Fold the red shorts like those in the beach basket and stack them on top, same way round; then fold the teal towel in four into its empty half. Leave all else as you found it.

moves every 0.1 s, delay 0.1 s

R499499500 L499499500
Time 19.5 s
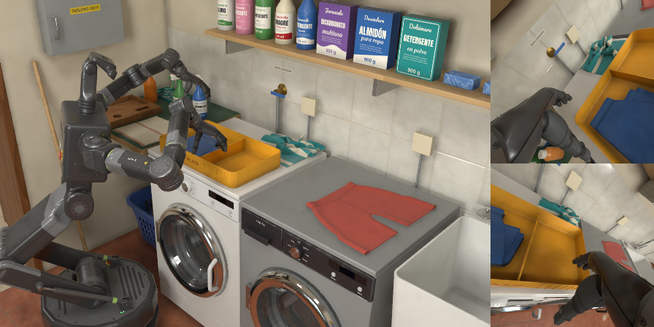C527 R463735729500600500594500535096t515488623i521606624m504606625r487607622l472604602e433719648 L442718823500600500406500465096t515512623i521394624m504394625r487393622l472396602e367703863

B500499500
B501495501
B502490503
B503485505
B504480505
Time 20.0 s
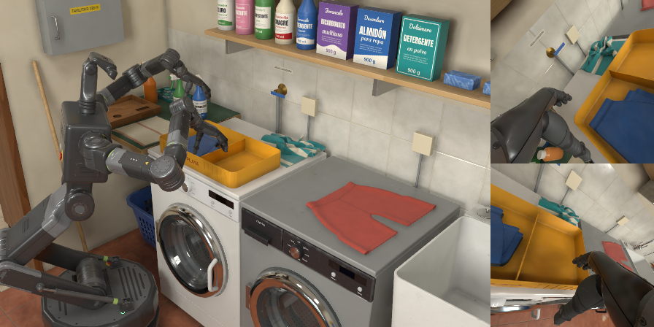C527 R464735728500600500593500536096t515488623i521606624m504606625r487607622l472604602e434719647 L443718822500600500407500464096t515512623i521394624m504394625r487393622l472396602e368703862

B505475506
B506471508
B507467510
B508463510
B508458511
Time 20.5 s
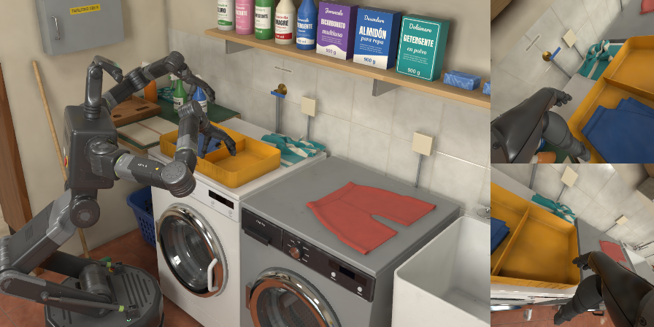C527 R474735717500600500592500539096t515488623i521606624m504606625r487607622l472604602e447719635 L450718810500600500408500461096t515512623i521394624m504394625r487393622l472396602e373704847

B509454513
B510450514
B511447514
B512444515
B513441516
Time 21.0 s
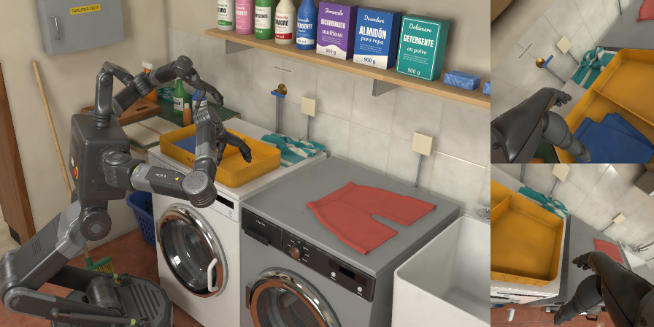C527 R490735701500600500590500544096t515488623i521606624m504606625r487607622l472604602e468719618 L461718793500600500410500456096t515512623i521394624m504394625r487393622l472396602e383704826

B513439517
B513436518
B513434518
B514432519
B515431519
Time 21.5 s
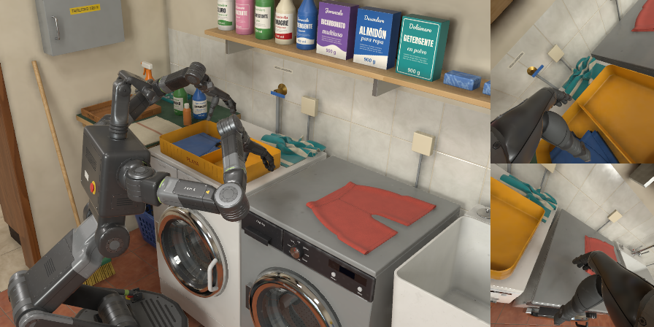C527 R510735684500600500587500549096t515488623i521606624m504606625r487607622l472604602e490719602 L475718774500600500413500451096t515512623i521394624m504394625r487393622l472396602e393704805

B515430519
B515428520
B515429520
B515429519
B515429519
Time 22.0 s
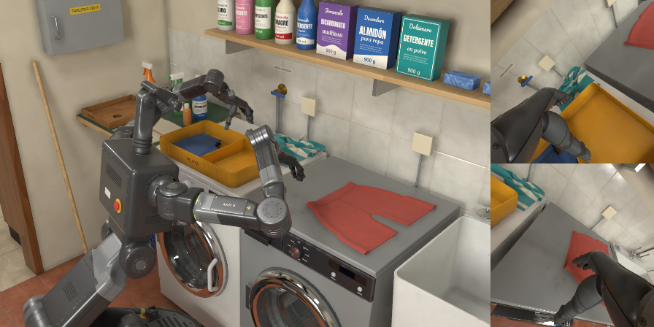C527 R535735664500600500583500555096t515488623i521606624m504606625r487607622l472604602e521719581 L494718751500600500417500445096t515512623i521394624m504394625r487393622l472396602e410704777

B515429520
B515430519
B515432518
B514433519
B513435518
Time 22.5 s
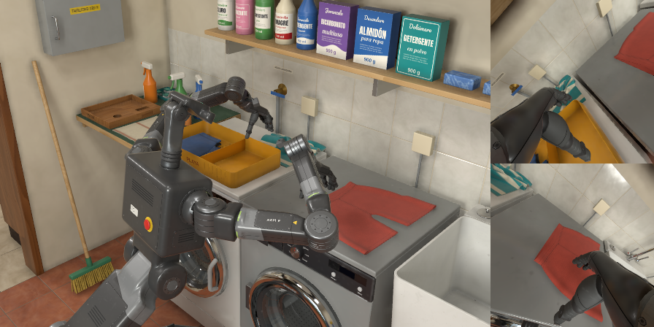C527 R562735647500600500579500561096t515488623i521606624m504606625r487607622l472604602e554719563 L515718731500600500421500439096t515512623i521394624m504394625r487393622l472396602e429703750

B513436518
B513439517
B512443515
B511446514
B511450514
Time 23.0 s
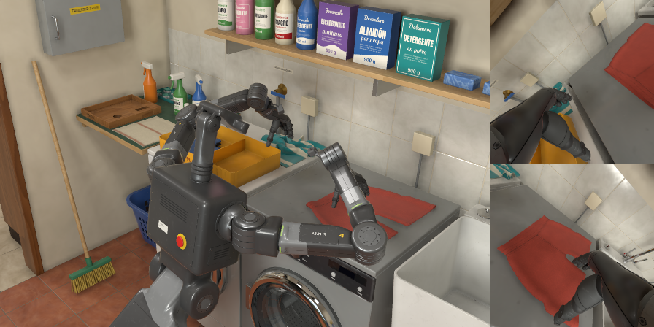C527 R586735634500600500575500566096t515488623i521606624m504606625r487607622l472604602e583719549 L534718714500600500425500434096t515512623i521394624m504394625r487393622l472396602e447703728

B510453514
B509456512
B508460511
B507465509
B506469508
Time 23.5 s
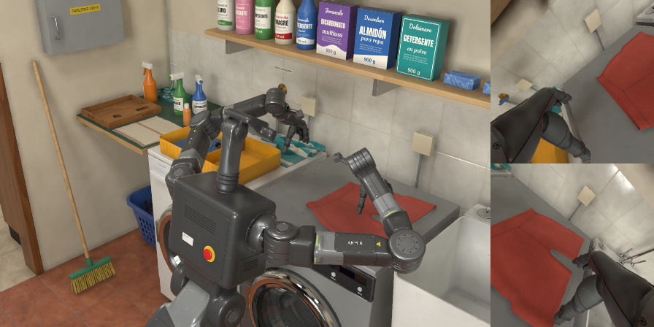C527 R605735625500600500572500570096t515488623i521606624m504606625r487607622l472604602e609719539 L549718702500600500428500430096t515512623i521394624m504394625r487393622l472396602e463703710

B505474507
B505479506
B504483505
B502488504
B501493502
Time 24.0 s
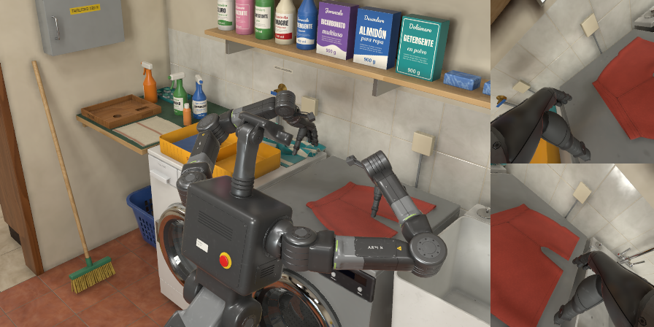C527 R613735622500600500570500571096t515488623i521606624m504606625r487607622l472604602e618719536 L555718698500600500430500429096t515512623i521394624m504394625r487393622l472396602e469703704

hold
hold
hold
hold
hold
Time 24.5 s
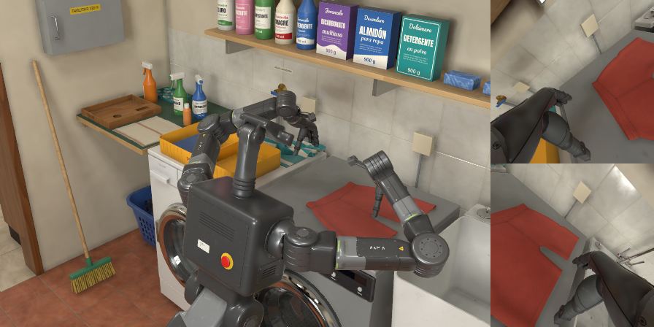C527 R613735621500600500570500571096t515488623i521606624m504606625r487607622l472604602e620719536 L555718698500600500430500429096t515512623i521394624m504394625r487393622l472396602e470703703

R500501499 L500501499e502505501
R500508500e502513505 L500508500e511523504
R500517501499500501500e505526509 L500518501499500501500e519543507
R500524502e507531509 L501525502e522551508
R500524501e507531508 L501525501e522550507
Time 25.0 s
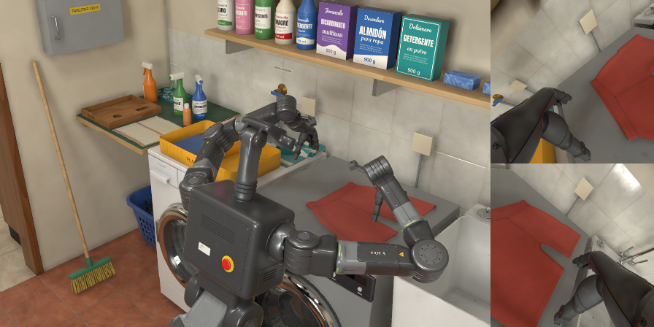C527 R614741621499600499570502571096t515488623i521606624m504606625r487607622l472604602e621725537 L556724698499600499430498429096t515512623i521394624m504394625r487393622l472396602e474713704

R498518499e507529507 L498519499e522545506
R497510497501500499500e507524509 L496509497501500499500e521535504
R497500497e505514506 L496500497
L497496498
L498496498
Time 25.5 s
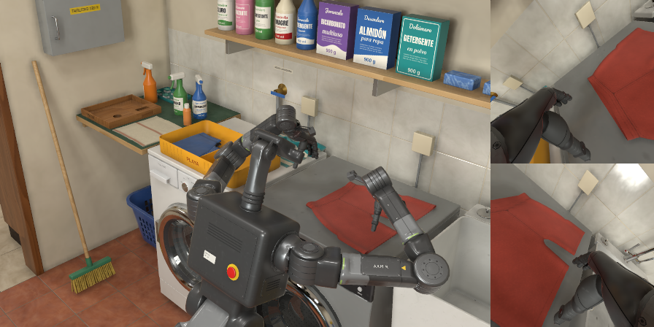C527 R614747621500600500570500571096t515488623i521606624m504606625r487607622l472604602e624738541 L555730698500600500430500429096t515512623i521394624m504394625r487393622l472396602e484732707

hold
hold
R505502507t500502501i500498501m500497500r500497500l500498501e500497501 L506504502t500498501i500502501m500503500r500503500l500502501e498497500
R511502513t500508501i500492501m500492500r500492500l500494503e500493503 L511506504t500492501i500508501m500508500r500509500l500506503e497493500
R514502516t500511501i500489501m500488500r500488500l500492504e501496507 L513507505t500489501i500511501m500512500r500512500l500508504e497492500
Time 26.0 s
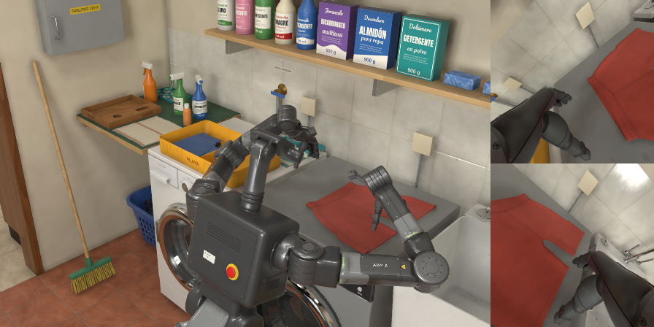C527 R615748623499600500570501571096t515489624i521604625m504604625r488605622l472603603e624737541 L557732698500600500430499429096t515511624i521396625m504396625r488395622l472397603e484732707

R515503518500501499500t500512500i500487500m500488500r500488500e501501511 L514508505t500488500i500513500m500512500r500512500e498493501
R518503520t500512500i500489500m500488500r500488500l501495502 L516509506t500488500i500511500m500512500r500512500l500505502e501492499
R520503522t500513500i500489500m500488500r500488500l501493503 L518510506t500487500i500511500m500512500r500512500l501507503e501493499
R522504525t500513500i500488500m500488500r500488500l500488503 L521512507t500487500i500512500m500512500r500512500l501512503
R524505527501501500500t500506500i500498500m500499500r500495500l500490502 L523512508501501499500t500494500i500502500m500501500r500505500
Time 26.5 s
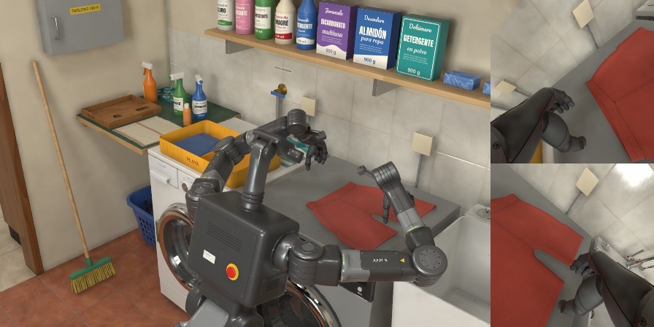C527 R625750634500600499571501571060t515509624i521584626m504585625r488585622l473592608e625737547 L566737701499600499430499429060t515491624i521416626m504415625r488416622l472408608e483727707

R526505529t501518498i500492499m500496499r500496500l500491500 L525514508t501482498i500508499m500504499r500504500l500509500
R527506531501501499500t500502500i500497500m500496500r500497500l500499500 L526515509t500498500i500503500m500504500r500503500l500501499
R528505532t500508499i500493499l500497500 L527516509t500492499i500507499l500503500
R529505533500501499500t499494500i500500501 L527515509t499506501i500500501
R529505533t500496500i500501500 L527514509i500499500
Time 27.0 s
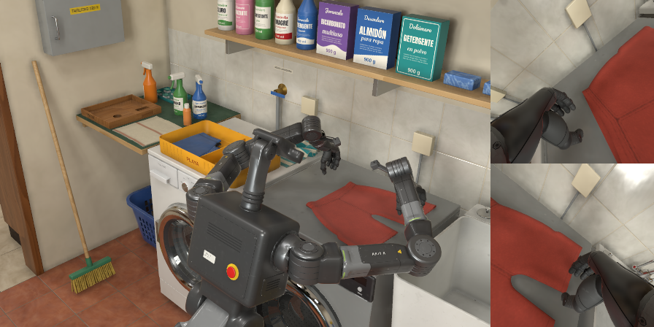C527 R640754651499600500572501570040t515521624i521575625m504578625r488578622l473581610e624737560 L581745707500600500429500429040t515479624i521425625m504422625r488422622l473419609e492730705

R528505532501501499500t500495501 L526515508
R526504530 L525514508
R525503528501501499500 L523513508500501499500
R522503526 L521512507
R520503524 L519511506e515500491
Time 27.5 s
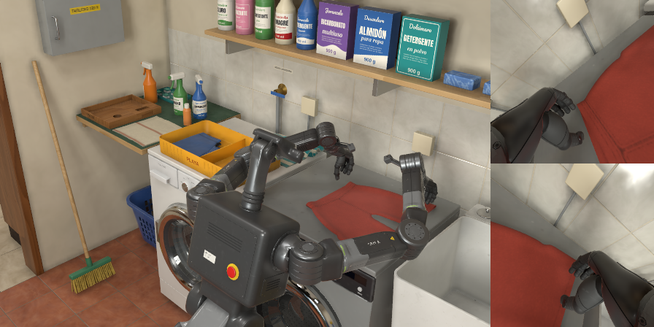C527 R656757669499600499573501569046t515516625i521577625m504578625r488578622l473580609e619735580 L596754712500600499429499430046t515484625i521423625m504423625r488422622l473421610e504733699

R518502521501501499500 L517509505
R516501519 L515507505
R514502517 L513508504
R512501515 L512507504
R507499509 L507503502
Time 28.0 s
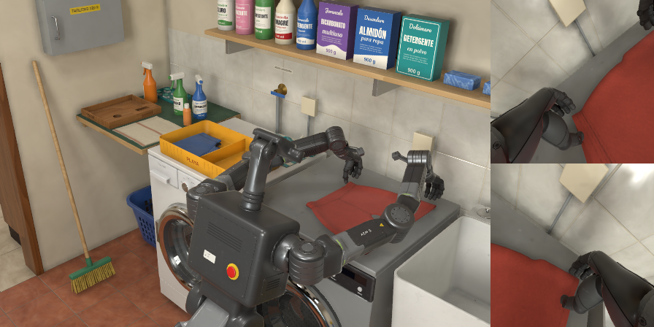C527 R664759678499600500573501568046t515516625i521577625m504578625r488578622l473580609e613731592 L604759715500600499429500430046t515484625i521423625m504423625r488422622l473421610e509733696

hold
hold
hold
hold
hold
R497499498
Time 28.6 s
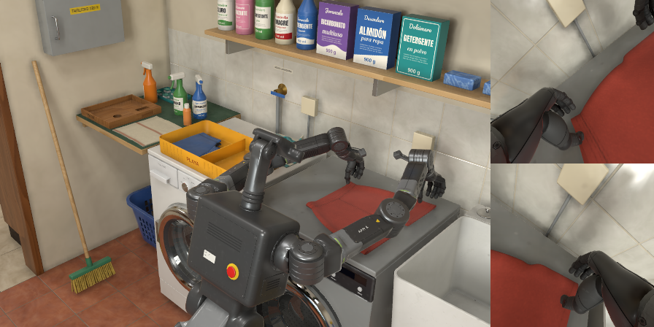C527 R665759680500600500573500568046t515516625i521577625m504578625r488578622l473580609e610729596 L605759715500600500429500430046t515484625i521423625m504423625r488422622l473421610e511733695

R497498498 L498498499
R497498498
hold
hold
hold
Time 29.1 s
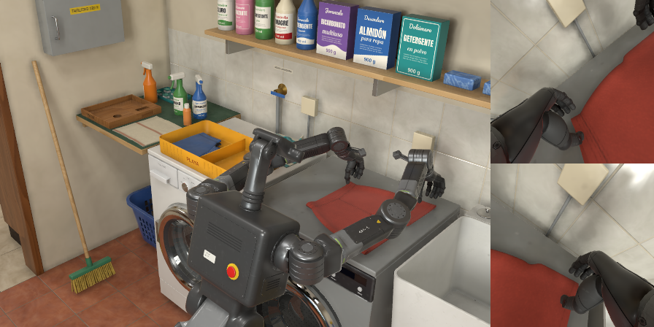C527 R665759680500600500573500568046t515516625i521577625m504578625r488578622l473580609e610730595 L605759715500600500429500430046t515484625i521423625m504423625r488422622l473421610e511733695

R499500499 L499500499
R499502499 L499502499
R499504499 L499504499
R499504499 L499504499
R499504499 L499504499
R499505499 L499504499
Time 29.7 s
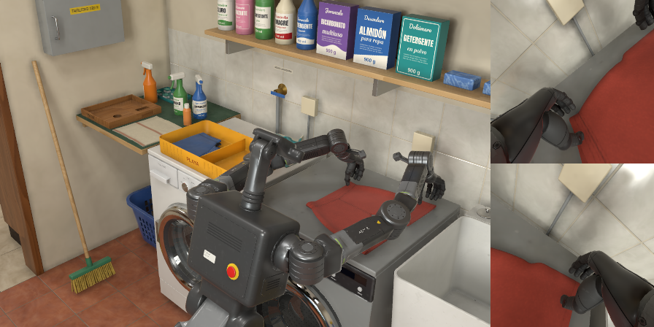C527 R665761680500600500573500568046t515516625i521577625m504578625r488578622l473580609e611730595 L605761715500600500429500430046t515484625i521423625m504423625r488422622l473421610e511734695

R499505499 L499504499
R499505499 L499504499
R499504499 L499505499501500501500
R499504499 L499505499
R499503499
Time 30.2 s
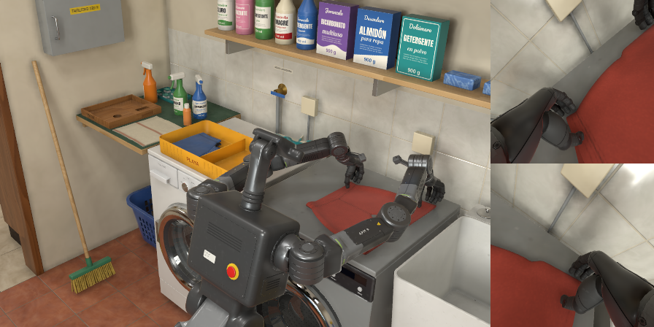C527 R666764680500600500573500568046t515516625i521577625m504578625r488578622l473580609e611732595 L605764715499600500429500430046t515484625i521423625m504423625r488422622l473421610e510736695

L499500499
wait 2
L499500499
R498501499 L499501499
R498502499 L499502499
R499502499 L499502500
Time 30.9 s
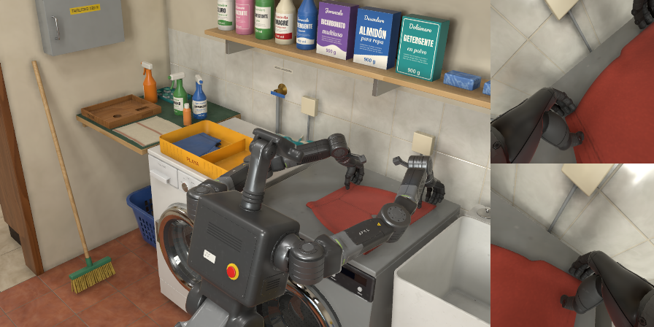C527 R666765680500600500573500568046t515516625i521577625m504578625r488578622l473580609e611733595 L605765714499600501429500430046t515484625i521423625m504423625r488422622l473421610e511737695

R499503499 L499503500t501500500
hold
R499503499
L499503500
hold
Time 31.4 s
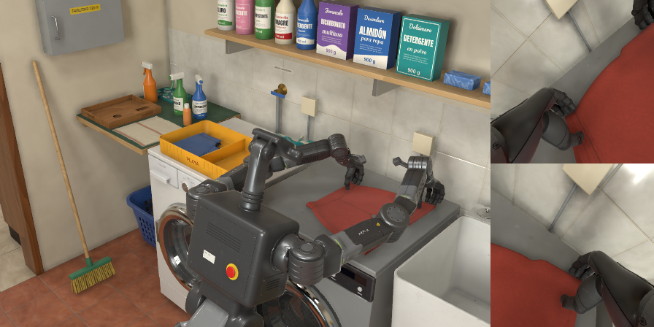C527 R666766680500600500573500568045t515517624i521577625m504578625r488578622l473580609e611733595 L605766714499600500429500430046t514483624i521423625m504423625r488422622l473421610e511737695

hold
L499503500t501501500
hold
R499503499500501499500t500499500
Lt502501500
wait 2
Rt500504500i500496500m500495500r500495500l500496500 L499503499t501496500i500504500m500505500r500505500l500503500
R498503498 L498502498
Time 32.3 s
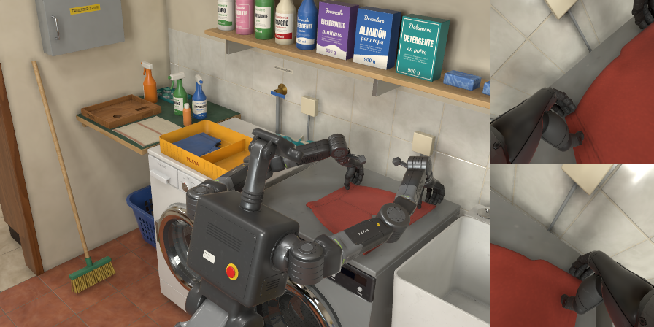C527 R666766680500600500574500567045t515517624i521577625m504578625r488578622l473580609e611733595 L605766714499600500429500430046t515484624i521423625m504423625r488422622l473421610e511737695

R497502498t500504500i500495500m500495500r500495500l500496500 L497503498i500504500m500505500r500505500l500503500
R498502497t501504500i500496500m500495500r500495500l500496500 L497503498t501496500i500504500m500505500r500505500l500503500
R498503498t500504500i500496500m500495500r500495500l500496500 L497503498i500504500m500505500r500505500l500503500
R497503497i500496500m500495500r500495500l500496500 L497503498t500497501i500504500m500505500r500505500l500503500
Rt500504500i500496500m500495500r500495500l500496500 L497502498t500497501i500504500m500505500r500505500l500504500
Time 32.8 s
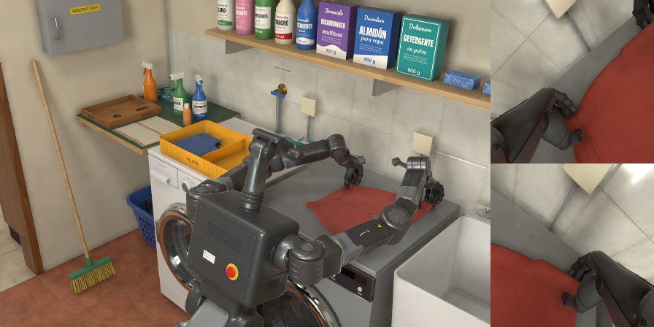C527 R665766679500600500574500567034t515521624i521570625m504570625r488570622l472573609e612734594 L604766714499600500429500430034t515479624i521429625m504430626r488431622l473425610e510737695

R498503497t500503500i500496500m500495500r500495500l500495500 L497503498t500497501i500504500m500505500r500505500
R498503497t500503500i500496500m500495500r500495500l500495500 Lt501496500i500504500m500506500r500505500l500504500
R497503497t500503501i500495500m500495500r500495500l500494500 L497503499t501496500i500504500m500506499r500505500l500505500
Rt500503501i500495500m500494500r500494500l500494500 L497503498t501496500i500505500m500506499r500505500l500505500
R497503498t500503501i500495500m500494500r500494500l500494500 L497503498t501496500i500505500m500506500r500505500l500506500
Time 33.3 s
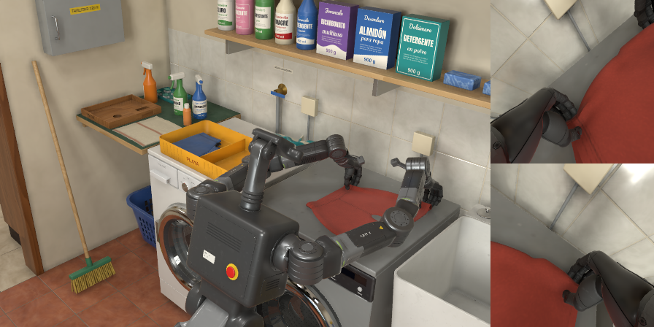C527 R664766678500600500574500567020t515527624i521564625m504561626r488561622l472564610e613735591 L603766712499600500429500430021t514473624i521436625m504439625r488439622l473432610e509738696

R497503497t500505500i500495500m500494500r500494500l500494500 L497504498t501496500i500505500r500505500l500506500
R498503497t501505500i500495500m500494500r500494500l500494500 L497503498t501496500i500505500m500505500r500505500l500506500
R498503497t500505500i500495500m500494500r500494500l500494500 L497503498t501496500i500505500m500506499r500505500l500506500
R498503497t500505500i500494500m500494500r500494500l501494500 L497504498t501496501i500506500m500506500r500506500l500506500
R498503498t500506500i500494500m500494499r500494499l501494500 Lt501496501i500506500m500505500r500506500l500506500
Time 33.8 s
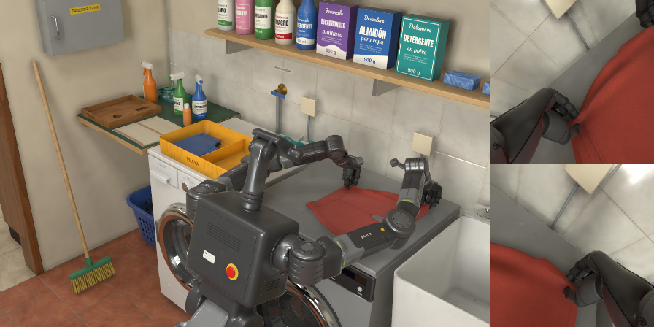C527 R663766677500600500574500567008t515532625i521557626m504553626r488552622l472556610e614735590 L602766712499600501429500430009t514468624i521442626m504446626r488446622l472441610e508738697

Rt500506500i500494500m500495499l500495499 Lt501495500i500506499m500506499r500505500l500506499
Rt500507500i500493499 L498504500t501493500i500508499m500506499l500506499
R499504499t501511497m500495498 Lt501497499m500503498
R499504499t502528489i498484494m501490495 Li500508498
Rt505542478i497477489m502486492 L499504500t502479493i499512496m501509496
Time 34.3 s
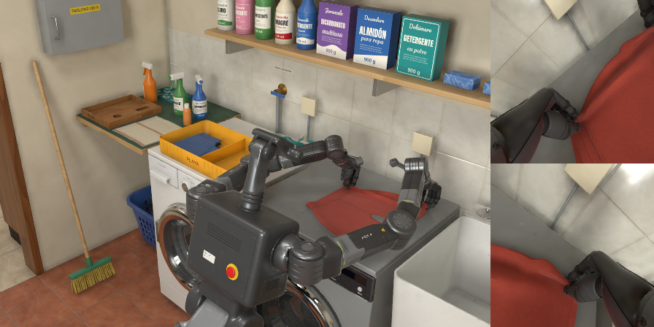C527 R662765677500600500574499567001t515535626i521551626m504550627r487547621l472549609e615735589 L602765711500600501429500430004t514466626i522446627m504448627r488453622l472450609e508738697

Rt506545474i497475487m502485492 Lt505464484i497519491m501513494
Ri498475487 Lt507454474i496524487m501517491
Rt505544474
hold
Rt505544474 Lt506456475
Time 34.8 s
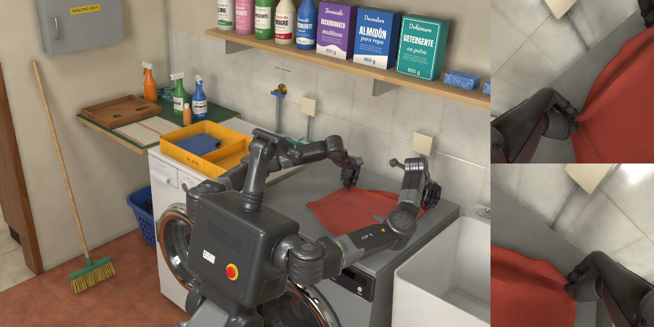C527 R662765677500600500574499567000t517538625i522551626m504547626r487547621l472549609e615735589 L602765711500600501429500430001t515464625i522448626m505448627r488453622l472451609e508738697

Lm500517491
hold
R499500499 L498502500
R498495498 L498499500500500500500
R496490496500500499500 L497497500500500499500
R495485495 L496494499
R494482494501500499500 L496491497501500498500
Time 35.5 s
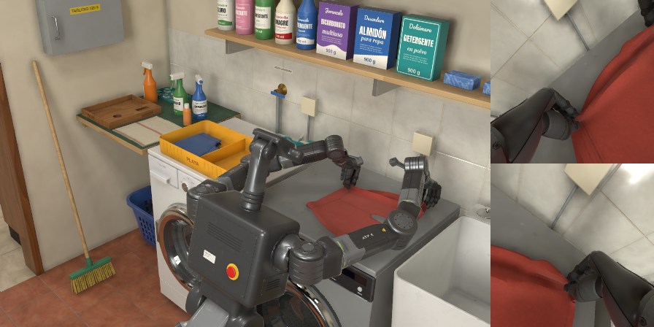C527 R662764676501600500574500567000t517539625i522551626m504546626r487547621l472549609e615735588 L602765711500600501429501430001t515463625i522448626m504447627r488453622l472451609e507738697

R493481495502500499500 L496489497
R492481494 L495490497501500499500
R492481492501500499500 L496490497501500499500
R490480491501499498500 L495490497501500498500
R489480490502499497500 L494490496502500497500
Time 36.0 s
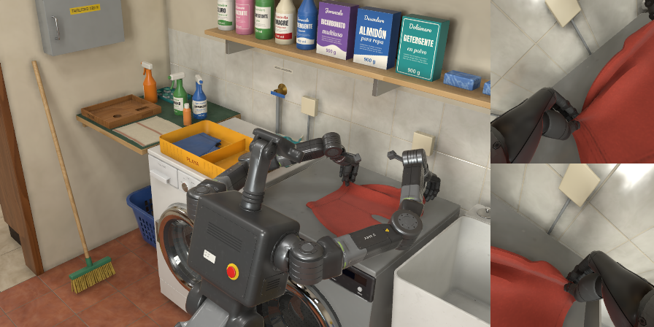C527 R659754673503600502574496567000t517539625i522551626m504546626r487547621l472549609e617732584 L600760710502600503429504430001t515463625i522448626m504447628r488453622l472451609e506737698

R488480489502500497500 L494490495502500497500
R487480488502500498500 L494490495502500497500
R485480488503500498500 L493491494502500498500
R485482487503500497500 L492492494503500498500
R484483486502500497500 L493492494503500497500
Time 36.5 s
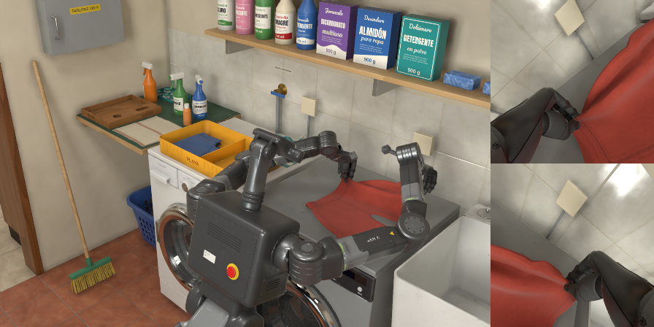C527 R652743667508599507573489567000t517539625i522551626m504546626r487547621l472549609e621729574 L597755707508599507429510430001t515463625i522448626m504447628r488453622l472451609e502736700

R484484486502500498500 L493493494502500497500
R485486487502500498500 L493494495502500498500
R486489487502500498500 L493494496502500498500
R487490489502500498500 L494495495502500498500
R488491489 L494496495
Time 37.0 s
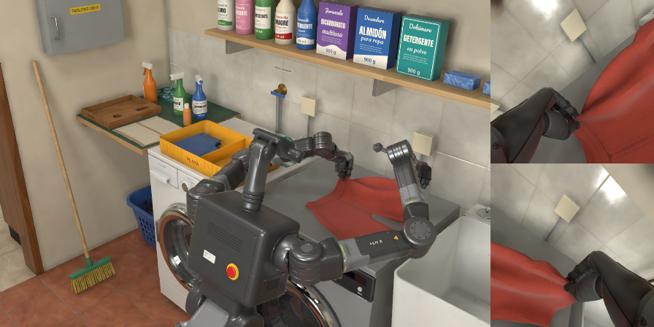C527 R645737661513599511573483567000t517539625i522551626m504546626r487547621l472549609e622728568 L595752705512599511430517431001t515463625i522447626m504447628r488453622l472451609e499736702

R488492490501500499500 L495497496501500499500
R489493490501500499500 L495497496501500498500
R491495493501500499500 L496498497
hold
L499499500501500500500
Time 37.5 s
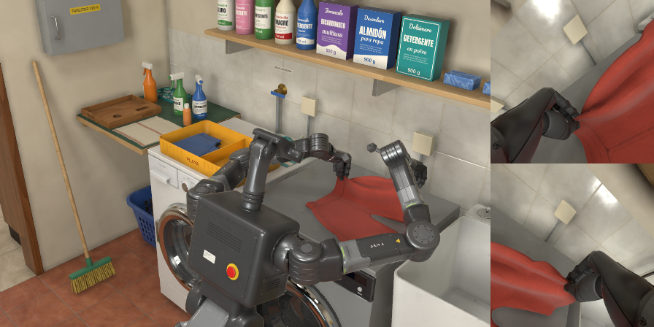C527 R640733656515598514572479566000t517539625i522551626m504546626r487547621l472549609e623727563 L593751703515598513430520431001t515463625i522447626m504447628r488453622l472451609e497736703

L499499500
hold
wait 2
R499498500
hold
hold
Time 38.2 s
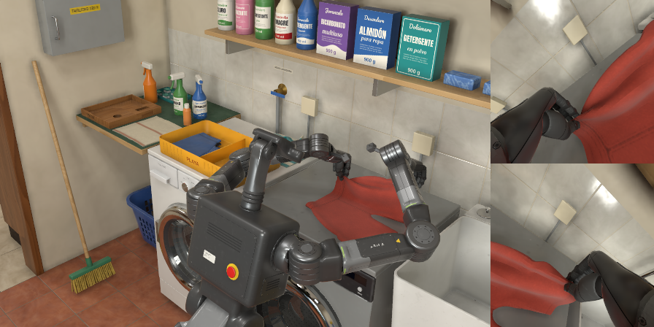C527 R640733656515598514572480566000t517539625i522551626m504546626r487547621l472549609e623727563 L593751703515598514430520431001t515463625i522447626m504447628r488453622l472451609e497736702

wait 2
B495500500
B482500500
B466500500
B454500500
B451500500
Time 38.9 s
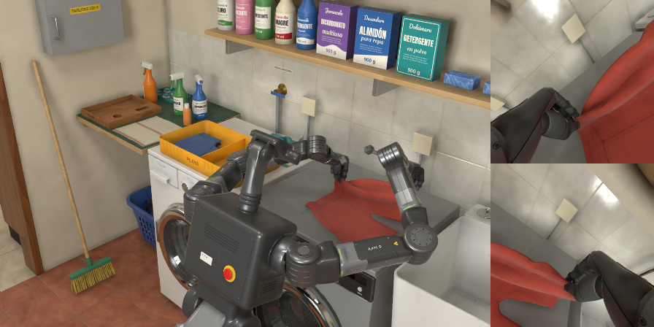C527 R636734652515598513572480566000t517539625i522551626m504546626r487547621l472549609e618727558 L588752699514598514430520431001t515463625i522447626m504447628r488453622l472451609e492736697

B458500500
B472500500
B489500500
hold
hold
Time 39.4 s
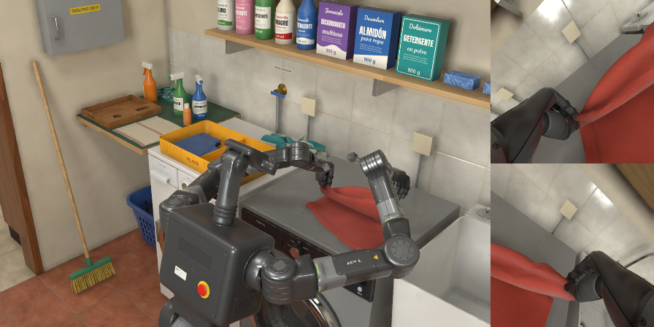C527 R621732637515598514572479566000t517539625i522551626m504546626r488547621l472549609e605728545 L574750684515598514430521431001t515463625i522447626m504447628r488453622l472451609e480736684

hold
hold
hold
hold
hold
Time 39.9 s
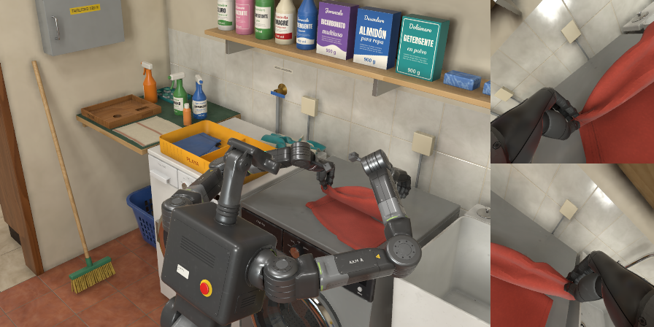C527 R622733638515598514572479566000t517539625i522551626m504546626r488547621l472549609e605727545 L575750685515598514430521432001t515463625i522447626m504447628r488453622l472451609e480736685

hold
hold
hold
hold
hold
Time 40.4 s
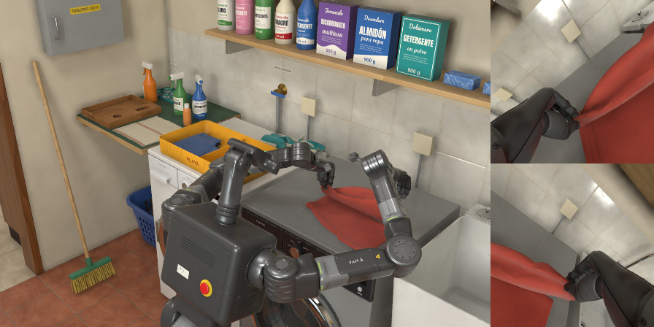C527 R622733638515598514572480566000t517539625i522551626m504546626r488547621l472549609e605727545 L575751685515598514430520432001t515463625i522447626m504447628r488453622l472451609e480736685

hold
R495501496501500499500 L497500499501500499500
R490502492 L496500497
R487503490502500498500 L495500496502500498500
R487503490502499497500 L495500496502500497500
R487505489502499497500 L494502496502500497500
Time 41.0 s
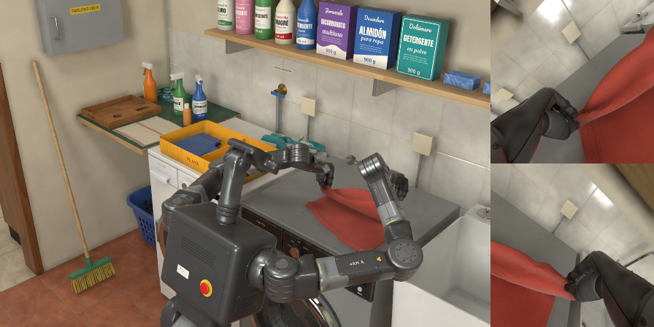C527 R619734635517597515572477566000t517539625i522551626m504546626r488547621l472549609e606729542 L574751684516597516430523432001t515463625i522447626m504447628r488453622l472451609e479737685

R485507488502500498500 L494502496502500498500
R484508486503500497500 L494502496503500498500
R483509486503499497500 L493502495504500497500
R483511485503499497500 L493504495504500496500
R482513485503499496500 L493504495503500496500
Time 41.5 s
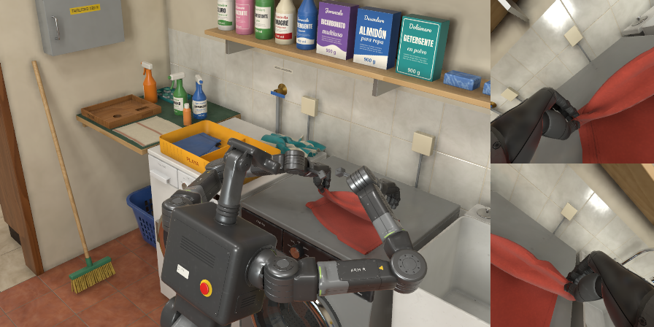C527 R612739629522595521570470565000t517539625i522551626m504546626r488547621l472549609e607732534 L572752682521595521432530433001t515462625i522447626m504447628r488453622l472451609e476739686

R482514486503500496500 L493505495503500496500
R483515486503500496500 L493505495504500496500
R485516487503499497500 L493505496503500497500
R486517488503499497500 L494506495503500497500
R486518489502499498500 L495506495
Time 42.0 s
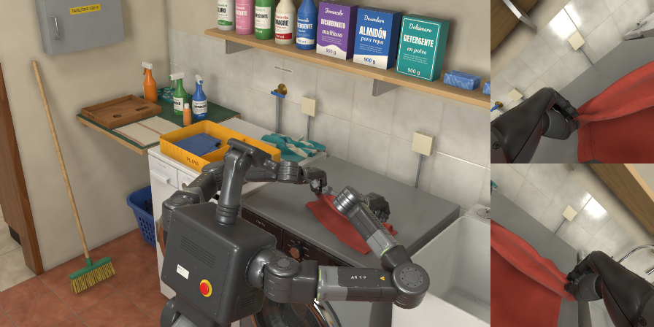C527 R604747622528592527567461563000t517539625i522551626m504546626r488547621l472549609e607737525 L569755680528592527434539435001t515462624i522447626m504447628r488453622l472451609e472743687

R488517490502499498500 L495506497502500498500
R490516491502500498500 L495506498502500497500
R490516492501500498500 L495506497502500498500
R492515493501499498500 L496505497502500498500
R494513494 L497505498502500498500
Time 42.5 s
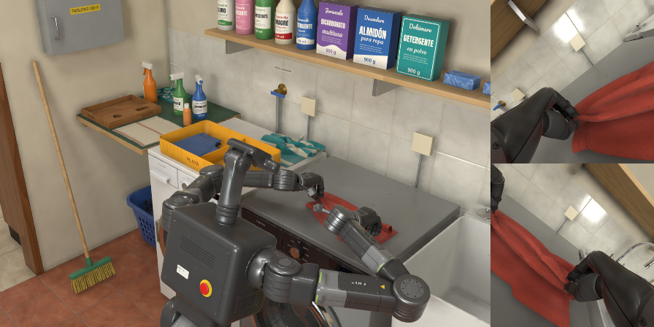C527 R598756617532590531564456562000t517539625i522551626m504546626r488547621l472549609e606742520 L567759678531590531436544437001t515462624i522447626m504446628r488453622l472451609e469746688

R494512495501500499500 L497505498
R494510496501500499500 L497504499501500499500e498500501
R496506497501500499500
hold
hold
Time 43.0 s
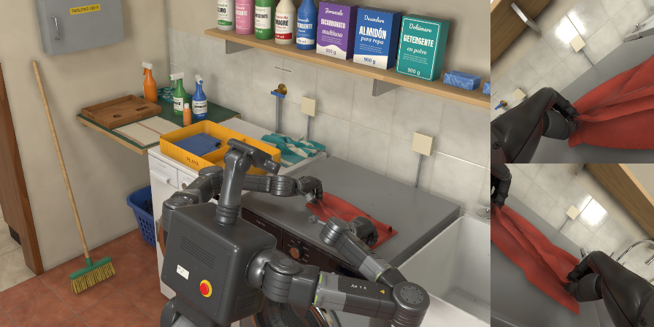C527 R596762614534588533563453562000t517539625i522551626m504546626r488547621l472549609e605746517 L566762677534588533437547438001t515462624i522447626m504446628r488453622l472451609e468747688

hold
R499499499499500501500t504542476m501489493r500501500 L498499499499499501500t506458476
R498499499498500502500t502529485i498485493m500498496r499507502l498506502 L498499499498499502500t504471486i498515493m501509494r499493501l499494502
R498498499497500503500t499502497i499507500m499518502r499517502l498517502 L498498499498500503500t501498498i499492500m500491498r499483501l498484502
R498497499497500503500t498481500i500522500m500523501r500528502l500524501 L498497499497500503500t500518500i499484499m500484498r499475500l499477501
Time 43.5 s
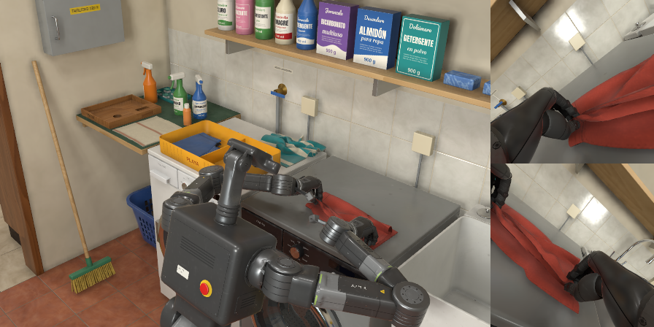C527 R596763614532590531564455563000t517541624i524552626m504549625r487551622l471552610e605745517 L566762677531590531436544437001t516462624i523446626m504445628r487449622l471447610e469747688

R498497498496500504500t498475501i499523499m501524500r500519500 L498497498496500503500t499523501i499481500m500481498r500482500l502479499
R498497498495500504500i498518498r501508498 L498497498495500504500t499521501i498482499m500485499r501491499
R497497498495500505500t500491500i499506499r501504498l502506499 L497497498495500505500t500508500i499492499m500493499r501494499l501494499
R497497498495500505500t500498500 L497498498495500505500t500501500
R497497498495500505500t500501500r500503500l501503499 L497498498495500505500
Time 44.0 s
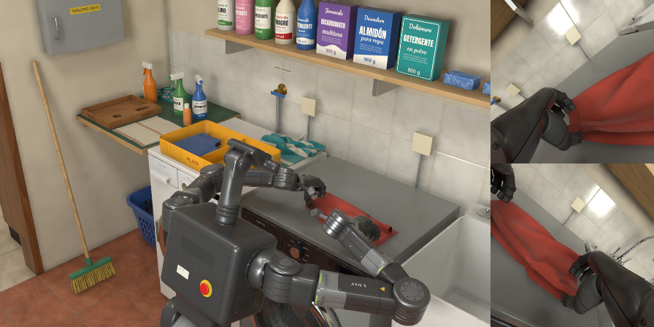C527 R595762613524594524567466566043t515518624i521576625m504575625r488574622l472576610e606743518 L565761676524594524433534434044t515483625i521424625m504424625r487426622l472423610e470745688

R497497499495500505500t500501500 L497498498496500505500t500499500
R497497499496500504500 L498497498496500504500
R498497498497500503500 L498497499496500503500
R498498499497500503500 L498498499497500503500
R498498499497500503500 L498498498498500503500
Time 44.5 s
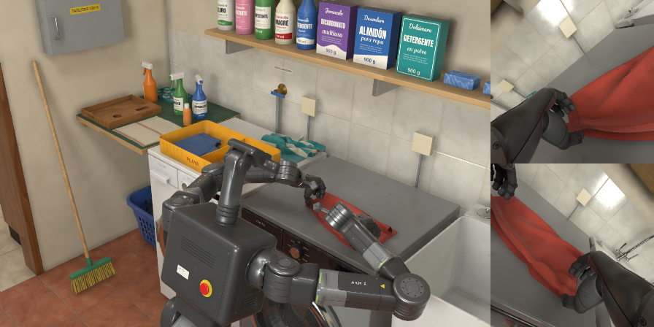C527 R594761612516597516570477568042t515518624i521576625m504576625r487576622l473578609e606741521 L563761675516597516431523431043t515482625i521425625m504424625r487424622l472422609e472744687

hold
hold
hold
R500499501499500501500 L499500500499500501500
R500498502498500502500 L499500501498500502500
R501498502497500503500 L499499501498500502500
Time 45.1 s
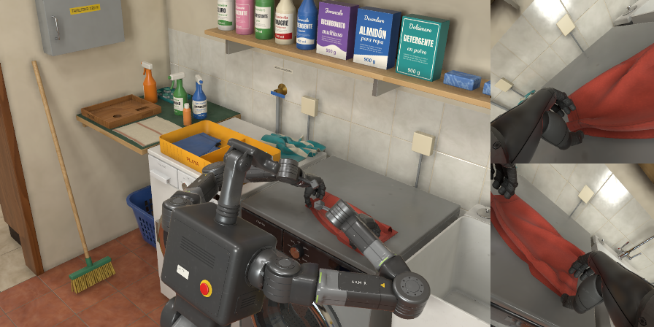C527 R594761612514598514570480569042t515518624i521576625m504576625r487576622l473578609e606741521 L563761674514598514430520431043t515482625i521425625m504424625r487424622l472422609e473743687

R502498502497500503500 L498499500498500502500
R502498502497500504500 L498499500498500502500
R502498503496500504500 L499499500497500502500
R502498504496500504500 L499499499497500503500
R503499505496500504500 L499499499497500503500
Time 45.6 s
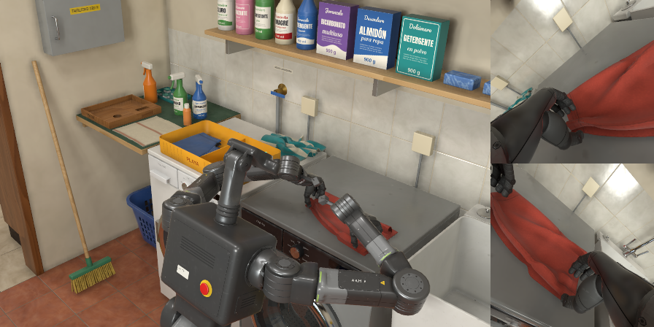C527 R595761613508599508571489570042t515518624i521576625m504576625r487576622l473578609e607740524 L563761675510599510430514430043t515482625i521425625m504424625r487424622l472422609e474743687

R505499505496500504500 L498499499497500503500
R505498505495500505500 L498499499497500503500
R505498506495500505500 L498499499496500504500
R506498507495500505500 L498499499496500504500
R507499507494500505500 L498499499496500504500
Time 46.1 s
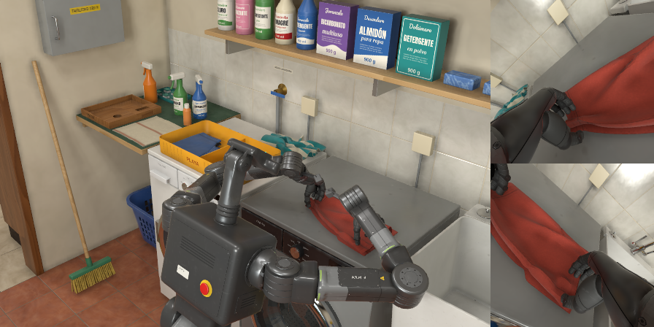C527 R597761616499600499571502570042t515518624i521576625m504576625r487576622l473578609e607739529 L562761674504600504429505430043t515482625i521425625m504424625r487424622l472422609e475742686

R508499508494500506500 L497499499496500504500e502495499
R508499509494500506500 L497499498496500504500
R509498509494500506500 L497499498496500504500
R509499510494500506500 L497500497496500504500
R510499511495500505500 L496499497496500504500
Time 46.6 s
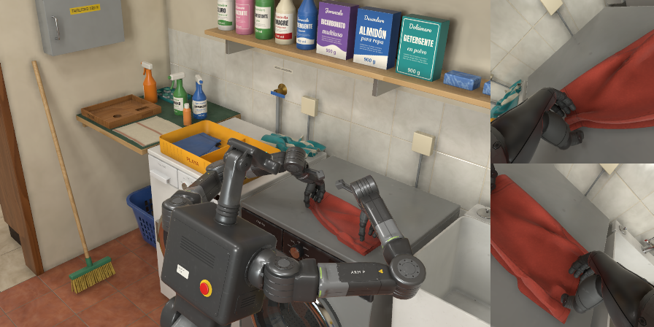C527 R602761620488598488570518569042t515518624i521576625m504576625r487576622l473578609e607737537 L561761673496600496429494430043t515482625i521425625m504424625r487424622l472422609e477740686

R511499512 L495499496
R512499513 L493499495499500501500
R514499514500500500500 L492499493499500501500
R515499515 L491499492
R515499515 L491500492
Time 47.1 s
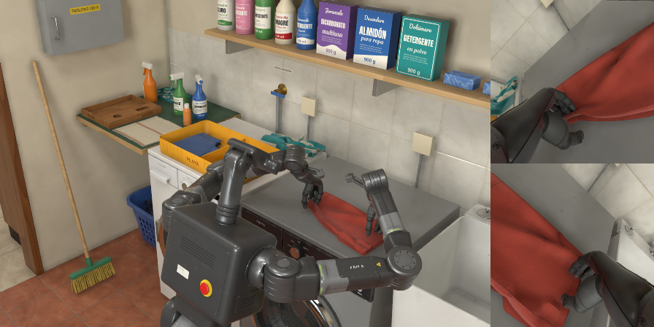C527 R608761627483597483569525568042t515518624i521576625m504576625r487576622l473578609e606736544 L559761670492599492429488430043t515482625i521425625m504424625r487424622l472422609e477740686

R514499514500500500500 L491500492499500501500
R513499513 L492499493e497497501
R512499512 L492499493e496493502
R510499510 L493498494e496492502
R508499508 L494498495e496493502
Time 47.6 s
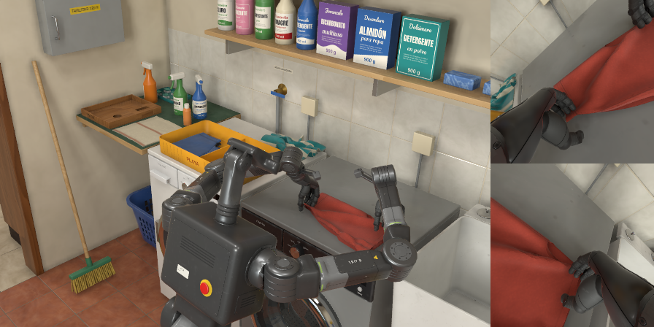C527 R616761634482597482569525568042t515518624i521575625m504575625r487576622l473578609e605735552 L555762667491599491430487430043t515482625i521424625m504424625r487424622l472422609e475739686

R506495507 L494496495e497492501
R505493505501500498500 L494495496499500501500e497491501
R505490504 L495491497e497489501
R504489503502501498500 L495490498500500500500e497489501
R503488503 L495489498e498491500
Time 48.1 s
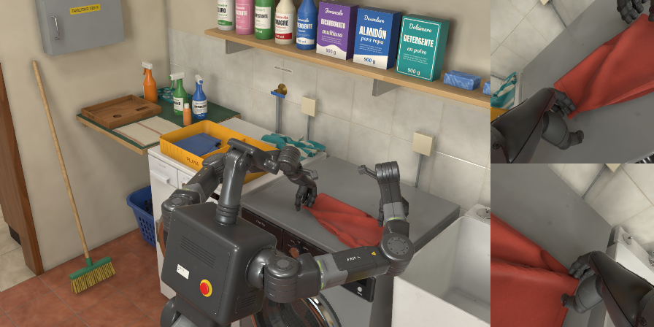C527 R620759638483597483569524568042t515518624i521575625m504575625r487576622l473578609e604733555 L552760664490599490430486430043t515482625i521424625m504424625r487424622l472422609e473734687

R503487503501500499500 L495489498e498493500
R503487502501500499500 L495488498e498492500
R502489501501500499500 L496490499e498491500
R501492501501500499500 L497494499e499494500
hold
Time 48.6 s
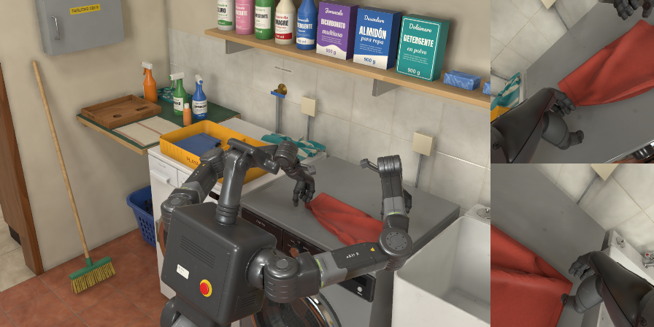C527 R622753640485598485570521568042t515518624i521575625m504575625r487576622l473578609e603730557 L550755664490599490430486430043t515482625i521424625m504424625r487424622l472422609e471729687

L499499499
hold
hold
hold
R498495499e498494500 L499496500
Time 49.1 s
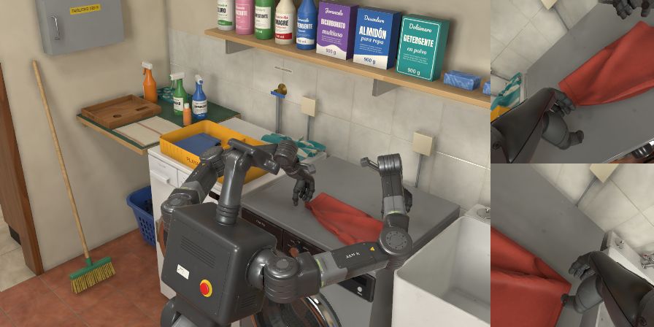C527 R622752640485598486570520569042t515518624i521575625m504575625r487576622l473578609e603730557 L550754664490599490430486430043t515482625i521424625m504424625r487424622l472422609e471728687

R498487498e496483498 L498488499e503502496
R498476498501500499500e493473497 L498478498501500499500e505502492
R498472498e490469499 L498473498e506497490
R498471499e489467501 L498471499e504491489
R499478500e490473501 L499478499e502491490
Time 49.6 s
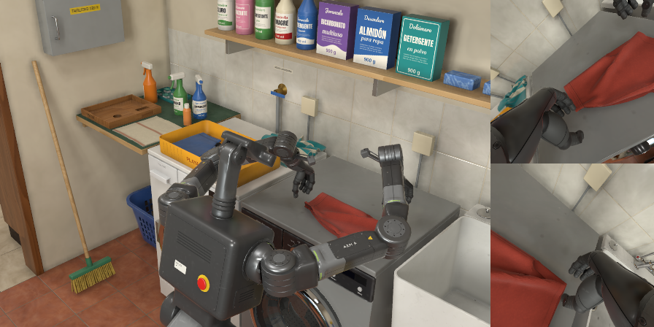C527 R622741639486598486570519569042t515518624i521575625m504575625r487576622l473578609e599716556 L549743663491599491429487430043t515482625i521424625m504424625r487424622l472422609e473726684

R500481500e491475501 L500481500e501490490
R500483500e491476502 L501482501e501491490
R500483500e490476502 L500482501e502492489
R500487501500500500500e491477502 L499487500e501495489
R499496501e494486503 L500495500499500501500e503504491
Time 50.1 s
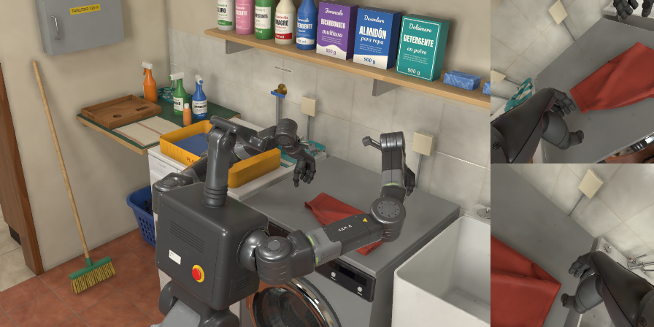C527 R622732640486598486570520569042t515518624i521575625m504575625r487576622l473578609e595705556 L550734664491599491429487430043t515482625i521424625m504424625r487424622l472422609e474722679

L500501501e504508495
hold
R500497500500500500500
R499496499
R498497498 L498497498
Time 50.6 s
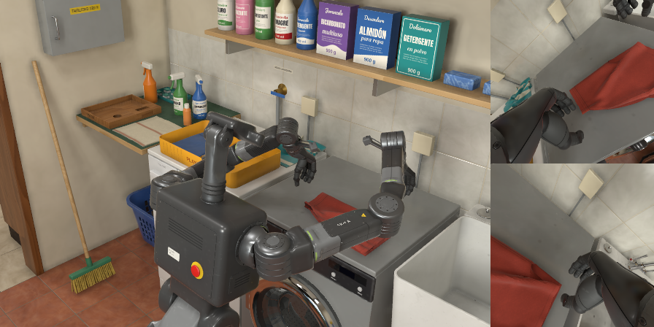C527 R623733640486598486570520569042t515518624i521575625m504575625r487576622l473578609e594701556 L550734664490599490430486430043t515482625i521424625m504424625r487424622l472422609e475723677

B505496495
B516487485
B528476473
B536468465
B539465462
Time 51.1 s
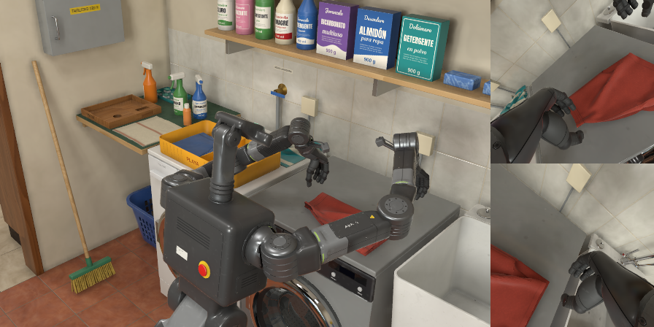C527 R636732632485598486574520565042t515518624i521575625m504575625r487576622l473578609e602701552 L565734660490599490426486435043t515482625i521424625m504424625r487424622l472422609e488723677

B537468464
B529475471
B518484482
hold
hold
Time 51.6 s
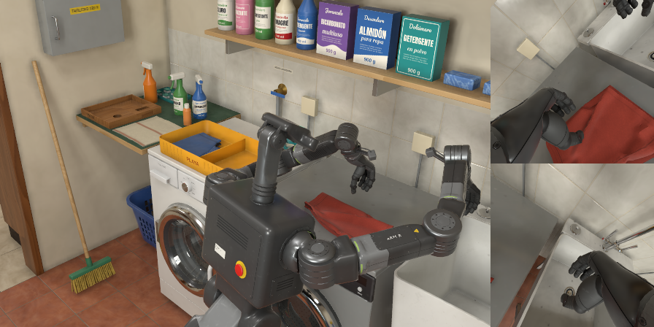C527 R666733615483598488580521557042t515518624i521575625m504576625r487576622l473578609e623701537 L598734650488599492419485443043t515482625i521424625m504424625r487424622l472422609e524723676

L496498501500500499500
L501500500
hold
hold
hold
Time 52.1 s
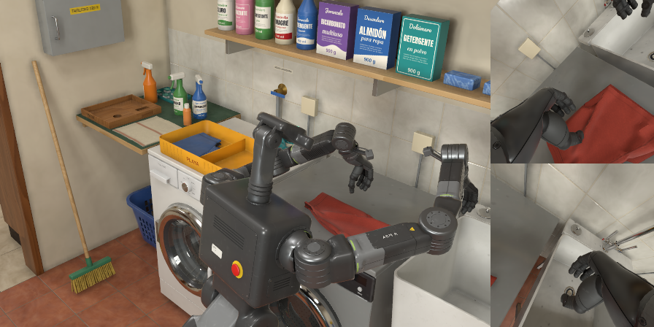C527 R665733616483598488580521557042t515518624i521575625m504576625r487576622l473578609e623701537 L597734651489599492419486442043t515482625i521424625m504424625r487424622l472422609e524723676

hold
hold
hold
R497499496 L497501502500503499500t500502500i500498501m500498501r500498500l500498500
R494499492501501499500 L494503505500507499500t500505500i500495501m500496501r500495500l500495500e487500509
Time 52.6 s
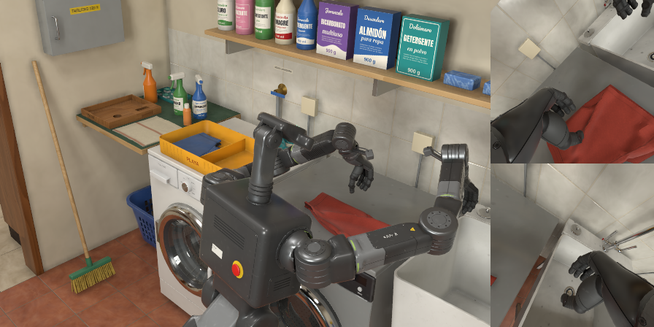C527 R664733615484598488580520557042t515518624i521575625m504576625r487576622l473578609e623701537 L596734651489599492418487444044t515482625i521424625m504424625r487423622l472422609e524724676

R492498489 L492504507500509498500i500496500m500496500e481496513
R492497488501501499500 L491504507500510498500e478494514
R492497488500502499500 L491505507500510498500t500501500e478495512
R492498487500502498500 L491505508499511498500e478500511
R491498486501502498500 L490506509499512498500
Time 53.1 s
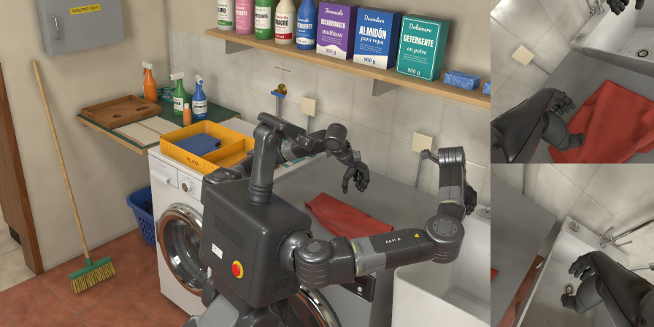C527 R661732610486598490582518555042t515518624i521575625m504576625r487576622l473578609e625702530 L593737654491599494410489458052t515487625i521420625m504420625r487419622l472417609e515722681

R490498485 L489508510500513498500
R490497483501502499500 L488507510500514497500
R489497482501502498500 L487508511499516497500
R488497481501502498500 L487509512499516497500e477515505
R487497480501502498500 L486509513500517497500e477516504
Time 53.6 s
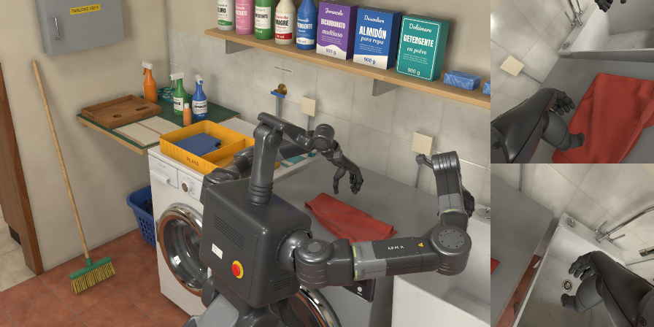C527 R656731600489599492584513552042t515518624i521575625m504576625r487576622l473578609e625703516 L586742661494600495401493486052t515487625i521420625m504420625r487419622l472417609e500728686

R487497479501503498500 L486510514500518497500
R487497479501503498500 L486510514500518497500
R487497478501502498500 L485510514499518497500
R488497478501502498500 L485510514499518497500
R488497479502503498500 L486510513500518496500
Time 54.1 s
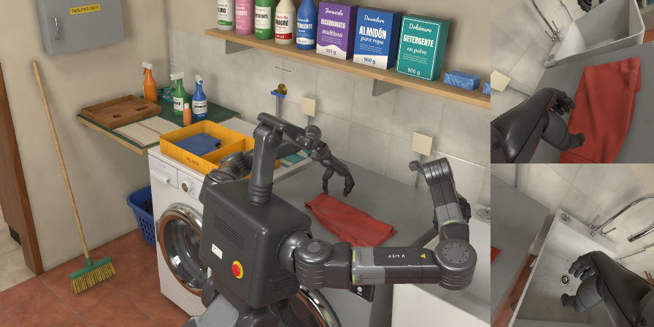C527 R649730589493600495587508548042t515518624i521575625m504576625r487576622l473578609e624704504 L579748668498600496402499520052t515487625i521420625m504420625r487419622l472417609e488733688

R488497480 L487509513500518496500
R488498481501502499500 L487509512500517497500
R489498481501502498500 L487509512500516498500
R489498482501502498500 L488509511500515498500
R490497484501502499500 L489507510500514498500
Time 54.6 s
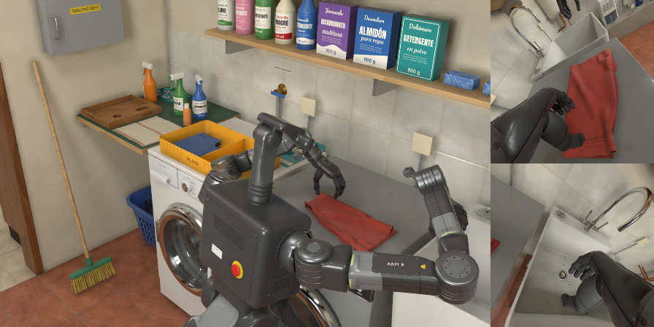C527 R644730580496600498589504545042t515518624i521575625m504576625r487576622l473578609e622705495 L573753674502600496411504546052t515487625i521420625m504420625r487419622l472417609e482736688

R491498486500502499500 L490506510500512498500
R492498487500502499500 L490506509499511498500
R492498488501501499500 L491506507499511498500
R493498488501501499500 L492505507500510498500
R493498489500501499500 L493504506500509499500
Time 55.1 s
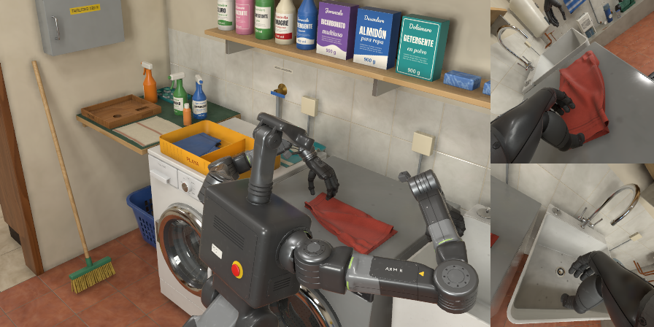C527 R640729573499600500591501543042t515518624i521575625m504576625r487576622l473578609e620706488 L569757679505600494424508564052t515487625i521420625m504420625r487419622l472417609e479738687

R494498490500501499500 L493504505500508499500
R496499494 L496502503500505499500
R498499497
hold
hold
hold
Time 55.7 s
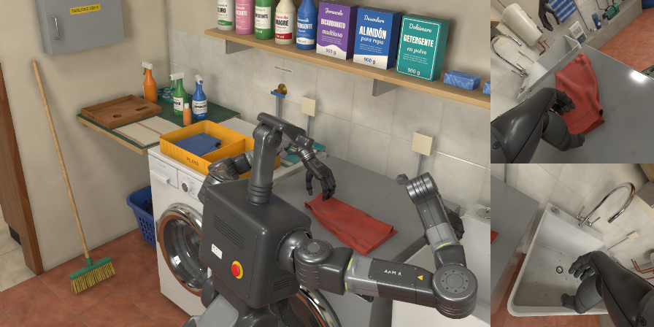C527 R639729570500600500591500541042t515518624i521575625m504576625r487576622l473578609e618706484 L567759681506600493430509571052t515487625i521420625m504420625r487419622l472417609e479738687

hold
L499500500
L499502500
L499504500
L499505499
L499505499
L499505499
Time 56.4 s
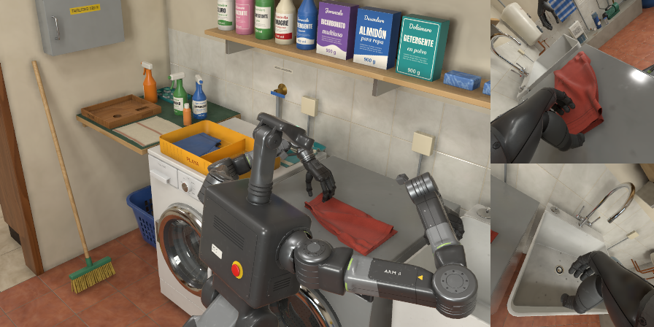C527 R639729570500600500591500541042t515518624i521575625m504576625r487576622l473578609e618706484 L567760681506600493430509571052t515487625i521420625m504420625r487419622l472417609e479739687

L499505500501500500500
L499505500
L500505499
L500505499
L499504499
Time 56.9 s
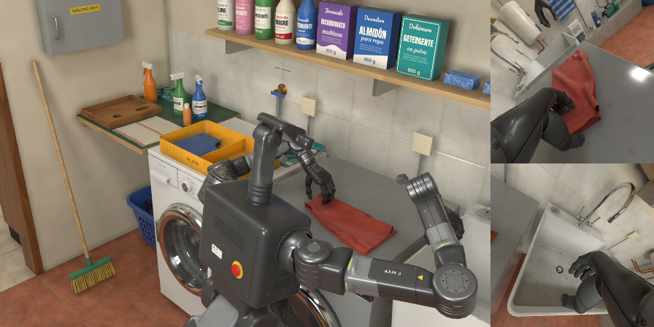C527 R639729570500600500591500541042t515518624i521575625m504576625r487576622l473578609e618706484 L567764681506600494430509571052t515487625i521420625m504420625r487419622l472417609e478740686

hold
L499500500
hold
hold
hold
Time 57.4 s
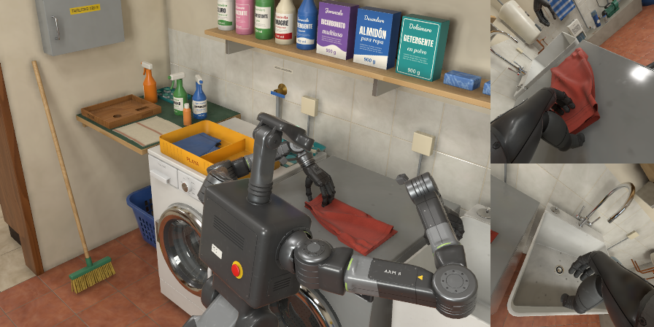C527 R638729570500600500591500541042t515518624i521575625m504576625r487576622l473578609e618706484 L567765681506600494430509571052t515487625i521420625m504420625r487419622l472417609e478741686

hold
L499500499
L499502499
L500503499
L500503499
hold
L499503500
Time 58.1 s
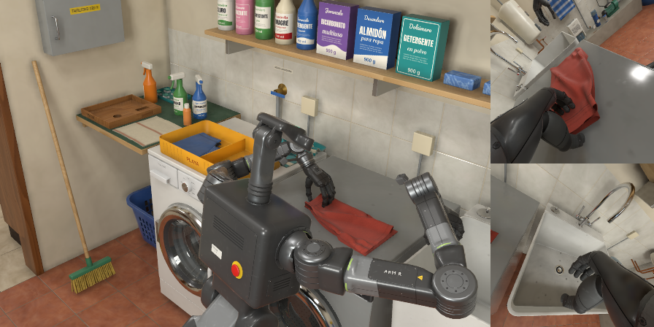C527 R638729570500600500591500541042t515518624i521575625m504576625r487576622l473578609e618706484 L567765681506600495430508571053t515487624i521420625m504420625r487419622l472417609e478741686

hold
Lt500499500
hold
Lt500499500
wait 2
Lt500496500i500503500m500503500r500503500l501502500
L500502498t500495500i500505500m500505500r500505500l501504500
L501502498i500505500m500505500r500505500
L502502497499500500500t500495500i500505500m500505500r500505500l500504500
L502502497t500495500i500505500m500505500r500505500l500504500
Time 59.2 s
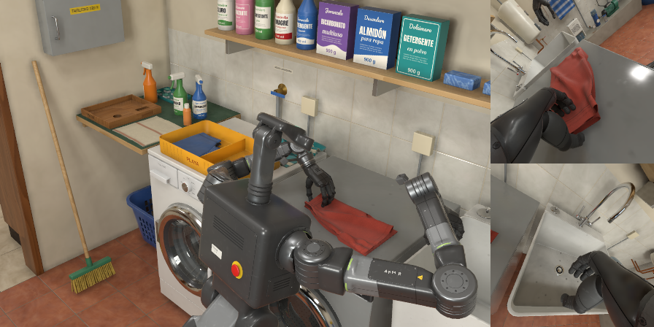C527 R638729570500600500591500541042t515518624i521575625m504576625r487576622l473578609e618706484 L567765681506600495430508571047t515486624i521425625m504424625r487424622l473421609e478741686

L501502497t500495500i500505500m500505500r500505500
L501502497t500495500i500505500m500505500r500505500l500504500
L501502496t500494500i500505500m500505500r500505500l500504500
L502502496i500505500m500505500r500505500l500504500
Lt500493500i500505500m500506500r500505500l500504500
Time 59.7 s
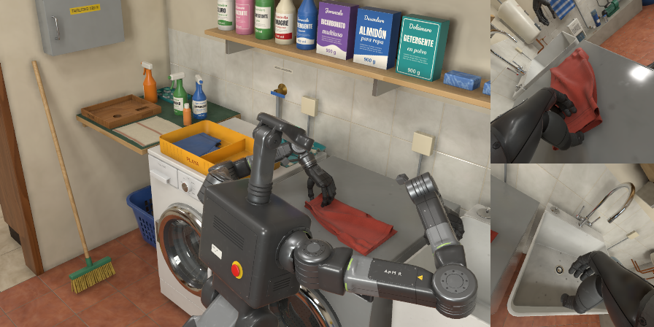C527 R639729570500600500591500541042t515518624i521575625m504576625r487576622l473578609e618706484 L568765680506600494430508571037t515483625i521432625m504431626r487432622l473427609e479741686

L501502497t500493500i500505500m500506500r500505500l500505500
L501502497t500493500i500505500m500506500r500505500l500505500
L502502497t500492500i500505500m500506500r500505500l500505500
L502502497t500491499i500506500m500506499r500505500l500505500
L501502497t500491499i500506500m500507499r500505500l500506500
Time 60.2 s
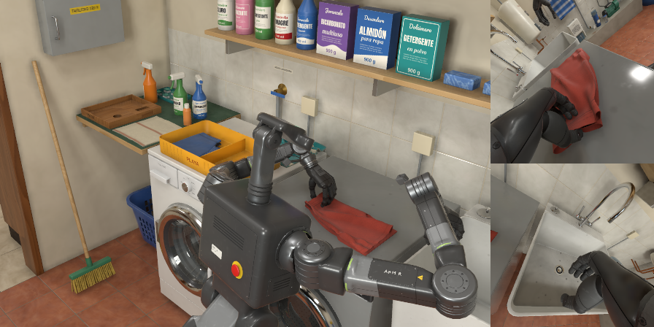C527 R639729570500600500591500541042t515518624i521575625m504576625r487576622l473578609e618706484 L569765679506600494430508571024t515478625i521440626m504439626r487440622l473435610e480741686

L501502497t501492499i500506499m500506499r500506500l500506500
L501502497t501494500i500506500m500506500r500506500l500506500
L501502498t500495500i500505500m500505500r500506500l500506500
L500502498t500494500i500505500m500505500r500506500l500506500
Lt500492500i500506499m500506500r500506499l500506500
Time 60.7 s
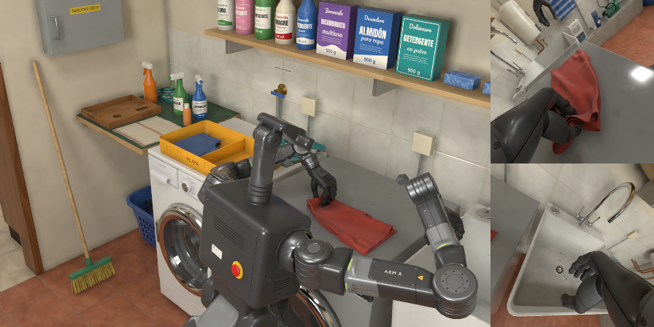C527 R639729570500600500591500541042t515518624i521575625m504576625r487576622l473578609e618706484 L571765677506600494430509571009t515471625i521448626m504446626r487448622l472444610e481742686

Lt500496499m500506499l500506500
L499503500t500492498i500503499m500502499
Lt502474491i499512495m501506496
Lt505460483i497520491m501510495
Lt506452475i496525487m501513493
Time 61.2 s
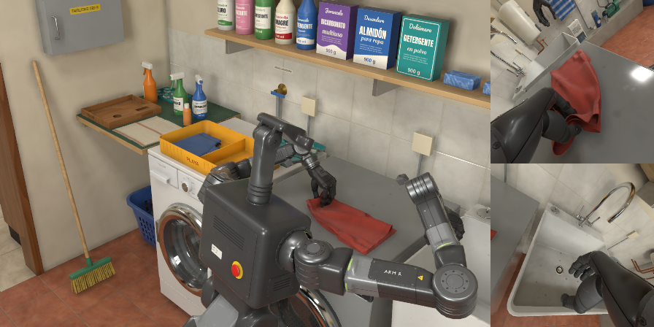C527 R639729570500600500591500541042t515518624i521575625m504576625r487576622l473578609e618706484 L571765677506600494430509571004t515469625i522451625m504449625r487452622l472451610e481742686

hold
Lm500513493
hold
hold
L500498499501500501500t506454475
L501493497
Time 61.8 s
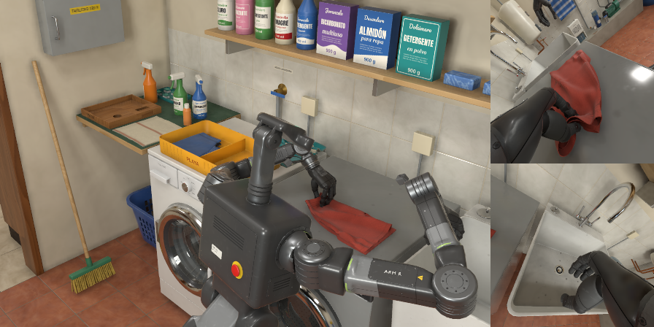C527 R638729570500600500591500541042t515518624i521575625m504576625r487576622l473578609e618706484 L571765677506600494430509571002t515467625i522451625m508450625r487453621l472451610e482742686

L503488496501500501500i496525487
L503485495501500501500
L503483495501500501500
L505481494501500501500
L506480493502500502500
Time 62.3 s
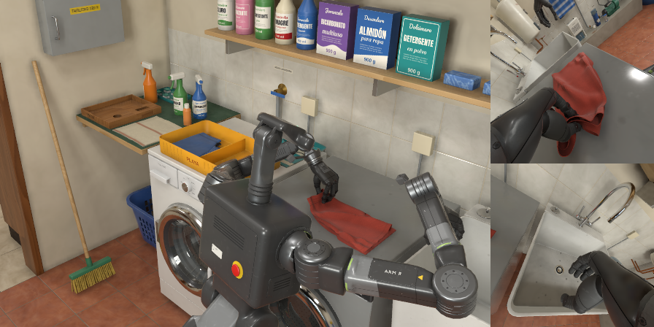C527 R639729570500600500591500541042t515518624i521575625m504576625r487576622l473578609e618706484 L572759676504600496430506571002t515467625i522451625m508450625r487453621l472451610e485739686

L507480492503500503500
L509479490503500503500
L511478488503500503500
L513478486504500504500
L513479485504500504500
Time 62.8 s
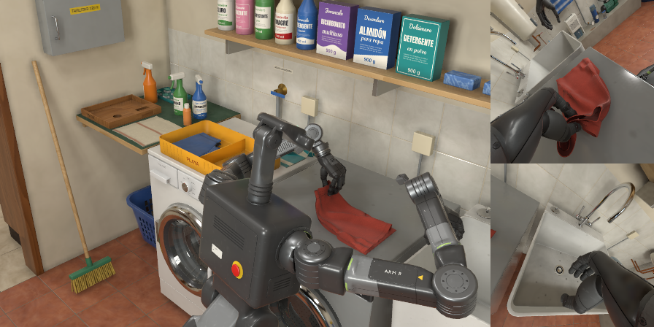C527 R639729570500600500591500541042t515518624i521575625m504576625r487576622l473578609e618706484 L577749671499600500430499571002t515467625i522451625m508450625r487453621l472451610e494734686

L514481485504500503500
L514483485504500503500
L514486485504500504500
L513488485504500503500
L512490485504500503500
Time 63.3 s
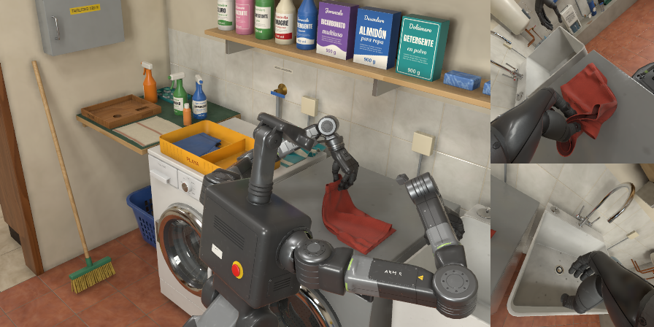C527 R639729570500600500591500541042t515518624i521575625m504576625r487576622l473578609e618706484 L585740664492599508430489571002t515468625i522451625m508450625r487453621l472451610e507727684

L512491487503500503500
L511493488503500502500
L509494489503500502500
L508495489502500502500
L508496490502500501500
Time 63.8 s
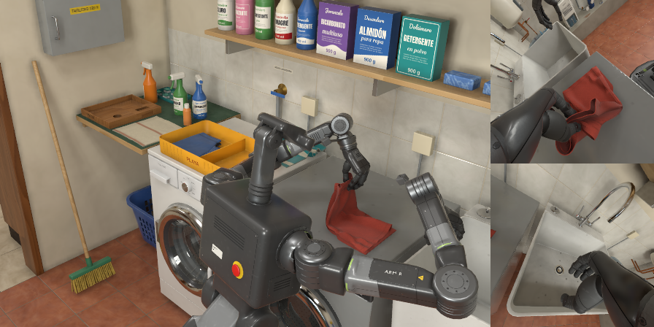C527 R639729570500600500591500541042t515518624i521575625m504576625r487576622l473578609e618706484 L592736656486598514431480570002t515468625i522452625m508450625r487453621l472451610e519721679

L504497494
hold
L498499501500500500500
hold
L499499500
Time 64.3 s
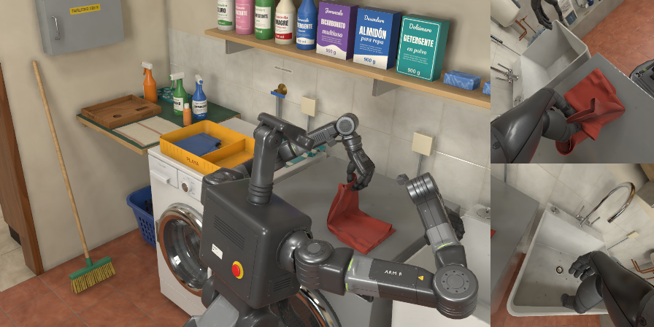C527 R639729569500600500591500541042t515518624i521575625m504576625r487576622l473578609e618706484 L593735654485598515431479570002t515468625i522452625m508450625r487453621l472451610e521720678

hold
hold
hold
L502499497500500501500
L506500493501500502500
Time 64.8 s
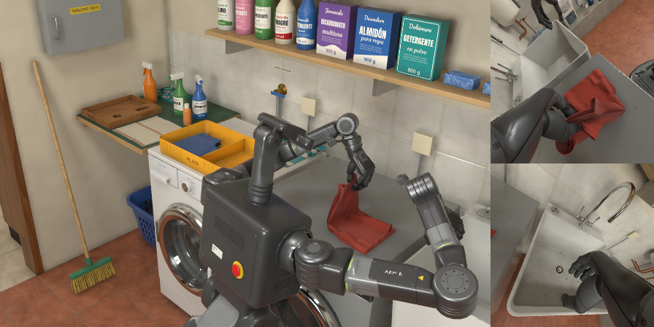C527 R639729570500600500591500541042t515518624i521575625m504576625r487576622l473578609e618706484 L594735654485598515431479570002t515468625i522451625m508450625r487453621l472451610e521720678

L508500490502500502500e509493494
L509500489502500501500
L509501489502500501500
L510503488502501502500
L511503487503501502500
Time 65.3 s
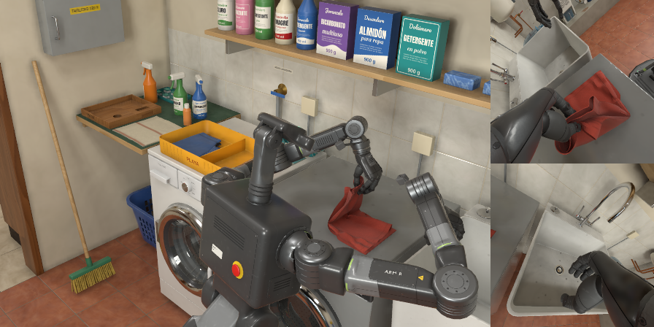C527 R639729569500600500591500541042t515518624i521575625m504576625r487576622l473578609e618706484 L599736648481596518433474569002t515468625i521452625m507450625r487453621l472451610e528718674

L512504487503500503500
L513505485503500503500
L513506485503500503500
L513508485504500503500e515492485
L513510485504500503500e513489486
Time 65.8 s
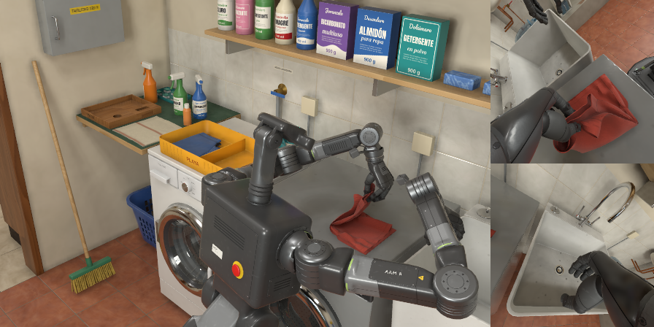C527 R639729569500600500591500541042t515518624i521575625m504576625r487576622l473578609e618706484 L606740642476594523434466568002t515468625i521452625m507450625r487453621l472451610e535716668

L513512484503500502500e514493485
L513515485503500502500
L512515486503500503500
L511515487503500503500
L510515488503500502500
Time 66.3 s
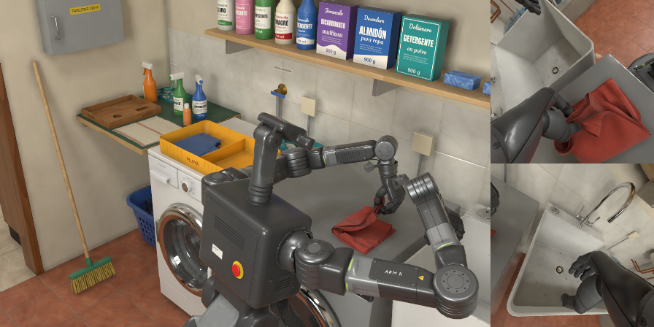C527 R639729569500600500591500541042t515518624i521575625m504576625r487576622l473578609e618706484 L614747634470591529437459565002t515468625i521452625m507451625r487453621l472451610e542713659

L508514490503500502500
L507513491503500502500
L506512492503501502500e509499485
L505511493502501502500e506495488
L504510494502500501500e506496490
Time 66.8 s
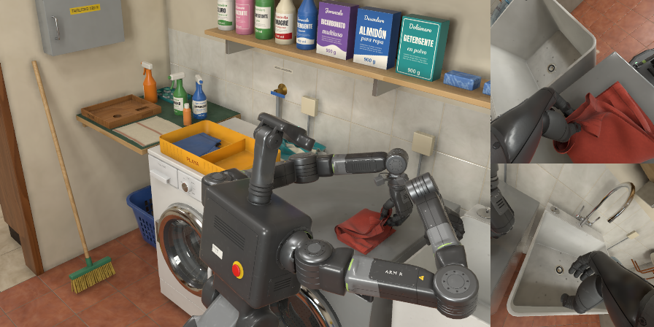C527 R639729569500600500591500541042t515518624i521575625m504576625r487576622l473578609e618706484 L618755629467588534439452563002t515468625i521452625m507451625r487453621l472451610e548715651

L503510496502500501500e505498490
L502509496501500501500e505499491
L501504497
hold
hold
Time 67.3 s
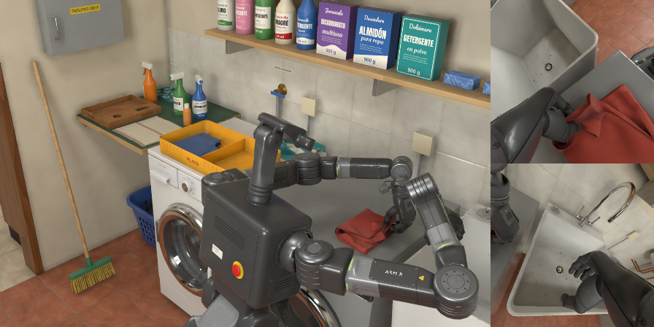C527 R639729569500600500591500541042t515518624i521575625m504576625r487576622l473578609e618706484 L620759627465587535440450562002t515468625i521452625m507451625r487453621l472451610e551713647

L498499500
Lt506454476i496523487
L499499500499500499500t504466485i498511494m497504497r499493502l499494501
L499499500498500498500t501493496i500490500m497486500r499482502l497481501e498497503
L499498500498500497500t500514500i500474501m498476501r500474500l499475500e497496505
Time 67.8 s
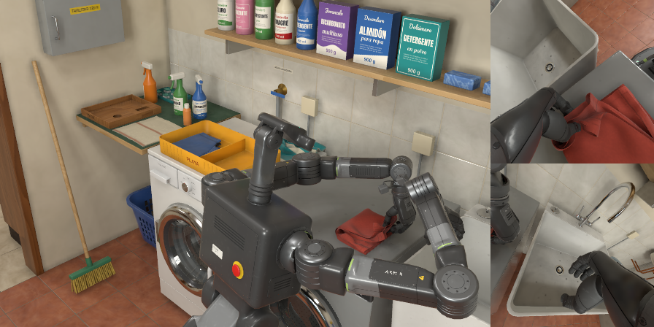C527 R639729569500600500591500541042t515518624i521575625m504576625r487576622l473578609e618706484 L620760627466588534439452563004t514465624i520447626m505446625r486445623l471444611e550713648

L499498500497500497500t501521500i501477500m499480500r501481499l502477499e497496506
L499499499496500497500t501521501i500479499m499483500r502491499
L500498500496500496500t500508500i500492499m500493500r501493499l502494499
L500497499496500496500t500501500i500498500
L500498498496500496500i500502500
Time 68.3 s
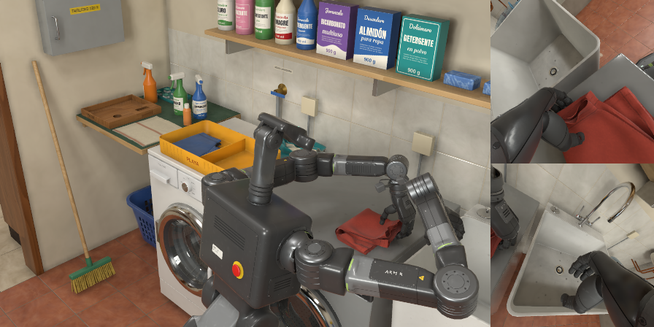C527 R639729569500600500591500541042t515518624i521575625m504576625r487576622l473578609e618706484 L621759626471591529437459565049t515485625i521421625m504422625r488424622l473421610e548712651

L501499497495500495500
L502498498495499494500t500499500
L502498497495500495500
L502498497495500495500
L502499496494500495500
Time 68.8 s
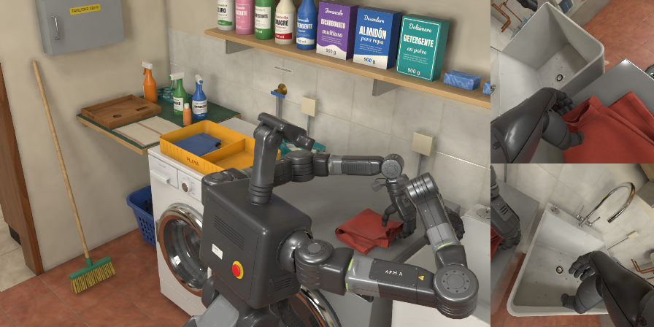C527 R639729570500600500591500541042t515518624i521575625m504576625r487576622l473578609e618706484 L623759624479596521433470568046t515484625i521423625m504423626r488422621l473421609e546715655

L503499496494500494500
L503499495495500495500
L503499495496500495500
L504499494496500496500
L504499495496500496500
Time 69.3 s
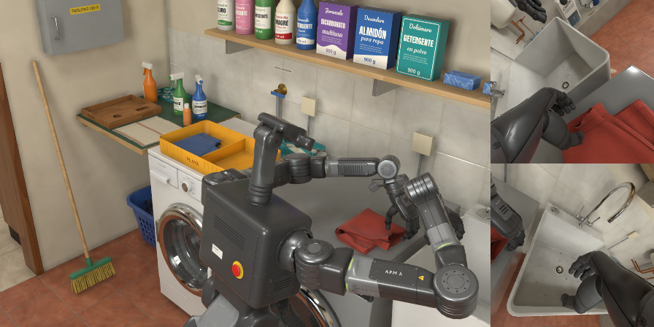C527 R639729569500600500591500541042t515518624i521575625m504576625r487576622l473578609e618706484 L626759622489599512431483570046t515484625i521423625m504423626r488422621l473421609e544718658

L503499495496500496500
L503499496497500497500
L503499496497500497500
L502499496497500498500
hold
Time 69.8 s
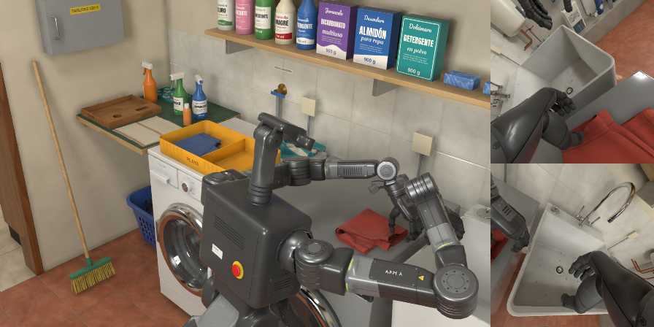C527 R639729569500600500591500541042t515518624i521575625m504576625r487576622l473578609e618706484 L628759619494600506430492571046t515484625i521423625m504423626r488422621l473421609e543721658

hold
L499499500500500499500
hold
hold
L496491502t500503500i500497500m500497500r500498500l500497500
L494484503499500499500t500504500i500496500m500496500r500496500l500496500
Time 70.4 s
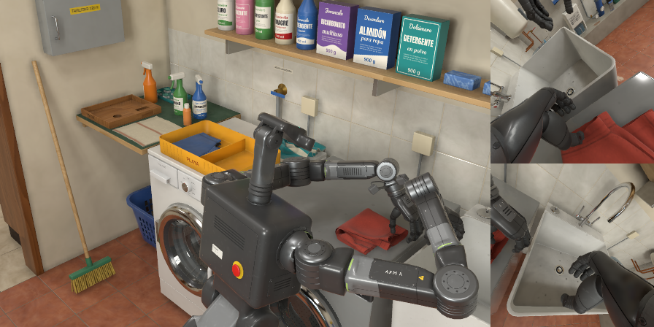C527 R639729569500600500591500541042t515518624i521575625m504576625r487576622l473578609e618706484 L629759618495600505430493571046t515484625i521423625m504423626r488422621l473421609e543721658

L492482505498500498500l500496500
L490485506498500498500
L487489509498500498500
L484492512e486499516
L480495515498500499500e481502519
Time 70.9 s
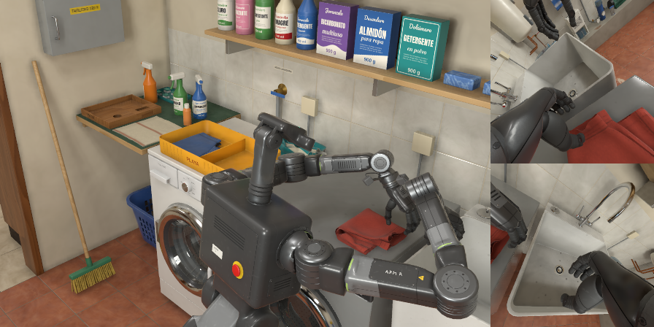C527 R639729569500600500591500541042t515518624i521575625m504576625r487576622l473578609e618706484 L624752622498600502430497571054t515487625i521419625m504419626r488418621l473416609e537720665

L476495519498500498500e477503522
L472496522498500498500
L470496524498500498500
L470497524497500499500
L472498524498500499500
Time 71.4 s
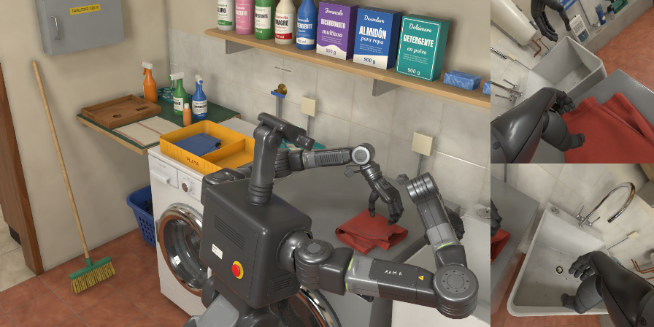C527 R639729570500600500591500541042t515518624i521575625m504576625r487576622l473578609e618706484 L612750631502600499430502571054t515487625i521419625m504419626r488418621l473416609e526722675

L475499521498500499500
L478500518498500499500
L481502515
L483504513499500499500
L485506511e483502507
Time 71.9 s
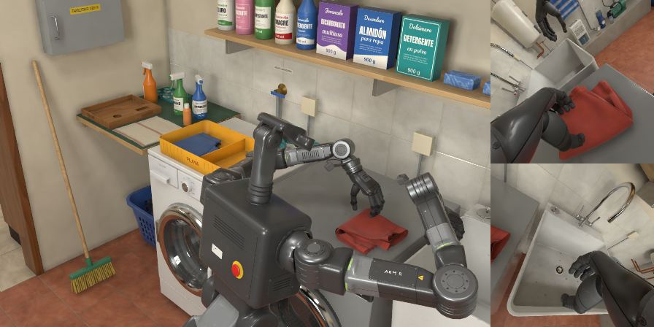C527 R639729569500600500591500541042t515518624i521575625m504576625r487576622l473578609e618706484 L599751642504600496430506571054t515487625i521419625m504419626r488418621l473416609e510727683

L488506509
L492503505
hold
L499499500
hold
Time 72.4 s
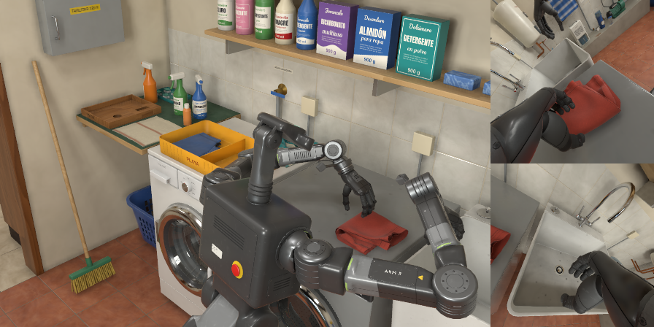C527 R639729570500600500591500541042t515518624i521575625m504576625r487576622l473578609e618706484 L595753645505600495430507571054t515487625i521419625m504419626r488418621l473416609e506727685

hold
L499501500
L499504500
L499505500
L499505500
L499505500
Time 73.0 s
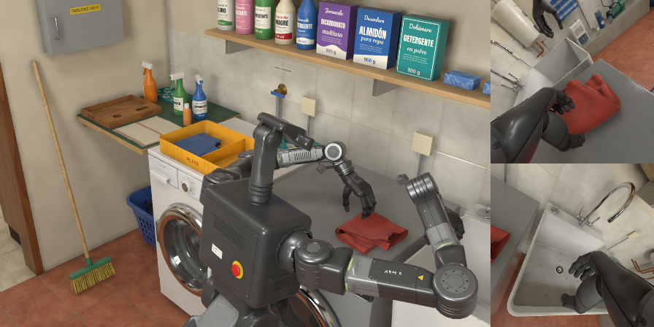C527 R639729570500600500591500541042t515518624i521575625m504576625r487576622l473578609e618706484 L595755645504600495430506571054t515487625i521419625m504419626r488418621l473416609e506728684

L499505500
L499504500
L499505500
L499505500
L499505500
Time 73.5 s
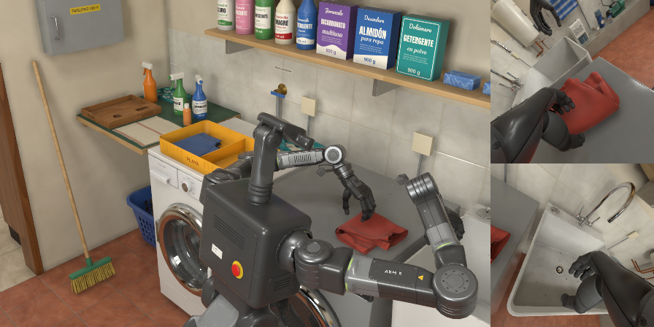C527 R639729570500600500591500541042t515518624i521575625m504576625r487576622l473578609e618706484 L595758645505600495430507571054t515487625i521419625m504419626r488418621l473416609e505729684

L499504500
L499505500
L499505499
L499505499
L499504500
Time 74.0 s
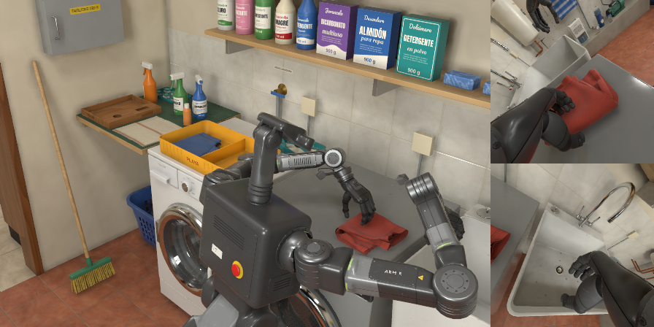C527 R639729570500600500591500541042t515518624i521575625m504576625r487576622l473578609e618706484 L595761645505600495430506571054t515487625i521419625m504419626r488418621l473416609e505731684

L499505500
L499505500
L499504500
L499502500
hold
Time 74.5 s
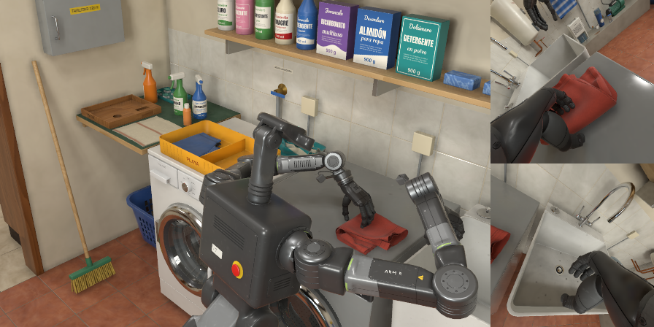C527 R639729570500600500591500541042t515518624i521575625m504576625r487576622l473578609e618706484 L595764645505600495430507571054t515487625i521419625m504419625r488418621l473416609e505732684

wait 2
L499501500
hold
L499501500
L499502499m499499500
hold
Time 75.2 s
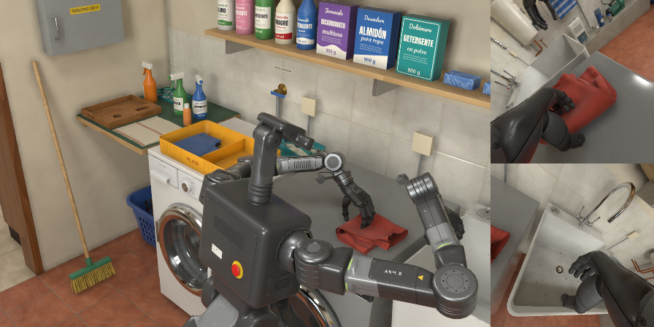C527 R639729570500600500591500541042t515518624i521575625m504576625r487576622l473578609e618706484 L595764645505600495430507571054t515487625i521419625m504419625r488418621l473416609e505733684

L499501500500501500500
L499502500i500499501m500499500
L499502500500500500500r500500501
hold
L499502500
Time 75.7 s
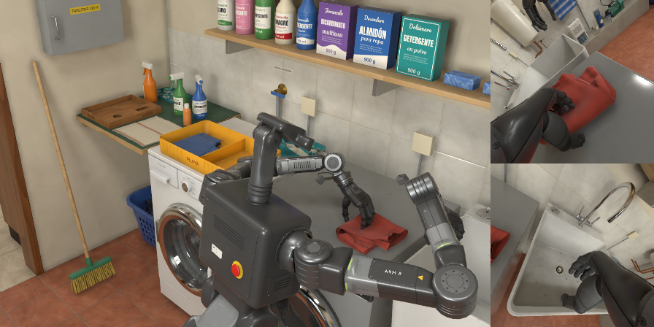C527 R639729570500600500591500541042t515518624i521575625m504576625r487576622l473578609e618706484 L596765645505600495430507571054t515488625i521419626m504419625r488418621l473416609e504733684

Lr499500500
Lm500499501
Li501499500
hold
L499502499t500496500i500503500m500503501r500504500l500503500
L500502498t500495500i500505500m500505500r500505500l500504500
L501502498t500495500i500506500m500505500r500505500l500504500
L501502498t500496500i500506500m500505500r500506500l500504500
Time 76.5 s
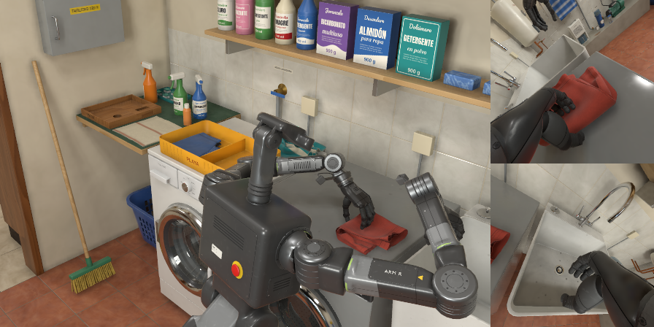C527 R639729570500600500591500541042t515518624i521575625m504576625r487576622l473578609e618706484 L596765645506600495430508571047t515484625i521422626m504422625r487422622l473419609e505733684

L501502498t500496500i500506500m500505500r500505500l500504500
L501502498t500496500i500507500m500505501r500506500l500504500
L500502498t500496500i500507500m500505501r500506500l500504500
L500502498t500495500i500507500m500505500r500506500l500504500
L500503498t500495500i500508500m500506500r500506500l500504500
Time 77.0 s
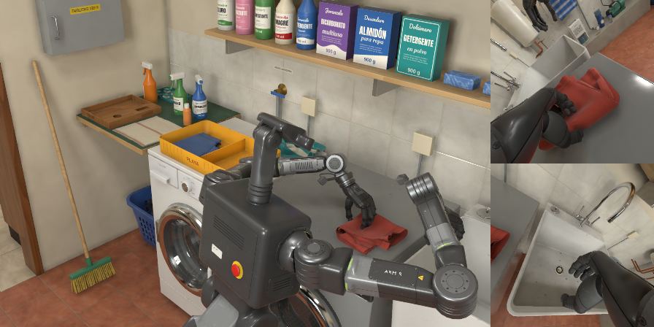C527 R639729569500600500591500541042t515518624i521575625m504576625r487576622l473578609e618706484 L597765643506600495430508571034t515479625i521430626m504430626r487430622l472426609e506733683

L500503499t500494500i500508499m500506500r500506500l500505500
L500503499t500494500i500509499m500505500r500506499l500505500
L500503498t500493500i500509499m500506500r500506499l500505500
L501502498t500492499m500505500r500506500l500505500
L501503498t500496499i500502499m500505500r500505500l500505500
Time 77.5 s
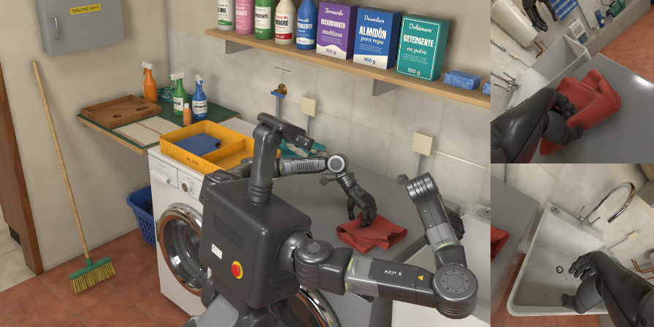C527 R639729569500600500591500541042t515518624i521575625m504576625r487576622l473578609e618706484 L598764642506600495430508571022t515475625i521439626m504438626r487439621l472433609e507733682

L500503498m500506500r500505500l500506500
L500503498r500506500l500506500
L501502498m500506499r500506500l500506500
L501502498t501484496i500505498m500503498r500503500l500505500
L501502498t503468489i499514495m501507496
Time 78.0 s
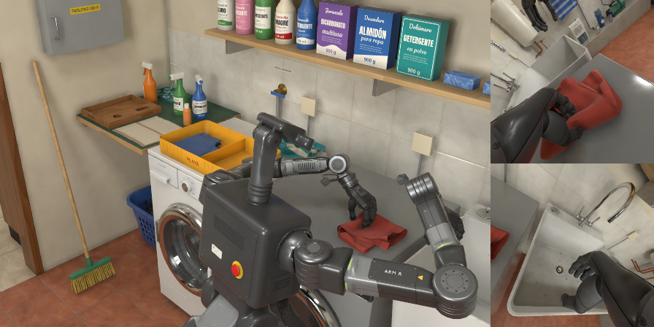C527 R639729570500600500591500541042t515518624i521575625m504576625r487576622l473578609e618706484 L599764641505600495430507571019t515476625i521441625m504443626r487447622l472442609e509733682

Lt505456480i499520492m501510495
Lt505461480i499519491m501511495
Li500520491l500501500
Lt504464481i501521491m500512495r501502499l500502500
Lr501503499
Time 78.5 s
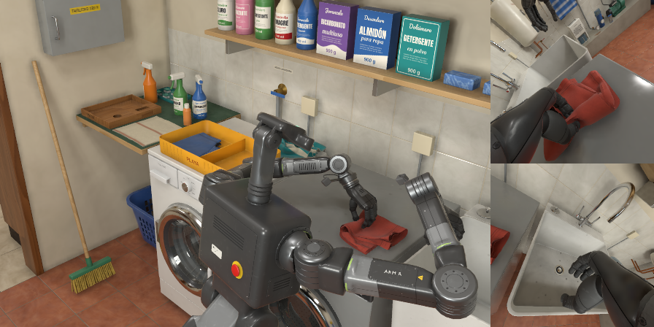C527 R639729569500600500591500541042t515518624i521575625m504576625r487576622l473578609e618706484 L600764640505600495430507571005t516464622i516443624m504444625r487446622l472445609e509733682

Li502522491m500513495l501502500
Lt503463480i499523490m501514494r500504500l501502500
Li498524489l500502500
Lt503462480r500504499l500502500
Li500524489
Lm502514494l500501500
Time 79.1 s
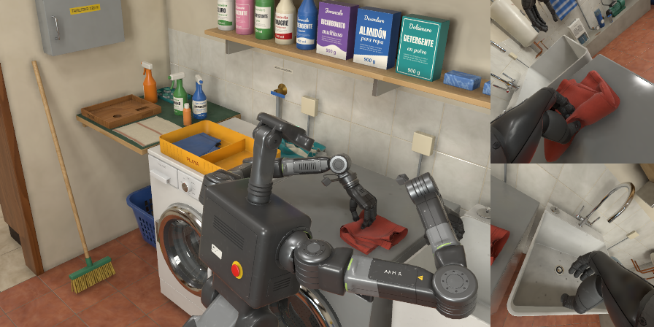C527 R639729569500600500591500541042t515518624i521575625m504576625r487576622l473578609e618706484 L600764640505600495430507571005t518464623i521443625m503445625r487448623l472449610e510733682

L499502500t503462479l500501500
L499497500499500500500t503461479i499525488m501514493r501503499
L498493501498500499500
L497489501497500498500m499514493r500503499
L497485501497499497500r500504499l500501500
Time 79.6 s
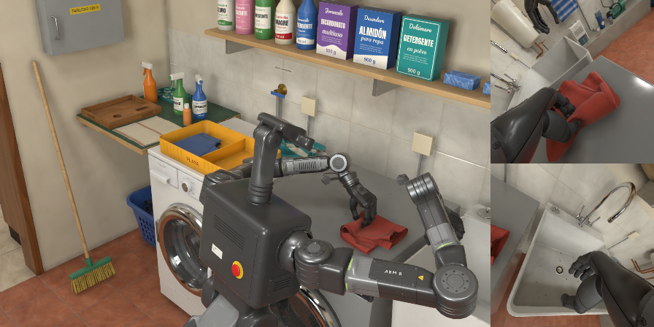C527 R639729570500600500591501541042t515518624i521575625m504576625r487576622l473578609e618706484 L600762641507599492431510571005t519464623i522443626m505445626r487449622l472450610e509733682

L497483502497499497500i498526488m500515492
L496483503497500497500t503461478
L496482503497500497500m502515493
L496481504497499497500t503460478i499527487
L494479505496498497500
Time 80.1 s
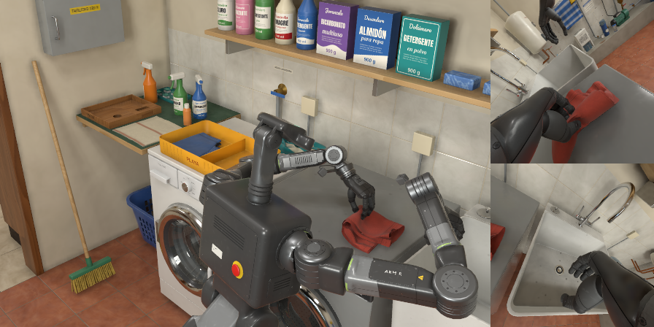C527 R639729570500600500591500541042t515518624i521575625m504576625r487576622l473578609e618706484 L599754642512599488431517570004t518463623i520442626m501447626r487452622l472451610e507732683

L493478506496497497500i499528487m504514493
L491477507497496496500
L490477508497496496500
L489478509496496496500t502459477m503515492
L488478510496496496500e483494506
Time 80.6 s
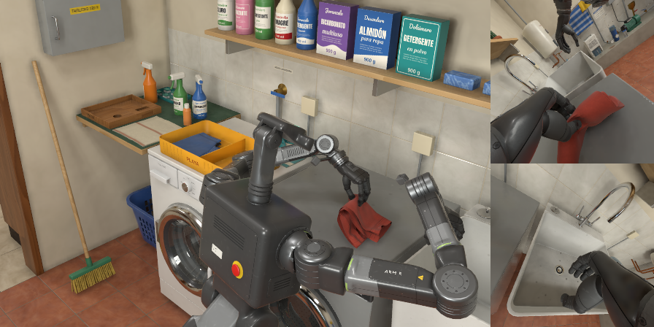C527 R639729570500600500591500541042t515518624i521575625m504576625r487576622l473578609e618706484 L595741646520596482428527564004t519463624i521442627m504447627r487452622l472451610e499730686

L488479510497495497500
L488479509498494497500
L488482509498493498500
L488483509498492498500
L488483509499492498500
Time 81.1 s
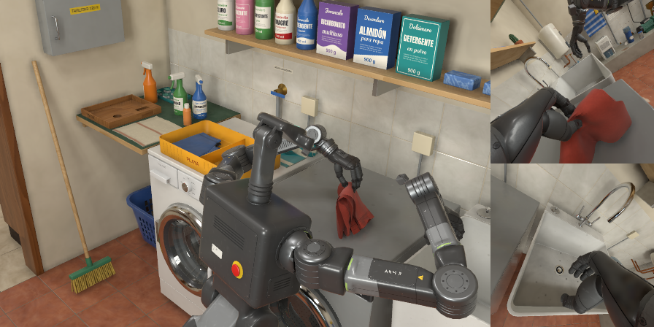C527 R639729570500600500591500541042t515518624i521575625m504576625r487576622l473578609e618706484 L589731651527594481422533554004t521463624i521442627m508447627r487452622l472451610e490726689

L488485509499493498500
L489487508499494499500
L490488507499495499500
L490489506499495499500
L491490507499495499500
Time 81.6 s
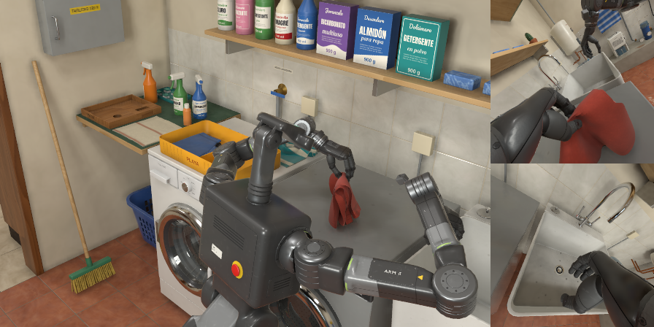C527 R639729570500600500591500541042t515518624i521575625m504576625r487576622l473578609e618706484 L584725655531593482418536545004t521463624i522442627m508447627r487452622l472451610e484724690

L491491506500496499500
L492492505500496499500
hold
L498498501
hold
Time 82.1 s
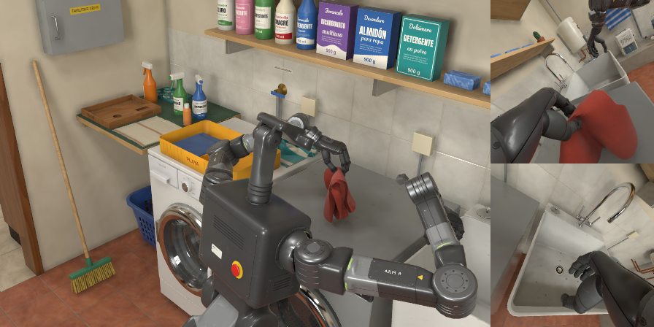C527 R638729570500600500591500541042t515518624i521575625m504576625r487576622l473578609e618706484 L581722657533593484416537540004t521463624i522442627m508446627r487452622l472451610e479723690

hold
hold
hold
hold
hold
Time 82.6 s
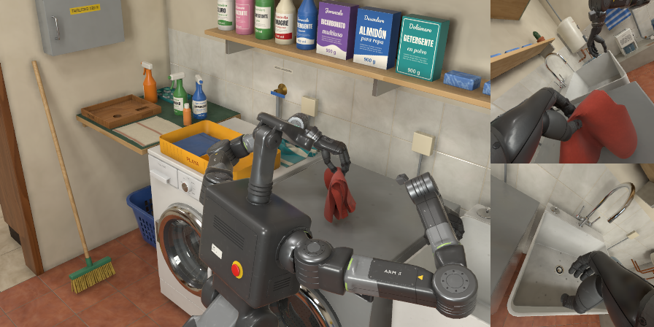C527 R639729570500600500591500541042t515518624i521575625m504576625r487576622l473578609e618706484 L581722657533593484416537540004t521463624i522442627m508446627r487452622l472451610e479723690

hold
hold
hold
hold
hold
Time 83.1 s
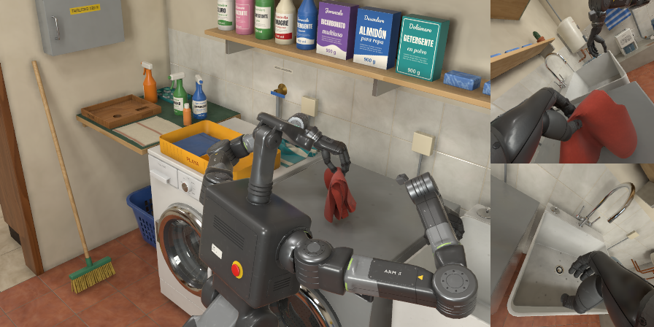C527 R639729570500600500591500541042t515518624i521575625m504576625r487576622l473578609e618706484 L581722657533593484416537540004t521463624i522442627m508446627r487452622l472451610e479723690

hold
L501495502500497499500
L503491504500494499500
L503489505500492499500
L504489506500492499500
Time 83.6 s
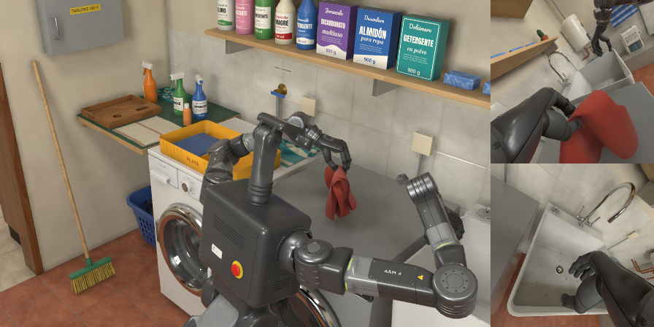C527 R639729570500600500591500541042t515518624i521575625m504576625r487576622l473578609e618706484 L582720659535593486414538534004t521463624i522442627m508446627r487452622l472451610e479721690

L505489507500491499500
L506488507500490499500
L507487508500489499500e502490501
L508486509500489498500
L509486510500488498500
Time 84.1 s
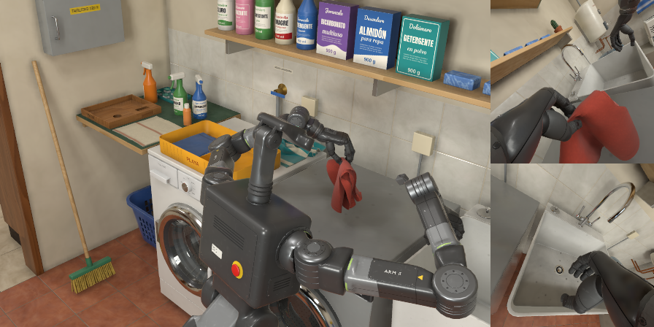C527 R639729570500600500591500541042t515518624i521575625m504576625r487576622l473578609e618706484 L586715663538592492410539519004t520463624i522442627m508446627r487452622l472451610e480718690

L510486510500486498500
L511486511500485498500
L512486512500485498500
L514487513500485498500
L515488513500485499500
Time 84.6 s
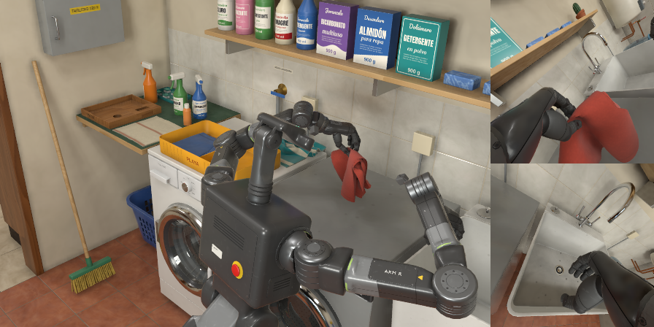C527 R639729570500600500591500541042t515518624i521575625m504576625r487576622l473578609e618706484 L593708670542591502409542496004t520463624i521442627m508446627r487452622l472451610e485714690

L516488513500484499500m497516491
L516489512501484499500
L516490511501485499500
L517490511501486498500i498529487m501517491
L517492510501487499500
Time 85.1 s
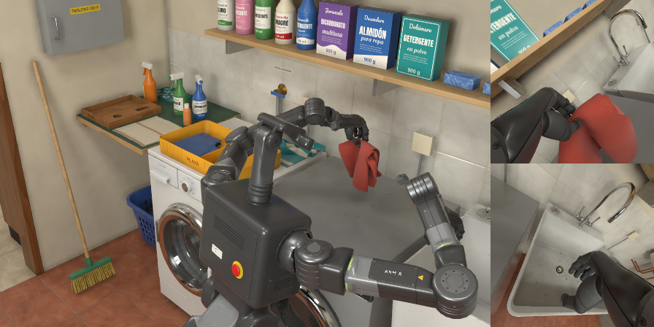C527 R639729570500600500591500541042t515518624i521575625m504576625r487576622l473578609e618706484 L602703677541590514415543471004t518463624i521443627m503446627r487451622l472451610e496709689

L516493509501488499500
L516494508501489499500i498529486
L515495508500490499500e517491493
L513495507500491499500t503458476
L511495506501491499500
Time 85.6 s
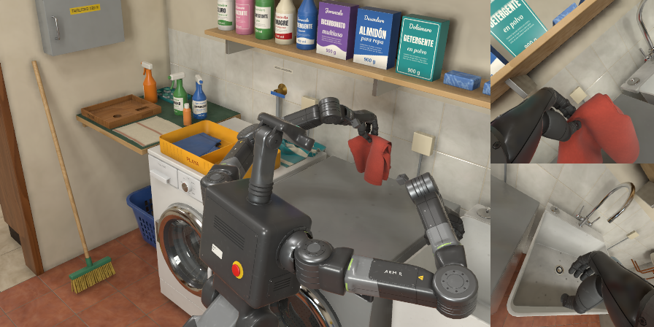C527 R639729570500600500591500541042t515518624i521575625m504576625r487576622l473578609e618706484 L611700683538590522423544455004t518464624i522443627m506446627r487451622l472451610e506705685

L511496505501492499500
L510496505500493499500
L505497503500496499500
L500498501
hold
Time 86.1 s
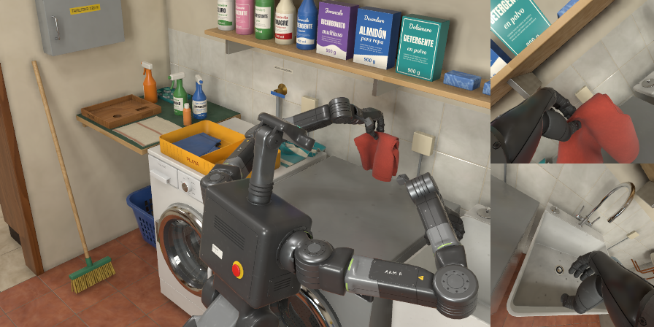C527 R639729570500600500591500541042t515518624i521575625m504576625r487576622l473578609e618706484 L616699685537589527429545447004t518464624i522443627m506446627r487451622l472451610e513703682

hold
hold
L499499500
hold
hold
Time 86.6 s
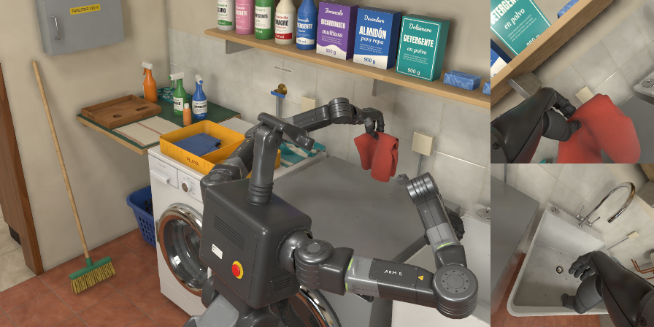C527 R639729570500600500591500541042t515518624i521575625m504576625r487576622l473578609e618706484 L616699685537589527429545447004t518464624i522443627m506446627r487451622l472451610e513703682

hold
hold
hold
hold
B500503500
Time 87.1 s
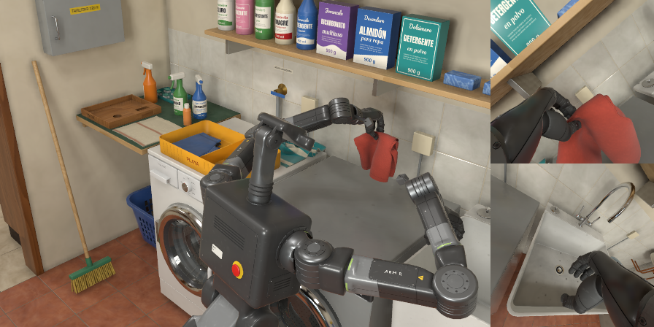C527 R639729570500600500591500541042t515518624i521575625m504576625r487576622l473578609e618706484 L616699685537589527429545447004t518464624i522443627m506446627r487451622l472451610e513703682

B499508501
B498515502
B497522502
B496529503
B495535504
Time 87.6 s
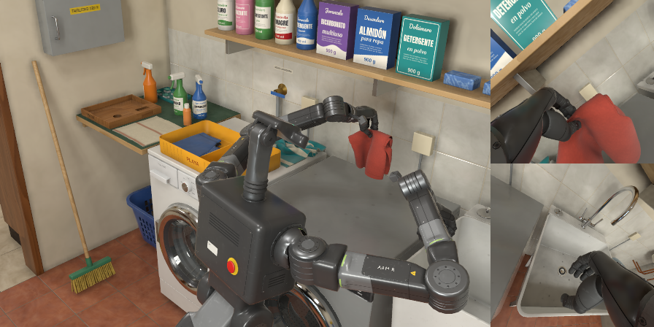C527 R634729576500600500591500542042t515518624i521575625m504576625r487576622l473578609e614706489 L610699691536589527429545446004t518464624i522443627m506446627r487451622l472451610e508703686

B494541504
B493545504
B492550505
B492555506
B492560507
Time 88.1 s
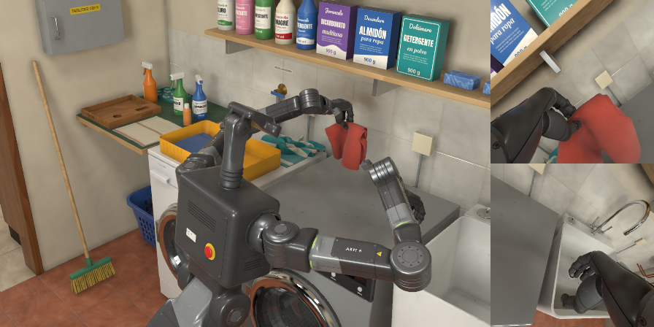C527 R616729595500600500590500544042t515518624i521575625m504576625r487576622l473578609e599706507 L591699710536589528430545445004t518464624i522443627m506446627r487451622l472451610e490703703

B491563507
B490566507
B490569507
B490570507
B489572508
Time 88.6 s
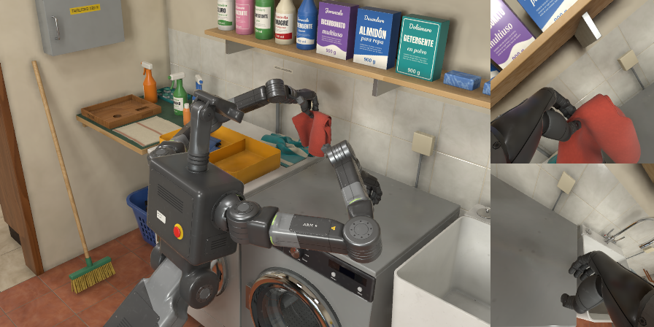C527 R589729624500600500589500546042t515518624i521575625m504576625r487576622l473578609e576706534 L561699738535589529431546443004t518464624i522443627m506446627r487451622l472451610e461703727

B489572508
B489573508
B490572507
B490569507
B490568507
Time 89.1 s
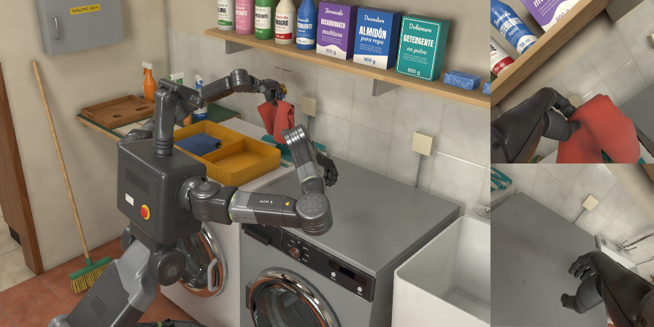C527 R559729654500600500588500548042t515518624i521575625m504576625r487576622l473578609e548706564 L527699768535589530433546441004t518464624i522443627m506446627r487451622l472451610e428703754

B490565507
B491563507
B492559506
B492555506
B493551505
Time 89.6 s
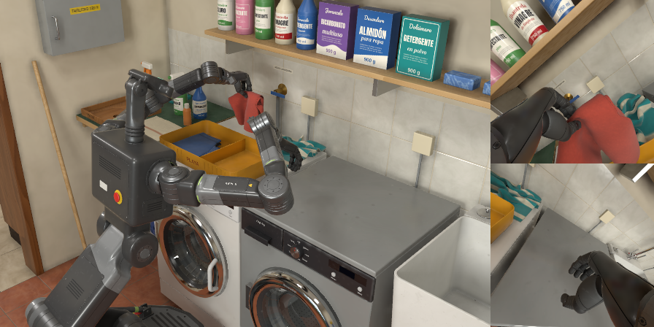C527 R532729680500600500586500551042t515518624i521575625m504576625r487576622l473578609e523706591 L498699793534589530435546440004t518464624i522443627m506446627r487451622l472451610e399703777

B494545505
B494540504
B495533504
B496528503
B497521502
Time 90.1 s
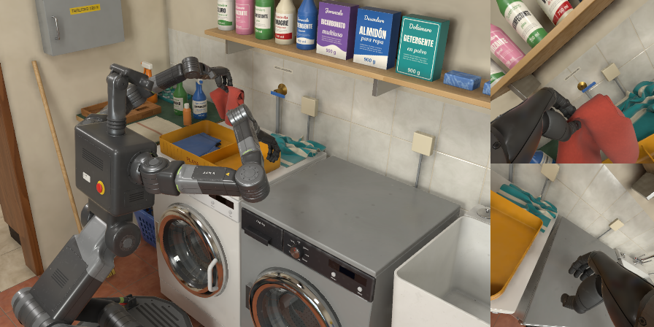C527 R514729697500600500585500552042t515518624i521575625m504576625r487576622l473578609e506706608 L478699809533589531436546439004t518464624i522443627m506446627r487451622l472451610e378703792

B498515501
B499508501
hold
hold
hold
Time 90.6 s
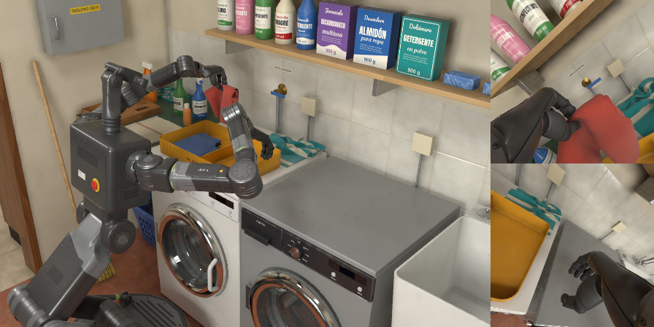C527 R510729701500600500585500552042t515518624i521575625m504576625r487576622l473578609e500706613 L473699813533589531436545438004t518464624i522443627m506446627r487451622l472451610e372703796

hold
hold
hold
hold
hold
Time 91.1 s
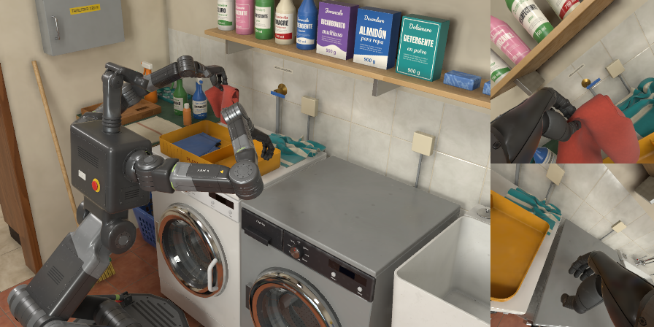C527 R510729700500600500585500552042t515518624i521575625m504576625r487576622l473578609e500706613 L474699812533589531436545438004t518464624i522443627m506446627r487451622l472451610e372703796

hold
hold
hold
hold
hold
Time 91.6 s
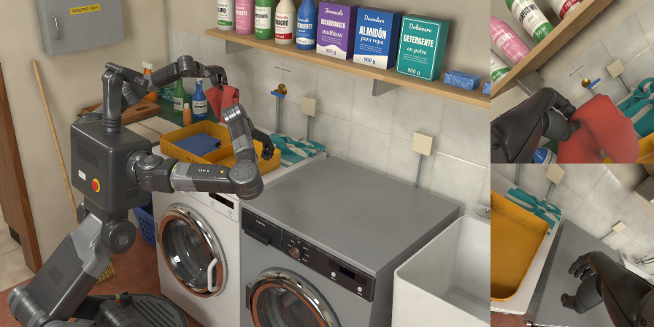C527 R510729700500600500585500552042t515518624i521575625m504576625r487576622l473578609e500706613 L474699812533589531436545438004t518464624i522443627m506446627r487451622l472451610e372703796

hold
hold
hold
hold
hold
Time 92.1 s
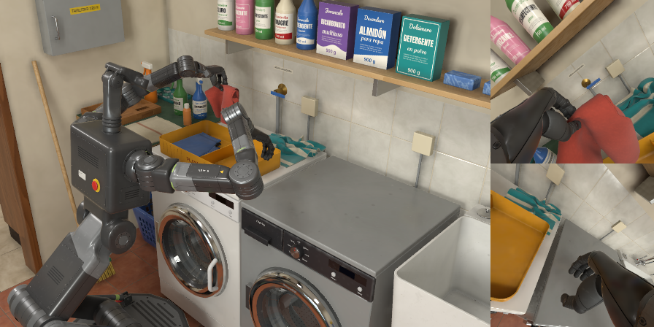C527 R510729700500600500585500552042t515518624i521575625m504576625r487576622l473578609e500706613 L474699812533589531436545438004t518464624i522443627m506446627r487451622l472451610e372703796

hold
hold
L501499505
L503499510
L505499512
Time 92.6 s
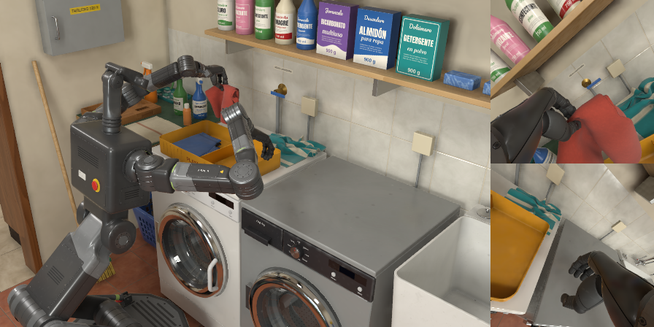C527 R510729700500600500585500552042t515518624i521575625m504576625r487576622l473578609e500706613 L474699814533589531436545438004t518464624i522443627m506446627r487451622l472451610e372703796

L505499512
L504500512
L504500512
L505500512
L505501512
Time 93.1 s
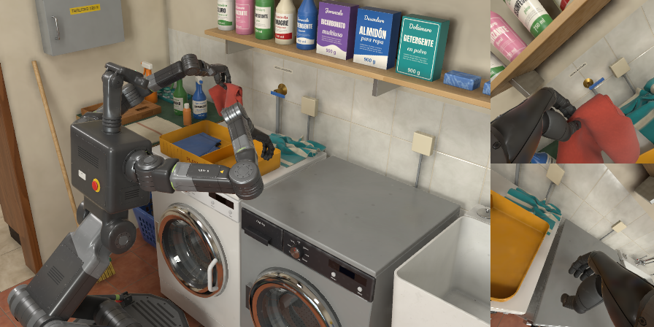C527 R510729700500600500585500552042t515518624i521575625m504576625r487576622l473578609e500706613 L478700821533589531436545438004t518464624i522443627m506446627r487451622l472451610e375703795

L505502513
L505502513
L505502512
L506503511501499500500
L506504510
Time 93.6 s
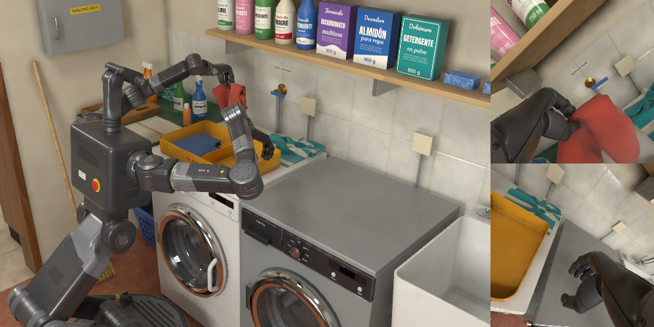C527 R510729700500600500585500552042t515518624i521575625m504576625r487576622l473578609e500706613 L481702827533589531436545438004t518464624i522443627m506446627r487451622l472451610e377704794

L506506509
L506508509
L507511508
L507516508501500499500
L506519507e502507500
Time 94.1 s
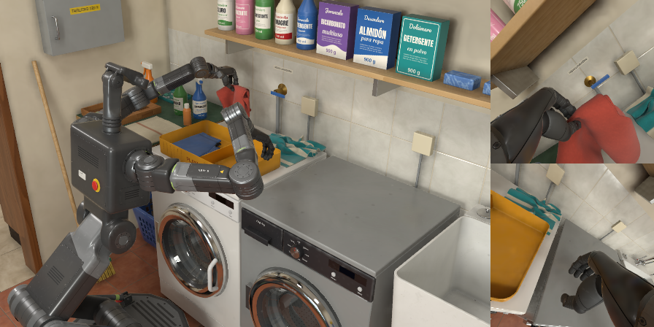C527 R510729700500600500585500552042t515518624i521575625m504576625r487576622l473578609e500706613 L485707832532589532436546438004t518464624i522443627m506446627r487451622l472451610e381706793

L505521506
L503522504
L499522500501500498500
L495520497
L490519493502500498500
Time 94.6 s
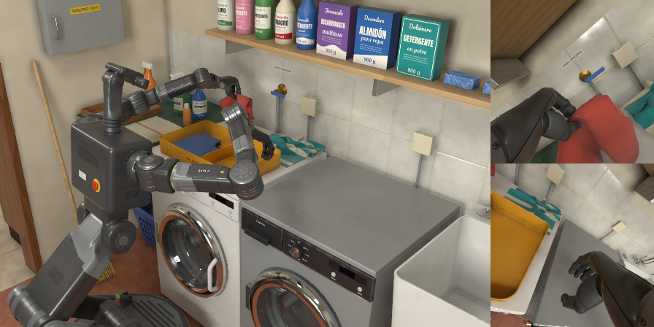C527 R510729700500600500585500552042t515518624i521575625m504576625r487576622l473578609e500706613 L488719834534588533437548439004t518464624i522443627m506446627r487451622l472451610e381711794

L487518489
L485514488501500498500
L485510487
L485507486501499499500
L484504485
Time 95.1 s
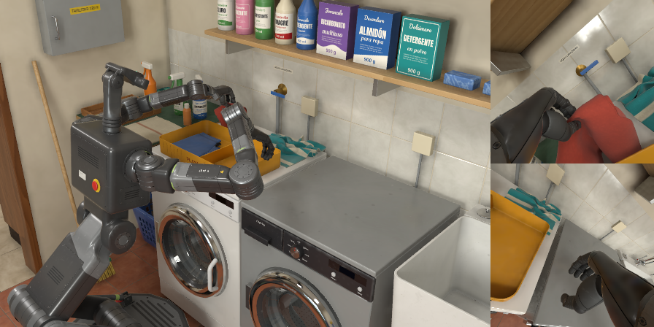C527 R510729700500600500585500552042t515518624i521575625m504576625r487576622l473578609e500706613 L481728828537586536438551440004t518464624i522443627m506446628r487451622l472451610e371720797

L483503485501500499500
L483503486e484502504
L484504486
L485503487501500499500
L486504487500500499500
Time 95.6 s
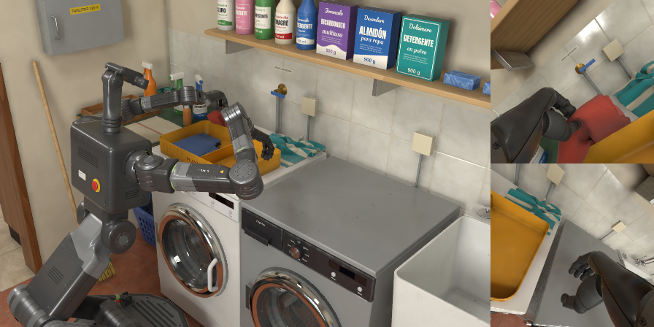C527 R510729700500600500585500552042t515518624i521575625m504576625r487576622l473578609e500706613 L473730821538585537439553441004t518464624i522443627m506446627r487451622l472451610e364722799

L487504489
L488505490499500501500
L489505490
L490505490499500501500
L490505491
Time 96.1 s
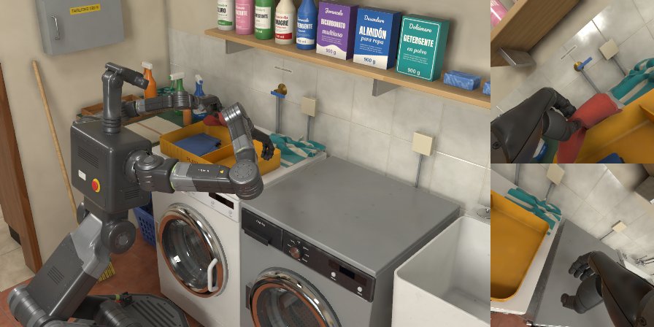C527 R510729700500600500585500552042t515518624i521575625m504576625r487576622l473578609e500706613 L467733815538585536439552441004t518464624i522443627m506446627r487451622l472451610e358725800

L490505492499500501500
L491504492
L492504492
L492504493499499501500
L492505493e495499501
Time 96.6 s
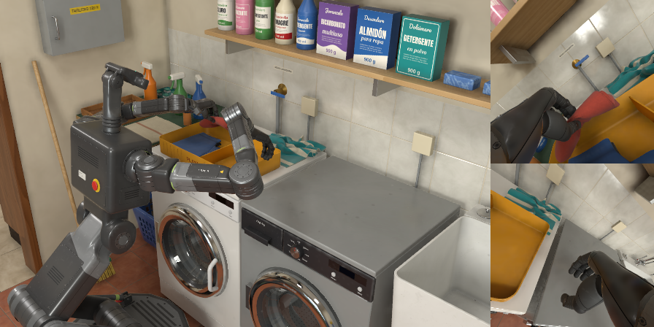C527 R510729700500600500585500552042t515518624i521575625m504576625r487576622l473578609e500706613 L463736811537586535438551440004t518464624i522443627m506446627r487451622l472451610e355726800

L493504493
L495502496
L497500499
hold
hold
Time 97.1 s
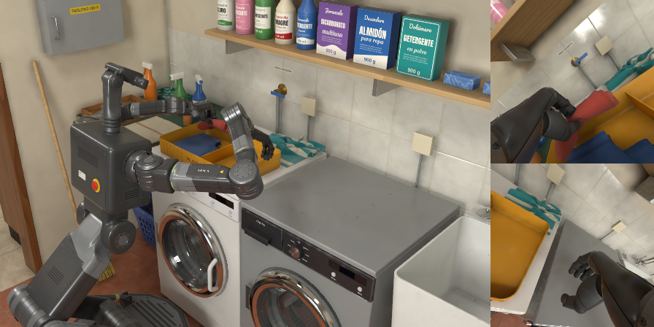C527 R510729700500600500585500552042t515518624i521575625m504576625r487576622l473578609e500706613 L461738809536587535438550440004t518464624i522443627m506446627r487451623l472451610e354726800

hold
hold
hold
L498498500
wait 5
L498499499
L496501498
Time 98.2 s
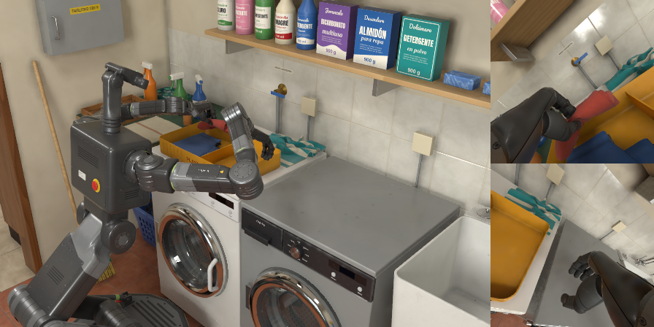C527 R510729700500600500585500552042t515518624i521575625m504576625r487576622l473578609e500706613 L461738809536587535438550440004t518464624i522443627m506446627r487451623l472451610e353726800

L494502497500500501500
L494502497
L495501497
L495502497499500500500
L495502497
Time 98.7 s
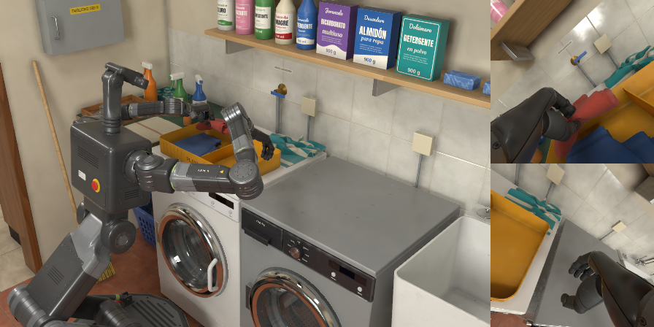C527 R510729700500600500585500552042t515518624i521575625m504576625r487576622l473578609e500706613 L459740808535587535437549440004t518464624i522443627m506446627r487451623l472451610e352726800

L495501497
L494501498
L494502498499500501500
L494502497
L495502497
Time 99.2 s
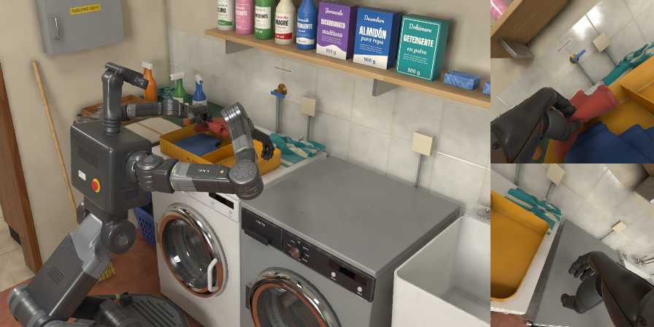C527 R510729700500600500585500552042t515518624i521575625m504576625r487576622l473578609e500706613 L456741807534588533437548439004t518464624i522443627m506446627r487451623l472451610e350727800

L495502497
L495502497
L495501497
L495501497499500501500
L495502497
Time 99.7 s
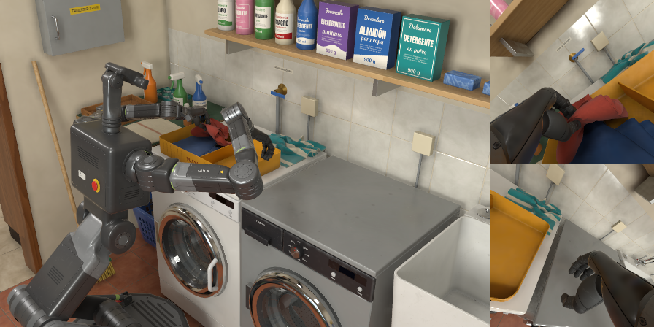C527 R510729700500600500585500552042t515518624i521575625m504576625r487576622l473578609e500706613 L454743805534588533436547439004t518464624i522443627m506446627r487451623l472451610e348728800

L495501497
L495502497
L495501497
L495502497499500501500
L495502496
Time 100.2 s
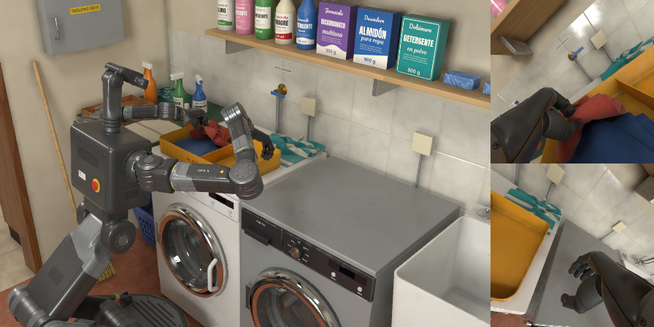C527 R510729700500600500585500552042t515518624i521575625m504576625r487576622l473578609e500706613 L452744804533588532436547439004t518464624i522443627m506446627r487451623l472451610e346728800

L495502496
L495501497
L495501497
L495501497499500501500
L495502497
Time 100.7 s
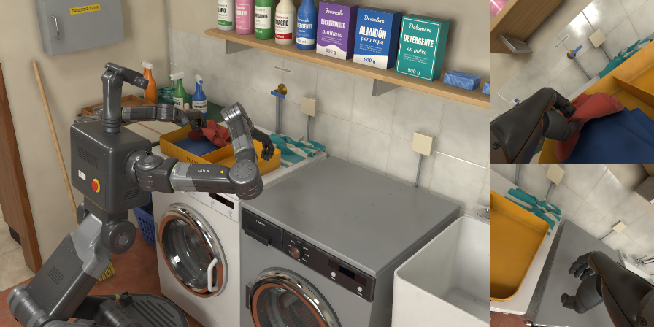C527 R510729700500600500585500552042t515518624i521575625m504576625r487576622l473578609e500706613 L450746802533589532436545439004t518464624i522443627m506446627r487451623l472451610e345729800

L495501496499499501500
L495502496
L495501496499500501500
L495502497
L495502497499500501500
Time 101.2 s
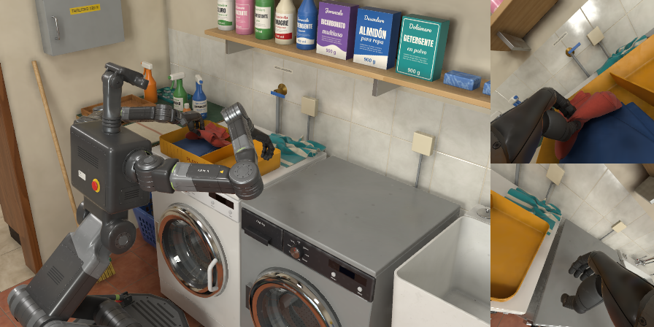C527 R510729700500600500585500552042t515518624i521575625m504576625r487576622l473578609e501706613 L448748800531590530435543438004t518464624i522443627m506446627r487451623l472451610e344729800

L495502496
L495502496499500501500e498497500
L495502496499500501500
L495501497499500501500
L495502497
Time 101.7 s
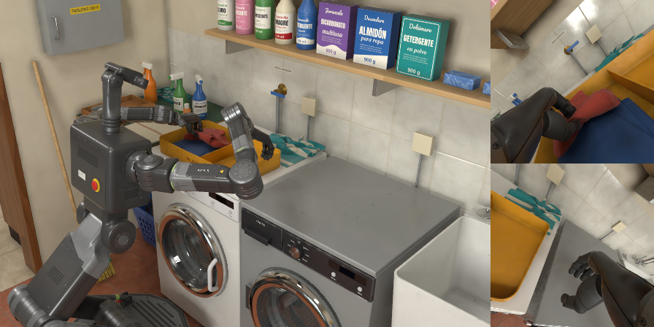C527 R510729700500600500585500552042t515518624i521575625m504576625r487576622l473578609e500706613 L446749798529591529434541437004t518464624i522443627m506446627r487451623l472451610e343729800

L496501497499500501500
L496502496
L495501496499500501500
L495502496
L495501496498499501500
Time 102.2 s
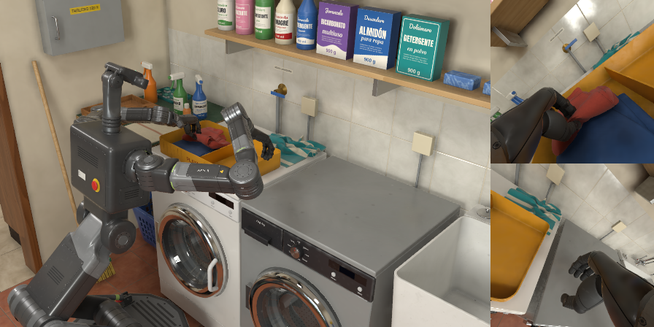C527 R510729700500600500585500552042t515518624i521575625m504576625r487576622l473578609e500706613 L443751797528592527433539437004t518464624i522443627m506446627r487451623l472451610e341729800

L495502496
L496501496499500501500
L495502496499500502500
L495501496
L495501496499500501500
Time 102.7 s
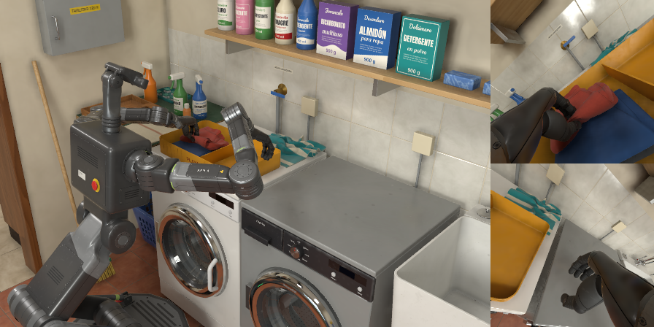C527 R510729700500600500585500552042t515518624i521575625m504576625r487576622l473578609e500706613 L442752795526593525433536435004t518464624i522444627m506446627r487451623l472451610e341729800

L496501496498500501500
L496501496498500502500
L495502496
L495502496499500501500
L495502496498500502500
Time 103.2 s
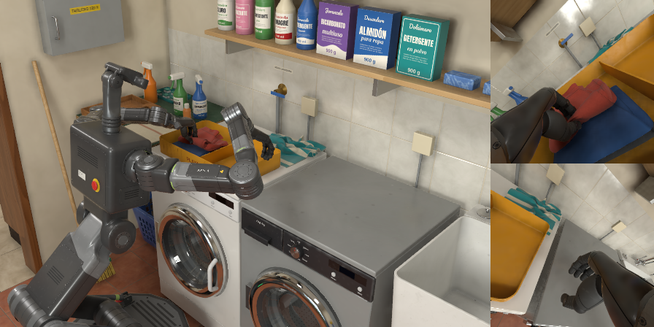C527 R510729700500600500585500552042t515518624i521575625m504576625r487576622l473578609e500706613 L440754793524594523432533435004t518464624i522444627m506446627r487451623l472451610e340729800

L496501497
L497500498
hold
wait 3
L498499498499499500500
L496499497
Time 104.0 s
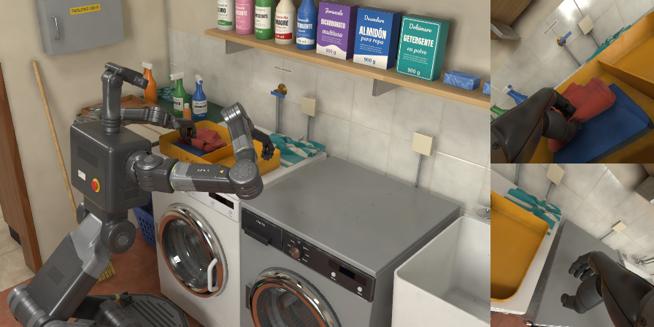C527 R510729700500600500585500552042t515518624i521575625m504576625r487576622l473578609e500706613 L439754792522595522431531435005t518464624i522444627m506446627r487451623l472451610e340729799

L495499496499500501500
L495498495499500501500
L495498495
L496498496499499500500
hold
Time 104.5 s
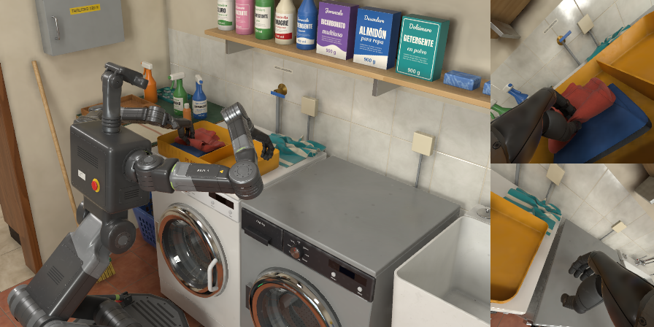C527 R510729700500600500585500552042t515518624i521575625m504576625r487576622l473578609e500706613 L437754790521595521431530434004t518464624i522444627m506446627r487451622l472451610e340729800

hold
L499499499
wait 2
L498499499499500501500t503458478i497528487
Lt501470486i498518492m499508494r500495500l499494501
L498498498498500501500t498495497i499497498m498490499r499482501l497484501
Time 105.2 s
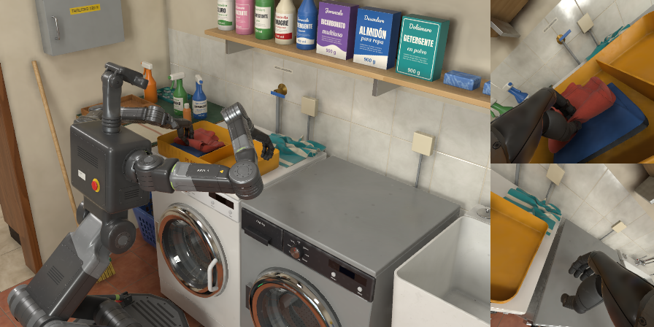C527 R510729700500600500585500552042t515518624i521575625m504576625r487576622l473578609e500706613 L436753789520596520431528433005t518465625i522444627m506446627r487451622l472450610e340729800

L497498497498500502500t497514500i500483500m499485499r500480500l500474500
L497497497498500503500t498518500i500483498m500482498r501479499l501481499
L497497497497501503500t499519500i500484498m500485498r501489498
L496497498497501502500t500508500i500494499m500493499r501495499l501496499
L496497497497500502500t500501500i500499500m500499500
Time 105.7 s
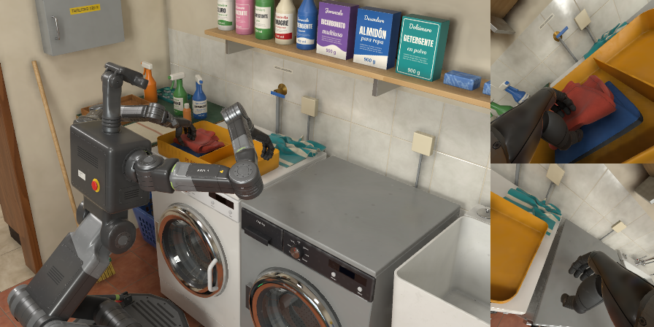C527 R510729700500600500585500552042t515518624i521575625m504576625r487576622l473578609e500706613 L435753788516597515430522432043t515482624i521424625m504425625r487425621l472425610e340728800

L496497497498500503500i500502501
L497497497498500503500e501494502
L497498497498500503500t500499500
L497498498498500502500
L497498498498500502500
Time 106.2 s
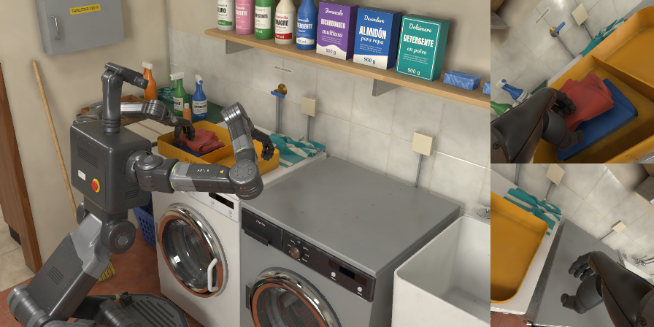C527 R510729700500600500585500552042t515518624i521575625m504576625r487576622l473578609e500706613 L433752786512599511429516432041t515481624i521425626m504425625r488425621l472423609e341725800

hold
hold
L499499499
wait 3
L499490500499500501500
L499481500
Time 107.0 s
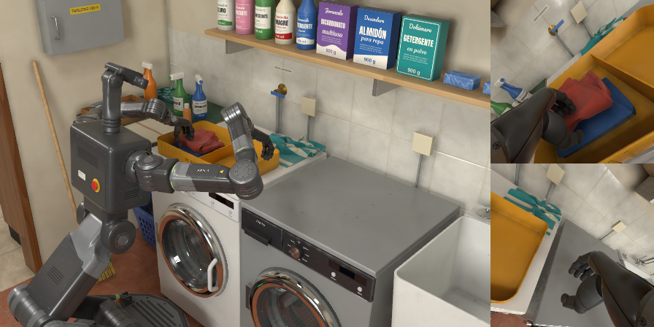C527 R510729700500600500585500552042t515518624i521575625m504576625r487576622l473578609e500706613 L433752786510599510429514431041t515481624i521425626m504425625r488425621l472423609e341725800

L500477500499500501500
L500478500498500501500
L500478500498501501500
L501479501499503502500
L507480504499505502500
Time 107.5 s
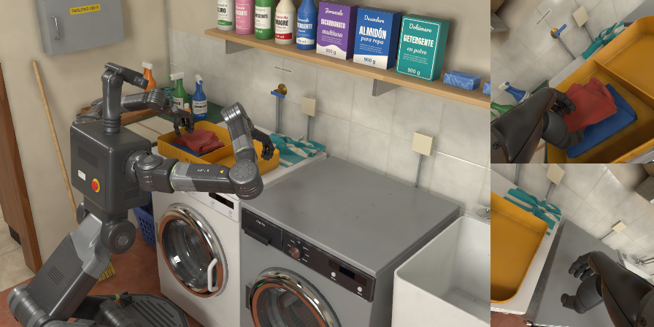C527 R510729700500600500585500552042t515518624i521575625m504576625r487576622l473578609e500706613 L433741786508599507428511431041t515481624i521425626m504425625r488425621l472423609e344720801

L514480507499507501500
L522480511499508501500
L529479514499508502500
L536481517499509502500e528488498
L540484518499510501500
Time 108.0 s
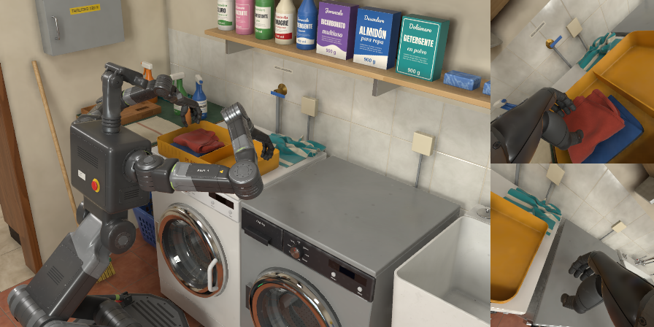C527 R510729700500600500585500552042t515518624i521575625m504576625r487576622l473578609e500706613 L442731791505600504420506441041t515481624i521425626m504425625r488425621l472423609e352716801

L540490518499510501500
L538495517499511501500
L536497516500511501500
L534498515500512500500
L534499514500512500500
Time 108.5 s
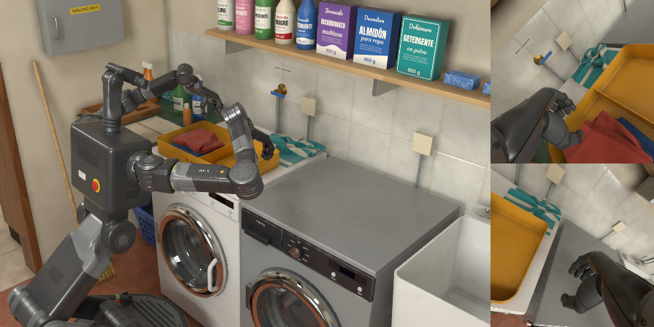C527 R510729700500600500585500552042t515518624i521575625m504576625r487576622l473578609e501706613 L463726800502600500409502458041t515481624i521425626m504425625r488425621l472423609e369712798

L532500514500511500500
L530500513501510500500
L529499512501510499500
L527499511500509499500
L524499510500508500500
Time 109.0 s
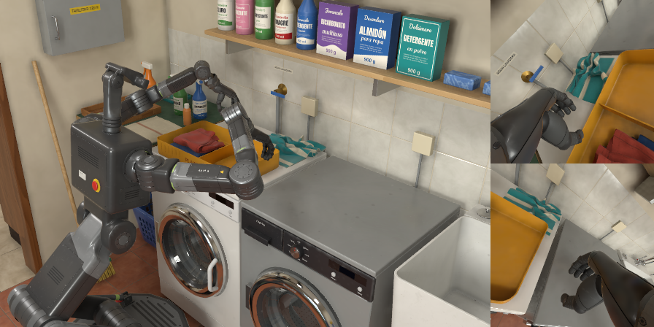C527 R510729700500600500585500552042t515518624i521575625m504576625r487576622l473578609e500706613 L482726808501600500402501479041t515481624i521425626m504425625r488425621l472423609e389708789

L522499509501507500500
L520498507501506500500
L516498507500505500500
L510499504500504500500
L503501501e520480470
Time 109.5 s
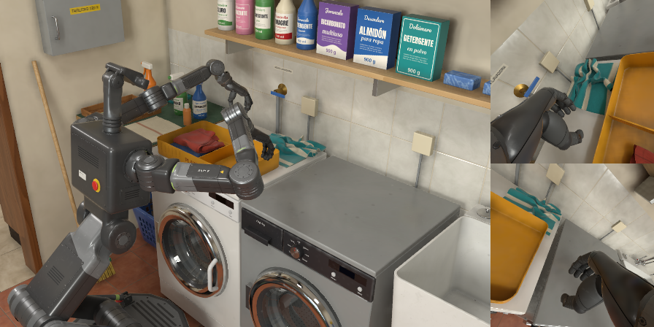C527 R510729700500600500585500552042t515518624i521575625m504576625r487576622l473578609e500706613 L493726812500600499400500490041t515481624i521425626m504425625r488425621l472423609e404699776

L499500500501500499500e509492486
hold
L497499501
hold
hold
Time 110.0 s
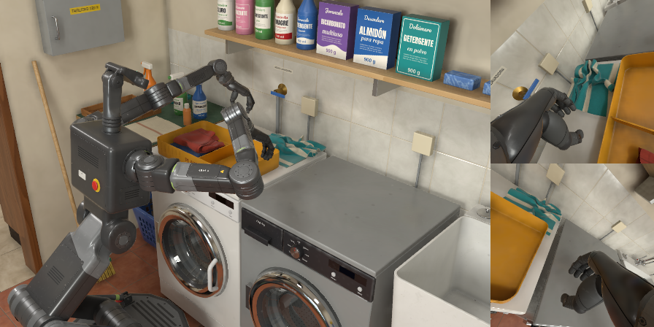C527 R510729700500600500585500552042t515518624i521575625m504576625r487576622l473578609e500706613 L494727813500600500400500492041t515481624i521425626m504425625r488425621l472423609e410694767

hold
hold
B502497500
B507486501
B514471502
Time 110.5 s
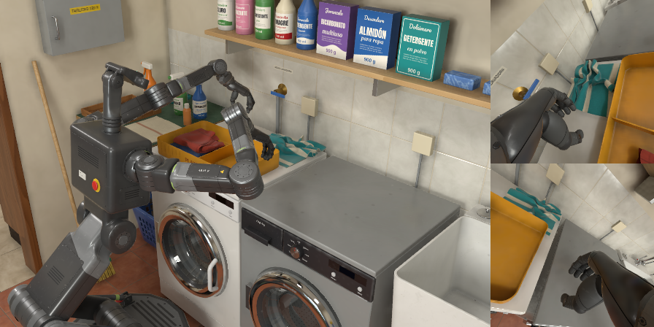C527 R510729700500600500585500552042t515518624i521575625m504576625r487576622l473578609e501706613 L494726812501600500400501492041t515481624i521425626m504425625r488425621l472423609e410694767

B520460502
B522456502
B520459502
B515468502
B508483501
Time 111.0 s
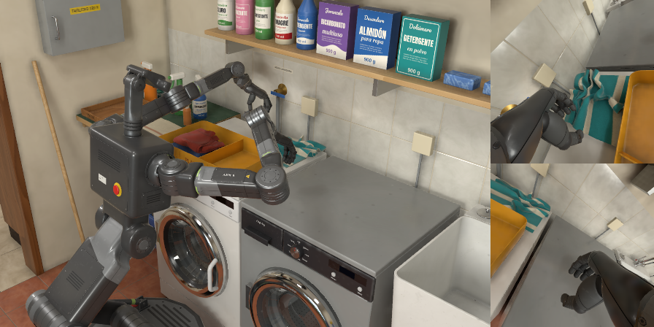C527 R533730693499600500585501553042t515518624i521575625m504576625r487576622l473578609e522706606 L516727805500600500400500491041t515481624i521425626m504425625r488425621l472423609e430694760

hold
hold
hold
hold
hold
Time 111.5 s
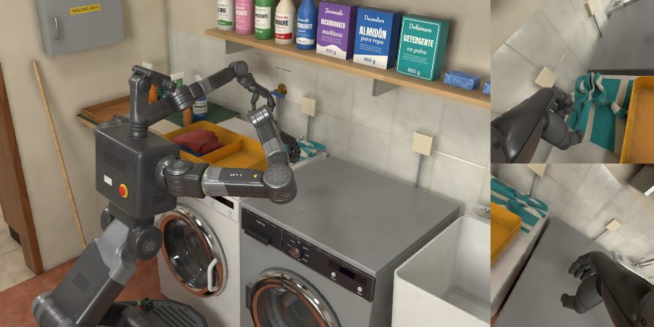C527 R534728693500600500585500553042t515518624i521575625m504576625r487576622l473578609e526706605 L517726805501600499400501490041t515481624i521425626m504425625r488425621l472423609e434694758

hold
hold
hold
R498500500 L497500499
R500506500e503513503 L498508501501500501500e503503498
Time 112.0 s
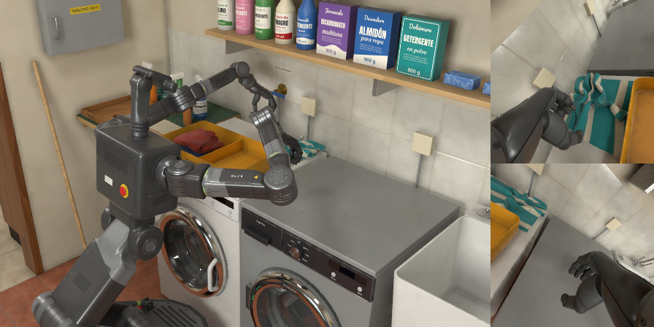C527 R535729692500600500585500553042t515518624i521575625m504576625r487576622l473578609e526706605 L518727804500600500400500491041t515481624i521425626m504425625r488425621l472423609e434694758

R501515500e506527507 L501522501499500501500e505513501
R500524501499500501500e508535509 L504541503497500502500e506531509
R500528502e508538508 L505556506497500503500e507545514
R499525502e507536507 L504557507497500504500e506547514
R498521500e507534506 L503551505497500503500e507542511
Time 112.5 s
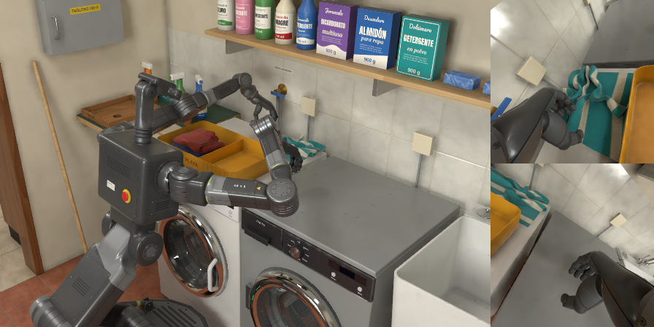C527 R536739692499600499585502553042t515518624i521575625m504576625r487576622l473578609e529720607 L520744806497600497400497491041t515481624i521425626m504425625r488425621l472423609e437706761

R497519498e507533507 L503549503497500503500e508540509
R498517498e508533509 L503547503497500503500e509537508
R498511499e509530511 L501537502497500502500e512524502
R497502500500500499500e507518509 L497524501m500497502e509512499
R499498501e503507504 L495522501m499494504r499495502e504508500
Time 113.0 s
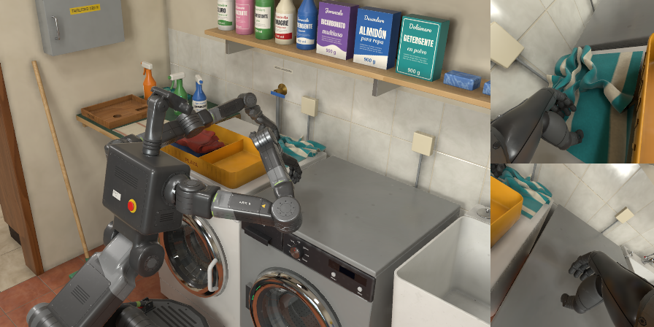C527 R536749692499600499585501553042t515518624i521575625m504576625r487576622l473578609e533737611 L523765808494600493401494491037t515481624i521428625m504430622r488429619l472423609e441723765

R500498502500500500500 L495521501498500504500r499494503e501509502
Li500496500m499491505r499493503e501510502
Li500495500m499490505r499491504
Lm499489506r499490504
L494517502498501503500i500494501m499487506r499489504e493525516
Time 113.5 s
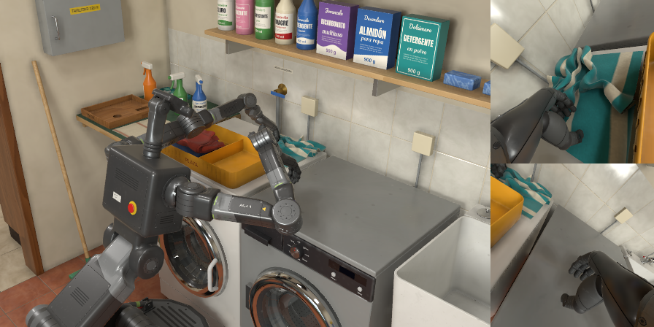C527 R535749691500600500585500553042t515518624i521575625m504576625r487576622l473578609e534739613 L524765808495600494401495491036t515481624i521428625m504431622r488430620l472423609e442723765

R501500503 L491513500499503503500m499486506r499488504e482542529
L487509499499504502500i501496501m499486505e479539528
L487504497500505501500m499487503r500490502e483523519
L489500496500505501500i500502500m500491503r500493500
L490497496500505501500r500497500
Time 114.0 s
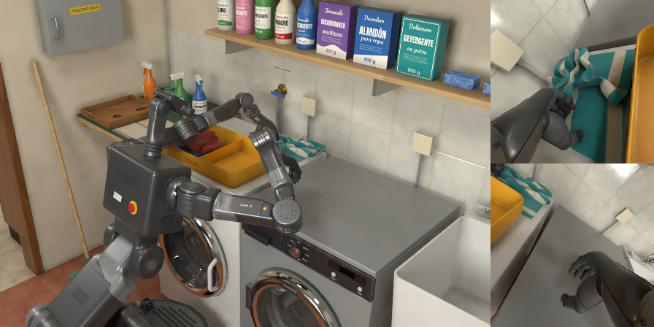C527 R535749692499600500585501553042t515518624i521575625m504576625r487576622l473578609e534739613 L521764808496600497400496497044t515481624i521422626m503422627r487421624l472423609e434737776

L493496496500504500500i500503500m501498501r500500499
Lm501501499r500503499
Li500501500m500504498r500505499
Lm500506498r500506499
Lm500506498
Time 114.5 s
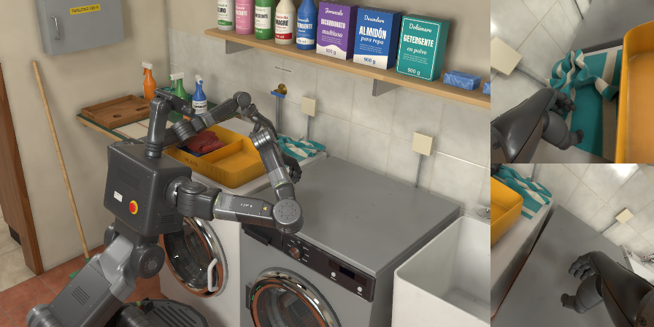C527 R536749692499600500585501553042t515518624i521575625m504576625r487576622l473578609e534739612 L519763807496600498400496502044t515481624i521426626m504419628r487420622l472423609e431739778

Lm500505498
hold
L498501499
hold
hold
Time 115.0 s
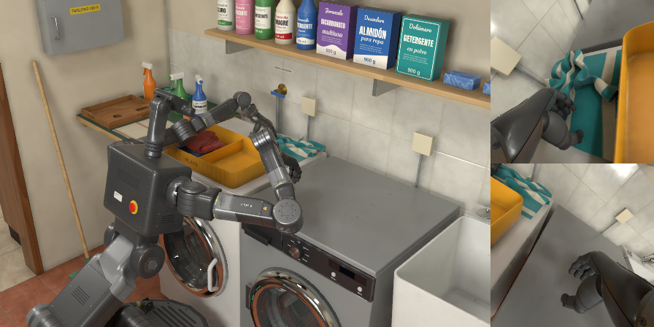C527 R536749692499600500585501553042t515518624i521575625m504576625r487576622l473578609e534738612 L519763807496600497400496502041t515481624i521426626m504425625r487425622l472423609e431739778

hold
hold
R501499506500498500500e501497502 L498499500500501500500
R503498512500496500500e501492504 L498498500500502500500
R504497515500494500500 L498497499500503500500
R504497516500494499500 L497496499501503499500
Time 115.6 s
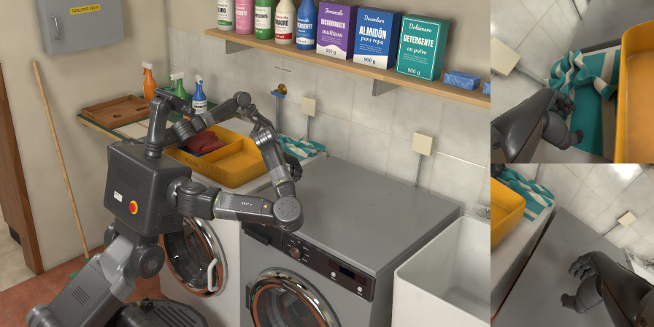C527 R537748696499600499582501558042t515518624i521575625m504576625r487576622l473578609e534736614 L519762807496600498400496505041t515481624i521426626m504425625r487425622l472423609e432738777

R505498517500494500500 L496498499501503499500
R505498520501493500500 L496497500500504500500
R506498521501493499500 L497497499500504500500
R506498522500492499500 L497496498500504499500
R506498524500491500500 L495496499501505499500
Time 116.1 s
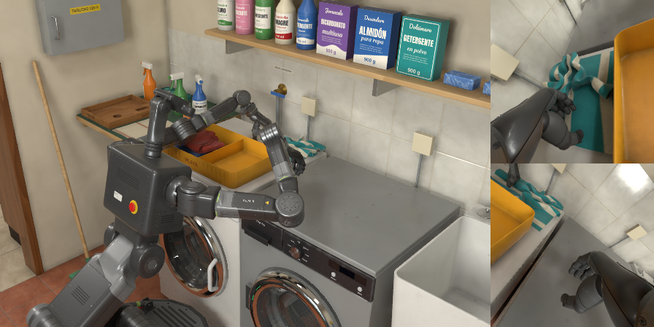C527 R540748705500600500575500566042t515518624i521575625m504576625r487576622l473578609e535737620 L518762806497600499401497511040t515481624i521426626m504425625r487425622l472423609e431737777

R506498527500490500500 L494496499501506499500
R506499529501490499500 L494496498500506499500
R506499530501490499500 L494498498500506500500
R507499531500489500500 L494498498501506500500
R507499532500489500500 L494498498501507500500
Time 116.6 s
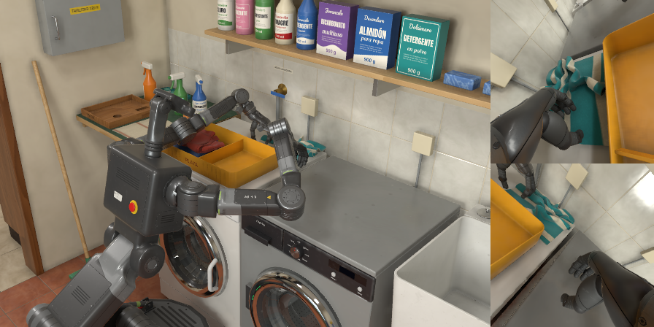C527 R544748721500600500561500579042t515518624i521575625m504576625r487576622l473578609e537737631 L516760806497600500402497521040t515481624i521426626m504425625r487425622l472423609e431737778

R507499533501489499500 L492499498500508500500
R508500534501489499500 L491499497500510501500
R508502534501489500500 L491499497500510501500
R508503533501490500500 L491498496500510501500
R505504531500490499500 L491499496500510501500
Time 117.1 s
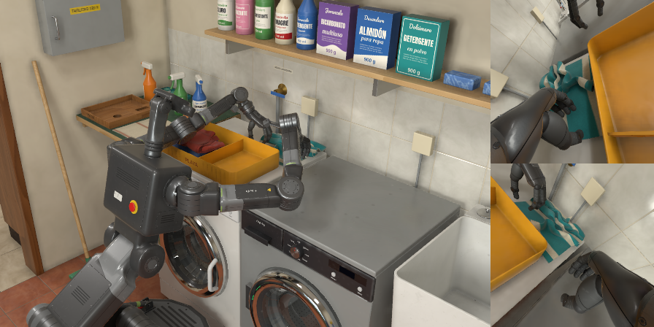C527 R549749739499600500543501590042t515518624i521575625m504576625r487576622l473578609e536737646 L513760805497600501407496537040t515481624i521426626m504425625r487425622l472423609e431736778

R502504527500491499500 L491499495501509501500
R498504523501491500500 L491499495501508501500
R495504519501492500500 L492500496500508501500
R493505516501493499500 L493500497500508501500
R491506514502495499500 L493501497500507501500
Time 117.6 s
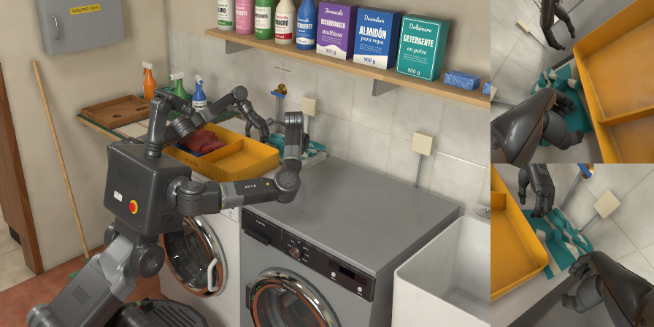C527 R549752752500600500528500596042t515518624i521575625m504576625r487576622l473578609e534737658 L509760803495600503415494552040t515481624i521426626m504425625r487425622l472423609e431735778

R490507513502496499500 L493501496500506501500
R490508511502496500500 L494502496500506500500
R490508511502496500500e499500504 L494503497501506500500
R490507510e500495502 L495503498501505501500
R494503505501499499500 L496501498
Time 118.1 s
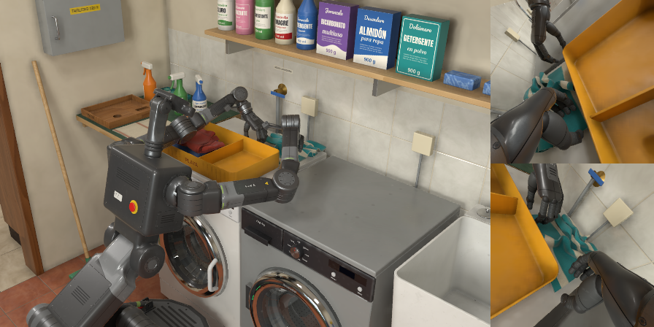C527 R544756759500600503520497598042t515518624i521575625m504576625r487576622l473578609e533738662 L507762802495600504421493561040t515481624i521426626m504425625r487425622l472423609e431735778

R497501501 L498499498500501500500
hold
L498499498
hold
hold
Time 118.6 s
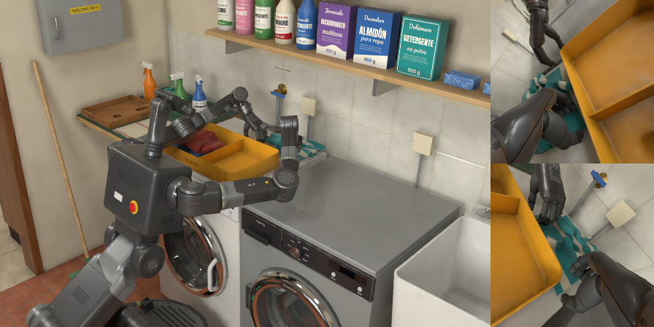C527 R544757760501600503520496598042t515518624i521575625m504576625r487576622l473578609e533738661 L506762802494600505422493563040t515481624i521426626m504425625r487425622l472423609e431735778

hold
R498501500 L498500499
R497503501500501500500 L498501499
R497504501 L498502499
R497504501500502500500 L499501499
R497504501 L499501499
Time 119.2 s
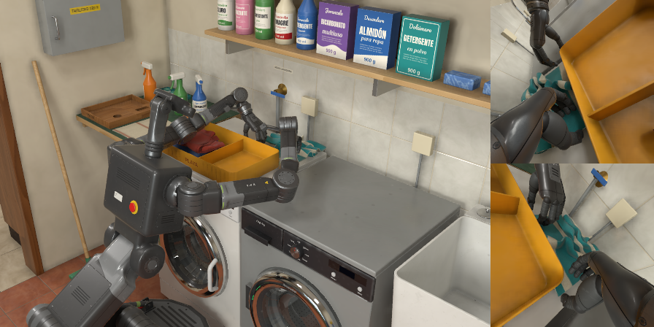C527 R543759760501600504521496598042t515518624i521575625m504576625r487576622l473578609e533738662 L506763802494600505422493563040t515481624i521426626m504425625r487425622l472423609e431736778

R497504500500502500500 L498501498
R497504500 L498502498500501500500
R497505501500502500500 L498502499
R497504501
R497504501500501500500 L498501498
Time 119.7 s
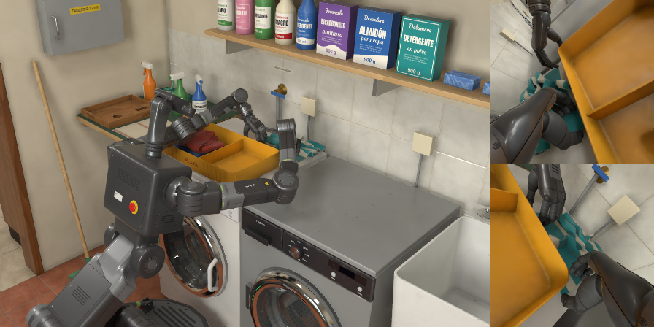C527 R542761761501600503524497597042t515518624i521575625m504576625r487576622l473578609e533740662 L506764802494600504423493563040t515481624i521426626m504425625r487425622l472423609e431737778

R497503501500502500500 L498501498
hold
R498500500500500500500
R499499499
hold
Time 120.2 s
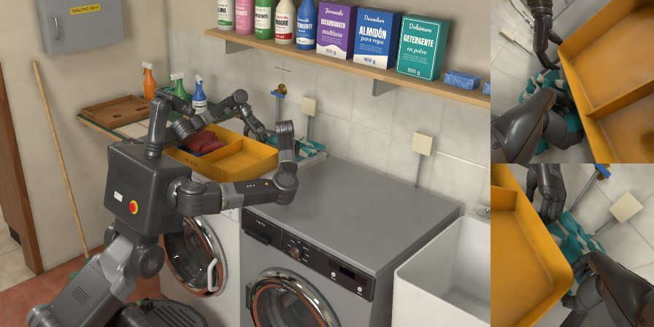C527 R541763761501600503526497597042t515518624i521575625m504576625r487576622l473578609e533740662 L506765802494600504423493563040t515481624i521426626m504425625r487425622l472423609e431737778

hold
Li500500499
hold
R500499499
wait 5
L499500498
hold
L498501499
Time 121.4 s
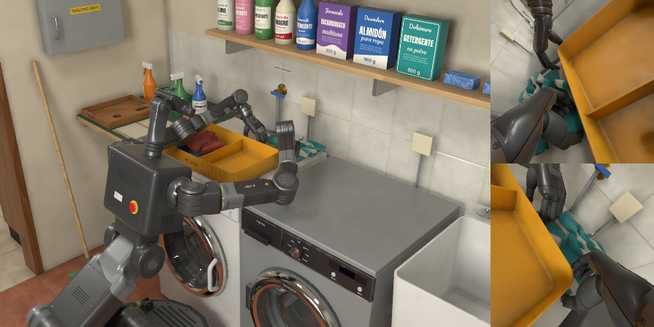C527 R541763761501600503526497597042t515518624i521575625m504576625r487576622l473578609e533740662 L506765802494600504423493563040t515481624i521426625m504426625r487425622l472423609e431737778

L498501499i500500501
hold
Lm500500501
hold
Li500499500
L498501499500500500500
hold
Lm501499500
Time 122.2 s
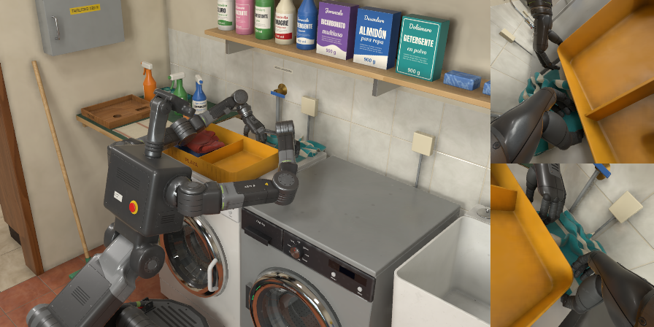C527 R541763761501600503526497597042t515518624i521575625m504576625r487576622l473578609e533740662 L506765802495600504423493563040t515481624i521426625m504426625r487425622l472423609e431738778

L499501500
L499501502501499499500i500498500
L500500503502498499500
L501500504503498499500
L502501505503498498500
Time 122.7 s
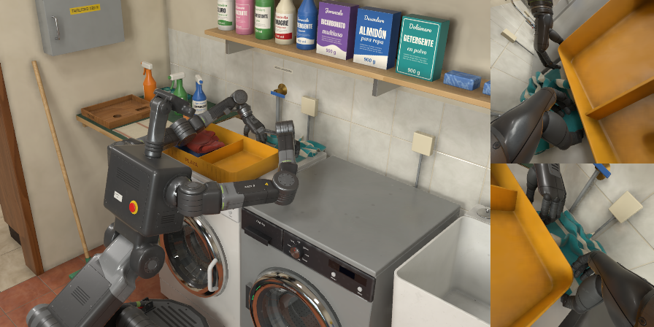C527 R541763761501600503526497597042t515518624i521575625m504576625r487576622l473578609e533740662 L507765803496600505422494562040t515481624i521425625m505426625r487425622l472423609e430738779

L502500506503497498500m499499500
L502500507504496498500m499499501
L503500507504497498500
L503500507503497498500
L502500505503497498500i499500501
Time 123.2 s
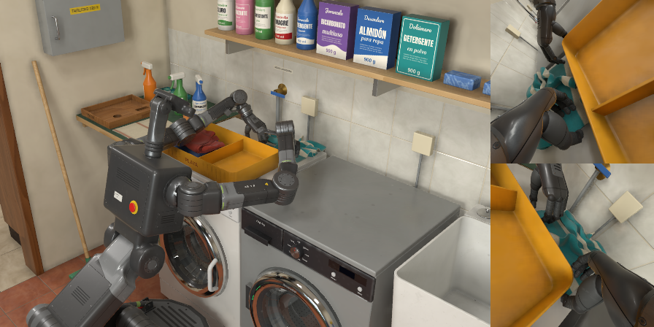C527 R541763761501600503526497597042t515518624i521575625m504576625r487576622l473578609e533740662 L509765807499599511419493558041t515481624i521425625m504425626r487425622l472423609e430738779

L501500504503498498500
L501500504502498498500
L500501503m500501499
L500501501501499500500
hold
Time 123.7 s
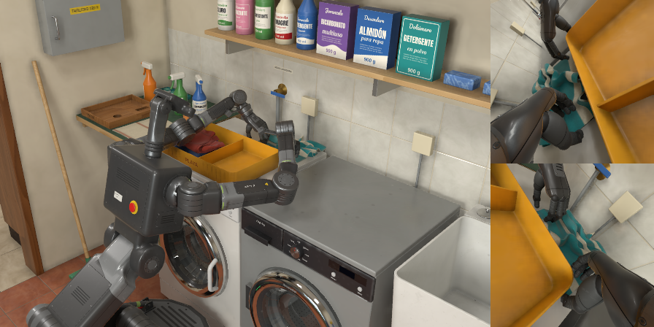C527 R541763761501600503526497597042t515518624i521575625m504576625r487576622l473578609e533740662 L510765809502599515417494555040t515481624i520426626m504425625r487425622l472423609e429739780

Li501500500
hold
L498499499500500500500t500499500i501503499r500505500l500505500
L497496499499500499500t500492499i500507499m500502500r500508500l500507500
R498499500 L496493499498500499500t500498500i500502500r500502500l500502500
R498499500 L496491498497500499500t500494499i500503499r500503500l501503500
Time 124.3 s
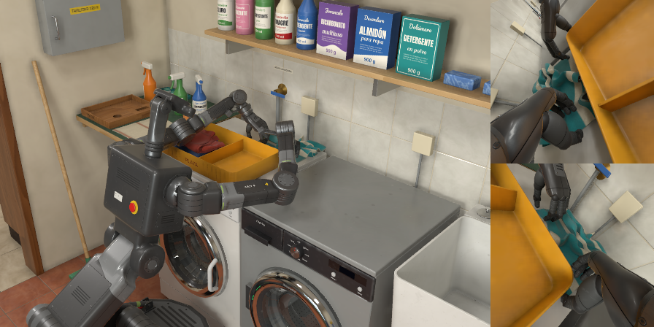C527 R542764761501600503526497597042t515518624i521575625m504576625r487576622l473578609e533740662 L510764809502599514416494554036t515479624i521429625m504426625r487429622l472428609e429739780

L495492496496500499500t500501500i500498500m500501500r500498500l501498500
R499500499 L494495495496501500500m500501500l500498500
L492497493495501500500t500503501
R499500499 L490497491494501499500
R499500499 L489499491494501499500
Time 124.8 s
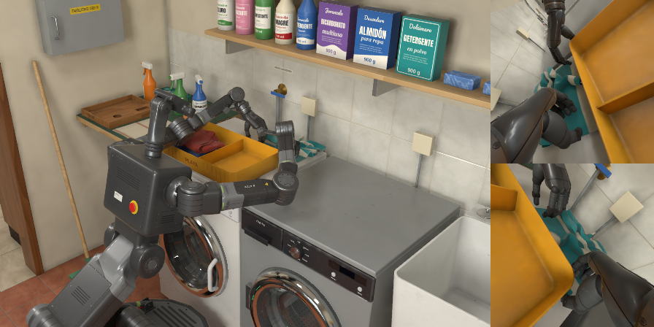C527 R541764761501600503526497597042t515518624i521575625m504576625r487576622l473578609e533741662 L508761807503600507417499556034t515477624i521429625m504428625r487429622l472427609e428739781

L491502493495501500500
R499501502 L493507497495500501500
R498501503 L496510499
R498499501 L499500503501500500500
hold
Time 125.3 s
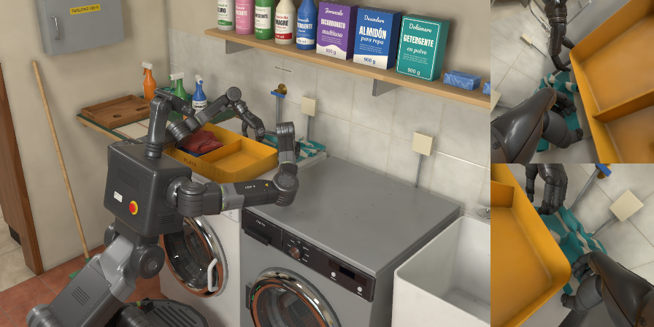C527 R542765761500600503526497597042t515518624i521575625m504576625r487576622l473578609e532741662 L506760804505600501417503556035t515478624i521429625m504429625r487429622l472426609e425742782

R499497501
hold
hold
L499497501500500500500
L499494501
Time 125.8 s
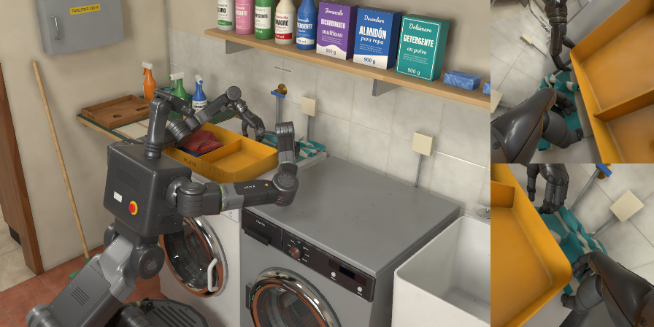C527 R541764761501600503526497597042t515518624i521575625m504576625r487576622l473578609e533741662 L506759804505600502417503556035t515478624i521429625m504429625r487429622l472426609e426741782

L499492500
L498492499
hold
hold
hold
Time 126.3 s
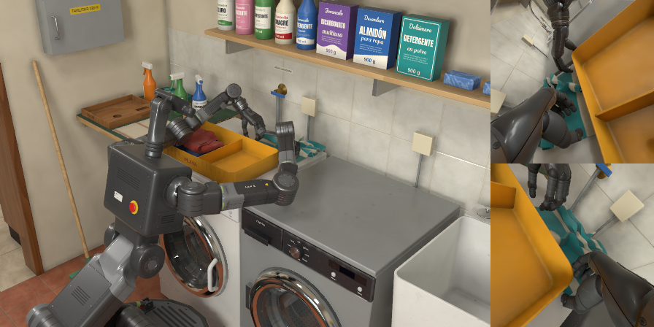C527 R541764761501600503526497597042t515518624i521575625m504576625r487576622l473578609e533741662 L506757805505600502417503556035t515478624i521429625m504429625r487429622l472426609e426739782

hold
hold
R499501499 L499501499
R499502500 L499502499
R499503500 L499502499
R499503500 L499503499
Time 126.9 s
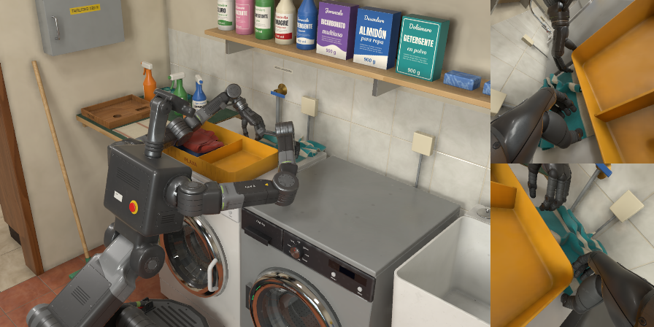C527 R541765761501600503526497597042t515518624i521575625m504576625r487576622l473578609e533741661 L506757805505600502417503556035t515478624i521429625m504429625r487429622l472426609e426740782

R499502499 L499503499
R499502499 L498504499
R499503500m499500500 L498504500
L499505500
L499505500
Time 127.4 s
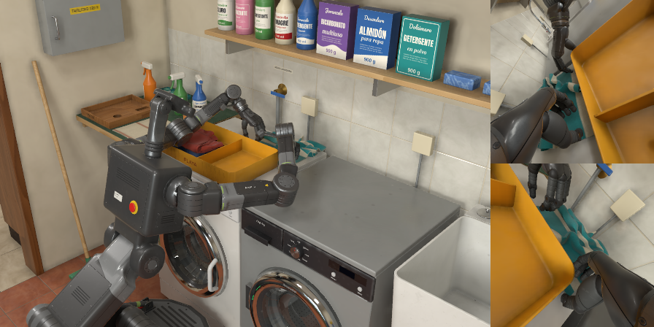C527 R541766761501600504526496597042t515518624i521575625m504576625r487576622l473578609e533742661 L506758804505600503417503556035t515478624i521429625m504429625r487429622l472426609e426740782

L499505500
hold
Ri499500501
hold
hold
Rt501505500i500495500m500496500r500495500l500496500 Lt500495500i500504500m500504500r500505500l500505500
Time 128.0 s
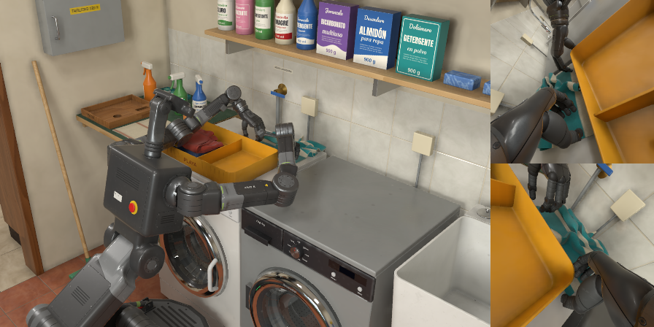C527 R541766761501600504526496597042t514518624i521575626m504575625r487576622l473578609e533742661 L506759805505600503417503556035t515478624i521429625m504429625r487429622l472426609e426741782

R500502501i500493499l500495500 L499502499t500494500r500506500
R500502502t500505500m501495500r500495500l500495500 L500502499t500494500i500504500m500505500r500506500l500505500
R500502503t500504500i500494500m500496500r500495500l500495500 L501502498t500495500i500504500m500505500r500506500l500505500
R500501503t500504500m500496500r500495500l500495500 L502502497t500496500i500504500m500505500r500506500l500505500
R500501503t500505500i500496500m500496501r500495500l500495500 L502502497t500496500i500504500m500505500r500506500l500505500
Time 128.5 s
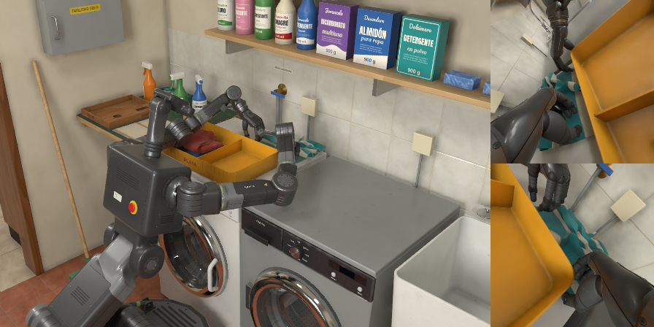C527 R541766762501600504526496597031t515523624i520568625m504569625r487568622l473571609e532742662 L506759804505600503417503556021t515471625i521435625m504435625r487437622l472434609e426741782

R500502503t500505500i501494500m500496501r500495500l500495500 L502502498t500495500i500504500m500505500r500506500l501506500
R500502504t500505500m500496501r500495500l500495500 L502502498t500495500i500504500m500505500r500506500l501505500
R500502503t500505500i500495500m500495500r500495500l500495500 Lt500495500i500505500m500505500r500506500l500505500
R500502503t500505500i500495500m500495500r500495500l500495500 L501501497t500495500i500505500m500505500r500505500l500505500
R500502503t500505500i500495500m500495500r500495500l500495500 L501501497t500495500i500505500m500505500l500505500
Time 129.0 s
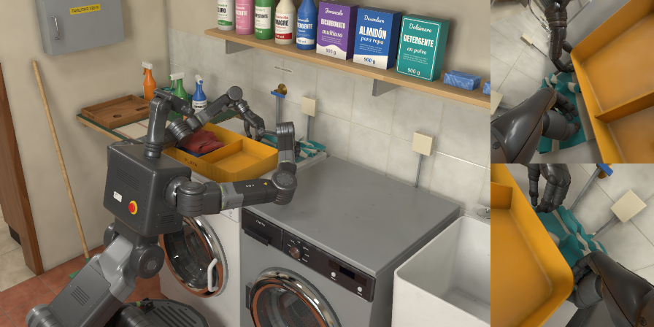C527 R542765764501600504526496597014t515531625i521560625m504561625r487560622l472562609e532741664 L508759803505600503417503556005t515463625i521442625m504444625r487447622l472443609e427740781

R500502503t500505500i500495500m500496500r500495500l500495500 L502502497t500495500i500505500m500505500l500504500
R500502503t500505500i500494500m500496500r500494500l500495500 L502503498t500495500i500505500m500504500l500503500
R500503503t500506500i500494500m500496501r500494500l500495500 L502504498t500496499i500502500m500501500
R500503503t500506499i500494499m500496500r500494500l500495500 L502504498t501484494i499508497m500504498
Rt501508499i500493498m500495500r500494500l500495500 L501505498t503470486i499516493m501508496
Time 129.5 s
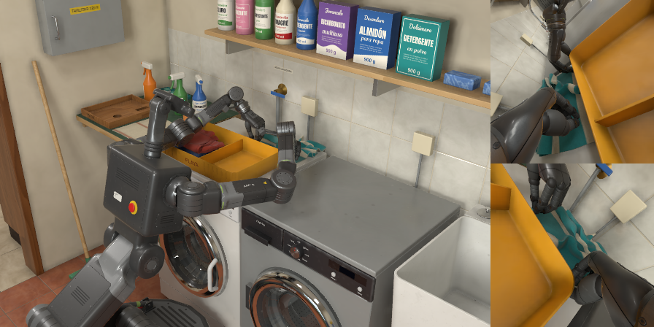C527 R543765765500600504526496597005t514534625i521553626m504555625r487552622l472555609e531741665 L509759803505600503417503556000t515458625i521446626m504449625r487449622l472447609e428740781

R499503501t501504499m500495500l500495500 L500506499t503474487i499515493m501507496
Ri500499500m500495500 L500507499t502484493i498510496m500504498
R499500501500500500500t501511497i499496499m500498499l501498500 L499500501500500500500t500497498i496504498m499502499
Rt503528490i498487495m501495497 Lt500503500i498501499m499500500
Rt505543479i497479489m501491494 L499501501500500500500i499502499
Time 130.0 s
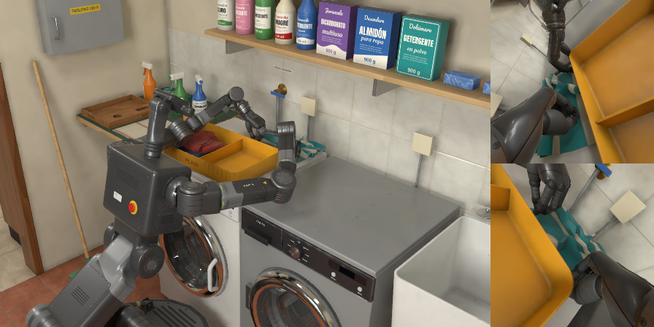C527 R543765766500600505526495597003t515533626i521552626m504551626r487547622l472549609e531741666 L509759803506600503417503556000t514452623i522446626m503450625r487449622l472447609e428740780

R499500501t507547473i497475487m501488493 Lt500501500
Ri497476487 L499502500i500502500
Rt506546474 L499500501500500500500
L499497501
L499494500
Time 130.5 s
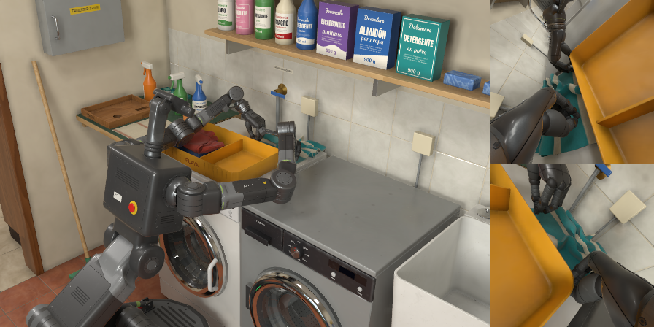C527 R543765766500600505526496597001t515536625i521551626m504553626r487548622l473549609e531741666 L509759803506600504417503556000t514454623i522446626m503450625r487449622l472447609e428740780

L499490500
L498491499
hold
Ri497474487m501486493
hold
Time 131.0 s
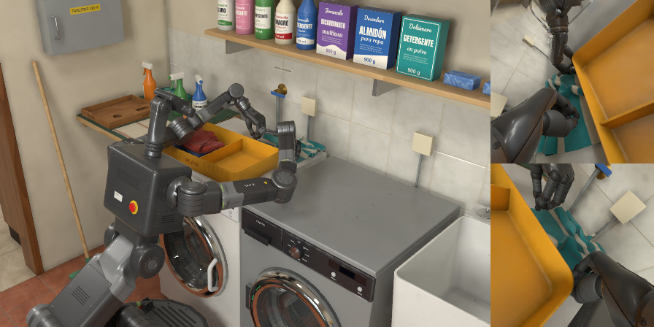C527 R543765766500600504526496597001t515536625i521551626m504553626r487548622l473549609e531741665 L509756803506600504417503556000t514454623i522446626m503450625r487449622l472447609e428738780

Ri497475487 L498499499
Rt505539481i498479490m500488494
Rt503532487i498483493m500490496 L499499499
Rt503526491i499487495m500492497 Le496493503
Rt503527490i499486494 Le493489506
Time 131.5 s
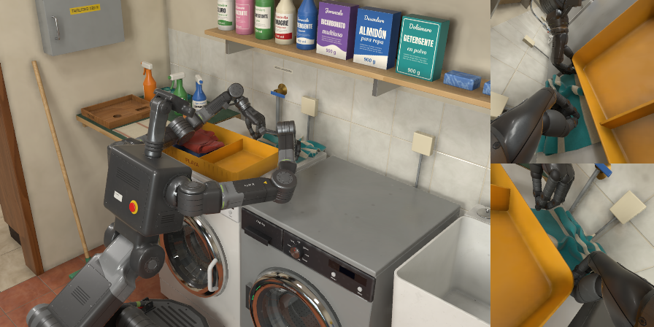C527 R543765766500600504526496597002t515535626i522551626m504553626r487548622l473549609e531741665 L509755803506600504417503556000t514454623i522446626m503450625r487449622l472447609e428737780

Rt503530489i497485494m501491496 Le493489505
Rt503534486i496483493m501489495 Le494489503
Rt504538483i497480491m501488494 Le495489502
Rt504530488i502484494m500491496 Le495488502
Rt503532487i499484493m500490495 Le496488501
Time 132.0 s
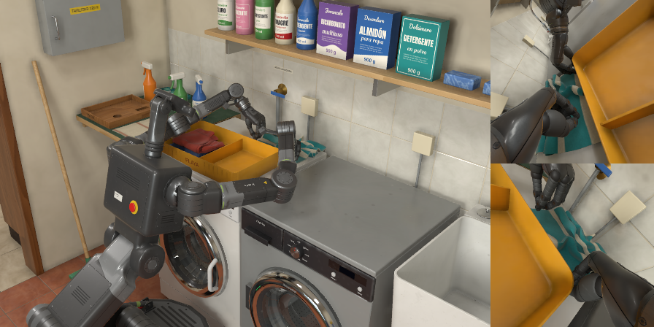C527 R543765766500600504526496597001t515535626i521551626m504552626r487548622l473549609e531741665 L509755803506600504417503556000t514454623i522446626m503450625r487449622l472447609e424732783

Rt504536484i499481492m501489495 Le497488500
Rt506540481i502480491m502488494 Le497488499
Rt507544478i501477489m502487493 Le498488499
Rt506547474i498475487m500486492 Le499488498
Rt506548472i497474486m498485491 Le499488497
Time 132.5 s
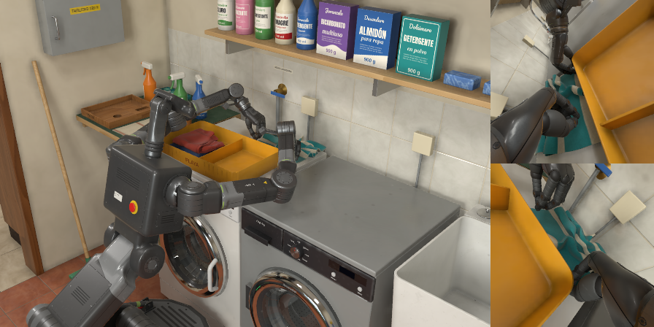C527 R543765766500600504526496597001t516535626i521551626m508552626r487548622l473549609e531741665 L509756803506600504417503556000t514454623i522446626m503450625r487449622l472447609e421725784

Rm497485492 Le500487496
Le501489496
Le502489495
hold
hold
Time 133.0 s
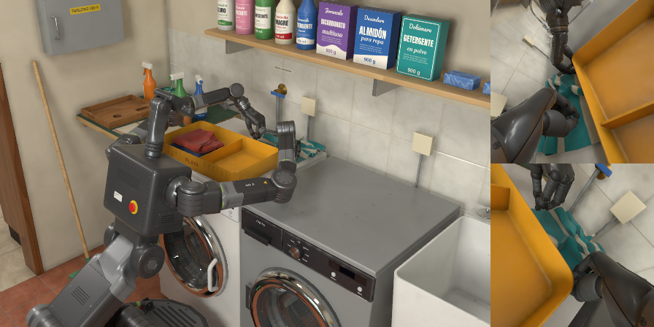C527 R543765766500600504526496597001t515536626i521551626m505552627r487548622l473549609e531741665 L509756803506600504417503556000t514454623i522446626m503450625r487449622l472447609e420718784

hold
L496500500500501500500t500501500i500501500m500499501l500499500
L493500501499502500500t500508501i501495500m500493501r500494500l499494501
L491501503499503501500t500519502i500485501m499484502r500489500l499486501
L491502503498504501500t500525501i500481501m500482501r500478501l500484500
L491503502498504501500i499485499m501486499r500484500l501485499
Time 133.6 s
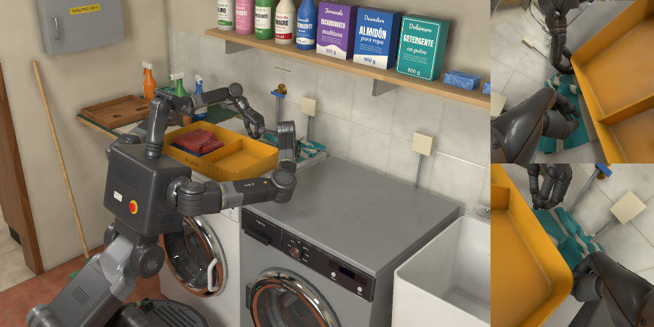C527 R543765766500600504526496597001t515536626i521551626m505552627r487548622l473549609e531741665 L507756804505600503419503558006t514462624i523441626m503442626r487443622l471441610e419718784

L490505502498504501500m501491499l500490499
L490506502498505502500t500503500r500497499l501494499
L492506501498505502500i499499500
L494507498498504501500
L495508498t501499500i499501500
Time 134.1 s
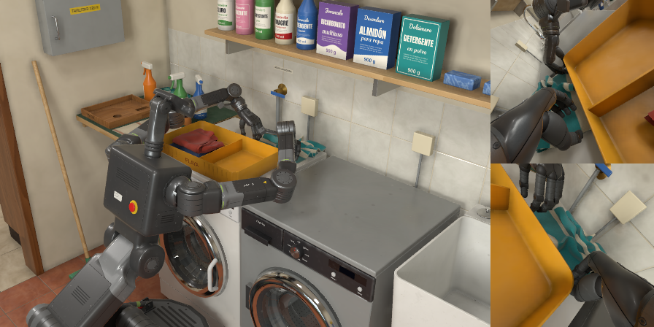C527 R543765766500600504526496597001t515536626i521551626m505552627r487548622l473549609e531741665 L503759806503600498424503565040t514481624i522426625m504427625r487427622l473424609e421721784

L496509498500501500500
L497508498
L497507498500501500500
L498506498
hold
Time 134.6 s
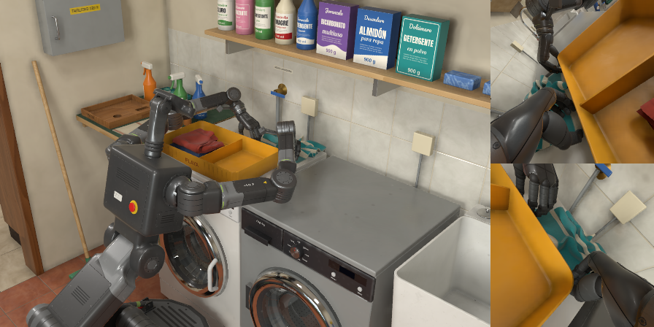C527 R543765766500600504526496597001t515536626i521551626m505552627r487548622l473549609e531741665 L501763805503600497426504567039t515480624i521427625m504427625r487426622l473424609e419723785

hold
L498499499
hold
hold
hold
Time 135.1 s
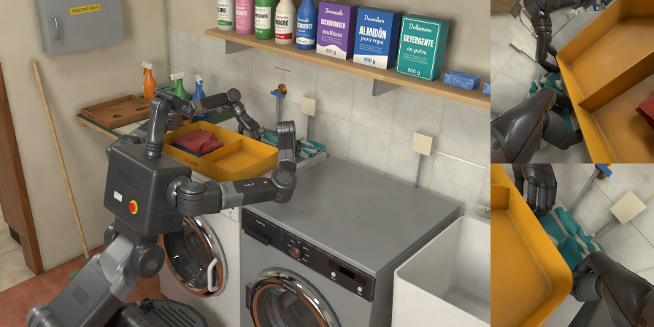C527 R543765766500600504526496597001t515536626i521551626m505552627r487548622l473549609e531741665 L501764805503600497426504567038t515480624i521427625m504427625r487426622l473424609e418723786

L499500498
L499502498
L499503499
L499502499
L499502499
L499503499
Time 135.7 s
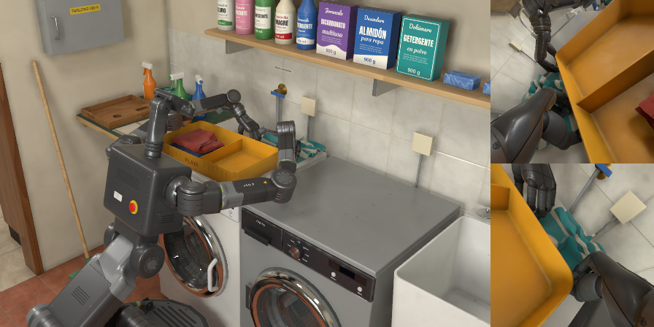C527 R543765766500600504526496597001t515536626i521551626m505552627r487548622l473549609e531741665 L501766805503600497426504567038t515480624i521427625m504427625r487426622l473424609e418724786

hold
hold
Lm501500500
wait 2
Lt500499501m500499501
Lt500496500i500505500m500504500r500505500l500506500
L500502498t500495500
L501503497t500494500i500505500m500505500r500505500l500505500
L502502497i500505500m500504500r500505500l500505500
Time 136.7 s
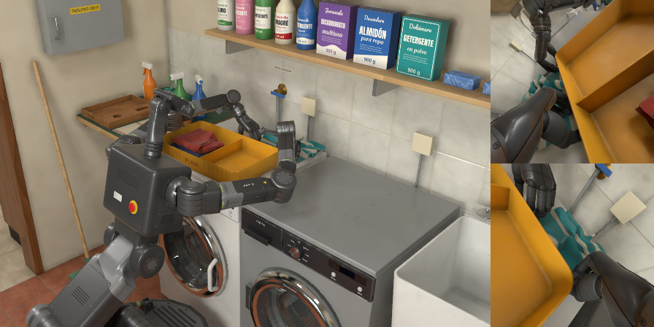C527 R543765766500600504526496597001t515536626i521551626m505552627r487548622l473549609e531741666 L501766805503600497426504567033t515478624i521430625m504430625r487430622l473429609e418724786

L501502497t500496500i500505500m500504500r500505500
L501502497t500495500i500505500m500504500r500505500l500505500
L501502498t500494500i500505500m499504501r500505500l500504500
L501502498t500494500i500505500m500504501r500505500l500504500
L501502498t500495500i500505500m500504500r500506500l500504500
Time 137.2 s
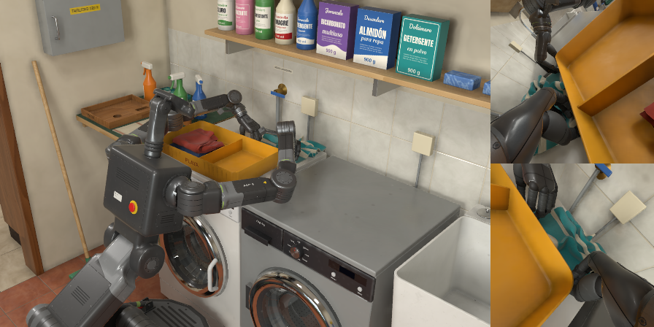C527 R543765766500600504526496597001t515536626i521551626m505552627r487547622l473549609e531741666 L503766804503600497426504567020t515471625i521437626m504436625r487437622l473436609e419724785

L501503497t500495500i500506500m500505500r500506500l500504500
L501502497t500495500i500506500m500505500r500506500l500504500
L500502498t500494500i500506500m500504500r500506500l500504500
L500503498t500494500i500506500m500505500r500506500l500504500
L500503498t500494499i500507499m500505500r501506500l500504500
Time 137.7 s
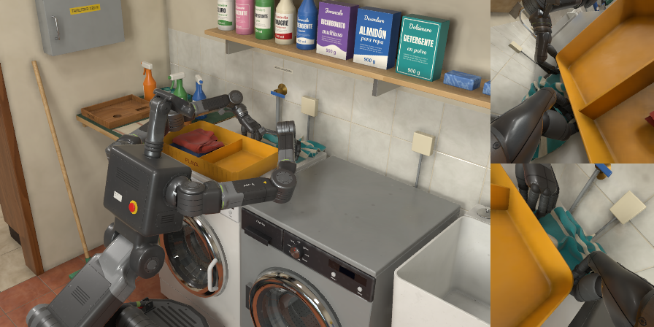C527 R543765766500600505526496597001t515536626i521551626m505552627r487547622l473549609e531741666 L504765802503600497426505567005t515464625i521445626m504443625r487447622l472442609e420724785

L500503498t500491499i500508498m500505500l500505500
Lt500495499i500503499m500505500l500505500
L499502499m500506499l500505500
Lt500492498i500504499m500501499
Lt502476492i499512496m500504497
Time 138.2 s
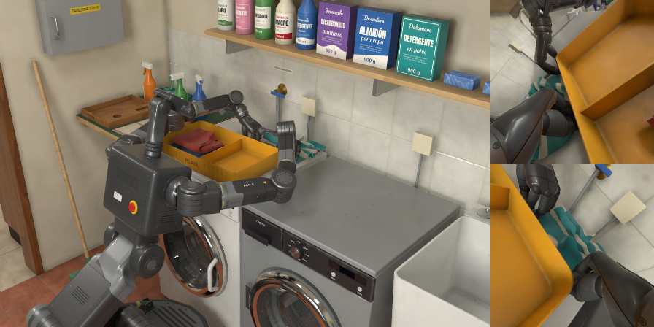C527 R543765766500600504526496597001t515536626i521551626m505552627r487547622l473549609e531741666 L504765802503600497426504567002t515465626i521448626m504449626r488452622l472449609e421724785

Lt504461482i498520491m501508495
Lt506452472i497526486m501512493
hold
Li497526487
hold
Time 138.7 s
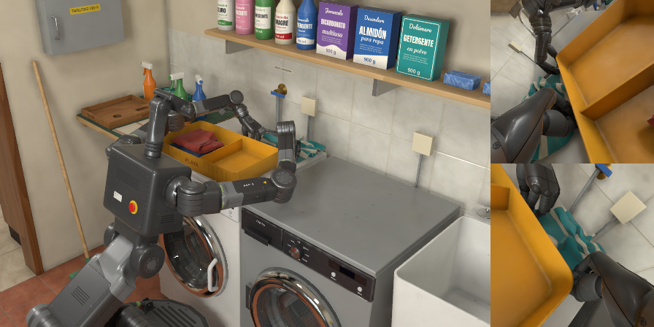C527 R543765766500600504526496597001t515536626i521551626m505552627r487547622l473549609e531741666 L504765802503600497426504567000t515461625i521448626m503450625r488453622l472451609e421724785

R500497499 L499499499
R500492500 L500494499
R500486501 L501488500
R500480500t505542479i497477489m500487493 L501481500
R500477499t503535485i498481492m500489495 L500478499
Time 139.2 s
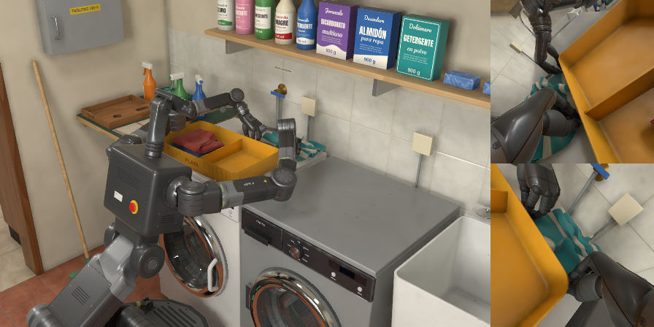C527 R543762766500600504526496597001t515536626i521551626m504552627r487547622l473549609e531739666 L505762803503600497426504567000t515461625i522448626m503450624r488453622l472451609e422723783

R499475499500501500500t502527490i498485494m501491496 L499476499500498500500
R500474499501502499500t503528490 L499474499500496499500
R501473496501504499500 L497473500500494499500
R502472494501504499500t503529489 L497473499499493499500
R503473492501504499500 L497474499499493499500
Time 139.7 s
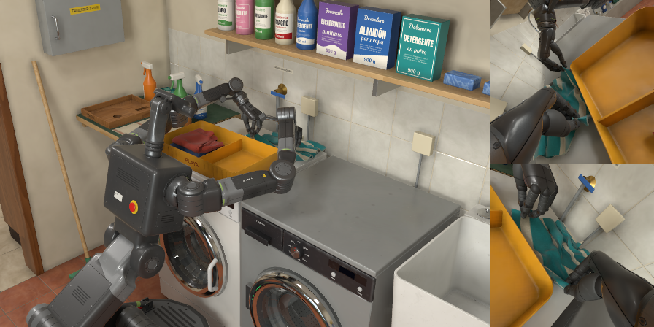C527 R544748766501600505529495595002t514535626i519551626m503552627r487547622l473549609e530732667 L505749803504600497422505562000t515461625i522448626m503450624r488453622l472451609e424718781

R503476491502504499500 L497477499499494498500
R503479491502503499500 L497480500499495499500
R503483492501503500500 L497482500500495499500
R502485493 L498484499500496499500
R501489494500502500500 L497489500500497499500
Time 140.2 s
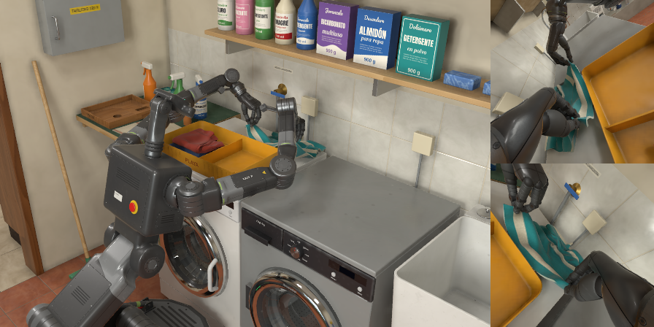C527 R546737762503600508535492593001t514535626i519551626m503552627r487547622l473549609e531727665 L505738804506600496416507553000t515461625i522448626m503450624r488453622l472451609e421712781

R500494497 L498495499
hold
hold
R499499499
hold
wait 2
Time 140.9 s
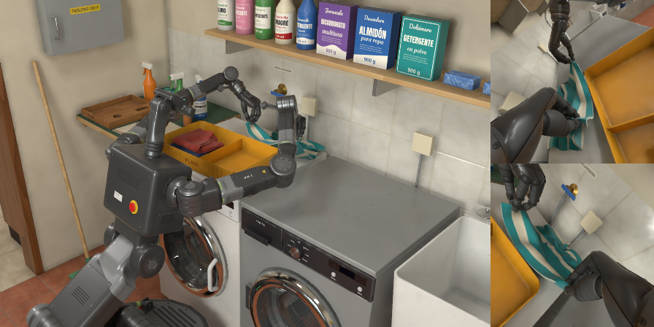C527 R546735761503600508536492593001t514535626i519551626m503552627r487547622l473549609e531725665 L504736804507600496415508552000t515461625i522448626m503450624r488453622l472451609e420711781

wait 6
R498494497501500499500 L497494498501499499500e497494500
R497489495502501499500 L495488496503498499500
R496485493503502499500 L492484495504497498500
R495484493503502498500 L492483494504496497500
R494483493504502498500 L492482495504496497500
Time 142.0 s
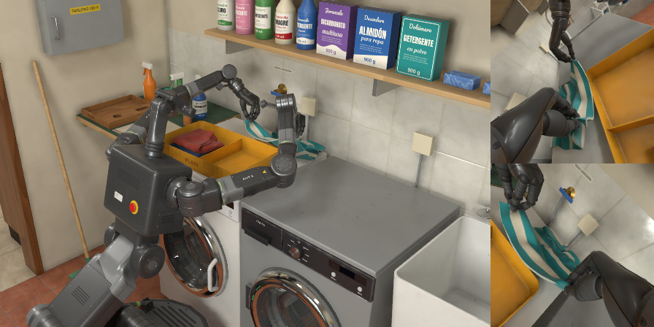C527 R546732759504599510537489592001t514535626i519551626m503552627r487547622l473549609e531724663 L503732803509600500414507550000t515461625i522448626m503450624r488453622l472451609e414707783

R494481492504503498500 L492480494505496497500
R494479490504503498500 L490478493506495497500
R492477489504503498500 L489476491507495496500
R491476488504504497500 L488475491506495496500
R491475488504504496500 L488475491505495495500e480485499
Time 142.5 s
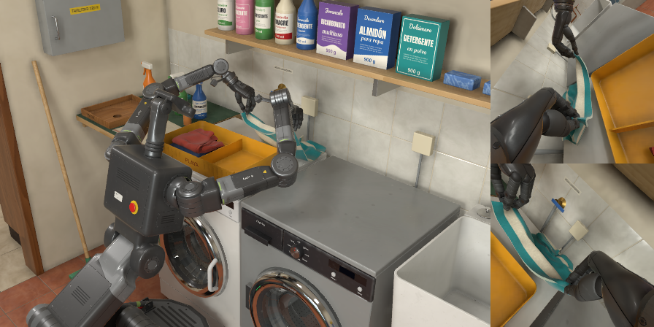C527 R543722755509598517541481589001t514535626i519551626m503552627r487547622l473549609e532721659 L499722800514598511410508543000t515461625i522448626m503450624r488453622l472451609e402701785

R490476488504503495500 L488475491504496495500
R490476488504503494500 L488476490504497495500
R490479488503504494500 L488479490503497495500
R490481489503503495500 L489481491503497495500
R491483491502502496500 L490482492503497496500
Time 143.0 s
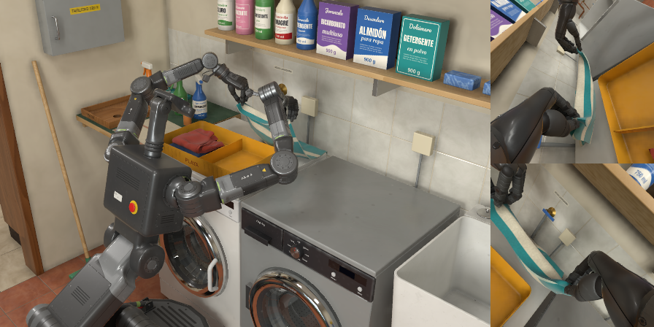C527 R538710749519595523545470584001t513535626i519551626m503553627r487547622l473549609e532716654 L494710796522596520408513537000t515461625i522448626m503450625r488453622l472451609e391694785

R493484492502502496500 L491484492502497496500
R493486492502502496500 L492487492502498497500
R494489492502502497500 L493489494502498498500e492494497
R496493495 L496493496e496495497
L498496498500500499500
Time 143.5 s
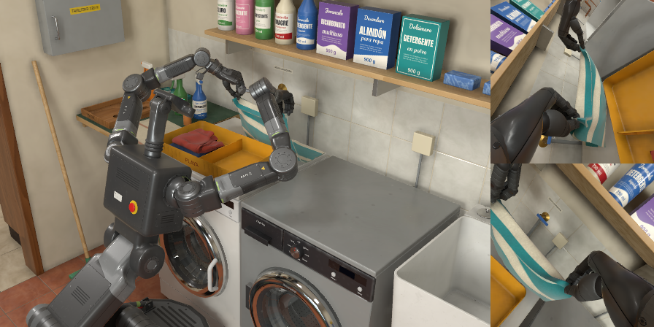C527 R535702745527593526546464581001t513535626i519551626m503553627r487547622l473549609e531712651 L489702792526593526407517533000t514461625i522448626m503450625r488453622l472451609e384690783

hold
hold
hold
hold
hold
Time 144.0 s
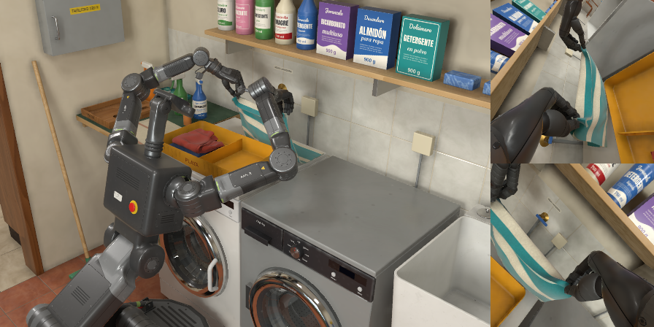C527 R535702745527593526546464581001t513535626i519551626m503553627r487547622l473549609e531712652 L489702792527593525408518534000t514461625i522448626m503450625r488453622l472451609e384691783

L500498499
hold
hold
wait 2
R499498499
R498495498 L498495498501500500500e503502502
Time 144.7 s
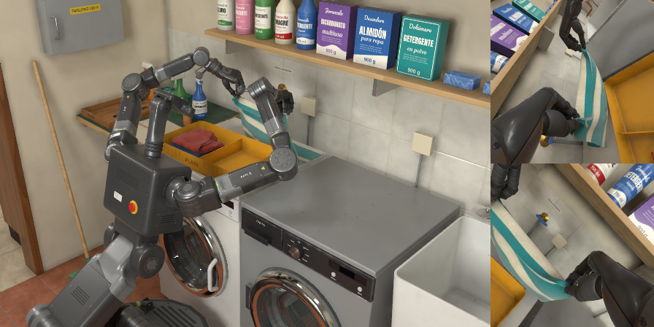C527 R535702745527593526546464581001t513535626i519551626m503553627r487547622l473549609e531712652 L489701792527593525408518534000t514461625i522448626m503450625r488453622l472451609e384690783

R497489498501500499500e497492499 L498489497e505504505
R497482497e495484497 L497483497e507502505
R497478497e493477495 L497478498e508497503
R498476498e492473494 L498475498e509492500
R499471499e490469495 L499471498501500499500e509487497
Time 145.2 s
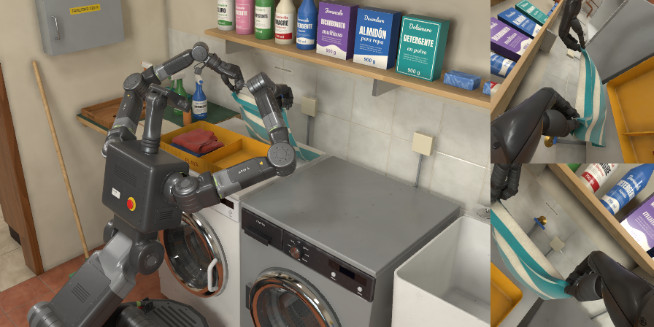C527 R534695744528592527546463581001t513535626i519551626m503553627r487547622l473549609e529705650 L489695792527593526408518534000t514461625i522448626m503450625r488453622l472451609e386690785

R500472499e491472497 L499472499e510488496
R500477499e493477498 L500478500e509489496
R500479500e493479498 L500480500e507488496
R499481499e494480497 L500481499e506487496
R499480499e494478497 L499479499e506485495
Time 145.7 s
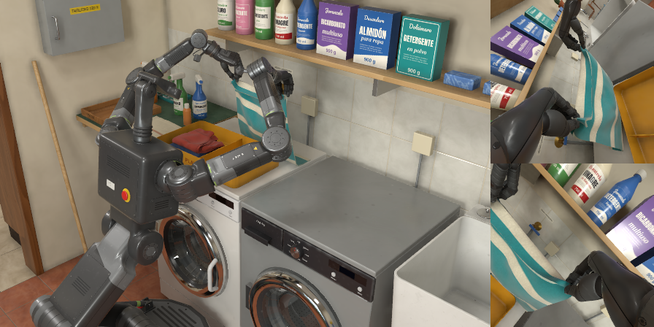C527 R534682744527592527546463581001t513535626i519551626m503553627r487547622l473549609e525690648 L488682792528592526408518534000t514461625i522448626m503450625r488453622l472451609e390684783

R499479499501501499500e494478497 L499479499e505484495
R499480499e494478498 L499480499e505484495
R500480500500500500500e494478498 L500480500e505484495
R500478500e494476499 L500478500e507483494
R500478500e494476499 L500478500e507483494
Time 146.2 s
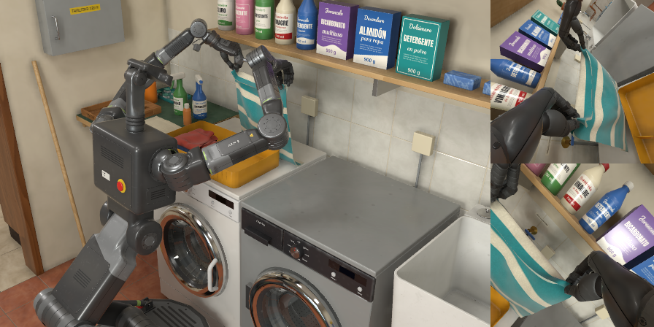C527 R534671744528592527546462580001t513535626i519551626m503553627r487547622l473549609e522678646 L489671792528592526408518534000t514461625i522448626m503450625r488453622l472451609e392675780

R500480499e495478498 L500480499e506484495
R500480499e495478498 L500480499500499500500e506484495
R499481499e496479499 L500481500e506485495
R499480500e496479500 L500480500e507485495
R500478500500500500500e495477500 L499479500500500500500e507484495
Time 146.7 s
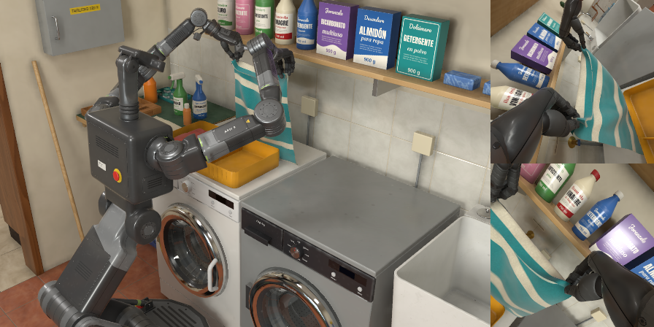C527 R534661744528592527546463580001t513535626i519551626m503553627r487547622l473549609e519666645 L489660792528592526407518533000t514461625i522448626m503450625r488453622l472451609e395667777

R500481500e496479500 L499481499e508485495
R500484500e497482500 L500484500500500501500e508489495
R500488499e499483499 L500487500e507491497
R500492499500500500500e499488499 L500492499e506497499
R500498499 L499498499500500500500e506504499
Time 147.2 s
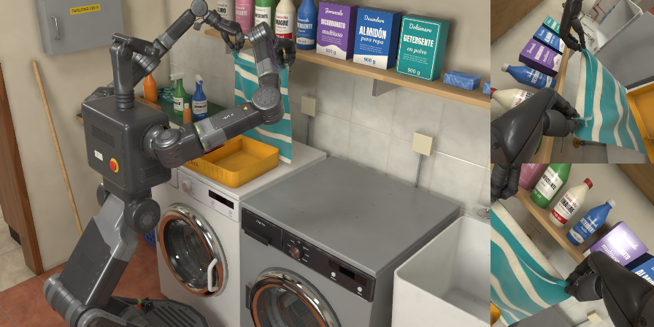C527 R535652745528592527546463581001t513535626i519551626m503553627r487547622l473549609e517654643 L489651792527593526407517533000t514461625i522448626m503450625r488453622l472451609e399660775

Le503503499
R499498499500500500500
R498496499
hold
L499498499
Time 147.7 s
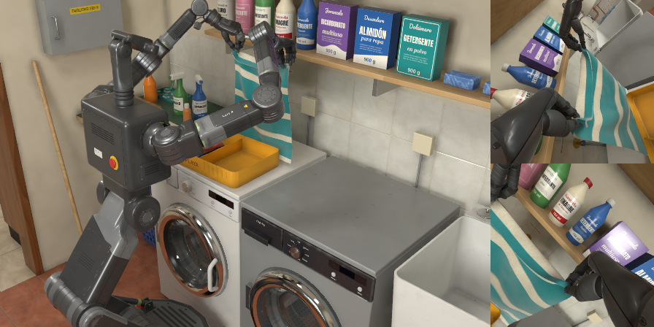C527 R535652745527592526546463581001t513535626i519551626m503553627r487547622l473549609e517655644 L490652792527593526407517533000t514461625i522448626m503450625r488453622l472451609e399661775

hold
hold
hold
hold
hold
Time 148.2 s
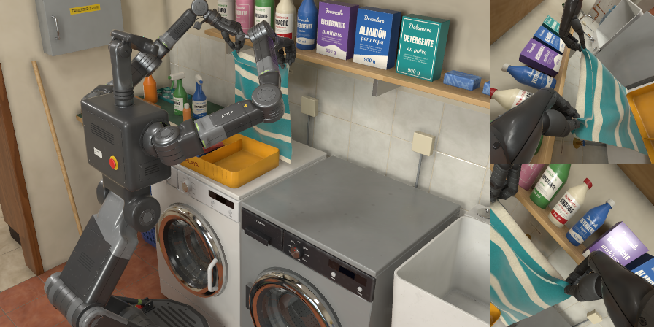C527 R535652745527592527546463581001t513535626i519551626m503553627r487547622l473549609e517655644 L490652792527593526407517533000t514461625i522448626m503450625r488453622l472451609e399660775

hold
hold
hold
hold
hold
B500497500
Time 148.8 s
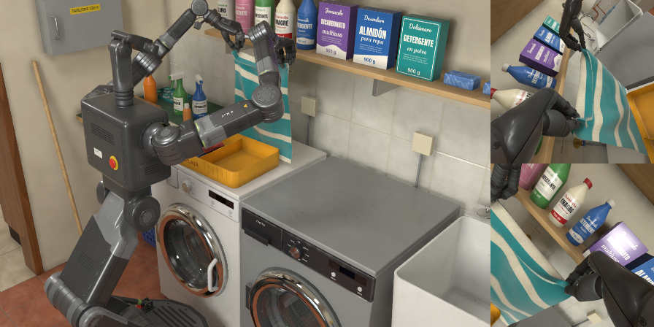C527 R535652745527592527546463581001t513535626i519551626m503553627r487547622l473549609e517655644 L490651792527593526407517533000t514461625i522448626m503450625r488453622l472451609e399660775

B499490500
B497482500
B496473500
B495466500
B494459500
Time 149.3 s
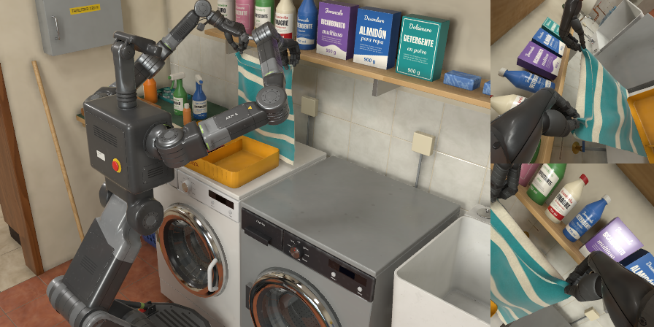C527 R539652738528592526546463581001t513535626i519551626m503553627r487547622l473549609e522655637 L494652786527593525407518533000t514461625i522448626m503450625r488453622l472451609e404660769

B493453500
B492446501
B492443501
B491439501
B491438500
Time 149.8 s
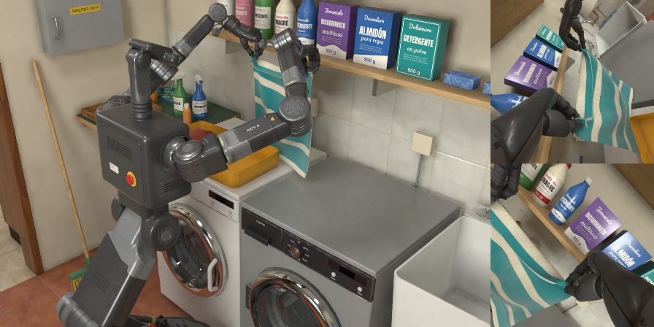C527 R558652712527592527546463581001t513535626i519551626m503553627r487547622l473549609e541655611 L513651760527593526407517533000t514461625i522448626m503450625r488453622l472451609e423660742

B491435500
B491435500
B491436501
B491440501
B491442500
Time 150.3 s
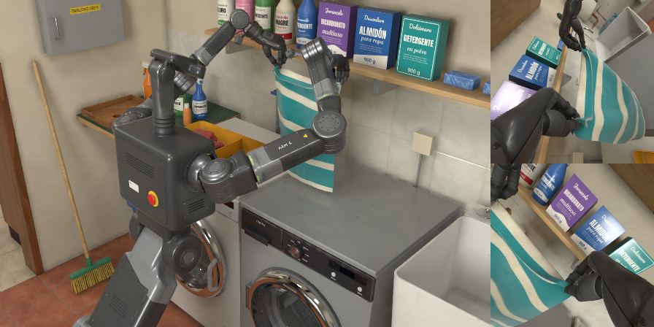C527 R577652687527592527546463581001t513535626i519551626m503553627r487547622l473549609e558655588 L532651734527593526407517533000t514461625i522448626m503450625r488453622l472451609e439660719

B492446500
B493451500
B494457500
B495464500
B496471501
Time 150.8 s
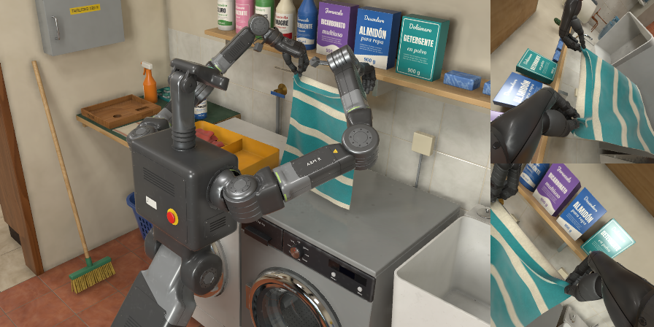C527 R593652664527592527546463581001t513535626i519551626m503553627r487547622l473549609e574655565 L548651711526593526407517533000t514461625i522448626m503450625r488453622l472451609e456660696

B497479501
B498488500
hold
hold
hold
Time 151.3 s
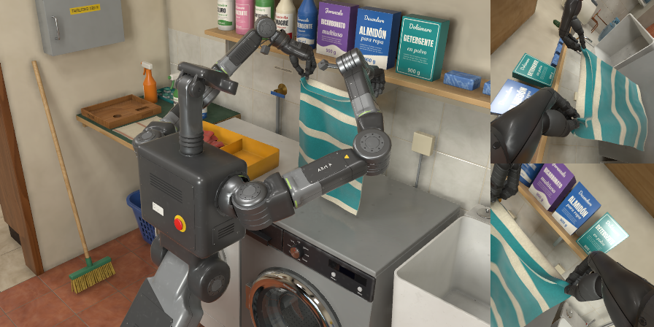C527 R597652658527592527546463581001t513535626i519551626m503553627r487547622l473549609e580654558 L552651705527593526407517533000t514461625i522448626m503450625r488453622l472451609e462660688

hold
hold
hold
hold
hold
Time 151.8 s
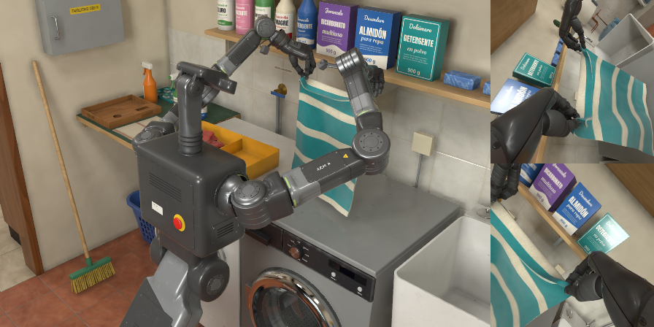C527 R597652659527592527546463581001t513535626i519551626m503553627r487547622l473549609e580655557 L552651706527593526407517533000t514461625i522448626m503450625r488453622l472451609e462660688

hold
hold
hold
hold
hold
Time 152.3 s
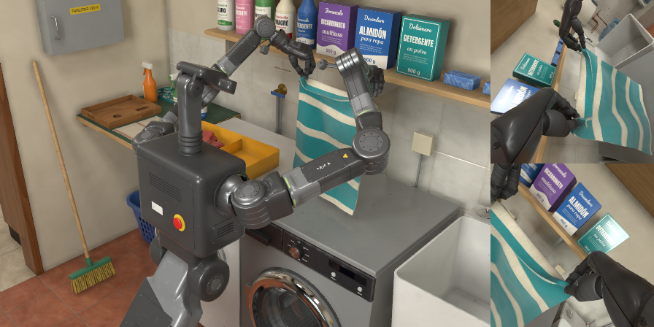C527 R597652659527592527546463581001t513535626i519551626m503553627r487547622l473549609e580655557 L552651706527593526407517533000t514461625i522448626m503450625r488453622l472451609e462660688

hold
hold
hold
hold
hold
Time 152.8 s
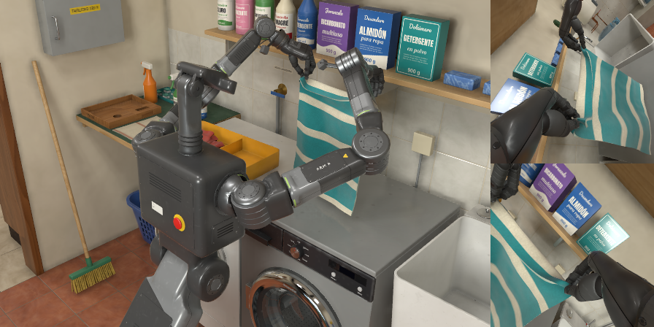C527 R597652659527592527546463581001t513535626i519551626m503553627r487547622l473549609e580655557 L552651706527593526407517533000t514461625i522448626m503450625r488453622l472451609e462660688

hold
hold
hold
hold
hold
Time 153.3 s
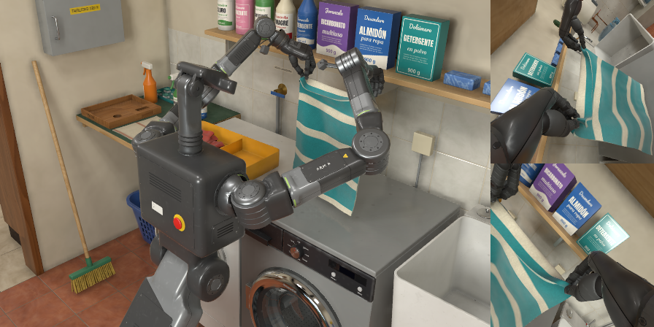C527 R597652659527592527546463581001t513535626i519551626m503553627r487547622l473549609e580655557 L552651706527593526407517533000t514461625i522448626m503450625r488453622l472451609e462660688

hold
hold
hold
hold
hold
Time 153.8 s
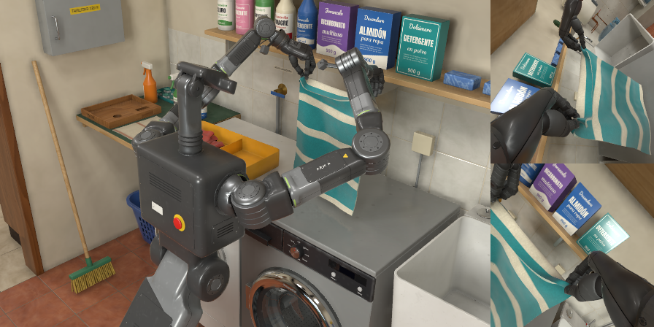C527 R597652659527592527546463581001t513535626i519551626m503553627r487547622l473549609e580655557 L552651706527593526407517533000t514461625i522448626m503450625r488453622l472451609e462660688

R494498494499500501500 L494500494499500501500
R489497489 L489501489
R486495487499500502500 L486501487499500501500
R486495486498501502500 L486501487498500502500
R486496486497501502500 L486501488498500502500
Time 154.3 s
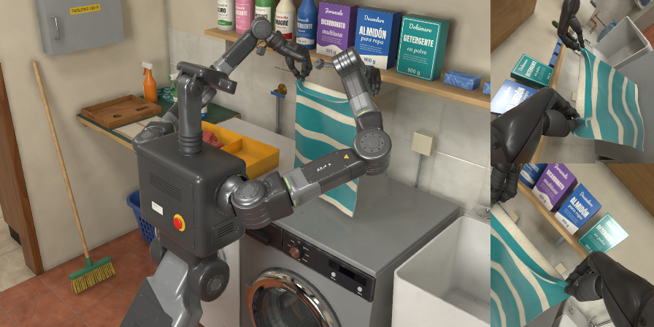C527 R593651655525593525547465581001t513535626i519551626m503553627r487547622l473549609e580654555 L548652702525594524407516533000t514461625i522448626m503450625r488453622l472451609e459662690

R486497487498500502500 L486502487498501502500
R486497486498500502500 L486502486498501502500
R485497485497500502500 L485502486498500503500
R484497484497500503500 L484501484498500503500
R483497484498501503500 L483501484498500502500
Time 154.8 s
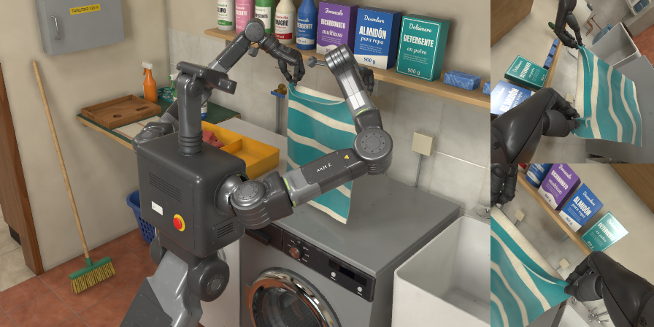C527 R585650647522595521548471583001t513535626i519551626m503553627r487547622l473549609e580652552 L540654695521596521406513533000t514461625i522448626m503450625r488453622l472451609e455665692

R482498483498501503500 L482502483497500502500
R481498482497500503500 L481502483497500503500
R479498480497500503500 L479502481497501503500
R477499478497500503500 L477502478497501503500e487501504
R474500476497500503500 L474501475498500503500
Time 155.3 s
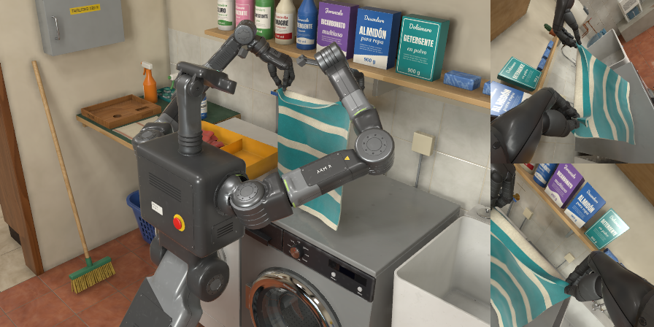C527 R575650638517597517550477583001t513535626i519551626m503553627r487547622l473549609e580650547 L530656685517597516406511533000t514461625i522448626m503450625r488453622l472451609e449667695

R471500474497500503500t505533487i500483493m501489495 L472500473498500503500
R472500474497500503500t505537484i500481492m501488494 L472501474497500503500
R476502477497500503500t506541481i499479490m502487493 L476503478496500503500
R484505485497500503500t506544477i497477488m503486492 L484506485497500504500
R494509494497500502500t507548474i497475487m502485491 L494510494498500503500
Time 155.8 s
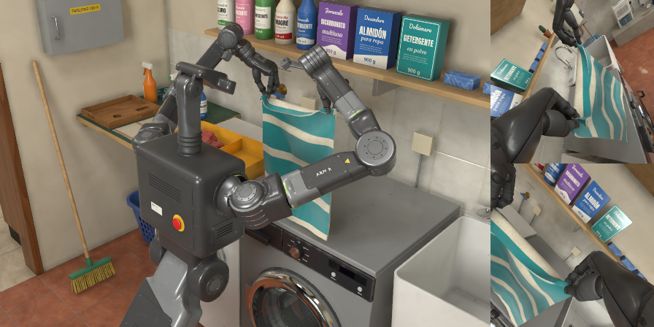C527 R562651625512599512551483584001t514535626i521551626m504552627r487547622l473549609e580648542 L517657672512599511406508532000t514461625i522448626m503450625r488453622l472451609e442668696

R505519504t506546474i497475487 L505519504
R514528512t505539481i497479490m502487493 L513526512
R519527518501500499500t503531487i498483493m499489495 L519525518501500499500
R522520520502500498500t502528490i498485494m498490496 L522519521502500497500
R524515522503500497500t503530488i499484493m498490495 L524515522503500497500
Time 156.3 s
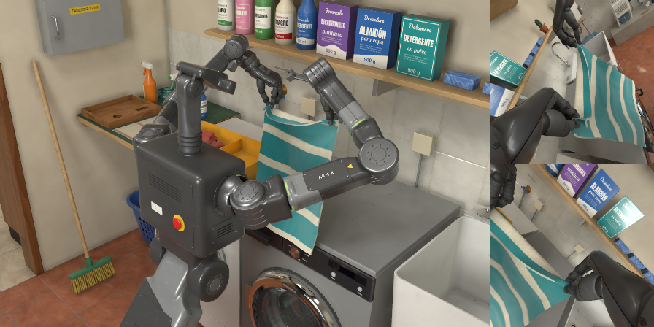C527 R567662630512599511551485584001t514536626i519551626m506552627r487547622l473549609e582654542 L522669678511599511406507532000t514461625i522448626m503450625r488453622l472451609e441675697

R525513523503500497500 L525512523503500497500
R525512523503500497500 L526511523503500497500
R526512524503500496500t502535485i493484493m500488494 L525512524503500497500e509504498
R525511524504500496500t503539482i492483492m500486493 L525511523504500496500
R525510523504500497500t503543479i492480491m500485492 L525510524504500496500
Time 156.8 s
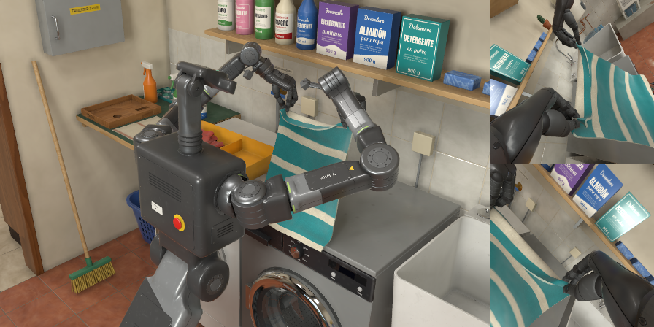C527 R582670644517597515550478584001t517535626i526550626m506553628r487547622l473549609e584660547 L536676691516597515406510533000t514461625i522448626m503450625r488453622l472451609e446679697

R524509522503500497500t504546475i493478488m499484491 L524510523503500497500
R524508522503500497500t506549472i495474486m497484491 L524509522502500497500
R522510521503500497500 L523509520502500497500
R521511519 L521511519503500497500
R519513518502500498500 L519513518
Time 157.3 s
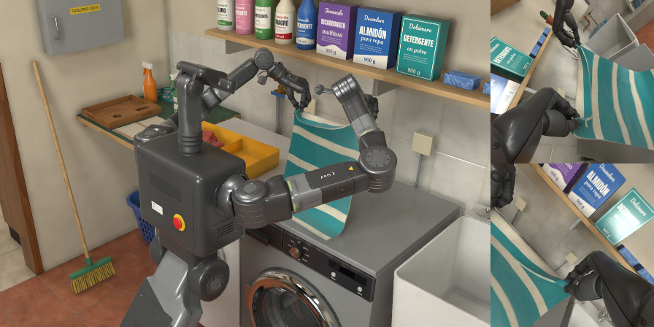C527 R595676656521596520549472582001t515536626i522551626m505553627r487547622l473549609e584665553 L550682703521596519407514534000t514461625i522448626m503450625r488453622l472451609e454680694

R518514516503500497500 L517514516502499498500
R516517515 L516517515502499498500
R515518513502500498500 L515519514503500498500
R513520512502500498500t506545476i496476488 L513519512502500498500
R511520510t505541479i497478489m500486492 L511519509502500498500
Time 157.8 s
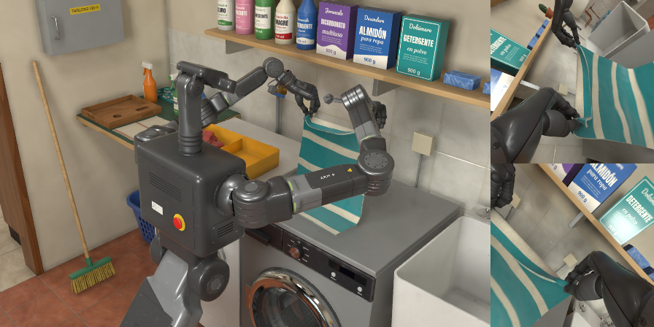C527 R604685665524594523548468582001t515536626i522551626m505553627r487547622l473549609e584670558 L559691713524594523407515534000t514461625i522448626m503450625r488453622l472451609e460683692

R508519508501500499500t504535485i497481492m500488494 L508519507502500498500
R506518505502501498500t502528490i498485494m499490495 L505518506
R504518504t502528489 L504517504
R503518503 L503518503501500499500
R503517503i494487495 L503517503
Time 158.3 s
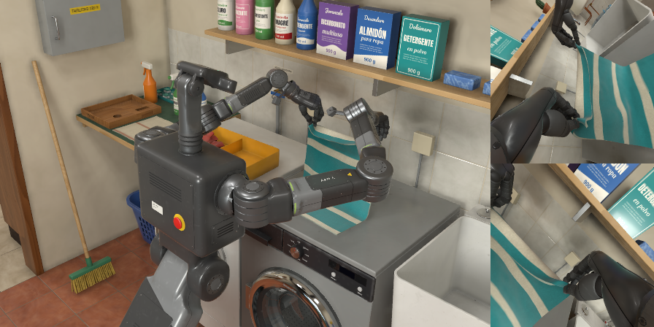C527 R609696669526593525548465581001t516535626i526549625m504553628r487547622l473549609e584676560 L563702716526593525407516534000t514461625i522448626m503450625r488453622l472451609e462688691

R503517502 L502517503e500507499
R502517502501500499500 L502517502500500499500e499506500
R501517501i501486494 L501517501
R500517500 L500517500
R500516499 L500515500501500499500
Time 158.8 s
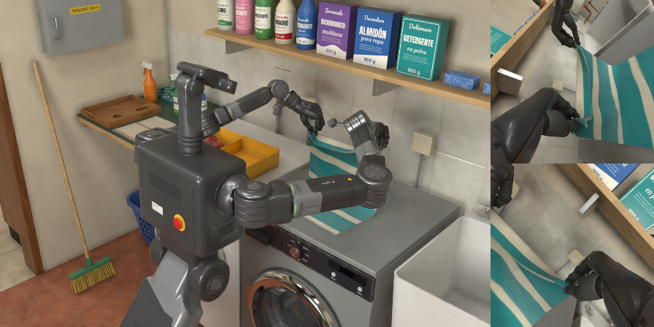C527 R610705671527593526547464580001t515535626i523549625m504553627r487547622l473549609e584681560 L565712718527593525408517534000t514460625i522448626m503450625r488453622l472451609e462693691

R500509499i495488495 L499509500
L499502499
hold
hold
hold
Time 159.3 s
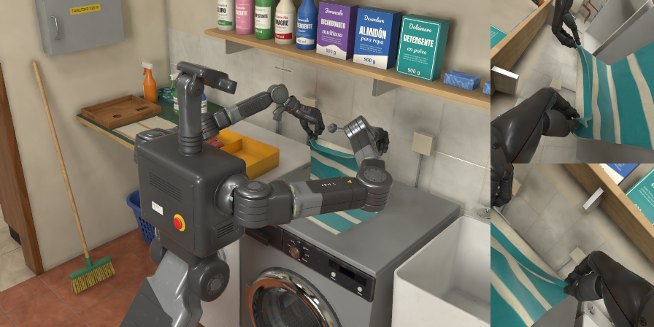C527 R610709671527593526547464580001t514535626i521550625m504553627r487547622l473549609e584683560 L565715718527593526408518534000t514460625i522448626m503450625r488453622l472451609e461696691

R499499500
hold
hold
L499499499
hold
hold
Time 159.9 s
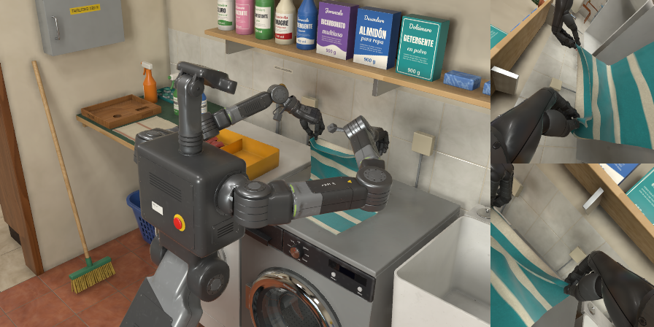C527 R610709671527593526547464580001t514535626i521550625m504553627r487547622l473549609e584683560 L565715718527593526408518534000t514460625i522448626m503450625r488453622l472451609e461696690

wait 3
R496501496499499500500 L496500497499501501500
R492504492498499501500 L494502494499501502500
R490506491498499502500 L492503493499502503500
R490506491498499502500 L491504493498502503500
R490507491497498502500 L491505493498503503500
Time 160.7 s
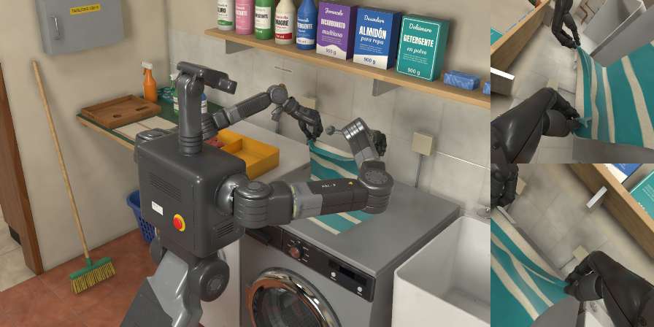C527 R607712668525594524547467582001t514535626i521550625m504553627r487547622l473549609e585684558 L563717716525594524408515536000t514461625i522448626m503450625r488453622l472451609e460696691

R489508490497498503500 L491506492498503504500
R488509489497498503500 L490507491498503504500
R487510488496498503500 L490508491497503504500
R486511488496498503500 L489509490497504504500
R485513487496498504500 L488509490497504505500
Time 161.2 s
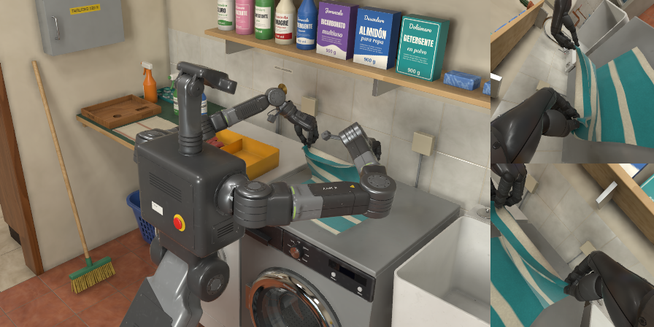C527 R601717662520596519545474585001t514535626i521550625m504552627r487547622l473549609e586685554 L558721712520596518409511541000t514461625i522448626m503450625r488453622l472451609e458698691

R485514487495498504500 L487511489497504505500
R485515486495498504500 L487512489497504505500i496527486
R484516486495498504500 L487513489496505505500
R484517486495498505500 L487514488495505506500
R485518487495498506500 L487516488495505506500
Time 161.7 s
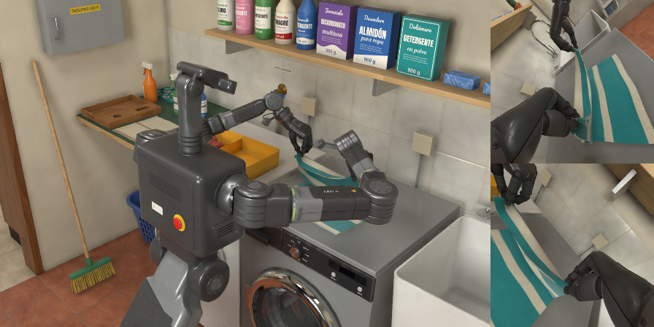C527 R593726655512599511544485589001t514535626i521550625m504552627r487547622l473549609e586687550 L551728706512599511412506548000t515460625i522448626m503450624r488453622l472451609e455701692

R485519487495498505500 L487517489496505506500
R485519487495498505500 L487517489496505506500
R486519488495499505500 L488517489496504505500
R487519490495499505500 L489516491495504505500
R489517491495498505500 L490515492495504505500
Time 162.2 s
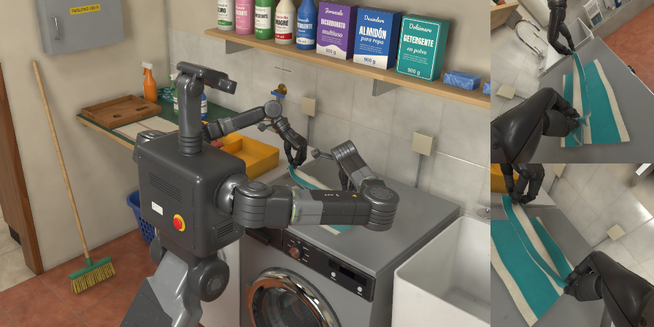C527 R585737648502600502542497591001t515535626i521549625m504552627r487547622l473549609e587690547 L545738700502600502416501555000t515460625i522448626m503450624r488453622l472451609e454705691

R491517492496498504500 L492516493496504504500
R492517493496499504500 L493515493497503504500
R492515494497499504500 L493514494497502504500
R493514494497499503500 L494513494497502503500
R494513494497499503500 L494512495497502503500
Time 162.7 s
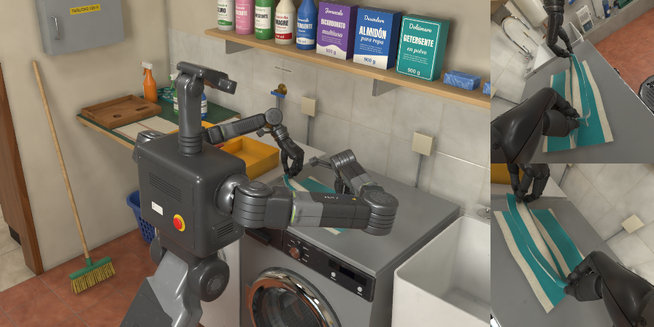C527 R581746645495600495540506592001t515534626i521549625m504552627r487547622l473549609e586693546 L541746696495600495419499559000t515460625i522448626m503450624r488453622l472451609e454708690

R494512496497499503500 L495511496497502503500
R495512497498499503500 L496510496497502502500e503500499
R495511497498499502500 L496510496498502502500
R497506497
hold
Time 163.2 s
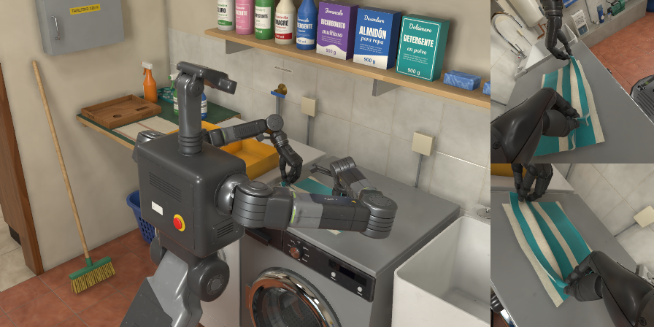C527 R578753643490599491537512592001t515534626i521549625m504552627r487547622l473549609e586696546 L538753694490599491422498562000t515460625i522448626m503450624r488453622l472451609e455710689

hold
hold
L499499500
hold
L499500500
L499500500
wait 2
R502493501501500499500 L502494501501499498500
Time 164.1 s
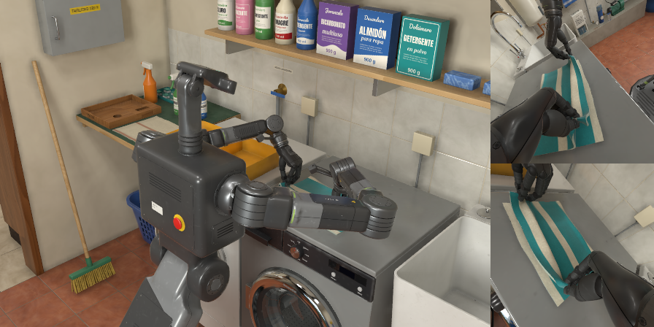C527 R578753642490599491538512592001t515534626i521549625m504552627r487547622l473549609e586696546 L538753695490599491422498562000t515460625i522448626m503450624r488453622l472451609e455710689

R504487503503501497500 L504489503503497497500
R505484504504502496500 L504486505504496496500
R505484505504502496500 L505486505504496496500
R507483506504501495500 L506485505504497495500
R508482506505501495500 L508484506505496494500
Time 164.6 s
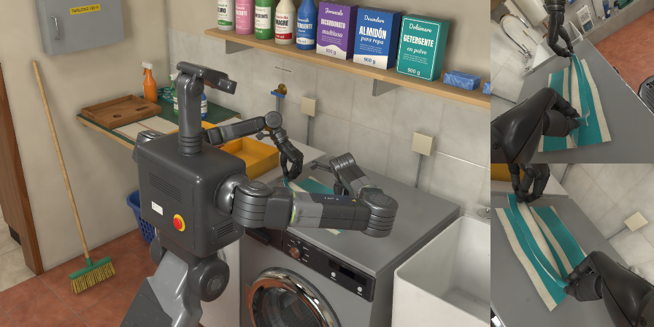C527 R581747644495600496540506591001t515534626i521549625m504552627r487547622l473549609e586694546 L541748697495600495419499558000t515460625i522448626m503450624r488453622l472451609e453709690

R509481507506502494500 L509483507505495494500
R510480508506502494500 L509481508506495494500
R511478510506502494500 L510480509507494493500
R513477511507503493500 L512480510507494492500
R515477512507503493500 L514479511506494492500
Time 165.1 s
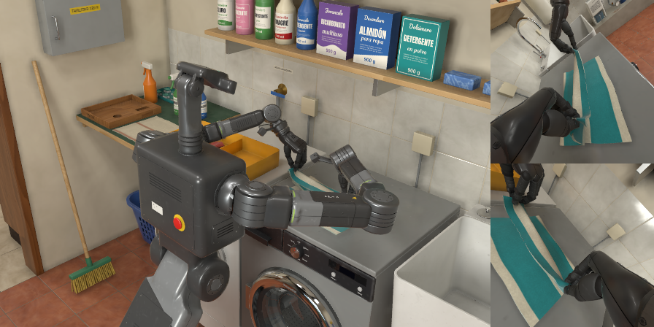C527 R587737649506600506543492590001t514534626i521550625m504552627r487547622l473549609e586692546 L546739702506600506414503550000t515460625i522448626m503450624r488453622l472451609e452707691

R516476513507503494500 L516477513505494493500
R518475515507503494500 L517476514505494493500
R519475515507503494500 L518476514505494492500
R519476516506503494500 L518478515505494492500
R519480516506503494500 L518481515505494493500
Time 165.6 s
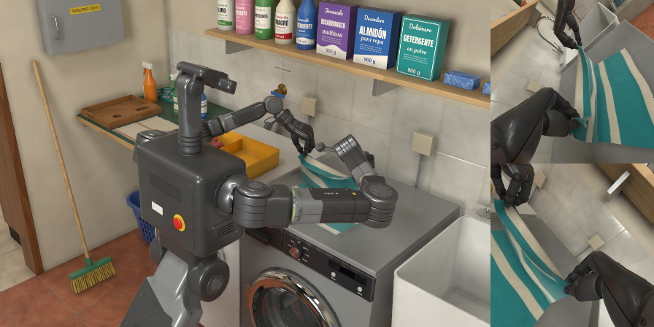C527 R598723659518596519546475585001t514535626i521550625m504552627r487547622l473549609e586688550 L557726710520596518409511540000t514460625i522448626m503450624r488453622l472451609e456702691

R519487516506503494500 L518486515505494493500
R519492515506503494500t503532488i498485494m500490495 L518492515504495493500
R518496515506502496500 L518496515503496494500
R517498515505502497500t503529489i497486494 L517498514503496495500
R516499513504502497500t503531488 L516499513503497496500
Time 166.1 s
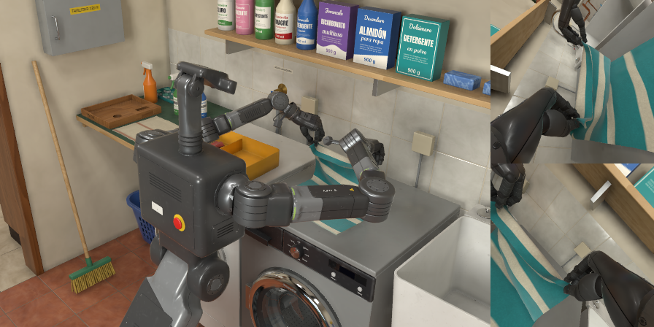C527 R608718667527592527547463580001t515535626i524549625m503553627r487547622l473549609e585689555 L566722718528593525408519534000t514460625i522448626m503450624r488453622l472451609e462700689

R515499512503502497500t502529489i495487494 L515500512502498496500
R514499511503502497500 L513499511502498496500
R512500511503501498500 L512499510502498497500
R512499510503501498500i499485494 L512499510502498497500
R511499509503501498500 L511500509502498497500
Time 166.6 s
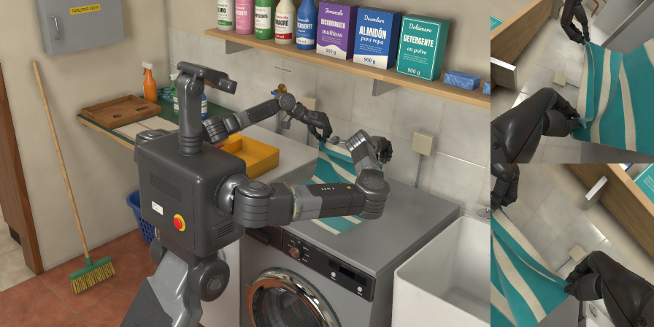C527 R616719674532590531548457576001t514536626i520551626m502552627r487547622l473549609e583690561 L575722726533590530408523530000t514460625i522448626m502450624r488453622l472451609e470697685

R506499505 L506499505
hold
hold
hold
hold
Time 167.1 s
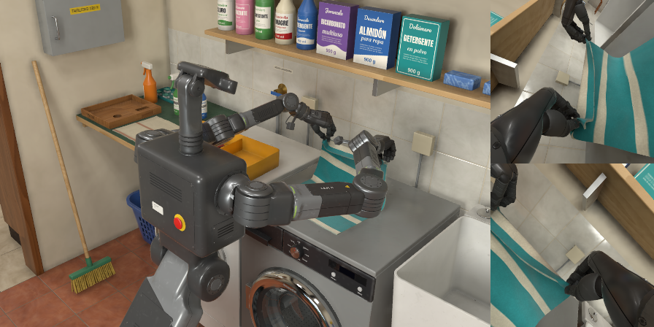C527 R619719677534588533548454575001t513535626i517551625m502552627r487547622l473549609e582691564 L578722728534588532408525529000t514460625i522448626m502450624r488453622l472451609e474695683

hold
hold
L498499498
hold
hold
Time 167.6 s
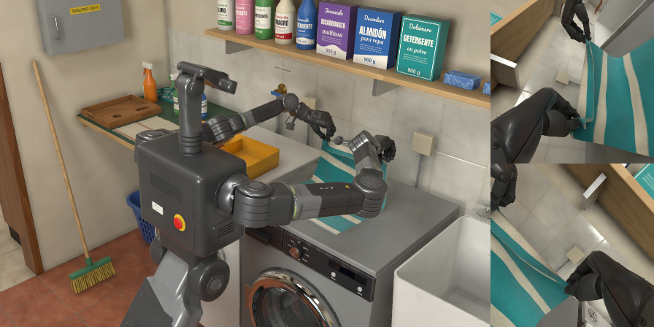C527 R619719677534588533548454575001t513535626i517551625m502552627r487547622l473549609e582691564 L578722728534588532408525529000t514460625i522448626m502450624r488453622l472451609e474696683

hold
L499498499
hold
hold
hold
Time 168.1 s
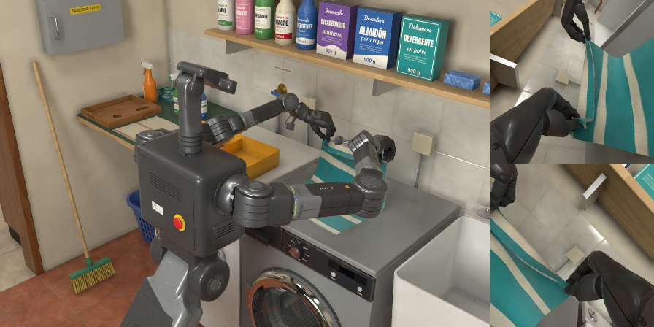C527 R619719677534588533548454575001t513535626i517551625m502552627r487547622l473549609e582691564 L578722728534588532408525529000t514460625i522448626m502450624r488453622l472451609e474696683

hold
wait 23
R496502497499500501500 L496503497499501501500
R493507495497500502500 L493507494499502503500
R492509493497499502500 L491509493498502503500
R492509493497499502500 L490509493498502503500
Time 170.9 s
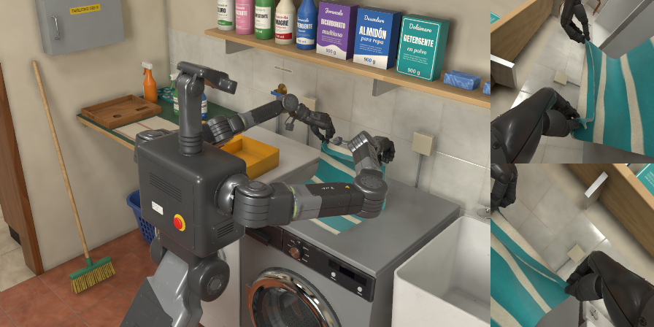C527 R618720676532589531548456576001t513535626i517551625m502552627r487547622l473549609e583691563 L577724727533589531408524530000t514460625i522448626m502450624r488453622l472451609e474696683

R491511492497499503500 L490510493498502504500
R489512491496498503500 L490511492498503504500e496502502
R489513490496498503500 L489511491497503504500e495502503
R488513490496498503500 L488512490497503505500
R486514489495498504500 L487514489497503505500
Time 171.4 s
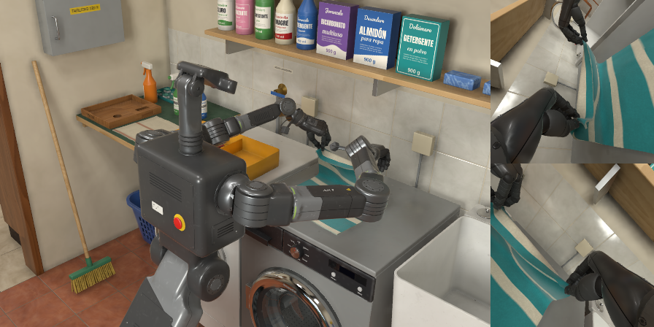C527 R613727672527593526548463579001t513535626i517550625m502552627r487547622l473549609e583692560 L572730723528593526408519534000t514460625i522448626m502450624r488453622l472451609e470699685

R486514488495498504500 L486515489497504505500
R485516488495498504500 L484515488497504506500
R483517487494498505500 L484515487496504506500
R483517486494498505500 L484515487496504507500
R483517486494497505500 L484515486496505507500
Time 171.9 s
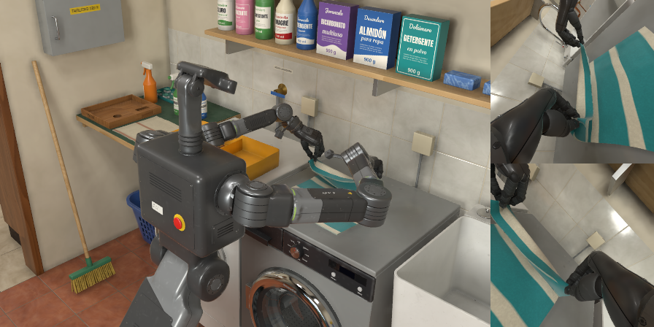C527 R606736665519596518548474584001t513535626i517550625m502551627r487547622l473549609e584694556 L565739717520596518409511539000t514460625i522448626m503450624r488453622l472451609e465704686

R482518486494497506500 L483515486495506507500
R483517486493497507500 L483515486494506507500
R483516486493497507500 L483513487493506507500
R483516486493497507500 L483513487493506508500
R483515486493498507500 L484512487494506508500
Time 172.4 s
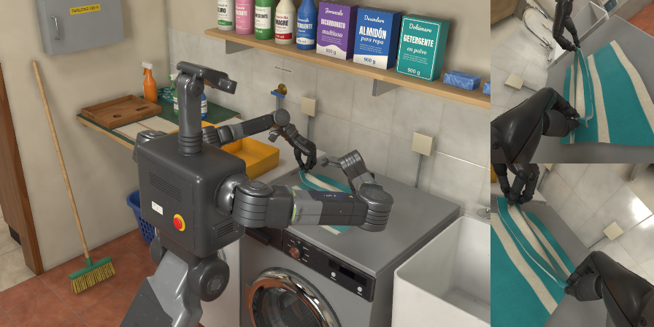C527 R596746658508599508545490589001t513535626i517550625m503551627r487547622l473549609e585695553 L556748710509599507412504547000t514460625i522448626m503450624r488453622l472451609e463707686

R483513487494498506500 L485510486495506507500
R484510487495498506500 L485509487495505506500
R485508488495498506500 L485507489495504505500
R486507489495498505500 L486506489495504505500
R487506490495498504500 L487505490495504505500
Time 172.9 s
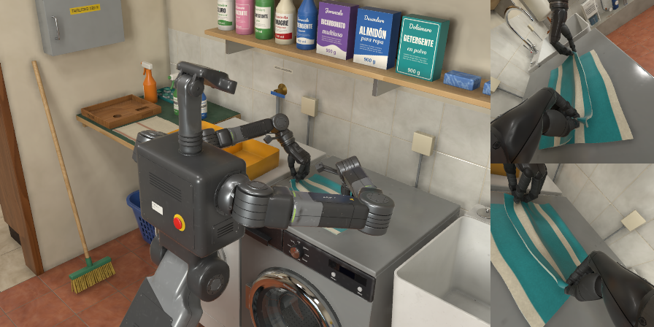C527 R587753650495600496541505591001t513535626i517550625m503551627r487547622l473549609e585697551 L547754702496600496417499556000t514460625i522448626m503450624r488453622l472451609e462710686

R488505490496498504500 L488504490496504504500
R488504490496499504500 L489503490496504504500
R489503491497499504500 L489502491496503504500
R490502492497499504500 L490502492497502503500
R493501495 L493501495498502502500
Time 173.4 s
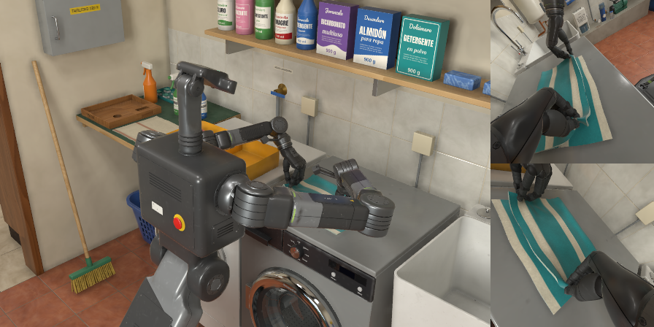C527 R581756645488599489538514591001t513535626i517550625m503551627r487547622l473549609e585697549 L541756697488599489421497562000t514460625i522448626m503450624r488453622l472451609e461711686

Le500497501
R499499499
hold
hold
hold
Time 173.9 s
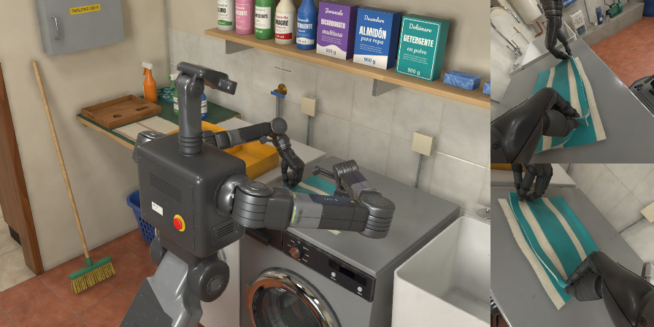C527 R580757644487598488538516591001t513535626i517550625m503551627r487547622l473549609e585698549 L540757696487598488422497563000t514460625i522448626m503450624r488453622l472451609e461711686

hold
hold
hold
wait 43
R499501499501499499500 L498501499501500499500
R498504498502499498500 L498504498502500498500
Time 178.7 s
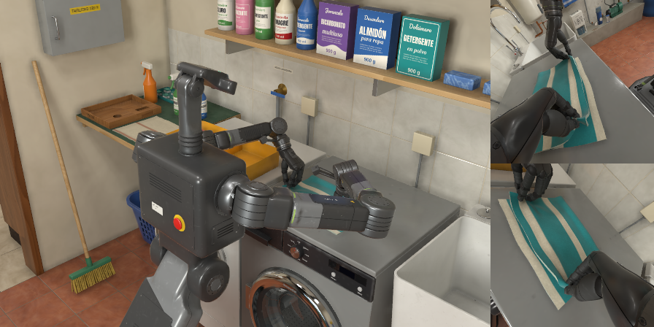C527 R580757644487598488538516591001t513535626i517550625m503551627r487547622l473549609e585698549 L540757696487598488422497563000t514460625i522448626m503450624r488453622l472451609e461711686

R498507497502499498500 L497506497502501497500
R498508497503498497500 L497507497502501496500
R497508497503498497500 L497508498503501496500
R497507497503498497500 L497508498503502496500
R497506497503499497500 L497507498502501497500
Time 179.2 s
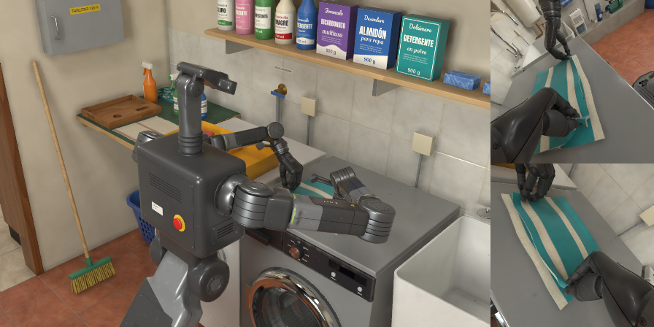C527 R579761643493600493535509593001t513535626i517550625m503551627r487547622l473549609e585700546 L539761695493600493423499564000t514460625i522448626m503450624r488453622l472451609e455715687

R498505498502499498500 L497505498502501497500
R499502499501499499500
R499500499
hold
hold
hold
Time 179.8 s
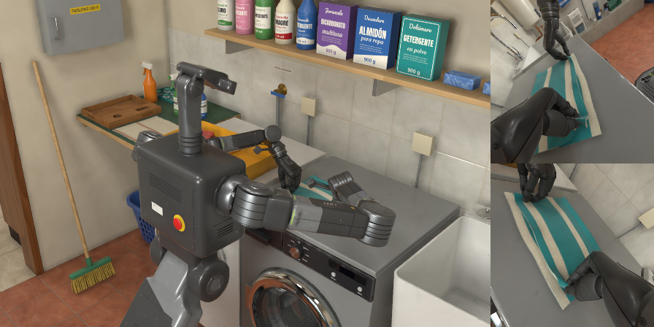C527 R579763642495600495534506594001t513535626i517550625m503551627r487547622l473549609e585701544 L539763695496600495424500565000t514460625i522448626m503450624r488453622l472451609e453716687

hold
R499500499
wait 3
R499500498t504525491i503488496m502495497r500503500l499503500 L498499500501500500500t506461478i497523489m502508496r499498500l500498501
R498500497500500499500t503509496i504501500m501507499r499511501l498508501 L497499501t503483491i499502498m501495499r499492500l498489502
R498499496t501490498i503519501m501515500r499520501l498521501 L496499502502500500500t501511499i499483501m501486500r499473502l499479501
R497499496t500484498i500521500m500518499r500521500l500521500 L496499502502500500500t501522500i499483499m501482501r500474500l501476499
R498498496t500481499i499524498m500515499r501514499 L496499502502500501500t501527501i499479498m501481501
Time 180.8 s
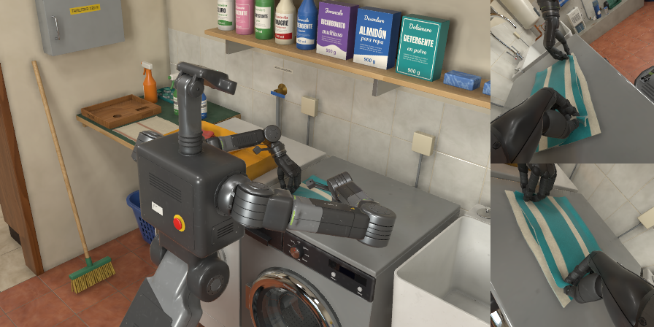C527 R579763642496600495534506594007t515535625i521555627m504558626r487558623l471558611e585701544 L538763696496600497424499565002t514459623i522442627m503443624r487442623l470440611e453716687

R498498495499501499500t500490500i500513499m500511500r501510499l501509499 L495499502503500501500t500516500i500488498l501491499
R498498495i500505500m500506500l501506499 L495497502504500500500t500504500i500495500
R497498495500500499500r500504500 L495497502503500500500
R497497495500500499500l501502500 L496497502503500500500
R497497495499500499500 L496497502503500500500l501500500
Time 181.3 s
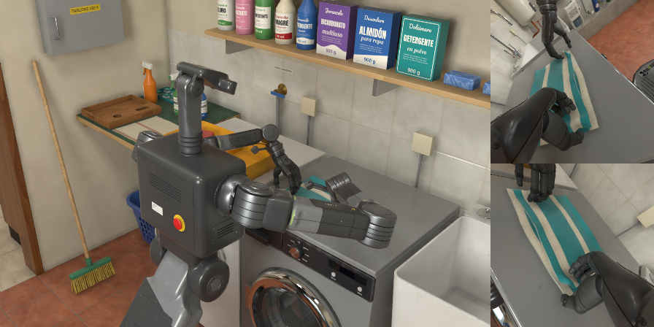C527 R578763639497600494535506593043t515518624i521576626m504575625r487575622l472577609e585701542 L536763697495600502424495565043t515483624i521424625m504424625r487424622l472422609e450716688

R498495496 L496496502
R498495496 L497495502
R498494497 L497494502
R498493497 L497493501
R498493497 L498493501
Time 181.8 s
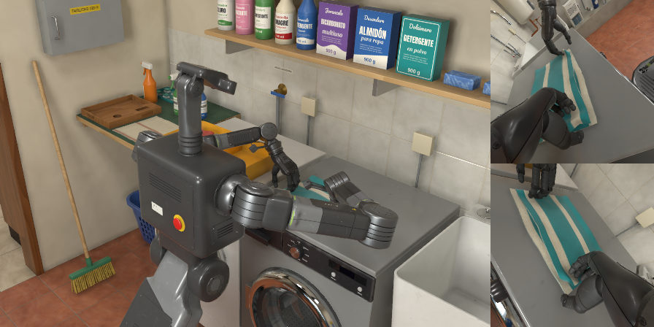C527 R577761637498600493535507593042t515518624i521576626m504575625r487576622l473578609e585700541 L534761699495600505424493564043t515482625i521425626m504424625r487424622l473422609e449715689

R499493497 L498493501
R499494498 L498494500
R499494499 L498494500
hold
hold
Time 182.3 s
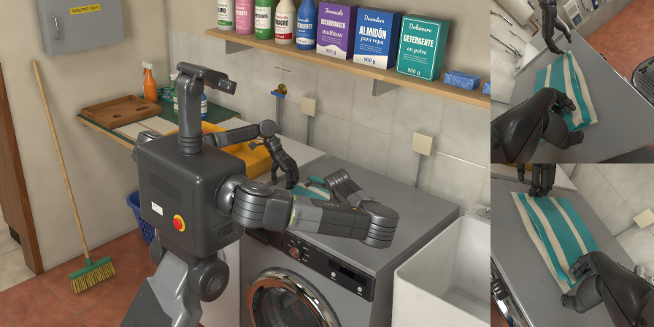C527 R577758636498600493535507593042t515518624i521576626m504575625r487576622l473578609e586699540 L534758699495600505424493564043t515482625i521425626m504424625r487424622l473422609e448714690

hold
B500503497
B501512487
B503525473
B505538459
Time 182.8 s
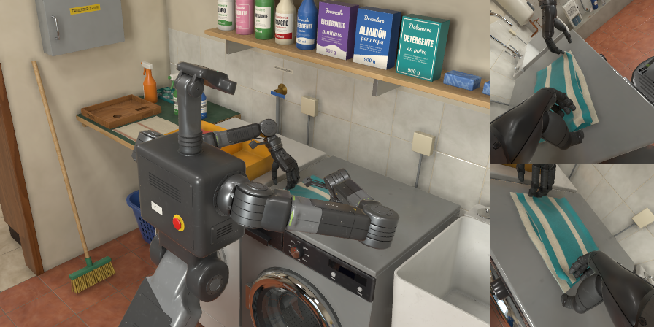C527 R577758635497600494537507593042t515518624i521576626m504575625r487576622l473578609e584699539 L535758699494600505425493565043t515482625i521425626m504424625r487424622l473422609e448714691

B506548449
B507555442
B508558438
B508557438
B507553442
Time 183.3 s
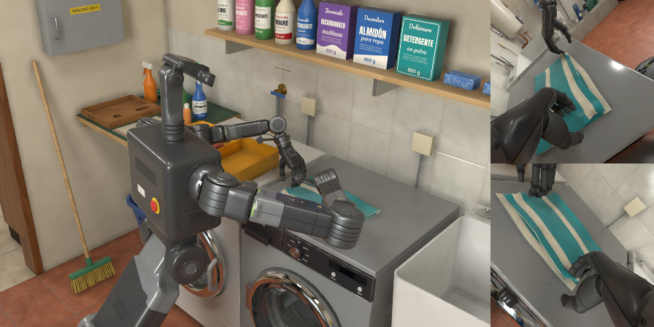C527 R571758635497600494554507584042t515518624i521576626m504575625r487576622l473578609e561699539 L542758706496600505439493579043t515482625i521425626m504424625r487424622l473422609e457714714

B506547449
B505538459
B503526472
B502513486
hold
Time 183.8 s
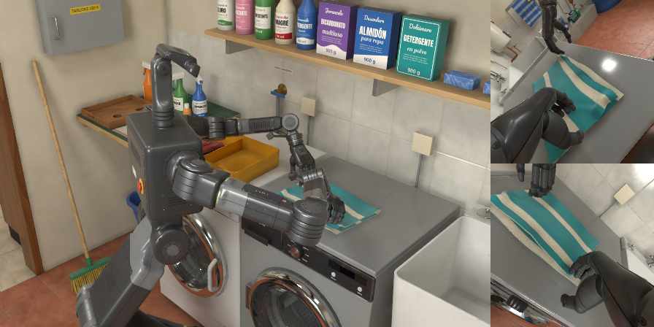C527 R567758635495600494567507574042t515518624i521576626m504575625r487576622l473578609e540699541 L551758710497600506453493588043t515482625i521425626m504424625r487424622l473422609e468714732

hold
hold
hold
hold
hold
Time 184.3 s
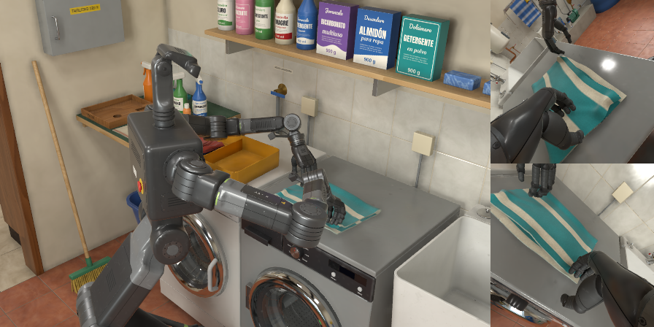C527 R567758634495600495568507573042t515518624i521576626m504575625r487576622l473578609e539699541 L552758709497600506454493588043t515482625i521425626m504424625r487424622l473422609e468714733

hold
hold
hold
L499498500
R499498500e501502500 Le501502501
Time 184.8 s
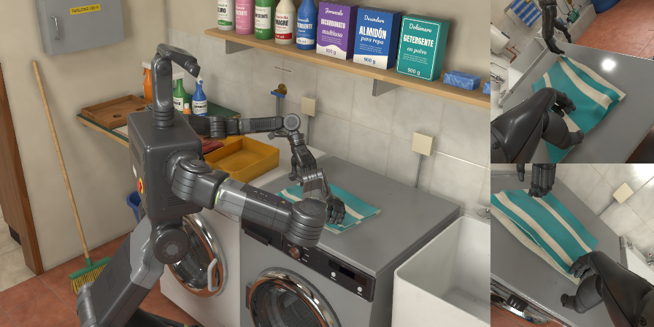C527 R567758635495600495568507573042t515518624i521576626m504575625r487576622l473578609e539699541 L551758709497600506454493588043t515482625i521425626m504424625r487424622l473422609e468714733

Re502504500 L499498500e501505502
R499498500e502507499 Le502508503
Re503508499 Le502509504
Re503509499 L499498500e502511505
Re504511499 L499497500e503512505
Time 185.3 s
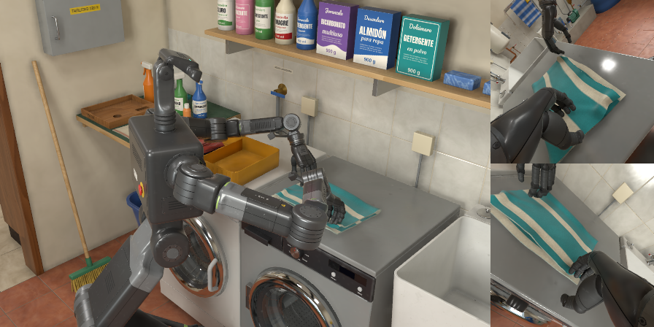C527 R567758635495600495568507573042t515518624i521576626m504575625r487576622l473578609e540701541 L551758709497600506454493588043t515482625i521425626m504424625r487424622l473422609e469717734

Re504512499 Le503513506
Re505513499 Le504514506
Re505513499 Le505515506
Re506514500 Le505515506
Re506514500 Le505514506
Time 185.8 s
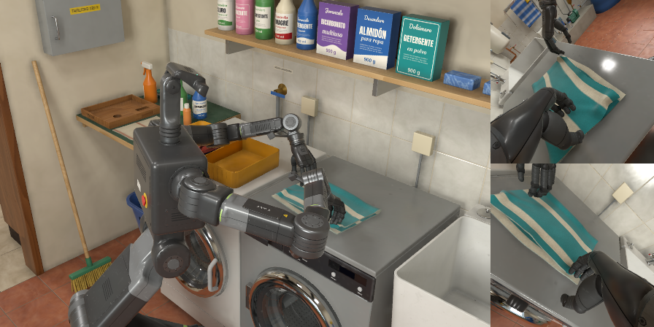C527 R567758635495600495568507573042t515518624i521576626m504575625r487576622l473578609e542708540 L551758709497600506454493588043t515482625i521425626m504424625r487424622l473422609e470724737

Re505513500 Le505513505
Re505511500 L499499499e505512504
R499499499e505510501 Le505511503
R499500499e504509501 Le505510503
R499500500e503507501 L499500500
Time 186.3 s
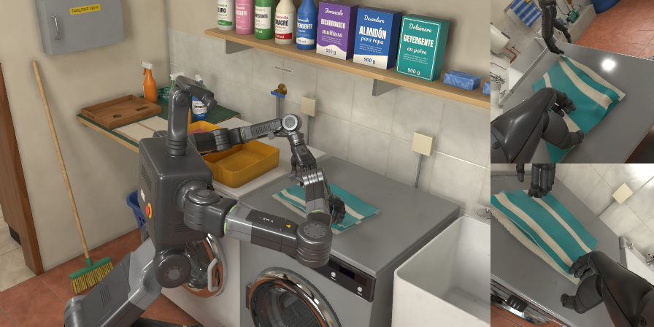C527 R567758635495600495568507573042t515518624i521576626m504575625r487576622l473578609e545715540 L551758709497600506454493588043t515482625i521425626m504424625r487424622l473422609e473731740

Re502505501
hold
hold
hold
hold
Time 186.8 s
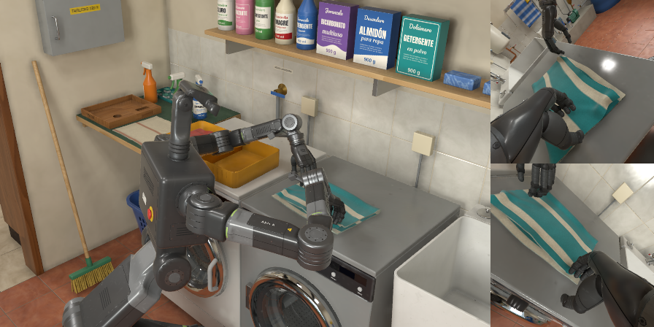C527 R567758635495600495568507573042t515518624i521576626m504575625r487576622l473578609e546717540 L551758709497600506454493588043t515482625i521425626m504424625r487424622l473422609e473733741

hold
Le499492504
Le497484508
Le496480509
Le496479507
Le497479506
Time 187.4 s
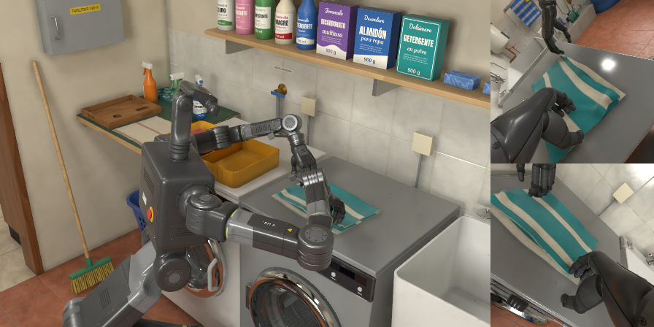C527 R567758635495600495568507573042t515518624i521576626m504575625r487576622l473578609e546717540 L551758709497600506454493588043t515482625i521425626m504424625r487424622l473422609e471726744

Le497479505
Le498481504
hold
hold
hold
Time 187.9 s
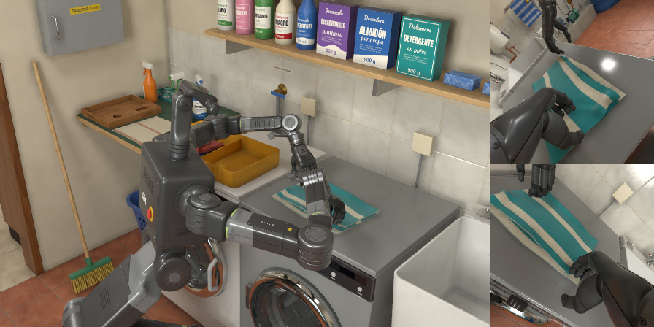C527 R567758635495600495568507573042t515518624i521576626m504575625r487576622l473578609e546717540 L551758709497600506454493588043t515482625i521425626m504424625r487424622l473422609e470718746

hold
R496497506500503500500t500497500i500503500m500503500r500503500l500503500 L501498502t500501500i500499500r500499500l500499500
R493495512500505499500 L502497504499500499500
R492494516501506499500t500498500 L503497505
R491494517501507499500 L503498506499499499500
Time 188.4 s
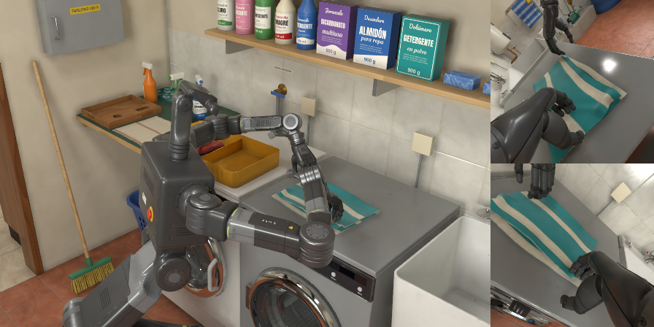C527 R565757638496600495571506570047t515516624i521578626m504578625r487578622l473580609e547716543 L552757710498600505454494589044t515483625i521424626m504424625r487423622l473422609e470718746

R490494518500508499500 L504498506498499499500
R489494519500509499500 L504498506
R489494521501510498500 L504498506498500499500
R488494524501510498500 L505497507
R486495526501511499500 L505498507498499499500
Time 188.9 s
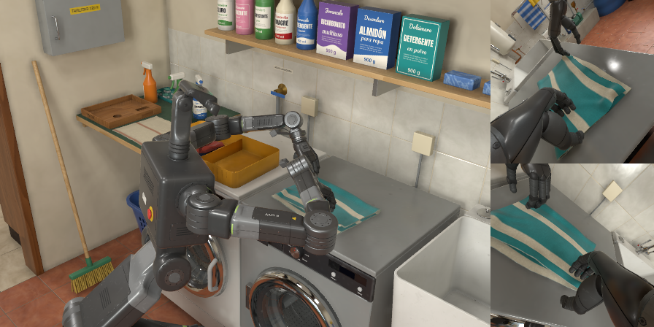C527 R560754649497600497582504557048t515515624i521578626m504578625r487579622l473580609e551715556 L555757714499600502453498588044t515483625i521424626m504424625r487423622l473422609e471719745

R485496527501512499500 L506498508498499499500
R484497528501513498500 L506499508498499499500
R484497530501513498500 L506499507498499498500
R484498531501514498500 L506499507498500498500
R483498531501514498500 L507499507498500499500
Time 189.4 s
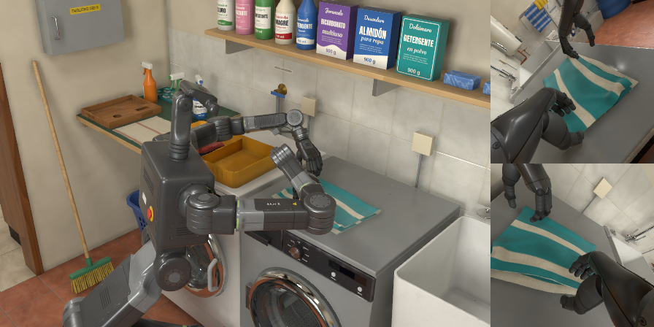C527 R553753664499600499593501537048t515515624i521578626m504578625r487579622l473580609e552713577 L558757718501600498451502587044t515483625i521424626m504424625r487423622l473422609e473720744

R482500530500515498500e491487548 L507499506
R483502529500515498500e488478546 L506500505
R484503528500514498500e485476544 L506501505500500499500
R485504527500514499500e483480540 L506502504
R486505525501513499500e481489539 L505502504
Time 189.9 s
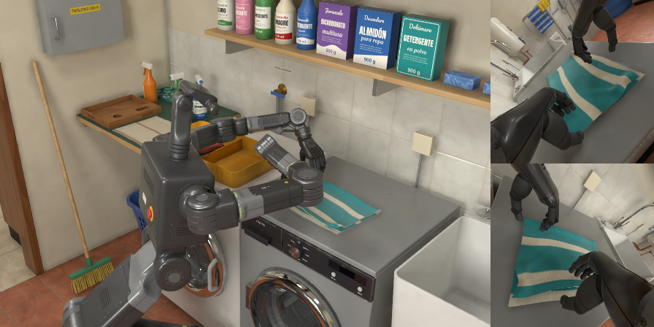C527 R544754681502600499599498510048t515515624i521578626m504578625r487579622l473580609e547706602 L562757722502600496452505587044t515483625i521424626m504424625r487423622l473422609e476720742

R487505523501512498500 L505502503
R488506520500511499500 L504502502
R488506518500510499500 L503502502500500500500
R489506517500509499500 L503502502
R490505516501508499500 L503502502
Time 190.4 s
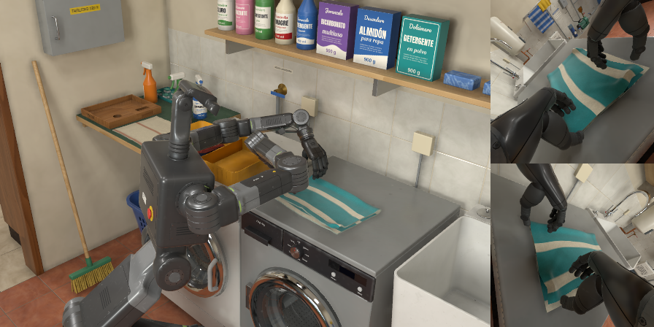C527 R537758693504600499599496489048t515515624i521578626m504578625r487579622l473580609e537704620 L565759724502600496452505587044t515483625i521424626m504424625r487423622l473422609e479720740

R491505514501508499500 L503502501
R492505512500507499500 L502501501
R495503507
L500499499
hold
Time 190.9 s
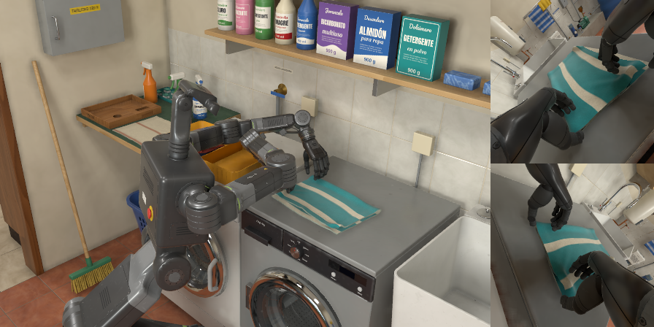C527 R534761699505600498597495478048t515515624i521578626m504578625r487579622l473580609e529707630 L566760726502600496452505587044t515483625i521424626m504424625r487423622l473422609e481720738

R500498498501500500500
hold
hold
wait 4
R500500498 L500499498
R500502498 L500502498
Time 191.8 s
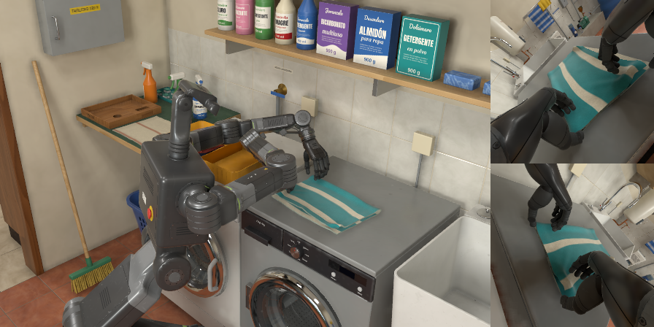C527 R534760699505600499597495478048t515515624i521578626m504578625r487579622l473580609e529707630 L566760725502600496452505587044t515483625i521424626m504424625r487423622l473422609e481720738

R500504498 L499504498499500499500
R500504498 L499504498
R500504498 L499504498
R500505498 L500504497
R500505498 L500504498
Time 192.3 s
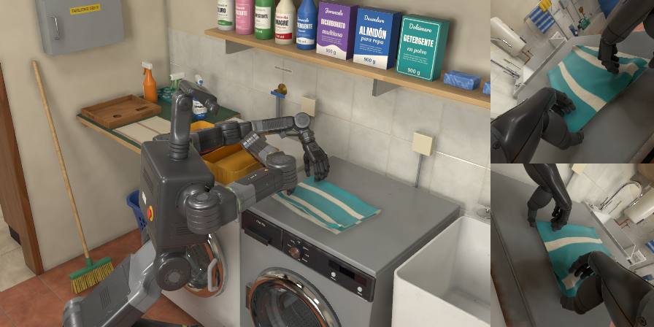C527 R534763699505600499597495478048t515515624i521578626m504578625r487579622l473580609e529708629 L566763725503600495452506587044t515483625i521424626m504424625r487423622l473422609e481722738

R500503498500501500500 L500503498
hold
R499500499500500500500
L499499499
hold
L499500499
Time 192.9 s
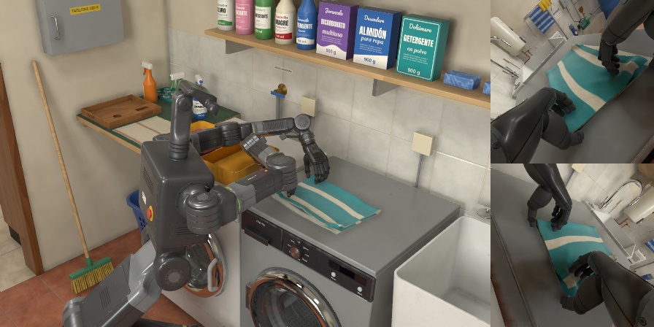C527 R534765699505600499597495477048t515515624i521578626m504578625r487579622l473580609e529709630 L567764725503600495452506587044t515483625i521424626m504424625r487423622l473422609e481722738

R500500499m501501500 Lr501500499
R500501499 L499501499i501500500
hold
L499501499r500501500
hold
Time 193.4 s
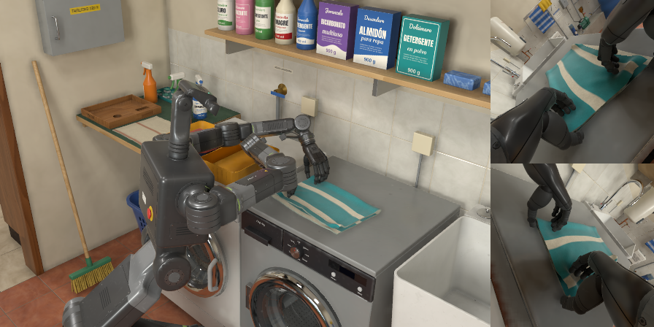C527 R534765699505600499597495477048t515515624i521578626m505578625r487579622l473580609e529709630 L567765725503600495452506587044t515483625i521424626m504424625r488423621l473422609e481723738

R500501499 L499501499
Ri500500499m500501501 Lm500499501r499501501
Rm499501501 L499502499
hold
R500501499 Li500500499
hold
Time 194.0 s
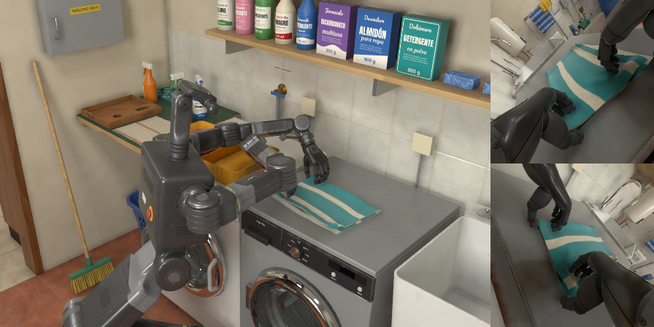C527 R535765699505600499597494477048t515515624i521579625m504578625r487579622l473580609e529709630 L567765725504600494452507587044t515483625i521424625m504424625r487423622l473422609e481723738

Ri501499501
hold
Li500500501m499498500
R500501498t500505500i500495500m500495500r500495500l500496500 L500501498t500495500i500503501m500505500r500506500l500504500
R501501498 L500501497i500504501
R502501498t500505500i500495500m500495500r500495500l500496500 L501501497t500495500i500505500m500505500r500506500
R502501498t500505500i500495500m500495500r500494500l500496500 L500501497t500495500i500505500m500505500r500506500l500504500
R502501498i500495500m500495500r500494500l500496500 L500501497i500506500m500505500r500506500l500504500
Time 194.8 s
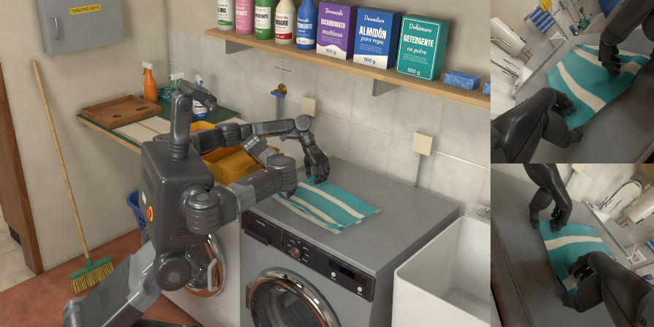C527 R535765698506600499597494477038t515520625i521574625m504573625r487574622l473576609e529709629 L567765724504600494452507587034t515478625i521428625m504429625r487428622l473425609e481723738

R502501498t500504500i500495500m500495500r500494500l500496500 L500502497t500495500i500505500m500505500r500506499l500504500
R502501498t500505500i500495500m500495500r500494500l500496500 L501502497t499495500i500506500m500505500r500506499l500505500
R502501498t500505500i500495500m500495500r500494500l500496500 L501502497t499494500i500506500m500505500r500506500l500505500
R503501498t500505500i500495500m500495500r500494500l500495500 L500501498t499494500i500506500m500505500l500505500
R503501498t500505500i500494500m500496500r500494499l500495500 L500502498t500494499i500506499m500505500r500505500l500505500
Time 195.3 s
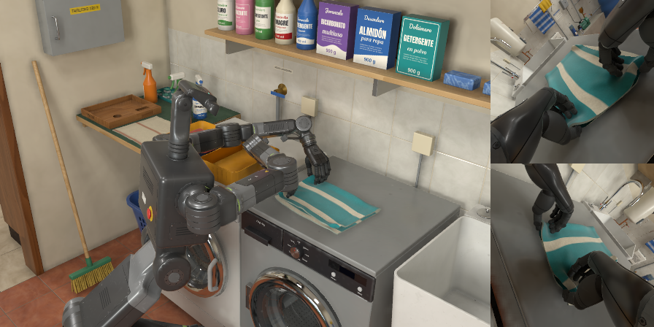C527 R537765698506600499597494477025t515527625i521567626m504566625r487564622l472569609e530709629 L568765722504600494452507587020t515471625i521436626m504437625r487436622l472433610e482723737

R502502498t500505500i500495500m500496501r500494499l500495500 L500502498t500494499i500506499m500505500r500506499l500506500
R502501498t500505500i500494500m500496501r500494500l500494500 L500502497t500494500i500506500m500505500r500506500l500506500
R502501498t500506500i500494500m500496501r500495500l500494500 L500502498m500504500r501506500l500506500
R502502498t499506500i500494500m500495500r500495500l500494500 L500502498t500495500i500505500m500504500r501506500l500506500
R502502498t499507499i500493499m500494499r500494500l500494500 L500502497t500493499i500506499m500505500r500506499l500506500
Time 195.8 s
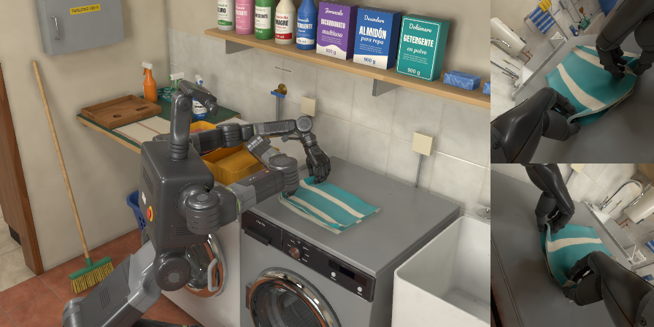C527 R539765698506600499597494477011t516533625i521559626m504559626r487555622l472559610e531709628 L568765721504600494452507587007t515465625i521443626m504443625r488444622l472443610e482723736

R503502498t499508499i500493499m500494499r500495500l500494500 L501502497t500492499i500507499m500505500r500506499l500506500
Rt500509499i500493499m500494500r500494500l500494500 Lt500497499i500507499m500505500r500506500l500506500
R501501499t500503499i500493499m500495500l500494500 Li500507499m500506500r500506500
Ri499495499m500494499l501495500 Li500502499m500507499
Rt500516496i499493498m500496498 L499503499t501486496i499506498m500503498
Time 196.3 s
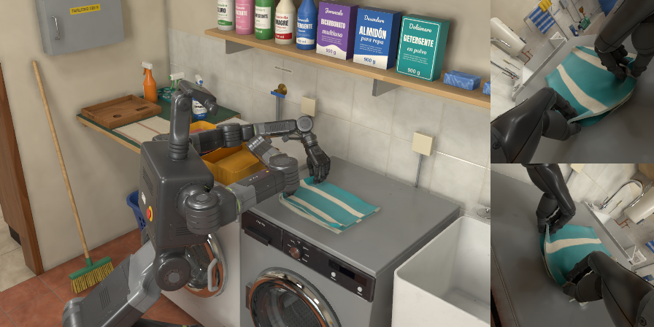C527 R540765697505600499597494477005t516533626i522553626m504553626r487548622l472550610e531709628 L569765720504600495452507587005t515469626i521448626m504449626r487451622l472451610e483723736

R499502499t502533488i498486494m501493496 Lt503468489i498514494m501507496
Rt505545477i498479489m501490494 Lt506454478i498521490m501510494
Rt506547473i498475487m501487493 L499502500t507451473i499523488m501513493
hold
Li498524487
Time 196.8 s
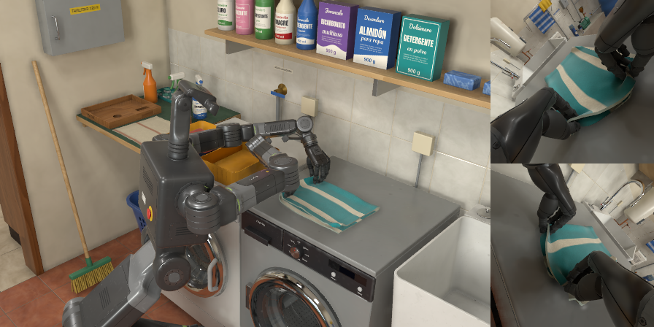C527 R539765698505600499597495478000t515538625i521554626m502553625r487548622l473549610e531709628 L569765720504600495452506587002t515465625i520449626m504447626r487452622l472451610e483723736

Rt506546473i498474487
Lt507453473i498525487m502515492
R501498497500500501500 L500499499501500501500
R501493496 L501494498502499502500
R502488495501500502500 L503489497503499502500i497526487
R502484495501500503500i497473487 L503484496503500502500
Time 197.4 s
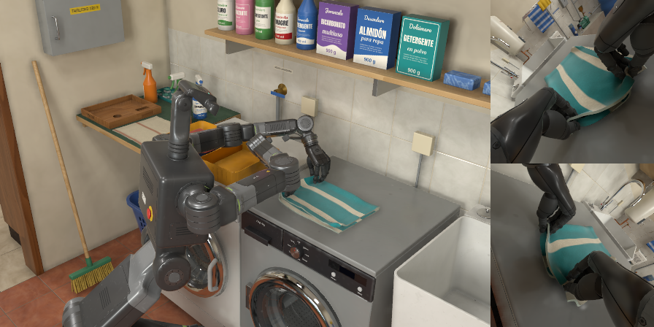C527 R540764697504600499597495478000t516539625i521554626m501552625r487548622l473549610e532708627 L569764720502600496451505587002t514464625i521449626m501447626r487452622l472451610e483722736

R503482493501500504500 L504481494504500502500t507452473
R504481491501500505500 L504480492505500503500m504515492
R505481489501500506500 L506481491505500503500
R507481489502500506500t505546473 L507482490506500503500m503516492
R508484489502500506500e508486486 L508484489506500503500
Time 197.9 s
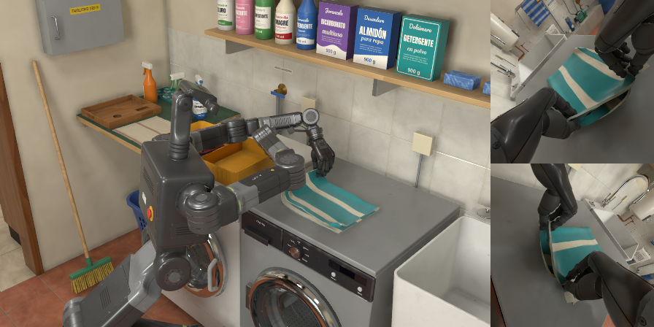C527 R542754693495600501597505478000t516539625i522554627m501551624r487547622l473549610e537703620 L572754718497600504451495587002t516464626i522449626m506447626r487453622l472451610e490714730

R508486489501500506500e507486486 L507486489505500503500
R507488490501500505500e506490488 L506489490504500502500
R505490491501500504500e505491489 L505491491504500502500
R503494494i496472486m503489495 L503493494
R501497497 L500497496
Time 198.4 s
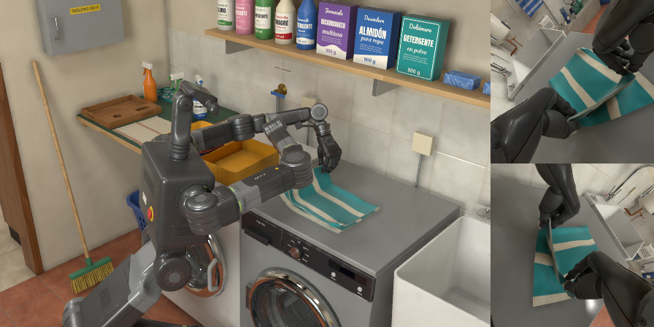C527 R545748689487599503597514478000t517540625i522555627m502551624r487547622l473549610e539697615 L576749714493599512452486586001t515464626i522449626m501447626r487453622l472451610e495709724

hold
Rt505546473
hold
hold
L500499498
R499500498i496471486 L500500498
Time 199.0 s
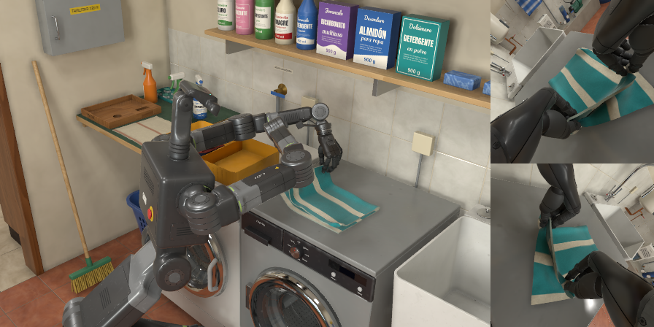C527 R546748689486599503597514478000t517540625i522555627m502550625r487547622l473549610e540697614 L576748713492599512452486586001t515464626i522449626m501447626r487453622l472451610e495709724

hold
hold
hold
hold
R497501501500500499500 L496501501499500499500
R495504504499500497500 L494503504498500498500
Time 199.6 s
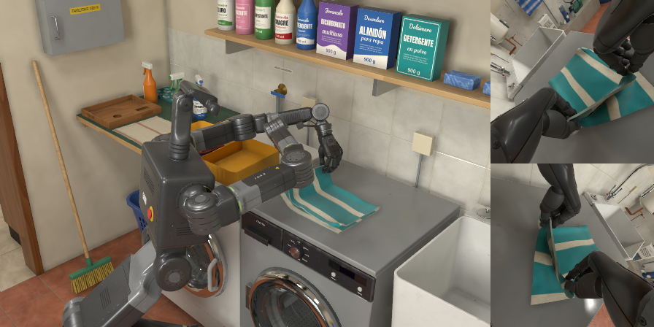C527 R546748689487599503597514478000t517541625i522556627m501550625r487547622l473549610e540697614 L576749713493599512452486586001t515464626i522449626m501447626r487453622l472451610e496709723

R492508507499500496500 L492506507497500498500
R491509508499500496500 L491507508496500498500
R491511509499500495500 L490509509495500497500
R491513509499500494500 L490511509495500497500
R491515508499500494500m504489494 L490512509495501497500
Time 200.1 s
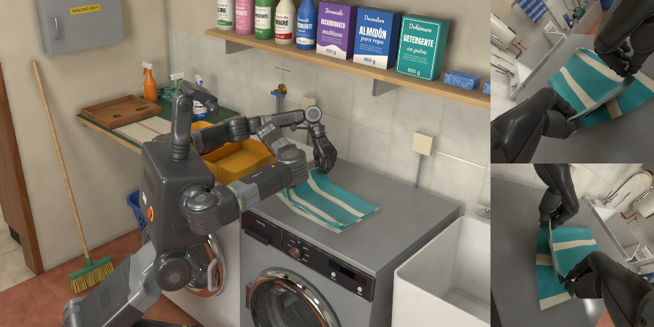C527 R542754694496600501597504478000t517542625i522556627m501550625r487547622l473549610e535699622 L572754718498600504451495587001t516464626i522449626m501447627r487453622l472451610e488715732

R491515508499500494500 L490512508495501497500
R492514506499500495500m501488493 L491512507495500497500e489509510
R494512505499500496500e493513510 L493511506e491507507
R496510503500500497500e496516507 L494509504498500499500e494507505
R496509502500500498500m499487493e497515505 L495508502498500499500t506452473
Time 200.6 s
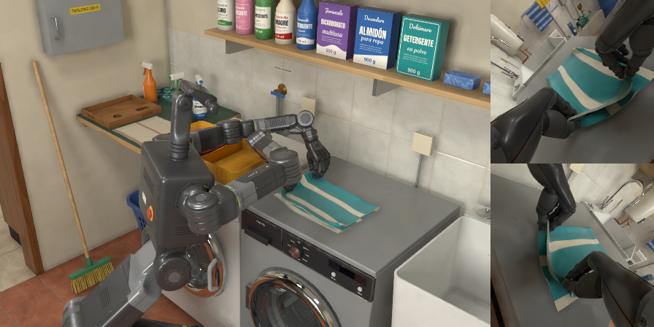C527 R539761697503600499597496478000t520542625i522556627m505551626r487547622l473549610e531703627 L568760721502600497452503588001t516464626i522449626m501447627r487453622l472451610e483720737

R498504500 L497504501
hold
Li496526486
hold
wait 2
R498499500t501543475i496471486m497488493l499501500
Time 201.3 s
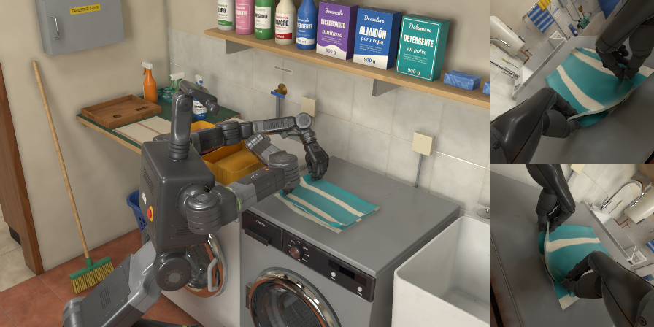C527 R538763698505600499597495478000t520542625i523556627m508551626r487547622l473549610e531706628 L567762722502600496452505587001t516463626i522448626m501447627r487453622l472451610e482722738

R496499500t499526487i498486494m497497496r499509501l499506501
R494499500t496494498i499507499m498513500r499525502l497519502
R493499500t495472500i499522498m500526501r498533501l498529500 Lm504517491
R493498501t495468500i498522498m500524501r501521499l501523499
R493498501i499518499m500518500r502511498
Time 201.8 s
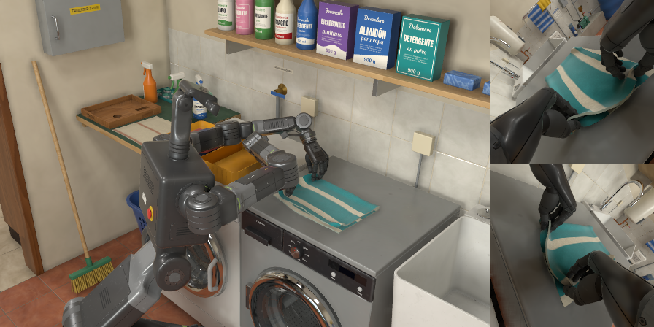C527 R536763698505600499597495478027t516527625i521570626m504569626r485575624l470572611e530706629 L567762722502600496452505587001t516463626i522448626m503446627r487453622l472451610e482721738

R494497501500500501500t500491499i500506499m500508500l502507499
R495497500t500499500
R496496500i500499500
R496496500t500501500
R497496500
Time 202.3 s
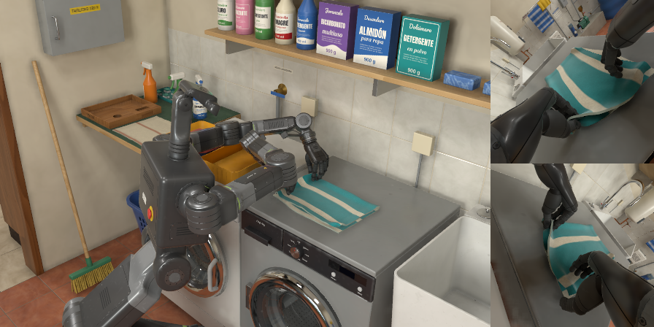C527 R533762699504600499597496478053t515512625i521581625m504581625r488581622l472583610e529706630 L567762722502600496452505587001t516463626i522448626m504446627r487453622l472451610e482721738

R498495500500500499500
R499494501500500498500
R499494501500500498500
R500495500
R500496499500500499500
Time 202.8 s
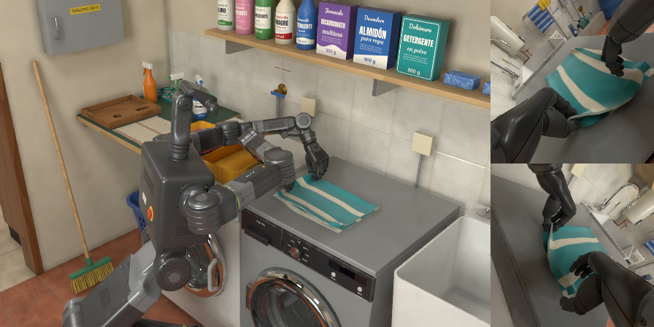C527 R533760700506600498597494478052t515513624i521580625m504581625r488581622l472583610e527705631 L567762722502600496452505587001t516463626i522448626m504446627r487453622l472451610e482721738

R500497499
hold
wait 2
R502499500500500499500 L499498499500501500500
R504500501500501499500 L500498499500502500500
R505501502500502499500 L500498499500502500500
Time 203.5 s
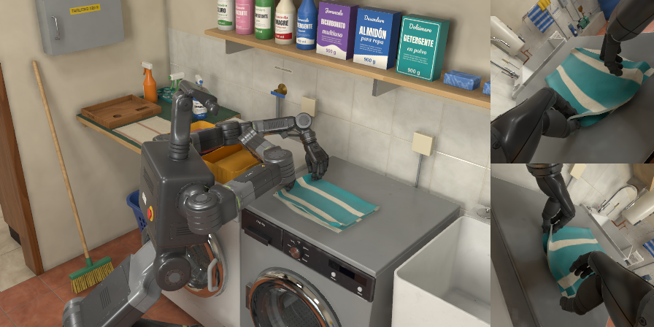C527 R534759701507600498597492477052t515513624i521580625m504581625r488581622l472583610e527704632 L567762722502600496453505588001t517463626i522448626m504446627r487453622l472451610e482721737

R506502502500502498500 L500499499500503500500
R505503502500501498500 L500499499500503500500
R504504501500501498500 L500499499500503500500
R503505500e498509503 L500498499500504500500
R502506499e499512503 L500498499500504500500
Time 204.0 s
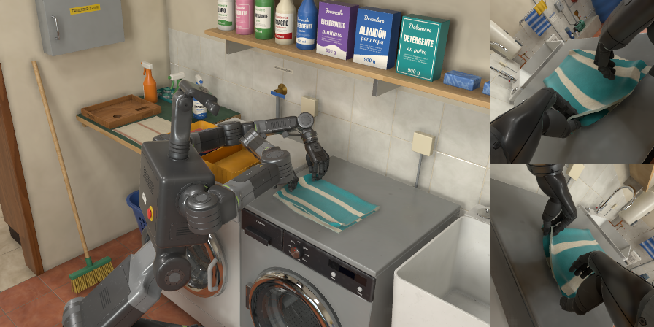C527 R537762702510599498596490475052t515513624i521580625m504581625r488581622l472583610e525707633 L568762722502600495457505590001t517463626i522448626m504446627r487453622l472451610e485721735

R501506498e500511501
R501505498e500509501 L499499499500502500500
Re500506501
L499499498
hold
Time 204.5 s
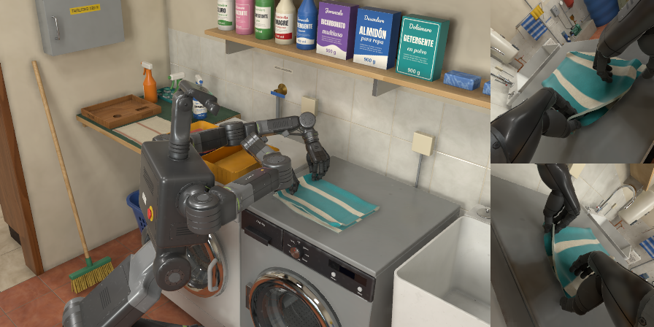C527 R537765702510599498596489475052t515513624i521580625m504581625r488581622l472583610e526710633 L568762722502600495461506592001t517463626i522448626m504446627r487453622l472451610e486720734

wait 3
R499500499
R500502499
R500503499
R500503498
hold
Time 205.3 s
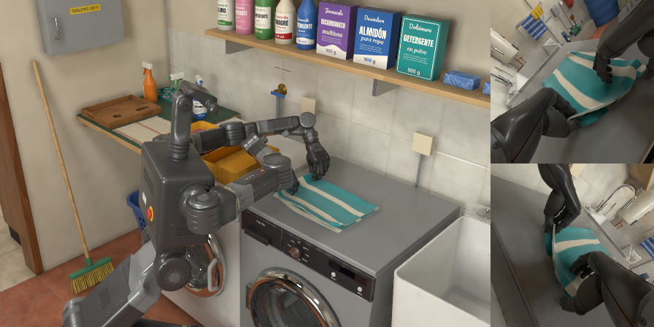C527 R537765702510599498596489475052t515513624i521580625m504581625r488581622l472583610e526711633 L568762722502600495461506592001t517463626i522448626m504446627r487453622l472451610e486720734

L500499499
hold
hold
Rt500501500
R499502499
hold
Rt501501500
R500502498m500499500
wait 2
Rt501501501
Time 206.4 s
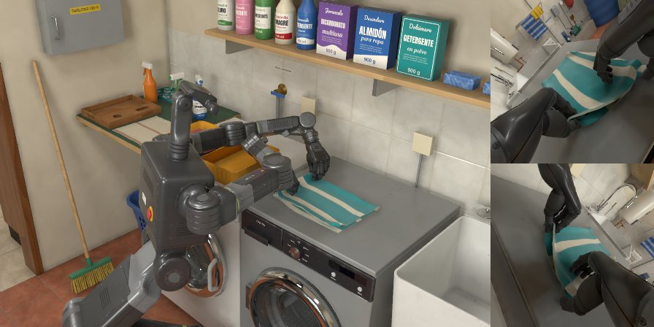C527 R537765702510599498596490475052t515513624i521580625m504580625r488581622l472583610e526711633 L568762722502600495461506592001t517463626i522448626m504446627r487453622l472451610e486720734

Rt500504500i500497500m500496500r500497500l500498500
R502502498499501499500t500505500i500495500m500495500r500495500l500497500
R505502497499501498500i500495500m500495500r500495500l500497500
R506502497499500497500i500495500m500495500r500494500l500497500
R506502497499500497500t500505500i500495500m500495500r500494500l500497500
R505502496498500497500i500495500m500495500r500494500l500497500
R505502497498501497500i500495500m500495500r500494500l500497500
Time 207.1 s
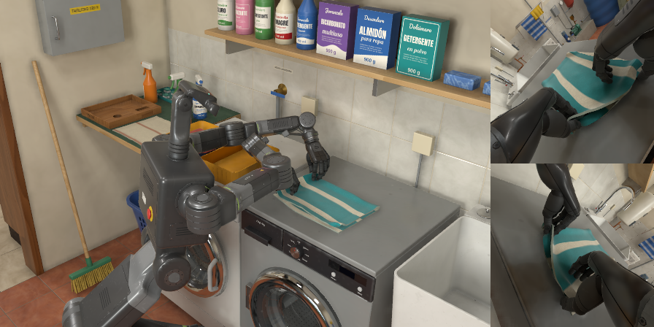C527 R539765702513599497596487475043t514514624i521572625m504572625r488572622l472578610e526710633 L568762722502600495461506592001t517463626i522448626m504446627r487453622l472451610e486720734

R505502497499501497500t500506500i500495500m500495500r500494500l500496500
R504502497499500496500i500495500m500495500r500494500
R504502497499500496500t501507500i500495500m500495500r500494500l500496500
R503502497499500496500t501507500i500495500m500495500r500494499l500496500
R503502497499500496500t501507500i500495500m500495500r500494499l500496500
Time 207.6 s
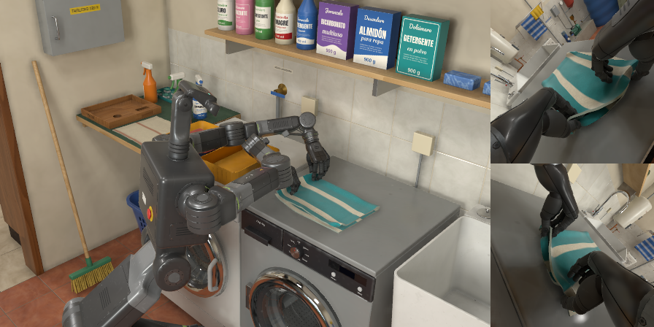C527 R541764702517598495595482474032t514517625i521564625m504564625r488563622l472572610e525710633 L568762722502600495461506592001t517463626i522448626m504446627r487453622l472451610e486720734

R503502497499500497500t500507500i500495500m500495500r500494500l500495500
R503502497499500497500t500507500i500495500m500495500l500494500
R502502498499500497500t500507500i500495500m500495500r500495500l500494500
R501501498499501496500t500507500i500495500m500495500r500495500l501494500
R501502498t500507500i500494500m500495500r500495500l501494500
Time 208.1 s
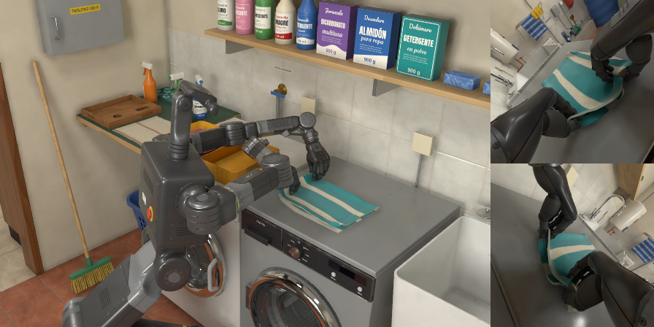C527 R543764701521598494594478475017t515525625i521557626m504557626r488554622l472564610e525710634 L568762722502600495461506592001t517463626i522448626m504446627r487453622l472451610e486720734

R500502498499500498500t500508500i500494500m500494500r500495500l500494500
Rt500508500i500493499m500494500r500495500l500494499
Rt500509499i500492498m500493499l500494499
Rt500506499i500495499m500497499l500493500
Rt502524493i499486495m501492496l500494500
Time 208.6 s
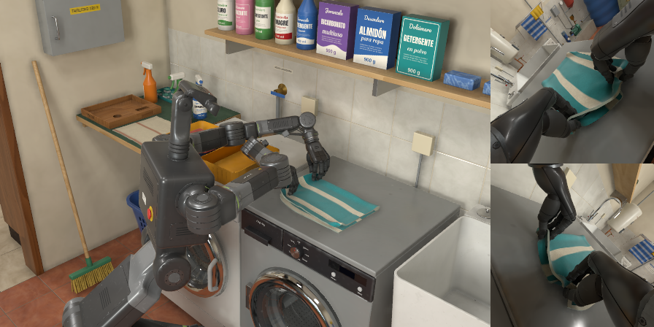C527 R543764701524597494594475475008t515529626i521552626m503552627r488548622l472555609e524710634 L568762722502600495461506592001t517463626i522448626m504446627r487453622l472451610e486720734

R500503498t504539483i497479490m502488493
Rt506548474i496474486m502485491
hold
Rm500485492
Rt506545475
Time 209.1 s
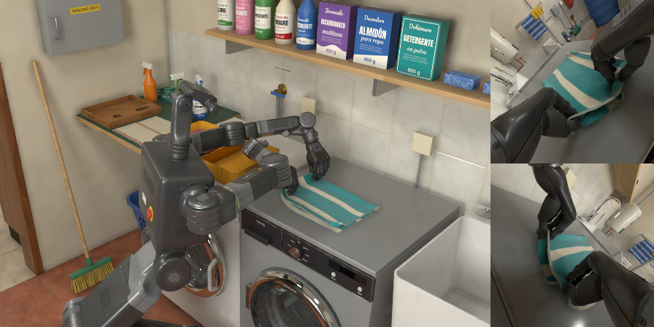C527 R543765701524597493593475475003t515533625i522551626m503551626r488547622l472549609e524710634 L568762722502600495461506592001t517463626i522448626m504446627r487453622l472451610e486720734

Re501520499
Rt506546475m503485492
hold
hold
hold
R500498498500499502500 L500497497501500500500
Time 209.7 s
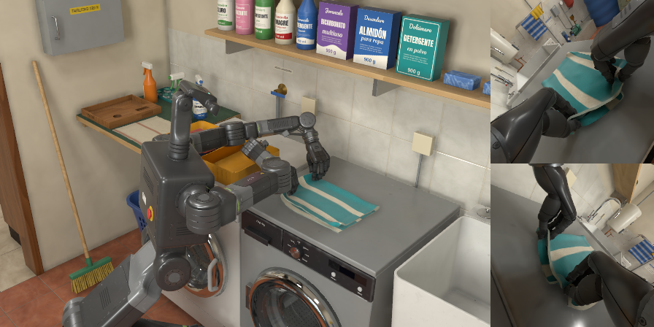C527 R543765701524597493593475475003t515533625i522551626m503550626r488547622l472549609e525714634 L568762722502600495461506592001t517463626i522448626m504446627r487453622l472451610e486720734

R501493496501498504500 L502494496
R502490495502498505500 L503491494502500501500
R502487494502498505500m503485492 L503490493503500501500
R502484494501497506500 L504488492503500501500
R504483493502497507500 L505487492503500501500
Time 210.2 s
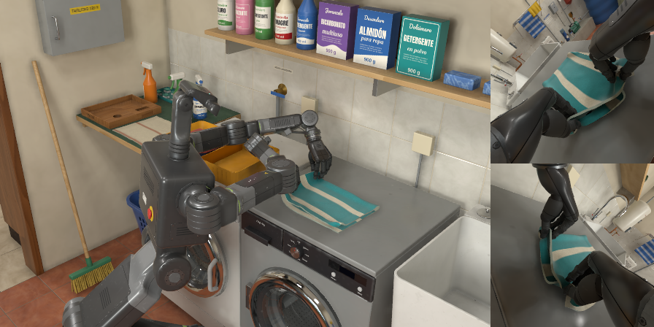C527 R544761699517598496596482478002t515533625i522551626m503550626r488547622l472549609e528712631 L569759720501600498461502592001t517463626i522448626m504446627r487453622l472451610e487718733

R506484492502497508500e512488486 L506487491504500501500
R507483490502498509500e511483487 L507486490506500502500
R506484490502498509500e510481486 L507486489506500502500
R507485490502498509500e509482486 L506486490505500502500
R507487490501498508500e508488488 L505488491505500502500
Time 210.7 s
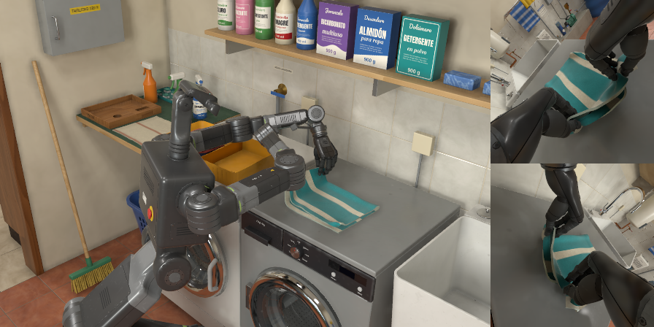C527 R547753696502600500598498482002t516533625i522551626m503550626r488547622l472549609e535704623 L573752716498600506461493592001t517463626i522448626m504446627r487453622l472451610e492713727

R506489491501498506500e508494487 L505489491504500502500
R505491491501498505500e507495489 L505491493504500501500
R505493492501499505500e505493491 L504492494503500501500
R502495495 L501494495
L499497497501500500500
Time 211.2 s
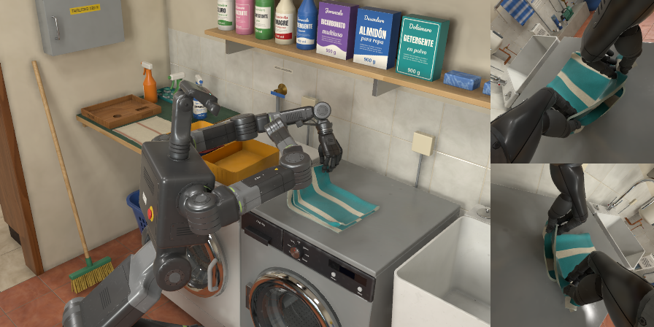C527 R550748692491600501598509484002t516533625i522551626m503550626r488547622l472549609e539699617 L576748713494599513461486591001t517463626i522448626m504446627r487453622l472451610e497708721

hold
hold
L499499499
B500499500
B503492500
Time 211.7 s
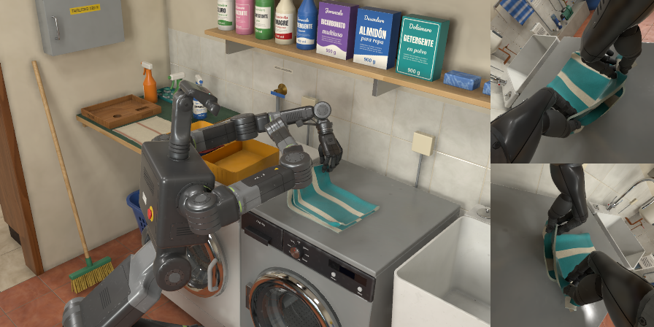C527 R550748692491600501598509484002t516533625i522551626m503550626r488547622l472549609e539699616 L576748713495599513461486591001t517463626i522448626m504446627r487453622l472451610e497707721

B508479500
B513465500
R504500494 B517454499
B520448498
B520448499
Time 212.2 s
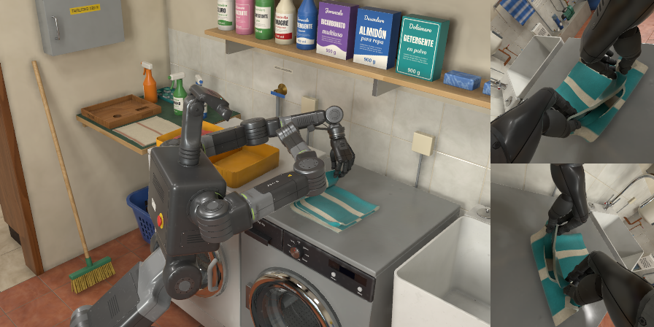C527 R562748678491600501598509484002t516533625i522551626m503550626r488547622l472549609e549699605 L588747699495599513461486591001t517463626i522448626m504446627r487453622l472451610e508707709

B518453499
B514463500
B509475500
B504489500
hold
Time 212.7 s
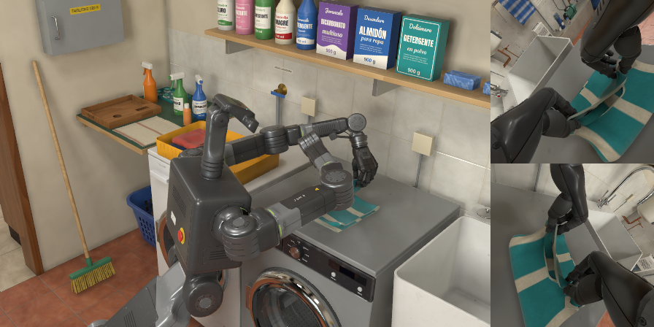C527 R577748662491600502598509484002t516533625i522551626m503550626r488547622l472549609e565699587 L604747683494599514462485591001t517463626i522448626m504446627r487453622l472451610e524707692

hold
hold
hold
hold
hold
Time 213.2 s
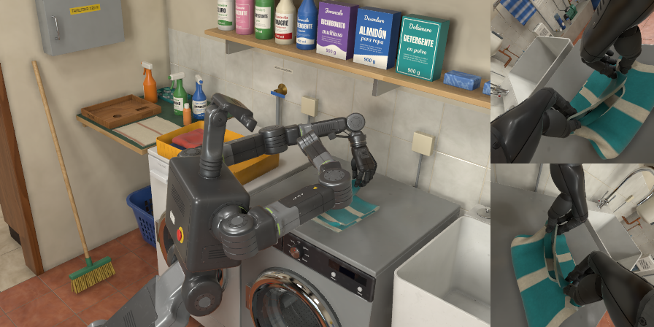C527 R576748663491600501598509484002t516533625i522551626m503550626r488547622l472549609e565699587 L603748684495599513461486591001t517463626i522448626m504446627r487453622l472451610e524707692

hold
hold
R502501496500501501500 L501501496501499500500
R506503492501501503500 L503504493502498501500
R508505490501501504500 L505506491504498502500
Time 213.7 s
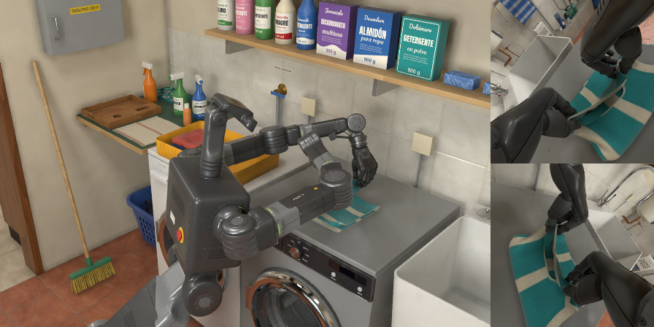C527 R577749662490600501598510483002t516533625i522551626m503550626r488547622l472549609e565699587 L603748683494599514461485591001t517463626i522448626m504446627r487453622l472451610e524707691

R509506489501502505500 L506507490504498502500
R508508489501502506500 L506509489504497502500
R509510488502503506500 L506511490505496502500
R509512488502503506500 L506512490506496502500
R509512488502502507500 L506512490506497502500
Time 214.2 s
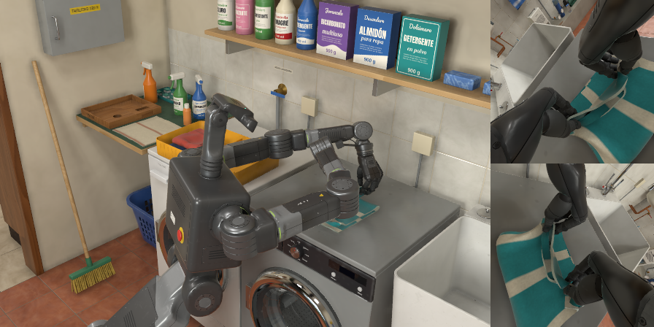C527 R582754657481598504596520480002t516533625i522550626m503550626r488547622l472549609e569703581 L607754679489597521456477587001t517463626i522448626m504446627r487453622l472451610e529708684

R507512490501502506500 L505512491506498502500
R506511491501502505500 L504511492505498502500
R504510493501501504500 L502509493504499502500e513498460
R503508495501501504500 L500507494504499502500e512497455
R501504497 L497504495e507498470
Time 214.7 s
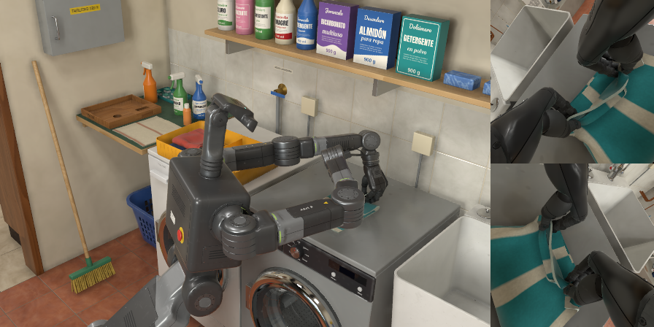C527 R585760653471596507593529478001t516533625i522550626m503550626r488547622l472549609e572707576 L610760676484595528455468583001t517463626i522448626m504446627r487453622l472451610e534708670

Le502500490
R499499499 L497499500
hold
hold
hold
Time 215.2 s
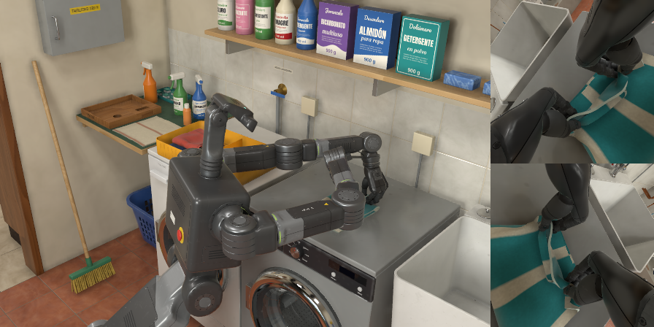C527 R585761652470595507592531477001t516533625i522550626m503550626r488547622l472549609e572708575 L610761675483594530454466582001t517463626i522448626m504446627r487453622l472451610e536708663

hold
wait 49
R499499498 L498499498e499503509
R499499496 L498499496e497504517
R500499494 Le497503514
R500499494
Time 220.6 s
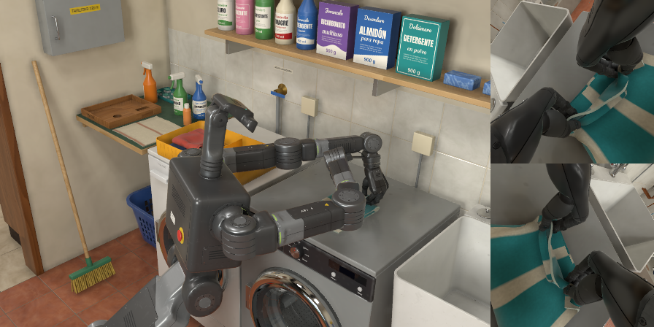C527 R586760651470595507592531477001t516534625i522550626m503550626r488547622l472549609e573708574 L610761674483594530455466582001t517463626i522448626m504446627r487453622l472451610e535708668

hold
hold
hold
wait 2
R499499498
Rt505544477 Lt505454473i496527486m501517491
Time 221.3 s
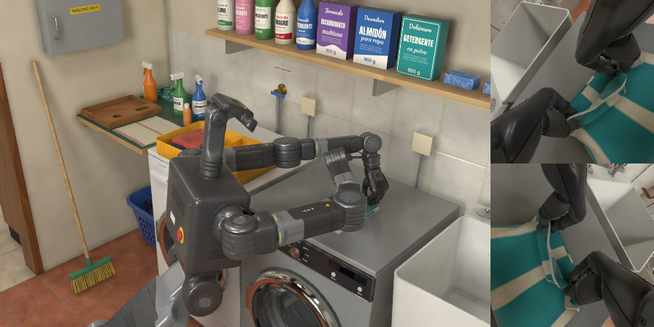C527 R586761650470595507592531477001t516534625i522550626m503550626r488547622l472549609e573708573 L610761674483594530454466582001t517463626i522448626m504446627r487453622l472451610e535708668

Rt503533485i498485493m502495495r499507501l498506501 L498499498499500499500t503467484i498516493m500508495r500493501l499494501e499502506
R500499499500500499500t500507497i499507500m501511499r499517501l497517502 L498499498498500499500t500495496i499493500m500490499r499483501l498482501e496503511
R500499499500501497500t500486500i501520501m501522500r499525500l499523501 L498499498498500499500t498516499i497480500m500483499r500475500l500475500e496503512
R501499499499501497500t501481500i503522499m501518499r500518500l502521499 L498498497498500499500t496521499i494477499m501479499r501483499l501482499e496503509
R501498499499500497500t501479500i502520498m500516499r501509499 L498497496497500498500t498521500i496480498m500486499r501491499e497503508
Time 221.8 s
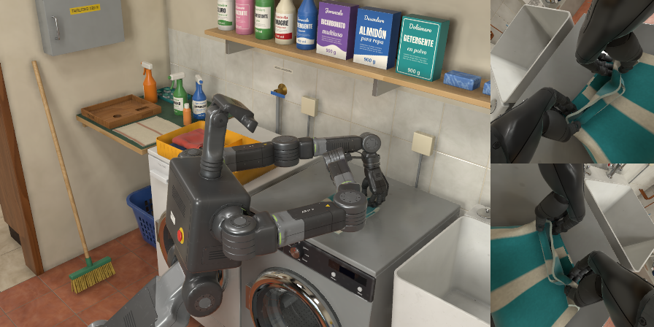C527 R586761650473596507593528476020t515530624i520564627m504566626r486568623l470569611e573708573 L611761674485595528454468583020t516469624i522436626m504433626r487433623l471430611e534709672

R501497499499500497500t500492500i500508499m500507500r501506499l502506499 L498497495496499498500t499508500i499492499m500494499r500494499l501494499e498503507
R501498498499500497500t500499500i500501500m500503500 L499498495496499498500t500501500i500499500
R502499497499500496500t500502500 L500499494496500498500m500501500r500497500
R504499496499501495500 L501498494496500497500
R504499496499501495500 L501498494496499497500
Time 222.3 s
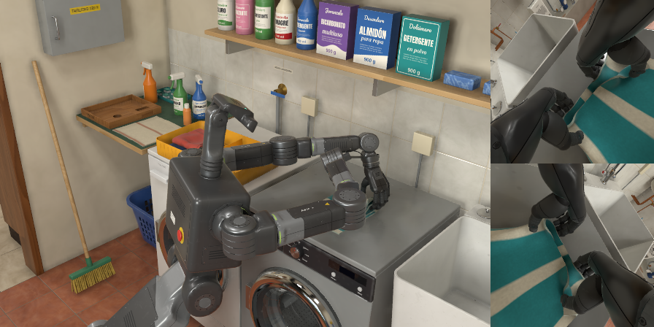C527 R588760649479598505594522476043t515517624i521576625m504576625r487576622l473577609e573707573 L612760671488597521452476585043t515482624i521424625m504424625r487424621l472422609e532711676

R503498496499501496500 L502498494496499497500
R503498495499500496500 L503498492495499497500
R504499494499500495500 L503499492495499498500
R505499493499500495500 L503499493496499498500
R505499493499500496500 L503499493496498497500
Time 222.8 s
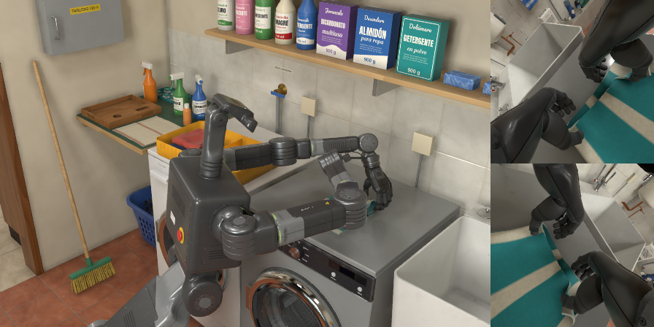C527 R591760647487599504596513474043t515518624i521575625m504576625r487576622l473577609e573706572 L614760668492599513450485585043t515482624i521424625m504425625r487424622l472422609e532712677

R505499493499500497500 L503498493496498497500
R505499494499500497500 L503498494497499498500
R505499494499500497500 L504498493497499498500
R505499493499500497500 L503499493497499498500
R504499494500500497500 L502499494498499498500
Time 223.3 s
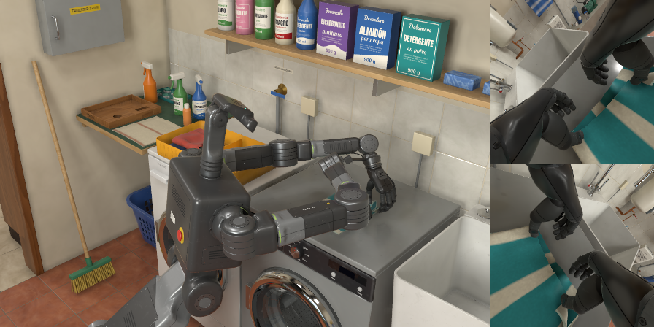C527 R594760643493600502596507474043t515518624i521575625m504576625r487576622l473577609e574705570 L617760664497600505447494584043t515482624i521424625m504425625r487424622l472422609e532713675

R503499495500500498500 L502499495498499499500
R503499495499500498500 L502498495498499499500
hold
hold
hold
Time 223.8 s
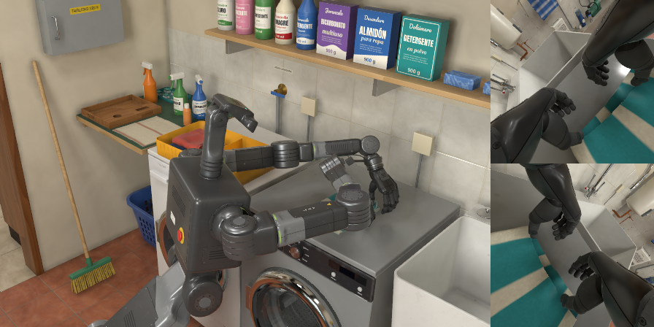C527 R596760642496600501597504474043t515518624i521575625m504576625r487576622l473577609e575705568 L619760663498600503446496584043t515482624i521424625m504425625r487424622l472422609e533713673

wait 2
R499499500 L497499499
L496499500
L496499500
R499499500
hold
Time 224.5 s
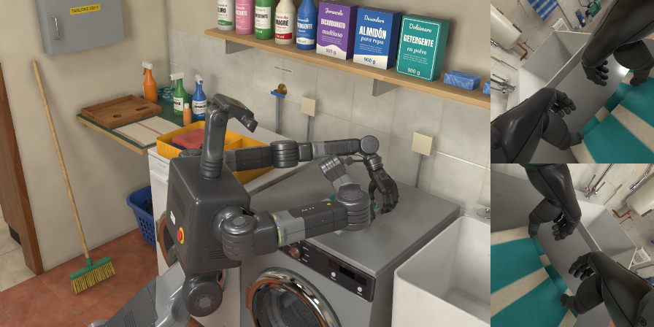C527 R596760642496600501597504474043t515518624i521575625m504576625r487576622l473577609e575705569 L619760663498600503446496584043t515482624i521424625m504425625r487424622l472422609e533713675

hold
R498493496500498499500 L497494500t500505500i500495500m500495500r500495500l500495500
R496487492500497498500 L496490501499501499500
R496483489500496498500 L496488502498501499500
R496484488500495499500 L495489502498502499500t500501500i500499500
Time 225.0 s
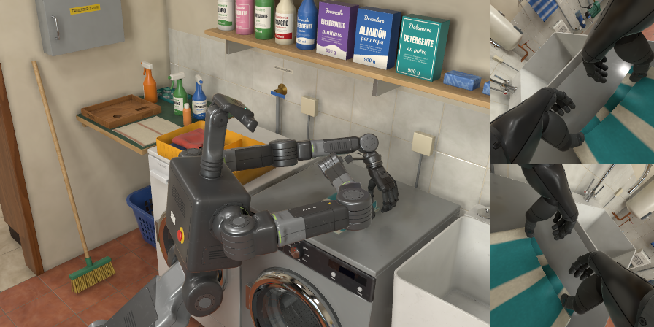C527 R595757640498600501597502477043t515518624i521575625m504576625r487576622l473577609e575703567 L618757663499600502447498584051t515486624i521420625m504420625r487420622l472418609e532713676

R497484487500494499500 L494490502
R498484486500494498500 L492491505499501499500
R499483484500494499500 L490493507498500499500
R500483481500494500500 L487494509498498499500
R501484477500494500500 L482494511e481505532
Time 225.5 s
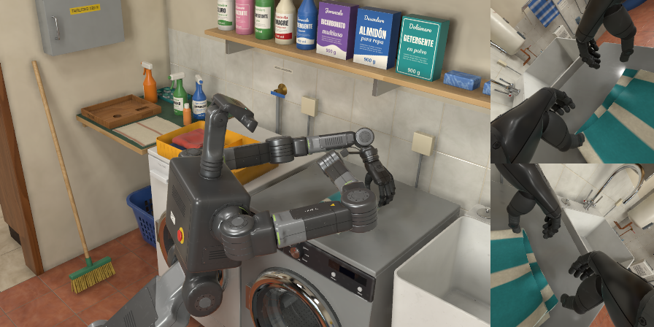C527 R595749632500600501599500488043t515518624i521575625m504576625r487576622l473577609e577698557 L615753666500600499448501585052t515487624i521420625m504420625r487419622l472417609e529713683

R503483473500494500500 L477495514499498499500e478505536
R505484471500493500500 L474495515498497499500
R506484469500492500500 L470496516498497499500
R506484467500492500500 L470496516498497499500
R506484466500493500500 L470497515498497500500
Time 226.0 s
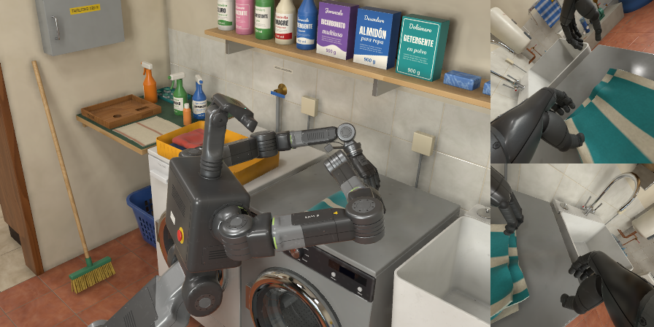C527 R597741617500600501600500501043t515518624i521575625m504576625r487576622l473577609e577694539 L602751674503600497443504582052t515487624i521420625m504420625r487419622l472417609e516717702

R506485467499493500500 L472498512498497500500
R505486469499492500500 L475499508499497499500
R505487469500492500500 L477501506499497499500
R504487470500493500500 L478502504498497499500e478503515
R503488472500494500500 L479502503498497500500e478501514
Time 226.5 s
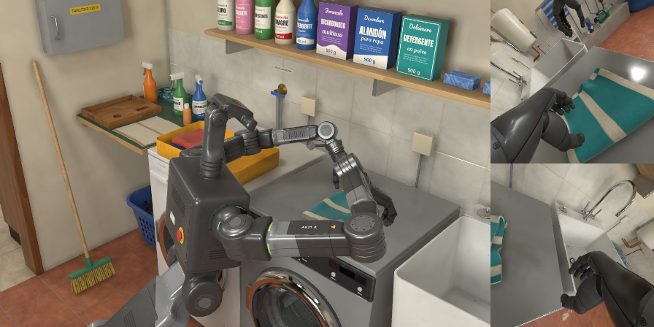C527 R601733599500600500599500516043t515518624i521575625m504576625r487576622l473577609e572694515 L588751679505600495438507578052t515487624i521420625m504420625r487419622l472417609e498720716

R503489474500494500500 L480502502499497500500
R503491477500494500500 L482503501499497499500
R503491479500495500500 L484504500499497499500
R502492480500496500500 L485504499499497500500
R502493482500496500500 L486503498499498500500
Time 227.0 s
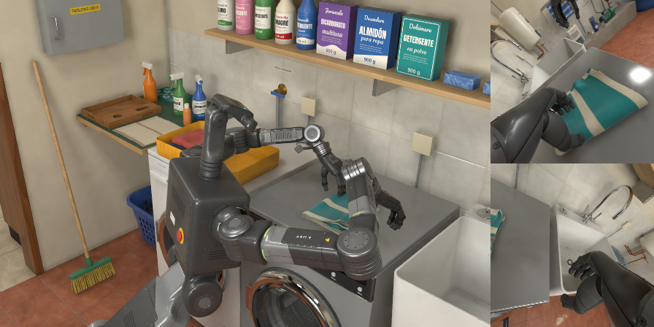C527 R603729588500600501597499525043t515518624i521575625m504576625r487576622l473577609e568695505 L579753679506600493434509575052t515487624i521420625m504420625r487419622l472417609e490722721

R501494483500496500500 L487503498499498499500
R501495485500497500500 L489504499499498499500
R500496491500498500500 L493502499
R500498497
hold
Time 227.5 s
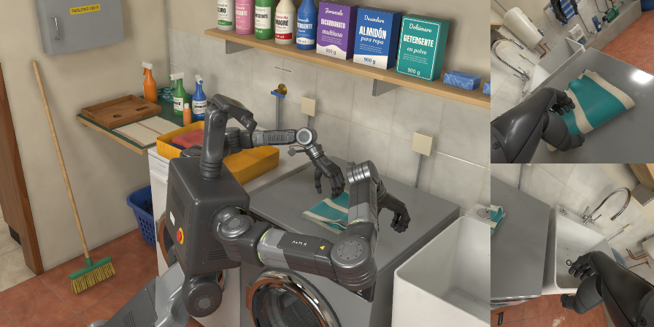C527 R604727581500600501595499531043t515518624i521575625m504576625r487576622l473577609e563697497 L574755679508599492432511573052t515487624i521420625m504420625r487419622l472417609e484723723

hold
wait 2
L500499500
hold
L500499500
hold
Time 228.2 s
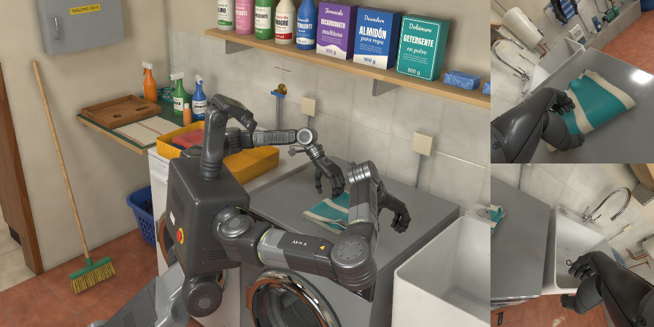C527 R604727581500600501595500531043t515518624i521575625m504576625r487576622l473577609e563697497 L575755679507599492432511573052t515487624i521420625m504420625r487419622l472417609e484723723

hold
L499500500
L499502500
L499504500
L499505500499500499500
L499505500
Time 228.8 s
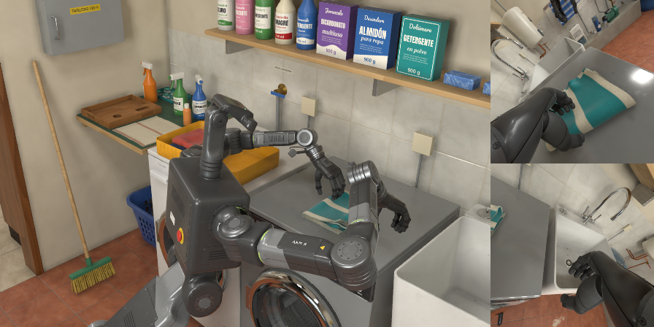C527 R604727581500600501595500531043t515518624i521575625m504576625r487576622l473577609e563697497 L575757679508599492432511573052t515487624i521420625m504420625r487419622l472417609e484723723

L499504499
L499504499499500499500
L499505499
L499505500
L499505500500500499500
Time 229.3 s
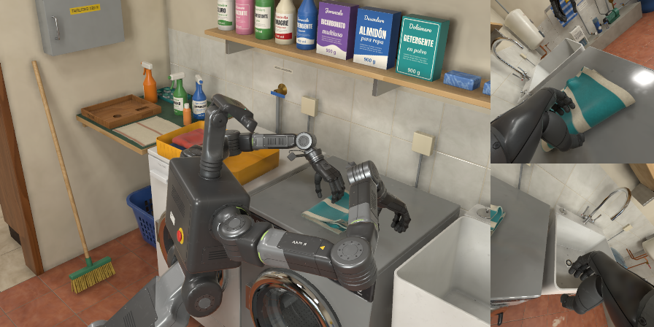C527 R604727581500600501595500531043t515518624i521575625m504576625r487576622l473577609e563697497 L575760678509599490433513573052t515487624i521420625m504420625r487419622l472417609e483725723

L499505500499500499500
L499504500
L499504499499500499500
L499504499
L499502500
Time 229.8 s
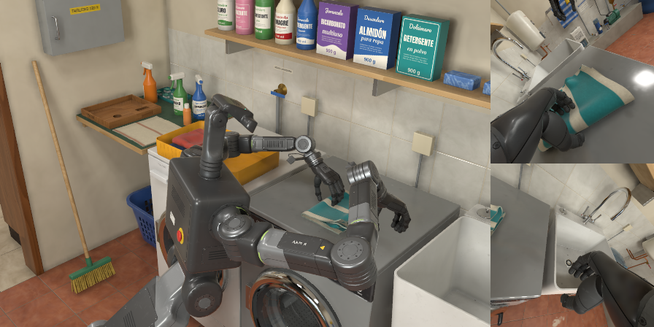C527 R604727581500600501595500531043t515518624i521575625m504576625r487576622l473577609e563697497 L575763678510599489433515572052t515487624i521420625m504420625r487419622l472417609e482727723

hold
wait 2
L499501499
L499502499m500499500
L500503499
L500503499
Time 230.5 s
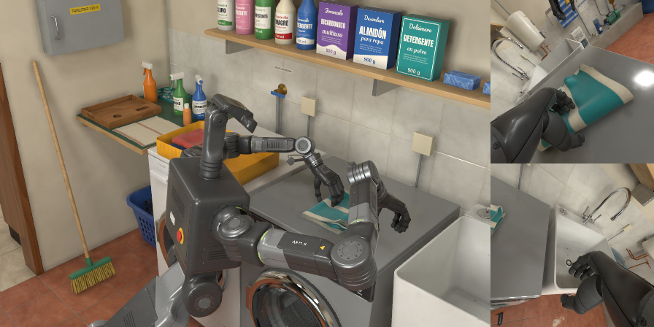C527 R604727581500600501595500531043t515518624i521575625m504576625r487576622l473577609e563697497 L575764678511599489433515572052t515487624i521420625m504420625r487419622l472417609e481728723

L499503499
L499503500
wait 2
L500503499
Lm499499501
hold
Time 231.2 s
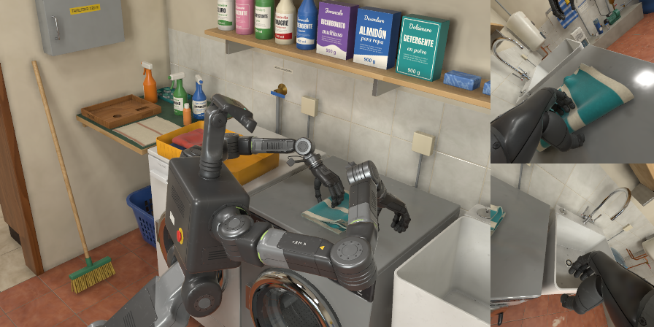C527 R604727581500600501595500531043t515518624i521575625m504576625r487576622l473577609e563697497 L575765678511599489433516572052t515487624i521420625m504420625r487419622l472417609e482728723

L499503500
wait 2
Lt500496500i500503500m500503500r500503500l500503500
L501503498500499500500t500495500i500505500m500505500r500505500l500505500
L502503497t500495500r500505500l500505500
L502503497499500500500t500495500i500505500m500505500r500505500l500505500
L502503497499500500500t500496500i500505500m500505500r500505500l500505500
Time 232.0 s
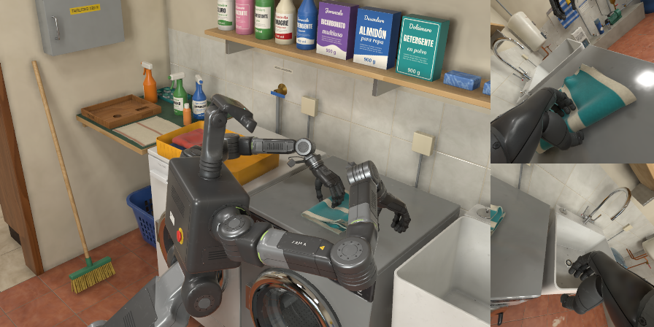C527 R604727581500600501595500531043t515518624i521575625m504576625r487576622l473577609e563697497 L576765677512599488433517572043t515483624i521425625m504425625r487424622l472422609e482729723

L502503497499500500500t500496500i500504500m500504500r500505500l500505500
L502503497t500496500i500504500m500504500r500505500l500505500
L502503497499500499500t500496500i500504500m500504501r500505500l500505500
L502502497t500495500m500503501r500505500l501505500
L501503497499500499500t500495500i500503501m500503501r500505500l501505500
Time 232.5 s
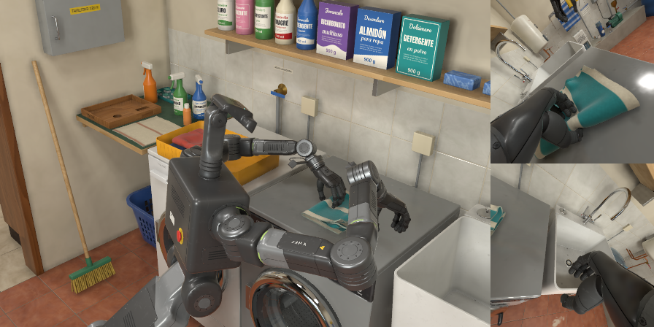C527 R604727581500600501595500531043t515518624i521575625m504576625r487576622l473577609e563697497 L578765676514598486433520572031t515478625i521432625m504432625r487432621l472430609e483730722

L501503497499500499500t500494500i500503501m500504501r500505500l500505500
L501503497499500499500t500494500i500504501m500504501r500505500l500505500
L501503497499500500500t500493500i500505500m500505500r500505500l500505500
L501503497498500500500t500493500i500506500m500505500r500505500l500505500
L501503498498500499500t500493499i500506499m500505500r500505500l500505500
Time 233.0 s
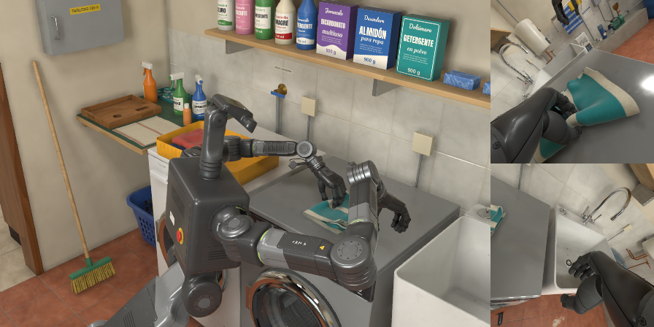C527 R604727581500600501595500531043t515518624i521575625m504576625r487576622l473577609e563697497 L579764674516597483434524571018t514472625i521439626m504439625r487440622l472439609e483731722

L501504498t501492499i500506499m500505500r500505500l500505500
L500504498499500499500t501497499i500507499m500505500r500505500l500505500
L500503498i500506500m500505500r500506500l500505500
L499503499i500507500m500505500r500506500l500506500
Li500501499m500506499r500506499l500505500
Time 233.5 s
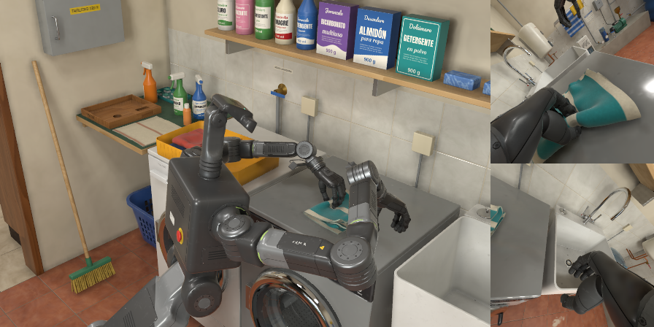C527 R604727581500600501595500531043t515518624i521575625m504576625r487576622l473577609e563697497 L580764673518596481434526571014t513473625i521444626m504444626r487447622l472447609e483732722

Lm500506499r500506499
Lt502484496i499509497m500503498
Lt504468489i499519494m500507496
Lt507456480i498526489m501511494
Lt507455477i496525487m501512494r502508496
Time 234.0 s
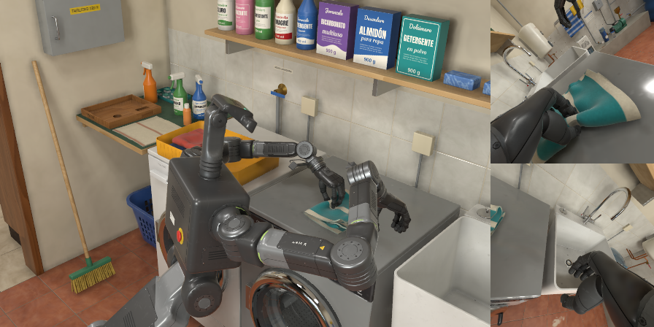C527 R604727581500600501595500531043t515518624i521575625m504576625r487576622l473577609e563697497 L580764673519596481434527571007t514469624i524448626m504447625r486450623l472451609e483732722

Li495524487
Lt507457477i496526487m501512494
Lt507457477m501513494
hold
Lt507456477i496527486
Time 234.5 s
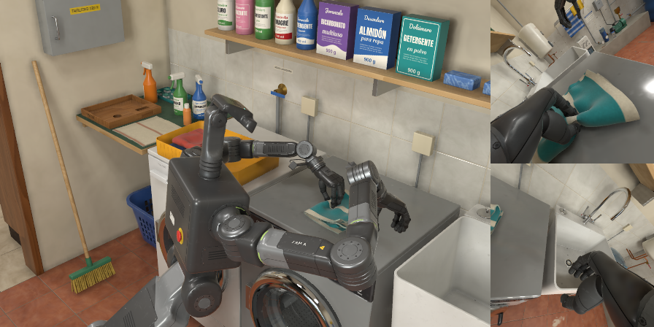C527 R604727581500600501595500531043t515518624i521575625m504576625r487576622l473577609e563697497 L580764673518596481434527571006t514468624i522448626m507447625r487454621l472451609e483732722

Lm498513494
L498504500
L498499500
L498493500499500501500
L497488501499500500500
L497483502498500499500t506456477
L496478502498499498500
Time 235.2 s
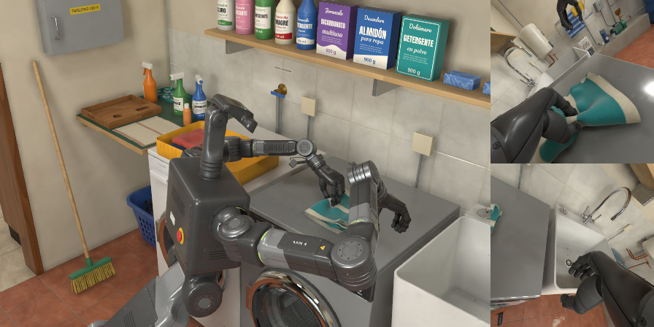C527 R604727581500600501595500531043t515518624i521575625m504576625r487576622l473577609e563697497 L579760674518596480434527570005t515468624i522448626m508447626r487454621l472451609e483730722

L495477503498499498500
L493479504498499498500m497514493
L493482505498499498500
L493485505
L494488503499500499500
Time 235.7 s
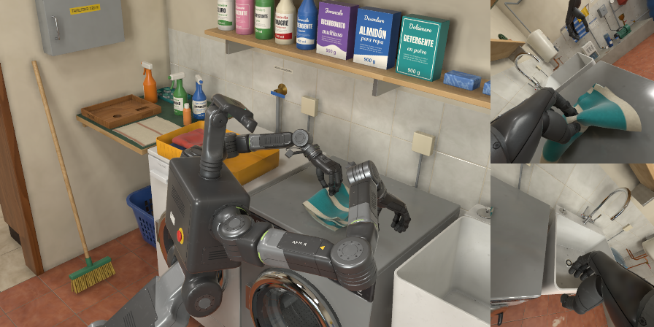C527 R604727581500600501595500531043t515518624i521575625m504576625r487576622l473577609e563697497 L577751675522595477434532568005t515467624i522448626m507447626r487454621l472451609e479728724

hold
hold
L499499500
hold
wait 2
R498496499 L499496500
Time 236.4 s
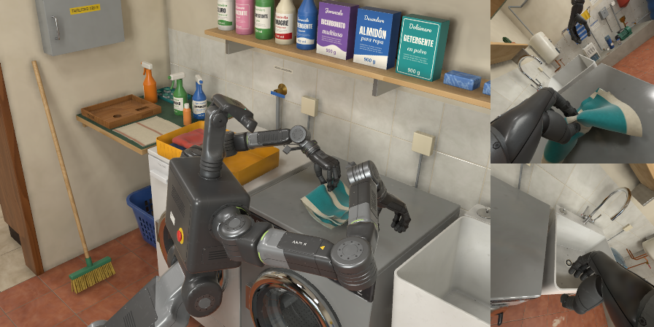C527 R604727581500600501595500531043t515518624i521575625m504576625r487576622l473577609e563697497 L576748676523594476434533568005t515467624i522448626m507447626r487455621l472451609e478727724

R498489499e501499502 L499489500e501502495
R498480499e501496503 L499479499500499499500e502501490
R498474499500500499500e500490504 L498474499e503496488
R498472499e500487505 L498472499e505493488
R499473500e500485505 L499473500e506491489
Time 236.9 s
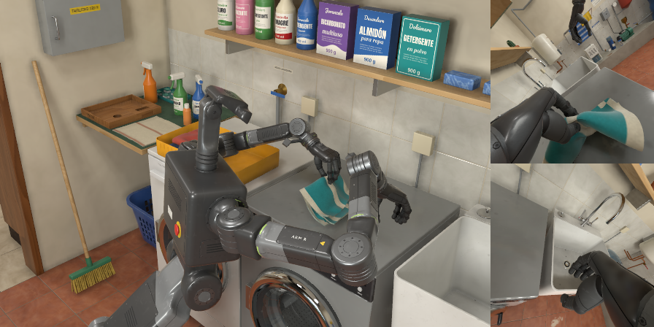C527 R603718580501600501595499531043t515518624i521575625m504576625r487576622l473577609e563695498 L575739676524594476434534567005t514467624i522448626m507447626r487455621l472451609e478727721

R500479500e499485504 L500478500e504489490
R501480500e498484503 L500480500e503488491
R500481501e499485503 L500481500e503489491
R499482500e499487503 L499483499e504491490
R499487500500500501500e499489502 L499487500500500501500e503492489
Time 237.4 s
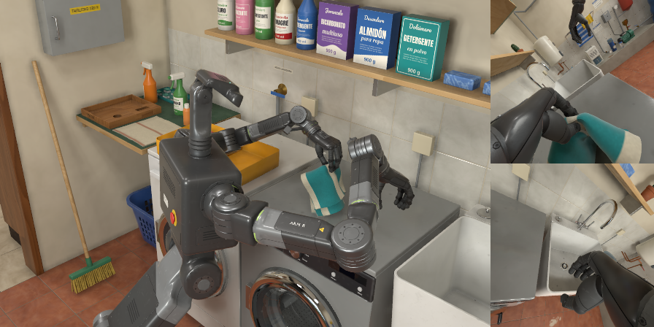C527 R604706581501600501595499531043t515518624i521575625m504576625r487576622l473577609e563686500 L576727676524594476434534567005t514467624i522448626m507447626r487455621l472451609e480721716

Re500496502 Le503499491
R500500500
hold
hold
hold
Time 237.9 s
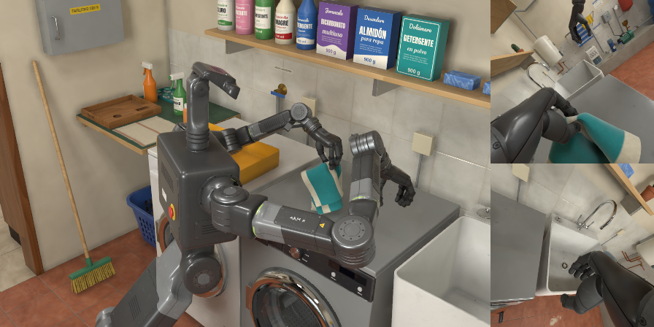C527 R604705581500600501595500531043t515518624i521575625m504576625r487576622l473577609e563684501 L576726676522594476434533567005t514467624i522448626m507447626r487455621l472451609e482720713

hold
hold
hold
hold
hold
hold
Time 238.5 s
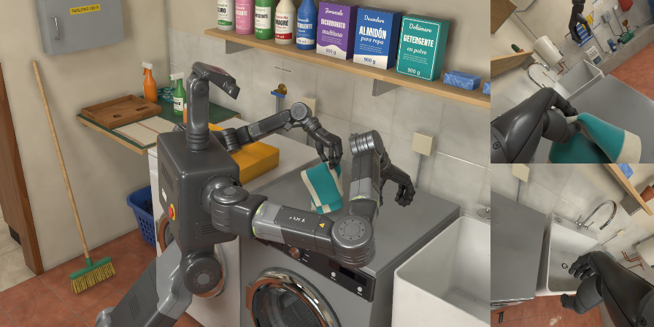C527 R604704581500600501595500531043t515518624i521575625m504576625r487576622l473577609e563684501 L576725676523594476434533567005t514467624i522448626m507447626r487455621l472451609e481720713

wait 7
L499495500499500498500
L498492501497500497500
L496488502496499496500
L496486502496499495500
L497487501497499495500
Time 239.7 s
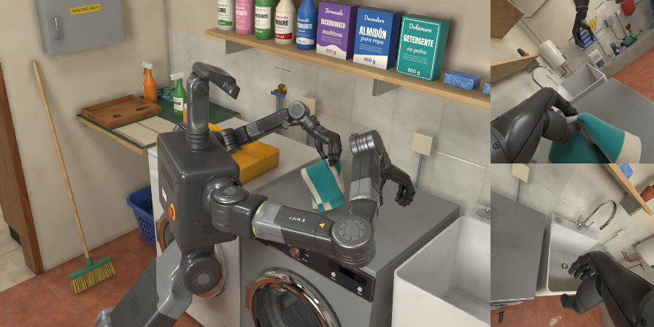C527 R604704581500600501595500531043t515518624i521575625m504576625r487576622l473577609e562684501 L575721677528592472436540565005t514467624i522448626m507447626r487455621l472451609e479721713

L497491501497500497500
L498494501498500498500
hold
hold
hold
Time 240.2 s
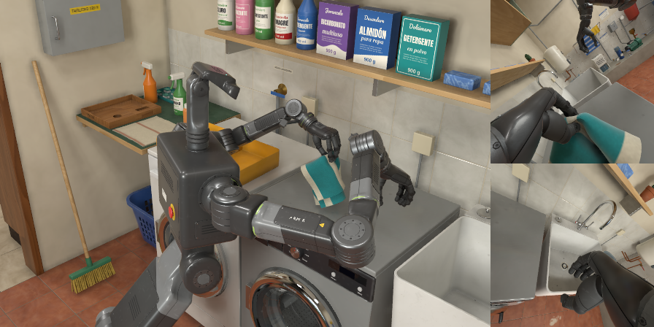C527 R604704581500600501595500531043t515518624i521575625m504576625r487576622l473577609e563684501 L575719677531590469437544564005t514467624i522448626m507447626r487455621l472451609e478721713

hold
hold
L499498499e496489507
Le492480512
Le491477513
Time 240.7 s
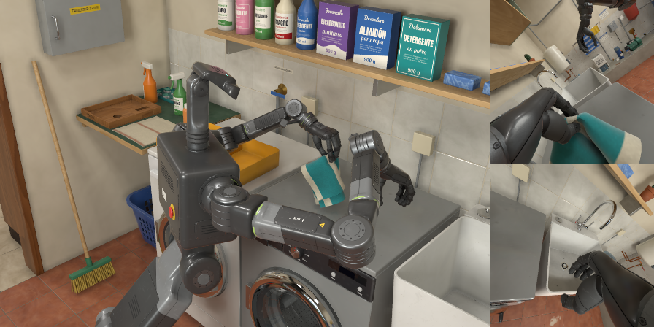C527 R604704581500600501595500531043t515518624i521575625m504576625r487576622l473577609e563684501 L575719677531590469437544564005t514467624i522448626m507447626r487455621l472451609e478720714

Le492478511
Le493478510
Le493477509
Le495479507
Le496480506
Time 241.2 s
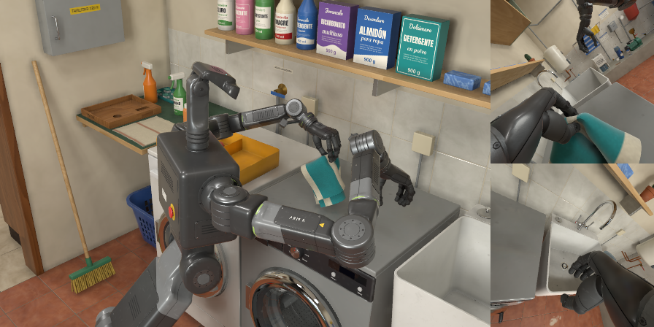C527 R604704581500600501595500531043t515518624i521575625m504576625r487576622l473577609e563684501 L575719677531590469437544564005t514467624i522448626m507447626r487455621l472451609e473708720

hold
L499499500
hold
hold
hold
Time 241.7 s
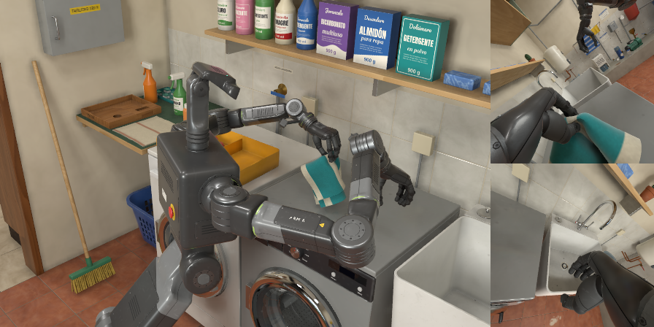C527 R604704581500600501595500531043t515518624i521575625m504576625r487576622l473577609e563684501 L575719677531590469437544564005t514467624i522448626m507447626r487455621l472451609e472703722

hold
hold
B498504500
B493513500
B487525500
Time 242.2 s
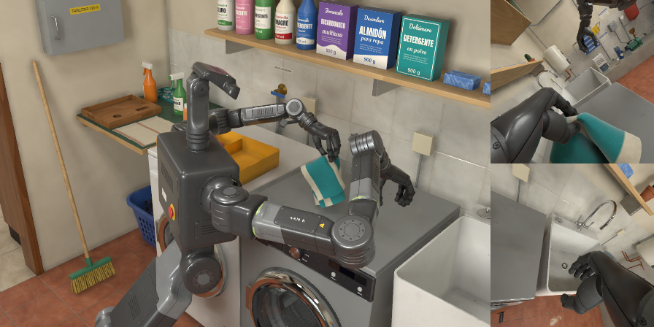C527 R603705582499600501595500531043t515518624i521575625m504576625r487576622l473577609e561684503 L574719678531590470437543564005t514467624i522448626m507447626r487455621l472451609e470703724

B482537500
B477546500
B474552500
B472555500
B472555500
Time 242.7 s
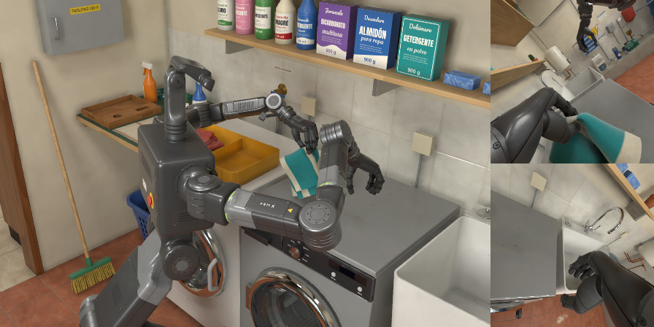C527 R583704599500600500595500531043t515518624i521575625m504576625r487576622l473577609e545684517 L554719696531590469437544564005t514467624i522448626m507447626r487455621l472451609e454703738

B473554500
B476548500
B480540500
B485530500
B491519500
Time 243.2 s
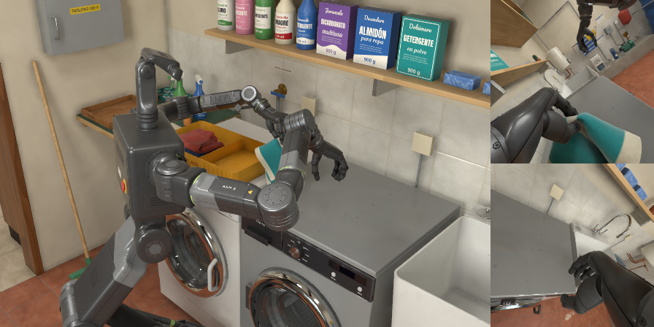C527 R562704619500600500595500531043t515518624i521575625m504576625r487576622l473577609e522684537 L533719715532590469437544564005t514467624i522448626m507447626r487455621l472451609e432703757

hold
hold
hold
hold
hold
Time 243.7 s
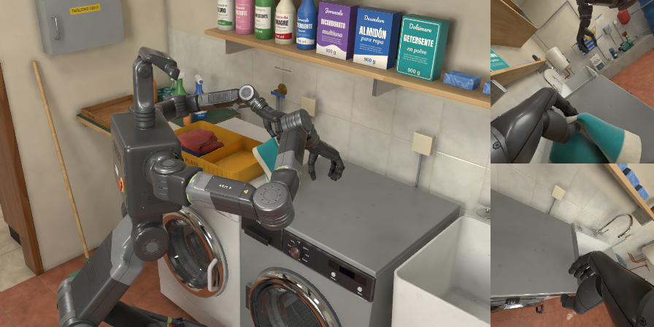C527 R561705619500600501595500530043t515518624i521575625m504576625r487576622l473577609e518684540 L532719716531590469437544564005t514467624i522448626m507447626r487455621l472451609e429703761

hold
hold
hold
hold
hold
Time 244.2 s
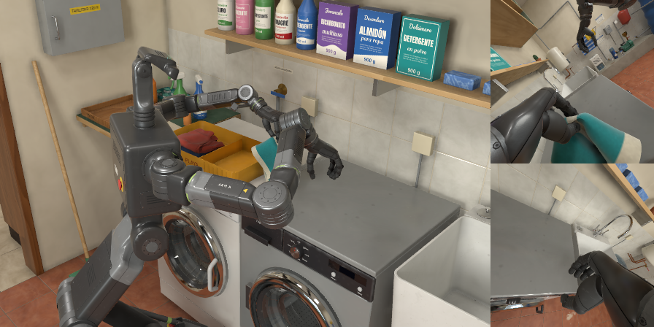C527 R560704620500600501595500531043t515518624i521575625m504576625r487576622l473577609e518684540 L531719716531590469437544564005t514467624i522448626m507447626r487455621l472451609e428703761

hold
hold
hold
hold
hold
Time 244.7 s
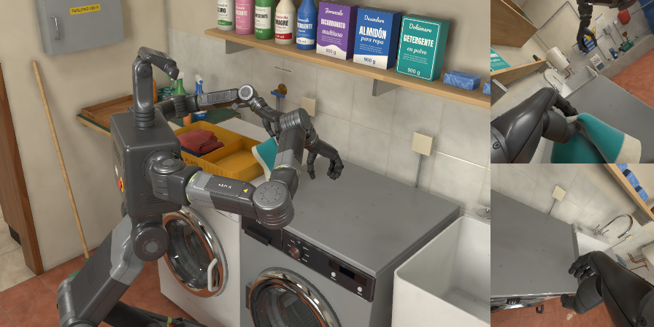C527 R560704620500600501595500531043t515518624i521575625m504576625r487576622l473577609e518684540 L531719716531590469437544564005t514467624i522448626m507447626r487455621l472451609e428703761

hold
hold
hold
hold
hold
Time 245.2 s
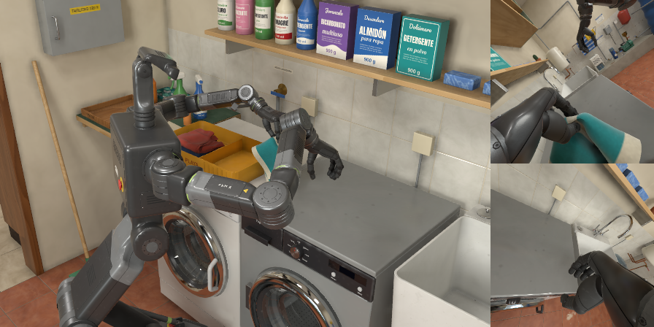C527 R560704620500600501595500531043t515518624i521575625m504576625r487576622l473577609e518684540 L531719716531590469437544564005t514467624i522448626m507447626r487455621l472451609e428703761

hold
hold
hold
hold
hold
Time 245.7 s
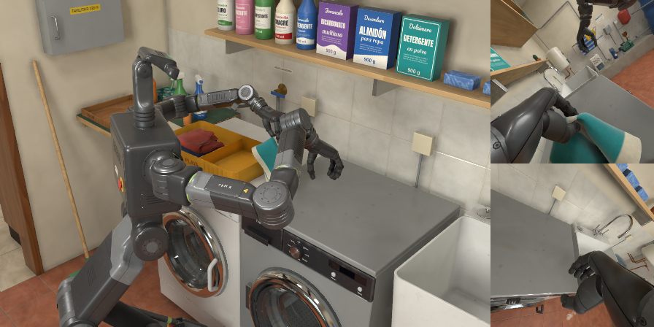C527 R560704620500600501595500531043t515518624i521575625m504576625r487576622l473577609e518684540 L531719716531590469437544564005t514467624i522448626m507447626r487455621l472451609e428703761

hold
hold
hold
hold
hold
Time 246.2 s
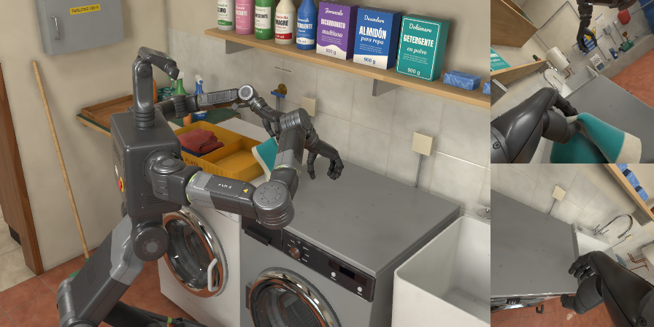C527 R560704620500600501595500531043t515518624i521575625m504576625r487576622l473577609e518684540 L531719716531590469437544564005t514467624i522448626m507447626r487455621l472451609e428703761

hold
hold
hold
hold
hold
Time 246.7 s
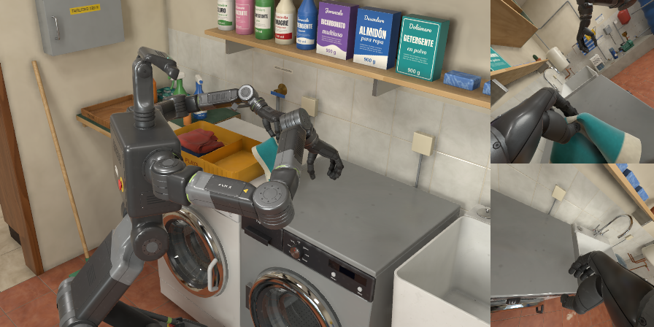C527 R560704620500600501595500531043t515518624i521575625m504576625r487576622l473577609e518684540 L531719716531590469437544564005t514467624i522448626m507447626r487455621l472451609e428703761

hold
hold
hold
hold
hold
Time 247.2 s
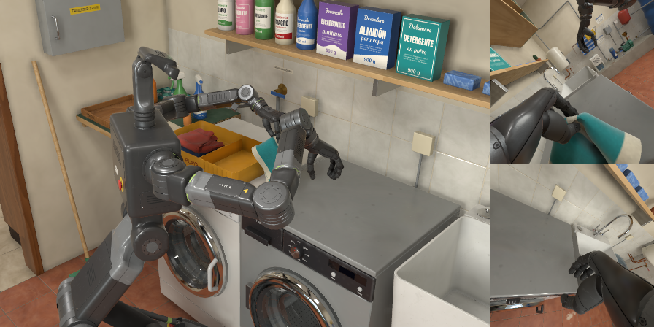C527 R560704620500600501595500531043t515518624i521575625m504576625r487576622l473577609e518684540 L531719716531590469437544564005t514467624i522448626m507447626r487455621l472451609e428703761

hold
hold
hold
hold
hold
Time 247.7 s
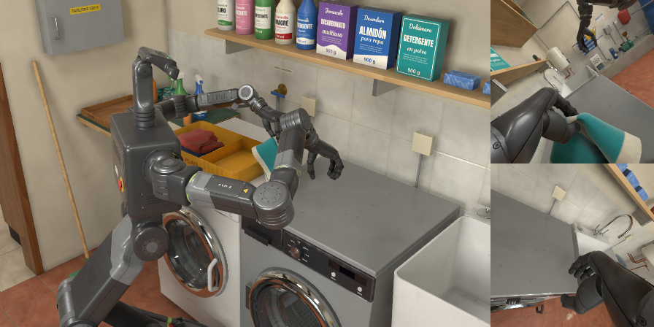C527 R560704620500600501595500531043t515518624i521575625m504576625r487576622l473577609e518684540 L531719716531590469437544564005t514467624i522448626m507447626r487455621l472451609e428703761

hold
hold
hold
L499499500
L498501501
L497503501499500499500
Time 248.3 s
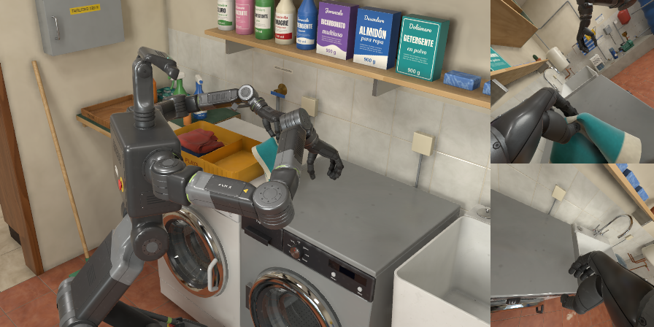C527 R560704620500600501595500531043t515518624i521575625m504576625r487576622l473577609e518684540 L531719716531590469437544564005t514467624i522448626m507447626r487455621l472451609e428703761

L497504502
L497503502
L497503502499499499500
L497504502
L497504502
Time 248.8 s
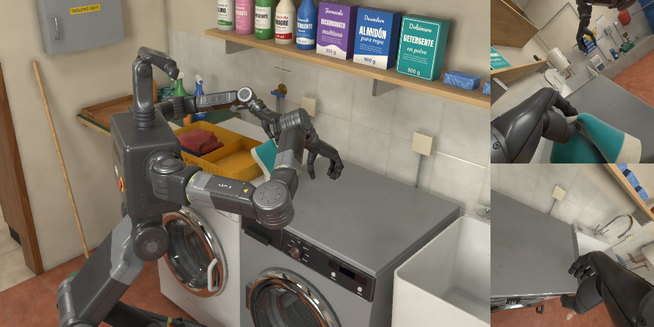C527 R560704620500600501595500531043t515518624i521575625m504576625r487576622l473577609e518684540 L530721718533589468437546563005t514467624i522448626m507447626r487455621l472451609e426704761

L497503502
L497504502499500499500
L497504502
L497504502499499499500
L497503502i496528486
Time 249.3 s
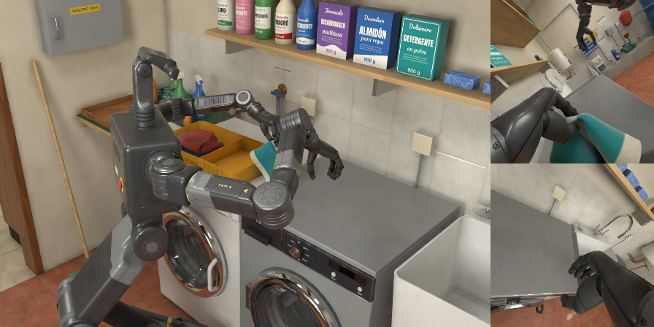C527 R560704620500600501595500531043t515518624i521575625m504576625r487576622l473577609e518684540 L529724719533588467437547562005t514467624i522448626m507447626r487455621l472451609e424706761

L497503502
L497503503499500499500
L497504503
L497504502t507456477
L497503502499499499500
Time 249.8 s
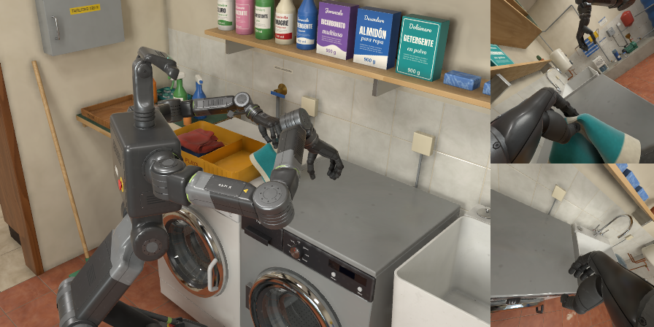C527 R560704620500600501595500531043t515518624i521575625m504576625r487576622l473577609e518684540 L528727720535587466438549561005t514467624i522448626m507447626r487455621l472451609e422707761

L496503502
L496503502
L497503502499500499500
L497503503
L496503503
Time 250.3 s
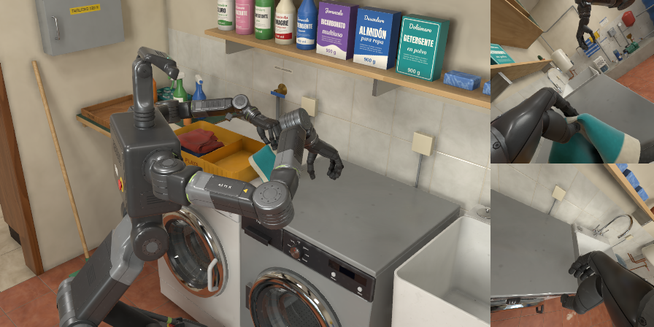C527 R560704620500600501595500531043t515518624i521575625m504576625r487576622l473577609e518684540 L526729722536587465438550560005t514467624i522448626m507447626r487455621l472451609e420709762

L496504502
L496504502499500499500
L497503502
L497503502
L497503502
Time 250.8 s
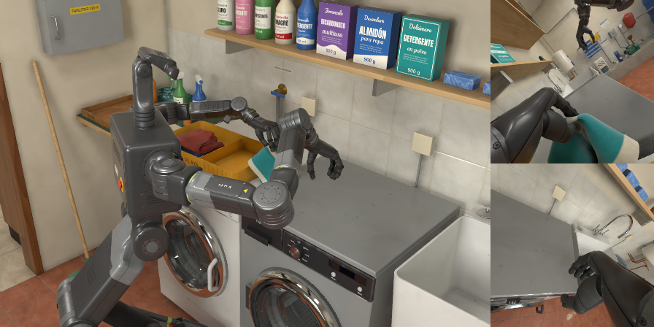C527 R560704620500600501595500531043t515518624i521575625m504576625r487576622l473577609e518684540 L525731723537586464438552559005t514467624i522448626m507447626r487455621l472451609e418710762

L496503503499500499500
L496503503
L496503502
L496503502
L496503502499500499500
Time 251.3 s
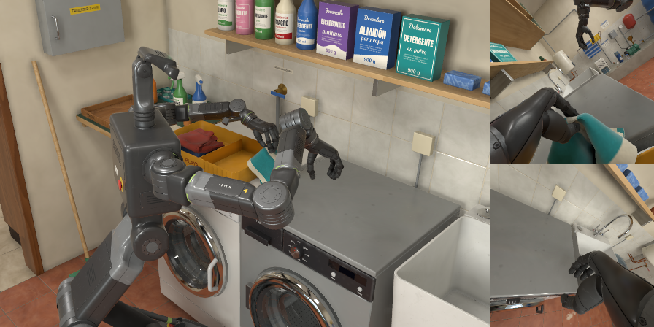C527 R560704620500600501595500531043t515518624i521575625m504576625r487576622l473577609e518684540 L523734725538585464439553559005t514467624i522448626m507447626r487455621l472451609e416711761

L497503502
L497503503
L496503503500500499500
L495503503499500499500
L495502503
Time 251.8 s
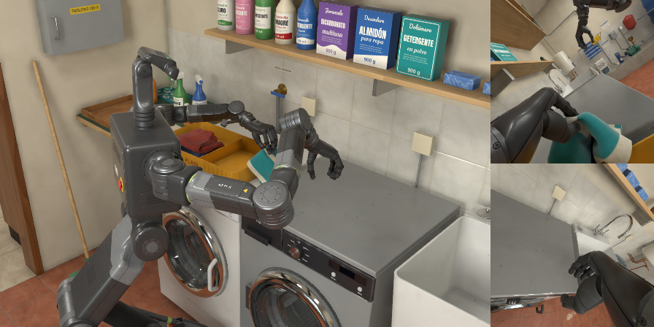C527 R560704620500600501595500531043t515518624i521575625m504576625r487576622l473577609e518684540 L522736726539584463439554559005t514467624i522447626m507447626r487455621l472451609e414712761

L496502503
L496503503500500499500
L496502503499500499500
L495501503
L495501503
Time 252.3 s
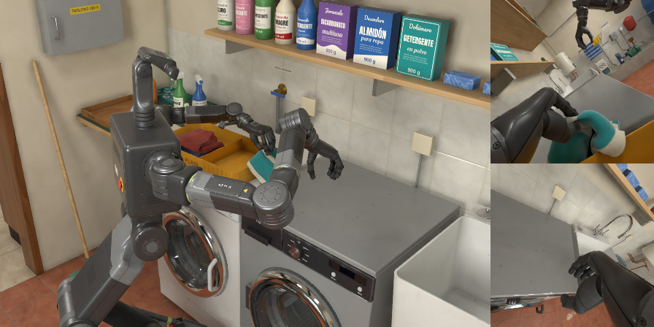C527 R560704620500600501595500531043t515518624i521575625m504576625r487576622l473577609e518684540 L520738728540583462440555558005t514467624i522447626m507447626r487455621l472451609e412713761

L495501503500500499500
L495501503e495497501
L495501503499500499500
L496500503
L495501503
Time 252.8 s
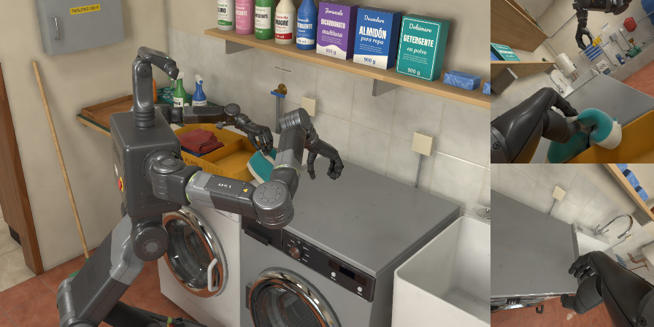C527 R560704620500600501595500531043t515518624i521575625m504576625r487576622l473577609e518684540 L518739730541583461441556557005t514467624i522447626m507447626r487455621l472451609e410713761

L495500504
L495500503
L495500503499500499500
L495500503
L495500504
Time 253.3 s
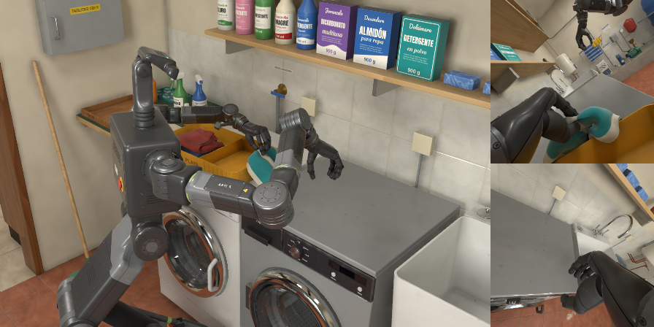C527 R560704620500600501595500531043t515518624i521575625m504576625r487576622l473577609e518684540 L516740732541582460441557557005t514467624i522447626m507447626r487455621l472451609e407713762

L495500504
L495500504
L495500504
L495500503499500499500
L495500503
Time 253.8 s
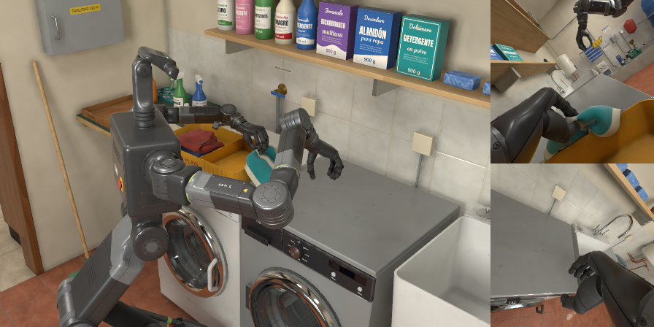C527 R560704620500600501595500531043t515518624i521575625m504576625r487576622l473577609e518684540 L514740735542582460441558557005t514467624i522448626m507447626r487454621l472451609e405713762

L495500504
L495499504
L495499504
L495500504
L495500504
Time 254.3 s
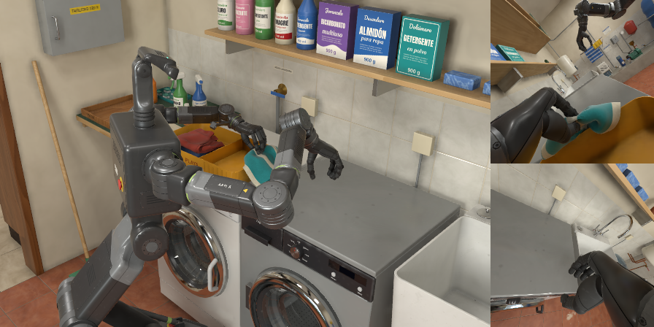C527 R560704620500600501595500531043t515518624i521575625m504576625r487576622l473577609e518684540 L512741737542581459442559556005t514467624i522448626m507447626r487454621l472451609e404713762

L495500503
L495500503
L495500503
L495499504m498515492
L495499504
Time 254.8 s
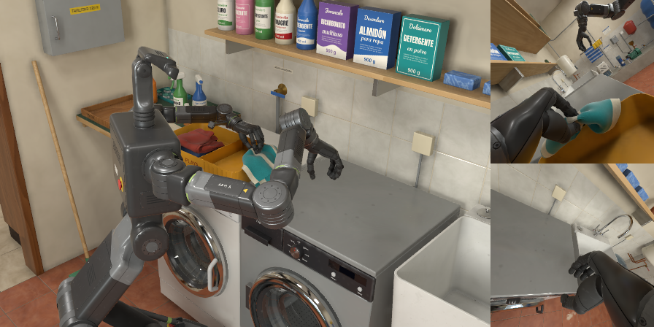C527 R560704620500600501595500531043t515518624i521575625m504576625r487576622l473577609e518684540 L509741739542581459442559556005t514467624i522448626m507447626r487454621l472451609e401712762

L495499504
L495500503
L495500504
L496499504
L496499503
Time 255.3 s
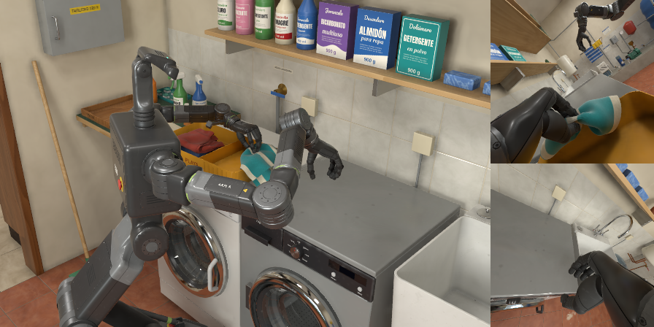C527 R560704620500600501595500531043t515518624i521575625m504576625r487576622l473577609e518684540 L507741741542581459442559556005t514467624i521448626m503447626r487455621l472451609e400711762

L495499503
L495499504
L495499504
L495499503
L495499503
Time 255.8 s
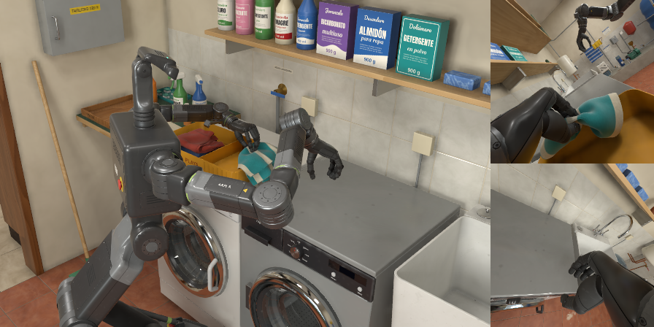C527 R560704620500600501595500531043t515518624i521575625m504576625r487576622l473577609e518684540 L505742743542581459442559556005t514467624i521447626m503447626r487455621l472451609e398711762

L496499503
L497499502
L498499501
hold
hold
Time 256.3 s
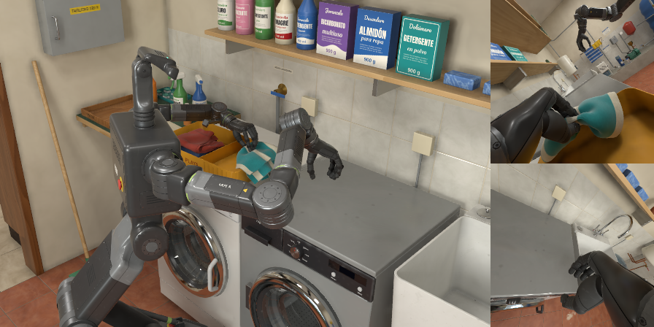C527 R560704620500600501595500531043t515518624i521575625m504576625r487576622l473577609e518684540 L503742745542581459442559556005t514467624i521447626m503447626r487455620l472451609e397710762

hold
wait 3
R498504504500497500500
R498510510501495499500
R497513514501493499500
R497514515501492499500
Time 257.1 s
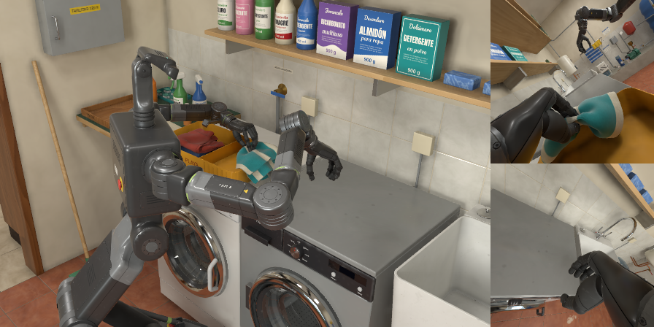C527 R559707623501600501594499535043t515518624i521575625m504576625r487576622l473577609e519685541 L503742745542581459442559556005t514467624i521447626m503447626r487455620l472451609e397710762

R497516516501492499500
R497518518501491498500
R496520520501490498500
R495521522502489499500
R495523524502488498500
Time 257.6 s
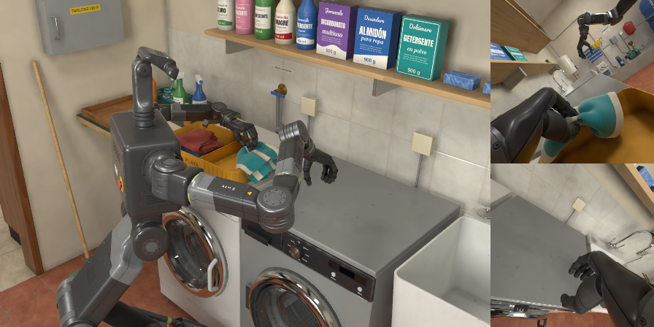C527 R558717633503600503586496551043t515518624i521575625m504576625r487576622l473577609e520690544 L503742745542581459442559556005t514467624i521447626m503447626r487455620l472451609e397710762

R496525525502487498500
R496526526502487498500
R495526527502487498500
R495526527502486498500
R495525525502487498500
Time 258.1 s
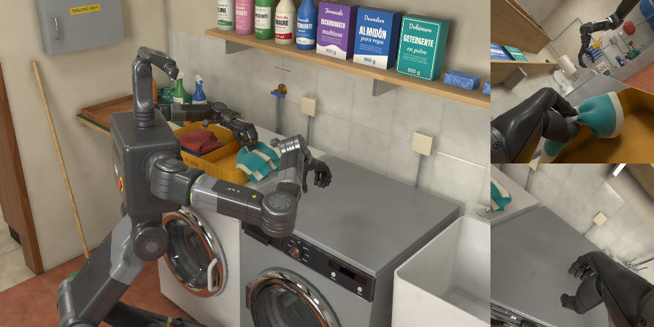C527 R556731648505600506571492570043t515518624i521575625m504576625r487576622l473577609e522697550 L503742745542581459442559556005t514467624i521447626m503447626r487455620l472451609e397710762

R495524524502488498500
R496523523502488498500
R496520521502489498500
R496518518502491499500
R497516516501492499500
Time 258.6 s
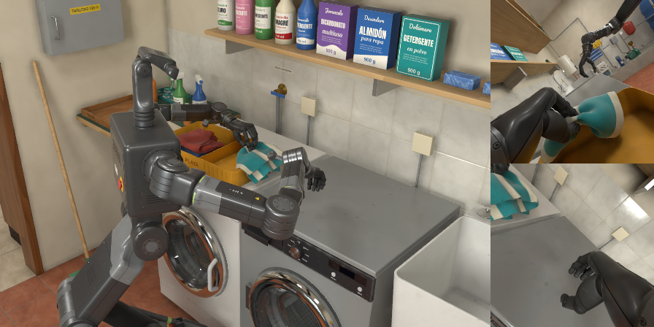C527 R554744661506599510554488583043t515518624i521575625m504576625r487576622l473577609e524704557 L503742745542581459442559556005t514467624i521447626m503447626r487455620l472451609e397710762

R498514514501492499500
R497512513501493499500
R497511511501494499500
R498507506501496499500
hold
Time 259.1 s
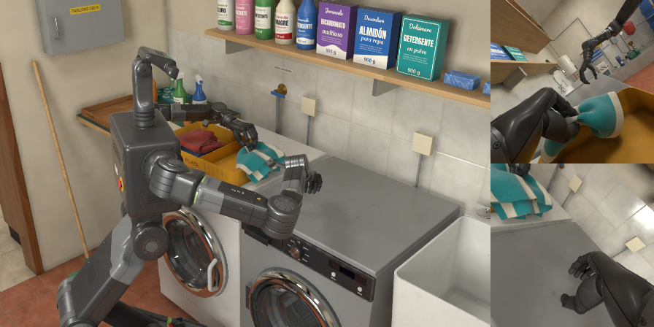C527 R552751669506599512543487589043t515518624i521575625m504576625r487576622l473577609e524708563 L503742745542581459442559556005t514467624i521447626m503447626r487455620l472451609e397710762

hold
hold
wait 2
R500498498
hold
hold
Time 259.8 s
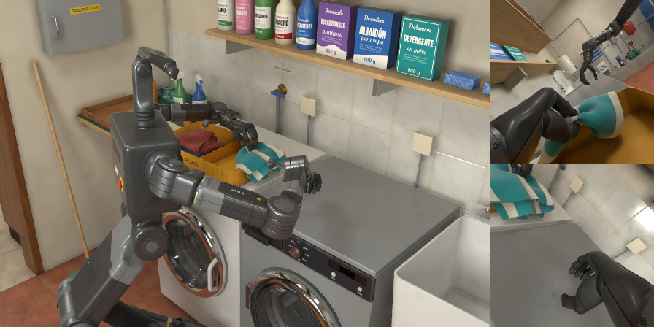C527 R552751669506599513542486590043t515518624i521575625m504576625r487576622l473577609e524709564 L503742745542581459442559556005t514467624i521447626m503447626r487455620l472451609e397710762

hold
R500499499 Li496529485
R500499498 L500498498
R502497492500502500500 L501496497
R504494486499504500500 L503494495501499501500
R505492482499505501500 L503493494502499501500
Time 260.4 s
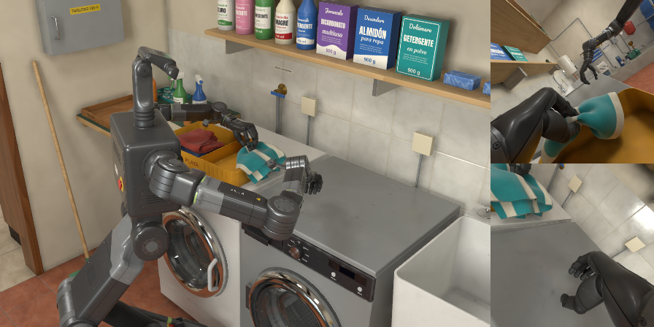C527 R553751667506599512544486589043t515518624i521575625m504576625r487576622l473577609e524708563 L504741745542581459441558556005t514467624i522448626m503447626r487455620l472451609e397710762

R505492481499505501500 L504492494502500501500
R505493482500504501500 L504492494
R505493482499504500500 L504492494501500501500
R505492481499505500500 L505492494502500502500e504494502
R505491480499505501500 L505491493502500502500
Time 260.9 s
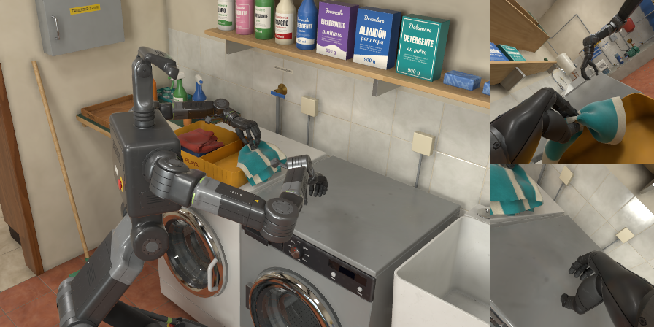C527 R556747658506599510551488585043t515518624i521575625m504576625r487576622l473577609e523706556 L506738742540583462440555558005t514467624i522448626m503447626r487455620l472451609e399709762

R505491478499505501500 L505491492502500502500
R505491478499506501500 L506491491502500501500
R505491477499506501500 L506491491502500501500
R505490477499506501500 L507490491502499502500
R505489476499506501500 L507489490502499502500
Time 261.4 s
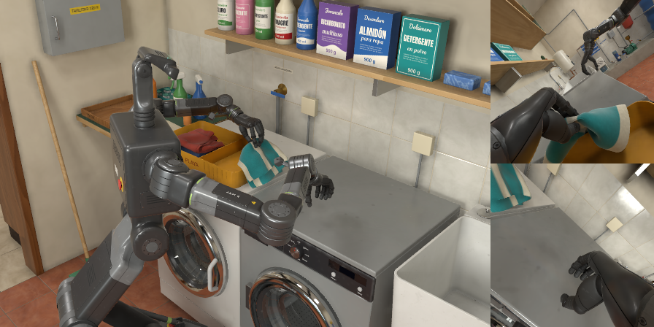C527 R559743647505600508560491579043t515518624i521575625m504576625r487576622l473577609e521703548 L510734739537586465438551559005t514467624i522448626m503447626r488456620l472451609e402707763

R505489474498507501500 L508488489502500502500
R505489472498507501500 L509488489503499503500
R504488472499507501500 L509487488503498503500
R504487469499508501500 L510486486503498503500
R504486467499508501500 L512484485504497504500
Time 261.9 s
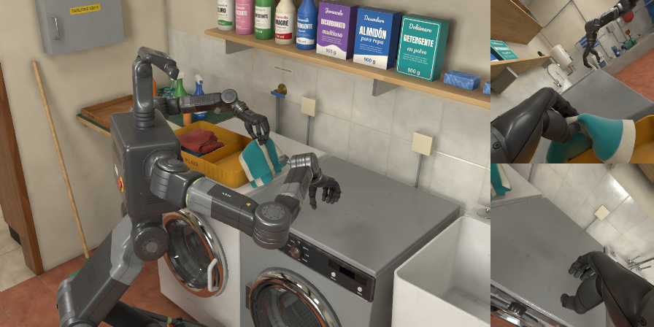C527 R562737633504600505570494571043t515518624i521575625m504576625r487576622l473577609e517699540 L515729733533589469434545560005t514467624i522448626m503448626r488456620l472451609e408706764

R504485464499508501500 L513482484504496504500t507455476
R502484463499508502500 L514482482504496504500
R502483462499509502500 L515482481504496505500
R502484463499509501500 L516482481504496505500
R502486465498509501500 L516484481504496505500e525487497
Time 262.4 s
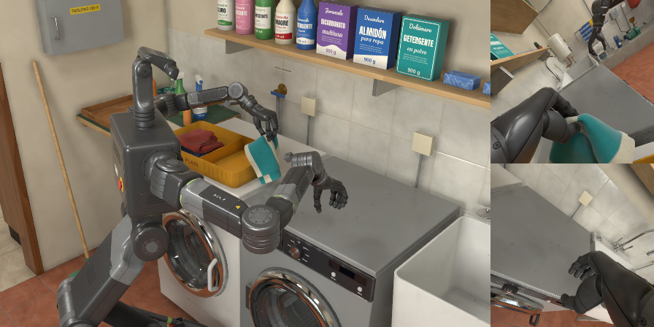C527 R565729613502600503581497559043t515518624i521575625m504576625r487576622l473577609e510695528 L522720725527594478427535559005t514467624i522448626m503448626r488456620l472451609e418702763

R501486468498509502500 L516486480504496505500
R501487472499509502500 L516488480504494504500
R501490476499508501500 L516491481504491504500
R500492479499507501500 L515494481503487505500
R500492481500505500500 L514495480502484505500
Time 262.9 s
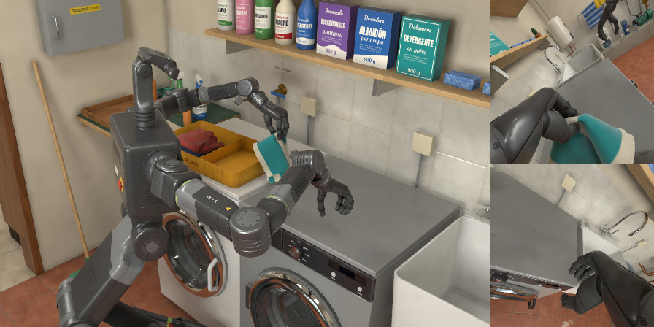C527 R566723597500600500590500544043t515518624i521575625m504576625r487576622l473577609e503691520 L532715714519597488416523549005t513468624i522448626m503448626r488456620l472451609e434695760

R500493482500505500500 L513495479501482504500
R500493483500505500500 L513495478501481504500
R500493485500505500500 L513496478501481504500
R500494486500504500500 L512496479501482504500
R500495488499504500500 L511497479501482504500
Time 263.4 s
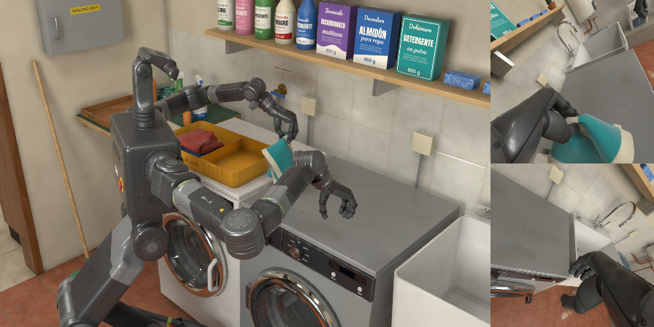C527 R567720588500600501593500536043t515518624i521575625m504576625r487576622l473577609e499690516 L540713703514599496403514518005t512468624i522449626m503448626r487455620l472451609e448690754

R499495490499505500500 L511496480501482504500
R499496491500505500500 L510497482501482503500e525486481
R499497493500504499500 L508497482501482503500m503514493
R498498495500503499500 L507498484500482504500
R497499496500502500500 L507499485499483504500
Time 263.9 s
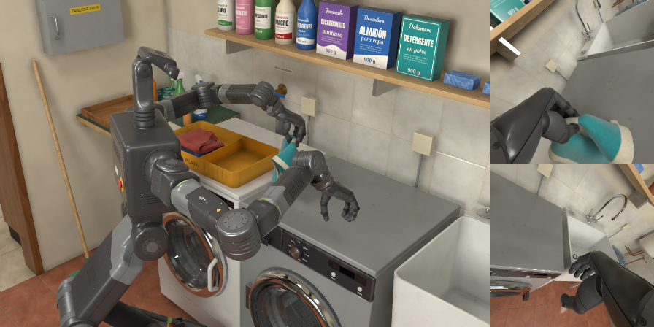C527 R567719583500600500596500529043t515518624i521575625m504576625r487576622l473577609e497689515 L545712693508600500401508489004t511468624i522449626m501448626r487455621l472451609e459685746

R498498497500502500500 L507498486499484503500
R498498497 L506499486499484502500i496527486
R498498497500501500500 L505499487499484502500t510454476
R497498497500501500500 L505498487498485502500
R498498498500501500500 L505498488498486502500m504514493
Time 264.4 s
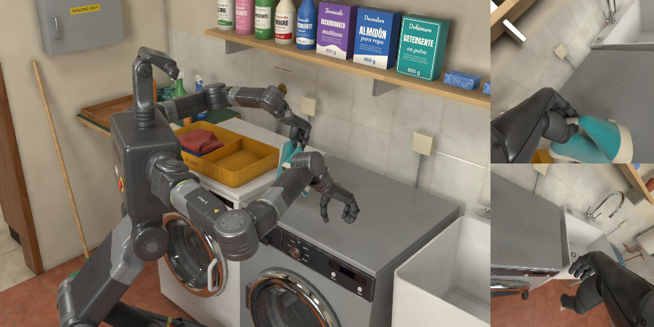C527 R566719581500600500596500527043t515518624i521575625m504576625r487576622l473577609e495689514 L550712685503600499409502458004t510468624i522450626m501448626r487455621l472451609e472681732

R498499498500501500500 L504499489499486502500
R498499499500501500500 L504499490499487502500
R498499499 L503499490498487502500m502515492
R498498499500501500500 L502498491498488502500
R498498499 L502498491499488502500
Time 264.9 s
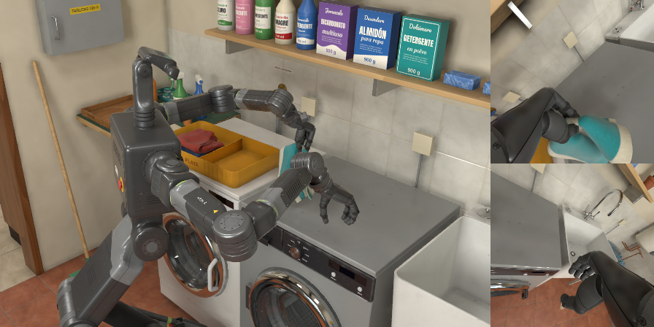C527 R566719580500600500597500525043t515518624i521575625m504576625r487576622l473577609e495689513 L552712680500600496421498439004t510468624i522450626m505448626r487454621l472451609e477680723

R498498499500501500500 L502499492499489502500e509493480
L502499492499490502500
R498499499 L501498493499490501500
R498499500499501500500 L500499493499490502500e505494484
Re500498500 L501499494499490502500e504491485
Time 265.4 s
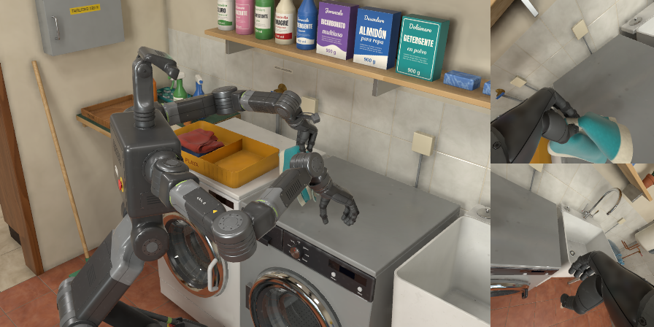C527 R566719579500600500597500524043t515518624i521575625m504576625r487576622l473577609e494688513 L553712675497600494434494425004t510468624i522450625m507448626r487454621l472451609e481678714

R499498500500501499500 L501498494499491501500e504490484
L500498494499491501500e503493485
L499499495499491501500e503495486
L500499495499492501500e503493485
R498498501500501500500e500502500 L500498495499493501500e502494485
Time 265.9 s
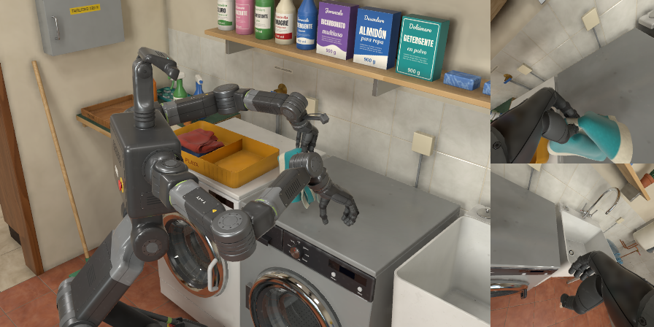C527 R566719579500600500597500523043t515518624i521575625m504576625r487576622l473577609e494688513 L554713672496600492448491415004t509468624i522451625m507448626r487453621l472451609e483674707

R498498501 L499498497499495501500e502495490
L498500500
R499497501500500500500
hold
hold
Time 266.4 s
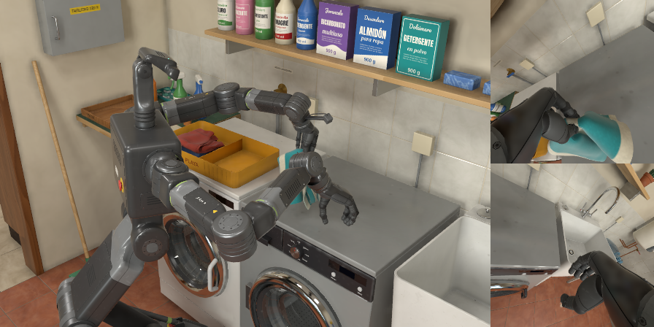C527 R566719579500600500598500522043t515518624i521575625m504576625r487576622l473577609e494688513 L555712670495599491453490412004t509468624i522451625m507448626r487453621l472451609e484672703

R499499500
hold
R498499501 L498499501
hold
hold
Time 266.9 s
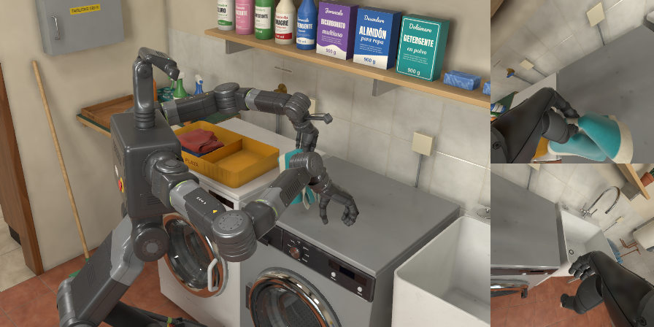C527 R566719579500600500598500522043t515518624i521575625m504576625r487576622l473577609e494688513 L555712671495599491453490412004t509468624i522451625m507448626r487453621l472451609e484672703

hold
L499499501
hold
B500500501
B500497507
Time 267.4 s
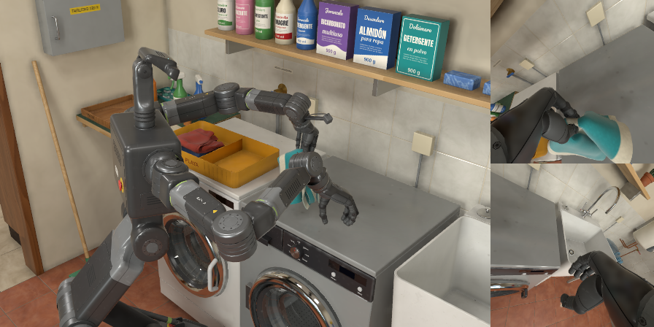C527 R566719579500600500598500522043t515518624i521575625m504576625r487576622l473577609e494688513 L555712671495599491453490412004t509468624i522451625m507448626r487453621l472451609e484672703

B501492518
B502486531
B503480543
B503476553
B504472562
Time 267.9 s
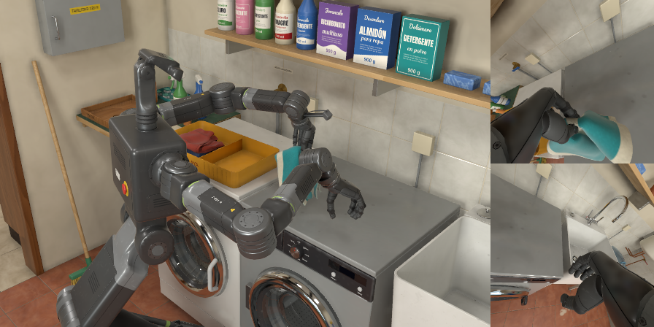C527 R574719589500600500595500532043t515518624i521575625m504576625r487576622l473577609e506688515 L553712679496599490463490408004t508468624i522451625m507448626r487453621l472451609e480672703

B505469568
B506466574
B506466576
B506466575
B506467574
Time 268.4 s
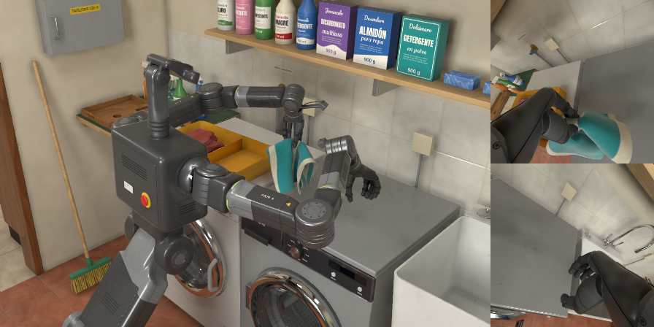C527 R590719616500600500583500556043t515518624i521575625m504576625r487576622l473577609e543688527 L546712697499599490488490401004t508468624i522451625m507448627r487453622l472451609e469672702

B505469569
B504472563
B504476553
B503481543
B502486531
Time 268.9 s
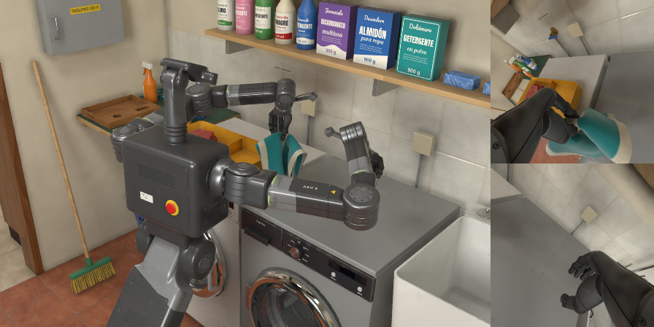C527 R597719643500600500567500574043t515518624i521575625m504576625r487576622l473577609e574688547 L535712712502599490512490401004t507468624i521452625m507447627r487452622l472451609e458672698

B501492519
hold
hold
hold
hold
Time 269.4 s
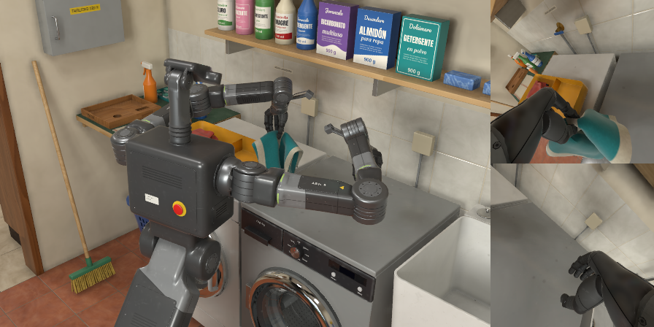C527 R597719649500600500564500577043t515518624i521575625m504576625r487576622l473577609e581688553 L532712715502599490516489402004t507468624i521452625m507447627r487452622l472451609e456672697

hold
hold
R498498500
hold
hold
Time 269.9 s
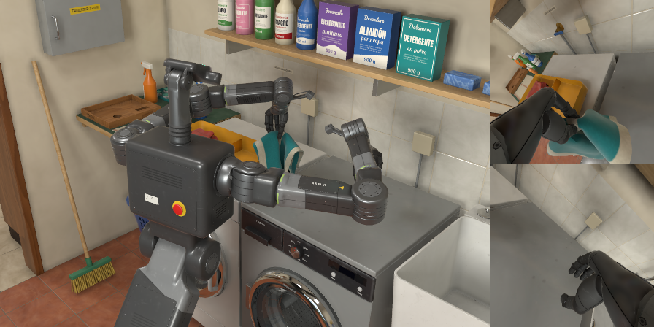C527 R597719649500600500564500577043t515518624i521575625m504576625r487576622l473577609e581688553 L533712715502599490516490402004t507468624i521452625m507447627r487452622l472451609e456672697

hold
hold
hold
hold
hold
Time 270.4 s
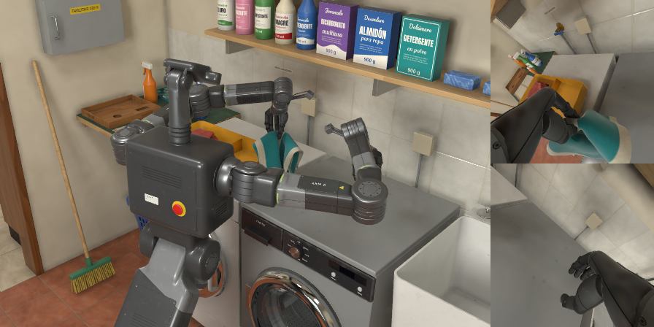C527 R597719649500600500564500577043t515518624i521575625m504576625r487576622l473577609e581688553 L532712715502599490516490402004t507468624i521452625m507447627r487452622l472451609e456672697

hold
hold
hold
hold
hold
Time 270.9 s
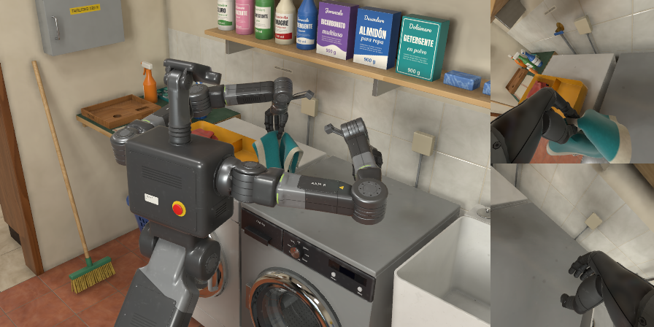C527 R597719649500600500564500577043t515518624i521575625m504576625r487576622l473577609e581688553 L532712715502599490516490402004t507468624i521452625m507447627r487452622l472451609e456672697

hold
hold
hold
hold
hold
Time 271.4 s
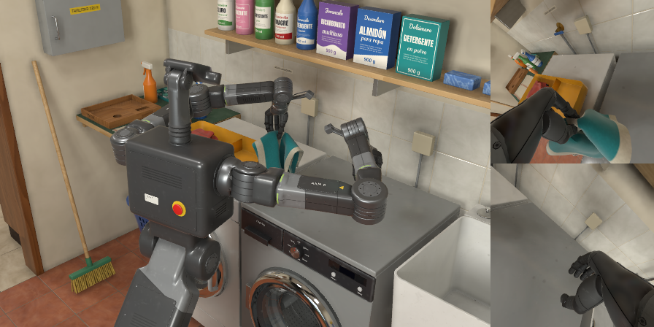C527 R597719649500600500564500577043t515518624i521575625m504576625r487576622l473577609e581688553 L532712715502599490516490402004t507468624i521452625m507447627r487452622l472451609e456672697

hold
hold
hold
hold
hold
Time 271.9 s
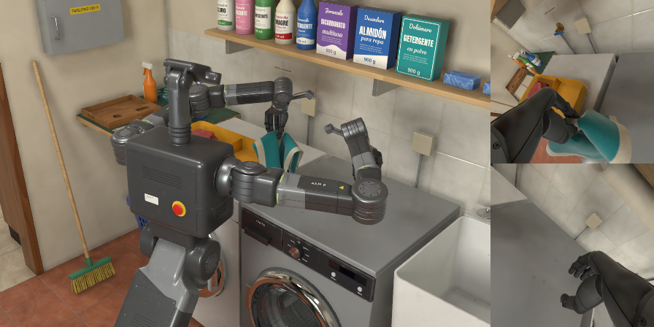C527 R597719649500600500564500577043t515518624i521575625m504576625r487576622l473577609e581688553 L532712715502599490516490402004t507468624i521452625m507447627r487452622l472451609e456672697

hold
hold
hold
hold
hold
hold
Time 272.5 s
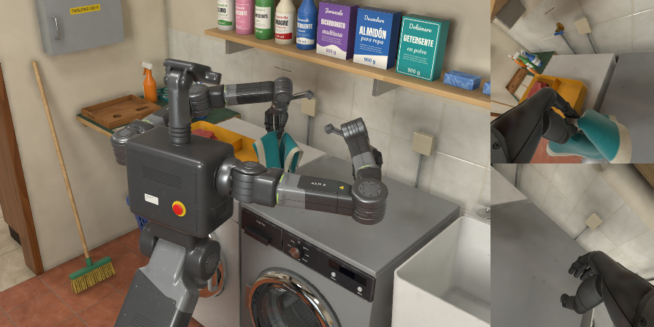C527 R597719649500600500564500577043t515518624i521575625m504576625r487576622l473577609e581688553 L532712715502599490516490402004t507468624i521452625m507447627r487452622l472451609e456672697

hold
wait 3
L498499500500498500500
L498499500499496500500e502496496
L498499500499495500500e503494495
L498499500499495499500
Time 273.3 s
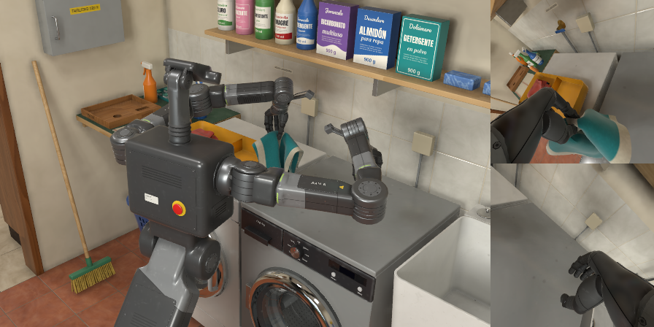C527 R597719649500600500564500577043t515518624i521575625m504576625r487576622l473577609e581688553 L532712715503599489521489403004t506468624i521452625m507447627r487452622l472451609e457671696

L498500499499496499500
L498498500499496500500
L498500500499495500500
L498501500499494500500
L498501500499494499500
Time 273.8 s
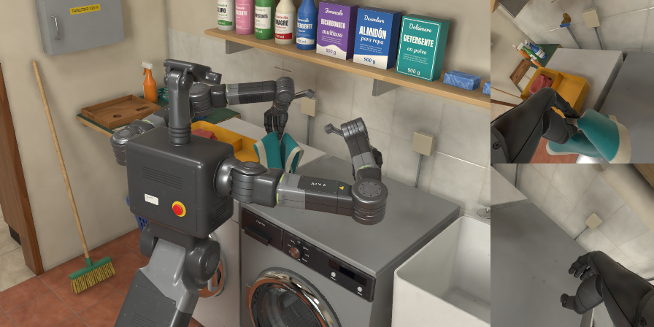C527 R597719649500600500564500577043t515518624i521575625m504576625r487576622l473577609e581688553 L532713715504599488528487405003t506468624i521452625m507447627r486452622l472451609e458671695

L498501500499494499500
L498501501499494500500
L498501500499494500500e504499495
L498501500499494500500
L498502500499493499500e504497495
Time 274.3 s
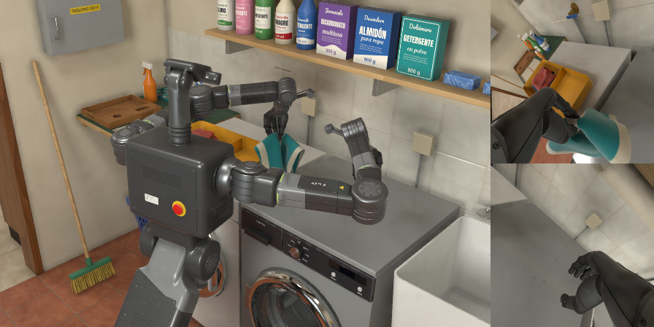C527 R597719649500600500564500577043t515518624i521575625m504576625r487576622l473577609e581688553 L532714715506599486539485409003t506468624i521452625m507447627r486452622l472451609e460672694

L497503501499492499500
L497502501499492499500e505497495
L497503501498493500500
L497502502498492499500
L496503502497492498500
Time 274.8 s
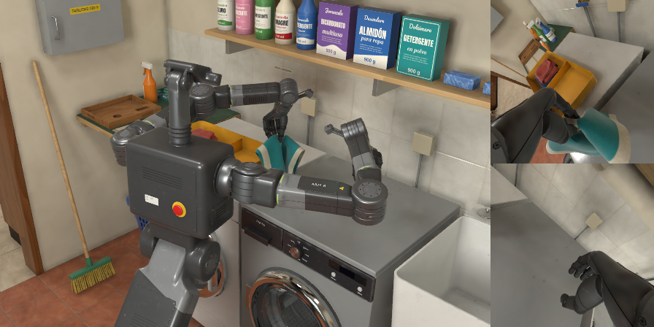C527 R597719649500600500564500577043t515518624i521575625m504576625r487576622l473577609e581689553 L532716716509598485550483415003t506468624i521452625m507447627r486452622l472451609e461671693

L494505502497492498500
L493505504497492498500
L493506506497492497500
L492508506497491497500
L492508506496491497500
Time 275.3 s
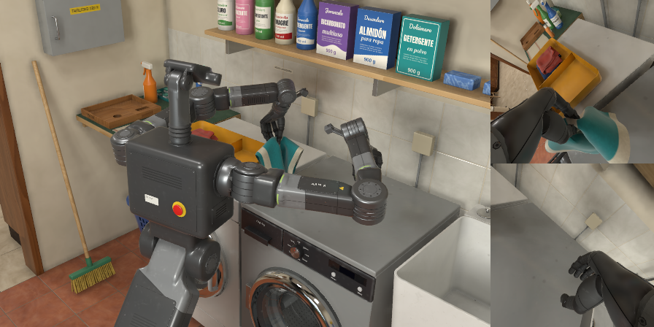C527 R597719649500600500564500577043t515518624i521575625m504576625r487576622l473577609e581689553 L530720718516597482561476424003t505468624i521453625m507447627r486451622l472451609e460674694

L491508507496492497500
L490509508496492497500
L490510508496494497500
L490511509497497496500
L489513509497499496500
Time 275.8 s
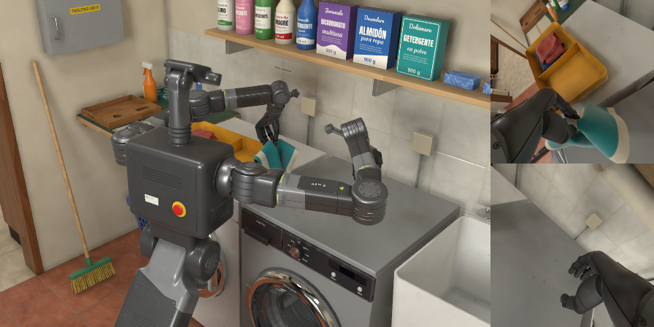C527 R597719649500600500564500577043t515518624i521575625m504576625r487576622l473577609e581689553 L526725722523595478569468435003t505468624i521453625m507448627r486451622l472451609e456678699

L488514511496499496500
L487514511496499496500
L487513511496500496500
L487511511496500496500e485506509
L487510511497500496500e485504508
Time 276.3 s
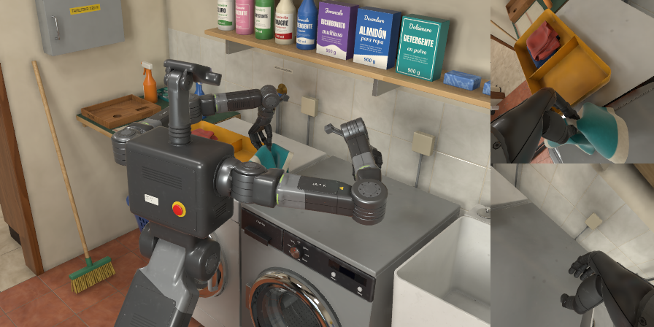C527 R597719649500600500564500577043t515518624i521575625m504576625r487576622l473577609e581689553 L520733728530591472567459438003t505468624i521453624m507448627r486451622l472451609e447683705

L487508512498500497500
L487507511497500498500
L487506511498500498500
L487504511498500498500
L487504511498499498500
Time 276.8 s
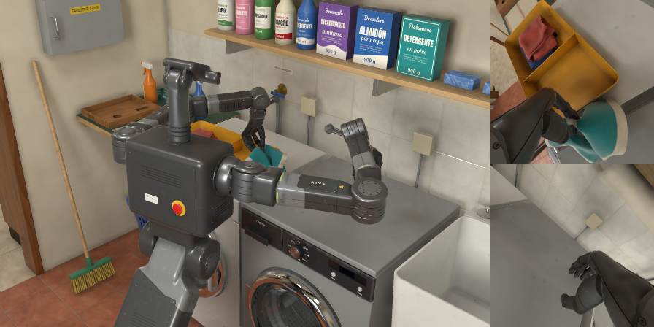C527 R597719649500600500564500577043t515518624i521575625m504576625r487576622l473577609e581688553 L514738734534588468564453439003t505468624i521453624m507448627r486451622l472451609e439686709

L487503510498500498500
L488502510
L489501509499500499500
L489501509t515453476
L490500508
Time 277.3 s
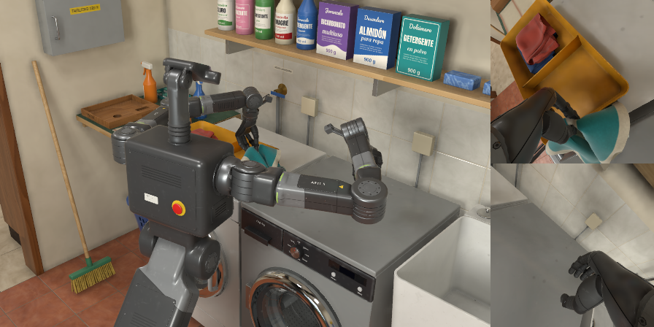C527 R597719649500600500564500577043t515518624i521575625m504576625r487576622l473577609e581688553 L508740739536587466563450441003t505468624i521453624m507448627r486451622l472451609e433688711

L490500508
L490500508
L490500507
L491500507
L491500507
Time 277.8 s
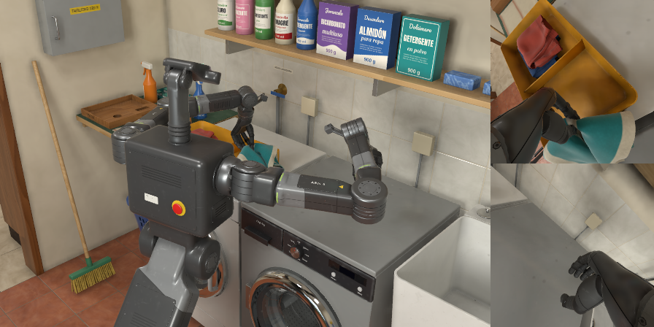C527 R597719649500600500564500577043t515518624i521575625m504576625r487576622l473577609e581688553 L504740743536587466563450441003t505468624i521453624m507448627r486451622l472451609e430689712

L491500507
L491500507
L492499506
hold
hold
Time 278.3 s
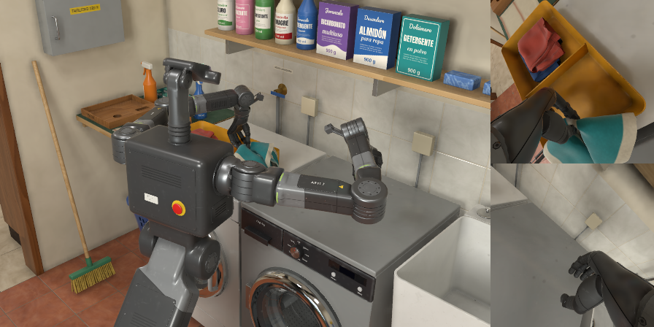C527 R597719649500600500564500577043t515518624i521575625m504576625r487576622l473577609e581688553 L500741747536587466563450441003t505468624i521453624m507448627r486451622l472451609e428689713

hold
hold
hold
L498499500
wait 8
L496499502
L493500505
L492501506501500500500
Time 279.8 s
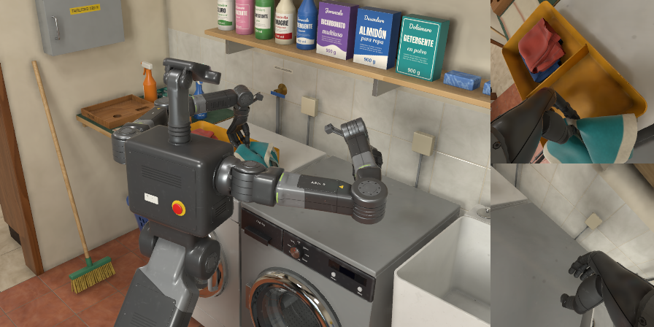C527 R597719649500600500564500577043t515518624i521575625m504576625r487576622l473577609e581688553 L500741747536587466563450441003t505468624i521453624m507448627r486451622l472451609e427689713

L492501506
L491501507501500501500
L490502508e496497501
L490503508
L489503509501500500500
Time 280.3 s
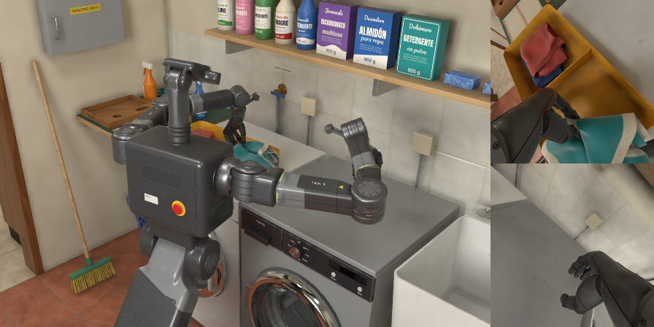C527 R597719649500600500564500577043t515518624i521575625m504576625r487576622l473577609e581688553 L495742751535588467564452440003t505468624i521453624m507448627r486451622l472451609e425689713

L489503510502500501500
L489505509502500502500
L488507509503500503500
L488509510504500504500
L488510510504500505500
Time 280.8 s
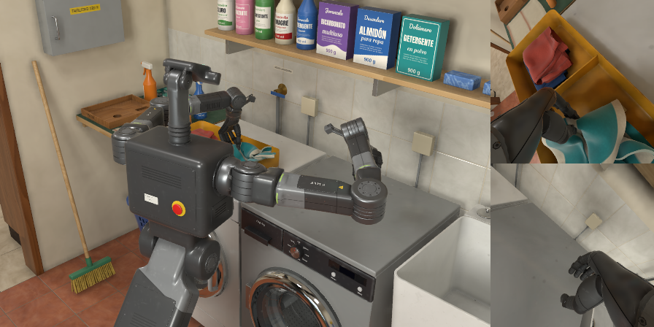C527 R597719649500600500564500577043t515518624i521575625m504576625r487576622l473577609e581688553 L490746757532590471566457438003t505468624i521453624m507448627r486451622l472451609e423690714

L489510509504499505500
L491509507505499504500
L493509505505500504500
L495508503505500505500
L496507503505500505500
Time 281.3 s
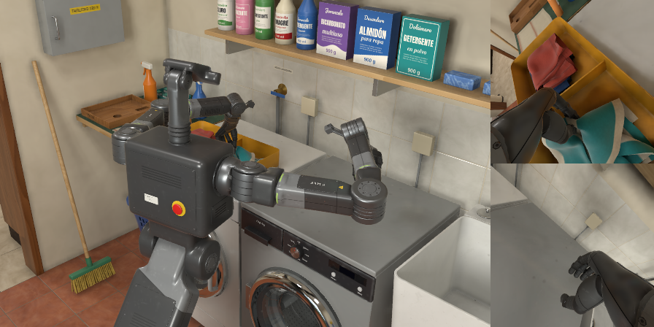C527 R597719649500600500564500577043t515518624i521575625m504576625r487576622l473577609e581688553 L485752761524595478569468435003t505468624i521453624m507447627r486451622l472451609e423691714

L497506502504500505500
L497506501504500504500
L498505500504500504500
L497505500504500503500
L498504500503499503500
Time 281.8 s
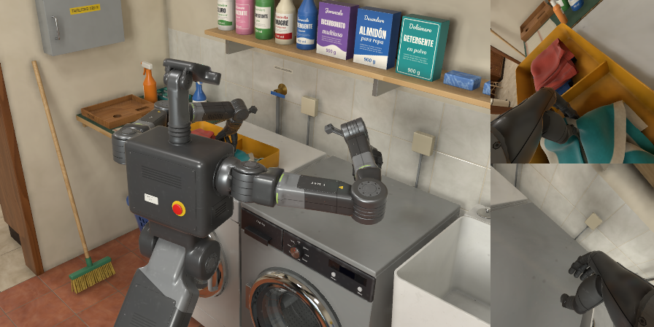C527 R597719649500600500564500577043t515518624i521575625m504576625r487576622l473577609e581688553 L484755762516598485571479433003t505468624i521453625m507447627r486451622l472451609e426693713

L498504500503499503500
hold
L499500499
hold
hold
L501499502
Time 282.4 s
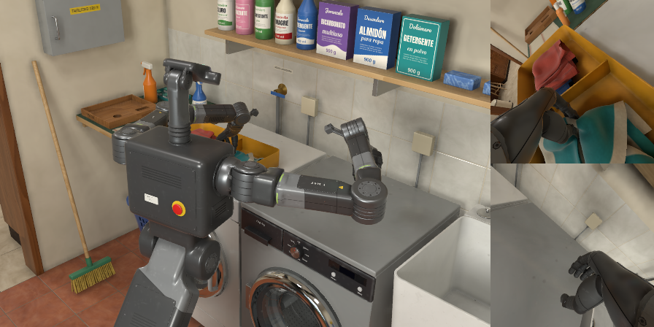C527 R597719649500600500564500577043t515518624i521575625m504576625r487576622l473577609e581688553 L484757762513599489572483433003t504467624i521453625m507447627r486451622l472451609e427694713

L502500503501499500500
L504501504501498501500
L505502506501498501500
L506502507501498501500
L506502508502497502500
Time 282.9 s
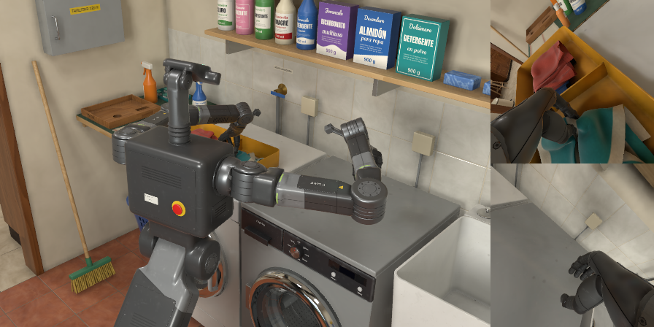C527 R597719649500600500564500577043t515518624i521575625m504576625r487576622l473577609e581688553 L486758765512599490574484435003t504467624i521453625m507447627r486451622l472451609e432694711

L507502508502496502500
L507502508502497501500
L506502507502497501500
L505502506
L505501505501498501500
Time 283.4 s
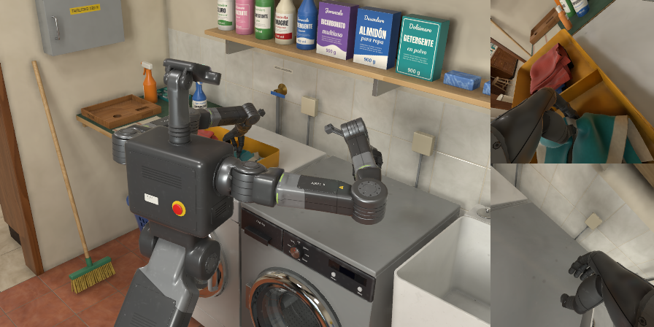C527 R597719649500600500564500577043t515518624i521575625m504576625r487576622l473577609e581688553 L490759769509599492578488439003t504467623i521453625m507447627r486450623l472451609e444696706

L503500504501498501500
Lm498517491
hold
hold
hold
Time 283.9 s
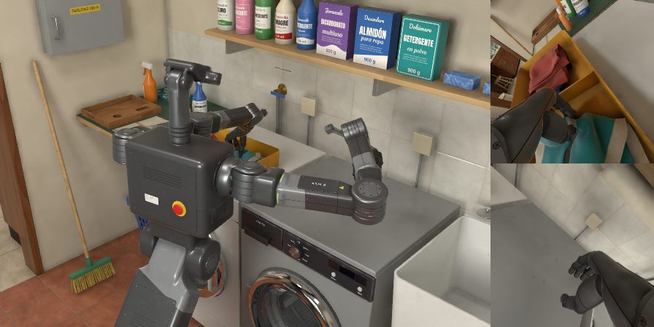C527 R597719649500600500564500577043t515518624i521575625m504576625r487576622l473577609e581688553 L491760771509599493579489440003t504467623i521453625m506447628r486450623l472451609e456698698

hold
hold
hold
hold
hold
L499497500
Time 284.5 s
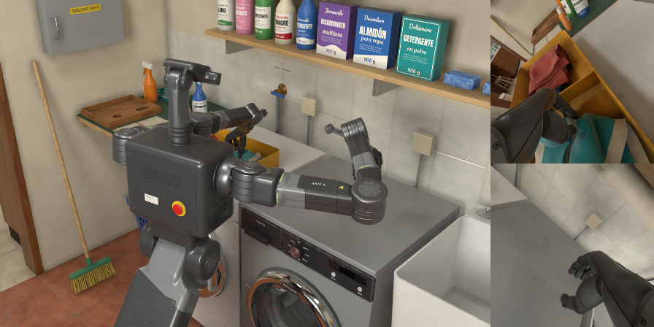C527 R597719649500600500564500577043t515518624i521575625m504576625r487576622l473577609e581688553 L491760771509599493579489440003t503467623i521453625m506447628r486450623l472451609e456698698

L499493500500500499500
L499490501499500498500
L498490501499499497500
L498493500
L498496500499500499500
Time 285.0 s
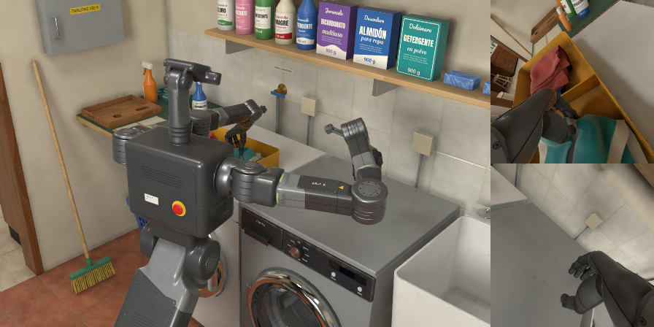C527 R597719649500600500564500577043t515518624i521575625m504576625r487576622l473577609e581688553 L492756771511599492579486440003t504467623i521453625m506447627r486450623l472451609e454696700

hold
L499499498500500500500
hold
hold
hold
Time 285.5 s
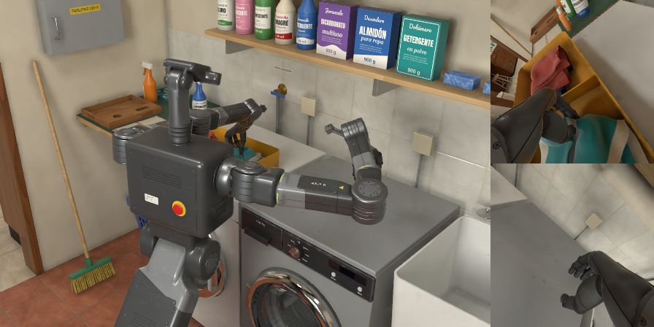C527 R597719649500600500564500577043t515518624i521575625m504576625r487576622l473577609e581688553 L492756771511599492579486440003t504467623i521453625m506447627r486450623l472451609e455696699

hold
L499498500501500499500
L498496500501501497500
L497495500502501496500
L497494501502500495500
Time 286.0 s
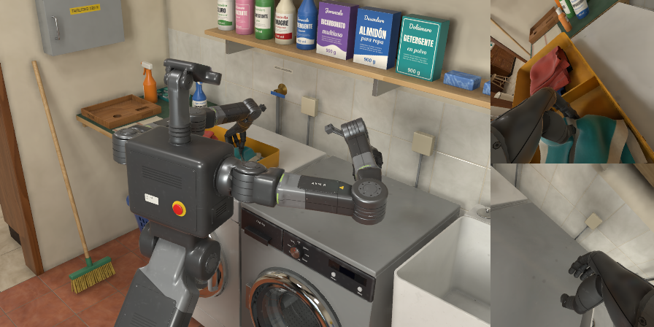C527 R597719649500600500564500577043t515518624i521575625m504576625r487576622l473577609e581688553 L492755771514599493578485439003t504467623i521453625m506447627r486450623l472451609e450695703

L498493502502501495500
L498491502502501494500
L497490503502501494500e480491509
L497489504502501494500
L496489505502501494500
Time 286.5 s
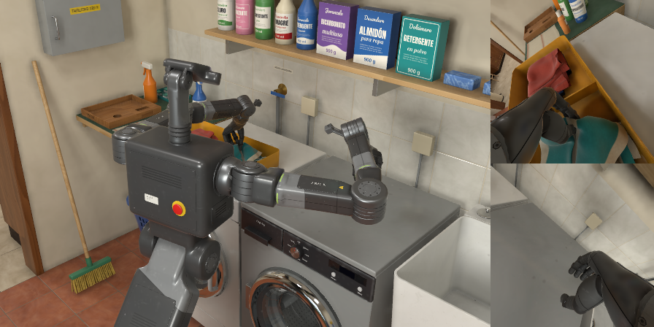C527 R597719649500600500564500577043t515518624i521575625m504576625r487576622l473577609e581688553 L491752773523597497575480437003t504467623i521453625m506447627r486451622l472451609e438692709

L497489506501502493500
L496489506501502494500
L497490505501501495500
L497491505501501496500
L497492505500501496500
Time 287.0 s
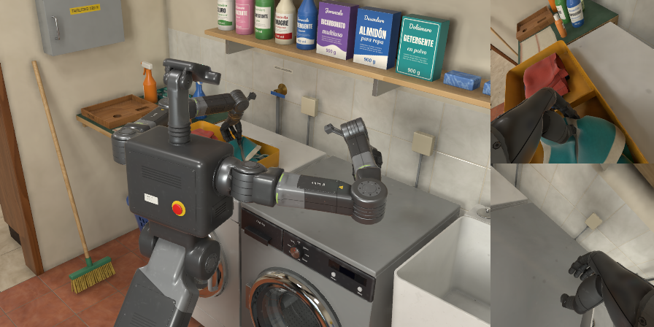C527 R597719649500600500564500577043t515518624i521575625m504576625r487576622l473577609e581688553 L491747776532595498571474435003t504468624i521453625m506447627r486451622l472451609e430690712

hold
hold
hold
hold
hold
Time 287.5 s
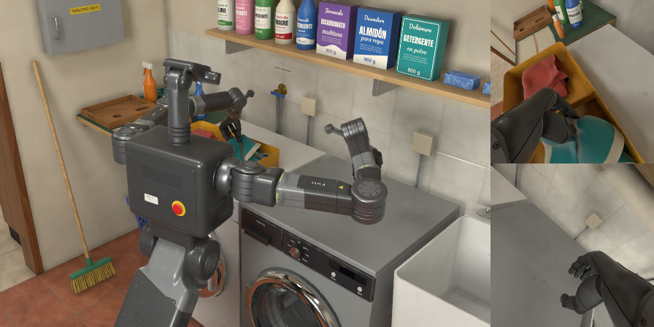C527 R597719649500600500564500577043t515518624i521575625m504576625r487576622l473577609e581688553 L490745777535594498570472434003t504468624i521453625m506447627r486451622l472451609e429689713

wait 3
L499501498501500501500
L500504497501500502500
L502507496501500502500
L502508495501500503500
L503510494501501504500
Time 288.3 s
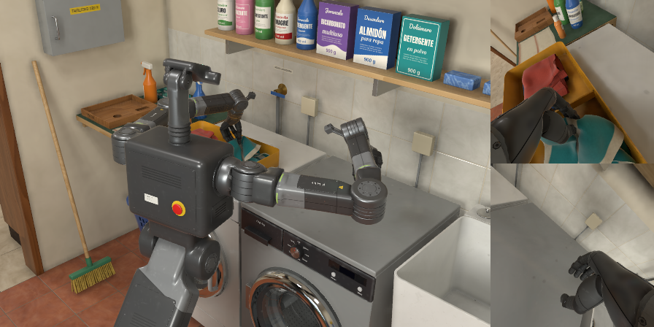C527 R597719649500600500564500577043t515518624i521575625m504576625r487576622l473577609e581688553 L491747776533595499571475434003t504467624i521453625m506447627r486451622l472451609e430690712

L503511493501501504500
L503512492502500504500
L504512492502500505500
L504513492502500505500
L503512493502500505500
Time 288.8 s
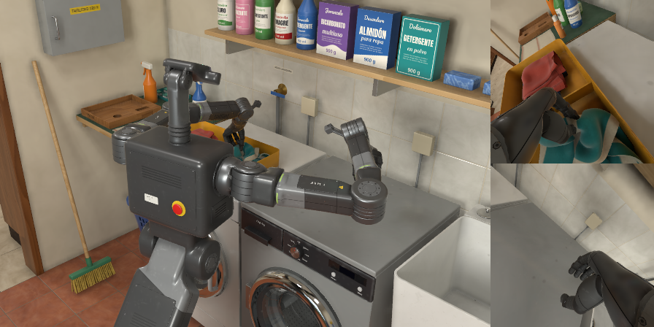C527 R597719649500600500564500577043t515518624i521575625m504576625r487576622l473577609e581688553 L493754773525597501572482433003t504467624i521453625m506447627r486451622l472451609e434693711

L503511494501500505500
L503509494501501504500
L502509494501501503500
R499499500 L502509495501500503500
L502508496
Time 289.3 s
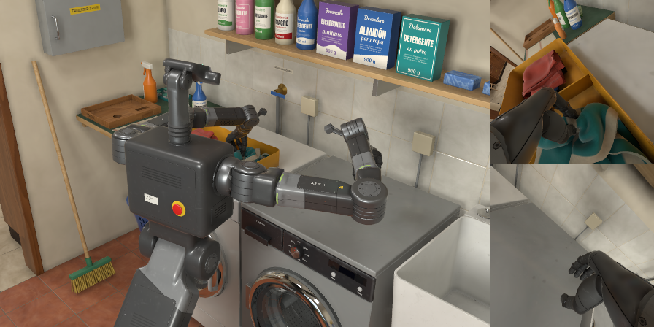C527 R597719649500600500564500577043t515518624i521575625m504576625r487576622l473577609e581688553 L495758770517599503572490432003t504467623i521452625m506447628r486451622l472451609e439696708

hold
hold
hold
L499503500
L498501502499500499500
L496498504498500498500
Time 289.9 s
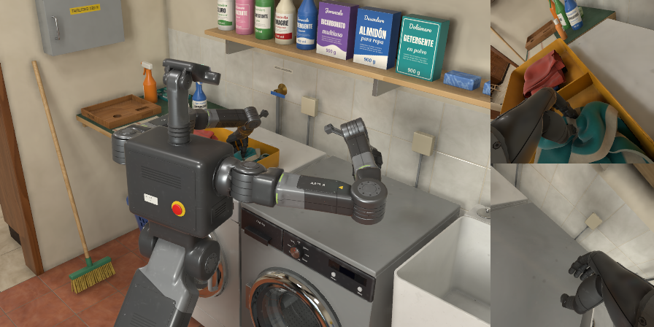C527 R597719649500600500564500577043t515518624i521575625m504576625r487576622l473577609e581688553 L495759770515599504573492432003t504467623i521453625m506447628r486451622l472451609e441696708

L495496506499500497500
L494494507499500497500
L493493507499500498500
L494492505499500498500
L495493504
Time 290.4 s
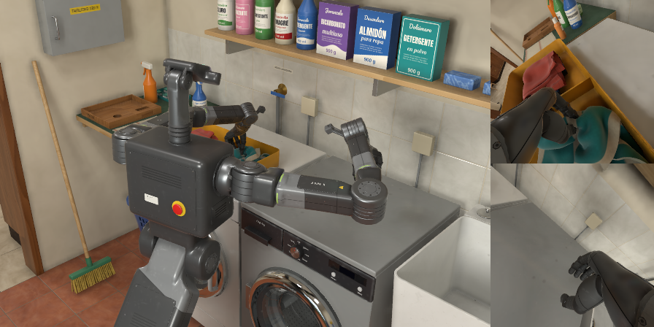C527 R597719649500600500564500577043t515518624i521575625m504576625r487576622l473577609e581688553 L493757773518598501572487432003t504467623i521453625m506447628r486451622l472451609e438695709

L497495502
L498497501500500499500
hold
hold
hold
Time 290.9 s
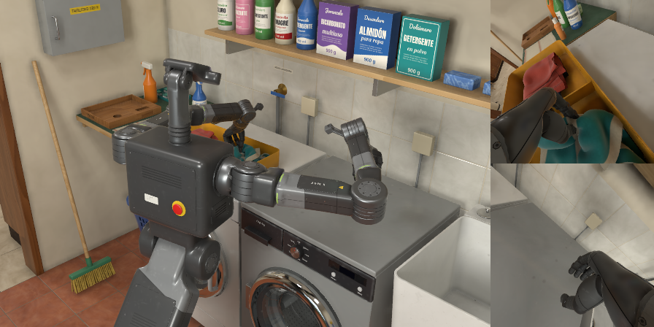C527 R597719649500600500564500577043t515518624i521575625m504576625r487576622l473577609e581688553 L492755774520598500572486432003t504467623i521453625m506447628r486451622l472451609e437694710

hold
L498499499
hold
hold
L498499500
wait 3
L499496499t515459481i497519490m499514492r502504497l499498500
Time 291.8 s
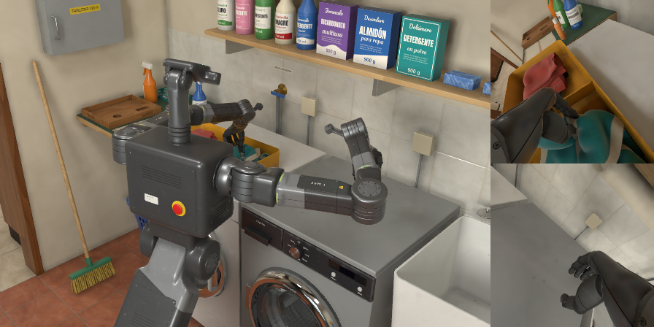C527 R597719649500600500564500577043t515518624i521575625m504576625r487576622l473577609e581688553 L492755774520598500572486432003t504467623i521453625m506447628r486451622l472451609e437694710

L499493499t512479493i499500498m498498497r500492500l498490501
L499491499t511506500i500479501m500483498r500478501l499478501e502493501
L499491499t512517501i500473500m501479498r501480500l501475500
L499489499500501500500t510521501i499477499m502481498r502485498l502482499
L498488499501501501500i499486499m501490499r501490498
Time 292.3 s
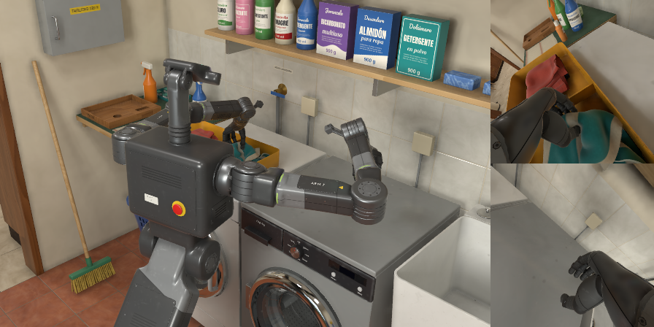C527 R597719649500600500564500577043t515518624i521575625m504576625r487576622l473577609e581688553 L492751774520598500572486432039t515480624i521426625m504426625r487428622l472424610e436691710

L498486499501502501500t500504500i500496500m500497500l501496499
L498486499r500497500
L497485500500502500500i500502501l500499500
L497486499501502501500t499499500i500501500m500501500
L497487499i500501500
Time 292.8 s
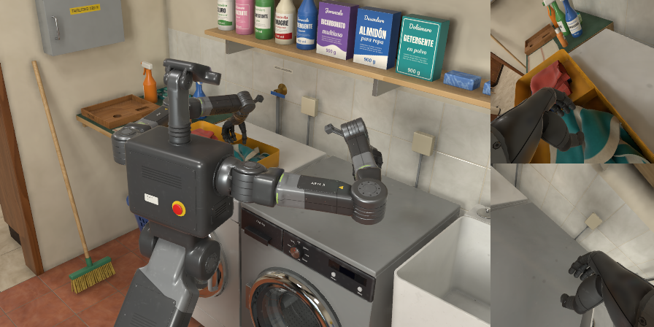C527 R597719649500600500564500577043t515518624i521575625m504576625r487576622l473577609e581688553 L491745774519598501570488430047t515484624i521423626m504423625r487423621l473420609e434688711

L498488499501502500500
L498488499500502500500
L497489499
L497491499500501500500
L498493500
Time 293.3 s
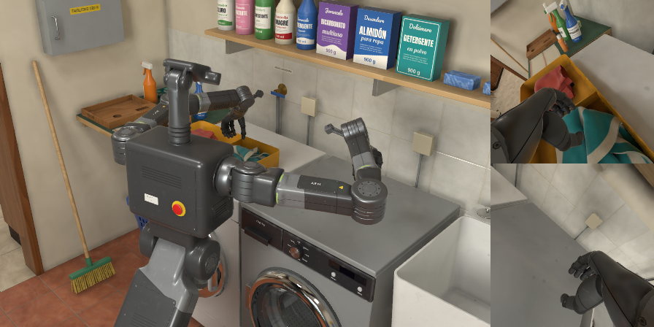C527 R597719649500600500564500577043t515518624i521575625m504576625r487576622l473577609e581688553 L491739773518598501568489428046t515484624i521423625m504423625r488423621l473421609e432685711

L498496500
hold
hold
hold
R492499503500499500500t500499500i500501500m500501500r500501500l500502500 L497497499501503501500
R484499507 L496496499501506501500
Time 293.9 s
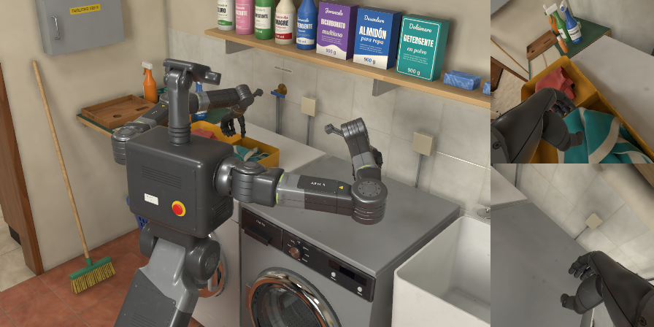C527 R597719649500600500564500577043t515518624i521575625m504576625r487576622l473577609e581688553 L491738773518598501568489427046t515484624i521423625m504423625r488423621l473421609e432685712

R481498510500499500500 L495495500501508501500
R481498510500498499500i500501500 L495496500500508501500e490495502
R481499510500498499500 L495496499500508500500e490493503
R480499510500498500500 L496495499501508500500e490495503
R479499510500498500500 L495495499501509501500
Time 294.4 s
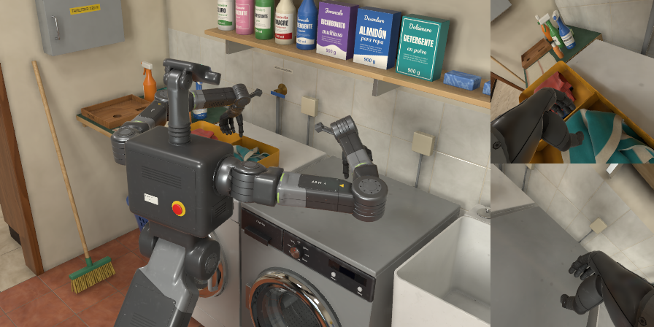C527 R589719654500600500562500579045t515517624i521577625m504576625r487577622l473579609e582689557 L489736773516599500558491419046t515484624i521423625m504423625r488423621l473421609e426682713

R478499510500498500500 L495495499501509501500
R477499512500498500500 L494495500501509501500
R477499513500498500500 L494495500501510501500
R476499513500498500500 L495496499501511501500
R475499513500498500500 L494496498501511501500
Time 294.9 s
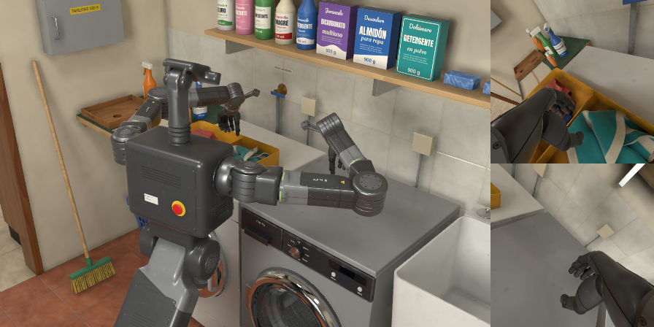C527 R576719660500600500559500581045t515517624i521577625m504577625r487577622l473579609e584690567 L486734773513599500541494409046t515484624i521423625m504423625r488423621l473421609e418681715

R474500514500497500500 L494495498501511501500
R472500515500497500500 L494495499501512501500
R472500516500497500500 L494495499501513501500
R471500517500497500500 L494495498501514501500
R470500517500497500500 L494495498501514501500
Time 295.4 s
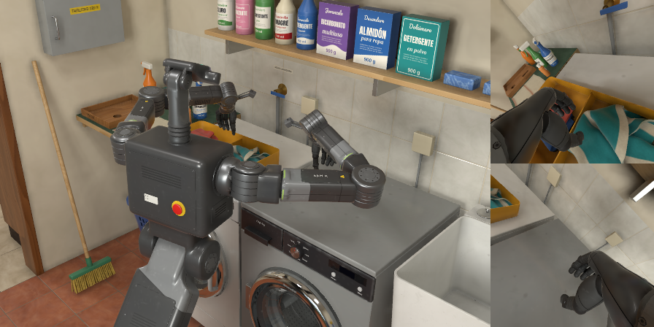C527 R564720668500600500555500583045t515517624i521577625m504577625r487577622l473579609e584691578 L484732772511599499522496403046t515484624i521423625m504423625r488423621l473421609e412680715

R470500518500497500500e497499532 L494496498501514502500
R470500519500497500500e496497532 L494496497501515502500
R470501519500497500500 L494497497501515501500
R470501520500497500500 L494497496501516501500
R471501520500496500500 L494498496501516502500e486497499
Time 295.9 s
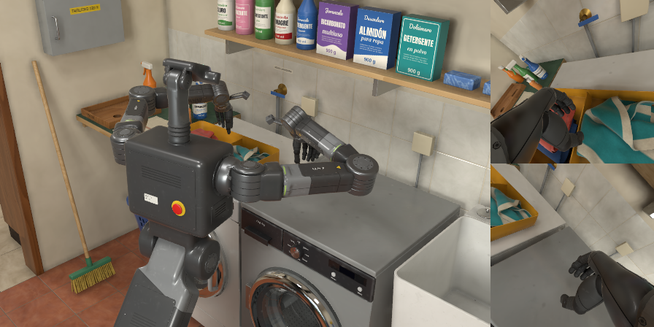C527 R548721678500600500550500586045t515517624i521577625m504577625r487577622l473579609e583690595 L481730771508600498495499400046t515484624i521423625m504423625r488423621l473421609e403680715

R471501521501496500500 L495497496502516502500
R472501521501497500500 L496498495502516501500
R472502521501498500500 L495499495501517500500
R472501520501498500500 L495499495501518499500
R473502520502497500500 L495499495501518499500
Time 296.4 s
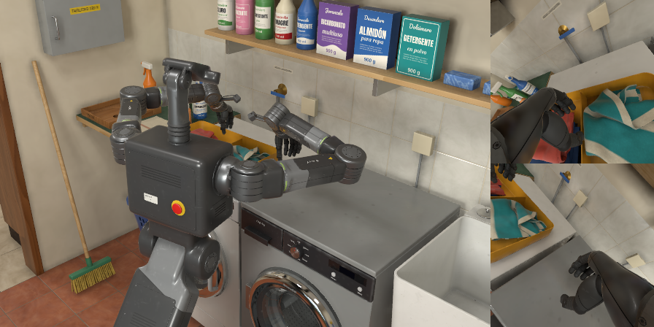C527 R533722689500600500545500589045t515517624i521577625m504577625r487577622l473579609e577690612 L479730769505600499465501406046t515484624i521423625m504423625r488423621l473421609e395680715

R474503521 L495499495501517498500
R475505519502498501500 L496499495500517498500
R475505519502498501500 L496500495500517499500
R477505518502498500500 L496500495501516499500
R478505517502498500500 L496501495501516499500
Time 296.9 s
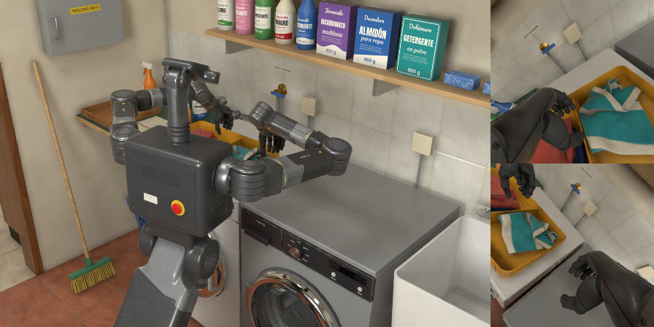C527 R519724701499600503541498591045t515517624i521577625m504577625r487577622l473579609e568691626 L476730767507600498437503422046t515484624i521423625m504423625r488423621l473421609e387683713

R478505516502498501500 L497501495501516499500
R479505516502498501500 L497501494501515499500
R481505516502498500500 L498500494501514499500e496502499
R482505515 L497501495500514499500
R483505514502499500500 L498500495500514499500
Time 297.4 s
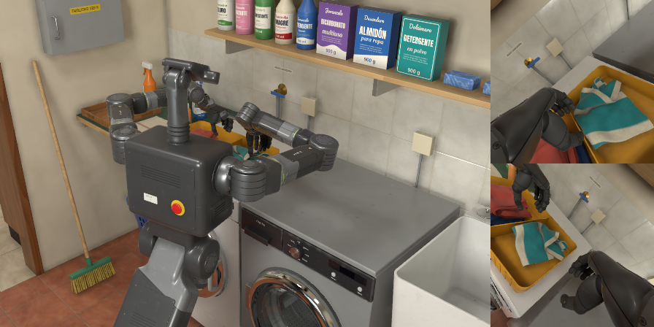C527 R507728710499600505538496592045t515517624i521577625m504577625r487577622l473579609e560693635 L475732765508600498418505443046t515484624i521423625m504423625r488423621l473421609e384686712

R484505513502498501500 L498501495501513499500
R485505512 L498501495501512499500
R487505512501499500500 L498502494500511500500
R487505511502499500500 L499501495500510500500
R488505510 L499501495501510499500
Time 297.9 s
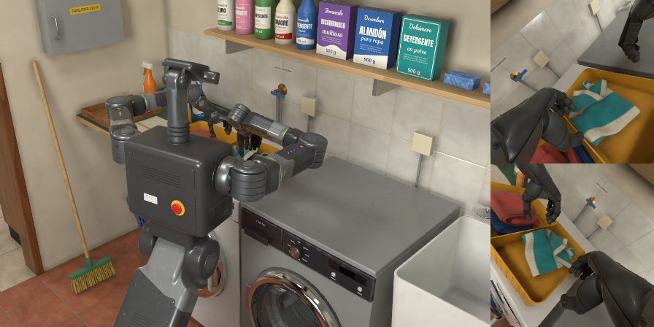C527 R498731719498600507536494593045t515517624i521577625m504577625r487577622l473579609e551695643 L473733763509600497406507466046t515484624i521423625m504423625r488423621l473421609e384689712

R489504510501499500500 L499501495501510499500
R489503510501498500500 L499501496500509499500
R490503509e489506507 L499501496500509499500
R491504508501499501500 L499501496501508500500
R491504508 L499501496501508500500
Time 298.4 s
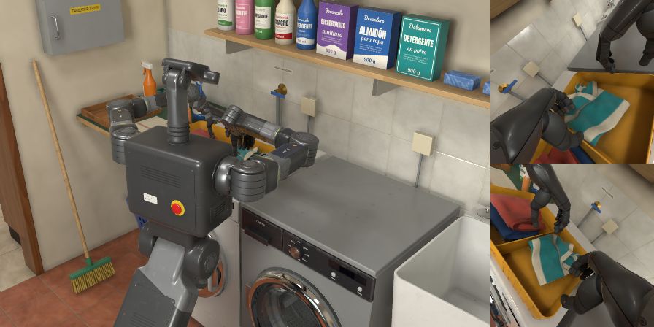C527 R492734724498600509534493594045t515517624i521577625m504577625r487577622l473579609e546696646 L473734762510599496402509481046t515484624i521423625m504423625r488423621l473421609e384692713

R492502507502499500500 L500500495500508499500
R495501504 L500501496500505500500
hold
hold
hold
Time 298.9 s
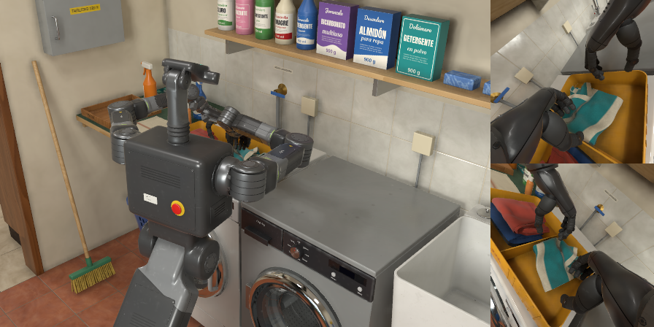C527 R489735728498599510533491594045t515517624i521577625m504577625r487577622l473579609e543697648 L472735761510599496401509491046t515484624i521423625m504423625r488423621l473421609e385693713

hold
hold
R501499498 L501498498
L502498498
hold
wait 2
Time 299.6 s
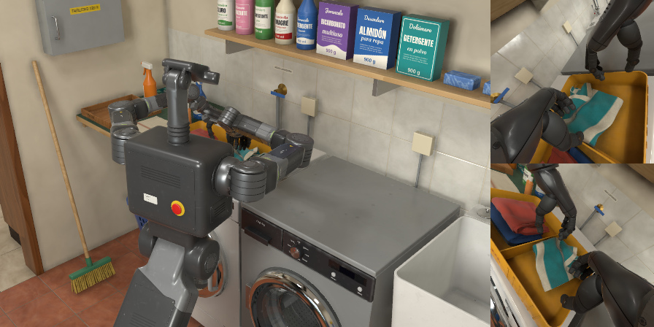C527 R489736728497599510533491594045t515517624i521577625m504577625r487577622l473579609e543697648 L473735760510599496401509491046t515484624i521423625m504423625r488423621l473421609e386693713

R499503502500501500500t500501500r500497500l500497500
R497508505500502499500t500510499i500495500m500497500
R496512507500503498500t500502500i500498500m500498500r500498500l500499500
R495514508500504498500t500507499i500496499m500498499r500499500l500499500
R495517509500504498500t501518496i499490498m500494499e483501508
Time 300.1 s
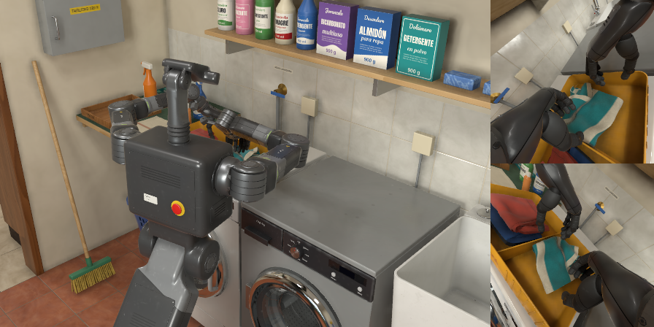C527 R488740731500600510536491593037t515522624i521574625m504574625r487575622l472577609e540698649 L473735760510599496401509491046t515484624i521423625m504423625r488423621l473421609e386693713

R494519508500504498500t500503500i500498500m500499500e483498508
R495520508500504498500t499493502i500503501e482501508
R496523506500504498500
R497524505
R497522504501501499500
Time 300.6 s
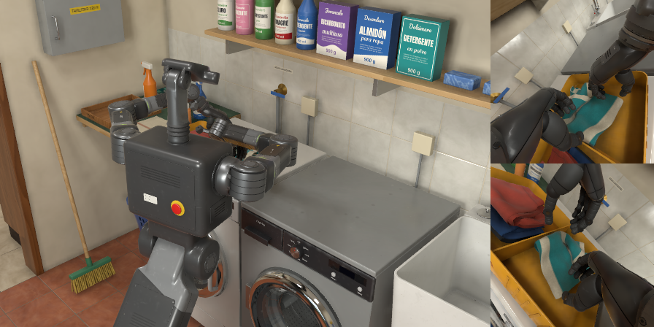C527 R485752735504600509542490590036t515522625i521573625m504573625r487574622l472576609e531700653 L473735760510599496401509491046t515484624i521423625m504423625r488423621l473421609e386693713

R498520502
R498517501
R500515500e494513499
R500512500e495514498
R500507499
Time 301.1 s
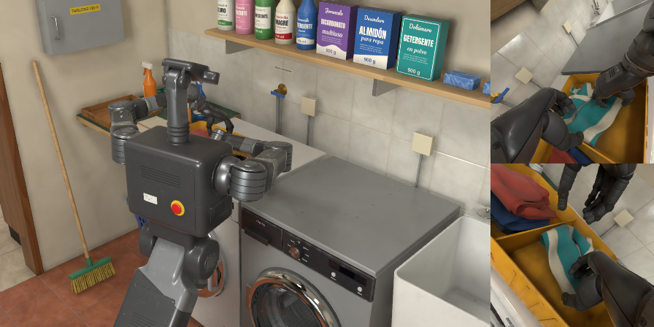C527 R484762737505599509542490590037t515521625i521573625m504573625r487574622l472576609e527706653 L473735760510599496401509491046t515484624i521423625m504423625r488423621l473421609e386693713

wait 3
R500501499m500501501
hold
R500501498
hold
R500502498m499501500
hold
hold
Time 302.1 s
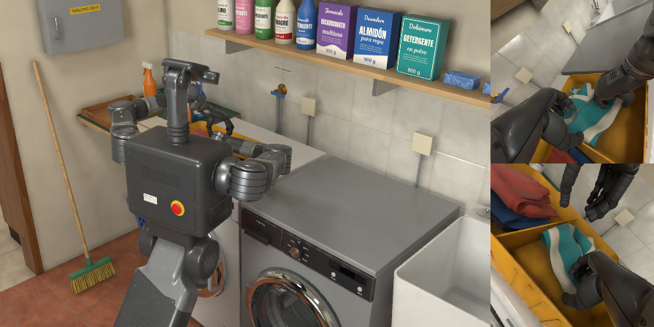C527 R484763737505599510542489590037t515521625i521573625m504573625r487574622l472576609e527708653 L473735760510599496401509491046t515484624i521423625m504423625r488423621l473421609e386693713

hold
hold
Rm500501501
Ri501500501
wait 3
R501502499t500507500i500493500m500495500r500495500l500496500
R501502500500500500500m500494500
R501502500501500500500t500506500i500492500m500494500r500495500l500496500
R501502499501500499500t500506500i500491499m500494500r500495500l500495500
R501503499501500499500t500505500i500491499m500494500r500495500l500495500
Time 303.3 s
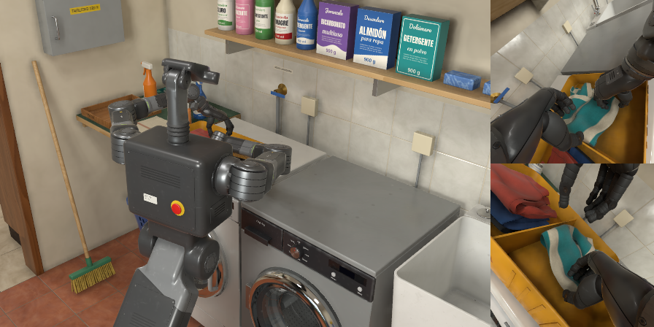C527 R485763738505599512542487590025t515528625i521567626m504568626r487569622l472572609e527708653 L473735760510599496401509491046t515484624i521423625m504423625r488423621l473421609e386693713

R501503500501500499500t500505500i500491499m500494500r500495500l500495500
R501503500502500499500t500506499i500492499m500494499r500495500l500495500
Rt500506499i500499499m500494499r500495500l500495500
R501503499501500500500t500506500m500495500r500495500l500494500
R501503500501500499500t500505500m500495500r500495500l500494500
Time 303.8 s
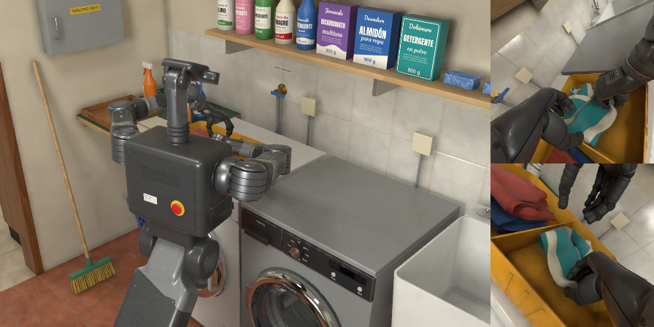C527 R485763739507599515542483589011t515534625i521560626m504560625r487561622l472564609e527708653 L473735760510599496401509491046t515484624i521423625m504423625r488423621l473421609e386693713

R501502500502500499500t500506500m500494500r500495500l500494500
R501502501502500499500t500508499m500494499r500494500l500494500
R502503501t500503499m500493499r500494500l501494500
R502503501501500499500t501520493i500493498m501494497r500498500l501498500
R502503500502500499500t503535484i499485495m501490495
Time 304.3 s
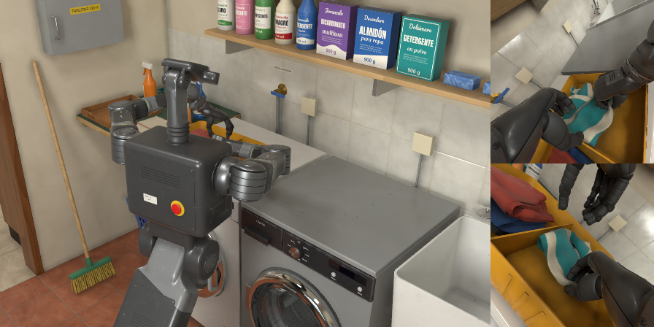C527 R485763740509598519542479588007t515536626i521561625m503556627r487553622l472555610e526708653 L473735760510599496401509491046t515484624i521423625m504423625r488423621l473421609e386693713

R502502499501500500500t506546473i499480491m501487492
Rt505543474
R502503499i500480491
Rt506541475
hold
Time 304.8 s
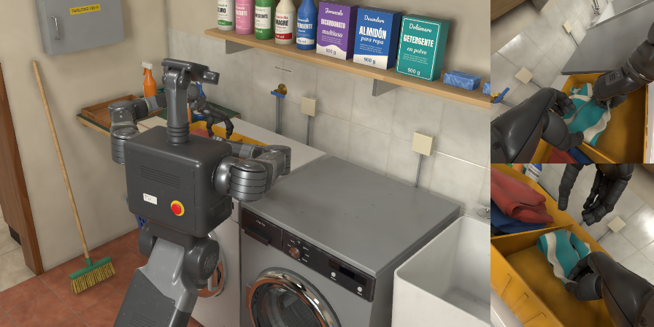C527 R486763741509597521541477588002t515541624i518560624m502556626r487553622l473554610e526709653 L473735760510599496401509491046t515484624i521423625m504423625r488423621l473421609e386693713

hold
hold
R503496497
R504490496
R504484496499500500500
R504480496499500500500
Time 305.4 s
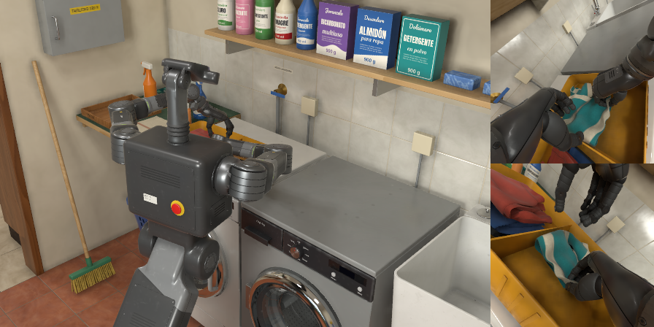C527 R486761740509598520541478588001t515542624i518560624m502556626r487553622l473554610e528708652 L473735761510599496401509491046t515484624i521423625m504423625r488423621l473421609e386693713

R505477495499501501500
R505476494498501501500
R506472494 L500499498
R507471493499500500500
R508470492
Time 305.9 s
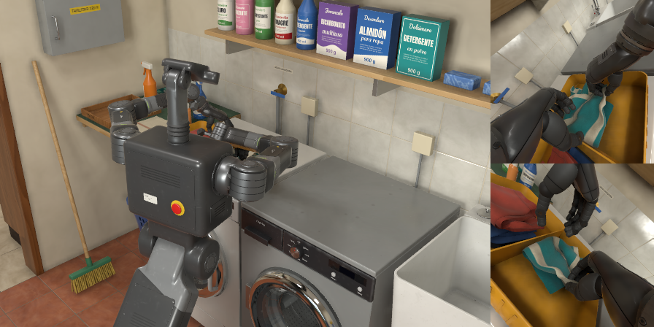C527 R490747738509598518542480589001t515542624i517560625m502556626r487553622l473554610e533699652 L473735760510599496401509491046t515484624i521423625m504423625r488423621l473421609e385693713

R508470491499500500500
R509470491e510488497
R509470491499500501500
R509473491
R508475491499500500500
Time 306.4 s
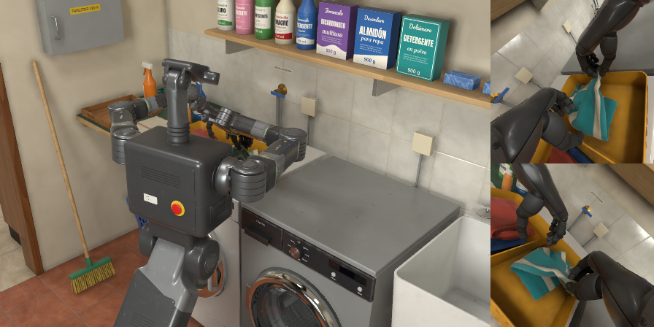C527 R493733734508598517542482589001t515543624i517561625m502556626r487553622l473554610e538693651 L473735760510599496401509491046t515484624i521423625m504423625r488423621l473421609e385693713

R507479491499500500500m503486494
R506481493
R506484493499500501500m502486493
R506486494
R504491496
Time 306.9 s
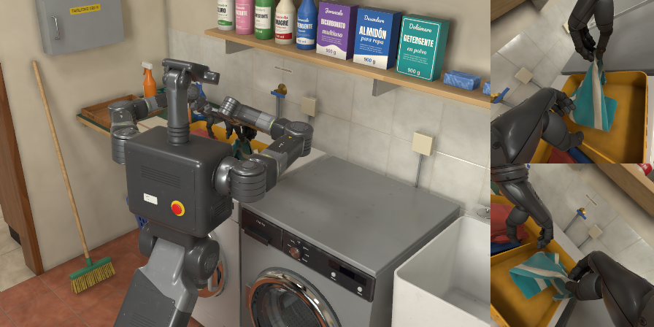C527 R497724731507599515542483589001t516543624i518561625m505557626r487553622l473554610e543687648 L473735760510599496401509491046t515484624i521423625m504423625r488423621l473421609e385693713

hold
R500498498
hold
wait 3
R501492499 L499498499
R501484499501501499500 L498497499
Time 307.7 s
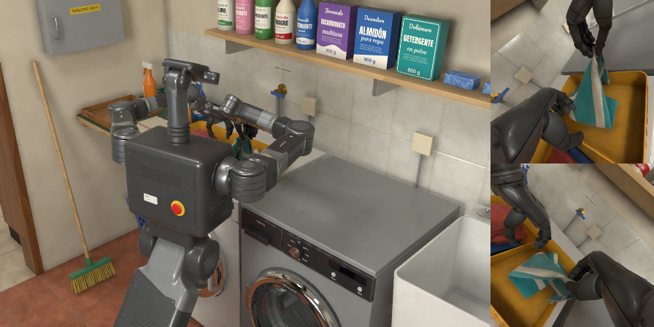C527 R498722730507599515542483589001t516543624i518561625m504557626r487553622l473554610e544686648 L473735760510599496401509491046t515484624i521423625m504423625r488423621l473421609e385693713

R501480499 L498496498
R501481499 L498496498
R502480499501501500500 L498497498e499496500
R502479499502501500500 L498497498
R502478499e497492501 L498497498
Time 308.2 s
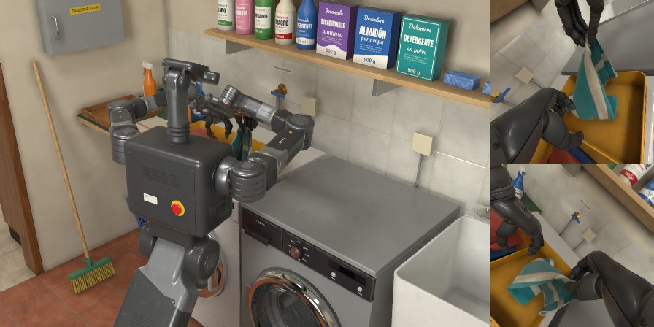C527 R498712731508598517543481588001t516543624i518561625m504557626r487553622l473554610e543681648 L472734760510599496401509491046t515484624i521423625m504423625r488423621l473421609e384692713

R502478499501500499500e497493501 L498497498
R502476499501500499500 L498496498
R502475499502501499500 L498496498
R503473499 L498495497
R503472499502501499500 L498495496
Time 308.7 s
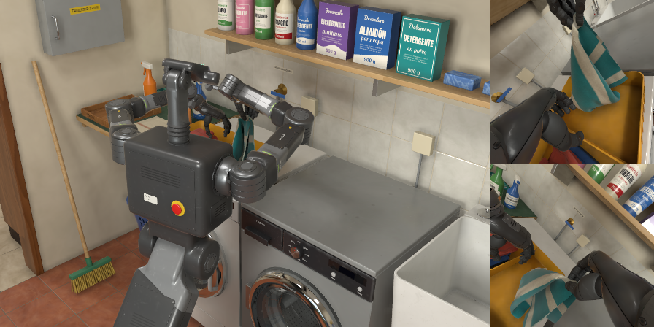C527 R499700731510598519544479587001t516543624i518561625m504557626r487553622l473554610e542676648 L470733760510599496401509491046t515484624i521423625m504423625r488423621l473421609e383691712

R503470499 L498495496
R503470499502501499500 L498495496
R504468499502501499500 L498495496500500501500
R505465498503501499500 L498495495
R508461496503502499500 L498495494
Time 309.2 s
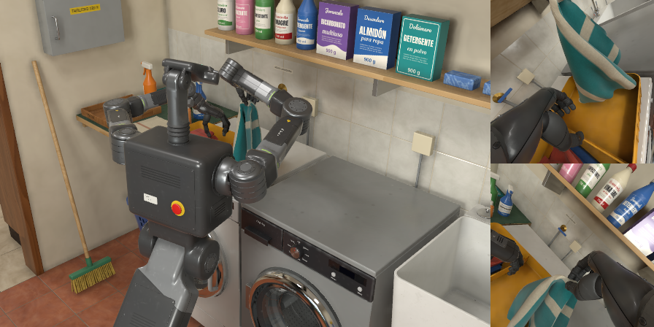C527 R501682732512597523544474586001t516543624i518561625m504557626r487553622l473554610e540665646 L469731758509600496401508491046t515484624i521423625m504423625r488423621l473421609e381690712

R511459495503502499500e496482496 L498494493
R513456493503502499500e497482495 L499493492
R515457492503503498500 L500493491
R516461490503503498500 L501493491
R516466488503502498500 L501493490
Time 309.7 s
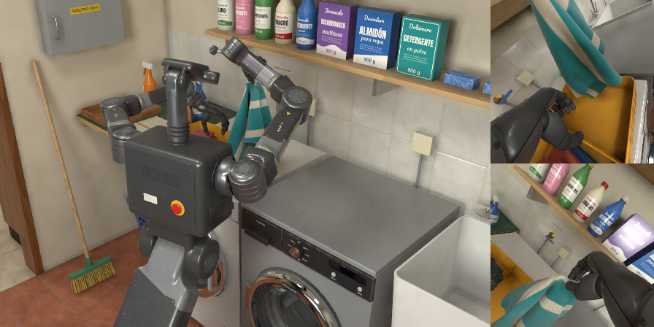C527 R508661729516595527547469582001t516543624i518561625m504557626r487553622l473554610e539655642 L468728755509600496401508491046t515484624i521423625m504423625r488423621l473421609e379689711

R516476486503502499500 L502493489
R516485484503502499500 L502493489
R516493483502502499500 L503494489
R516496482501503499500 L503495488501500499500
R517498480500503500500 L504495486
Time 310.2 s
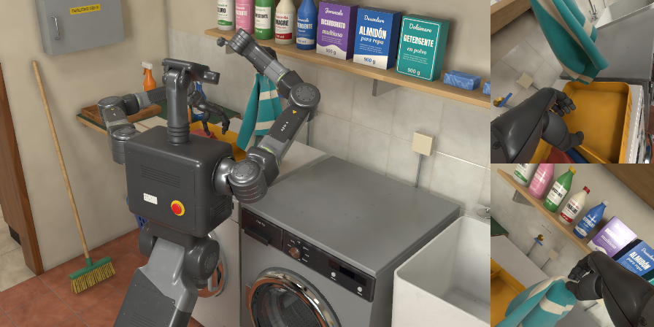C527 R516654722518594530549465580001t516543624i518561625m504557626r487553622l473554610e545652638 L469726750509600496401509491046t515484624i521423625m504423625r488423621l473421609e377688710

R518499478500503500500e517495483 L504495485501500499500
R519499478e518495481 L506495485501500499500
R520499477500502499500 L507496485501500499500
R520499476501503500500 L508496485
R520499476501503500500 L508496484501500499500
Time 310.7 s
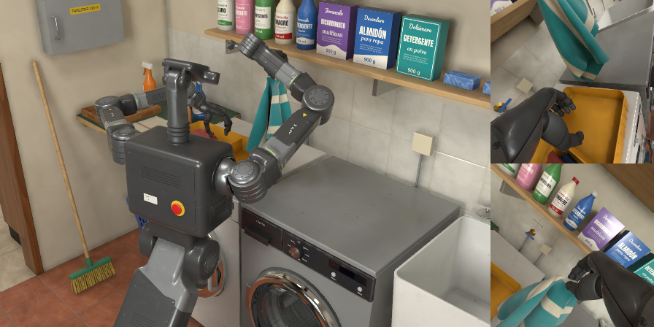C527 R526654712521593530553464577001t516543624i518561625m504557626r487553622l473554610e554651629 L472724743511599498401511491046t515484624i521423625m504423625r488423621l473421609e375688709

R520499476500502500500 L508496484
R520498477500502500500 L508496485
R520498477500502500500 L508496485501500499500e500494500
R519499477500502500500 L508497485e500495500
R518499478 L507497485
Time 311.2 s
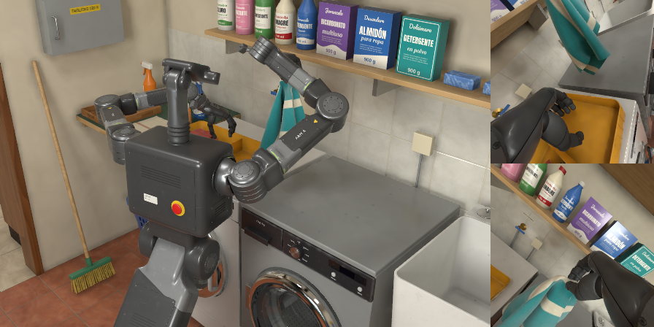C527 R537654700522593530556463575001t516543624i518561625m504557626r487553622l473554610e564653619 L477723736512599500401512492046t515484624i521423625m504423625r488423621l473421609e375686709

R518499479500502499500 L508498486
R518499479 L508498486501500499500
R517499480500502500500 L508498487
R516499481 L507497487
R516498481500501500500 L507497487
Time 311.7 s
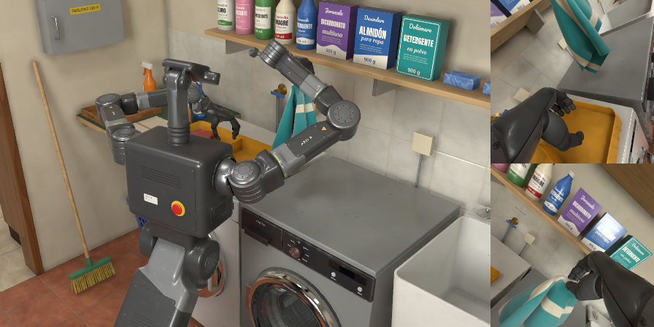C527 R547654689523593529558463573001t516543624i518561625m504557626r487553622l473554610e571655607 L481722728513599500401513491046t515484624i521423625m504423625r488423621l473421609e376685710

R516498481500501500500 L507498488
R514499483500502500500 L506498489501500499500
R509499489 L504498492
hold
hold
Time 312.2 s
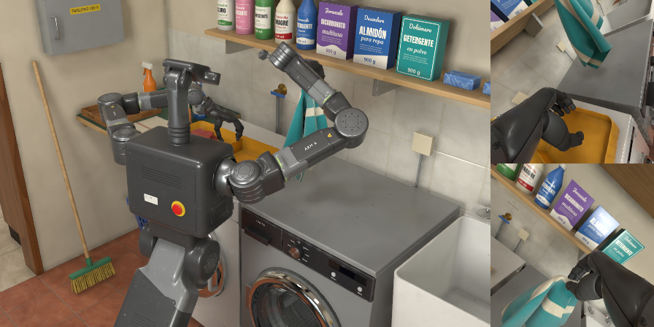C527 R553654682524593529559463572001t516543624i518561625m504557626r487553622l473554610e575657601 L484721724514599501401514491046t515484624i521423625m504423625r488423621l473421609e377685710

hold
hold
hold
R499498498 L499499499
hold
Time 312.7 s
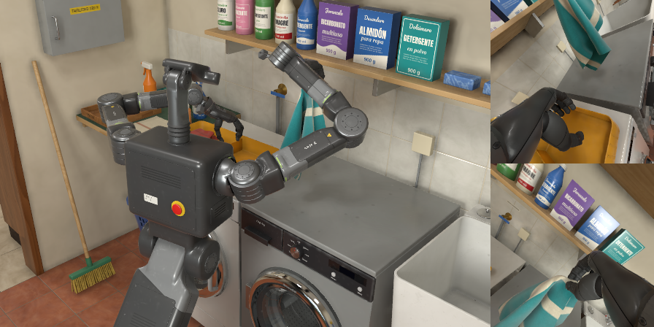C527 R553654683524593529559463572001t516543624i518561625m504557626r487553622l473554610e575657601 L484721724514599501401514492046t515484624i521423625m504423625r488423621l473421609e377685710

hold
R499499499
hold
hold
hold
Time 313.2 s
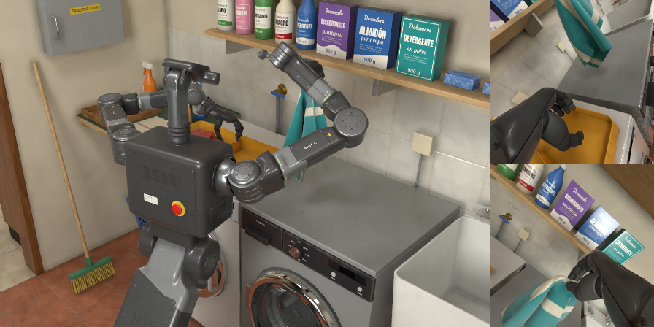C527 R552654683524593529559463572001t516543624i518561625m504557626r487553622l473554610e575657601 L484721725514599501401514492046t515484624i521423625m504423625r488423621l473421609e377685710

hold
hold
hold
hold
hold
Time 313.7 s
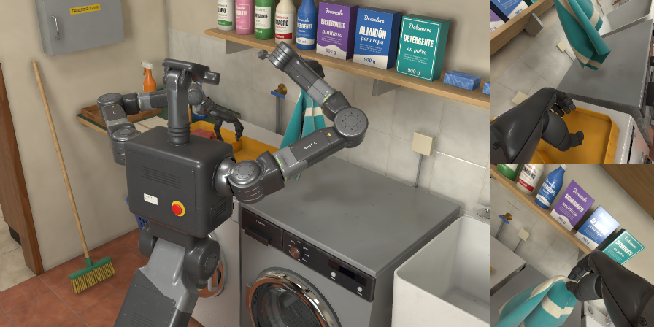C527 R552654683524593529559463572001t516543624i518561625m504557626r487553622l473554610e575657601 L484721725514599501401514492046t515484624i521423625m504423625r488423621l473421609e377685710

hold
hold
hold
hold
hold
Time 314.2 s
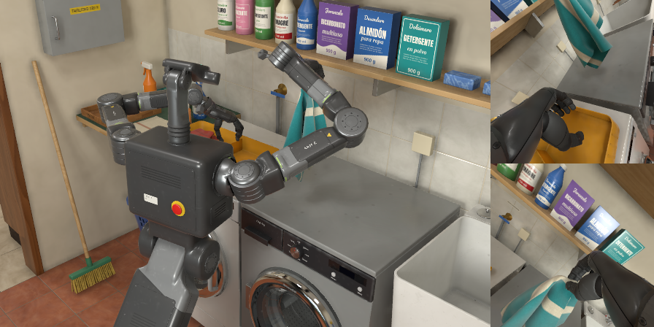C527 R552654683524593529559463572001t516543624i518561625m504557626r487553622l473554610e575657601 L484721725514599501401514492046t515484624i521423625m504423625r488423621l473421609e377685710

hold
hold
hold
hold
hold
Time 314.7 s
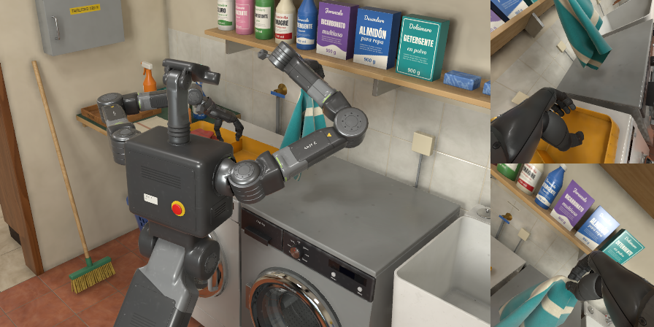C527 R552654683524593529559463572001t516543624i518561625m504557626r487553622l473554610e575657601 L484721725514599501401514492046t515484624i521423625m504423625r488423621l473421609e377685710

hold
hold
hold
hold
hold
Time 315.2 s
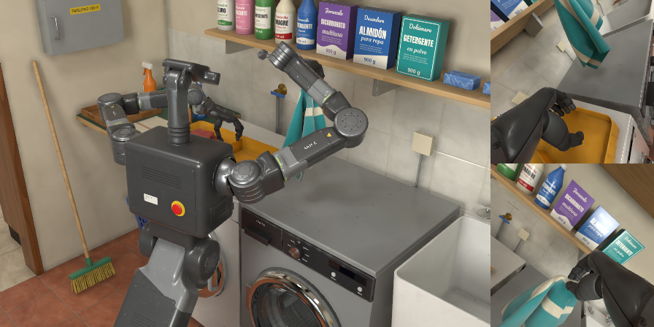C527 R552654683524593529559463572001t516543624i518561625m504557626r487553622l473554610e575657601 L484721725514599501401514492046t515484624i521423625m504423625r488423621l473421609e377685710

hold
hold
hold
hold
hold
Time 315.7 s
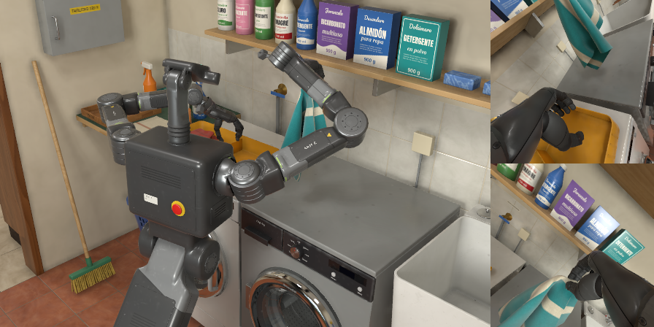C527 R552654683524593529559463572001t516543624i518561625m504557626r487553622l473554610e575657601 L484721725514599501401514492046t515484624i521423625m504423625r488423621l473421609e377685710

hold
hold
hold
hold
hold
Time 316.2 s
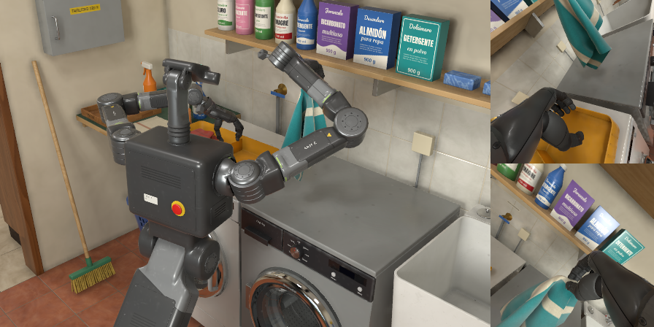C527 R552654683524593529559463572001t516543624i518561625m504557626r487553622l473554610e575657601 L484721725514599501401514492046t515484624i521423625m504423625r488423621l473421609e377685710

hold
hold
hold
hold
hold
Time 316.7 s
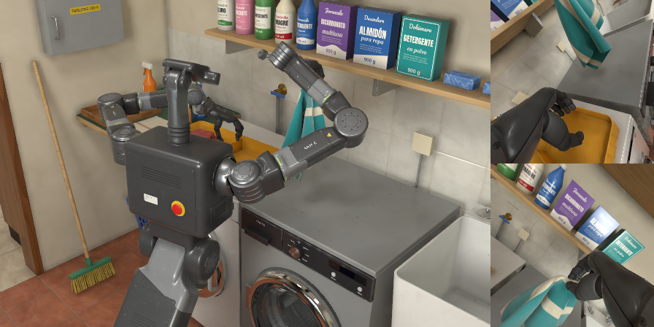C527 R552654683524593529559463572001t516543624i518561625m504557626r487553622l473554610e575657601 L484721725514599501401514492046t515484624i521423625m504423625r488423621l473421609e377685710

hold
hold
hold
hold
hold
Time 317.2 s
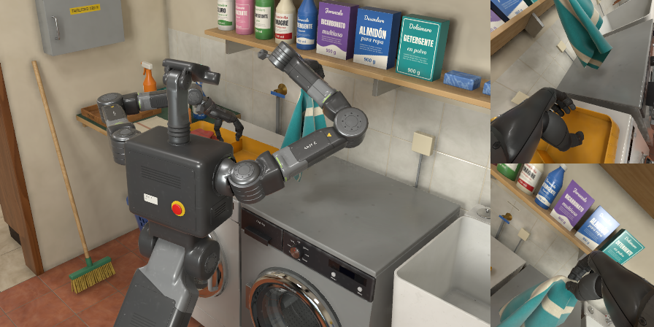C527 R552654683524593529559463572001t516543624i518561625m504557626r487553622l473554610e575657601 L484721725514599501401514492046t515484624i521423625m504423625r488423621l473421609e377685710

hold
hold
hold
hold
hold
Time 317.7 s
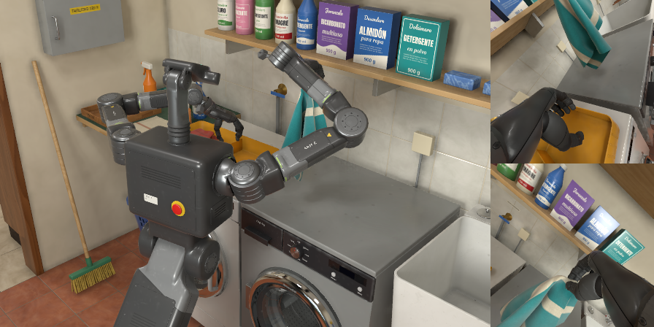C527 R552654683524593529559463572001t516543624i518561625m504557626r487553622l473554610e575657601 L484721725514599501401514492046t515484624i521423625m504423625r488423621l473421609e377685710

hold
hold
hold
hold
hold
hold
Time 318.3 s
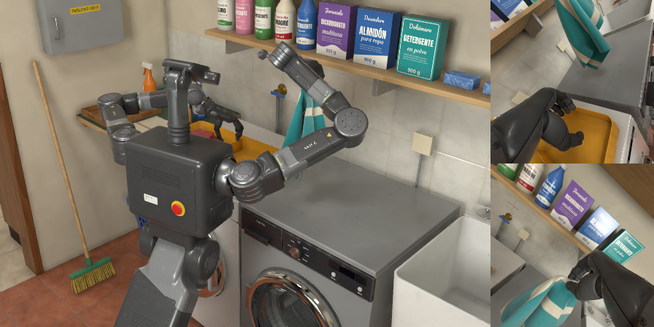C527 R552654683524593529559463572001t516543624i518561625m504557626r487553622l473554610e575657601 L484721725514599501401514492046t515484624i521423625m504423625r488423621l473421609e377685710

hold
hold
hold
hold
hold
hold
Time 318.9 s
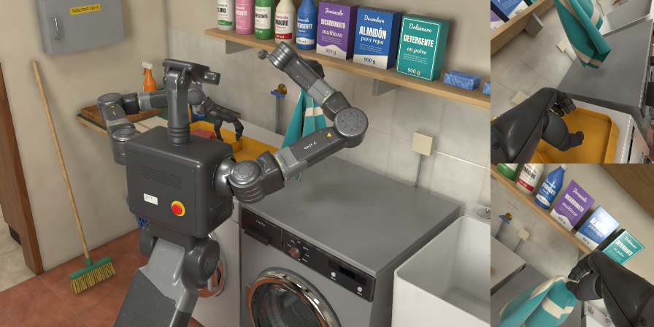C527 R552654683524593529559463572001t516543624i518561625m504557626r487553622l473554610e575657601 L484721725514599501401514492046t515484624i521423625m504423625r488423621l473421609e377685710

R502501508501499500500
R505504517
R507506521501499499500
R508506521
R509508520501499499500
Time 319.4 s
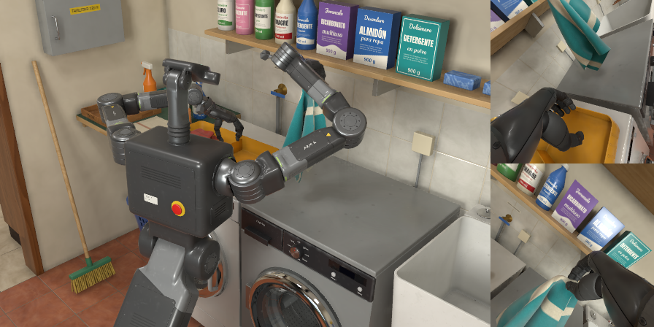C527 R555656690524592530557462572001t516543624i518561625m504557626r487553622l473554610e574658604 L484721725514599501401514492046t515484624i521423625m504423625r488423621l473421609e377685710

R510509518
R512511517502499499500
R513512516
R514514513501498500500
R514516510501498500500
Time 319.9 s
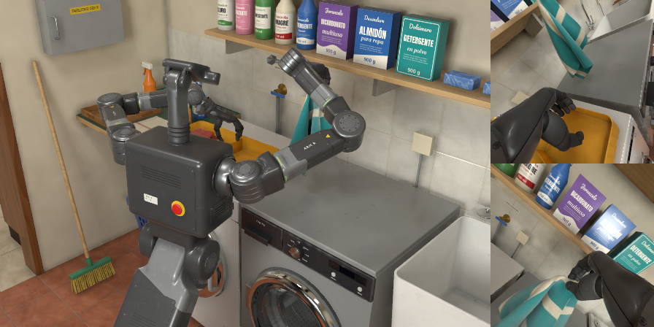C527 R561662700524592532556460573001t516543624i518561625m504557626r487553622l473554610e574663607 L484721724514599501401514492046t515484624i521423625m504423625r488423621l473421609e377685710

R518520503501498500500
R522524496500497500500
R526527490499497501500
R529529485499497501500
R529529482499497501500
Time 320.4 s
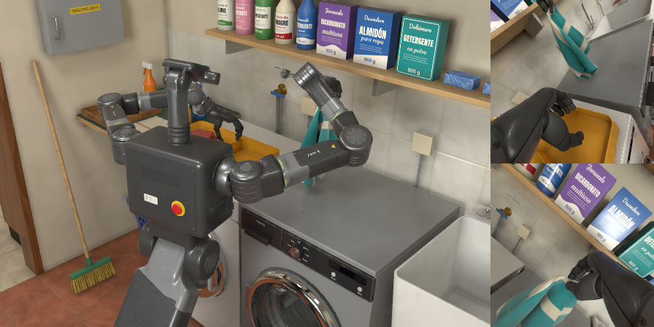C527 R574677699522592532552461576001t516543624i518561625m504557626r487553622l473554610e580673598 L484721725514599501401514492046t515484624i521423625m504423625r488423621l473421609e377685710

R527528481499497501500
R524526483499497501500
R522524484499497501500
R521523484498497501500
R520522484498498501500
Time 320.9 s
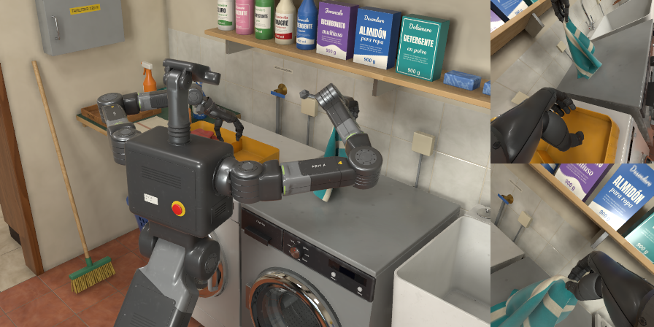C527 R586690692519593531548464580001t516543624i518561625m504557626r487553622l473554610e584681586 L484721724514599501401514492046t515484624i521423625m504423625r488423621l473421609e377685710

R518519484499498501500
R517518484499497501500
R516516485
R515514487499498501500
R513513488498498501500
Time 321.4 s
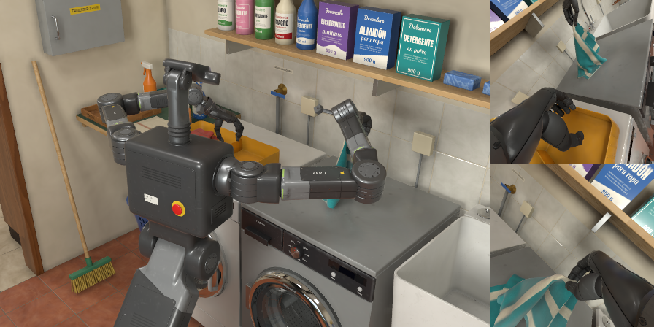C527 R597702683515594529545467583001t516543624i518561625m504557626r487553622l473554610e584686573 L484721724514599501401514492046t515484624i521423625m504423625r488423621l473421609e377685710

R511512488
R510512488499499500500
R509510488499498500500
R505505493
hold
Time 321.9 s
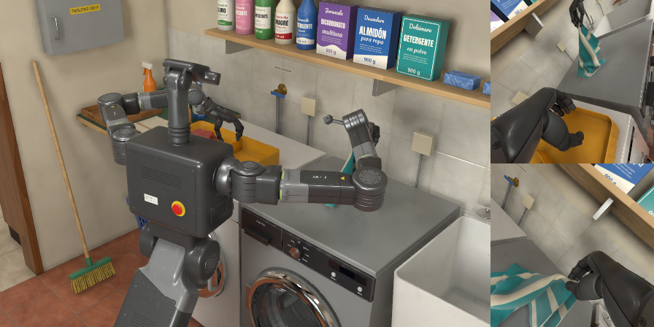C527 R603708678514595528543469585001t516543624i518561625m504557626r487553622l473554610e584688567 L484721724514599501401514492046t515484624i521423625m504423625r488423621l473421609e377685710

hold
R499498499
R499498499
hold
hold
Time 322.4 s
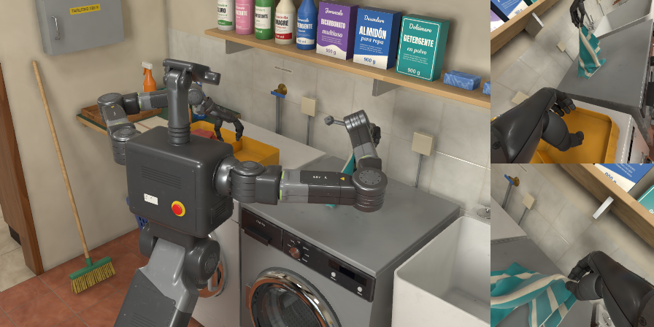C527 R603708678514595528543469585001t516543624i518561625m504557626r487553622l473554610e584688567 L484721724514599501401514492046t515484624i521423625m504423625r488423621l473421609e377685710

hold
hold
hold
hold
hold
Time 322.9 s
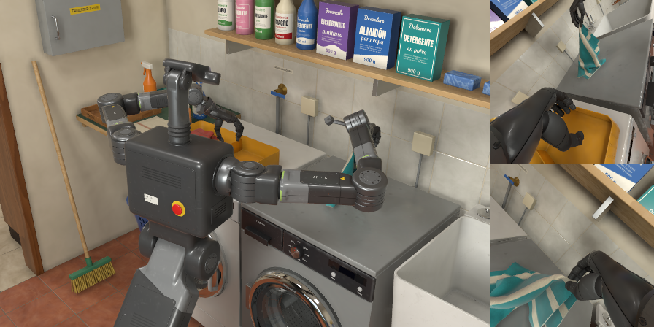C527 R603708678514595528543469585001t516543624i518561625m504557626r487553622l473554610e584688567 L484721724514599501401514492046t515484624i521423625m504423625r488423621l473421609e377685710

hold
hold
hold
hold
hold
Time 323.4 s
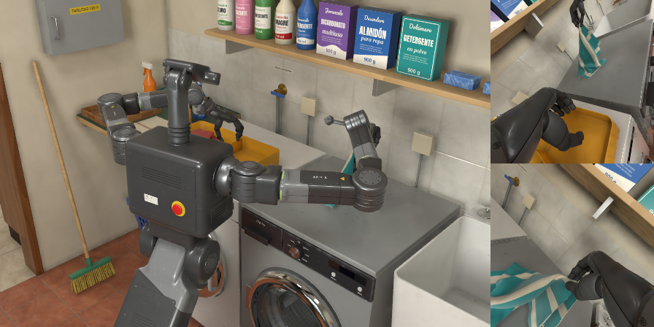C527 R603708678514595528543469585001t516543624i518561625m504557626r487553622l473554610e584688567 L484721724514599501401514492046t515484624i521423625m504423625r488423621l473421609e377685710

hold
hold
hold
hold
hold
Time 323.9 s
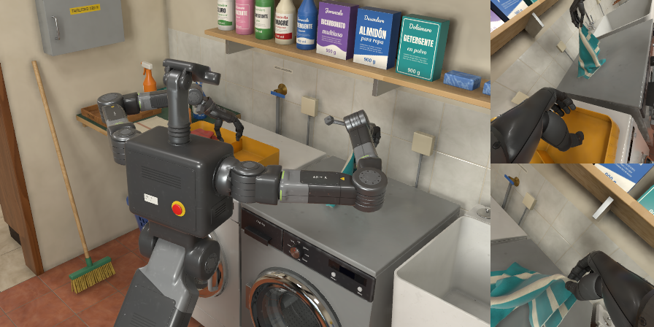C527 R603708678514595528543469585001t516543624i518561625m504557626r487553622l473554610e584688567 L484721724514599501401514492046t515484624i521423625m504423625r488423621l473421609e377685710

hold
hold
hold
hold
hold
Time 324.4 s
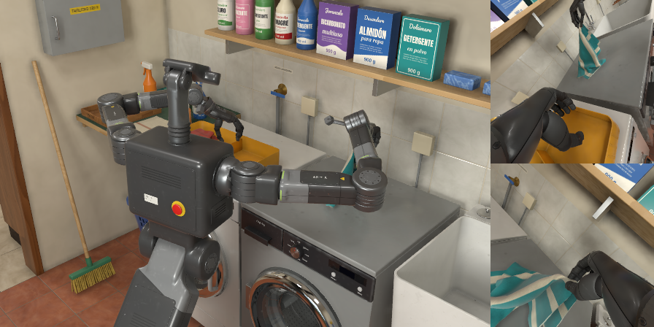C527 R603708678514595528543469585001t516543624i518561625m504557626r487553622l473554610e584688567 L484721724514599501401514492046t515484624i521423625m504423625r488423621l473421609e377685710

hold
hold
hold
hold
hold
hold
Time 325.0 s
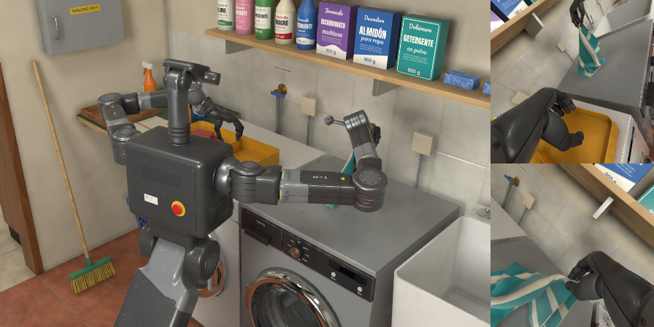C527 R603708678514595528543469585001t516543624i518561625m504557626r487553622l473554610e584688567 L484721724514599501401514492046t515484624i521423625m504423625r488423621l473421609e377685710

hold
hold
hold
hold
hold
hold
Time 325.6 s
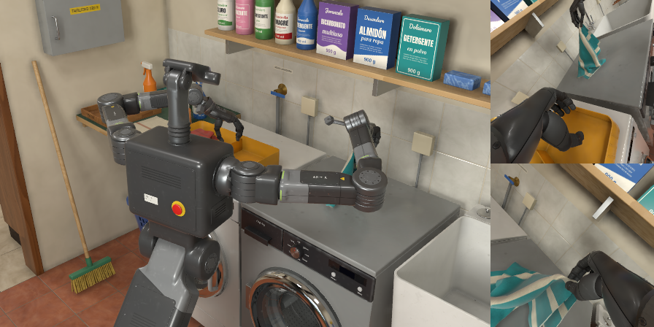C527 R603708678514595528543469585001t516543624i518561625m504557626r487553622l473554610e584688567 L484721724514599501401514492046t515484624i521423625m504423625r488423621l473421609e377685710

hold
hold
hold
hold
hold
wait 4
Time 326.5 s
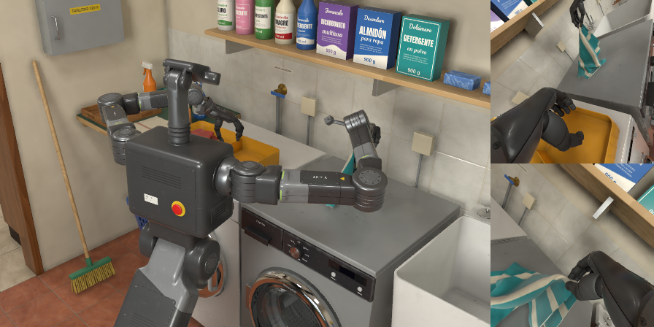C527 R603708678514595528543469585001t516543624i518561625m504557626r487553622l473554610e584688567 L484721724514599501401514492046t515484624i521423625m504423625r488423621l473421609e377685710

hold
hold
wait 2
R500500497 L505499496500499500500
R502502495 L512499493500498500500
R503503493500501500500 L517499491500497500500
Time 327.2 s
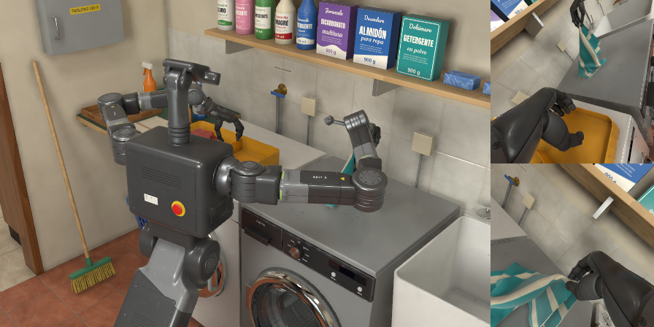C527 R603708678514595528543469585001t516543624i518561625m504557626r487553622l473554610e584688567 L485721724514599501401514491046t515484624i521423625m504423625r488423621l473421609e378685710

R504503492 L518499491500497500500
R504503492500501500500 L519499490500497500500
R503503492 L519500490500497500500e518493504
R503504492500501500500 L521500489501497500500
R504504491 L523500488501496500500
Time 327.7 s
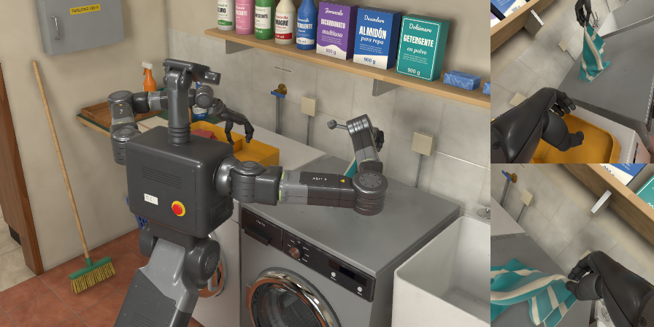C527 R605711674514595527544469584001t516543624i518561625m504557626r487553622l473554610e583688563 L495722719513599501402513486046t515484624i521423625m504423625r488423621l473421609e387683713

R505506490500501500500 L525502486500496500500
R505505490500501500500 L526501487500496499500
R506505489500501500500 L528501486500495499500
R506505488500502500500 L529501485500495500500e532496502
R506505487 L531502483500495500500e536495500
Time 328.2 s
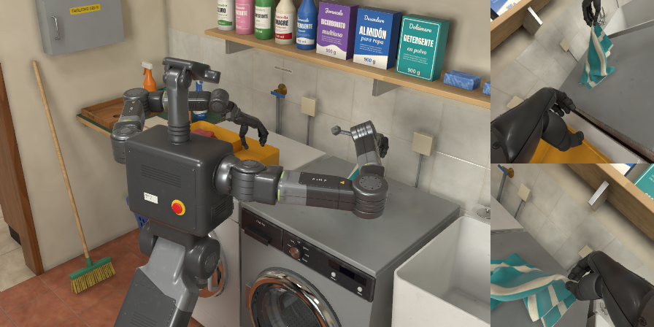C527 R609714669515595527546469583001t516543624i518561625m504557626r487553622l473554610e582688558 L509723713513599503403514478046t515484624i521423625m504423625r488423621l473421609e401682715

R506506487500501500500 L532502483500494500500e538497498
R506504487500501500500 L533501483500494500500e538497496
R506508487 L531505483500494500500
R506506487500501500500 L532504483500494500500
R506506487 L531505483500494501500
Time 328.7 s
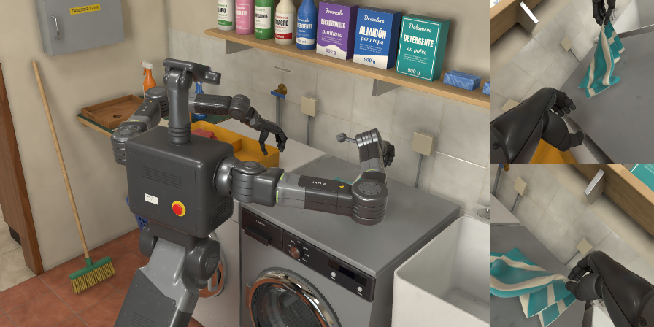C527 R613718662515595527548469582001t516543624i518561625m504557626r487553622l473554610e581689552 L527725704512599504406513468046t515484624i521423625m504423625r488423621l473421609e421680714

R506506487500501500500 L530507483500494501500
R506506487 L529508484500494500500
R505505488500501500500 L527508486500494500500e533501486
R505504489500501500500 L525509486500495501500
R504504490500501500500 L523509487500495501500
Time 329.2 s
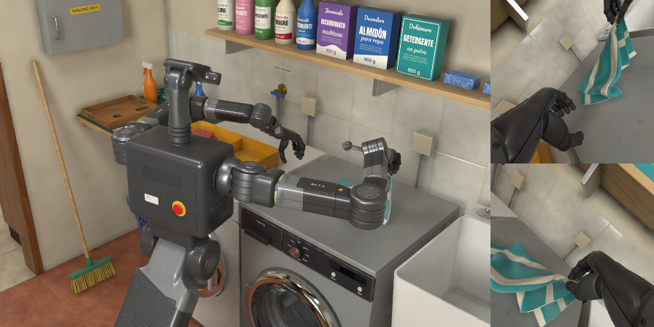C527 R617722656516595527549469582001t516543624i518561625m504557626r487553622l473554610e579689547 L544729696510599504410511458046t515484624i521423625m504423625r488423621l473421609e441682708

R504503490 L522509487500495500500
R503503491500501500500 L520508489500496500500
R503503492 L518508490500496500500
R502503492 L516507491500496500500
R502502492 L515507491500497500500
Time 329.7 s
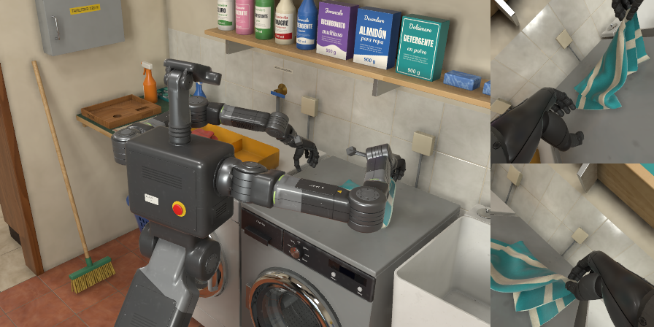C527 R620725651516595526550469581001t516543624i518561625m504557626r487553622l473554610e577688543 L556734690508600504414509450046t515484624i521423625m504423625r488423621l473421609e455685700

R502501493500501500500 L514507491500497500500e518513485
R502501494 L512506492500497500500e515513486
L506503495
hold
L499499500
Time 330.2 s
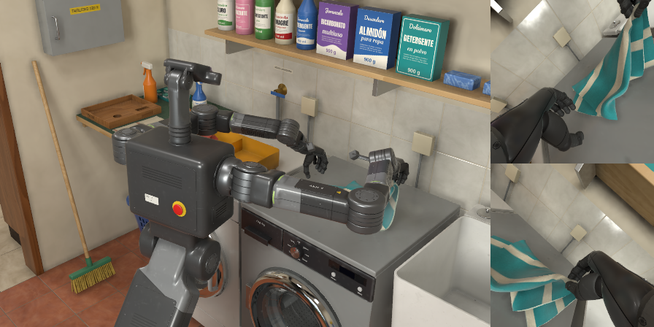C527 R622726648516595526551469580001t516543624i518561625m504557626r487553622l473554610e576688541 L564738686507600504416508446046t515484624i521423625m504423625r488423621l473421609e462689694

hold
hold
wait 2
L498498500
R498498500 L497498500
hold
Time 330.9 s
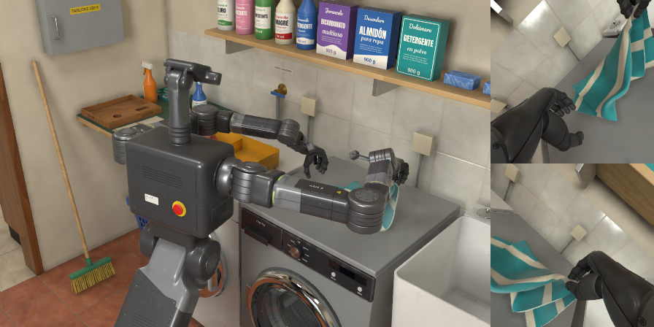C527 R622726648516595526551469580001t516543624i518561625m504557626r487553622l473554610e576688541 L564738686507600505416508446046t515484624i521423625m504423625r488423621l473421609e463689693

hold
R498499500 L499499500
hold
R498499501 L498499500
R497498503 L497499502 B500500498
R497498505500499500500 L495499504500499500500 B500500496
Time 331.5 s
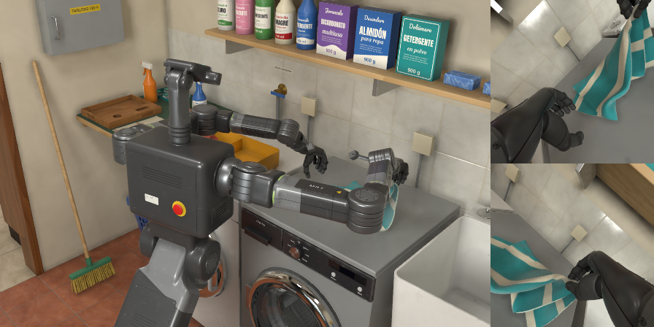C527 R621727648516595526551469580001t516543624i518561625m504557626r487553622l473554610e576688541 L563738687507600505416508446046t515484624i521423625m504423625r488423621l473421609e462689694

R496498508500498500500 L494498505500498500500 B500500493
R495498511500498500500 L493498507500498500500 B500500491
R495498513500498499500 L492498508500498500500 B500500489
R495498516500498499500 L490499510500497500500 B500500487
R493498518500497500500 L489499512500497500500 B500500485
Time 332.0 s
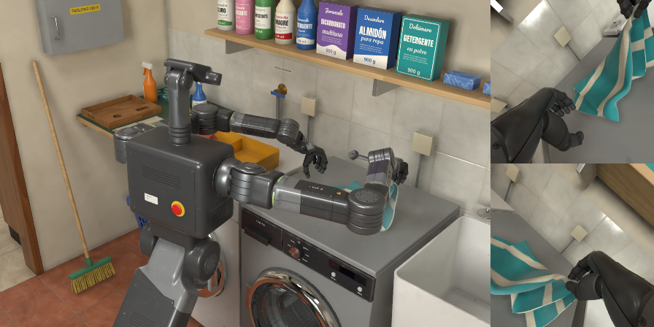C527 R621726648516595526550469581001t516543624i518561625m504557626r487553622l473554610e576689542 L563738687507600504416508446046t515484624i521423625m504423625r488423621l473421609e463689695

R492498520500496500500 L488499513500497500500 B500500483
R492498521500496500500 L487499514500496500500 B500500482
R492499523501496500500 L487499515500496500500 B500500480
R491499525501496500500 L486499516500496500500 B500500479
R491499526500496500500 L485499517500495500500 B500500478
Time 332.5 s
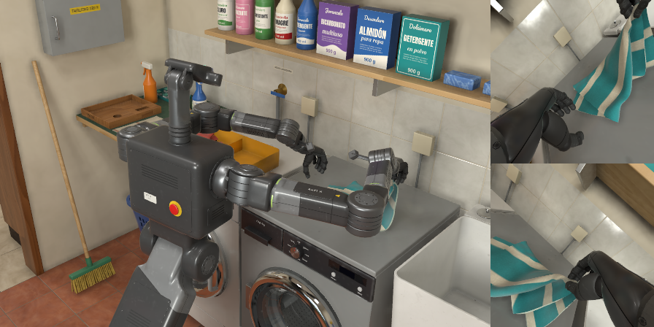C527 R621727648516595527550469581001t516543624i518561625m504557626r487553622l473554610e576691542 L563738687507600504416508446046t515484624i521423625m504423625r488423621l473421609e464690699

R491498527500496500500 L484498518500495500500e488496510 B500500477
R490498528500495500500e507500520 L484498518500495500500 B500500477
R490498528500495499500 L484498518500495500500 B500500476
R490497528500495499500 L484499518500495500500 B500500476
R490498528500496500500 L484499519501495500500 B500500476
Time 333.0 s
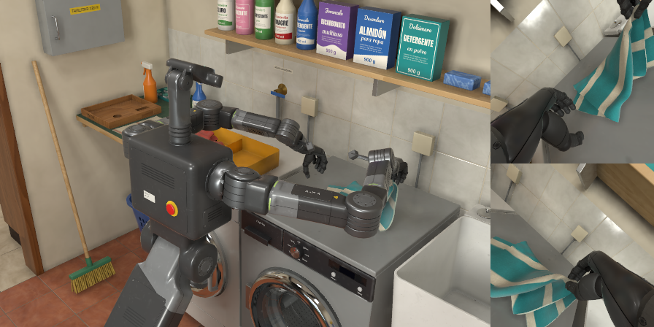C527 R621727649516595526550469581001t516543624i518561625m504557626r487553622l473554610e575692542 L563738687507600504417508445046t515484624i521423625m504423625r488423621l473421609e466689704

R490498528500496500500 L484499518500496500500 B500500477
R491499527500495500500 L484499518500496500500 B500500478
R491498526500495500500 L484499517500495500500e489497509 B500500478
R491498525501496500500 L485499516500495500500 B500500479
R491498523501496500500 L487498515500496500500 B500500480
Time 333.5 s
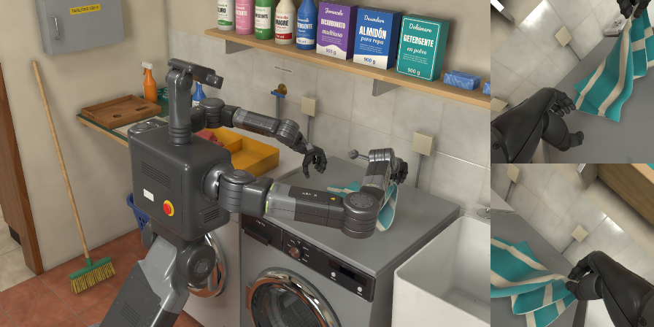C527 R621726649516595526550469581001t516543624i518561625m504557626r487553622l473554610e574693543 L563738687507600505417509445046t515484624i521423625m504423625r488423621l473421609e468689709

R492498522500496499500 L488499514500497500500 B500500482
R493498520500497499500 L488499513500497500500 B500500483
R494499518500497500500 L489499512500497500500 B500500485
R494499516 L491499511500497500500 B500500486
R495498513500498500500 L492499509500497500500 B500500489
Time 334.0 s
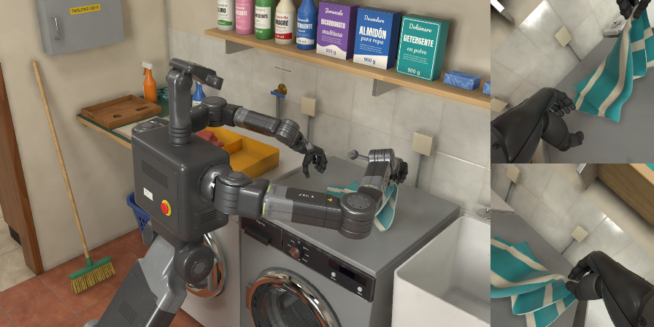C527 R621727649516595527550469581001t516543624i518561625m504557626r487553622l473554610e572694544 L563738687507600505417509445046t515484624i521423625m504423625r488423621l473421609e470689712

R495498510 L493499506 B500500491
R496498508500499500500 L494499505500499500500 B500500493
R497498506500499500500 L496499504 B500500495
R498498503 L497498502
hold
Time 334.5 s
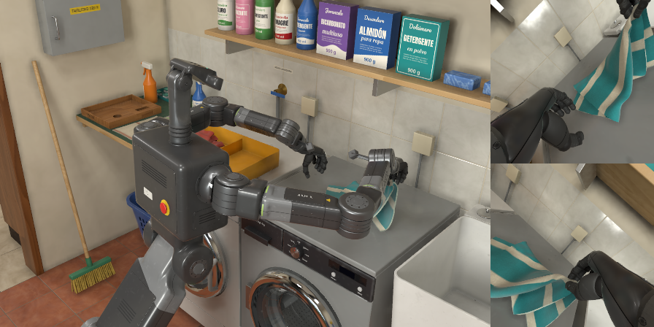C527 R621726649516595527551469581001t516543624i518561625m504557626r487553622l473554610e571694544 L563738687507600505416509446046t515484624i521423625m504423625r488423621l473421609e471689713

hold
R498499500 L499499500
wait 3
L504501497500498500500t500503500i500496500m500496500r500496500l500496500
L509503494499496501500t500509500i500490500m500491500r500491500l500491500
L512505493499495502500t500512500i500488500m500488500r500488500
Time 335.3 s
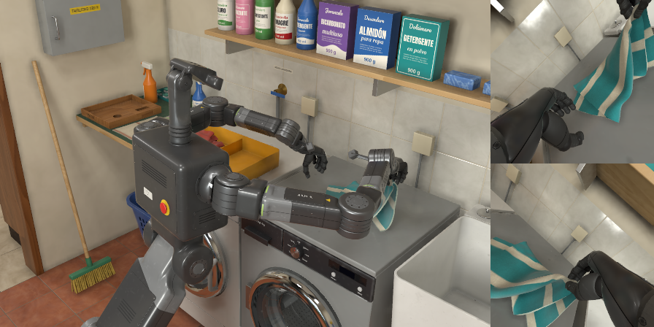C527 R621726649516595527551469581001t516543624i518561625m504557626r487553622l473554610e571694544 L564738687507600505417509445047t515484624i521422625m504422625r488422621l473420610e471689713

L513506492499495502500
L515509491498494501500l500497499
L516511491498493501500l500497499
L516514491498492502500
L515515491498491502500
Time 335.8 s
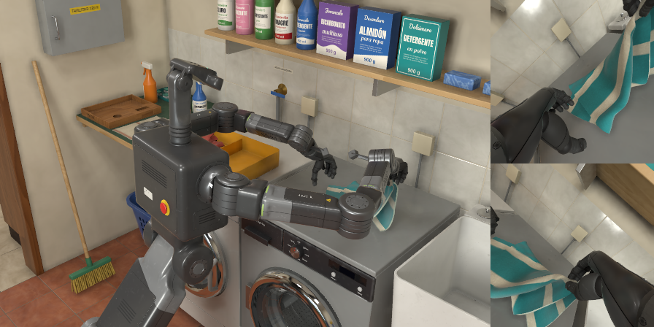C527 R621727649516595527551469581001t516543624i518561625m504557626r487553622l473554610e571694544 L572743682503600502423504436070t515496624i521411625m504411625r487410621l473409609e481692704

L513517492498491502500
L511517494498492502500
L508518495499493501500
L506518496499494500500e510507483
L504517497499495500500
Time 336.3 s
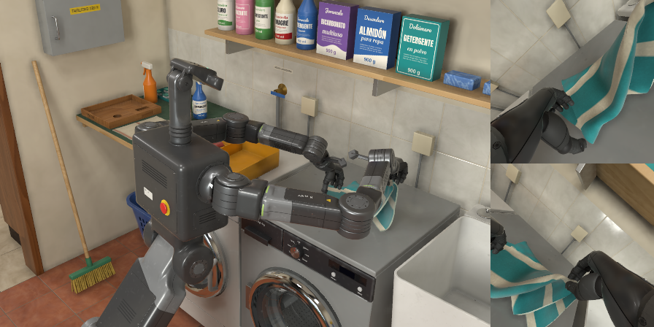C527 R621727649516595527551469581001t516543624i518561625m504557626r487553622l473554610e571694544 L579754678499600498435498424071t515496624i521411625m504411625r487410621l473408608e490698691

L503515498500496500500
L501514498500497500500
L500511499500497500500
L499507500
hold
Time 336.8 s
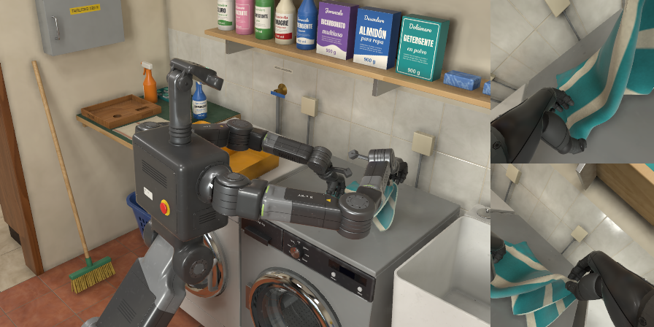C527 R621727649516595527551469581001t516543624i518561625m504557626r487553622l473554610e571694545 L581761677498600497439497420071t515496624i521411625m504411625r487410621l473408608e492701687

hold
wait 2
L499500500
hold
L498501500
L498501500
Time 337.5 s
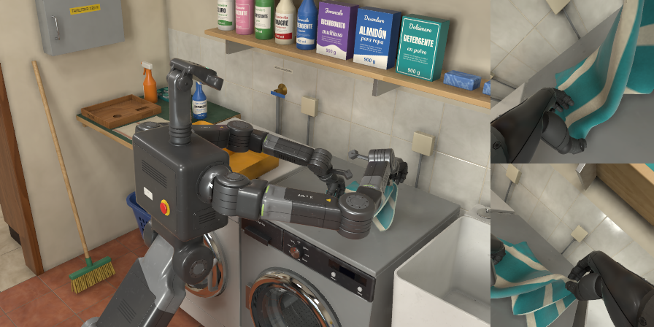C527 R621727649516595527551469581001t516543624i518561625m504557626r487553622l473554610e571694545 L581763677498600498440497420071t515496624i521411625m504411625r487410621l473408608e492702686

hold
L499500500
L499501500
hold
L498501500
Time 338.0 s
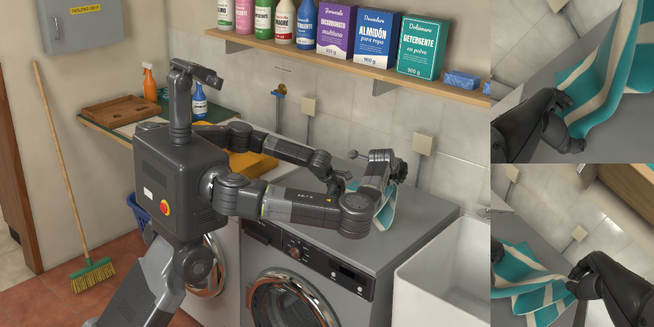C527 R621726649516595527551469581001t516543624i518561625m504557626r487553622l473554610e571694545 L581764677498600498440497420071t515496624i521411625m504411625r487410621l473408608e492702686

hold
hold
hold
L499500501t500493500i500505500m500505500r500506500l500504501
L500500502
L500499502499500501500t500494500i500505500m500505500r500505500l500505500
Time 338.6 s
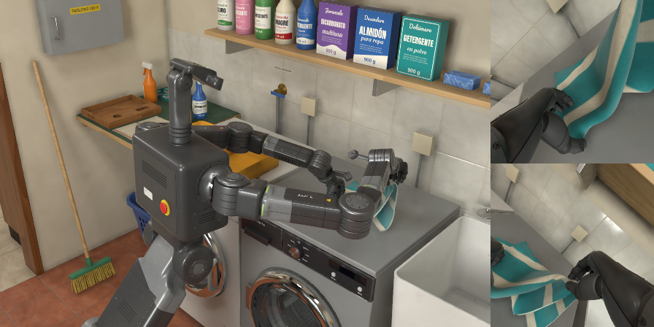C527 R621726649516595527551469581001t516543624i518561625m504557626r487553622l473554610e571694545 L581764677498600498440497420069t515495624i521412625m504411625r487411621l473410609e492703686

L500499502t500495500i500505500m500505500r500505500l500505500
L501500502t500495500i500505500m500505500r500505500l500504500
L501500502i500505500m500505500r500505500l500505500
L500500502t500496500i500505500m500505500r500505500l500505500
L500501503499500500500t500496500i500505500m500505500r500505500
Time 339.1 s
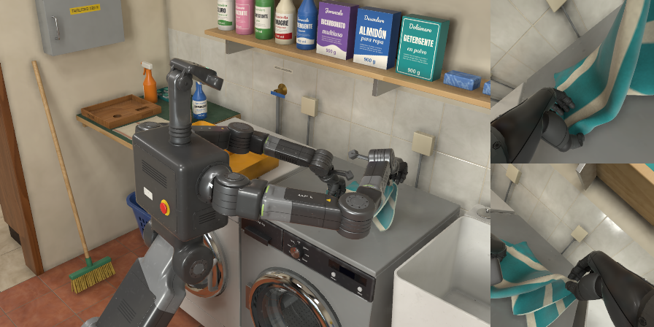C527 R621726649516595527551469581001t516543624i518561625m504557626r487553622l473554610e571694545 L582764678498600497440496420052t515486624i521419625m504419625r488420621l473418609e493703685

L500501503i500505500m500504500r500505500l500505500
L500500503t500496500i500505500m500504500r500505500
L500500503i500505500m500504500r500505500l500504500
L500500503t500496500i500505500m500504500r500504500l499505500
L500501503499500501500t500496500i500505500m500504500r500504500
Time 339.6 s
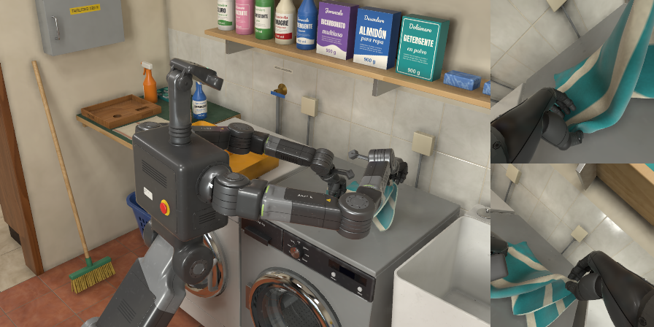C527 R621726649516595527551469581001t516543624i518561625m504557626r487553622l473554610e571694545 L583764680498600497440496420040t515481624i521426625m504426625r488428621l473425609e493703684

L500501502t500496500i500505500m500504501r500504500l500505500
L500500502t500496500i500505500m500504501r500504500l500505500
L500501503t500496500i500505500m500504501r500504500l500505500
L500501503t500496500i500505500m500505500r500504500l500505500
L500501502499500500500t500496500i500505500m500505500r500504500l500505500
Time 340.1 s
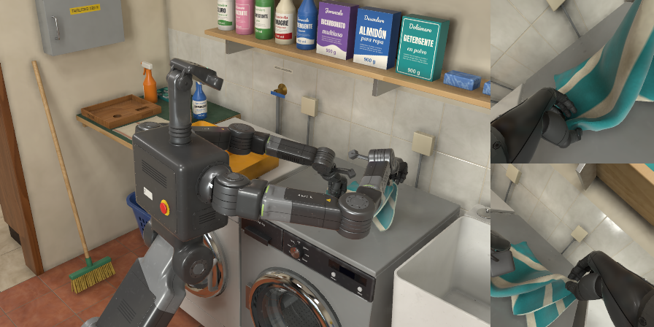C527 R621726649516595527551469581001t516543624i518561625m504557626r487553622l473554610e571694545 L585764681497600496440495420028t515476624i521434625m504433625r488435621l472433609e494703683

L500500502t500495500i500505500m500505500r500504500l500505500
L500501503t500494500i500506500m500505500r500504500l500505500
L501501503t500494500i500506500m500505500r500504500l500505500
L501501503t500497500i500507500m500505500r500505500l500505500
L500501503499500501500t500497499i500507499m500505500r500505500l500505500
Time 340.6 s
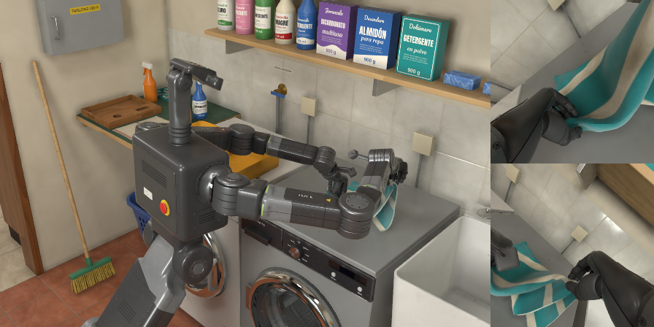C527 R621726649516595527551469581001t516543624i518561625m504557626r487553622l473554610e571694545 L586764683497600495440494420020t515475625i521440626m504440625r488441621l472442609e495703681

L500501503i500508499m500505500r500505500l500505500
L500501502i500508499m500505500r500505500l500506500
L499500501i500507499m500505500r500505500l500506500
Li500502499m500506500r500505500
Lm500506499r500505500
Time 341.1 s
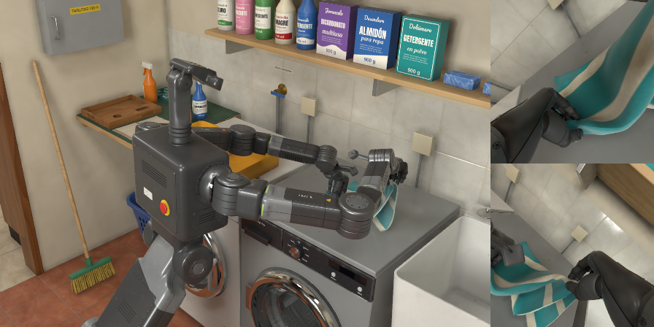C527 R621727649516595527551469581001t516543624i518561625m504557626r487553622l473554610e571694545 L586764684496600494440493420018t515478625i521446627m504446626r487448622l472449610e495703680

Lt500492499i499503499
Lt502476494i499512496m501504497
Lt504461486i498521491m501508495
Lt506451477i497527487m501511493
Lm501511494
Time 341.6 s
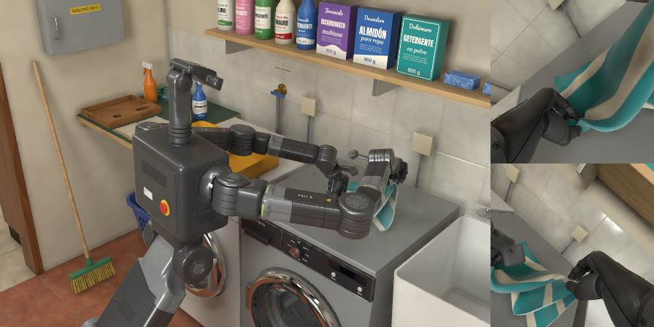C527 R621726649516595527551469581001t516543624i518561625m504557626r487553622l473554610e571694545 L586764684496600494440493421007t515471624i521449625m504450625r487453622l472451609e495703680

Li497525487m502512494
Lt506458478i496526486m503513494
Lt506457478i496527486
R498497501 L497498502m503514493
R498495501 L495492503501501499500
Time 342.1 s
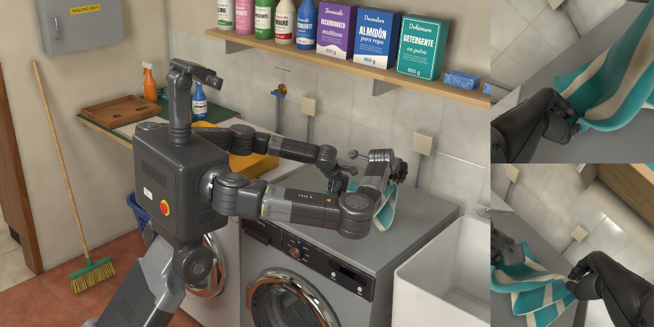C527 R621726649516595527551469581001t516543624i518561625m504557626r487553622l473554610e571694545 L586764684496600494440493421003t515468624i522449626m504451626r487453622l472451609e495703680

R498493501500501500500 L493486505502502498500t506456477
R497492501 L492481507502503498500
R496491501499501500500 L492478507502503498500
R497491501499501500500 L492477506502503498500
R497490501499502500500 L492475506503504498500
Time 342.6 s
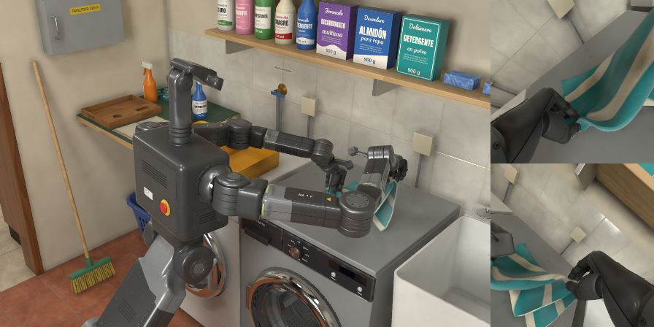C527 R621724649516595526552470580001t516543624i518561625m504557626r487553622l473554610e571693545 L584757686498600498437497423002t515467624i522449626m503451626r487453622l472451609e491700689

R497489502 L492473508503504498500
R496487502499501500500 L490472508503504498500
R496486502499501500500 L490469509502504497500e490482517
R496485503499502500500 L490467509502504497500
R496485503499502501500 L490465510503504497500
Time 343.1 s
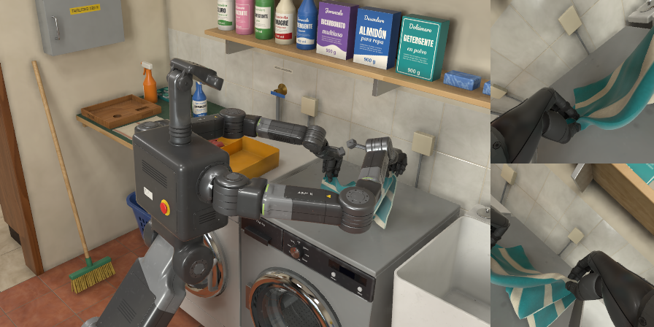C527 R620718650516596524554471579001t516543624i518561625m504557626r487553622l473554610e571690547 L580741691504600503431505428002t516467624i522449626m503451626r487453622l472451609e485690700

R496485503 L490465509503504497500
R496483503499501501500 L490464509502504497500
R495483503 L490464509502504497500
R495484503499501500500 L491466510502504498500
R495485503499501500500 L492468509502503498500e489482508
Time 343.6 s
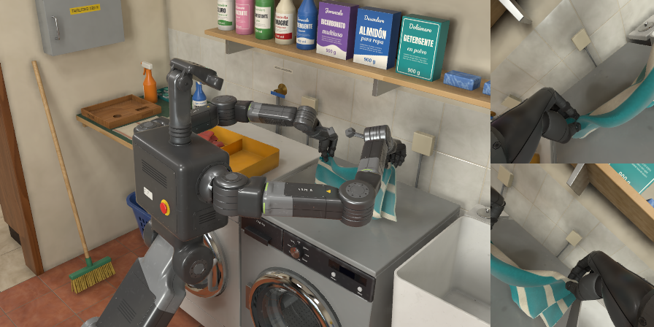C527 R618710652515596522556473578001t516543624i518561625m504557626r487553622l473554610e572686550 L575723696509599508426512434002t516467624i522449626m503451626r487453622l472451609e478683707

R496485503499502501500 L492469508502503498500
R496485503 L493472507502503498500
R496487503499501500500 L493474506502503498500
R496488503 L494476506502503498500
R496489503499501500500 L495479506501503498500
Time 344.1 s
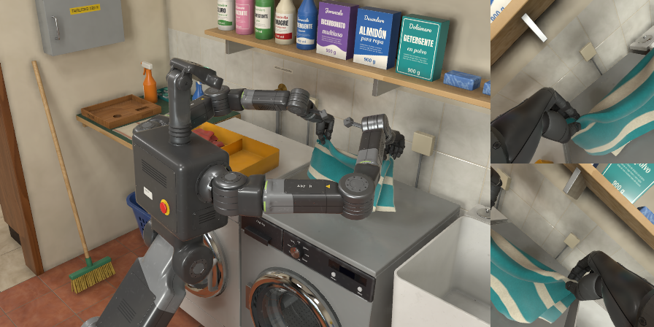C527 R616703653515597520558475578001t516543624i518561625m504557626r487553622l473554610e572683552 L572708700513599511423517438002t516466624i522449626m503451626r487453622l472451609e473676710

R496489503 L495480505501502498500
R496490503 L495481505501502498500
R497492502 L496486503
hold
hold
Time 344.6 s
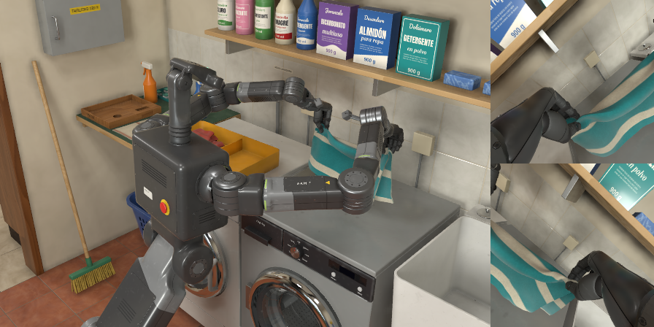C527 R615699655515597520558475577001t516543624i518561625m504557626r487553622l473554610e572681554 L571700702516598512422520441002t516466624i522448626m503451626r487453622l472451609e471673711

hold
L498498500501500499500
L498498500
hold
hold
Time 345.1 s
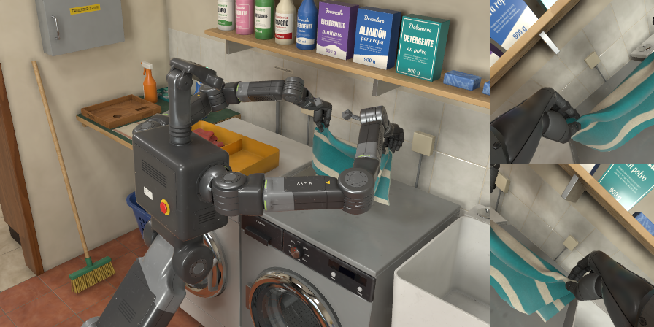C527 R616699654515597520558475577001t516543624i518561625m504557626r487553622l473554610e572681554 L571700702517598513422521441002t516466624i522448626m503451626r487453622l472451609e471673712

hold
hold
hold
R498498500
hold
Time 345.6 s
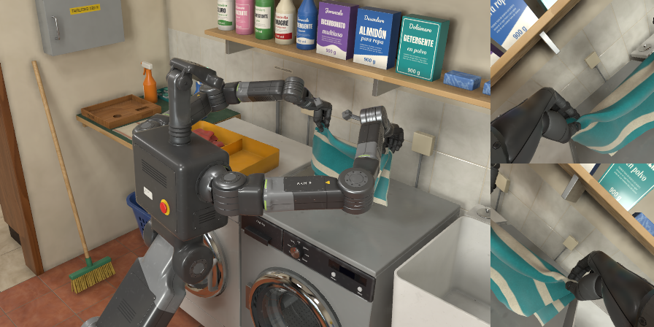C527 R616699654515597520558475577001t516543624i518561625m504557626r487553622l473554610e572681554 L571700702517598513422521441002t516466624i522448626m503451626r487453622l472451609e471673712

hold
hold
hold
hold
hold
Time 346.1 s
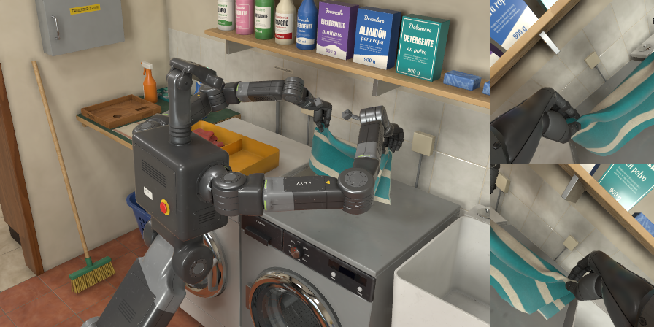C527 R615699654515597520558475577001t516543624i518561625m504557626r487553622l473554610e572681554 L571700702517598513422521441002t516466624i522448626m503451626r487453622l472451609e471673712

hold
hold
hold
hold
hold
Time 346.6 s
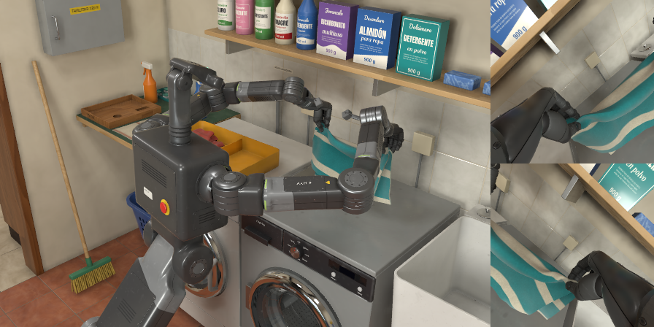C527 R615699654515597520558475577001t516543624i518561625m504557626r487553622l473554610e572681554 L571700702517598513422521441002t516466624i522448626m503451626r487453622l472451609e471673712

hold
hold
hold
hold
hold
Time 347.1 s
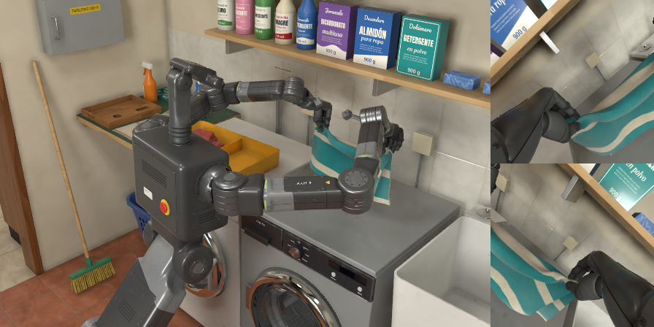C527 R615699654515597520558475577001t516543624i518561625m504557626r487553622l473554610e572681554 L571700702517598513422521441002t516466624i522448626m503451626r487453622l472451609e471673712

hold
hold
hold
hold
R503503506499501501500 L502502506
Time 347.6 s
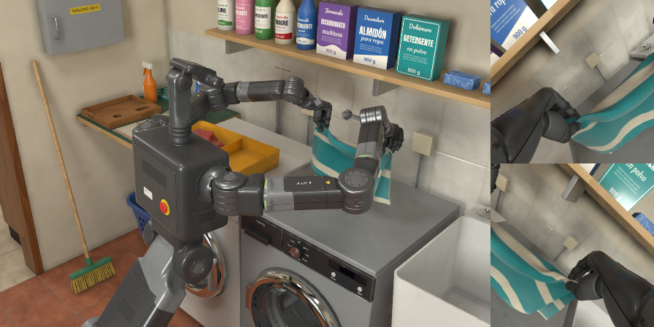C527 R615699654515597520558475577001t516543624i518561625m504557626r487553622l473554610e572681554 L571700702517598513422521441002t516466624i522448626m503451626r487453622l472451609e471673712

R507508511 L506506511499501501500
R508511514499500501500 L508509513
R507510512499500501500 L508509512500502501500
R505510510498500501500 L507510510
R503510507 L504510508500501500500
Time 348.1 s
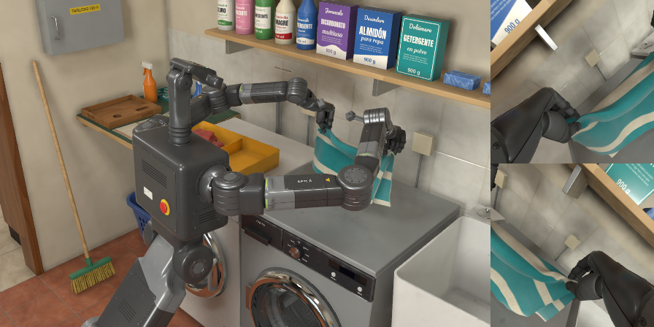C527 R619703659513598518559478577001t516543624i518561625m504557626r487553622l473554610e572682560 L575703707515598511420519442002t517466624i522448626m503451626r487453622l472451609e472675711

R499512504 L501512505e499504501
R497513501 L498514503500501499500
R493515497 L497517500501501498500
R488516492501500499500 L495520498
R484518488 L494522497501500498500
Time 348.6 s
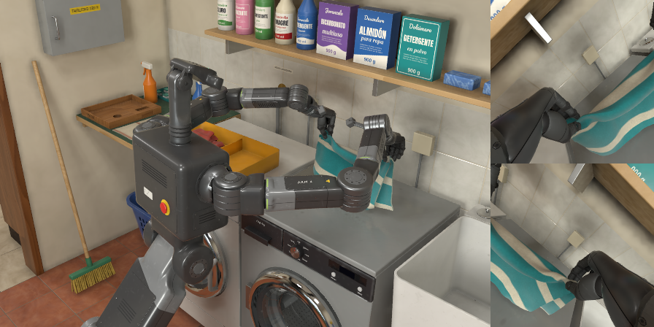C527 R619711661513598517559479578001t516543624i518561625m504557626r487553622l473554610e573685561 L576711710516598512420520444002t517466624i522448626m503451626r487453622l472451609e472679712

R482518486501500499500 L493523496502500497500
R480519485 L492523495502500497500
R479519486501500499500 L491523495502500497500
R478519487502500499500 L490522495
R476519488502500499500 L489521493501500498500e495510504
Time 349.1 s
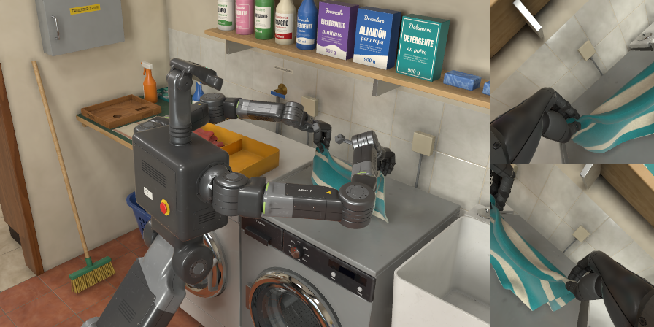C527 R610721654515597519559476577001t516543624i518561625m504557626r487553622l473554610e572691549 L573724707521597515421525444001t517466624i522448626m503451626r487453622l472451609e468686715

R475518488502500499500 L488520492501500498500
R474519488502500499500 L486519491502500497500
R474518488502500498500 L485518490
R475519487502500498500 L485518489501500498500
R478519486 L486518489501500498500
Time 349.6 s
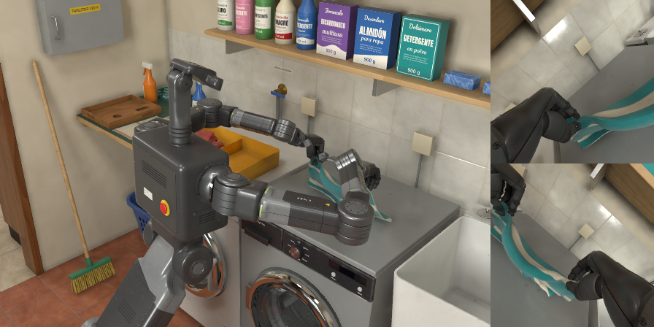C527 R598732647517596523558471576001t516543624i518561625m504557626r487553622l473554610e569696538 L567735703524595517422530445001t517466624i522448626m503451627r487453622l472451609e465693717

R480519485501500500500 L485518488501501498500
R481519484501500499500 L485517487501500499500e496509501
R481519484501500499500 L485516488501500499500e497508500
R482518485 L485515487e497509500
R483517486501500500500 L484516488501500499500e497510500
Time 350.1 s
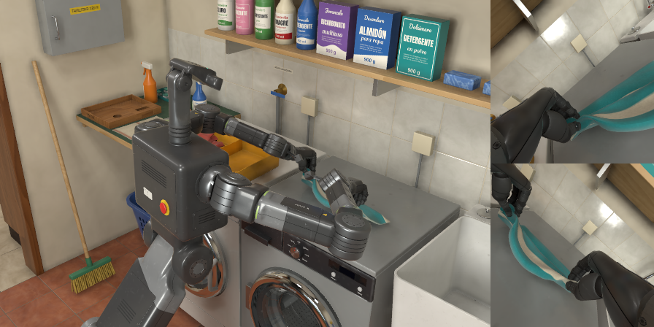C527 R588743639519595526557468575001t516543624i518561625m504557626r487553622l473554610e565701529 L560744696527594519423533446001t517465624i522448626m503451627r487453622l472451609e462699718

R484515487 L485514488
R485514488 L486513489
R486513488500500499500 L487512489
R487512489 L488511490
R488511489 L488510490
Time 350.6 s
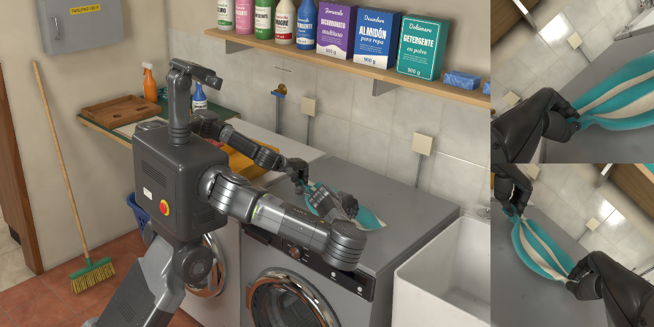C527 R580752632520594527557467575001t516543624i518561625m504557626r487553622l473554610e562703522 L553753690528594520423534446001t517465624i522448626m503451627r487453622l472451609e460704718

R488510490e492509489 L489509491
R489509490e486522487 L489508492
R490508490e481531486 L490508492
R491508490e479532487 L489508491500500499500
R491507491e479530489 L490507492
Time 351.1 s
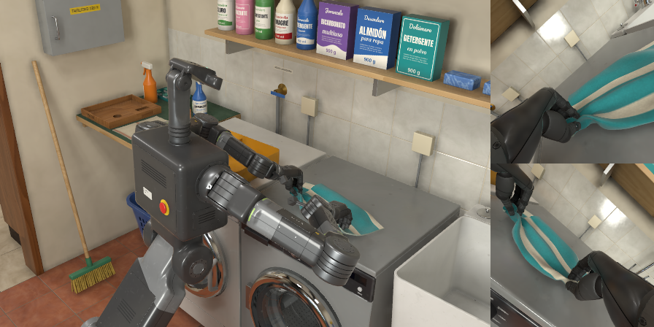C527 R575757626520594527557466575001t516544624i518561625m504557626r487553622l473554610e555712516 L548758685528594520423534446001t517465624i522448626m503451627r487453622l472451609e459708718

R494504494e486518493 L493504496
Re494507497 L497501499
hold
hold
hold
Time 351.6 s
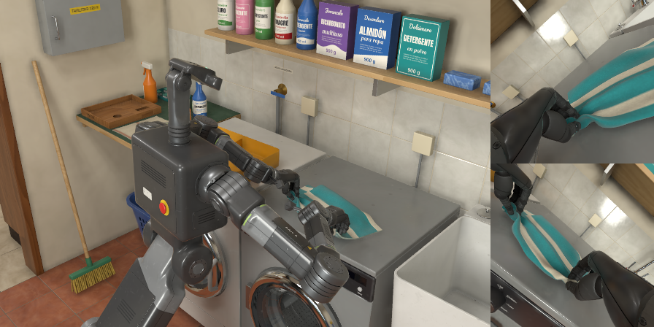C527 R573760623520594527557466575001t516544624i518561625m504557626r487553622l473554610e549720513 L545760683529594520423535446001t517465624i522448626m503451627r487453622l472451609e459710717

hold
L498500500500500501500t504462481i496525488m502512493r500498500l499498500
L497500499499500503500t501480492i498505498m501497498r499488501l498490501
L497500498498500503500t499506500i499486500m500478501r499477502l498478501
L496501498497500503500t498519501i499478499m500478499r499470501l500477500
L496501498497500504500t499523501i499479498m500482498r501481499l502482499
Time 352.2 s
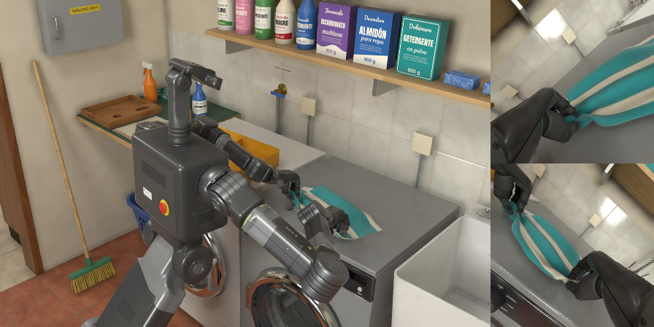C527 R573760623520594527557467575001t516544624i518561625m504557626r487553622l473554610e549720513 L545760682526595519422532446007t516464623i521442627m504443627r487441623l470441610e459709717

L496501499497500505500t499515500i500486498m500489498r501492498
L496500498497500505500t500504500i500496500m500495500l501494499
L495500498496500505500e502494501
L495500498496500505500i500501500
L495499498496500506500t500499500
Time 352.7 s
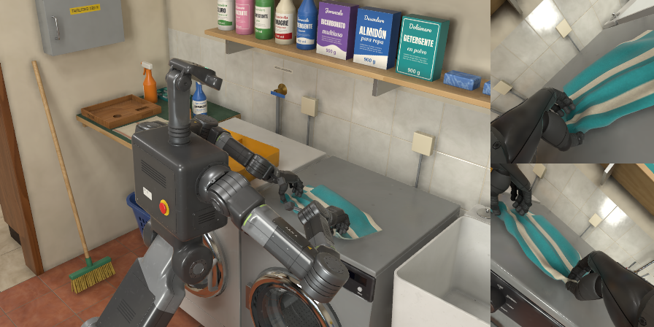C527 R573760623520594527557467575001t516544624i518561625m504557626r487553622l473554610e549720513 L543761681517598513420522444047t515484624i521422626m504423625r487423622l472421609e459708718

L495499498496500506500
L495499498495500506500
L494499496495500507500
L492498495496500507500
L488498492496500506500
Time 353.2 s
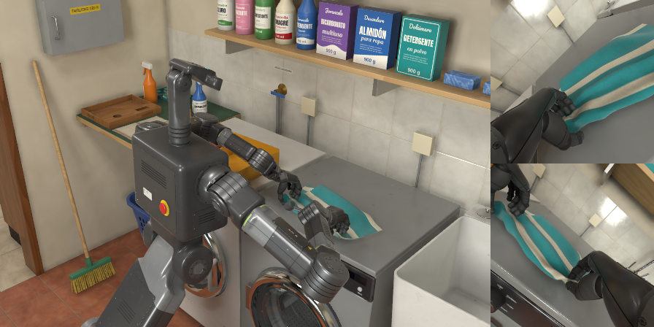C527 R573760623520594527557467575001t516544624i518561625m504557626r487553622l473554610e550720513 L539762678505600504418506443045t515483625i521423625m504423626r487423622l472420609e460706718

L485497490496500505500
L485497490497500505500
L488496492497500504500
L492494495498501502500e499494502
L493492497
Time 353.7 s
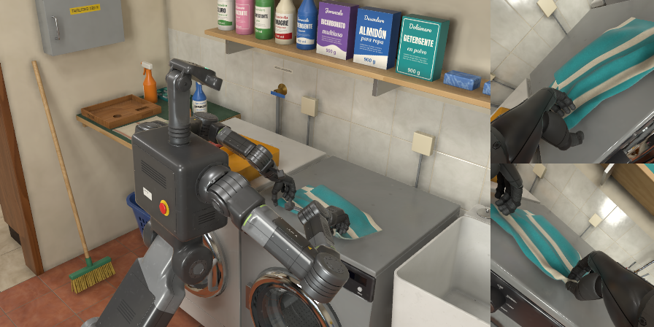C527 R573760623520594527557467575001t516544624i518561625m504557626r487553622l473554610e550720513 L533761674496600498418496443045t515483625i521423625m504423626r487423622l472420609e460706718

L494490498500501500500
L495489499500501499500
L497488500501501499500
L497487500
L498487499500502500500
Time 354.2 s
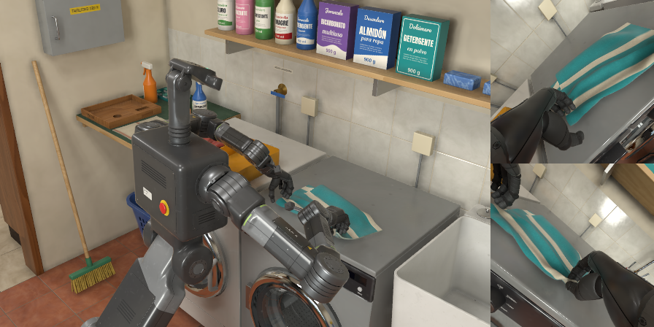C527 R573760623520594527557467575001t516544624i518561625m504557626r487553622l473554610e550720513 L531756673497600498417496444045t515483625i521423625m504423626r487423622l472420609e459703719

L498489500
L499493500
hold
hold
L499499501
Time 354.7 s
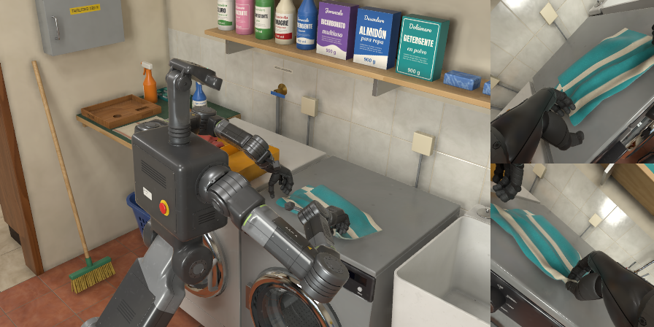C527 R573760623520594527557467575001t516544624i518561625m504557626r487553622l473554610e550720513 L531752672497600498416496446045t515483625i521423625m504423626r487423622l472420609e459701720

hold
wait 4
L500496503500503499500
L501493505500507499500
L502491506501509498500
L502491506501509498500
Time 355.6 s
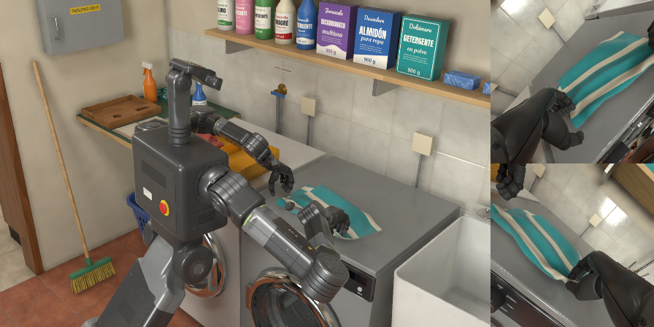C527 R573760623520594527557467575001t516544624i518561625m504557626r487553622l473554610e550720513 L532749674498600499412498453045t515483625i521423625m504423626r487423622l472420609e456699721

L503490507500510499500
L503489508500510499500e489491506
L504489508500511498500e489490506
L504489508500512498500
L504490509500514498500
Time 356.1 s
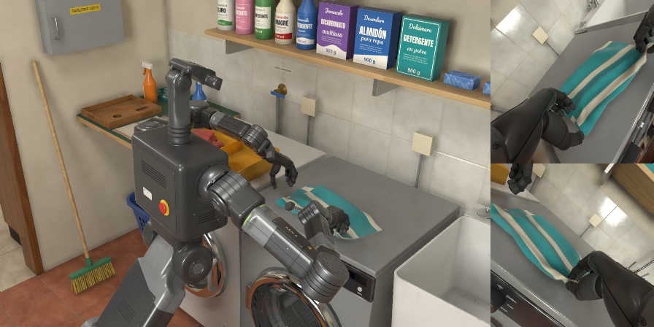C527 R573760623520594527557467575001t516544624i518561625m504557626r487553622l473554610e549720513 L534745677500600500405500469045t515483625i521423625m504423626r487423622l472420609e452696723

L506490510500515497500
L506494510500516498500
L507496511500517498500
R499499500 L508498511500517498500
L508499511500517499500
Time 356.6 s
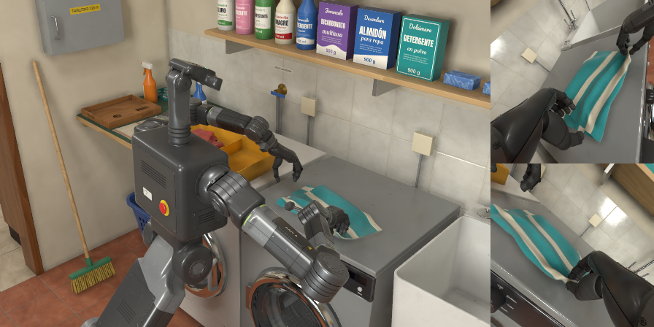C527 R573760624520594527557467575001t516544624i518561625m504557626r487553622l473554610e550720513 L538742682504600500400504498045t515483625i521423625m504423626r487423622l472420609e446694726

L508499511500518499500
L509499512499518498500
L509499512499517498500e500499500
L509499511500517499500
L509499511500517499500
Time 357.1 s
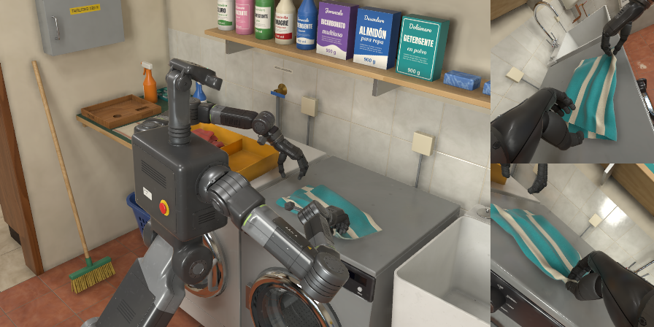C527 R573760624520594527557467575001t516544624i518561625m504557626r487553622l473554610e550720513 L543741689505600498405506530045t515483625i521423625m504423626r487423622l472420609e445694726

L509500510500516499500
L508499509500514498500
L507498508500513498500
L506499508500512499500
L506499508500511499500
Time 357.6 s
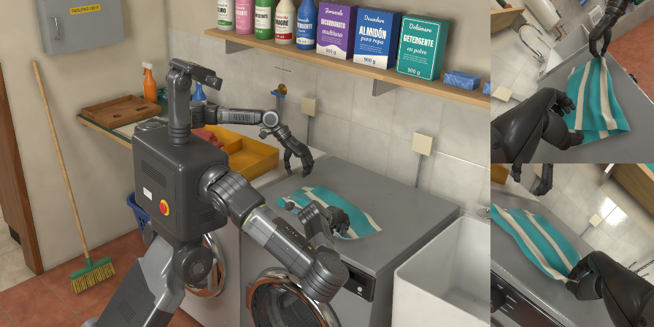C527 R573760624520594527557467575001t516544624i518561625m504557626r487553622l473554610e549720513 L548741694506600496417508556045t515483625i521423625m504423626r487423622l472420609e450697724

L506499507500511499500
L506499507500510500500
L505499506500509500500
L504499505500507499500
L502499503500504499500
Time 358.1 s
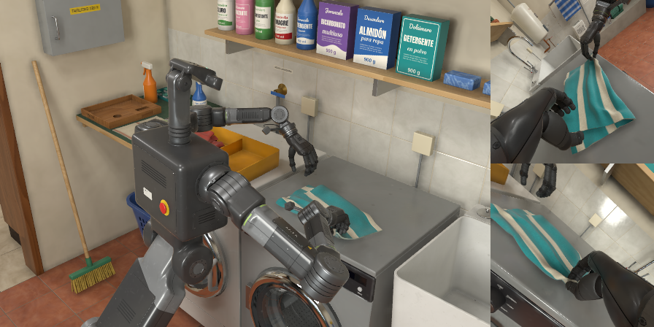C527 R573760624520594527557467575001t516544624i518561625m504557626r487553622l473554610e549720513 L551742697506600494428508569045t515483625i521423625m504423626r487423622l472420609e456699721

hold
hold
L499499500500500500500
hold
hold
hold
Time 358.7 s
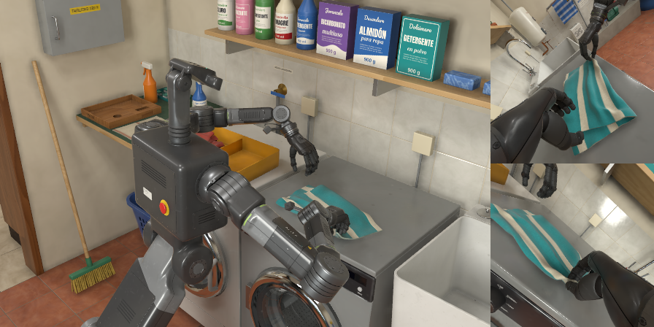C527 R573760624520594527557467575001t516544624i518561625m504557626r487553622l473554610e549720513 L552742697506600494430509570045t515483625i521423625m504423626r487423622l472420609e457700721

hold
L498498500
hold
hold
L498499500
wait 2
L502502500500501500500t500495500i500504501m500505500r500505500l500505500
L506506501500502500500
L508509502501503501500t500499500i500501500m500501500
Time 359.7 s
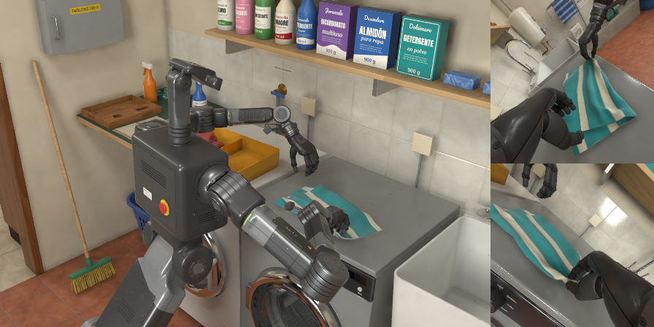C527 R572760624520594527557467575001t516544624i518561625m504557626r487553622l473554610e549720513 L553742697506600494430509571041t515481625i521425626m504426626r487425622l473423609e458700720

L509511503501504501500t500491499i500505499m500503499
L509513503501504501500t500499500i500502500m500501500
L509515502501505500500i500501500m500501500
L509517502501505500500
L508518501501505501500e517504486
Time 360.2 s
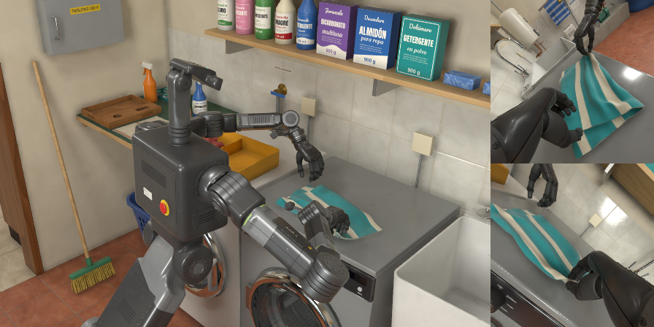C527 R573760624520594527557467575001t516544624i518561625m504557626r487553622l473554610e549720513 L559751699504600495437506577035t515478624i521428625m504428625r487428622l473425609e467703714

L506518501501504501500e514503488
L504517501501503500500
L502517501
L501514500500502499500
L501512500
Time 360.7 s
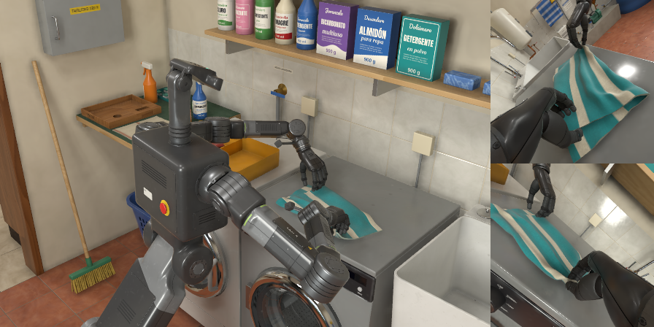C527 R573760623520594527557467575001t516544624i518561625m504557626r487553622l473554610e550720513 L561760699503600496440505580035t515478624i521428625m504428625r487428622l473425609e473706709

L500510499500501500500
L499506500
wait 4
L499499500
L499500500
L499501500
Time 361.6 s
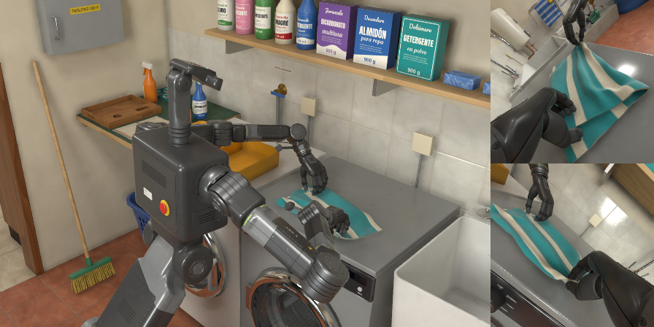C527 R573760623520594527557467575001t516544624i518561625m504557626r487553622l473554610e550720513 L562764699503600496441505581035t515478624i521428625m504428625r487428622l473425609e474708707

hold
L499500500
L499500500
L499501500
hold
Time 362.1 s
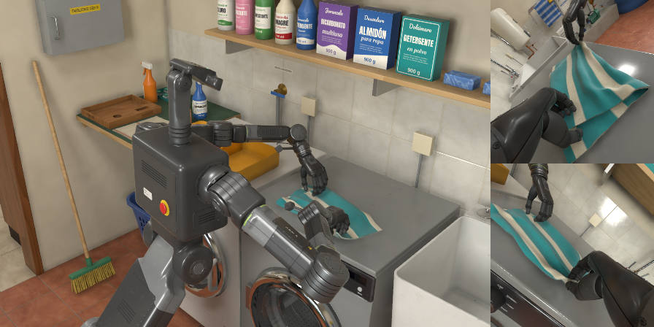C527 R573760623520594527557467575001t516544624i518561625m504557626r487553622l473554610e550720513 L562764699503600496441505581035t515478624i521428625m504428625r487428622l473425609e475708707

L498501500
hold
hold
L499500500
hold
hold
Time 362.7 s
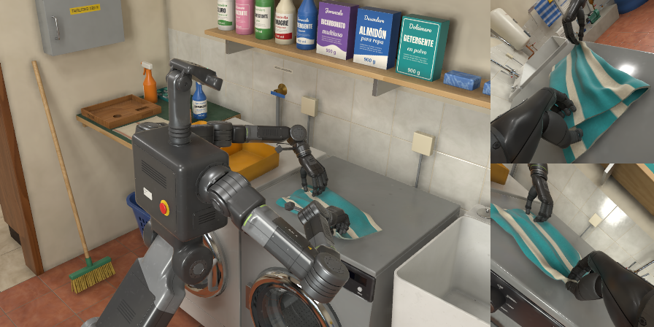C527 R573760623520594527557467575001t516544624i518561625m504557626r487553622l473554610e550720513 L562765699503600496441505581035t515478624i521428625m504428625r487428622l473425609e475709707

hold
Lt500495500i500505500m500505500r500505500l500505500
L499500499
L500499498t500495500i500505500m500505500r500505500l500505500
L500500498t500495500i500505500m500505500r500506500l500505500
L500500499t500495500i500505500m500505500l500505500
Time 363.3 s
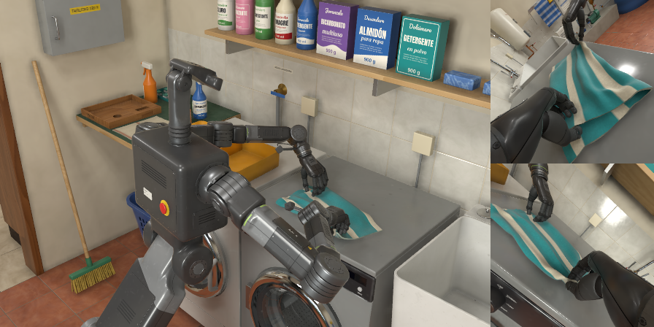C527 R573760623520594527557467575001t516544624i518561625m504557626r487553622l473554610e550720513 L562765699503600496442505581026t515474625i521433625m504433625r487433622l473431609e475709706

L500500499t500495500i500505500m500505500r500506500l500505500
L500499499500500499500t500495500i500506500m500505500r500506500l500505500
L500500498t500494500i500506500m500505500r500506500l500505500
L500500499499500500500t500493500i500507500m500505500r500506500l500505500
L500500499t500494500i500507500m500506500r500506500l500505500
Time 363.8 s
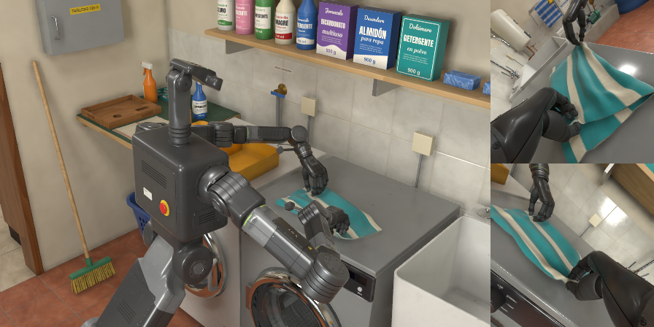C527 R573760623520594527557467575001t516544624i518561625m504557626r487553622l473554610e550720513 L563765697504600495442506581011t515466625i521441626m504441626r487443622l473440609e476709706

L499500499t500493499i500508499m500506500r500506499l500505500
L499500498t500492499i500509499m500506500r500507499l500505500
L500500498t501492499i500509498m500506499r500506500l500505500
L500500498t501497499m500507499r500505500l500505500
L500500499500500499500t501492498i499504499m500502499l500505500
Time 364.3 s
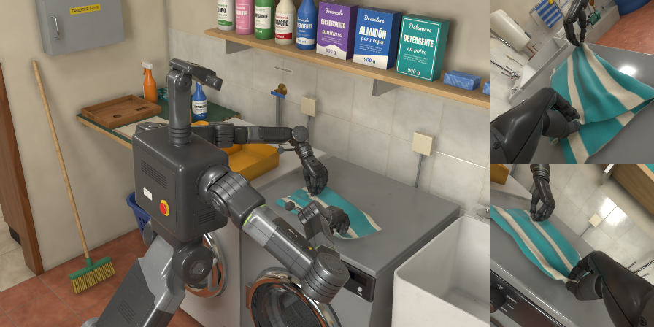C527 R573760624520594527557467575001t516544624i518561625m504557626r487553622l473554610e550720513 L564764697504600495442507581003t514465626i522447626m504448626r487451622l472447609e476709705

Lt502475492i498512496m501506497
L499500500t505460482i498519491m501509494
Lt507452473i498526487m501513493
L499500500
L499499500
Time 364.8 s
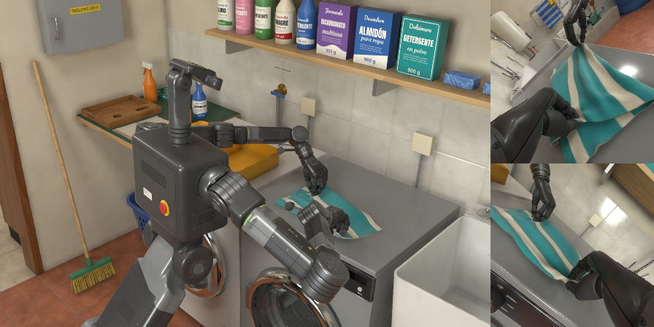C527 R573760623520594527557467575001t516544624i518561625m504557626r487553622l473554610e550720513 L564764696504600494442507581000t514459625i521447626m503447626r487453622l473451609e476709705

hold
Li497528486
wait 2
L499496500t507461478i497526488
L498493501t506465482i497523490m502512494
L498490501t506468484i497522490m502511494
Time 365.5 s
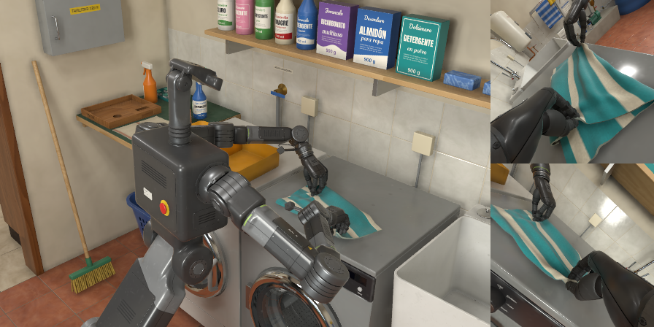C527 R573760623520594527557467575001t516544624i518561625m504557626r487553622l473554610e550720513 L564764696504600495442507581000t513458624i521447626m503448626r487453622l473451609e476708706

L498489501500499500500t506470486i498520492m502510495
L497488501t505472487i498519492
L497488501t505473488
L496488500499499500500t505474489i498518493m502510495
L495487500
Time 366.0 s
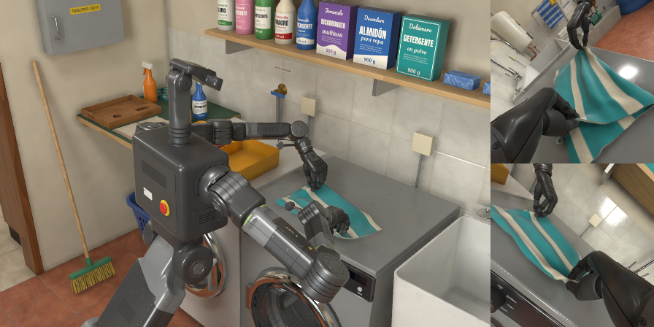C527 R573760624520594527557467575001t516544624i518561625m504557626r487553622l473554610e550720513 L563759697504600495441507580000t513459625i521447626m503447627r487453622l473451609e474707708

L493485501499498499500t505475489i498517493
L492484500499497499500m501510495
L490484500499496499500
L488485499498496499500t506475490
L486491499498496499500
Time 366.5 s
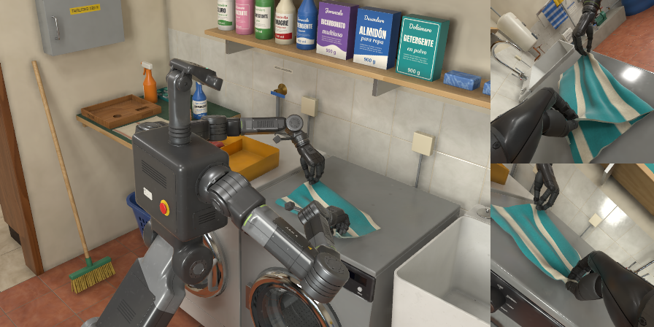C527 R573760624520594527557467575001t516544624i518561625m504557626r487553622l473554610e550720513 L560752696506600493437509578000t511459625i518448626m504447627r487453622l473451609e468705713

L486497498498496499500i502516494e480500512
L484502497498496498500
L483505497499495498500
L484508497499495499500
L487509496498496499500
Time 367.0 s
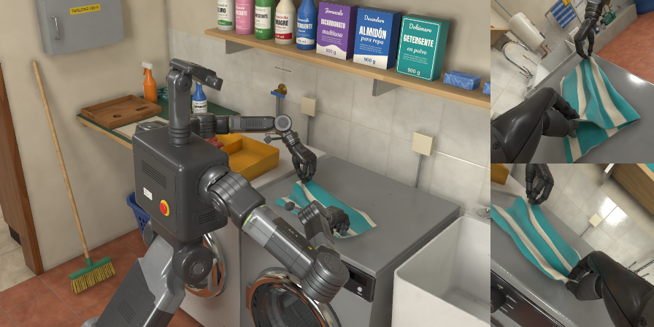C527 R573760624520594527557467575001t516544624i518561625m504557626r487553622l473554610e550720513 L553751695509599491432513572000t512460625i521448626m504447627r487453622l473451609e457706719

L490509496498497499500
L492509497499498499500
L493509497499498499500
L494508498499498499500
L495508498499498499500
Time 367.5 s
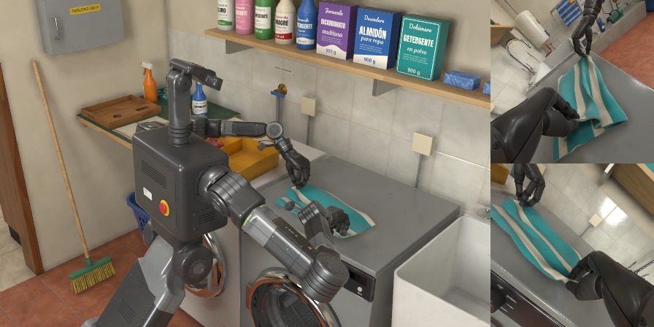C527 R573760624520594527557467575001t516544624i518561625m504557626r487553622l473554610e550720513 L548756693511599489428516568000t512460625i521448626m504447627r487453622l473451609e451709721

L496508498
L496508499499499499500
L497507499499498499500
L498504499
hold
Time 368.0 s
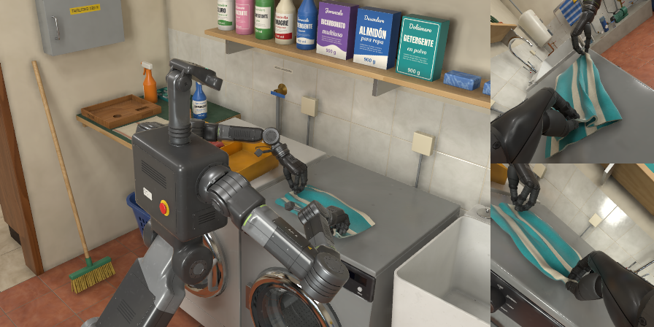C527 R573760624520594527557467575001t516544624i518561625m504557626r487553622l473554610e550720513 L547761692513598488426518565000t512460625i521448626m504447627r487453622l473451609e448712722

hold
hold
L500501500501501500500t505478492i498513495m500508496r500499500l500499500
L500503500501501501500t504490496i499502499m500501497r500493500l499494501
L501503499501501501500t503504499i500493500m500493498r500490500l499487501
L502502499501501501500t503509500i500494499m500491499r500488500l499487500
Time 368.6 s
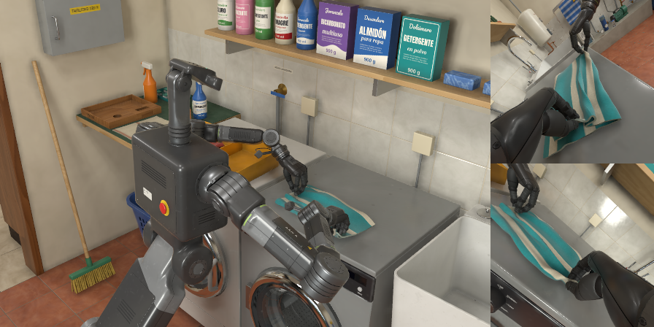C527 R573760624520594527557467575001t516544624i518561625m504557626r487553622l473554610e550720513 L547762692512599489426517566000t512460625i520448626m504445626r487449622l472447610e449713721

L504501499501501501500t503509499i500489498m500492499r501491500l500492499
L505500500501501501500t501507500i500492499m500496500r501494500l501496499
L506500502501501501500t500502500i500496500l501498500
L508500503501501500500
L508499503501501500500
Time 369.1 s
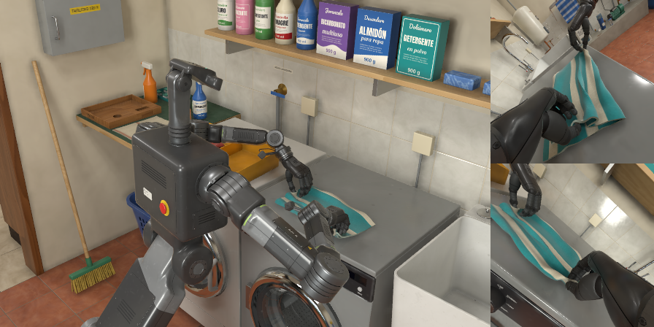C527 R573760624520594527557467575001t516544624i518561625m504557626r487553622l473554610e550720513 L549763692510599490427514567018t515470624i521437625m504437625r488438622l473436609e452713720

L507499505500501500500e509496497
L507499505
L506499505
L506499505
L506498505500501500500
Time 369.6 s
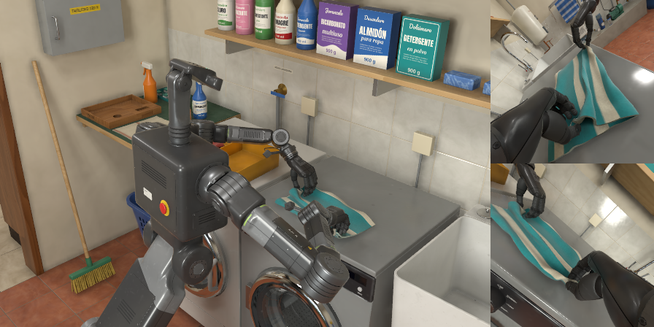C527 R573760624520594527557467575001t516544624i518561625m504557626r487553622l473554610e550720513 L554764695510599490428514568017t515469624i521437625m504437625r488437622l473435609e457712718

L505498505
L505499505
L504500505
L503499504
L503498503
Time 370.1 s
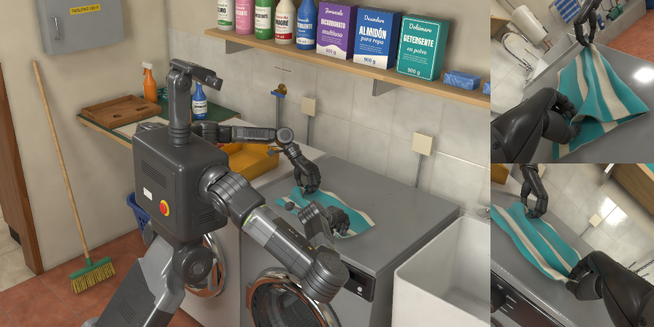C527 R573760624520594527557467575001t516544624i518561625m504557626r487553622l473554610e550720513 L557764697510599490429514569017t515469624i521437625m504437625r488437622l473435609e461712715

L502498503
L501499502
hold
hold
hold
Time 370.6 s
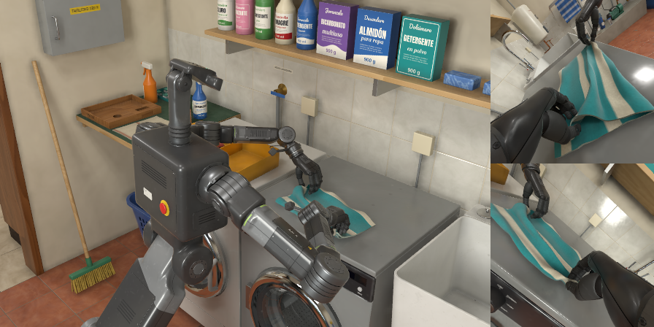C527 R573760624520594527557467575001t516544624i518561625m504557626r487553622l473554610e550720513 L559764698510599490429514569017t515469624i521437625m504437625r488437622l473435609e463712714

hold
L499498499t500494500i500504500m500505500r500505500l500505500
hold
L500498499i500504500m500505500r500505500l500506500
L501499498500501499500t500495500i500504500m500505500r500505500l500506500
L501498497t500496500i500504500m500505500r500505500l500506500
L501498497t500495500i500504500m500505500r500505500l500506500
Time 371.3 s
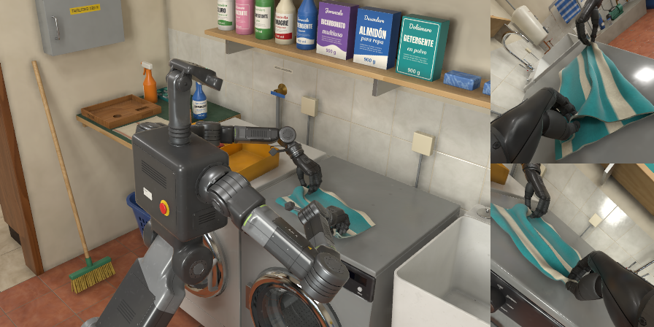C527 R573760624520594527557467575001t516544624i518561625m504557626r487553622l473554610e550720513 L559763698510599490429514569004t515462625i521443625m504444625r488444622l473443610e463712714

Lt500495500i500505500m500505500r500505500l500506500
L500499499t500494500i500505500m500505500r500505500l500505500
Lt500493499i500506499m500506499r500505500
Lt500497499i500508499
Lt500492497i500505498m501504498
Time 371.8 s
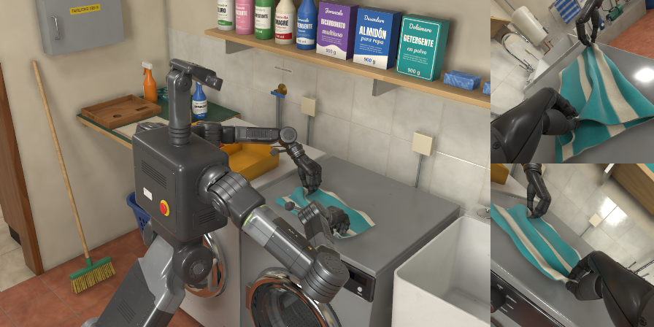C527 R573760624520594527557467575001t516544624i518561625m504557626r487553622l473554610e550720513 L560763697510599490429514569000t515461626i521446626m503449627r488452622l473451610e464712714

Lt501484495i499508497m501505497
Lt502477493i499510496m501506497
Lt502475492i499510496m501507497
Lt502476491
Lt502476491
L499498500m500508496
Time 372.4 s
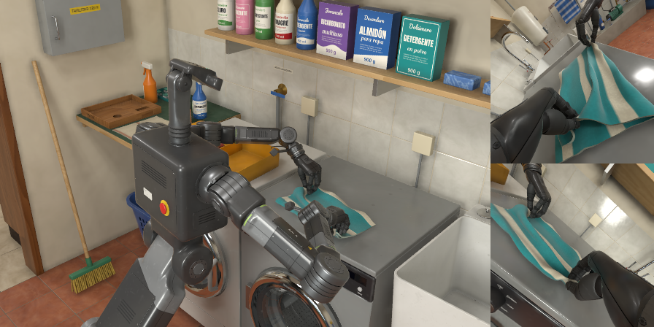C527 R573760624520594527557467575001t516544624i518561625m504557626r487553622l473554610e550720513 L560763697510599490429514569000t515461626i521449626m505449627r488453622l473451610e464712714

L499495500501500499500
L498491500502500499500
L498489501502499498500
L499488502502499498500
L499487503502499498500
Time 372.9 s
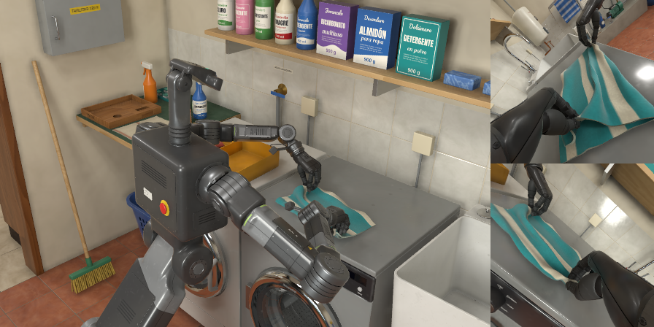C527 R573760623520594527557467575001t516544624i518561625m504557626r487553622l473554610e550720513 L560760697512599493429514569000t515461626i521449626m504449627r488453622l473451610e463711715

L499485503503500497500
L499483504503499497500
L499482504503499497500
L498483506503499497500e494489506
L499483507503499496500
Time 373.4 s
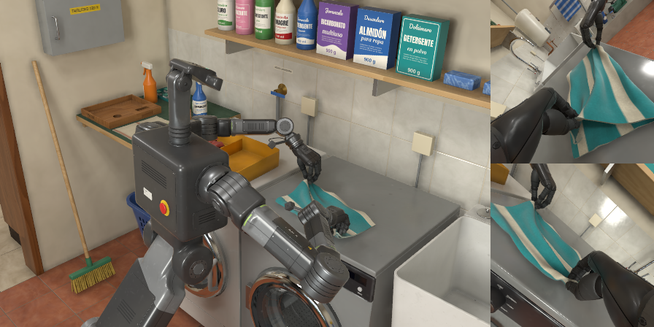C527 R573760624520594527557467575001t516544624i518561625m504557626r487553622l473554610e550720513 L560752699517599498429513569000t515461626i521449626m504449627r488453622l473451610e460707717

L499485507503499496500
L499487508503499497500
L499487508503499498500
L499488507502499498500
L499491506502499498500
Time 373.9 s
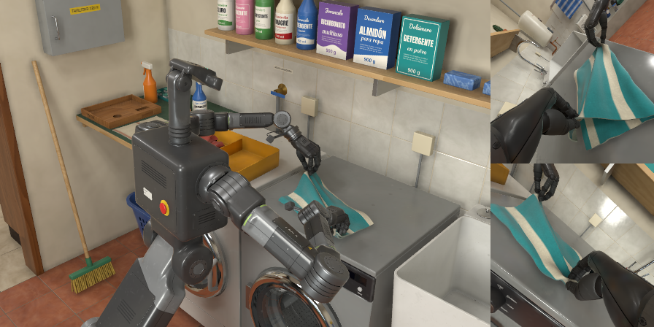C527 R573760624520594527557467575001t516544624i518561625m504557626r487553622l473554610e550720513 L561745704522597504428513568000t515461626i521449626m504449627r488453622l473451610e458703720

L499492506502499498500
hold
hold
L498498500
hold
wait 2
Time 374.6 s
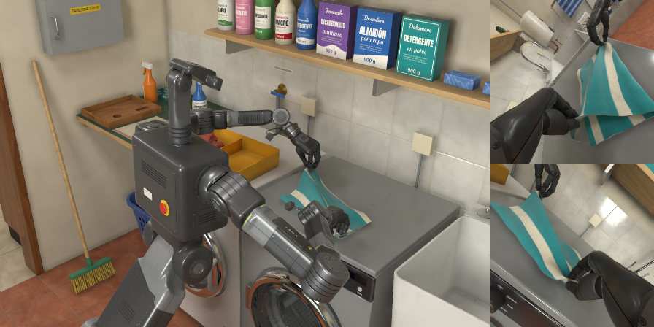C527 R573760624520594527557467575001t516544624i518561625m504557626r487553622l473554610e550720513 L561743705524597506428514568000t515461626i521449626m504449627r488453622l473451610e457702721

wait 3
L496494498
L494489496499500501500
L493486495
L492486494498500501500
L492487494
L491487494498500501500
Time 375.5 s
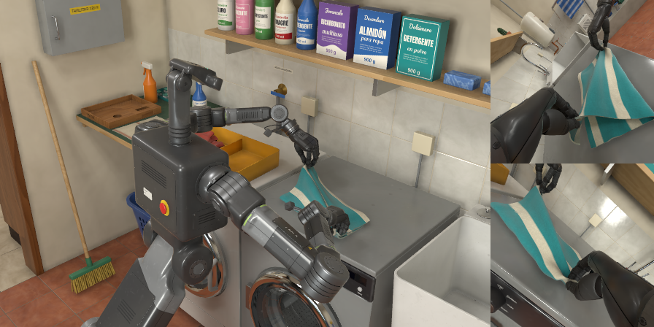C527 R573760624520594527557467575001t516544624i518561625m504557626r487553622l473554610e550720513 L558737703523597504428514568000t515461626i521449626m504449627r488453622l473451610e455699722

L491486493498501502500
L490486493e496490503
L489488492499500502500
L488488491498500502500
L487487490497501502500
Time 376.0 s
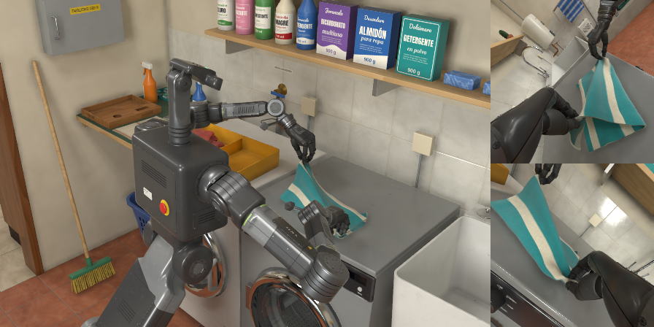C527 R573760624520594527557467575001t516544624i518561625m504557626r487553622l473554610e549720513 L554732699520598502428514568000t515461626i521449626m504449627r488453622l473451610e452696723

L487486490497501502500
L485486488497500503500
L483486487497500503500
L482487486497501503500
L481488486496501504500
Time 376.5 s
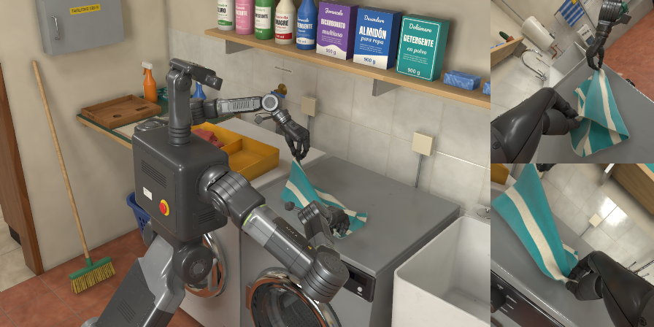C527 R573760624520594527557467575001t516544624i518561625m504557626r487553622l473554610e549720513 L547725693516599496427514567000t515461626i521449626m504449627r488453622l473451610e449693725

L481491484496501504500e492494503
L480494484496501503500e489495504
L479499484496501503500
L477503483496501504500
L477507482496501504500
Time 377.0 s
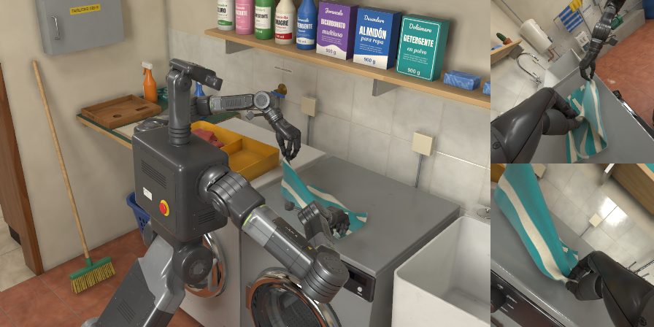C527 R572760624520594527557467575001t516544624i518561625m504557626r487553622l473554610e550720513 L536722683509599489428514568000t515461626i521449626m504449627r488453622l473451610e442692727

L477511482496501504500
L479515484497501503500
L481518485497500502500
L484523486498500502500
L486527488500500501500e491508501
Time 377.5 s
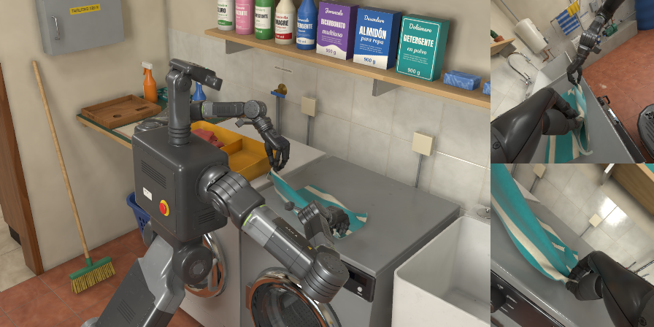C527 R572760623520594527557467575001t516544624i518561625m504557626r487553622l473554610e550720513 L526729675504599483428514568000t515461626i521449626m504449627r488453622l473451610e436696728

L491521493502500498500
L497511498504499495500
L504504504507499493500
L509501509509499492500
L513500513509498491500
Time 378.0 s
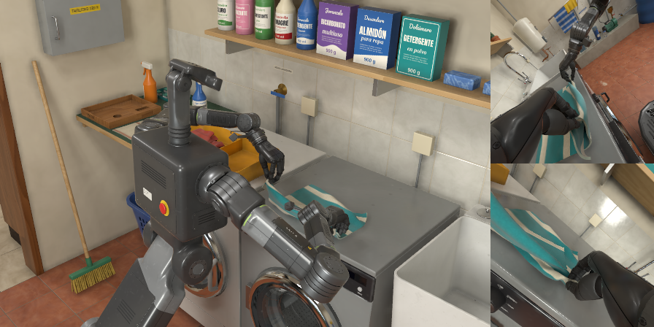C527 R572760624520594527557467575001t516544624i518561625m504557626r487553622l473554610e550720513 L523738672509599489428514568000t515461626i521449626m504449627r488453622l473451610e433698728

L515500515509498491500
L515501516509498491500
L515501514509498491500
L513501512508498492500
L511501511508499493500
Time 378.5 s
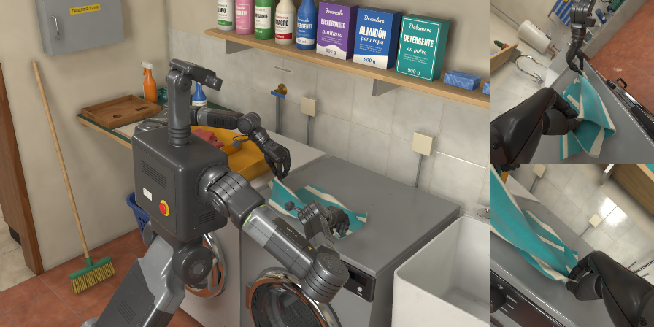C527 R572760624520594527557467575001t516544624i518561625m504557626r487553622l473554610e550720513 L532739681525597506428514568000t515461626i521449626m504449627r488453622l473451610e433698728

L510503510508499493500
L509504509507499493500
L509505508507498493500e500500500
L508505508507498493500e501502499
L508505507506499494500
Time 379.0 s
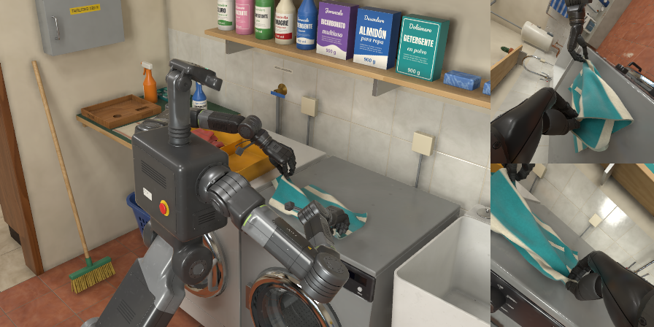C527 R572760624520594527557467575001t516544624i518561625m504557626r487553622l473554610e550720513 L538741686536591520428514568000t515461626i521449626m504449627r488453622l473451610e434699728

L507506507505499495500
L507505507506499495500
L506505507506499495500
L506506506505499495500
L506506506505499495500
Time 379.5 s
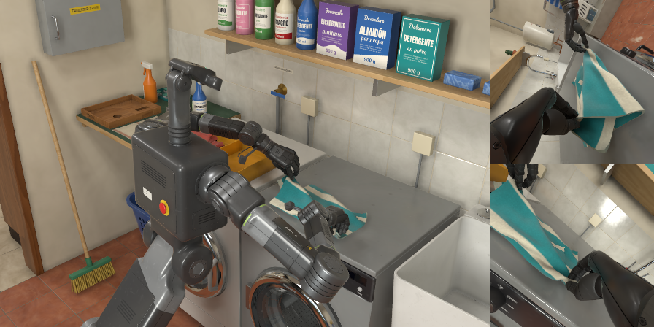C527 R572760624520594527557467575001t516544624i518561625m504557626r487553622l473554610e550720513 L542744691544584530428514568000t515461626i521449626m504449627r488453622l473451610e435702727

L506505506505499495500
L505504506504499495500
L502503504
L500501502501500499500
L499499500
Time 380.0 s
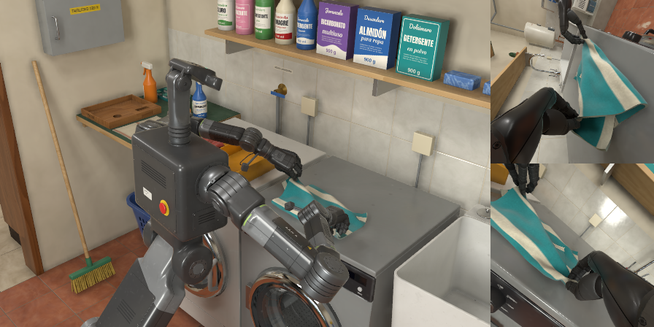C527 R572760624520594527557467575001t516544624i518561625m504557626r487553622l473554610e550720513 L546746694550578537428514568000t515461626i521449626m504449627r488453622l473451610e435707727

hold
hold
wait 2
L500503502499500501500
L500507503497501503500
L500510504495501504500
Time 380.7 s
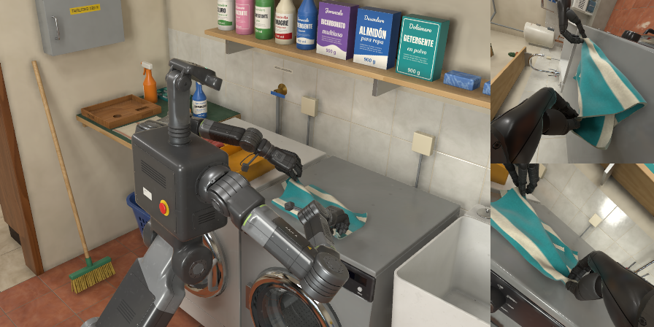C527 R572760623520594527557467575001t516544624i518561625m504557626r487553622l473554610e550720513 L546748694549580535428514568000t515461626i521449626m504449627r488453622l473451610e435706727

L501510505495501505500
L502511505494501506500
L503511505493501507500
L503511505493501507500
L504509505493501507500
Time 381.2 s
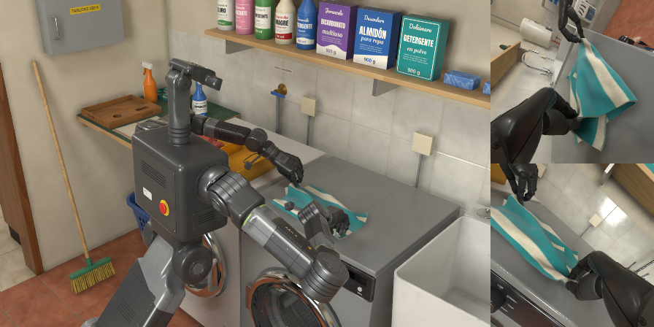C527 R572760624520594527557467575001t516544624i518561625m504557626r487553622l473554610e550720513 L547755696540588525428514568000t515461626i521449626m504449627r488453622l473451610e439704726

L505508504493502507500
L506506504493502506500
L506505503494501506500
L505504502494501505500e511500497
L504502501495501504500e510500497
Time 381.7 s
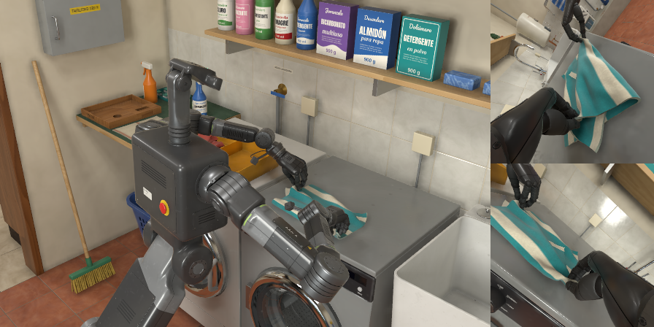C527 R572760624520594527557467575001t516544624i518561625m504557626r487553622l473554610e550720513 L550759698530595512428514568000t515461626i521449626m504449627r488453622l473451610e445704725

L504501502496500504500
hold
hold
hold
L498496504499500501500m501507496
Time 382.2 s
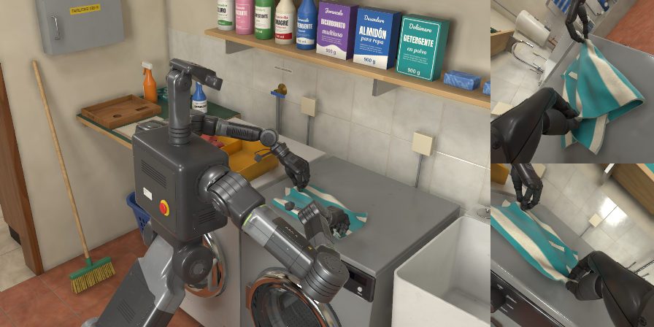C527 R573760624520594527557467575001t516544624i518561625m504557626r487553622l473554610e550720513 L551759698526596509427514567000t515461626i521449626m504449627r488453622l473451610e447705724

L498492508497501502500t502486495i500503498m500500497r499493501l499494501
L498488509496499502500t501505499i500489500m500487500r499484501l498482501
L497486508497497502500t500518499i500481501m500483500r499477500l500479500
L497483507498496502500t500521499i500479499m501481500r501484499l501481499
L497481506498496502500t500515499r501491499l501490499
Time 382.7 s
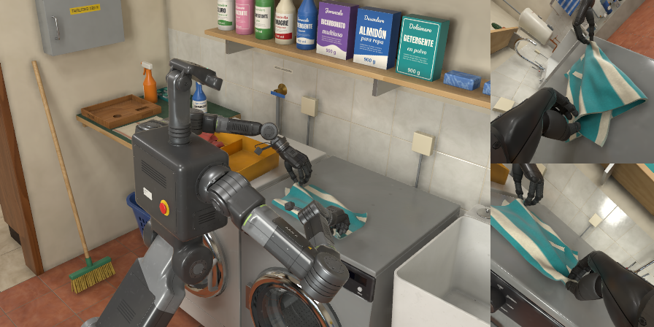C527 R573760624520594527557467575001t516544624i518561625m504557626r487553622l473554610e550720513 L550755702523597505426514565020t515470625i521435627m504435626r487434623l472432610e447704724

L497483505497494502500i500495499r500494499l500494499
L496487504497493502500t500501500r500496500
L496490503498492502500
L496491503499491501500
L496492503499489501500e495489503
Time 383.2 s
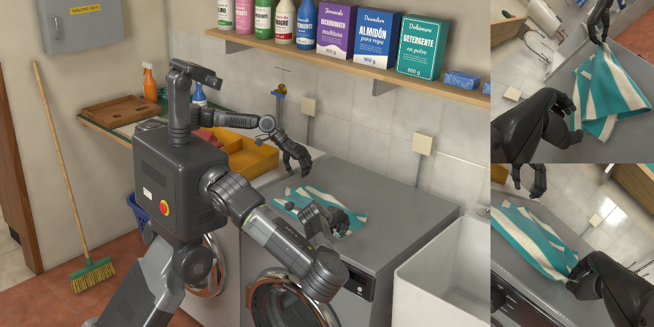C527 R573760624520594527557467575001t516544624i518561625m504557626r487553622l473554610e550720513 L549748704519598503418514555039t515480624i521427626m504427626r488426622l472424609e445699726

L495492502498488501500e494488503
L494492502498488501500e493488503
L494492502498488501500
L494492501498487501500
L494493500498487501500
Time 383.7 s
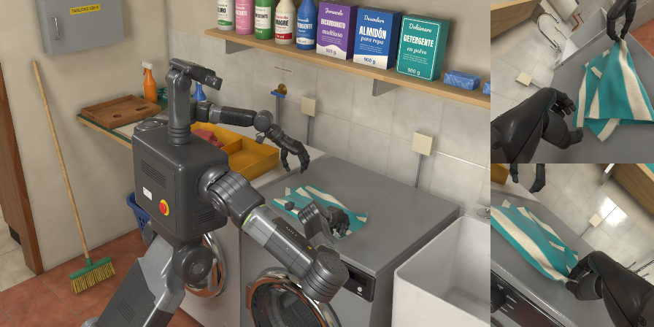C527 R572760624520594527557467575001t516544624i518561625m504557626r487553622l473554610e549720513 L546744705516599503407514535039t515480625i521427626m504427626r488426622l472424609e441694727

L494494499498487501500
L493495499498488502500
L493495499498488502500
L493495498498488501500
L493496497499489501500
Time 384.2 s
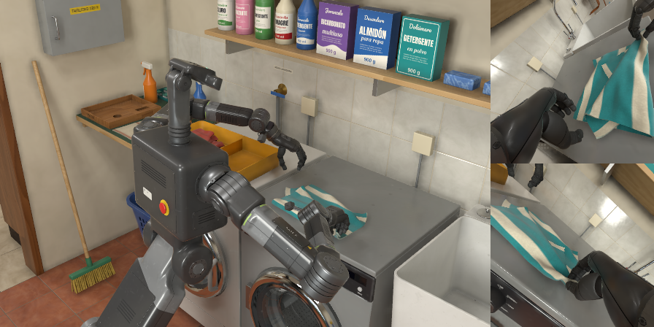C527 R572760624520594527557467575001t516544624i518561625m504557626r487553622l473554610e549720513 L543741705513599503401512509039t515480625i521427626m504427626r488426622l472424609e438690728

L493496496499489501500
L493497496498490501500
L493498496498491501500
L494499496499492501500e501496500
L494499496499492501500
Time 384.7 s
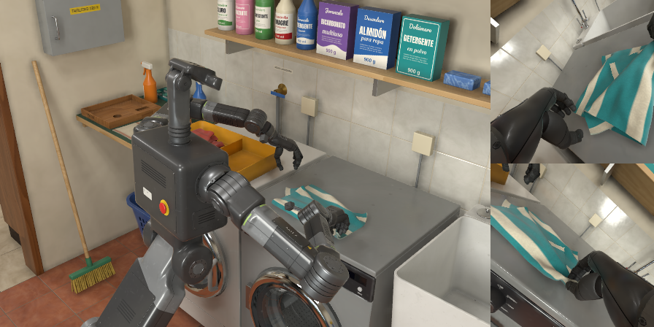C527 R572760624520594527557467575001t516544624i518561625m504557626r487553622l473554610e549720513 L540740703511599502401511493039t515480625i521427626m504427626r488426622l472424609e437690728

L494498497499493501500
L494498497499494500500
L495499496499494500500
L495499496499494501500
L497499497
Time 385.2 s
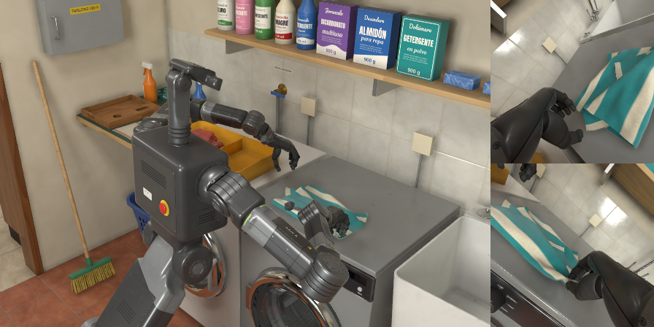C527 R572760624520594527557467575001t516544624i518561625m504557626r487553622l473554610e550720513 L537740701509600502402510480039t515480625i521427626m504427626r488426622l472424609e437689728

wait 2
L499499500
Lt500496500i500503500m500503500r500503500l500503500
L500501501500502500500i500502500m500501500r500505500l500505500
L500503501500504500500t500498500i500502500m500502500r500502500l500502500
L500505502500505499500t500497500i500502500r500502500l500503500
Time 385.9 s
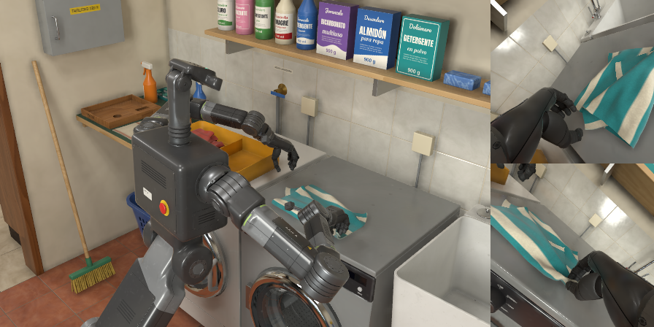C527 R572760624520594527557467575001t516544624i518561625m504557626r487553622l473554610e550720513 L537741700509600502402509480033t515477625i521429626m504428626r488430622l472427609e437689728

L500505502500505499500t501491498i500505499m500503499
L501505502500505500500t500499500i500501500m500501500
L501505501500505500500t500494498i500504499m500503499
L500505501500504500500t499503500i500500501m500501500
L500505501500504500500
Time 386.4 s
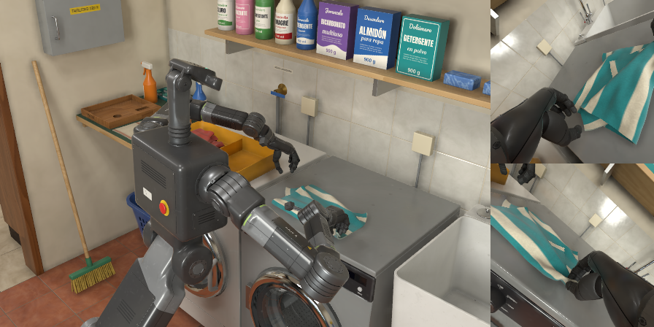C527 R572760624520594527557467575001t516544624i518561625m504557626r487553622l473554610e550720513 L538743701509600501401509489026t515472624i521432625m504431625r488431622l472429609e436691728

L500504501500504499500t500504501i500499500
L500504501500504499500
L500505501500504500500
L500505501500504500500
L500505501500504499500
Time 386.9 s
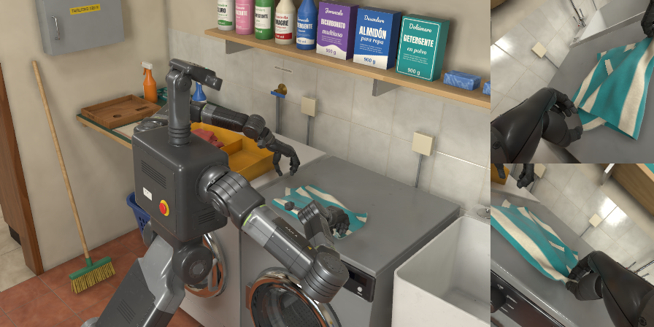C527 R572760624520594527557467575001t516544624i518561625m504557626r487553622l473554610e550720513 L538747702510600500401510496028t515475624i521432625m504431625r488431622l472429609e436692728

L500505501500504500500
L500505500500504500500
L500504500500504500500
L500505501500503499500
L500505501500503499500
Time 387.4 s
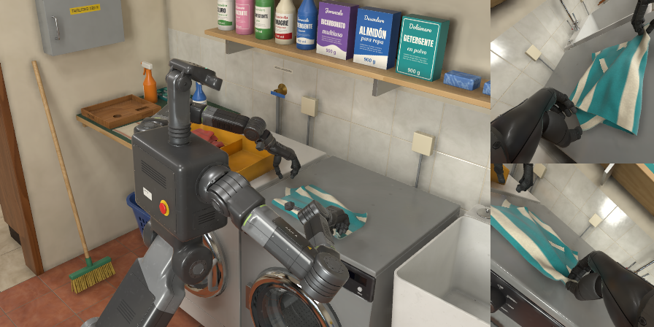C527 R572760624520594527557467575001t516544624i518561625m504557626r487553622l473554610e550720513 L539750702510600500401510503028t515475624i521432625m504431625r488431622l472429609e436693728

L499505501500503500500
L500504501500503500500
L500505500500504500500
L500505500500504500500e501499500
L500505501500503499500e501498500
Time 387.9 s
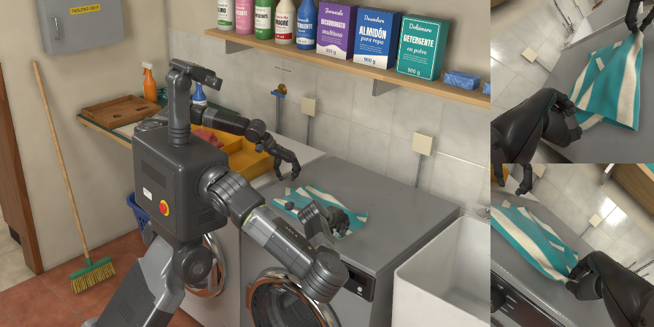C527 R572760624520594527557467575001t516544624i518561625m504557626r487553622l473554610e550720513 L539753703510599499401510510028t515475624i521432625m504431625r488431622l472429609e436695728

L500504501500502499500e500499500
L499505500500502500500e502504499
L500505500e502505499
L500505500500501500500e500502500
L500504500500502499500
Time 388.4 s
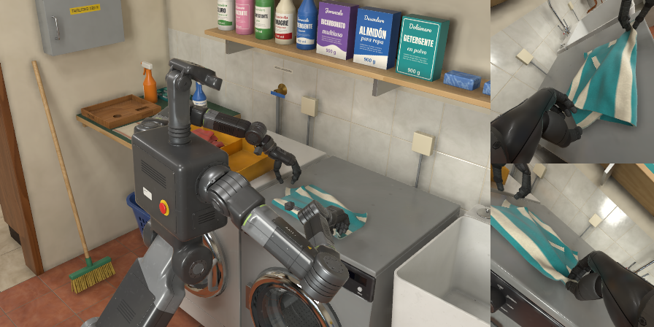C527 R572760624520594527557467575001t516544624i518561625m504557626r487553622l473554610e550720513 L539756703510599498402511514028t515475624i521432625m504431625r488431622l472429609e437695728

L500504500
L500505500500501500500
L500505500500501500500
L500505499
L500505499500501499500
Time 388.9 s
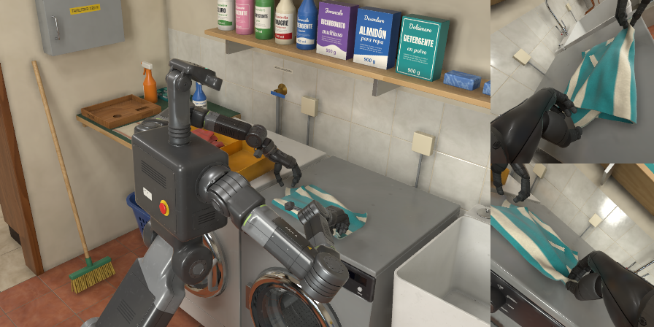C527 R572760624520594527557467575001t516544624i518561625m504557626r487553622l473554610e550720513 L540759703511599498402511516028t515475624i521432625m504431625r488431622l472429609e437696728

L500505500500502499500
L500504500500502500500
L500504500
L500505499500501500500
L500505500
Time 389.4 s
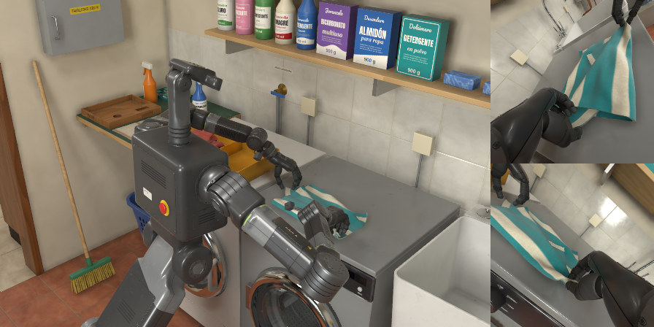C527 R572760624520594527557467575001t516544624i518561625m504557626r487553622l473554610e550720513 L540762703511599498402511519028t515475624i521432625m504431625r488431622l472429609e438698727

L500505500500501499500
L500505500500501499500
L499504500500501500500
L499501500
hold
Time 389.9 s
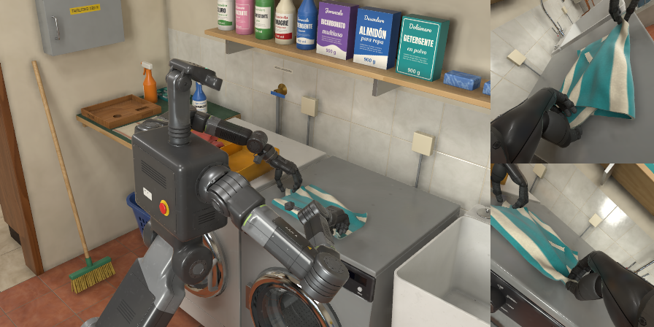C527 R572760624520594527557467575001t516544624i518561625m504557626r487553622l473554610e550720513 L541765703512599498403512520028t515475624i521432625m504431625r488431622l472429609e439700727

hold
L500499499t500496500i500504500m500504500r500505500l500505500
L502499499
L503499499t500496500i500504500m500505500r500506500l500505500
L503499499t500496500i500504500m500505500r500506500l500505500
L502499499i500504500m500505500r500505500l500505500
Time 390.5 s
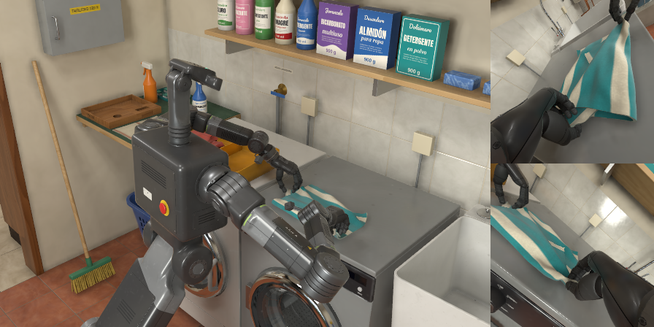C527 R572760624520594527557467575001t516544624i518561625m504557626r487553622l473554610e550720513 L542765702512599498403512521020t515471624i521437625m504436625r488437622l472435609e440700727

L502499500t500496500i500504500m500505500r500506500l500505500
L502498500t500496500i500504500m500505500r500506500l500505500
L501497500t499496500i500504500m500505500r500506500l500505500
L501496500t499496500i500504500m500505500r500506500l500505500
L501496499t500496500i500505500m500505500r500506500l500505500
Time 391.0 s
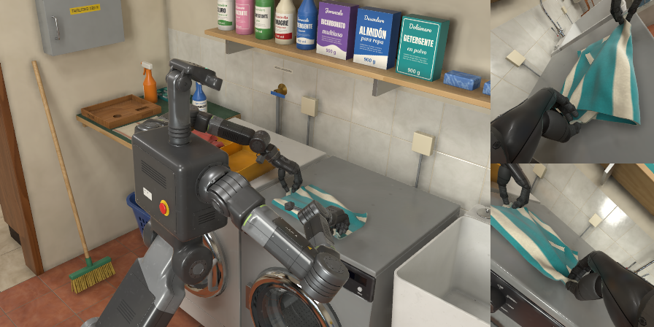C527 R572760624520594527557467575001t516544624i518561625m504557626r487553622l473554610e550720513 L543764702512599498403512521007t515465624i521442625m504444625r488446622l472443609e441700727

Lt500495500i500505500m500505500r500506500l500505500
Lt500495500i500505500m500505500l500505500
Lt500494500i500506500m500505500l500504500
Lt500492499i500507498m500505499
Li499505498m500503498
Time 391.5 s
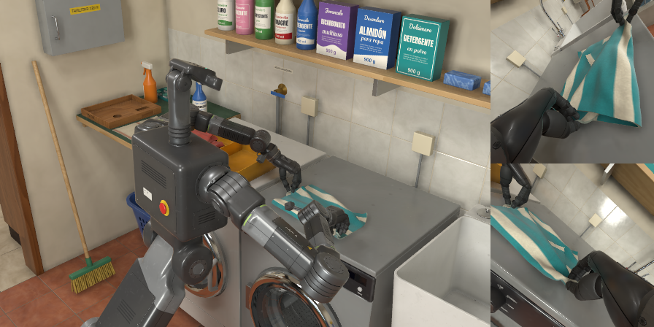C527 R572760624520594527557467575001t516544624i518561625m504557626r487553622l473554610e550720513 L544764702512599498403512521000t515463626i522447626m504450627r488453622l472450609e441699727

Lt502483494i499508497m500505497
Lt503477491i499507497m500507496
Lt503475490i499508496m501508496
hold
hold
hold
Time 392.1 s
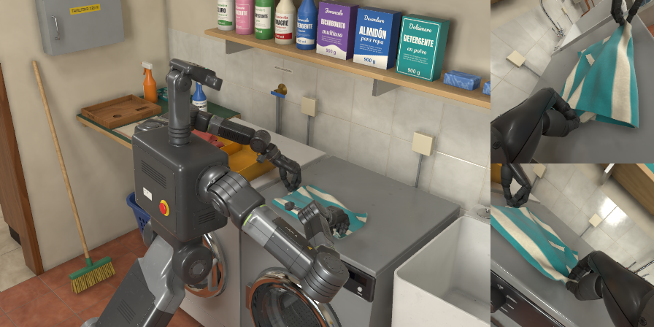C527 R572760624520594527557467575001t516544624i518561625m504557626r487553622l473554610e550720513 L544764702512599498403512521000t513459625i521454624m505450626r488453622l472451609e441699727

hold
L498494506500498500500
L497490512500495501500
L497488514500493502500
L498490513500493502500
L501491512501492501500
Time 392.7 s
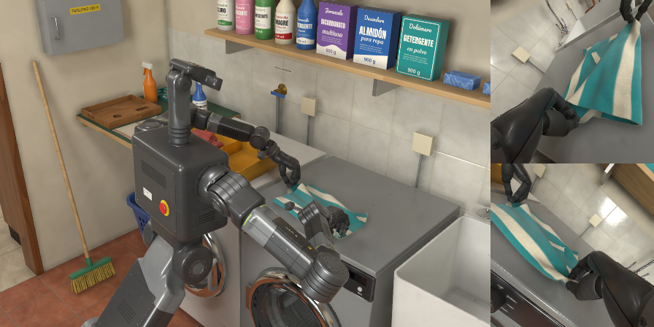C527 R572760624520594527557467575001t516544624i518561625m504557626r487553622l473554610e550720513 L543761706510599498402510514000t513459625i521453624m505450626r488453622l472451609e440698727

L503493511501491501500
L504495510500490502500
L505496510500489502500
L507495511500488501500e509495498
L508495512500487501500
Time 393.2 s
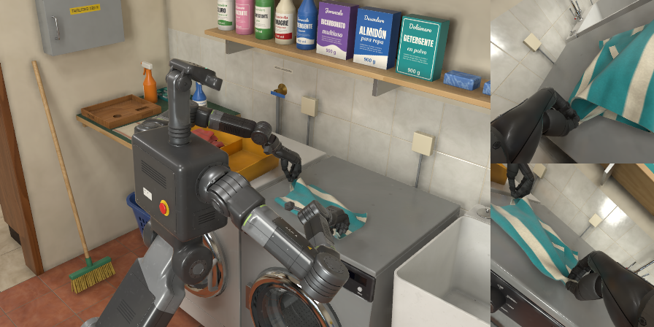C527 R572760624520594527557467575001t516544624i518561625m504557626r487553622l473554610e550720513 L545758712507600500400507497000t513458625i521453625m505450626r488453622l472451609e441696727

L508496512500486502500
L508497511500485502500
L509496510500485502500
L509496509500485502500
L509496508500485502500
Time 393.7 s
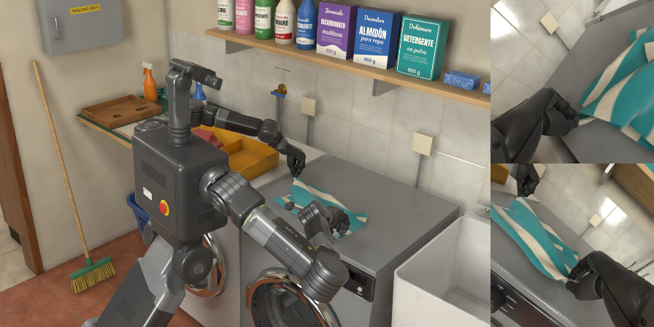C527 R572760624520594527557467575001t516544624i518561625m504557626r487553622l473554610e550720513 L550756718503600500405503469000t513458625i521452625m505450626r488453622l472451609e449695725

L510496507500485502500
L511496505499486502500
L510497504499487502500
L509497503499488501500e517496492
L509497502500489501500
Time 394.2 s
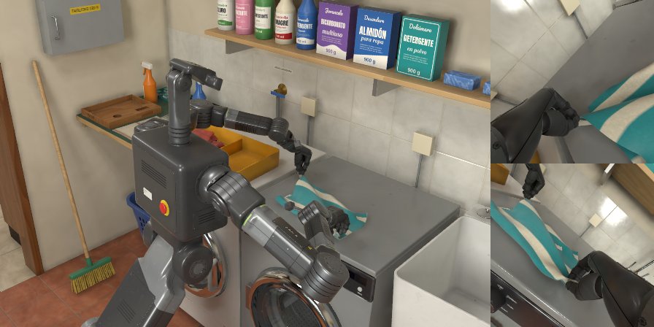C527 R573760624520594527557467575001t516544624i518561625m504557626r487553622l473554610e550720513 L555755721500600499415499448000t513458625i521452625m505450626r488453622l472451609e457695722

L508497501500490501500
L508498500499490501500
L507498500499491501500
L506498499500492501500
L506498499500493501500
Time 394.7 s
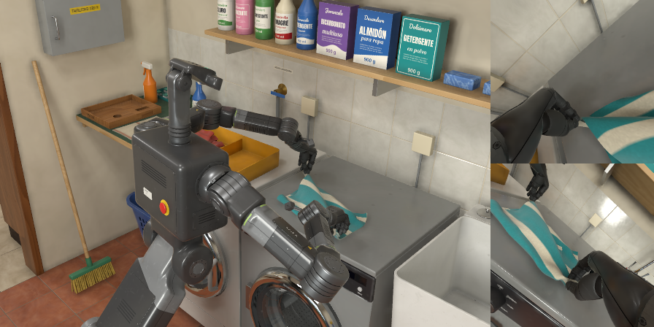C527 R573760624520594527557467575001t516544624i518561625m504557626r487553622l473554610e549720513 L560754721498600497426497432000t513458625i521452625m505450626r488453622l472451609e465694717

L505498500500493501500
L503498499
hold
L498499501500500500500
hold
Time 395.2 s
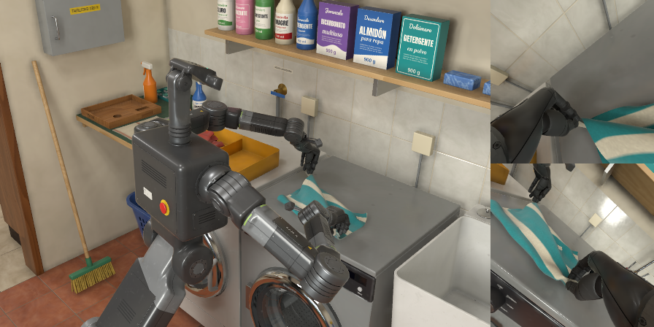C527 R573760623520594527557467575001t516544624i518561625m504557626r487553622l473554610e549720513 L563754720497600497433495426000t513458624i521452625m505450626r488453622l472451609e469694714

hold
hold
R496498496498500501500t505537477i502478491
R494497493497500502500t503524487i502485494m500493495r500505500l499505500
R495494495497500502500t500498498i502498499m500506499r500512500l498511500
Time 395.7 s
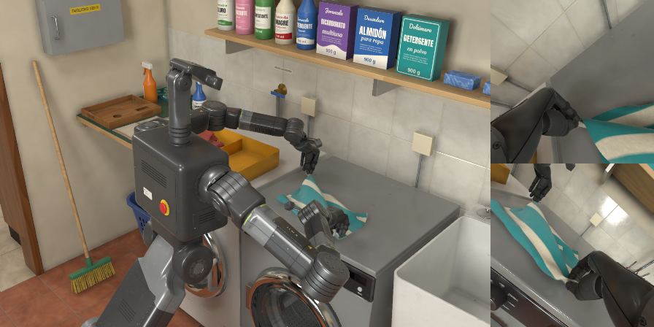C527 R572760622519595525557468576001t516543624i518561625m504557626r487553622l473555610e550719513 L563754721497600497433495426000t513458625i521452625m505450626r488453622l472451609e469694714

R497492498497501502500t499481501i503508501m500511499r500516500l500512500
R499490501497501502500t499479501i502510501m500512500l500509500
R500487502498501502500t499480501i502510501m500510500r500507500l501509500
R500483503498501502500t500493500i501503500m500503500
R500481504498501502500
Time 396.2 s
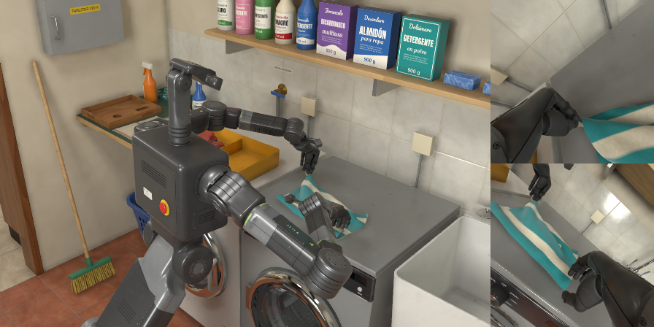C527 R571755622516597520559474576035t515521624i521572626m504572625r487570622l472571610e551717514 L563754721497600497433495426000t513458624i521452625m505450626r488453622l472451609e469694714

R500481505497501502500t500502500
R501483506497502502500t500502500m500499500
R502486508497504502500
R503490509497505502500
R504492513497506502500
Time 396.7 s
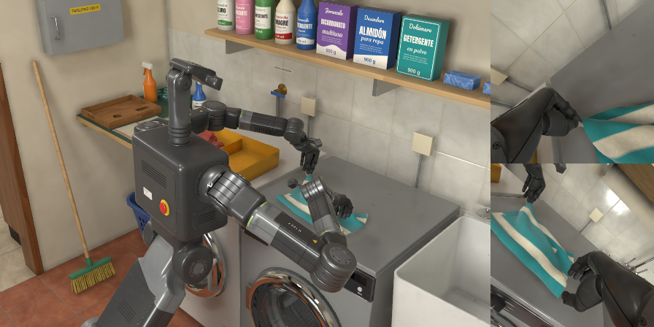C527 R572747625513598515564481574032t515523624i521571626m504570625r487571622l472573610e556718520 L563754721497600497433495426000t513458624i521452625m505450626r488453622l472451609e469694714

R505492517497506503500
R507492521498506503500
R508493522498506502500
R508494523497507502500
R508495524497507503500
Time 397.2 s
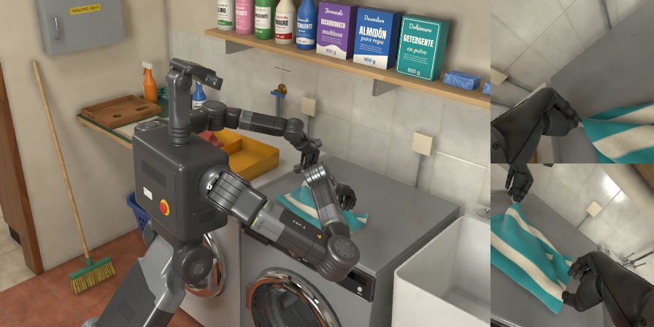C527 R576744635509599509573488568032t515523624i521571626m504570625r487571622l472573610e561723536 L563754721497600497433495426000t513458624i521452625m505450626r488453622l472451609e469694714

R508495523497507503500
R508497521497506502500
R508498519498506502500
R507499517498505503500
R507500516498505502500
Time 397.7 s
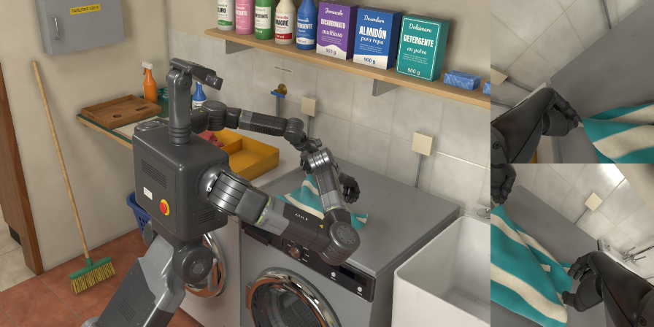C527 R581743646504600503581495559032t515523624i521571626m504570625r487571622l472573610e564724555 L563754721497600497433495426000t513458624i521452625m505450626r488453622l472451609e469694714

R507500515499505502500
R506500515499504502500
R506501513499503502500e499501520
R505501512499504502500
R505501511499504502500
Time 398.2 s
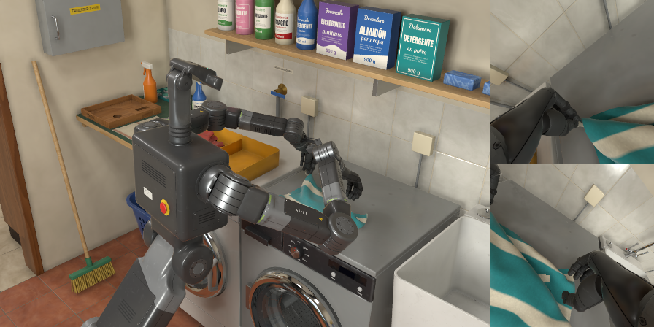C527 R585744654499600500585501552032t515523624i521571626m504570625r487571622l472573610e564723566 L563754721497600497433495426000t513458624i521452625m505450626r488453622l472451609e469694714

R504500511499503501500
R504501509499503501500e502493511
R504502509499502501500e503491509
R504501508499502501500e502491509
R502500505e501495506
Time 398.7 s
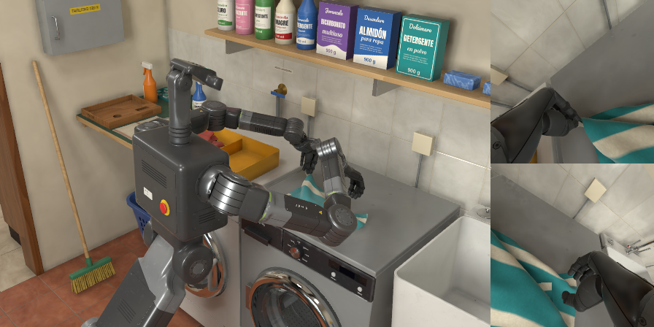C527 R588745659496600497588505548032t515523624i521571626m504570625r487571622l472573610e565721573 L563754721497600497433495426000t513458624i521452625m505450626r488453622l472451609e469694715

R500499501500501500500
L499499499
hold
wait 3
R500499499
hold
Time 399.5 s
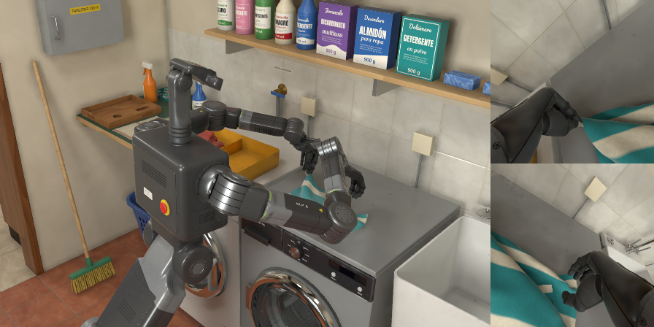C527 R588745660496600497588505546032t515523624i521571626m504570625r487571622l472573610e565719574 L563754721497600497433495426000t513458624i521452625m505450626r488453622l472451609e469694714

hold
hold
R501499500 L497499493
R503499500 L494499486
R505498499500499500500 L492499481499500500500e498496502
R507498498 L490498478
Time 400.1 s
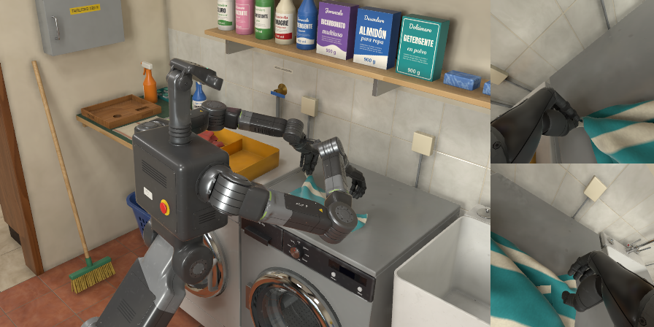C527 R589745660495600497588505546032t515523624i521571626m504570625r487571622l472573610e565719574 L562754718497600497433495426000t513458624i521452625m505450626r488453622l472451609e468694715

R509498498501499500500 L489498473
R510498498501499500500 L488499470
R511498498500499500500 L487500469
R511498498500499500500 L486501470
R510499498 L487503473
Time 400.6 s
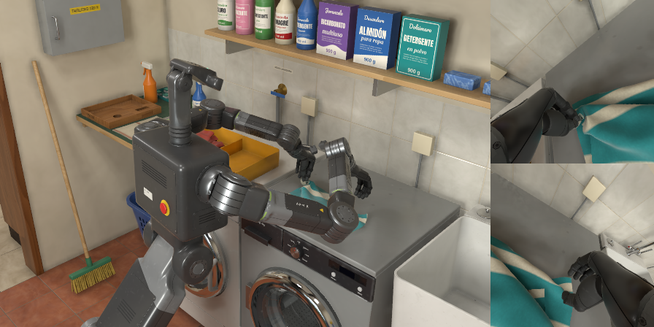C527 R594745659495600498587505548032t515523624i521571626m504570625r487571622l472573610e566718573 L556754704497600496433495426000t513458624i521452625m505450626r488453622l472451609e467693716

R509499498500499499500 L489505476
R508498498 L491505480e504501497
R507498498500499500500 L492504484e504500497
L495501491
R500499499
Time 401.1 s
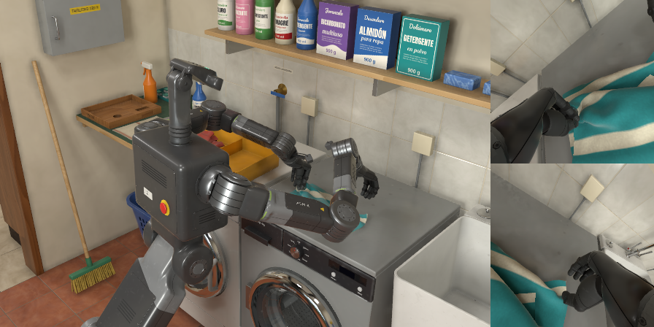C527 R600745658495600497587505550032t515523624i521571626m504570625r487571622l472573610e567717572 L551756692497600496433495426000t513458624i521452625m505450626r488453622l472451609e468693715

hold
L499499500
R499499500t500498500i500501500m500502500r500501499l500501500 Lt504479491i499510496
R501499500 L500496501500499500500t503489495i500502499m499501498r499494500l499494501
R502499500t500499500m500501500r500501500 L502493502t502507499i500488502m499488500r499484501l498486501
R502499500 L503489503t502519500i500479501m499480500r500477500l500480500
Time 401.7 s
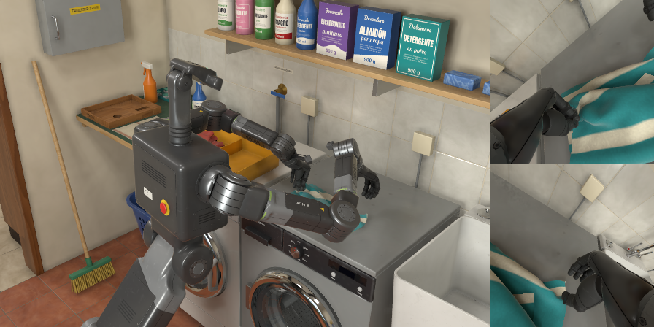C527 R600745658495600497586505550034t515522624i521571626m504572625r487572621l472574610e567717572 L551756691497600496433494426000t513458624i521452625m505450626r487452622l472450610e468694715

L502488504500499500500t502521500i500478501m500483499r500481500l501481499
R500499500 L501486504i500484499m500488499r501489499l501489499
R500499500 L501485505500499500500t500506500i500493499m500495500l501495499
R501500500 L502483506
R501500500500499499500 L502484507500499500500
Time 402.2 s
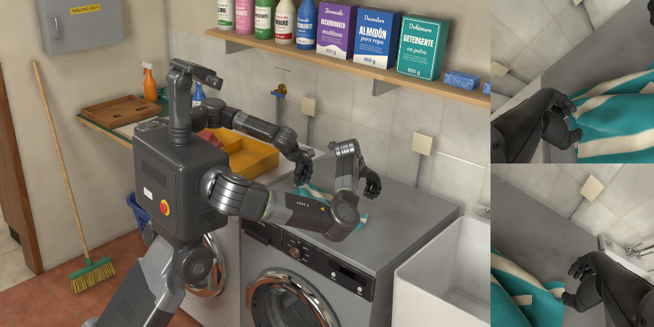C527 R601745658495600497586505550035t515522624i521572626m504572625r487572622l472574610e567716572 L553750693497600496434494425036t515479624i521428626m504428625r488428622l472427609e468691715

L503488508500498500500t500499500l500499500
R500499499 L504492509500498500500
R500500499 L505496510500498500500
R501500499 L506498511500498500500
L507500512499497501500e505498496
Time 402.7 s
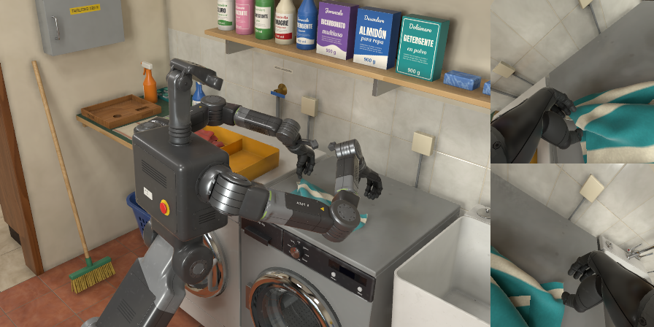C527 R602746658496600497586505551035t515522624i521572626m504572625r487572622l472574610e567717572 L555745698496600495437494423035t515478624i521428626m504427625r488427622l473426609e469689715

R501499500 L508500514
L509500514500498500500
R499500500 L508501513500498500500
R499500500 L508501513499498500500
L507501513499498500500
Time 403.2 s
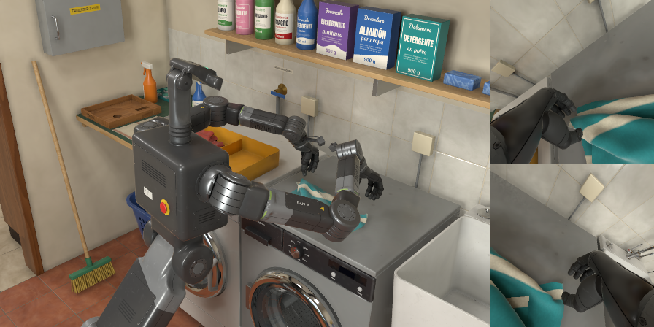C527 R603746658496600497586505551035t515522624i521572626m504572625r487572622l472574610e567716572 L560746705495600494440492420035t515478624i521428626m504428625r488427622l473426609e471689713

R500499500 L507501512500498500500
L506501510
L505502509500499500500
R499499499 L504502509
L503501506500499500500
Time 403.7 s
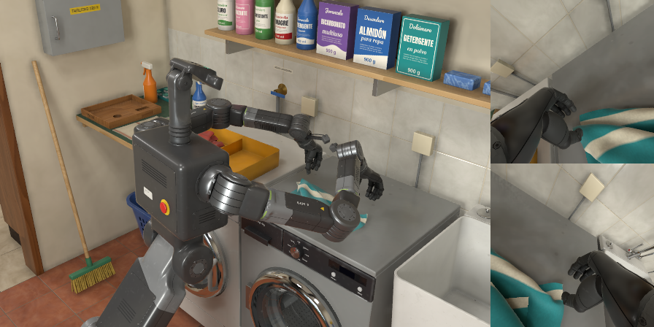C527 R603746658496600497586505551035t515522624i521572626m504572625r487572622l472574610e567716572 L564747712495600493442491419035t515478624i521428626m504428625r488427622l473426609e474690710

hold
hold
hold
R500502501500499500500t500503500i500496500m500497500r500497500l500498500 L500501501500501499500t500498501i500504500m500503500r500503500l500503500
R500505502500498501500i499498500m500499500r500496500l500497500 L503503503t500496501i500505500m500505500r500505500l500505500
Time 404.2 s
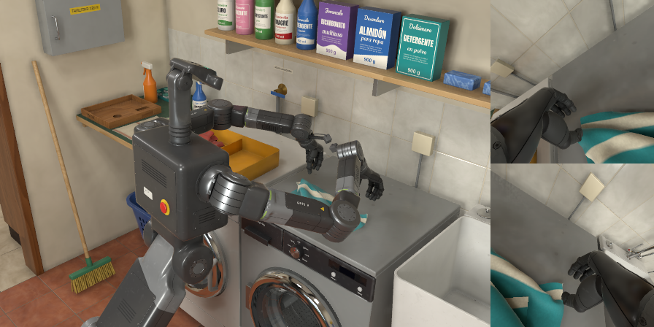C527 R604746658496600497586505551035t515522624i521572626m504572625r487572622l472574610e567716572 L565748713495600493443491418035t515478624i521428626m504428625r488427622l473426609e475691710

R500507503500498501500t500509498i499495499m500497499 L504505504500502500500t500495500m500505500
R500507503500498500500t500501500i500498500m500499500 L505506504501503499500t500494498i500504499m500502499
R500509502500497500500t500506499i500495499m500498500 L504507505501503499500t500498500i500501500m500501500
R500510502500497501500t500498501i500501500 L503508505501503499500
R500511502499497501500t500503500i500498500 L503510503501504499500i500499500
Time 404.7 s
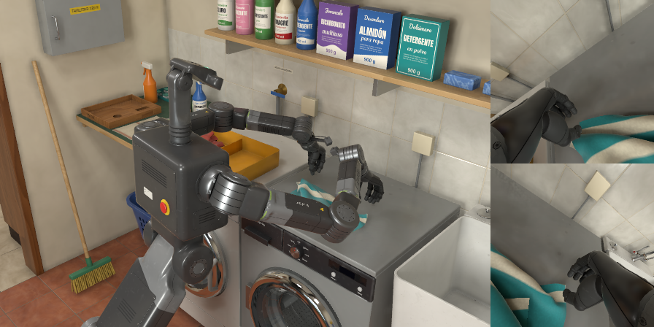C527 R604751659495600497583506555023t515529623i521565625m504569625r487568622l472571610e566718572 L568752715495600494439492421024t515472624i521434625m504433625r488432622l473430609e476693709

R500512502499497501500t500497501i500502501 L502512502501504499500t500501500
R499513500500497500500e497508501 L500512500500504499500
R498513500500497500500i500502500e497509499 L499512500500503500500e500504500
R498511500500497500500e498507499 L498512499500503500500
R498510500500497500500e498505499 L498510499
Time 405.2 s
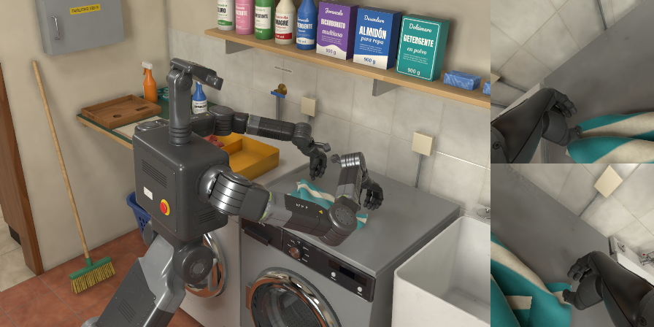C527 R604759660494600495580508559026t515526624i521567626m504568625r487568622l472571610e565721573 L569759716495600495434493425025t515473625i521434625m504433625r488432622l473430609e476696709

R498509499 L497510499500502500500
R498508499500498500500 L497509499500502500500
R499506499 L497507498500502500500
R498505499500499500500 L497506498
hold
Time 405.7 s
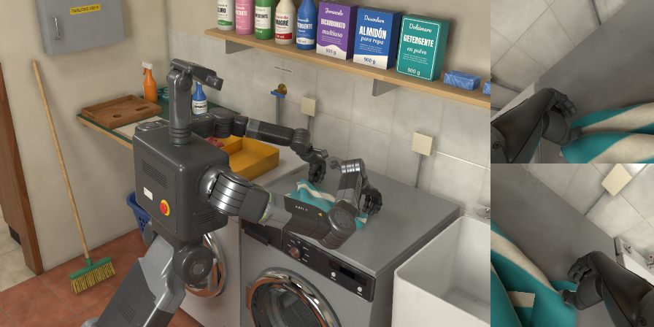C527 R604764660494600495578508562027t515526624i521568625m504568625r487568622l472571610e564723572 L568764715495600495431493428025t515473625i521434625m504433625r488432622l473430609e475699709

R498500499
L499499500
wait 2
R499499500
R499500500 L499500499
hold
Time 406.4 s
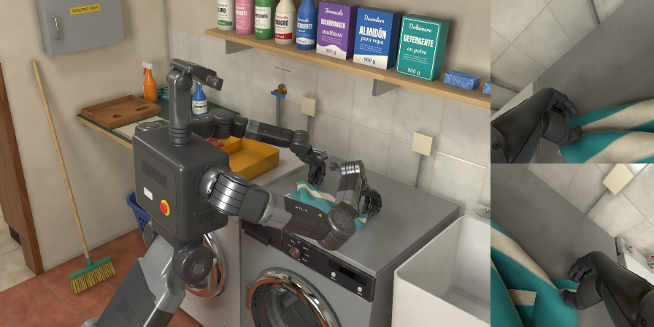C527 R604764660494600495578508562027t515526624i521568625m504568625r487568622l472571610e564723571 L568765715495600495431493428025t515473625i521434625m504433625r488432622l473430609e475699709

R499500500 L498501500
hold
R499500500 L499500500
L499500500
L499501499
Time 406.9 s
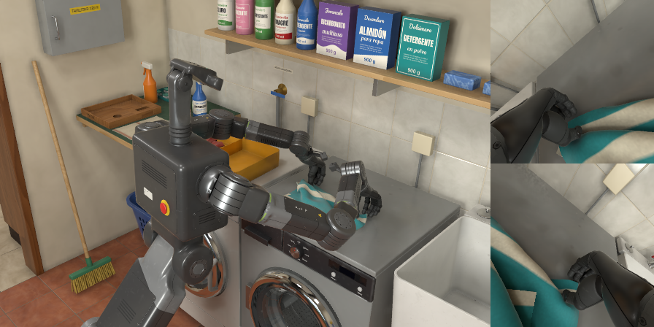C527 R604765660494600495578508562027t515526624i521568625m504568625r487568622l472571610e564723571 L568765715495600495431493428025t515473625i521434625m504433625r488432622l473430609e475700709

R499500500
L498501500
hold
hold
R497499499t500505500i500495500m500495500r500495500l500495500 L498501499t500495500i500504500m500505500r500505500l500505500
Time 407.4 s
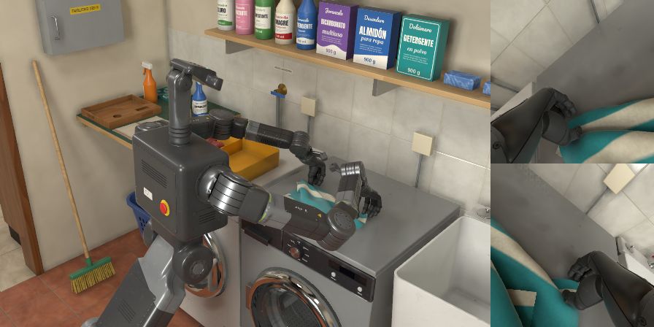C527 R604765660494600495578508562027t515526624i521568625m504568625r487568622l472571610e564723572 L568766715495600495431493428025t515473624i521434625m504433625r488432622l473430609e475700709

R496499498 L496501498
R496499497t500505500i500495500m500495500r500494500l500495500 L495501497t500494500i500504500m500505500r500505500l500505500
R497499497t500504500i500495500m500495500r500494500l500494500 L496501497t500495500i500505500m500505500r500505500l500505500
R497499498t500504500i500495500m500495500r500494500l500494500 L497501498t500495500m500505500r500505500l500505500
R496499498t500504500i500495500m500495500r500494500l500494500 L497501498t500495500i500505500m500506500r500505500l500505500
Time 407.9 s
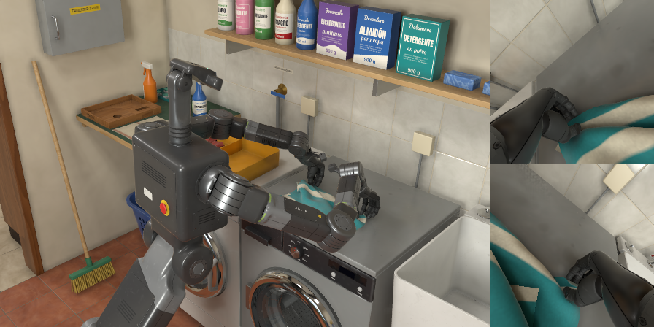C527 R603765659494600495578508562013t516533624i521561626m504561625r487560622l472563610e564724570 L567766714495600495431493428013t515467625i521439625m504439626r488440622l473438609e474700709

Rt499504500i500494500m500495500r500494500l500494500 L496501498t500494500i500505500m500506499r500505500l500505500
R497498498t500504500i500494500m500495500r500494500l500494500 L496500498t500494500i500505500m500506500r500505500l500505500
R497497498t500505500i500493500m500495500r500494500l501493499 L497499498t500494500i500506500m500506500r500505500l500505500
R497497499t500505500i500492499m500495500r500494500l501493499 L497498498t500493499i500507499m500506499r500505500l500505500
R498497499t500506500i500491498m500495500r500495500 Lt500492499i500508499m500507499r500505500l500505500
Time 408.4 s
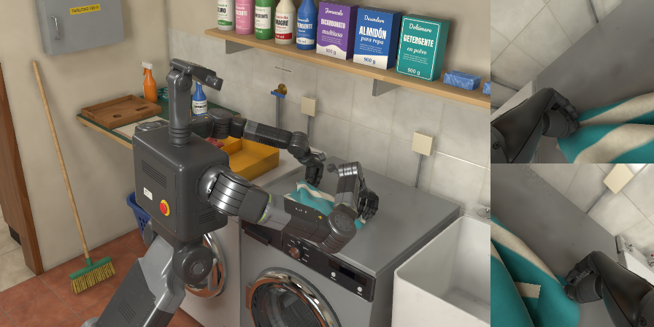C527 R601765658494600495578508562001t515537625i521554627m504553626r487550622l472552609e564724569 L566765713495600495431493428000t514460625i521446626m504448626r488448622l472446609e474700710

Rt500508499m500494499 Lt501493499i500507498r500505500l500505500
Rt500507499i499495499m500498499 Lm500502500
Rt501516495i499492497m500496498 Lt501489496i499506498m501503498
Rt502524491i498488495m501494497 Lt502481492i499509496m501506496
Rt503529488i498485494m501492496 Lt503475489i498513495m501507496
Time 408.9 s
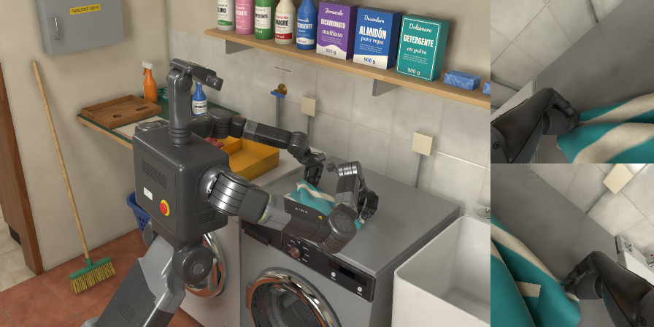C527 R601764658494600495578508562000t515539626i521549625m504551626r487547622l473549609e564724569 L566765713495600495431493428000t514456625i521449626m504452626r488453622l472451609e473700710

hold
Lt504478490
Li500515494
L499499500
R499496500 L499496500
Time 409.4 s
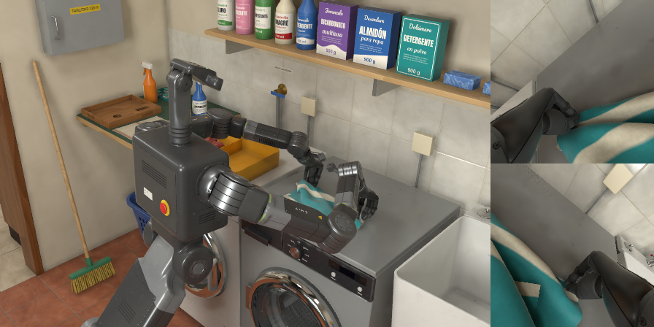C527 R601764658494600495578508562000t513541625i520547624m504552627r487547622l473549609e564724569 L566765713495600495431493428000t514453624i524451625m504452625r488453622l473451609e473700710

R499491500 L499491500t503479491m501507497
R499487500 L499487500i495511495
R499485500 L499485500m501508496
R498484500 L498485500
R498484500 L498484500i496512495
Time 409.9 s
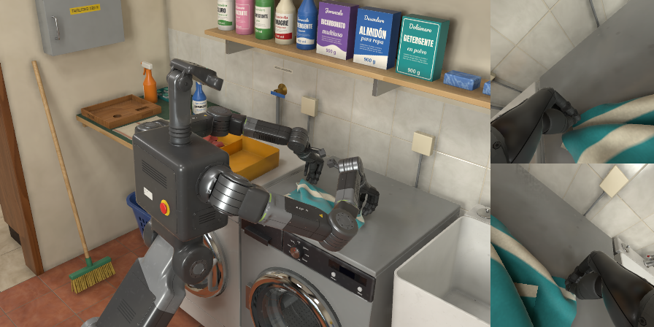C527 R601759658494600495578508562000t513541625i520547624m504552627r487547622l473549609e565722569 L566760713495600495431493428000t514451623i523451625m504451626r488453622l473451609e473698711

R499486500 L499486500
R499489500 L499490499t501506501i498499500m500498499r500496500l500496500
R499494500 L499494499
L499497500m500499499
Lt502499499i500502499
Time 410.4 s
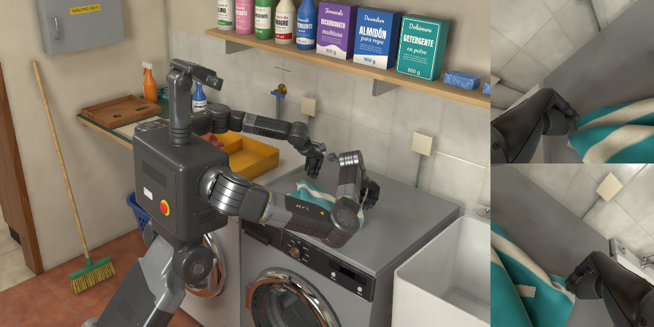C527 R601754658494600495578508562000t513541625i520547624m504552627r487547622l473549609e566719569 L566755713495600495431493428000t513454623i521450626m504450625r488450622l473448609e473695712

Lt502501500i501500500
Lt501501500
Lt501502500i501499500m499499500
Li501498501m499499501
hold
Lt500501500i500498501
Li500499500
hold
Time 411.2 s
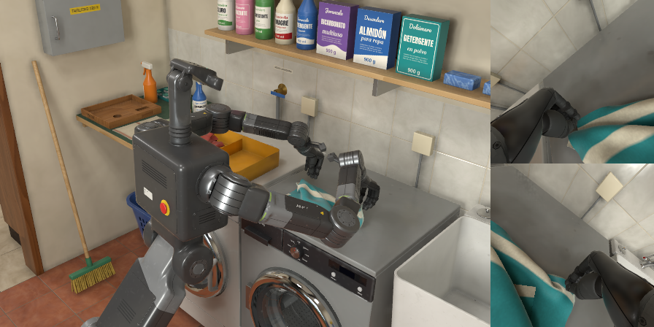C527 R601754658494600495578508562000t513541625i520547624m504552627r487547622l473549609e566719569 L566755713495600495431493428000t513455622i523449626m503449626r488449622l473447609e473695711

L499498500500501499500i501499500r500499500l500499500
L499497500500504499500t500509501i501493502m500492501r499492501l499492501
L499496500501507499500t500523502i502481502m499480502r499483501l498482501
L499495500501509499500t500529501i500476501m500473501r500480500l500481501e497496503
L499494501500509499500t501521500i500480499m501482499r501487499l500484500
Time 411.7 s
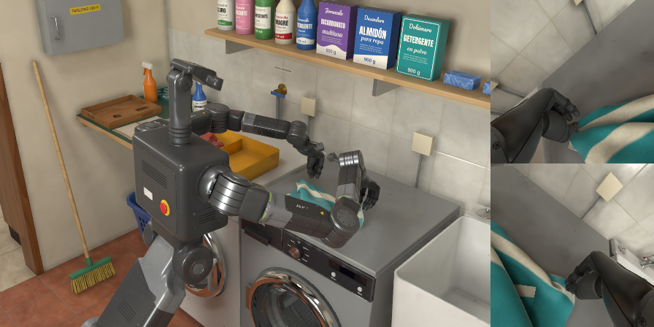C527 R601754658494600495578508562000t513541625i520547624m504552627r487547622l473549609e566719569 L566755713496600496426494433018t513469624i524437628m502435628r487437623l471435610e472695712

L499494501500510498500i498489499r501490499l501490499
L499495500501511498500t501503500i498496498m501498498r500493499l501494499
L499495500501511498500i498499499
L499495501500512498500m500500499
L499495501500513498500
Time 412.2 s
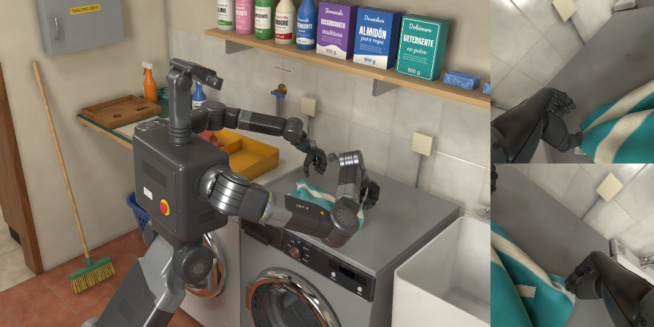C527 R601754658494600495578508562000t513541625i520547624m504552627r487547622l473549609e566719569 L566752713498600498414497449048t514485624i522422626m503422625r487423621l473421609e468694715

L499495501501514498500t501499501i499501500m501501500
L499494500501515498500
L499495500501516498500
L499496501501516498500
L499497500501517497500e495501503
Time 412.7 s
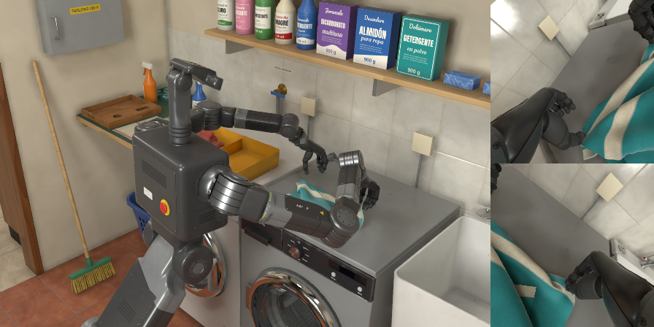C527 R601754658494600495578508562000t513541625i520547624m504552627r487547622l473549609e566719569 L566750714501600500403501477046t515484625i521423626m504423625r487422621l473421609e464695718

L498497500501518497500
L498498501501518498500
L498499500500518499500
L498499499499519498500
L498499500499518498500
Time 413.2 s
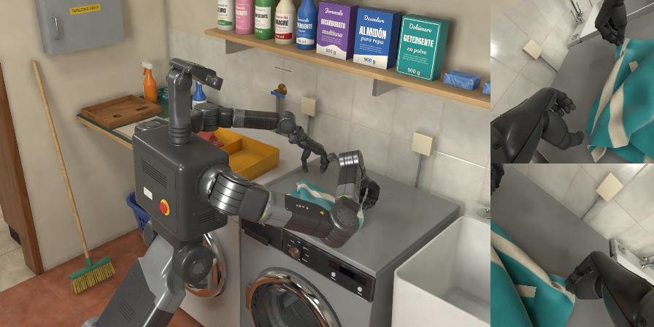C527 R601754658494600495578508562000t513541625i520547624m504552627r487547622l473549609e566719569 L566749714505600499400505507046t515484625i521423626m504423625r487422621l473421609e462697718

L498500500500517499500
L498500499500517499500
L498501499499517498500
L498501500499516498500
L498501500500515499500
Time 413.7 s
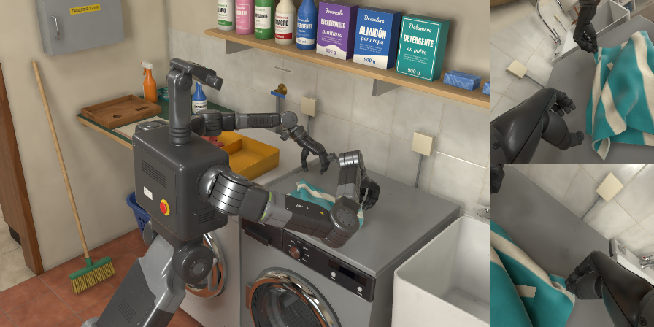C527 R601754658494600495578508562000t513541625i520547624m504552627r487547622l473549609e566719569 L566750714507600496409508540046t515484625i521423626m504423625r487422621l473421609e465703716

L498501499500514499500
L498501499500512499500
L498502500500511499500
L498501500500511499500
L498501499500510499500
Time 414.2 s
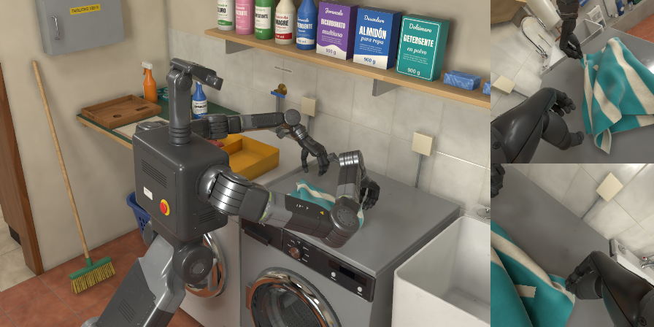C527 R601754658494600495578508562000t513541625i520547624m504552627r487547622l473549609e566719569 L565751714508600494420510559046t515484625i521423626m504423625r487422621l473421609e470704712

L498501499500509499500
L498502499500509500500
L498501500500508500500
L498500499
hold
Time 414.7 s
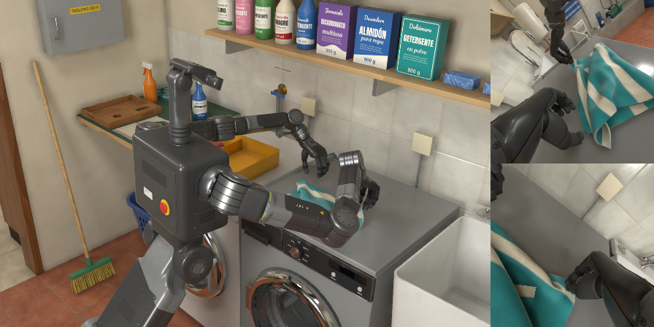C527 R601754658494600495578508562000t513541625i520547624m504552627r487547622l473549609e566719569 L565753714508599492430511571046t515484625i521423626m504423625r487422621l473421609e476703707

hold
hold
L499502501501500499500t500499500i500501500r500502500l500501500
L500505501502500498500t501494499i500504499m500501500
L501509501502500498500t500498500i500502500m500502500
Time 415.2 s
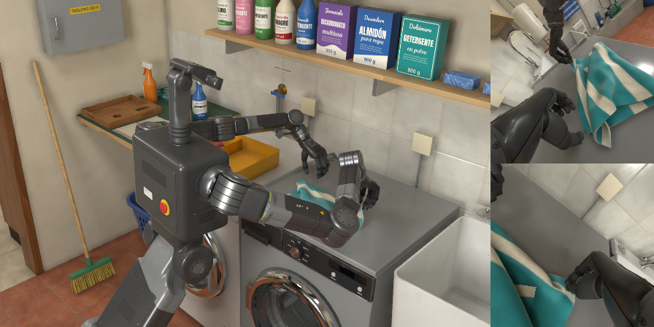C527 R601754658494600495578508562000t513541625i520547624m504552627r487547622l473549609e566719569 L565754714508599493430511571045t515483625i521423626m504423625r487423621l473421609e476703707

L500510500502500497500
L499512499503500497500
L498513500503500497500
L498512499502501498500
L497510498
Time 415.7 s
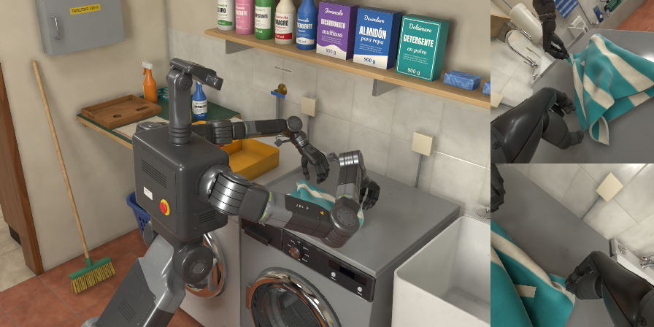C527 R601754658494600495578508562000t513541625i520547624m504552627r487547622l473549609e566719569 L566761715513599498431510572042t515482625i521425626m504425625r487424621l473421609e474707707

L496508496499501500500
L495506496499502501500
hold
L498499499500500500500
hold
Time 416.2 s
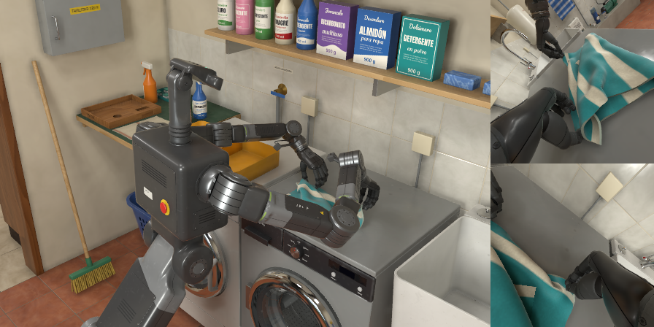C527 R601754658494600495578508562000t513541625i520547624m504552627r487547622l473549609e566719569 L565764713512599497433510573042t515482625i521425626m504425625r487424621l473421609e474710707

hold
L499499499
L499500499
L499501499
L499502499
L499502499
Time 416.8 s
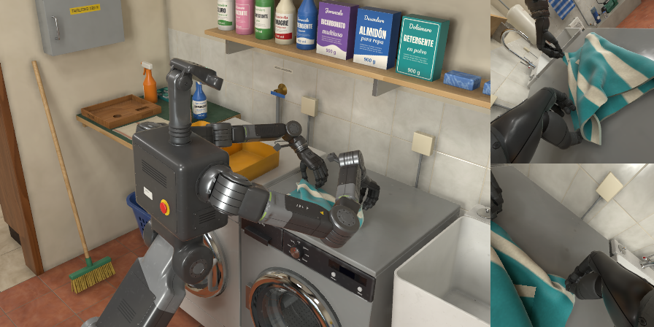C527 R601754658494600495578508562000t513541625i520547624m504552627r487547622l473549609e566719569 L565765713512599497432511573042t515482625i521425626m504425625r487424621l473421609e474710706

L499501500
L499502500
hold
hold
hold
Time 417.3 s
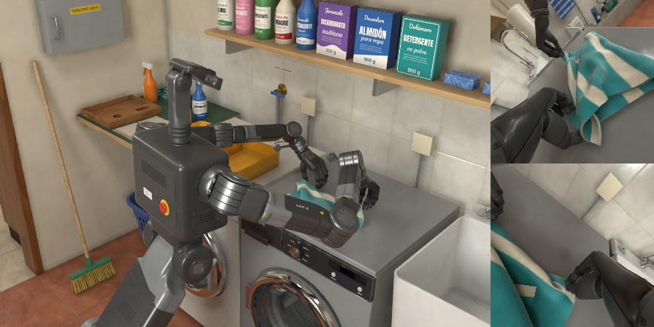C527 R601754658494600495578508562000t513541625i520547624m504552627r487547622l473549609e566719569 L565765713512599497432510573042t515482625i521425626m504425625r487424621l473421609e475710706

hold
Lt500499499
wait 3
Lt499498501i500504500m500503500r500502500l500501500
L499501498t500492501i500510500m500508500r500508500l500507500
L500501498499500499500t500489501i500513500m500512500r500512500l500511500
L501502497t500487500i500507500m500511500r500511500l500511500
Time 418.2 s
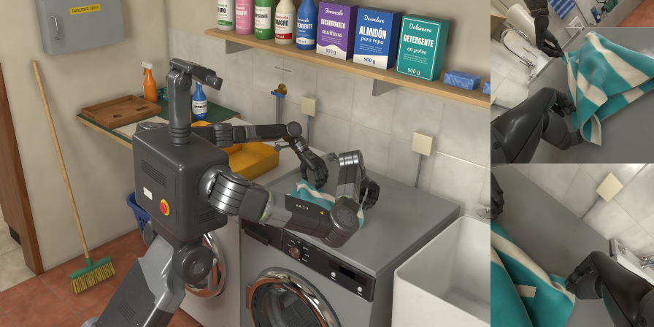C527 R601754658494600495578508562000t513541625i520547624m504552627r487547622l473549609e566719569 L565765713512599497432510573034t515480625i521431626m504430625r487429621l473426609e475710706

L501502497499500499500t500494500i500505500m500505500r500505500l500504500
L501501496t500494500m500502500r500503500l500504500
L500501496499500499500t501490497i500507498m500502499r500506500l500508500
L501501496t502480494i500512496m500506498r500508500l500510500
L501501497499500499500t502482494i500511497m500506498r500507500
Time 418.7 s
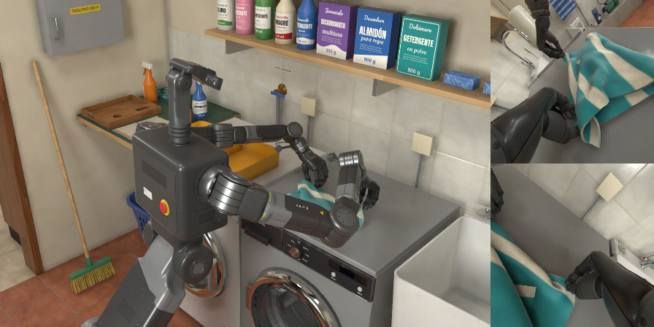C527 R601754658494600495578508562000t513541625i520547624m504552627r487547622l473549609e566719569 L566765712513599496432512573015t515469625i521440625m504438625r487439621l473436610e475710705

L501499497499500499500t501492497i500505498m500503499
L500500497499500499500t500497499i500503499r500502500l500502500
Lt500499500i500502500m500499501
Lt500501500i500501500r500501500
Lt500502501r500501500l500501500
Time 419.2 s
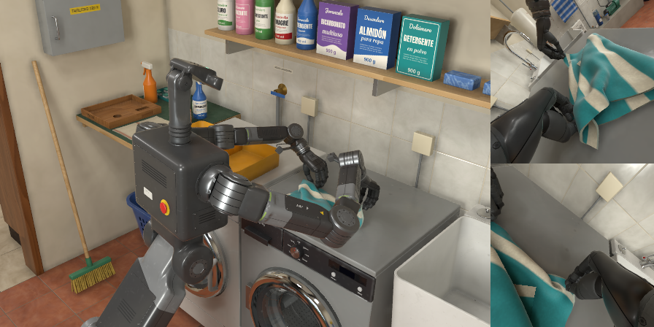C527 R601754658494600495578508562000t513541625i520547624m504552627r487547622l473549609e566719569 L567766711515599495433514572004t515462622i521444624m504443624r487446622l473444610e476711704

Lt500502501i500501500r500501500l500501500
Lt500500501r500501500
L499499498t501492498i499505499m500502500
L500498498t502483494i499510497m500505499r500501500l499501500
L500498498t502479491i499512495m500506498r500502500l499502500
L500497498t502479491i499513495m500506498
L500497497r500502500l500502500
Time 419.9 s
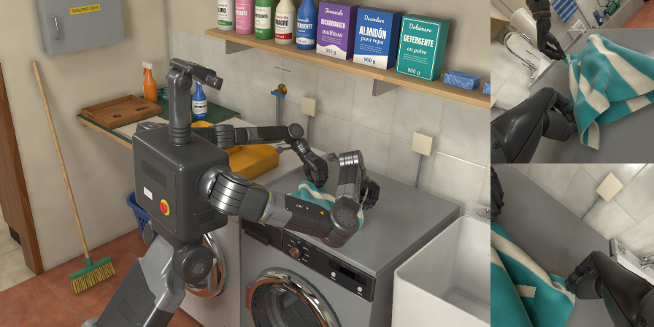C527 R601754658494600495578508562000t513541625i520547624m504552627r487547622l473549609e566719569 L568765710515599495433514573000t515461623i521445625m504446624r487448622l472446610e477711704

L500497497t503479491
Lt503479491i500514494m500504498r500501500l500502500
L499498499i500515494m500505498r500501500
Lr500501500
Lt503481491i498516494r500501500
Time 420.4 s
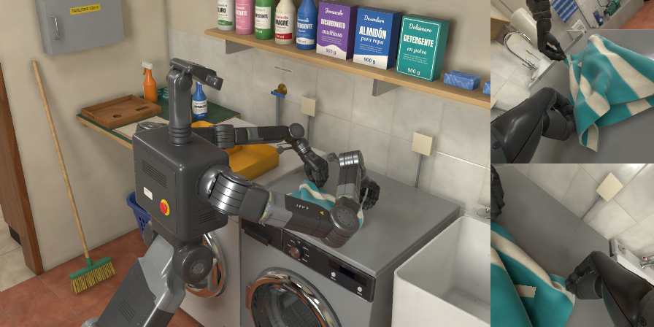C527 R601754658494600495578508562000t513541625i520547624m504552627r487547622l473549609e566719569 L568765710515599495432514572000t515458622i522444626m504449623r487450622l472449610e477710704

Lt503482492r500501500l500501500
Li498517493r500501500
Lt503487494m500503499
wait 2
L499494500
L499489501501499499500
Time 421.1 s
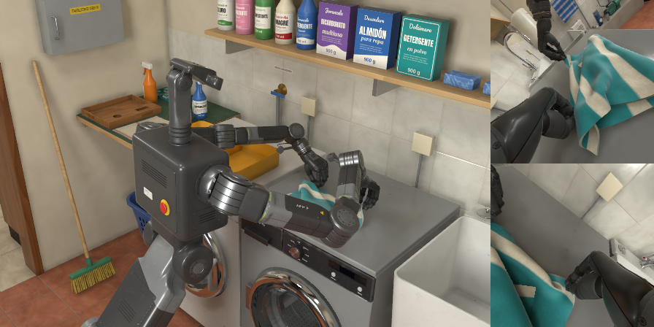C527 R601754658494600495578508562000t513541625i520547624m504552627r487547622l473549609e566719569 L568765710515599495433514572000t514452620i520447625m504450623r487452622l472450610e477710704

L499485502502499498500
L498483502502498498500
L499481502502498498500
L499484502501499498500
Lr500497500l500497500
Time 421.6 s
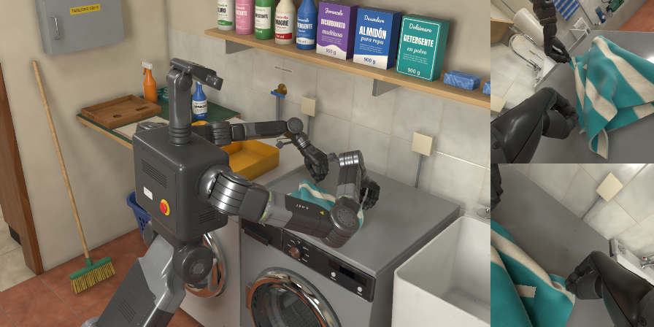C527 R601754658494600495578508562000t513541625i520547624m504552627r487547622l473549609e566719569 L569758711517598498431513571000t514452620i520447625m504450623r487452622l472450610e473709708

hold
L499499499
Lt503492497i500511496m501502500
Lt502501500i501506498m500499501
Lt501508502i501502500m500498501
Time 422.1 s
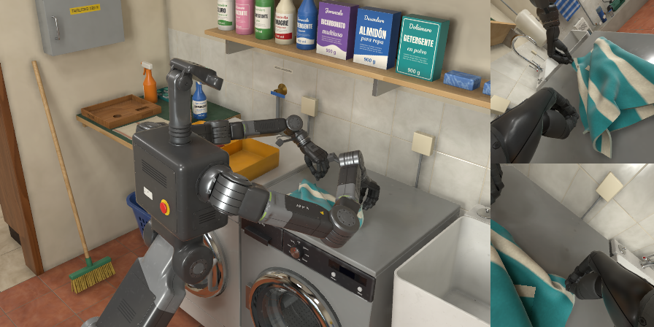C527 R601754658494600495578508562000t513541625i520547624m504552627r487547622l473549609e566719569 L569756711518598498431514571000t515453621i521447626m504449624r487449622l472447610e472708709

Lt500507502
hold
L498499500
L498500500501500501500t500506501i500495501m500495501r500494501l499495500
L498501501t500513501i501485502m500487501r500486501l499487500
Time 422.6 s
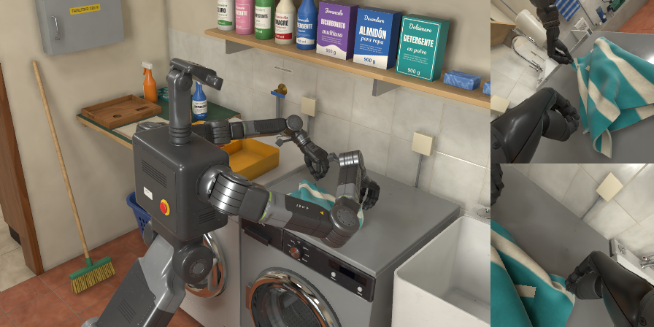C527 R601754658494600495578508562000t513541625i520547624m504552627r487547622l473549609e566719569 L569756711518598498431514571000t514460623i521448626m504447625r487449622l472447610e472708709

L498502501501500502500t500516501i500482501m500486500r500482500l500483500
L498503501501500502500t500512501i500485500m500487500r500488499
L498503501502500502500i499494498m500493500r500493499l501492499
L498503502502500503500t501502500
L498503502502500503500
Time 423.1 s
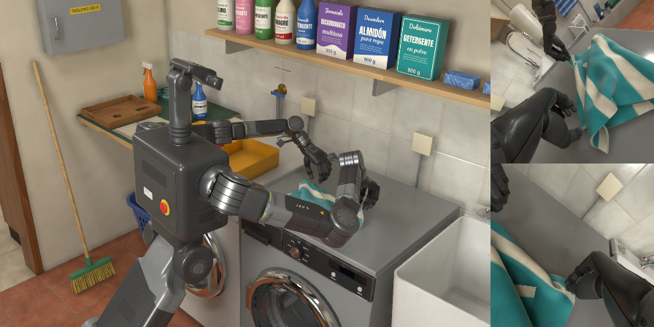C527 R601754658494600495578508562000t513541625i520547624m504552627r487547622l473549609e566719569 L568758712514599501431509571032t514477624i521429626m504430625r487430621l472428609e474708708

L498504501502500503500
L498504501501501503500
L498503502501501502500
L498502501501500502500
L497501501
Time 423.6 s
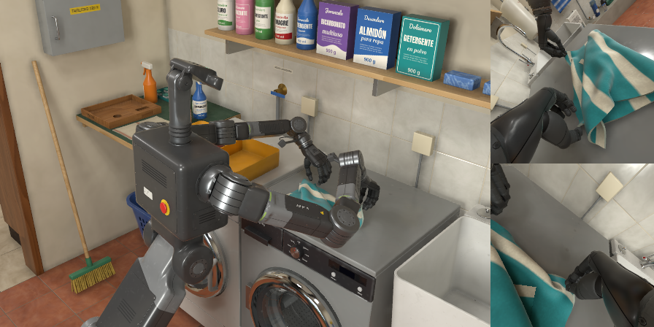C527 R601754658494600495578508562000t513541625i520547624m504552627r487547622l473549609e566719569 L568760713509600503431504572032t515477624i521429625m504430625r487429621l473427609e477706705

L498500500501500501500
hold
hold
hold
L498500499
L498501499
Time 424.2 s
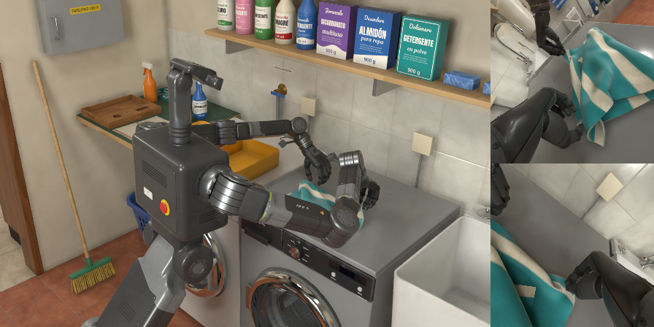C527 R601754658494600495578508562000t513541625i520547624m504552627r487547622l473549609e566719569 L568761714507600504431502572032t515477624i521429625m504430625r487429621l473427609e478706704

L498503499
L498503499
L498503499
L498503499
L498503498499500500500
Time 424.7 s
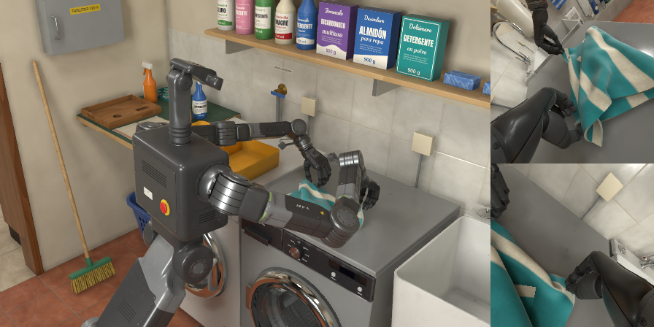C527 R601754658494600495578508562000t513541625i520547624m504552627r487547622l473549609e566719569 L567763713507600504431502572032t515477624i521429625m504430625r487429621l473427609e478707704

L498503498
L498502499
L498502499
L498503499
L498503499
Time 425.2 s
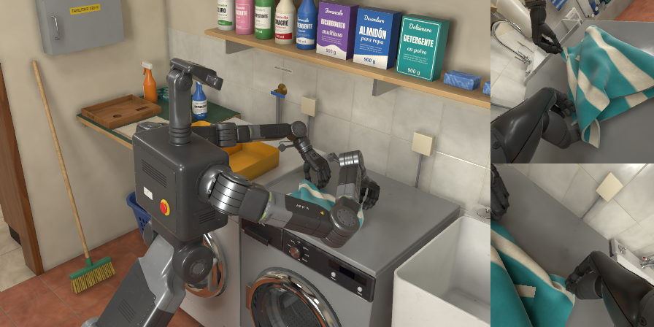C527 R601754658494600495578508562000t513541625i520547624m504552627r487547622l473549609e566719569 L567765713507600503431503572032t515477624i521429625m504430625r487429621l473427609e478708703

L498502499
L498499500
hold
hold
L498499499
Li500500501
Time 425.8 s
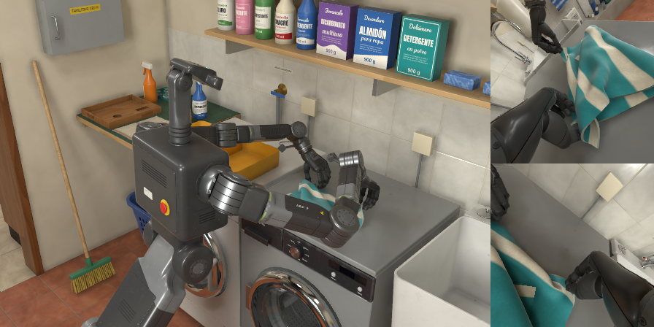C527 R601754658494600495578508562000t513541625i520547624m504552627r487547622l473549609e566719569 L567766713507600503431503572032t515477624i521430625m504430625r487429621l473427609e479708703

hold
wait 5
Lt500498500i500506499m500503500r500503500l500504500
L499500499499500499500t500493500i500507499m500505500r500505500l500505500
L500500498498500498500t500491501m500505500l500505500
L500500498498500498500t500497500i500505500m500505500r500505500l500505500
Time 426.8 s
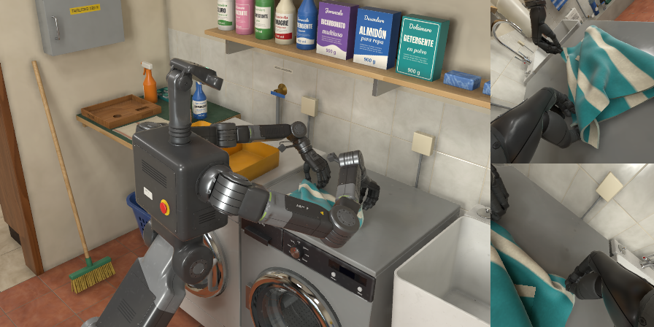C527 R601754658494600495578508562000t513541625i520547624m504552627r487547622l473549609e566719569 L567765713508600502431504572026t515474624i521434625m504432625r487432621l473430609e478709703

L500500498498500498500t500497500m500505500r500505500l500505500
L500500498t500495499i500502500m500502500r500507500l500506500
L500500498t501485496i500506498m500503499l500505500
L501500498t502476491i500511496m500505497r500504500l500504500
L500500498t502480492m500505498
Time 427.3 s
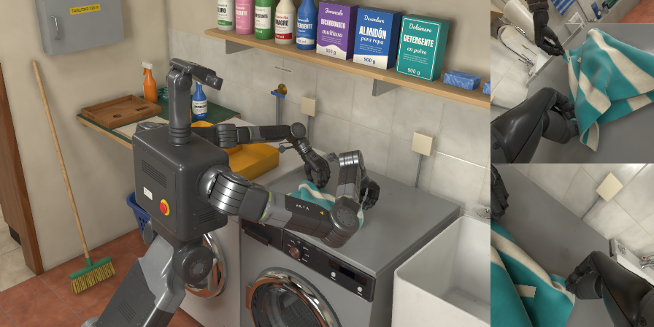C527 R601754658494600495578508562000t513541625i520547624m504552627r487547622l473549609e566719569 L568766712510599499431508572010t515464623i521440625m504439625r487441621l473439609e479709702

L499499498t501490496r500502500l500502500
Lt501493497i499506498
Lt500495499i499505499r500502500l500502500
Lt500499500i499503500m500500501
Lt501497499i500504499
Lt502487495i500510497m501503499r500501500l500501500
L499499499t503482492i500513495m501505498r500501500
Lt502482492
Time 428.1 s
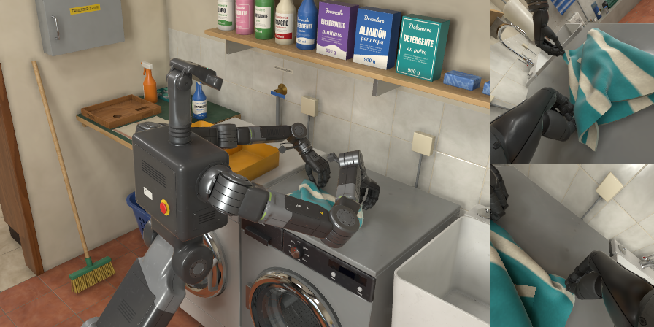C527 R601754658494600495578508562000t513541625i520547624m504552627r487547622l473549609e566719569 L569766711510599499431508572000t516457621i521443625m504443624r487445622l473443609e479709702

L499499499t502481491m500505498r500501500l500501500
L499499499i498514495r500501500
L500498498m500503499r500502500l500502500
hold
Lt503481491i499515494m500502500
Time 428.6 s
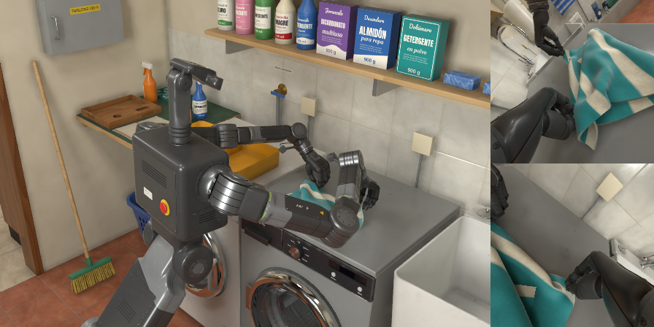C527 R601754658494600495578508562000t513541625i520547624m504552627r487547622l473549609e566719569 L569765711510599499431508572000t515455621i521442625m504448622r487446622l473444609e479709702

L498499500r500501500l500501500
Li499516494
Lr500501500l500501500
Lm500502499
Lt503481491l500501500
Lr500501500
hold
Li498517494
Ll500501500
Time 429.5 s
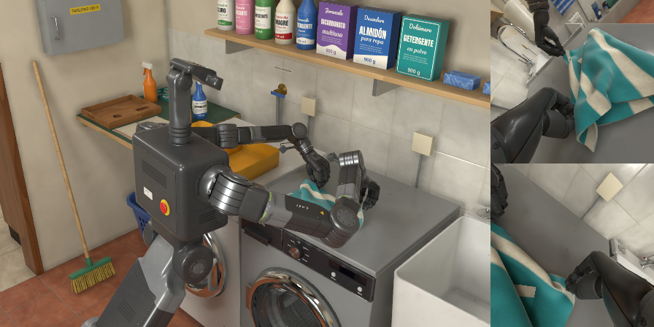C527 R601754658494600495578508562000t513541625i520547624m504552627r487547622l473549609e566719569 L569765711510599499431508572000t515454621i522442626m504449622r487449622l473447609e480709702

L498496499
L498493499500499500500t503481490m500502499r500501500
L499491499500498499500i496516493
L499489499501498499500t503481491
L499487499501498500500
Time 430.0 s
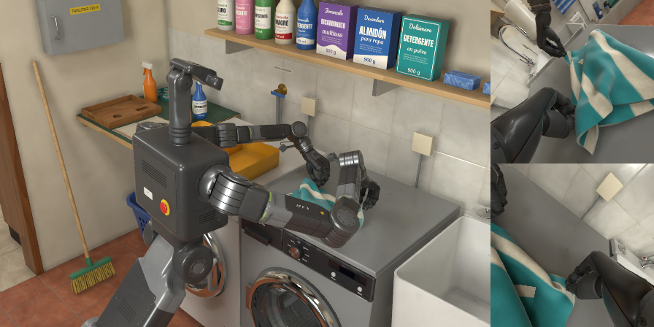C527 R601754658494600495578508562000t513541625i520547624m504552627r487547622l473549609e566719569 L569763711511599500430508571000t515453621i523444626m504449622r487450622l473448609e478709703

L499486498501497500500m501503499
L499487499
L499488499500498499500
L499489499500498499500l500501500
L499492499
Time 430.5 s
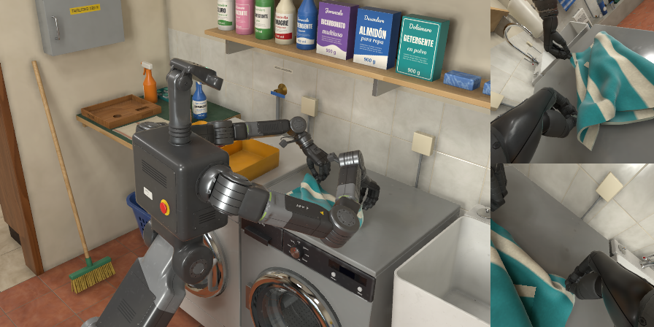C527 R601754658494600495578508562000t513541625i520547624m504552627r487547622l473549609e566719569 L570757710511599501427507568000t513452621i520443626m504448623r487450622l473448609e475707707

L499495499
hold
hold
R499498500 L498498500
R500494500501500499500 L497494499500499500500
R501490500 L496490499501499499500
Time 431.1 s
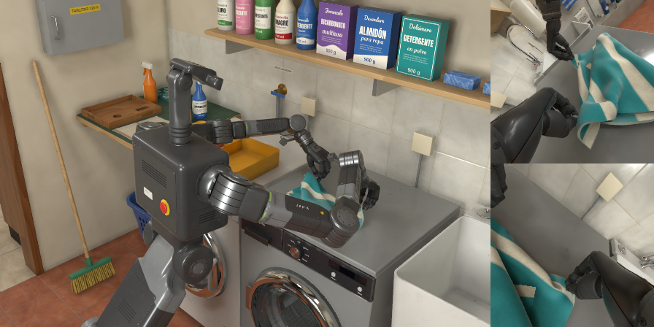C527 R601754658494600495578508562000t513541625i520547624m504552627r487547622l473549609e566719569 L570755710511599502426507567000t513452621i520443626m504448623r487450622l473449609e474707708

R502488499501500498500 L495488499501499498500
R502488499501499498500 L494488498501499498500
R502488500502499498500 L494488498501499498500
R502487500502500498500 L495487498
R502487499502500497500 L495486499501499498500
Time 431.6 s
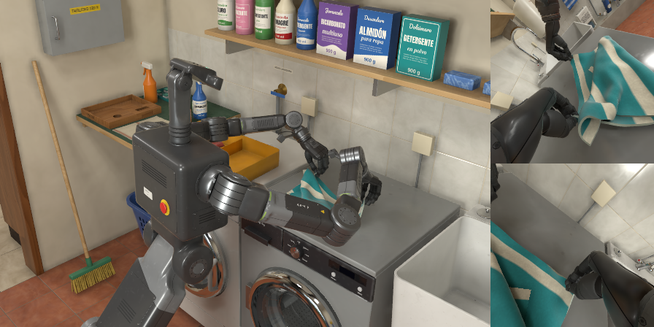C527 R603749658497600498577504563000t513541625i520547624m504552627r487547622l473549609e567717568 L568750709514599504425508566000t513452621i520443626m504448623r487450622l473449609e469706712

R503486499502500497500 L494485498501498498500e491492509
R503484500502499497500 L493484498501498498500e491492509
R502483500502499497500 L494483498501499498500
R502483499502499497500 L494482498501499498500
R503482499502500497500 L494481498501498497500
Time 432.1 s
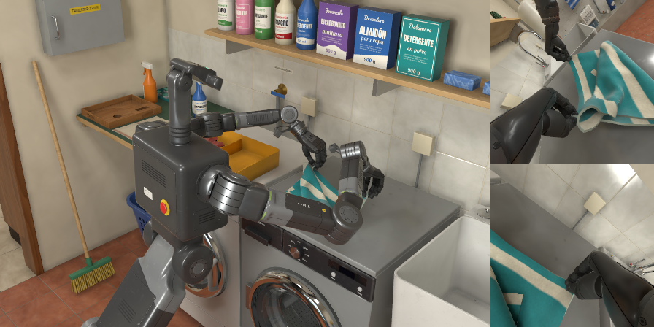C527 R605742658502600501577498564000t513541625i520547624m504552627r487547622l473549609e568715567 L565742709517598506424509564000t513452621i520443626m504448623r487450622l473449609e464703716

R503480500503500497500 L494480498501498497500
R503479500503499497500 L494479498501498497500
R503479499503499497500 L494478499501498497500
R502478499503499496500 L495477499502498497500
R502477499503499496500 L495477499502498497500
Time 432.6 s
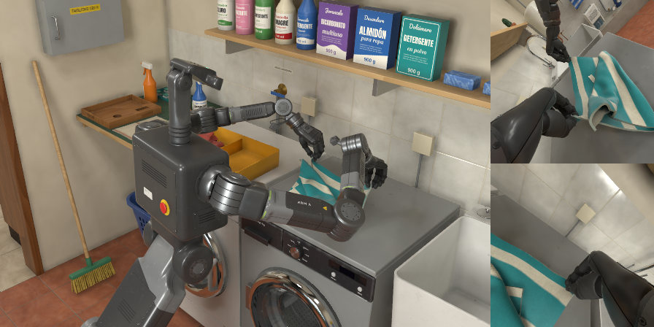C527 R607731658508599507576490564000t513541625i520547624m504552627r487547622l473549609e569711565 L563731708523597509422512561000t513452621i520444626m504448623r487450622l473449609e458699720

R502476499503499496500t504525489 L496476499502498497500
R501476499503500496500e501496501 L496476500502498497500
R500476499503500496500 L497475500502498497500
R500476499503499496500 L497475500503498497500e497486503
R501475498503499496500 L498476500504498497500e498485502
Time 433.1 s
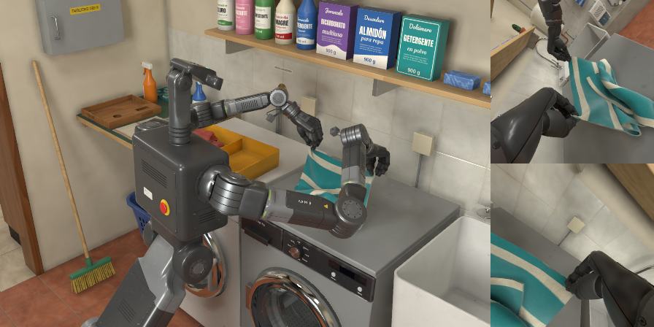C527 R609720658514598512574481564000t513541625i520547624m504552627r487547622l473549609e570708565 L562720708527595514421514559000t513452621i520444626m504448623r487450622l473449609e456695722

R500476498504500496500 L498476500504498497500
R500476498504500496500 L497476500504498496500
R500477499503499496500 L497477500503498496500
R500476500503499496500 L498476500503498497500
R499478499503499496500 L498477500504498497500
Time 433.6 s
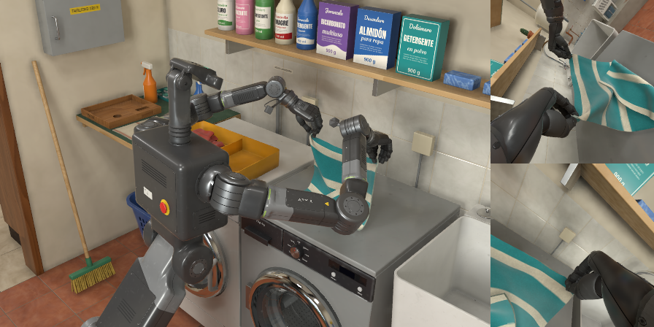C527 R610707657521596519572472564000t513541625i520547624m504552627r487547622l473549609e571704564 L561707709532592521419515557000t513452621i520444626m504448623r487450622l473449609e454689723

R499479498503500496500 L498479500504498497500
R500480498503500497500 L498480500503498497500
R500479499503499497500 L499480500503498497500
R499481499503499497500 L499481500503498498500
R499482499503500497500 L498482500503498498500
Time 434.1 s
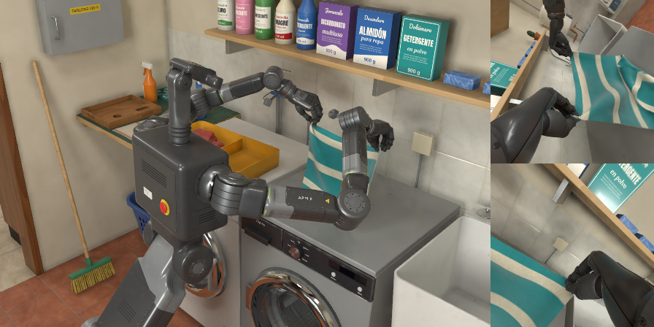C527 R610697657527593524569464563000t513541625i520547624m504552627r487547622l473549609e571701563 L561697709536589528418516555000t513452621i520444626m504448623r487450622l473449609e454684723

R499483499503500497500e500498503 L498484500502498498500e499490501
R499484500502500497500 L499485500502499497500
R498486500502499498500 L499486500502499498500
R499486499502499498500 L499486500502499498500
R499486499502500498500 L499486500502499498500
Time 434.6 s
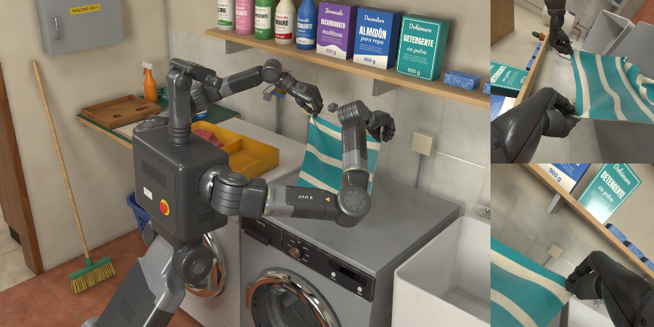C527 R611688658531591529567458561000t513541625i520547624m504552627r487547622l473549609e572699563 L561688710538586533417517553000t513452621i520444626m504448623r487450622l473449609e454679723

R498487499502500498500 L499487499502499498500
R498487499502500498500 L499487500502499498500
R499488499501500498500 L499488500502499498500
R499492500
L499497499
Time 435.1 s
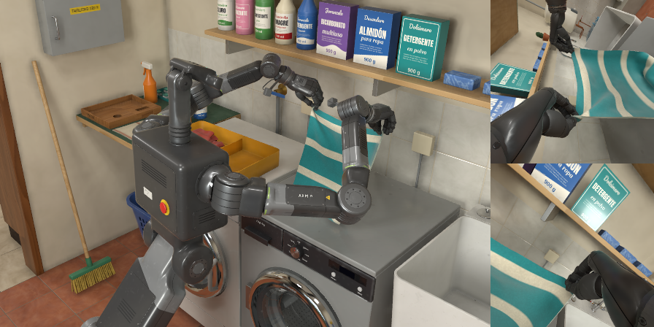C527 R611682657534589532565454560000t513541625i520547624m504552627r487547622l473549609e572697563 L561682710541584537417518552000t513452621i520444626m504448623r487450622l473449609e454676722

hold
hold
hold
hold
hold
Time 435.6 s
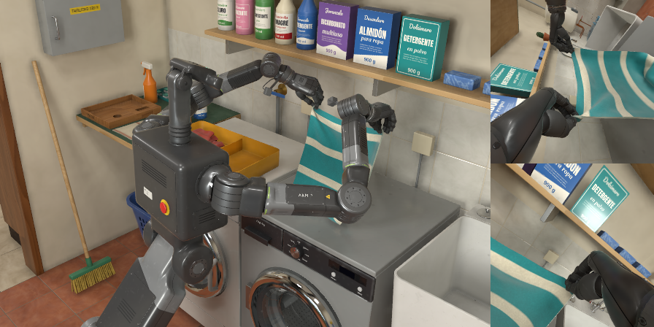C527 R611682657534589531565454560000t513541625i520547624m504552627r487547622l473549609e572696564 L562682710541584537417518552000t513452621i520444626m504448623r487450622l473449609e454676722

hold
hold
hold
hold
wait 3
R499494500501500499500 L499495500501499500500
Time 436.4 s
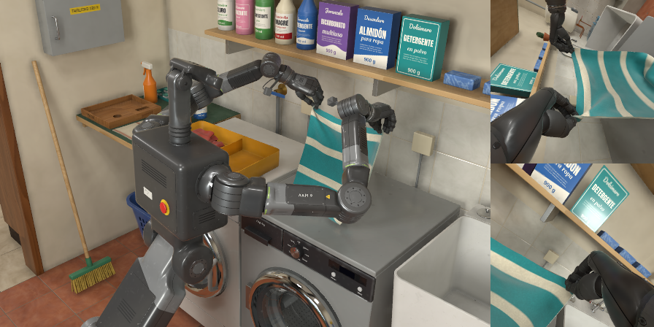C527 R611682657534589531565454560000t513541625i520547624m504552627r487547622l473549609e572696564 L562681710541584537417518552000t513452621i520444626m504448623r487450622l473449609e454676722

R500490500502500498500 L500490501502499499500
R500487500 L500487501
R501487500501500498500 L500487501501499498500
R501486501502500498500 L501487502502499498500
R501486502502500498500 L501487502502499498500
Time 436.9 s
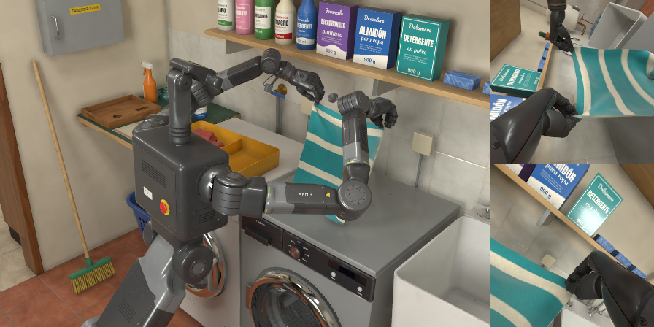C527 R612677658537587534564450559000t513541625i520547624m504552627r487547622l473549609e572695564 L562677711542582540416518551000t513452621i520444626m504448623r487450622l473449609e455674721

R502485502502500498500 L502485502502499498500
R502484503502500497500 L502483503502499498500
R503482503502500497500 L502482504503499498500
R504482503502500497500 L503482504503499497500
R504481504503500497500 L504481504503498497500
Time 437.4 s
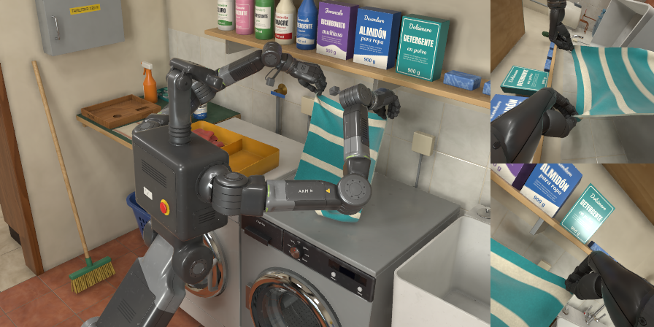C527 R614668660540584537561446557000t513541625i520547624m504552627r487547622l473549609e572691566 L564669713544579544416519551000t513452621i520444626m504448623r487450622l473449609e457670720

R504481505503500497500e499496510 L505481505503498497500e505488494
R505480505503500497500 L505481505503499497500
R506480505503500496500 L505481506503499497500
R506481506503500496500 L506481506503498497500
R505481507503500496500e499489504 L507481506504498497500
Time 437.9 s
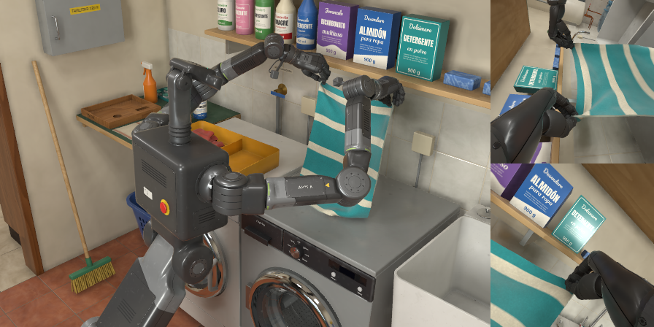C527 R618658663545579542558439554000t513541625i520547624m504552627r487547622l473549609e572687572 L568658717546573549415520549000t513452621i520444626m504448623r487450622l473449609e460664716

R506482507503500497500e499486502 L507482507504498497500
R507482507503500497500e499486506 L507483507504499498500
R507484507503500497500 L507484507503499498500
R507485508503500497500 L508485508503499498500
R507486508503500497500e498489506 L507486508503499498500
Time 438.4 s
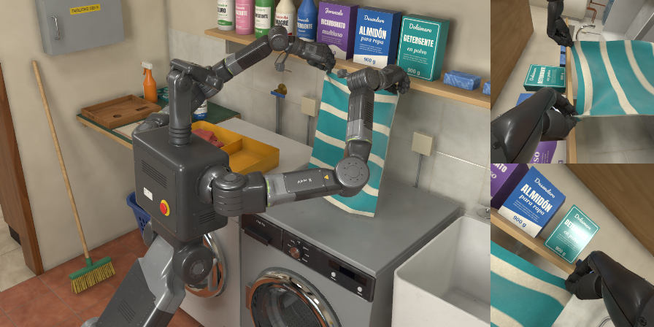C527 R622649667549574546555433551000t513541625i520547624m504552627r487547622l473549609e571681575 L573649721548569555415521548000t513452621i520444626m504448623r487450622l473449609e465660712

R507487507502500497500e498486503 L507488507503499498500
R506488506502500497500 L506489507503499498500
R505490506502500498500 L506491506503499498500
R505490507502500498500 L506490506502499498500
R506492506502500498500 L505491506502499499500
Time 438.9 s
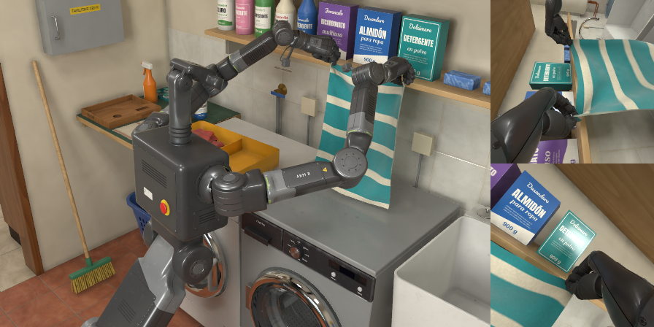C527 R626644671551571548552430548000t513541625i520547624m504552627r487547622l473549609e570676577 L577645725549565559415521548000t513452621i520444626m504448623r487450622l473449609e468658708

R505493506 L504492505502499499500
R504493504501500498500 L504493504502499499500
R501494502e500495501 L502495503
Re499495499
hold
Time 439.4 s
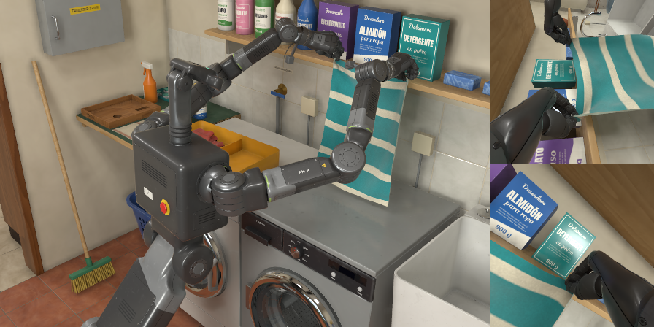C527 R629641674553569549550428547000t513541625i520547624m504552627r487547622l473549609e569674579 L580642727549563561414520548000t513452621i520444626m504448623r487450622l473449609e471656704

hold
hold
hold
hold
hold
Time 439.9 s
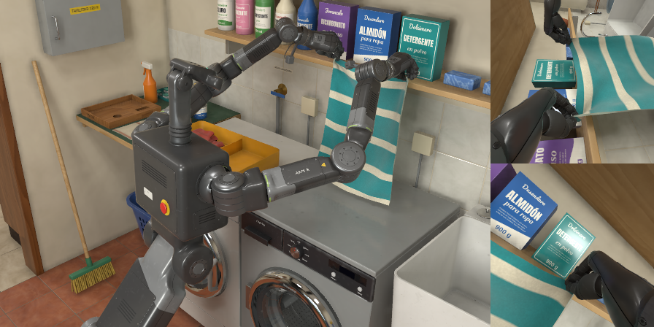C527 R629641673553569549550428547000t513541625i520547624m504552627r487547622l473549609e569673579 L580642727549563561414520548000t513452621i520444626m504448623r487450622l473449609e471656704

hold
hold
R497498500
hold
hold
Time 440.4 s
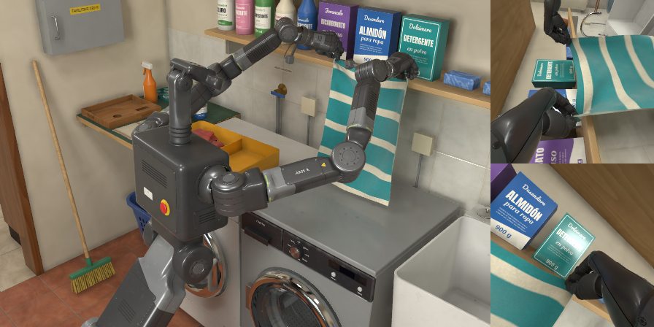C527 R629641674553569549550428547000t513541625i520547624m504552627r487547622l473549609e569673579 L580642727549563561414520548000t513452621i520444626m504448623r487450622l473449609e471656704

hold
hold
hold
hold
hold
hold
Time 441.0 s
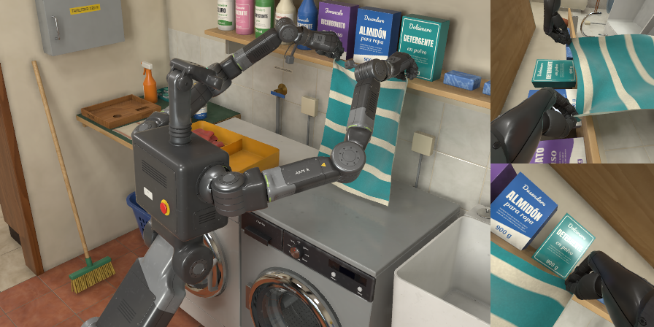C527 R629641674553569549550428547000t513541625i520547624m504552627r487547622l473549609e569673579 L580642727549563561414520548000t513452621i520444626m504448623r487450622l473449609e471656704

hold
hold
hold
hold
hold
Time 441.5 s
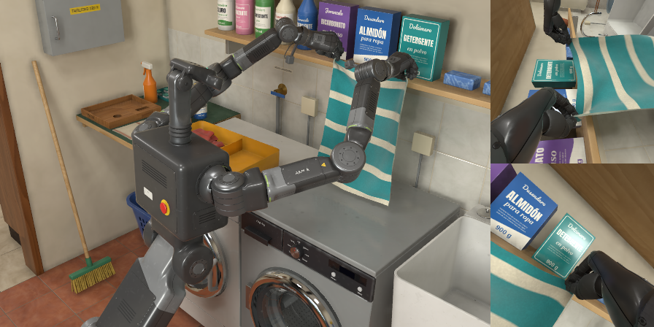C527 R629641674553569549550428547000t513541625i520547624m504552627r487547622l473549609e569673579 L580642727549563561414520548000t513452621i520444626m504448623r487450622l473449609e471656704

R498499499 L498499499
R497502498500500501500 L496502497499500500500
R495505496 L493505496
R494506494499500501500 L492506495499501500500
R493506494498500501500 L492506495498501501500
R492506494498500502500 L491506493
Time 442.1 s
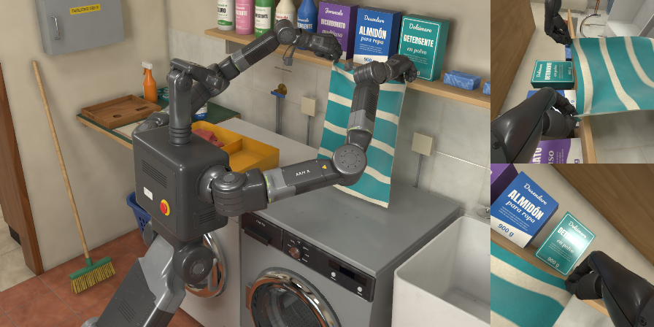C527 R628644672552570549551428548000t513541625i520547624m504552627r487547622l473549609e570675577 L578644726549563560415521548000t513452621i520444626m504448623r487450622l473449609e469657707

R491506493 L490506493498500501500
R490506492499500502500 L490506492
R490506492498500502500 L490506492498501501500e491502507
R489505491498500502500 L488505490497501501500
R487504490498500502500 L486504490497501501500
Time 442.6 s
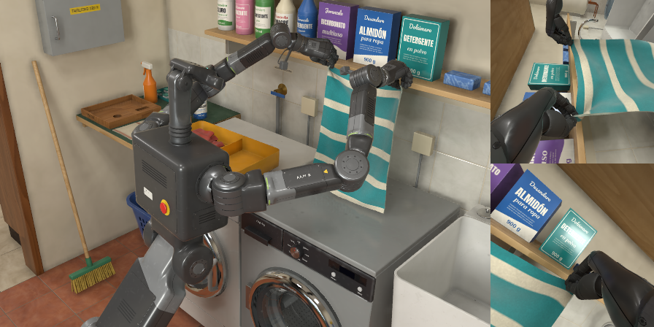C527 R623648668550573547554432550000t513541625i520547624m504552627r487547622l473549609e571677571 L574648721548567557415521548000t513452621i520444626m504448623r487450622l473449609e464659712

R486503488498500503500 L485504488498501501500
R485503487497500503500 L484504488498501502500
R484503486497500503500 L484503486497502502500
R483504486497500503500 L484504486496502502500
R484505486497500504500 L484505486497501502500
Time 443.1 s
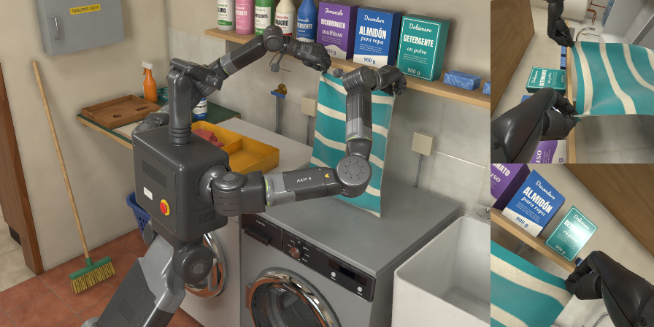C527 R617650662547577544557436552000t513541625i520547624m504552627r487547622l473549609e572678566 L567650715548570553415521549000t513452621i520444626m504448623r487450622l473449609e459661715

R484506487496500504500 L484506487497501503500
R484506487496500504500 L484507487496501503500
R485507487497500503500 L484508488496501503500
R486508488497500503500 L485508488496501503500
R487509489497500503500 L487509489496501503500
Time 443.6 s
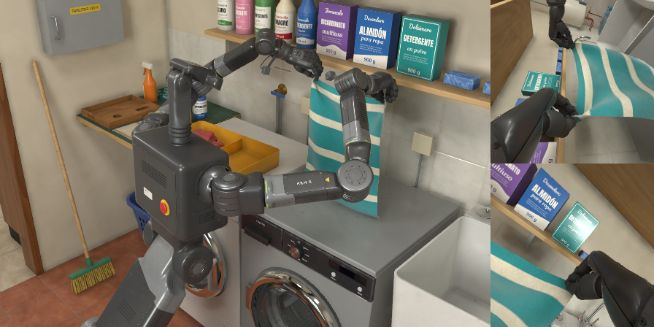C527 R609655655542582539561443556000t513541625i520547624m504552627r487547622l473549609e572678560 L559655708546575548415520549000t513452621i520444626m504448623r487450622l473449609e455663718

R488509490497500503500 L488510490497501503500
R489509491497500503500e500506495 L489510491498501503500e493500503
R490509492497499503500 L490509492498501502500e494501503
R491509493498499503500 L490508493498502502500
R491508493498500502500 L491509494497501502500
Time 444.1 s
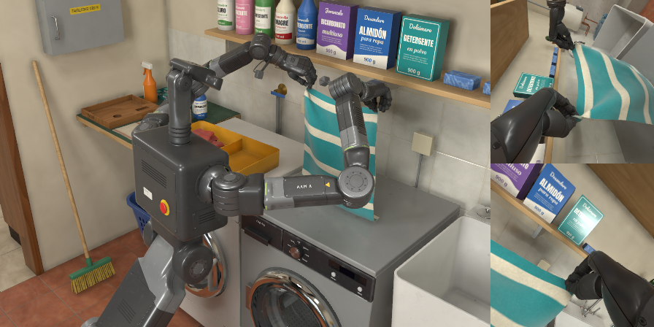C527 R603660649537586535563449559000t513541625i520547624m504552627r487547622l473549609e572680556 L553660703543580543415519550000t513452621i520444626m504448623r487450622l473449609e451664721

R492508494498500502500 L492507494497501502500
R492508495498500502500 L493508494
R494508495 L493508495499501501500
R494507495499500501500 L494508496498501502500
R495506496498500501500 L495506496
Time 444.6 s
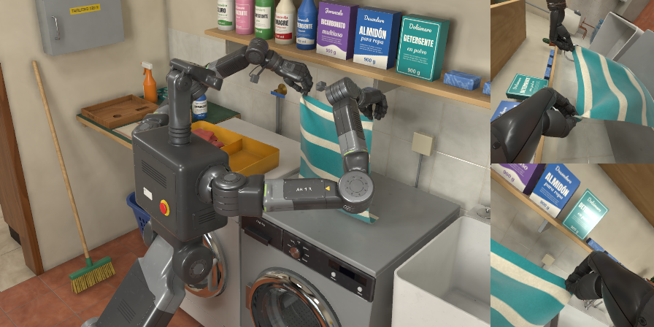C527 R599666646534588532565453560000t513541625i520547624m504552627r487547622l473549609e572682553 L550666699541582539416518551000t513452621i520444626m504448623r487450622l473449609e449667722

R496503498 L496503497
hold
hold
L499499500
hold
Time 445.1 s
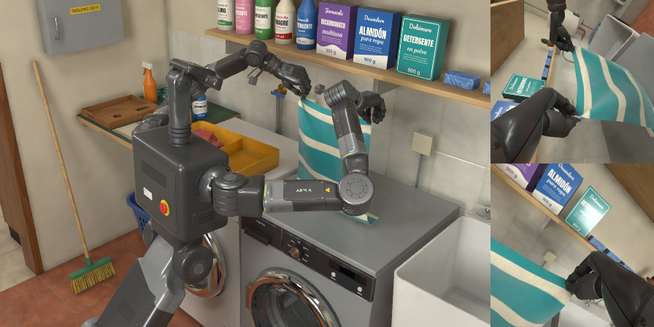C527 R598668645533589531565455561000t513541625i520547624m504552627r487547622l473549609e572683552 L548668698540584538416518551000t513452621i520444626m504448623r487450622l473449609e448668723

hold
hold
hold
hold
hold
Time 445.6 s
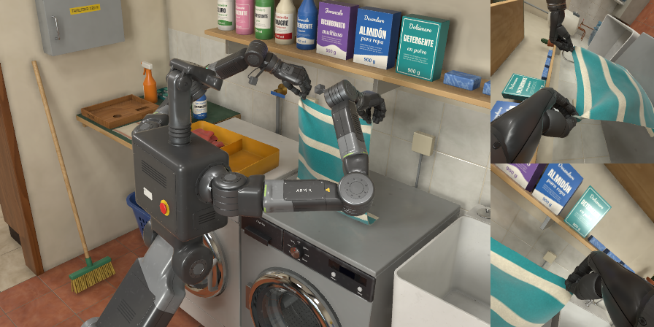C527 R598668645533589531565455561000t513541625i520547624m504552627r487547622l473549609e572683552 L549668698540584538416518551000t513452621i520444626m504448623r487450622l473449609e448668723

hold
hold
hold
hold
hold
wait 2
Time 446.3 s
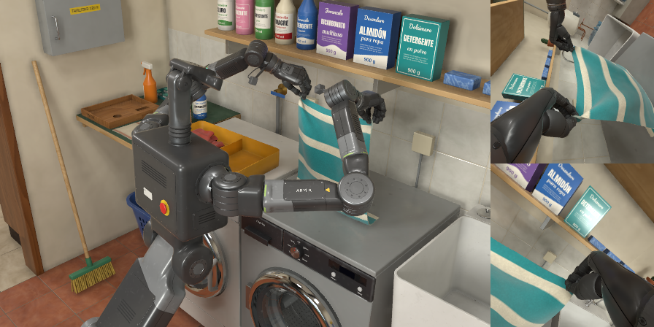C527 R598668645533589531565455561000t513541625i520547624m504552627r487547622l473549609e572683552 L549668698540584538416518551000t513452621i520444626m504448623r487450622l473449609e448668723

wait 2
R496502497500500501500 L496502498499500500500
R494505495499500501500 L494505496499501501500
R494506495499500501500 L494506495499501501500
R494506495499500502500 L494506495498500501500
R494507494498500502500 L493507495498500501500
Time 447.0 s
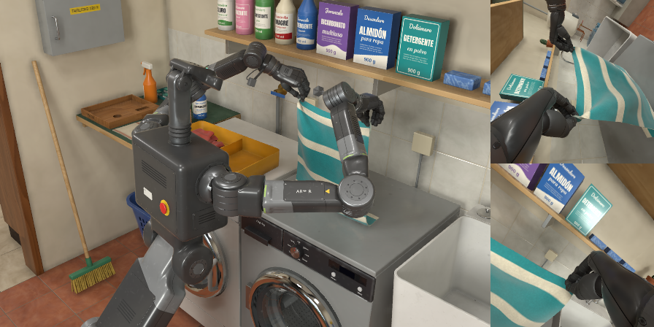C527 R597670644532590530566456561000t513541625i520547624m504552627r487547622l473549609e572684550 L547670697540584536416517551000t513452621i520444626m504448623r487450622l473449609e447669723

R493507494498500502500 L493507494498501502500
R493507494 L493507494
R493507494499500501500 L493508494498501502500
R493508494498500502500 L492509494
R492509494498500502500 L492509494498501502500
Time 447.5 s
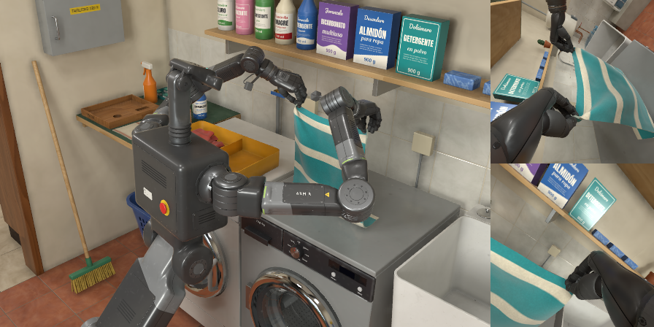C527 R594674640529591528567459562000t513541625i520547624m504552627r487547622l473549609e572685547 L544674694538587533416517552000t513452621i520444626m504448623r487450622l473449609e446671724

R492509493498500502500 L492509494498501502500
R492509492498500502500 L492509493498501502500
R492510492498500502500 L491510493498500501500
R491511493498500502500 L491511492497500502500
R490511492498500503500 L490512492497501502500e495503502
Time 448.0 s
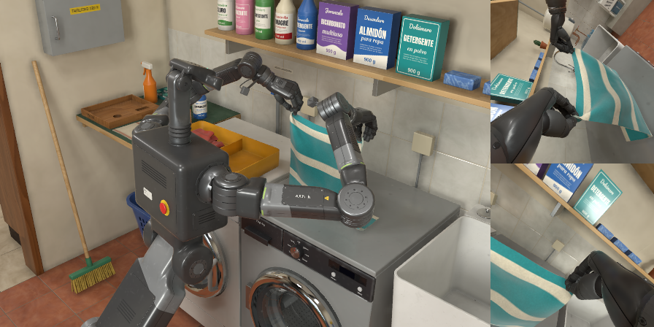C527 R590680637526593524569464563000t513541625i520547624m504552627r487547622l473549609e571687544 L540680690535589529416516552000t513452621i520444626m504448623r487450622l473449609e444674725

R490511492497500503500 L490512492497501502500
R490512491497500502500 L490512492497501502500
R489514491497500503500 L489513491497501502500
R489514491497500503500 L488513491497501503500
R488513490497500503500 L488513491497501503500
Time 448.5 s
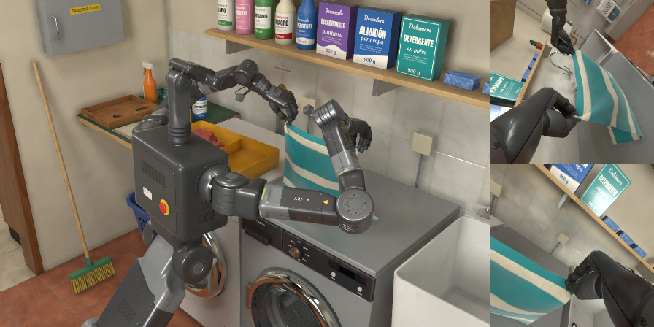C527 R585688632521596519570472565000t513541625i520547624m504552627r487547622l473549609e570689538 L535688685532592524416516553000t513452621i520444626m504448623r487450622l473449609e440677727

R487513489497500503500 L487514490496501503500
R487513489497500504500 L487514489496501503500
R487514489497500504500 L486514489496501503500
R486515489497500504500 L486515489495501503500
R487515489496500504500 L487515489495501503500
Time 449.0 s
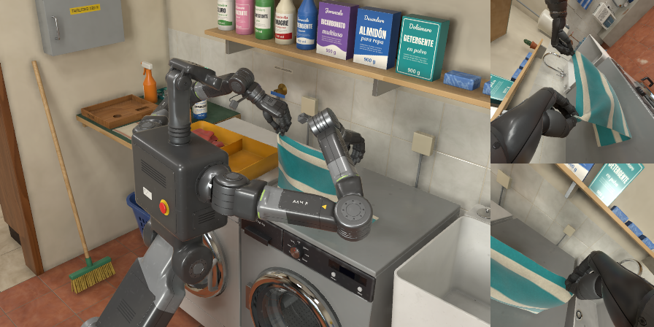C527 R578696626515598514572479566000t513541625i520547624m504552627r487547622l473549609e568690533 L528696679527595516416515553000t513452621i520444626m504448623r487450622l473449609e437682728

R488515489496500504500 L488515489496501504500
R489516491497500503500 L489516491496501504500
R490517492497500503500 L490517492496501503500
R492519494496500505500 L492519494495501504500e493508502
R494519496495500506500 L494520496494501504500
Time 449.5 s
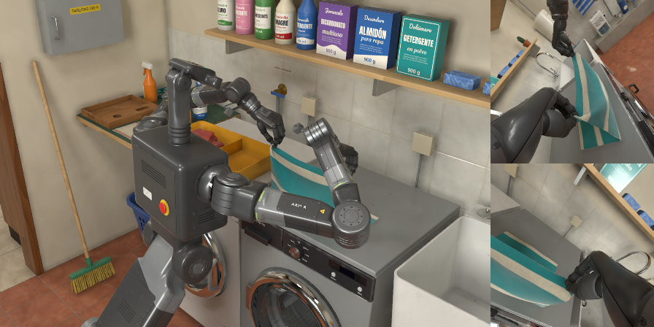C527 R573706620508599508573488567000t513541625i520547624m504552627r487547622l473549609e566693529 L523706674522597508417514553000t513452621i520444626m504448623r487450622l473449609e434686729

R498518499495500505500 L497519500494501504500
R502515503495500504500 L501516503495501503500
R507513508496500504500 L508512508496501503500
R512510512497500504500 L513510512496501502500
R515509514497500503500 L515509514497501502500
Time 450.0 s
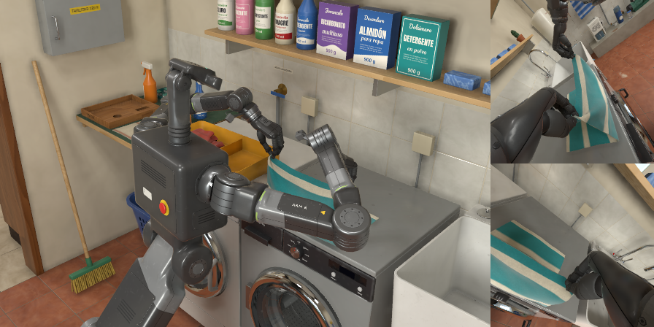C527 R573714621500600500574500568000t513541625i520547624m504552627r487547622l473549609e567695531 L523714675516599499416513553000t513452621i520444626m504448623r487450622l473449609e433691729

R515508515497500503500 L514508514497501501500
R513508513498500502500 L512508512498502501500
R511508510499500501500 L511509511
R509509509499500501500 L509510509
R509509508499500501500 L508509508500500500500
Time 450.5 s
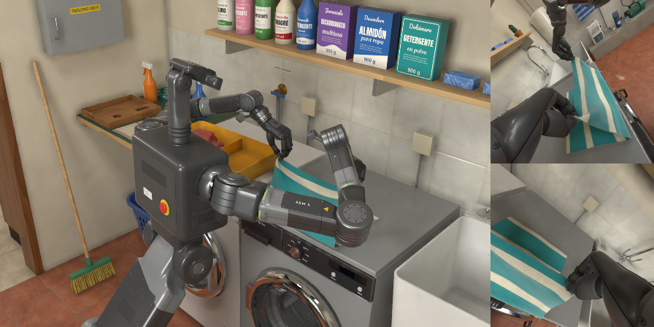C527 R580719628495600496573507568000t513541625i520547624m504552627r487547622l473549609e569697539 L531720681513599495418514555000t513452621i520444626m504448623r487450622l473449609e437695728

R508509508499500501500 L508509508499501500500
R508509508499500501500 L508509508
R507509508 L507508508
R506508507499500500500 L507508507500501500500
R506507506499500500500 L506508506
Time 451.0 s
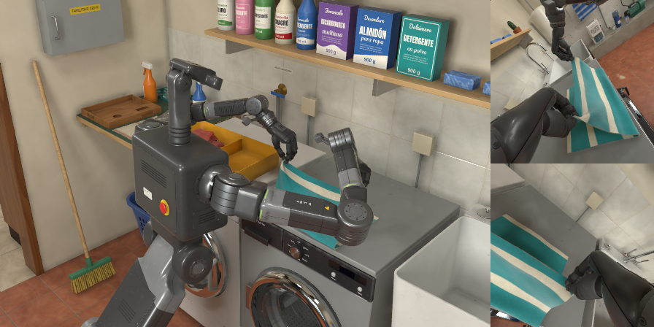C527 R585725632492600494573510568000t513541625i520547624m504552627r487547622l473549609e570699544 L536725686513599493418514555000t513452621i520444626m504448623r487450622l473449609e439698727

R506507506499500501500 L505507506
R506507505 L505507506500500500500e504500499
R505507505 L505507505
R505507505500500501500 L505506505499500500500
R504507505499500501500 L505507505499501500500
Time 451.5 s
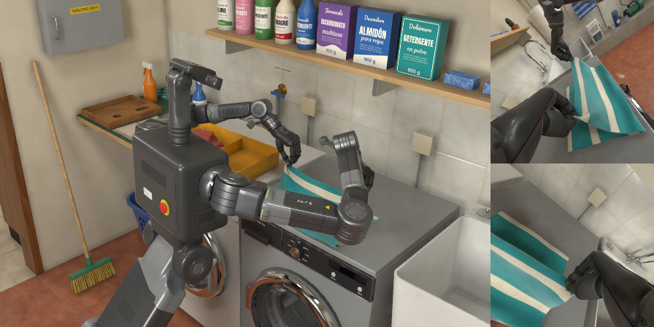C527 R589729636491599492573512567000t513541625i520547624m504552627r487547622l473549609e570701547 L539729689512599493419514556000t513452621i520444626m504448623r487450622l473449609e441699727

R504507505 L505507505
R504506504499500500500 L504506504
R502503502 L501503502
L499501500500500500500
hold
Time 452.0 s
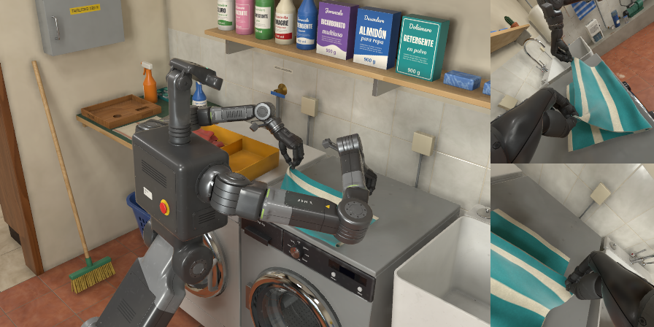C527 R591733638490599490573514567000t513541625i520547624m504552627r487547622l473549609e571702550 L542733692512599492419514557000t513452621i520444626m504448623r487450622l473449609e443701726

L499499500
hold
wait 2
R499499500
R500499501 L499499500
R502500503500500501500 L501500502
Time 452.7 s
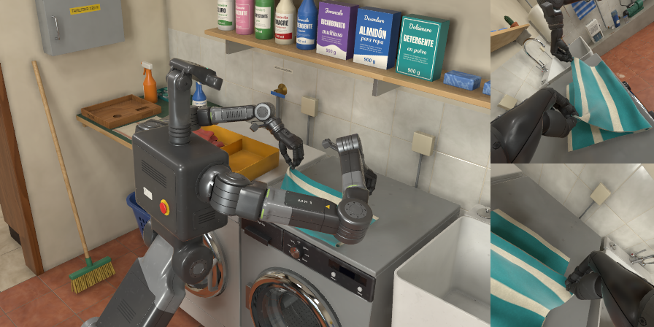C527 R591733638490599491573514567000t513541625i520547624m504552627r487547622l473549609e571702550 L542733692512599492419514557000t513452621i520444626m504448623r487450622l473449609e443701726

R504501505 L504501505500501501500
R505502506499500501500 L505502506
R506503506 L506502506
R506503507 L505503506
R507504507499500501500 L506504507500501499500
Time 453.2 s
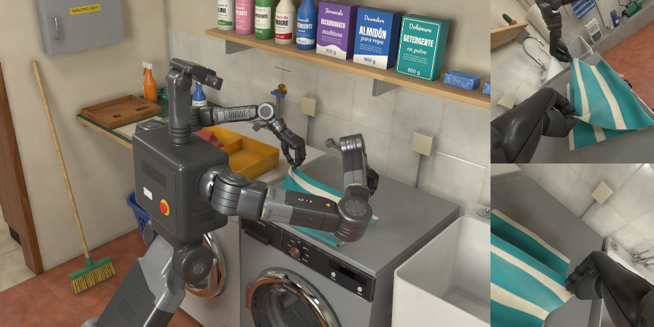C527 R594735641488599490573516567000t513541625i520547624m504552627r487547622l473549609e571702554 L545735694511599492419513558000t513452621i520444626m504448623r487450622l473449609e446702725

R507504508 L506504508
R508505509499500501500 L507505508500501500500
R509506509 L508506509
R509507510499500501500 L509507509500501500500
R510507510499500501500 L509508509
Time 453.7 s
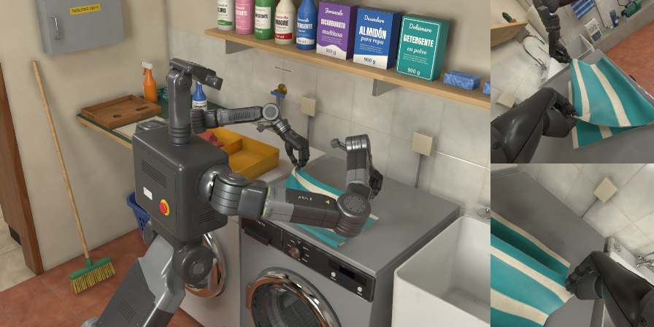C527 R598738645486598488572518567000t513541625i520547624m504552627r487547622l473549609e571703559 L548738699511599492420514559000t513452621i520444626m504448623r487450622l473449609e449704723

R510507511499500501500 L509509510501501500500
R510509511499500501500 L509509510
R510510511499500501500 L509509510501501500500
R510511510 L509510509501501499500
R510511510499500500500 L509511509502501499500
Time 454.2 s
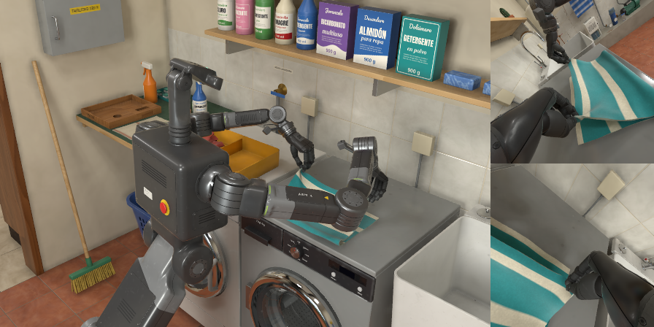C527 R604743651484598486571522566000t513541625i520547624m504552627r487547622l473549609e571704568 L554743704510599492421513560000t513452621i520444626m504448623r487450622l473449609e455706721

R509512509 L509512508502501499500
R508511509500500501500 L509512508502501500500
R508512508 L507511507
R507511507499500500500 L506510507501501500500
R505510506499500500500 L505511506502501499500
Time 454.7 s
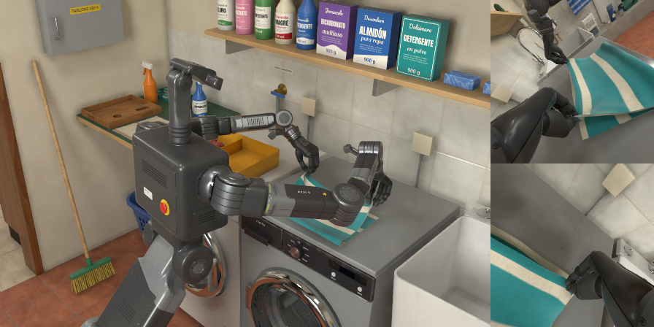C527 R610750656482597485571524566000t513541625i520547624m504552627r487547622l473549609e569705575 L559750709511599494423512562000t513452621i520444626m504448623r487450622l473449609e461708717

R505509505 L504511504502502499500
R504510504500500500500 L503509504
R503509503 L503508504501501500500e509498495
R502508504500500500500 L503508503
R502508503 L502508503501501500500
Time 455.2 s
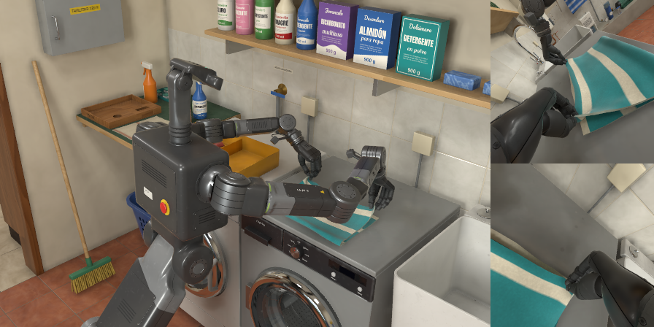C527 R612756659481597483571525566000t513541625i520547624m504552627r487547622l473549609e568706581 L562756712511599496424511564000t513452621i520444626m504448623r487450622l473449609e465709714

R502508503499500500500 L501508502
R501506502 L501506501501501500500
R500502501500500500500 L500503501
hold
hold
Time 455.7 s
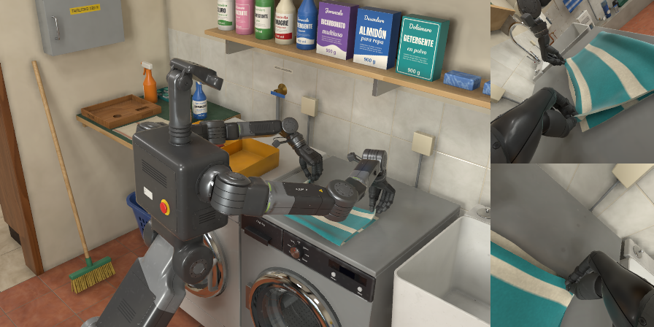C527 R614760661481597482571526566000t513541625i520547624m504552627r487547622l473549609e567707584 L563760713511599497425510566000t513452621i520444626m504448623r487450622l473449609e468710712

hold
hold
R500500500 L499499500501500501500
R500501500 L500500500502500502500
R500501501 L500500500503501502500
R500501501 L500501500503501502500
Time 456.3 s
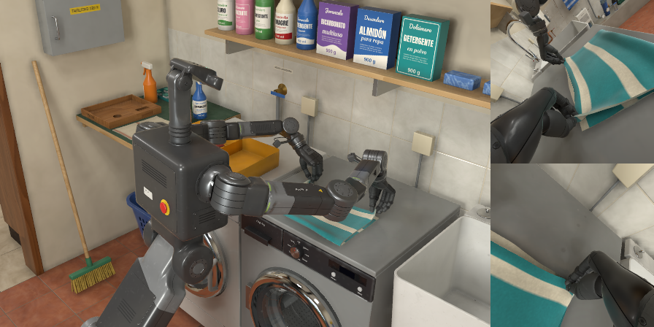C527 R614760661481597483571526566000t513541625i520547624m504552627r487547622l473549609e567707585 L563760713509600499425507566000t513452621i520444626m504448623r487450622l473449609e468709712

R501501501 L500502501504500503500
R501502501 L500502501504500504500
R501502500 L500501500504501503500
R500502500 L501501500504501503500
R500501500 L500501501503500502500
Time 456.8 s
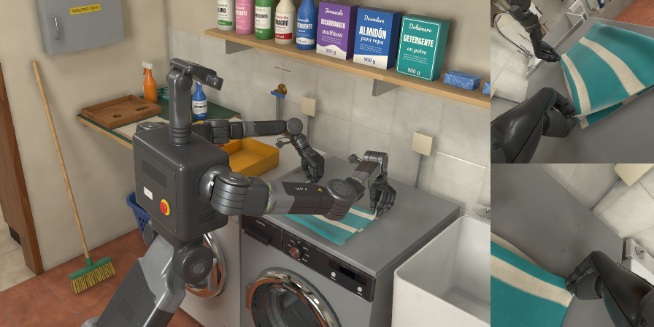C527 R615762662481597483571526566000t513541625i520547624m504552627r487547622l473549609e566707586 L564762714503600506426499567000t513452621i520444626m504448623r487450622l473449609e472707710

R500501500 L499500500502500502500
L498500500
hold
hold
R499498500t504522491i500491496m500493496r500502500l499501501 Lt504485492i500514494m500502499r500498500l499498501
R499497500t503508496i501502500m500501498r500508500l498507501 Lt503500499i500503498m500495501r500491501l499493501
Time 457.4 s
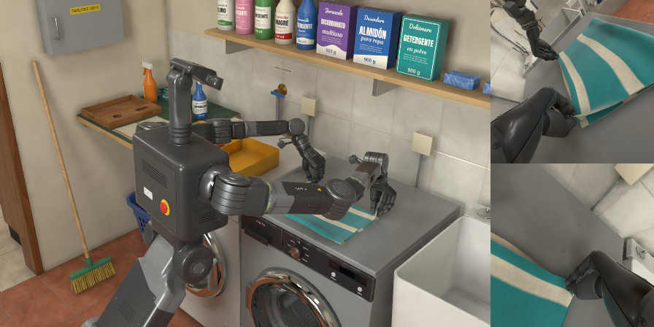C527 R615763662481597483571526566000t513541625i520547624m504552627r487547622l473549609e566708587 L564762714501600508426495567000t513452621i521444626m504448623r487450622l473449609e474706708

R499497501t502492499i501514501m500511499r499515500l499515501 L499498500501500500500t502517502i500491499m500490501r500487501l499485501
Rt502486500i500516501m501513499r500516500 Lt501523503i499487500m500485502r500483500l500483500
R500497500t501484501i500517501m501511499l501508499 Lt501525503i499488500m500484502r500489499l500489499
R500497500500501499500t500491501i499513500m501507499l501506499 Lt500512501i499492500m500487501r500493499l501493499
R500497500t500498500i499509499 L498498499t500503501m500490501
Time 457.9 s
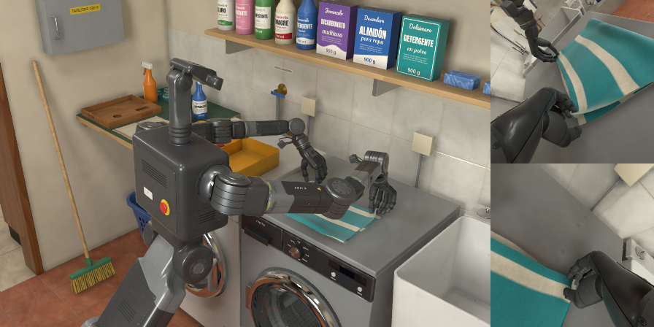C527 R616762662481597483571526566022t515528624i522564626m504567625r487565622l472564609e565707588 L564762715501600509426495567030t515476624i521429626m504433625r487432621l472431609e474706708

R500498500 Lt500499500
Ri499503500m500499500 Li500502499
R499497501501500499500i499501500 L499498499t500499500i500503500m500499501
Ri500499501m499498500 Li500504500
Ri501496501m499498500 Li500504500m500501500
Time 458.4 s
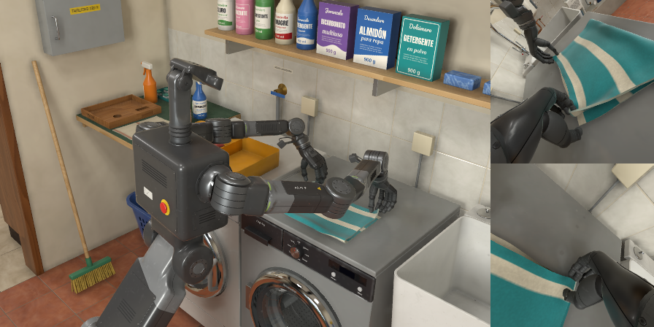C527 R616762663482597484572524565026t515528624i520571625m505568625r487565622l472568609e566707588 L564762715501600509426495567034t515476624i521427625m504426626r487430621l473428609e473706708

Ri501495500m500498500 Lm500502500
Ri500496500 Li500503500
Rt500496500i500502500m500503500r500505500l500504500 L499498500t500504500i500498500m500498499r500496500l500496500
R498496499t500494500i500505500m500505500r500507500l500506500 L498496500t500509500i500491500m500491499r500491500l500491500
R498492500501500499500 L497493499i500489500m500490499
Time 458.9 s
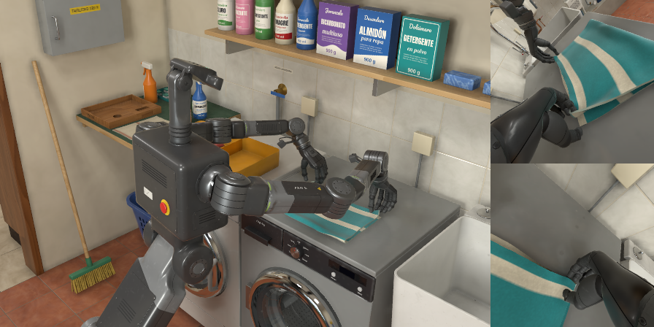C527 R616761663482597483572524565029t515525624i521569625m504569625r487570622l472572609e566707588 L564761715501600509426495567039t515480625i521427625m504425625r487426621l473424609e473706709

R498489500501501499500 L497490499499500499500i500491500
R498487500501502499500 L497488499m500497500
R497486500501502498500 L497487499498500499500m500501501
R497485499502501498500 L497486499498500499500i499499500m500503501
R498486500502501498500 L496486499498500499500i499500500m500504500
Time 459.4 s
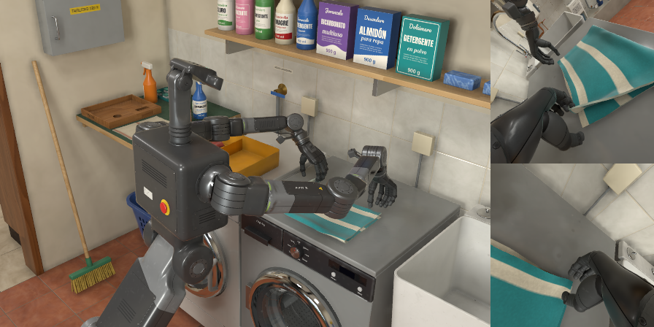C527 R616756663484598486574521564033t515522624i521571625m504571625r487572622l472574609e567705585 L563757714502600507426497567051t515485625i521419625m504418625r487421621l473419609e472705710

R498486500 L497487498
R498488500501501499500 L497490498499501499500i500501500
R498491500501501499500 L497492499499500499500i500502500
R498495500501501499500 L498496500m500501500
hold
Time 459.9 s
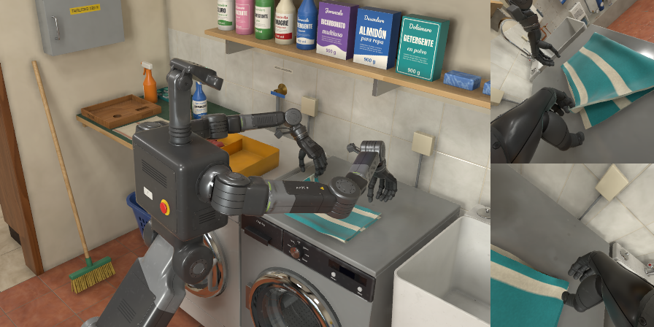C527 R615750663486598489575518564033t515522624i521571625m504571625r487572622l472574609e568704583 L562751714504600505426500567049t515485625i521420625m504422625r487421621l473419609e470703712

Li500502500
Lm501500500
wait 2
L498501501
L497503502
L497505503500500501500
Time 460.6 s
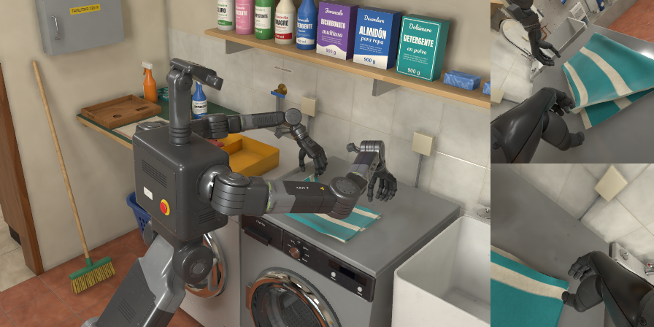C527 R615750663487598489575517563033t515522624i521571625m504571625r487572622l472574609e568704583 L562752714504600505426500567048t515485625i521421625m504422625r487421621l473419609e470704712

L497506504501500501500i500501499m500499500
L496507505
L496508506501500501500
L496509507501500501500i500501500m499499500
L496509506
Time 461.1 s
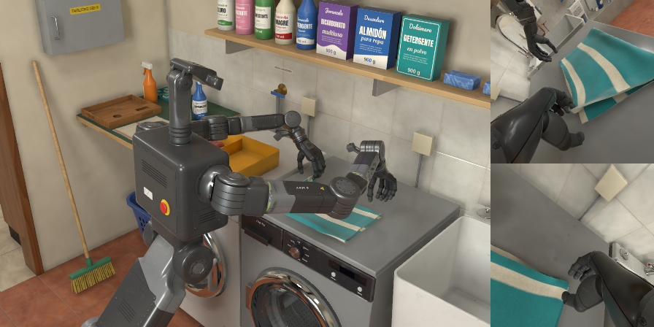C527 R615750664487598489575517563033t515522624i521571625m504571625r487572622l472574609e568704583 L561756717502600506426497567048t515485625i521422625m504422625r487421621l473419609e470705711

L496508505501500501500i500501501
L496507504m500499501
L497506503501500500500
L497504503501500500500
L498501502
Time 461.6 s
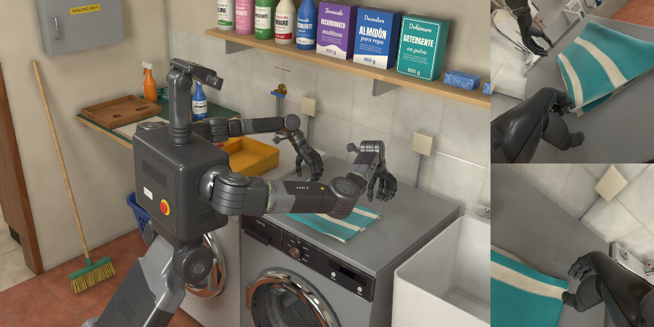C527 R615750664487598489575517563033t515522624i521571625m504571625r487572622l472574609e568704583 L559761720501600507426496567049t515485625i521421626m504421626r487421621l473419609e470707711

hold
Li500502500m501500500
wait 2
Lm500499499
Lm499507501r500507501l499511501
Lm499506502r498505502
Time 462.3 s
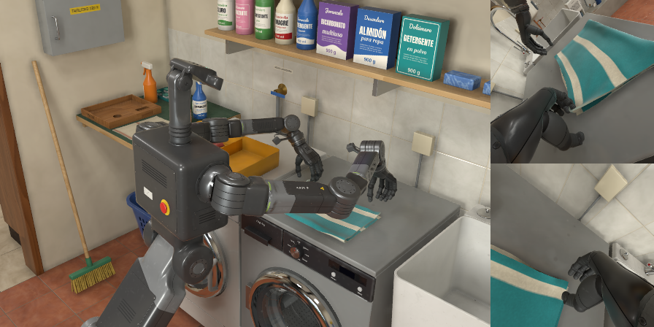C527 R615750663487598489575517563033t515522624i521571625m504571625r487572622l472574609e568704583 L559761720500600507426495567048t515485625i521422626m504422625r487421621l473419609e470707711

Lm499506502r498505502l499511500
Lm500506502r499505501l500510499
Lm500507501r500507501
Lm500508500r501507500
Lm501509498r501508499
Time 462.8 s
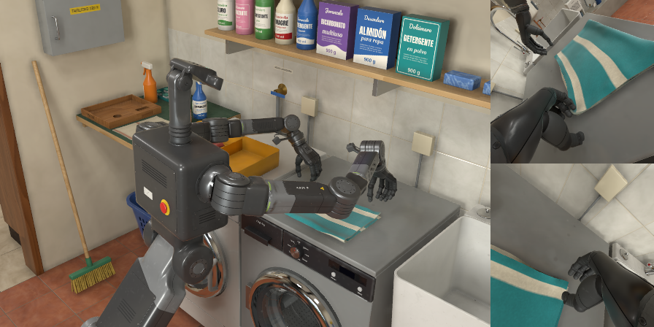C527 R615750664487598489575517563033t515522624i521571625m504571625r487572622l472574609e568704583 L559761720500600507426495567042t515485625i521423626m503433629r485432624l472437609e470707711

Lm501510498r501509499
Lm501509498r501508499
Lr501507499
Lm500502499r501504499
hold
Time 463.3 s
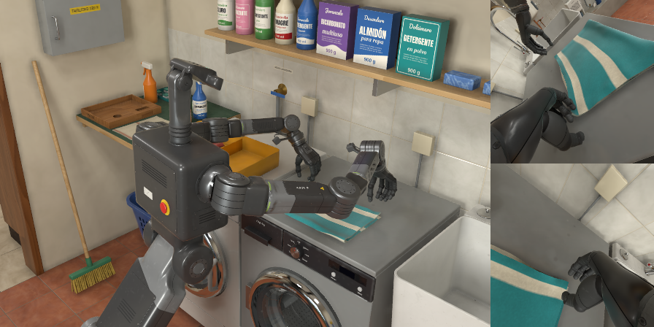C527 R615750664487598489575517563033t515522624i521571625m504571625r487572622l472574609e568704583 L559761720500600507426495567035t515485625i521423626m504445626r487444622l472437609e470707711

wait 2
L498496500
L497492501
L497489502
L497489502500500499500e499493503
L497487500499500499500
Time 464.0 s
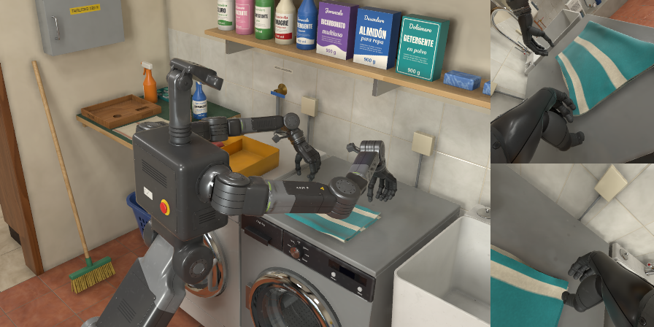C527 R615750664487598489575517563033t515522624i521571625m504571625r487572622l472574609e568704583 L559758721501600507426495567036t515485625i521423626m504445626r488445622l472437609e469705712

L497486499
L498486496498501500500
L498487494498501500500
L498488492498501499500
L497490492
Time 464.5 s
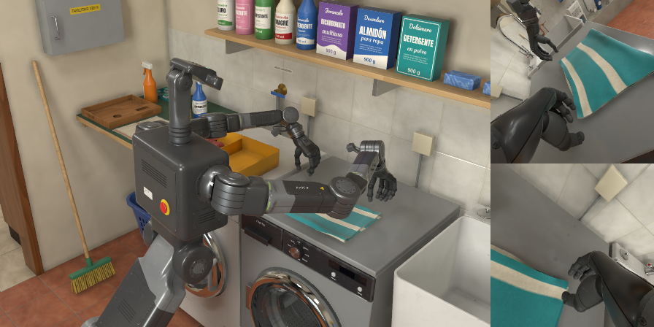C527 R615750664487598489575517563033t515522624i521571625m504571625r487572622l472574609e568703583 L558753720502600505427498568036t515485625i521423626m504445626r488445622l472437609e468703713

L498491492499500500500
L499493493499500500500
L499496495
L498498498
hold
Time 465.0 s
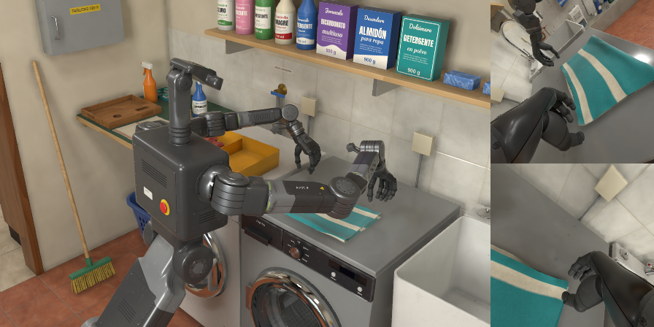C527 R615750663487598489575517563033t515522624i521571625m504571625r487572622l472574609e568703583 L558749716502600503427499568036t515485625i521423626m504445626r488445622l472437609e467702714

hold
B500501499
B498505490
B495513473
B492521455
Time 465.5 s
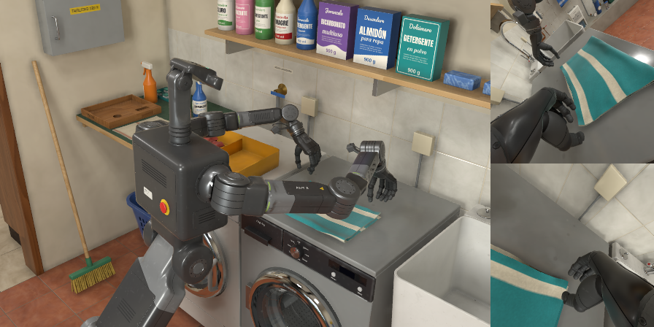C527 R615751662486598489576517563033t515522624i521571625m504571625r487572622l472574609e567703582 L559749716502600503428499569036t515485625i521423626m504445626r488445622l472437609e467702715

B491526444
B491527443
B491525448
B493519460
B496510478
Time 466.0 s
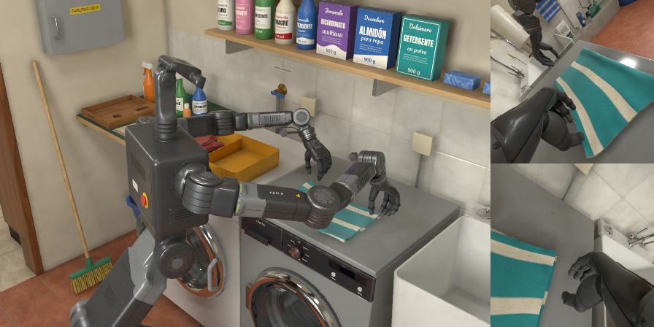C527 R612750636485599492587517546033t515522624i521571625m504571625r487572622l472574609e547704567 L567749700503600502443500582036t515485625i521423626m504445626r488445622l472437609e479702718

hold
hold
hold
hold
hold
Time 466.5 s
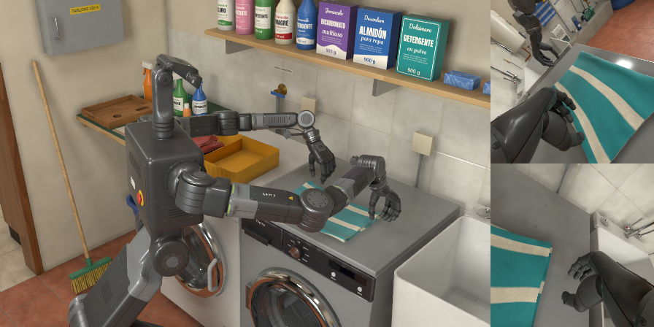C527 R612751633484598493588517544033t515522624i521571625m504571625r487572622l472574609e546704566 L569749698503600503445499584036t515485625i521423626m504445626r488445622l472437609e479702718

hold
hold
hold
hold
hold
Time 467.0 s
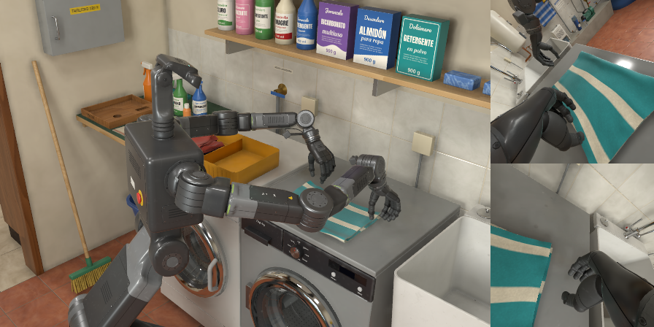C527 R612750633484598492588517544033t515522624i521571625m504571625r487572622l472574609e546703566 L568749698503600503445499584036t515485625i521423626m504445626r488445622l472437609e479702718

R492496504500501499500t500497500i500503500m500504500r500503500l500503500 L498499500t500494500i500504500m500484500r500484500l500489500
R485494507500502499500t500493500i500507500m500508500r500507500l500507500 L497499501500499500500t500500499i500498500m500478500r500478500l501483500
R481494509500503499500 L497499502t500501500l501486500
R480494509501504499500 L497499503m500490500r500490499l500492500
R479495511501504499500 L497499503500499500500
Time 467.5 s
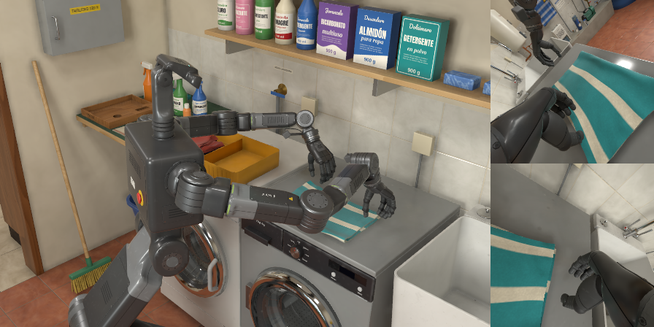C527 R607749636485599493590516541045t515517624i521577625m504578625r487578622l472580609e546704564 L568749698503600503445499583044t515483624i521423626m504426626r488425622l473422609e479702719

R478495512500504498500 L497499502r500498500
R476494513500504498500 L497499502500499500500
R474494514501504498500 L497499502
R472496514501504499500 L496499503500499499500
R470496515500505499500 L496499503500498500500
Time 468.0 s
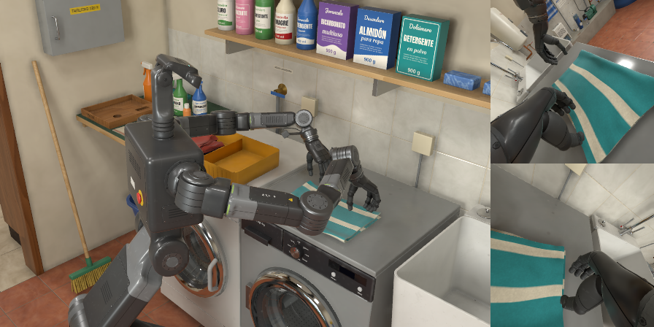C527 R594746643489599496593512534048t515516624i521578625m504579625r487579622l472581609e546705563 L567749700503600503443499582048t515485625i521421626m504422626r488421622l472420609e477703720

R468496517500505498500 L496500504500498500500
R467496519501505498500 L496500504
R466498518501506498500 L496500505500499500500
R465498519500506498500e497507519 L496500504500498500500
R464499519500506498500 L496500505500498500500
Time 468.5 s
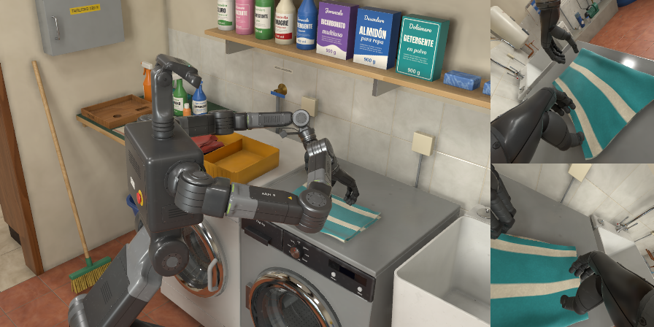C527 R577745652492600498597508524048t515516624i521578625m504579625r487579622l472581609e546706570 L565750703503600503441499581048t515485625i521421626m504422626r488421622l472420609e475703722

R463499519501507498500 L495500505499498500500
R463499519501507497500e497495524 L495500505499498500500
R464501519500507498500e498485526 L495501504500498500500
R466502518500507498500e498481527 L496502505500497500500
R467505517500507499500e496483529 L496504505499497500500
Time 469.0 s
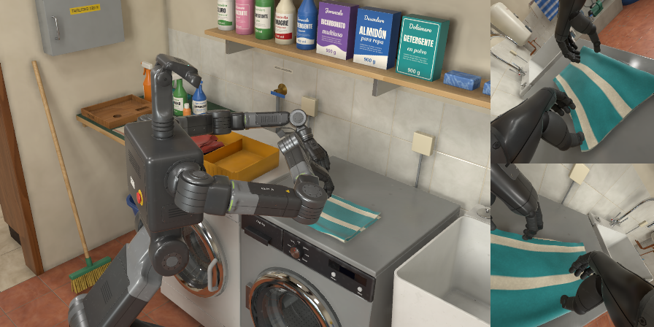C527 R559745662496600500599504513048t515516624i521578625m504579625r487579622l472581609e544705580 L563750705503600502438500579048t515485625i521421626m504422626r488421622l472420609e473704724

R469506516500506499500e495483528 L496505504499497500500
R471507515500506499500e493486527 L496505503
R473507513500506499500e491489527 L496505504500498500500
R475508513500506499500e490494525 L497504504500498500500
R477508511500505499500e489500524 L497504503500498500500
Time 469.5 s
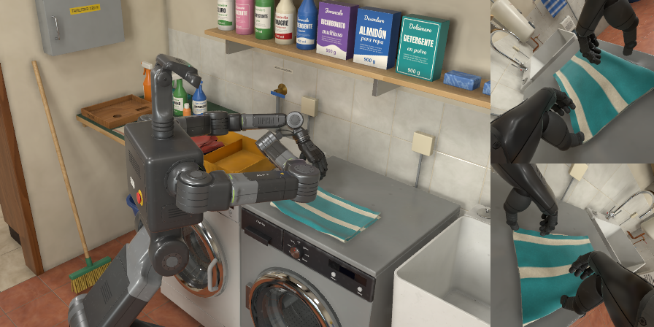C527 R543749671499600500600501500048t515516624i521578625m504579625r487579622l472581609e541697595 L561754708502600501435501576048t515485625i521421626m504422626r488421622l472420609e470706726

R478508510500504499500e489500522 L498504502500498500500
R480507509500504499500 L498504502
R482506509500504499500 L497504502500499500500
R483507508500504499500 L497504502499498500500
R484506507500503499500 L498503502
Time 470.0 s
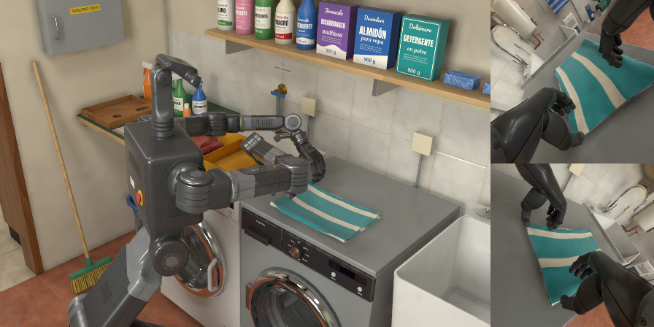C527 R532754677501600500600499492048t515516624i521578625m504579625r487579622l472581609e535697606 L560757710502600501432501574048t515485625i521421626m504422626r488421622l472420609e468707727

R490503504
L499499499
hold
hold
hold
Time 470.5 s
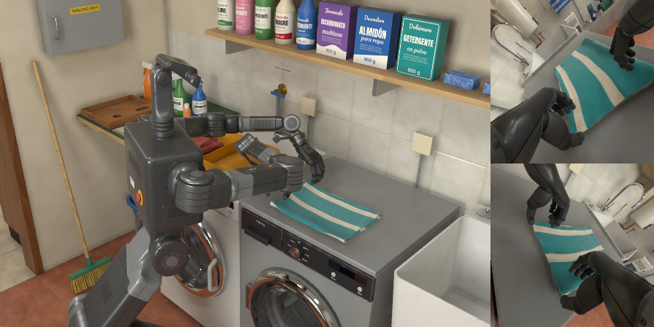C527 R528756679502600500599498489048t515516624i521578625m504579625r487579622l472581609e532699610 L560758711502600500431502573048t515485625i521421626m504422626r488421622l472420609e468708727

hold
R500499498
R501499498 L500498498
hold
hold
hold
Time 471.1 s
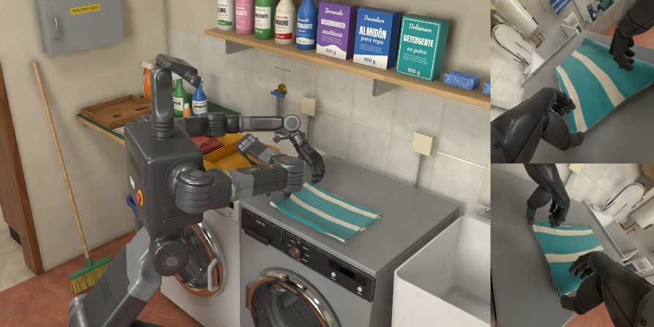C527 R529756679502600500599498489048t515516624i521578625m504579625r487579622l472581609e532699609 L560758711502600500431502573048t515485625i521421626m504422626r488421622l472420609e468708727

R499501499 L500501499
R500504499500500499500 L500503499500500499500
R500506498500500498500 L499504498499500499500
R500507498500501498500 L499505499499499499500
R500508499500500498500 L499506499498499498500
R500508499500500498500 L500506499
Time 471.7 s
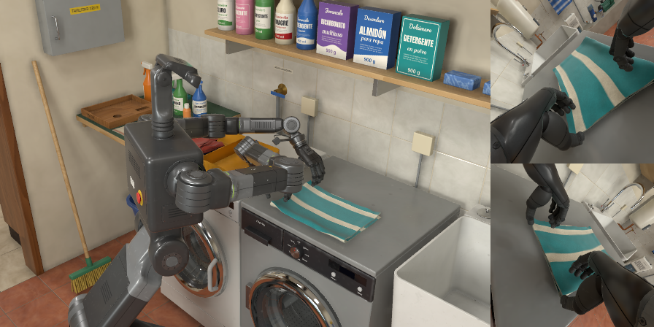C527 R529759679504600499599496489048t515516624i521578625m504579625r487579622l472581609e532700610 L560760711503600499431503572048t515485625i521421626m504422626r488421622l472420609e467709727

R500508499500500498500e497509501 L500506498499500499500
R500508498500500498500e497512500 L500506498499500499500
R500507498500500498500e497512500 L500505498499500499500
R500505499e498510500 L500503499499500499500
R500502499e498507501 L499501499
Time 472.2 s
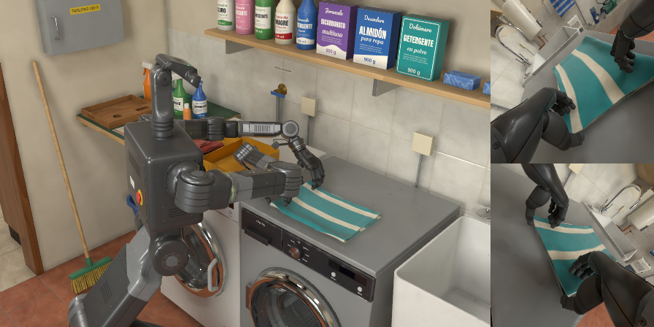C527 R529764679507600499599493489048t515516624i521578625m504579625r487579622l472581609e530706610 L560764710506600496431507572048t515485625i521421626m504422626r488421622l472420609e467713726

hold
hold
hold
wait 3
R500500499 L500500498
R500501499 L500502498
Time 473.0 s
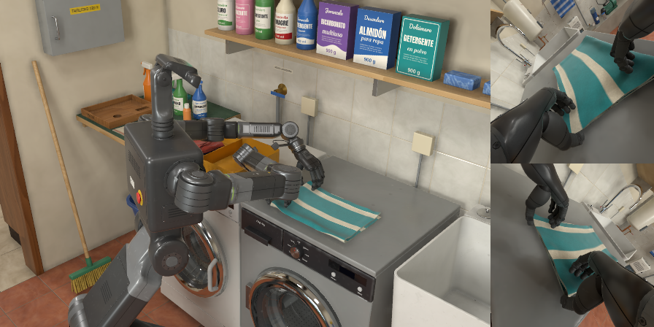C527 R529764679508600499599492489048t515516624i521578625m504579625r487579622l472581609e530706610 L560764710506600495431508572048t515485625i521421626m504422626r488421622l472420609e466713726

R500502498 L500502499
R499502498 L499502499
R499502499 L499502499m500499500
hold
R500501499m500499501 L500502499
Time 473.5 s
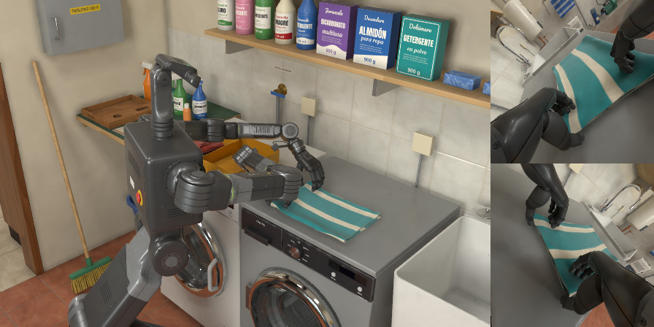C527 R529765679508600499599492489048t515516624i521578625m504579625r487579622l472581609e530707610 L560765710507600495431508572048t515485625i521421626m504422625r488421622l472420609e467713726

Li500501500m500499500
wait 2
L499502499i500500499
Rt501499500
Ri500501501
hold
R500502499500500500500t500506500i500495500m500494500r500494500l500494500 L500502498500500500500t500494500i500505501m500505501r500506500l500505500
R501502499500500499500t500511500i500489500m500488500r500488500l500488500 Lt500489500i500511501m500511501r500511500l500510500
R502501498t500512500i500487500m500487500r500487500l500488500 L501502497499500499500t500488500i500512500m500512500r500512500l500511500
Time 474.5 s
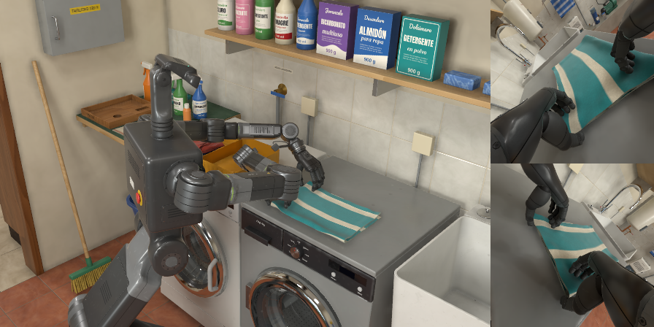C527 R530765679508600499599492489047t515515624i521577626m504577626r487578622l472579609e530707610 L561765710507600495431508572047t515485625i521422625m504423625r488422622l472421609e467713726

R502501498500500499500t500511500i500494500m500494500r500494500l501495500 L501502497t500499500i500503500m500501500r500505500l500505500
R501502498500500499500t500503500i500495499m500495499r500496499l501497500 L501502498499500499500t501488497i500507498m500504498r500505500l500505500
R501502499500500499500t500503500 L501502498t502476493i499512497m500507498r500504500l500505500
R502501499500500499500t501509497i500492498m500496499r500493500l500493500 L501502497t503469489i499516496m500509498
R502501498500500499500t502520493i500487496m500494498 L501501497500500500500i499514496m500507498r500503500
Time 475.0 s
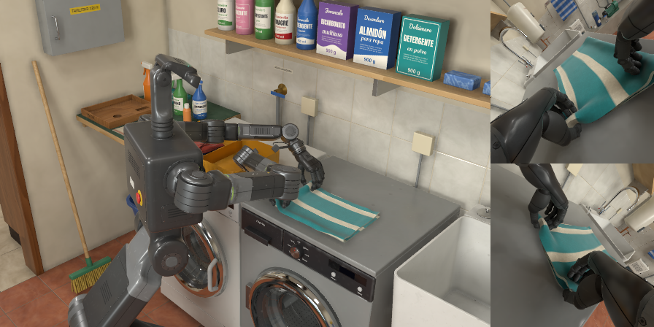C527 R531765679511599499599489488024t515527625i521566625m504566625r487565621l473568609e530706610 L562766709509599493431511572016t516465622i521434624m504434624r488435622l472433610e467714725

R502501498500500499500t502524492i499485496m500493498r501495500l500495500 L501501497499500499500t502485494i500512497m500507499r500503500l500503500
R502501498500500499500t501514495i499490497m500496499r501497500l500497500 L501502497t501488495i500510497m500506499r500503500l500503500
Rt500505499i499494499r500497500l500497500 L501502497t501491497i500509498r500503500l500503500
Rt500501500i500495499m500498500r500497500l500497500 L501502498500500500500t500495499i499507499m500504500r500503500l500503500
Rt500498501i500497500r500497500 Lt500499500i499504499m500503500
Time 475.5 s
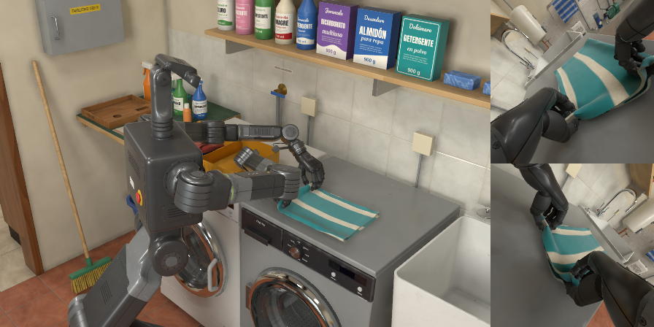C527 R532765679513599499598487488003t516541621i520558624m504560624r488559622l472560609e530706610 L562766708510599492431513571006t516459621i521438624m504438624r488440622l472438610e467715725

Rt499497502m500499501r500497499l500498500 Lt499501501r500502500l500502500
Rt499496502i500499500r500497499l500498500 Lt499501501i500502500l500502500
Rt499497501r500497499 Lt499502501i500501500m500501500
Rm500499501r500497500l500498500 Lt500502501i500500501r500501500
Rt500498501i500500501r500497500
Lt500501500r500501500
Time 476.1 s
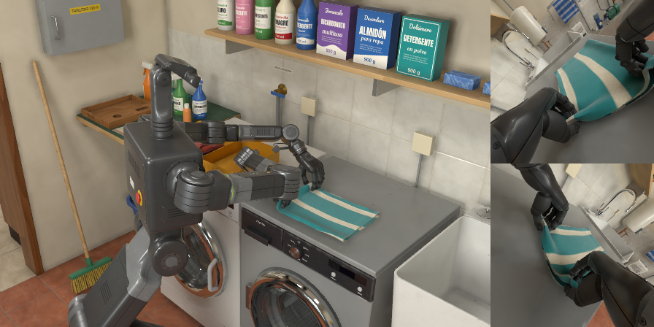C527 R533765679513599499598487488007t516535624i521556625m504558625r487554622l472555609e530706610 L563765708510599491431514571011t516466624i521440625m504440624r488443622l472442610e467715724

Rt500501500i500499500l500499500 Lt500498500i500501500m500501501r500501500l500501500
Rt501512496i500493498m500496499r500498500l500499500 L499502499t501488496i500506498m500504499
R500501499t502523490i499488495m500493497 L500502499t502477491i499512496m500507498
R501501498t503529486i499484493m500491496l500499500 L500502499t503470486i499516494m501509497r500501500l500501500
R500500498i499484493r500498499 L500501499
R500500498 L500500498r500501500
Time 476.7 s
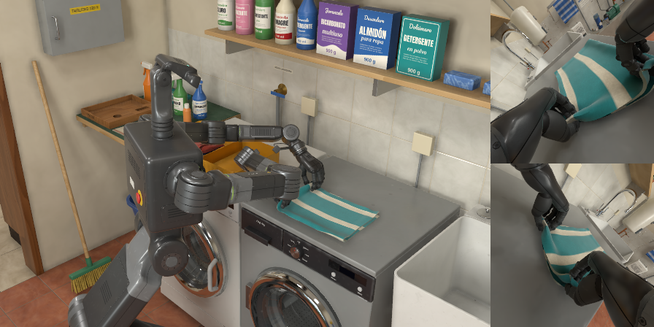C527 R533765679513599499598487488001t516539623i520554624m504557624r487553622l472554609e530706610 L563765708510599491431514571005t516462623i520442624m504441624r488444622l473443610e468715724

R501500498t503527487m501491497l500499500 L501500498t503472486i499515494m500509497r500502500l500501500
R501500498500500500500t503528487i499483493r501498500 Li499516494l500502500
Rl500498500
R499500499t504528486i501482493m501490496r500497500 Lt504471486m501509497
Rt505529486 Li500517493m501510496r500501500
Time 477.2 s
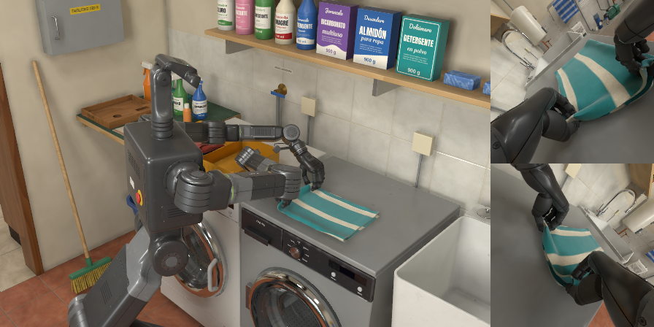C527 R534765678513599499598487488001t514540623i516555625m504556625r488552622l472553609e531706610 L563765707510599491431513571004t515461623i520443625m504442625r488446622l473445610e468715724

Ri503481492l501499500 Ll500501500
Rm501490495 Lr500501500
Rt504530485r501497499l500499500
Rm500489495l500499500
hold
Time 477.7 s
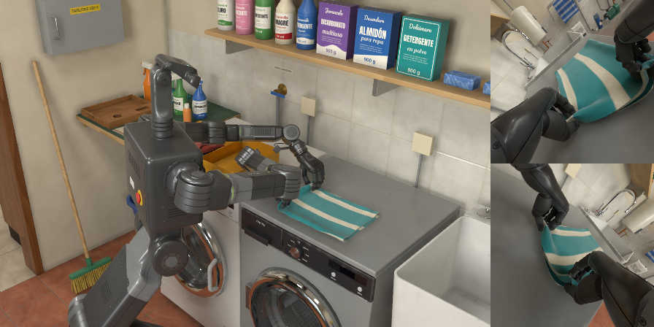C527 R534765678513599499598487488000t518539623i523553625m505555625r487550622l472551609e531706610 L563765707510599491431513571004t515461623i519443625m504442625r488447622l473446610e468715724

hold
R499497499 L499497499
R499494499 L499494499
R499490499 L500490499
R499487499 L500487499
R499485499 L499485499t504470485
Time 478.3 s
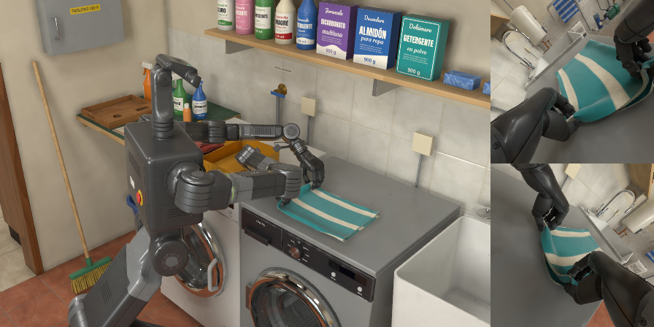C527 R534763678513599499598487488000t518539623i524553625m504554625r488549622l473550609e531705610 L563764707510599491431513571004t515461623i519443625m504442625r488447622l473446610e468714725

R499485498 L499484499
R499484499 L500483498
R500483499 L500483498
R500485499 L499484499
R499487498 L499486499
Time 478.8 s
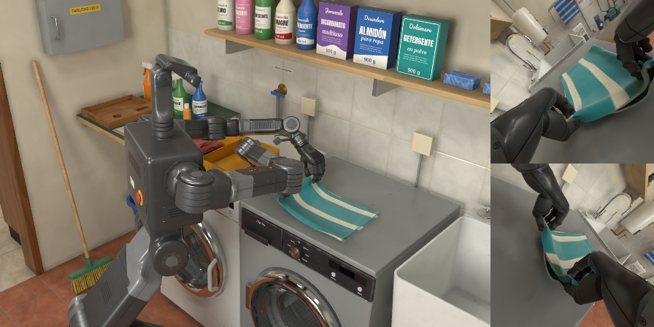C527 R534755679513599499598487488000t518539623i524553625m504554625r488548622l473550609e532700609 L563756707510599491431513571004t515461623i519442625m504442625r488447622l473446610e467711726

R499489499 L499488499
R500491499 L500491499
R500494499 L500494499
hold
hold
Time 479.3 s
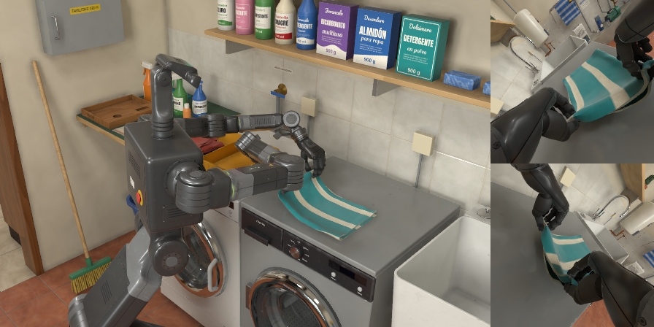C527 R534750679513599499598487488000t518539623i524553625m504554625r488548622l473550609e533697609 L563751707510599491431513571004t515461623i519442625m504442625r488447622l473446610e468709727

hold
R500494497 L500494498
R500489496499499501500 L500489497
R501486496 L501485495501500500500
R502485496499499501500 L501485495501500501500
R502484495499499501500 L501483495501500501500e504488500
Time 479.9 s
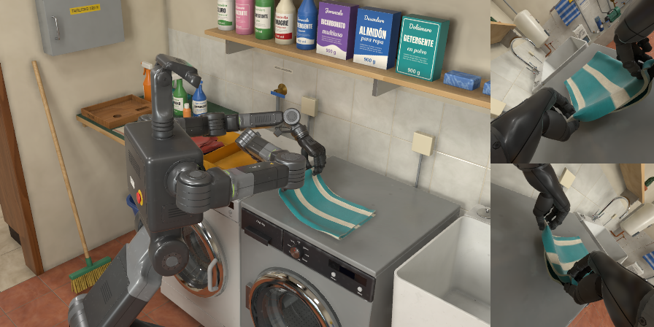C527 R534747678512599498599488489000t518539623i524553625m504554625r488548622l473550609e533695609 L564747707510599492431513571004t515461623i519442625m504442625r488447622l473446610e468707727

R502483495499499502500 L502482495
R502482494499499502500e503482497 L502480495501499501500
R502479494499499502500e503479497 L502479493
R503477493499499502500e503477495 L502477493501499501500
R503477492498499502500e503477493 L503476492
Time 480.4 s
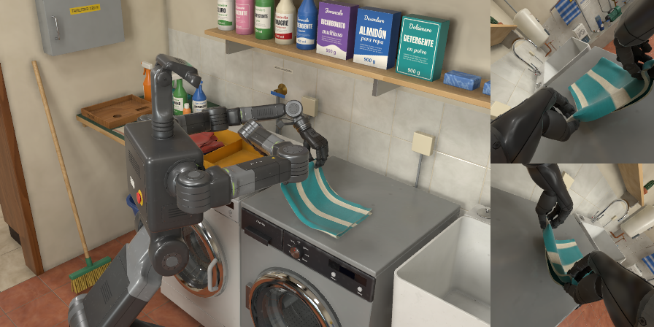C527 R535738676509599496599490491000t518539623i524553625m504554625r488548622l473550609e535687606 L565738704508599493430511571004t515461623i519442625m504442625r488447622l473446610e470702727

R504475492498499502500e502476493 L503474491502500500500
R504475491498499502500e502475491 L503475491502500501500
R504474491500499502500e502473489 L504473491
R504474490500499501500e500472489 L504473490501499501500
R505474489500499501500e499470488 L504473489
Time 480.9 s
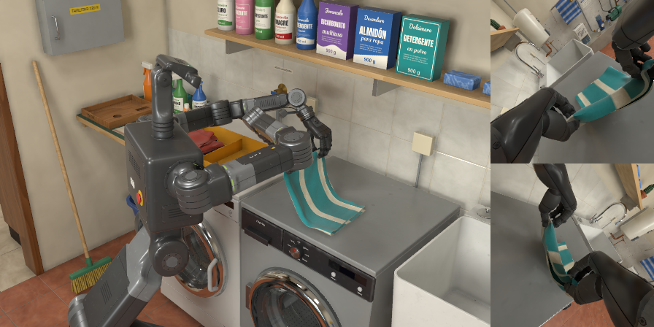C527 R538725672506600494600494494000t518539623i524553625m504554625r488548622l473550609e537674602 L567725701507600495430508571004t515461623i519442625m505442625r488447622l473446610e474695725

R505474489e498470487 L504474490
R504475490501499501500l500499500e497473488 L504475490
R504477490e497475486 L504478490501500501500
R505478490e496476486 L504478491501499501500
R505480490501499500500i496482492e497481487 L504479490
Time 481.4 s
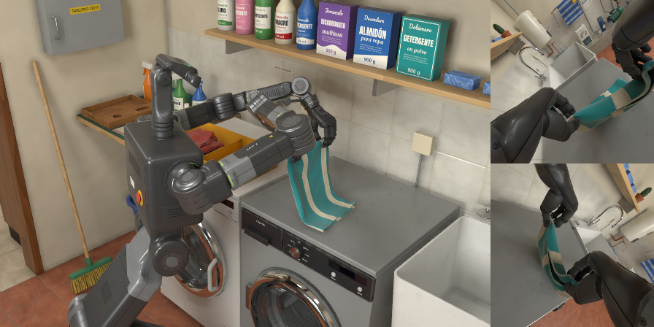C527 R541711666505600495600495495000t518539623i524553625m504554625r488548622l472549609e535656594 L570711696506600496429507570004t515461623i519442625m505442625r488447622l473446610e479685720

R503482491 L503482491
R503483491t502531485 L503483491501500500500
R503485492500500501500i499481492 L503485492
R503486492i500480491 L503486493501500501500
R503486493m501490495r500499500 L502487493
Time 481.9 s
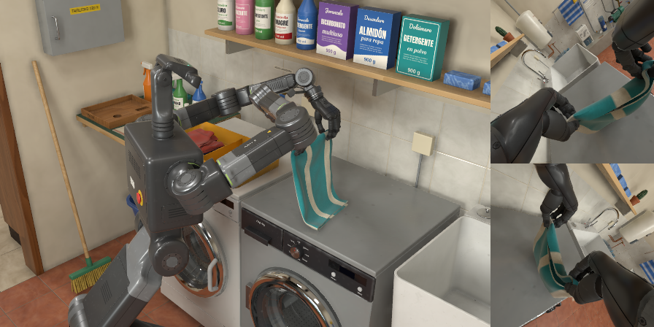C527 R543703663504600496600496496000t517540624i522554626m503554625r488548622l472549609e535651588 L572703692505600497429506570004t515461623i519442625m505442625r488447622l473446610e482680716

R502488493500499500500t502531484i497480491m501489495e498491492 L502488493
R501492495e498492494
L499496498
Rt502532484
R499500500
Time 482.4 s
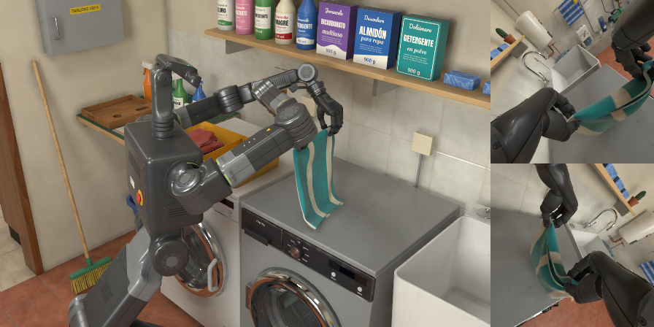C527 R544699660504600496600496497000t518539624i523553626m503554626r488547622l472549609e534649586 L573699690505600498429505570004t515461623i519442625m505442625r488447622l473446610e483678714

Ri496480491
hold
hold
hold
hold
hold
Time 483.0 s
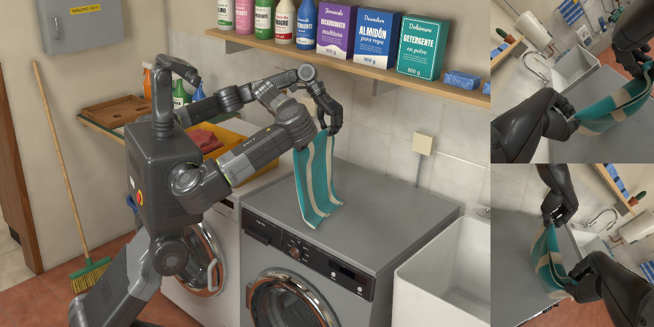C527 R544699661504600496600496497000t517539624i521553626m503554626r488547622l472549609e534649586 L573699690505600498429505570004t515461623i519442625m505442625r488447622l473446610e483678714

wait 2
B499505500
B496514501
B494524501
B492532502
B490540502
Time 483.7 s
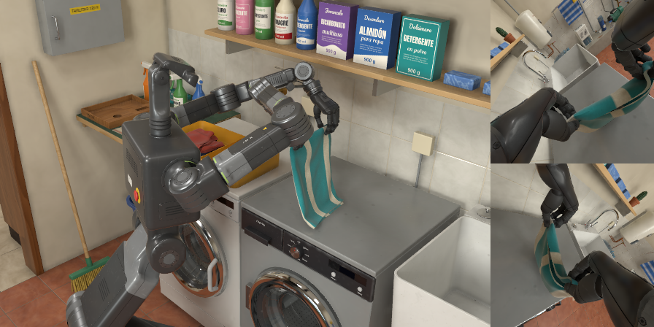C527 R538699668504600496600496497000t517539624i521553626m503554626r488547622l472549609e528649594 L567699697505600498429505570004t515461623i519442625m505442625r488447622l473446610e477678722

B488547503
B486553503
B485557503
B485560503
B484562503
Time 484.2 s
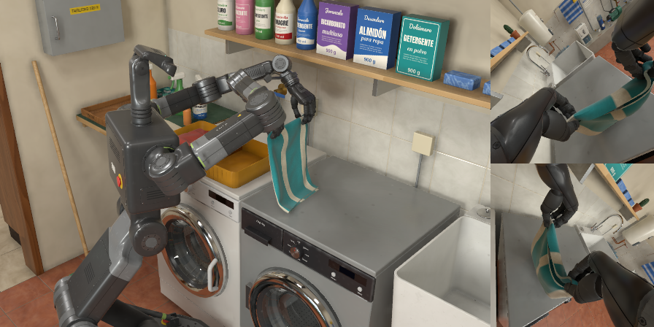C527 R521699689504600496600496498000t517539624i521553626m503554626r488547622l472549609e514649612 L549699719505600498428505569004t515461623i519442625m505442625r488447622l473446610e461678740

B484562503
B485561503
B486558503
B486554503
B487549503
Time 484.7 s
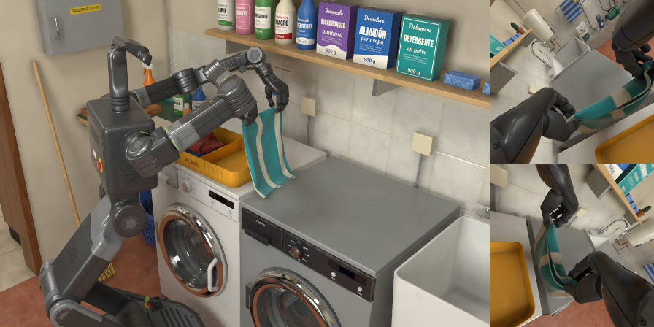C527 R496699720504600496600496499000t517539624i521553626m503554626r488547622l472549609e489649644 L525699750505600497427505568004t515461623i519442625m505442625r488447622l473446610e434678771

B489542502
B491535502
B494526501
B496517501
B498507500
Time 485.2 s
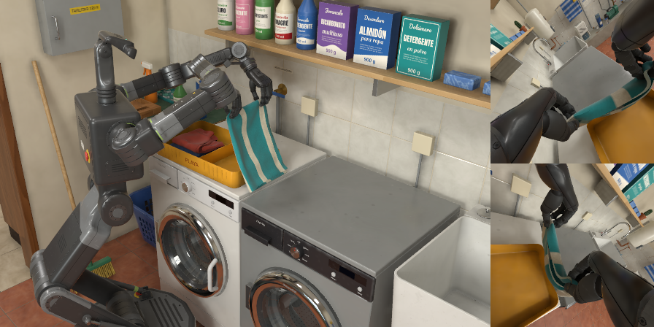C527 R484699734504600496600496500000t517539624i521553626m503554626r488547622l472549609e478649658 L512699764505600497427505568004t515461623i519442625m505442625r488447622l473446610e423678785

hold
hold
hold
hold
hold
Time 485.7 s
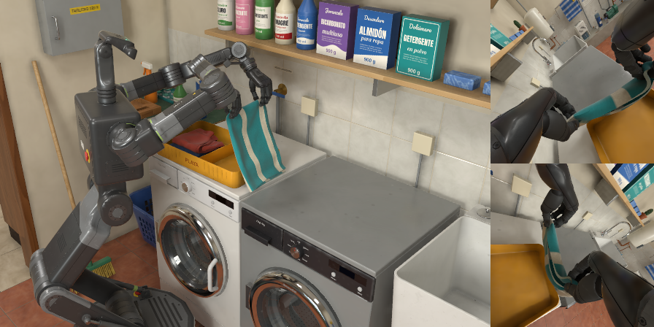C527 R485699733504600496600496500000t517539624i521553626m503554626r488547622l472549609e477649658 L513699763505600498427505568004t515461623i519442625m505442625r488447622l473446610e422678785

hold
hold
hold
hold
hold
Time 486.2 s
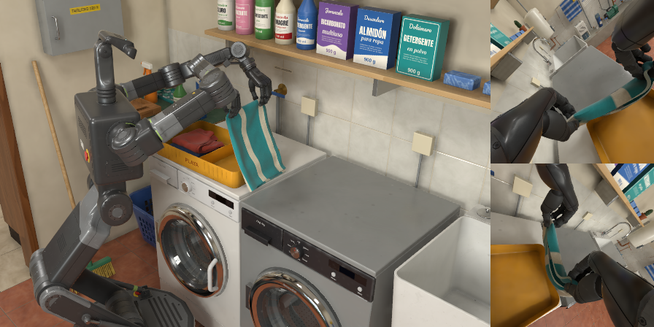C527 R484699733504600496600496500000t517539624i521553626m503554626r488547622l472549609e477649659 L512699764505600498427505568004t515461623i519442625m505442625r488447622l473446610e422678785

hold
R495500502 L495500502
R492502505 L492501505
R490503507 L490503507
R490503507 L490503507
R490503507500501499500 L490503507499500499500
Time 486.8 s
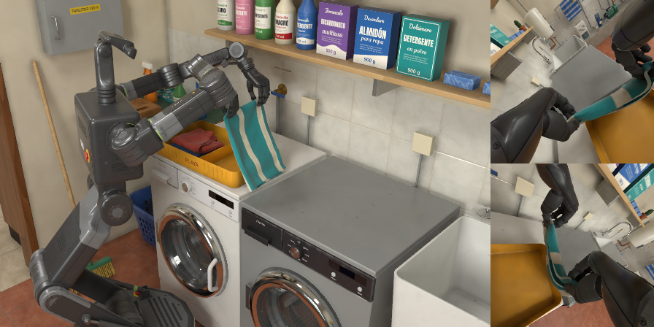C527 R482700735504600496600496500000t517539624i521553626m503554626r488547622l472549609e476649661 L510700765505600498427505568004t515461623i519442625m505442625r488447622l473446610e420679788

R489504507 L490504507
R488506508 L489506508
R488507509499500500500e492498513 L488506509
R487508510e490497515 L487507509
R486508510500500499500e492501515 L487509510499501499500
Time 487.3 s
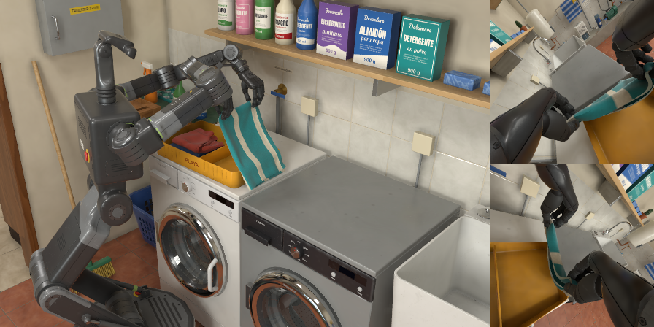C527 R476703740505600495600495499000t517539624i521553626m503554626r488547622l472549609e473649668 L505703770506600497427507568004t515461623i519442625m505442625r488447622l473446610e414683794

R486510510 L487510510
R487511510500501499500 L487510510
R487511509e495511517 L487511509500500500500
R487512509e497513515 L487512509
R487514509499500500500 L488514509500500500500
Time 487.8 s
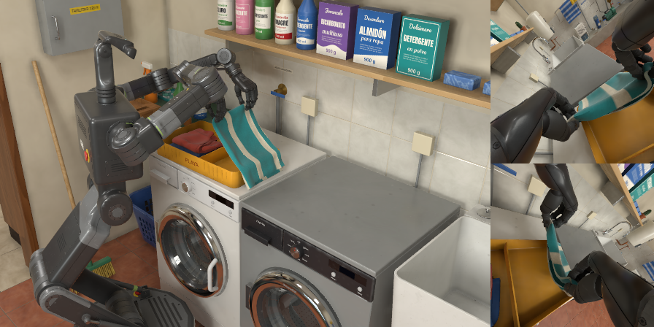C527 R469709746506600495600493498000t517539624i521553626m503554626r488547622l472549609e469652676 L498709776507600496427508568004t515461623i519442625m505442625r488447622l473446610e406688800

R488513508 L489513508499500499500
R489514507e497516514 L489514508
R490514507e500521513 L490514507
R491515506e498518513 L491514506
R492514505500500499500e495512512 L492513505
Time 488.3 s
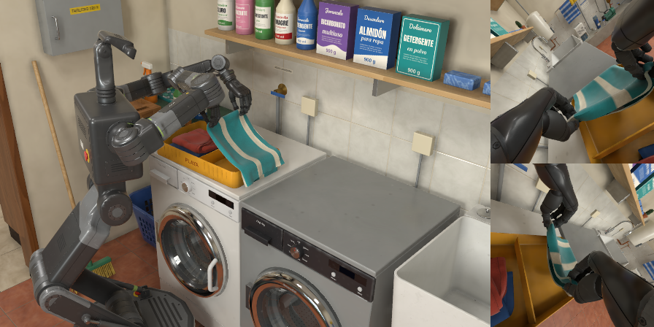C527 R463717752506600493600493498000t517539624i521553626m503554626r488547622l472549609e468659684 L492717781508600495427510568004t515461623i519442625m505442625r488447622l473446610e399694804

R492513504 L493513504
R493511504 L494511504
R494511503 L494510503
R495510502e499514507 L495510503
R496509502e500515506 L496510503500500499500
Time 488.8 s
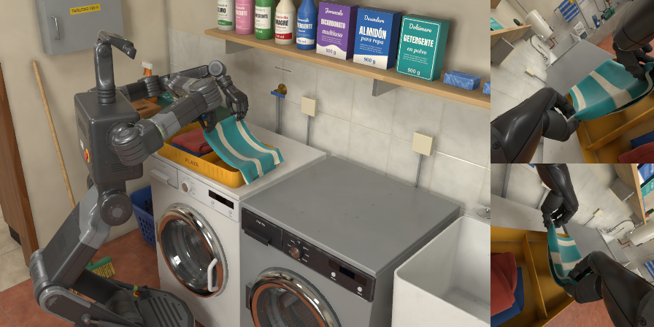C527 R460725755507599493600492498000t517539624i521553626m503554626r488547622l472549609e466666689 L488725784508600495427510568004t515461623i519442625m505442625r488447622l473446610e394698806

R496508502500500500500e499514506 L496508502
R497505500e499509504 L497504500
hold
hold
hold
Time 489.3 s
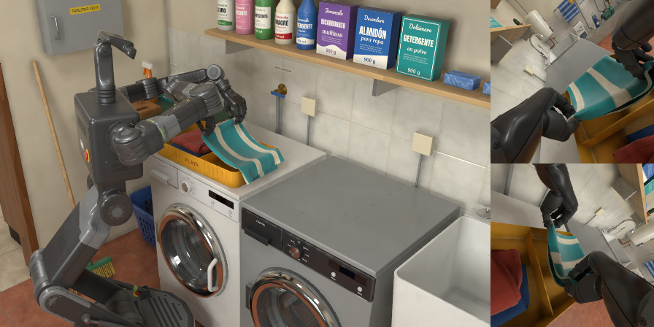C527 R459728756507599493600492498000t517539624i521553626m503554626r488547622l472549609e466670690 L487728785509599494428511568004t515461623i519442625m505442625r488447622l473446610e392700807

hold
hold
hold
hold
hold
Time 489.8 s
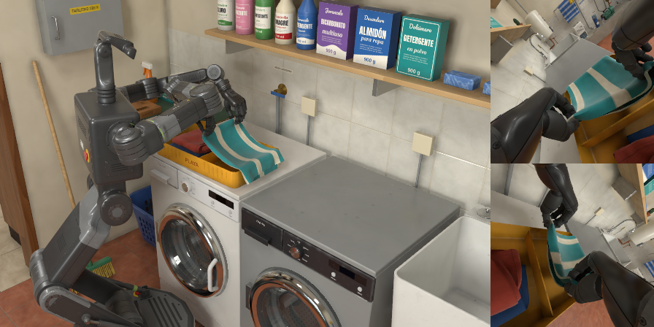C527 R459728756507599493600492498000t517539624i521553626m503554626r488547622l472549609e466670690 L487728785509599494428510568004t515461623i519442625m505442625r488447622l473446610e393700807

R498501499 L498500500500500501500
R497502501 L497502501
R496503502501500501500 L496503502
R495503502 L496503502501500501500e497499501
R494504502501500501500 L495504502e497497502
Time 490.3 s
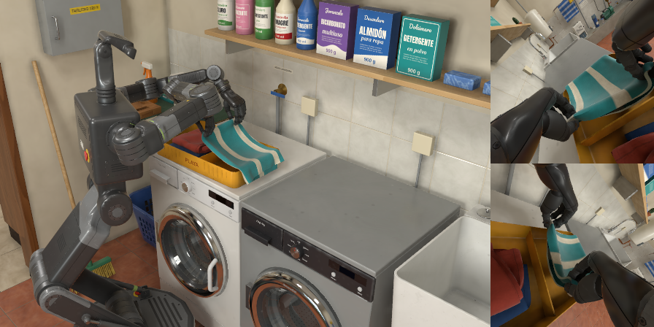C527 R458730757507600493600493498000t517539624i521553626m503554626r488547622l472549609e465671691 L486730786508599494428510568004t515461623i519442625m505442625r488447622l473446610e392700807

R494505503 L494504503501501501500
R493505504501500501500 L493504504502501501500
R493504504501499501500 L493503505502500502500
R493503504501499501500 L493503505
R493503505502500502500 L493503505501500502500
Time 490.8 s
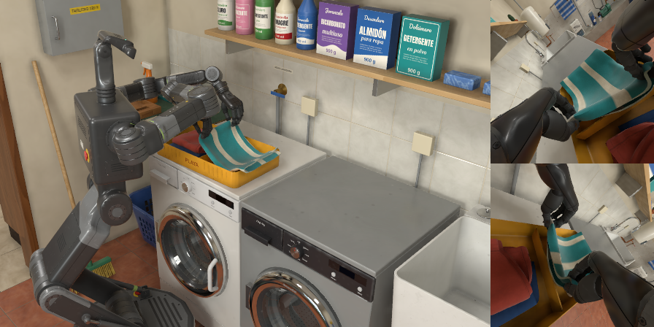C527 R454733759505600495600495499000t517539624i521553626m503554626r488547622l472549609e463673693 L483733789505600497428506569004t515461623i519442625m505442625r488447622l473446610e389700808

R493502505502500502500 L493502505502500502500
R493501504502499502500 L494501505502500502500
R494501504502499502500 L495500504502500502500
R495501503502499502500 L495500503502500502500
R496500503502499501500 L495500503
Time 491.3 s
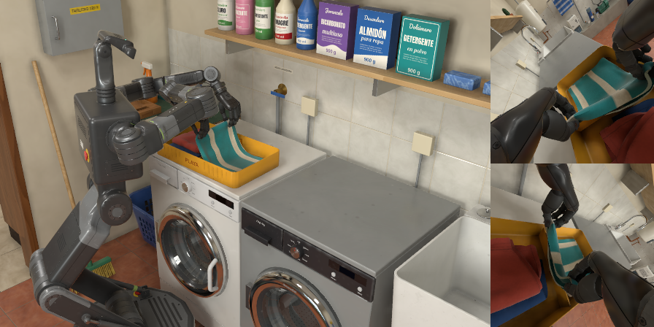C527 R451734762502600498600498499000t517539624i521553626m503554626r488547622l472549609e462674695 L480734792502600499428503569004t515461623i519442625m505442625r488447622l473446610e388700809

R496499502502499501500 L496499502501500501500
L498499501501500501500
hold
hold
hold
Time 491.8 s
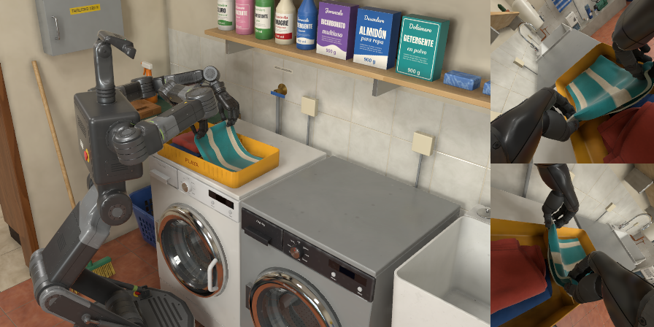C527 R450734764500600500600500500000t517539624i521553626m503554626r488547622l472549609e462674695 L478735794501600501428500569004t515461623i519442625m505442625r488447622l473446610e387699809

R499499499
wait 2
R499499498
L499498499
R500495497 L500494498501500500500
R501491497500500501500 L501490497
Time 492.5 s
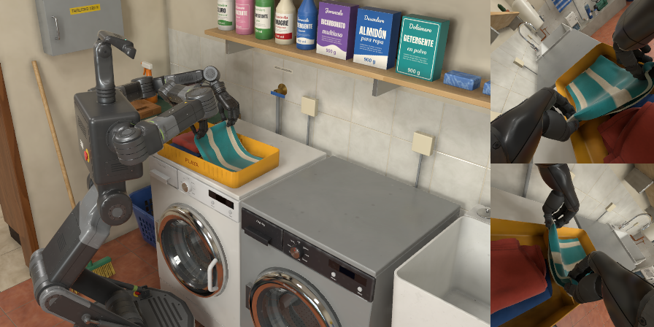C527 R450734764500600500600500500000t517539624i521553626m503554626r488547622l472549609e462674695 L478734794501600501428500569004t515461623i519442625m505442625r488447622l473446610e387699809

R502489496 L502489496501500500500
R502490495 L502490496501499501500
R503491495501501501500 L502491496501499501500
R503493494 L502493496
R504495493501500501500 L504495495502500501500
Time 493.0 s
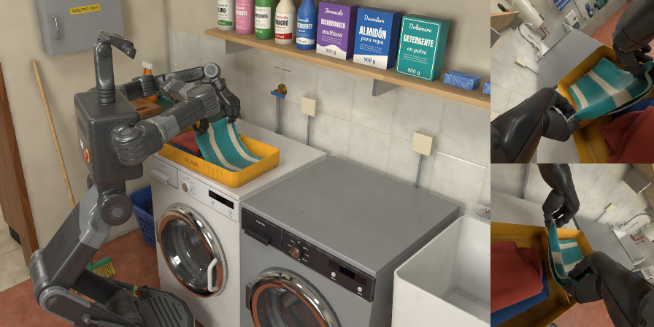C527 R451730763499600501600501500000t517539624i521553626m503554626r488547622l472549609e463672693 L479730792500600502427499569004t515461623i519442625m505442625r488447622l473446610e389697809

R505497493501500501500 L505496493
R507497491501501502500 L507497491502500501500
R509497489 L508497490
R511497488501501501500 L510497489501500502500
R511498488502501501500 L511497489502500502500
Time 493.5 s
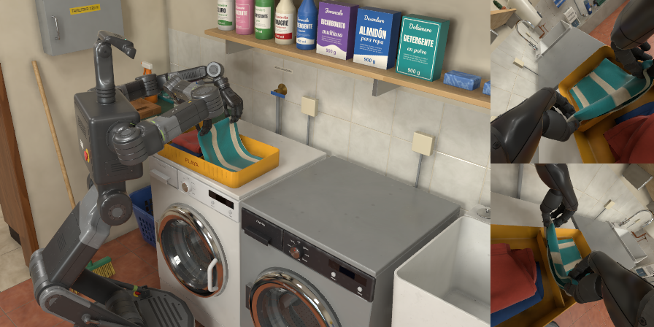C527 R455729759497600502600503499000t517539624i521553626m503554626r488547622l472549609e469671687 L483729789498600505427496568004t515461623i519443625m505442625r488447622l473446610e395696806

R512499488502500502500 L511498488
R512499488501500502500 L511499488502500501500
R511501488501500502500 L510501489502499502500
R511503488502500502500 L510503489502499502500
R511506488502500502500 L510506490502499502500
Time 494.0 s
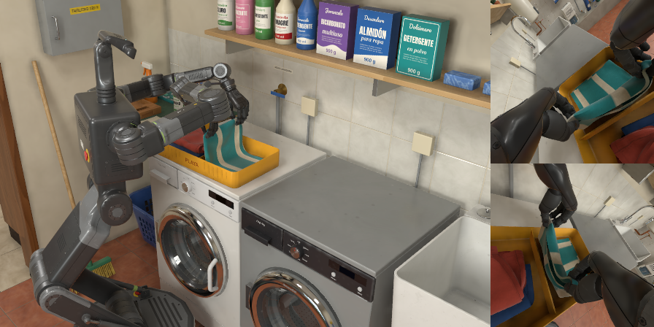C527 R461729753493600505600507498000t517539624i521553626m503554626r488547622l472549609e475672679 L489729784495600507427491568003t515461623i519443625m505442625r488447622l473446610e402695803

R511508488502500503500 L511508489502500502500
R512510488502500503500 L510509489502500502500e512498492
R512511488502500502500 L510510490503499502500
R511510488502500502500 L509509490503499502500
R510509488 L509509490502499502500
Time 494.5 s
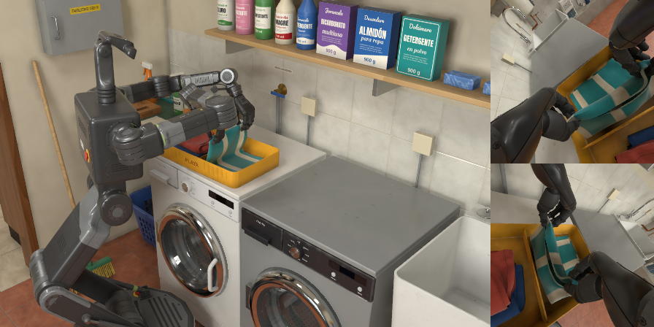C527 R468735748489599509599511499000t517539624i521553626m503554626r488547622l472549609e481675671 L495734779491599511427486567003t515461623i519443625m505442625r488447622l473446610e408695798

R510508489501501502500 L509508490501500502500
R509508490501501502500 L509508491501500501500
R508508490501500502500 L508508491502500501500
R508508490501500501500 L507508491
R508508491501500501500 L507507492501500501500
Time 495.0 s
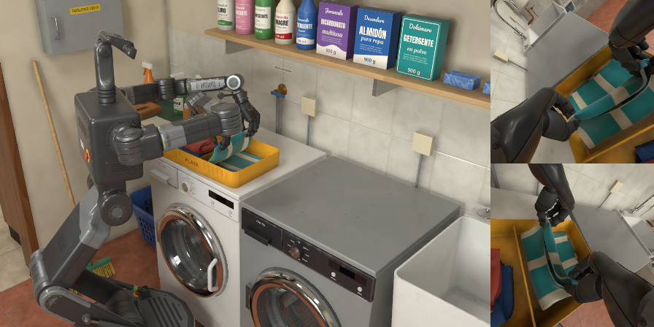C527 R473739743486598511599514498000t517539624i521553626m503554625r488547622l472549609e485679665 L500739775488598514427482566003t515461623i519443625m505443625r488447622l473446610e414696794

R507507492501500501500 L507507492501499501500
R507506492501500501500 L506506493501499501500
R506506492501500501500 L506506493501500501500
R505506493 L505505494501500501500
R505506494501500501500 L505505494501500501500
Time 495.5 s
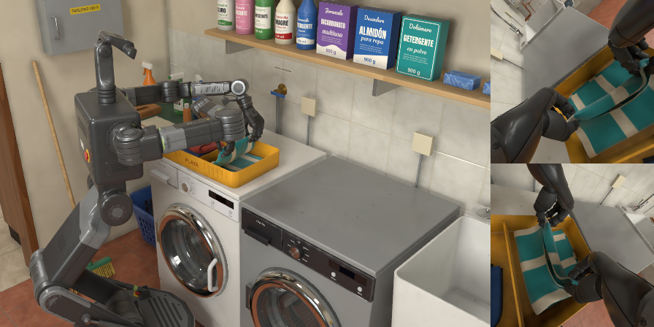C527 R477743740484598513599516499000t517539624i521553626m503554625r488547622l472549609e487681660 L503743772486598514427480565003t515461623i519443625m505443625r488447622l473446610e418697790

R505505494 L504505495501500501500
R504505494 L504505495
R504504495500501501500 L504504495501500501500
R503504495 L503504496
R502502496 L502502497
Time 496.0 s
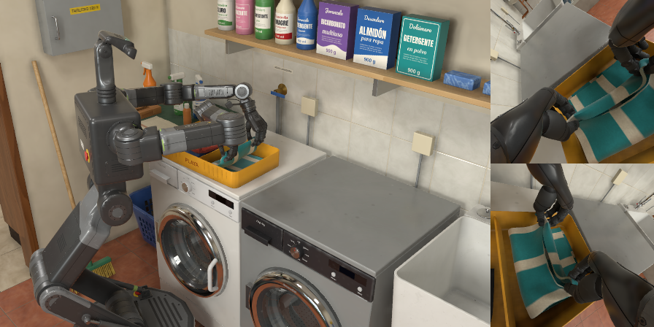C527 R479747737483598513598517498000t517539624i521553626m503553625r488547622l472549609e488683657 L506747769484597516427478565003t515461623i519443625m505443625r488447622l473446610e421698786

hold
hold
hold
hold
R500500499 L500500498
R501501498 L501501497
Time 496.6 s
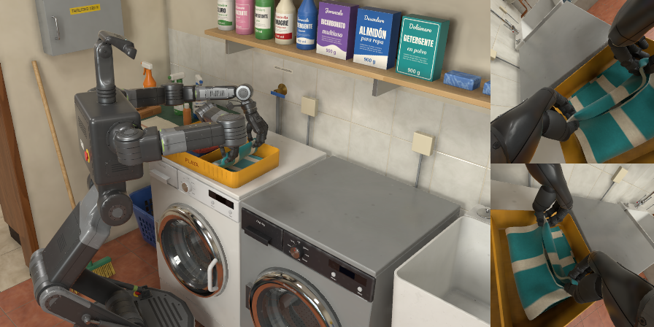C527 R480747736483598513598518498000t517539624i521553626m503553625r488547622l472549609e488683656 L506748769484597516427477565003t515461623i519443625m505443625r488447622l473446610e422698785

R502501496499499499500 L502501496500500499500
R502501496 L502502496
R503502496499500498500 L503502496
R503503495499500498500 L503503496499500500500
R503503495499500498500 L504504495
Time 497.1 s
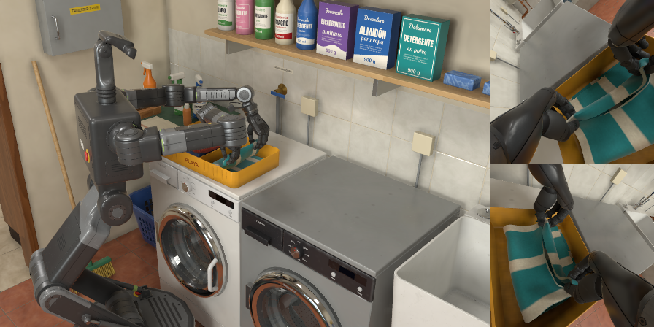C527 R482749735485598512599516498000t517539624i521553626m503554625r488547622l472549609e488683655 L508749767485598515427478565003t515461623i519443625m505443625r488447622l473446610e423699784

R504503494498500498500 L504504495499501499500
R504503494498500498500 L504503495
R504502495499500498500 L504503495499500499500
R503503495499500498500 L504504495499500499500
R503503495498500498500 L503503495
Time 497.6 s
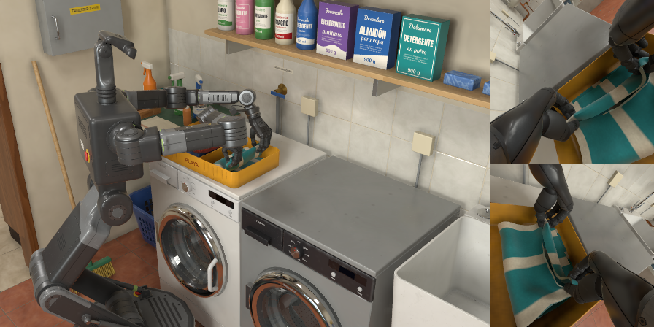C527 R485751732488599510599512498000t517539624i521553626m503554625r488547622l472549609e489684655 L511752765486598513427481566003t515461623i519443625m505442625r488447622l473446610e425700781

R503502496 L503502495500500499500
R503501496499500499500 L503502496500500499500
R502501496499500498500 L502502497499500499500
R501501497 L501502497
hold
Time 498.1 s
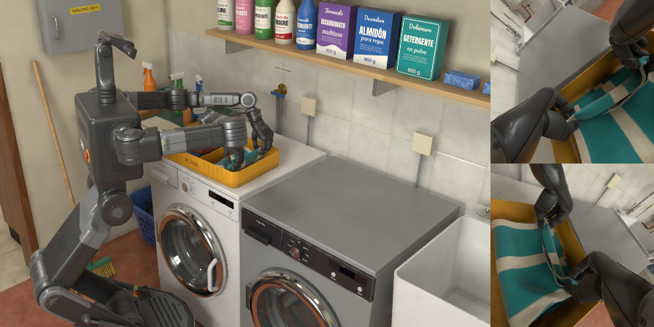C527 R487753730491599507600509498000t517539624i521553626m503554626r488547622l472549609e489684654 L513754763488599512427483566003t515461623i519443625m505442625r488447622l473446610e426702779

hold
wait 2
Rt502529486i498482492m501491496r499502500l499501500 L499498500t504474488i501515494m500508497r500499500l499499500
R498498499t500513494i499495497m501501498r499509501l499505500 Lt502490496i502504498m500500499r500492500l499493500
R497498500t498494499i499513500m501510499r499520502l498515501 Lt500509500i502492500m500491500r500489500l499485500
R496498500t497487500i497515500m501513499r500515500l500517500 L499498500t500516501i501488500m500488500r500486500
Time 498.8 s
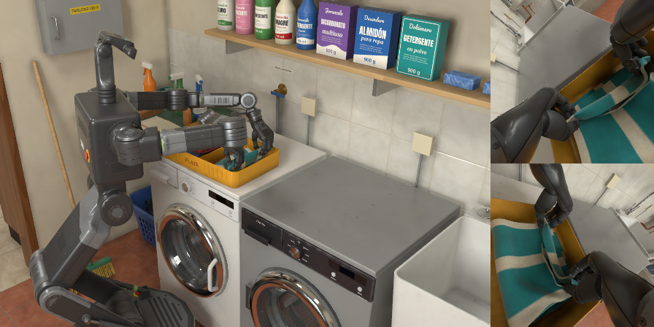C527 R486753730491599507600509498001t517539624i523554626m503556625r487553622l472552609e489684654 L513754763488599512427483566006t515461623i520441625m504440625r487443622l472442610e426702779

R496498500t498484501i498514499m501512500r501508499l501512500 Lt499517501i500488500m499489500r500489500
R497498500t499490501i499506499m500506500r501505499l501507499 L498497499i500493500m500495500l501494500
R497498500t500497501l501504500 Lt500503500i500498500m500499500
R497498500i500499500m500499500
R496498500 L499499500
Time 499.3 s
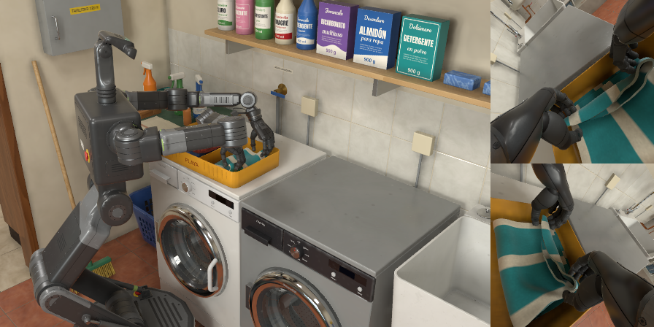C527 R485752731491599507600509498028t515525624i521569625m504569625r488568622l472569609e489684655 L513753763488599512427483566034t515478624i521429625m504429625r487430622l473428610e426702779

R497498500 L499498500
R498498500
hold
hold
R499496499 L499496499
R499494499 L499494499
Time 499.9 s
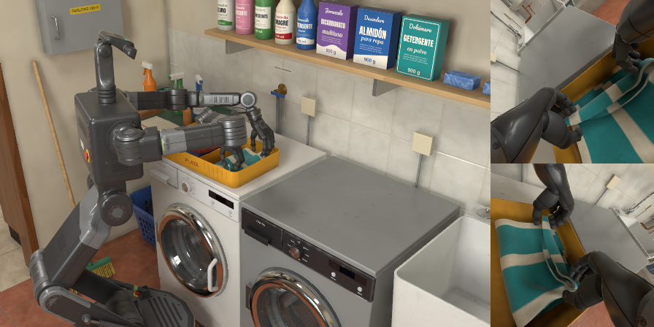C527 R484752731491599507600509498027t515526625i521568625m504568625r488568622l472570610e488683655 L513753763488599512427483566033t515477624i521429625m504429625r487430622l473427610e426701779

R499492499 L499492499
R500491499 L499491499
R500489499 L499489499
R500488499 L499488499
R499488499 L499487499
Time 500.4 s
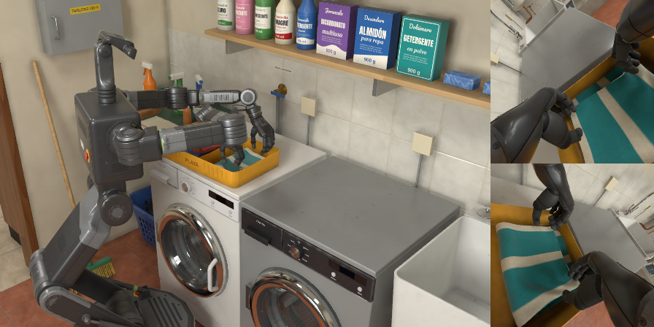C527 R484748731491599507600509498027t515526625i521568625m504568625r488568622l472570610e488681655 L513750763488599512427483566033t515477624i521429625m504429625r487430622l473427610e426700780

R499487499 L500486499
R499486499 L500486499e502490499
R500486499 L499486498
R500487499 L499487499
R499488499 L499488499
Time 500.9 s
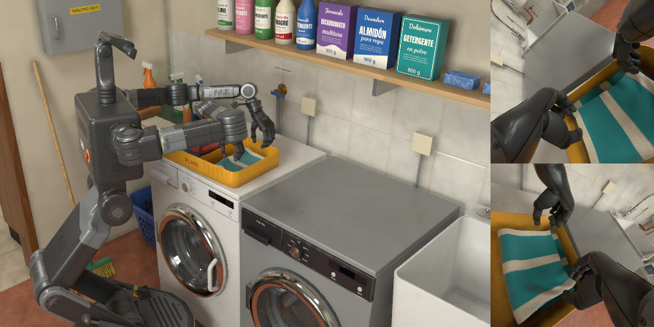C527 R484742731491599507600509498027t515526625i521568625m504568625r488568622l472570610e488678654 L513743763488599512427483566033t515477624i521429625m504429625r487430622l473427610e426696780

R499489499 L500489499
R499491499 L500490499
R500492499 L499492498
R500493499 L499493499
R499495500 L499495499
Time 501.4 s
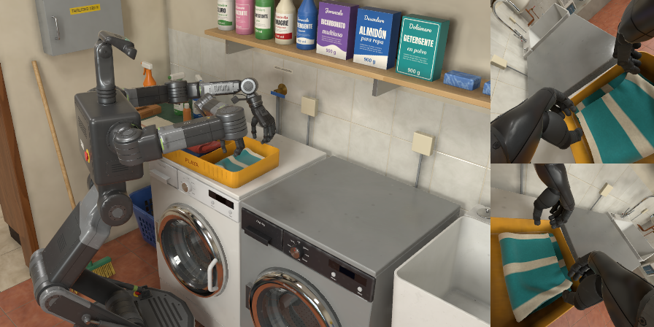C527 R484737730491599507600509498027t515526625i521568625m504568625r488568622l472570610e488675653 L513738762488599512427483566033t515477624i521429625m504429625r487430622l473427610e427693780

hold
hold
R500499499
R500498498t500497500i500503501m500503501r500503500l500503500 L498497500t500504500i500496500m500496500r500495500l500495500
R502493495500499499500t500492500i500508501m500509501r500509500l500509500 L494492502500499499500t500509500i500491500m500490500r500489500l500490500
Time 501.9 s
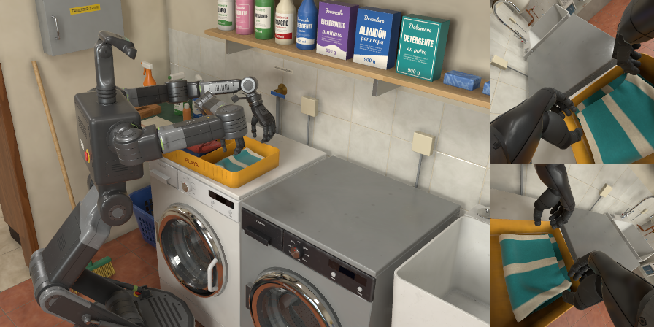C527 R485736730491599507600509498027t515526625i521568625m504568625r488568622l472570610e488675653 L513737762488599512427483566033t515477624i521429625m504429625r487429622l473427610e427693779

R503488492499499499500t500487500i500513500m500514500r500512500l500514500 L489485504499497499500t500514500i500486500m500485500r500487500l500486500
R504485491499499499500t500484500i500516500m500516500r500514500l500516499 L486482504499496499500t500517500i500484500m500483500r500485500l500485498
R504485491499499499500t500482500i500517500m500517500r500516500l501512499 L486482504499496499500t500518500i500483500m500483500r500483499l500486496
R505484490499499499500t500482500i500517500m500517500r500518500l501511497 L486482505498496498500t500515500i500487500m500487500r500485499l500489496
R506484489498498499500t500487499i500512499r500514500l500509497 L485481506498496498500i500492500m500492500
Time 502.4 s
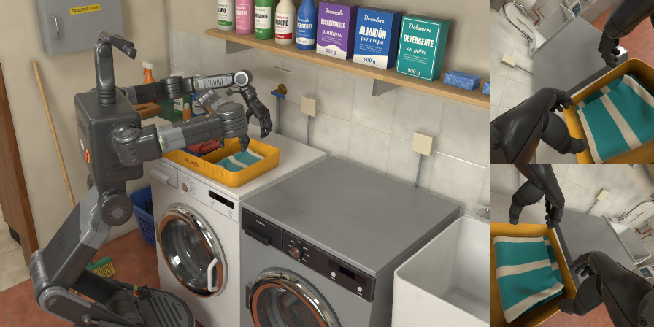C527 R487729726493600506600507499071t515504625i521590626m504590626r488589622l473591609e488671649 L508730764489599510423485562079t515500624i521406625m504406625r487406622l473405607e422691786

R506484488498498499500m500506499l499507497 L483480507499495499500
R505484488498498499500m500502500l499504498 L482480507499495499500e483491516
R506484488i500501500m500501500e500494488 L481480507498495498500
R507483487499499498500e500495487 L479480508498495498500
R506484486498498498500e500495486 L478482509498494498500
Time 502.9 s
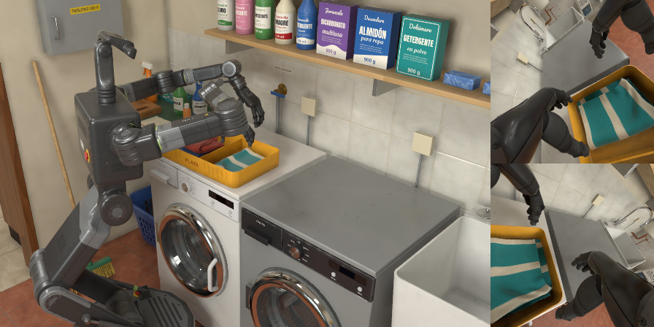C527 R491721720495600502600505502089t515495624i521599625m504599625r488600622l473597606e488667643 L499720768492600506417490556091t515506624i521401625m504401625r487400621l473402606e412688796

R506485486498498498500 L476481510498493498500
R506486485498498499500 L474483512499492499500
R506487484499498499500 L472484513499492499500
R506488483500498499500 L470485514499491499500
R506488483500498499500 L467485515499490499500
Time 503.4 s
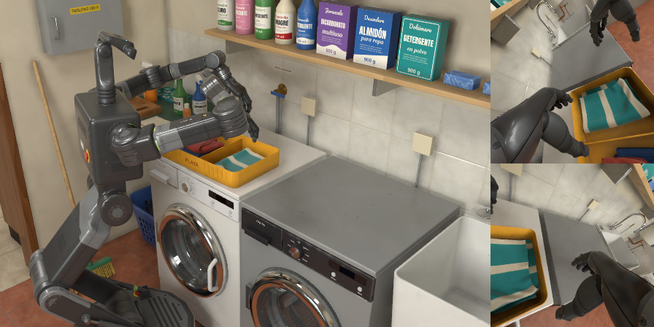C527 R495714713497600500600503506090t515495624i521599625m504599625r488600622l473597606e488664635 L485711775495600503410494544091t515506624i521401625m504401625r487400621l473402606e398686805

R506489483500497500500 L465486516500490499500
R506489482500497500500 L464486517500489499500e463494513
R506490482500498499500 L463487518499489499500e462494511
R505490482500498499500 L462487519499489499500e461495509
R505491483500497499500 L461489520500489499500
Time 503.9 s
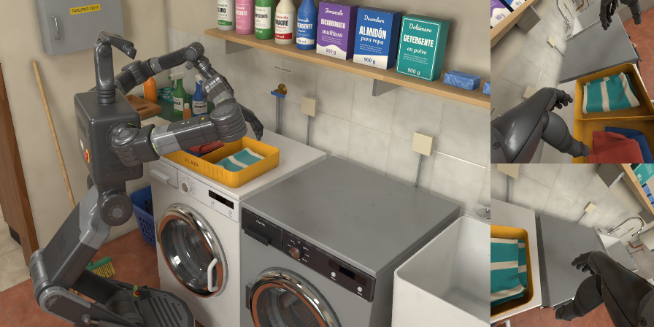C527 R498709704499600500599501510090t515495624i521599625m504599625r488600622l473597606e487663624 L467704784497600501403497525091t515506624i521401625m504401625r487400621l473402606e379684812

R505492483500497499500 L461489520500489499500
R505492483500498499500 L461491519499489499500
R504492483500498499500 L462492519499489499500
R504492484500498499500 L463493518500490499500
R504493485500498499500 L464494517500490499500
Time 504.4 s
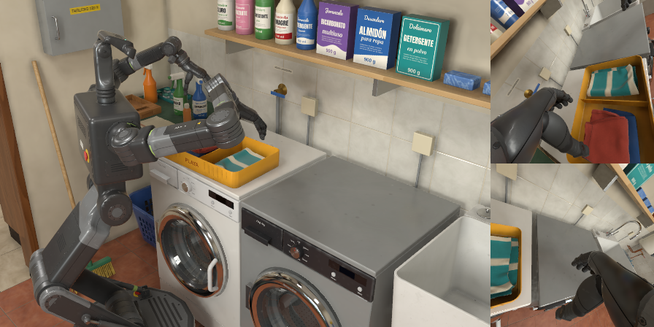C527 R501705695500600500599500515090t515495624i521599625m504599625r488600622l473597606e485663613 L446700795500600500400500504091t515506624i521401625m504401625r487400621l473402606e356684815

R504494486501498499500 L466495516500489499500
R504494487501498498500 L467496516500488499500
R504494488 L469496515501489499500
R503495488500499498500 L470496515501490498500
R503496489500499498500 L472497514500490498500
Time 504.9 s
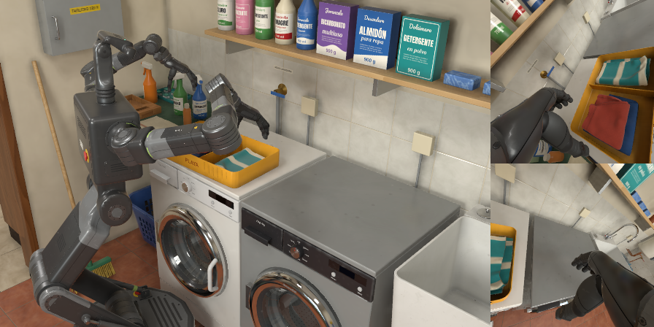C527 R503702689503600501598497518090t515495624i521599625m504599625r488600622l473597606e483664606 L428698804503600501401503484091t515506624i521401625m504401625r487400621l473402606e336685811

R503496490500499498500 L474497513500490499500
R503496491500499498500 L476497511501491499500
R503496492 L477497511501492499500
R503497492501499499500 L478498511500493499500
R503497492501499499500 L480498510500493499500
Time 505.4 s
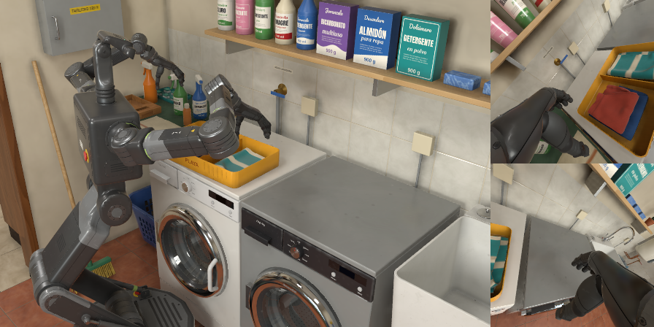C527 R505700684506600501598494520090t515495624i521599625m504599625r488600622l473597606e481665601 L415697811506600503406506468091t515506624i521401625m504401625r487400621l473402606e320685805

R502498493500499499500 L481499509501493499500e483504490
R502498494500499499500 L482499509501493499500
R503498494500499499500 L482499509500494499500
R503498495 L484499508500494499500
R502499497500500499500 L491499505
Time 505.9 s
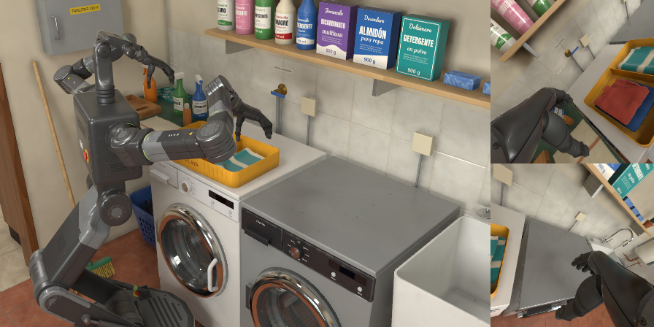C527 R506699681508600501597492522090t515495624i521599625m504599625r488600622l473597606e480666597 L404696816508600504410509457091t515506624i521401625m504401625r487400621l473402606e311687798

R501499498 L498499501
R501500499
hold
hold
hold
R501500500
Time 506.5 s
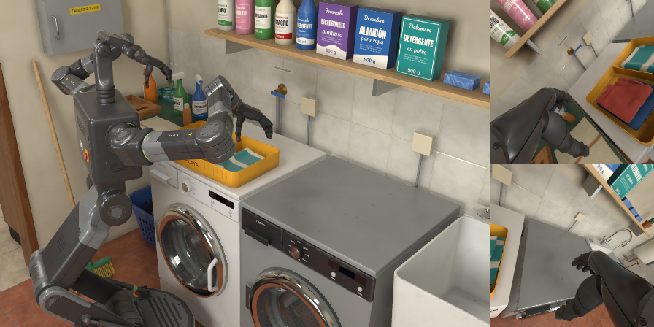C527 R506699681509600501597491522090t515495624i521599625m504599625r488600622l473597606e480666596 L403696817508600504411509455091t515506624i521401625m504401625r487400621l473402606e309687797

R502501500 L502499500
hold
hold
hold
hold
hold
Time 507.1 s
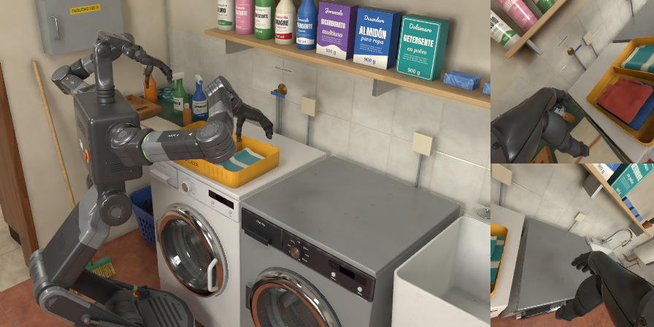C527 R507699681509600501597491522090t515495624i521599625m504599625r488600622l473597606e480666596 L403696817508600504411509455091t515506624i521401625m504401625r487400621l473402606e309687797

hold
hold
hold
hold
hold
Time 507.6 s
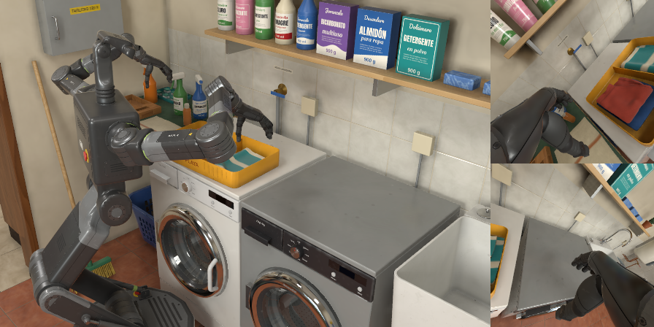C527 R507699681509600501597491522090t515495624i521599625m504599625r488600622l473597606e480666596 L403696817508600504411509455091t515506624i521401625m504401625r487400621l473402606e309687797

done
